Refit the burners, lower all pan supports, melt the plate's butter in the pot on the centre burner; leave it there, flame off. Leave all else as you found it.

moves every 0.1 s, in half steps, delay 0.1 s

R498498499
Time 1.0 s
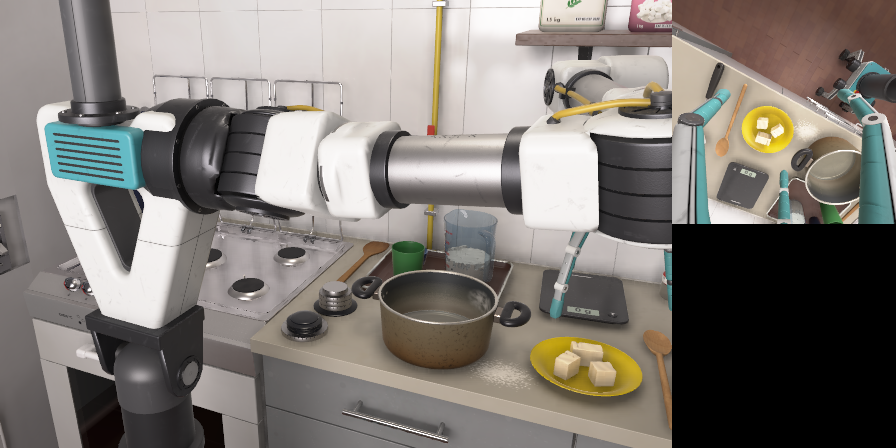C520 R592599444500600500410500544175t500404700i583548700m417548700e557530359

hold
R499498502502500500500
R499500504503502497500
R502504508505504497500
R505508511507506496500
R508512517511506495500
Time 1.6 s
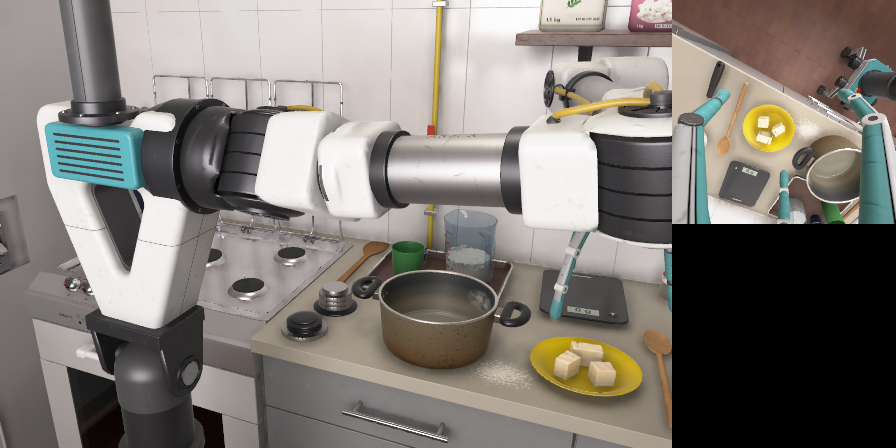C520 R593600445501600502411500545175t500404700i583548700m417548700e556530359

R511516520513508493500
R512516524517508492500
R514518525518508491500
R517520527520506491500
R517522529522506490500
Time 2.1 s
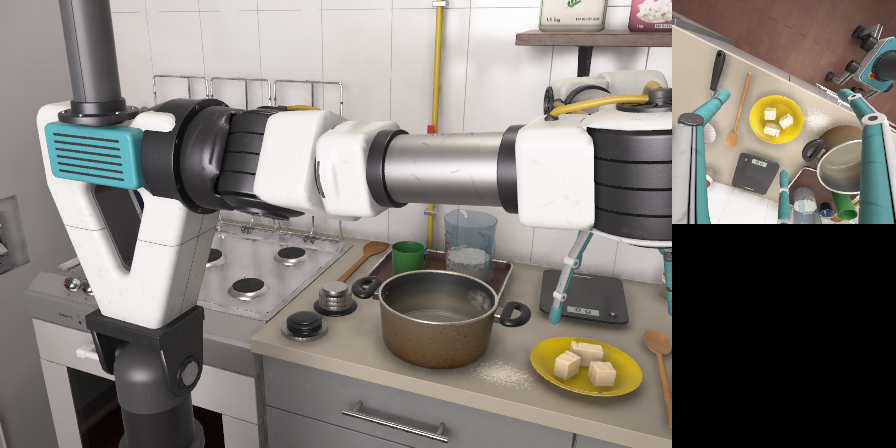C520 R596604450506599512413499550175t500404700i583548700m417548700e555529357

R519522528524504488500e483484482
R519520528526500487500e481480480
R521520526527496485500e481480482
R520518524529490483500e479480482
R520516522528486481500e479478482
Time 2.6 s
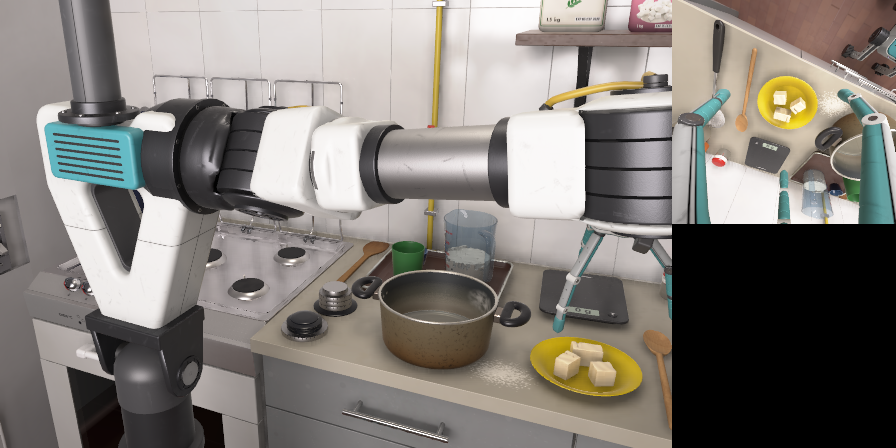C520 R602609458514595529414497551175t500404700i583548700m417548700e552526354

R516514517528482479500e477476481
R515510513527480477500e477474483
R512506507527476475500e475468483
R507500504528474472500e476468485
R503492503527470469500e476468487
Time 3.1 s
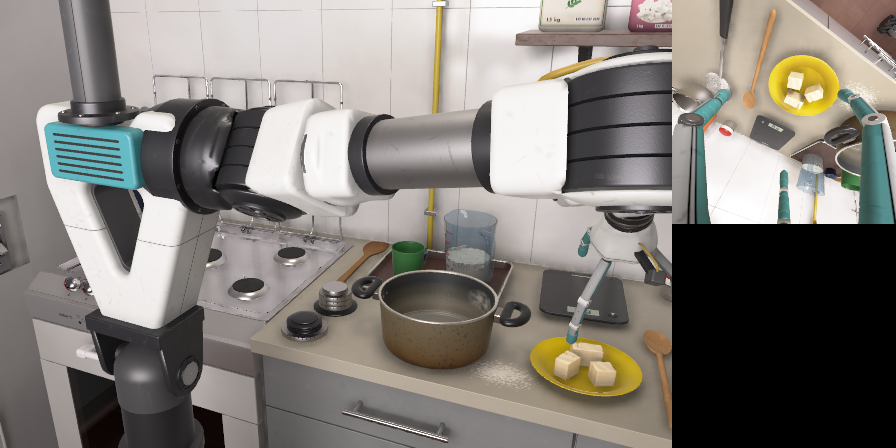C520 R607611463523582553407502536175t500404700i583548700m417548700e546519349

R499480502529470466500e477468489
R497466505530468462500e478468493
R499446511533464457500e480470495
R502420524535460450500e487478497
R497400538535454448500e496488501
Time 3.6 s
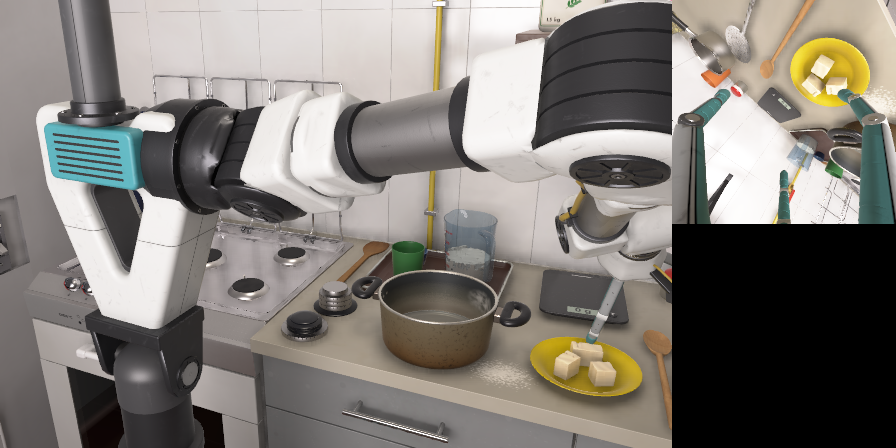C520 R609605465527563573404521518175t500404700i583548700m417548700e541514347

R499394548529454450500e507504504
R494400551521456453500e514518505
R490412550514458457500e517532502
R484422545509460461500e519538503
R477434539503460464500e519538503
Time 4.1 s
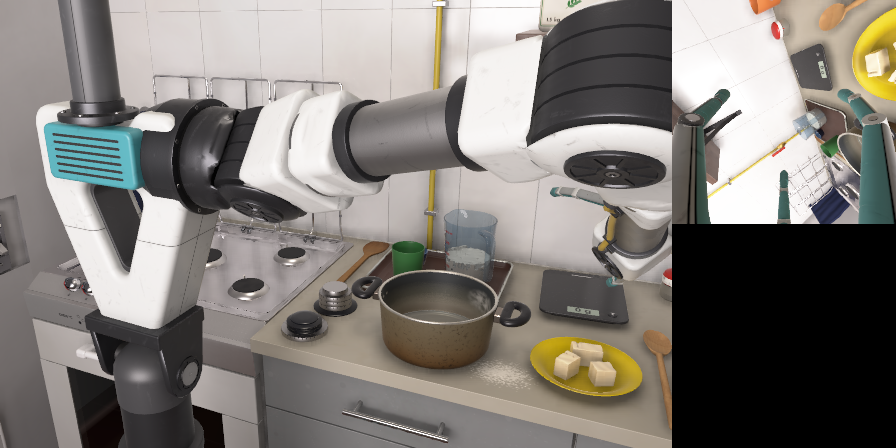C520 R608582476517537591416553494175t500404700i583548700m417548700e541515346

R466448531498460466500e520536507
R458464521494458467500e515534502
R446478507488458468500e513532503
R441492494483456471500e508528498
R437506478477456473500e506526499
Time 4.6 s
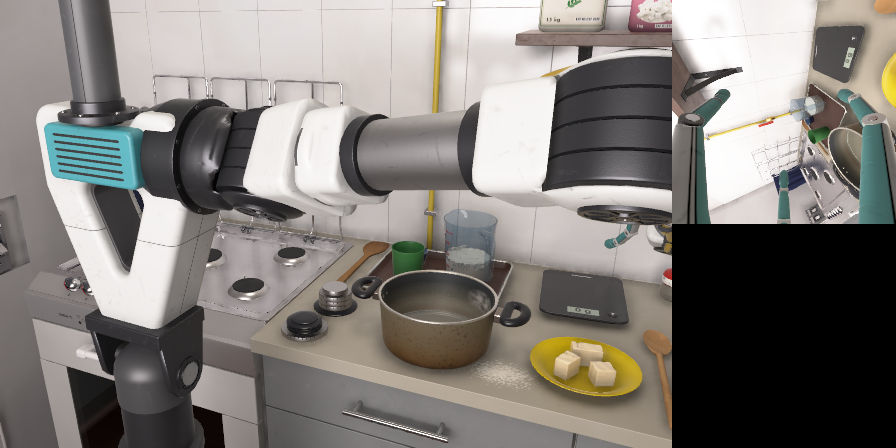C520 R597571482495538592441573467175t500404700i583548700m417548700e544523346

R438522464470458477500e503522497
R444536448464462478500e501522496
R454546431458466480500e501518498
R468552419454470480500e501518498
R482554410453476483500e499514496
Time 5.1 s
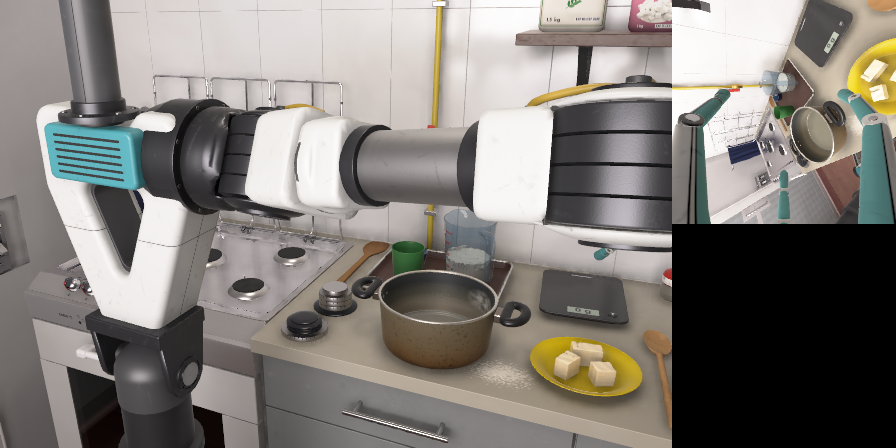C520 R585580470479562576469569435175t500404700i583548700m417548700e543527344

R496552402451482483500e499514496
R508550397449490484500e499516496
R517544395449496486500e499514496
R526538395451500485500e502514500
R530530396453504487500e502510501
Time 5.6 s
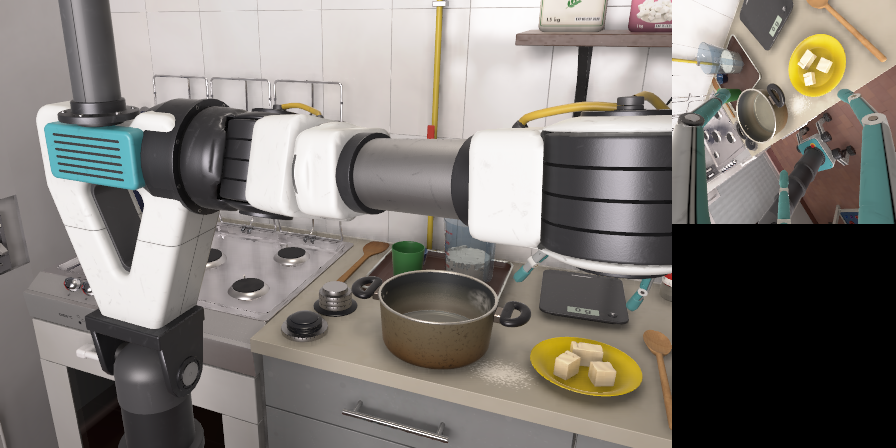C520 R586592448481585549483547413175t500404700i583548700m417548700e542529343

R531522400456506488500e502512500
R530516406458510490500e502510500
R530508412462510489500e502512500
R528504421467512490500e502508501
R524500430471512491500e502506501
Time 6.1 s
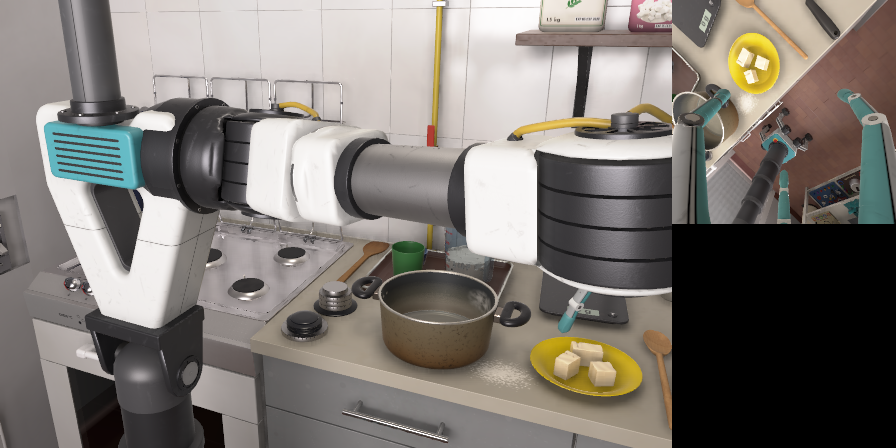C520 R595598423493598518481516403175t500404700i583548700m417548700e541532342

R520498439475512492500e502506501
R517498451480510493500e502506501
R511496462484508496500e502504501
R508496473489506497500e502502501
R504496484e502502501
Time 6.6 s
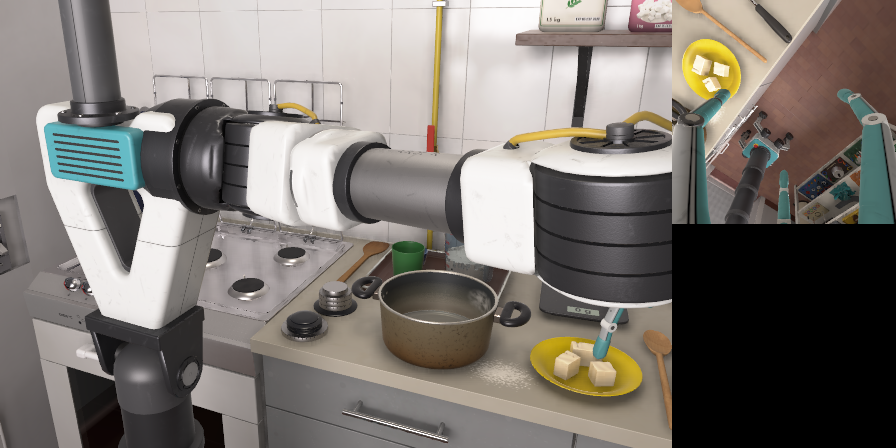C520 R600599410499600503474503404175t500404700i583548700m417548700e541532341

hold
R498498499
hold
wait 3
R494494501
hold
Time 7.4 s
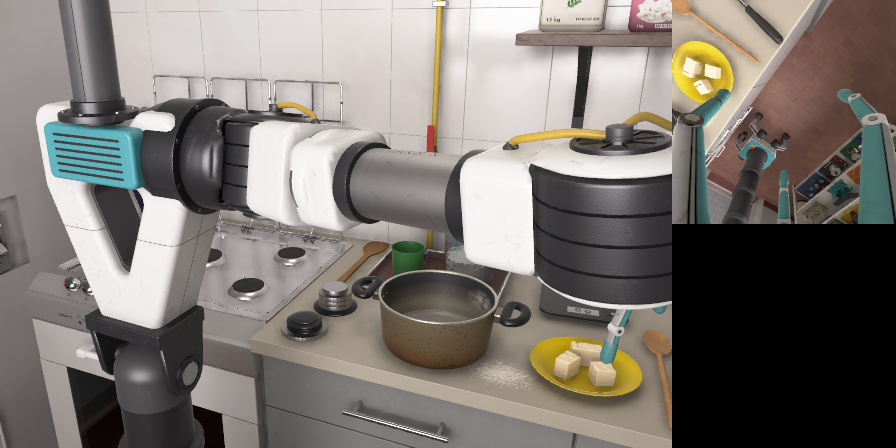C520 R601599408500600501472500404175t500404700i583548700m417548700e541533341

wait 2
R499498502
hold
B500501501
B499507507
B498520519
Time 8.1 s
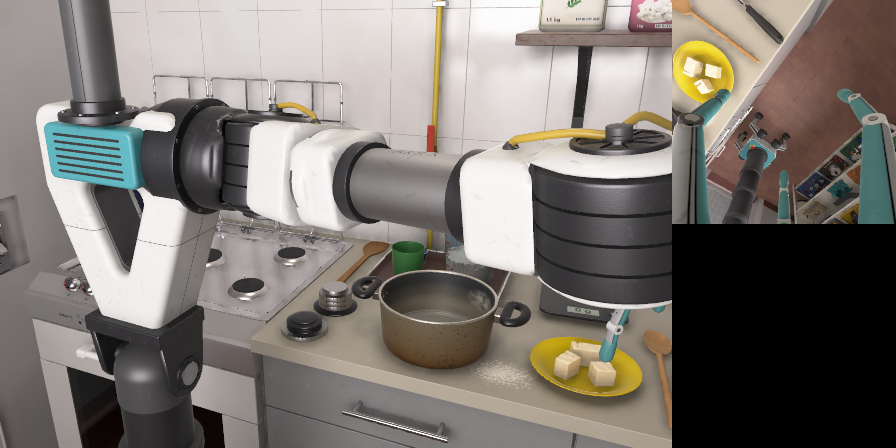C520 R601598408500600501473500404175t500404700i583548700m417548700e540532342

B496534532
R484488510498500499500 B494546544
B493554552
B492559557
B492559558
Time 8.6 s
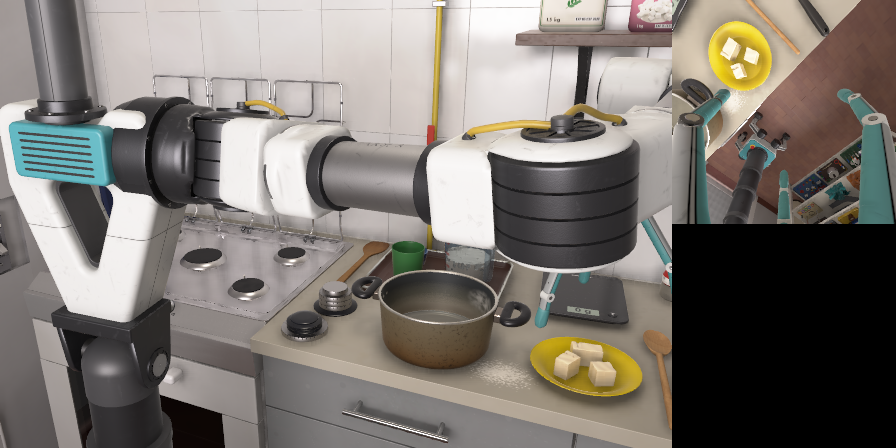C520 R580598441500600500488500401175t500404700i583548700m417548700e529532369

B492556556
B493549550
B494540542
B496529531
B498517517
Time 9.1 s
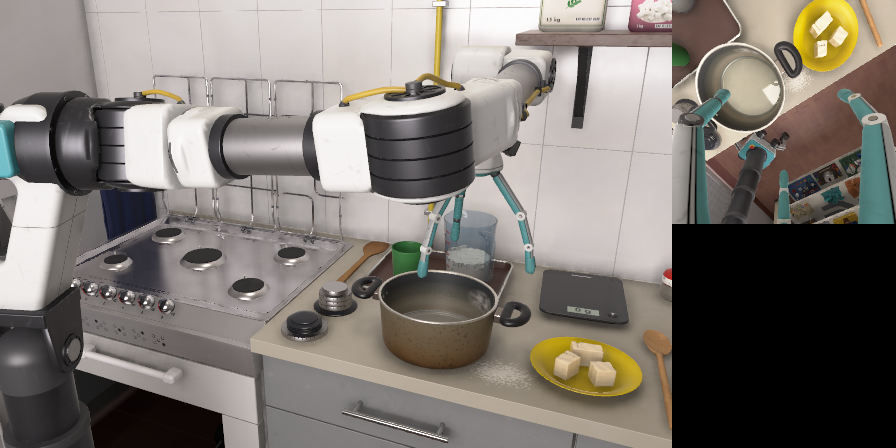C520 R549597475500600499505499400175t500404700i583548700m417548700e516532392

B500507508
B505508515
B511518531
B515530546
B518539557
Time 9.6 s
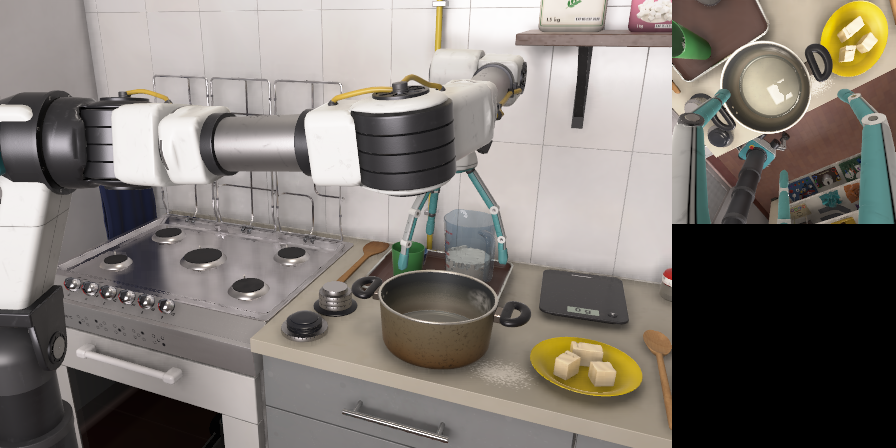C520 R543600489499600500513501401175t500404700i583548700m417548700e512532406

B521543564
B521542565
B520537560
B517530550
B512520537
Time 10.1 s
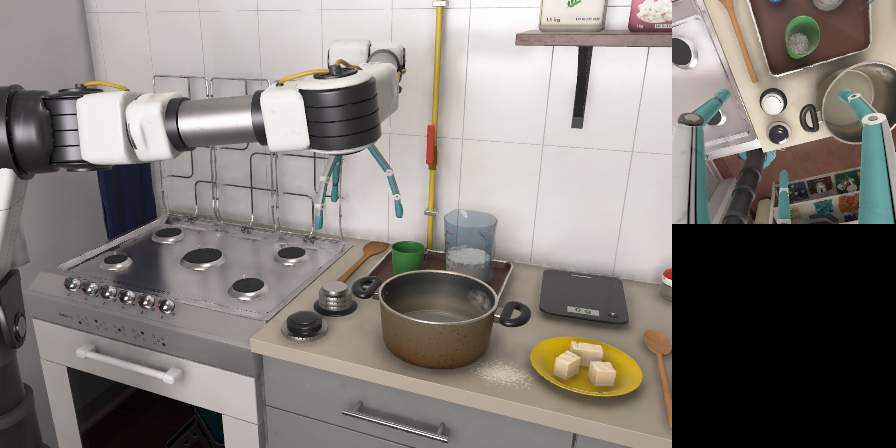C520 R501597538501600500536499407175t500404700i583548700m417548700e495532448

B506510521
hold
hold
hold
hold
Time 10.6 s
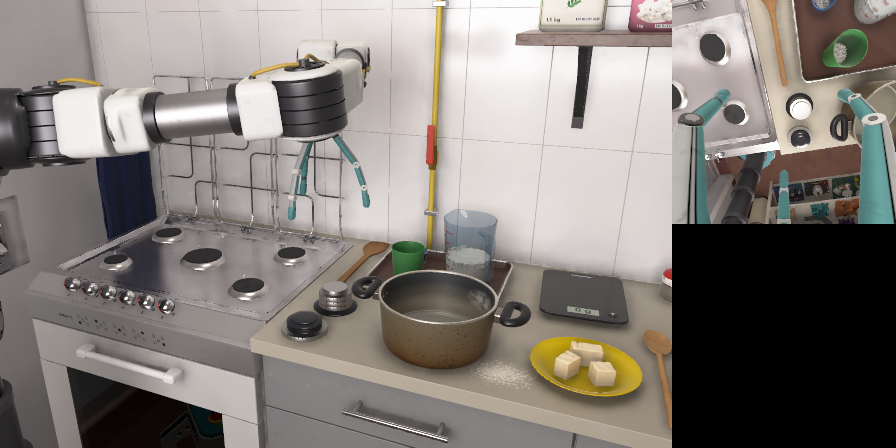C520 R491599550500600500542500409175t500404700i583548700m417548700e489532462

hold
hold
hold
hold
hold
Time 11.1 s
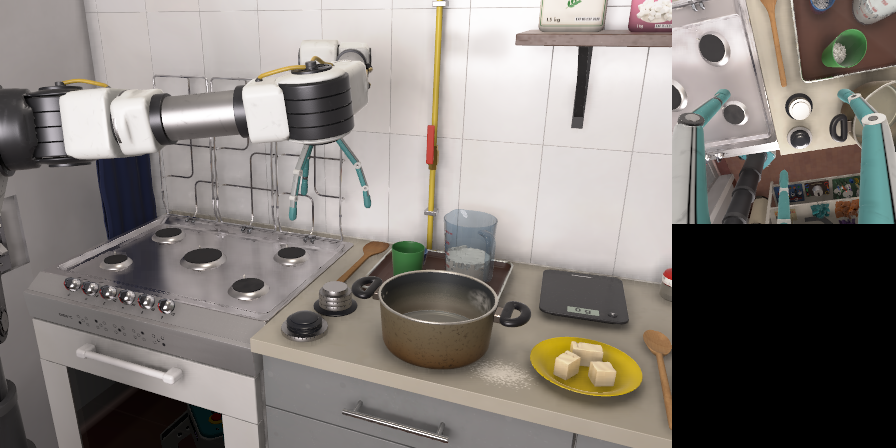C520 R490598550500600500542500409175t500404700i583548700m417548700e489532461

hold
R503516489500496500500t500503500i498499500m502499500
R509538477500492500500t500508500i493496500m507496500
R516564463500488500500t500512500i490494500m510494500
R520580454500484500500t500511500i490494500m510494500
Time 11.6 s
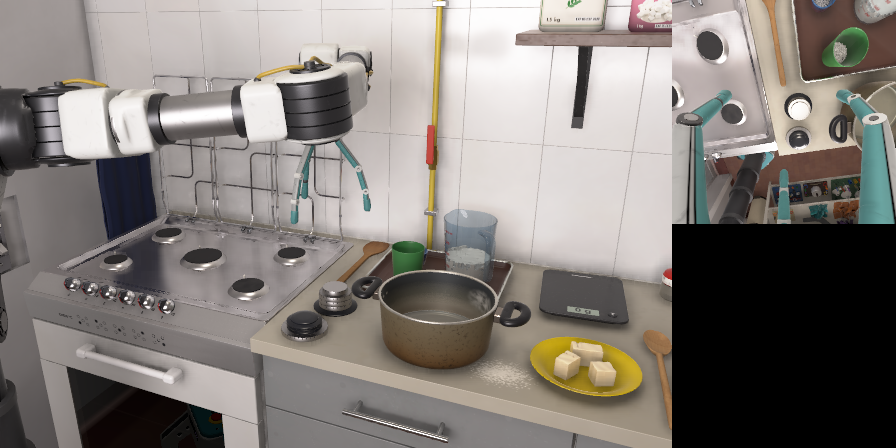C520 R491602548500600500545500411167t500410700i578545700m422545700e488532458

R521592452500482500500t500511500i490495500m510495500e493512463
R520598456502482500500t500511500i490495500m510495500e494520467
R516600463502486500500t500511500i491495500m509495500e497522478
R512596472t500511500i491494500m509494500e500520490
R504580484t500511500i491494500m509494500
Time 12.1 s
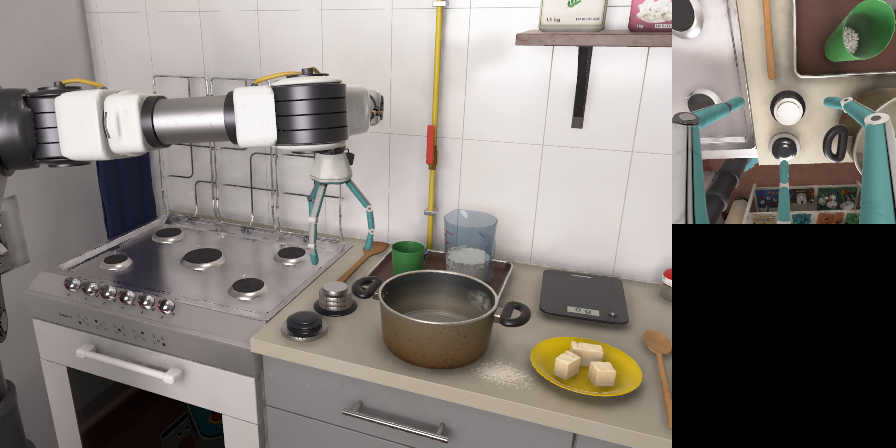C520 R496624539500600500555500417129t500430700i561536700m439536700e487535451

R500562492t500511500i490494500m510494500
R497536497t500511500i490495500m510494500
R498514499t500511500i490494500m510494500
Rt500512500i490494500m510494500
Rt500512500i490494500m510494500
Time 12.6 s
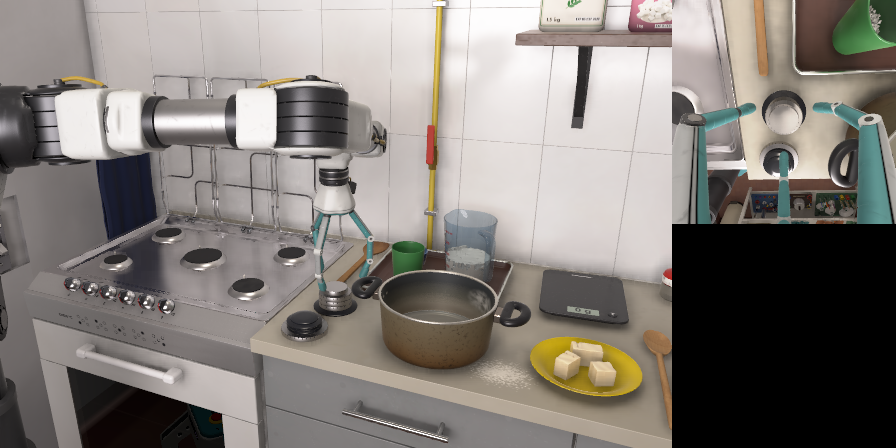C520 R497634537500600500556500417095t500447700i547527700m453527700e488536451

Rt500504500i496498500m504498500
Rt500509498i488493498m512493498
Rt500503500i498499500m502499500
Rt500505499i494497499m506497499
Rt500499501i501501501m499501501
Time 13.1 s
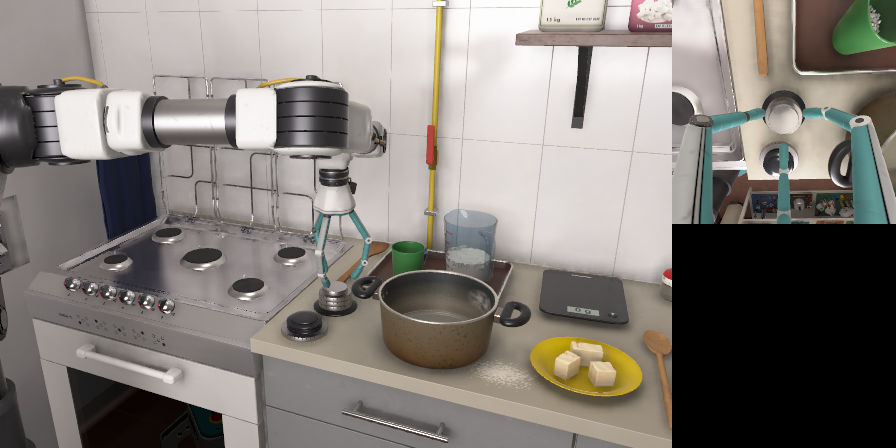C520 R497634537500600500556500417064t500461699i533519699m467519699e487536451

hold
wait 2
R496510499
R496524499
R496532499
R496528501
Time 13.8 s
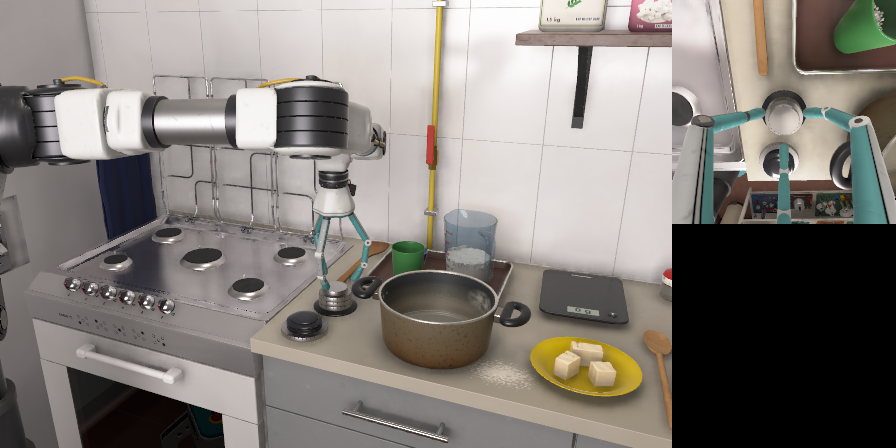C520 R497636537500600500556500417067t500460700i534520700m466520700e488536452

R498518499
hold
hold
Rt500503500i497498500m503498500
R496498501t500505500i496497500m505497500
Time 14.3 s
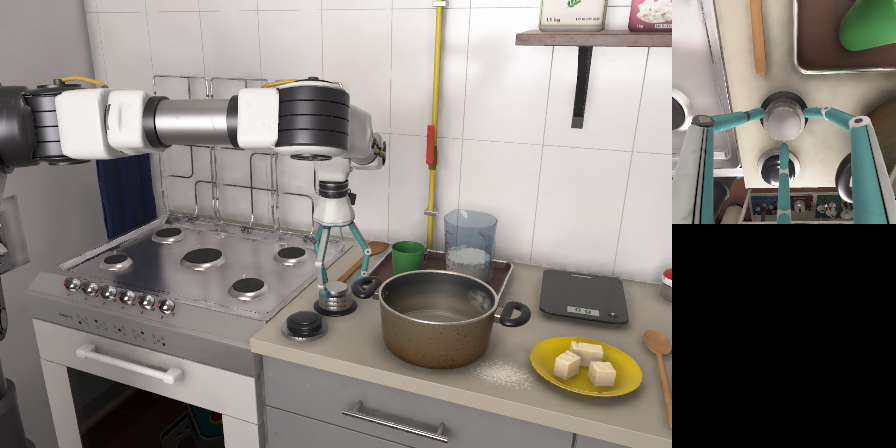C520 R497641537500600500556500417067t500460700i534520700m466520700e488537453

Rt500505500i495497500
Rt500505500i495497500m505497500
Rt500505500i495497500m505497500
Rt500506500i495497500m505497500
Rt500501500i499500500m501500500
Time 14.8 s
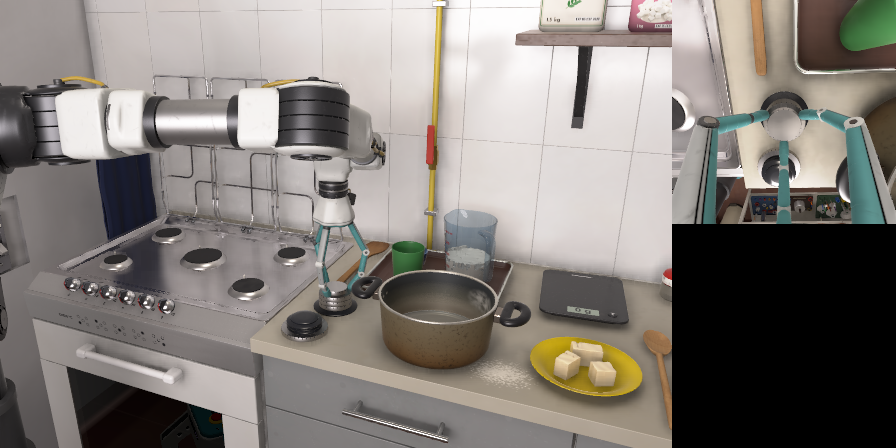C520 R497641537500600500556500417050t500469700i528516700m473516700e488537453

Rt500505499i492496498m507496498
R498498499t500511497i486492496m514492496
Rt500515496i481489494m519489494
R496494501
R483480506500498500500e501508504
R465466517500496500500t500513497
R434464533500490500500
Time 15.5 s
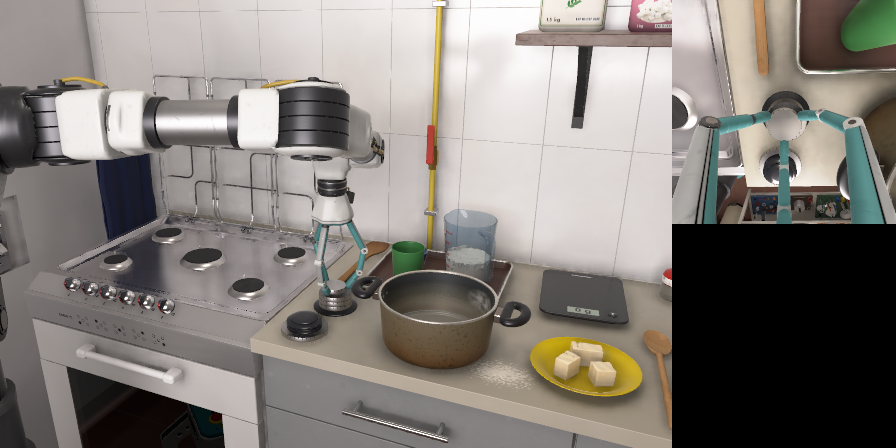C520 R494638538500600500557500418047t500471699i526515699m474515699e488537453

R406474546500484500500
R388486556500480500500e512506565
R383494560498480500500e513512571
R381496558498480500500e512514582
R381498558500482500500e509514586
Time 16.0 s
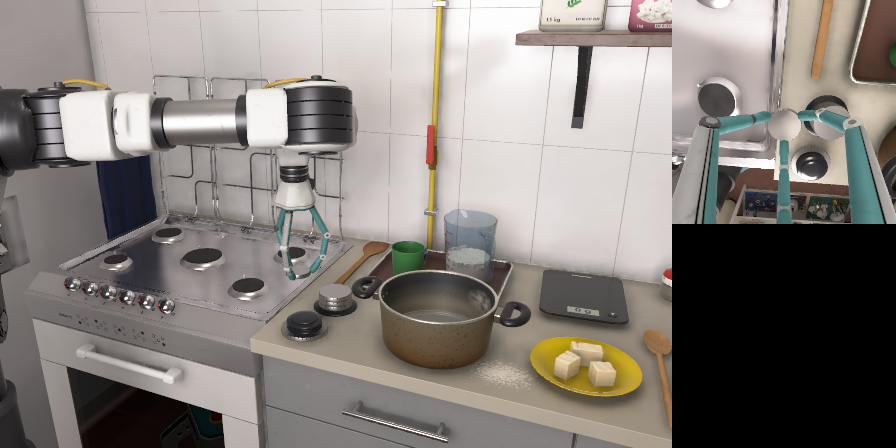C520 R474635548500600500566500425047t500471699i526515699m474515699e489537462

R381496558500482500500
R381498558500482500500
R381498558500480500500
R381498558500480502500
R381498558500480502500
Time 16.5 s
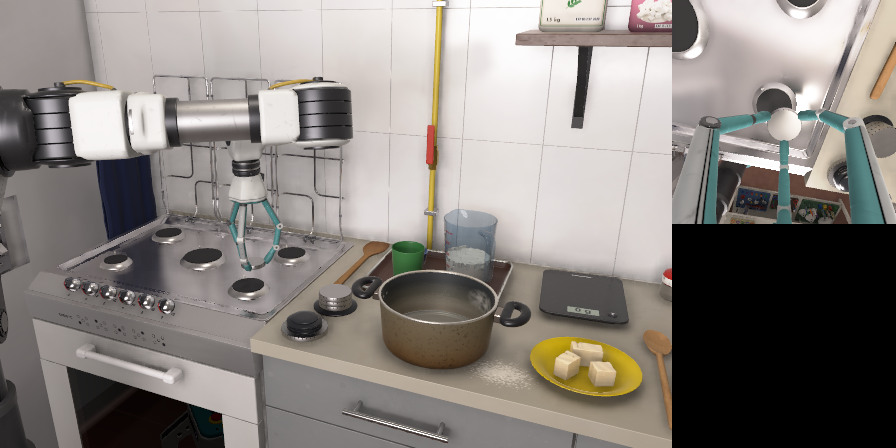C520 R445635562500600500578500437047t500471699i526515699m474515699e489541488

R382498558500480502500i481491495
R381496558502480500500
R381496558502482500500
R382498556500482500500e455514616
R382498556500482502500e447510612
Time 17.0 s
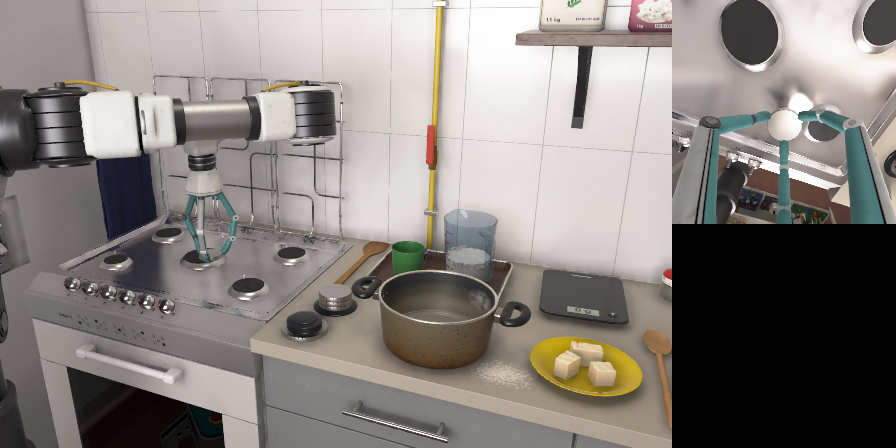C520 R419635575500600500586500449047t500471699i526516699m474515699e481545515

R382496556502480501500
R382496556502480500500
R382496556502480500500
R382496556500482500500
R382498556500482500500
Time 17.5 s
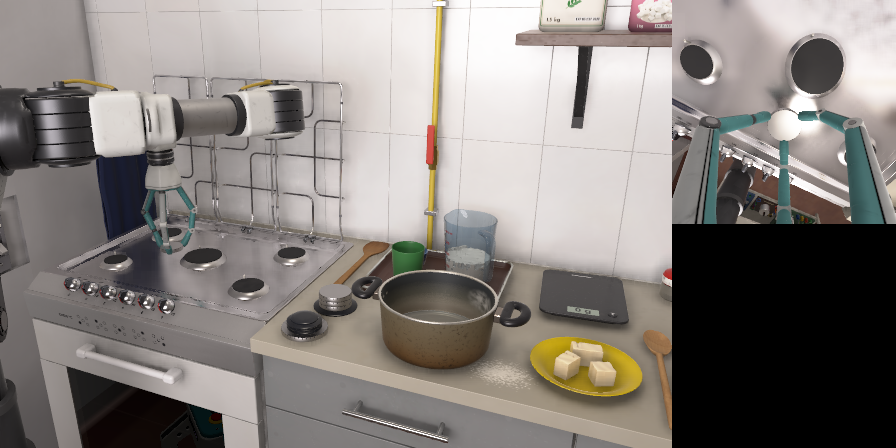C520 R393635588500600500593500462047t500471699i526516699m474515699e465548539

R382498556500480502500
R380498556502480501500
R382498556502480501500t500512497m520490494e403504573
R386504555502480500500
R393512551502480500500
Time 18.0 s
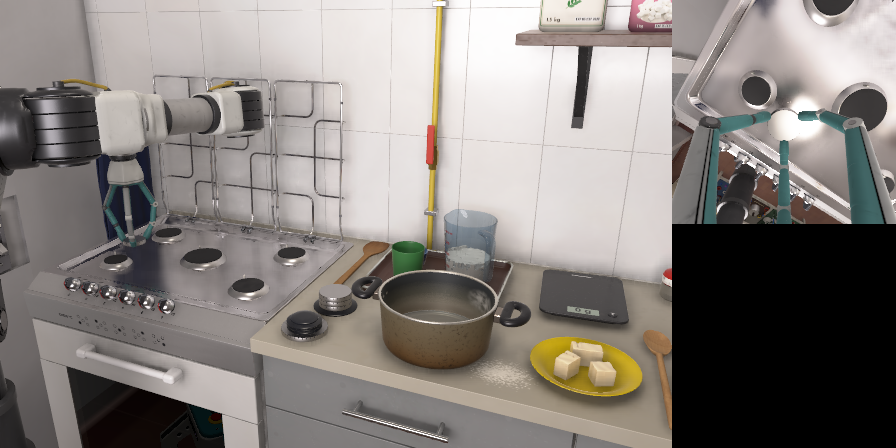C520 R366636601500600500597500477047t500471699i526516699m474516699e442550557

R420526536
R449536521
R479528507
hold
R500502498
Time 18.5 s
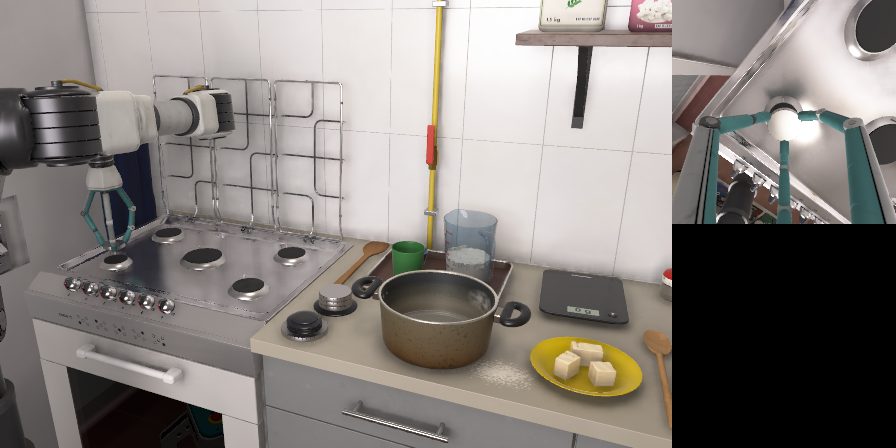C520 R355641606500600500598500483047t500471699i526516699m474516699e431553563

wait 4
R499496496
R499496494
hold
hold
hold
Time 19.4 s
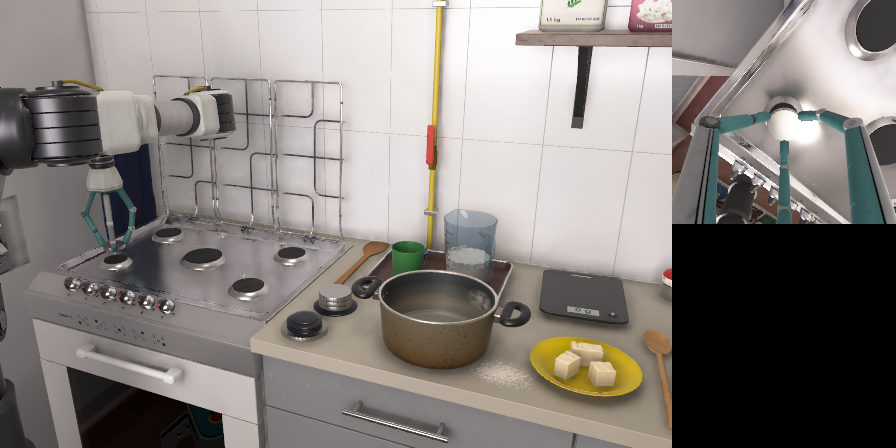C520 R355642606500600500598500482047t500471699i526516699m474516699e432553563

R498512499
R497528497
R497538497
R495536497t500509498i486492496m514492496
R497524497t500503499i495497499m505497499
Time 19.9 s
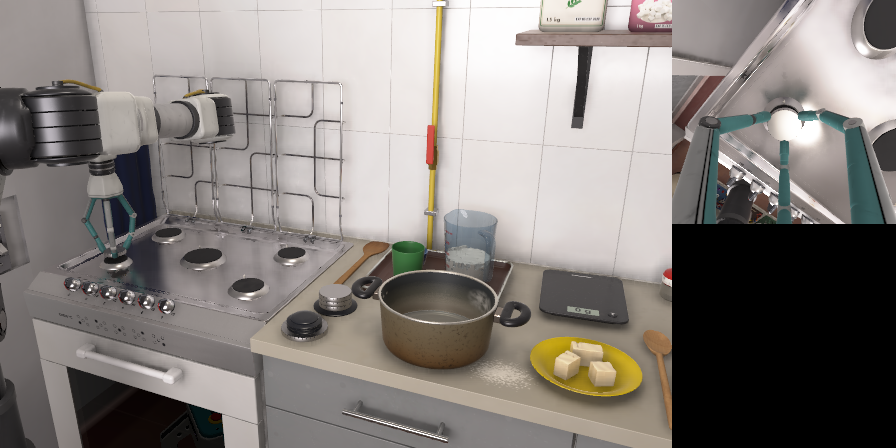C520 R355646606500600500598500482047t500471699i526516699m474516699e431555563

Rt500499500i501500500m499500500
Rt500499500i501501500m499501500
Rt500499500i501501500m499501500
Rt500498500i502501500m498501500
Rt500495500i505503500m495503500
Rt500493500i506503500m494503500
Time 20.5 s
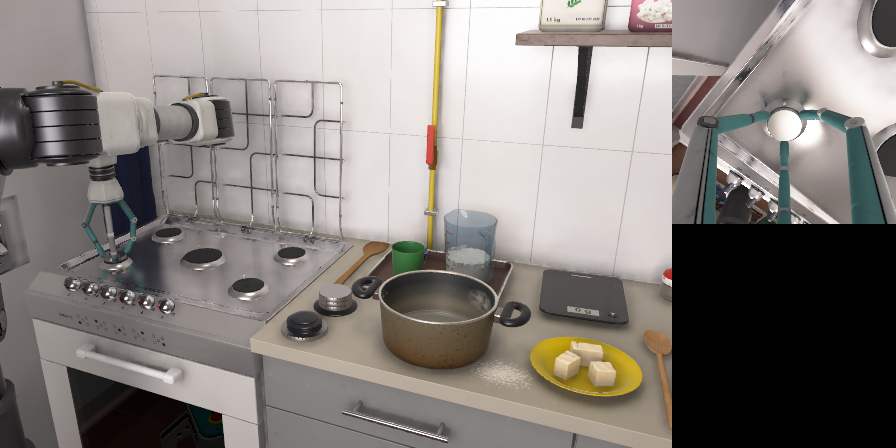C520 R355649606500600500598500482054t500467699i529517700m471517700e430556563

Rm496502500
hold
hold
hold
R498470499
R503442495t500497501i502501500m497501500
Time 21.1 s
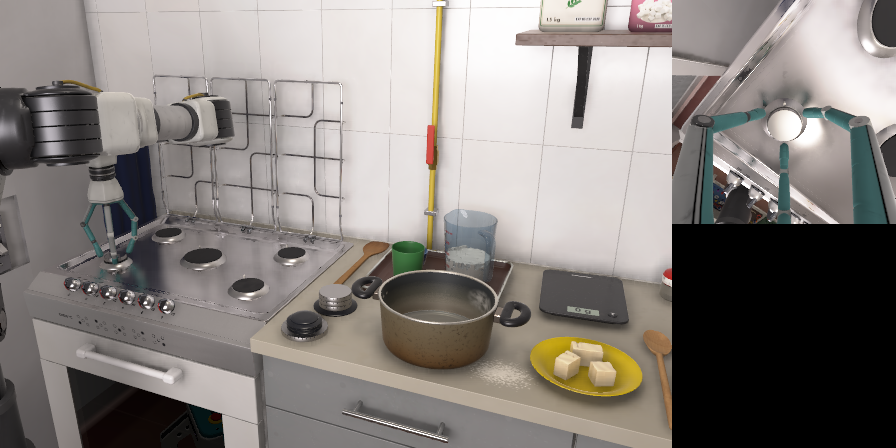C520 R355648605500600500598500482065t500461699i534520700m466520700e431556563

R523420486500502500500t500492501i506503500m494503500
R551420471500506500500t500493500m494503500
R582440455500512500500i504502500
R603466444500518500500
R616486436498520499500
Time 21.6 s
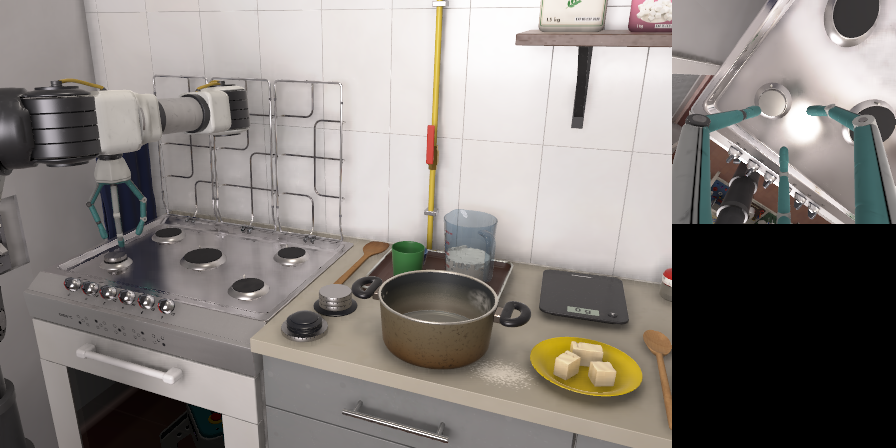C520 R365635601500600501598501478079t500454699i540523700m460523700e440550559

R620494435498520499500
R620498435498520499500
R620498435500520500500
R620498433500520500500
R618498434498520499500
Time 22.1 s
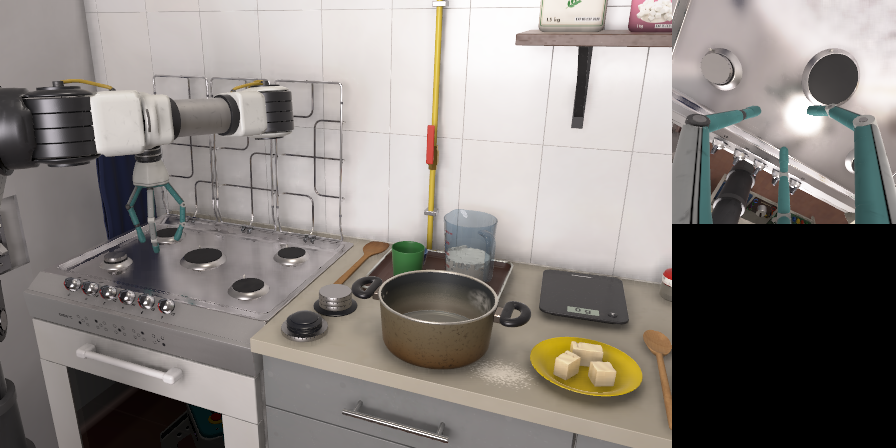C520 R392634588500600501593501463080t500454699i540523700m460523700e464548541

R618498436498520499500
R618496436498520499500
R620496435500520500500
R620496433500520500500
R620498435500520500500
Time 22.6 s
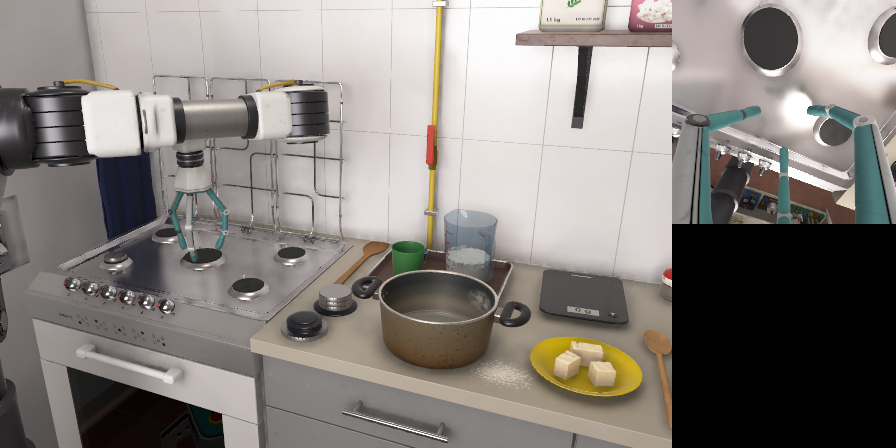C520 R422634573500600500585500448080t500454699i540523700m460523700e484544510

R618498436500520498500e535482376
R620498435500520498500e529486375
R618496436500520498500e519488378
R618496436500520500500e510488384
R618498436500520500500e504486390
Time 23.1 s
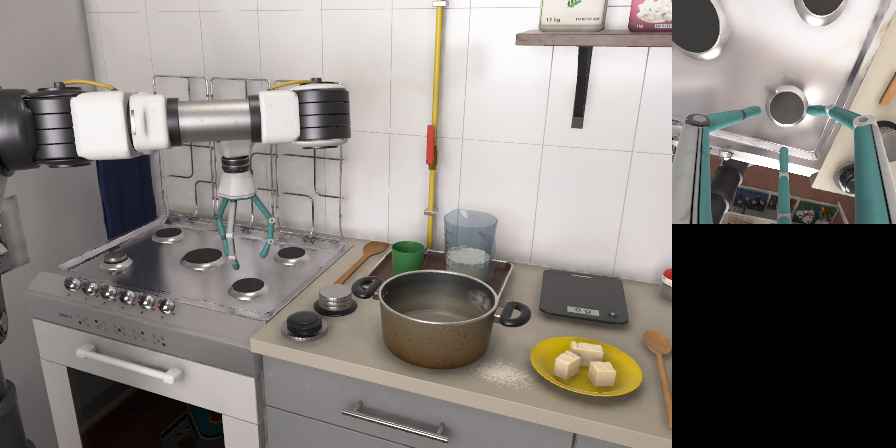C520 R447634561500600500577500436080t500454699i540523700m460523700e489541488

R620498435500520500500e498488393
R622498435500520500500e494490401
R620496435500520498500
R618496436500520498500
R619500438500522498500
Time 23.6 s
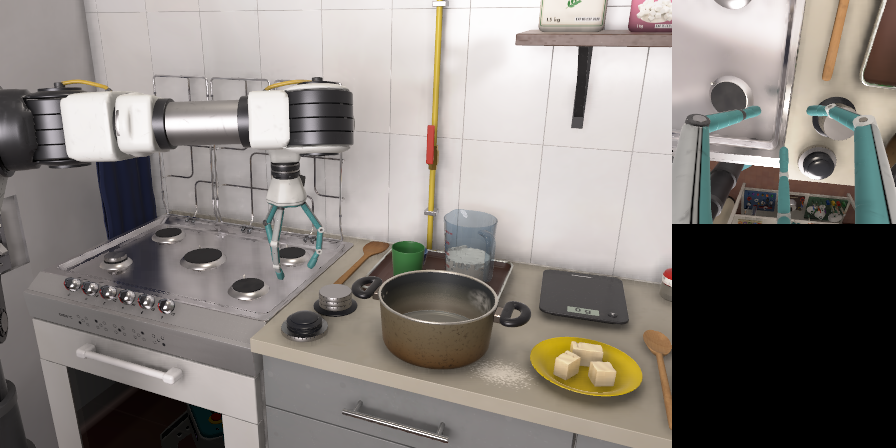C520 R475634548500600500566500425080t500454699i540523700m460523700e490538464

R613502441500522500500e489498445
R591510451500516500500e490504461
R563516464500510498500e495506481
R533514482500504498500e499506496
R513506493e500504502
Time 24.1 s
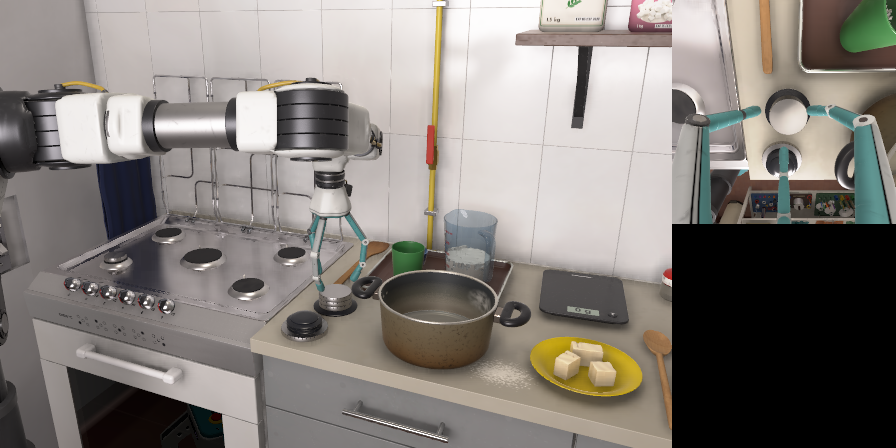C520 R496636537500600500556500417080t500454699i540523700m460523700e488537452

Re501504506
hold
hold
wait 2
R497498503
R495498503
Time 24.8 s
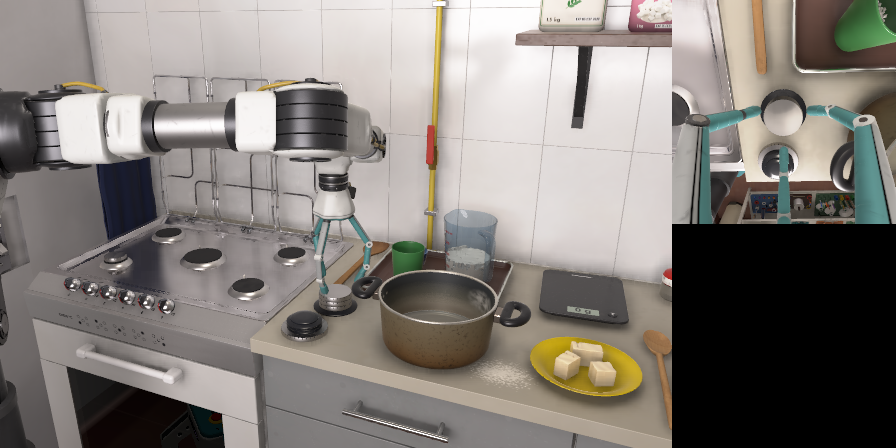C520 R497637537500600500556500417080t500454699i540523700m460523700e487537451

hold
hold
hold
R498510500
R500524502
R500532502
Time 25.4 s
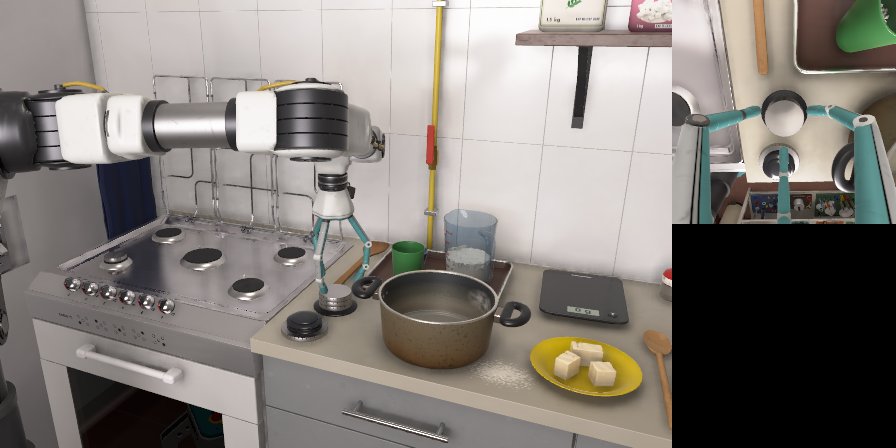C520 R496637537500600500556500417080t500454699i540523700m460523700e488537452

R500528502
R498518500
hold
hold
Rt500503500i497499500m503499500
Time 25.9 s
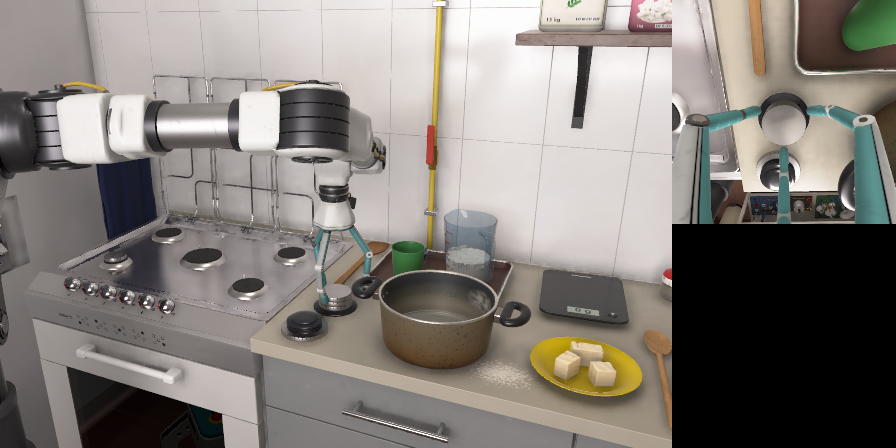C520 R497643538500600500556500417080t500454699i540523700m460523700e488538454

Rt500505500i496498500m504498500
Rt500505500i496498500m504498500
Rt500505500i496497500m504497500
Rt500505500i496497500m504497500
Rt500505500i496497500m504497500
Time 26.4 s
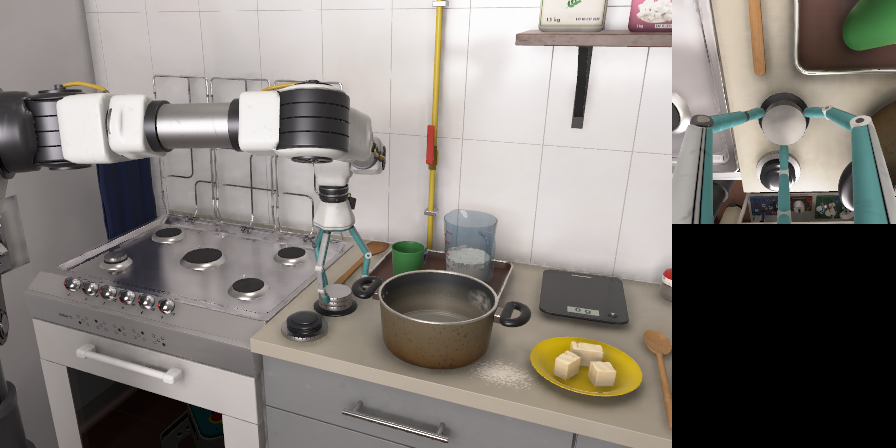C520 R497643538500600500556500417068t500460699i535520700m465520700e488538454

Rt500499500i499500500m501500500
Rt500505499i493496499m507496499
Rt500511498i486492497m514492497
Rt500515497i481489495m519489495
R496494501i482490496
R489476507m518489496
R480456517
R457452542500492500500e507504527
R432460566500486500500e511510555
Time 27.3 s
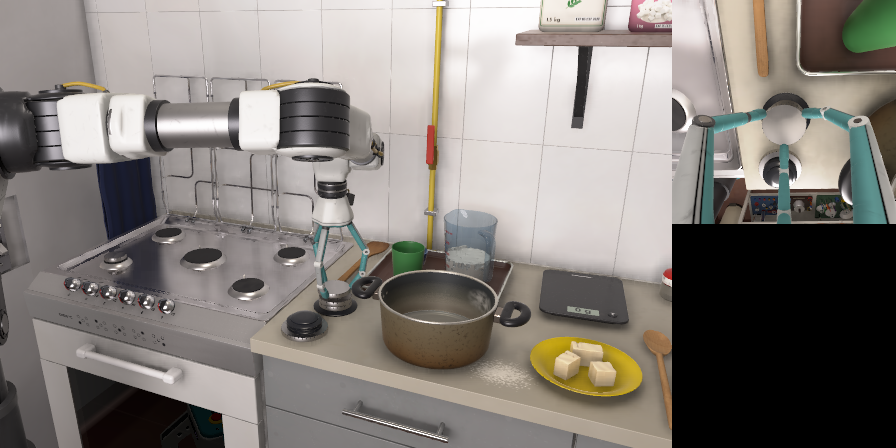C520 R496640539500600500556500417063t500463699i533519699m467519699e488537454

R414476585500482500500e515514577
R407488591500482500500e513514596
R406494593500482500500e510512600
R405496591500482500500e506516606
R405498591500482500500
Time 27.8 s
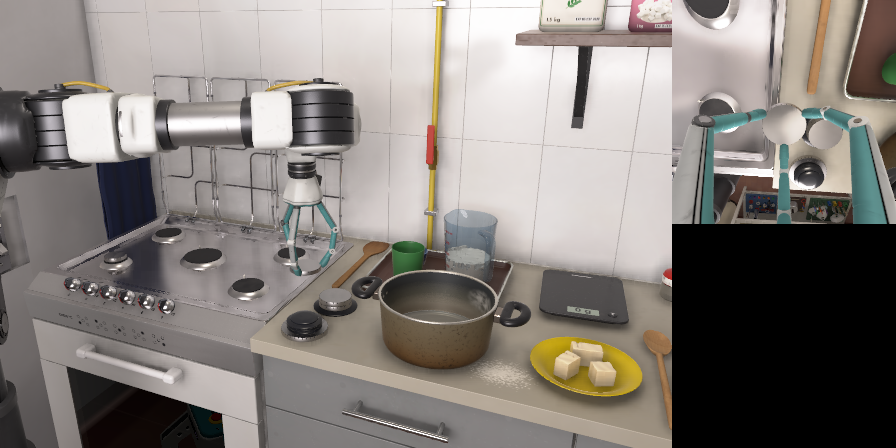C520 R478635556500600500566500425063t500463699i533519699m467519699e490539470

R405498591500482500500
R405498591500482500500
R405498591500482500500
R405496591502482500500
R405496589502482500500
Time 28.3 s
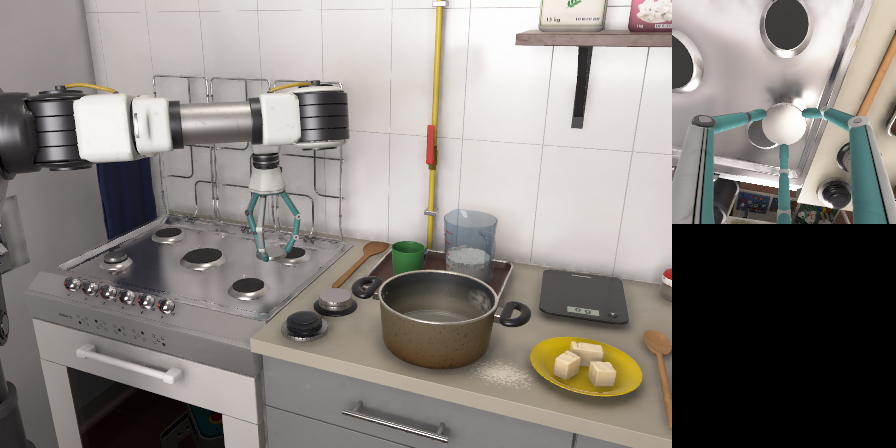C520 R455635578500600499577499436063t500463699i533519699m467519699e487544500

R407496589502482500500
R407498589500482502500e458512611
R407496589502482501500
R405496591502482500500
R407496589502480500500
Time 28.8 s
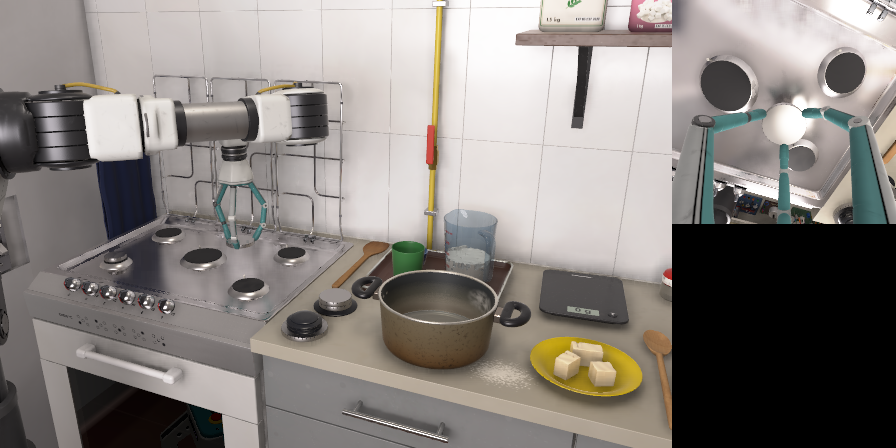C520 R436635596500600500584500446063t500463699i533519699m467519699e479546520

R405496589502482500500
R407496589502482500500
R407496589502482500500
R407496589502482500500
R407496589502482500500
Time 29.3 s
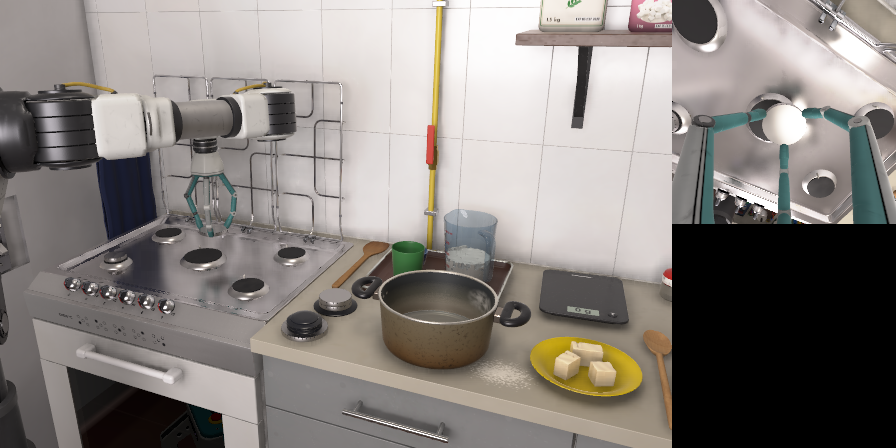C520 R415635617500600500591500458063t500463699i533519699m467519699e462549542

R407496589502482500500e395506584
R407496589502482500500e386506580
R407496589502482500500e378506573
R406498587502482500500
R408504587502480500500i482491496m517488496
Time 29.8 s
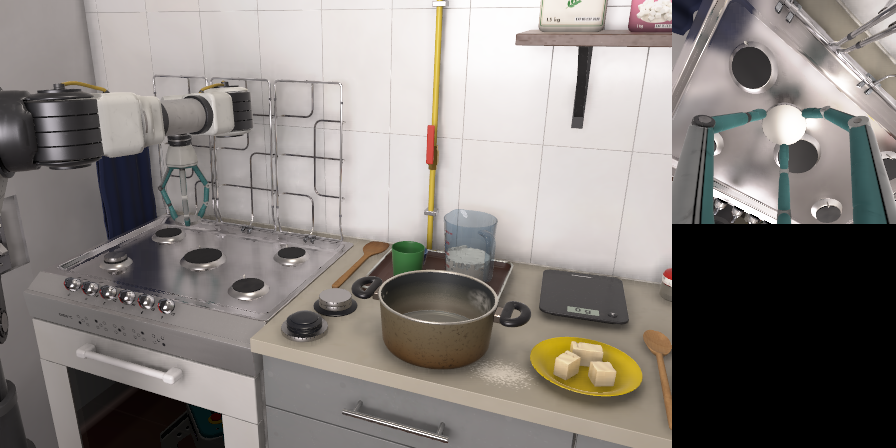C520 R392635639500600499596500473063t500463699i533519699m467519699e432551563

R415514581502482500500
R436528559502488500500
R461536534
R484526512
hold
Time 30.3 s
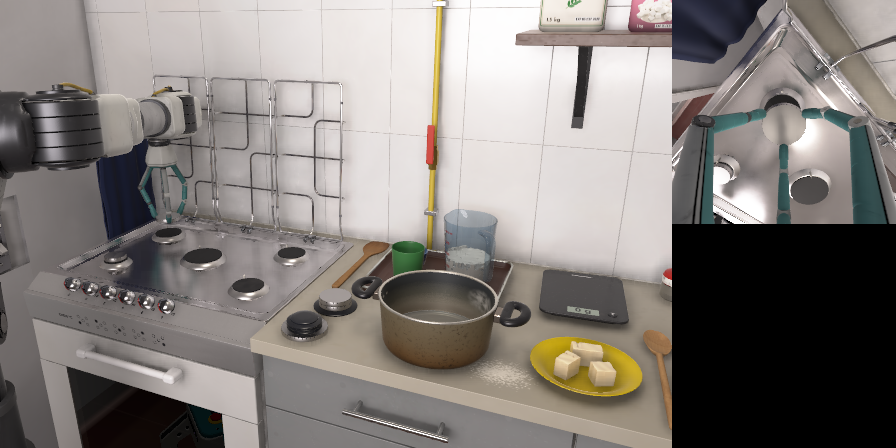C520 R377640653500600499598500482063t500463699i532519699m466519699e407555569

hold
hold
hold
hold
hold
R501496494m519489496
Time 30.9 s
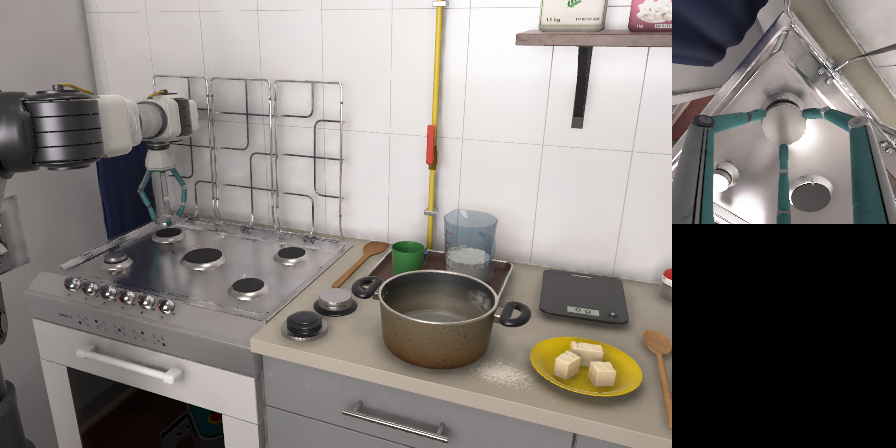C520 R377642654500600500598500482063t500463699i532519699m466519699e407555569

R500496492
hold
hold
hold
R499498494
R499510494
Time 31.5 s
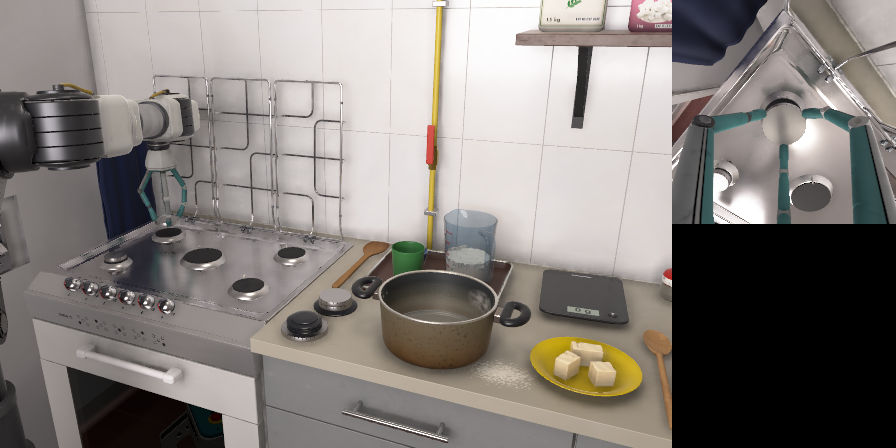C520 R377642653500600500598500482063t500463699i532519699m467519699e408555569

R499526494
R497536495
R497534495t500510498i487492497m514492497
R497522495t500503499i496497499m505497499
Rt500499500i500501500m499500500
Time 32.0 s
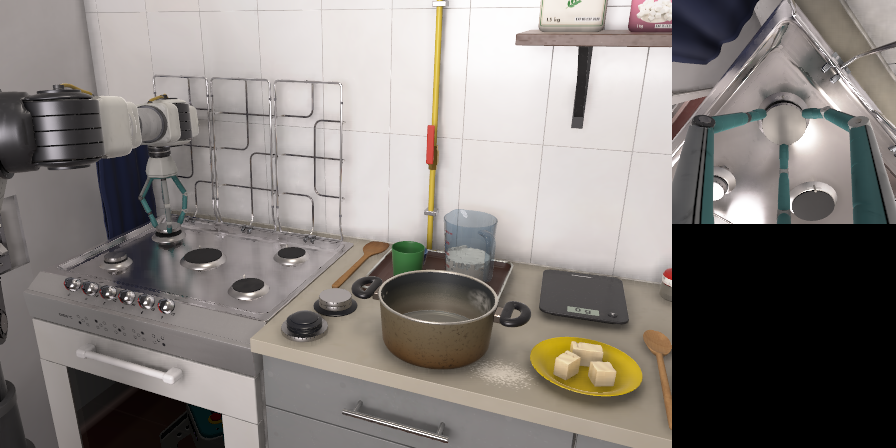C520 R377648653500600500598500482063t500463699i533519699m467519699e406559569

Rt500499500i501501500m499500500
Rt500498500i501501500m499501500
Rt500498500i502501500m498501500
Rt500495500i505503500m495503500
Rt500494500i505503500
Rt500496501i504502500
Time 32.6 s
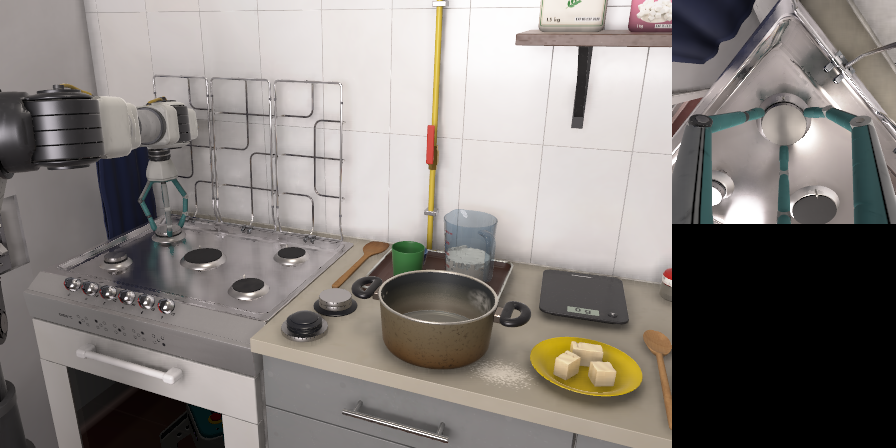C520 R377649653500600500598500482074t500457699i537522699m462522699e406559569

Rt500498501
hold
hold
R499470494
R502442491
R520422474500502500500
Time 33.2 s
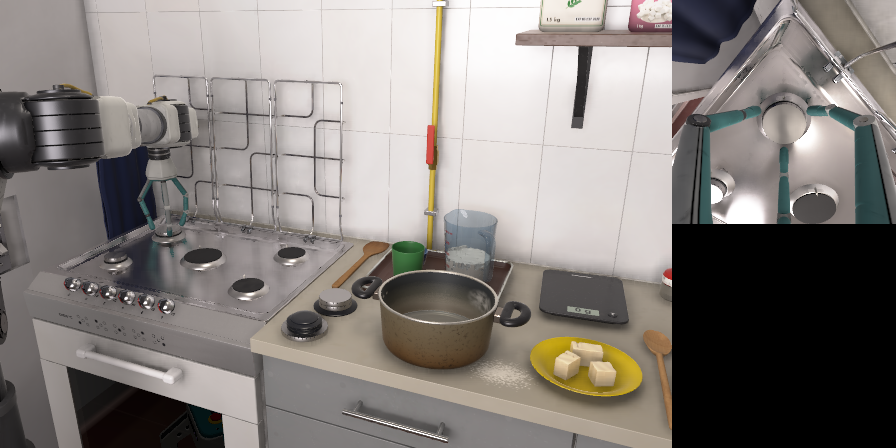C520 R377645653500600500598500482080t500454700i540523699m460523699e408557569

R542424453500506500500
R567446428500512500500
R583470411500518500500
R591488401498520500500
R593494401498518500500
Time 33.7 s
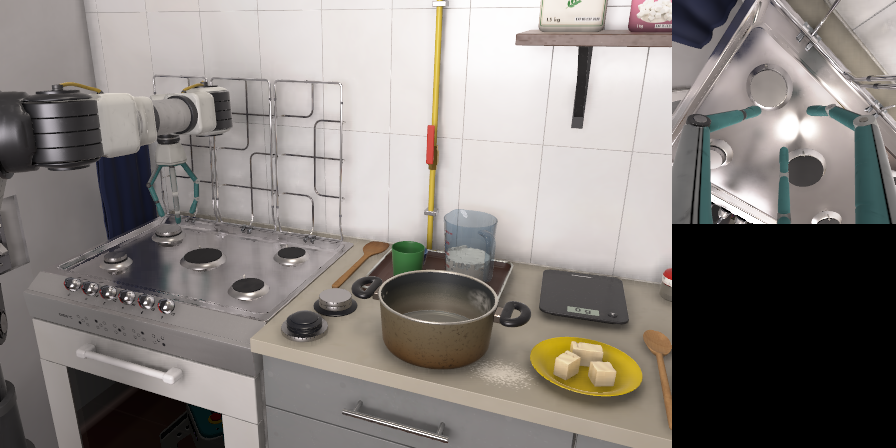C520 R392635639501600501596500473080t500454700i540523699m460523699e436550561

R590496399498518500500
R591498401498518500500
R591498401498518500500
R591498401498518500500
R591496401498518500500
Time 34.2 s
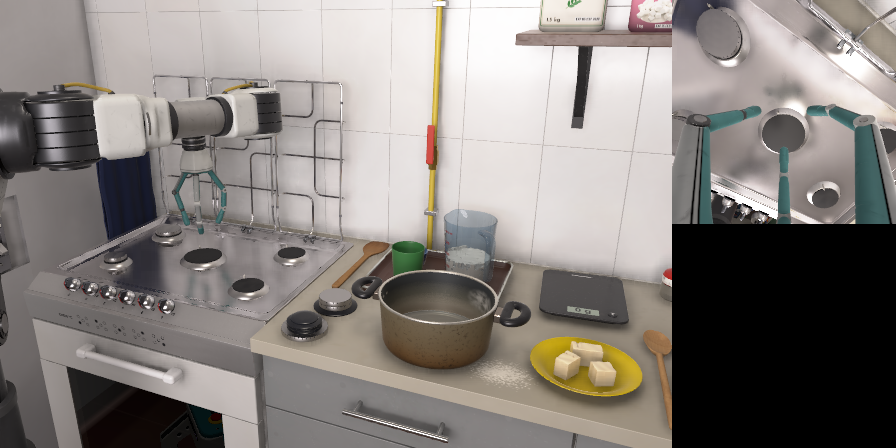C520 R413635618500600501592500460080t500454700i540523699m460523699e462549543

R591496401498520500500
R593496401498520500500
R593496401498518500500
R593496403498518500500
R591496403498518500500
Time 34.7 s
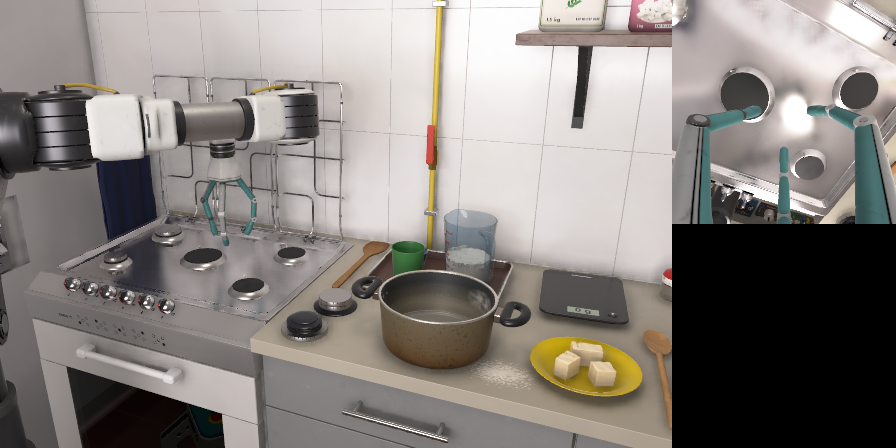C520 R435635597500600501585500447080t500454700i540523699m460523699e479547520

R591498401498518500500
R591498401500518500500
R591496403500520500500
R593496403500520498500e527482386
R593496403500518498500e519486386
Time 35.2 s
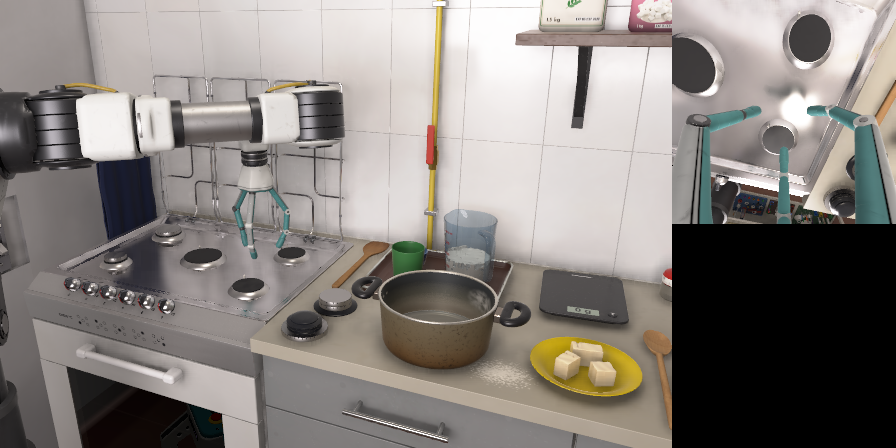C520 R456635576500600501576500435080t500454700i540523699m460523699e488542494

R591498403498518500500e513488386
R591498401498518500500e506490391
R593498401498518500500
R591496403500518500500
R591498401500520500500
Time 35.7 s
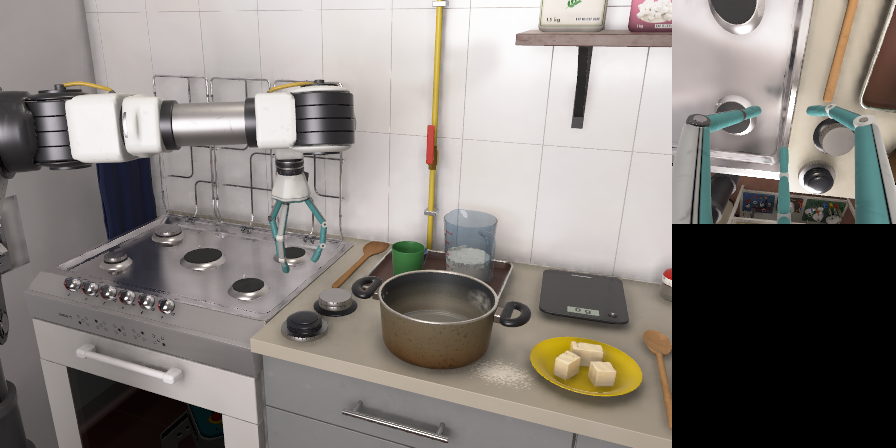C520 R476635557500600500567500426080t500454700i540523699m460523699e490540474

R590500404500520500500e486486411
R587506409500520498500e485492423
R567518430500514498500e489504447
R544526452
R521522476
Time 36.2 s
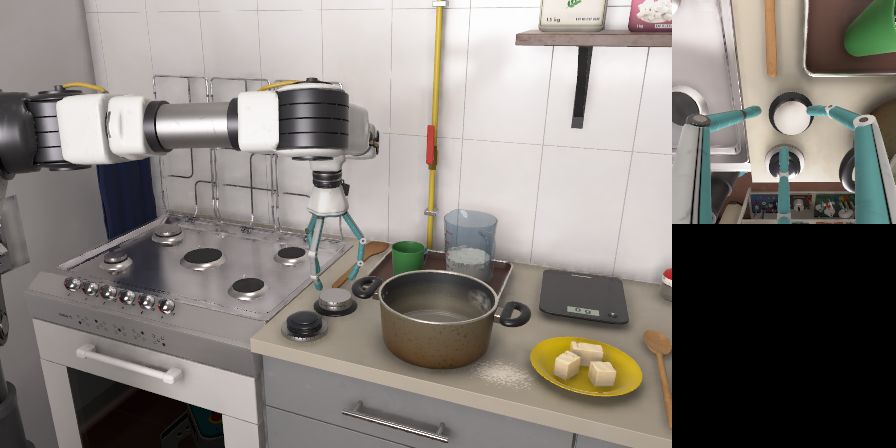C520 R495637539500600500557500418080t500454700i540523699m460523699e488537454

R508510490500502500500
hold
hold
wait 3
R497498503
R495498505
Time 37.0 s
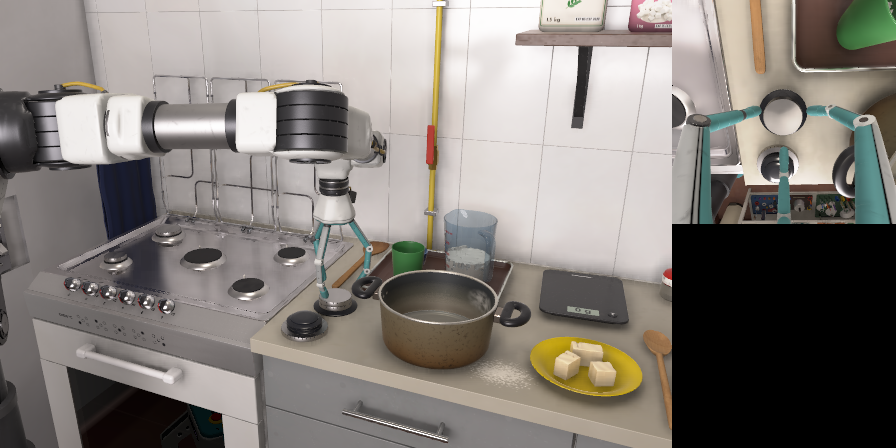C520 R497639536500600500556500417080t500454700i540523699m460523699e487538451

hold
R497498503
hold
hold
R498512500
R498526500
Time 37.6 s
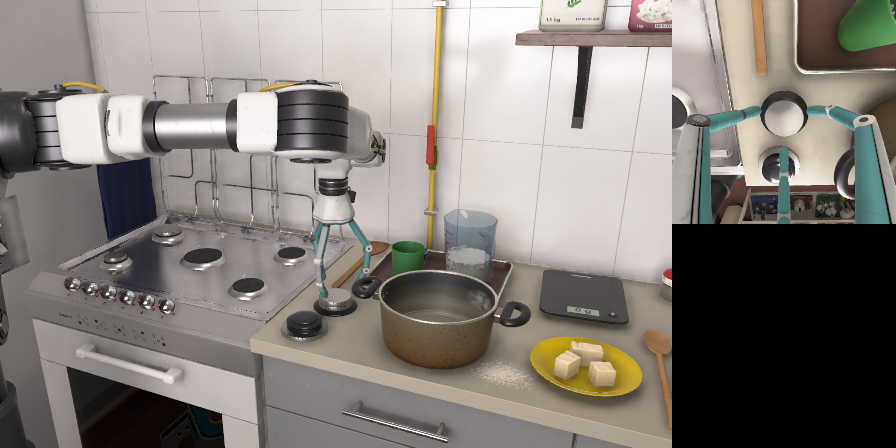C520 R497639537500600500556500417080t500454700i540523699m460523699e488538452

R498532500
R498530500
R498520500
hold
hold
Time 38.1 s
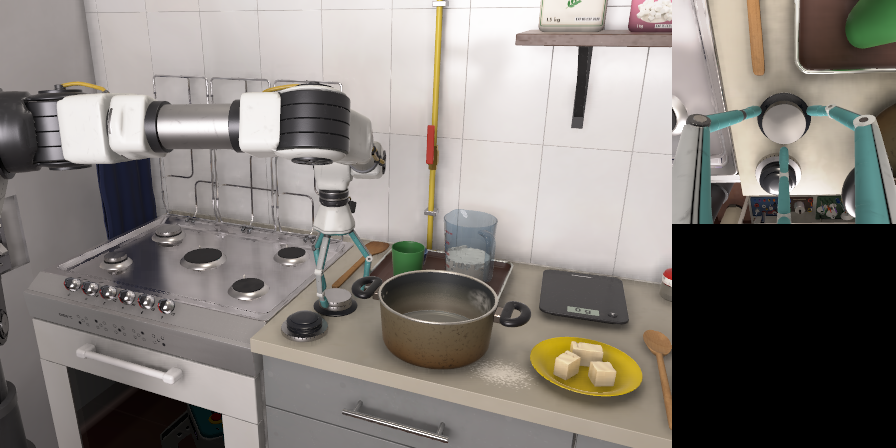C520 R497646537500600500556500417080t500454700i540523699m460523699e488539454

Rt500503500i498499500m502499500
Rt500505500i496498500m504498500
Rt500505500
Rt500505500i496498500m504497500
Rt500505500i496497500m504497500
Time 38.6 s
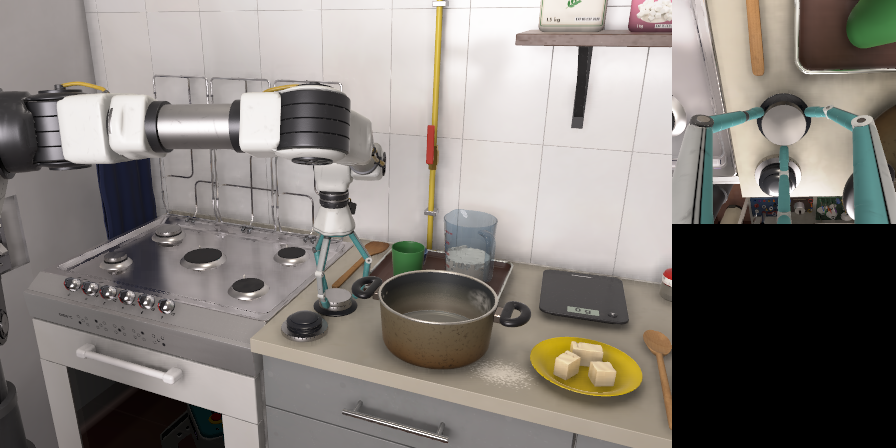C520 R497646537500600500556500417071t500459700i536521699m463521699e488539454

Rt500505500i496497500m504497500
Rt500501500i496498500m500501500
Rt500505499i494497499m506496499
Rt500511498i488493498m513492498
Rt500515497i482489496m520488496
R496494501
R495472505
R491450515500498500500m518489496e501500504
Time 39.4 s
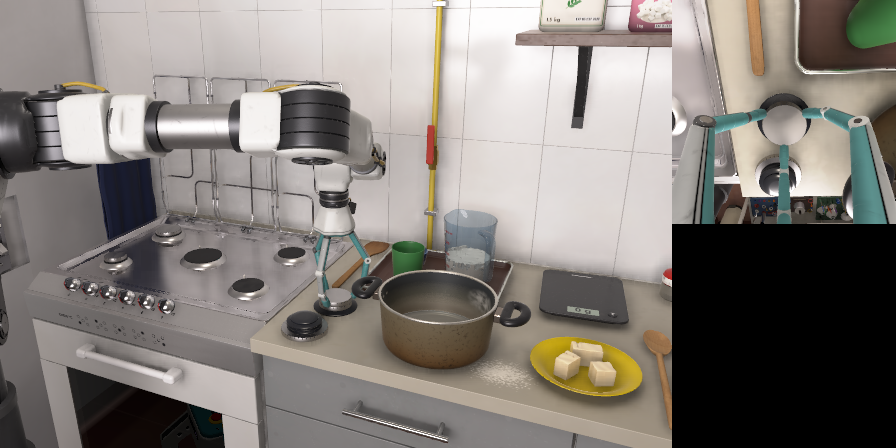C520 R497645538500600500556500417063t500463699i533519699m466520699e488539454

R483440539500488500500e506504523
R471444567500478500500e511508553
R464462595500468500500e515508585
R458480613500464500500e515516610
R454492621500462500500e511520619
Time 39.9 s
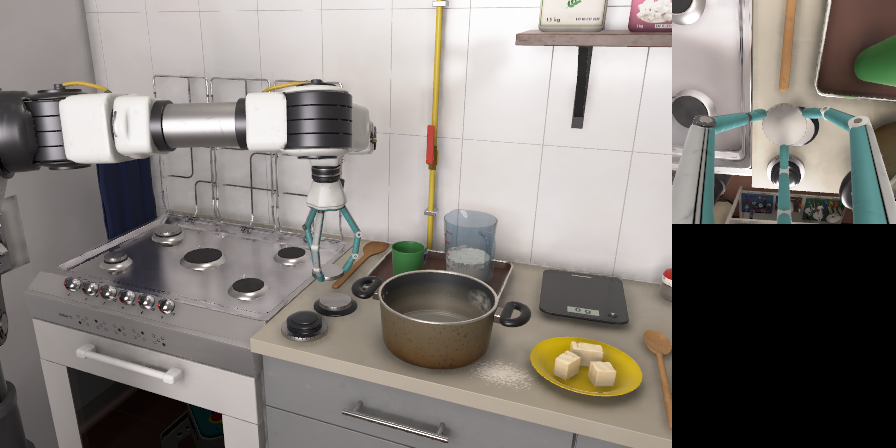C520 R492635550500600500567500426063t500463699i533519699m466520699e489539461

R452496623500462498500
R452498621500462498500i482491496
R452496621501462498500
R454496621502464500500
R454496621502464500500
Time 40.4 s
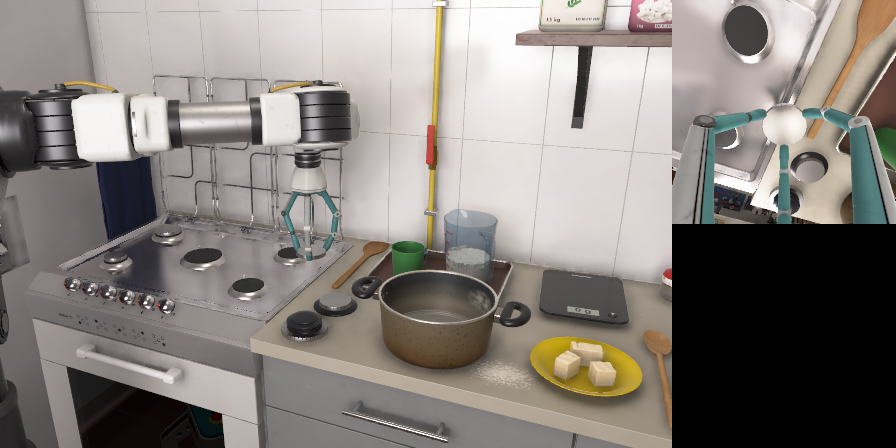C520 R482635577500600500586500448063t500463699i533519699m466520699e490542488

R454496621500462500500
R453498619500462500500
R455504610502462500500
R460514598502464500500
R472526571502476500500
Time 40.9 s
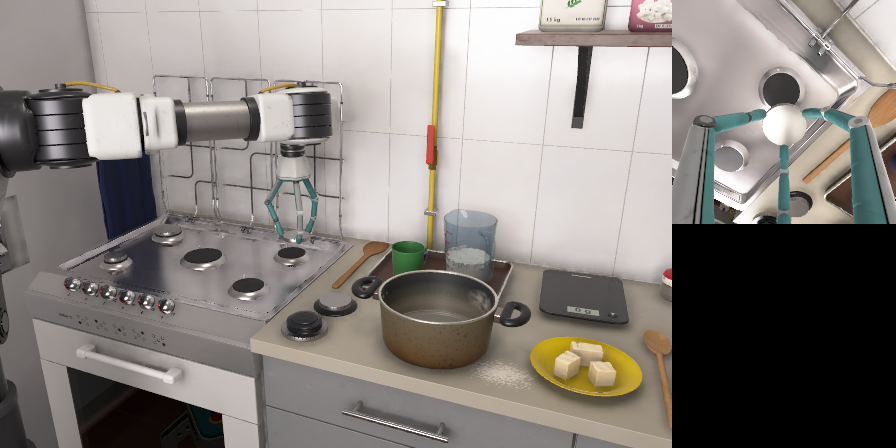C520 R470636606500600499597500478063t500463699i533519699m466520699e480546518

R482534544502488500500
R492526518
hold
hold
hold
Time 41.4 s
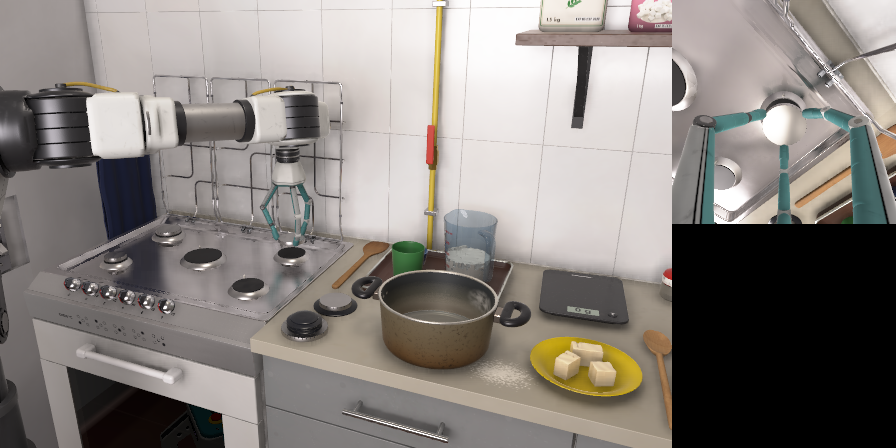C520 R468641612500600500599500483063t500463699i533519699m466520699e476548525

hold
hold
R499496494
R498496492
hold
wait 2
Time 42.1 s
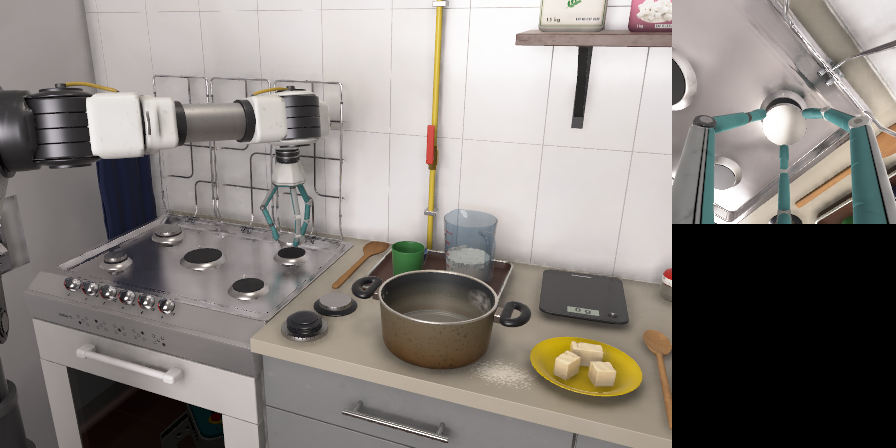C520 R468641612500600500599500483063t500463699i533519699m466520699e477548524

R497512497
R495526497
R496536499
R496536499t500510498i486493497m514491497
R498524499t500503499i495498499m505497499
Rt500499500i501500500m499500500
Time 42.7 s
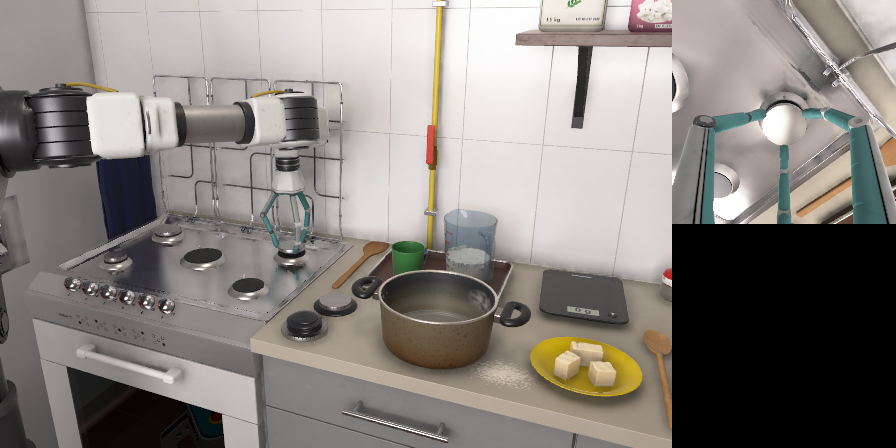C520 R468648612500600500599500483063t500463699i533520699m466520699e476550525

Rt500499500i501501500m499501500
Rt500498500i502501500m499501500
Rt500498500i502501500m498501500
Rt500494500i504502500m496502500
Rt500493500i505502500m496502500
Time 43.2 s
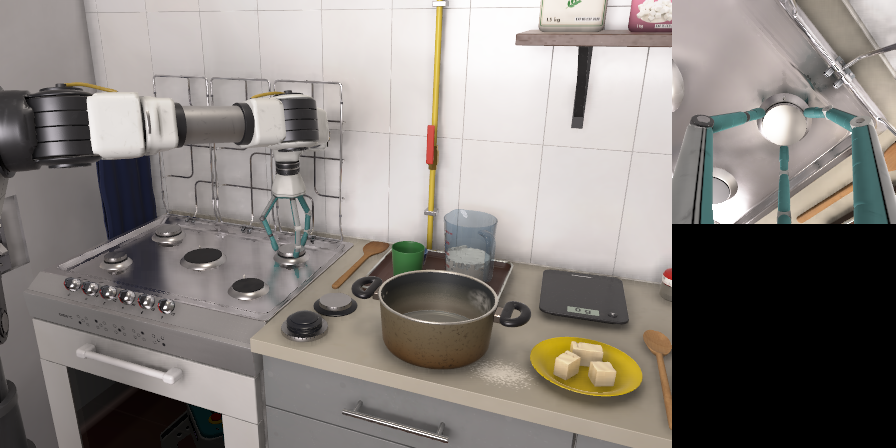C520 R468649612500600500599500483070t500460699i536521699m463521700e475551525

Ri504502500
hold
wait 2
R497472497
R499448494
R503428481500502500500
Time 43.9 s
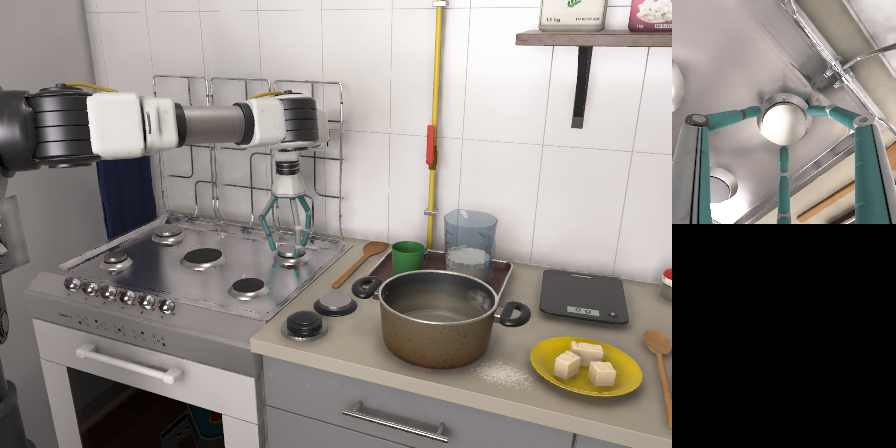C520 R468647612500600500599500483080t500454699i540523699m460523699e476550525

R509426463500506500500
R521442435500518500500
R529464410500530500500
R537484390500536500500
R539492383500536500500
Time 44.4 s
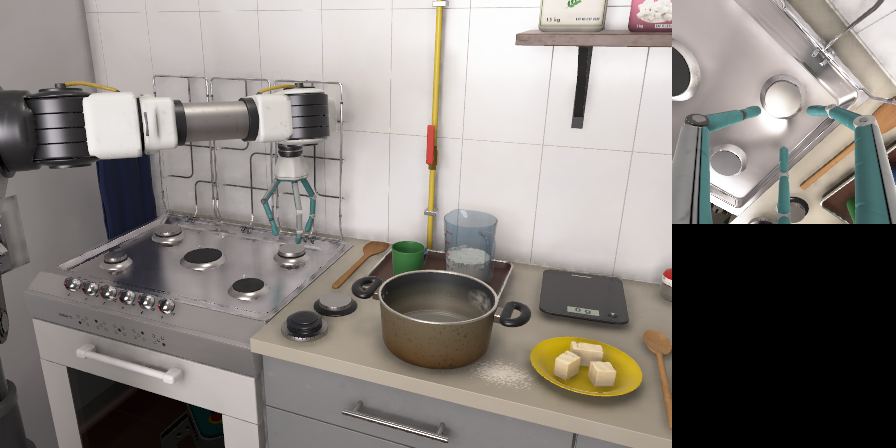C520 R473635600500600501596500471080t500454699i540523699m460523699e484545509

R539496381498536500500
R539496381498536500500
R539498381498536500500
R541496381500536500500e514500389
R539496381500536500500e508508389
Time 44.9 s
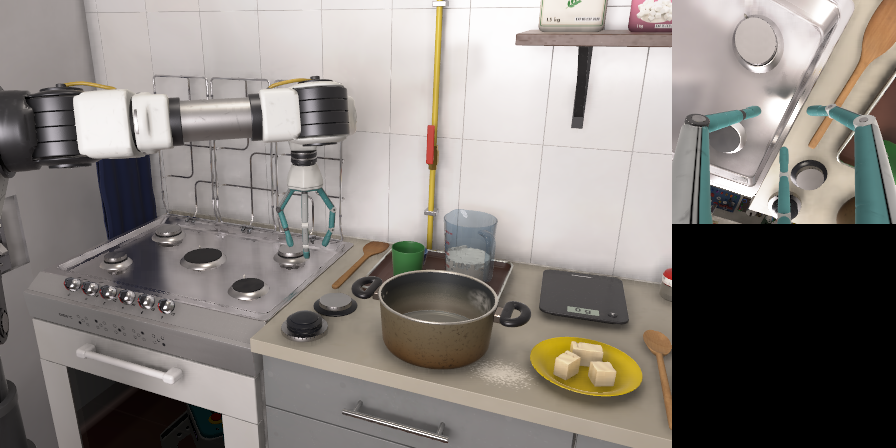C520 R481635577501600500585500448080t500454699i540523699m460523699e489540490

R538498379500536502500
R538498379499536502500
R539500381498536500500e490486400
R535508390498534500500e486490411
R530520404500532500500e486496425
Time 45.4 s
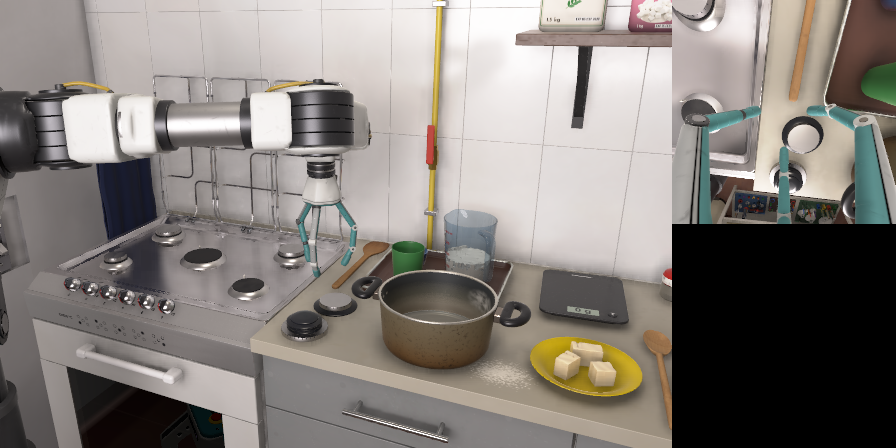C520 R491635551500600500568500426080t500454699i540523699m460523699e490539464

R522532433500522500500e490502453
R513538460
R504528483
R501514494
hold
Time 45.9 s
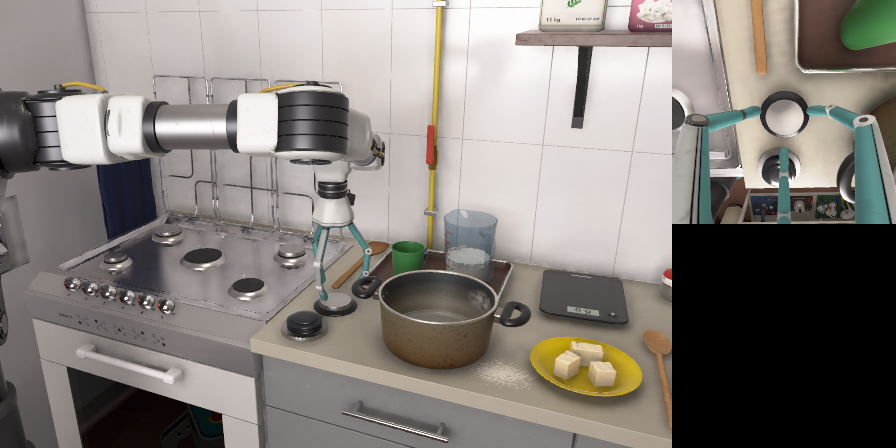C520 R496641537500600500556500417080t500454699i540523699m460523699e488538452

hold
hold
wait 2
R497498503
R497498505
hold
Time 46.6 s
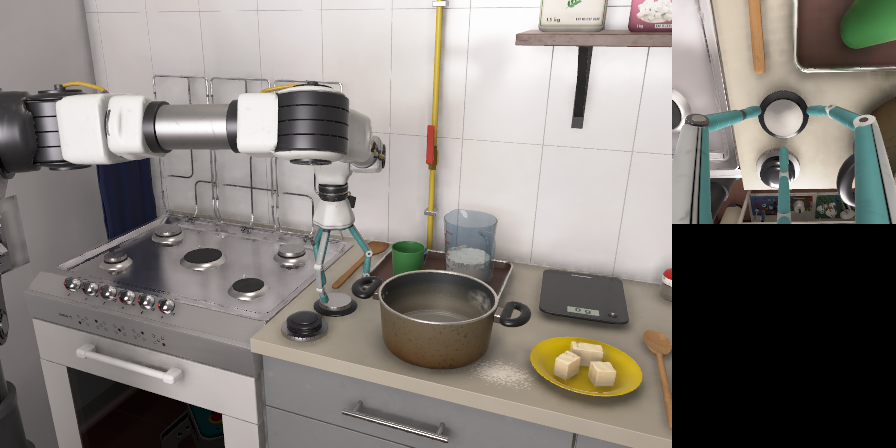C520 R497642537500600500556500417080t500454699i540523699m460523699e488538453

hold
hold
R496510499
R496524501
R496532501
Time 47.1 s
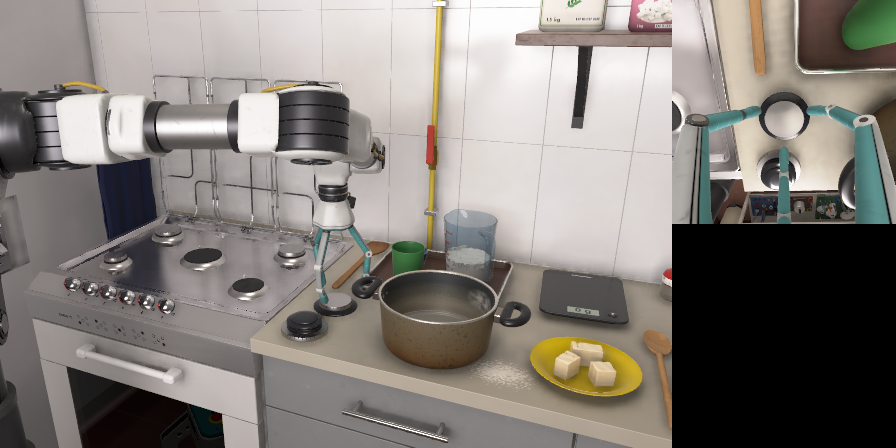C520 R497643537500600500556500417080t500454699i540523699m460523699e488538453

R498530500
R498518499
hold
hold
Rt500503500i498499500m502499500
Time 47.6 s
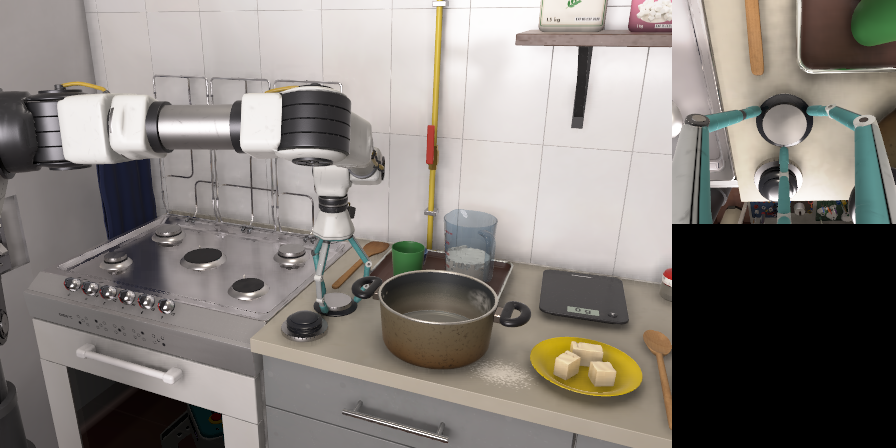C520 R497648537500600500556500417080t500454699i540523699m460523699e488539455

Rt500505500i496497500m504497500
hold
Rt500505500i496498500m504497500
Rt500505500i496498500m504498500
Rt500505500i496498500m505498500
Rt500500501i499500500m501500500
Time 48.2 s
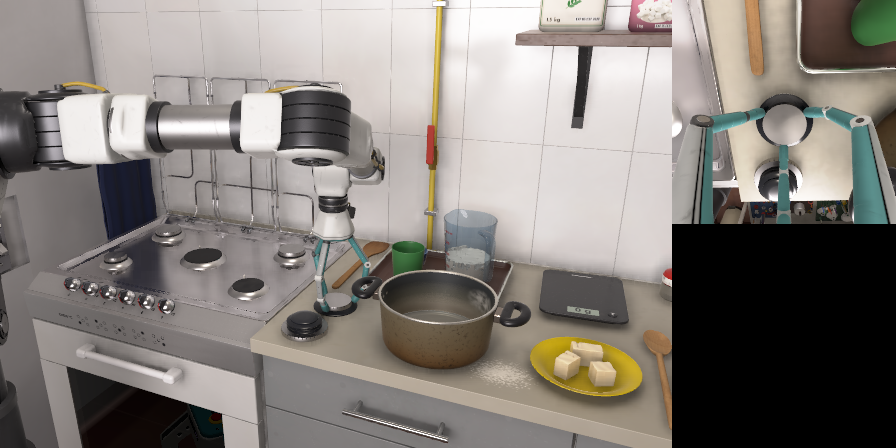C520 R497648537500600500556500417066t500461699i535520699m466520700e488539455

Rt500504500i493496499m507496499
Rt500510498i486492497m513492497
Rt500515497i481489496m519489496
R498494499t500514497
R496474501
R491452504500498500500e499500494
R478436512500494500500m518489496e499498496
R461436518500488500500e500500502
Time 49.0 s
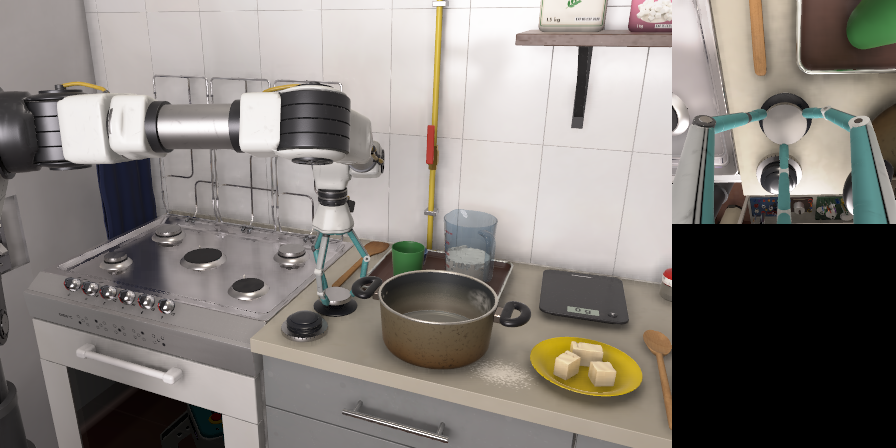C520 R495642538500600500557500418063t500463699i533519699m467519699e488538453

R445448528500476500500
R431466538498466500500
R420482544498460500500
R413492548500458500500
R407496550500458500500
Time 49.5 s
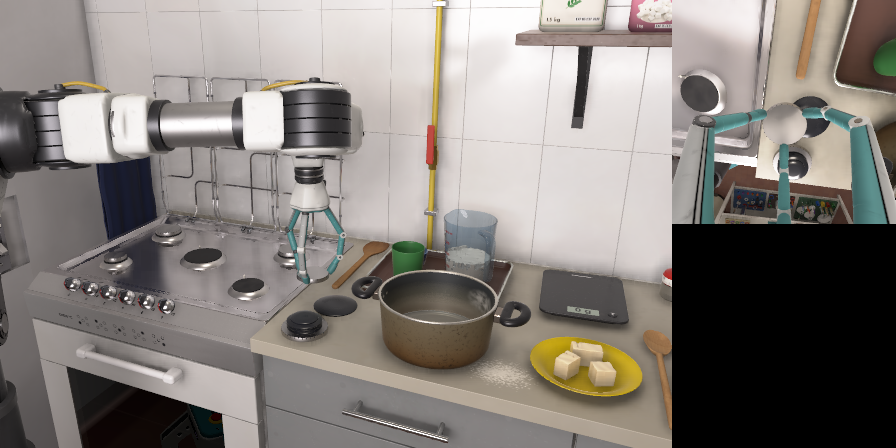C520 R483635545500600500573500432063t500463699i533519699m467519699e489538458

R405496550500458500500e510514564
R405498550500458500500
R407498550500458502500
R409498547500460502500
R413500546500460502500
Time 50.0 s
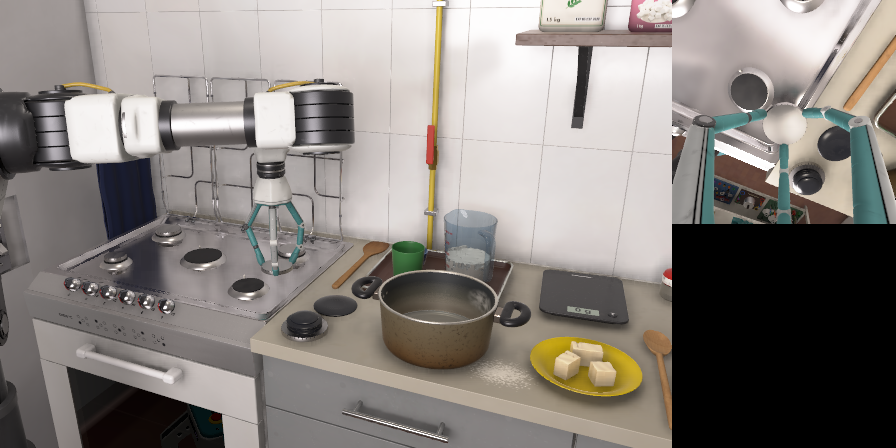C520 R462635556500600500591500459063t500463699i533519699m467519699e490540472

R422508542500462500500
R432516535500466500500
R450526525500478500500
R468532514
R484526504
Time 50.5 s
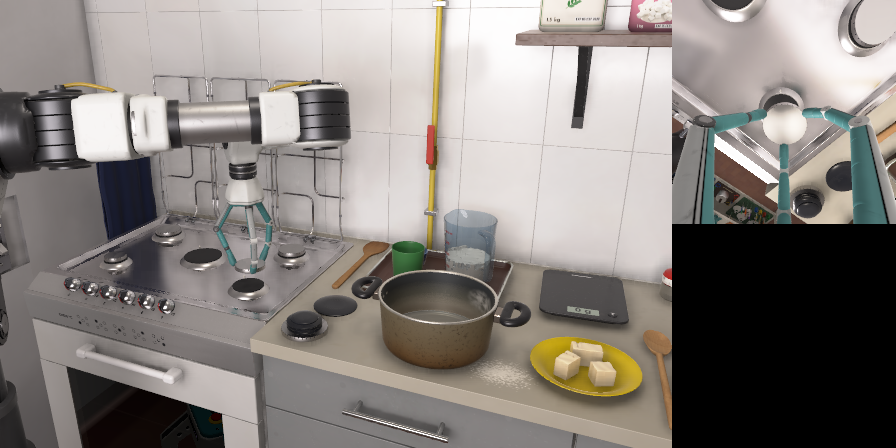C520 R447639564500600500598500482063t500463699i533519699m467519699e489542488

R492512500
hold
hold
Ri482491496
hold
hold
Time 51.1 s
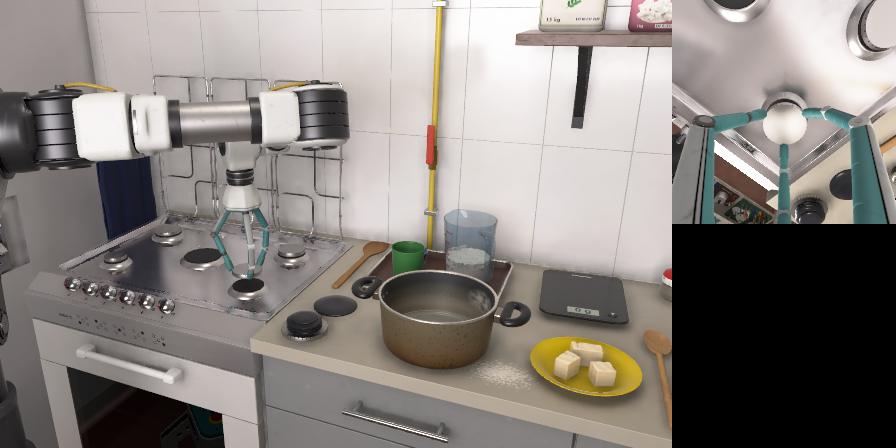C520 R446641565500600500598500482063t500464699i533519699m467519699e489542491

R499496496
R501496494
hold
hold
hold
hold
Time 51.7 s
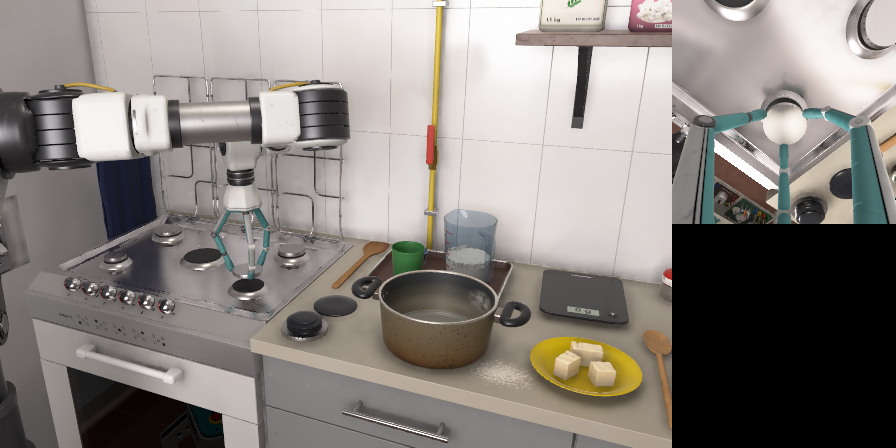C520 R446641564500600500598500482063t500464699i533520699m467519699e489542490

R498512499
R497528497
R495538497
R495538497t500509498i487492497m514492497
R496524499t500503499i495497499m505497499
R498510499t500499500i500501500m499500500
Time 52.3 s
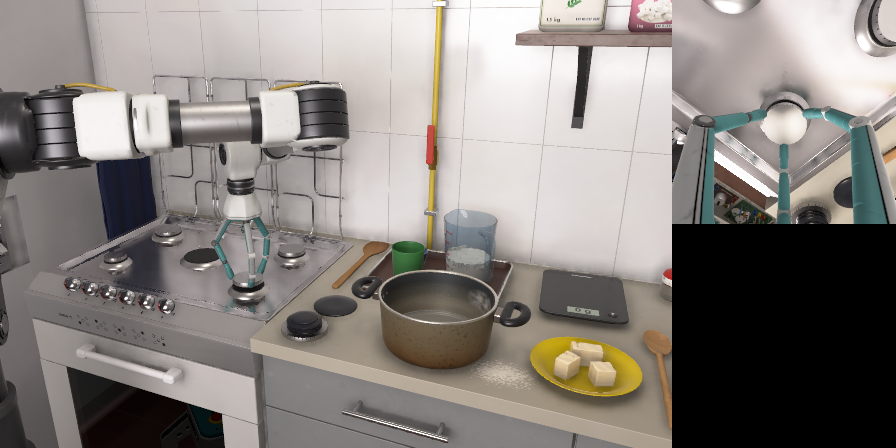C520 R446647564500600500598500482063t500463699i533520699m467519699e489543493

Rt500499500i501501500m499501500
R499498496t500499500i502501500m499501500
Rt500498500i502501500m498501500
Rt500494500i504503500m495503500
Rt500493500i505502500
Ri503501500
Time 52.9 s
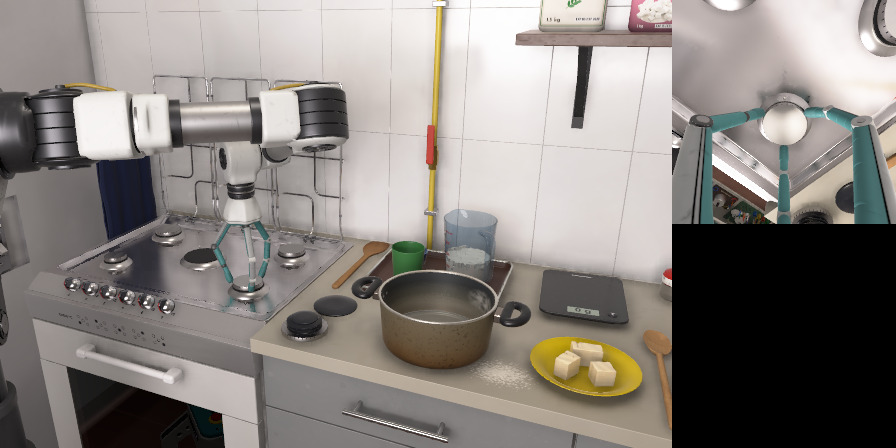C520 R446649564500600500598500482075t500457699i538523699m462522699e489543493

hold
hold
hold
R498474499
R499448496
R503422489e507496463
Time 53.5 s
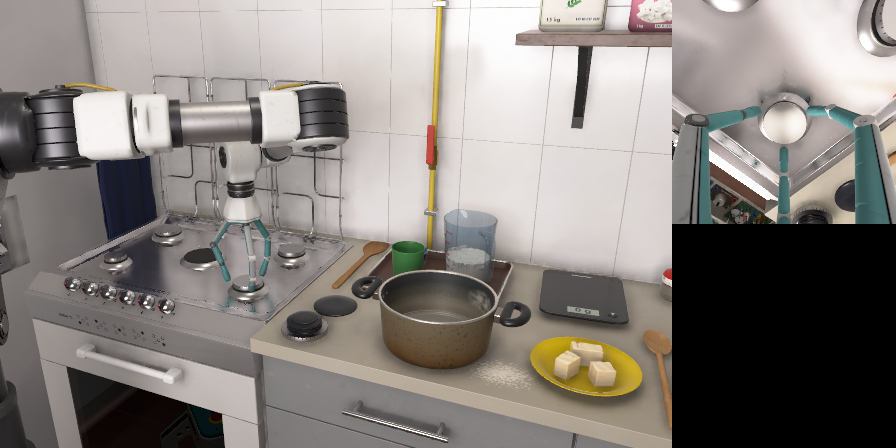C520 R446647564500600500598500482079t500454699i540523699m460523699e489543493

R509414477t500502501i498499500m502499500
R518430465492510500500t500505501i496498500m504498500
R527454452482520500500m504498500
R537476439475528500500t500505500i496498500m504498500
R546490427473532500500t500504499i495497499m505497499
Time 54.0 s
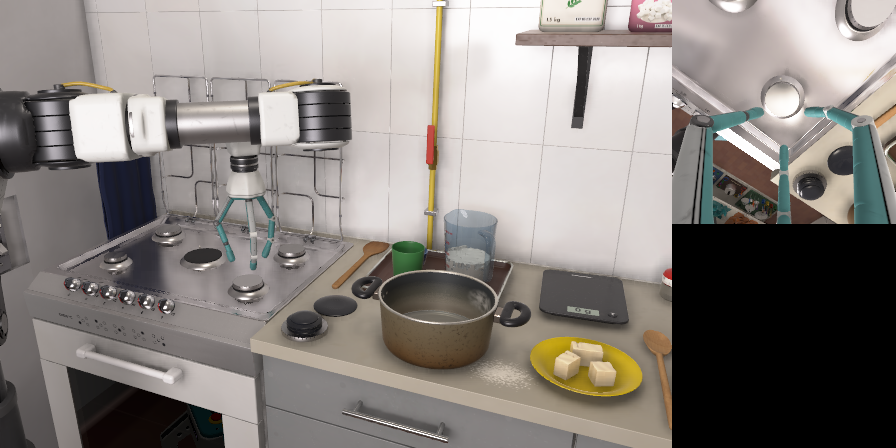C520 R451633556499600492596498473069t500459700i536521699m464521699e490541484

R550496420473534500500t500502500i499499500m502499500e503494454
R553498415473534500500i500500501
R551498415471534501500
R553498415471534501500
R553498415471534501500
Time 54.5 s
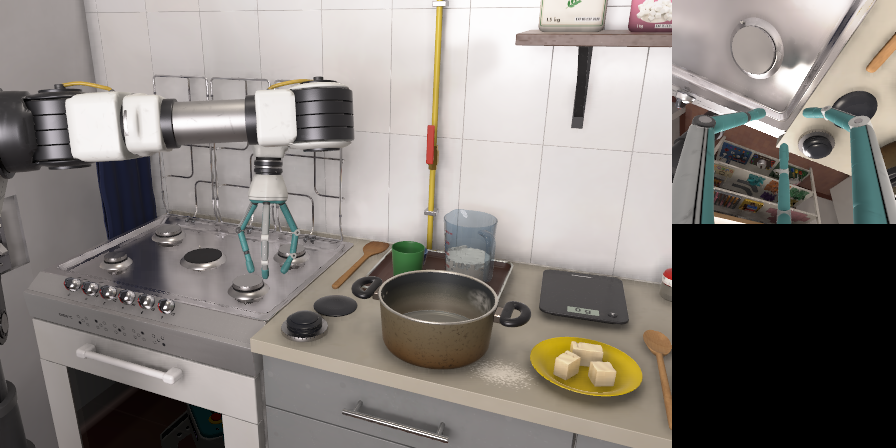C520 R462632539495596474587492452065t500461700i534520700m466520699e490539476

R553500415473534500500e497492464
R555500414473532500500e497494464
R554500417473532500500
R549502424471534501500
R541506434473532500500
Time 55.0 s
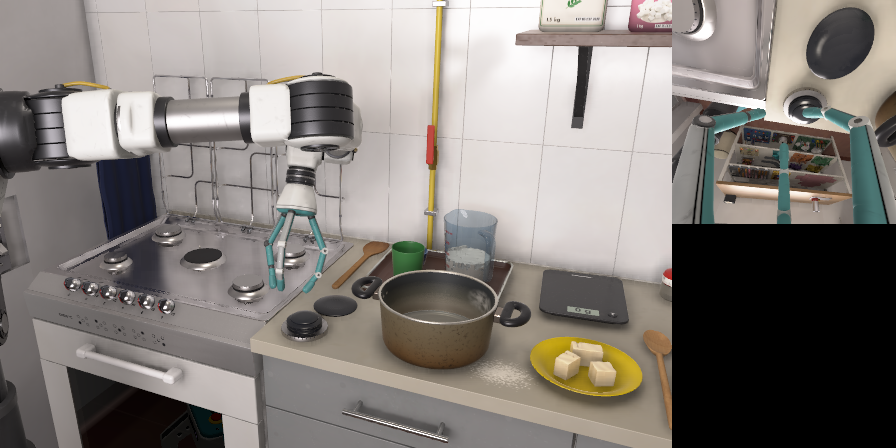C520 R475632518484588456571479433065t500461700i534520700m466520699e490536466

R533512449482522500500
R525518459490512500500
R512514474
hold
hold
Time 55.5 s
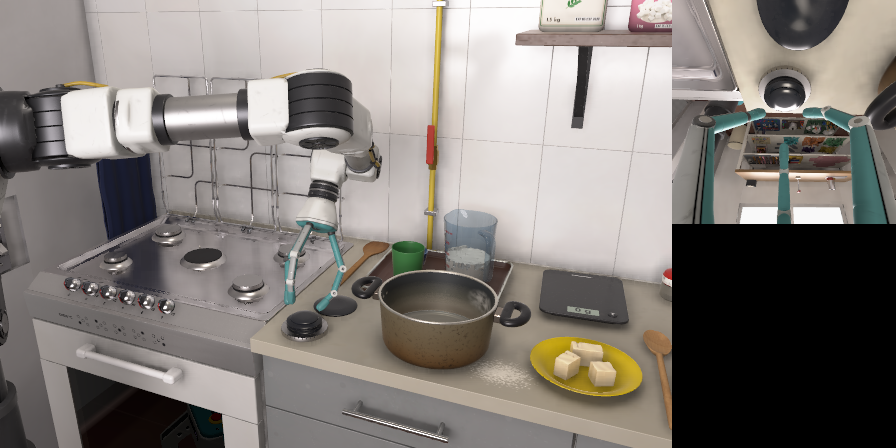C520 R480635509478584450563473428065t500461700i534520700m466520699e490535464

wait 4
R496498501
hold
hold
hold
R498510500
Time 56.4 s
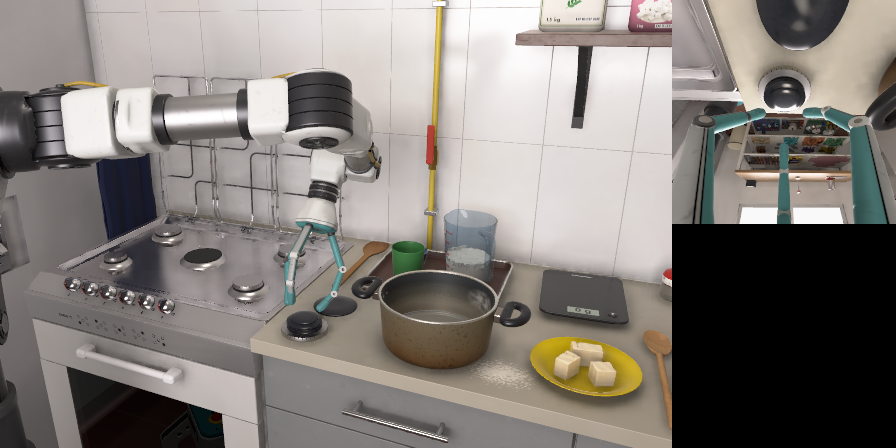C520 R480635509479584450563473428065t500461700i534520700m466520699e490535464

R500522500e502512518
R500532502e503514522
R500530500e503518522
R498518500
hold
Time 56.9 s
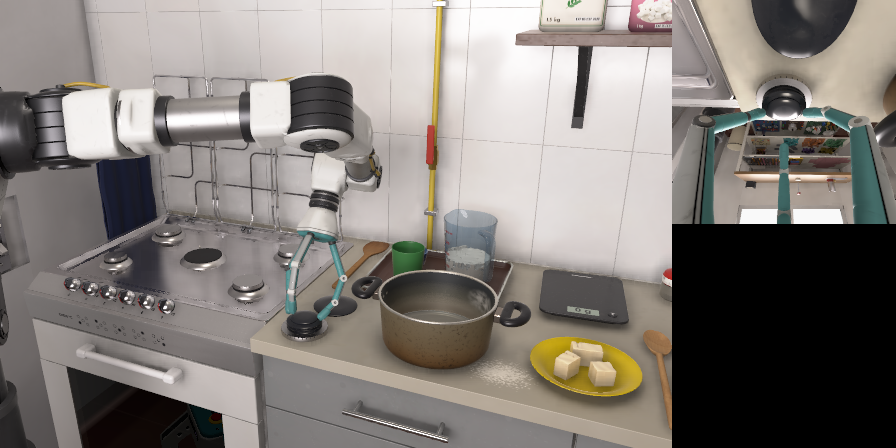C520 R480641510479584450564473428065t500461700i534520700m466520699e490536467

R498500499
Ri500498500
Rt500503500i498497500m502499500
Rt500509500i493494500m507496500
Rt500512500i490492500m510494500
Rt500513499i490491499m510494500
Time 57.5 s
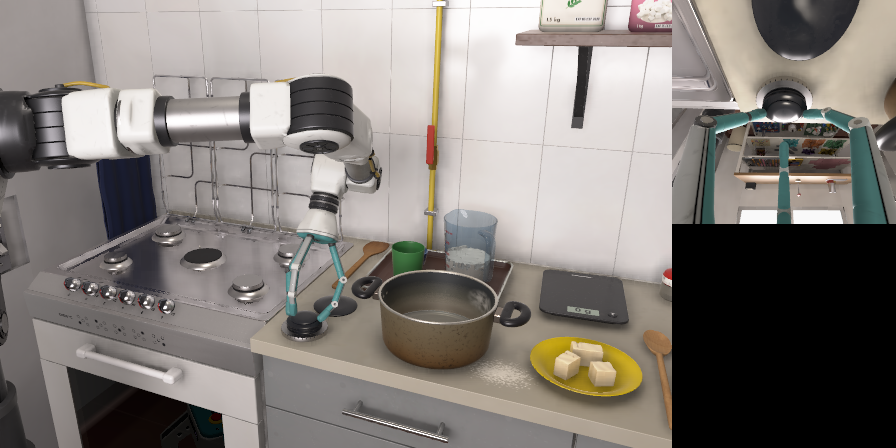C520 R480641510479584450564473428052t500468700i528518700m473516699e490537467

Rt500506499i490493499m509495500
Rt500506499i500497499m504498500
Rt500503500i498496499
Rt500507498i493492497m505497498
Rt500508498i490491497m507496497
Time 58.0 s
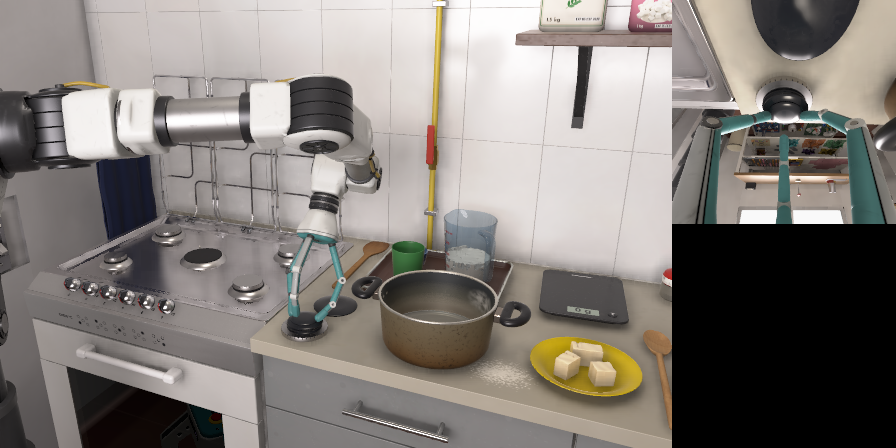C520 R480641510479584450563473428044t500471700i528519700m480512699e490537467

hold
R498496499
R498478499
R498460499
R498448500
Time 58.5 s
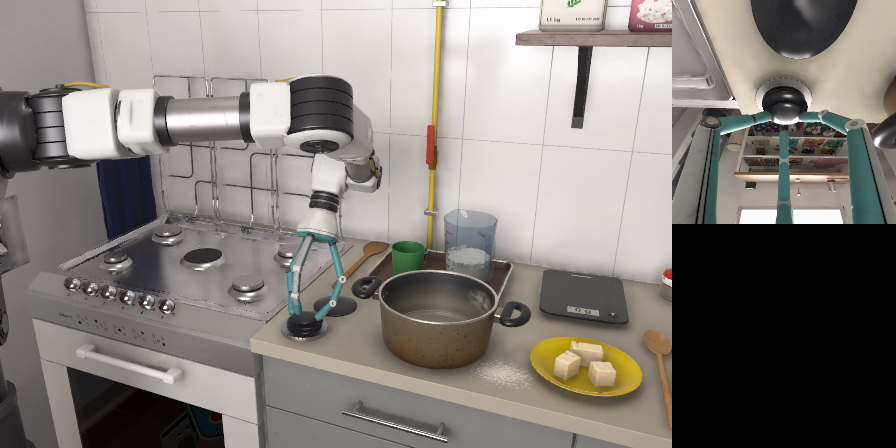C520 R480638510479584450563473428039t500471699i526520700m487508697e490536465

R496450501
R496466501
hold
R498492499
hold
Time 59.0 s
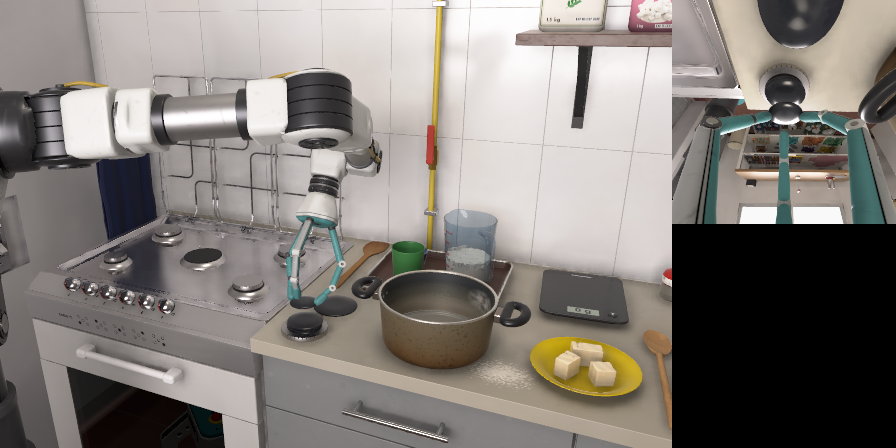C520 R480632510479584450563473428039t500471699i526520700m487508697e489535463

hold
R481488513500502500500
R460478529500504500500
R432478552500508500500e505516538
R411486565500512500500e506524558
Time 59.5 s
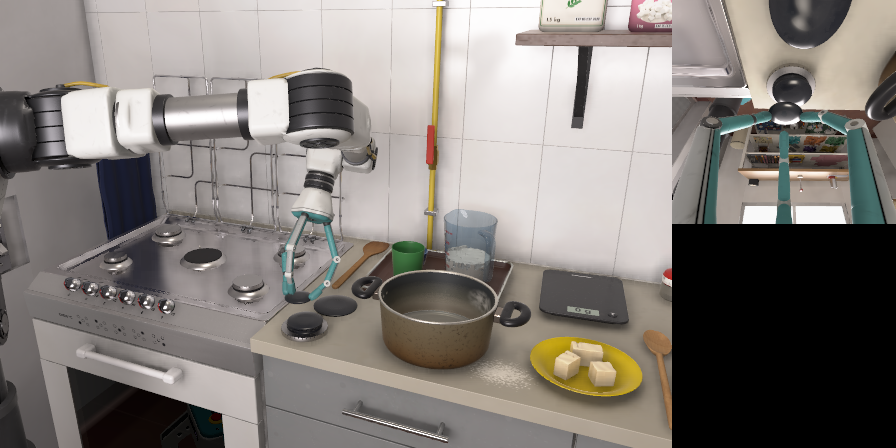C520 R476630513478584451562473427039t500471699i526520700m487508697e490535465

R399494576500514500500e506526573
R394496580500514500500e504524575
R394498580500514500500
R394498580500514500500
R394498580500514500500
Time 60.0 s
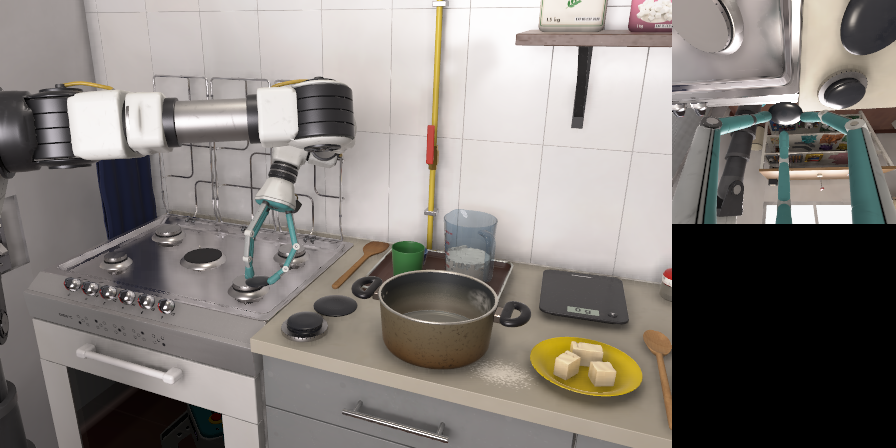C520 R451629531473584453554472420039t500471699i526520700m487508697e490540482

R394496578500514502500
R394496578500514502500
R394496578500514502500
R394498578502514500500
R396498577502514500500
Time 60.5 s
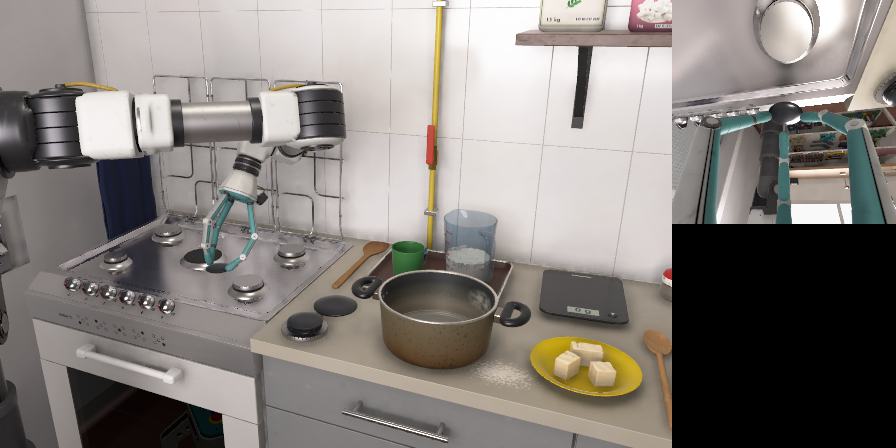C520 R427629549468584456545472415039t500471699i526520700m487508697e486545502

R396498577502514500500
R396496577500514500500
R394496578500514500500
R396498577500514500500e455516585
R395498575502514501500e451514584
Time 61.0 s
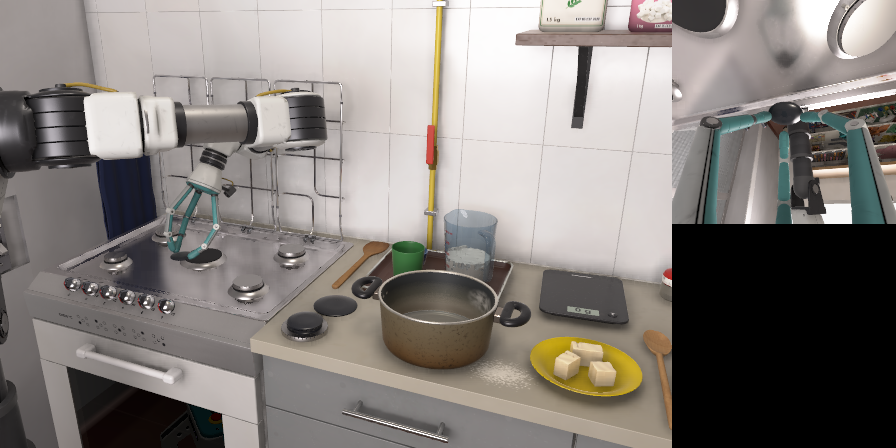C520 R406629565464584458537472412039t500471699i526520700m487508697e479549519

R395496575502514501500e448510581
R395496575502514500500
R394496578502514500500
R394498578502514500500
R396498577502514500500
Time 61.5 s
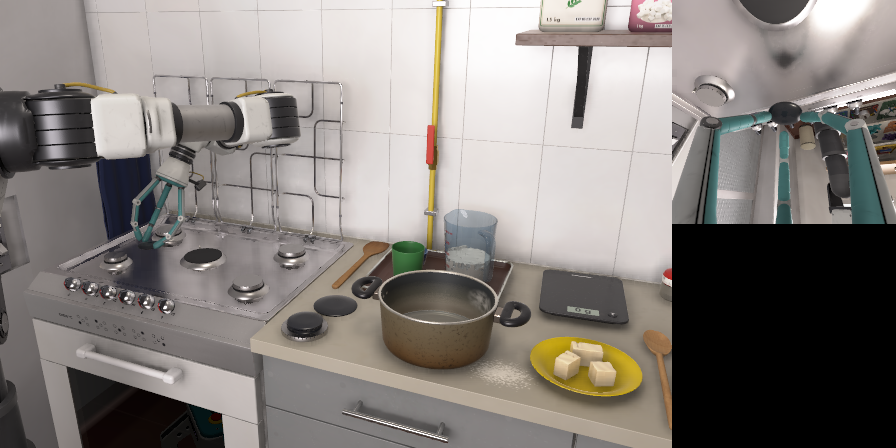C520 R380629584460584463527472408039t500471699i526520700m487508697e463552541

R395498575502514500500
R397500575500514502500
R402516572502514501500
R413534563502514500500
R440550542
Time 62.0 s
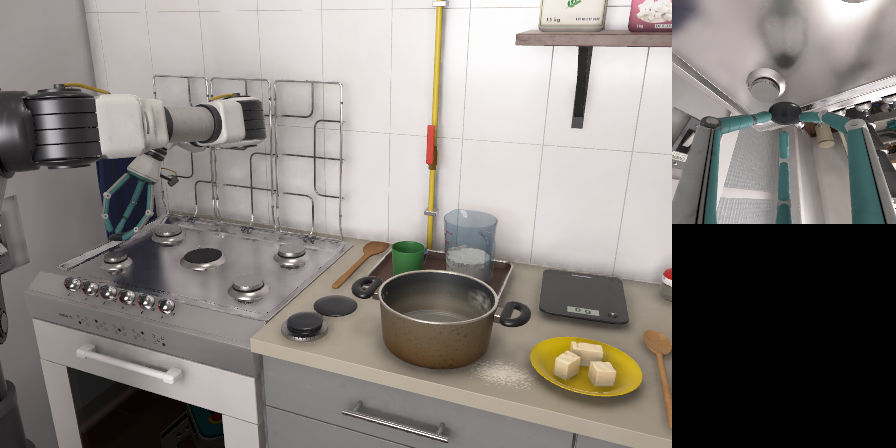C520 R357632601456584467517472406039t500471699i526520700m487508697e444556556

R466552521
R489536505
R496516499
R500502498
hold
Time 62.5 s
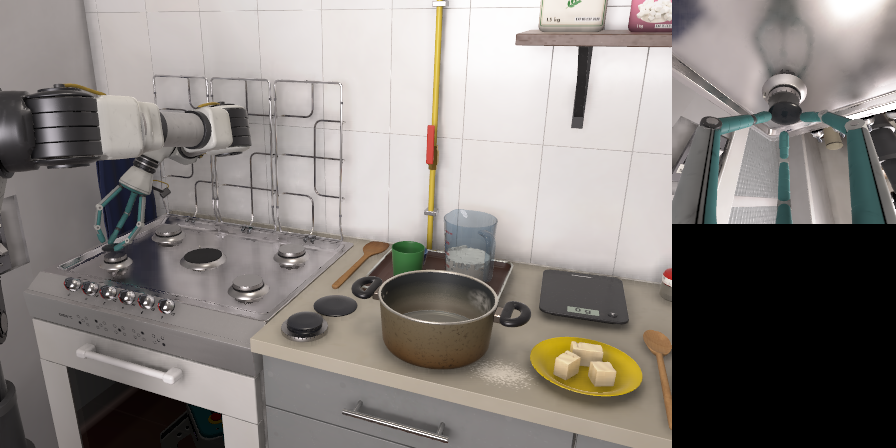C520 R353640604456584469515473405039t500471699i526520700m487508697e439560558

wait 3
R499496496
hold
hold
R499508496e498500500
R500520498
R500526498
R498522499
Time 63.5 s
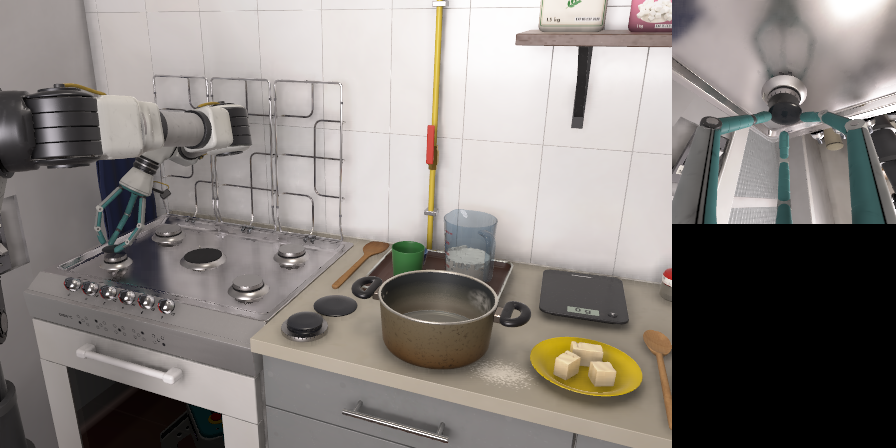C520 R353641604456584469515473405039t500471699i526520700m487508697e439560558

R498512499502500500500
Rm499500501
R499500496t500503499i495492498m495503501
Rt500496500i502496500m486508503
Rt500491500i507499500m482511502
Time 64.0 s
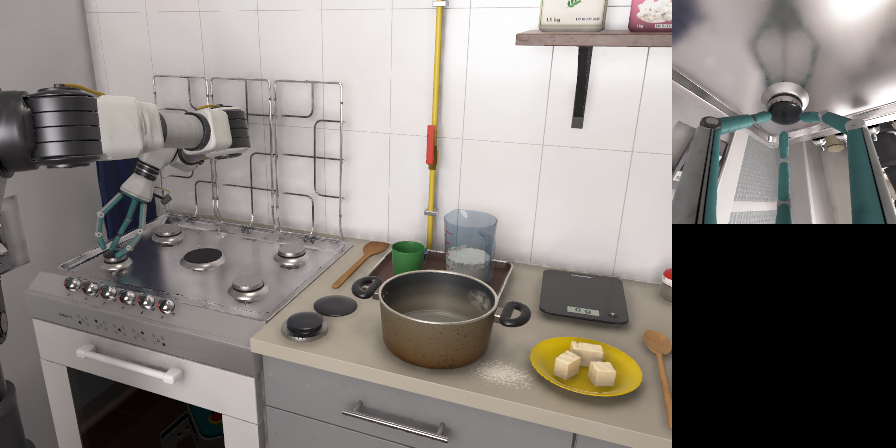C520 R353644604456584469515473405040t500471699i526520700m485509697e439561558

Rt500491500i507501500m486508501
Rt500492500i507501500
Rt500498500i504501500
Ri501500500
Ri499500500
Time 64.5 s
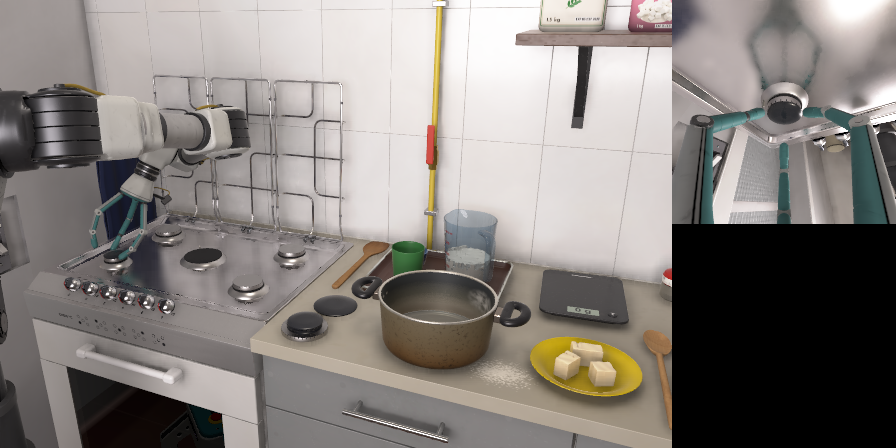C520 R353645604456584469515473405065t500461699i534520700m467519699e439561558

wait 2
R497470497
R502444493t500497500i502502500m497502500
R527432475500496500500t500492500i507504500m492505500
R558440453500492500500t500492500i507504500m492505500
R584460432500488500500i505503500
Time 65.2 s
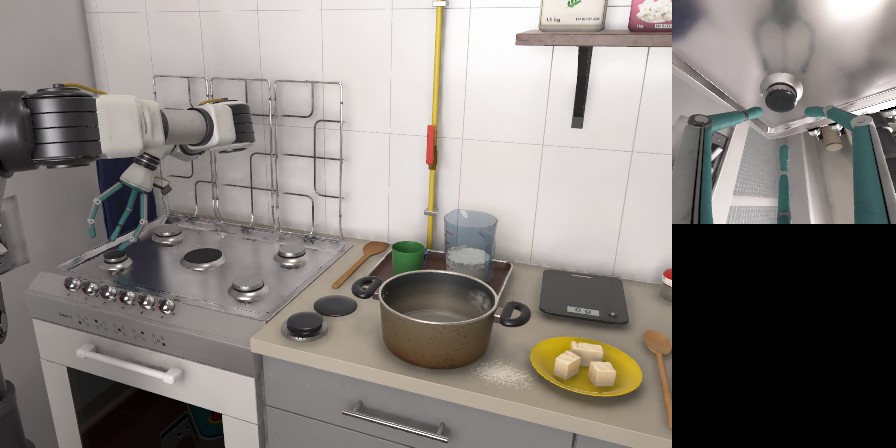C520 R356636602456584469516473405077t500455699i539522700m461522699e442558557

R596478421500488500500t500498500m498501500
R601492415498486500500
R603496415498486500500
R603498415498486500500
R603496415498486500500
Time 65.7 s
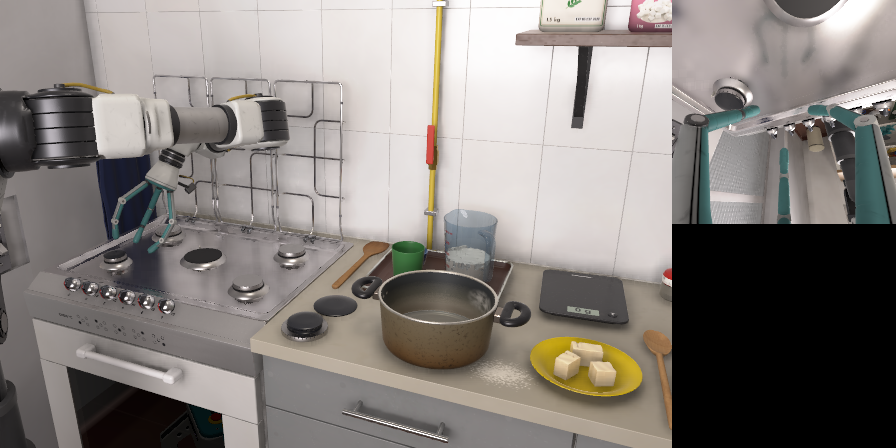C520 R381633583459584465526474407084t500452699i542524700m458524699e464554540

R602498413498484499500
R603498415500484498500
R603498415500486498500
R603496415498486500500
R603496415498486500500
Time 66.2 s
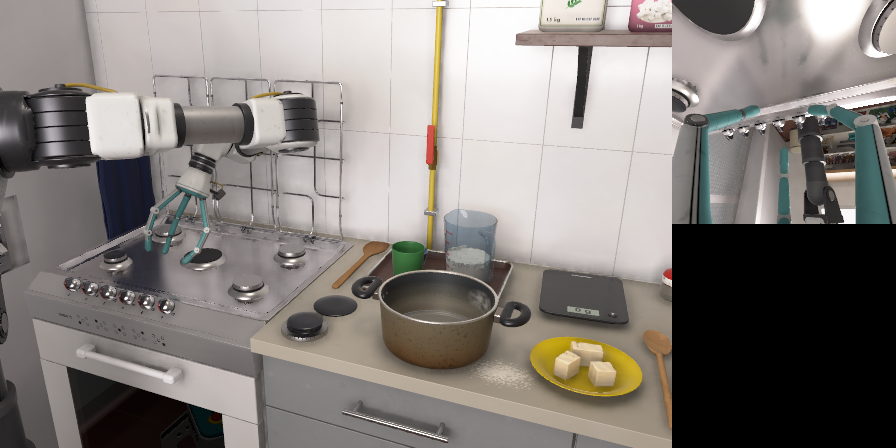C520 R402633567464584461535474410084t500452699i542524700m458524699e476551525

R603498415498486500500
R603498415500486498500
R603498415500486498500
R603496415500486500500
R603496415498486500500e524480412
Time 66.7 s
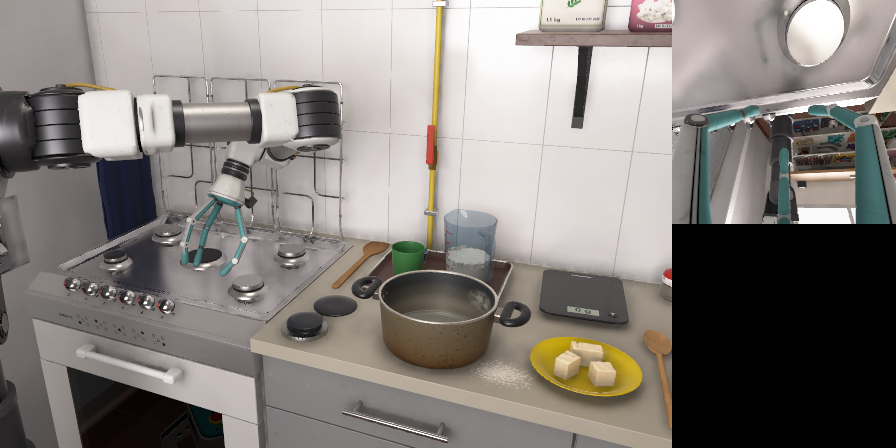C520 R429633547468584457545473415084t500452699i542524700m458524699e487544500

R603498415498486500500e518482413
R603498415498484499500e514482414
R603496415500486498500e508482418
R603498415500486498500
R603498415500486500500
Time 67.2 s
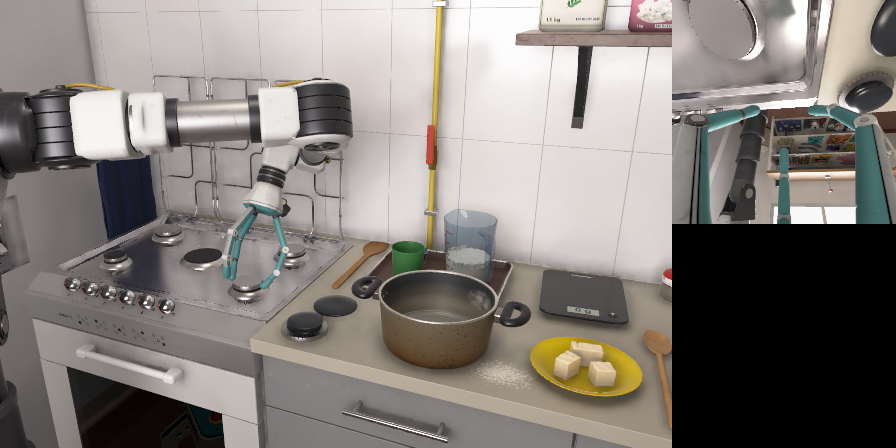C520 R451633530472584453553473420084t500452699i542524700m458524699e490540484

R603498415500486500500
R601498415500484500500e496484435
R595502419498484499500
R576510434500488498500
R554516454
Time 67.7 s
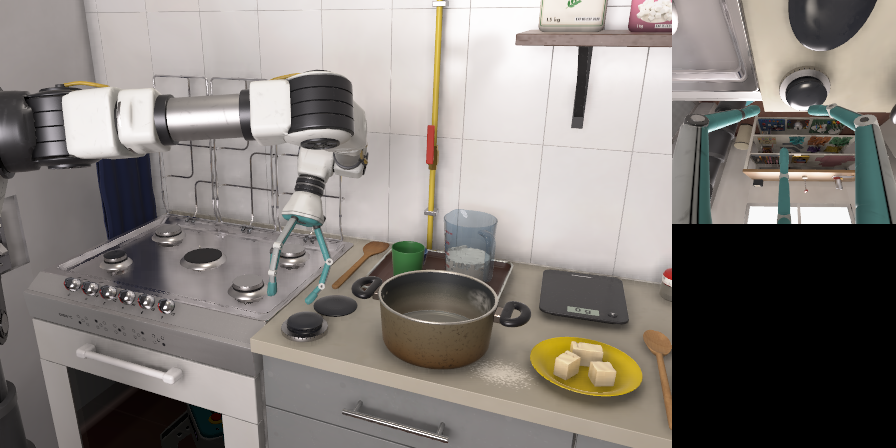C520 R476634511478584450563473427084t500452699i542524700m458524699e490535465

R529514474
hold
hold
hold
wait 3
R497498503
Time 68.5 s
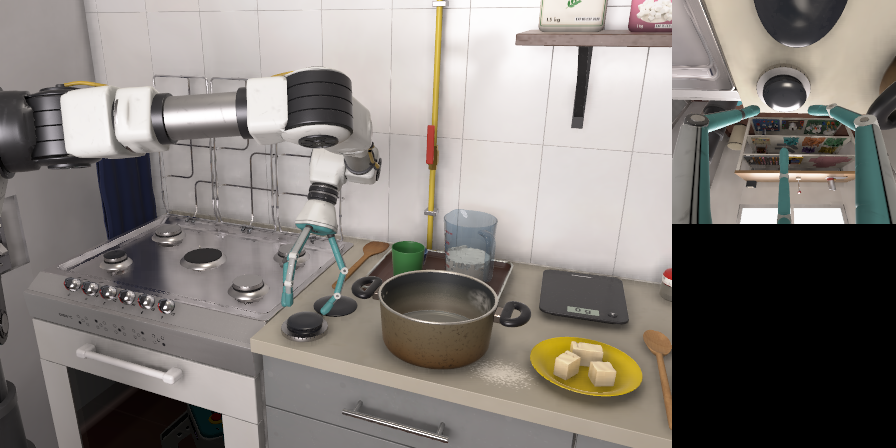C520 R480636508479584450563473427084t500452699i542524700m458524699e489534464

hold
hold
R496498501
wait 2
R499512496
R502524493
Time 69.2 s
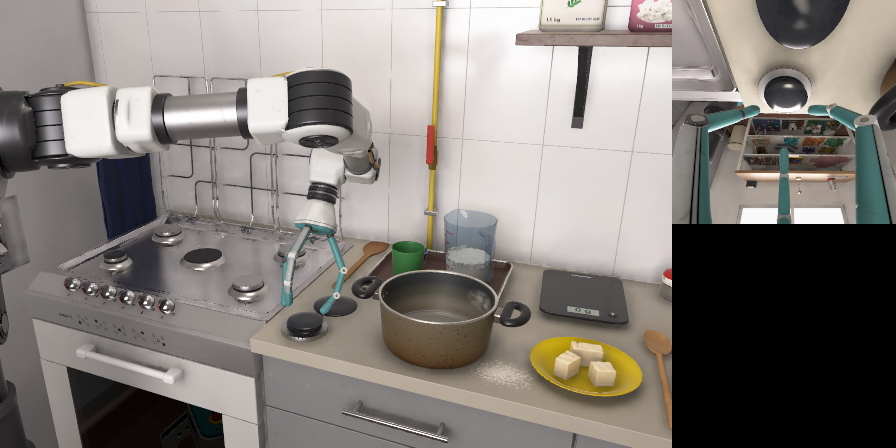C520 R479636509479584450563473427084t500452699i542524700m458524699e489534464

R502532493
R501530496
R500520498
R498508499500498500500
hold
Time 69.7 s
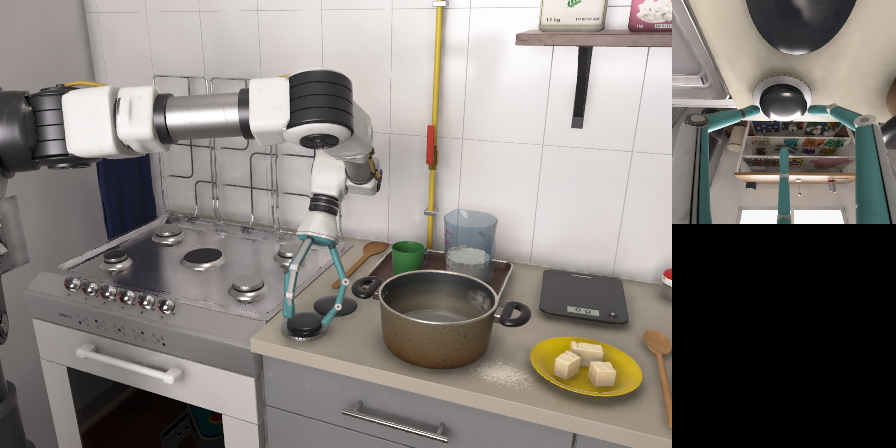C520 R480642508479584450563473427084t500452699i542524700m458524699e490535466

hold
hold
Rt500506500i495497500m505497500
Rt500511500i490494500m510494500
Rt500506500i496498500m510494500
Rt500498500i502500500m510494500
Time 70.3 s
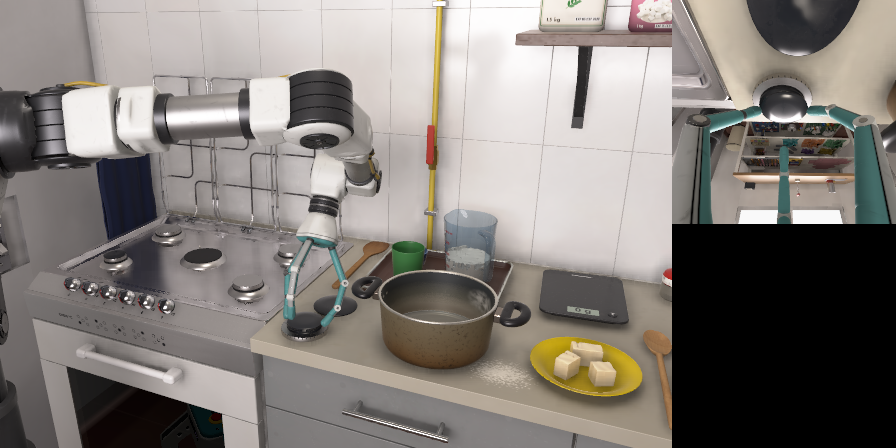C520 R480642508479584450564473428072t500457700i537524700m465520699e490535467

Rt500505499i495495499m503498499
Rt500510499i488491498m506496498
Rt500513499i485490498m508495498
Rt500511499i487490498
hold
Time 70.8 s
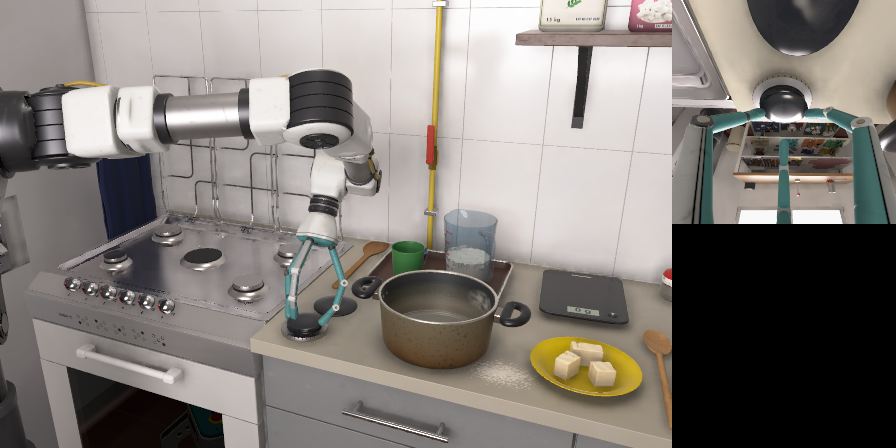C520 R480642508479584450564473428058t500461699i533524699m477513697e490535467

hold
R498488499
R498470499e500504490
R498454499
R496446501
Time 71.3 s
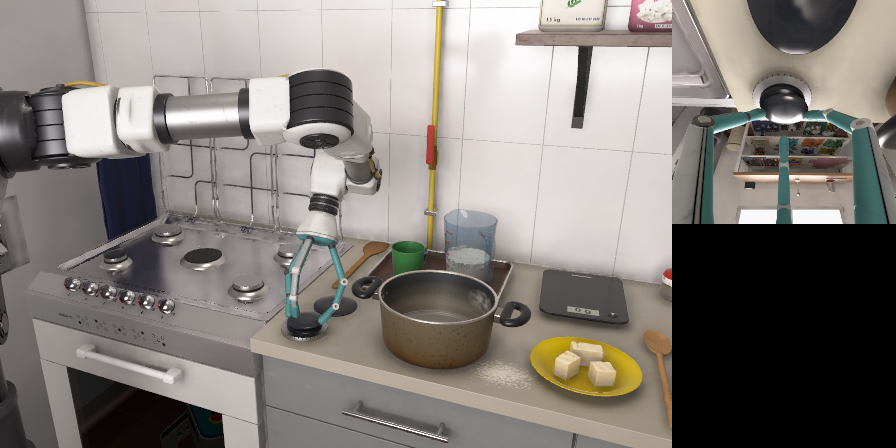C520 R480639508479584450564473428056t500461699i532525699m479512697e490535464

R496456499
R498472500
hold
hold
hold
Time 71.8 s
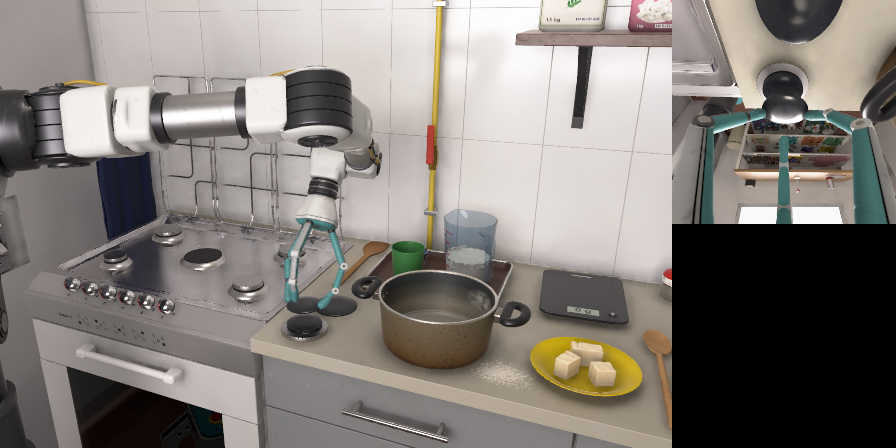C520 R480633508479584450564473428056t500461699i532525699m479512697e489534463

R483486516500504500500
R470478538500510500500
R451478568500518500500
R439486587500526500500e507524562
R430494600500530500500e506532575
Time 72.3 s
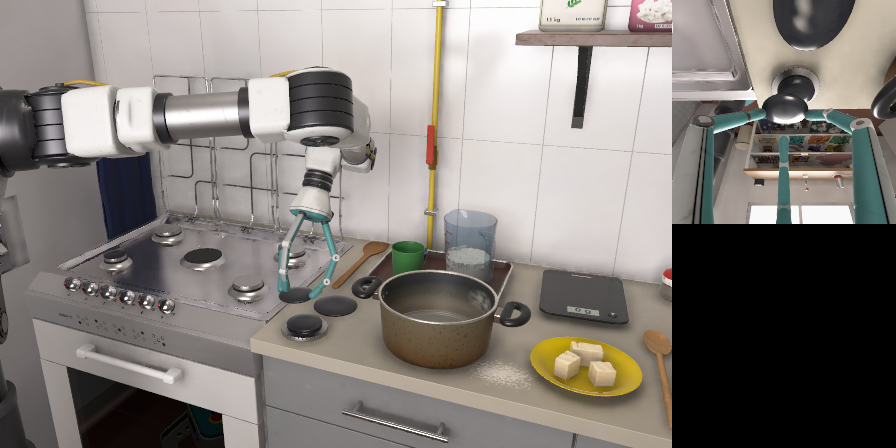C520 R474630516475584452558473423056t500462699i532525699m479512697e490534466

R427496605500532500500
R425496605500532500500
R425496605500532500500
R425498603500532500500
R425498603502532500500
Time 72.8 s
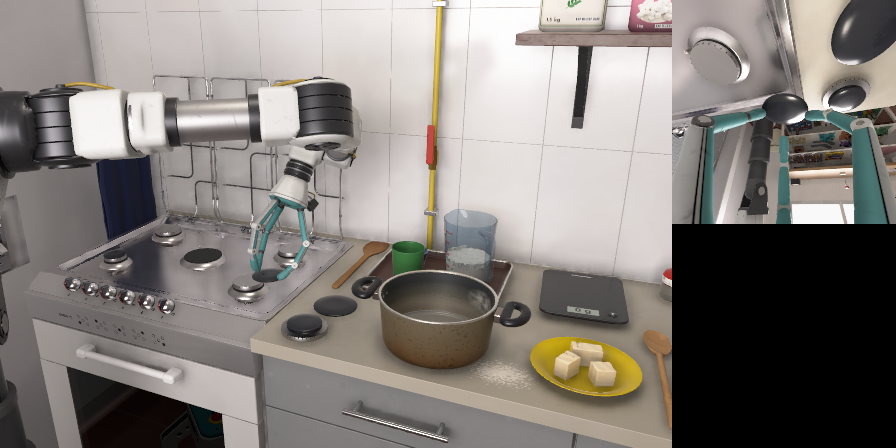C520 R456630542464584459536472411056t500462699i532525699m479512697e490541486

R426498601502530500500
R426496603502530500500
R425496603502532500500
R424496601500532500500
R426496601500532500500
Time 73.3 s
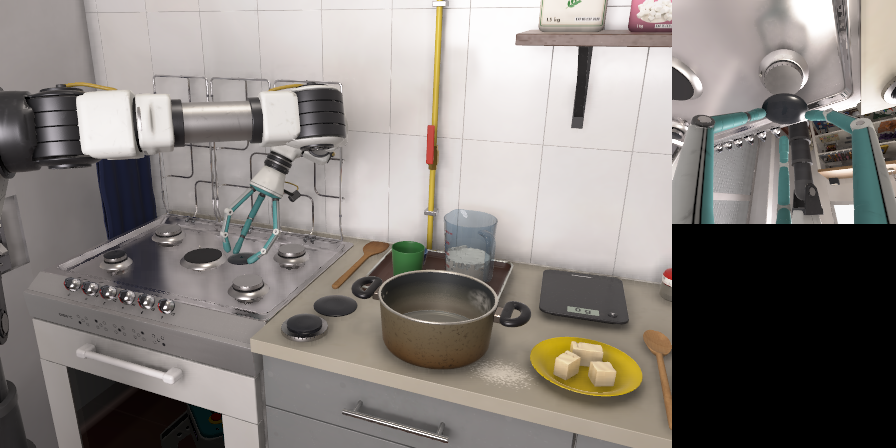C520 R440630563456584468516472405056t500462699i532525699m479512697e487544499

R426496601502530501500
R426498601502530500500
R424498599502530500500
R424496601502532500500e468512572
R424496601502532500500
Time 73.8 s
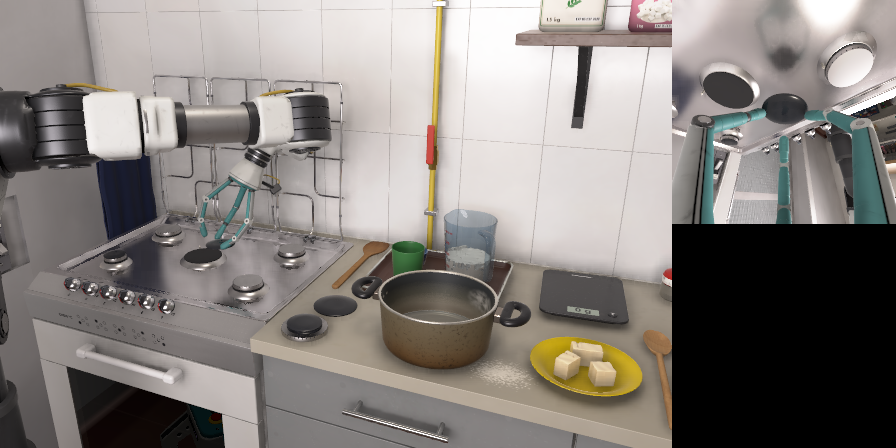C520 R423630587450584479494472404056t500462699i532525699m479512697e481548515

R424494601502532500500
R424496601502532500500
R424498601502532500500
R424496601502530500500
R424496599502530500500
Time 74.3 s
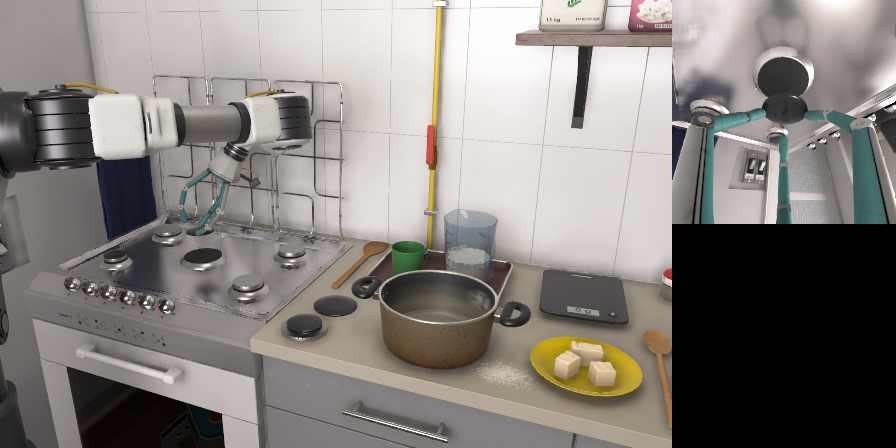C520 R404630613446584493469472409056t500462699i532525699m479512697e470551534

R424496599502532500500
R424496599502532500500
R424496599502532500500
R424496599502532500500e427504570
R424498599502532500500
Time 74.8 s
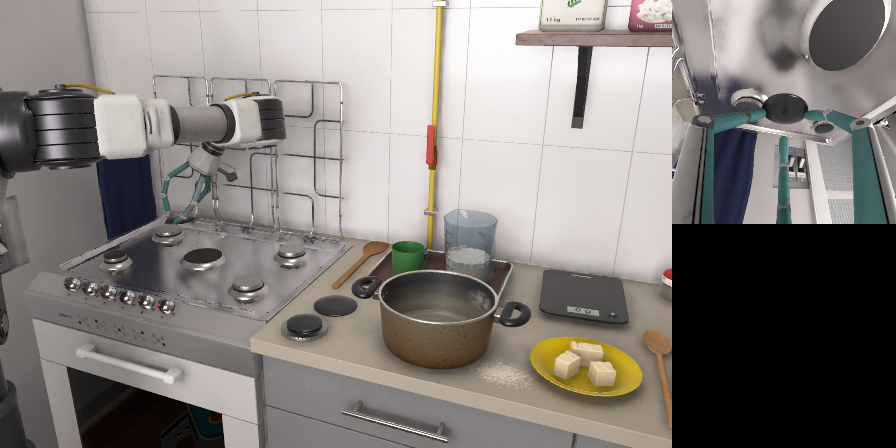C520 R388630634446584504450472418056t500462699i532525699m479512697e459554545

R427510596502530500500
R434526584502528500500
R453542559502520500500
R475546531
R490530511
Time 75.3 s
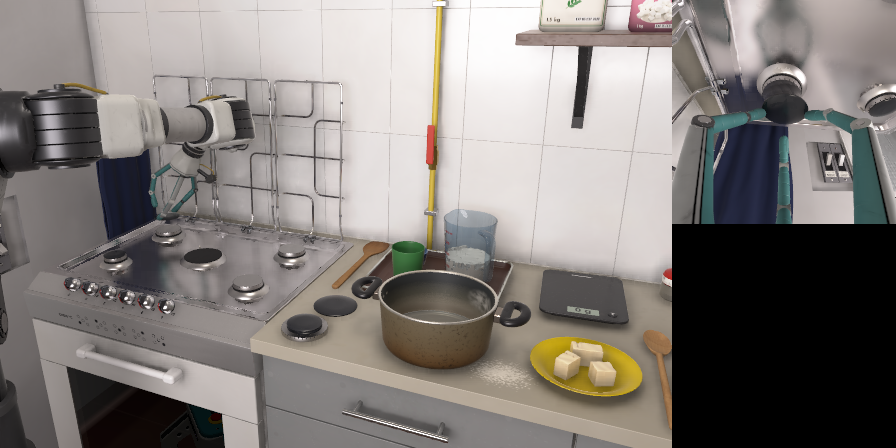C520 R374636653448584515435473429056t500462699i532525699m479512697e441556557

hold
hold
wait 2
R499498496
hold
R499504494
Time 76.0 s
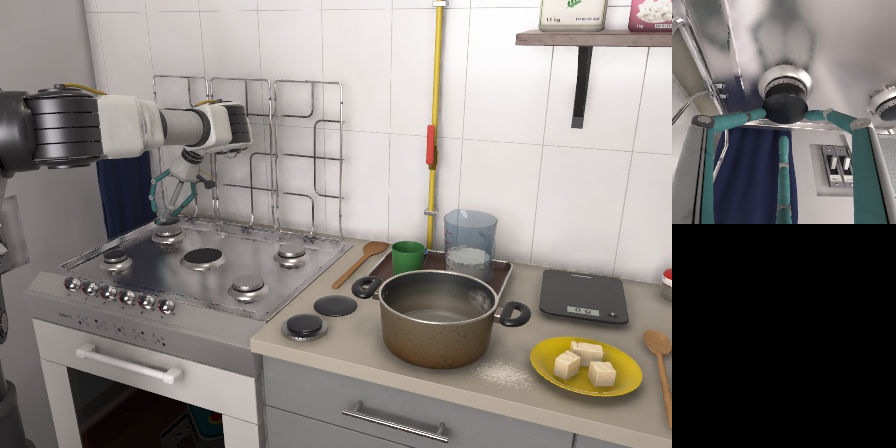C520 R374639654448584516435473429056t500462699i532525699m479512697e439559558

R499514494
R500524492
R501524494
R499518494
hold
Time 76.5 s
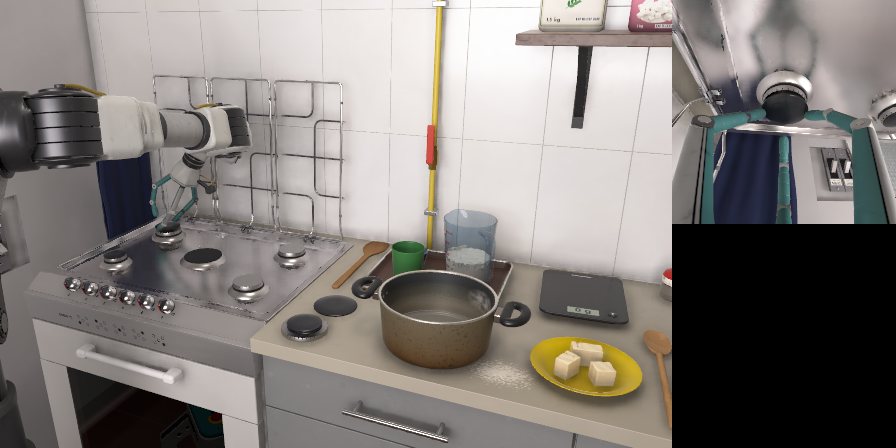C520 R374644654448584516435473429056t500462699i532525699m479512697e438561558

Rt500507499i492489498m499501500
Rt500500499i499493499m491506501
Rt500493500i507498500m482510502
Rt500490501i509500500m481511502
Rt500490501i509501500
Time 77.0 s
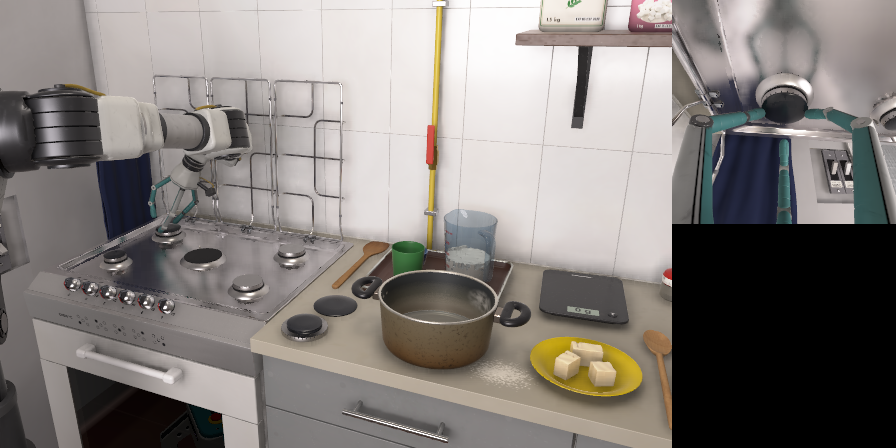C520 R374644654448584516435473429065t500460699i535523699m470518698e438562558

Rt500494500i507501500
Rt500499500
Rt500501500i499500500
Rt500502500
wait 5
R501496494
hold
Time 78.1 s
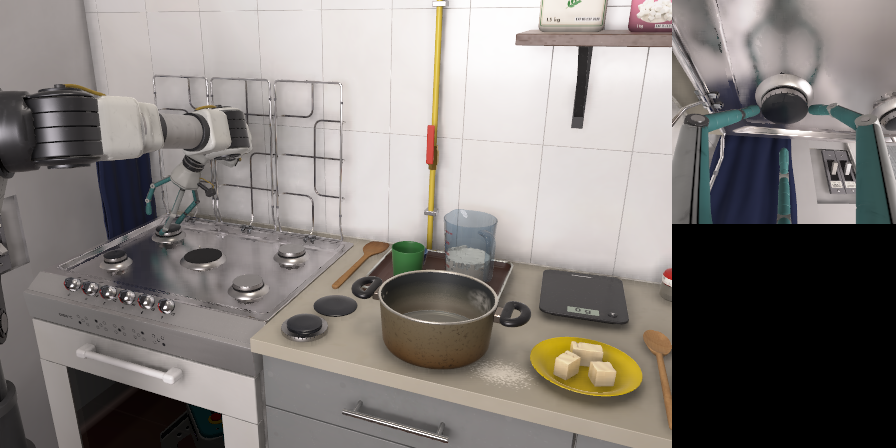C520 R374644654448584516435473429085t500451699i542524699m458524699e438562558

hold
hold
hold
R497470497
R502446491500498500500
R520438466500492500500
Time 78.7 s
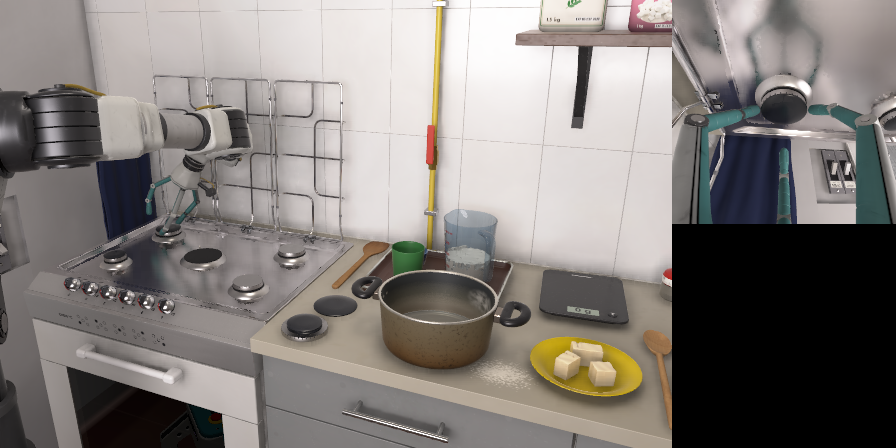C520 R374642653448584516435473429085t500451699i542524699m458524699e440560558

R542450436500482500500
R560470411500476500500
R572484398500470500500
R574494391498468500500
R574496391498468500500
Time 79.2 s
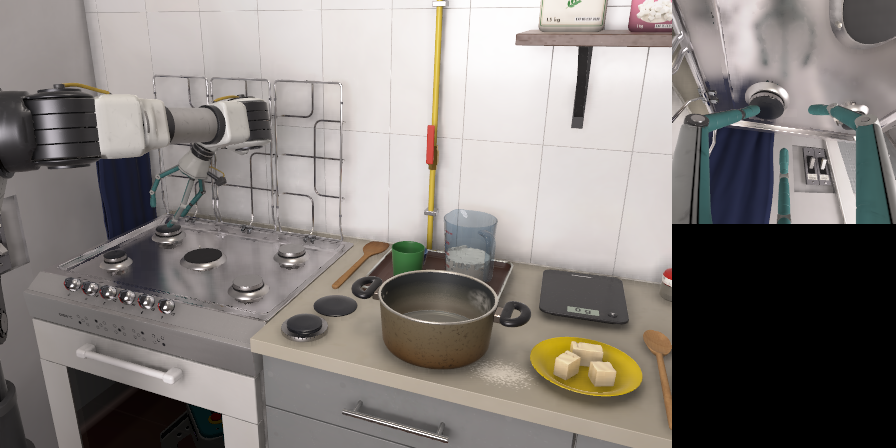C520 R386634638447584508446474420085t500451699i542524699m458524699e457555547

R572496392498468500500
R573496393498468500500
R572496392498468500500
R572496392500468500500
R572496392500468500500
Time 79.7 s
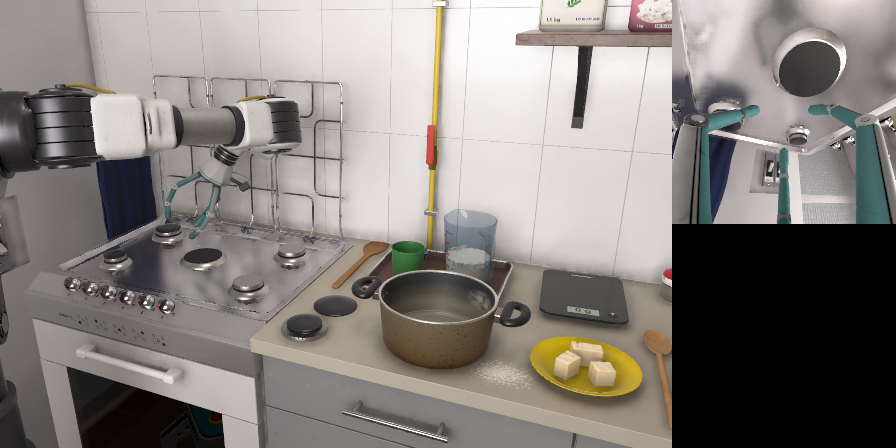C520 R403634614446584495467473410085t500451699i542524699m458524699e471553532

R572498392498468500500
R573498393498468500500
R573496393498468500500
R573496393500468500500
R572496392500468500500
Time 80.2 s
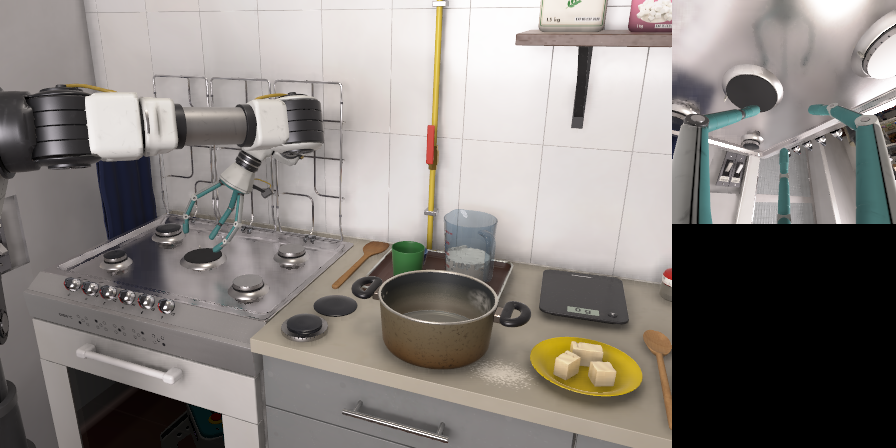C520 R419634592448584483487473405085t500451699i542524699m458524699e479550520

R572498392498468499500
R572498392498468499500
R571496394498468500500
R570496392500468500500
R570496392500468500500
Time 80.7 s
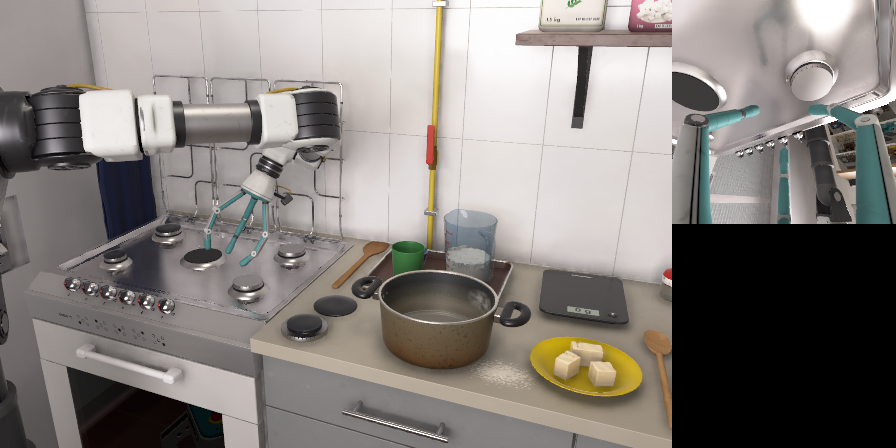C520 R436634568454584471511473404085t500451699i542524699m458524699e486546504

R572498392500468498500
R570498392498468500500
R570496392498468500500e512492431
R570496392498468500500
R570496392500468500500
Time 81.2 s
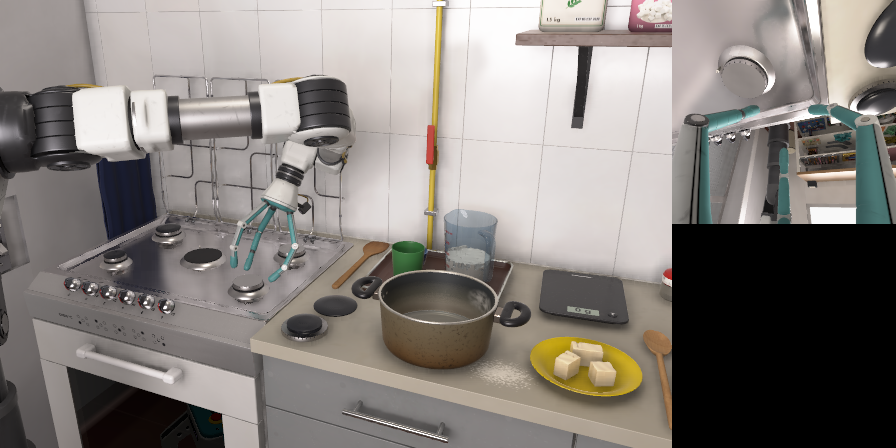C520 R453634544462584461533473410085t500451699i542524699m458524699e489540489

R570498390498468499500
R570498392500468498500e500480432
R568498392500468498500
R565502397500468500500
R552510417498474500500
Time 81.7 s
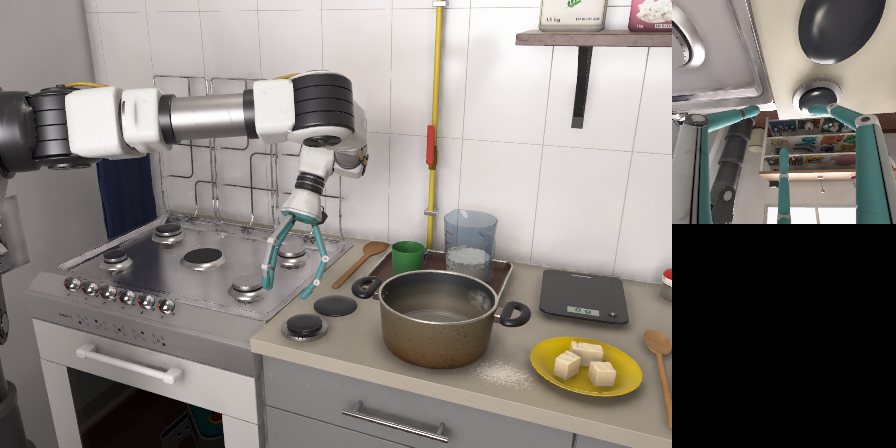C520 R472634518474584453556473422085t500451699i542524699m458524699e490534469

R537516441
R519514469
R509508485500498498500
hold
hold
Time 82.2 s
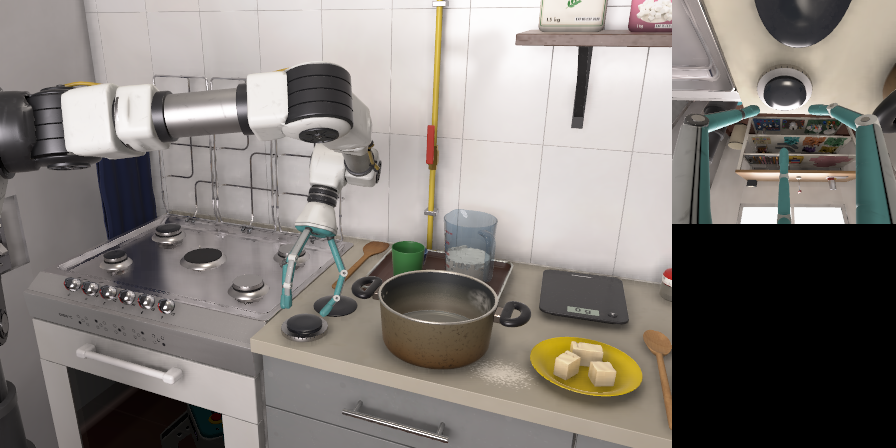C520 R479637508478584450563473427085t500451699i542524699m458524699e489532465

R496496501
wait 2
R496498501
R497498503
R497498503
hold
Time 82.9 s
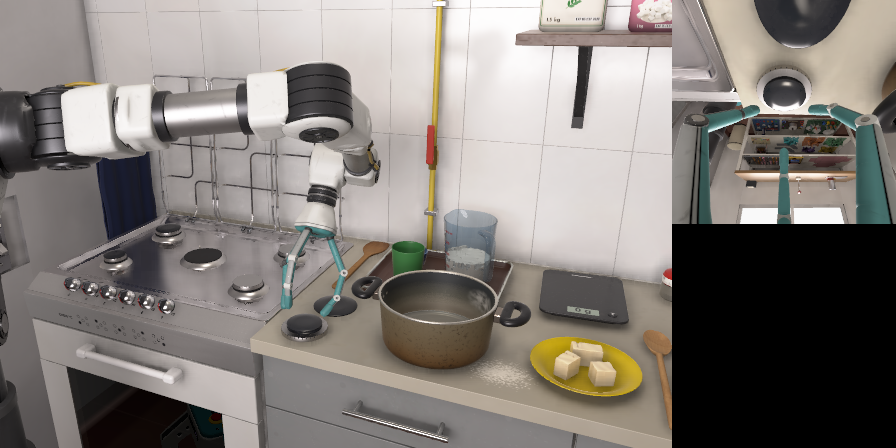C520 R479637508479584450563472428085t500451699i542524699m458524699e489532466

hold
R498512500
R500526502
R503534503e504518524
R500532502e503518522
R500520500
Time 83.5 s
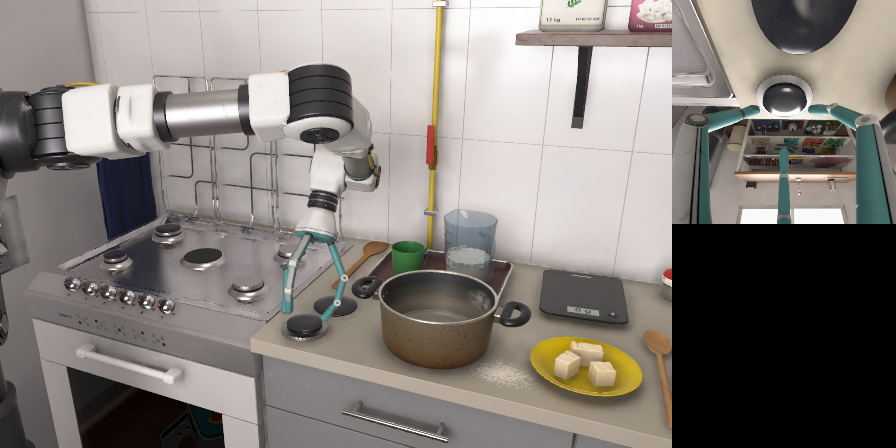C520 R480641509479584450563472428085t500451699i542524699m458524699e490534468

R498508499
hold
hold
Rt500503500i497499500m502499500
Rt500508500i493496500m507496500
Rt500512500i490494500m510494500
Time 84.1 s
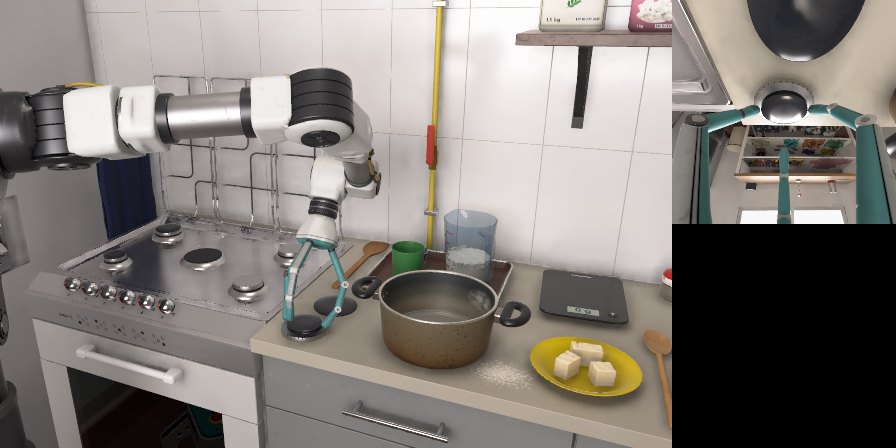C520 R480644509479584450563472428081t500453699i541524699m459524699e490535469

Rt500499500i501500500m510494500
Rt500501500i500498500m501500500
Rt500507499i493494499m505497499
Rt500511499i489492499m507496499
Ri489492498m508495498
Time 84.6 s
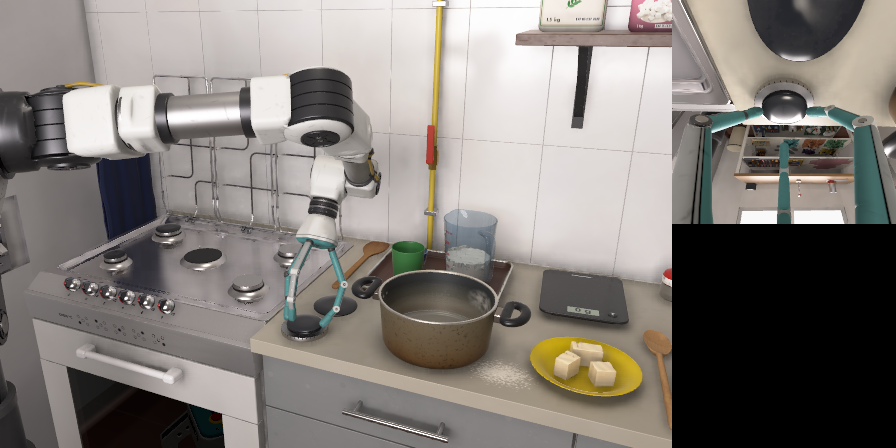C520 R480643509479584450563473427069t500458700i537523699m468519699e490535469

Rt500509498i489491498m507496498
Rt500509499i488490498m505497499
R498496499
R498478499t500509499
R498460499
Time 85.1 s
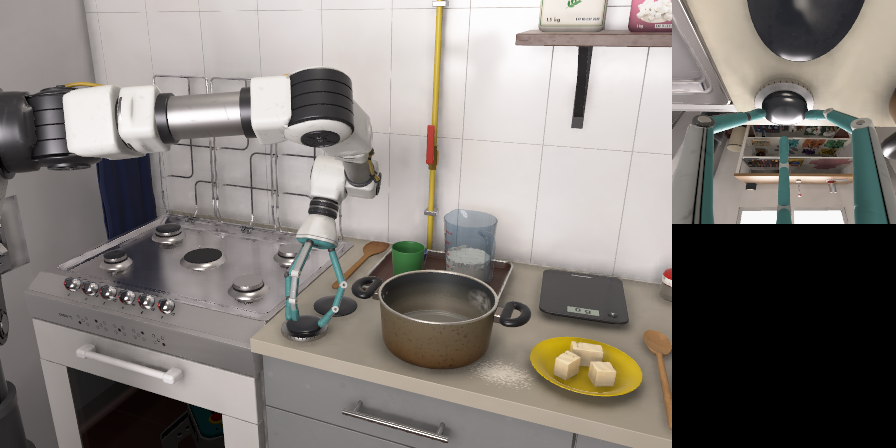C520 R480643509479584450563473427056t500462699i532524699m479512697e490534468

R498448499
R498448499
R498464499
hold
hold
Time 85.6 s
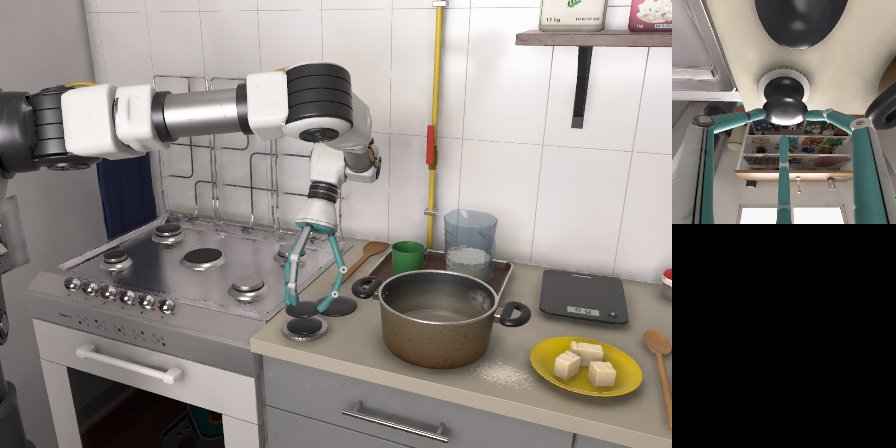C520 R480634509479584450563473427056t500462699i532524699m479512697e489532465

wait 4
R498498499
hold
hold
R496488517500504500500
R495478538500510500500e504514526
R493478564500524500500e506522540
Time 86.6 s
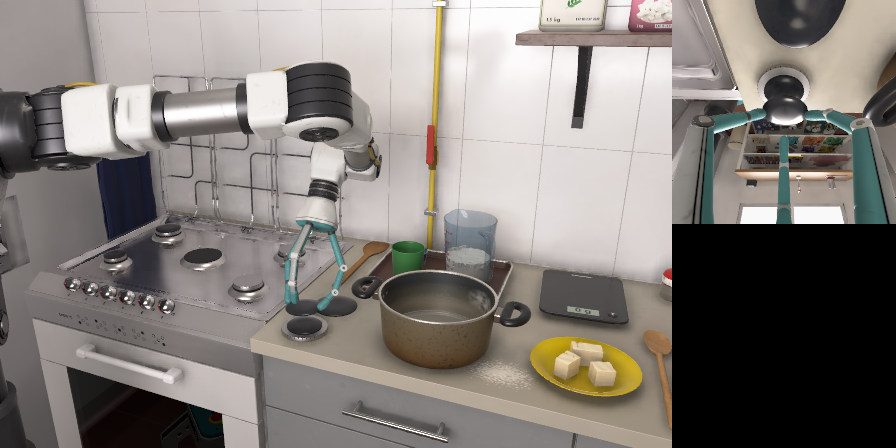C520 R480633510478584450562473427056t500462699i532524699m479512697e489533467

R491486580500536500500e506528550
R488492594500544500500
R489496604500546500500
R488498608500546500500
R488498610502546500500
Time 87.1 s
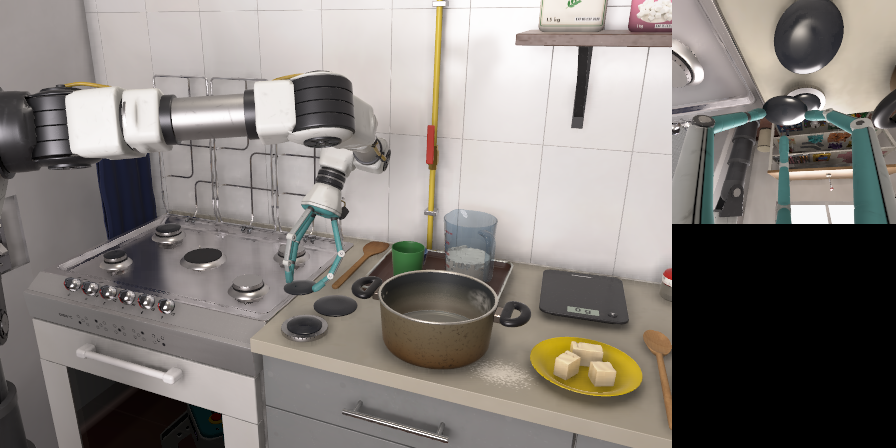C520 R477631530465584458539472412056t500462699i532524699m479512697e490538479

R486496609502546500500
R486496609502546500500
R486496609500546500500
R486498609500546498500
R485498607501548498500
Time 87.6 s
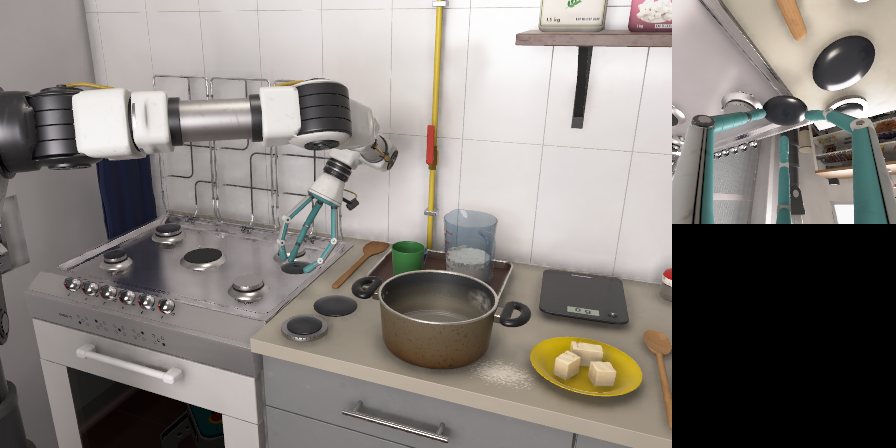C520 R473631554453583471509472404056t500462699i532524699m479512697e489541490

R485496605502548500500
R485496605502548500500
R485496607502546500500
R485496607502546500500
R483496607502546500500
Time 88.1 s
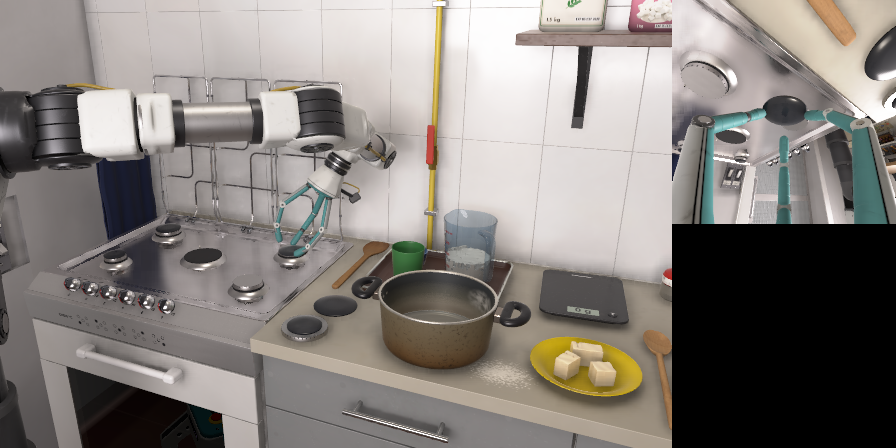C520 R469632582446584492471472408056t500462699i532524699m479512697e486546504

R484496603500548500500
R484500601500548498500
R485506590502546500500
R486516576502540500500
R491530554502526500500
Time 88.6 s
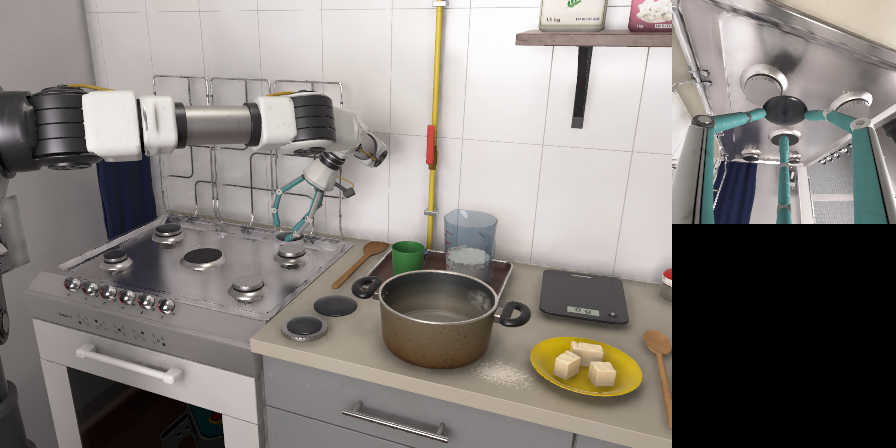C520 R466633606447584511441472424056t500462699i532524699m479512697e482549513

R492538535e481518540
R496530516
R497512505
hold
hold
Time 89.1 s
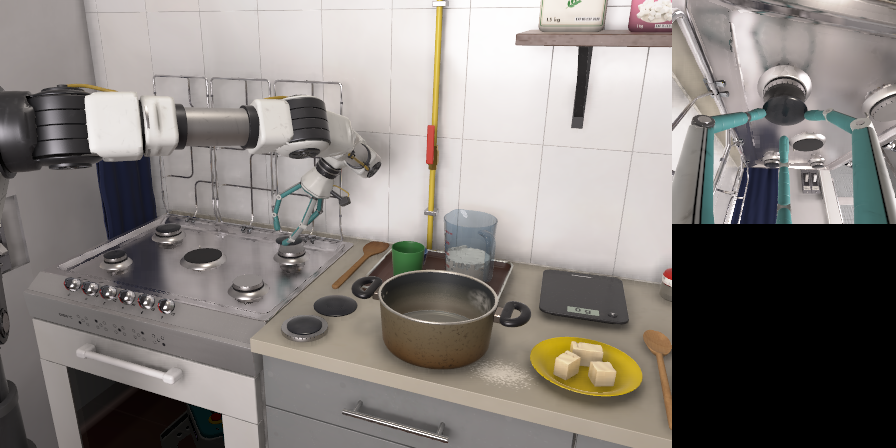C520 R465639613448584516435473429056t500462699i532524699m479512697e480551517

hold
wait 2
R497494495
R496494493
hold
hold
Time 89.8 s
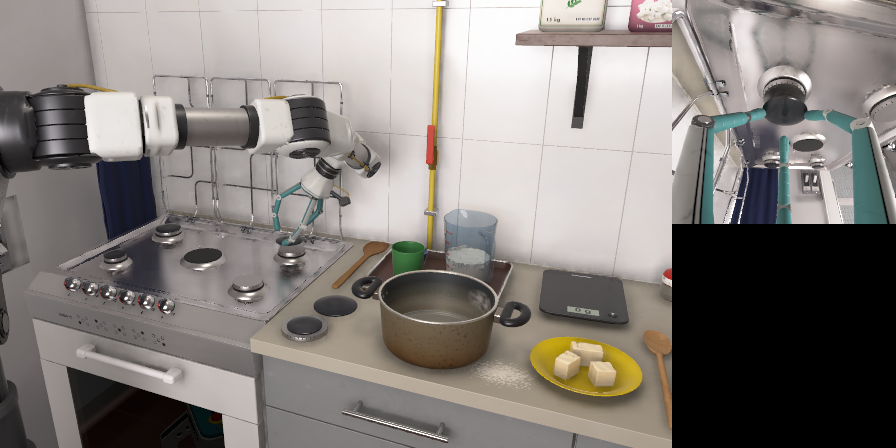C520 R465639613448584516435473429056t500462699i532524699m479512697e480551516

hold
R501508498
R503522497
R503526497
R501522498
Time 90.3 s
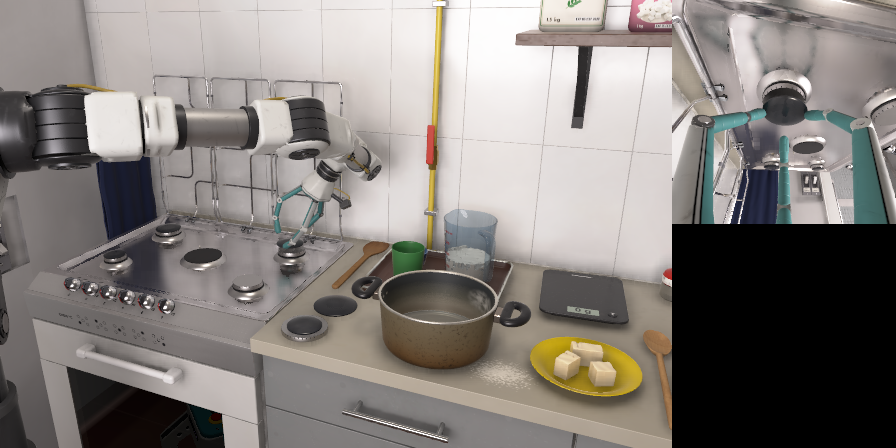C520 R466642613448584516435473429056t500462699i532524699m479512697e480551517

hold
R499502496i491489498
Rt500504499i495491499m495503501
R497498497t500496500i503496500m486508502
Rt500490500i509499500m481511502
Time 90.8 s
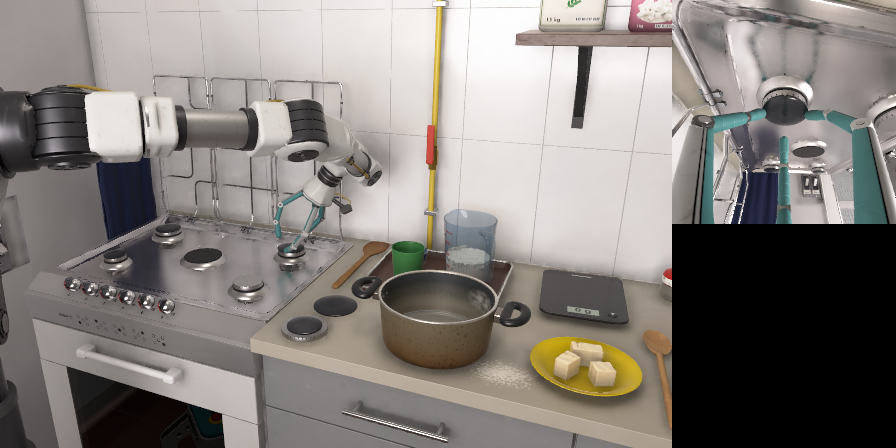C520 R466644613448584516435473429058t500462699i533524699m476514698e479553518

Rt500490501i509501500m485509501
Rt500492501i508501500
Rt500498500i505501500
Ri501500500
Rt500501500i499500500
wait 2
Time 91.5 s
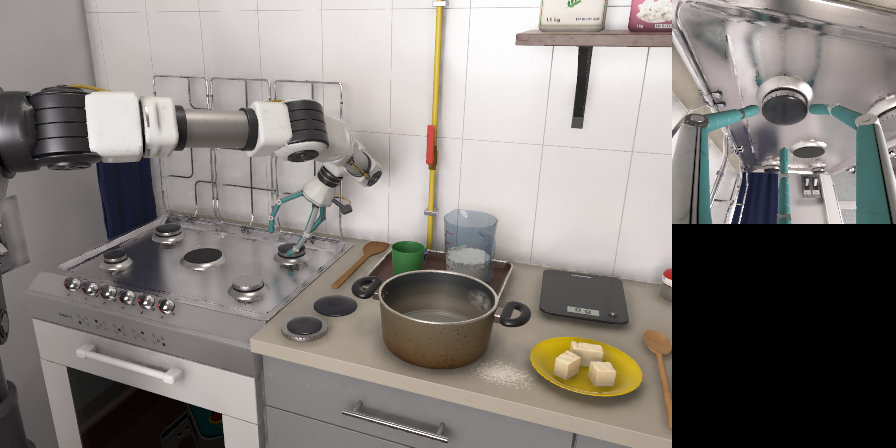C520 R466644613448584516435473429085t500451700i543524699m459524699e479553518

R497472497
R498448492
R500442473500492500500
R504454448500484500500
R506472426500472500500
R509484411500462500500
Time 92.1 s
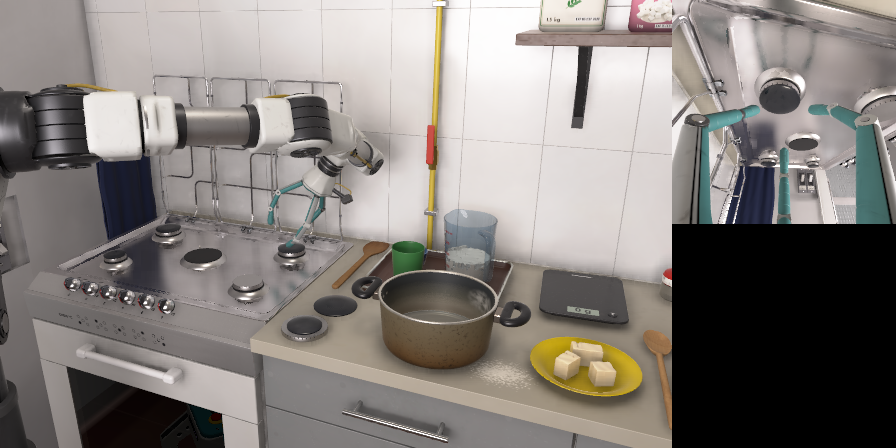C520 R466636609447584514438473426084t500451700i543524699m459524699e482550514

R509492401498456500500
R509496395498454500500
R509496393498454500500
R509496393500456500500
R509496393500456500500
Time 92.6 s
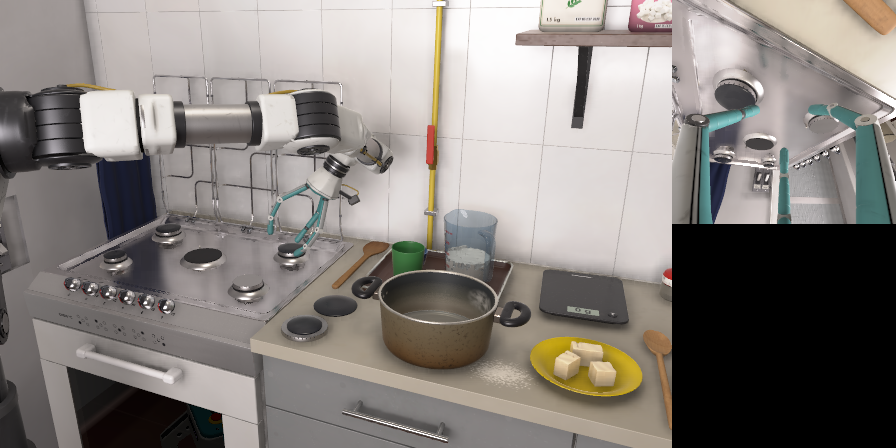C520 R469635585446584495467473410084t500451700i543524699m459524699e486546503

R508496391498454500500
R508496391498454500500
R507496393498454500500
R509496393500456500500e510492458
R508498391500456500500e507494455
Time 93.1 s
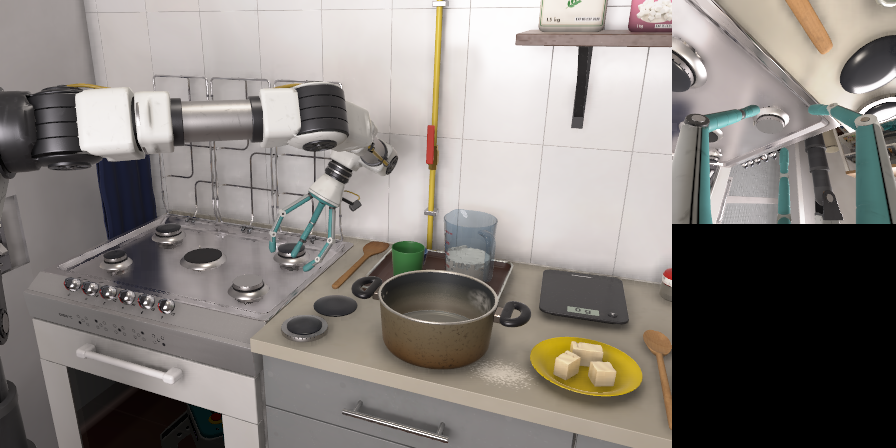C520 R473635560451584477499473404084t500451700i543524699m459524699e489541492

R506498391500456500500e506492451
R506496391498454500500e504486452
R507496393498454500500e503484454
R507496393498456500500e501482454
R506498391498456500500e500482451
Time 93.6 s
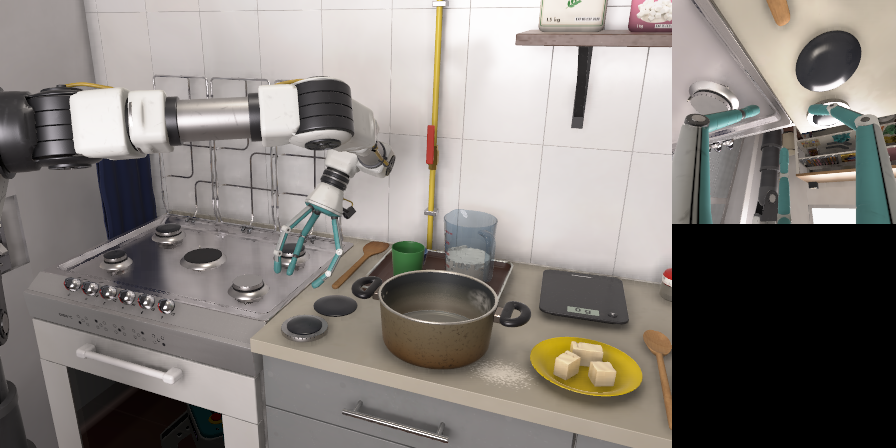C520 R476635535462584461532473409084t500451700i543524699m459524699e490538479

R505498394500456500500
R503500403500454500500
R502504415500458500500
R502514434498470500500
R503522452498484500500
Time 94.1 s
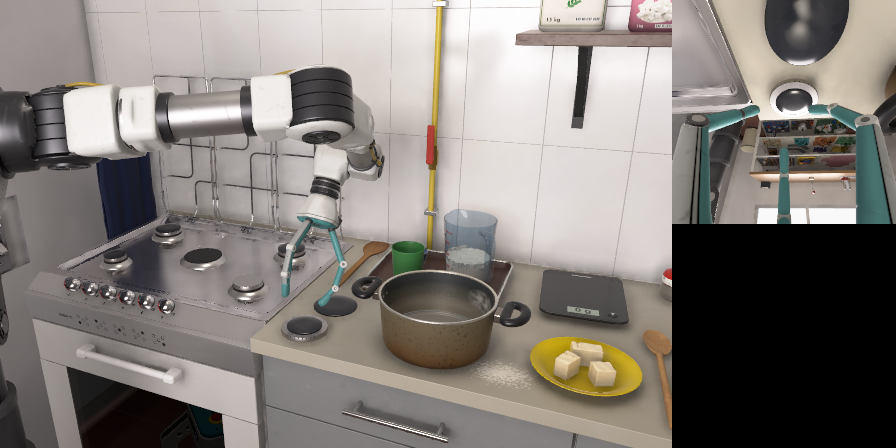C520 R479635513477584451560473425084t500451700i543524699m459524699e490533468

R501518471
hold
hold
hold
hold
hold
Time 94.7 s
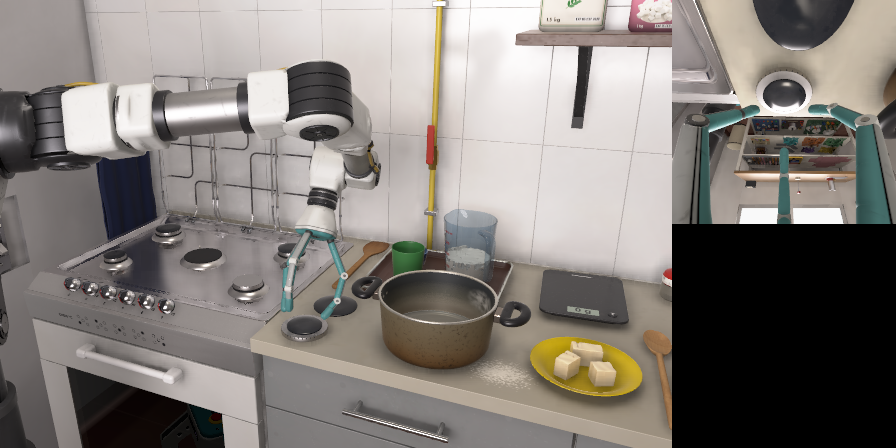C520 R480638508479584450563473428084t500451700i543524699m459524699e489532467

R499498502
R499500504
hold
hold
hold
R497510497
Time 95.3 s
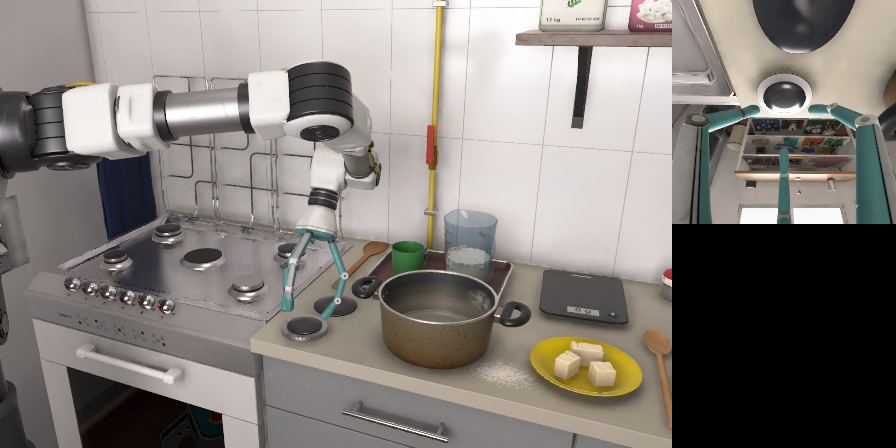C520 R480639509479584450563473428084t500451700i543524699m459524699e490532468

R497524497
R497532497e503518514
R497530497e503518512
R497520497e501512514
hold
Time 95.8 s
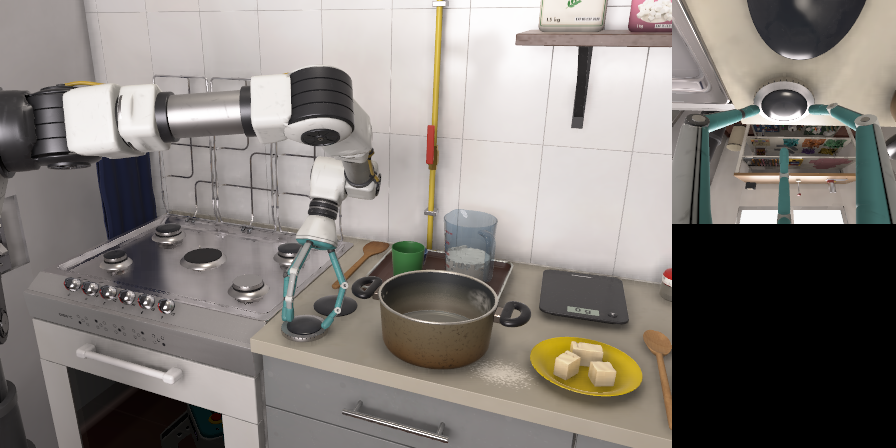C520 R480644509479584450563473428083t500452699i542525699m459524699e490534469

Rt500502500i498498500m502498500
Rt500508500i494495500m507496500
Rt500512500i490493500m510494500
Rt500512500i490493500m510494500
Rt500505500i491493500m504497500
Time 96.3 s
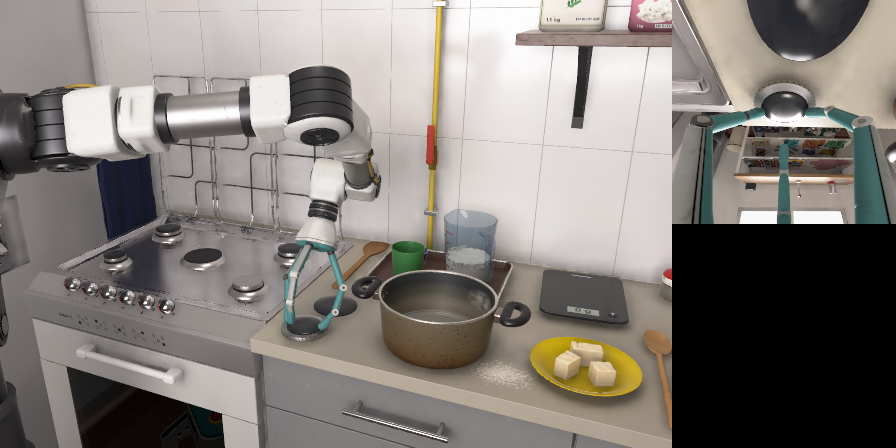C520 R480645508479584450564473428067t500461699i535523699m467519699e490534469

Rt500505500i501498500m504498500
Rt500505500m504498500
hold
Rt500505500i501497500
R500500498t500505500i501497500
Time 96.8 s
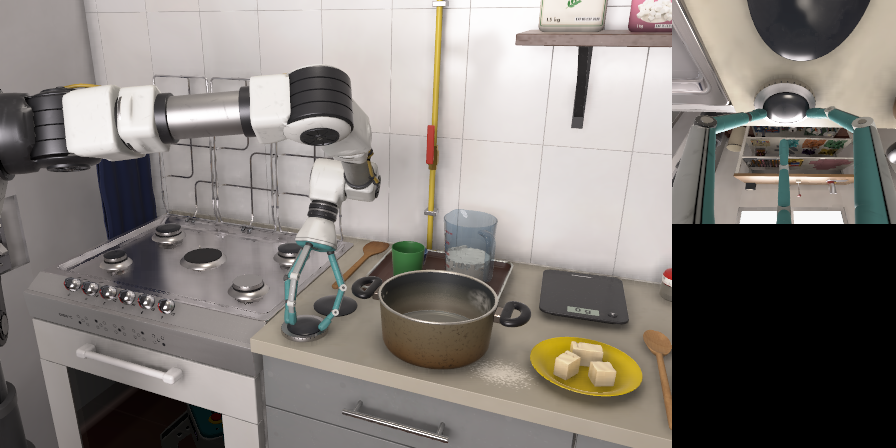C520 R479645508479584450563473428062t500463700i536525699m473515699e490534469

Rt500506500
Rt500505499i495493500m505497499
Rt500509497i489490498m511494497
Rt500511497i487488498m512493497
hold
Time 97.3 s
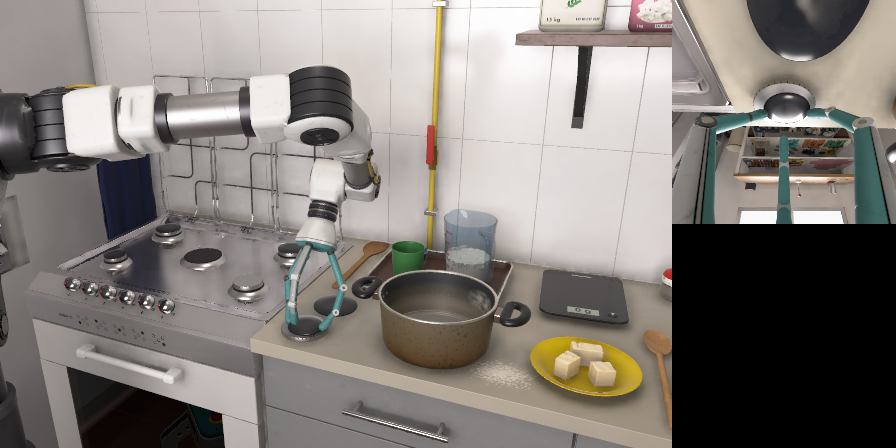C520 R480645508479584450563473428055t500465699i536526699m481511697e490534469

hold
R498494499
R498478499
R498458499
R498448499
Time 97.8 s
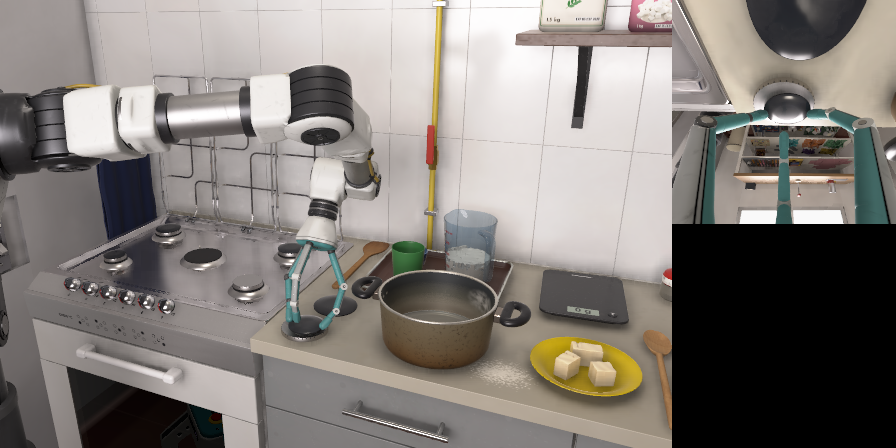C520 R480642508479584450563473428050t500465699i535526699m486508696e490533468

R498448499
R498464499
hold
hold
R496496499
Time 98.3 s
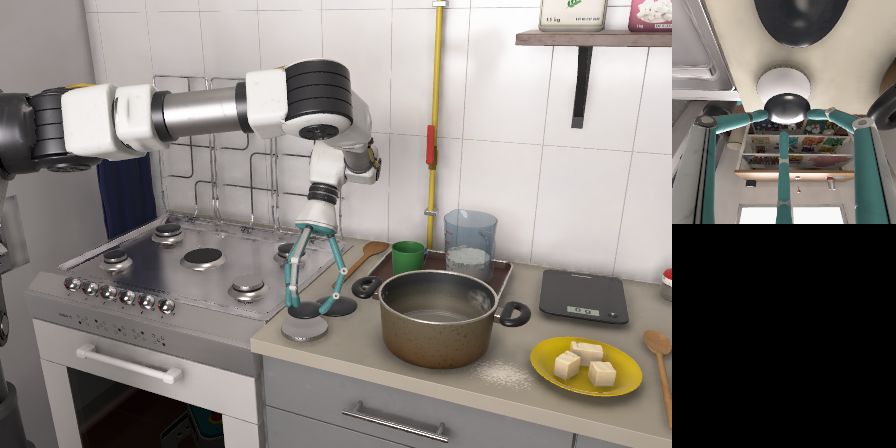C520 R480636508479584450563473428050t500465699i535526699m486508696e489531466

hold
R495494503
R488486517500504500500
R474478537500508500500e505518519
R456480564500518500500
R442486589500528500500
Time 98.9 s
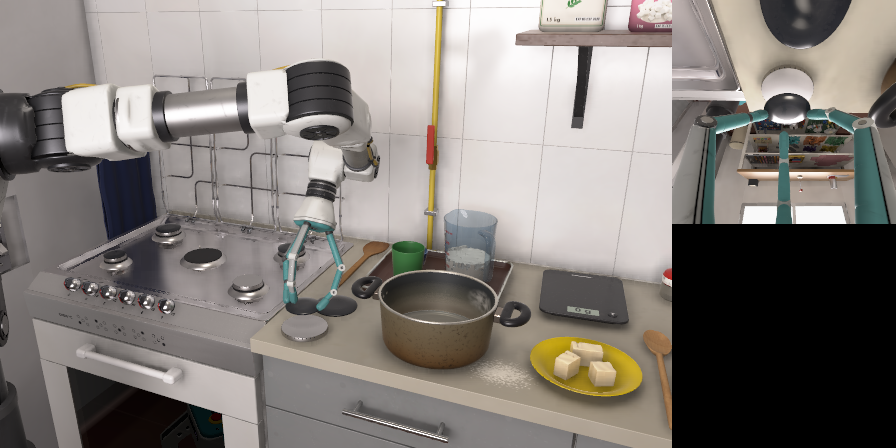C520 R478634511478584450562473426050t500465699i535526699m486508696e489532467

R434494601500532500500
R432496608500534500500
R429496606500534500500
R429496606500534500500
R429498606502532500500
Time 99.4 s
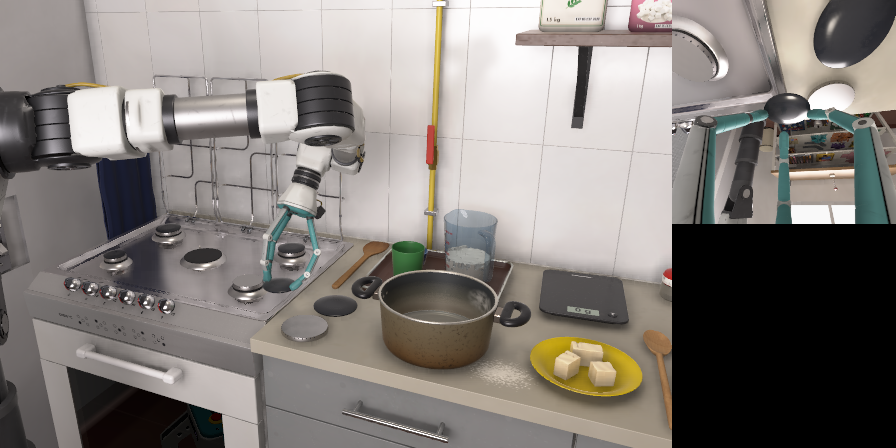C520 R463633533467584456544472414050t500465699i535526699m486508696e490537481

R429498604502532500500
R432506601502534500500
R436512592502534500500
R451526570500524500500
R469532543
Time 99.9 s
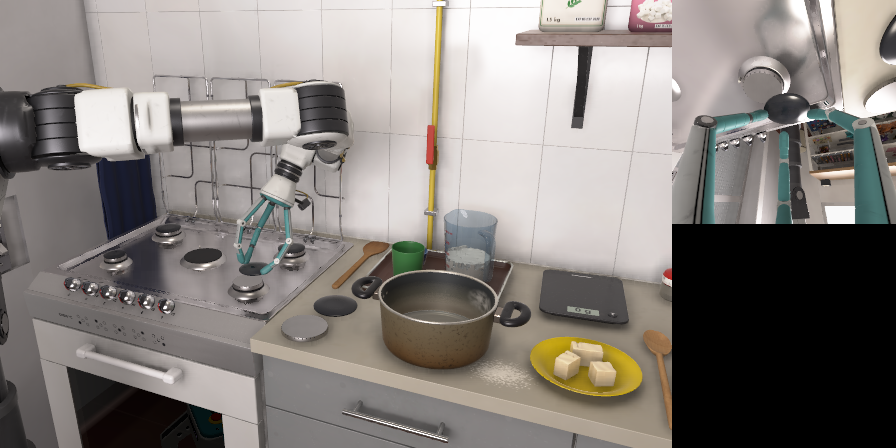C520 R446634558457584467518472406050t500465699i535526699m486508696e487544499

R484526518
hold
hold
R499498496502500500500
hold
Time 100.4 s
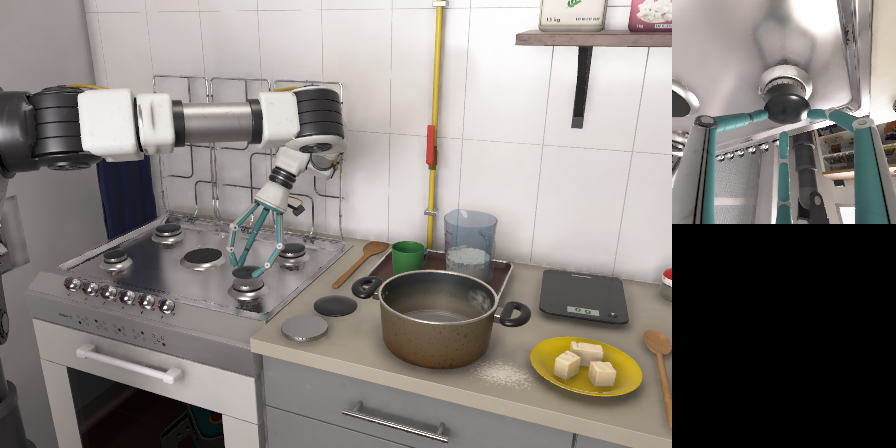C520 R443639562455584468516472405050t500465699i535526699m486508696e486545502

hold
R498508499
R496520499
R496526499
R498522499
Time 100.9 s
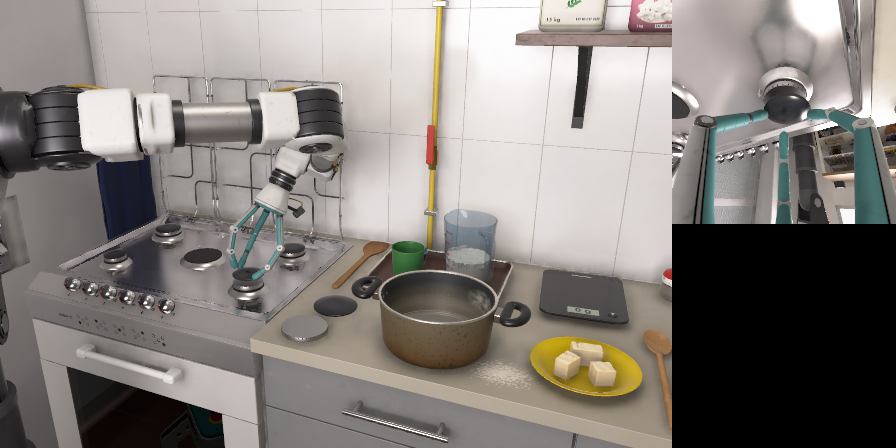C520 R443641562456584468516472405050t500465699i535526699m486508696e486545503

hold
R499504496t500509498i489488498
Rt500504499i493490498m493504501
Rt500494500i501494500m481511503
Rt500487501i506498500m474515503
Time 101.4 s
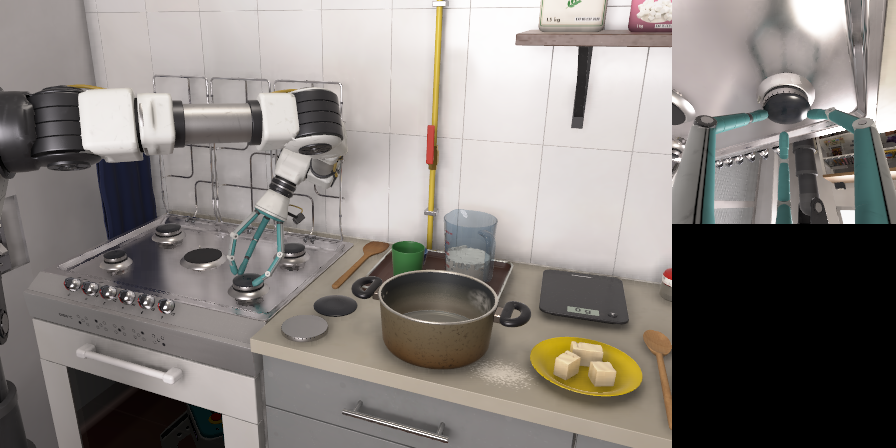C520 R443644562455584468516472405052t500465699i535526699m485509697e486546504

Rt500487501i507499500m480512502
Rt500490500i507500500m490506500
Rt500498500i505499500
hold
Rt500502500
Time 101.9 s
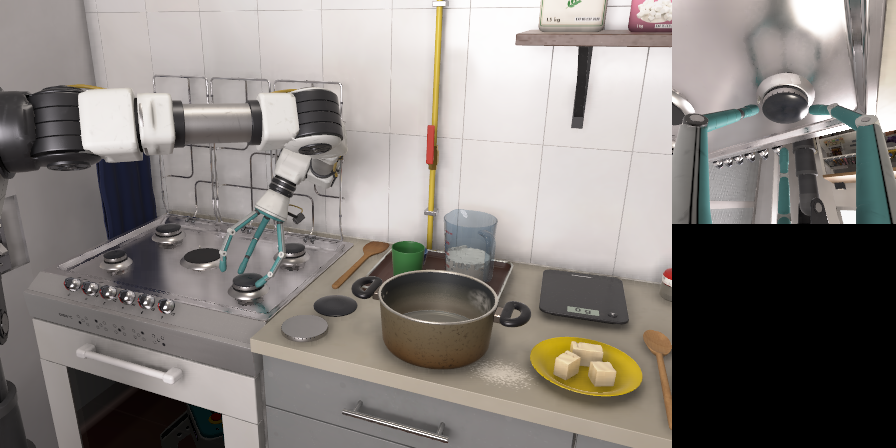C520 R443644562456584468516472405086t500450700i544524699m458524699e486546504

hold
hold
Ri499500500
hold
hold
R497496497i498500500
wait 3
R499472496
R502448491502500500500t500497500i502501500m497501500
R514442472505494495500t500491500i507504500m492504500
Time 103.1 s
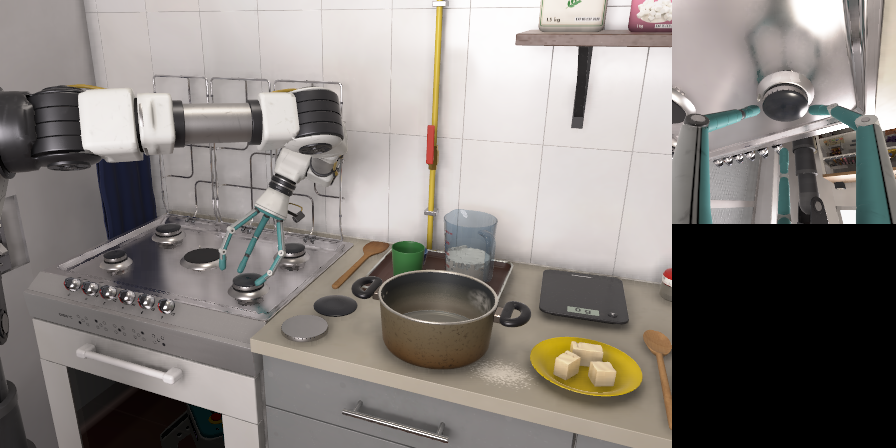C520 R443640562456584469516473405085t500451699i543525699m458524699e486545502

R530454447512488491500t500491500i508504500m492505500e517478434
R546472421517480484500t500494500e518476407
R558484403522474480500
R564490392525470477500
R567494387525470477500
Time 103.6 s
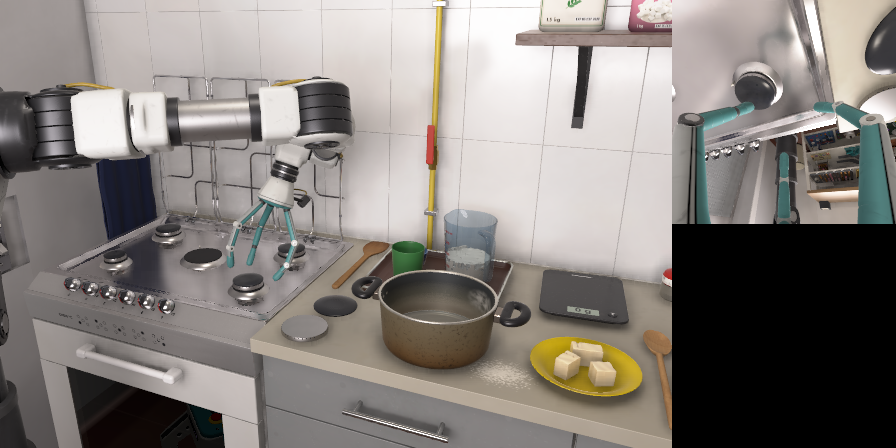C520 R455635546470592475527484405103t500442700i550529699m450529699e490538480

R569494386525470477500e489458356
R569494386525470477500e478462353
R569496386525470477500e465464352
R565498389525470477500e454468355
R558510401523474478500e451478368
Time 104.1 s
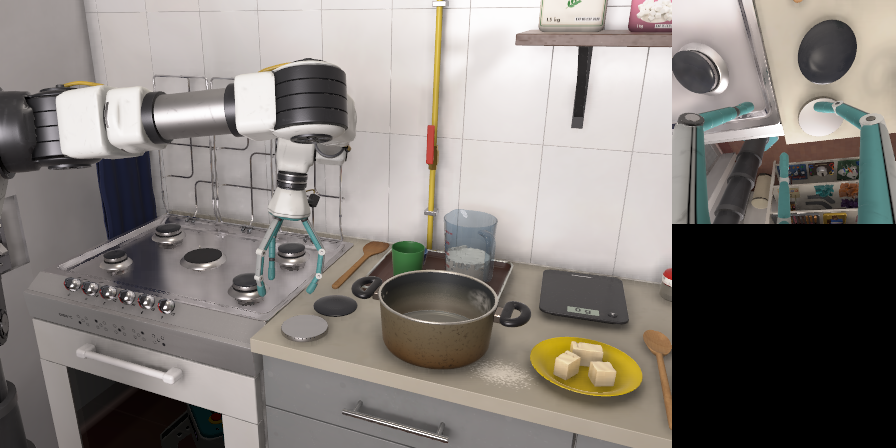C520 R471635525489599489545495411103t500442700i550529699m450529699e487531453

R548522418520478481500e455494392
R534538444511484487500
R521546468505492495500
R509536487
hold
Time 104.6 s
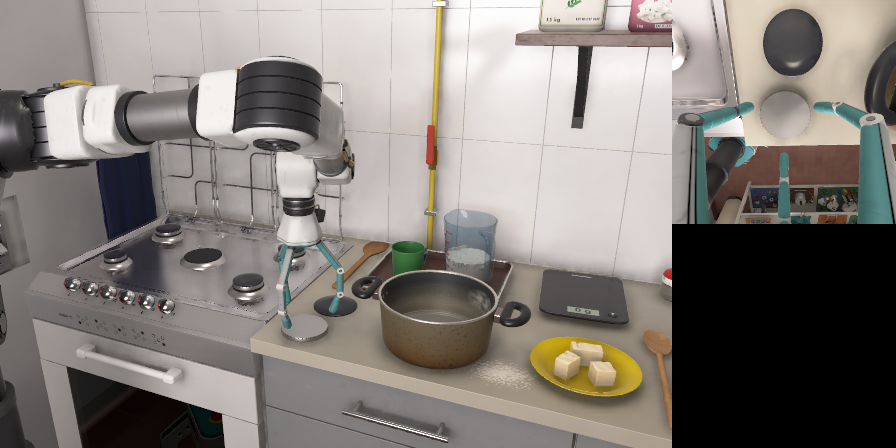C520 R481643511500600500556500417103t500442700i550529699m450529699e479529432

hold
hold
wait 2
R497498503
R495498505
hold
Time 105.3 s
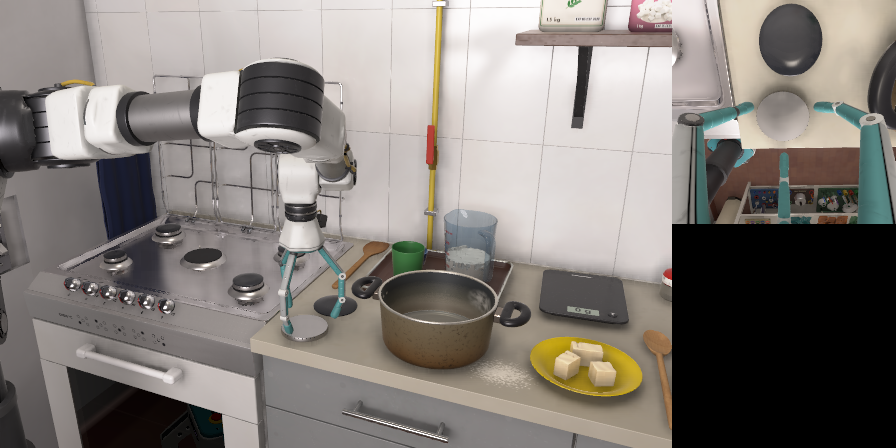C520 R481643511500600500556500417103t500442700i550529699m450529699e480529432

hold
hold
R499510502
R499524502
R499532502
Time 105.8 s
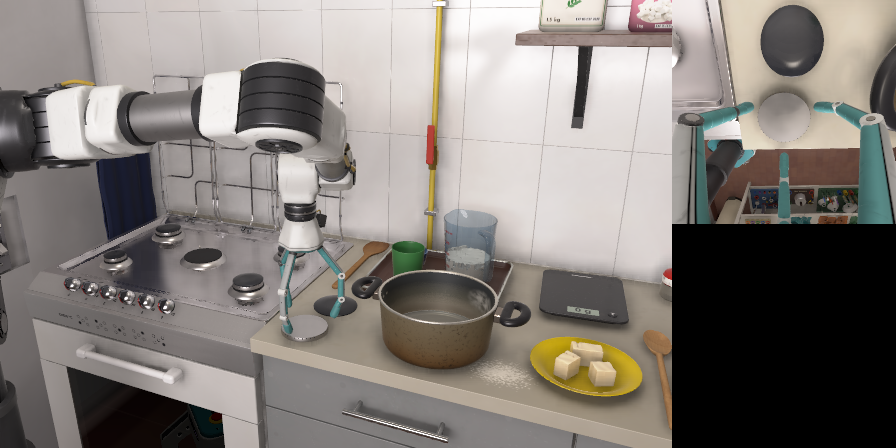C520 R481644512500600500556500417103t500442700i550529699m450529699e480529433

R497530503
R497518503
hold
hold
Rt500503500i497499500m502498500
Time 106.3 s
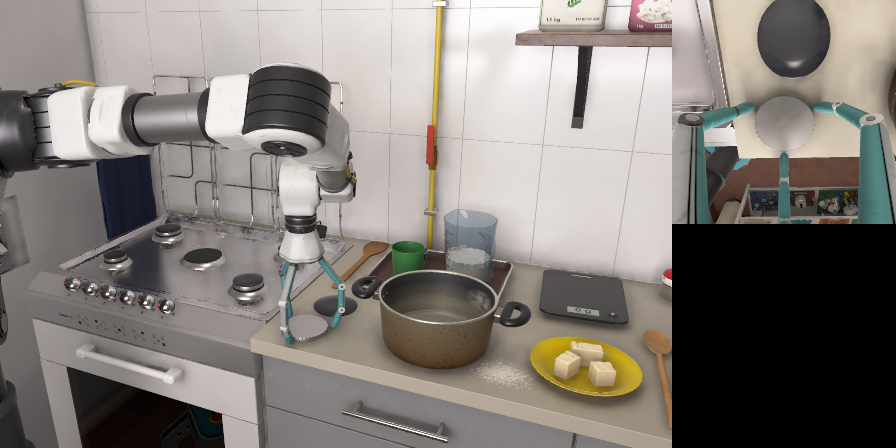C520 R481649512500600500556500417103t500442700i550529699m450529699e481530436

Rt500505500i495497500m504497500
Rt500505500m504497500
Rt500505500i495497500m505498500
Rt500505500i495497500m505498500
Rt500505500m504498500
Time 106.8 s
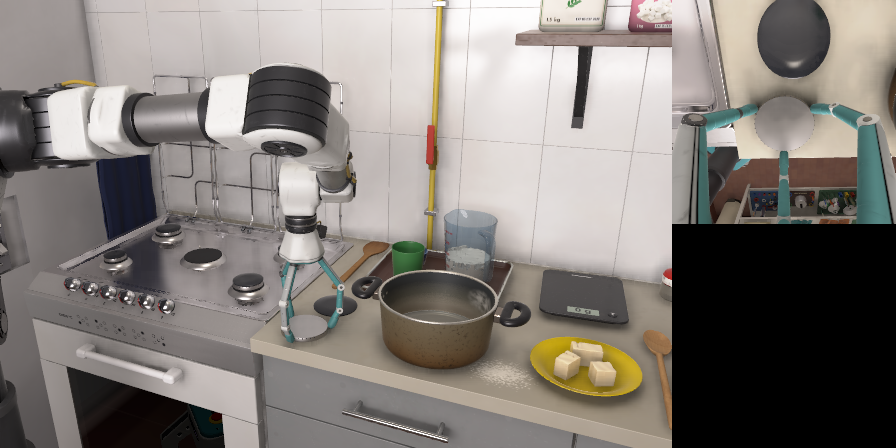C520 R481649512500600500556500417090t500449700i544525699m455526699e481530435

Rt500501500i499500500m501500500
Rt500505500i492496500m508496500
Rt500511499i485492499m515491499
Rt500515498i480489497m520488497
R498494500m519489497
R497472503i481489497e496500493
R492444508e493492487
R474424529500496500500e499488504
R456420556500490500500e513490528
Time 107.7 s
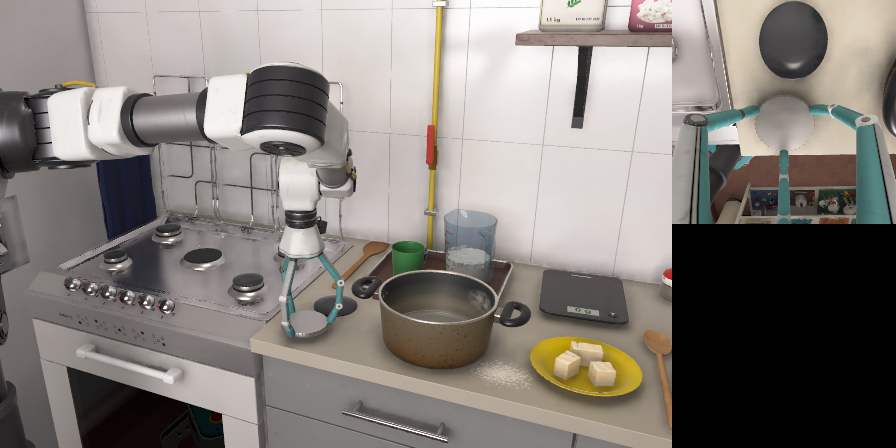C520 R481646513500600500556500417086t500452699i543525699m456525699e481530434

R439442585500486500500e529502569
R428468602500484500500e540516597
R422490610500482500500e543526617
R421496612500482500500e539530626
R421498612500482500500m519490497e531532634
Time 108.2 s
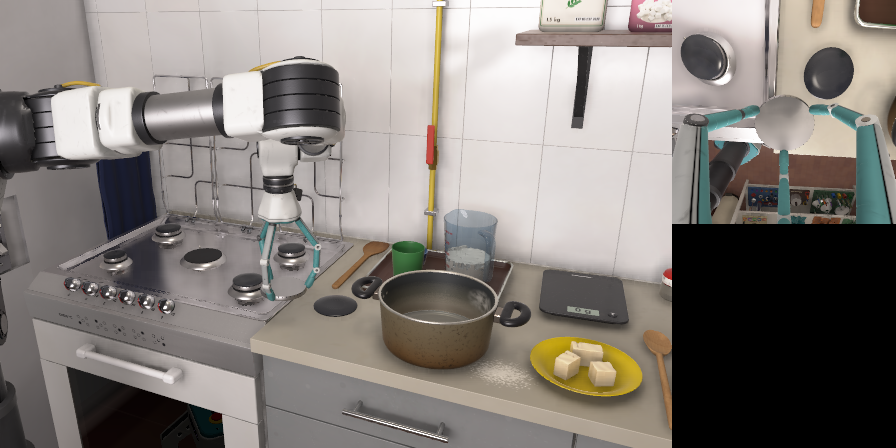C520 R467635532500600500565500424086t500452699i543525699m456525699e488531454

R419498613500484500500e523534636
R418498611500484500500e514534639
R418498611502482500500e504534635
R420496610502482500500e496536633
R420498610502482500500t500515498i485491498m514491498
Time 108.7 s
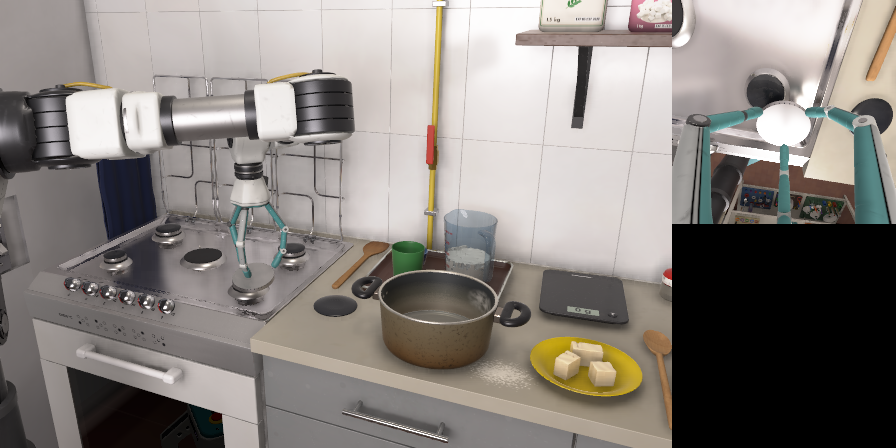C520 R451635555500600499574500432058t500462698i529517697m471517697e490537479

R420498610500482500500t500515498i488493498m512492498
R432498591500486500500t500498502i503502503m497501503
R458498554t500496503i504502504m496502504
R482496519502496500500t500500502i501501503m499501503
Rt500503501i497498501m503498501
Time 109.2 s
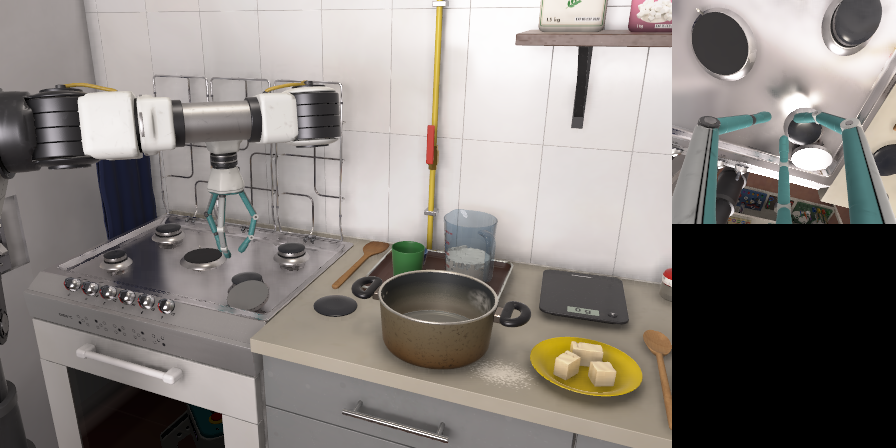C520 R435635576500600499581499442041t500470699i522513699m478513699e485544505

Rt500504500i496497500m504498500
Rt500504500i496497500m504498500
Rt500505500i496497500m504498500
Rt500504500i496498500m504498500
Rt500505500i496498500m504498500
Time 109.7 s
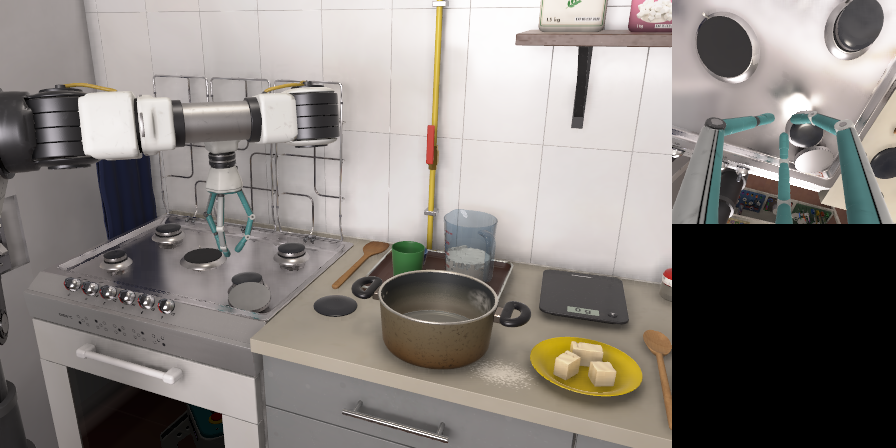C520 R435635577500600500582500442026t500478699i516509699m484509699e485544506

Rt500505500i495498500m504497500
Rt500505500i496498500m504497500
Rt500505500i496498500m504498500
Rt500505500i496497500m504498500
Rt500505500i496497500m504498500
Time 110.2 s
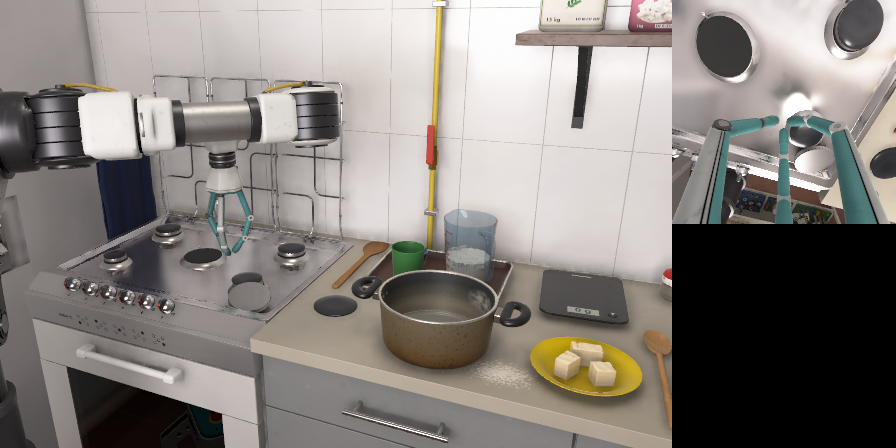C520 R435635577500600500582500442011t500486699i509505699m490505699e485544506

Rt500505500i496497500m504498500
Rt500505500i496498500m504498500
Rt500500501i503502500m498501500
R504498483504492499500t500493500i508505500m493504500
R515498459508480498500t500487500i512508500m488507500
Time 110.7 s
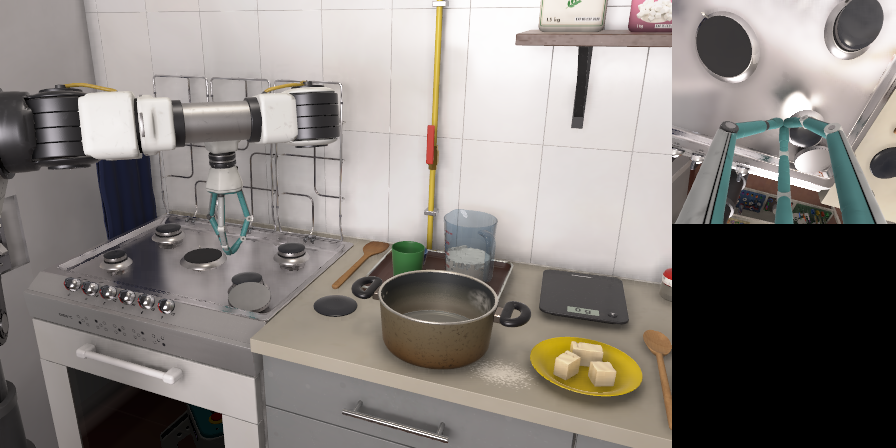C520 R435635577500600500582500442001t500492700i506503700m494504700e485544506

R522496437512470497500t500484500i514509500m486508500
R525496426514464497500t500484500i515509500m485509500
R526496423516460496500t500484500i515508500m485509500
R528498423516460496500t500484500i515508500m485509500
R528498423516460496500t500484500i515508500m485508500e505468379
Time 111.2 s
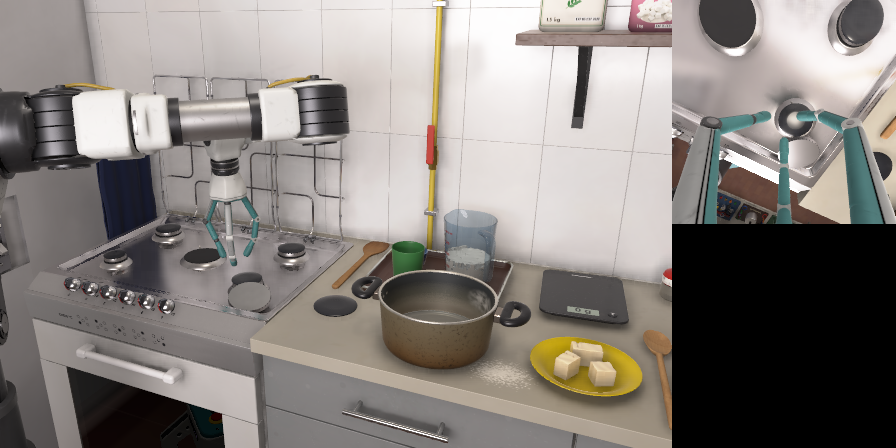C520 R440635566501600509592502461051t500468700i527516700m473516700e489540489

R528498423516460496500t500483500i515509500m485508500e497470379
R527500425516460496500t500485500i514508500m486508500e492470374
R528504429516460496500
R524512438514466497500
R519522450510474498500
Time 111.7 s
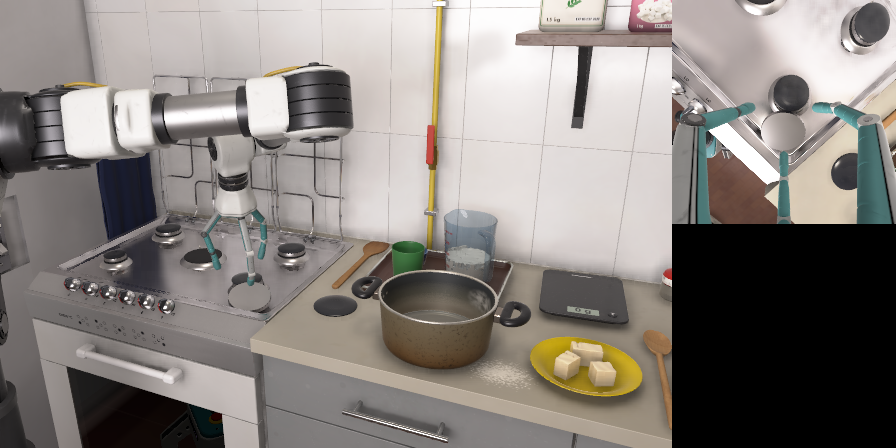C520 R447635550499598521600502492102t500443700i550528700m450529700e489533463

R511532468506484501500
R506538482
R502532493500498500500
hold
hold
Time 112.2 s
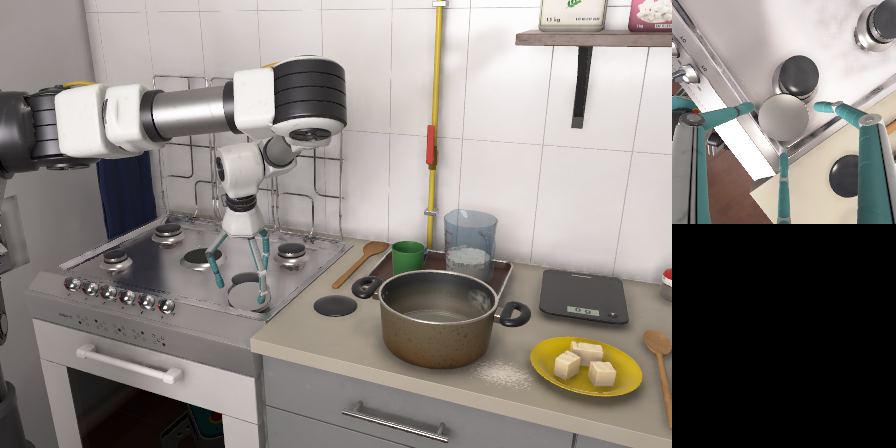C520 R450642543497597526600502504104t500442700i551529700m449529700e487530455

hold
R497512503500494502500
R495526505502490501500e503512514
R496534507502490501500e506514515
R496530509
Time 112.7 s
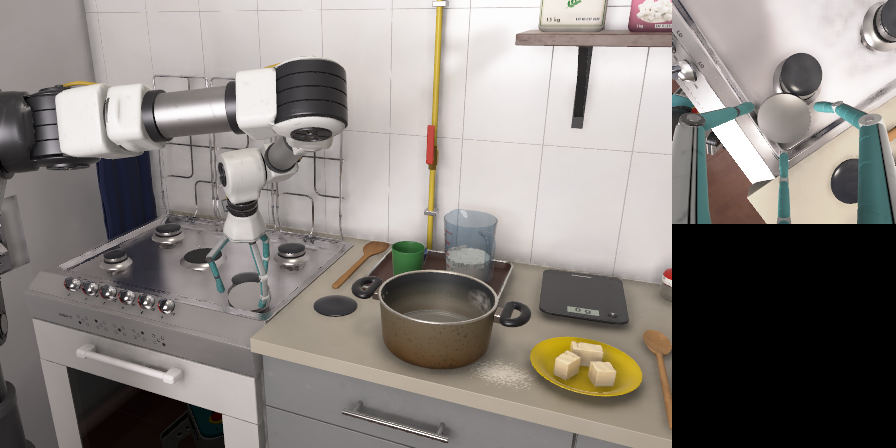C520 R450646544495596526600503508104t500442700i551529700m449529700e488531457

R497520505
hold
hold
Rt500502500i498499500m502498500
R498500500t500504499i496498499m504497500
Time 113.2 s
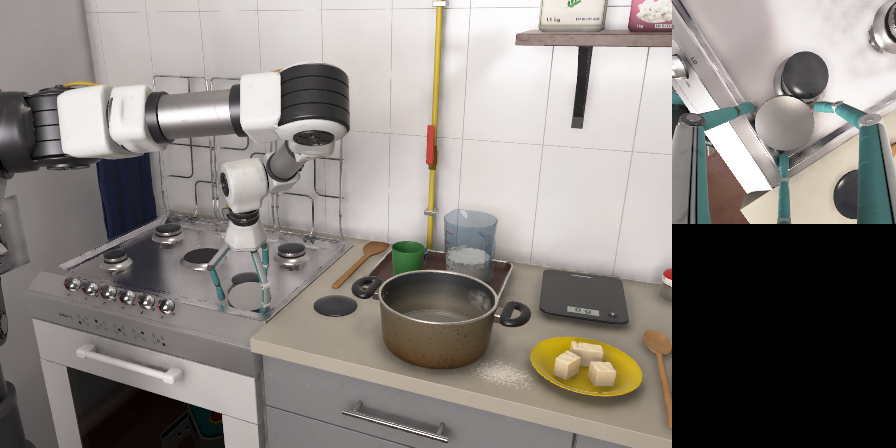C520 R449649545495596526600503510103t500442700i550529700m450529699e488532459

Rm504497500
Rt500505500i496498500m505497500
Rt500505500i495497500m504497500
Rt500505500m504497500
Rt500501500i499500500m501500500
Rt500506500i493496500m508496500
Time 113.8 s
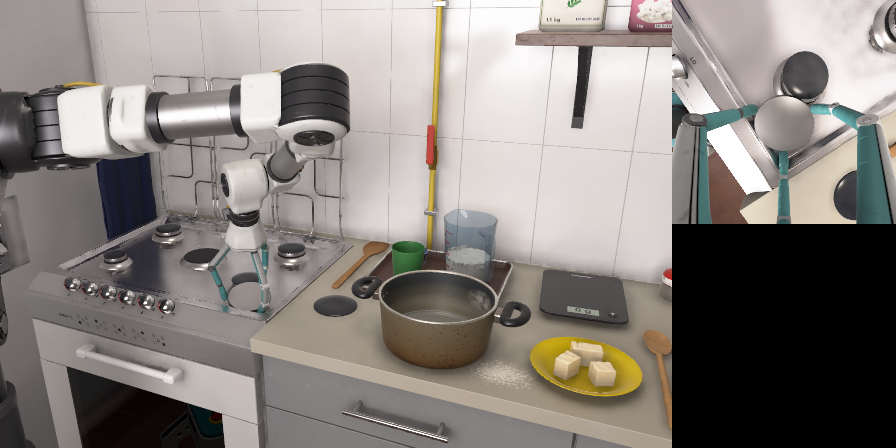C520 R449649545495596526599503510089t500450699i545526699m456526699e488532459

Rt500511499i486492499m515492499
Rt500515498i481489497m519489497
R498496499
R498488499i481489498
R498476499
R496464501
R496456499
R496456499
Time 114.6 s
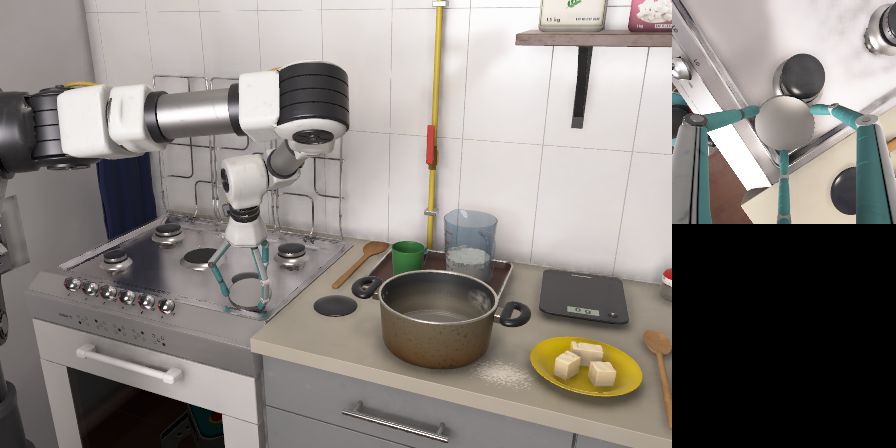C520 R450646545495596526600503509087t500451699i544526699m457525699e488531457

R496460499e495496479
R498474500
R498486500
hold
hold
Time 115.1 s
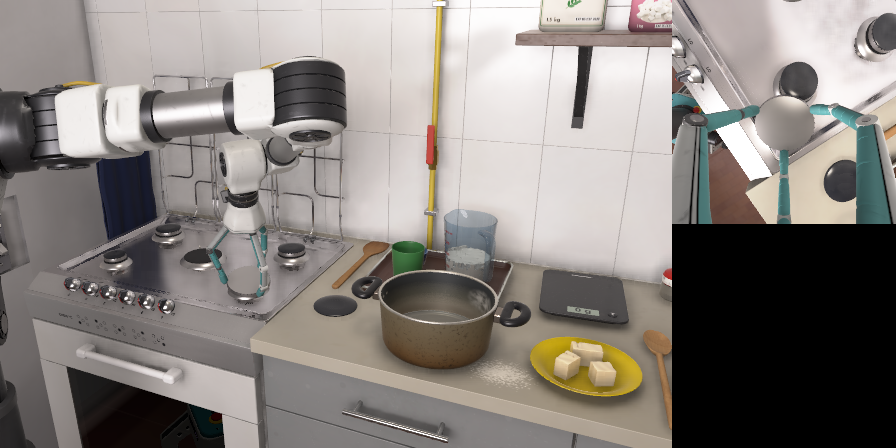C520 R450639545495596526599503510087t500451699i544526699m457525699e487530453

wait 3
R498498499
hold
hold
R489484513
R478470534498502499500
R459470566492506500500t500513499i481489497m519490497
R445480594487512499500e523538634
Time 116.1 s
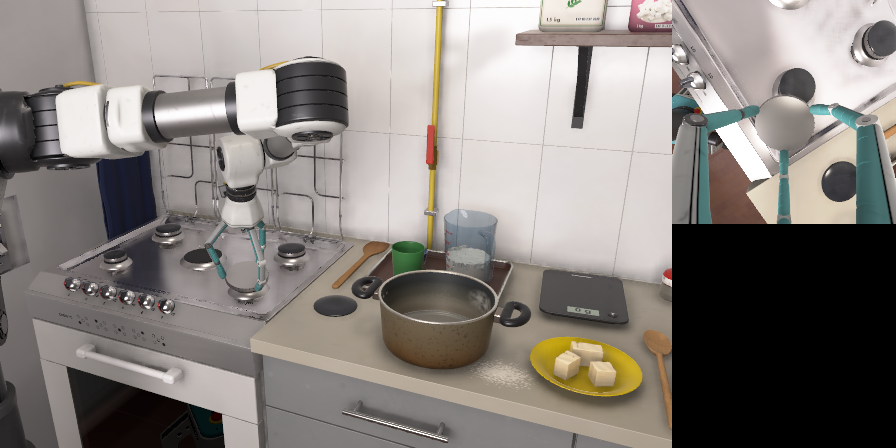C520 R448636548495597526600503509087t500452699i544526699m457525699e488530455

R435490611485514499500e517550661
R432494616487514499500e501552671
R429494614487514499500e489548665
R429496614487512499500
R431496614487512499500
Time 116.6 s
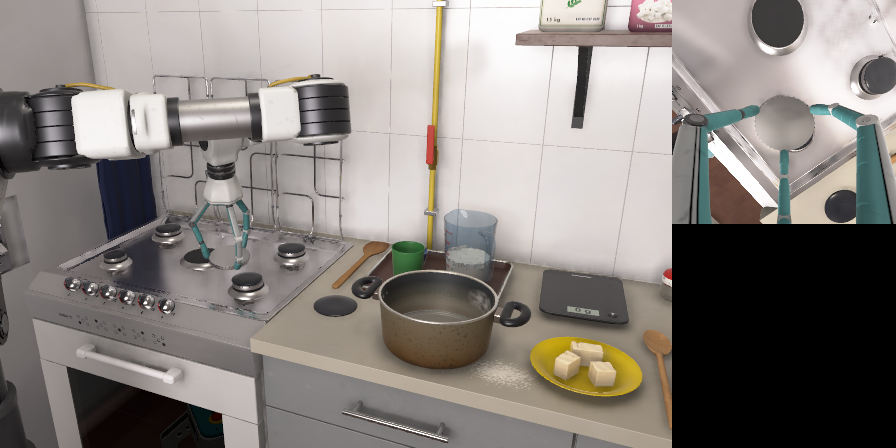C520 R434635571497599515600503498087t500452699i544526699m457525699e489540489

R431496614489512499500
R431496614489514499500
R433498611489514499500
R436504608487514499500
R440512599487512499500e421524614
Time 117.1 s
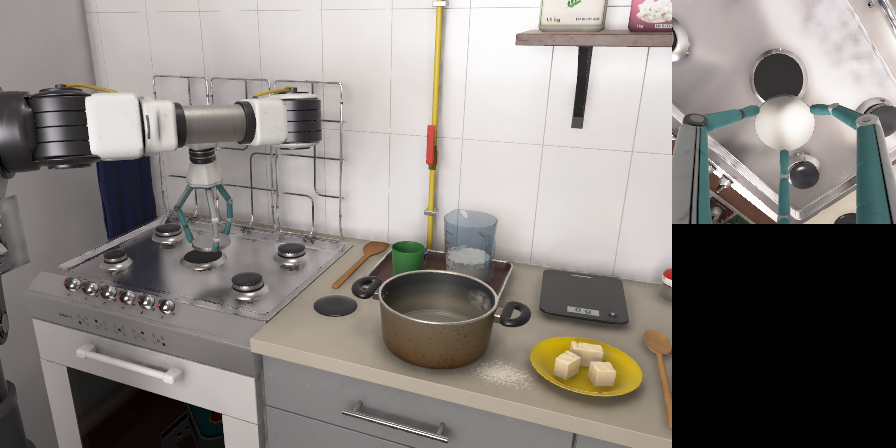C520 R419635596499600505599501488087t500452699i544525699m457525699e477549523

R454526573491508498500
R472532544498504499500
R488526517
hold
hold
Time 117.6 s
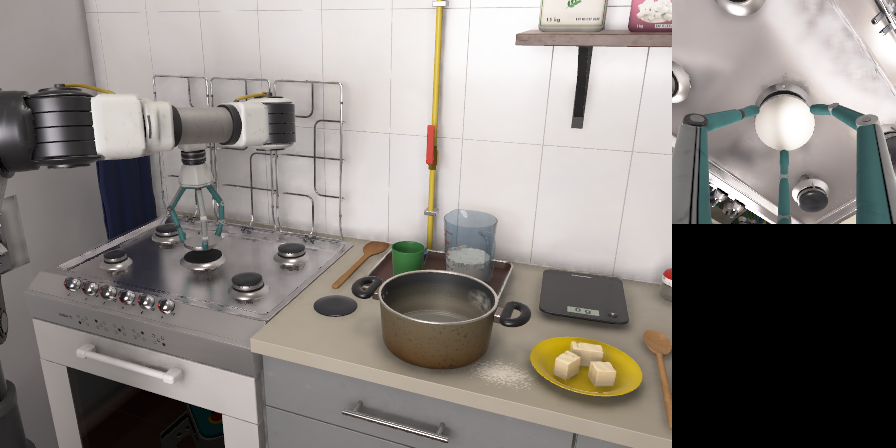C520 R411641609500600500599500483087t500452699i544525699m457525699e465553539

hold
hold
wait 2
R499496494
R499494494
hold
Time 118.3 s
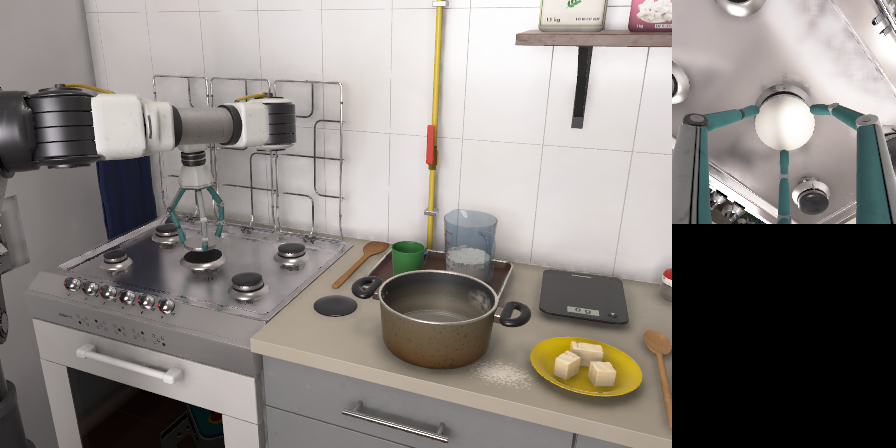C520 R411642609500600500599500483087t500452699i544525699m457525699e465554539

hold
hold
R497512497
R497528497
R497538497
R498536499t500510499i485492498m514492498
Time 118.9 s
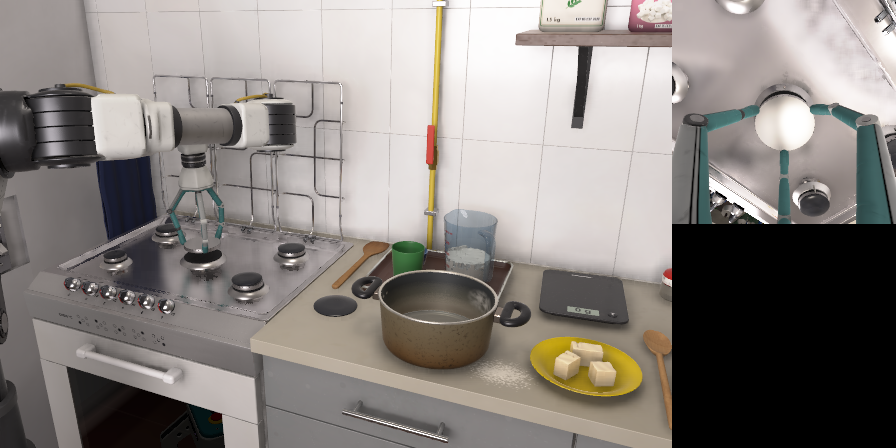C520 R411644609500600500599500483087t500452699i544525699m457525699e465554539

R498522499t500503500i495497500m505497500
Rt500499500i501500500m499500500
Rt500499500i501500500m499501500
R498498499t500498500i501501500m499501500
Rt500498500i502501500m498501500
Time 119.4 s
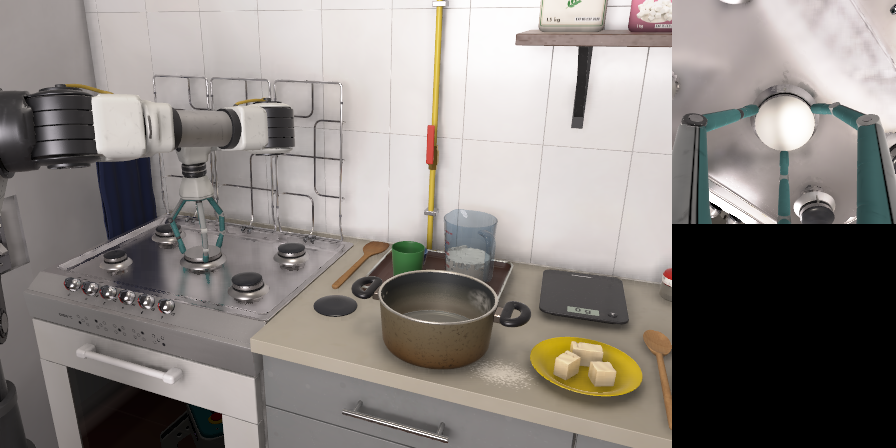C520 R411649609500600500599500483091t500449699i546526700m455527699e464556540

Rt500494500i505503500m495503500
Rt500493500i505503500m494503500
Rm496502500
Ri501500500
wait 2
R499472496
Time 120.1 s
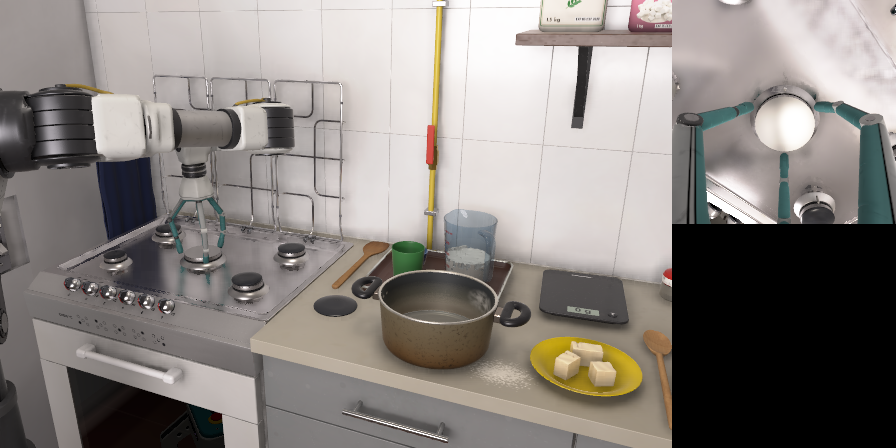C520 R410649609500600500599500483104t500442699i551529700m450530699e464556540

R502448493500502500500t500504500i498499500m502498500
R515442478500510500500t500505500i496498500m504497500
R530456455500518500500i496498500m504497500
R544474436500528500500t500504500i496498500m504498500
R555486423500538500500t500509500i490494500m510494500
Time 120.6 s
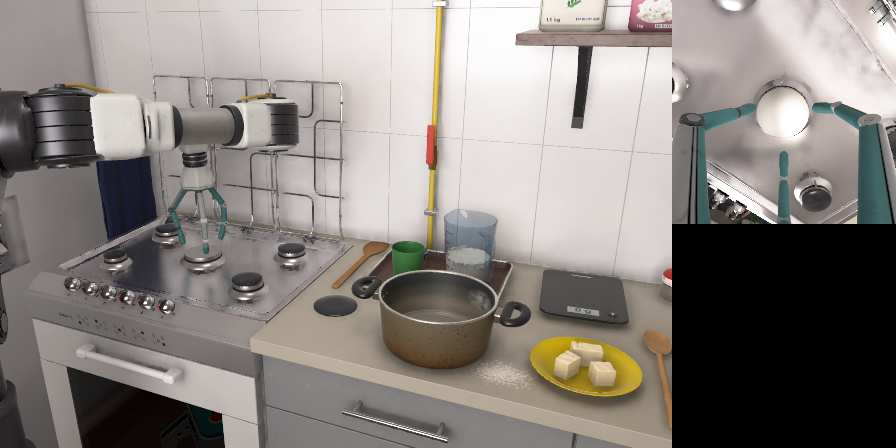C520 R414640605500600501597500476095t500447699i547527700m453527699e470552533

R561494415498542500500t500500501i499500500m501500500
R564496410498544500500m497502500
R566498408498544500500t500495500m495503500
R566496408500546500500
R568496407500546500500
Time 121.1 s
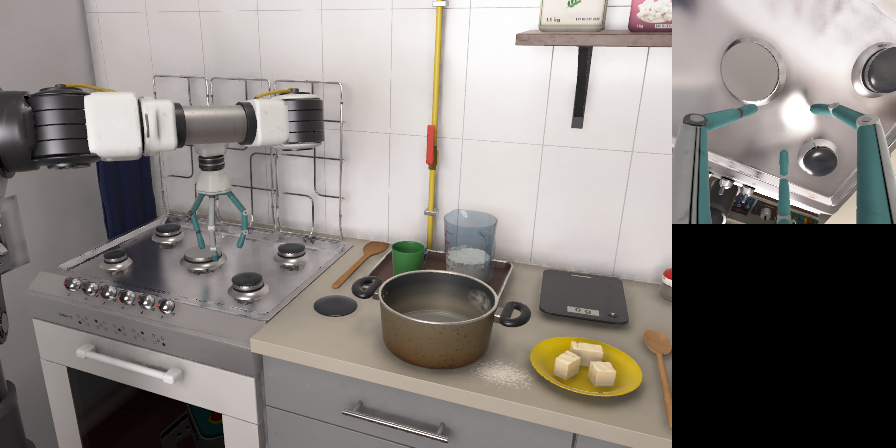C520 R429640586500600500585500447093t500447700i545526700m454526699e482547514

R566498408500544500500
R561500415498544500500
R552504425498542500500e523478418
R541510440498532500500
R528516456500518500500
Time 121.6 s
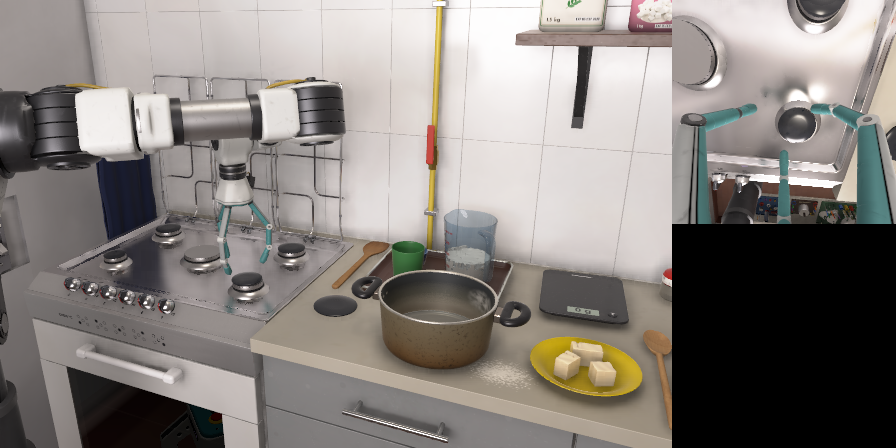C520 R443640568500600500562501421093t500447699i545527700m454526699e488541494

R516512473
R505506486
hold
hold
hold
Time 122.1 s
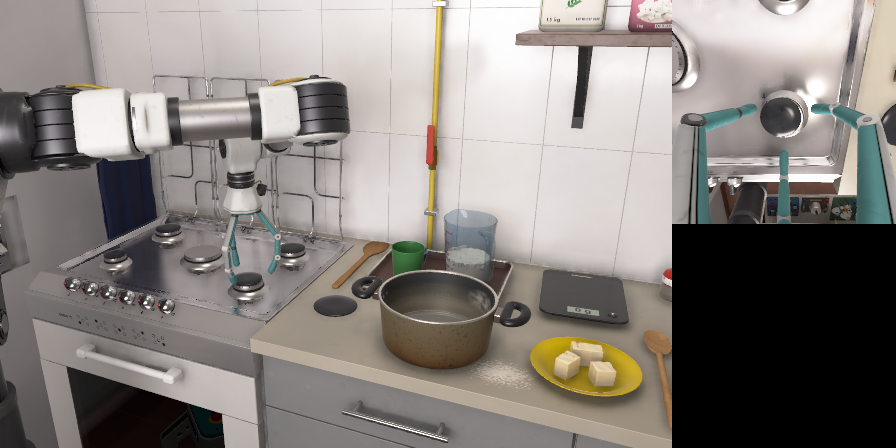C520 R446643564500600500558501418093t500447699i545527700m454526699e489540491

R500508498
R500518498
R498524499
R498524499
R498516499
hold
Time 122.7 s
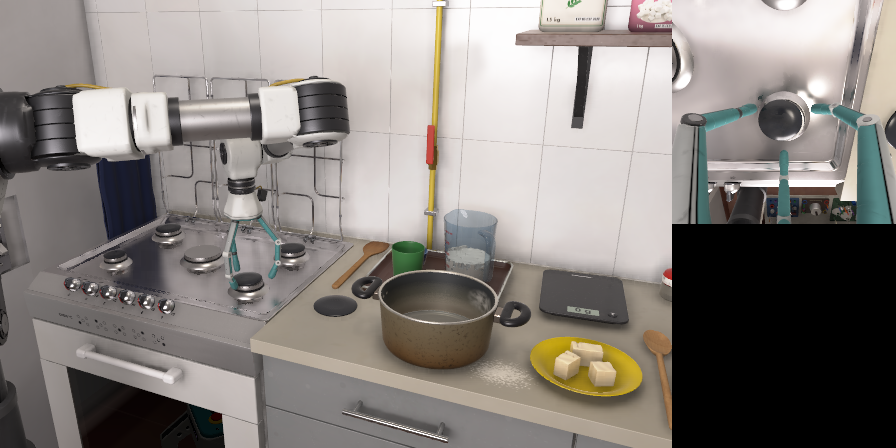C520 R446647564500600500558500418093t500447699i545527700m454526699e489541493

hold
hold
Rt500506500i495497500m505497500
Rt500511500i491494500m510494500
Rt500512500i490494500m510494500
Rt500503500i496497500m504498500
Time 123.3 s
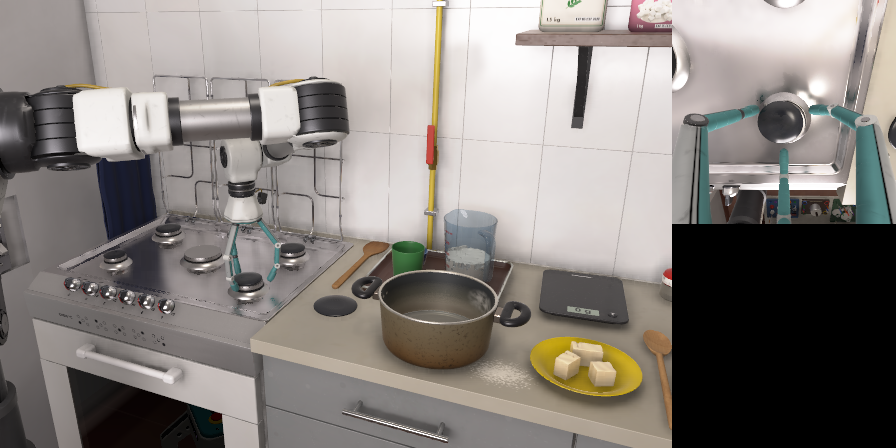C520 R446648564500600500558500418081t500453699i541524700m459524699e489541493

Rt500504499i495497499m505497499
Rt500504499i495497499m505497499
Rt500504500
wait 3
R499496496m504498500
hold
hold
Ri497498500m503498500
Rt500501500i499499500m501499500
Rt500499500i501500500m499500500
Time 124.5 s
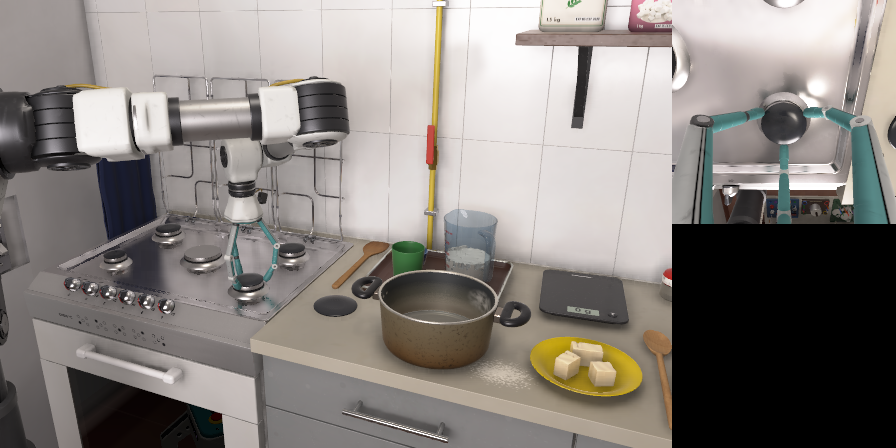C520 R446648564500600500558500418070t500459699i536520699m465520700e489541493

Rt500498500i501501500m499501500
Rt500498500i502501500m498501500
Rt500497500i502501500m498501500
R499498496t500494500i505503500m495503500
Rt500490500i509505500m491505500
hold
Rt500496500
hold
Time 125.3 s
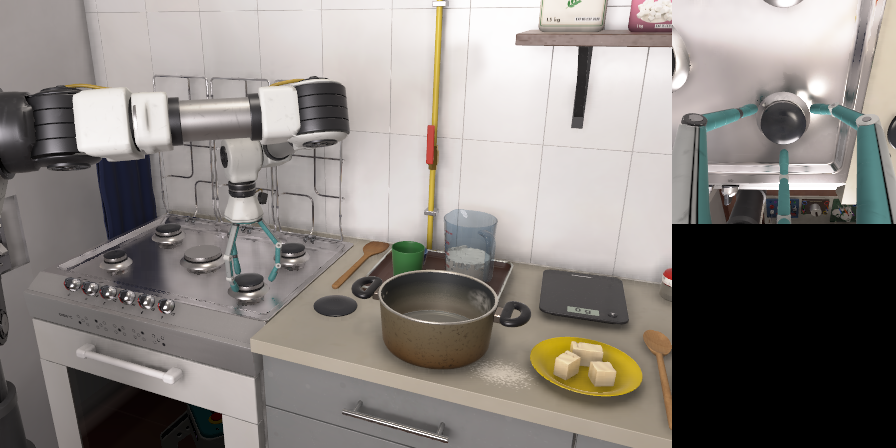C520 R447648564500600500558500418092t500447699i546526699m455526699e489541492

hold
R498494499
R498486499
R497476497
R497470497
R497472497
R498480499
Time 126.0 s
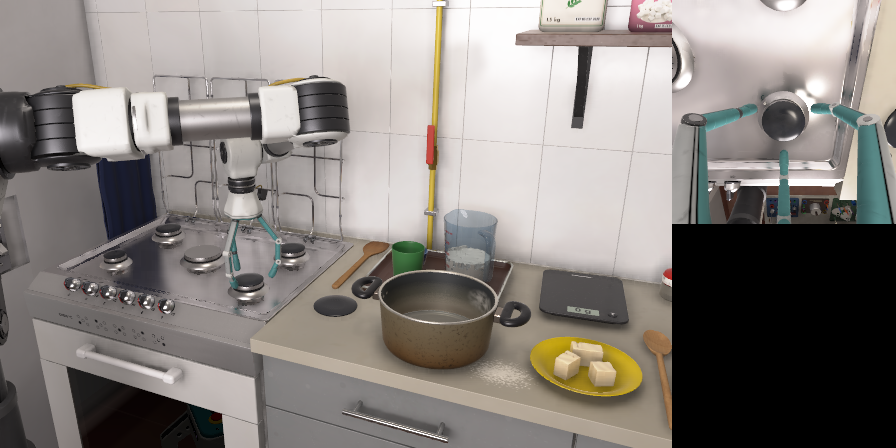C520 R447645564500600501558501418092t500447699i546526699m455526699e489540491

hold
hold
hold
R506476490t500498500i502502500m497502500
R518458483498500500500t500492500i507505500m492504500
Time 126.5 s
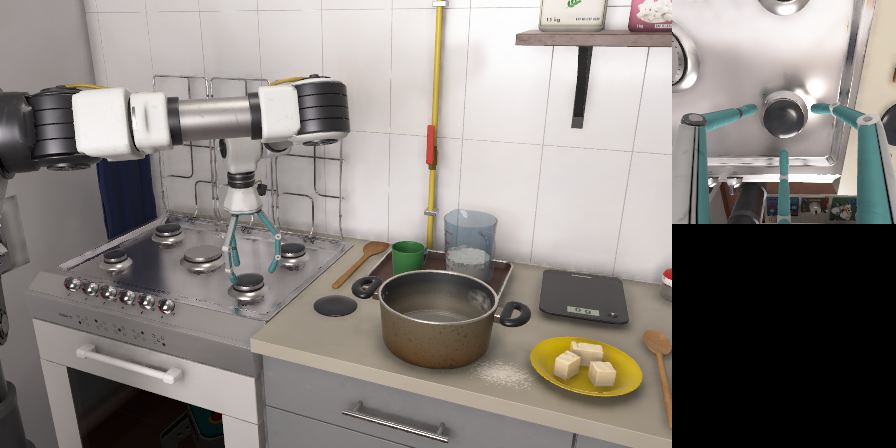C520 R447642564500600500558500418094t500447699i546526699m454527699e489540490

R544452471487500505500t500491500i508505500m492505500
R568462457476498510500
R588478447468498514500
R601490440467498516500e502494475
R605498435467498516500e501502487
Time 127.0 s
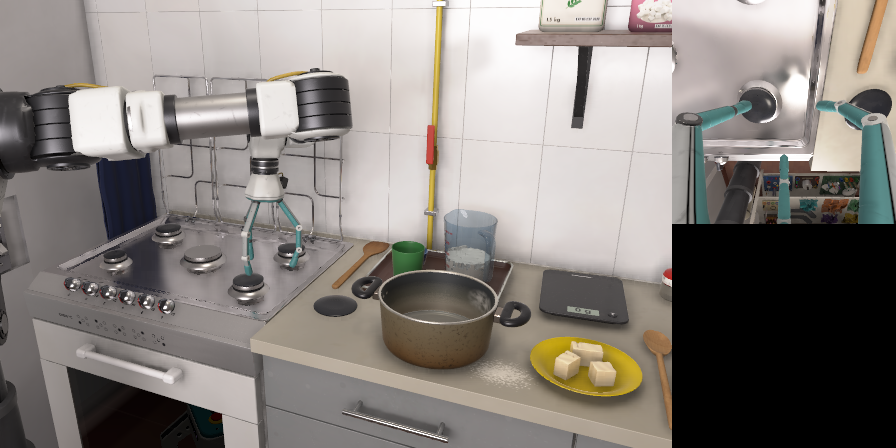C520 R459635555494599486559492419111t500438700i554531699m446531700e490537484

R605500433466498514500
R605500433466498514500
R603500435466498514500
R598506439466498514500
R589514445468496514500
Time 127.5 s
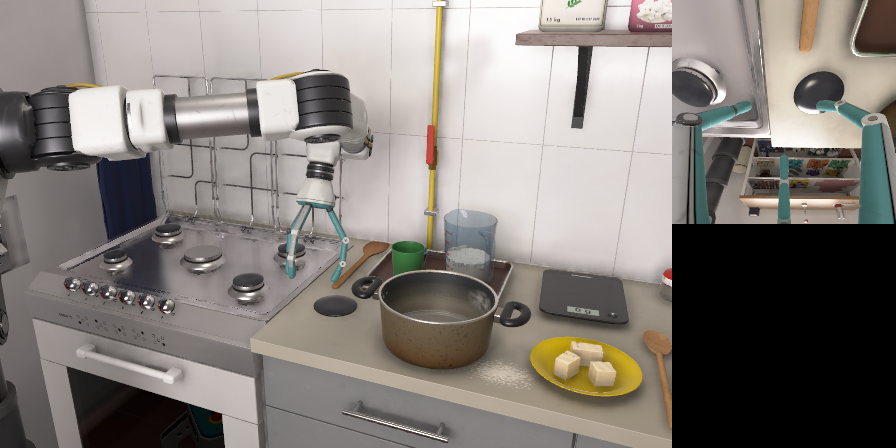C520 R483635540483591461561479424112t500438700i554531699m446531700e490537483

R566526459478498510500
R540532471488498503500
R518524483
hold
hold
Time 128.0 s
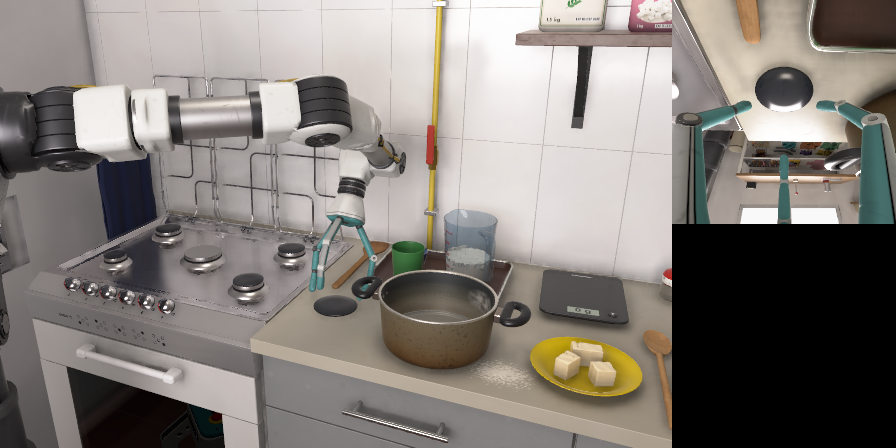C520 R495640532479584450564473428112t500438700i554531699m446531700e489539490

hold
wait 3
R496498499
hold
hold
R496510499
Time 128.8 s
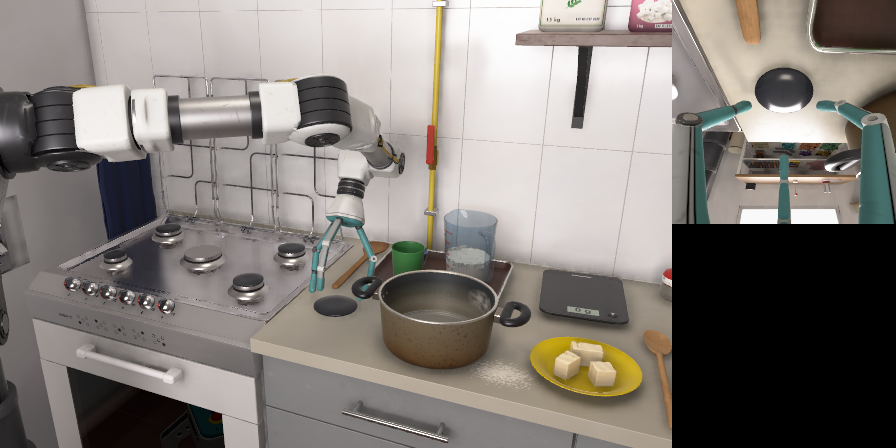C520 R495641533479584450564473428112t500438700i554531699m446531700e489539490

R496522501
R498532500
R498530500
R499520496
R497508497
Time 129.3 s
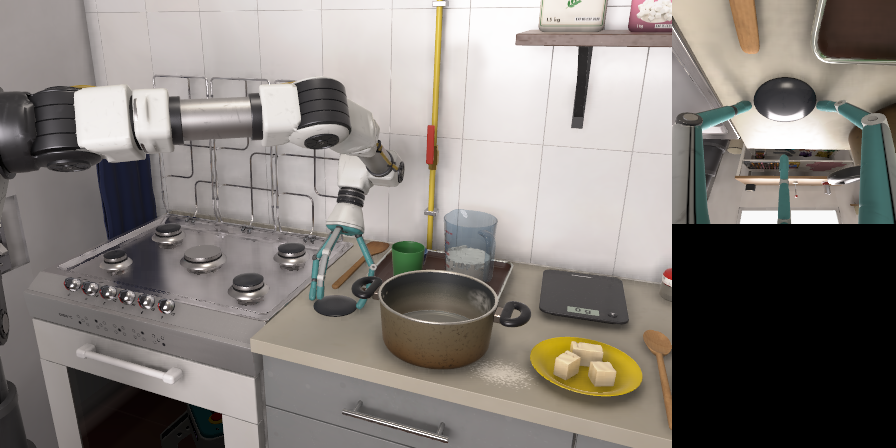C520 R494646533479584450564473428111t500438699i554532699m446531700e489541492

Rt500503500i498497500m502498500
Rt500508500i493494500m507496500
Rt500513500i489492500m510494500
Rt500513500i489492500m510494500
Rt500503500i497497501m502499500
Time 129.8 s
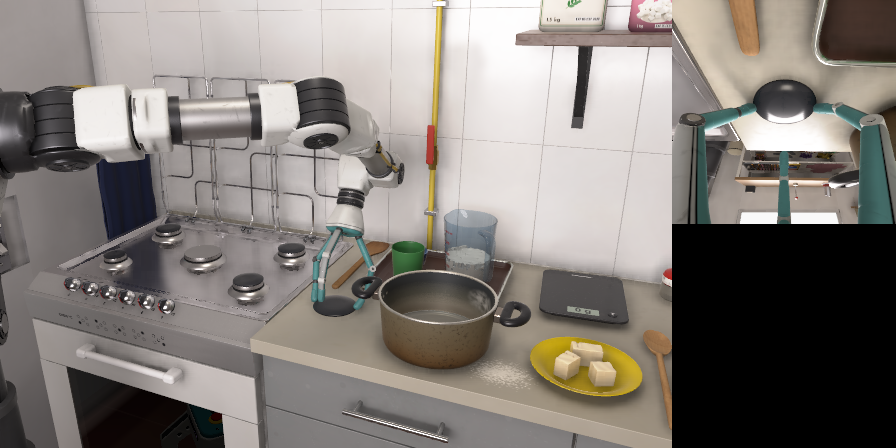C520 R494647533479584450564473428093t500447699i547529699m456525699e489541493

Rt500507500i491492500m506496500
Rt500513499i484488499m513493498
Rt500516499i481487498m515491498
hold
Rm503498500
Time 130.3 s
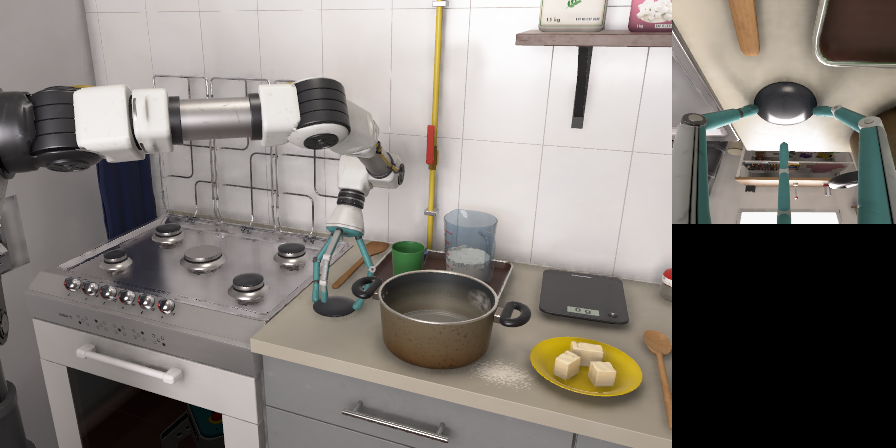C520 R494647533479584450564473428079t500450699i543532699m471516698e489541493

R499496496t500513499i485484498
R499478496
R497460497
R495446497
R497446497
R497460497
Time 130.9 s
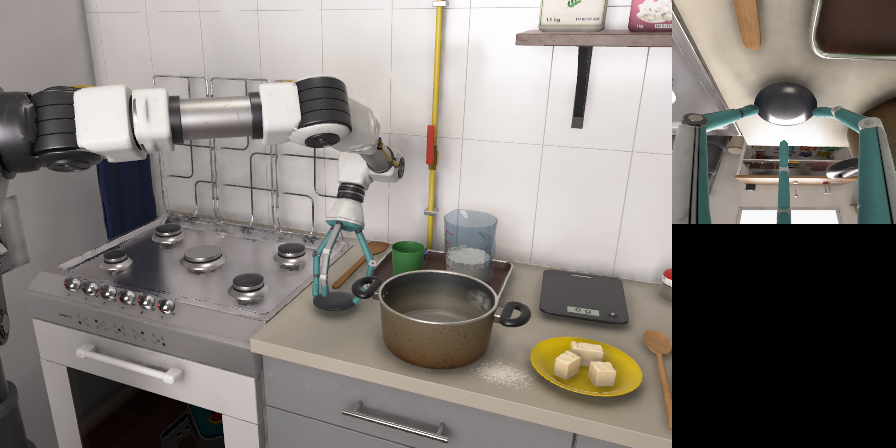C520 R495641533479584450564473428078t500450699i543532699m472516698e489539490

R498478499
hold
hold
hold
R480486511500502500500
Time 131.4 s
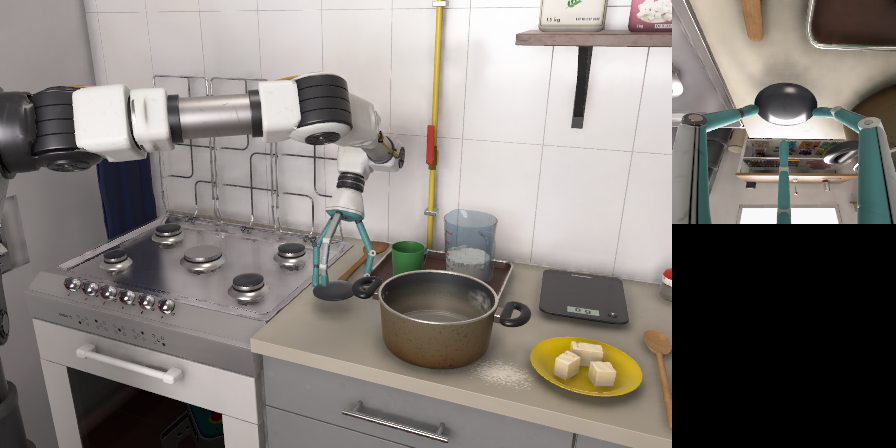C520 R495637533479584450564473428078t500450699i542532699m472516698e489538489

R462478528500506500500
R437478553500514500500
R418484570500518500500
R405492581500522500500
R401494582500522500500
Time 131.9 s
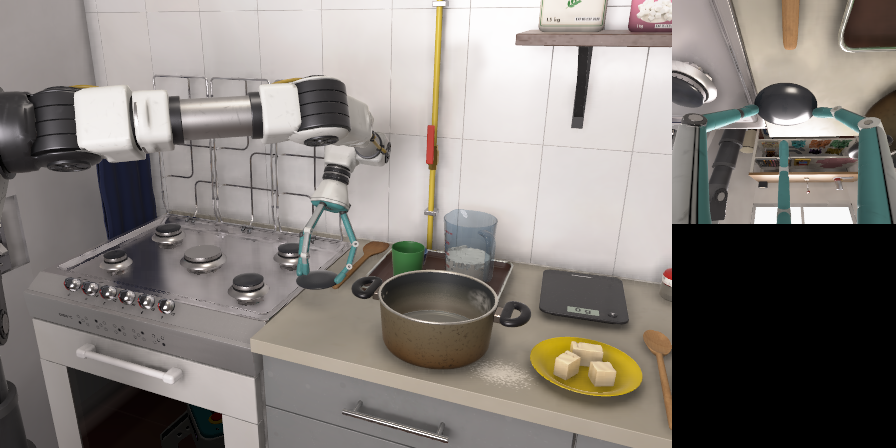C520 R483634543475584452558473423078t500450699i542532699m472516698e489540493

R399496583500522500500
R401496582500522500500
R399496583502522501500
R401496582502522501500
R401496582502522501500
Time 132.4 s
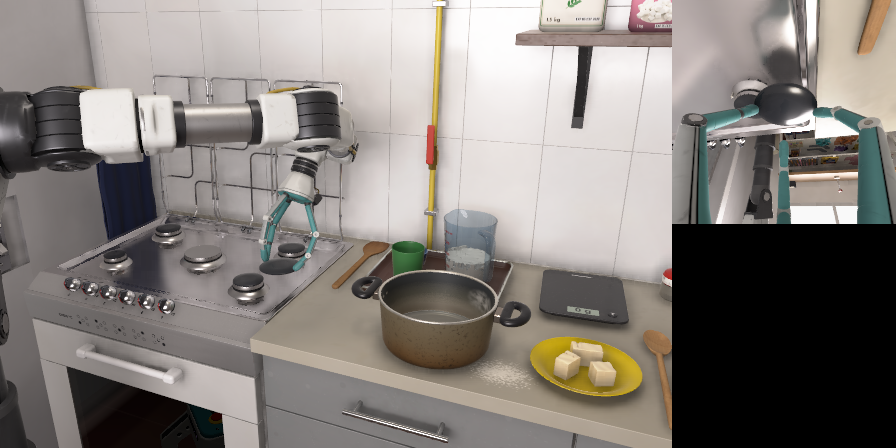C520 R458634563466584457542473414078t500450699i542532699m472516698e484547508

R401496582500522500500e472524571
R399496583500522500500
R401494582502522500500
R400496580502522500500
R400496580502522500500
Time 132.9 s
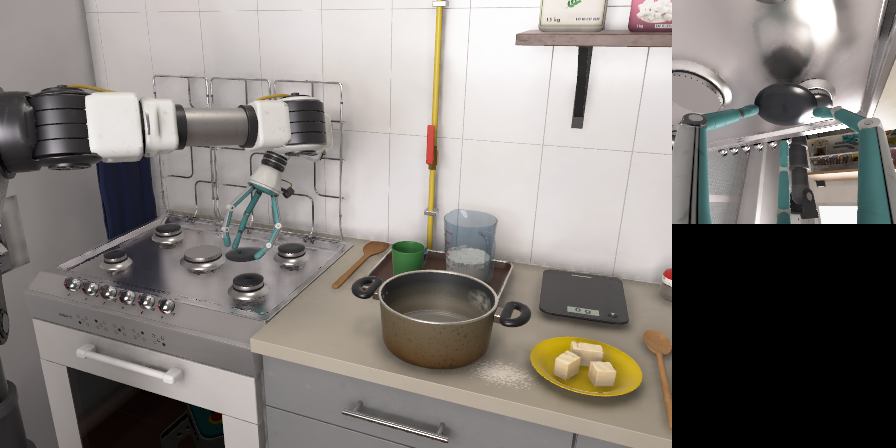C520 R435634582460584463527473408078t500450699i542532699m472516698e477552522

R401496582500522500500
R401496582500522500500
R402498580502522500500
R407502574502522500500
R426510558502516500500
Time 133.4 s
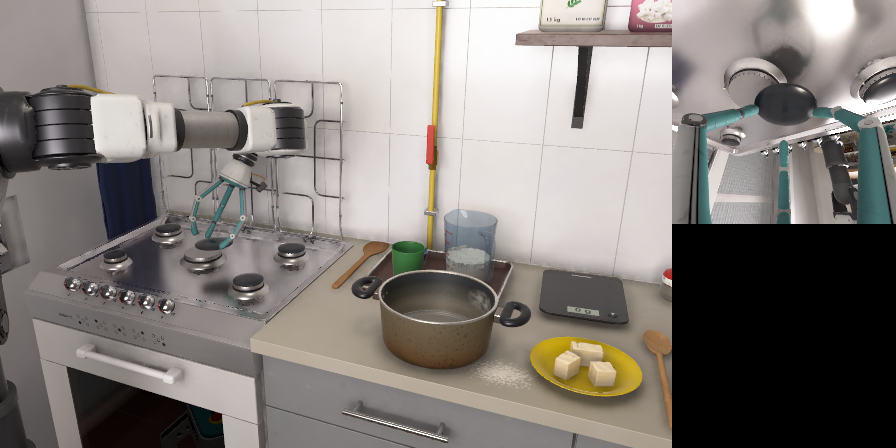C520 R413635601454584470512472405078t500450699i542532699m472516698e467557536

R448518540502510500500
R472516519
hold
hold
hold
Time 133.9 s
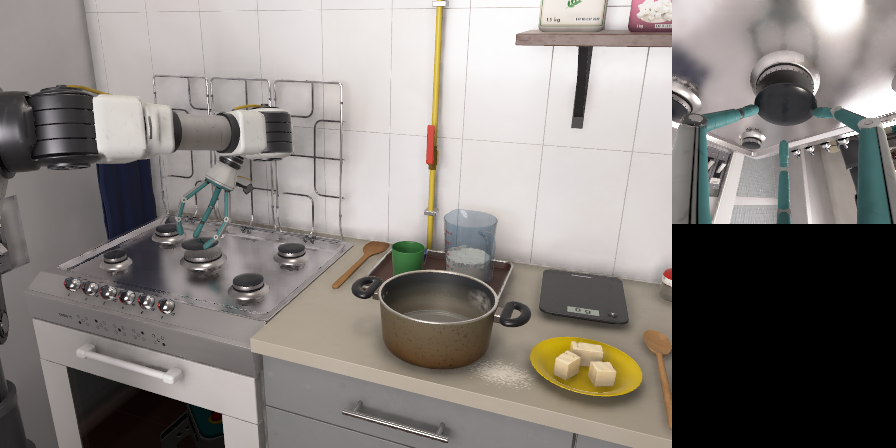C520 R406638607453584473508473404078t500450699i542532699m472516698e462559541

hold
hold
R499496496500500500500
R501496496
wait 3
R500510498
R500524500
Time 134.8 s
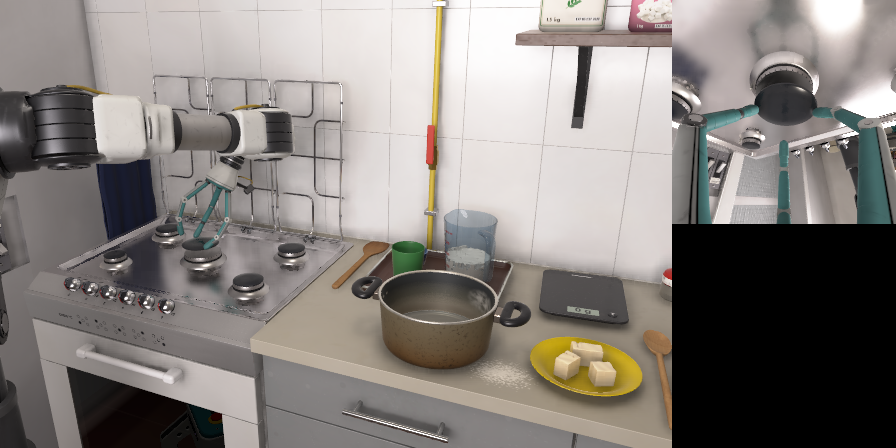C520 R407638606453584473508473404078t500450699i542532699m472516698e463559540

R500528500e488510511
R500524500
hold
R499504496i485485498
Rt500507500i491489499m494504501
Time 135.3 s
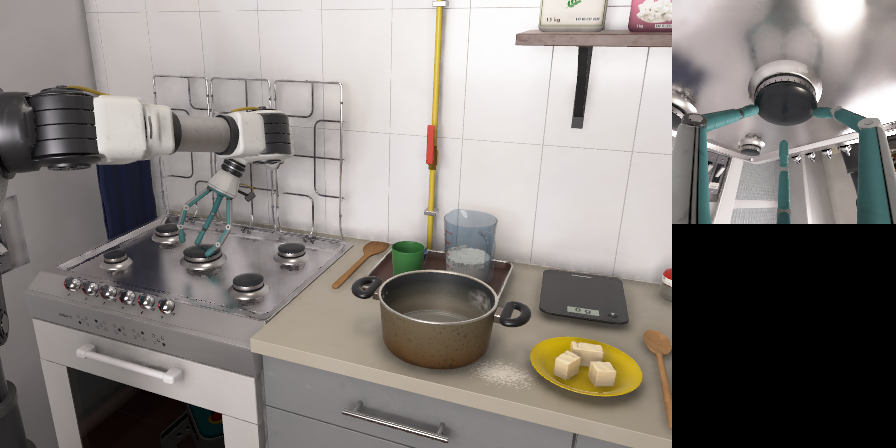C520 R407643607453584473508473404078t500450699i542532699m472516698e461560541

Rt500496501i502495501m483510502
Rt500489500i510500500m477514501
Rt500487500i511500500m482510500
Rt500489500i511500500
Rt500497500i508499500
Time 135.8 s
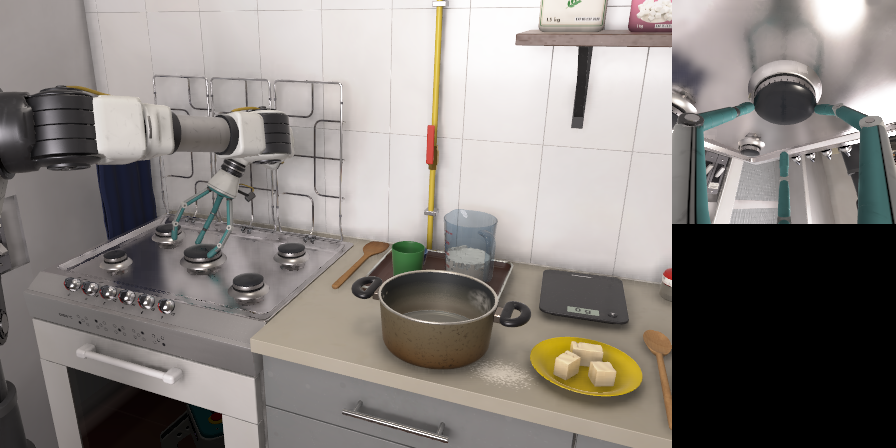C520 R407643607453584473508473404106t500440699i550532700m449530699e461560541

Rt500501500i503499500m499501500
Ri499500500
Ri497500500
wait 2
R497472497
R497444497
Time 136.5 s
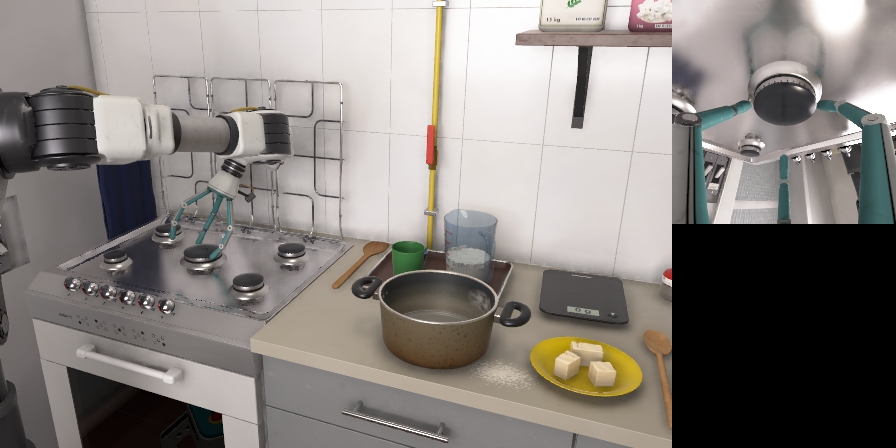C520 R407643607453584473508473404112t500437699i554531700m446531699e461560541

R496410501
R495390505500502502500t500503500i498499500m503498500
R492380516505512505500t500509500i493496500m508495500
R488380526510522508500t500513500i490494500m511494500
R486382534513530511500t500512500i490494500m511494500
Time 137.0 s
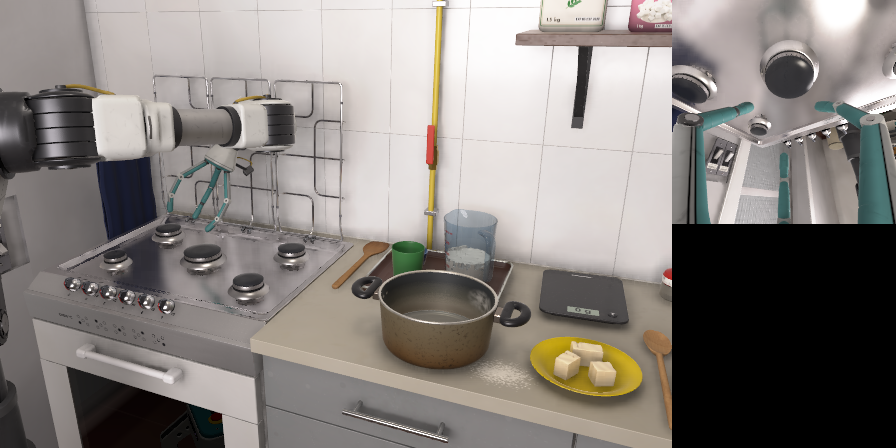C520 R406620610450584478502476403095t500447699i548527700m454527699e465553539

R483382539515532513500t500501500i499499500m501499500
R482384544515534513500t500505500i493496500m507496500
R480384544515534513500t500503500i498499500m502499500e515472486
R478384545515534513500t500505500i496498500m503498500
R478384543515532513500t500504500i495497500m505497500
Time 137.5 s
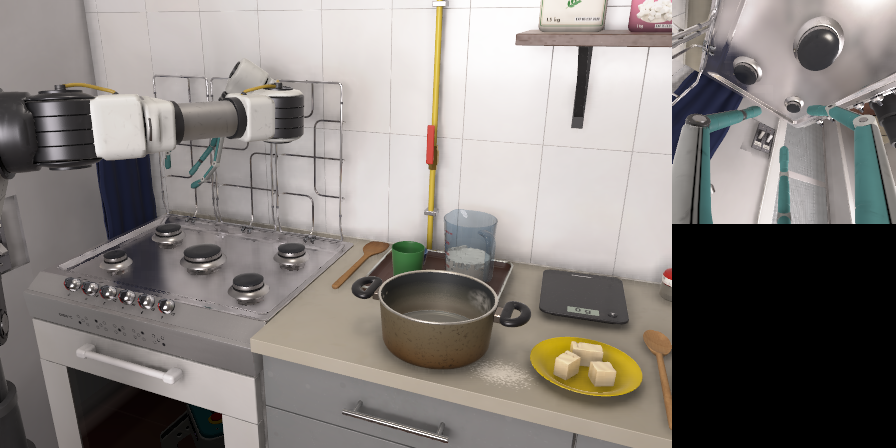C520 R401595622439580502479486403079t500455699i541523700m461523699e469547534

R478384545515534513500t500509499i488494498m511493498
R478384545515534513500t500499500i499500500m499500500
R478384545515534513500
R478386543515534513500i506503501
R478386545515534513500t500499500
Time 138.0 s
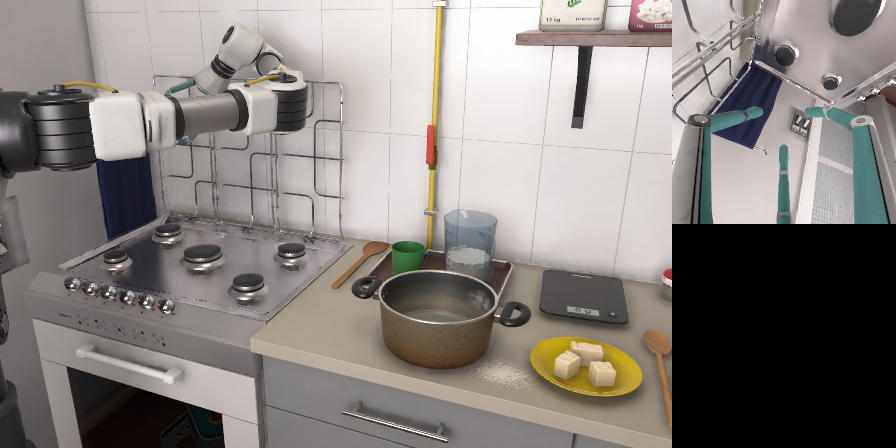C520 R396569634436572527455494411075t500455699i538522700m462521699e470542533

R476386543515532513500
R476386545515534513500
R477390549517534510500e489472513
R486404561515530509500e481472521
R493426572512524507500e469478534
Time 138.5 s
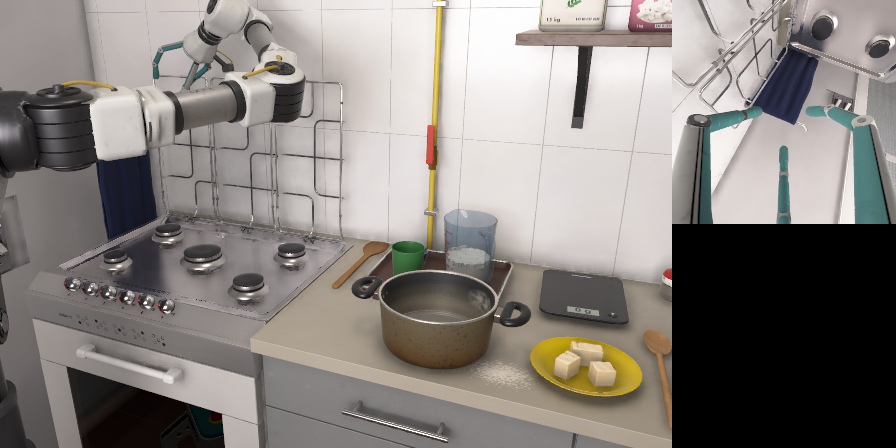C520 R392547646439563549436498423076t500455699i538522700m462522699e469538535

R507456585e456484548
R515480593e447488554
R516504589502502501500
R509524578
R499536556
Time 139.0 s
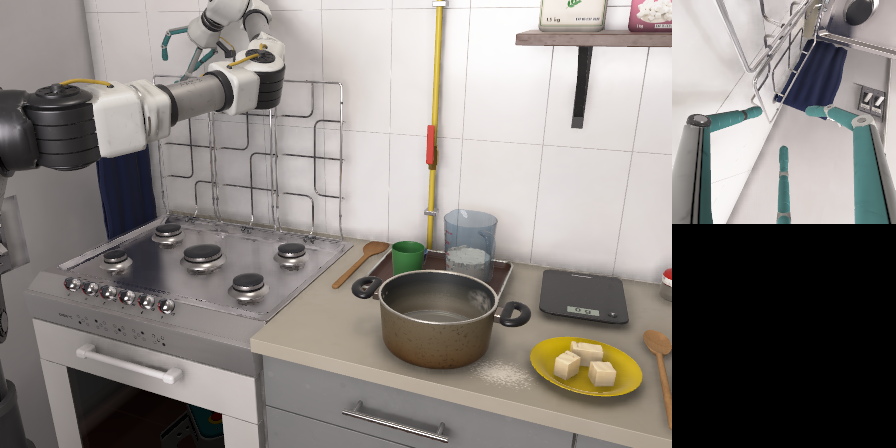C520 R394541667441559555431498428076t500455699i538522700m462522699e457533547

R490538535
R489528515
hold
hold
hold
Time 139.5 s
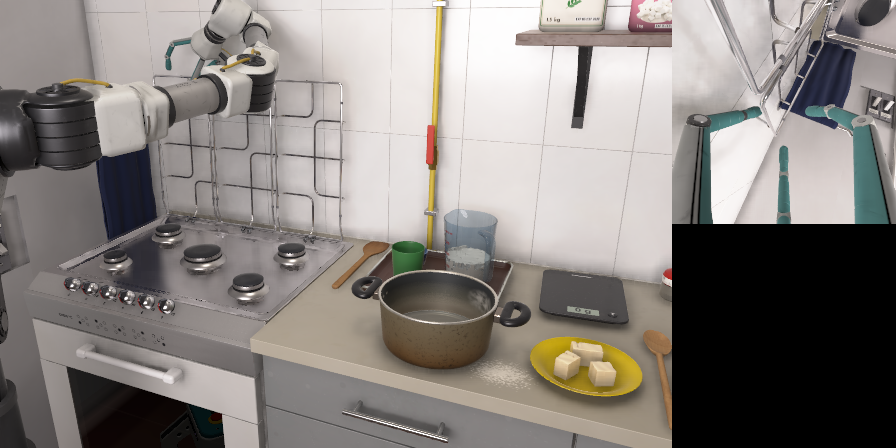C520 R393547673441559556430499428076t500455699i538522700m462522699e454535550

R480508503
R464520511
R450530516
R449532517
R450528506498502500500
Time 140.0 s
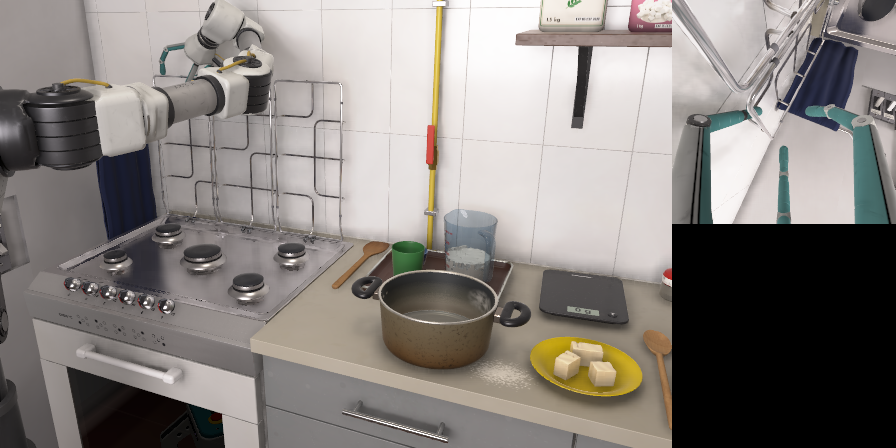C520 R386551675441559556430499428076t500455699i538522700m462522699e450537552

R450520490495504503500
R454506466491508504500
R457496445489510507500
R457492426486512510500
R452496413482514511500
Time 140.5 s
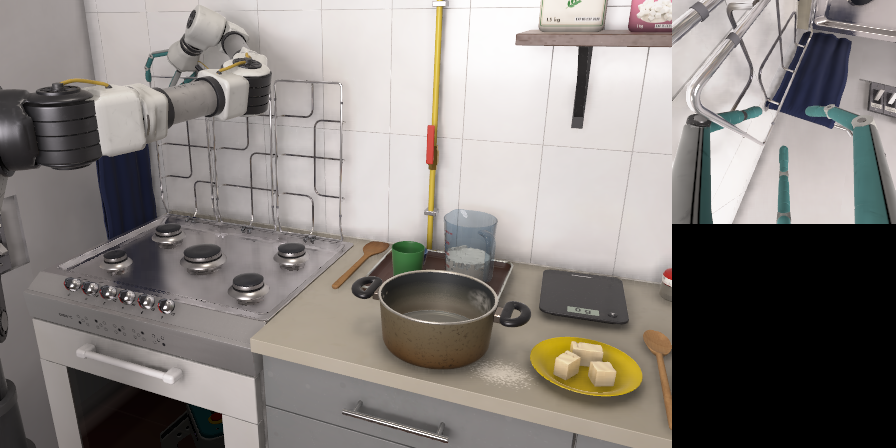C520 R376554668442560555426491433076t500455699i538522700m462522699e453537550

R443502401478516512500
R438508390476518512500
R434518384474520513500
R434528382475520514500
R435538386473520515500
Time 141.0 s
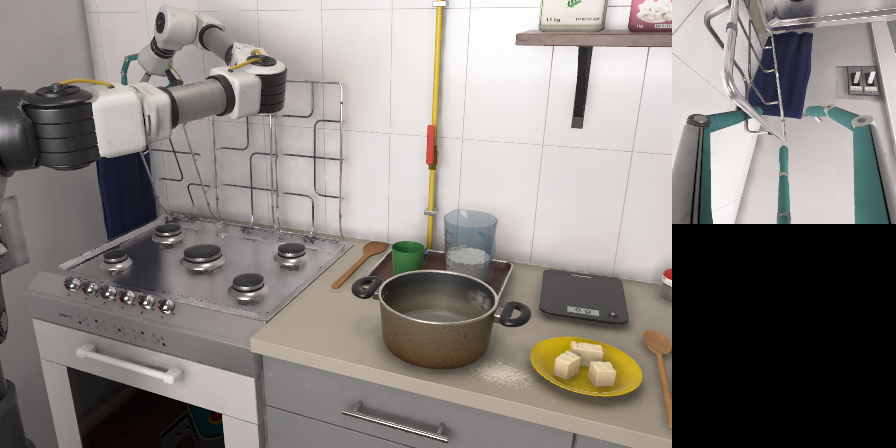C520 R364557644445564553419473447076t500456699i538522700m462522699e461536543

R438548390473520515500e521498476
R441558395473520515500
R444566398473520515500
R447574404473520515500
R449582410473520515500
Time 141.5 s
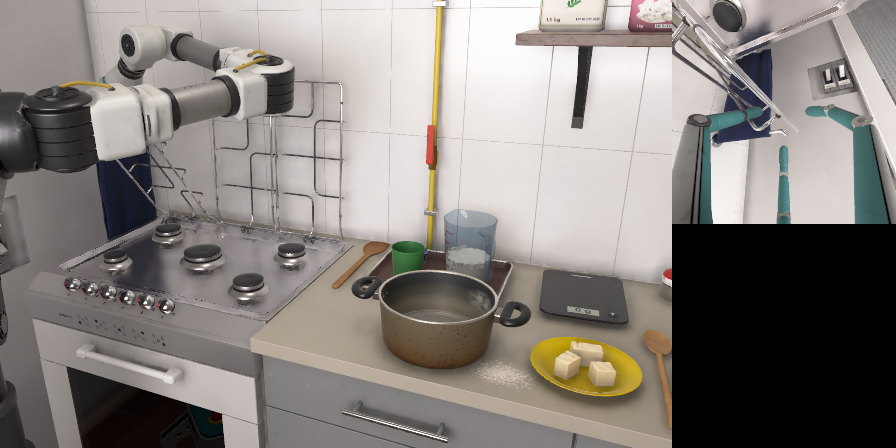C520 R353569623445568549416457466076t500456699i538522700m462522699e465536540

R453592417473520515500
R456598422473520515500t500499501
R460606430473520515500
R464610437475520514500e500528502
R470616446474518513500t500501500e497526505
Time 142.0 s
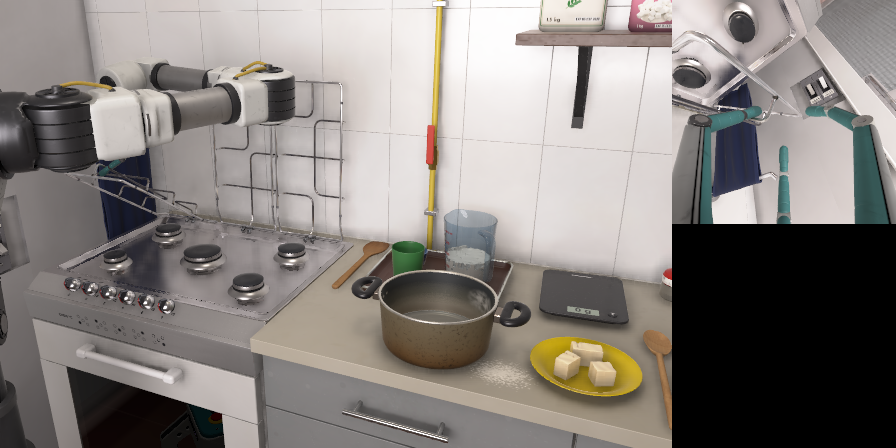C520 R344592606445571543418443490076t500455700i538522700m462522699e465540540

R472614453474518513500e494536508
R479594466480514511500e494562501
R486570477485510508500e498588492
R492550485489508507500t500502499e503600481
R495546487491508504500t500503499e501602477
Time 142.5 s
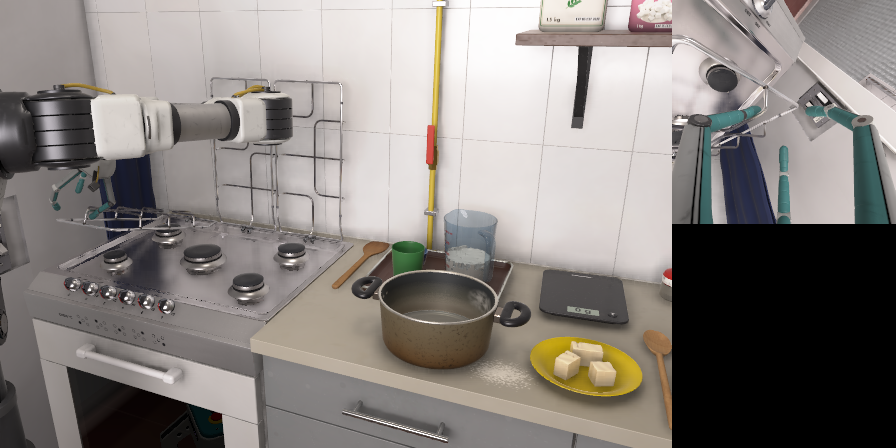C520 R339613597444573538423436509077t500454700i538522700m462522699e463551541

R493544489493508504500e498594476
R493558489489510505500e493596473
R495582489485512508500t500502500e491604463
R496594491484514510500e489602457
R499586494486514510500e490580461
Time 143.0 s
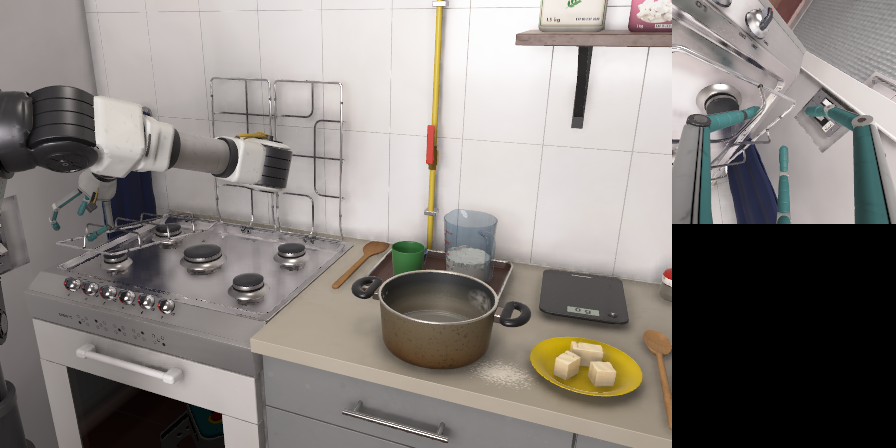C520 R338630595443574535428434522076t500455699i538522700m462522699e461578534

R499568496489512507500t500502500e493552473
R498550499491508504500
R501536498
R507522494497504503500
R519504485
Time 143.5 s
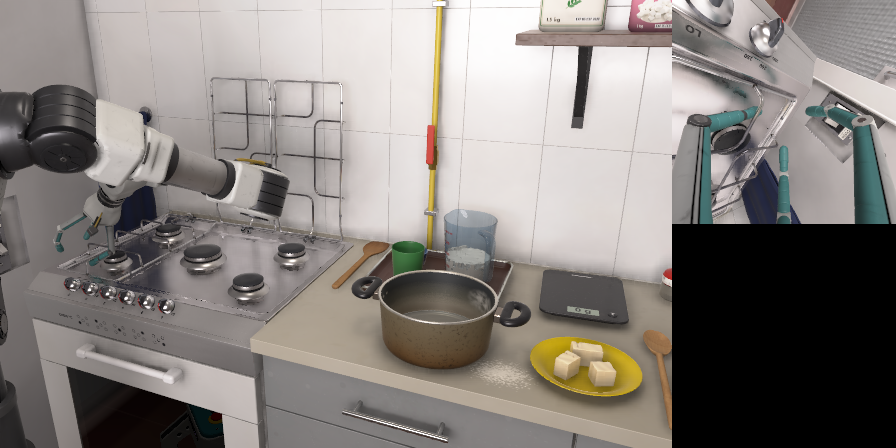C520 R339642595442574534432433531075t500456699i538522700m462522699e460586530

R535482475498502500500
R542456471t500499500
R537428474e541458473
R526414481e528470479
R516416488e517484485
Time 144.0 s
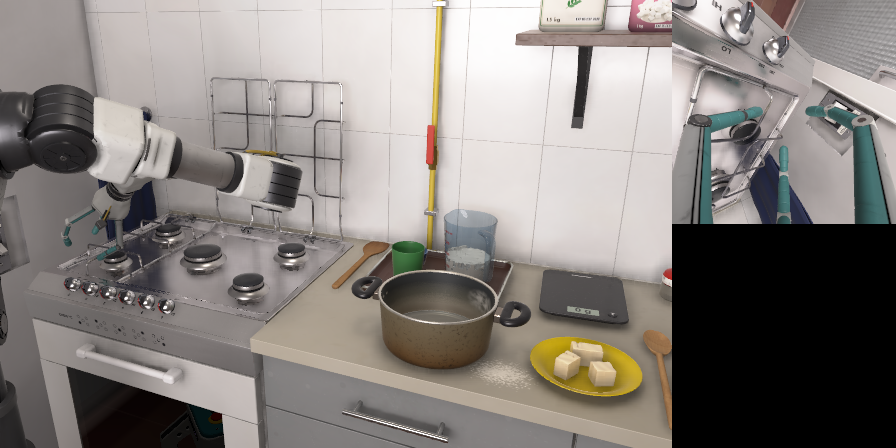C520 R347632591442574534433433532075t500456699i538522700m462522699e467579526

R508436492e510494489
R502464493
R499484496
hold
hold
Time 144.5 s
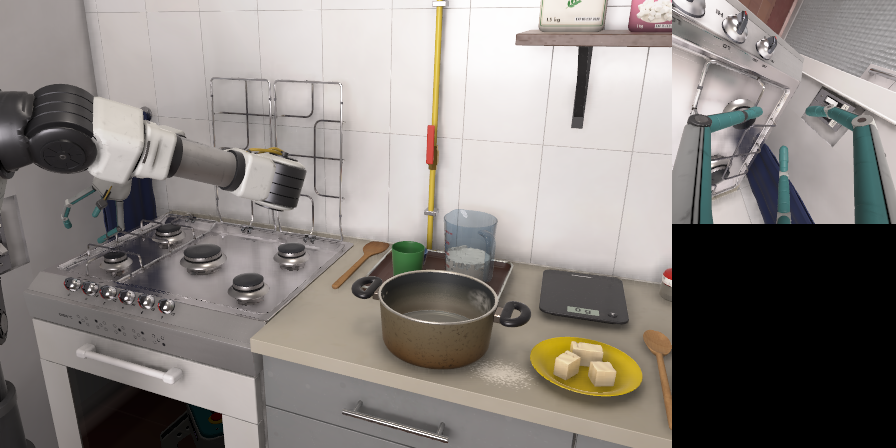C520 R348623590442574533433433532075t500456699i538522700m462522699e468579525

hold
hold
hold
R496500499
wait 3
R522474505507494496500
R545450516515488492500
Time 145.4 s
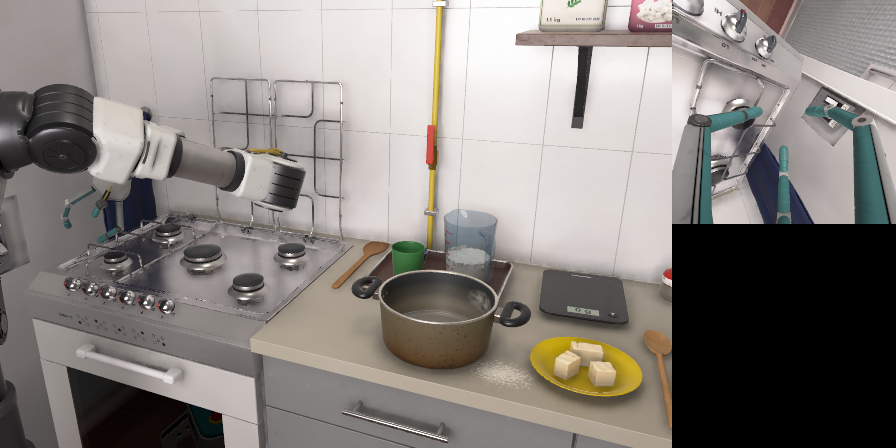C520 R348624590442574533433433532075t500456699i538522700m462522699e468579525

R570426526524482488500
R582414531527478485500
R589408534529476483500
R589406536529476483500
R589406536531476482500
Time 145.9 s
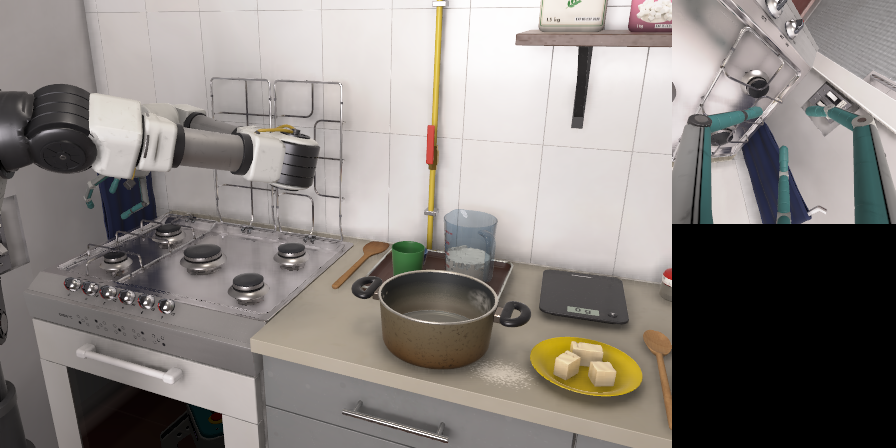C520 R363609597444573538424436512075t500456699i538522700m462522699e476566520

R589406536531476484500
R589406534531476484500
R589406536531476484500
R589406536531476482500
R589406536531476482500
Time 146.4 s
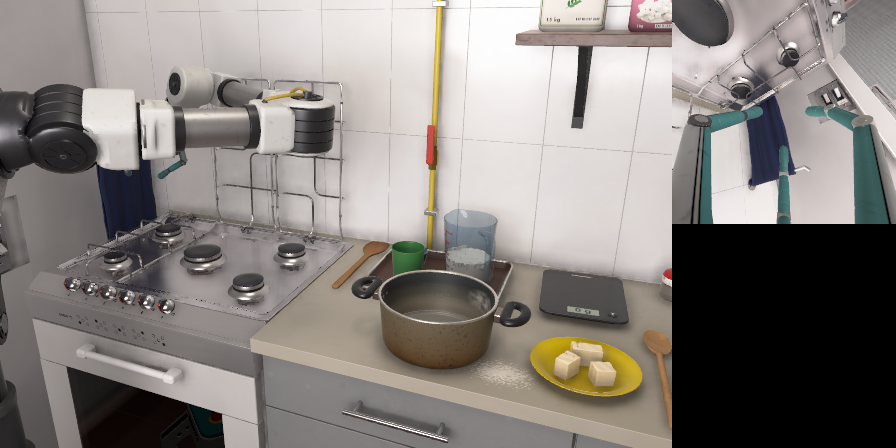C520 R383589606445571544417446483075t500456699i538522700m462522699e484547509

R589406536531476482500
R589406536531476482500
R589406536531474482500
R589406536531474482500
R590408538531476484500
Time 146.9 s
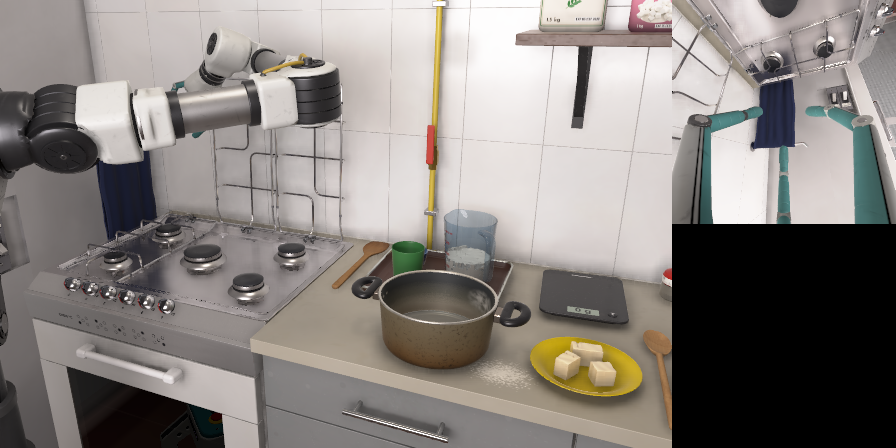C520 R404568615445567550417464457075t500456699i538522700m462522699e486534501

R590406538531476484500
R590406538531476482500
R588410540529476483500
R587420551527478485500e469588592
R577436563523482486500e453572610
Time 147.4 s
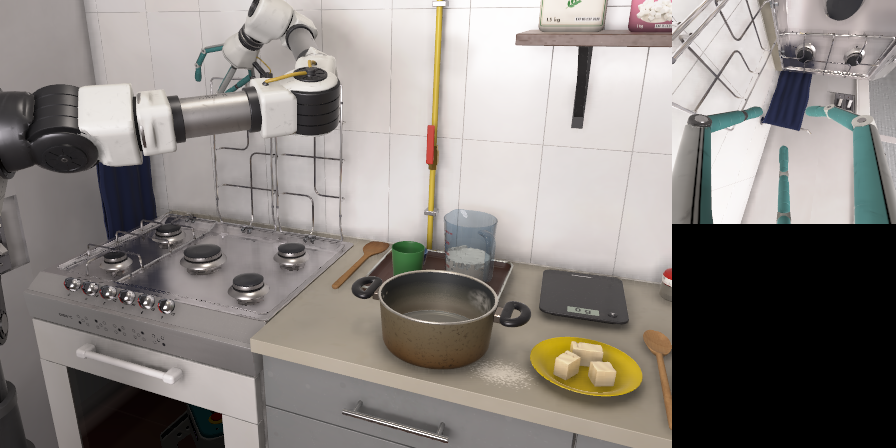C520 R424548624443561554425487435075t500456699i538522700m462522699e485540506

R560458578516488490500e441546618
R541480589
R523504593
R509520588
R498534566
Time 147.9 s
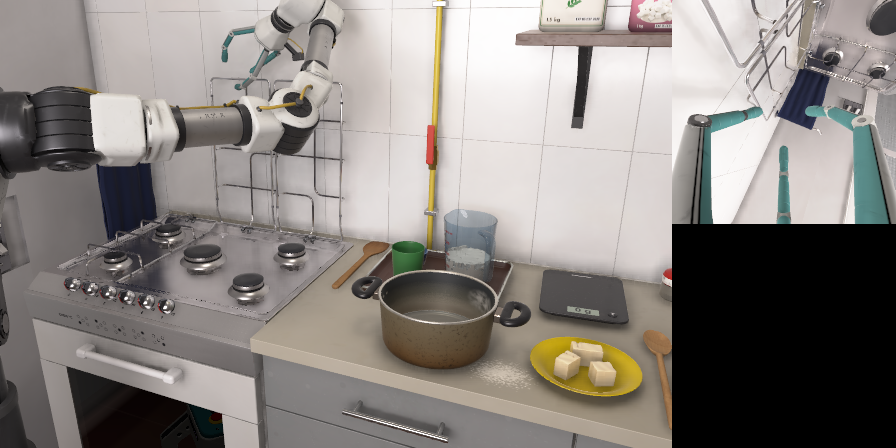C520 R438540642440558555431498428075t500456699i538522700m462522699e472550531

R490540542
R490530517
R493514504
hold
hold
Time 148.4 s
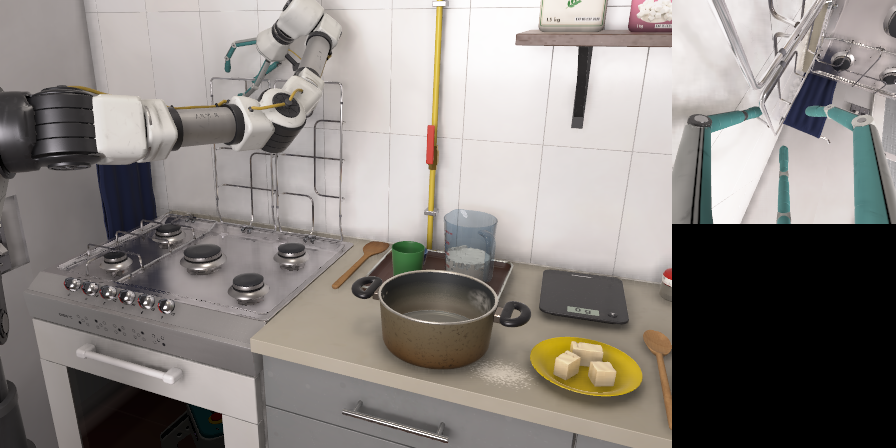C520 R437547652441559556431499428075t500456699i538522700m462522699e467552537

R480508503
R466520511
R452530516
R449532517
R448528507498502500500
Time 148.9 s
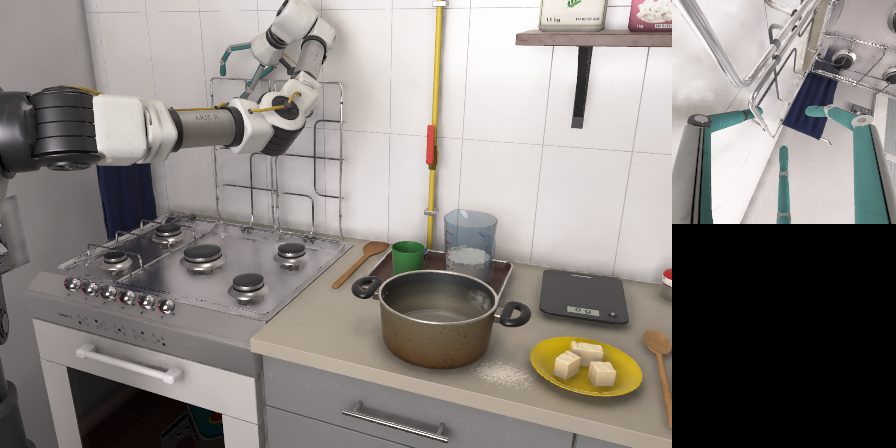C520 R431551655441559556430499428075t500456699i538522700m462522699e466554538

R450520490495504503500
R454508466491508506500
R457496445489510507500
R457492426485512508500
R452494413482514511500
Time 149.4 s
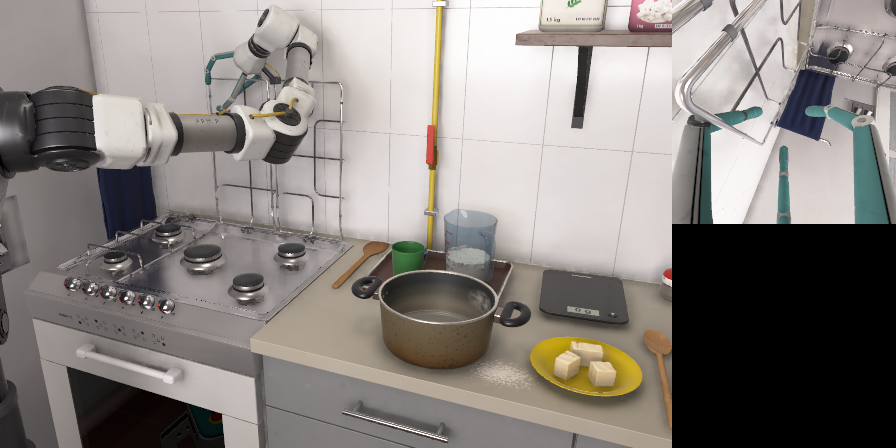C520 R422555651442560556427494432076t500456699i538522700m462522699e469557534

R443502401478516512500
R438510390477518514500
R434518384477518514500
R434526382475518514500
R433536387473518515500
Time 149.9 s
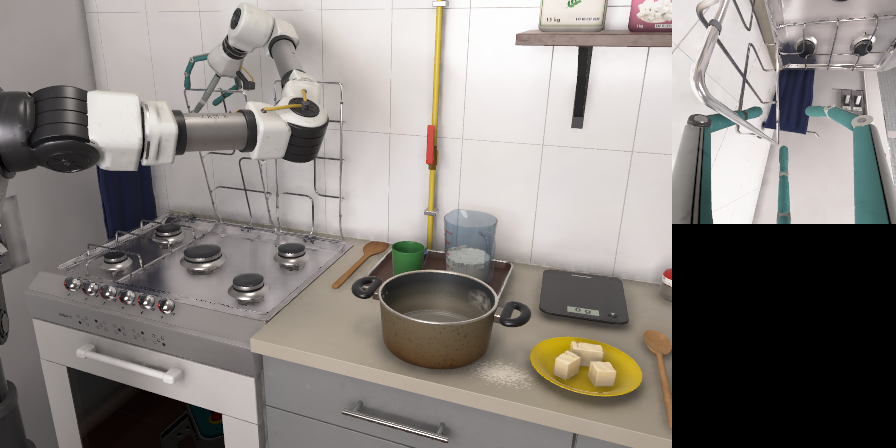C520 R410557627445564553419476446075t500456699i538522700m462522699e483547512

R434546391473518515500t500499500
R437558396473520517500
R443566401473520517500
R448576406473520517500
R452582413473520515500
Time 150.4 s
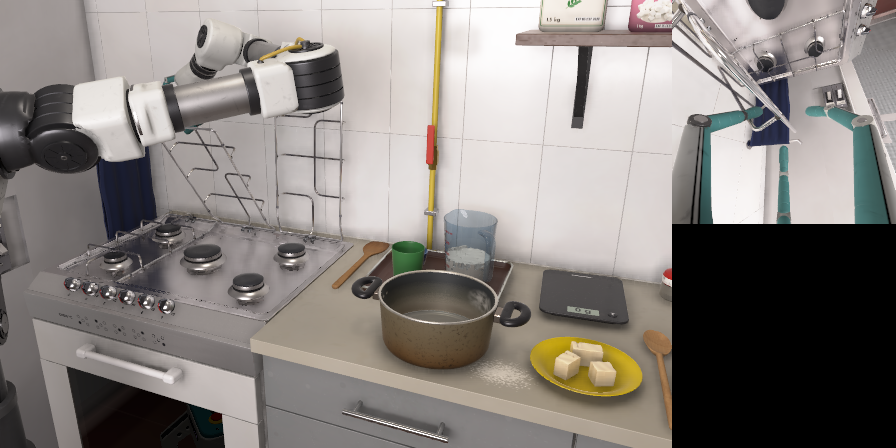C520 R398568605445568549416459463076t500456699i538522700m462522699e486525496

R453590419473520515500
R457598424473520515500t500499500
R460606432475520514500e498494499
R464610439475520514500
R468614446475520514500
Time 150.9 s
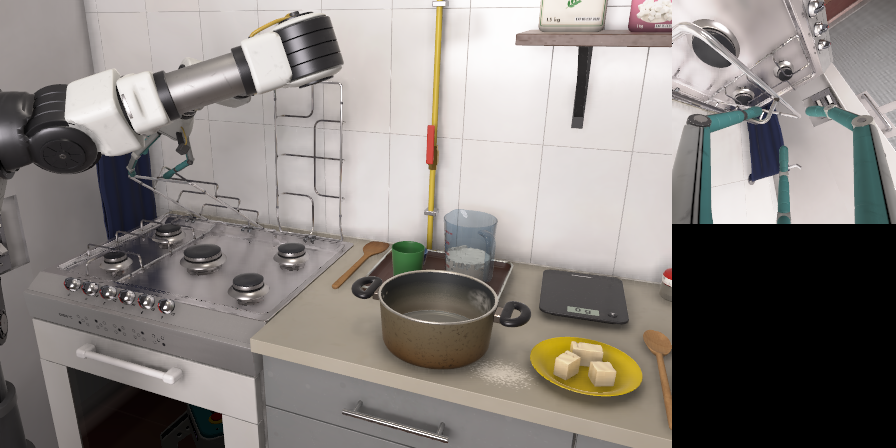C520 R388592585445571543418443489076t500455699i538522700m462522699e485516491

R472620453475520514500
R476624463474520513500
R478626470474520513500
R485624479476518512500t500501500e505584544
R488620484478518512500
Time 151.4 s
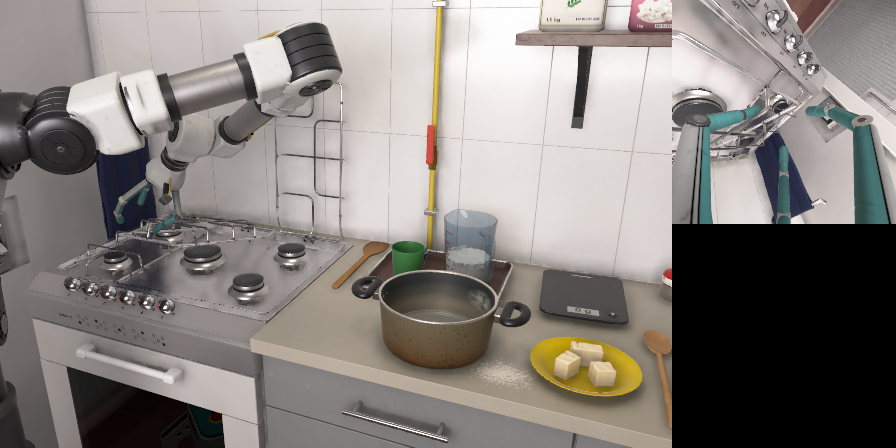C520 R384617577444573538424436512077t500454699i538522700m462522699e485522499

R492600492482514509500t500502500
R493578496485512508500t500503500
R495556497489508505500
R495542497492506502500t500503500
R501528494494504501500t500504500
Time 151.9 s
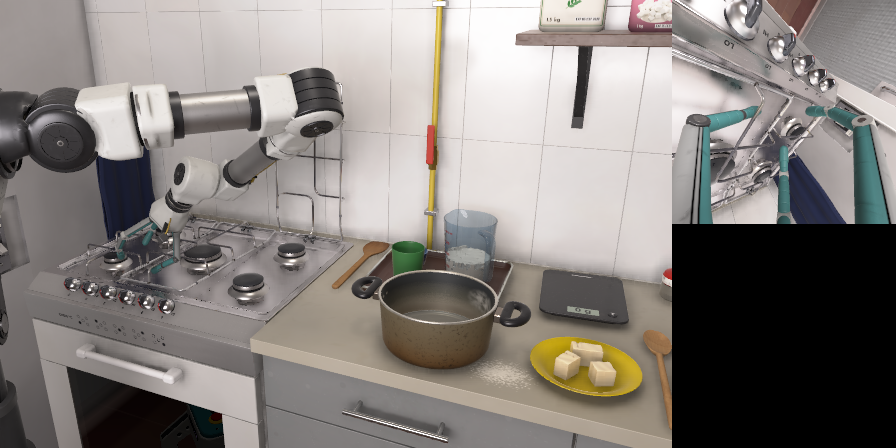C520 R383639575442574534432433529077t500454700i538522700m462522699e486541504

R508514490
R524490480498502500500t500502500
R538466472t500499500
R539436476t500498500
R529418483
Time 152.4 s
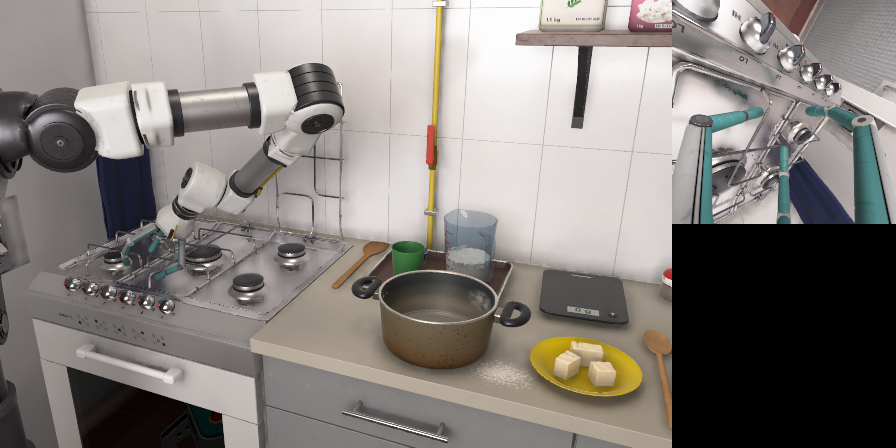C520 R387640572441574533433433532075t500458700i538522700m462522699e486534502

R516414488
R506426492
R501452496
hold
hold
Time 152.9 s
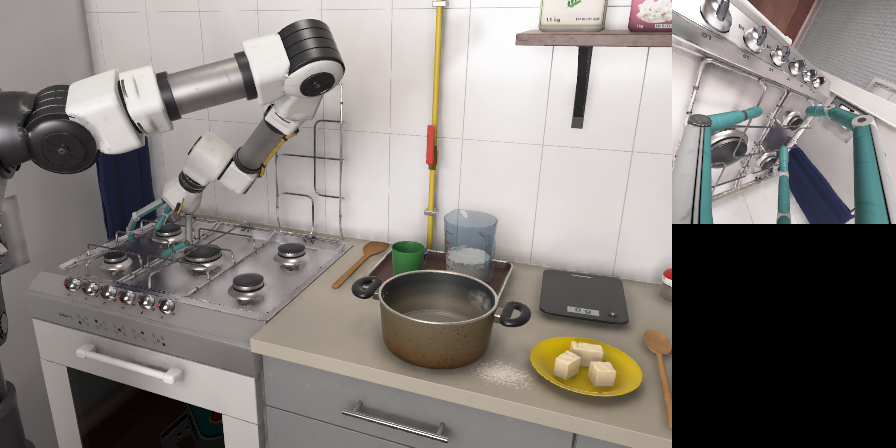C520 R392624570442574533433433532076t500456700i538522700m462522699e486519493

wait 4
R496496501
hold
hold
R496498499
hold
hold
R518476508507494496500
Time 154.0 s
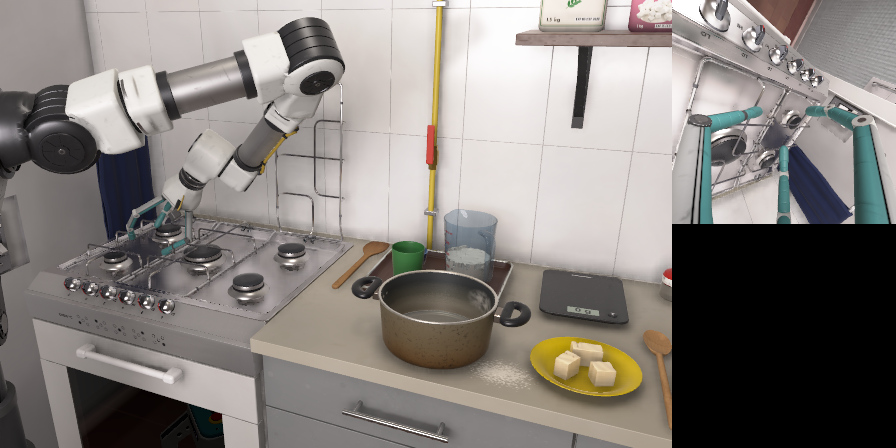C520 R392624570442574533433433532076t500456700i538522700m462522699e486519493

R544450518516488490500
R568426526523482486500e506488422
R581414529527478485500
R589408534529476485500
R591406535529476485500
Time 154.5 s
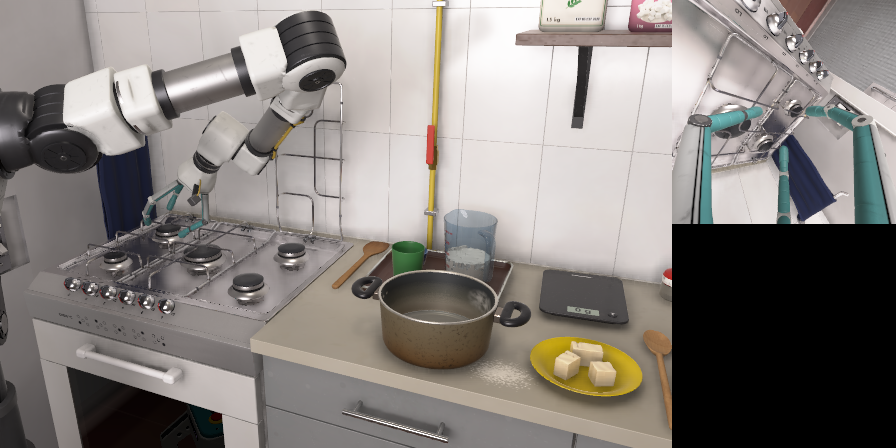C520 R403613575443574536426435517076t500456700i538522700m462522699e486516482

R591406535531476482500
R591408535531476482500
R591408535531476482500
R593408535529476485500e505524470
R593408535529476485500e506528482
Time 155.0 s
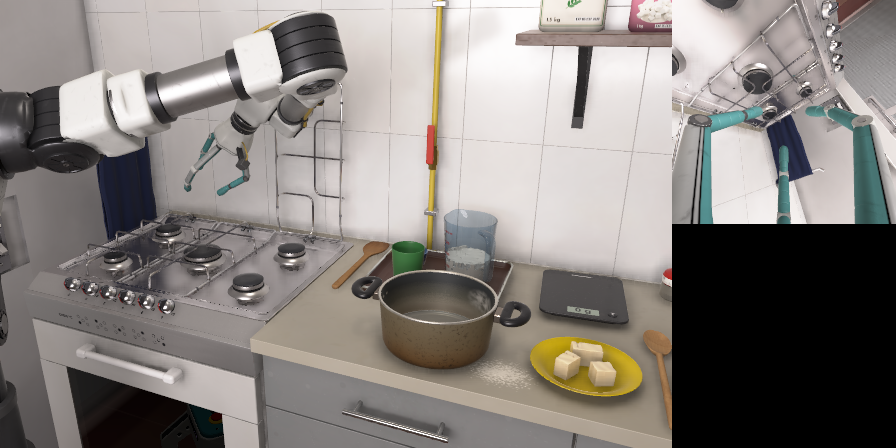C520 R424593584445572543418444488076t500456700i538522700m462522699e486516469

R591406535529476485500e507528494
R591406535531476482500e507528502
R591406535531478482500
R591408535531478482500
R591408535529476483500
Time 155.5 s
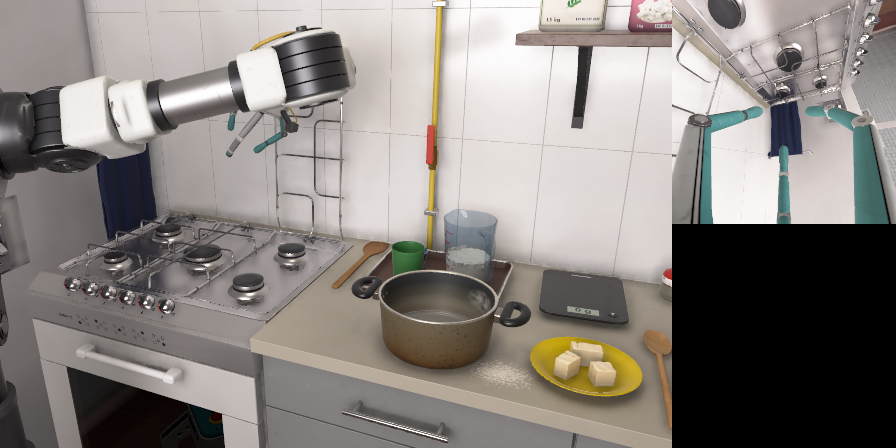C520 R447570593445567549417462459076t500456700i538522700m462522699e488522468

R591408535531476482500
R592408537531476484500
R592408537531476484500
R592410539529476483500
R586418549527478483500
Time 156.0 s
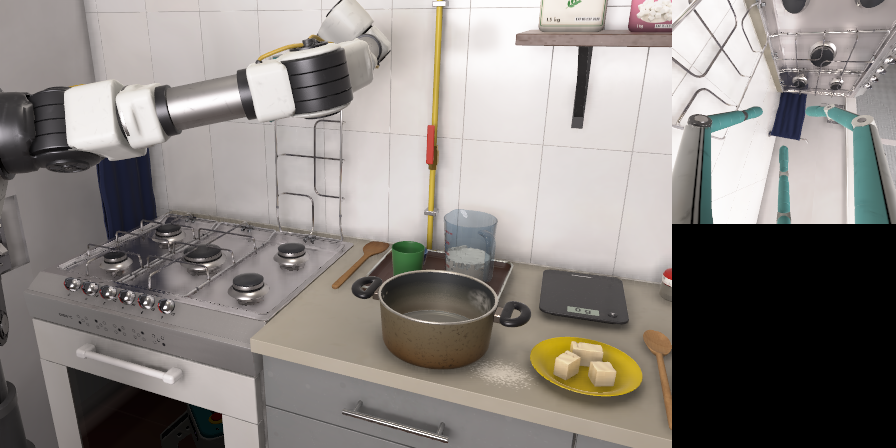C520 R466552602443562553423482439076t500456700i538522700m462522699e489526476

R576432559525482486500e490564645
R558458568517490492500e475584665
R543482574e455580678
R527502578
R514516581
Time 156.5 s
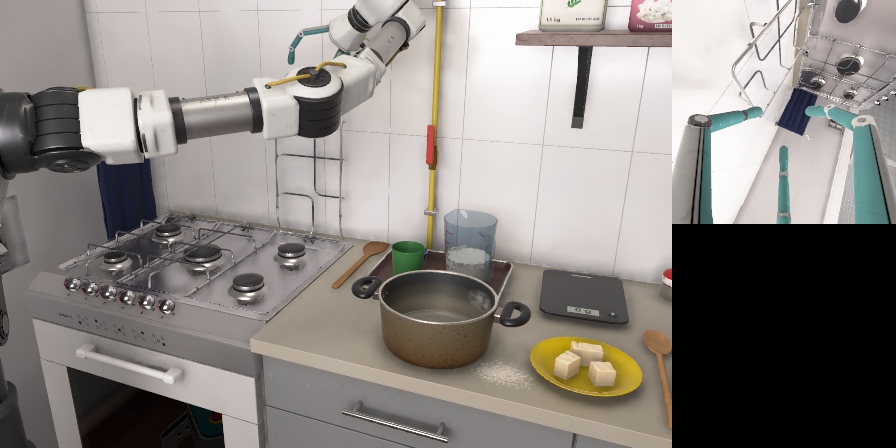C520 R482539616441559556430499428076t500456700i538522700m462522699e485539506

R500526574
R487534555
R483534531
R488524511
hold
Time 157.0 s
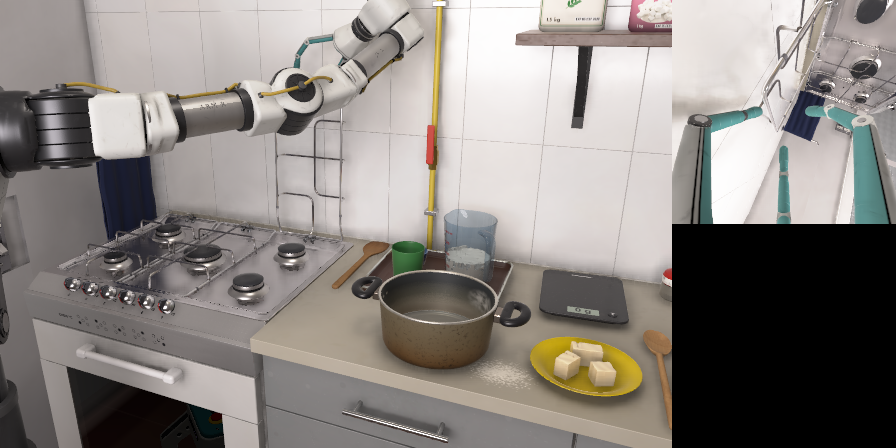C520 R483546631441559555430498428076t500456700i538522700m462522699e476542526

hold
hold
hold
R480510501
R463522509
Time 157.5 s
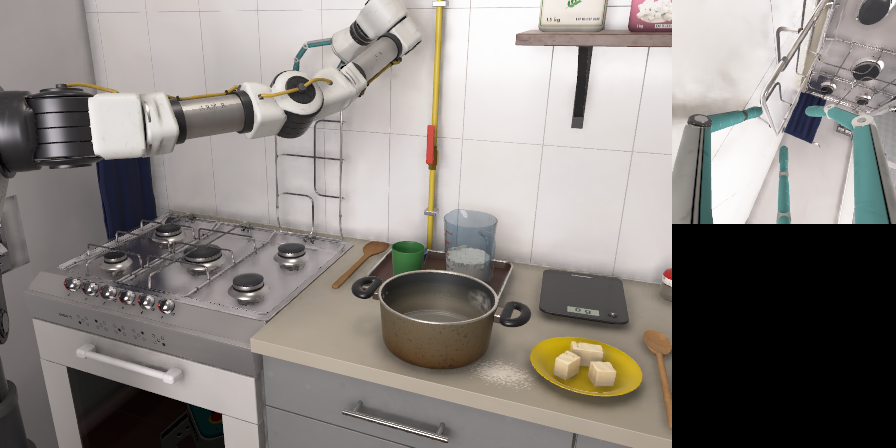C520 R483546632442559556430499429076t500456700i538522700m462522699e476542526

R450532514
R448532515
R449528502499502502500
R449518486495504503500
R453508460491508506500
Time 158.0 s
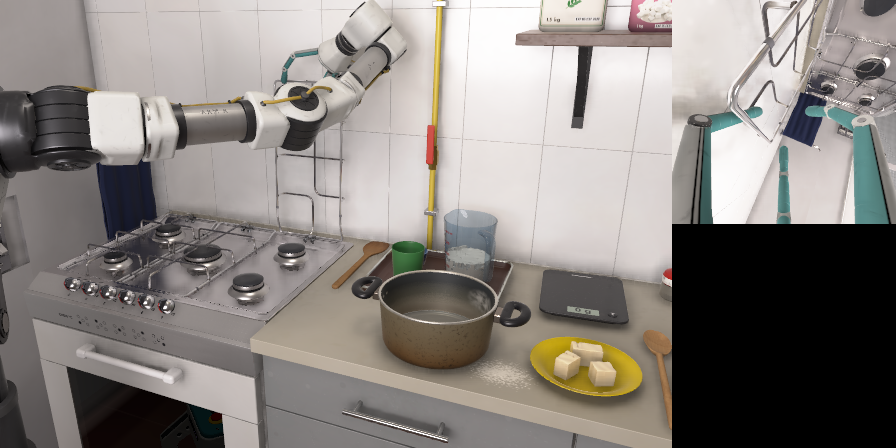C520 R474553635442559556430498429076t500456700i538522700m462522699e478548521

R454494439489510507500e544438396
R449492420486512510500e543392366
R442494407482514511500e527376368
R438506392479518515500
R437518380475520516500
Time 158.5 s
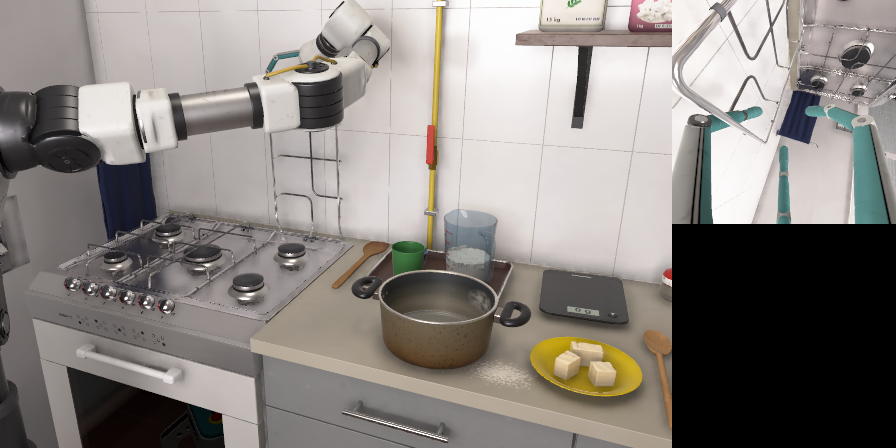C520 R462554621444562554424487436076t500456700i538522700m462522699e487527491

R437526378475520516500
R436534382473520517500
R437544386473520517500
R438552390473520515500
R441560395473520515500t500499500
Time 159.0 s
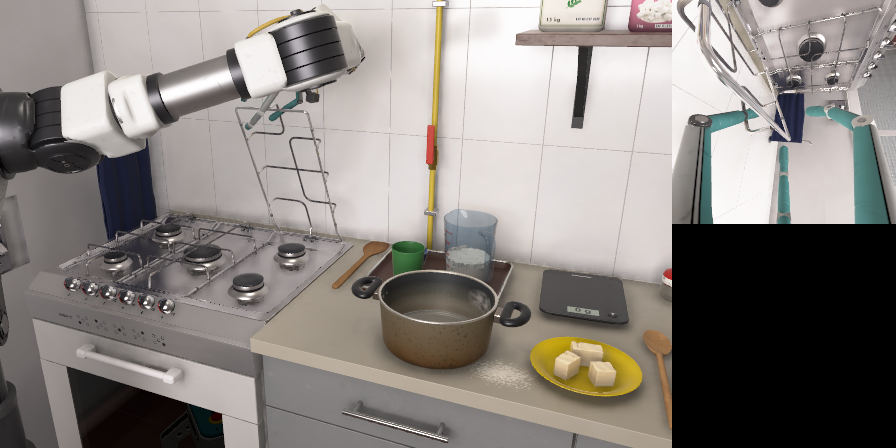C520 R450560597445566552418469452075t500456700i538522700m462522699e486514469

R442568399473520515500
R446580406473520515500
R449588412473520515500
R453596419473520515500e489498464
R457602426473520515500
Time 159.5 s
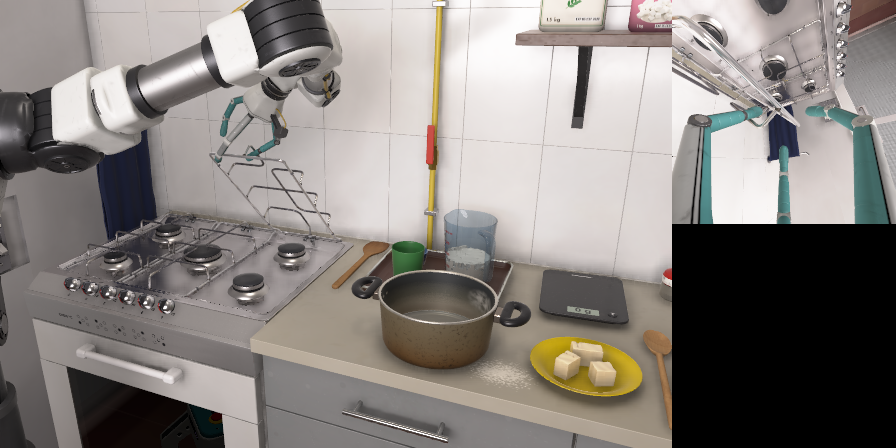C520 R439577574446570547416452474076t500456700i538522700m462522699e481507452

R461610435473520515500
R467614442473520515500
R470620452474520513500
R475624459474520513500
R480628468474520513500
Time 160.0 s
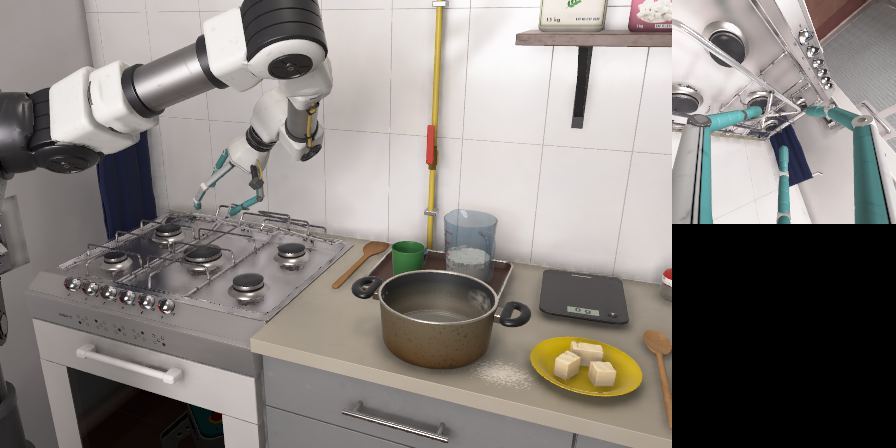C520 R431602560444572541421439499076t500455700i538522700m462522699e480508450

R484628475474520513500
R488624484476518512500e532560556
R491614490478516510500t500502500e529564552
R495592495482512509500e524556546
R498568499487510505500
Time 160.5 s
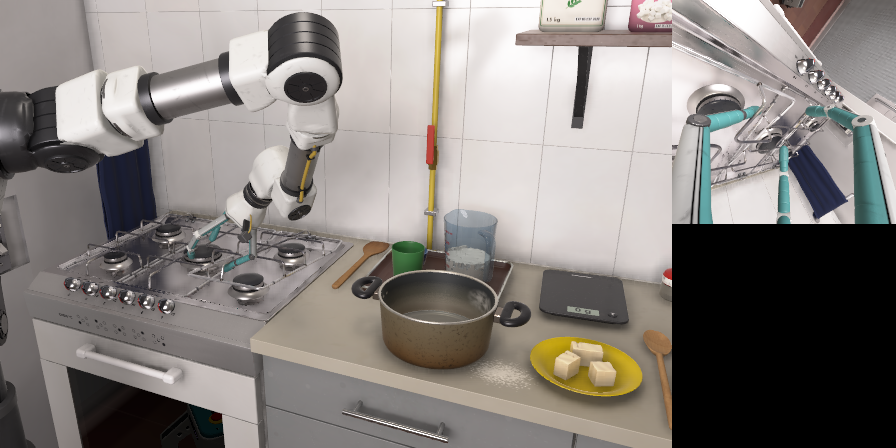C520 R428630554442573536429433522077t500454700i538522700m462522699e486519460

R498548500490506502500
R500536500494506501500t500503499
R511518493496504501500
R523498486
R535472477
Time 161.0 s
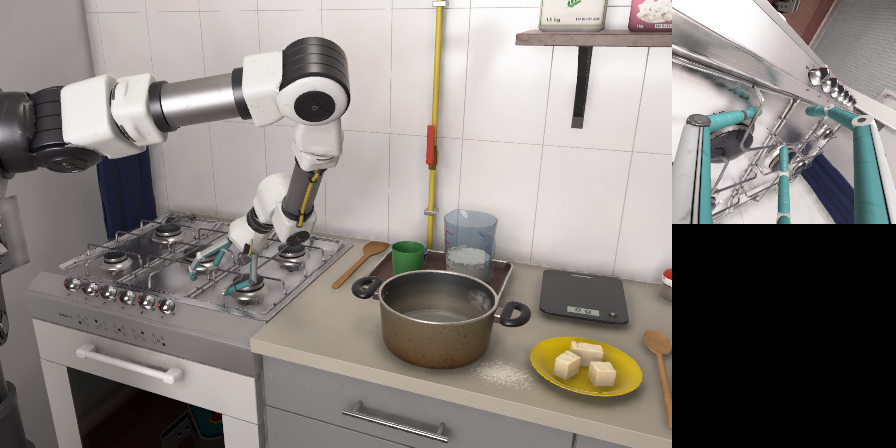C520 R429642554441574534433433531075t500456699i538522700m462522699e488525466

R539448474t500499501
R532414480
R519388487498500500500
R511372493e466428455
R505372495e464434455
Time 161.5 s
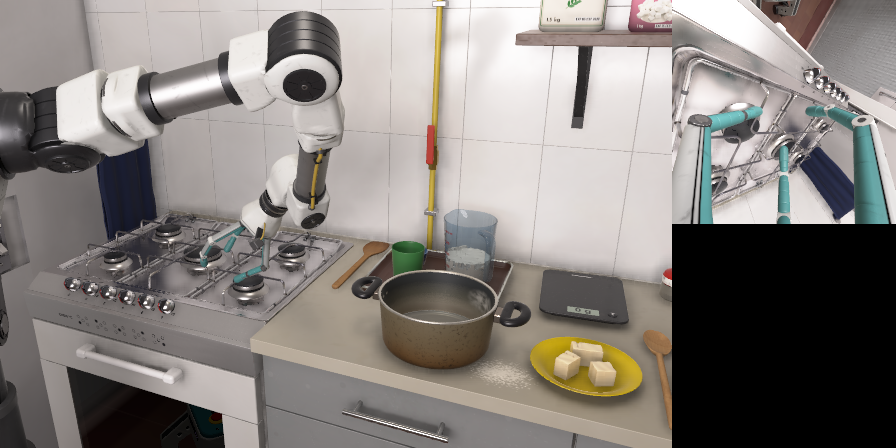C520 R437629549442574534433433532076t500456700i538522700m462522699e484515457

R505388495e469452458
R503412495e478472462
R501446498
hold
hold
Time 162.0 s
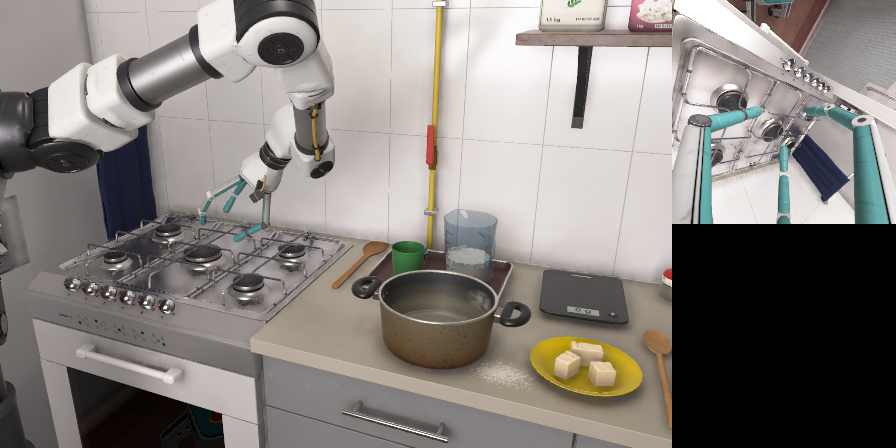C520 R438606548442574533433433532076t500456700i538522700m462522699e478503448

hold
hold
R496498501
B496495498
B488487494
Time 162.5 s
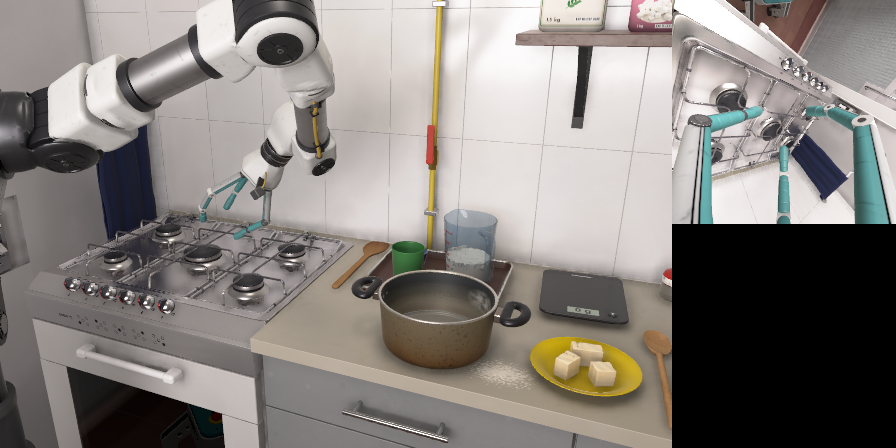C520 R438606548442574533433433532076t500456700i538522700m462522699e478504447

B479477491
B472468488
B466461485
R508502500500500500500 B461457483
B458455482
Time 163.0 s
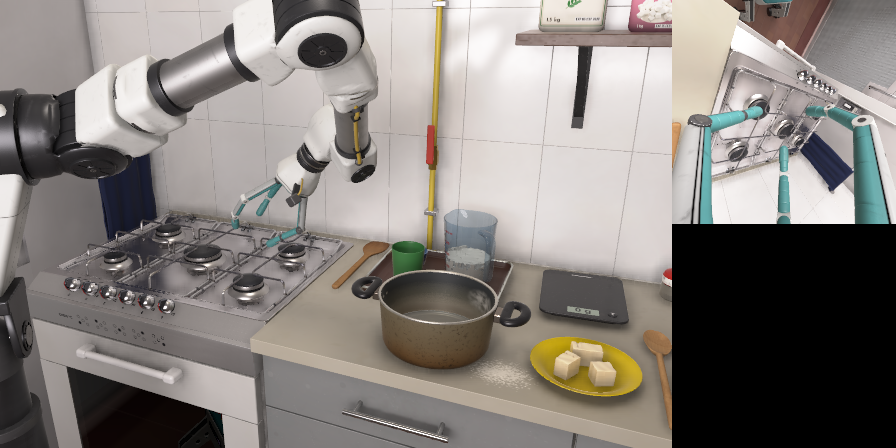C520 R461606535443574536435433535076t500456700i538522700m462522699e494504435

B458455481
B459456482
B462459483
B467464485
B473471488
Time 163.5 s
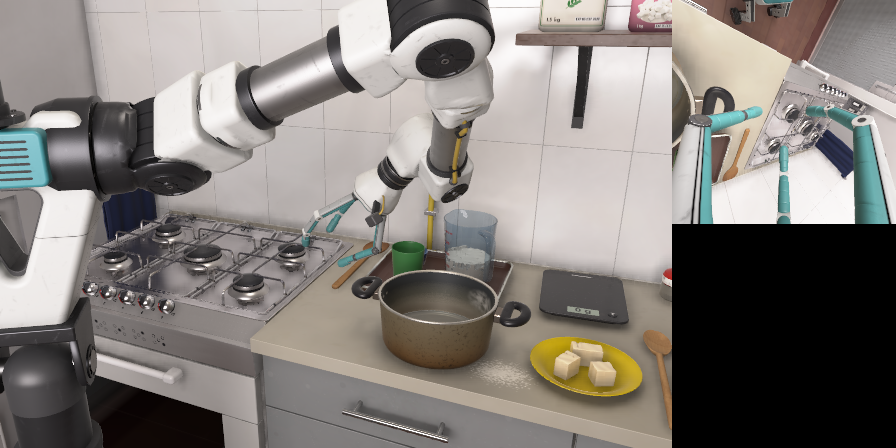C520 R496607510446574540437433539076t500456700i538522700m462522699e521503408

B480479491
R488496503 B489488495
hold
hold
hold
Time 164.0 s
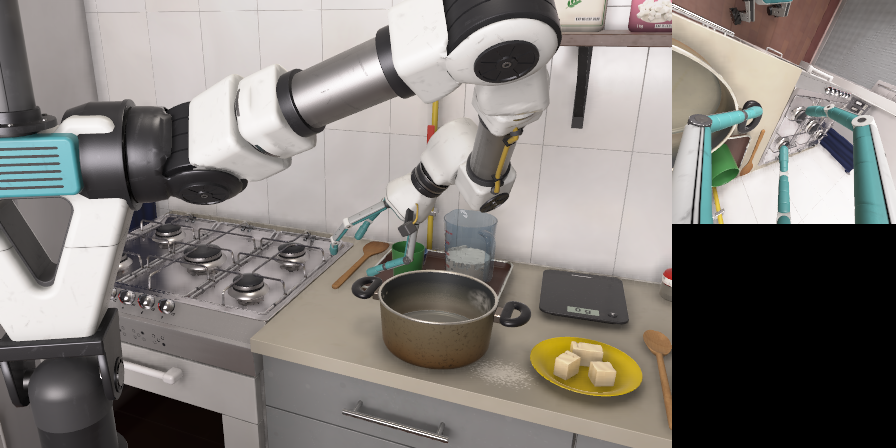C520 R506606502447574541438433541076t500456700i538522700m462522699e531503397

hold
hold
hold
hold
hold
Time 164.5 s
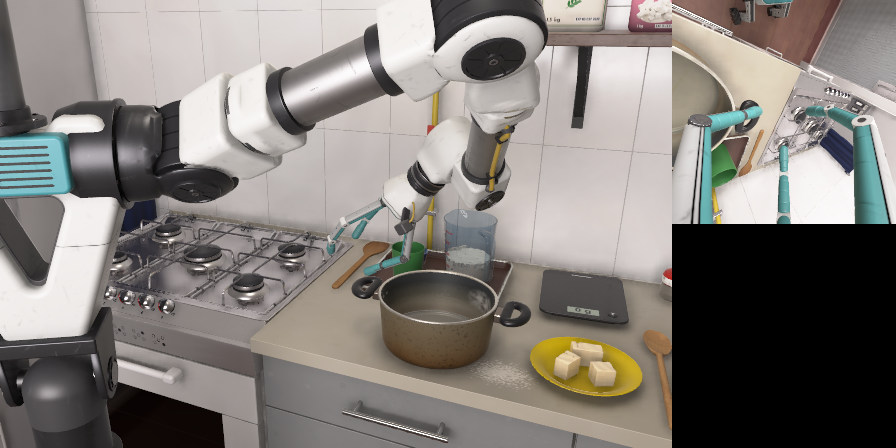C520 R506606502447574541438433541076t500456700i538522700m462522699e531503397

hold
hold
R521500493501488494500t500502500i498499500m502500500
R548504486503474487500t500505500i496497500m504498500
R567506479503464481500i496497500m504498500
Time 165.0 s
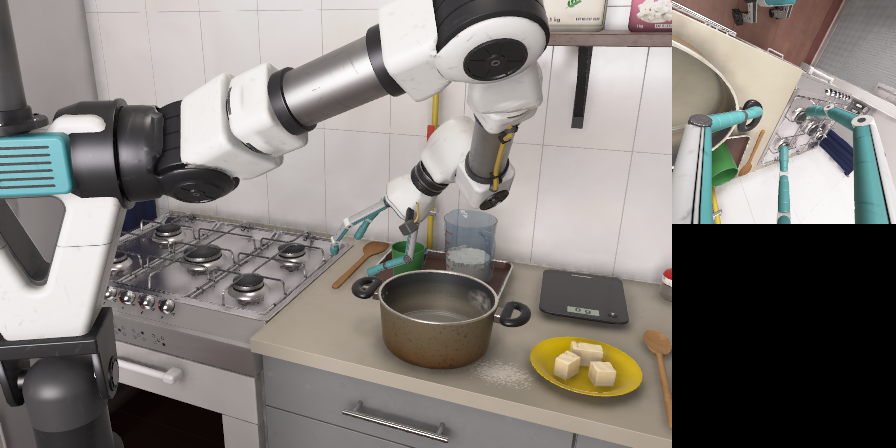C520 R508606502447575539435434538074t500457700i538522700m463522699e531503397

R571506478503462479500t500504499i495497499m505497499
R573506478501460479500t500501500i499500500m501499500
R571506478501460479500
R573508478501460479500
R571506478503460479500e518520524
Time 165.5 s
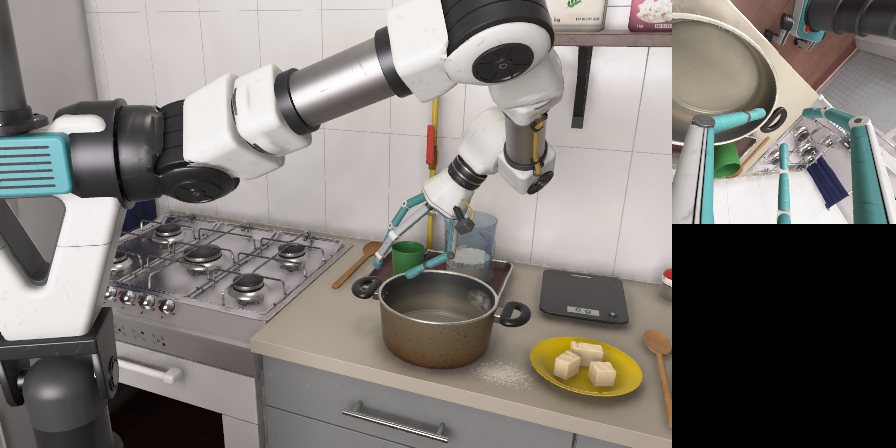C520 R525609496449582525418445514065t500461700i534519700m466519699e534504402

R572506476503460479500
R572506476503460479500
R570506476503460479500
R570506476503460479500
R570506476503462479500
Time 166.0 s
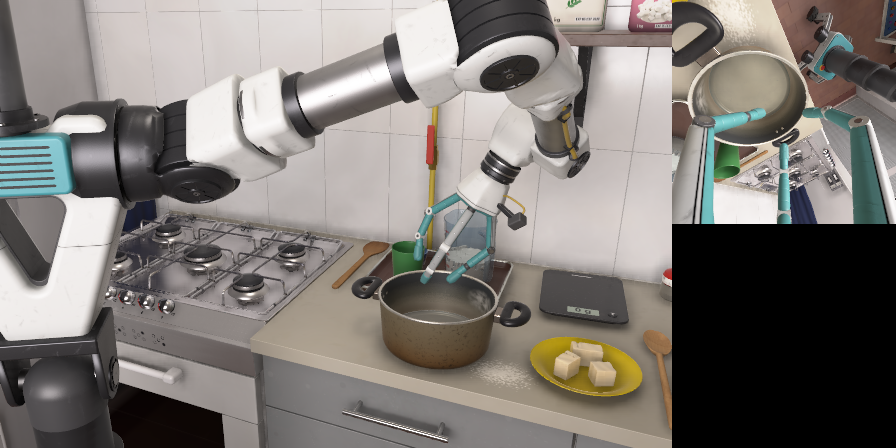C520 R542611491457589513410459486066t500461700i534520700m466519699e537507407

R570506476503462479500
R570506476503460479500
R570508476503460479500
R570508474501460479500
R568508475501460479500
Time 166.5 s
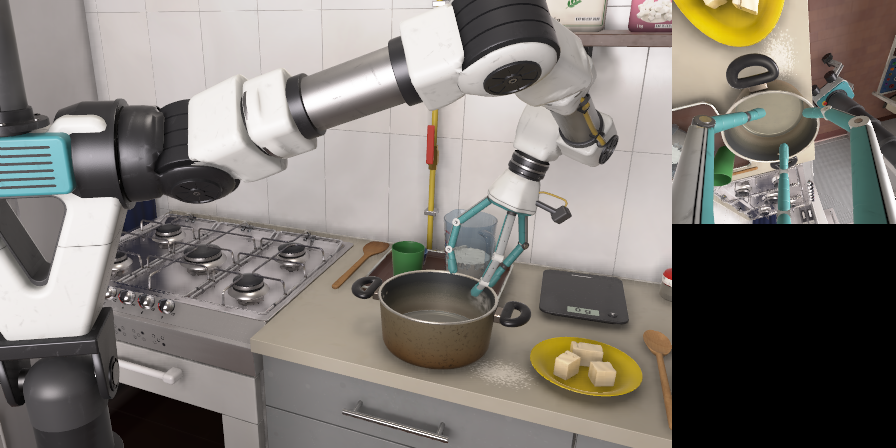C520 R559614485469595505413473458066t500461700i534520700m466519699e538508410

R568506475503460479500
R568506475503462479500e509520504
R570506474503462479500
R569508473503460479500
R569508473503460479500
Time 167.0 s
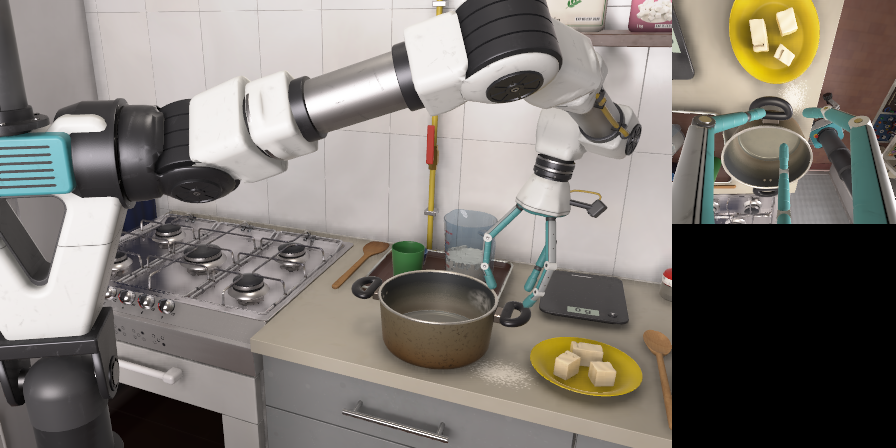C520 R578616479485599499429488430066t500461700i534520700m466519699e539511410

R568506475503460479500
R566506475503462479500
R560506477503466481500
R537504485503478487500
R517500492
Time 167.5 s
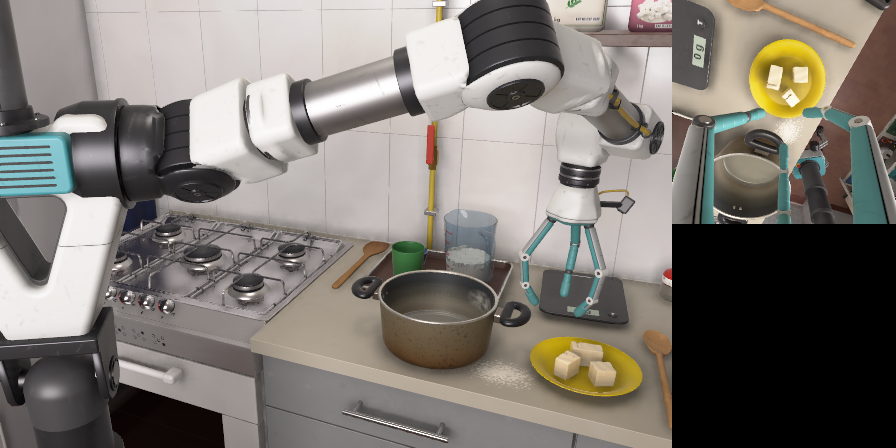C520 R593619474499600500450499414066t500461700i534520700m466519699e540512409

hold
hold
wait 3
R500496500
hold
hold
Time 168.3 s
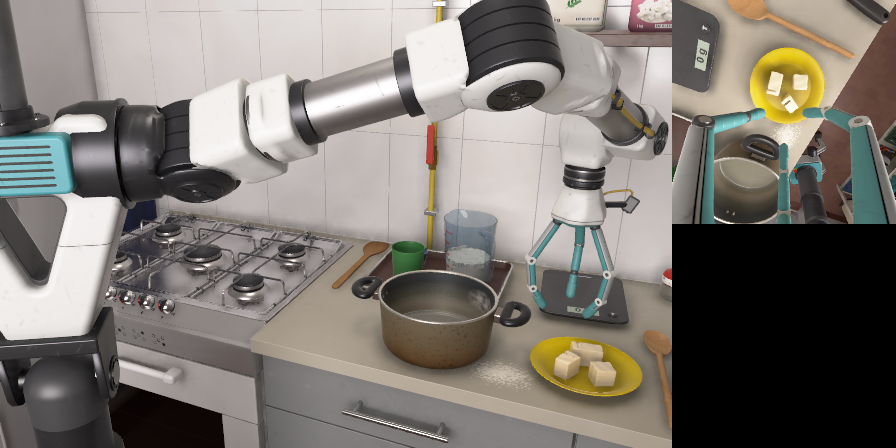C520 R594618474500600500451500413066t500461700i534520700m466519699e539512408

hold
R503506495500486498500t500503500i497499500m502499500
R512516491500470498500t500505500i496497500m504498500
R517522487500460500500t500505500i496497500m504498500
R521526486500456500500t500505500i496497500m504498500
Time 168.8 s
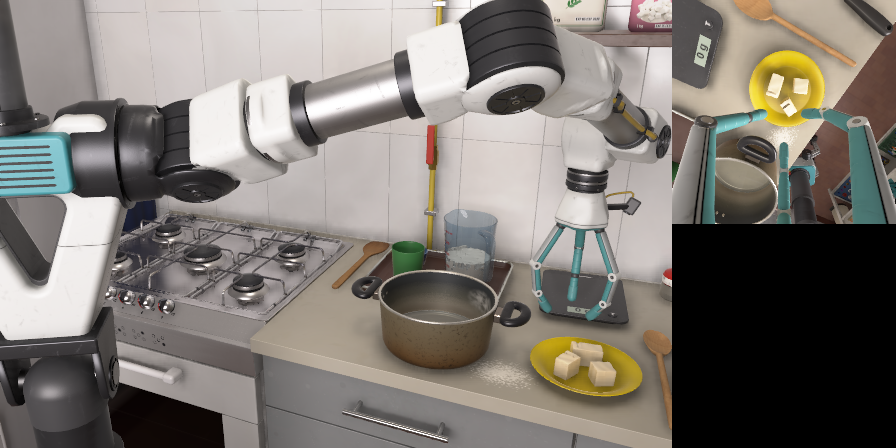C520 R596621472500600500463500407057t500466700i530517700m469518699e540514409

R521524486500454500500t500502500m502499500
R521524485500454500500t500505499i494497499m506497499
R521524485500454500500t500501500i498499500m501499500
R521526485500454500500i500501500m501499500
R521526486500454498500i502501500
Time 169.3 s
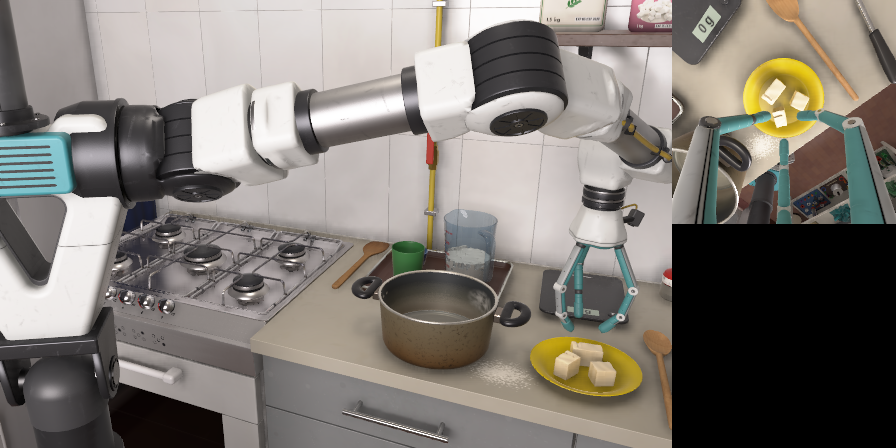C520 R602627469499600500498500400048t500469700i526515699m473515699e542520409

R521524486500454498500t500499500e513542511
R521524485500454498500
R519524487500454500500
R521526485500454500500
R519528487500456500500
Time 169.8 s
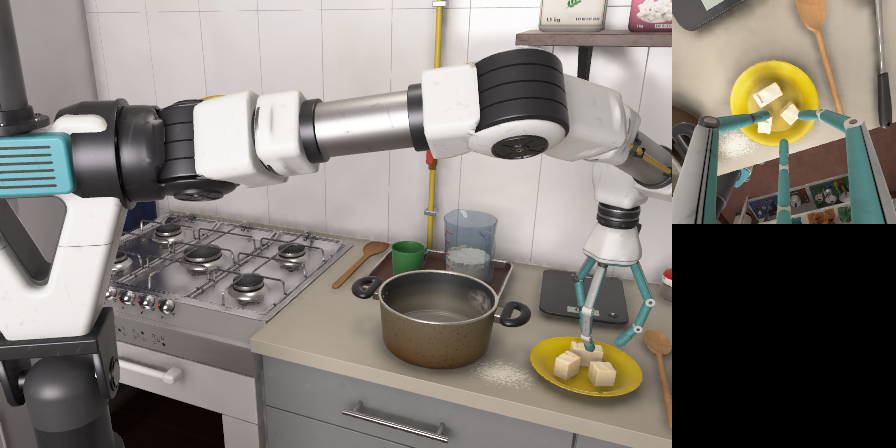C520 R607633467500600500530500405050t500469700i527515699m473515699e543525410

R514536490500464498500
R509546494500476498500
R503554495
R500552498500496500500
R498536500500498500500
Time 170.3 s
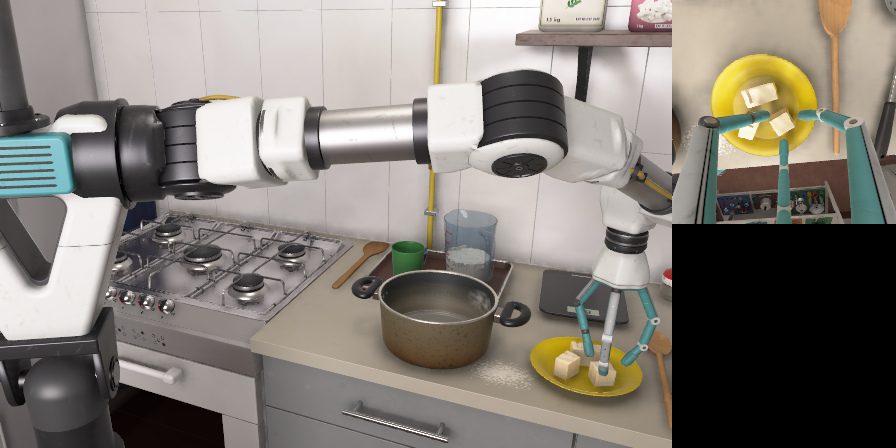C520 R610643465500600500549500413050t500469700i527515699m473515699e545531412

hold
R496502499
Rt500503500i498499500m502499500
Rt500509500i493496500m507496500
Rt500512500i490494500m510494500
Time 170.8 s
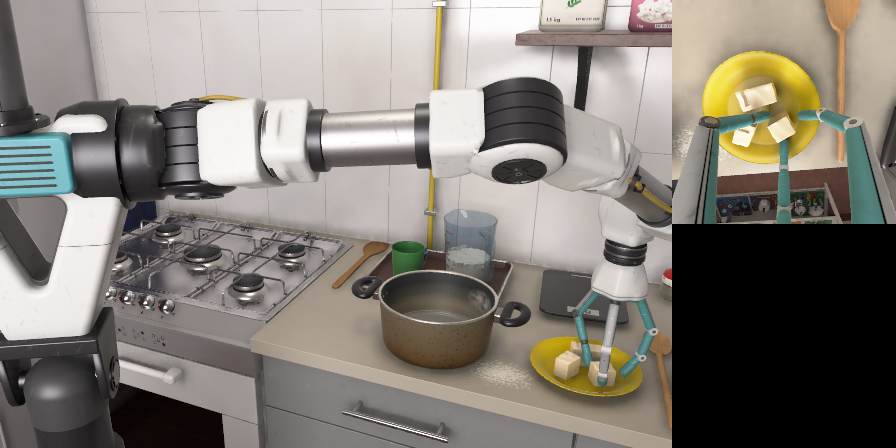C520 R610646465500600500550500413043t500473700i525514699m476514699e545533413

Rt500512500i490494500m510494500
Rt500506500i491495500m510494500
Rt500502499i496498500m501498499
Ri495497500
Rt500508498i494497498m508494497
Rt500509498
hold
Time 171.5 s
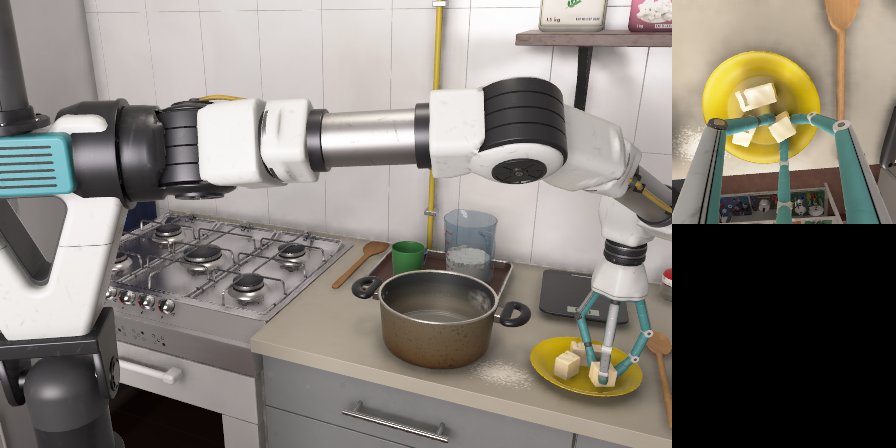C520 R610646465500600500550500413027t500480700i515509700m481512700e545533413

R496494501
R496472501
R496444501
R496410499
R494386499e493470487
R485376506e490466484
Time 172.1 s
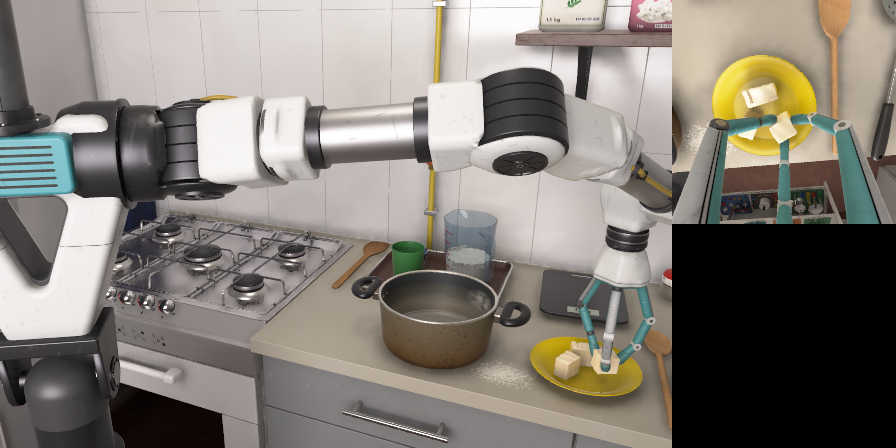C520 R610638465500600500550500413026t500481700i515509700m481512700e545529411

R469382516502500501500
R441412535505500503500
R414448552508500506500
R396476563508500508500
R389490567508500508500
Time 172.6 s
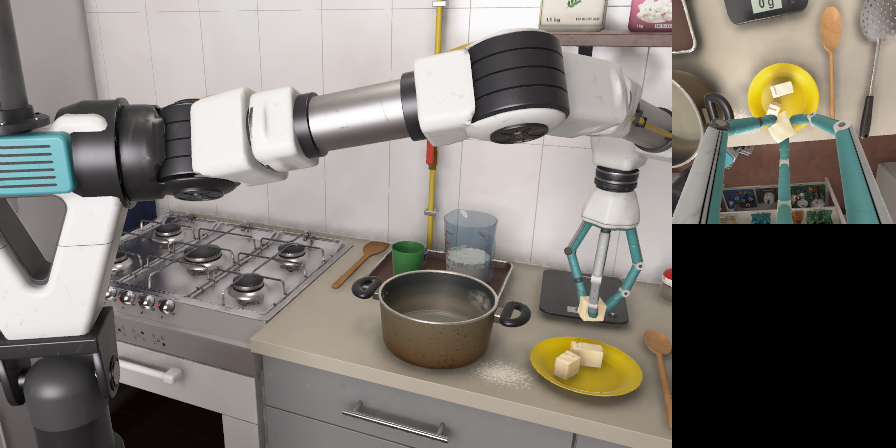C520 R599617471498600503550504413026t500482700i515509700m482511700e540519404

R387496569508500508500
R387498569510500506500
R387500569510500508500e502508500
R387500567510500508500e505514505
R387498569510500508500
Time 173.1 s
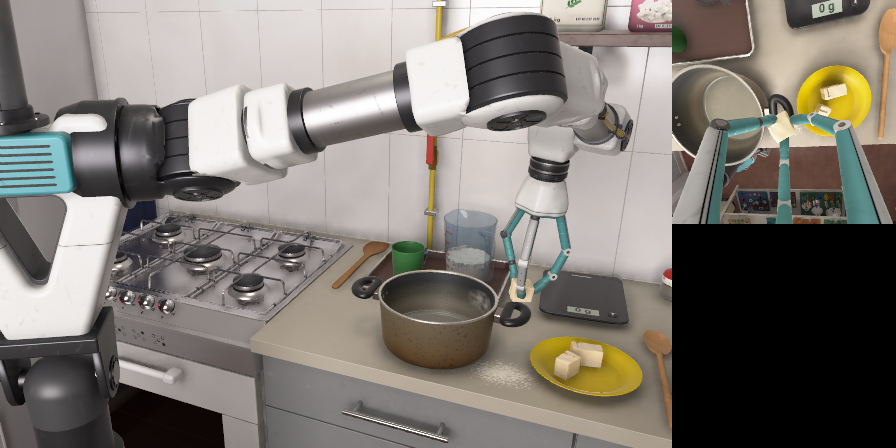C520 R576616485494599509549511414025t500482699i515509700m482511700e539516402

R389498569510500508500
R387498567510500508500
R389502567510500508500
R397524560508500506500
R412550553508500506500
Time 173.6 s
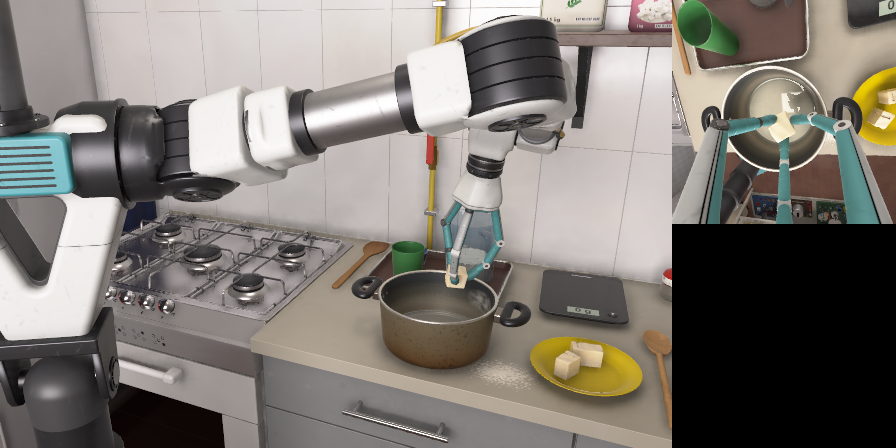C520 R551616500489598516548520415025t500482699i515509700m482511700e540517404

R441582535
R469604518e522540540
R489604505e520540538
R496590501e516536533
R498570499
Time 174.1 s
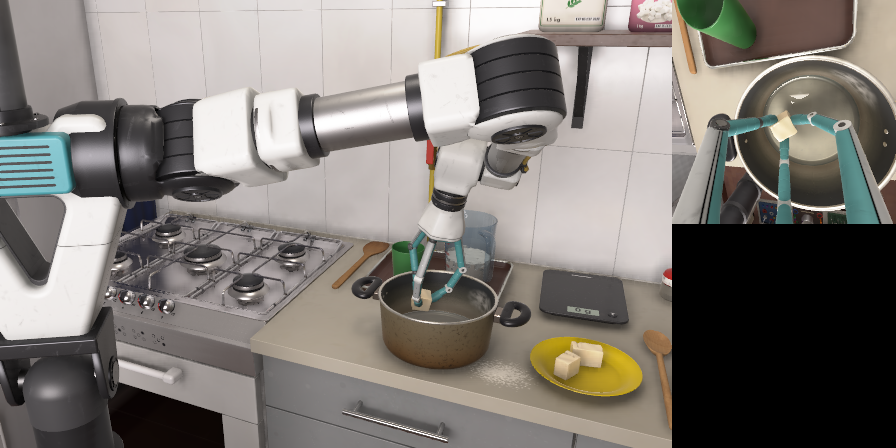C520 R539634507486597519548524415025t500482699i515509700m482511700e544523413

R498552499
R498532499t500501500i499499499m503497499
Rt500494500i505503500m497501500
Rt500489500i510506500m493503500
Rt500490500m492504500
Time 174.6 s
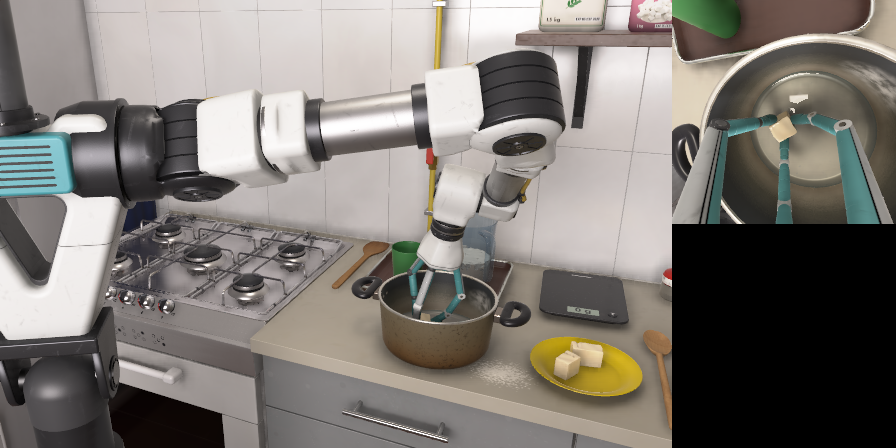C520 R539646507486597519548524415027t500480700i516509699m482511700e545526417

Rm495503500
Rt500499500i502501500
hold
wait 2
R498468499
R498436499
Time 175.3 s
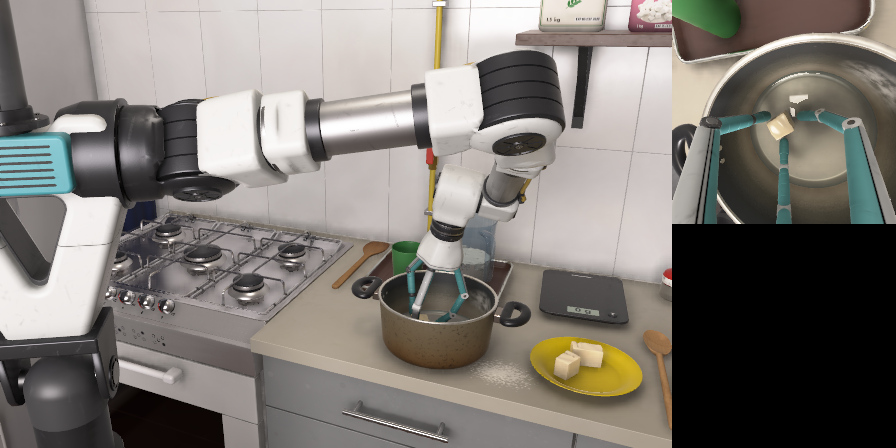C520 R539645507486597519548524415046t500471700i525515700m474515700e545526417

R498400499
R503382495m501499500e484476461
R526390479498506499500e481476457
R554412460493512498500e482478459
R582446441489518497500e484480467
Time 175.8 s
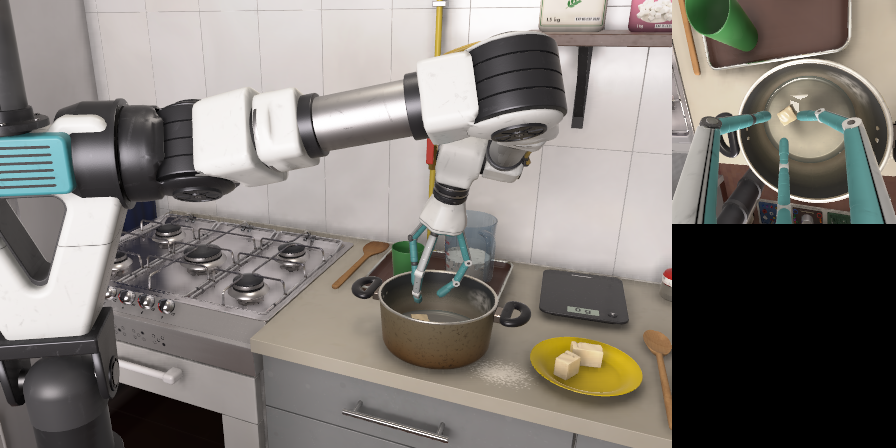C520 R541626506487597519547523415046t500471700i525515700m475514700e542521410

R598474430486520495500e488486476
R607490424486522493500
R609496424486522493500
R609496424486524493500
R609498424486524493500
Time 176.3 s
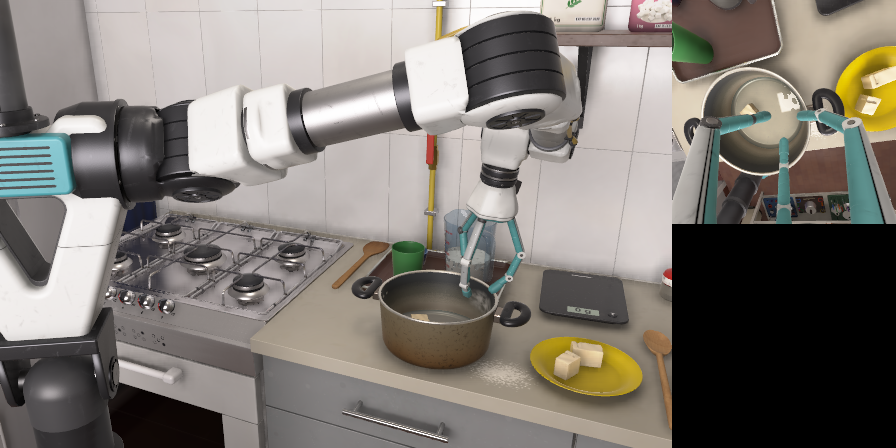C520 R565620490493599511533513406045t500471700i525515700m475514700e539515403

R609498424486524493500
R607502426486522493500
R596520431488520493500e515522521
R583540442490518494500
R552556462493512496500
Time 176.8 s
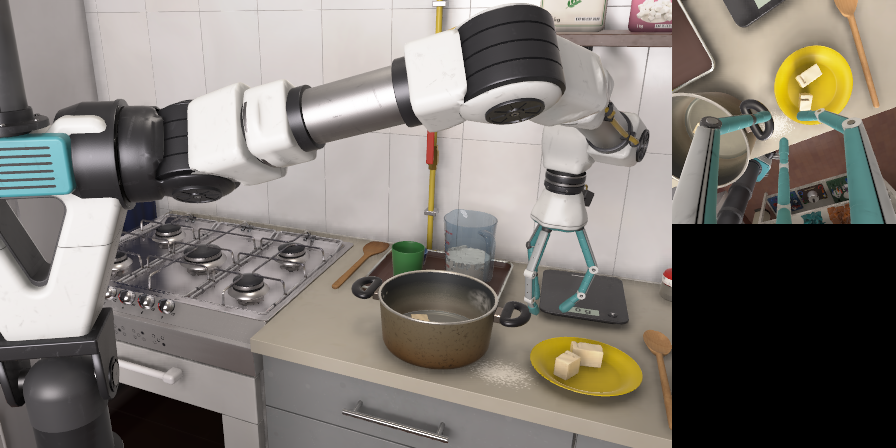C520 R588621475498600503518503402045t500471700i525515700m475514700e539515404

R526556481
R505538495
hold
R496502501
hold
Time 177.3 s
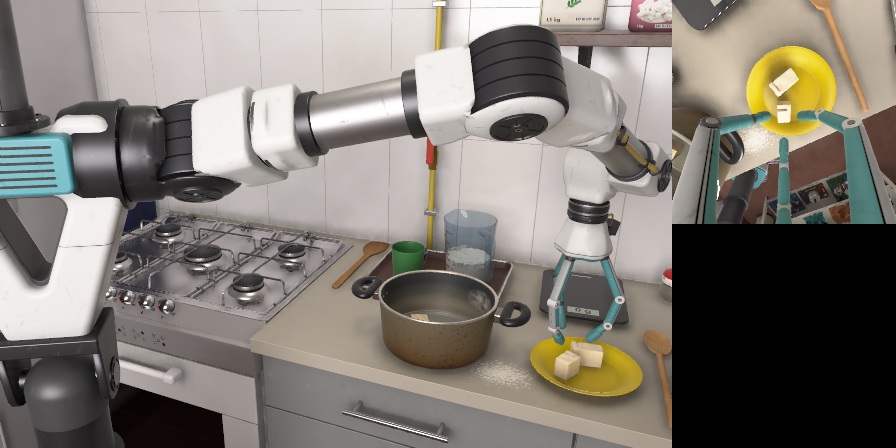C520 R596631470500600500512500401045t500471700i525515700m475514700e541520407

R496498501
R498502500
R498518499
R498536500
R496550501
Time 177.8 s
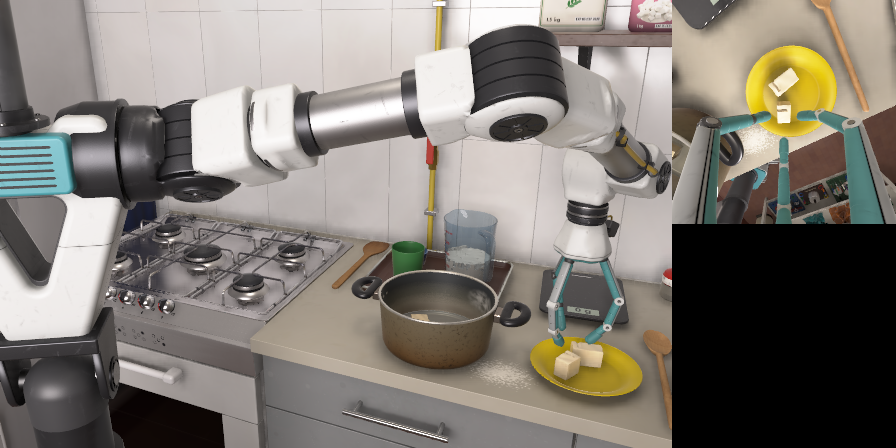C520 R596632470500600500512500401045t500471700i525515700m475514700e542520408

R496558501
R496556501
R496548501
R498530500
hold
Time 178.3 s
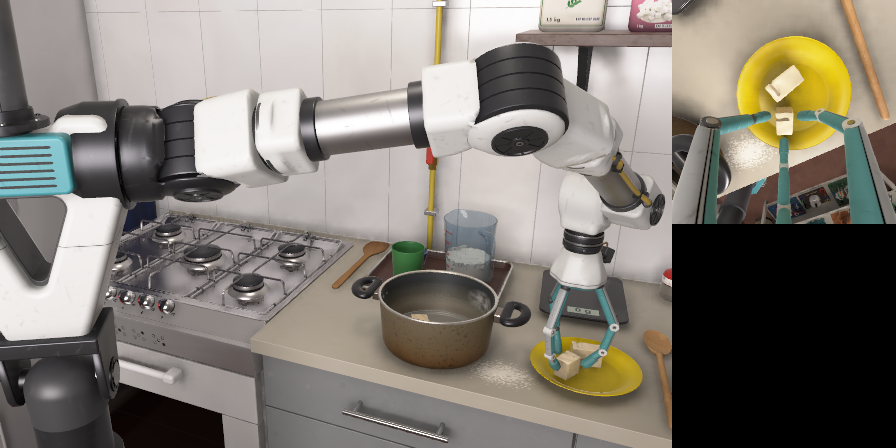C520 R595645470500600500513500401045t500471700i525515700m475514700e544526412

hold
Rt500503500i497498500m503498500
Rt500509500i493496500m508496500
Rt500504500i498499500m502499500
Rt500505499i494496498m506496498
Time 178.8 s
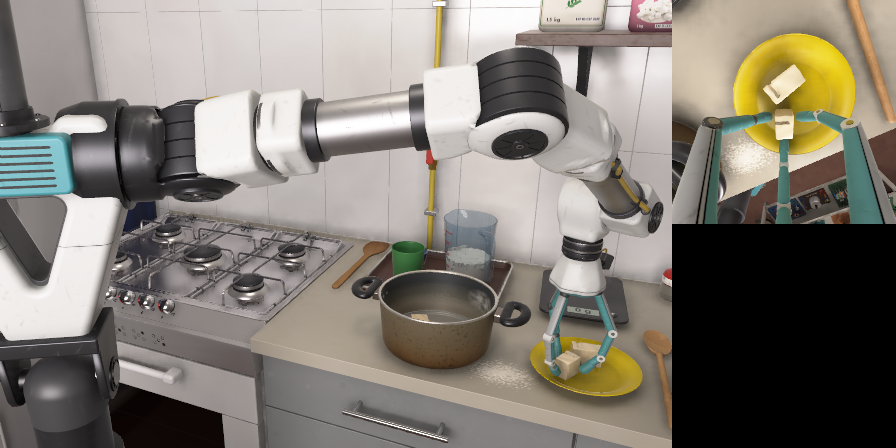C520 R596646470500600500513500401038t500475700i522513700m479512700e544526412

Rt500502500i498499500m503498500
Rt500505500i496498500m504498500
Rm503499501
Rt500504500i496498500
Rt500504499i495497499m506497498
Rt500505498i494496498m507496497
Rt500506498i494496498
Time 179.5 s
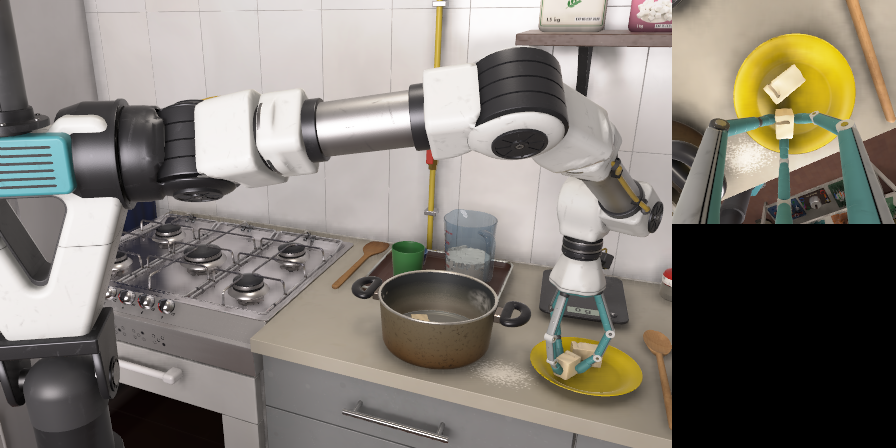C520 R596646470500600500512500401026t500481699i518511700m484510699e544526412

Rm506496498
R498492500t500505499
R496472501e501508498
R498444500
R496412501
R494390499
R484378504
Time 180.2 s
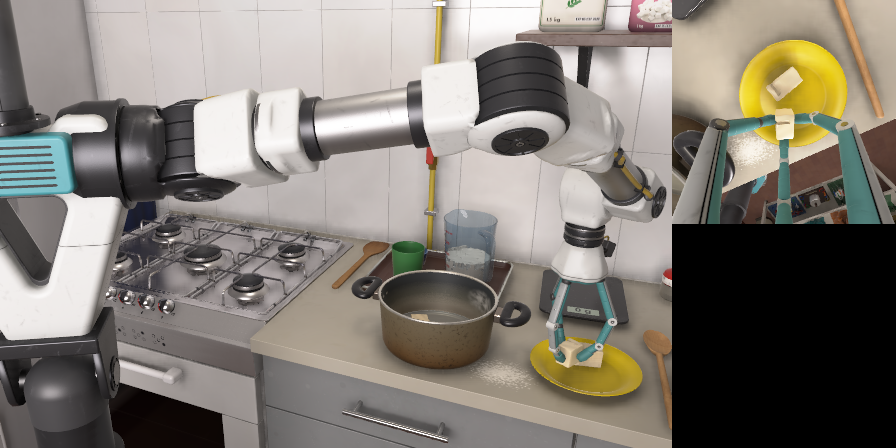C520 R596639470500600500512500401025t500482699i517510699m485509699e543523409

R470382512498502500500
R438410526494508501500
R409446541490514502500e493468514
R389476550488516503500
R382490554488516501500
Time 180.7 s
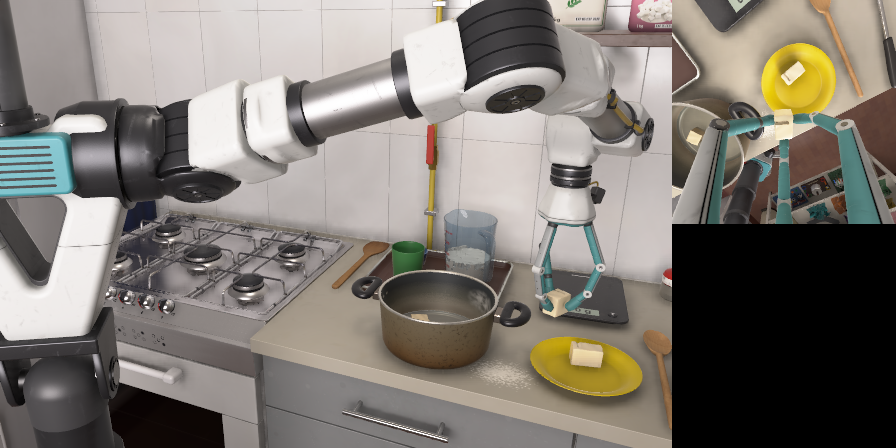C520 R584617474500600496507496400024t500482699i517510699m485509699e538510406

R379496553488518501500
R377498553488518503500
R379500553488518503500e516504548
R381504552490516502500e519512551
R392526547490516502500
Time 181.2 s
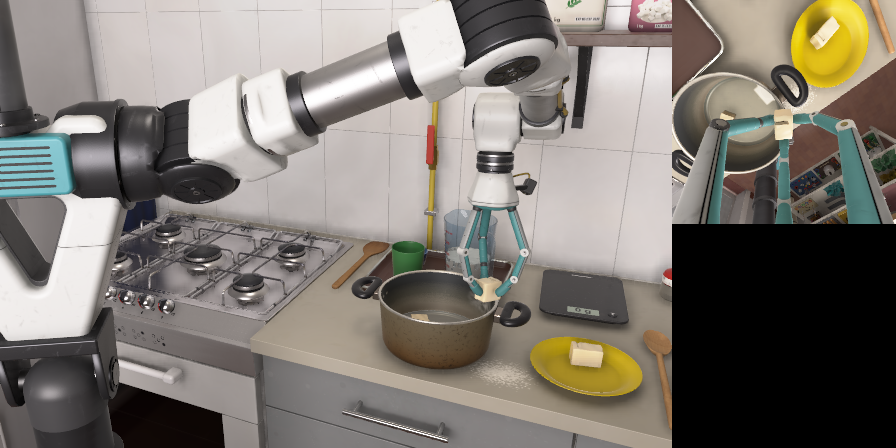C520 R560616484498599488495488401024t500482699i517510699m485509699e538506413

R409554539492514502500
R440588525
R470606512
R490604500
R498588499
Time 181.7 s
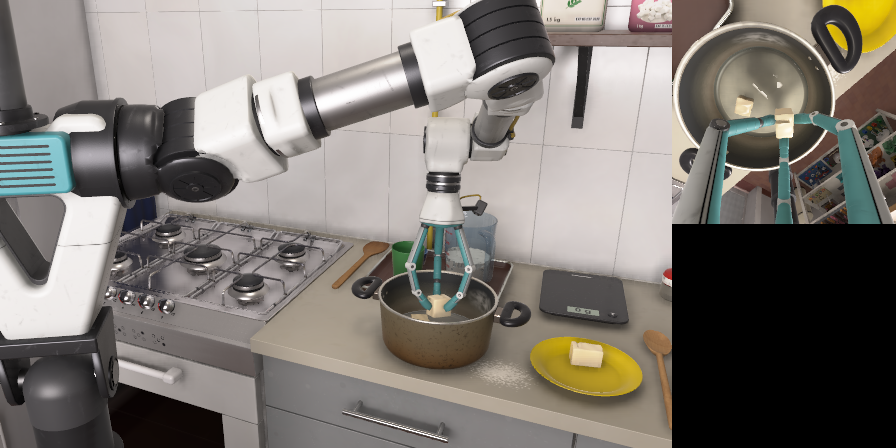C520 R542630491496598483487483402024t500482699i517510699m485509699e543513426

R498568499500500500500
R498552499
R498530499t500501499i497498499m502499499
Rt500495500i502501500m496502500
R498500499t500492500i506503500m492504500
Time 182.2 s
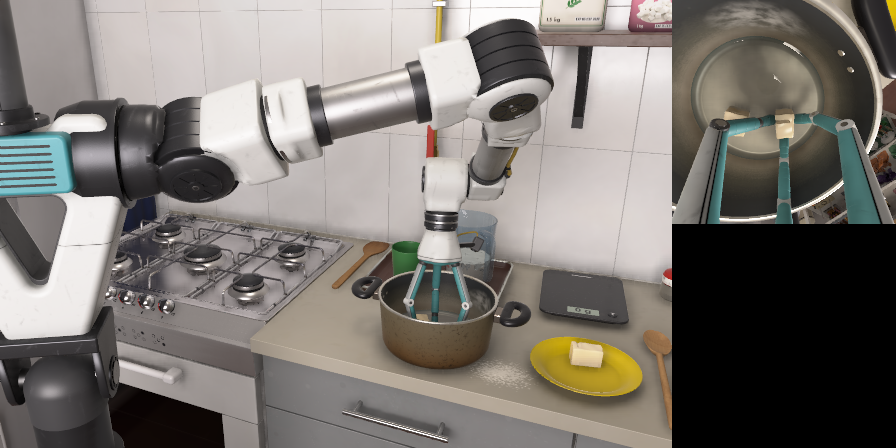C520 R543646491496598483487482402025t500481699i517510699m485509699e545519432

Rt500492501i506503500m492505501
hold
Rt500499500m498501500
hold
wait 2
R498470499
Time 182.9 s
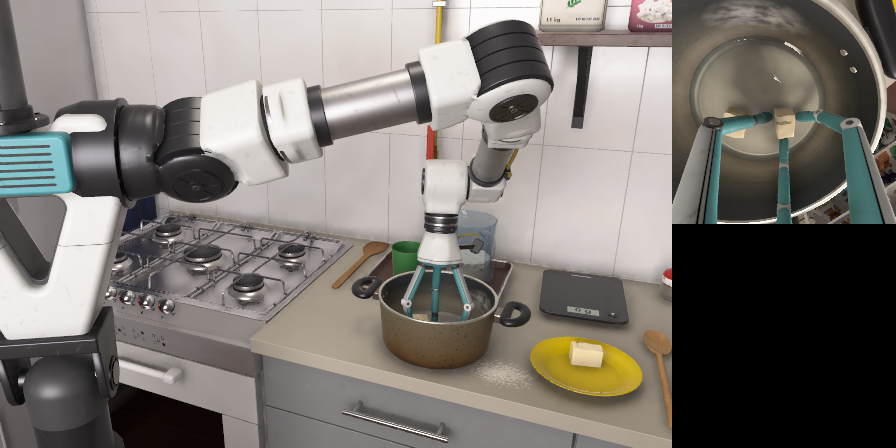C520 R543646491496598483487483402041t500473699i523513699m476514699e545519432

R498438499
R498402499e487468464
R503382495500502500500t500497500i503502500m498501500e483462457
R527388491502508500500e483464455
R556408486503518497500i502501500m498501500e484468459
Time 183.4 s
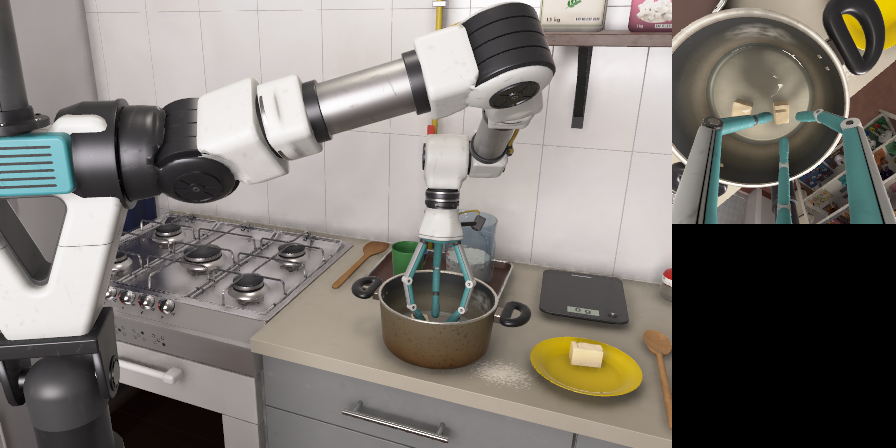C520 R543632491496599483487483402043t500472699i524514700m476514699e543514426

R592444479505528497500
R615474472507536494500
R629492470509538494500
R631496470509540494500
R630496468511540493500
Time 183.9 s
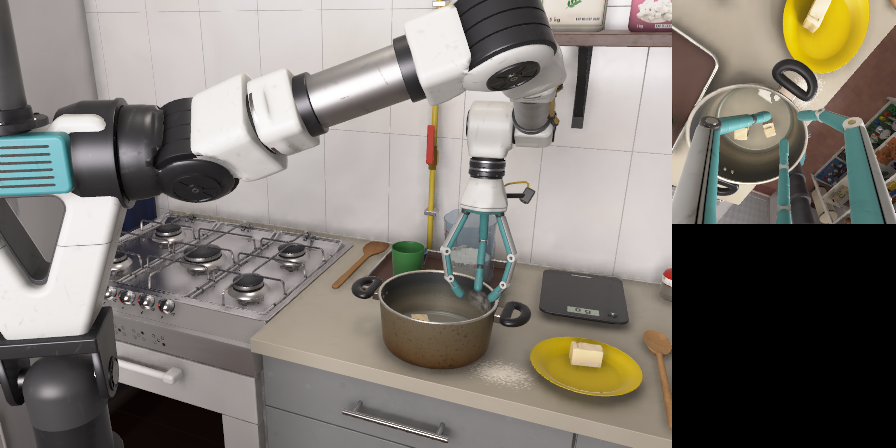C520 R563620487496599488466488407047t500470699i526515700m474515699e540508418

R630496468511540493500e512534499
R630496468508538492500
R627502471508538492500
R613520474508534492500
R592540479507530494500
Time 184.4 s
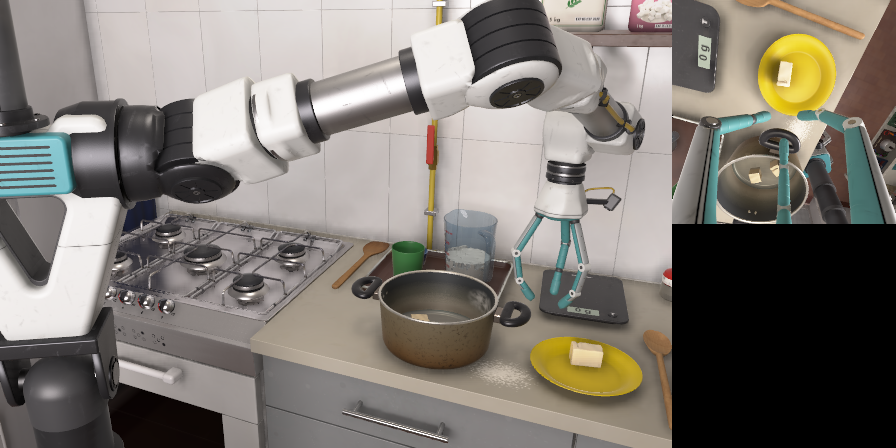C520 R593620482497600496439496421047t500470699i526515700m474515699e542514418

R558554486505518495500
R527556493
R505540497
hold
hold
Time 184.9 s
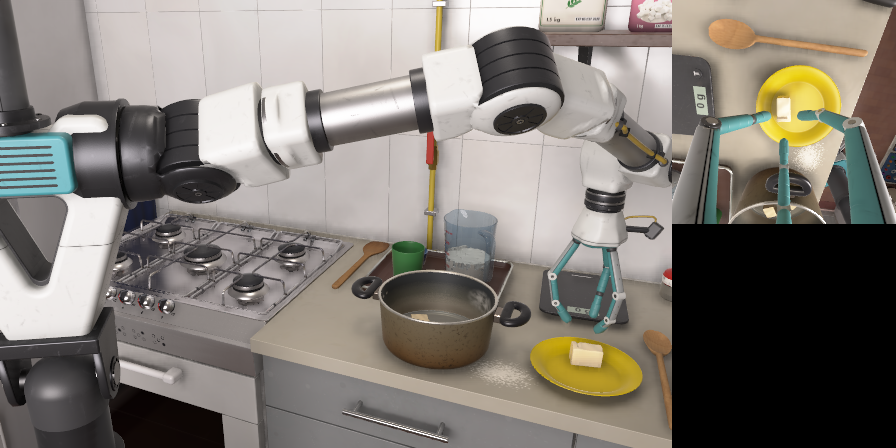C520 R606631479500600500429500429047t500470699i526515700m474515699e545521422

hold
hold
R496516501
R496536501
R496554501
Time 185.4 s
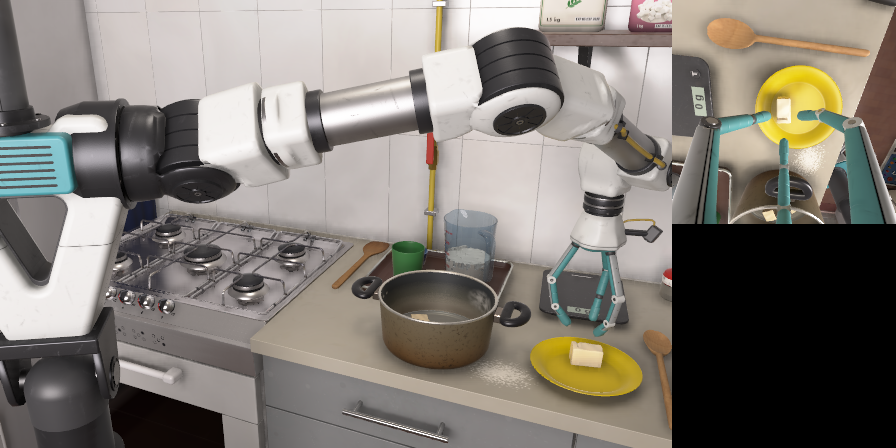C520 R606632479500600500429500429047t500470699i526515700m474515699e545521422

R498558500
R498556499
R498546499
R496530499
hold
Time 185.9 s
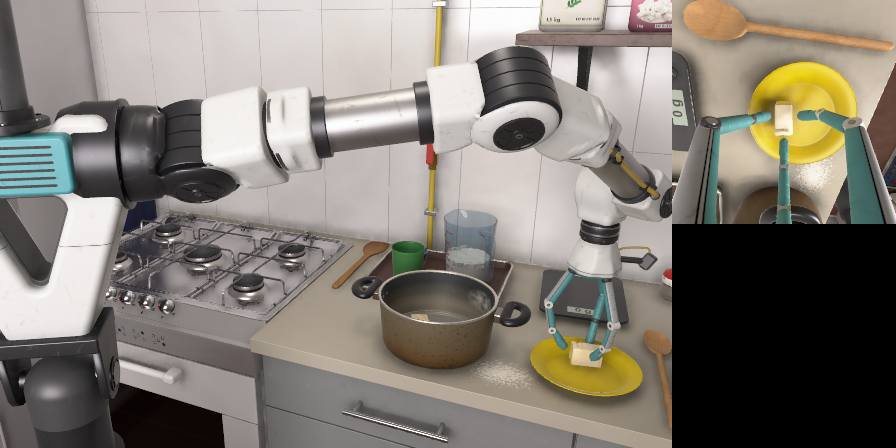C520 R606645480500600500429500429047t500470699i526515700m474515699e547528426

hold
Rt500503500i497499500m502499500
Rt500508500i493496500m507496500
Rt500503500i498499500m502499500
Rt500504499i494496499m506497499
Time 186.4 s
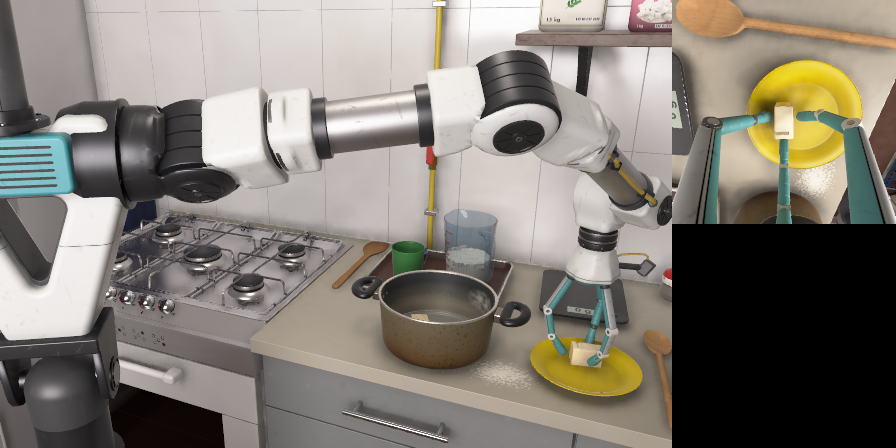C520 R606646480500600500429500429040t500474699i523513700m477513699e547528426

Rt500502500i498499500m502499500
Rt500504500i496498500m504498500
Rt500504500i496498500m503498500
Rt500501500i500499500m500499500
Rt500504499i494496498m506497498
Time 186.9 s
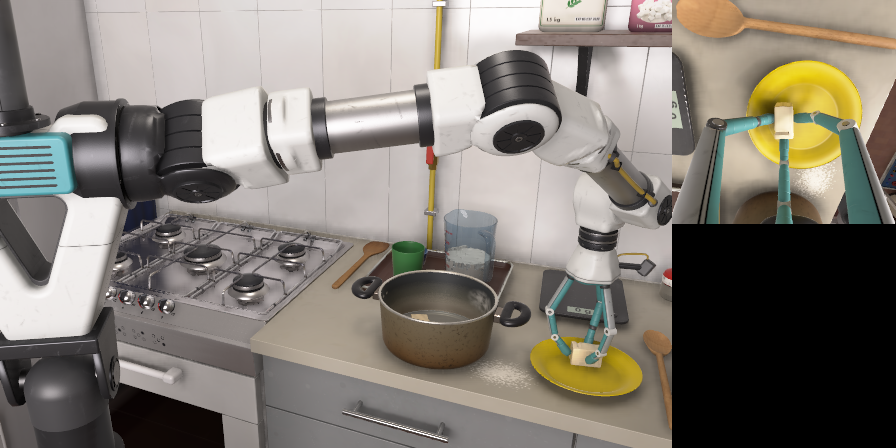C520 R606646480500600500429500429031t500478699i519511700m481511699e547528426

hold
hold
Rt500504499m505497499
R498492500
R498472500
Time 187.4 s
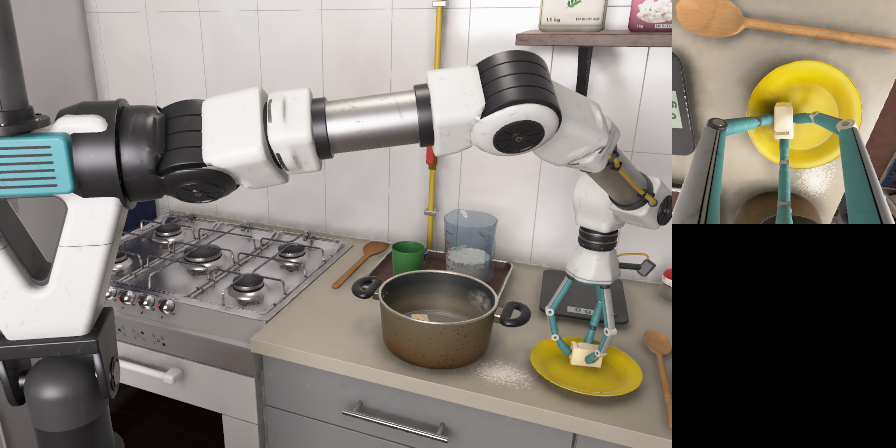C520 R606646480500600500429500429029t500479699i518510699m482511699e547528426

R498446499
R496412499e494478485
R493388498e490470478
R484378502e488464478
R469382508e487460481
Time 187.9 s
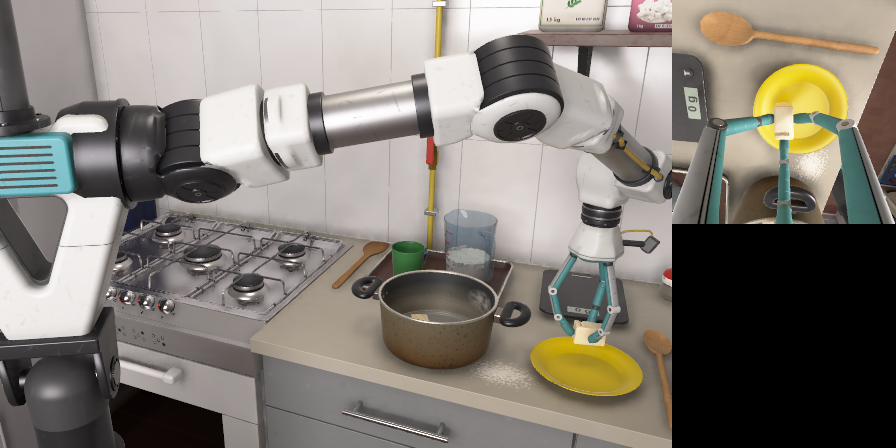C520 R606634480501600500429501429029t500479699i518510699m482510699e545522422

R438410524497492497500
R408444535496486493500
R385474543495482489500
R378488547497482488500
R376496547498482490500
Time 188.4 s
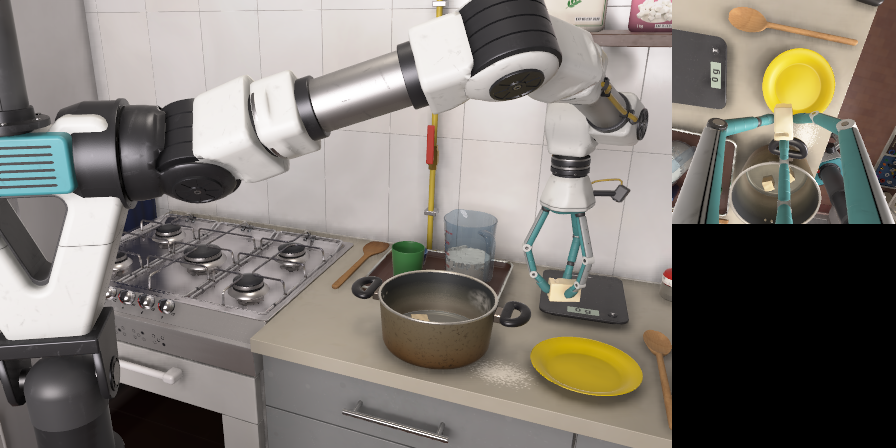C520 R592616485505600499434502425028t500479699i518510699m483510699e540509416

R376498547498484490500e495482512
R376500547498484490500e497484521
R379504544498484490500e500490527
R390526539498484492500
R407556533499486494500
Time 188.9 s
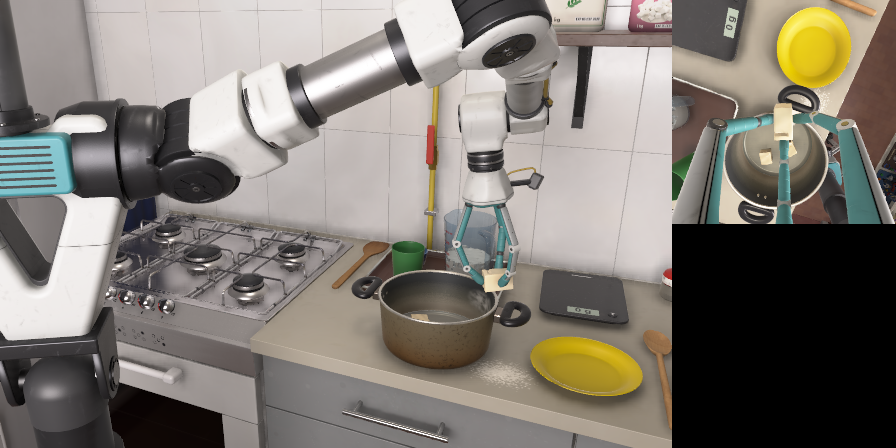C520 R566616494514599498445506417028t500479699i518510699m483510699e537502418

R441588521
R472608511
R490604502
R496588499
R497568497
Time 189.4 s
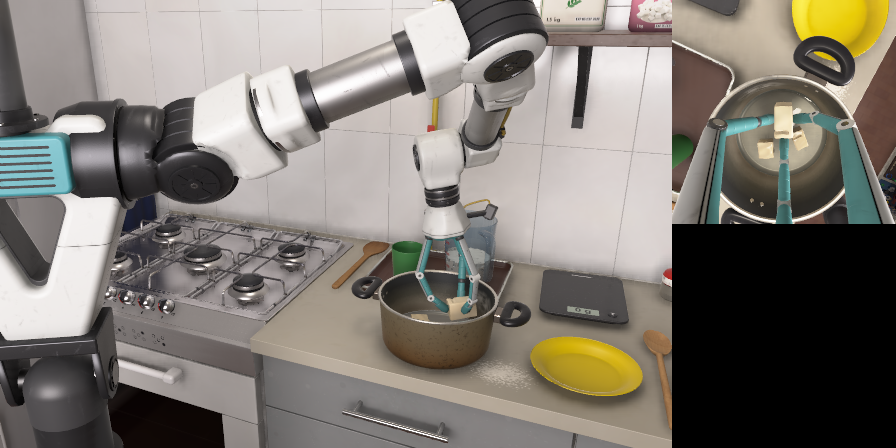C520 R554637499517599498450507414028t500479699i518510699m483510699e542510431

R498550499
R498528499500500498500t500501499i498499499m502499499
Rt500496500i503502500m497502500
Rt500493500i506503500m494503500
Rt500494501i506504501m493503501
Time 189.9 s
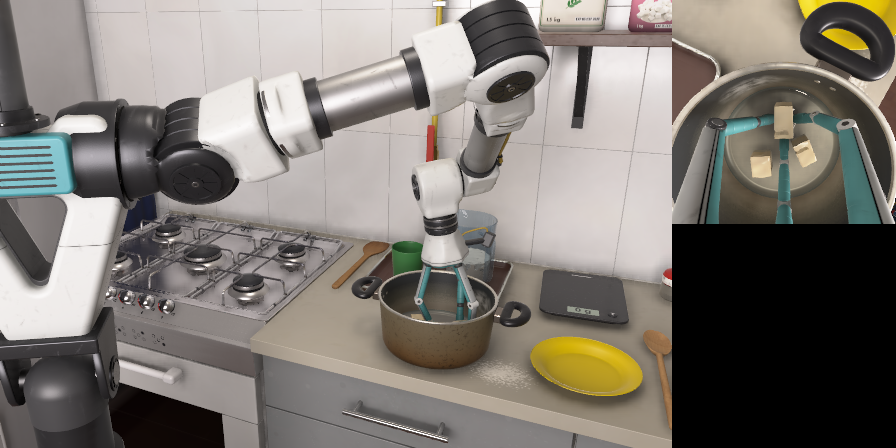C520 R554646499517598498450507413032t500477699i519511699m481511699e544514434

Ri504502500m496502500
hold
hold
hold
R498472499
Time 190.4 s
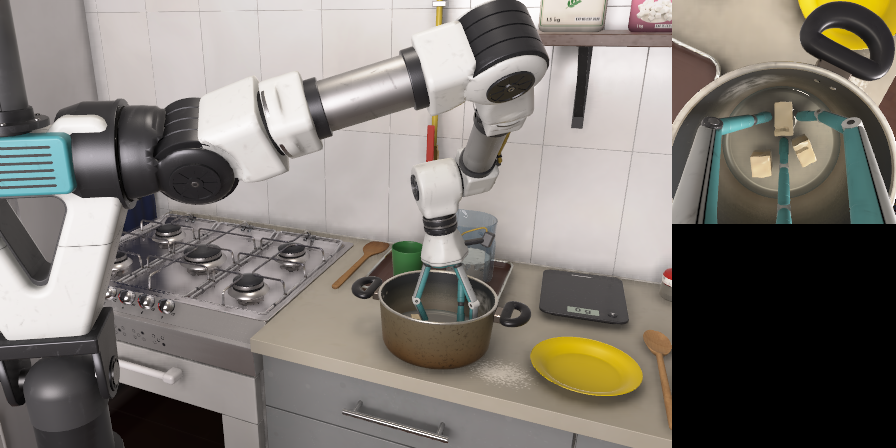C520 R554646499517598498450507413043t500472700i524514699m476514699e544514434

R498444499
R494412499
R489394499500500502500e481458457
R476388502503500512500e481466449
R464398503503498522500
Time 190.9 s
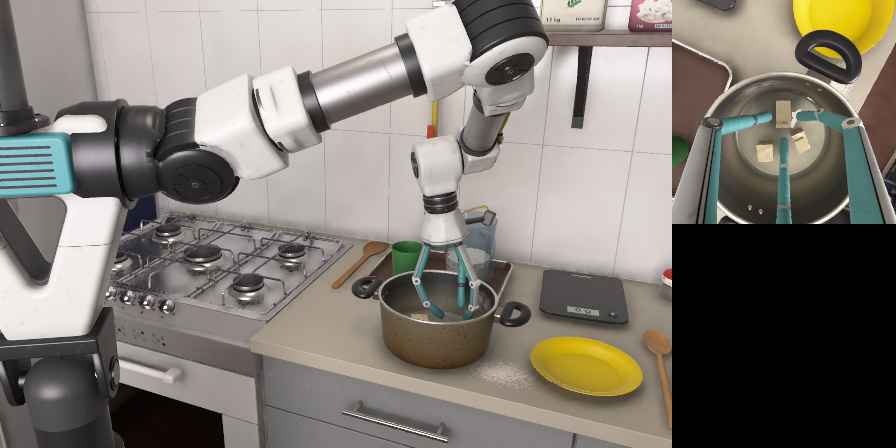C520 R553633499517598498450507413043t500472700i524514699m476514699e541507429

R459418502503498528500
R464440503502498526500
R476466502
R486484501
hold
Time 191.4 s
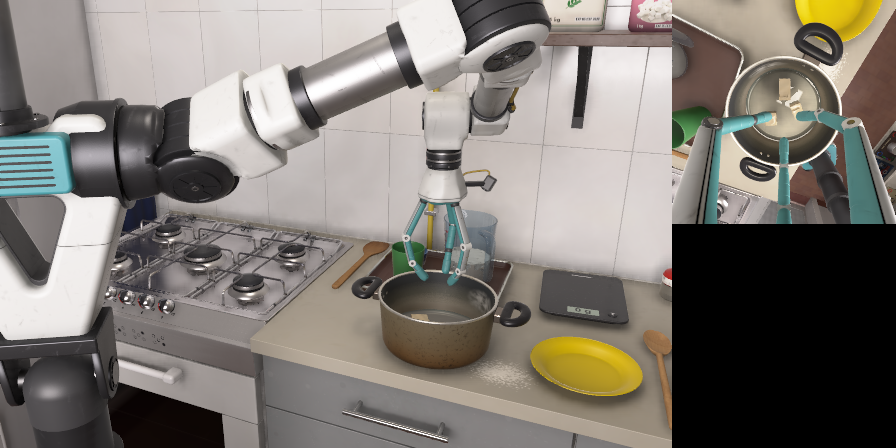C520 R545616500501600500451500413043t500472700i524514699m476514699e538503420

hold
hold
hold
hold
Rt500495501i504503501m496503501
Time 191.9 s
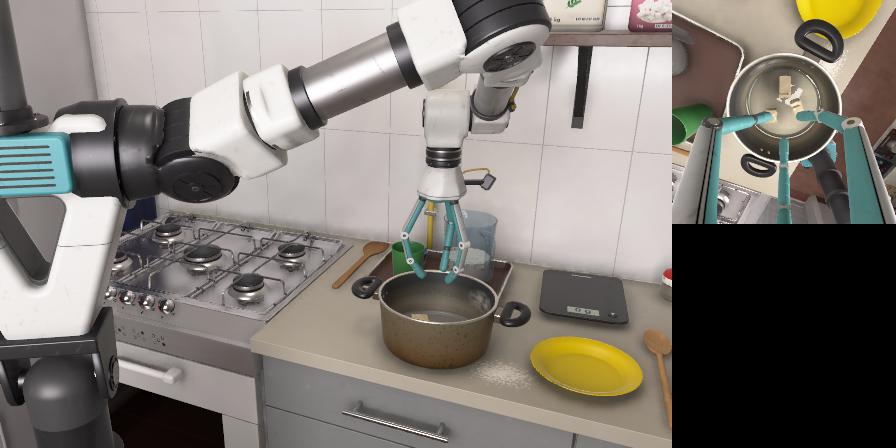C520 R544616500500600500451500413043t500472700i524514699m476514699e539503420

Rt500471503i525515503m475515503
Rt500438497i554532497m445531497
Rt500431489i568539485m432539485
Rt500440481i555531480m445532480
Rt500466485
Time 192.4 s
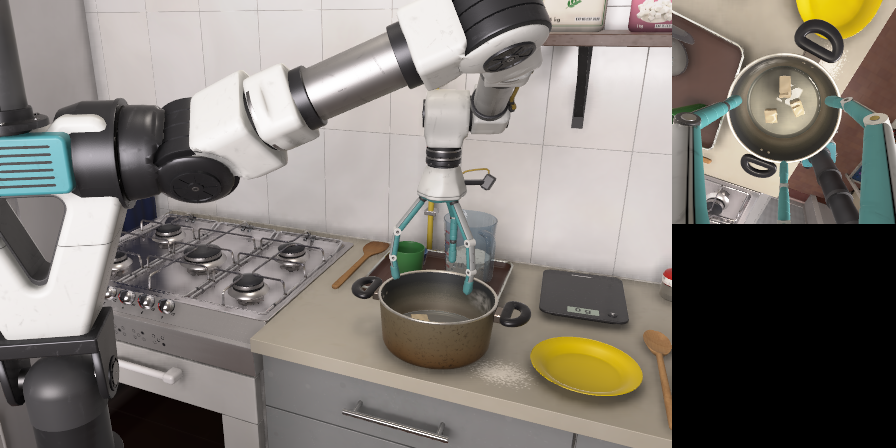C520 R544616500500600500451500413168t500409697i578545697m422545697e539503420

hold
Rt500496498
hold
Rt500507503i495497502m505497502
Rt500513507i490494507m510494507
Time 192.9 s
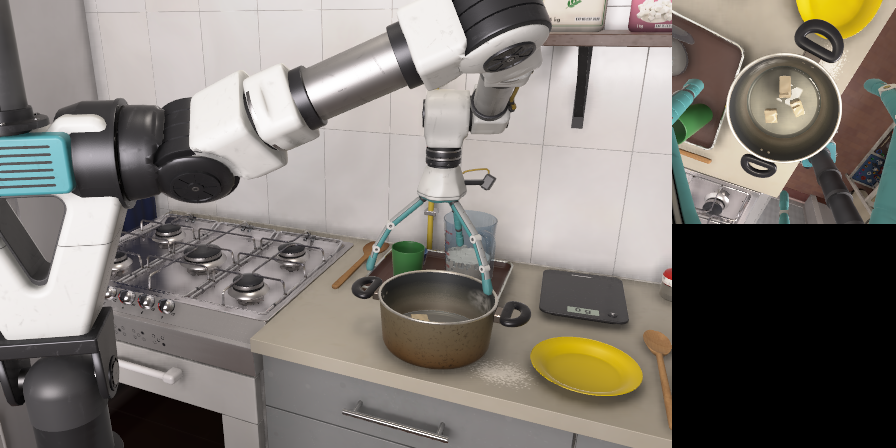C520 R544616500500600500451500413175t500376683i607562682m393562682e539503420

Rt500513507i489494508m510494507
Rt500510507i490494509m508495507
Rt500511508i489494509m510494508
Rt500511507i489494508m511494508
Rt500513505i487493505m511493507
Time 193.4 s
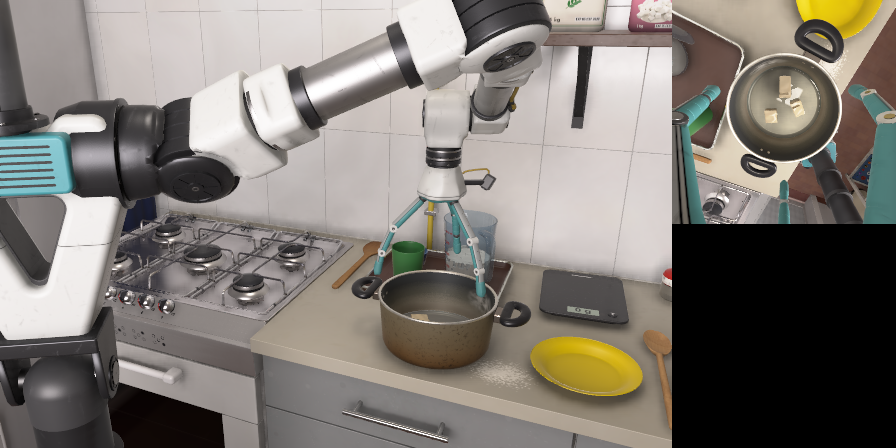C520 R544616500500600500451500413175t500394694i593553694m406554692e539503420

Rt500512503i489494503m511494504
Rt500508501i497498501m509495502
Ri497499500m503498500
Rt500502501i496498501m502499501
Rt500505501i492495502m505497502
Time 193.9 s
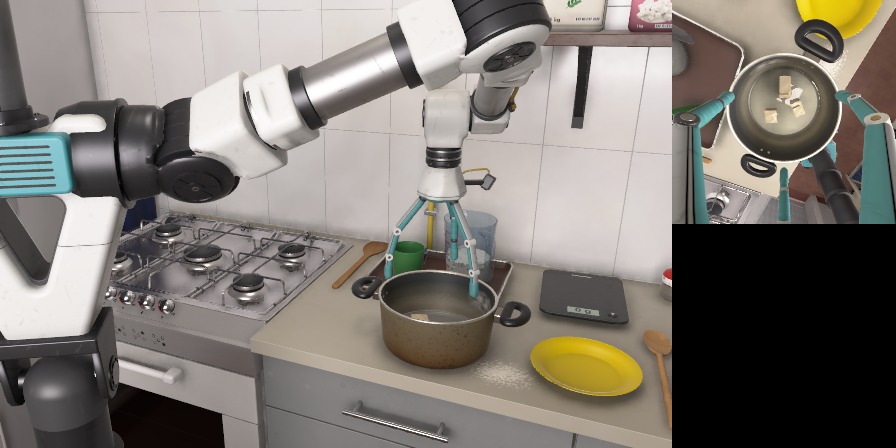C520 R544616500500600500451500413168t500411699i580546700m422545700e539503420

Rt500499500i500500499m501499500
Rt500498499i502501499
hold
hold
R498522499
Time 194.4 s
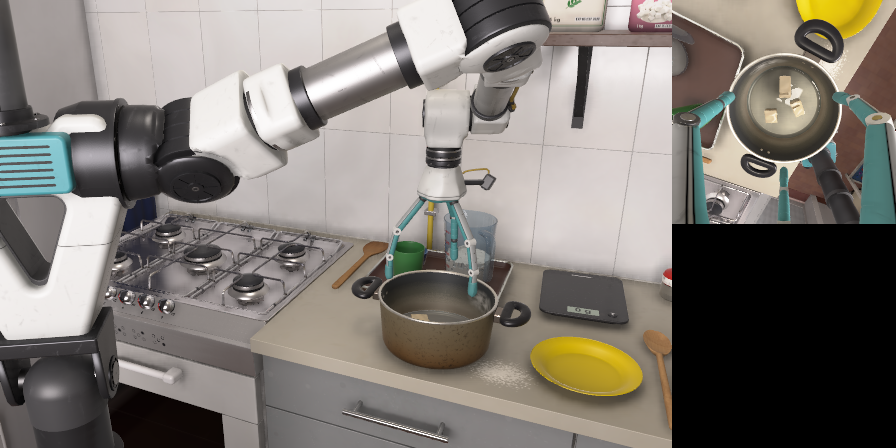C520 R544616500500600500451500413165t500411699i577544699m423544700e539503420

R500548498
R500574498
R500584498
R498580499
R498568499t500497500i503501500m498502500
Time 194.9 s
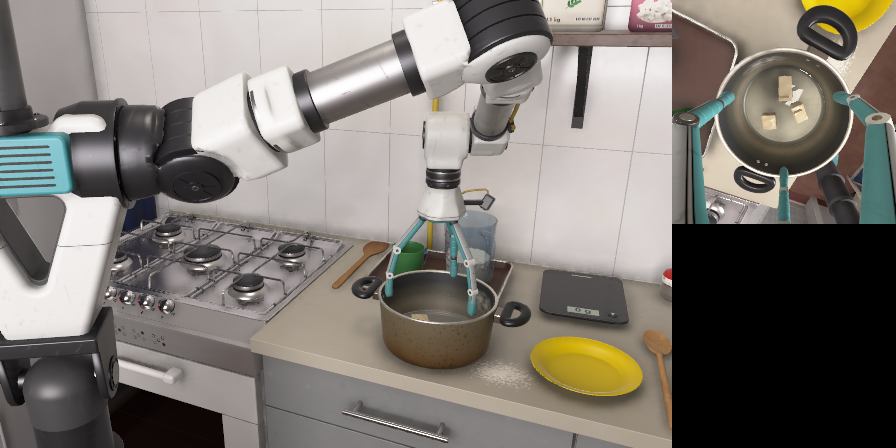C520 R545629500500600499451500413166t500411699i577545699m423544700e542509425

R498550499t500492499i507504499m493504499
R498534499t500487496i511507496m489507496
R498518499t500484493i513508493m487508493
Rt500476486i521512486m480511486
Rt500470482i527515482m475515482
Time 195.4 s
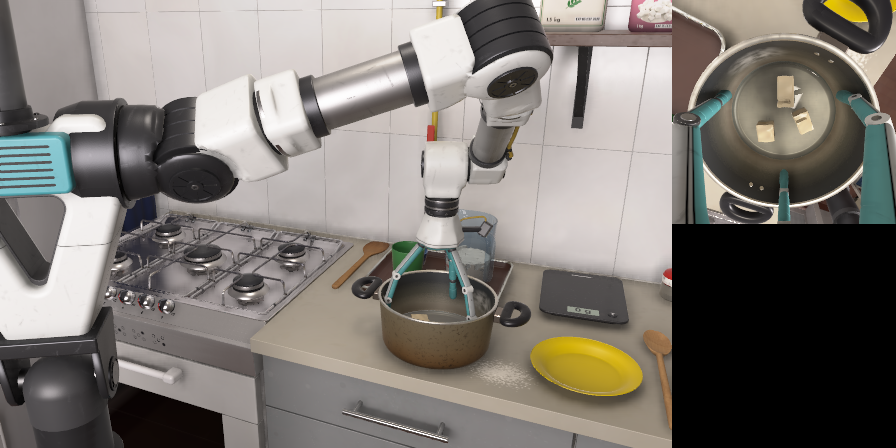C520 R544638500500600500451500413174t500406699i581547699m419547699e543512428

Rt500468481i531518479m471518480
Rt500467483i535521478m467521479
Rt500466484i539524477m463523478
R500496502502500500500t500463483i542526474m459526475
Rt500461482i546528471m456528472
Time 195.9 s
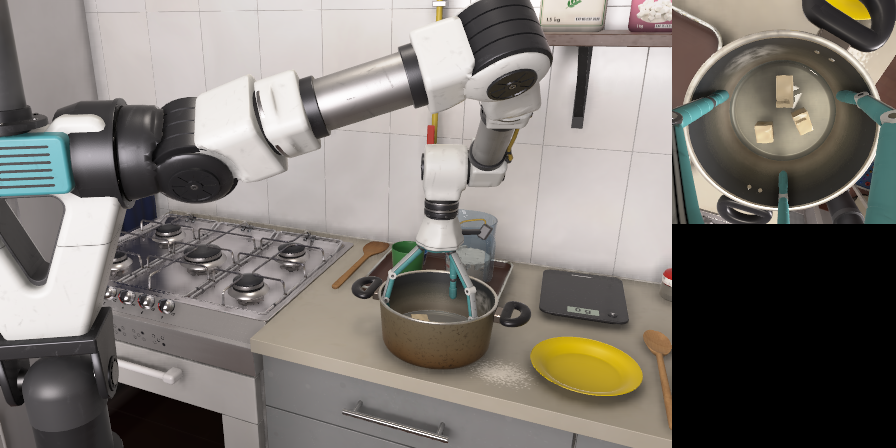C520 R544639499500600499451499413173t500405693i580545694m420545694e543512428

Rt500459481i549530468m452530469
Ri551532466m450532467
Ri552532465m449533465
Rt500459480
Rt500459480
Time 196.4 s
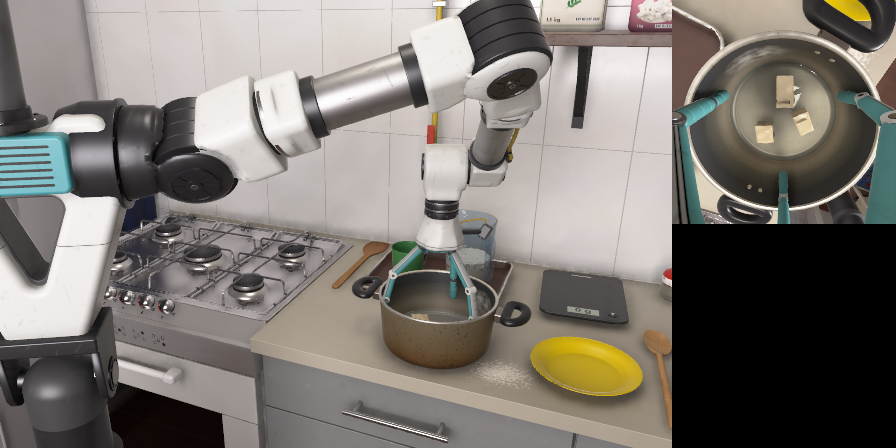C520 R545639500500600500451500413174t500405695i580546694m419546694e543512428

hold
hold
hold
hold
hold
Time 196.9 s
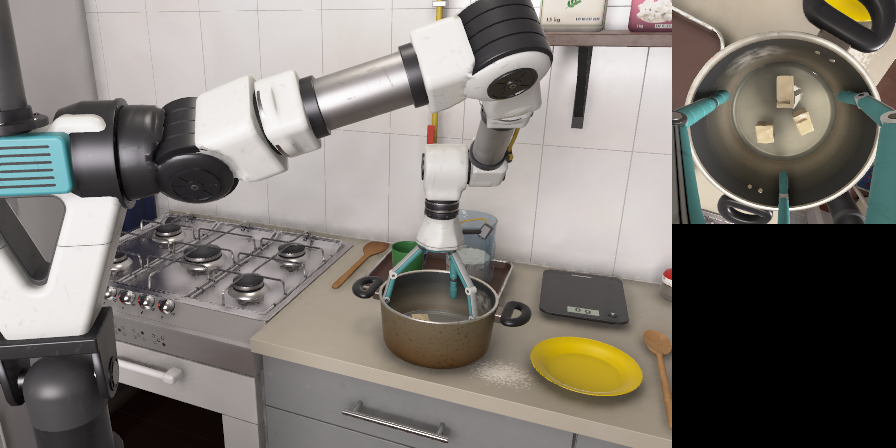C520 R545639500501600500451500413174t500406695i580546694m419546694e543512428

hold
hold
hold
hold
Rm449533465
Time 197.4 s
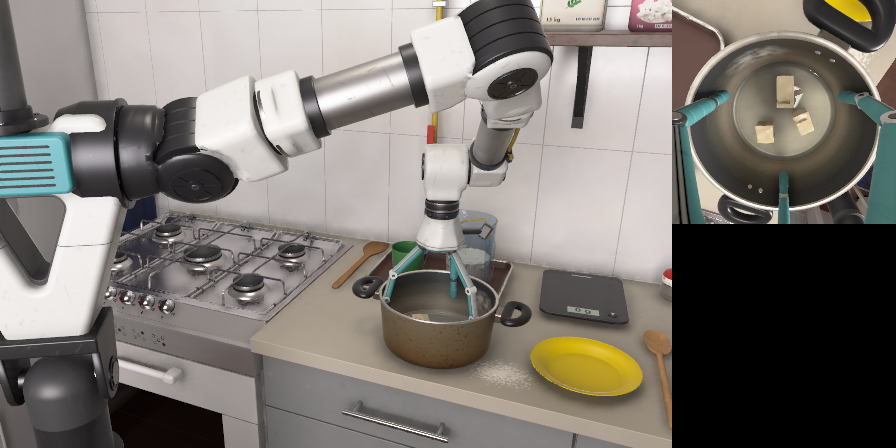C520 R545639500500600500451500413174t500406695i580546694m419546694e543512428

hold
hold
R496476499
R496452499e495492481
R494424499m450533465
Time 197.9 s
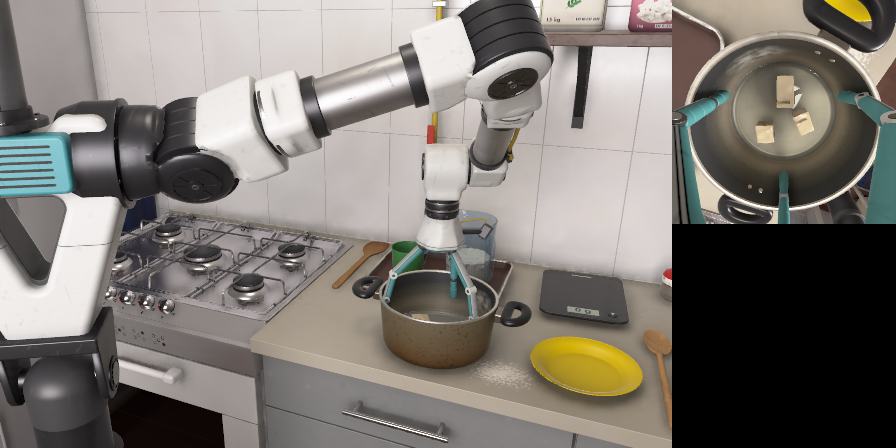C520 R545638500500600499451500413174t500406695i580546694m419546694e543511427

R486410501
R460420512
R430438526i552531466
R400462537
R381480544
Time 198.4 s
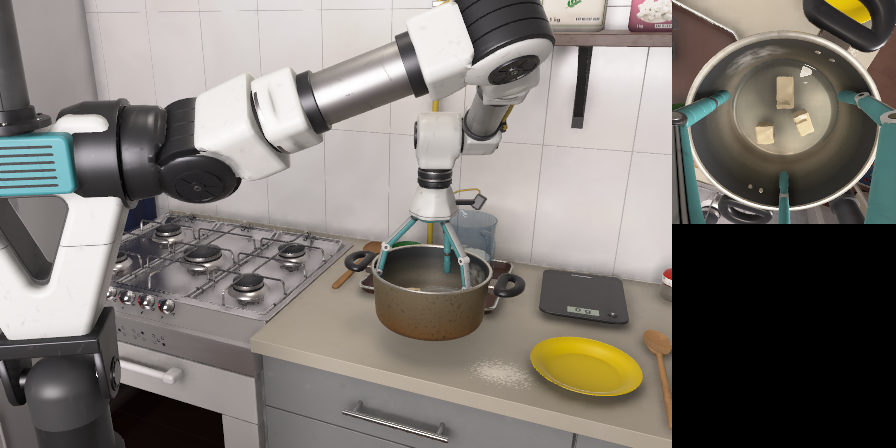C520 R539625502500600500451500413174t500406695i580546694m420547694e541507424

R372488548i551531465m449532465
R370492551e524556562
R371492554e526580572
R372492556
R376490564
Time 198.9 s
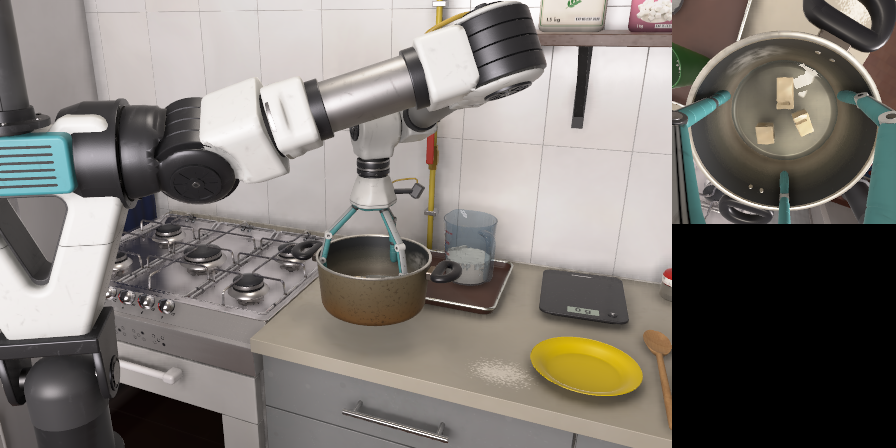C520 R512623512501600499450500413174t500406695i581547695m420547694e544516437

R379492569
R383492576
R386492582
R389490585e439668628
R392490588m449531465e426620627
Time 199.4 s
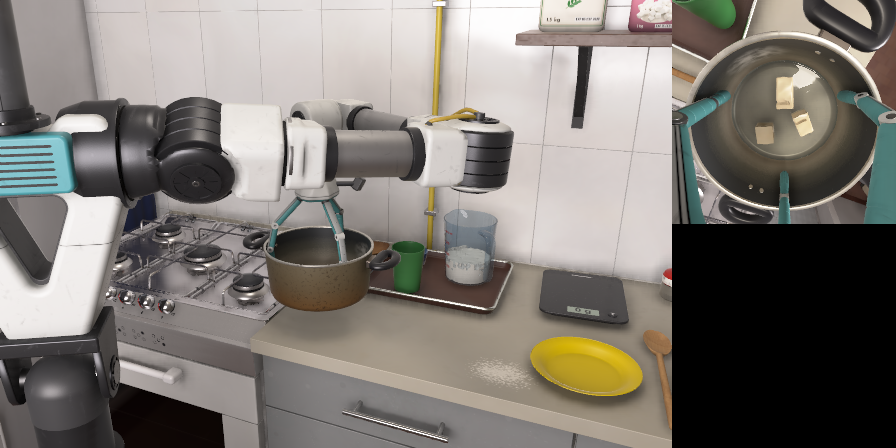C520 R487624528501600499450500413174t500406695i581547695m420547694e544555461

R395490592e425568623
R400490595e426524619
R405490598e430496610
R407488599m449531465e431480604
R410488601e425482597
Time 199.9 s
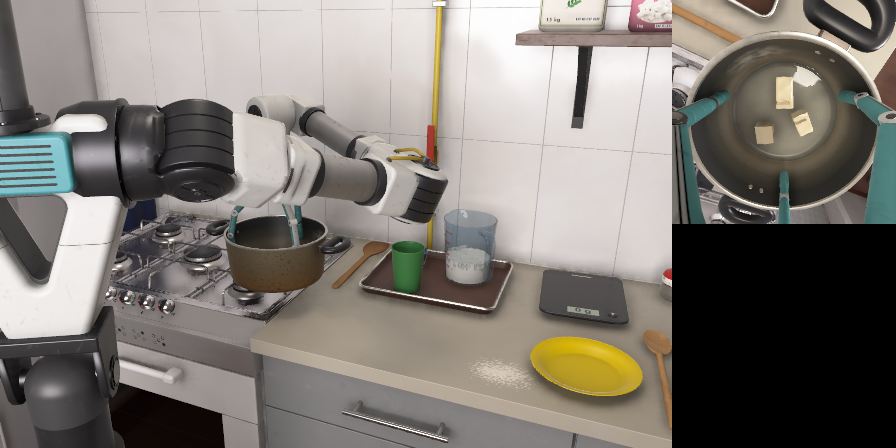C520 R462624551501600499450499413174t500406695i580547695m420547694e522571495

R410488603e416488593
R410490603
R410490601m448531465
R409490599
R410488601
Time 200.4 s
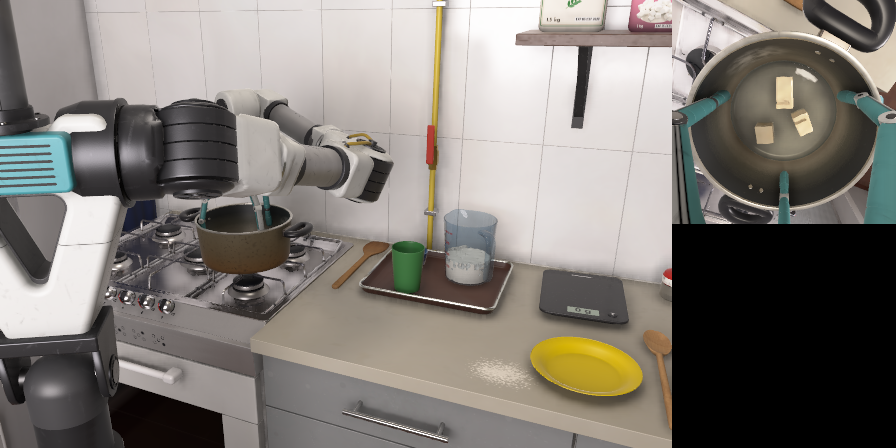C520 R444624572500600498451499413174t500406695i580547695m420547694e505570511

R408488601
R408488601
R410488601
R411490598
R419496588
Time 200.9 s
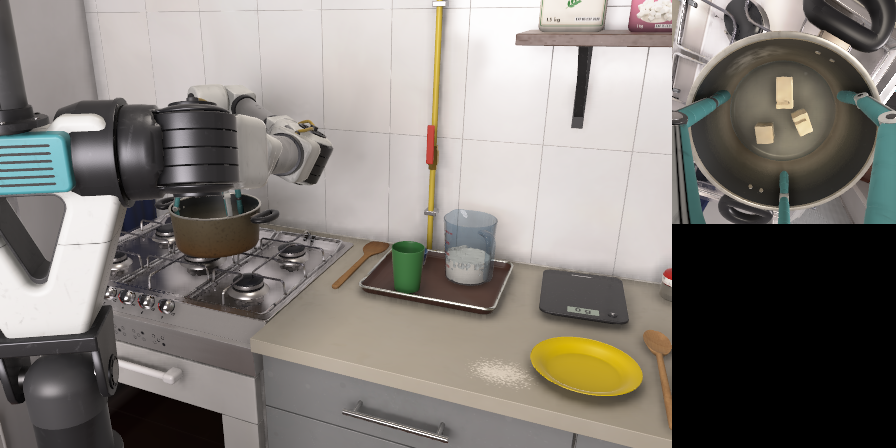C520 R423624595500600498451499413174t500406695i580547695m420547694e477565526

R433504572
R458520545
R480532519
R495534503
R501526498
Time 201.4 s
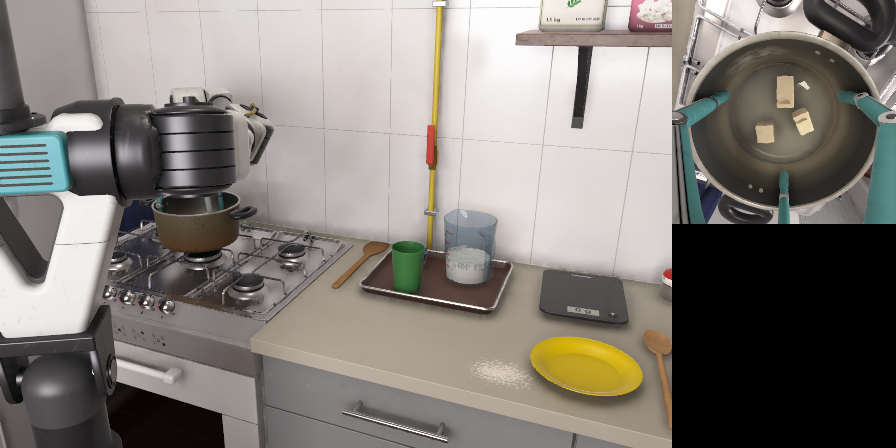C520 R410629609500600499451499413174t500406695i580547695m420547694e452558530

R499510496
hold
hold
hold
hold
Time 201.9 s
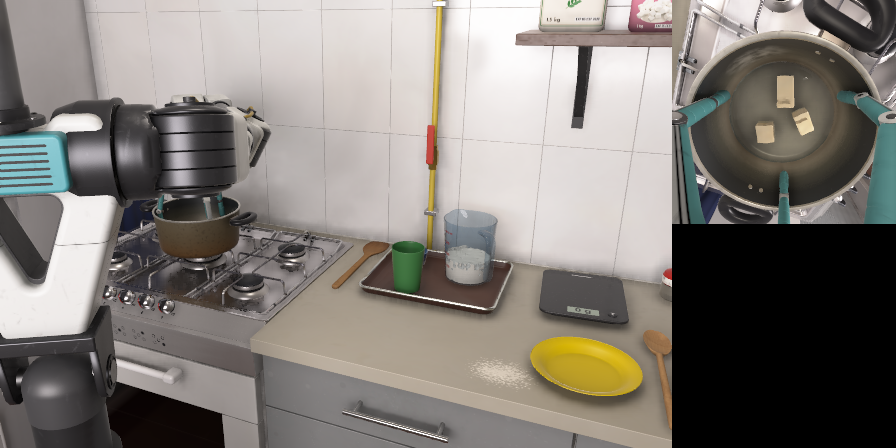C520 R410631610500600500451500413174t500406695i580546694m420546694e452559530

Ri552530465
Rt500465484i546527471m454528471
Rt500490499i527516489m474517489
Rt500492500i525515491m476515491
Rt500494500i522513492m478513492
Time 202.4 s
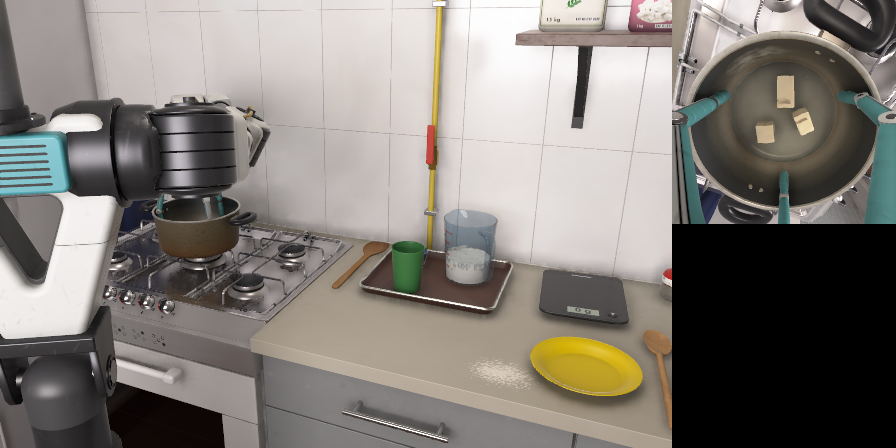C520 R410631610500600500451500413174t500407696i580547695m420547695e452559530

Rt500494499i520510492m480511492
Rt500500501i505500499m495501499
Rt500511503i487489505m513489505
Rt500520504i473481507m527481507
Rt500529504i460476506m540475506
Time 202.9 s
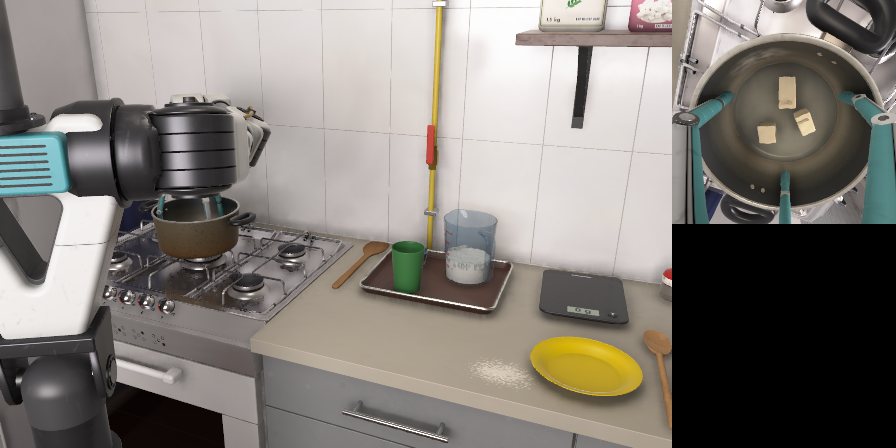C520 R410631610501600500451500413169t500412700i580547698m420547698e451559530

Rt500523501i470482502m530482502
Rt500483496i520512496m480512496
Ri531518496m469518496
Rt500480497
hold
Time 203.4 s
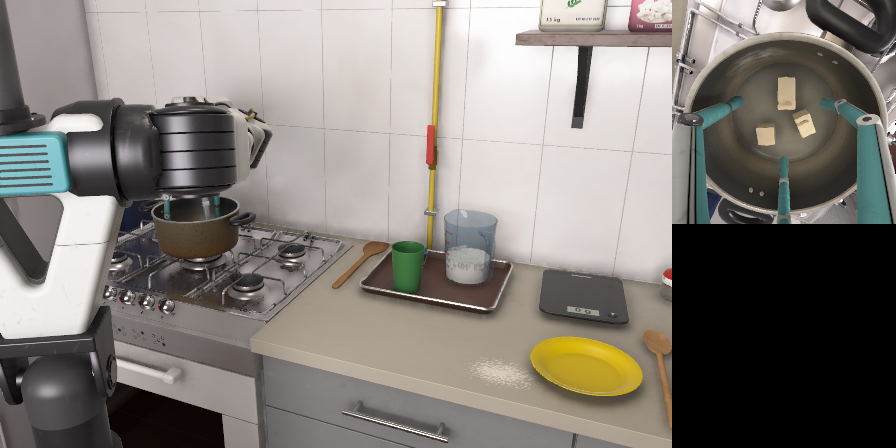C520 R410632610500600500451500413151t500416700i570541701m430541701e452559530

R499486496
R499462496
R497432497t500505500i497498500m503498500
R497400497t500510500i492495500m508495500
R492388485t500512500i490494500m510494500
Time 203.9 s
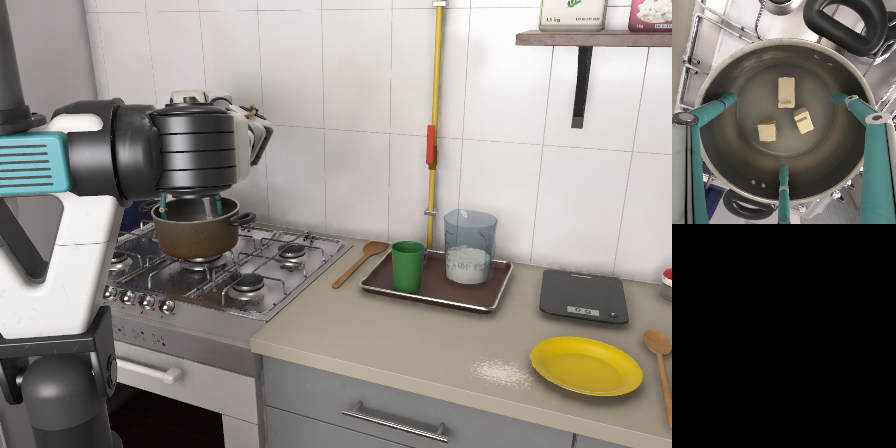C520 R410625610500600500451500413151t500418700i571541700m429541700e453555531

R480392462t500512500i490494500m510495500
R467420434t500512500i490494500m510495500
R452458407t500512500i490494500m510494500
R444488390t500512500i490494500m510494500
R438504381t500512500i490494500m510494500e541524492
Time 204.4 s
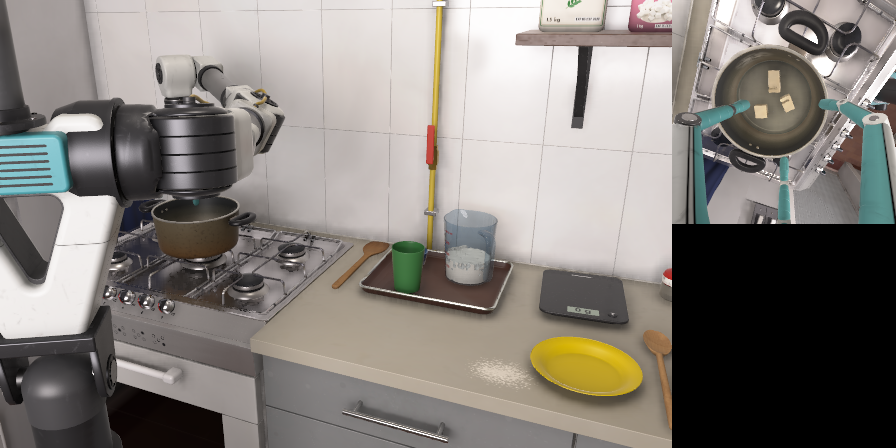C520 R405607600500600501451501413115t500437699i556532700m444532700e459552531

R435508380t500512500i490494500m510494500e536500495
R435510378t500512500i490494500m510494500e528488497
R437514380t500512500i490494500m510494500e516498498
R438518381t500512500i489494500m510494500e510500498
R442524391500502500500t500512500i489494500m510494500e502502500
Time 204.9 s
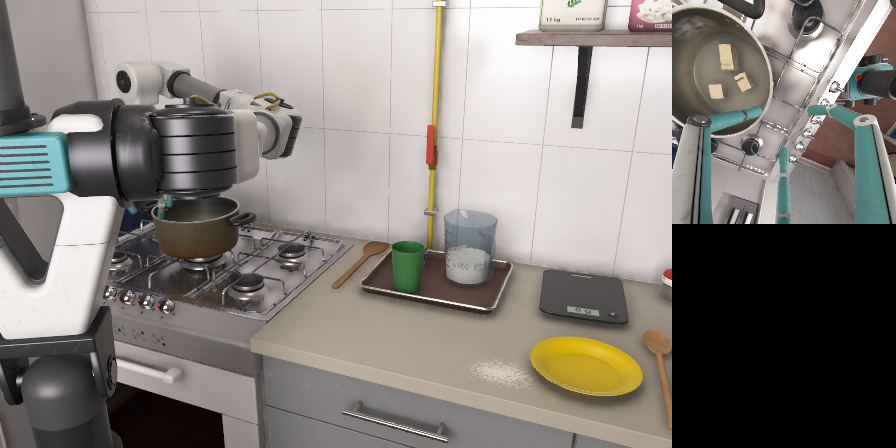C520 R392609574501600501451501413077t500457700i540523700m460523700e467554530

R450528407510504498500t500512500i489494500m511494500
R458532424519506495500t500505500i490494500m511494500
R466534436529510491500t500504500i495497500m505497500
R470538444534512489500
R471542449538514488500t500510498i491495497m509495497
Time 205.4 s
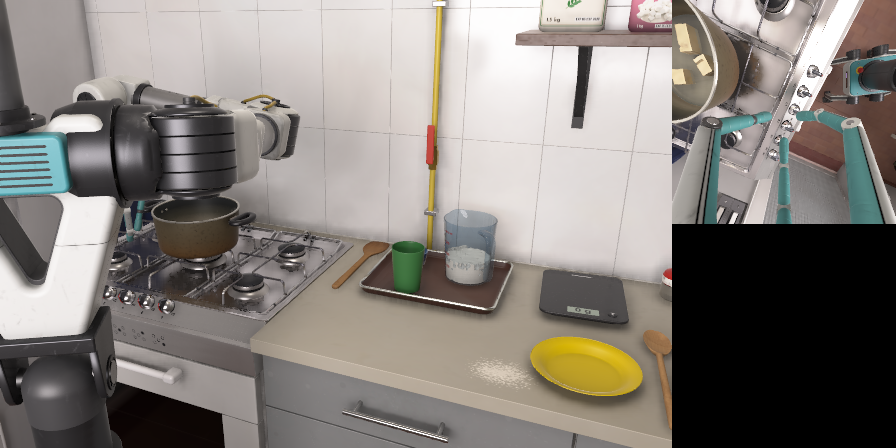C520 R383616555504599511448511416043t500472700i524514700m476514700e466555530

R472544451540514488500t500502499i497499499m503498499
R474548453542514487500t500498500i501501500m500500501e438488507
R472550453542514487500e426476508
R472552455540514486500t500498501i502501501m498501501e409470506
R475554457540516486500e397492499
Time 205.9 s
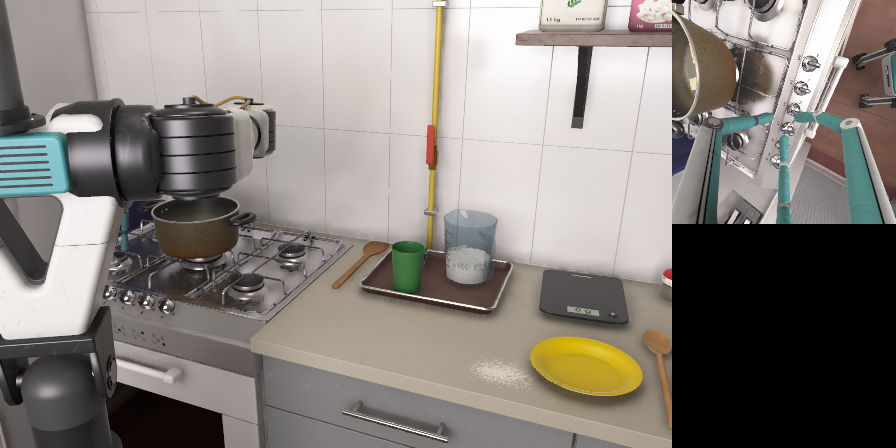C520 R378626547515590540442541430038t500474699i522513699m478513700e454554531

R478554460540516488500e390512490
R479556466541516490500e396516487
R487558481536518495500e409518483
R496556499529520501500
R506552517521520509500
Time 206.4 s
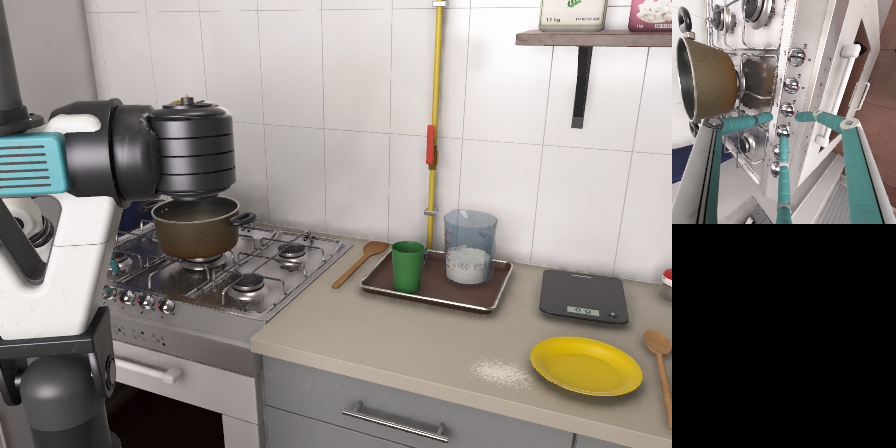C520 R374639540529571564438565456039t500474700i522513699m478513700e428556528

R512542524511516512500
R511524518
R506508507501504504500
hold
hold
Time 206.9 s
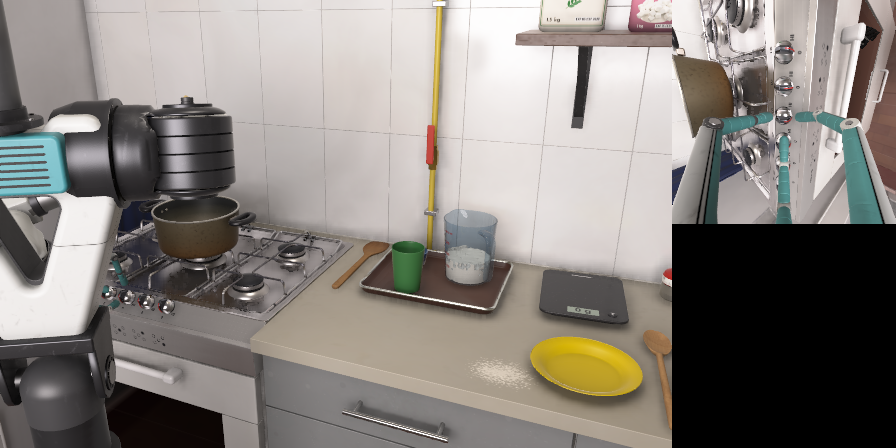C520 R376646544531568566430564467039t500474700i522513699m478513700e430560527

hold
hold
R497498497
R497500495
hold
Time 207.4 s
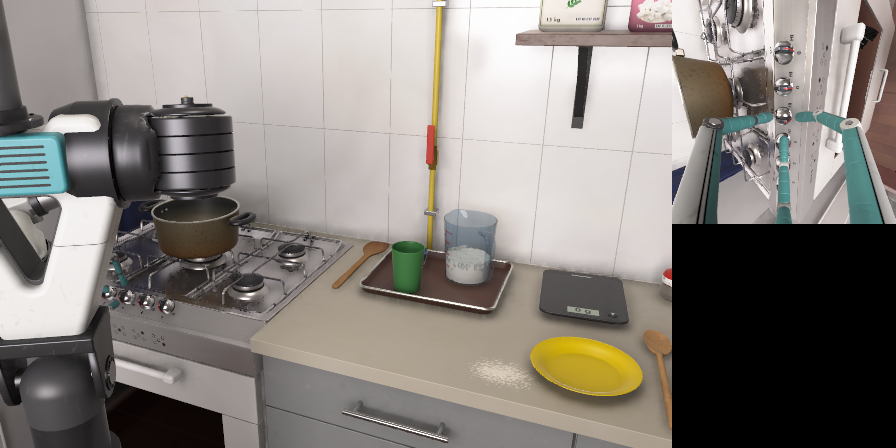C520 R376646544531568566430563467039t500474700i522513699m478513700e430560527

hold
hold
R503510514
R511522526
R515530535
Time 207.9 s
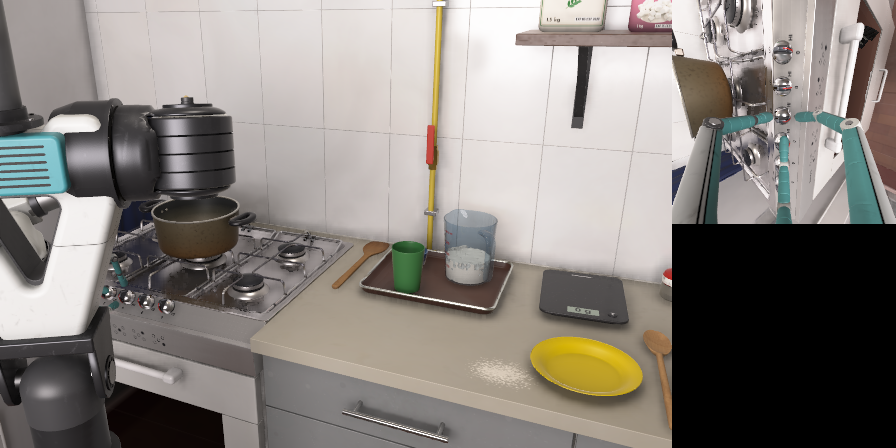C520 R376647545531568566430564467039t500474700i522513699m478513700e430561527

R514530534
R510520522
hold
R501504504t500503500i499500501m502499500
Rt500505500i498499501m504498500
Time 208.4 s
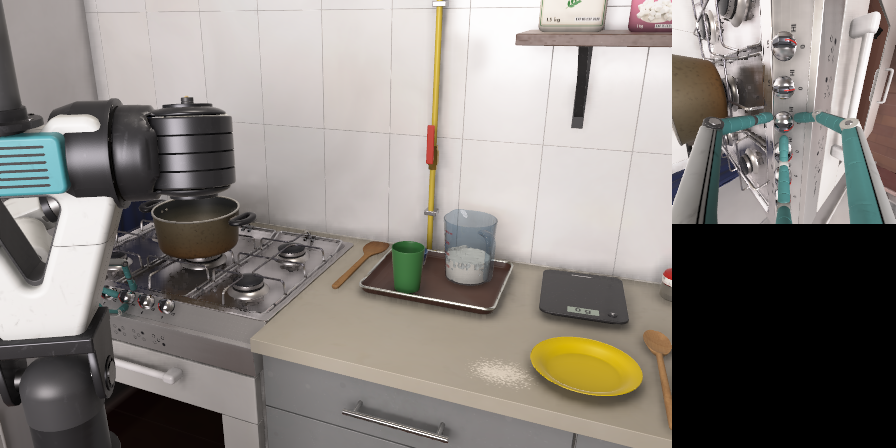C520 R378651550530568566430563467037t500474700i521512698m479512700e433562528

R501502504502500500500t500505500i498499501m504498500
Rt500505500i498500502m504498500
Rt500499500i498500502
Rt500511496i489494497m514492495
Rt500524491i475486489m528484487
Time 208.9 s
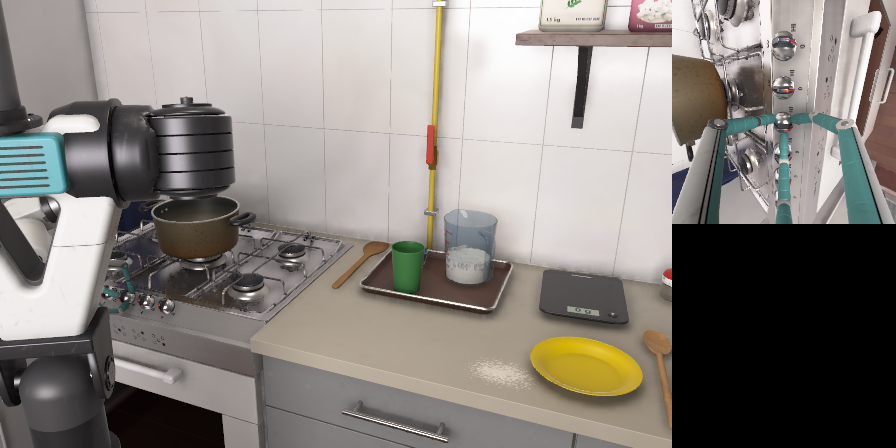C520 R379652550530568566430563467028t500478700i517509699m483510700e433563528

Rt500531488i466482483m536479481
R500500502500498498500i466481483
R499500502496490491500t500530488i464480482m537477480
R499500502491480482500t500530488
R499500502489472474500
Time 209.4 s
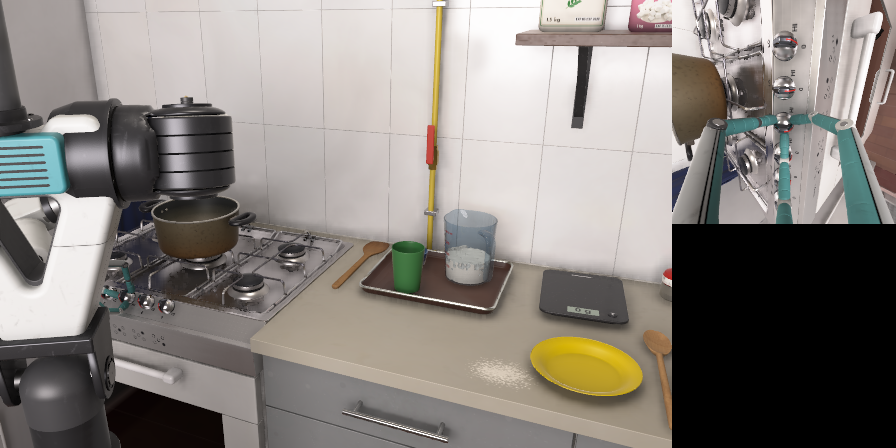C520 R379652550530568566432564465023t500481698i515508698m485509699e433562528

R499500502486468470500
R499500502486468468500
R499500502486468466500i465478481
R499500502486466466500
R499500502484466467500
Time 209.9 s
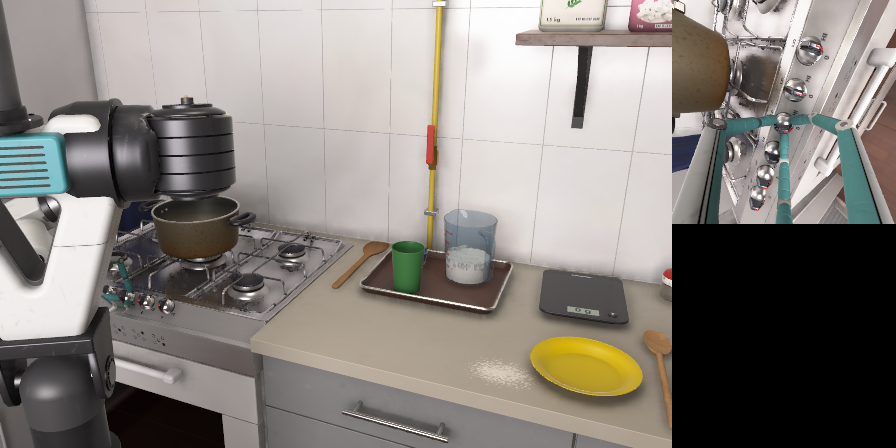C520 R379652550530568567457572446023t500481698i515509698m485509699e430558528

R499500502484466469500
R497500503486468468500
R497500503486468468500e481474498
R497500503486466466500
R497500503486466466500
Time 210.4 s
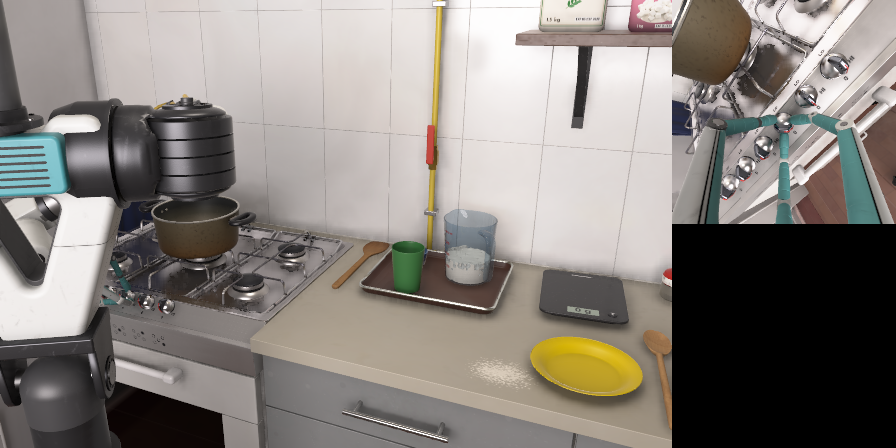C520 R379652550530568567493571430023t500481698i515508697m485509698e426552528

R497500503486466466500
R497500503484468469500
R497500503484468469500
R497500503486468468500
R497500503489470472500
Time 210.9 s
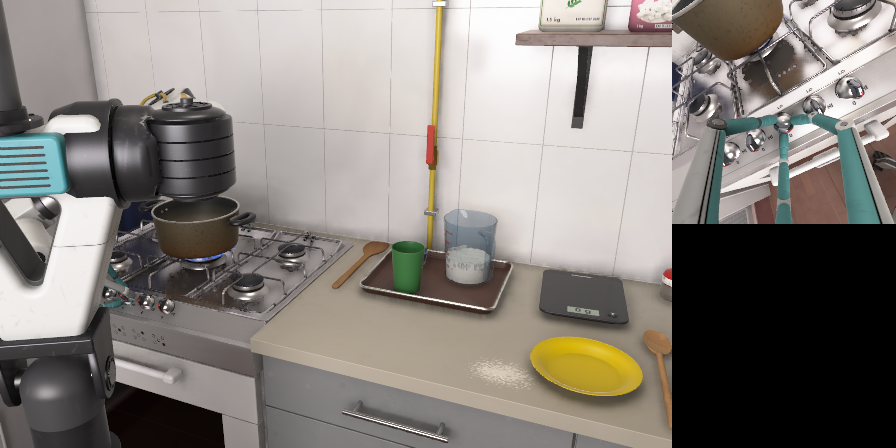C520 R379652550530569566524562425023t500481698i515508698m485508698e424549527

R497502503493480481500
Rt500522492i473482487m529483487
R497500503499496496500t500508498i490494497m510494497
Rt500499500i501500500m500500501
Rt500499500i501500500m499501500
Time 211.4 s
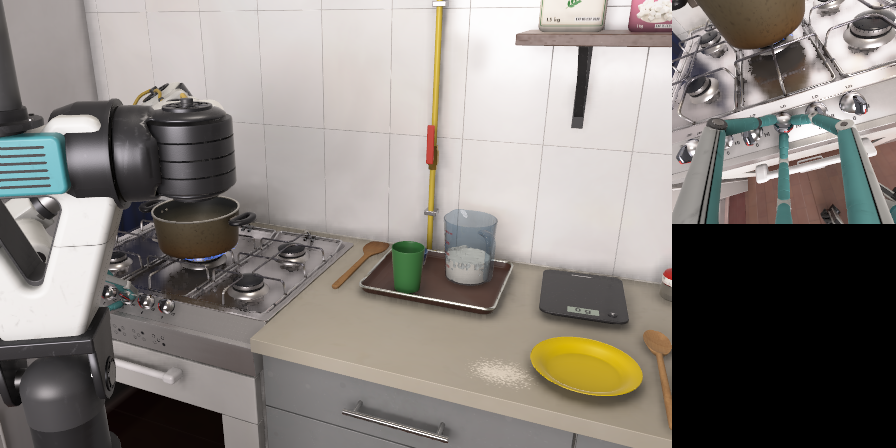C520 R379652550530568566541554426023t500481698i515509698m485509698e423547527

Rt500498500i501500500m498501501
Rt500498500i501500500m497501501
Rt500498500m496501501
Rm495501501
R500500500t500501499i500500499m494501501
R496492491502500500500t500501500m494501502
R489484480505500497500m493501502
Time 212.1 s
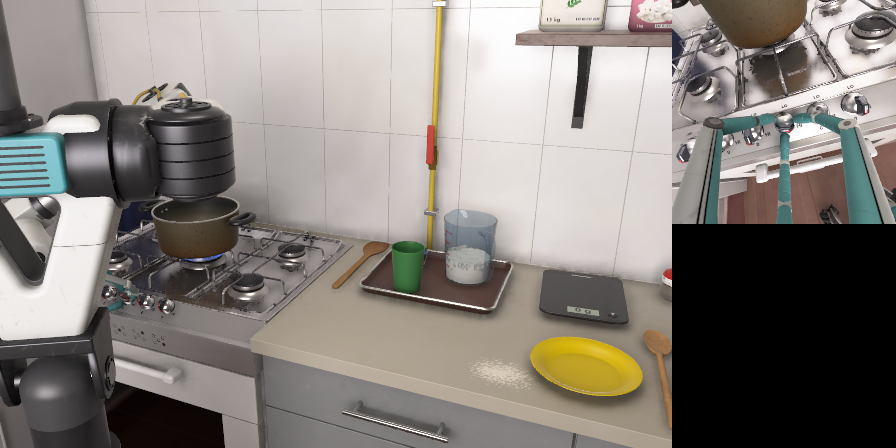C520 R379652551530568567541553426029t500477698i519511698m485510697e422547527

R486482475515500494500
R486486475526502489500t500499500i502501501m498502500
R488492476532502488500t500498500i503501501
R488496478534502487500t500497501i503501501
R489496482530502488500i502501501
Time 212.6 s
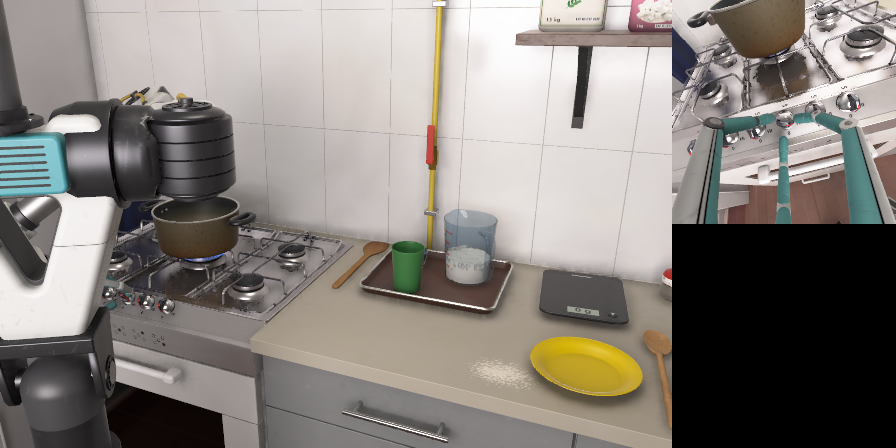C520 R377649547534556576544562435036t500476698i521512698m478512699e410550522

R492496485527502491500
R495496489
hold
hold
hold
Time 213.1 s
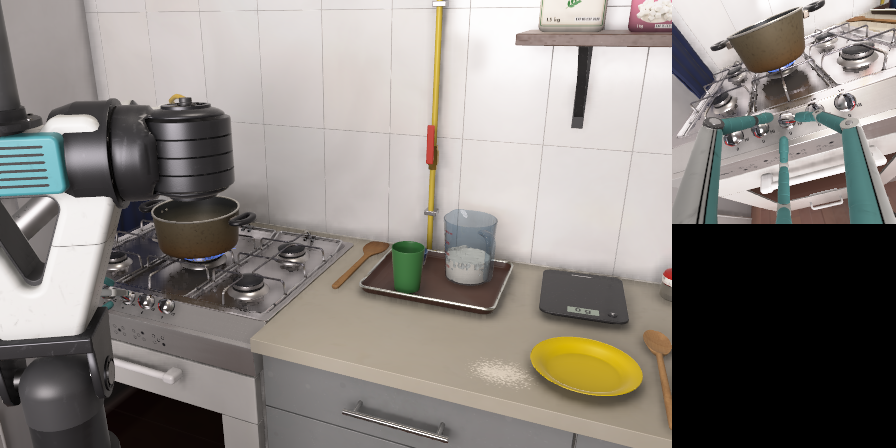C520 R376647545537543582546568444038t500475699i522513699m478513699e404554518

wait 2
R501500498
hold
R501500498501500498500
R501498498
hold
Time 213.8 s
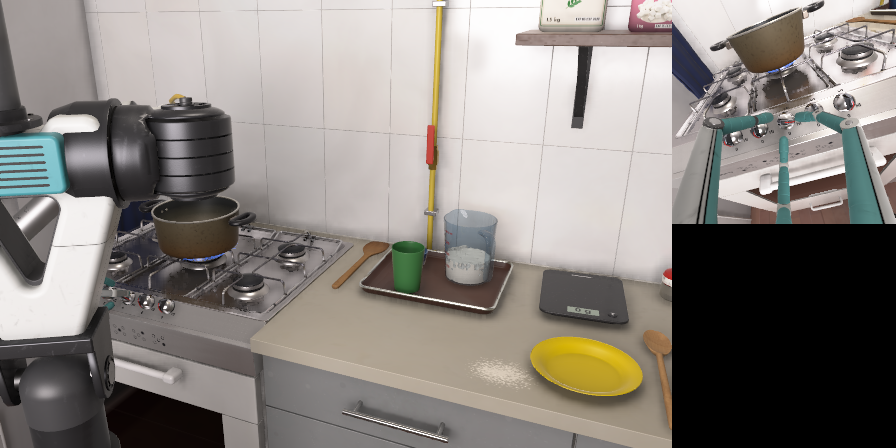C520 R376647545537542583547568444038t500475699i522513699m478513699e404554518

hold
R495476489
R492452483498500500500
R500422500489498505500
R515404529481498507500
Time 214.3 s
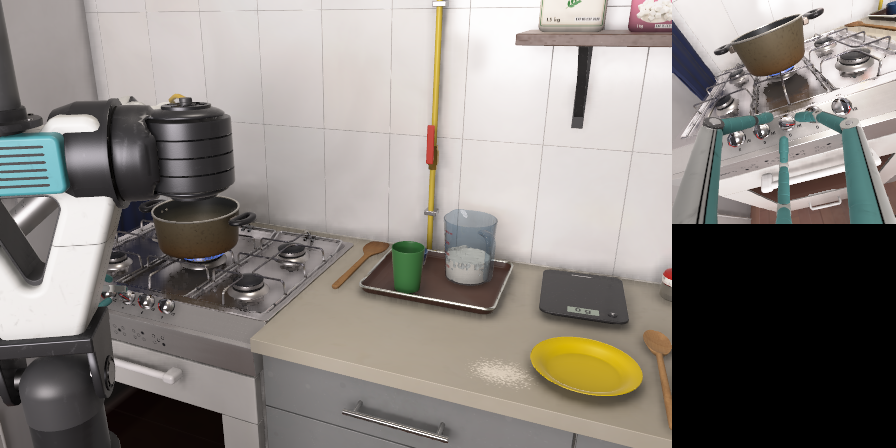C520 R375641543537544582547567443038t500475699i522513699m478513699e405549519

R533396558473498509500
R542398572471498509500
R546400579469496510500
R545402582469496510500
R545402582471496509500
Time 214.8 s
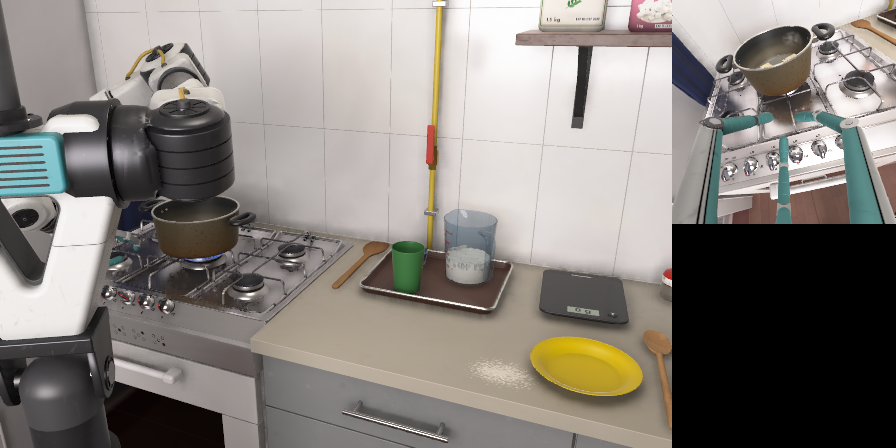C520 R382622557532561572544557431038t500475699i522513699m478513699e426529527

R542406578471496509500
R535418566475496508500
R527436551481496505500e572468492
R514462530e540480494
R503482512496500501500e516488496
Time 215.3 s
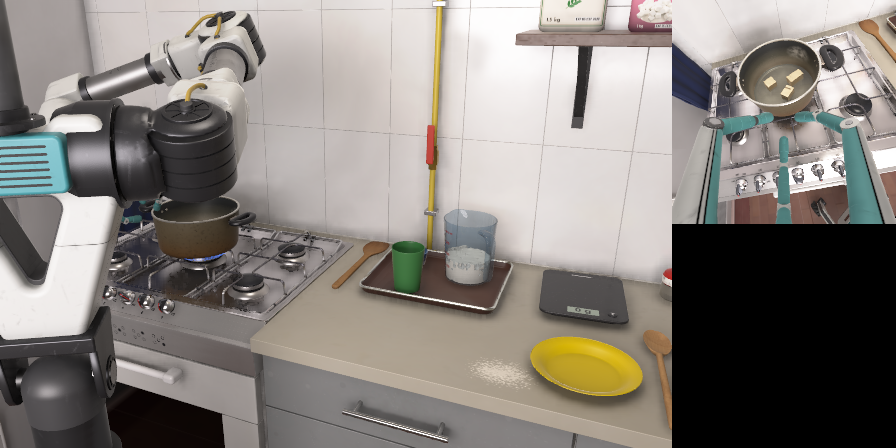C520 R391605572527576559544545422038t500475699i522513699m478513699e453515527

Re506496499
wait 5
R497498497
hold
hold
hold
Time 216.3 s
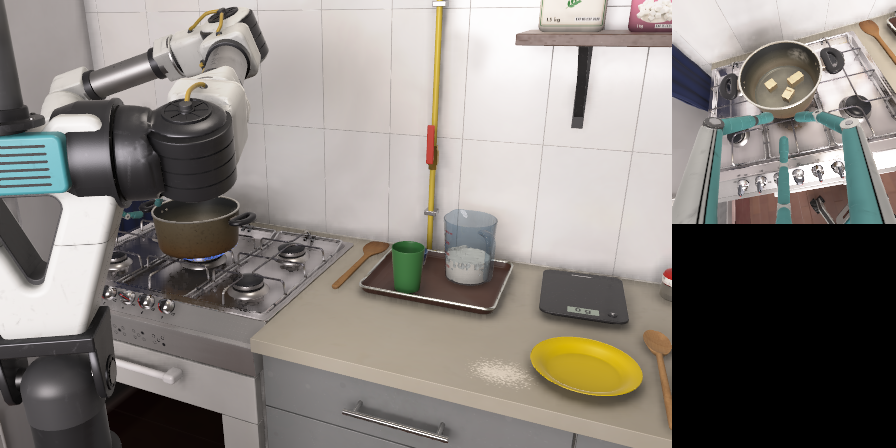C520 R390605572527576559543545422038t500475699i522513699m478513699e453515527

R498498499
hold
hold
hold
hold
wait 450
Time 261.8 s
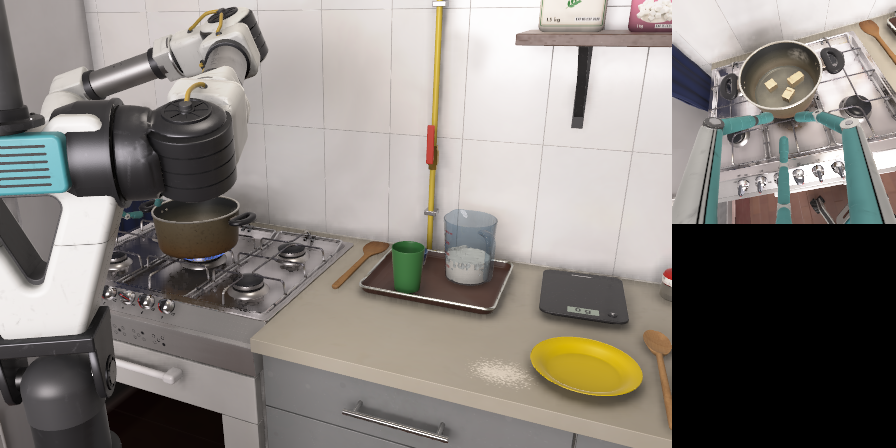C520 R390605572527577559543545422038t500475699i522513699m478513699e453515527

hold
hold
hold
hold
hold
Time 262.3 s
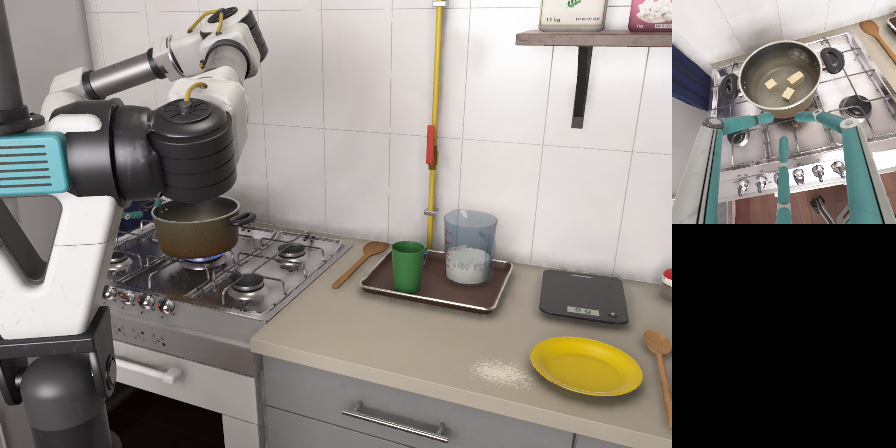C520 R390605572527577559543545422038t500475699i522513699m478513699e453515527

hold
hold
hold
hold
hold
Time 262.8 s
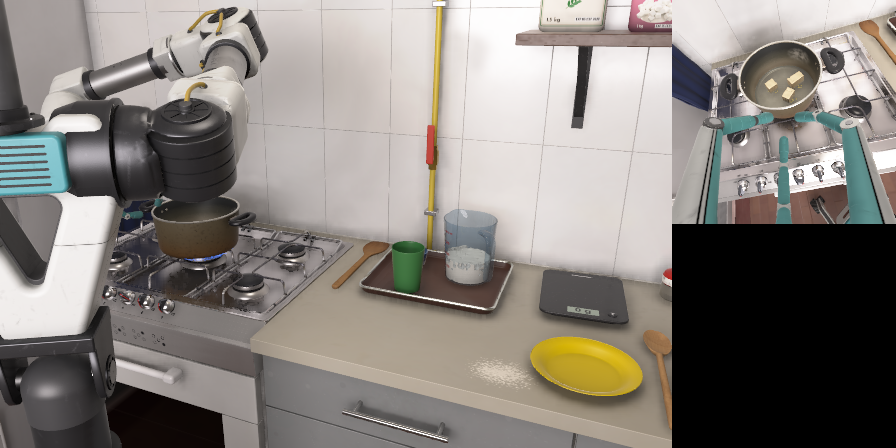C520 R390605572527577559543545422038t500475699i522513699m478513699e453515527

hold
hold
hold
hold
hold
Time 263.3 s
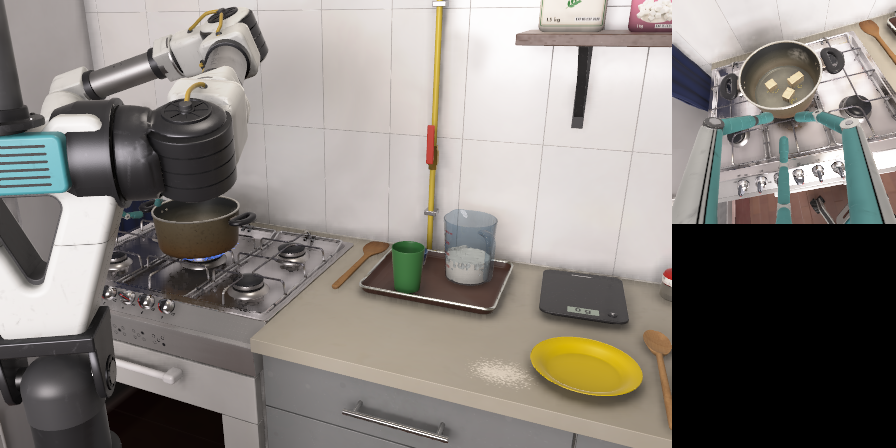C520 R390605572527577559543545422038t500475699i522513699m478513699e453515527

hold
hold
hold
hold
hold
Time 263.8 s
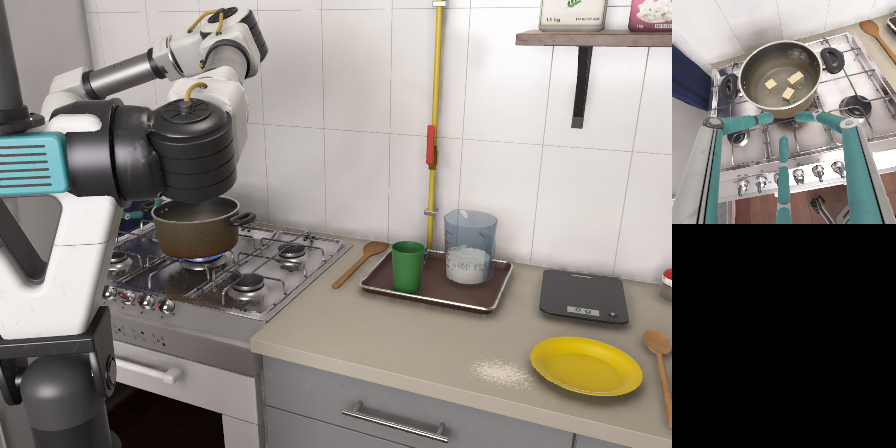C520 R390605572527577559543545422038t500475699i522513699m478513699e453515527

hold
hold
hold
hold
hold
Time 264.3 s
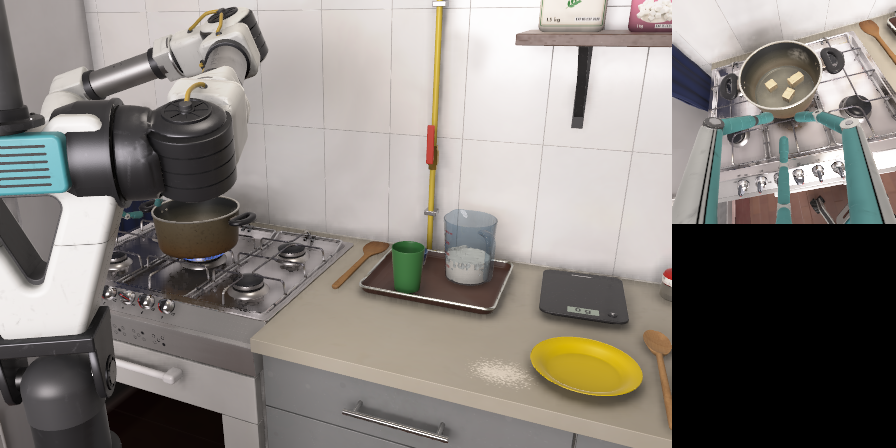C520 R390605572527577559543545422038t500475699i522513699m478513699e453515527

hold
hold
hold
hold
hold
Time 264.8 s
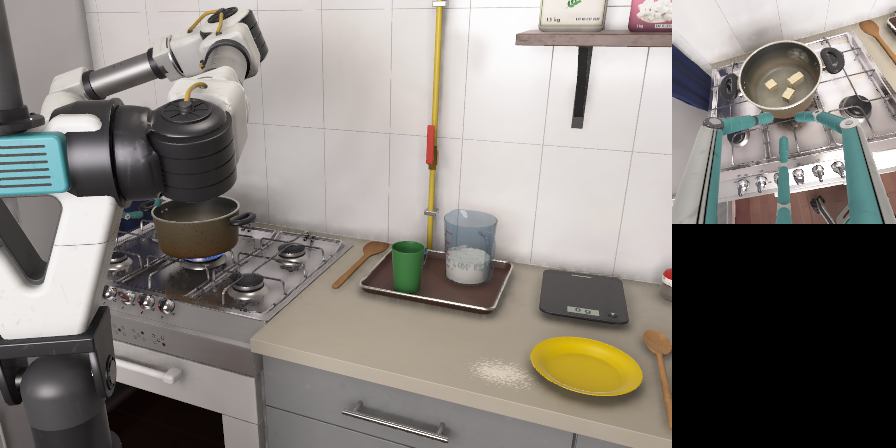C520 R390605572527577559543545422038t500475699i522513699m478513699e453515527

hold
hold
hold
hold
hold
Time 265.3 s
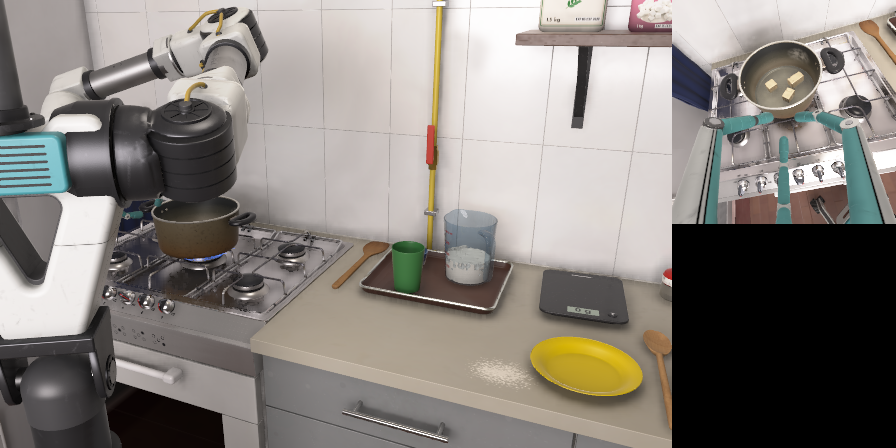C520 R390605572527577559543545422038t500475699i522513699m478513699e453515527

hold
hold
hold
hold
hold
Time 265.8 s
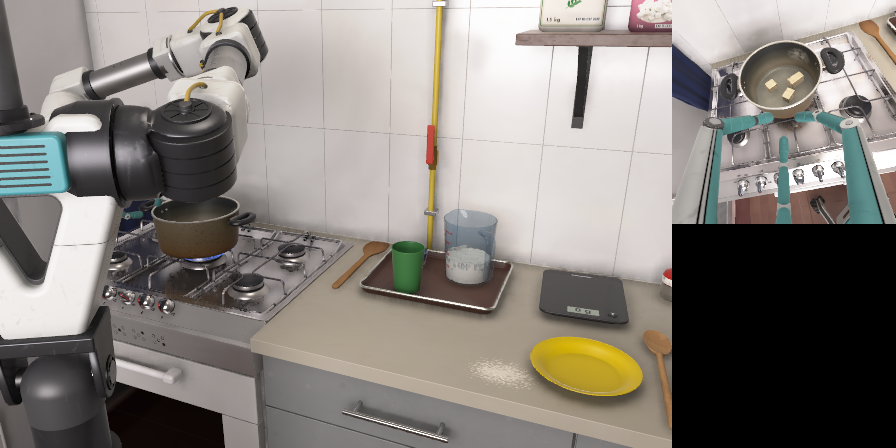C520 R390605572527577559543545422038t500475699i522513699m478513699e453515527

hold
hold
hold
hold
hold
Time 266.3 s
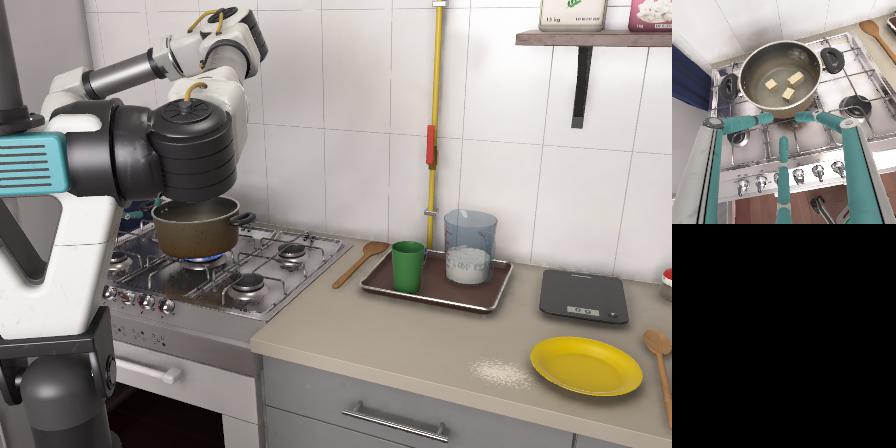C520 R390605572527577559543545422038t500475699i522513699m478513699e453515527

hold
hold
hold
hold
hold
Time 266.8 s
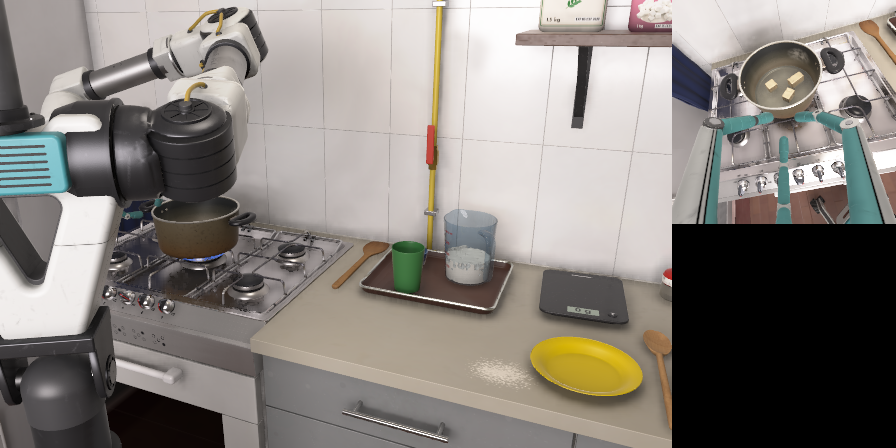C520 R390605572527577559543545422038t500475699i522513699m478513699e453515527

hold
hold
hold
hold
hold
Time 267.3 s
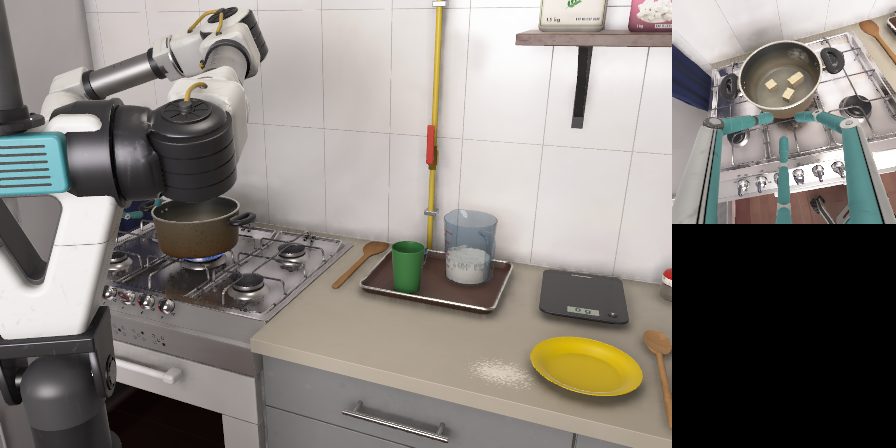C520 R390605572527577559543545422038t500475699i522513699m478513699e453515527

hold
hold
hold
hold
hold
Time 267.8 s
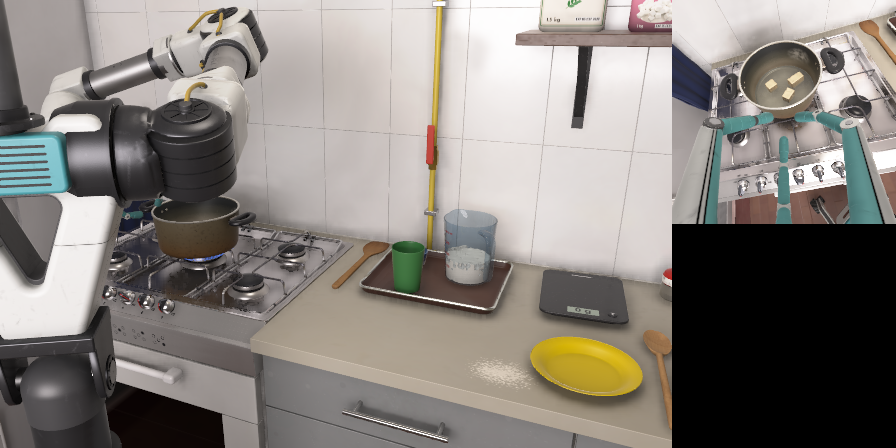C520 R390605572527577559543545422038t500475699i522513699m478513699e453515527

hold
hold
hold
hold
hold
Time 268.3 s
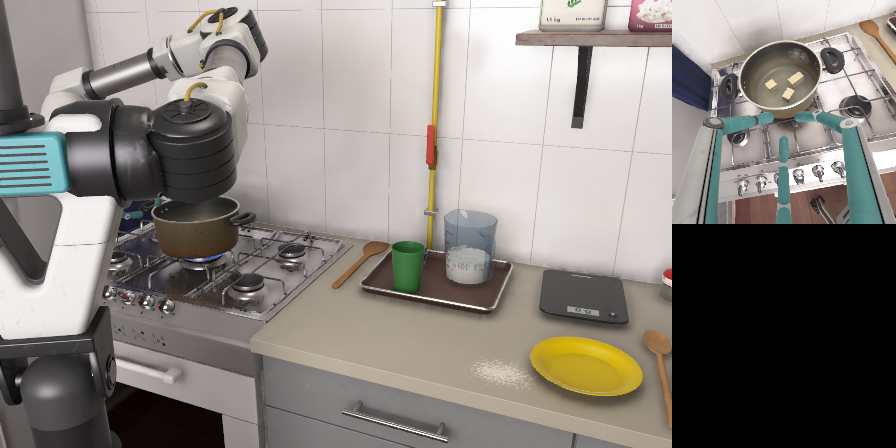C520 R390605572527577559543545422038t500475699i522513699m478513699e453515527

hold
hold
hold
hold
hold
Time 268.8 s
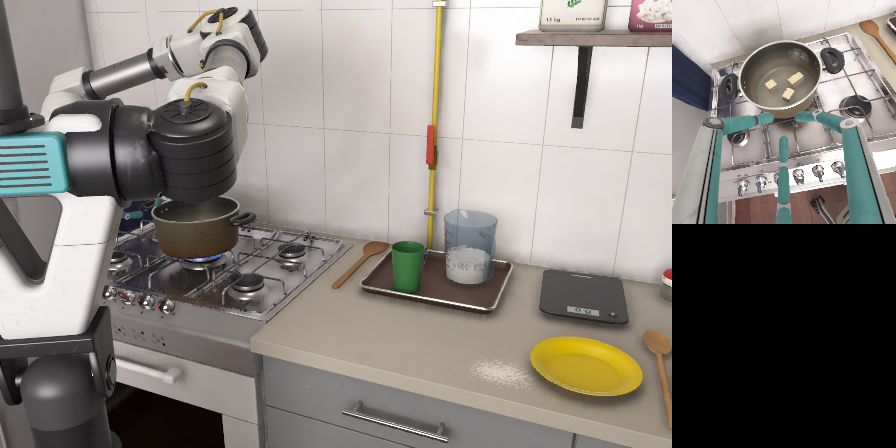C520 R390605572527577559543545422038t500475699i522513699m478513699e453515527

hold
hold
hold
hold
hold
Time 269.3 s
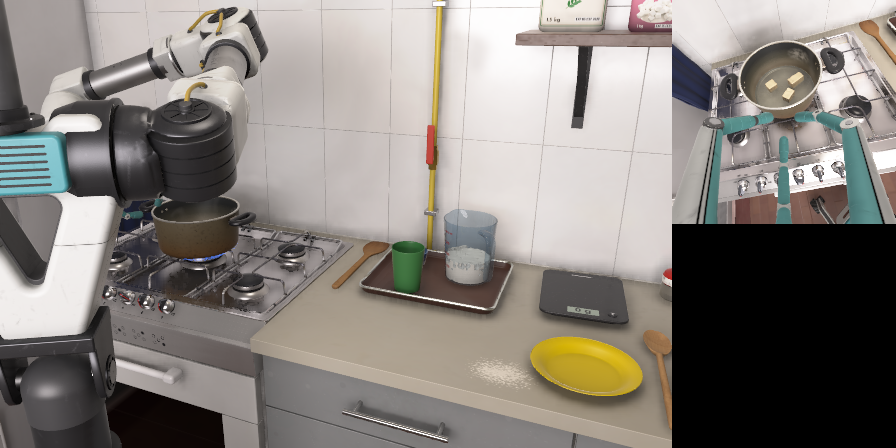C520 R390605572527577559543545422038t500475699i522513699m478513699e453515527

hold
hold
hold
hold
hold
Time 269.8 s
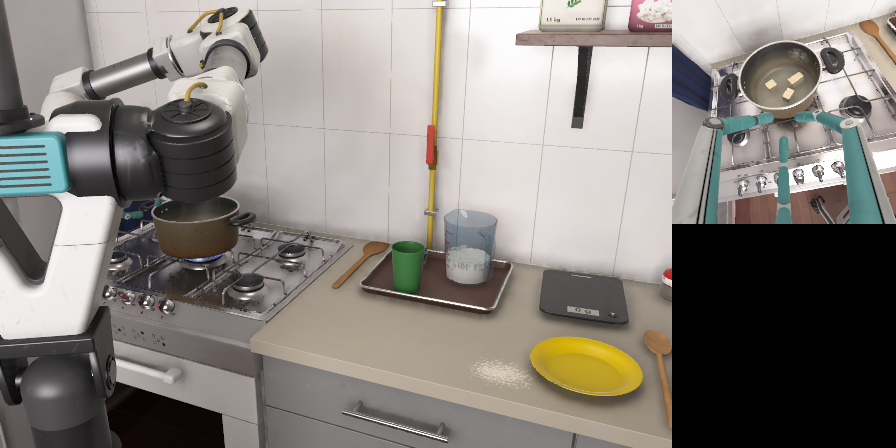C520 R390605572527577559543545422038t500475699i522513699m478513699e453515527

hold
hold
hold
hold
hold
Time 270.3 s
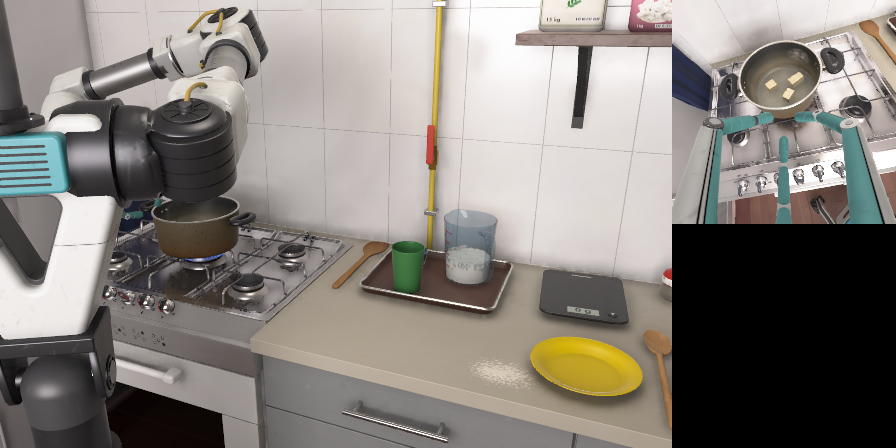C520 R390605572527577559543545422038t500475699i522513699m478513699e453515527

hold
hold
hold
hold
hold
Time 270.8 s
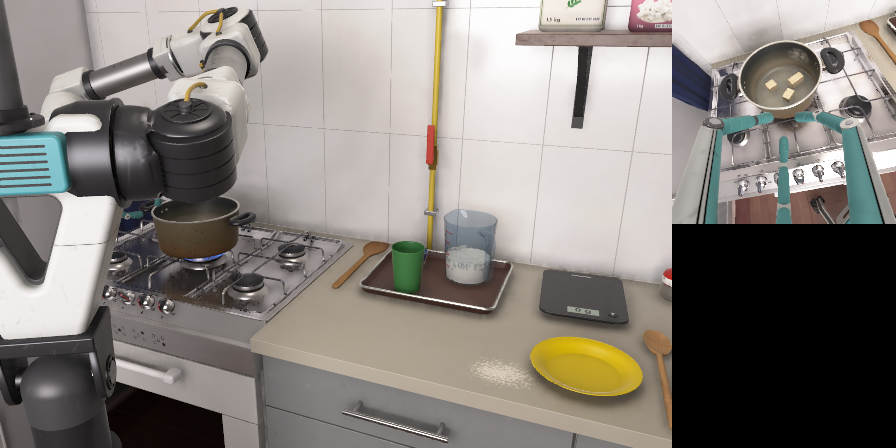C520 R390605572527577559543545422038t500475699i522513699m478513699e453515527

hold
hold
hold
hold
hold
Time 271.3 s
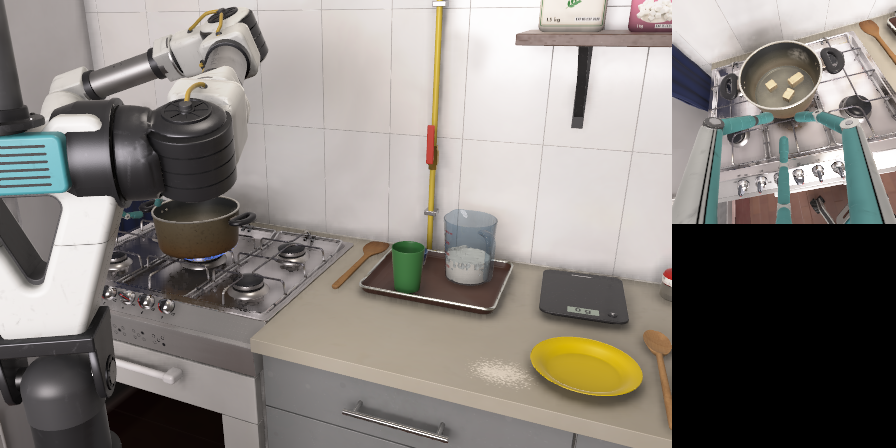C520 R390605572527577559543545422038t500475699i522513699m478513699e453515527

hold
hold
hold
hold
hold
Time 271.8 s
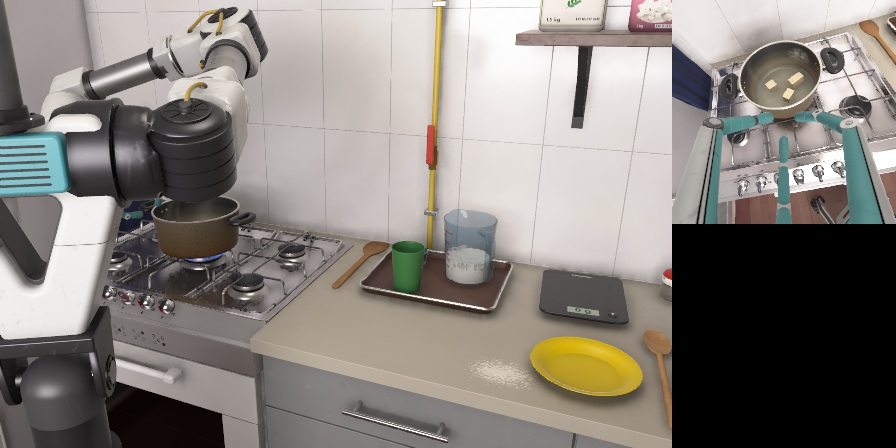C520 R390605572527577559543545422038t500475699i522513699m478513699e453515527

hold
hold
hold
hold
hold
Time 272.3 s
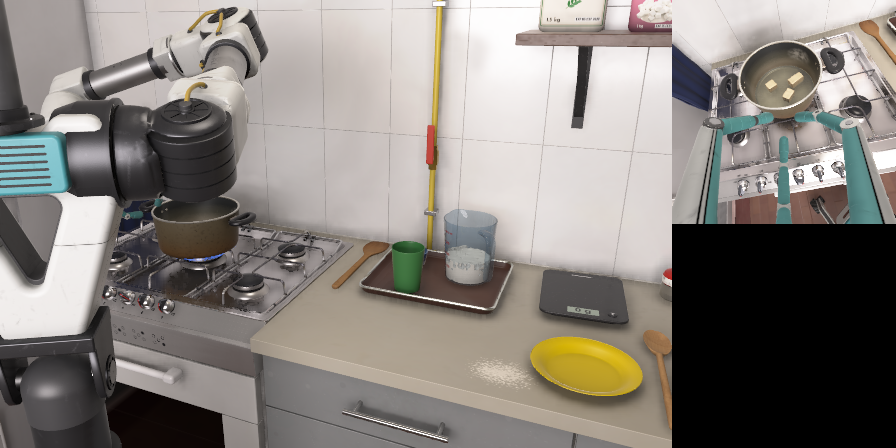C520 R390605572527577559543545422038t500475699i522513699m478513699e453515527

hold
hold
hold
hold
hold
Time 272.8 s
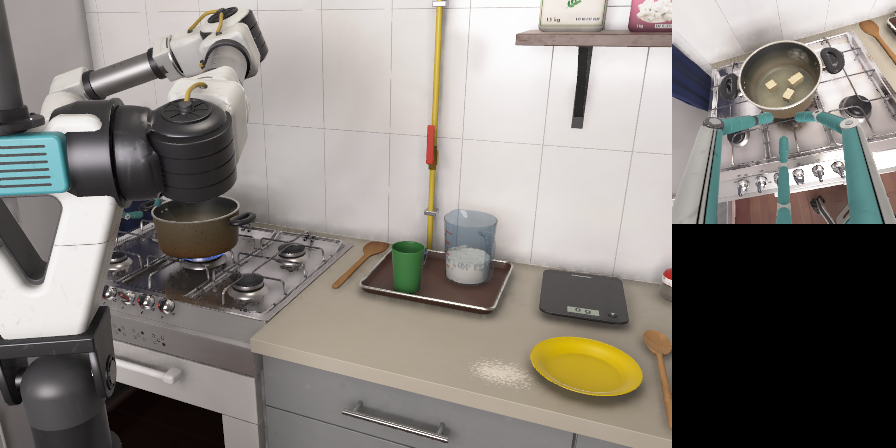C520 R390605572527577559543545422038t500475699i522513699m478513699e453515527

hold
hold
hold
hold
hold
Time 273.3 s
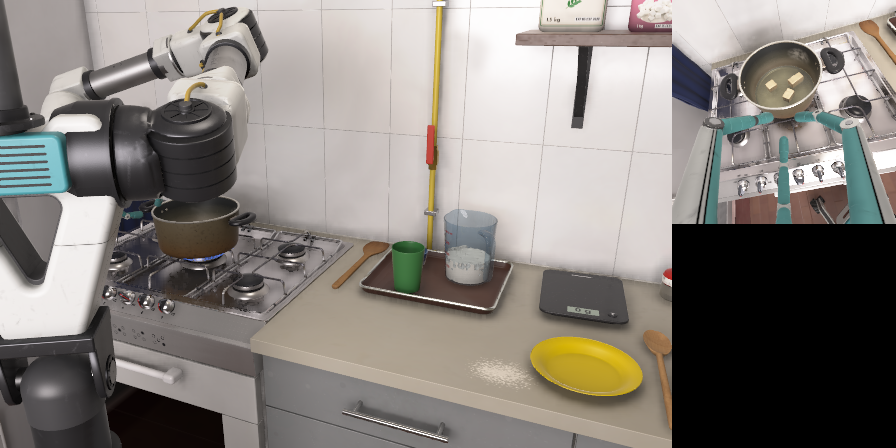C520 R390605572527577559543545422038t500475699i522513699m478513699e453515527

hold
hold
hold
hold
hold
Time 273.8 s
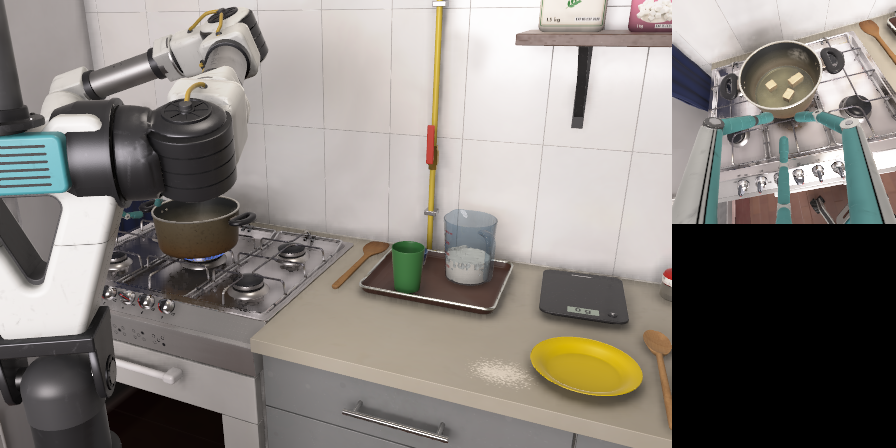C520 R390605572527577559543545422038t500475699i522513699m478513699e453515527

hold
hold
hold
hold
hold
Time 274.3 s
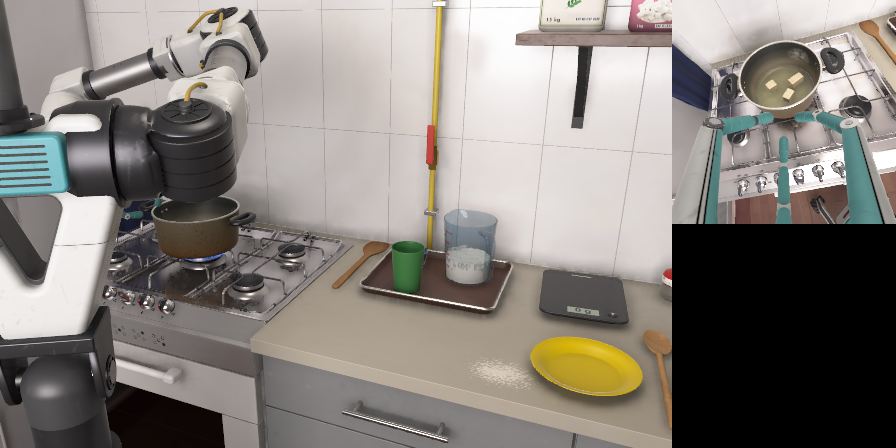C520 R390605572527577559543545422038t500475699i522513699m478513699e453515527

hold
hold
hold
hold
hold
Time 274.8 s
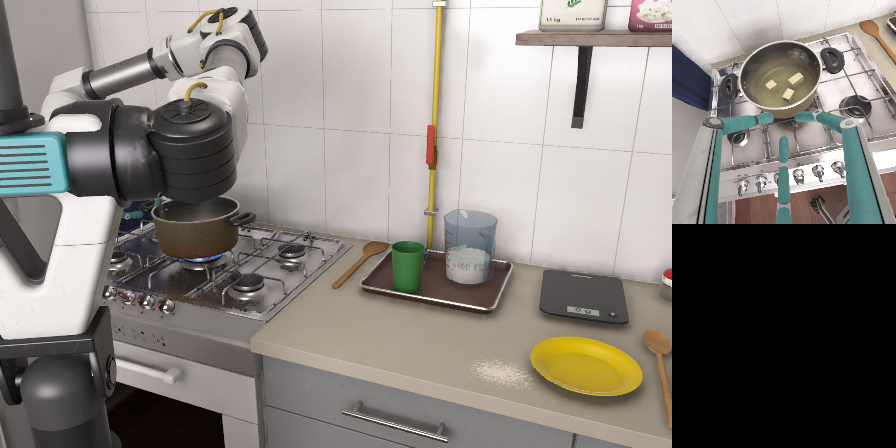C520 R390605572527577559543545422038t500475699i522513699m478513699e453515527

hold
hold
hold
hold
hold
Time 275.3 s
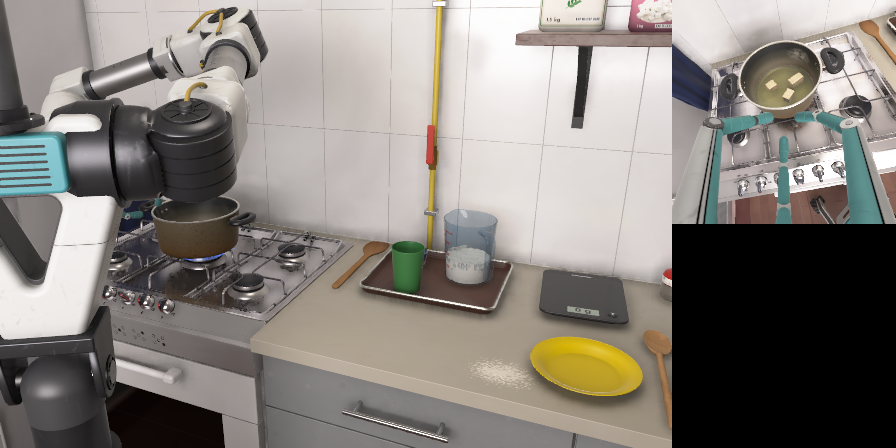C520 R390605572527577559543545422038t500475699i522513699m478513699e453515527

hold
hold
hold
hold
hold
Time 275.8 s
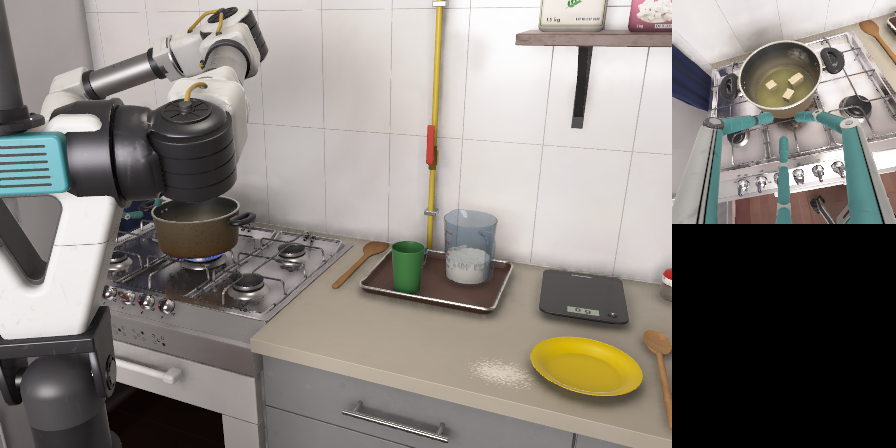C520 R390605572527577559543545422038t500475699i522513699m478513699e453515527

hold
hold
hold
hold
hold
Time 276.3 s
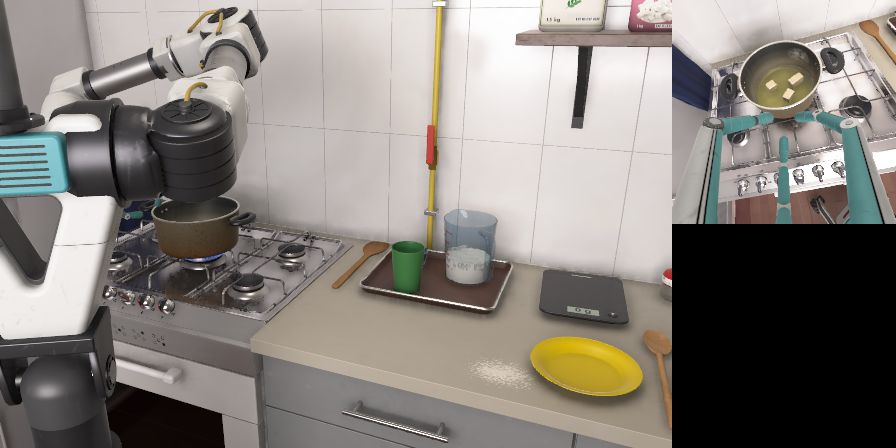C520 R390605572527577559543545422038t500475699i522513699m478513699e453515527

hold
hold
hold
hold
hold
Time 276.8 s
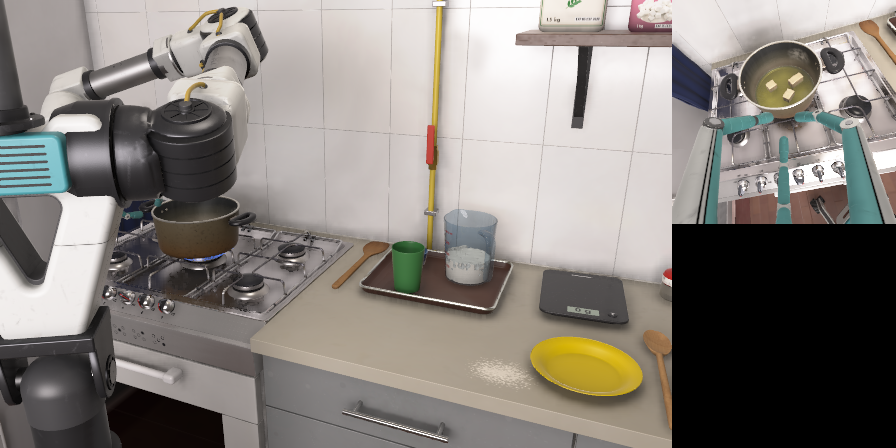C520 R390605572527577559543545422038t500475699i522513699m478513699e453515527

hold
hold
hold
hold
hold
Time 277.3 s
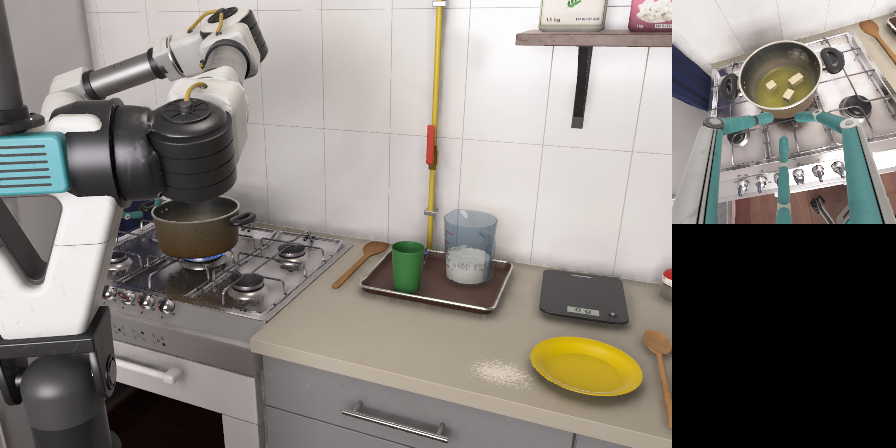C520 R390605572527577559543545422038t500475699i522513699m478513699e453515527

hold
hold
hold
hold
hold
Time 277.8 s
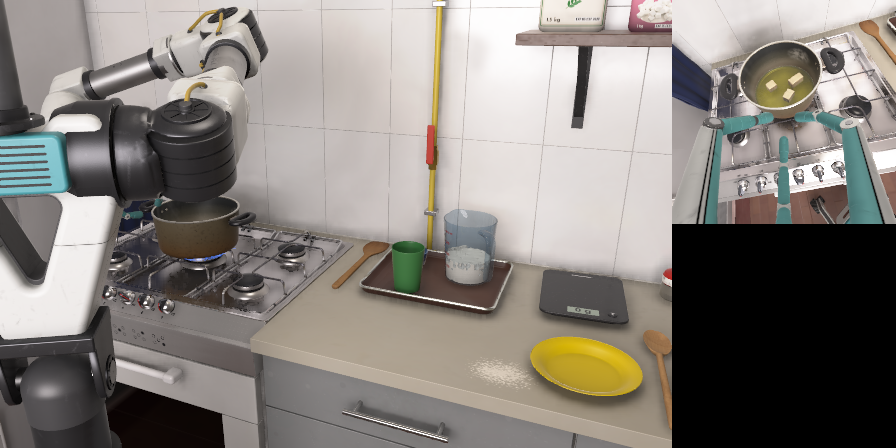C520 R390605572527577559543545422038t500475699i522513699m478513699e453515527

hold
hold
hold
hold
hold
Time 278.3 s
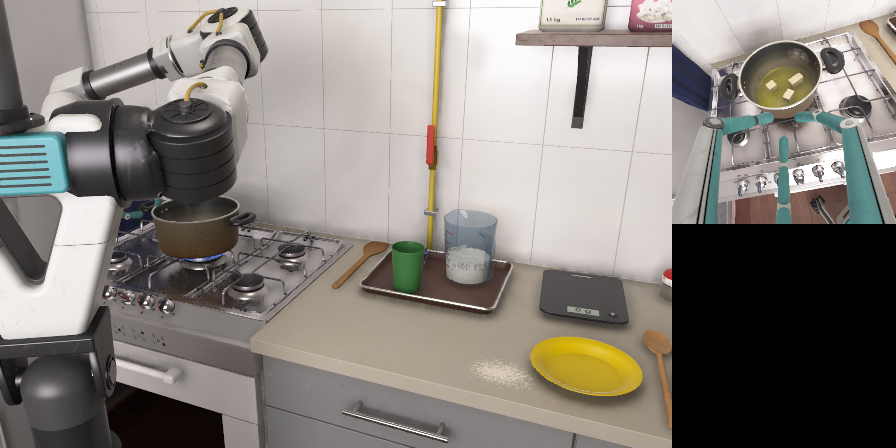C520 R390605572527577559543545422038t500475699i522513699m478513699e453515527

hold
hold
hold
hold
hold
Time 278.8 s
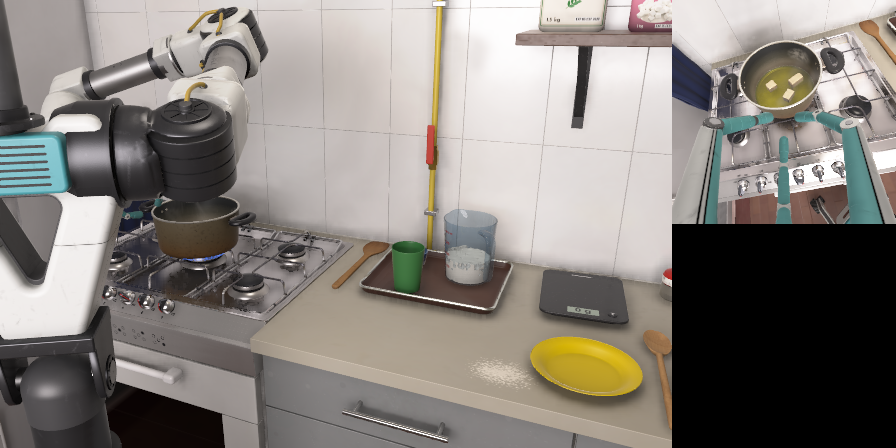C520 R390605572527577559543545422038t500475699i522513699m478513699e453515527

hold
hold
hold
hold
hold
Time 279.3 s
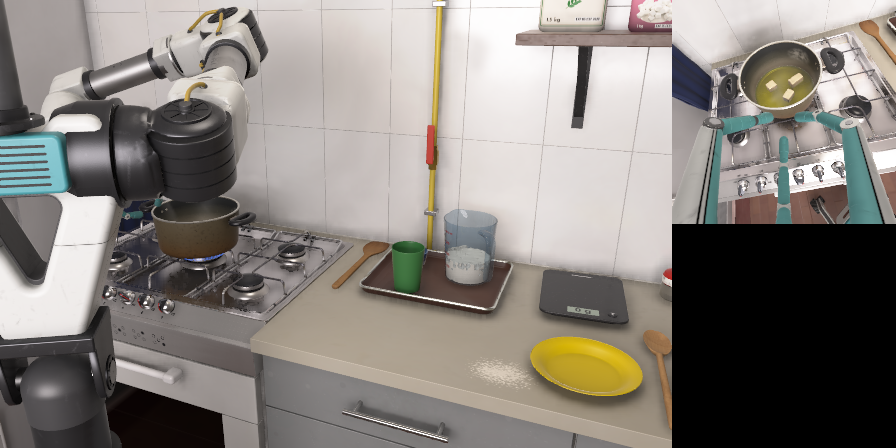C520 R390605572527577559543545422038t500475699i522513699m478513699e453515527

hold
hold
hold
hold
hold
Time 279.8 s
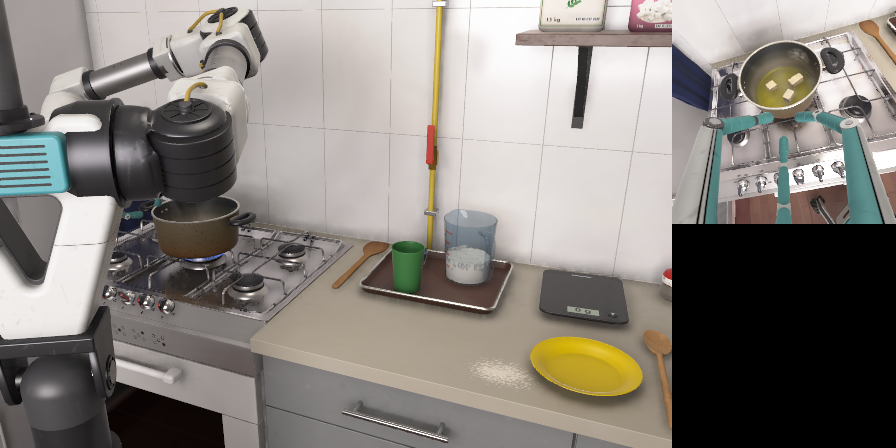C520 R390605572527577559543545422038t500475699i522513699m478513699e453515527

hold
hold
hold
hold
hold
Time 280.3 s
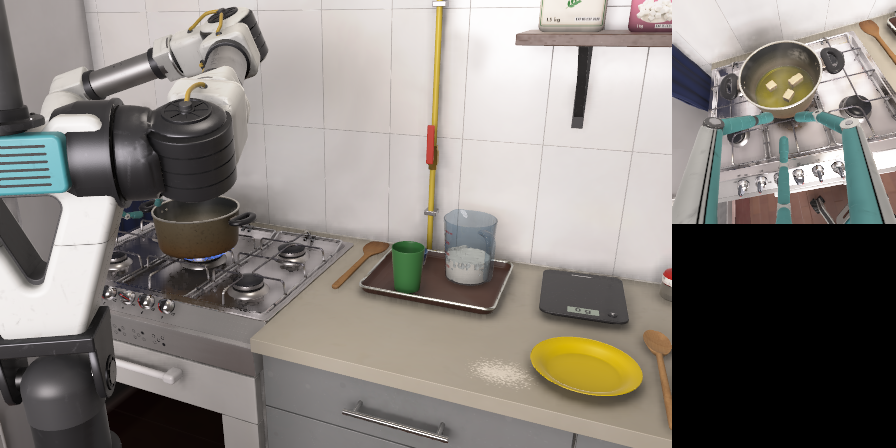C520 R390605572527577559543545422038t500475699i522513699m478513699e453515527

hold
hold
hold
hold
hold
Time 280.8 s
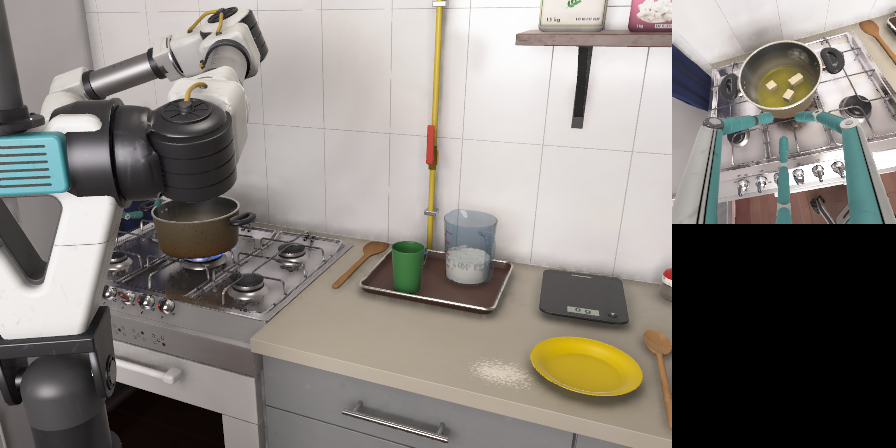C520 R390605572527577559543545422038t500475699i522513699m478513699e453515527

hold
hold
hold
hold
hold
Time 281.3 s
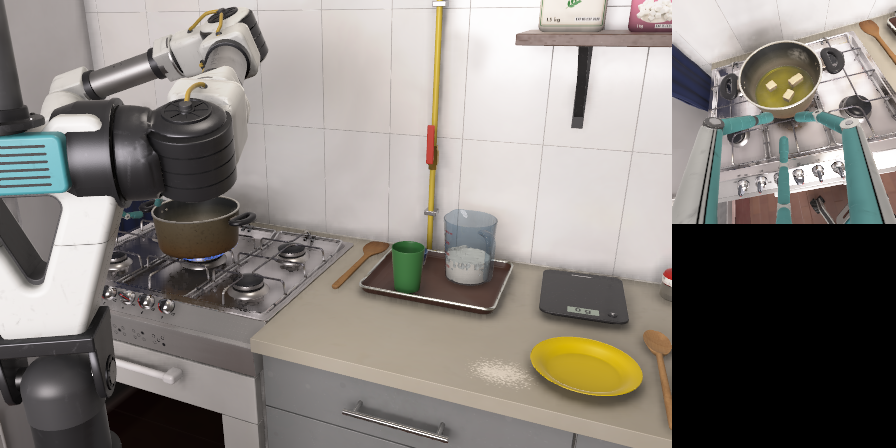C520 R390605572527577559543545422038t500475699i522513699m478513699e453515527

hold
hold
hold
hold
hold
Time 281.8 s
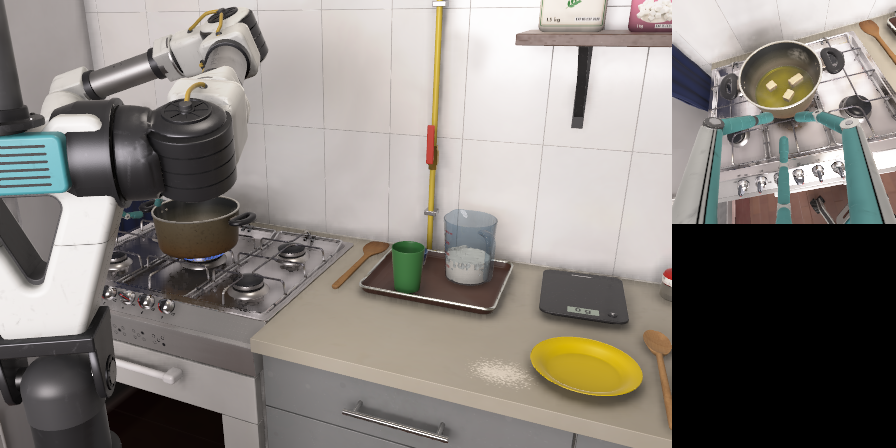C520 R390605572527577559543545422038t500475699i522513699m478513699e453515527

hold
hold
hold
hold
hold
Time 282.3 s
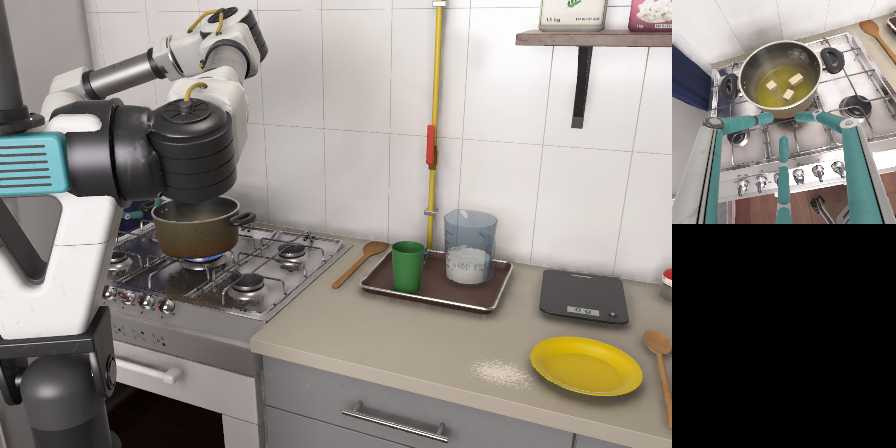C520 R390605572527577559543545422038t500475699i522513699m478513699e453515527

hold
hold
hold
hold
hold
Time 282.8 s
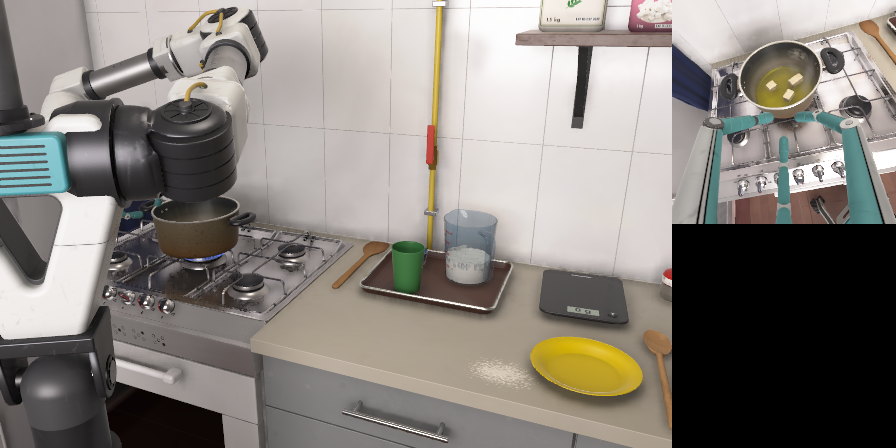C520 R390605572527577559543545422038t500475699i522513699m478513699e453515527

hold
hold
hold
hold
hold
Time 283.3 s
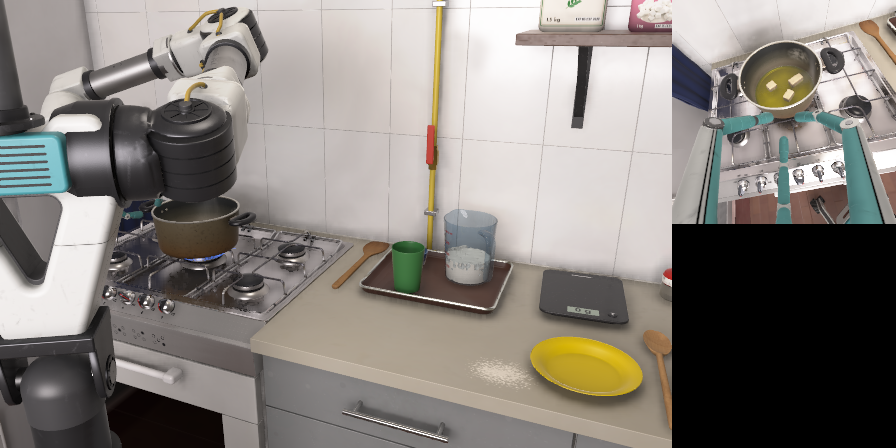C520 R390605572527577559543545422038t500475699i522513699m478513699e453515527

hold
hold
hold
hold
hold
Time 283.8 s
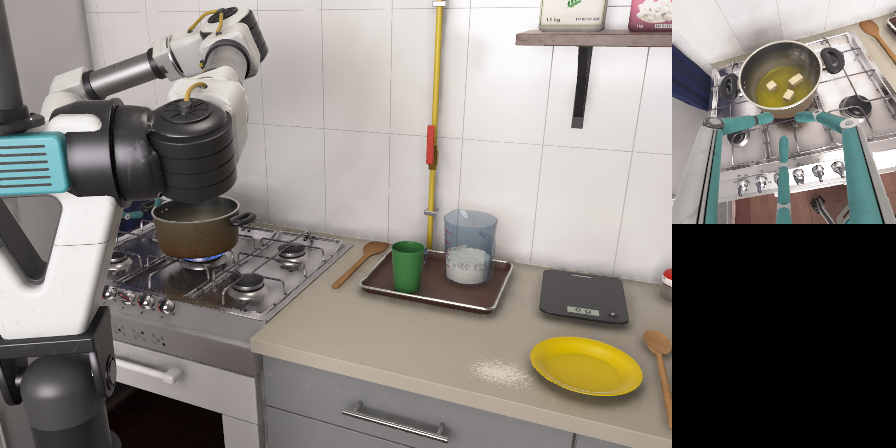C520 R390605572527577559543545422038t500475699i522513699m478513699e453515527

hold
hold
hold
hold
hold
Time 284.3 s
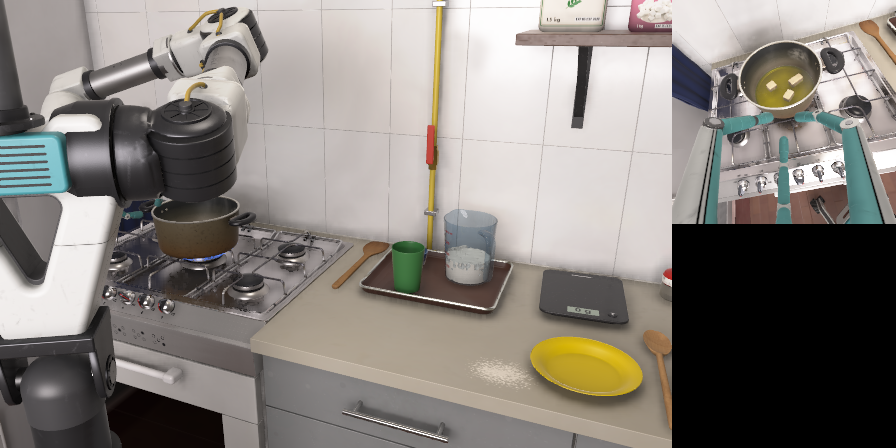C520 R390605572527577559543545422038t500475699i522513699m478513699e453515527

hold
hold
hold
hold
hold
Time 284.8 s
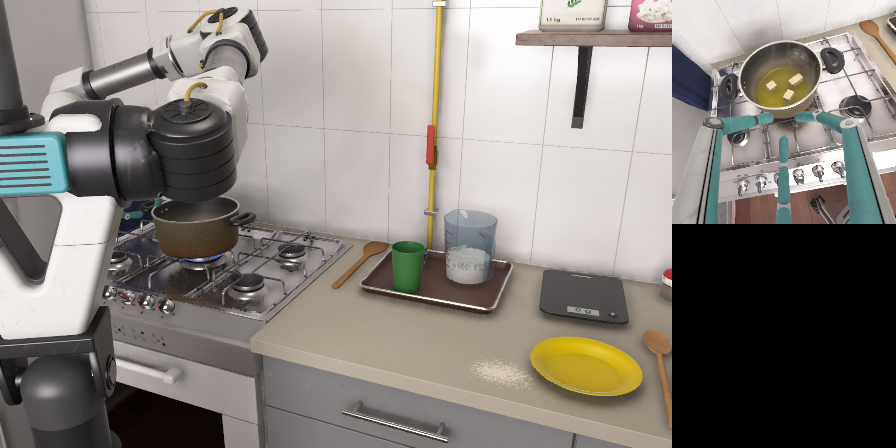C520 R390605572527577559543545422038t500475699i522513699m478513699e453515527

hold
hold
hold
hold
hold
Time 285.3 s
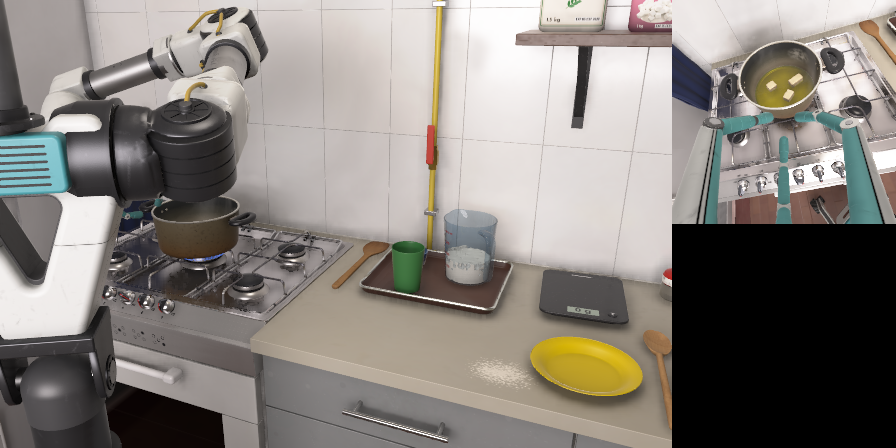C520 R390605572527577559543545422038t500475699i522513699m478513699e453515527

hold
hold
hold
hold
hold
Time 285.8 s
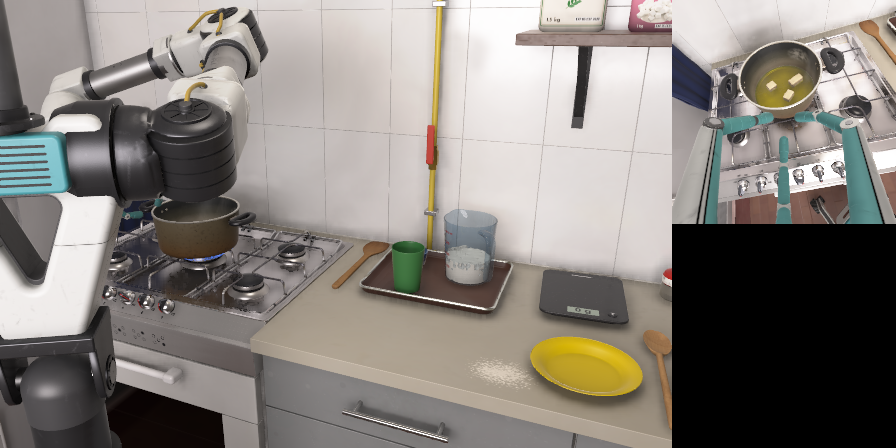C520 R390605572527577559543545422038t500475699i522513699m478513699e453515527

hold
hold
hold
hold
hold
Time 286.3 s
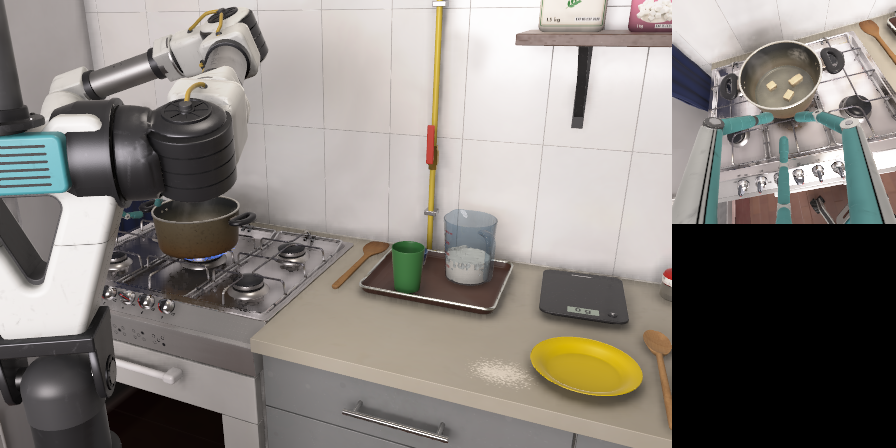C520 R390605572527577559543545422038t500475699i522513699m478513699e453515527

hold
hold
hold
hold
hold
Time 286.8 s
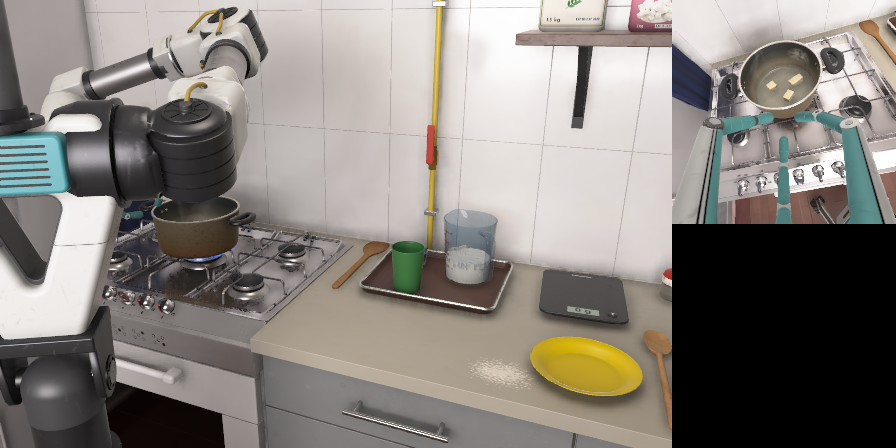C520 R390605572527577559543545422038t500475699i522513699m478513699e453515527

hold
hold
hold
hold
hold
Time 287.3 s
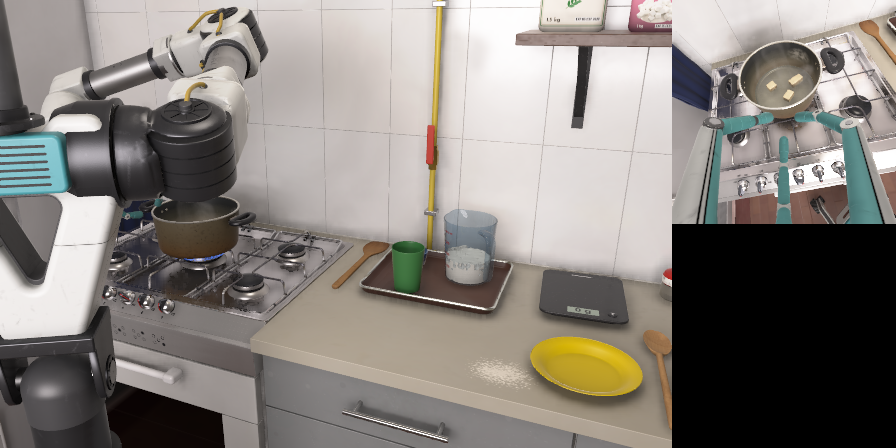C520 R390605572527577559543545422038t500475699i522513699m478513699e453515527

hold
hold
hold
hold
hold
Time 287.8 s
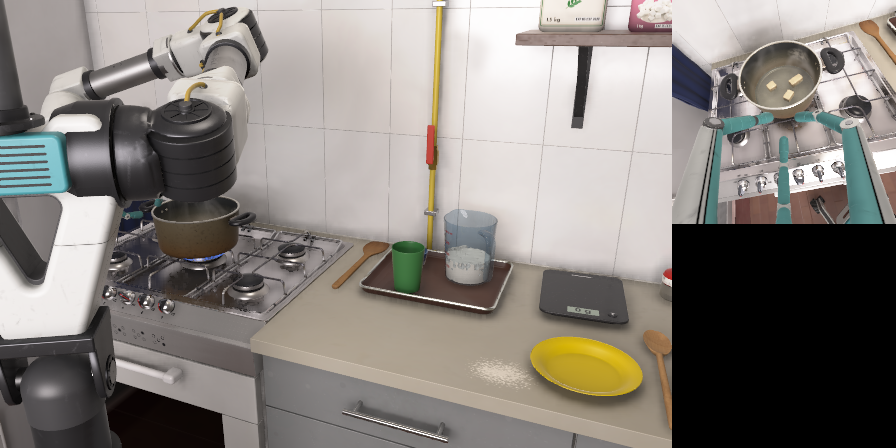C520 R390605572527577559543545422038t500475699i522513699m478513699e453515527

hold
hold
hold
hold
hold
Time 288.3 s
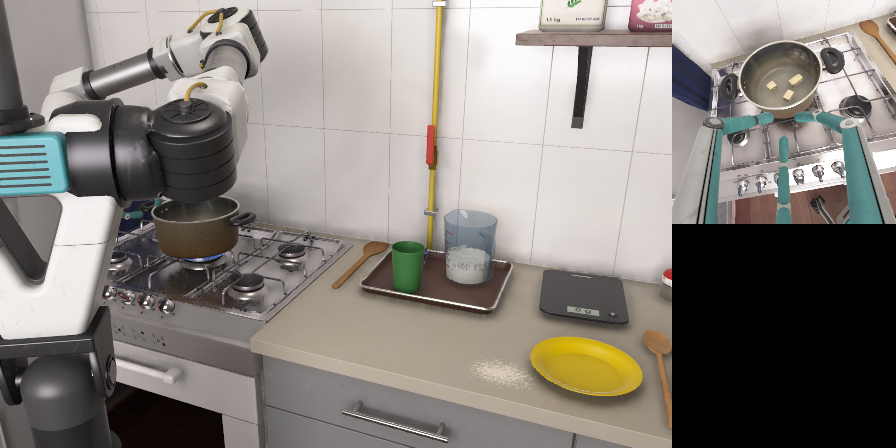C520 R390605572527577559543545422038t500475699i522513699m478513699e453515527

hold
hold
hold
hold
hold
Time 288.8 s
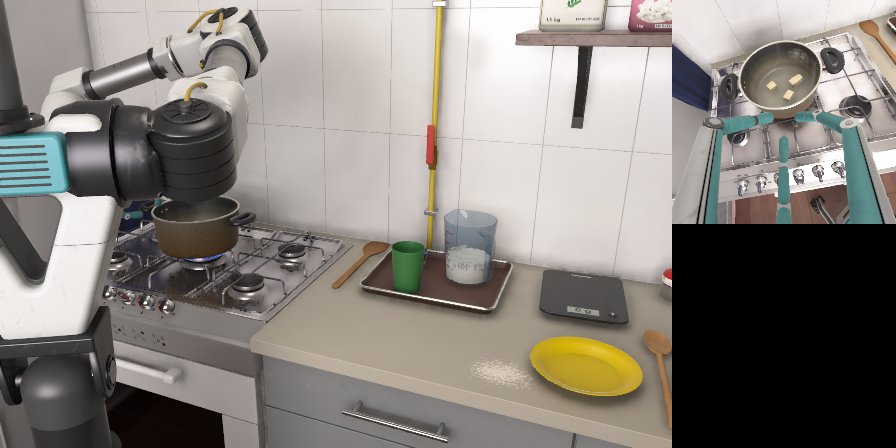C520 R390605572527577559543545422038t500475699i522513699m478513699e453515527

hold
hold
hold
hold
hold
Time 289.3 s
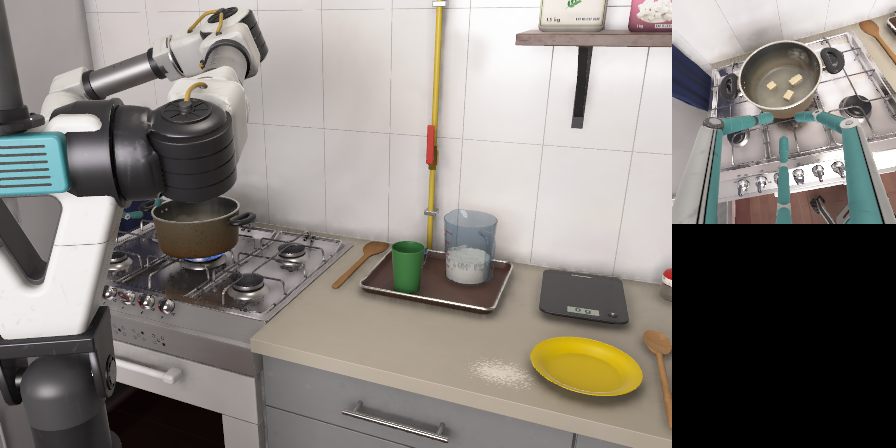C520 R390605572527577559543545422038t500475699i522513699m478513699e453515527

hold
hold
hold
hold
hold
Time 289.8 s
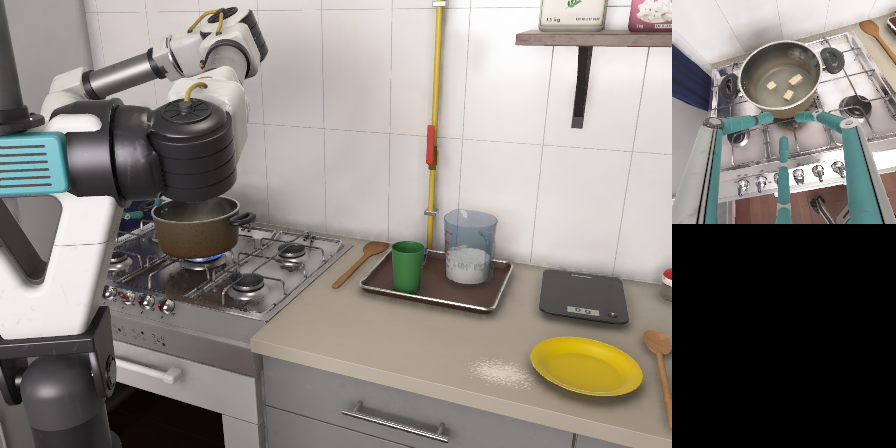C520 R390605572527577559543545422038t500475699i522513699m478513699e453515527

hold
hold
hold
hold
hold
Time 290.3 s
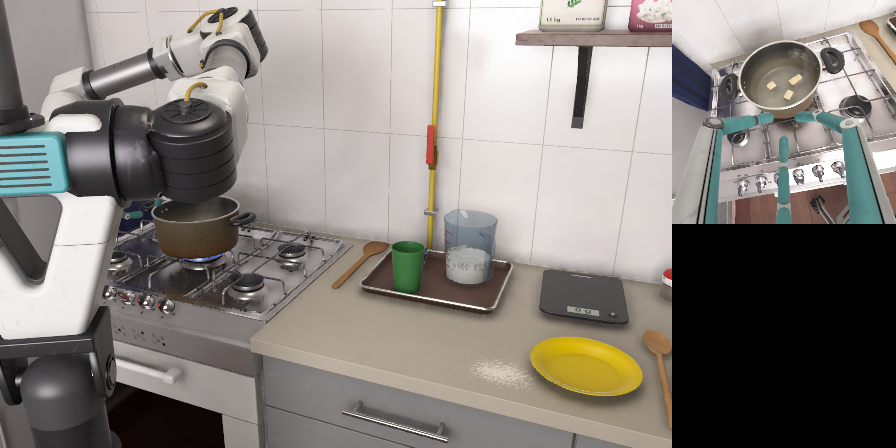C520 R390605572527577559543545422038t500475699i522513699m478513699e453515527

hold
hold
hold
hold
hold
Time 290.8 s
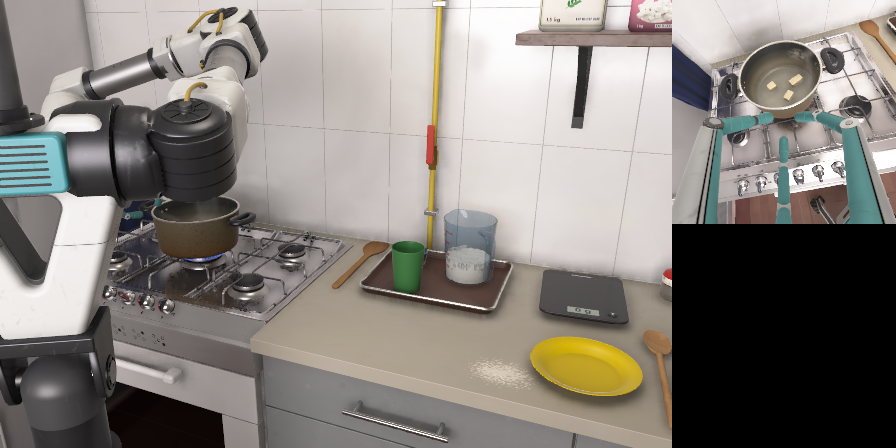C520 R390605572527577559543545422038t500475699i522513699m478513699e453515527

hold
hold
hold
hold
hold
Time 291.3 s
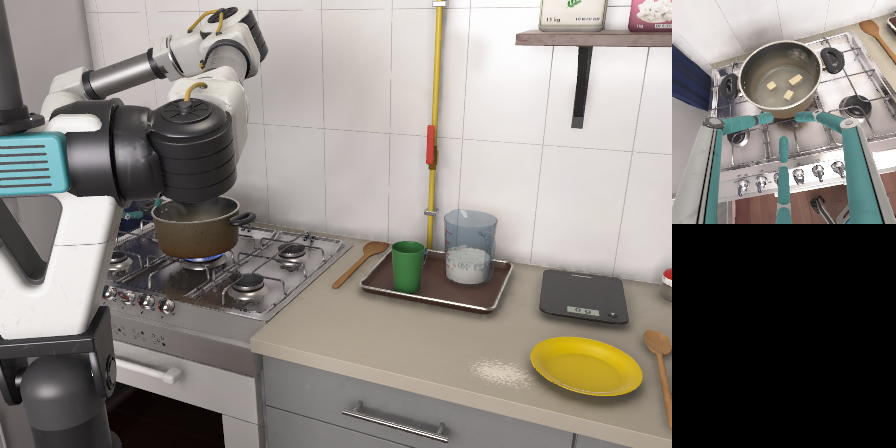C520 R390605572527577559543545422038t500475699i522513699m478513699e453515527

hold
hold
hold
hold
hold
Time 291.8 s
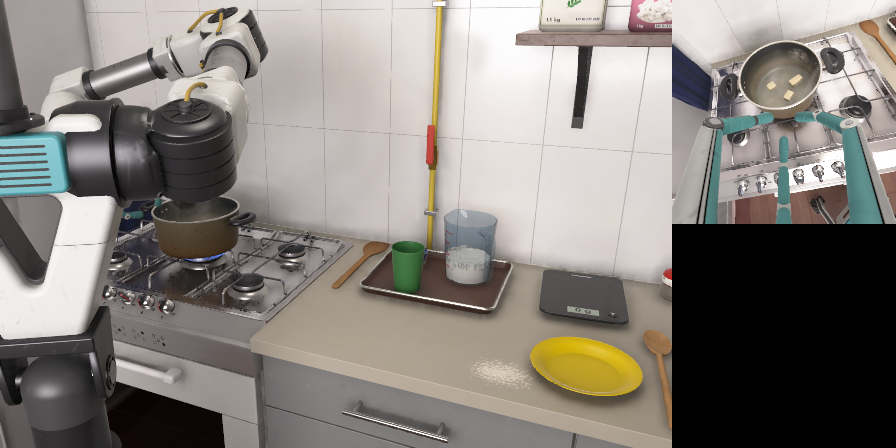C520 R390605572527577559543545422038t500475699i522513699m478513699e453515527

hold
hold
hold
hold
hold
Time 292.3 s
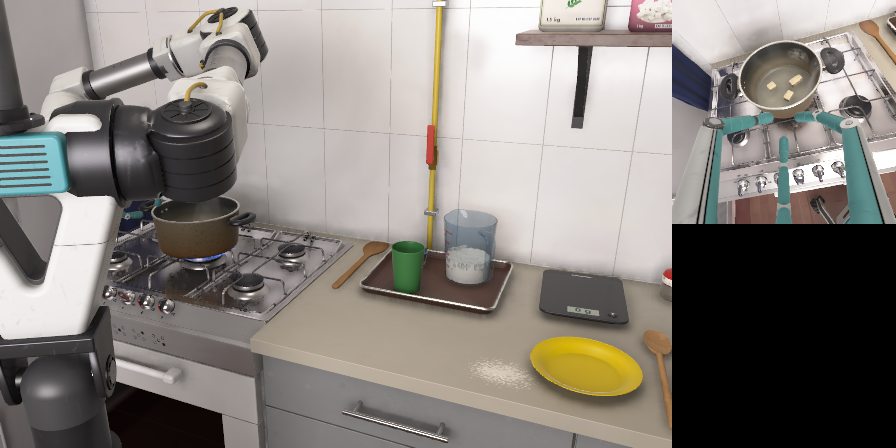C520 R390605572527577559543545422038t500475699i522513699m478513699e453515527

hold
hold
hold
hold
hold
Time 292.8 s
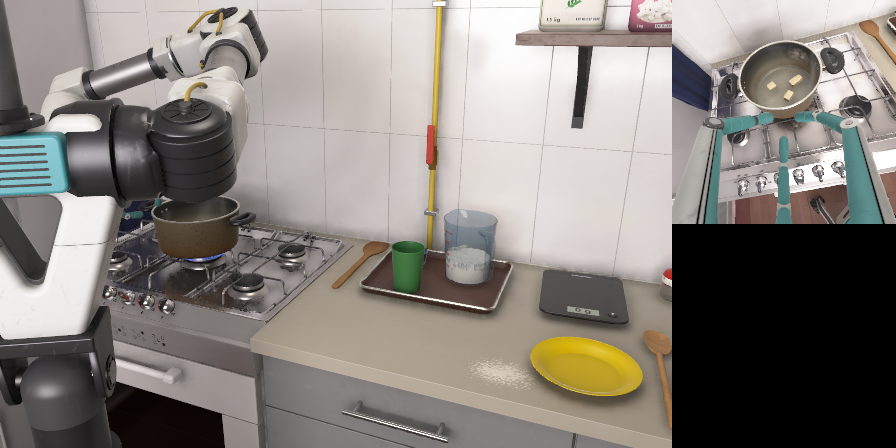C520 R390605572527577559543545422038t500475699i522513699m478513699e453515527

hold
hold
hold
hold
hold
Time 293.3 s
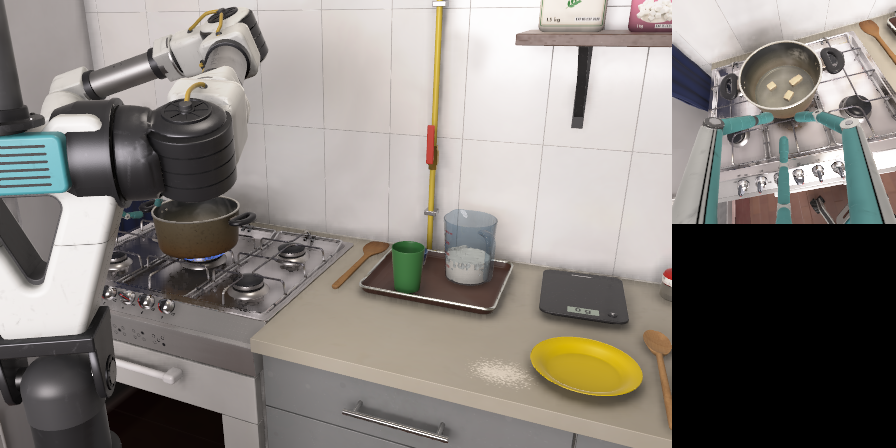C520 R390605572527577559543545422038t500475699i522513699m478513699e453515527

hold
hold
hold
hold
hold
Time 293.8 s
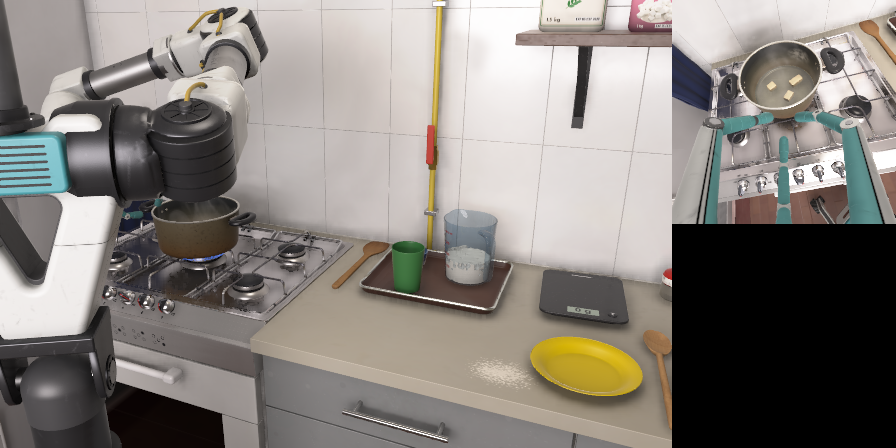C520 R390605572527577559543545422038t500475699i522513699m478513699e453515527

hold
hold
hold
hold
hold
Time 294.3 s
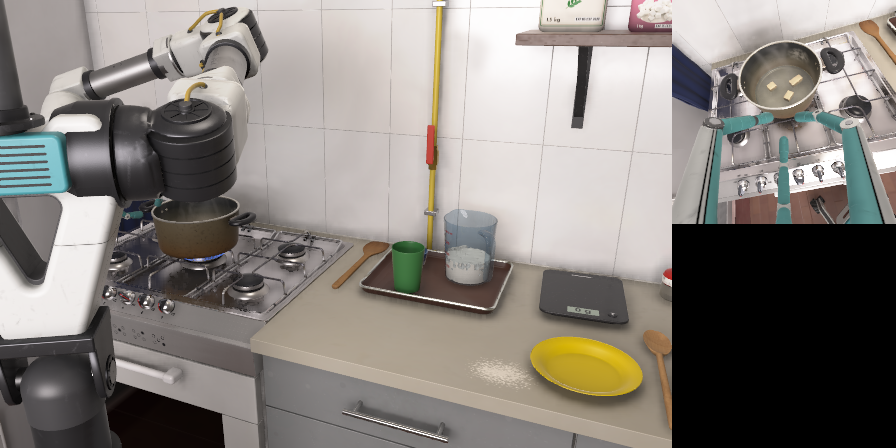C520 R390605572527577559543545422038t500475699i522513699m478513699e453515527

hold
hold
hold
hold
hold
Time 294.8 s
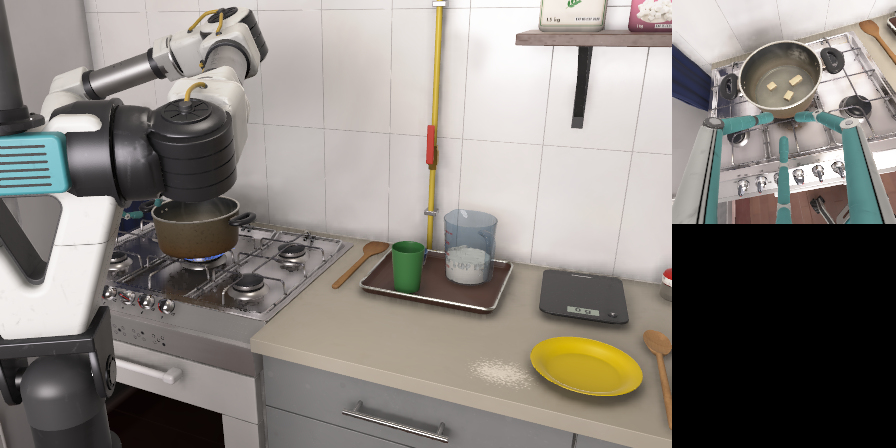C520 R390605572527577559543545422038t500475699i522513699m478513699e453515527

hold
hold
hold
hold
hold
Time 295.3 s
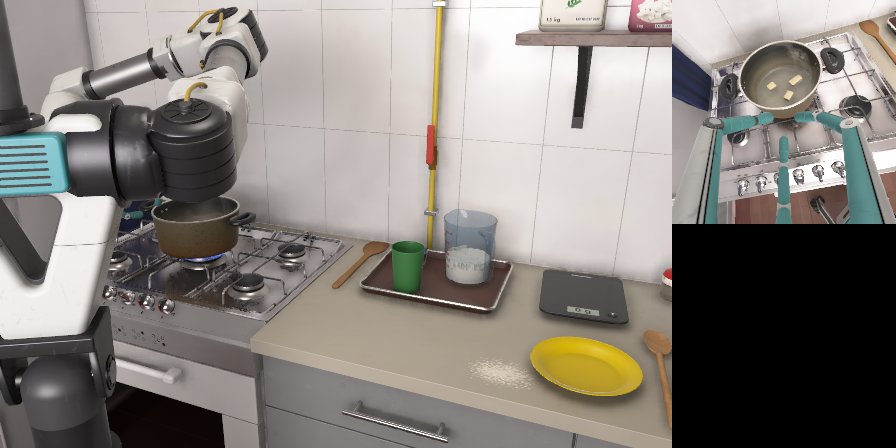C520 R390605572527577559543545422038t500475699i522513699m478513699e453515527

hold
hold
hold
hold
hold
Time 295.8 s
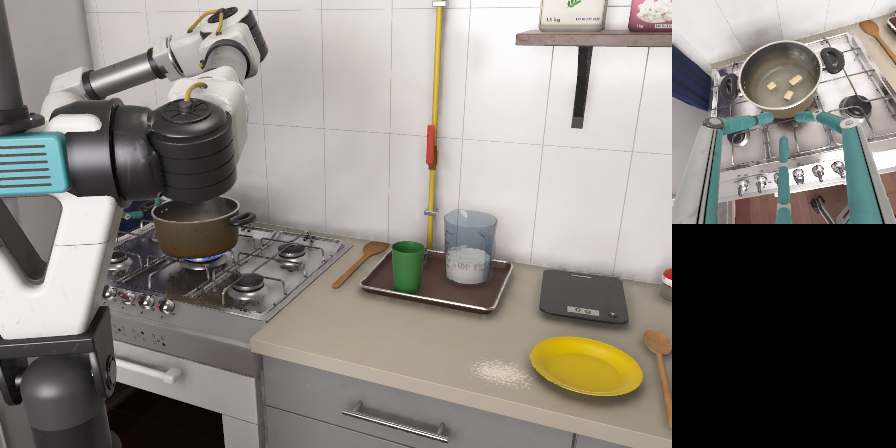C520 R390605572527577559543545422038t500475699i522513699m478513699e453515527

hold
hold
hold
hold
hold
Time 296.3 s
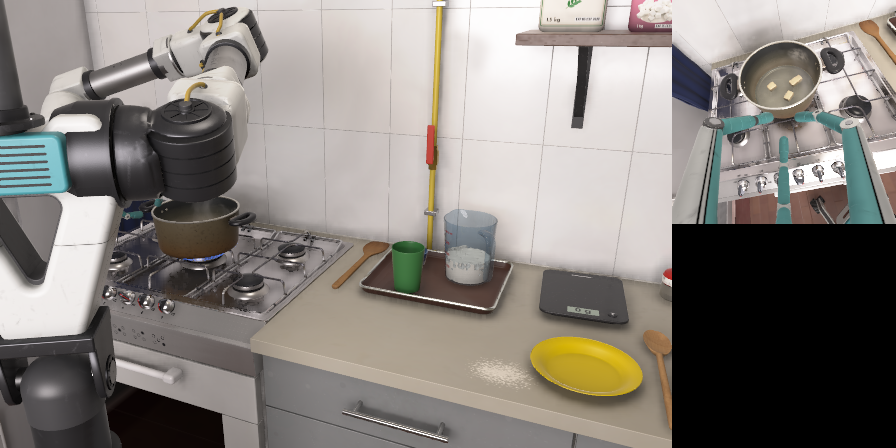C520 R390605572527577559543545422038t500475699i522513699m478513699e453515527

hold
hold
hold
hold
hold
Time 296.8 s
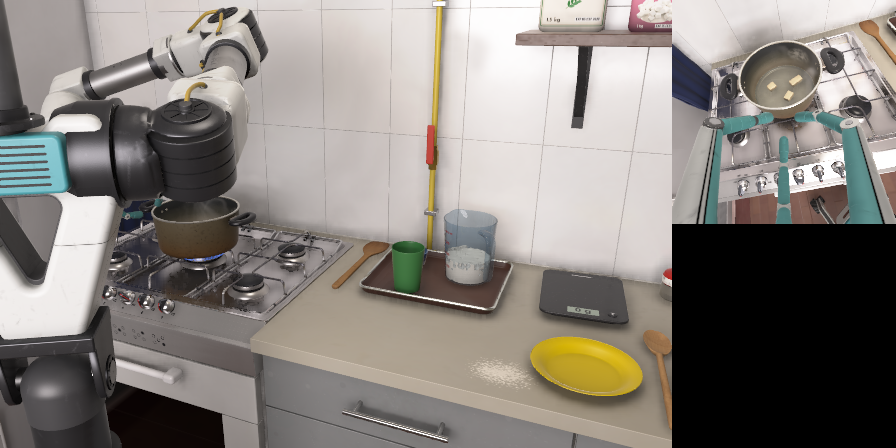C520 R390605572527577559543545422038t500475699i522513699m478513699e453515527

hold
hold
hold
hold
hold
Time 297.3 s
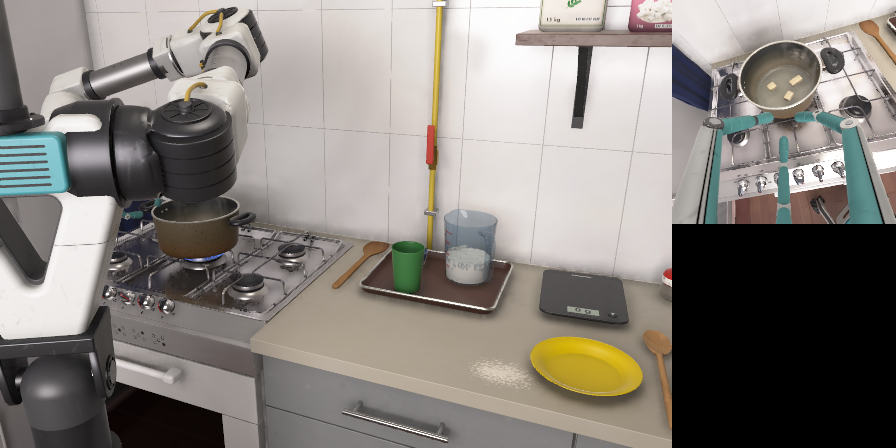C520 R390605572527577559543545422038t500475699i522513699m478513699e453515527

hold
hold
hold
hold
hold
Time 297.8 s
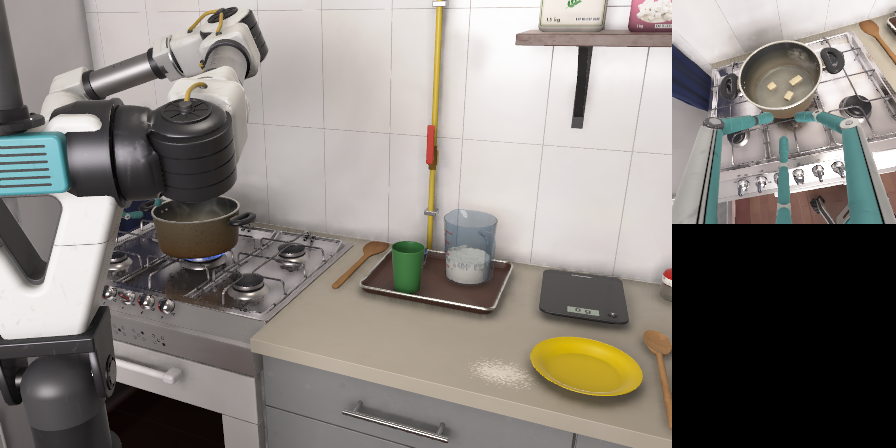C520 R390605572527577559543545422038t500475699i522513699m478513699e453515527

hold
hold
hold
hold
hold
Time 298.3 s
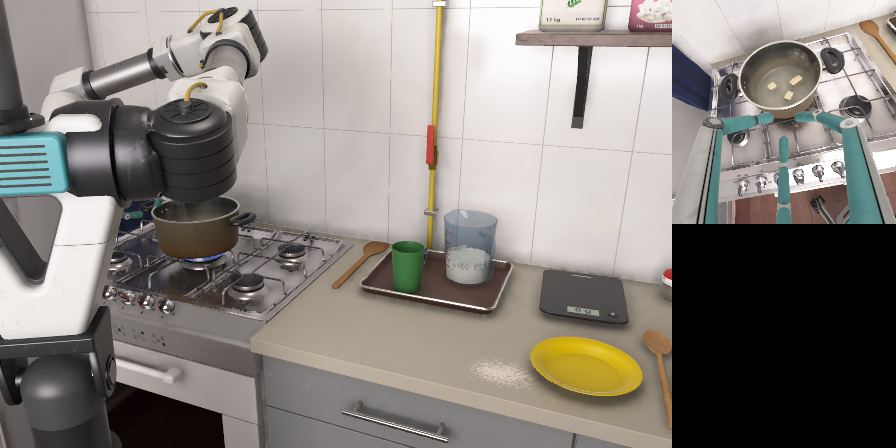C520 R390605572527577559543545422038t500475699i522513699m478513699e453515527

hold
hold
hold
hold
hold
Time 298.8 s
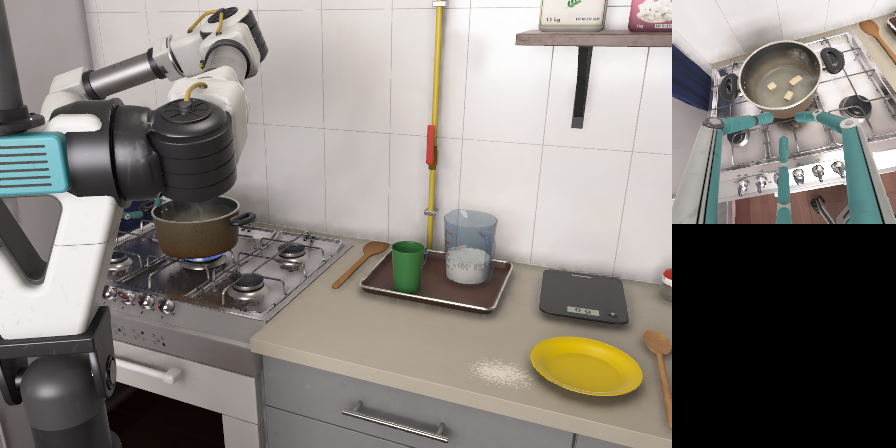C520 R390605572527577559543545422038t500475699i522513699m478513699e453515527

hold
hold
hold
hold
hold
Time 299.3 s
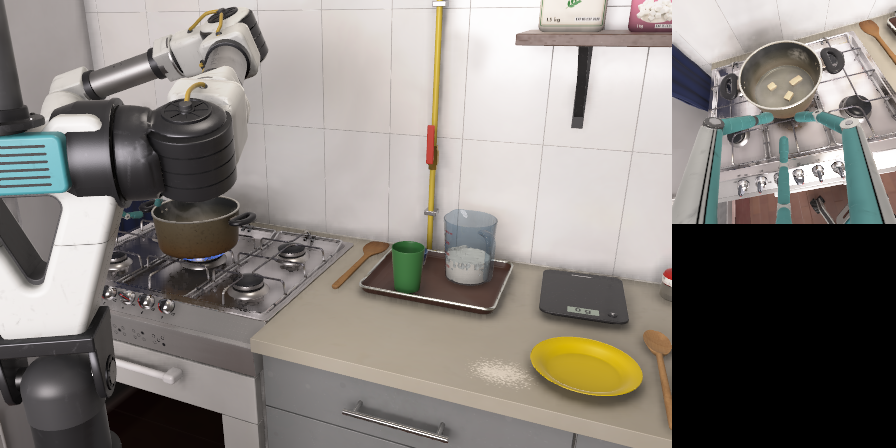C520 R390605572527577559543545422038t500475699i522513699m478513699e453515527

hold
hold
hold
hold
hold
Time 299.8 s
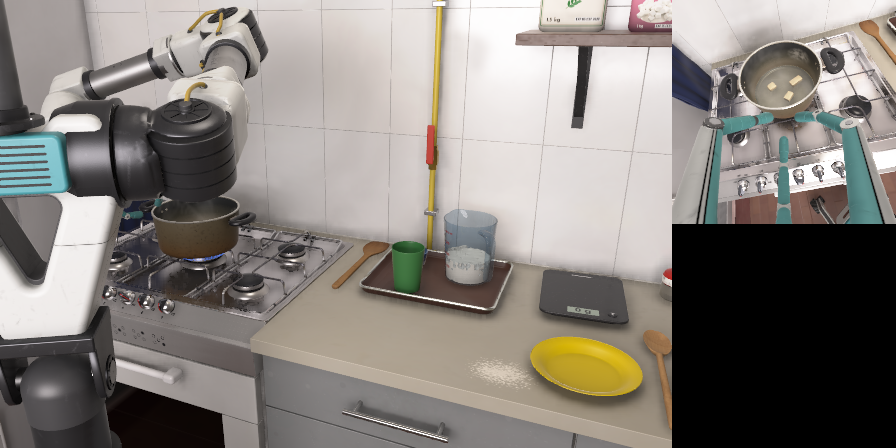C520 R390605572527577559543545422038t500475699i522513699m478513699e453515527

hold
hold
hold
hold
hold
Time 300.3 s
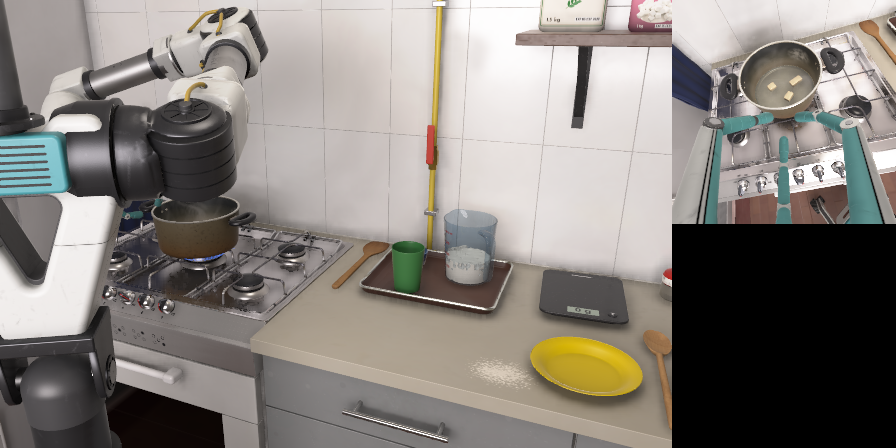C520 R390605572527577559543545422038t500475699i522513699m478513699e453515527

hold
hold
hold
hold
hold
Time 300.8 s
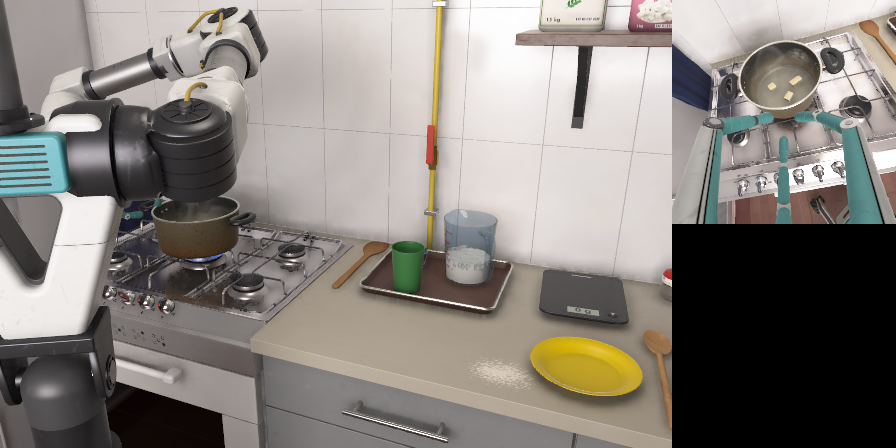C520 R390605572527577559543545422038t500475699i522513699m478513699e453515527

hold
hold
hold
hold
hold
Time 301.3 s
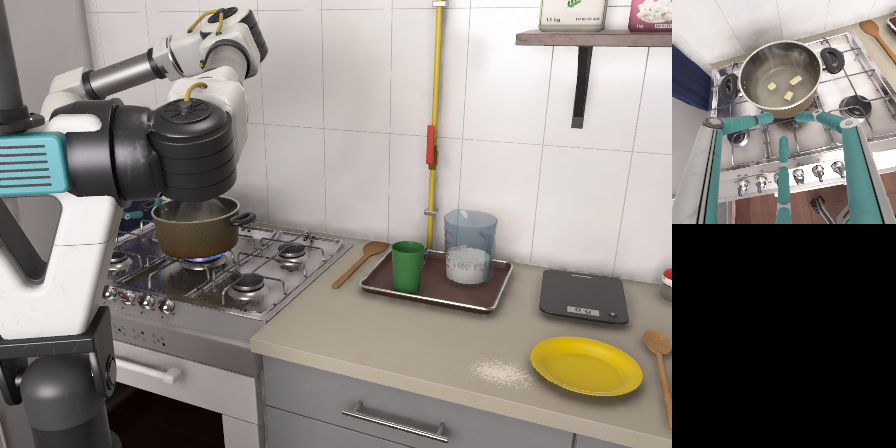C520 R390605572527577559543545422038t500475699i522513699m478513699e453515527

hold
hold
hold
hold
hold
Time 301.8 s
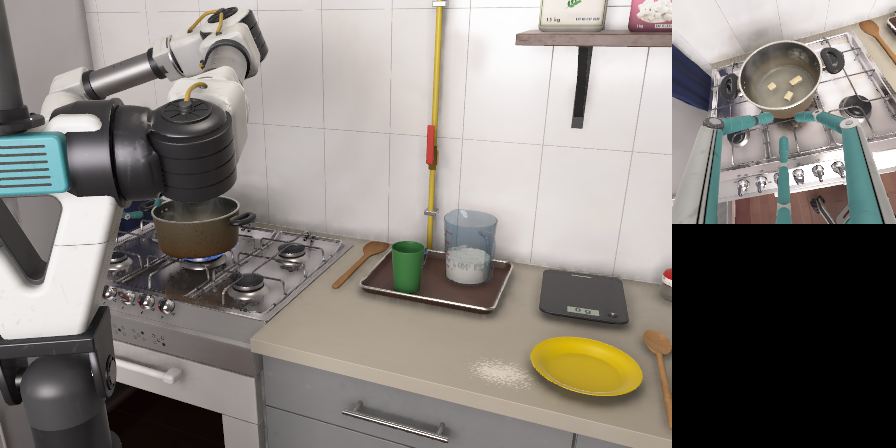C520 R390605572527577559543545422038t500475699i522513699m478513699e453515527

hold
hold
hold
hold
hold
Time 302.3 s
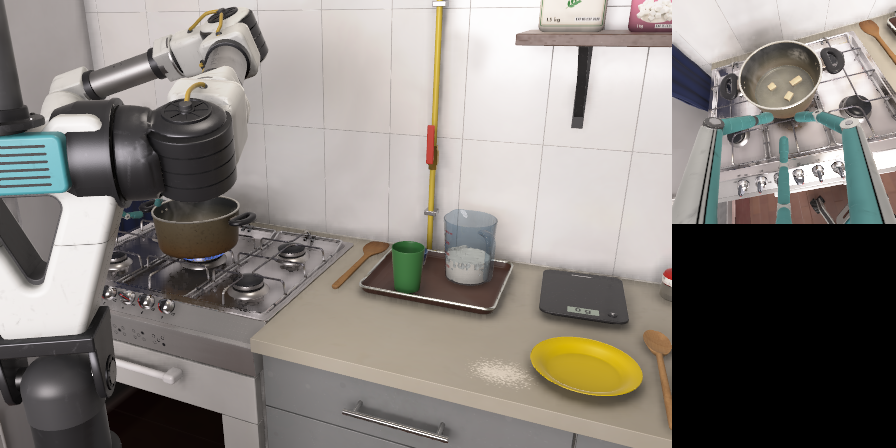C520 R390605572527577559543545422038t500475699i522513699m478513699e453515527

hold
hold
hold
hold
hold
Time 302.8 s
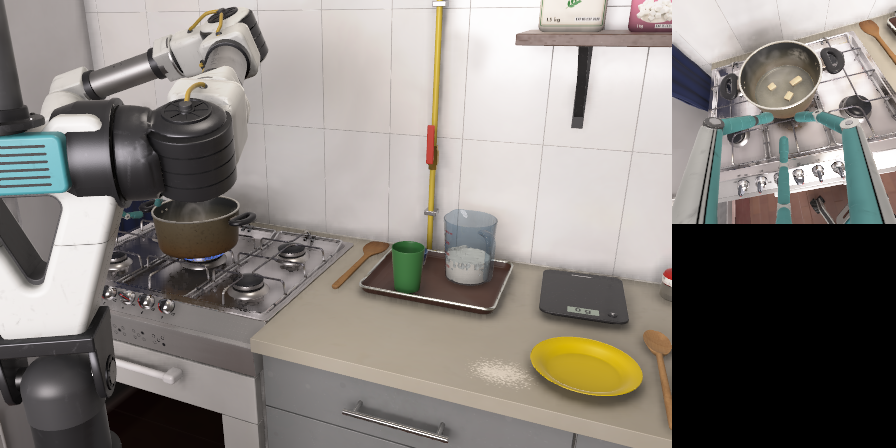C520 R390605572527577559543545422038t500475699i522513699m478513699e453515527

hold
hold
hold
hold
hold
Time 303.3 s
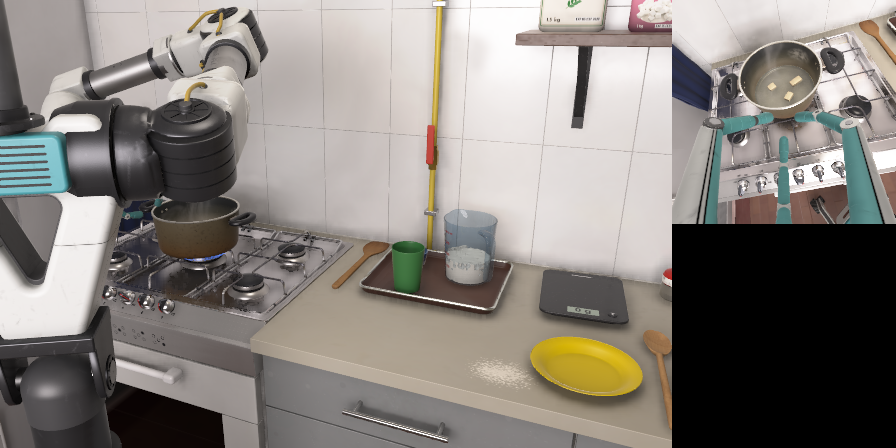C520 R390605572527577559543545422038t500475699i522513699m478513699e453515527

hold
hold
hold
hold
hold
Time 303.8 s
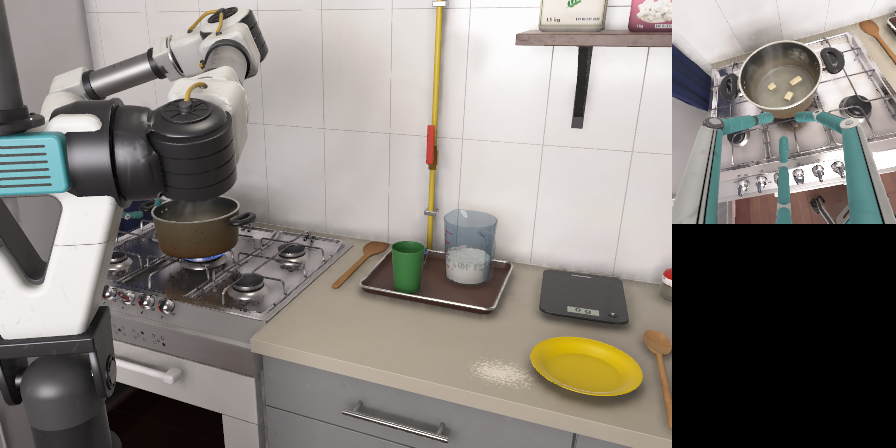C520 R390605572527577559543545422038t500475699i522513699m478513699e453515527

hold
hold
hold
hold
hold
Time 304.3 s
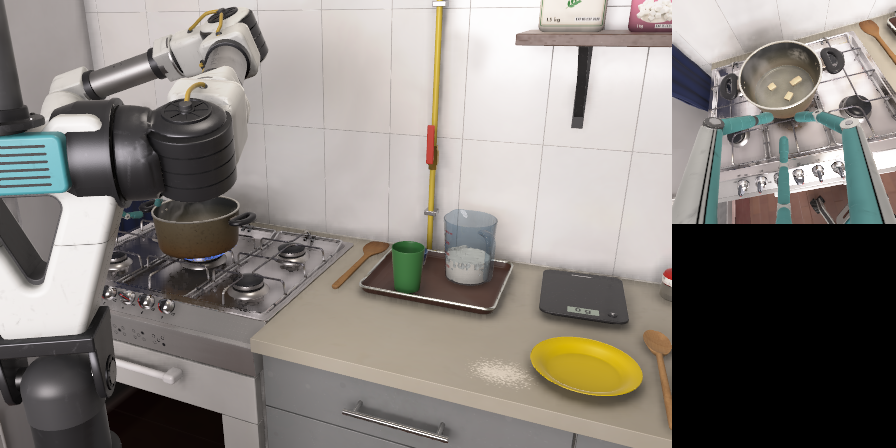C520 R390605572527577559543545422038t500475699i522513699m478513699e453515527

hold
hold
hold
hold
hold
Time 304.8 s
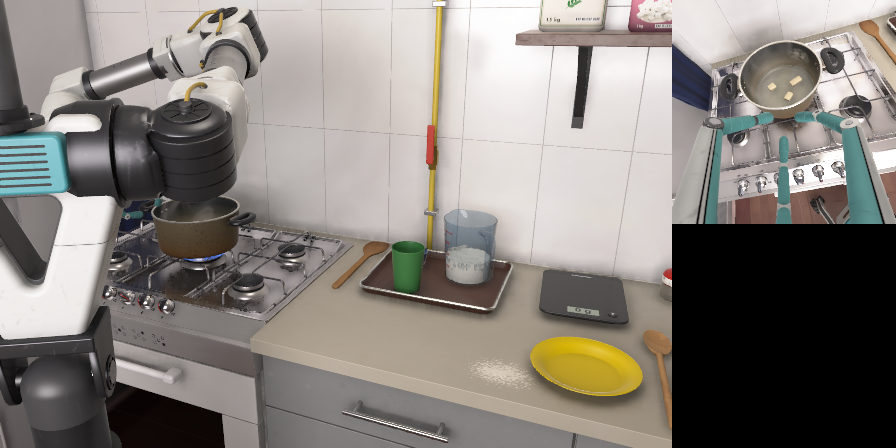C520 R390605572527577559543545422038t500475699i522513699m478513699e453515527

hold
hold
hold
hold
hold
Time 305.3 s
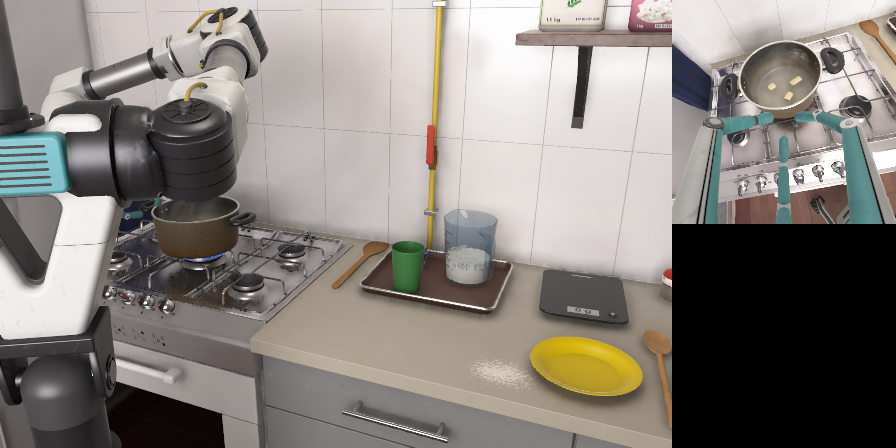C520 R390605572527577559543545422038t500475699i522513699m478513699e453515527

hold
hold
hold
hold
hold
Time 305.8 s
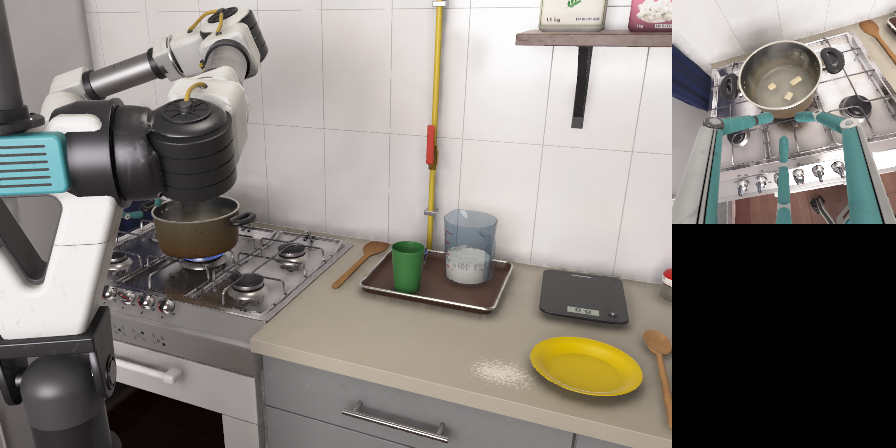C520 R390605572527577559543545422038t500475699i522513699m478513699e453515527

hold
hold
hold
hold
hold
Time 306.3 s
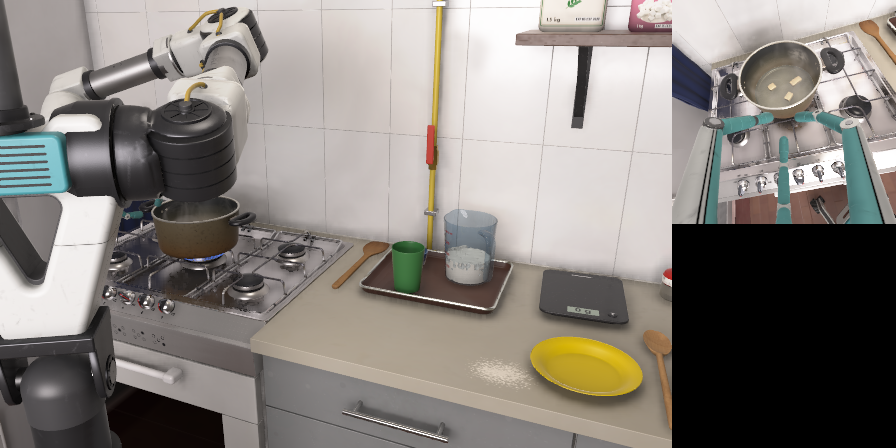C520 R390605572527577559543545422038t500475699i522513699m478513699e453515527

hold
hold
hold
hold
hold
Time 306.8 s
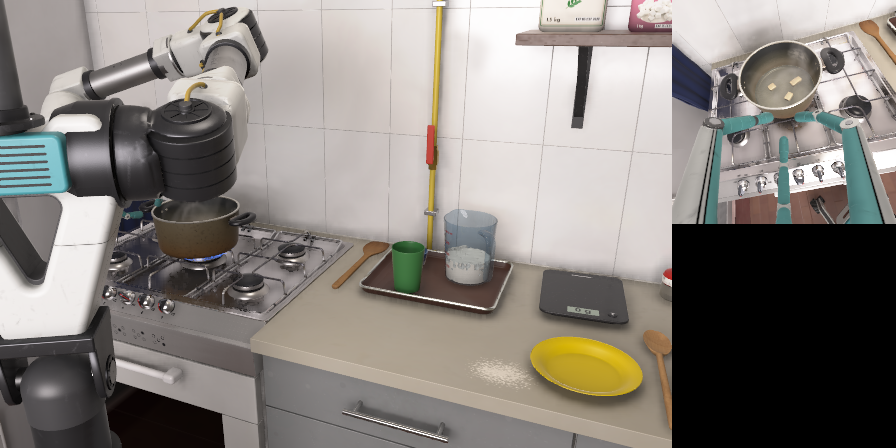C520 R390605572527577559543545422038t500475699i522513699m478513699e453515527

hold
hold
hold
hold
hold
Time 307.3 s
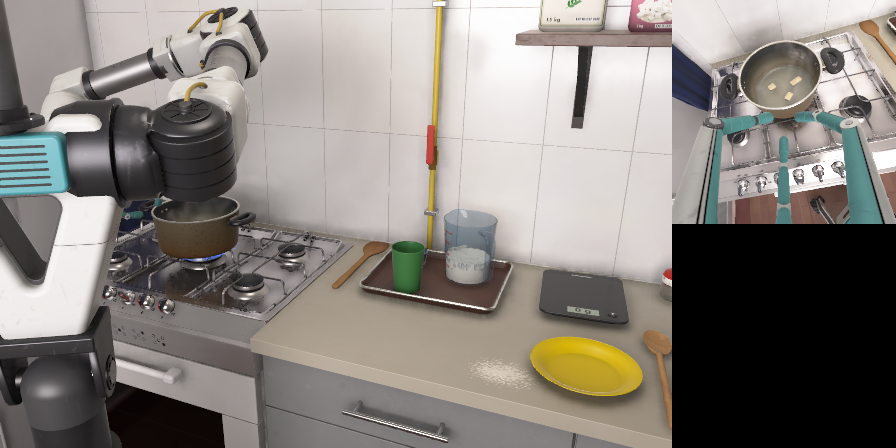C520 R390605572527577559543545422038t500475699i522513699m478513699e453515527

hold
hold
hold
hold
hold
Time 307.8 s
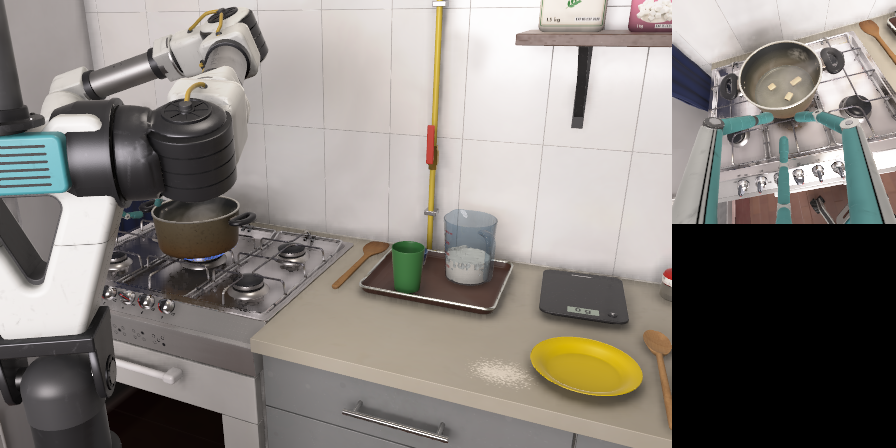C520 R390605572527577559543545422038t500475699i522513699m478513699e453515527

hold
hold
hold
hold
hold
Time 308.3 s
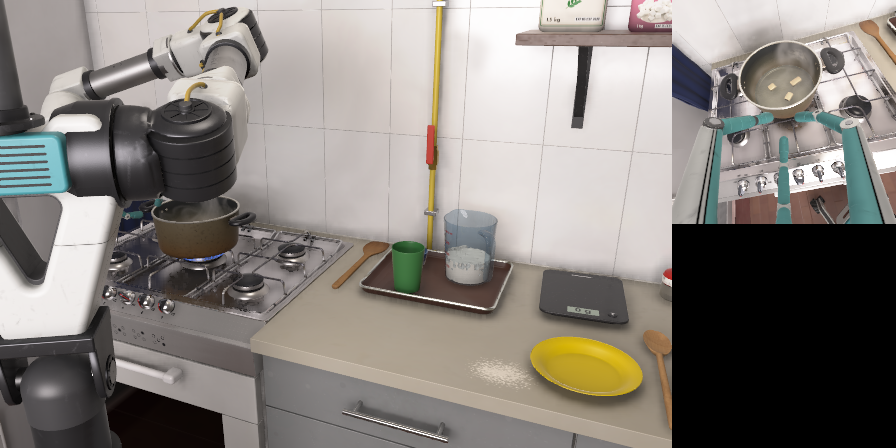C520 R390605572527577559543545422038t500475699i522513699m478513699e453515527

hold
hold
hold
hold
hold
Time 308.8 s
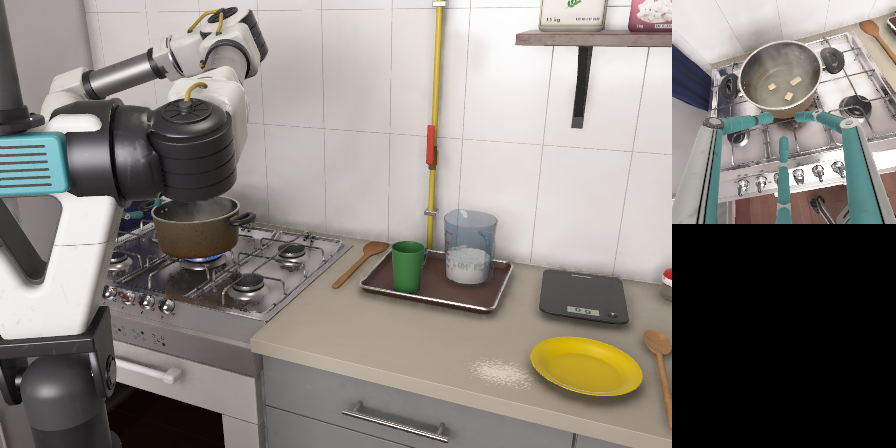C520 R390605572527577559543545422038t500475699i522513699m478513699e453515527

hold
hold
hold
hold
hold
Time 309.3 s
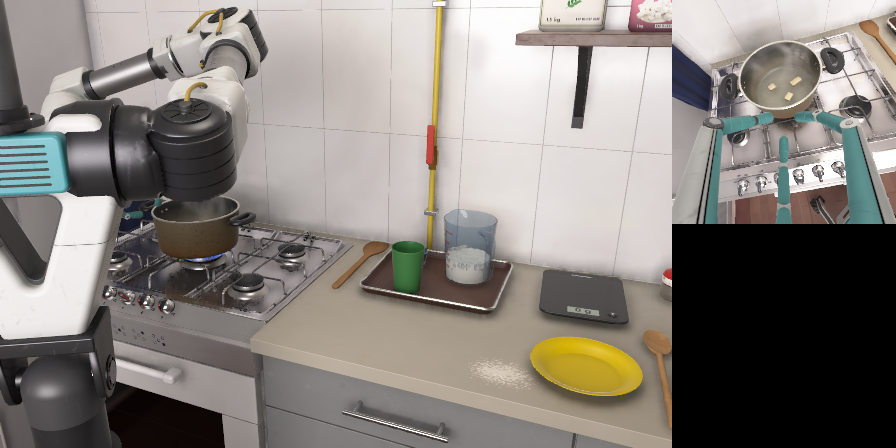C520 R390605572527577559543545422038t500475699i522513699m478513699e453515527

hold
hold
hold
hold
hold
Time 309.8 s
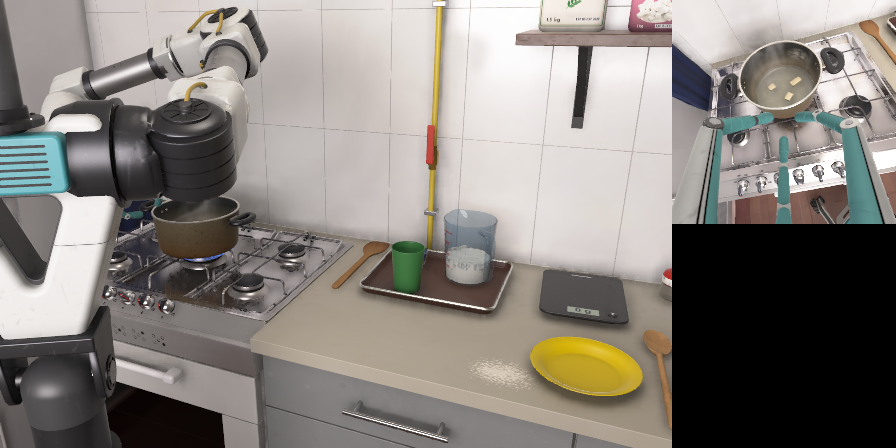C520 R390605572527577559543545422038t500475699i522513699m478513699e453515527

hold
hold
hold
hold
hold
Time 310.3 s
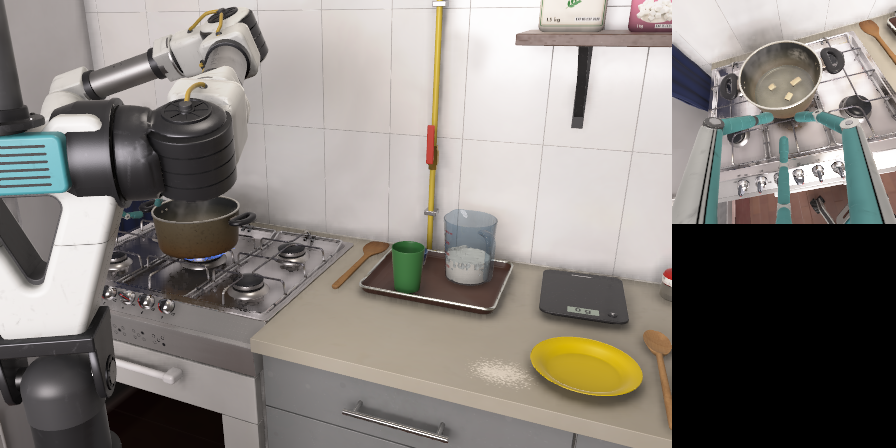C520 R390605572527577559543545422038t500475699i522513699m478513699e453515527

hold
hold
hold
hold
hold
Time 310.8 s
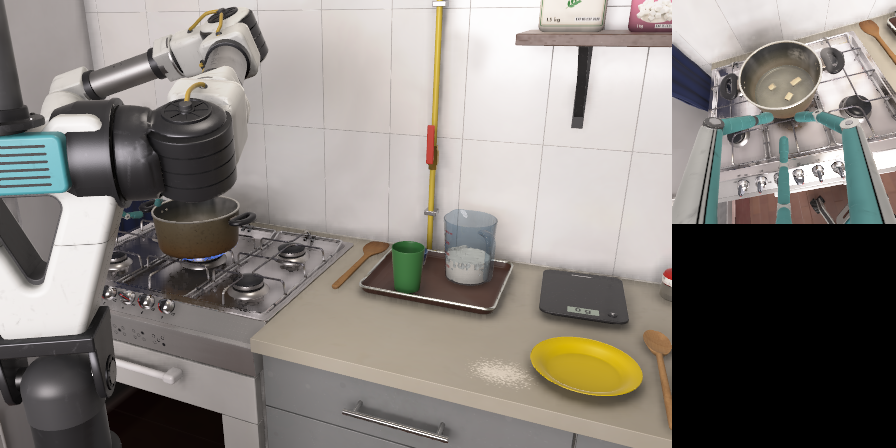C520 R390605572527577559543545422038t500475699i522513699m478513699e453515527

hold
hold
hold
hold
hold
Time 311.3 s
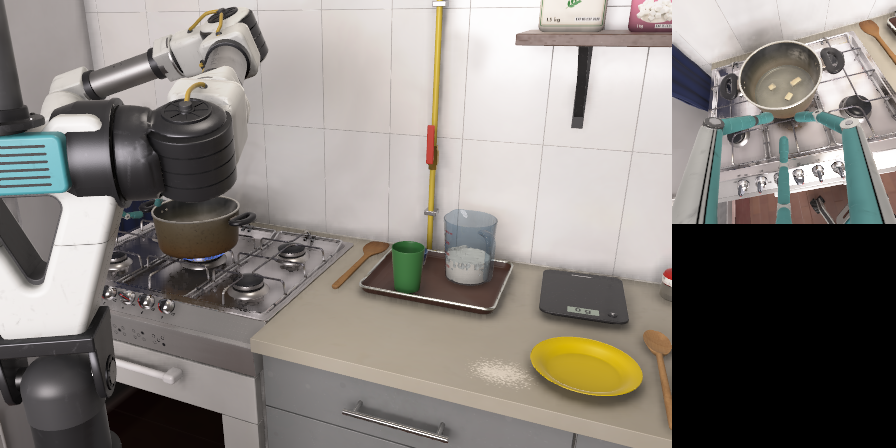C520 R390605572527577559543545422038t500475699i522513699m478513699e453515527

hold
hold
hold
hold
hold
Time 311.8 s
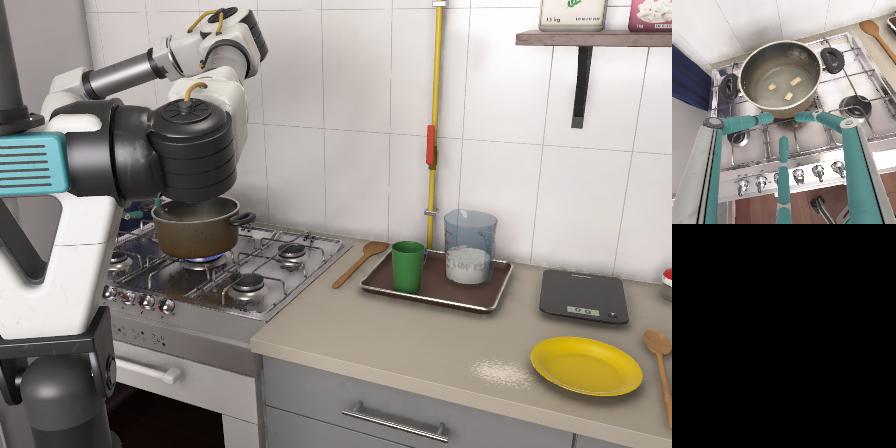C520 R390605572527577559543545422038t500475699i522513699m478513699e453515527

hold
hold
hold
hold
hold
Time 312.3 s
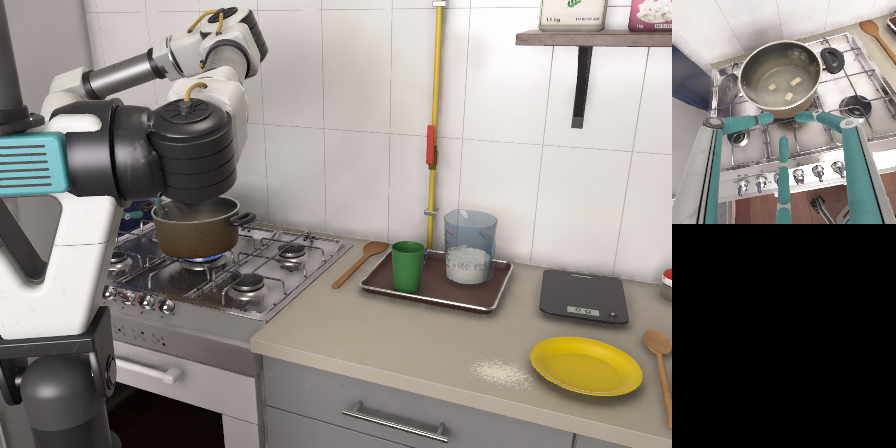C520 R390605572527577559543545422038t500475699i522513699m478513699e453515527

hold
hold
hold
hold
hold
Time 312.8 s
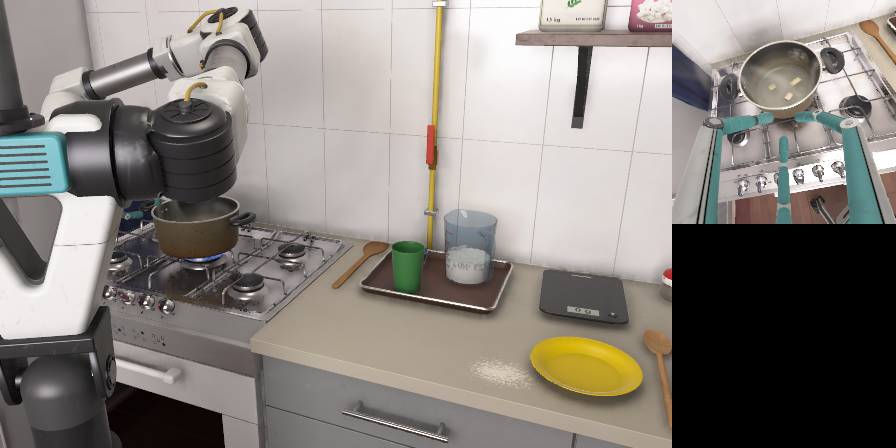C520 R390605572527577559543545422038t500475699i522513699m478513699e453515527

hold
hold
hold
hold
hold
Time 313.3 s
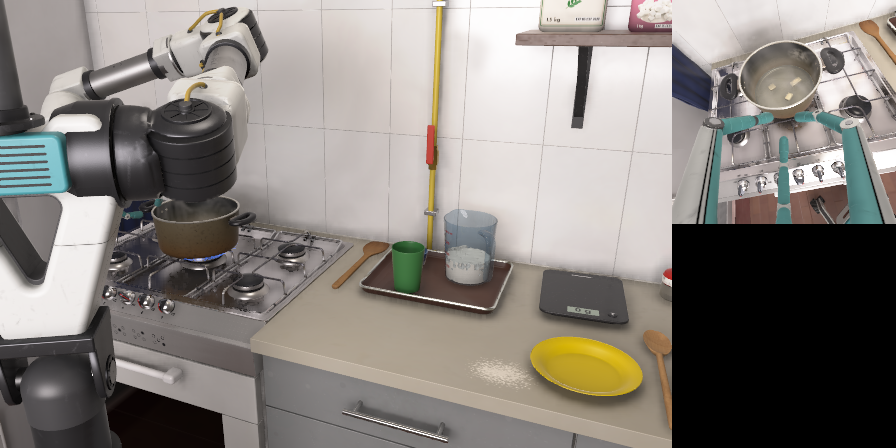C520 R390605572527577559543545422038t500475699i522513699m478513699e453515527

hold
hold
hold
hold
hold
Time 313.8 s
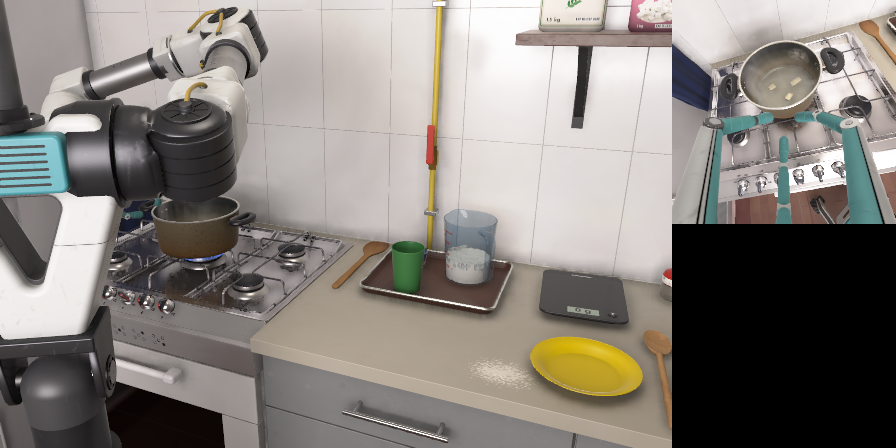C520 R390605572527577559543545422038t500475699i522513699m478513699e453515527

hold
hold
hold
hold
hold
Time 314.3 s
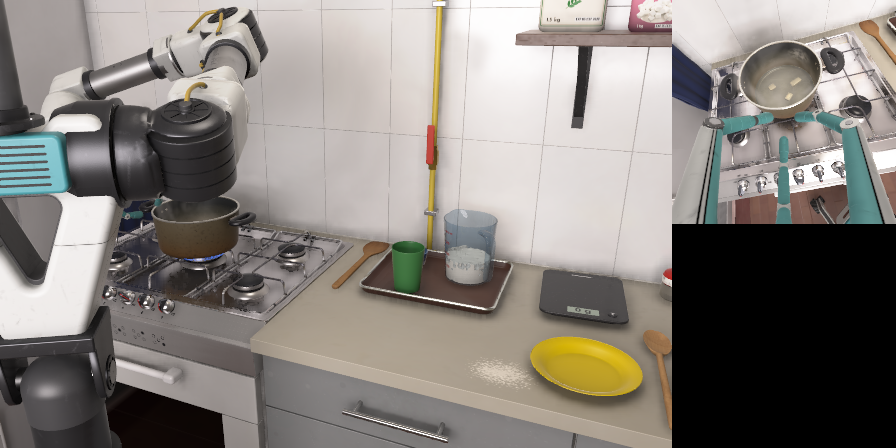C520 R390605572527577559543545422038t500475699i522513699m478513699e453515527

hold
hold
hold
hold
hold
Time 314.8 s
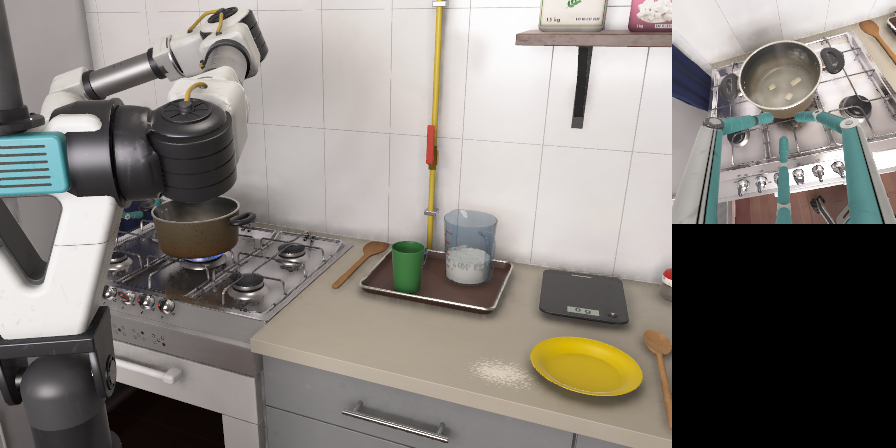C520 R390605572527577559543545422038t500475699i522513699m478513699e453515527

hold
hold
hold
hold
hold
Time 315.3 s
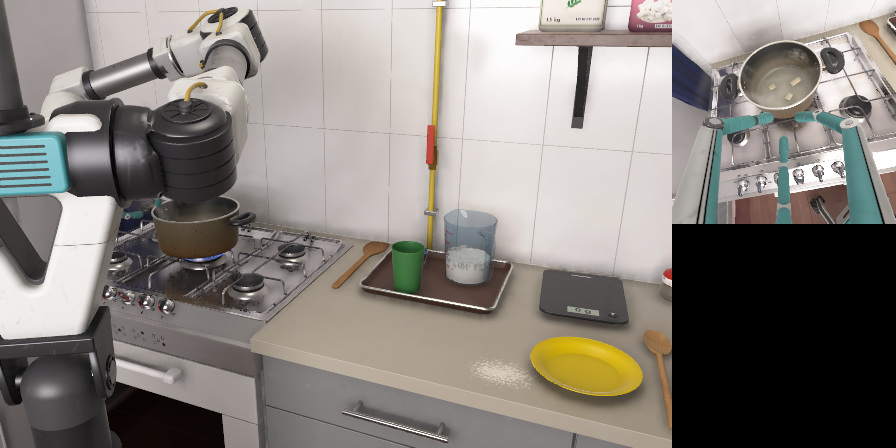C520 R390605572527577559543545422038t500475699i522513699m478513699e453515527

hold
hold
hold
hold
hold
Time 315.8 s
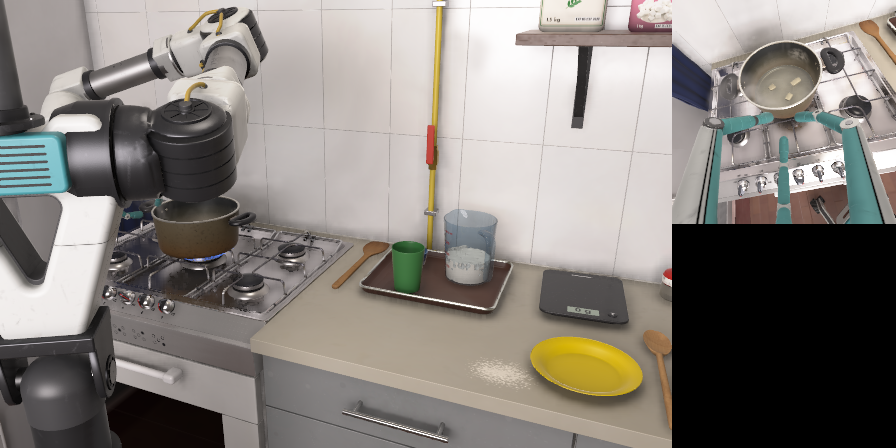C520 R390605572527577559543545422038t500475699i522513699m478513699e453515527

hold
hold
hold
hold
hold
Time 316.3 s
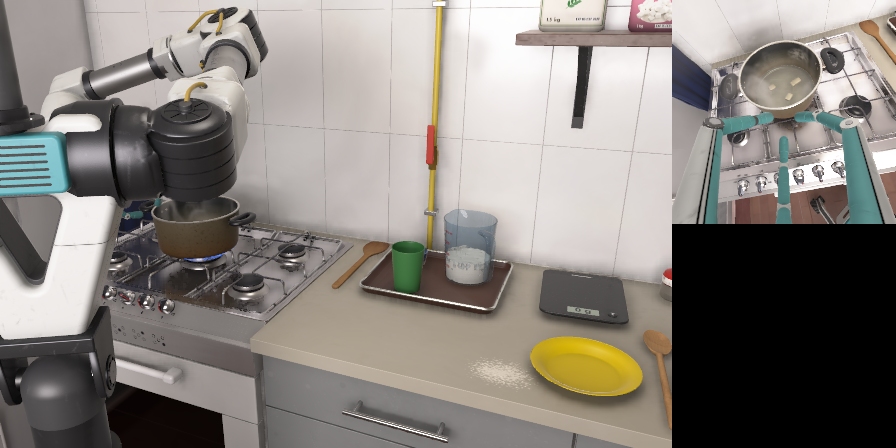C520 R390605572527577559543545422038t500475699i522513699m478513699e453515527

hold
hold
hold
hold
hold
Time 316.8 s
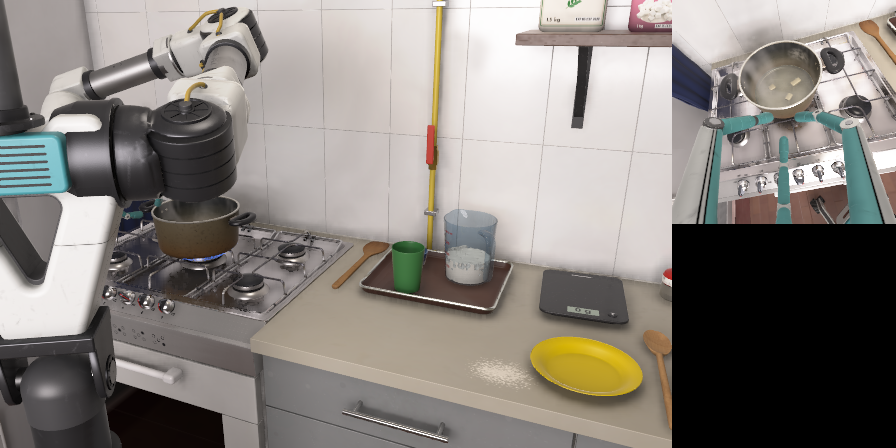C520 R390605572527577559543545422038t500475699i522513699m478513699e453515527

hold
hold
hold
hold
hold
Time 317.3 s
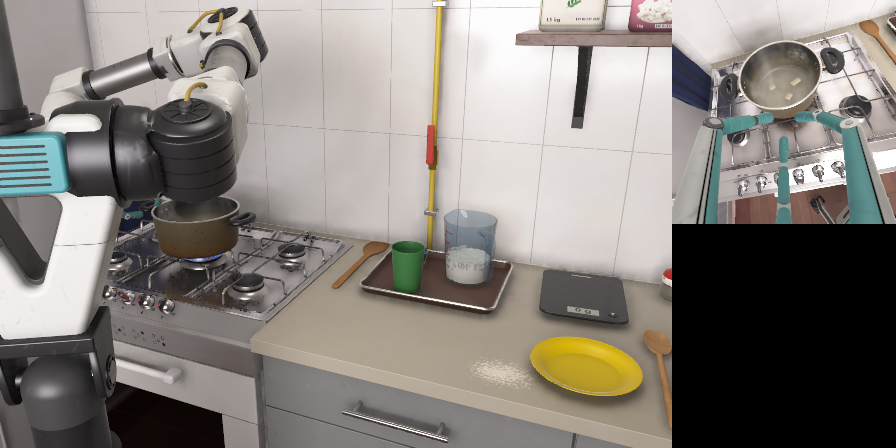C520 R390605572527577559543545422038t500475699i522513699m478513699e453515527

hold
hold
hold
hold
hold
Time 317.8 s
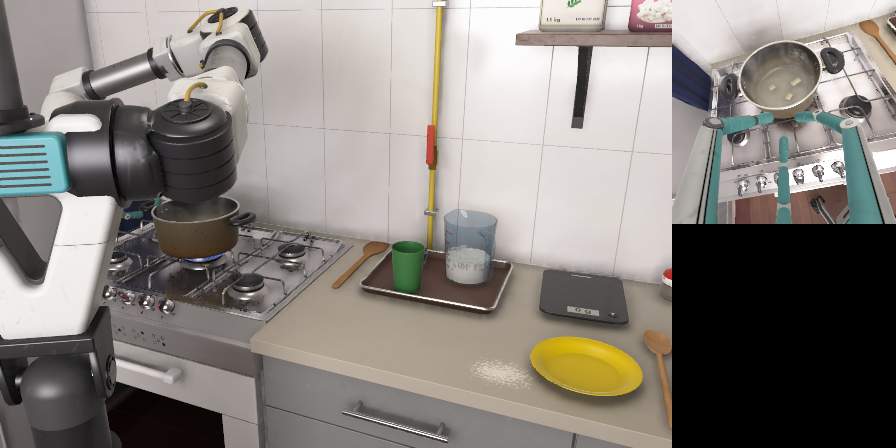C520 R390605572527577559543545422038t500475699i522513699m478513699e453515527

hold
hold
hold
hold
hold
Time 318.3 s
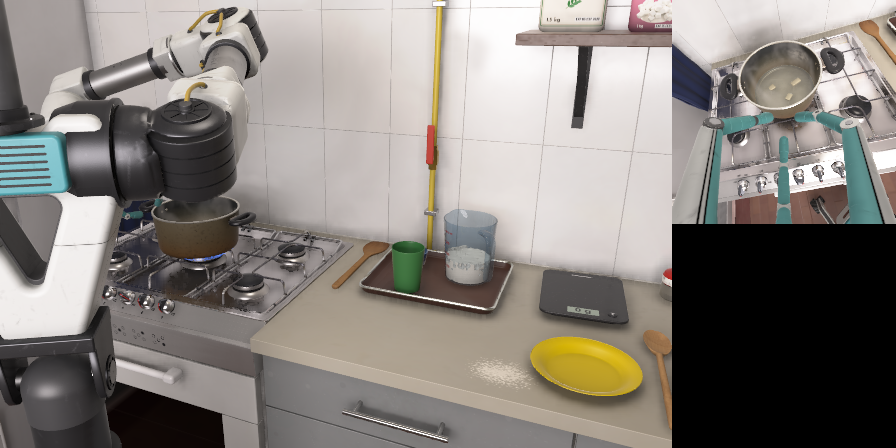C520 R390605572527577559543545422038t500475699i522513699m478513699e453515527

hold
hold
hold
hold
hold
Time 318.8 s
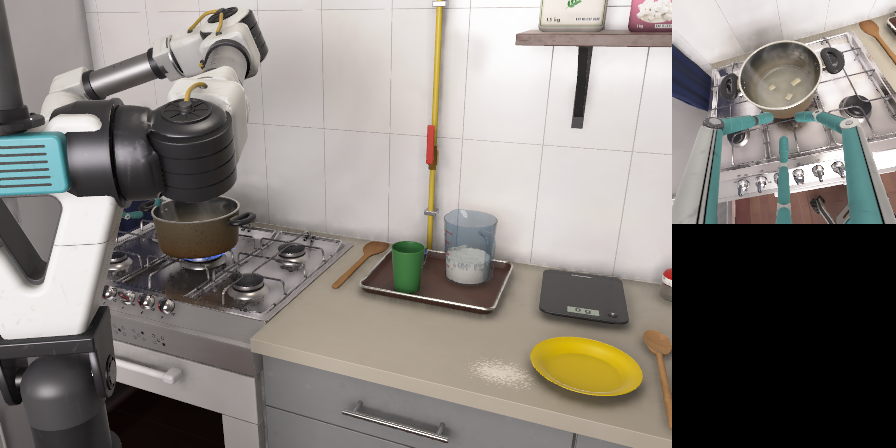C520 R390605572527577559543545422038t500475699i522513699m478513699e453515527

hold
hold
hold
hold
hold
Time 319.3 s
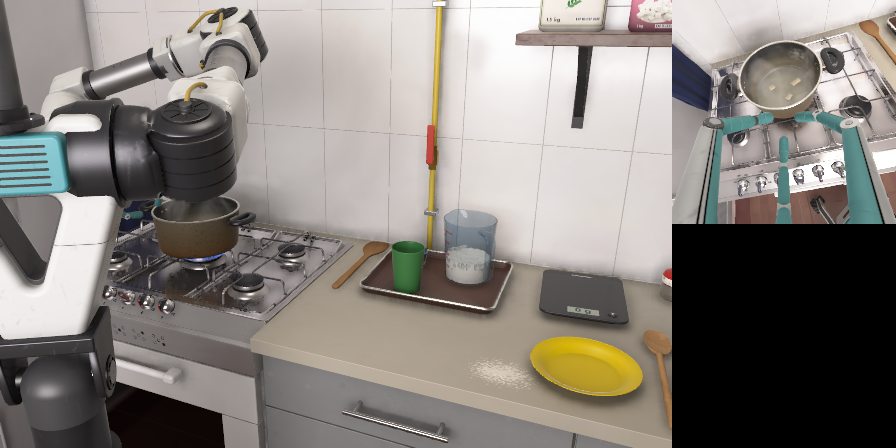C520 R390605572527577559543545422038t500475699i522513699m478513699e453515527

hold
hold
hold
hold
hold
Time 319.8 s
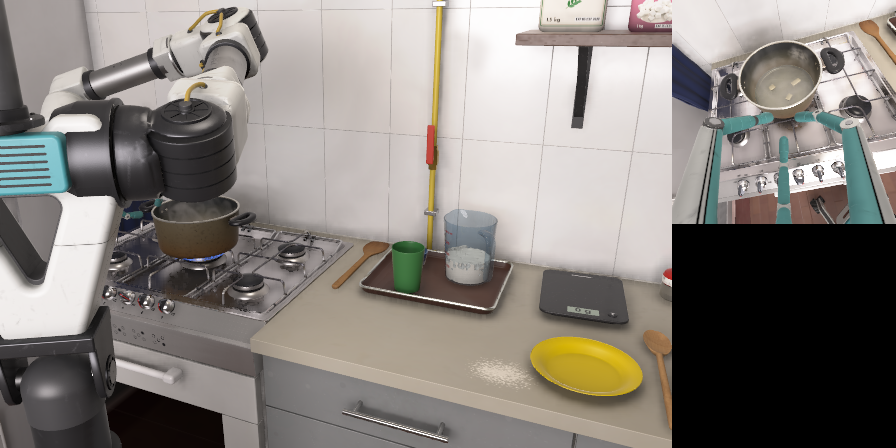C520 R390605572527577559543545422038t500475699i522513699m478513699e453515527

hold
hold
hold
hold
hold
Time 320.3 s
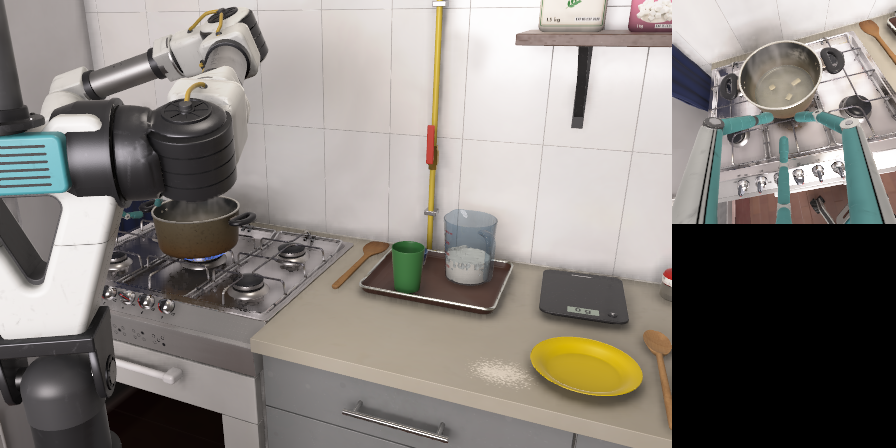C520 R390605572527577559543545422038t500475699i522513699m478513699e453515527

hold
hold
hold
hold
hold
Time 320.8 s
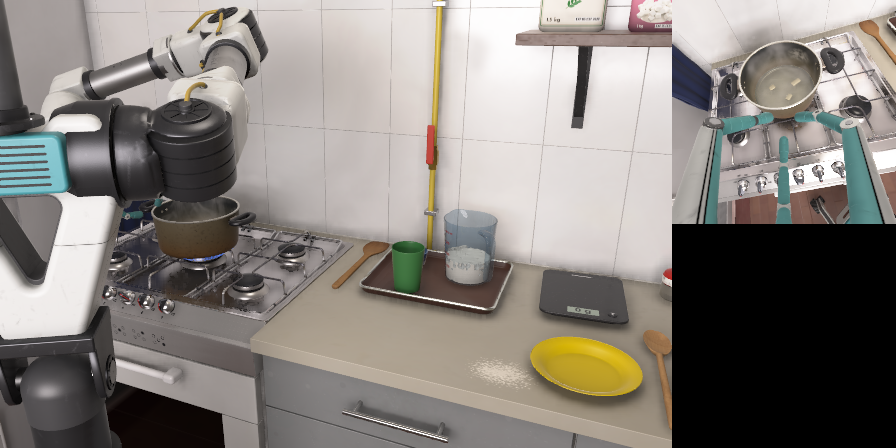C520 R390605572527577559543545422038t500475699i522513699m478513699e453515527

hold
hold
hold
hold
hold
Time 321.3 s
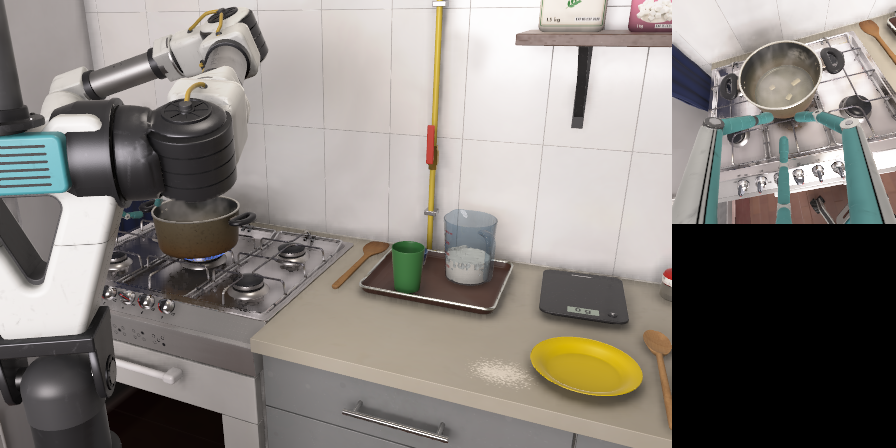C520 R390605572527577559543545422038t500475699i522513699m478513699e453515527

hold
hold
hold
hold
hold
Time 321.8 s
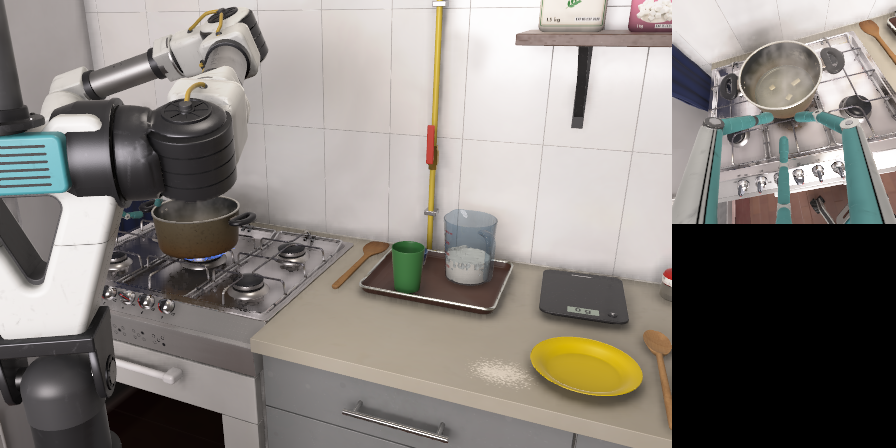C520 R390605572527577559543545422038t500475699i522513699m478513699e453515527

hold
hold
hold
hold
hold
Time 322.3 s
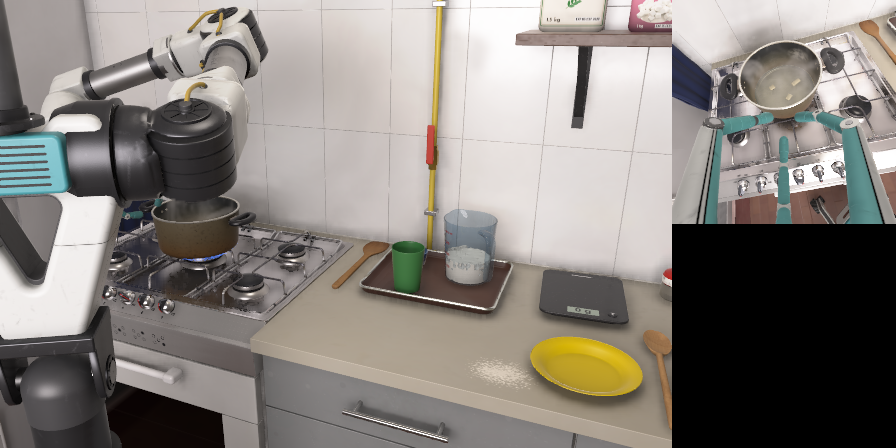C520 R390605572527577559543545422038t500475699i522513699m478513699e453515527

hold
hold
hold
hold
hold
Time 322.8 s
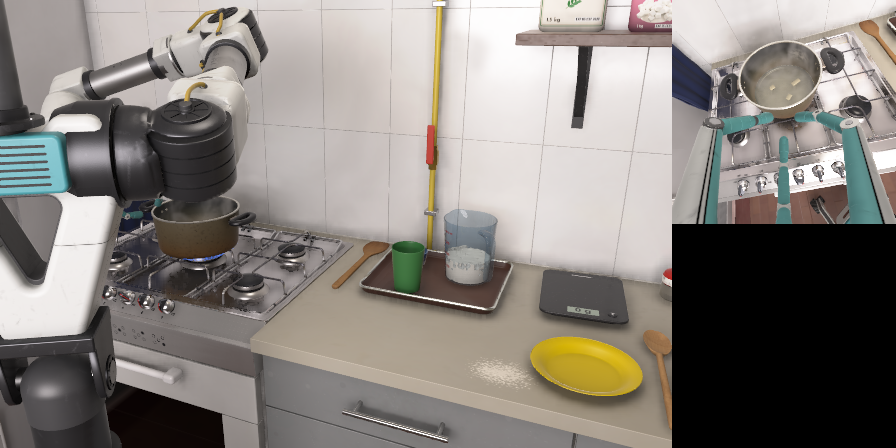C520 R390605572527577559543545422038t500475699i522513699m478513699e453515527

hold
hold
hold
hold
hold
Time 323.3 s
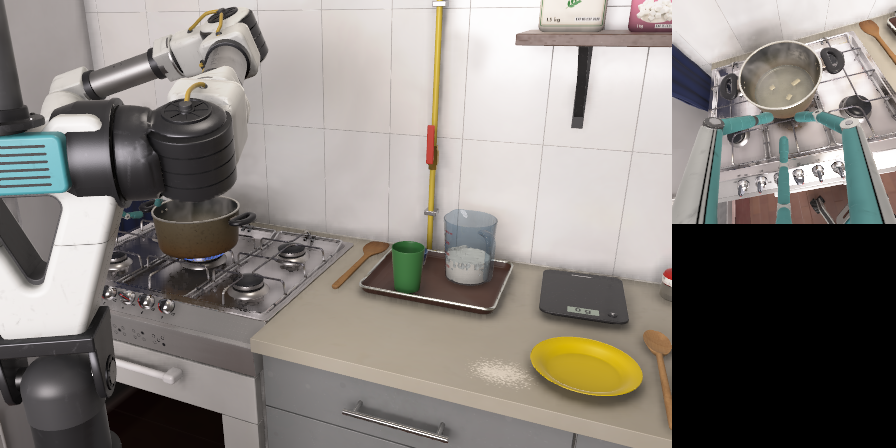C520 R390605572527577559543545422038t500475699i522513699m478513699e453515527

hold
hold
hold
hold
hold
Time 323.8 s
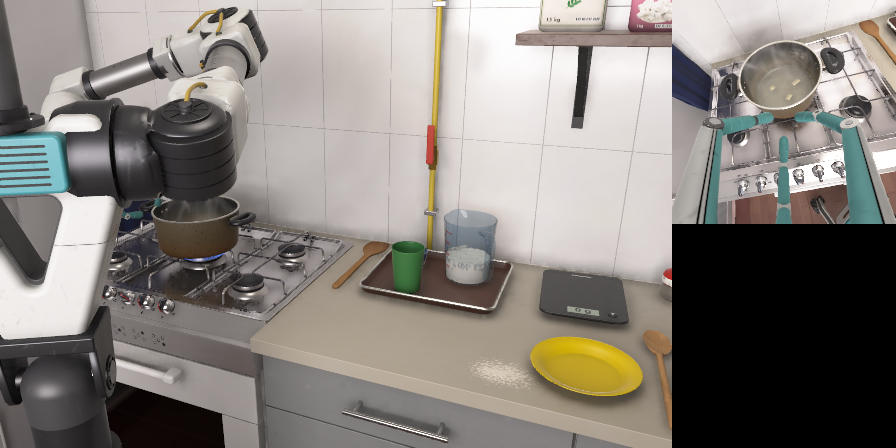C520 R390605572527577559543545422038t500475699i522513699m478513699e453515527

hold
hold
hold
hold
hold
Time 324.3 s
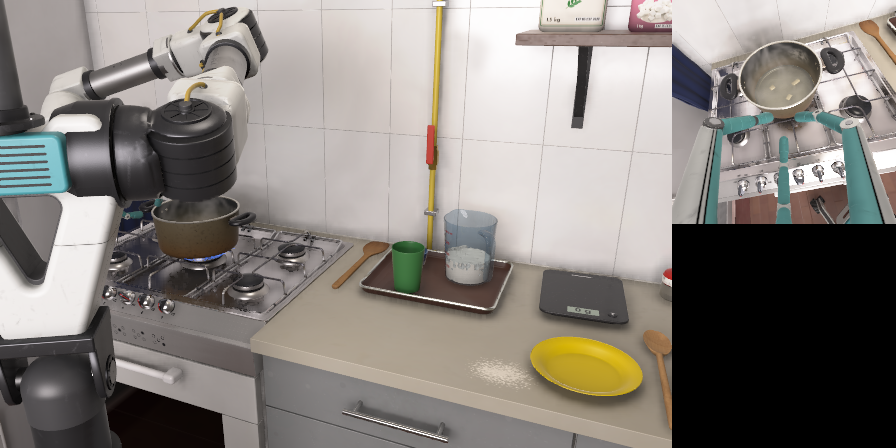C520 R390605572527577559543545422038t500475699i522513699m478513699e453515527

hold
hold
hold
hold
hold
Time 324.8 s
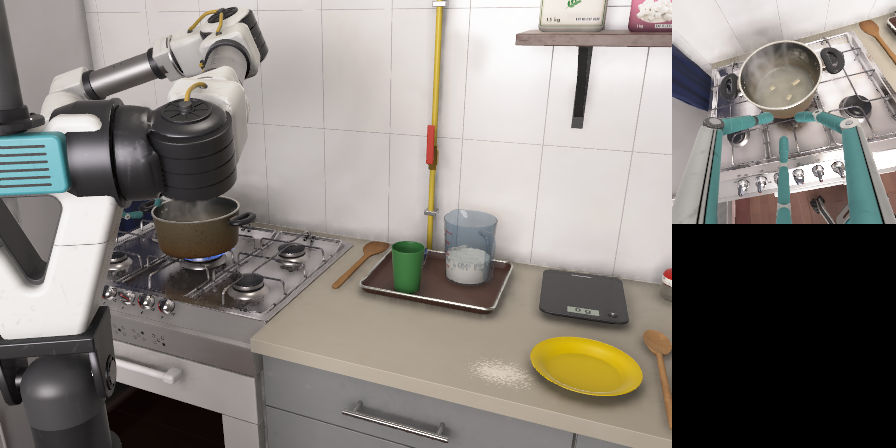C520 R390605572527577559543545422038t500475699i522513699m478513699e453515527

hold
hold
hold
hold
hold
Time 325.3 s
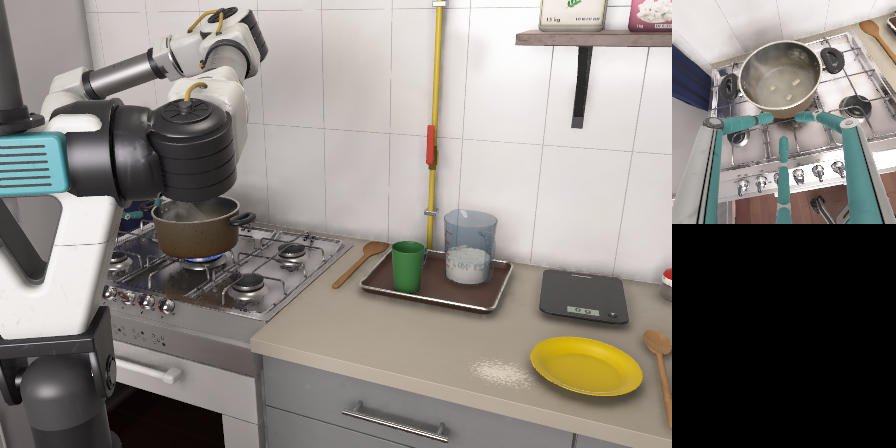C520 R390605572527577559543545422038t500475699i522513699m478513699e453515527

hold
hold
hold
hold
hold
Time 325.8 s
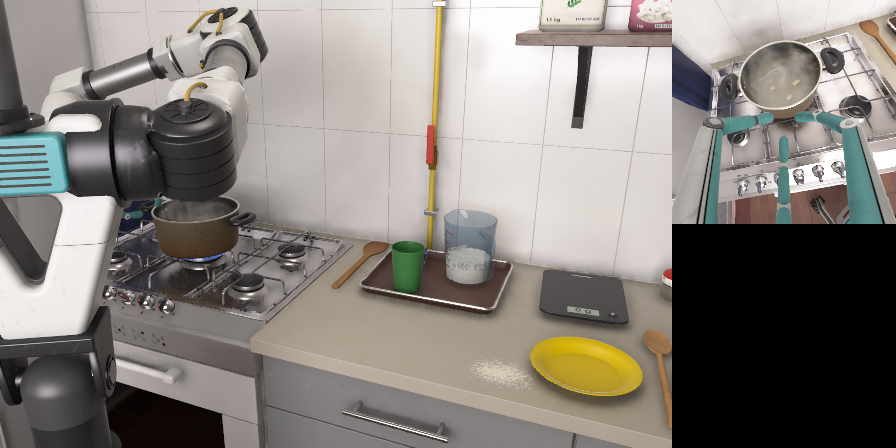C520 R390605572527577559543545422038t500475699i522513699m478513699e453515527

hold
hold
hold
hold
hold
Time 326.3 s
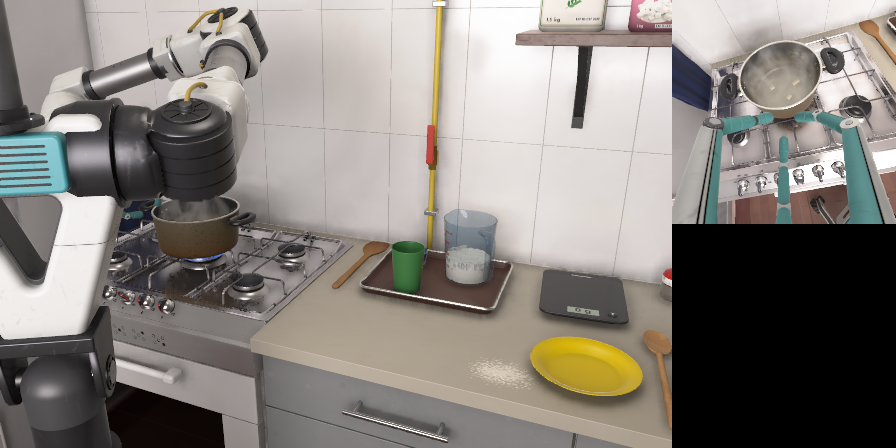C520 R390605572527577559543545422038t500475699i522513699m478513699e453515527

hold
hold
hold
hold
hold
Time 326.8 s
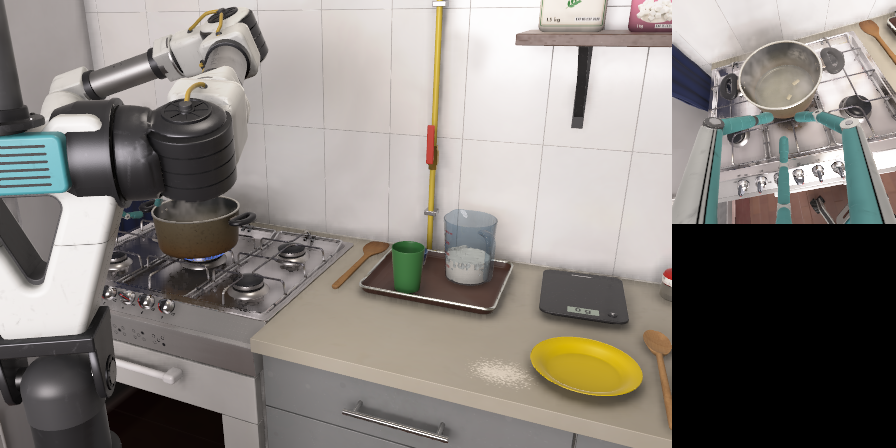C520 R390605572527577559543545422038t500475699i522513699m478513699e453515527

hold
hold
hold
hold
hold
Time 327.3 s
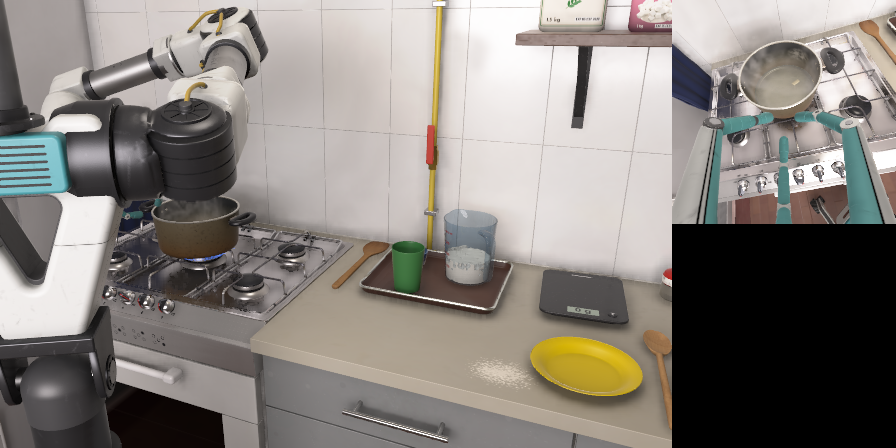C520 R390605572527577559543545422038t500475699i522513699m478513699e453515527

hold
hold
hold
hold
hold
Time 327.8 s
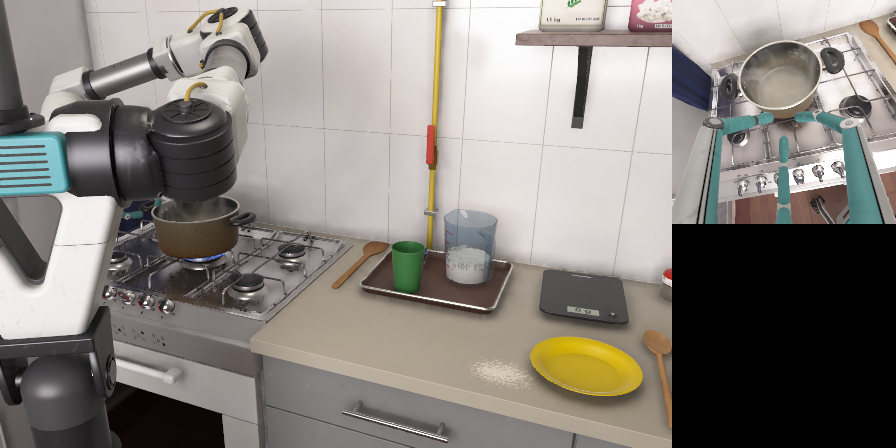C520 R390605572527577559543545422038t500475699i522513699m478513699e453515527

hold
hold
hold
hold
hold
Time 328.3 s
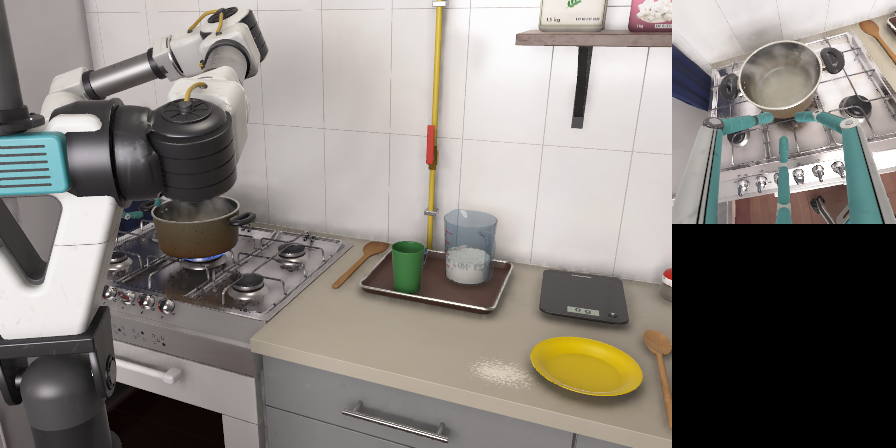C520 R390605572527577559543545422038t500475699i522513699m478513699e453515527

hold
hold
hold
hold
hold
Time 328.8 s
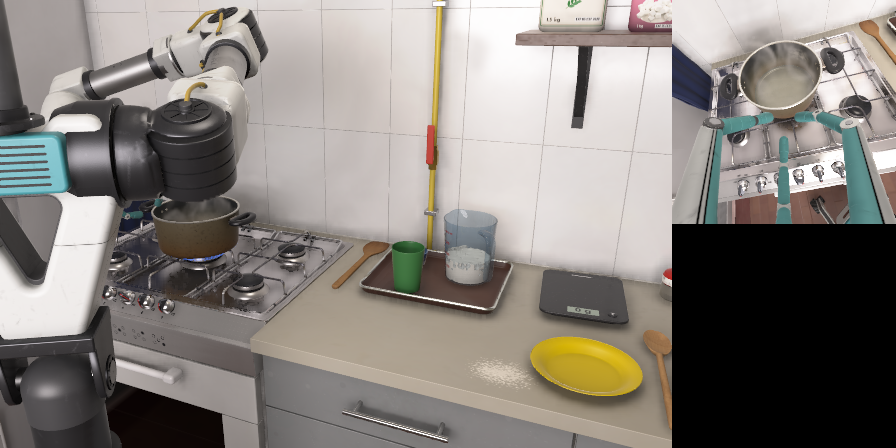C520 R390605572527577559543545422038t500475699i522513699m478513699e453515527

hold
hold
hold
hold
hold
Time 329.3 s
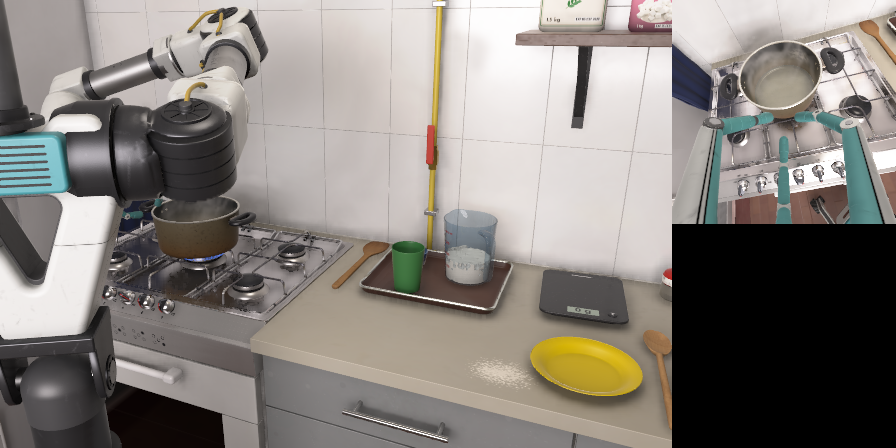C520 R390605572527577559543545422038t500475699i522513699m478513699e453515527

hold
hold
hold
hold
hold
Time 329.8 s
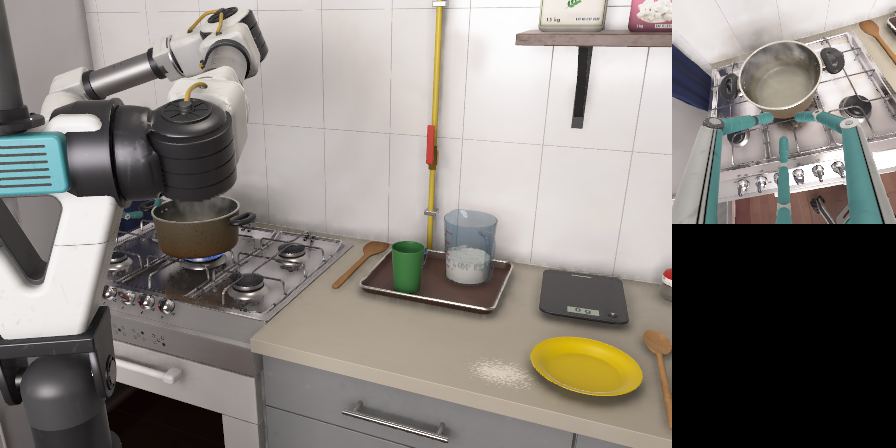C520 R390605572527577559543545422038t500475699i522513699m478513699e453515527

hold
hold
hold
hold
hold
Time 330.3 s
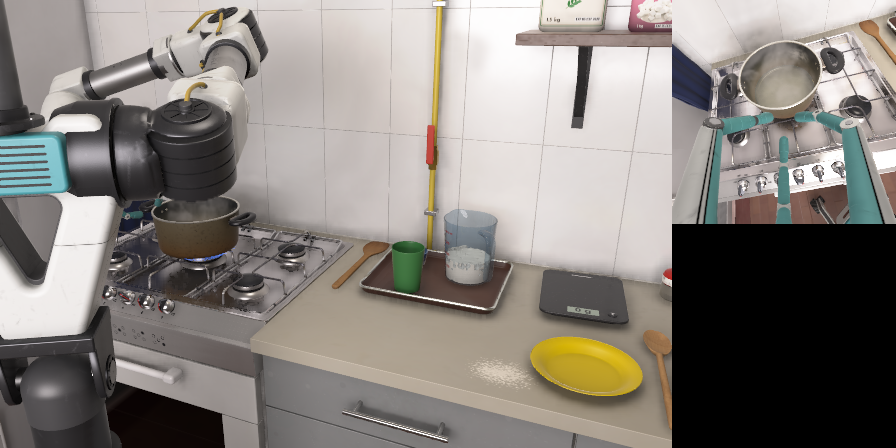C520 R390605572527577559543545422038t500475699i522513699m478513699e453515527

hold
hold
hold
hold
hold
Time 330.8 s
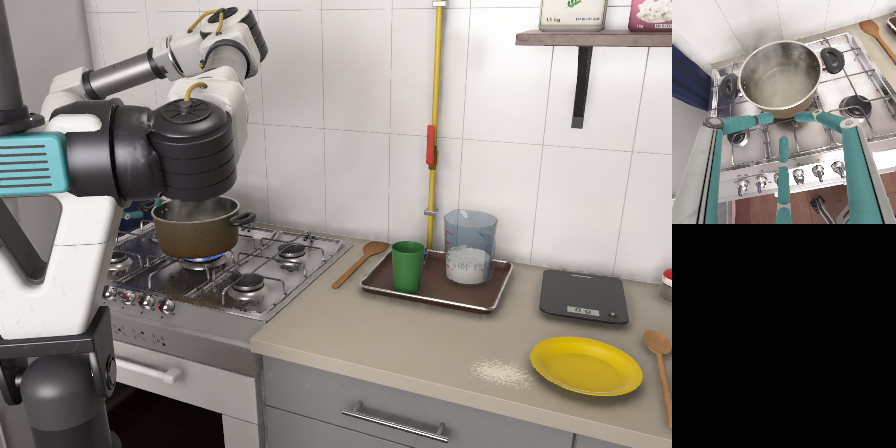C520 R390605572527577559543545422038t500475699i522513699m478513699e453515527

hold
hold
hold
hold
hold
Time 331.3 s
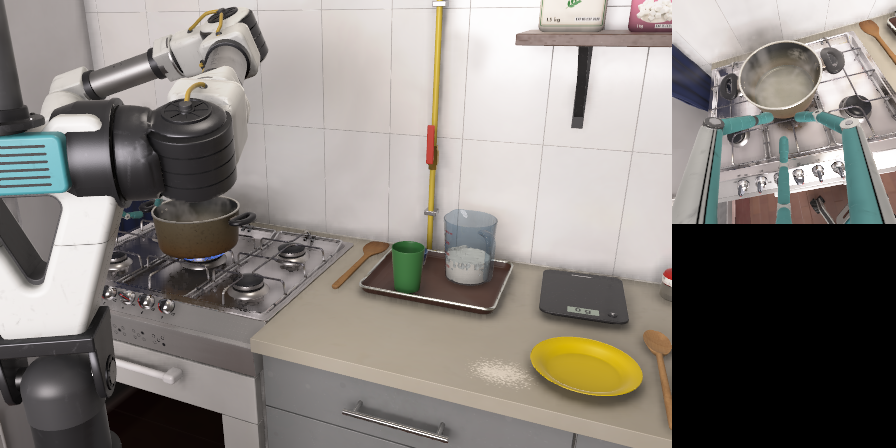C520 R390605572527577559543545422038t500475699i522513699m478513699e453515527

hold
hold
hold
hold
hold
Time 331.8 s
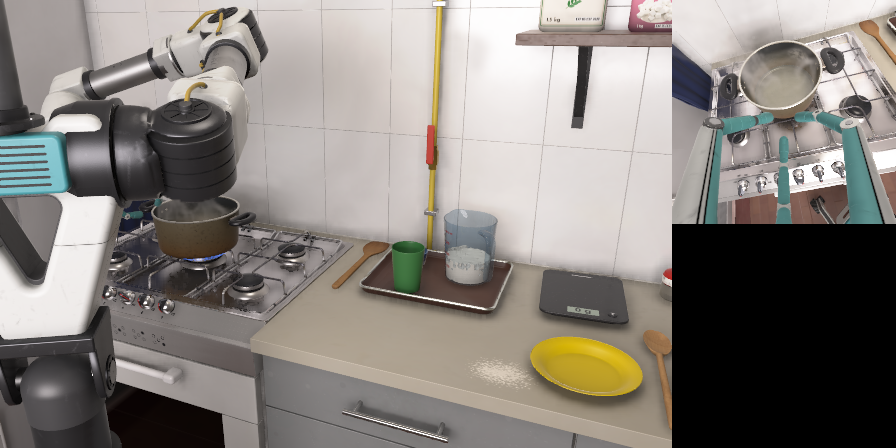C520 R390605572527577559543545422038t500475699i522513699m478513699e453515527

hold
hold
hold
hold
hold
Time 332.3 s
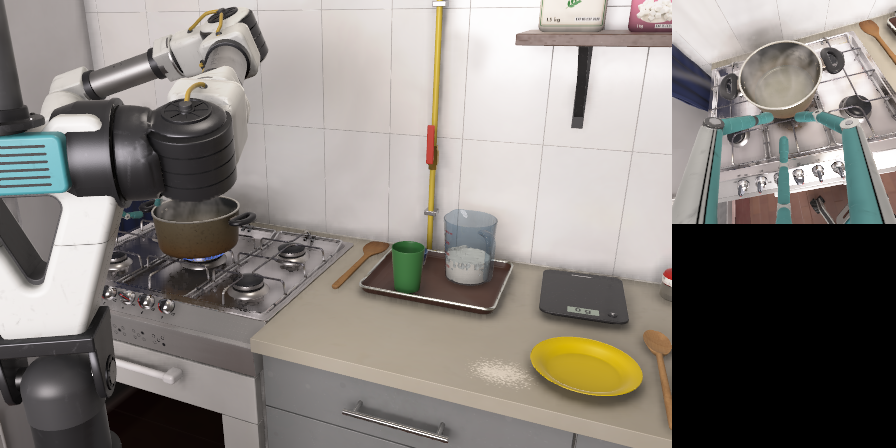C520 R390605572527577559543545422038t500475699i522513699m478513699e453515527

hold
hold
hold
hold
hold
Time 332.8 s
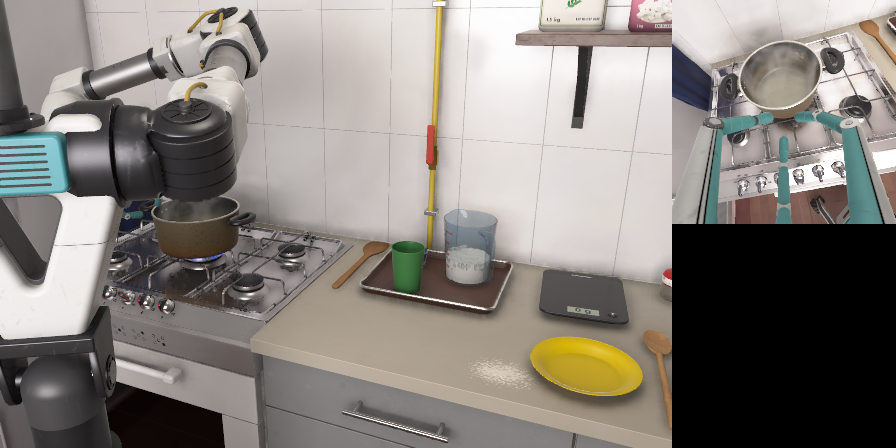C520 R390605572527577559543545422038t500475699i522513699m478513699e453515527

hold
hold
hold
hold
hold
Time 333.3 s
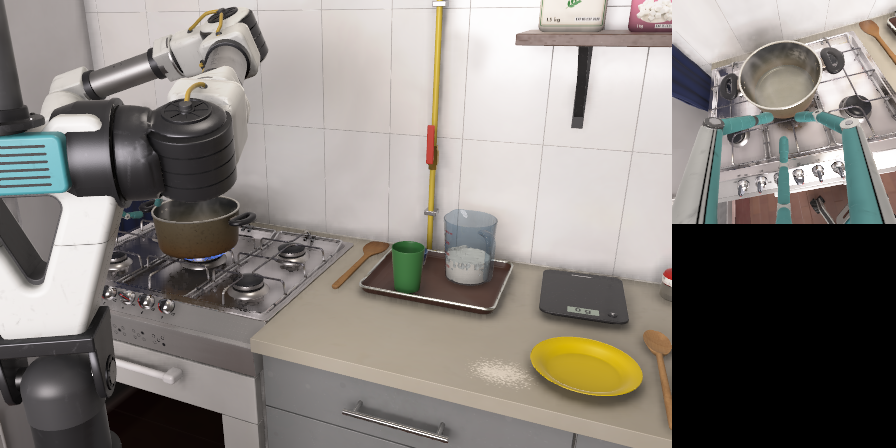C520 R390605572527577559543545422038t500475699i522513699m478513699e453515527

hold
hold
hold
hold
hold
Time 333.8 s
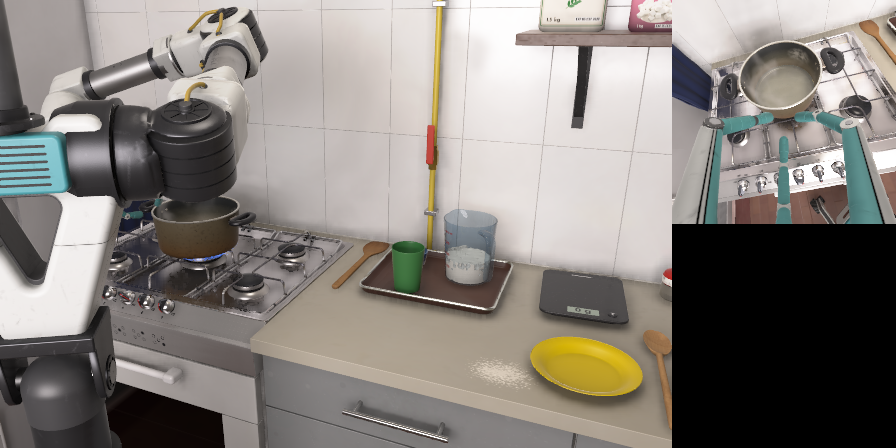C520 R390605572527577559543545422038t500475699i522513699m478513699e453515527

hold
hold
hold
hold
hold
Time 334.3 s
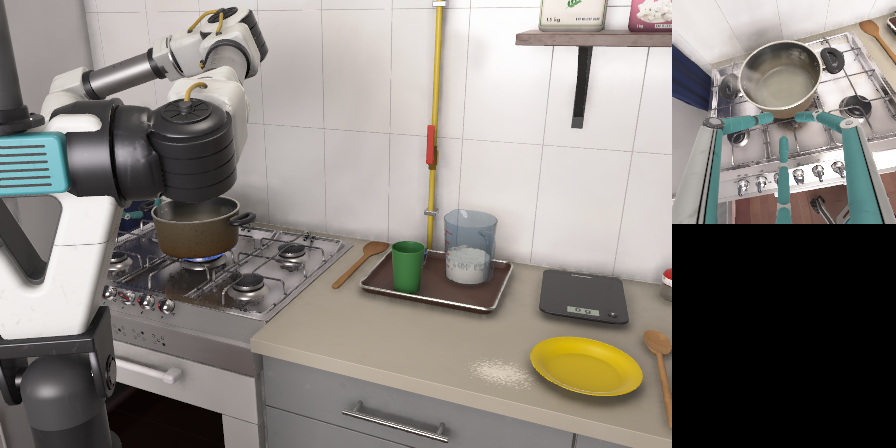C520 R390605572527577559543545422038t500475699i522513699m478513699e453515527

hold
hold
hold
hold
hold
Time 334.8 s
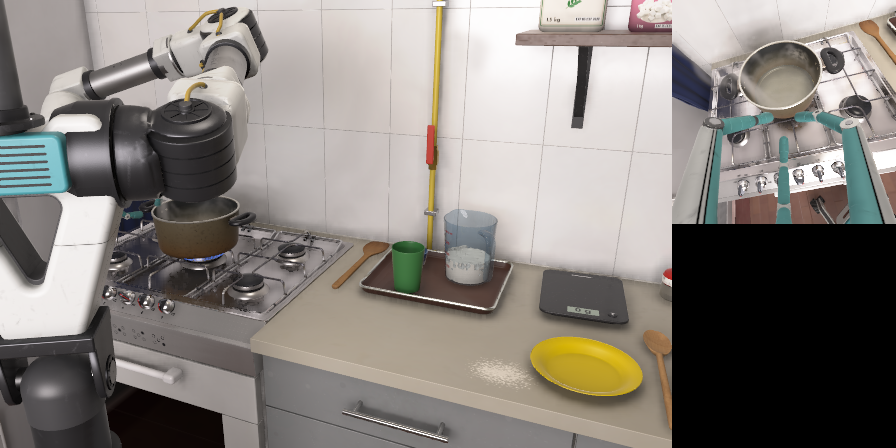C520 R390605572527577559543545422038t500475699i522513699m478513699e453515527

hold
hold
hold
hold
hold
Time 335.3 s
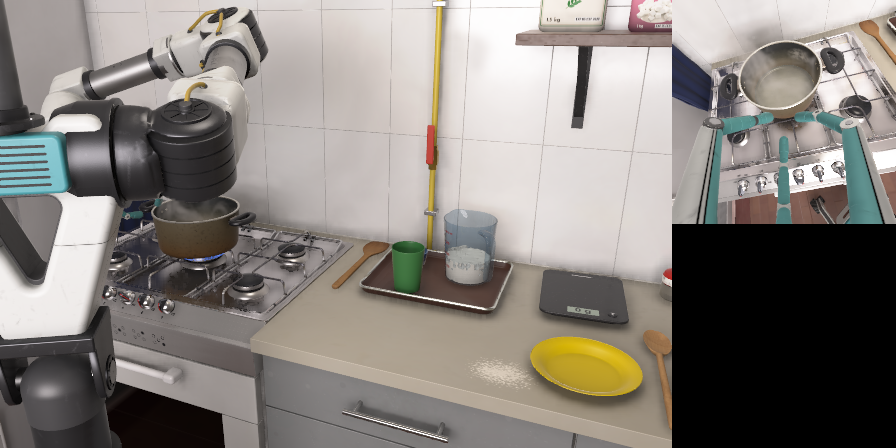C520 R390605572527577559543545422038t500475699i522513699m478513699e453515527

hold
hold
hold
hold
hold
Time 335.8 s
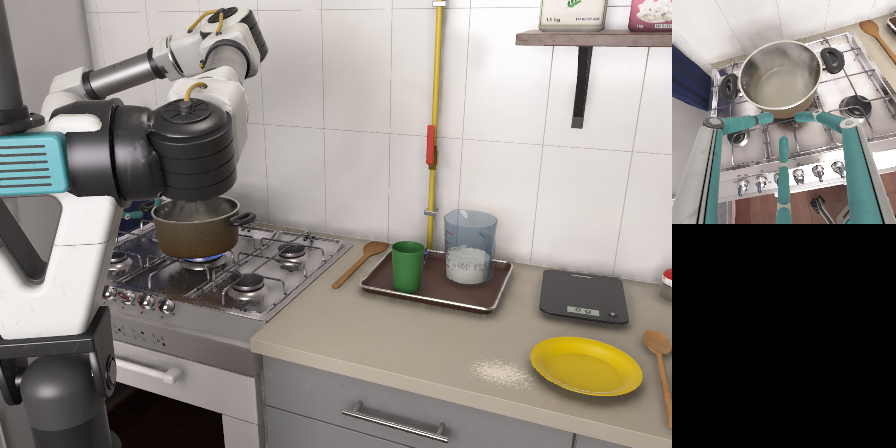C520 R390605572527577559543545422038t500475699i522513699m478513699e453515527

hold
hold
hold
hold
hold
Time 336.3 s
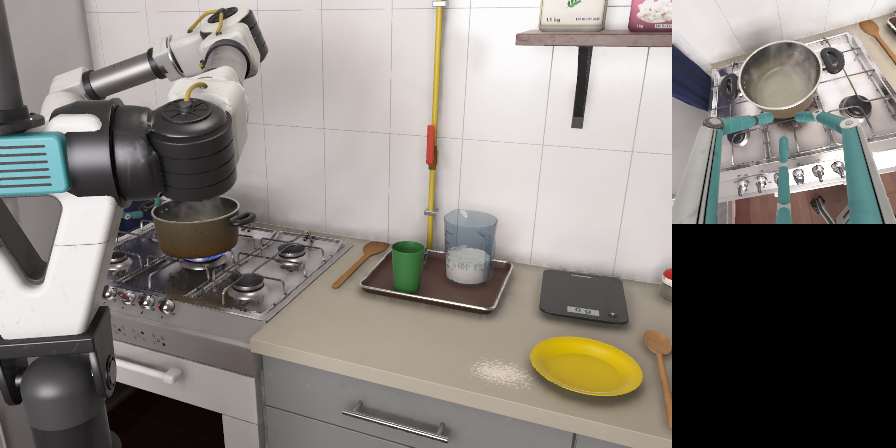C520 R390605572527577559543545422038t500475699i522513699m478513699e453515527

hold
hold
hold
hold
R488516476502500500500
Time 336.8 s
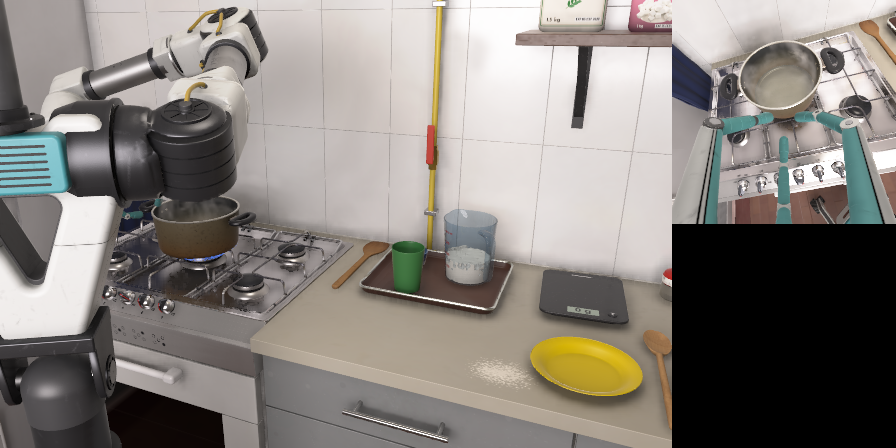C520 R390605572527577559543545422038t500475699i522513699m478513699e453515527

R475538457503500497500
R460562432505500497500
R453574419507500496500
R451584409510500498500
R450586407510502498500
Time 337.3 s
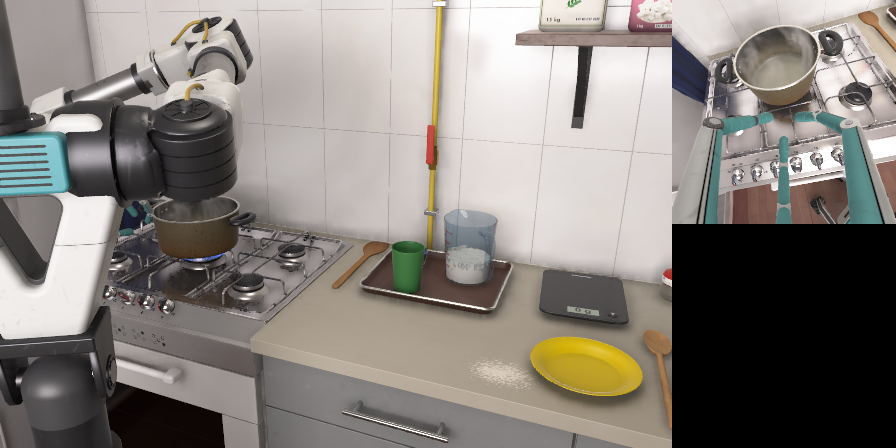C520 R385614563528575561544546423038t500475699i522513699m478513699e444520528

R450586407510502498500
R452588413507502496500
R463596435507500496500
R479602464505500497500
R501594506504500499500
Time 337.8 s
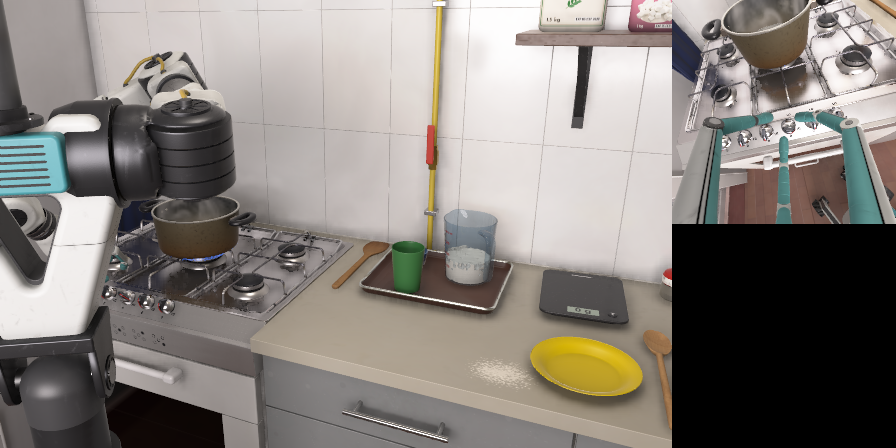C520 R376634544530570565544551426038t500475699i522513699m478513699e422535526

R517578535
R524558546
R520542540
R512524524
hold
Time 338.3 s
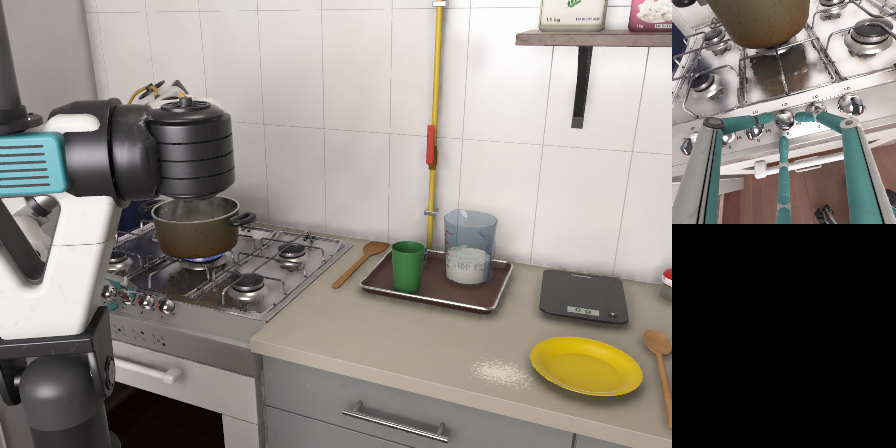C520 R378651550530568566544551427037t500475699i522513699m479512698e422546527

Rm497502502
Rm496503503
hold
Rt500502500i498499500m497502503
Rt500504500i496498500m500500502
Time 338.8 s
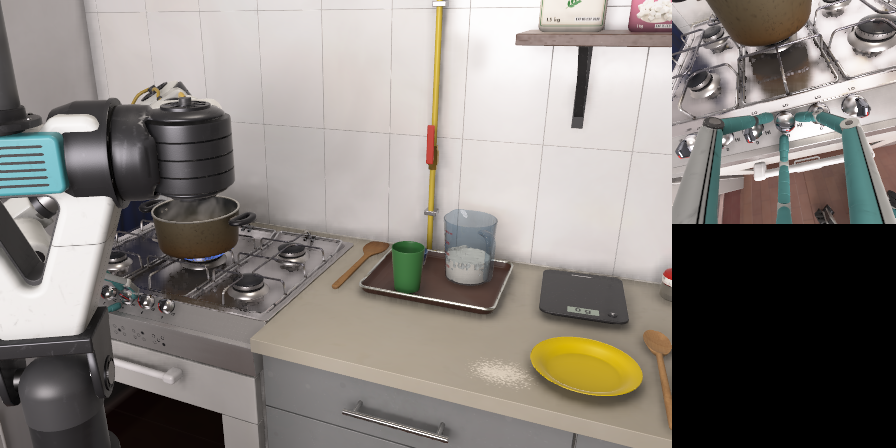C520 R378652550530569566545551427036t500475699i522513699m481511697e422546527

Rt500504500m501499502
Rt500504500i496498500m501499502
Rt500504500i501500500m501500502
Rt500510496i486492495m510495497
Rt500522492i471483488m525486490
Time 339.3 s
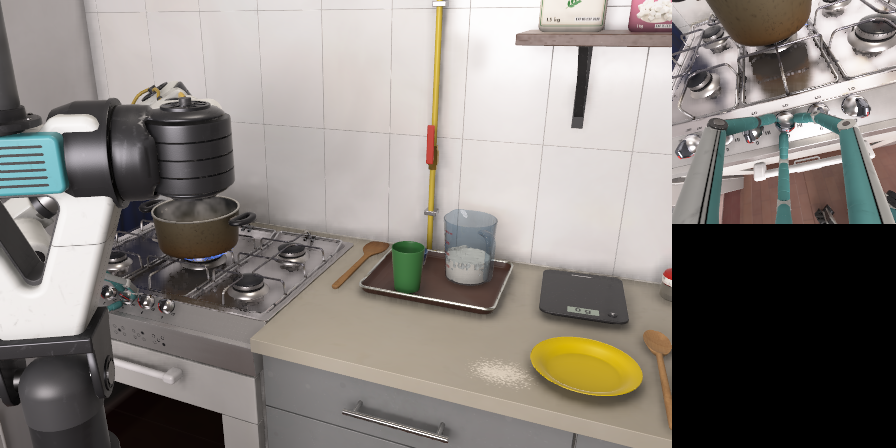C520 R378652550530569566545551427028t500480700i520511699m485509698e422547527

Rt500531487i460477480m536479481
R502500501502502501500
R502500501506510509500
R502500501511520518500t500528489i461476480m535481482
R502498501513528526500e509510502
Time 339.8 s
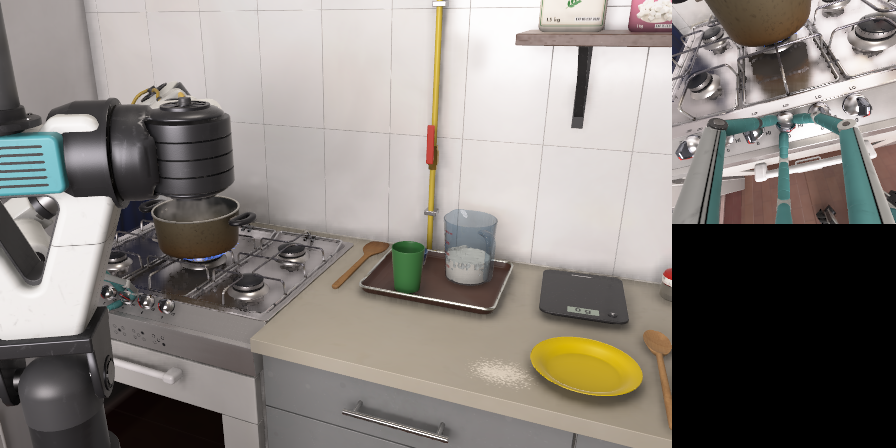C520 R378652551530568567542553427023t500482698i518511698m487507697e422547527

R504498501515530529500
R504498501515532529500
R504500501516532531500i460478481
R502500501516532531500
R502500501516532531500i459482481m534478482
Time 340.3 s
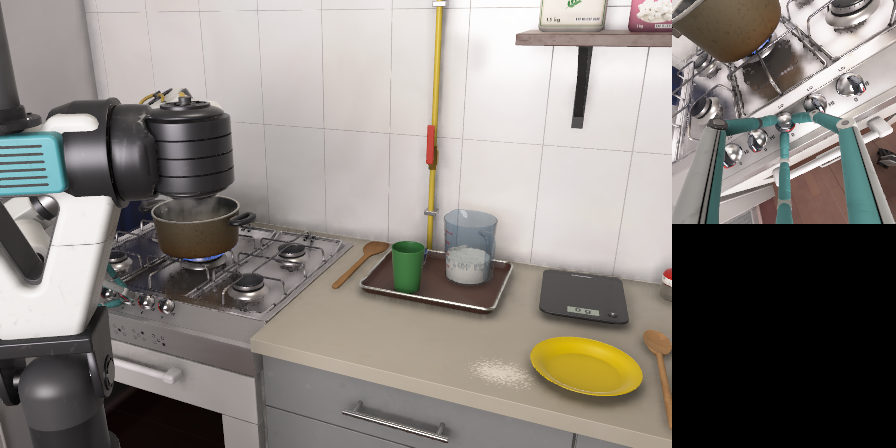C520 R378652551531568567513566426023t500482698i519508698m487509697e424550527

R502500501514532530500
R504500501514532532500i457486481m531475482
R504500499516532531500
R504500499516532531500i456487481m531474482
R502502500516532531500
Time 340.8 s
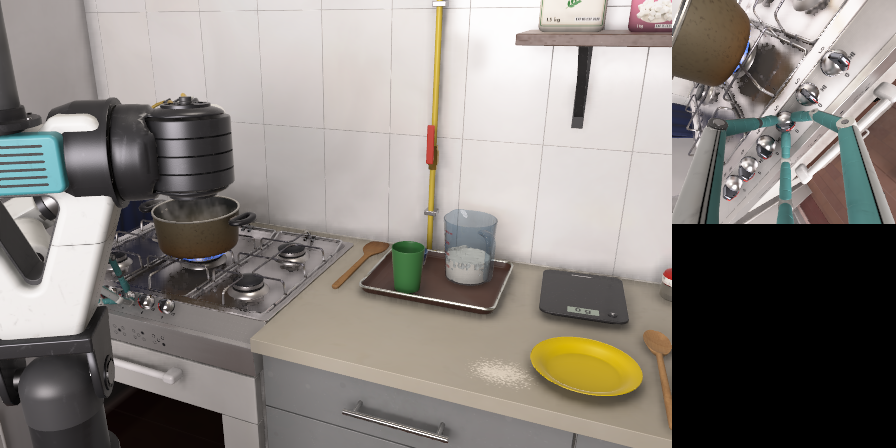C520 R378652551530568567480573434023t500483697i519507698m488510697e427554528

R502502500516532531500i455487481
R502502500516532531500
R502502500514532532500i455488480
R500502500514532532500
R500502500514532532500
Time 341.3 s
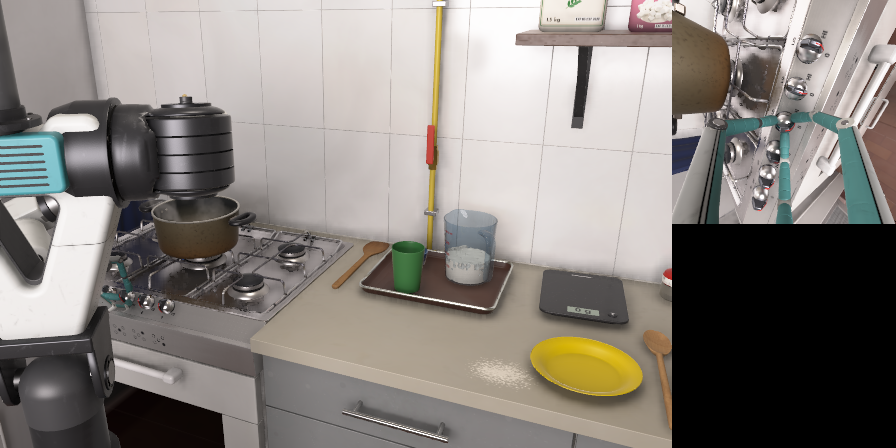C520 R378652551530568567449571451023t500482697i518508698m487509697e430558528

R500502500515532529500i456489481m533474481
R500502500515532529500e508518498
R500504500515530529500
R500504500513528528500i455490481m533475481
R500504500509518518500
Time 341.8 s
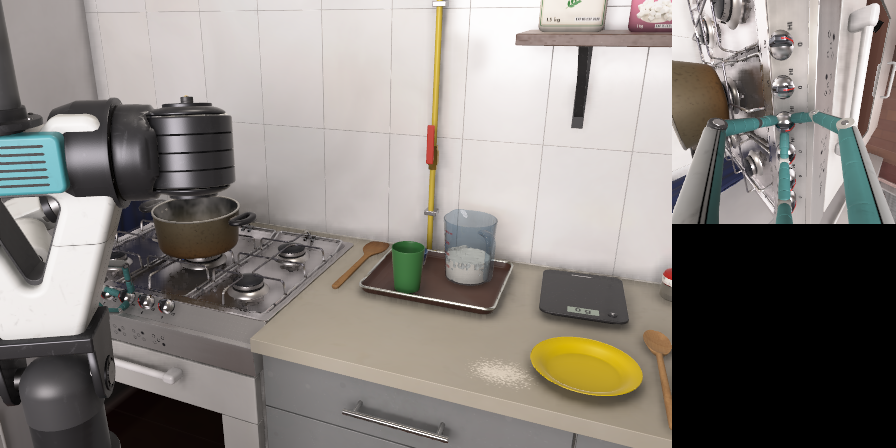C520 R379651551531568567425560473023t500482697i518508698m487508697e433563527

R500504500505510511500i454492481m532473481
hold
Rt501526490i453494481m532471480
hold
Rt501526490i452495480m532470479
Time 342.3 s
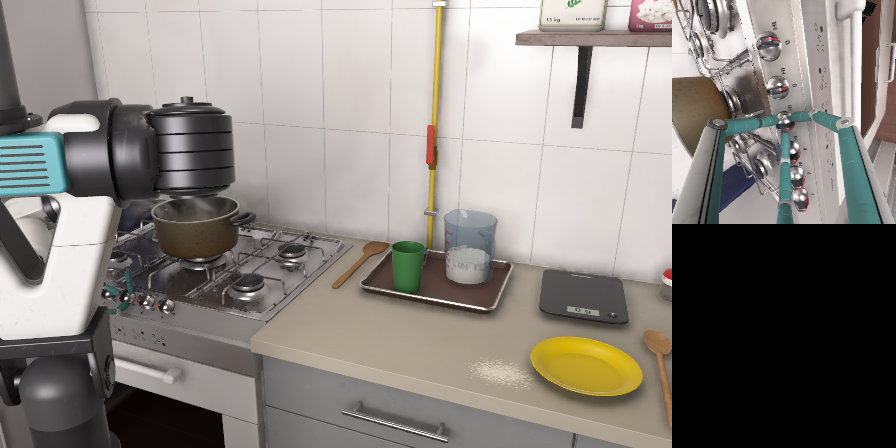C520 R379651551530568567419555481023t500483697i519506698m488510697e434564527

hold
R498498499500500500500t501526490i452496480m531469479
hold
Rt501526491i452497480m531468479
hold
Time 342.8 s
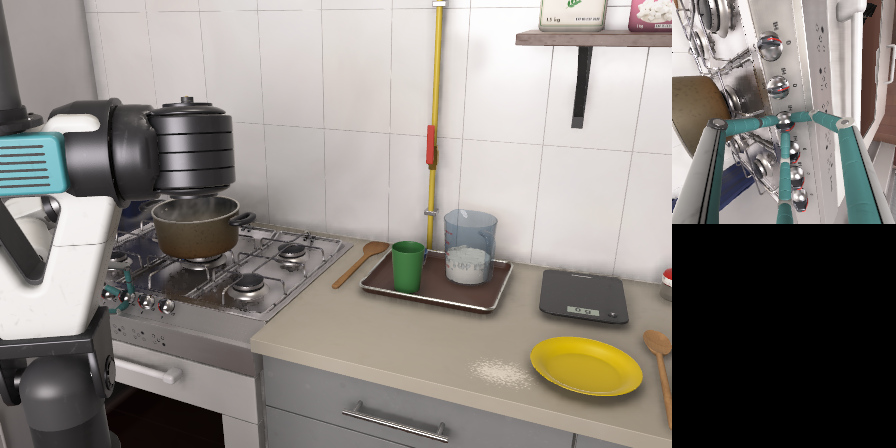C520 R379651551530568567419556480023t500483697i519507698m488510697e434564527

R498498499500500500500t501525491i451498480
hold
Rt501525491i451499480m530467479
hold
R498498499500500500500
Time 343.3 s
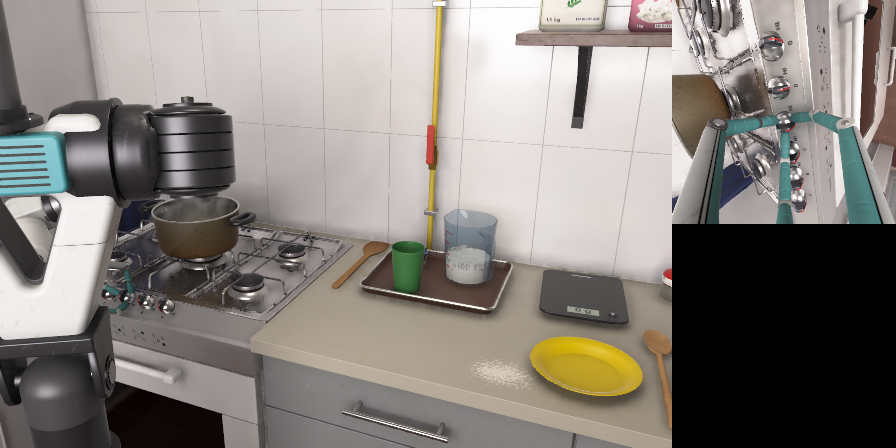C520 R379651551530568567420556479022t500483697i519507698m487509697e434563527

hold
hold
hold
hold
Rt501514496i474492491m519484491
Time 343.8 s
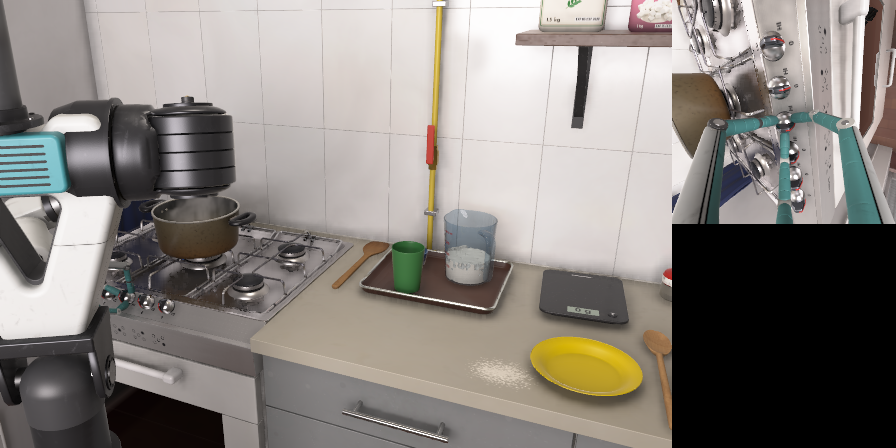C520 R379651551530568566421557478022t500483697i518508698m487509697e433563528

Rt500501500i497500500m502498500
Rt500499500i500501500m499500500
Rt500499500i500502500m498500500
Rt500499500i501502500m498500500
Rt500498500i501502500m498501500
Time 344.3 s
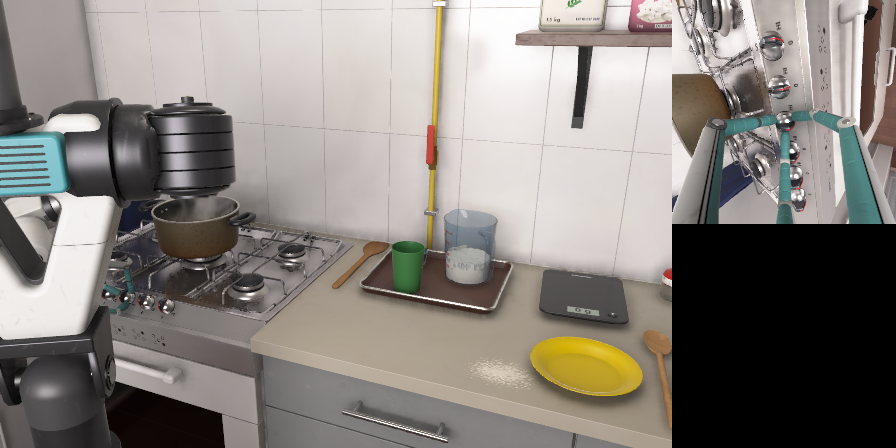C520 R379651551530568566420556479027t500481698i521507698m485510698e433563528

R500500498i501503500
hold
R496494493
R491486482499496496500t500501500i501503501
R485476471496490491500
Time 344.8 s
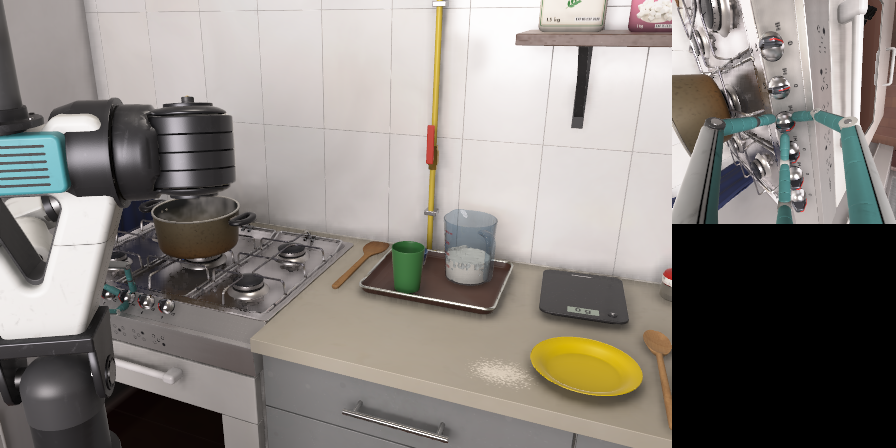C520 R379651551530568566420556479030t500479698i521509698m483511698e433563527

R481468464491480482500t500498500m497501500
R477460456489474474500t500492501i503503501m492503501
R472456445488472470500t500487501i508506500m487506501
R469456440491474471500t500483501i513509500m485508501
R468460444492478477500m489506501
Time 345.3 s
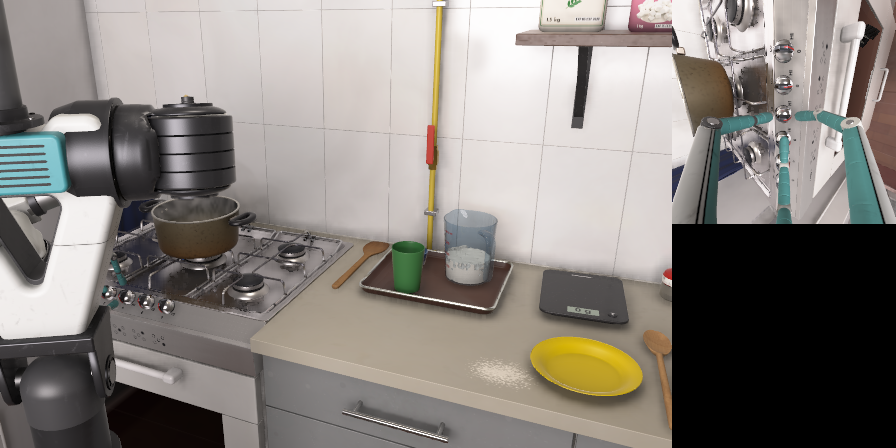C520 R375644543530568567433565464045t500471699i525514699m475514699e427559527

R477470456494484483500
R487482474
Ri501501501
R497496497500500498500
hold
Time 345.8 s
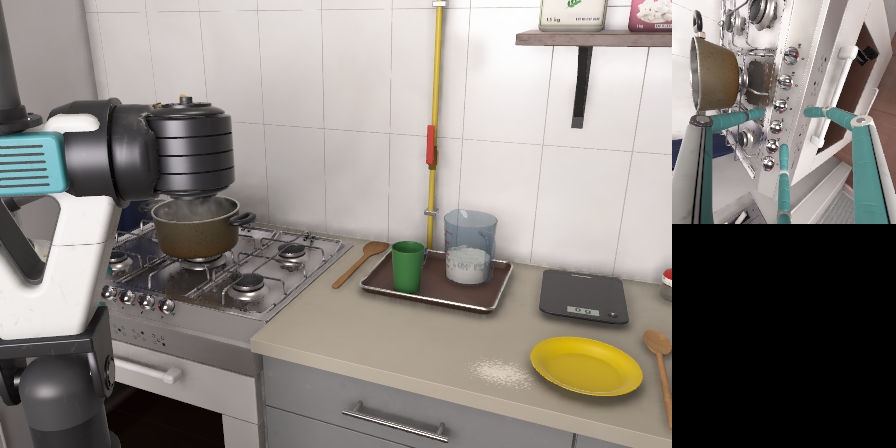C520 R371639535531567568445570455069t500459699i536521699m465520700e421556525

hold
hold
hold
hold
hold
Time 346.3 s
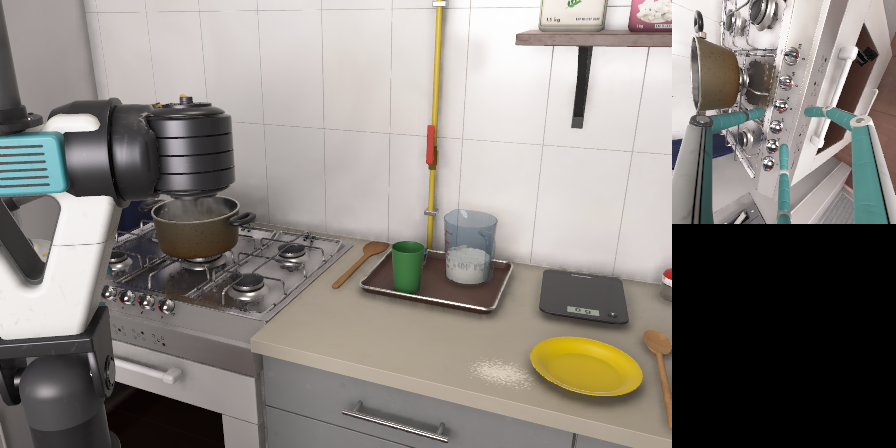C520 R371638535531567567446571455070t500459699i536521700m465520700e420555525

hold
hold
hold
hold
hold
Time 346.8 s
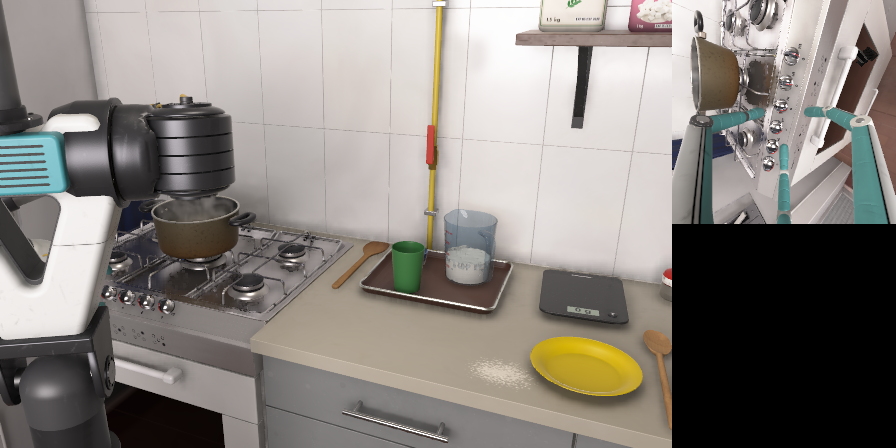C520 R371638535531567567446571455070t500459699i536521700m465520700e420555525

hold
hold
hold
hold
hold
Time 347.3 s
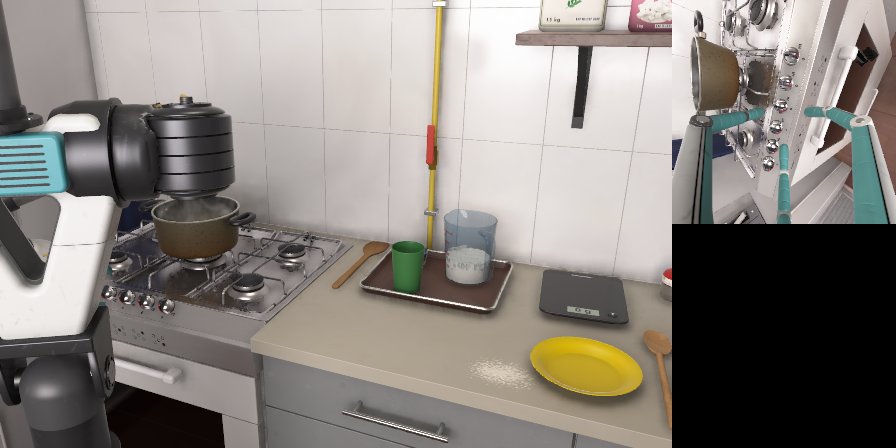C520 R371638535531567567446571455070t500459699i536521700m465520700e420555525

done
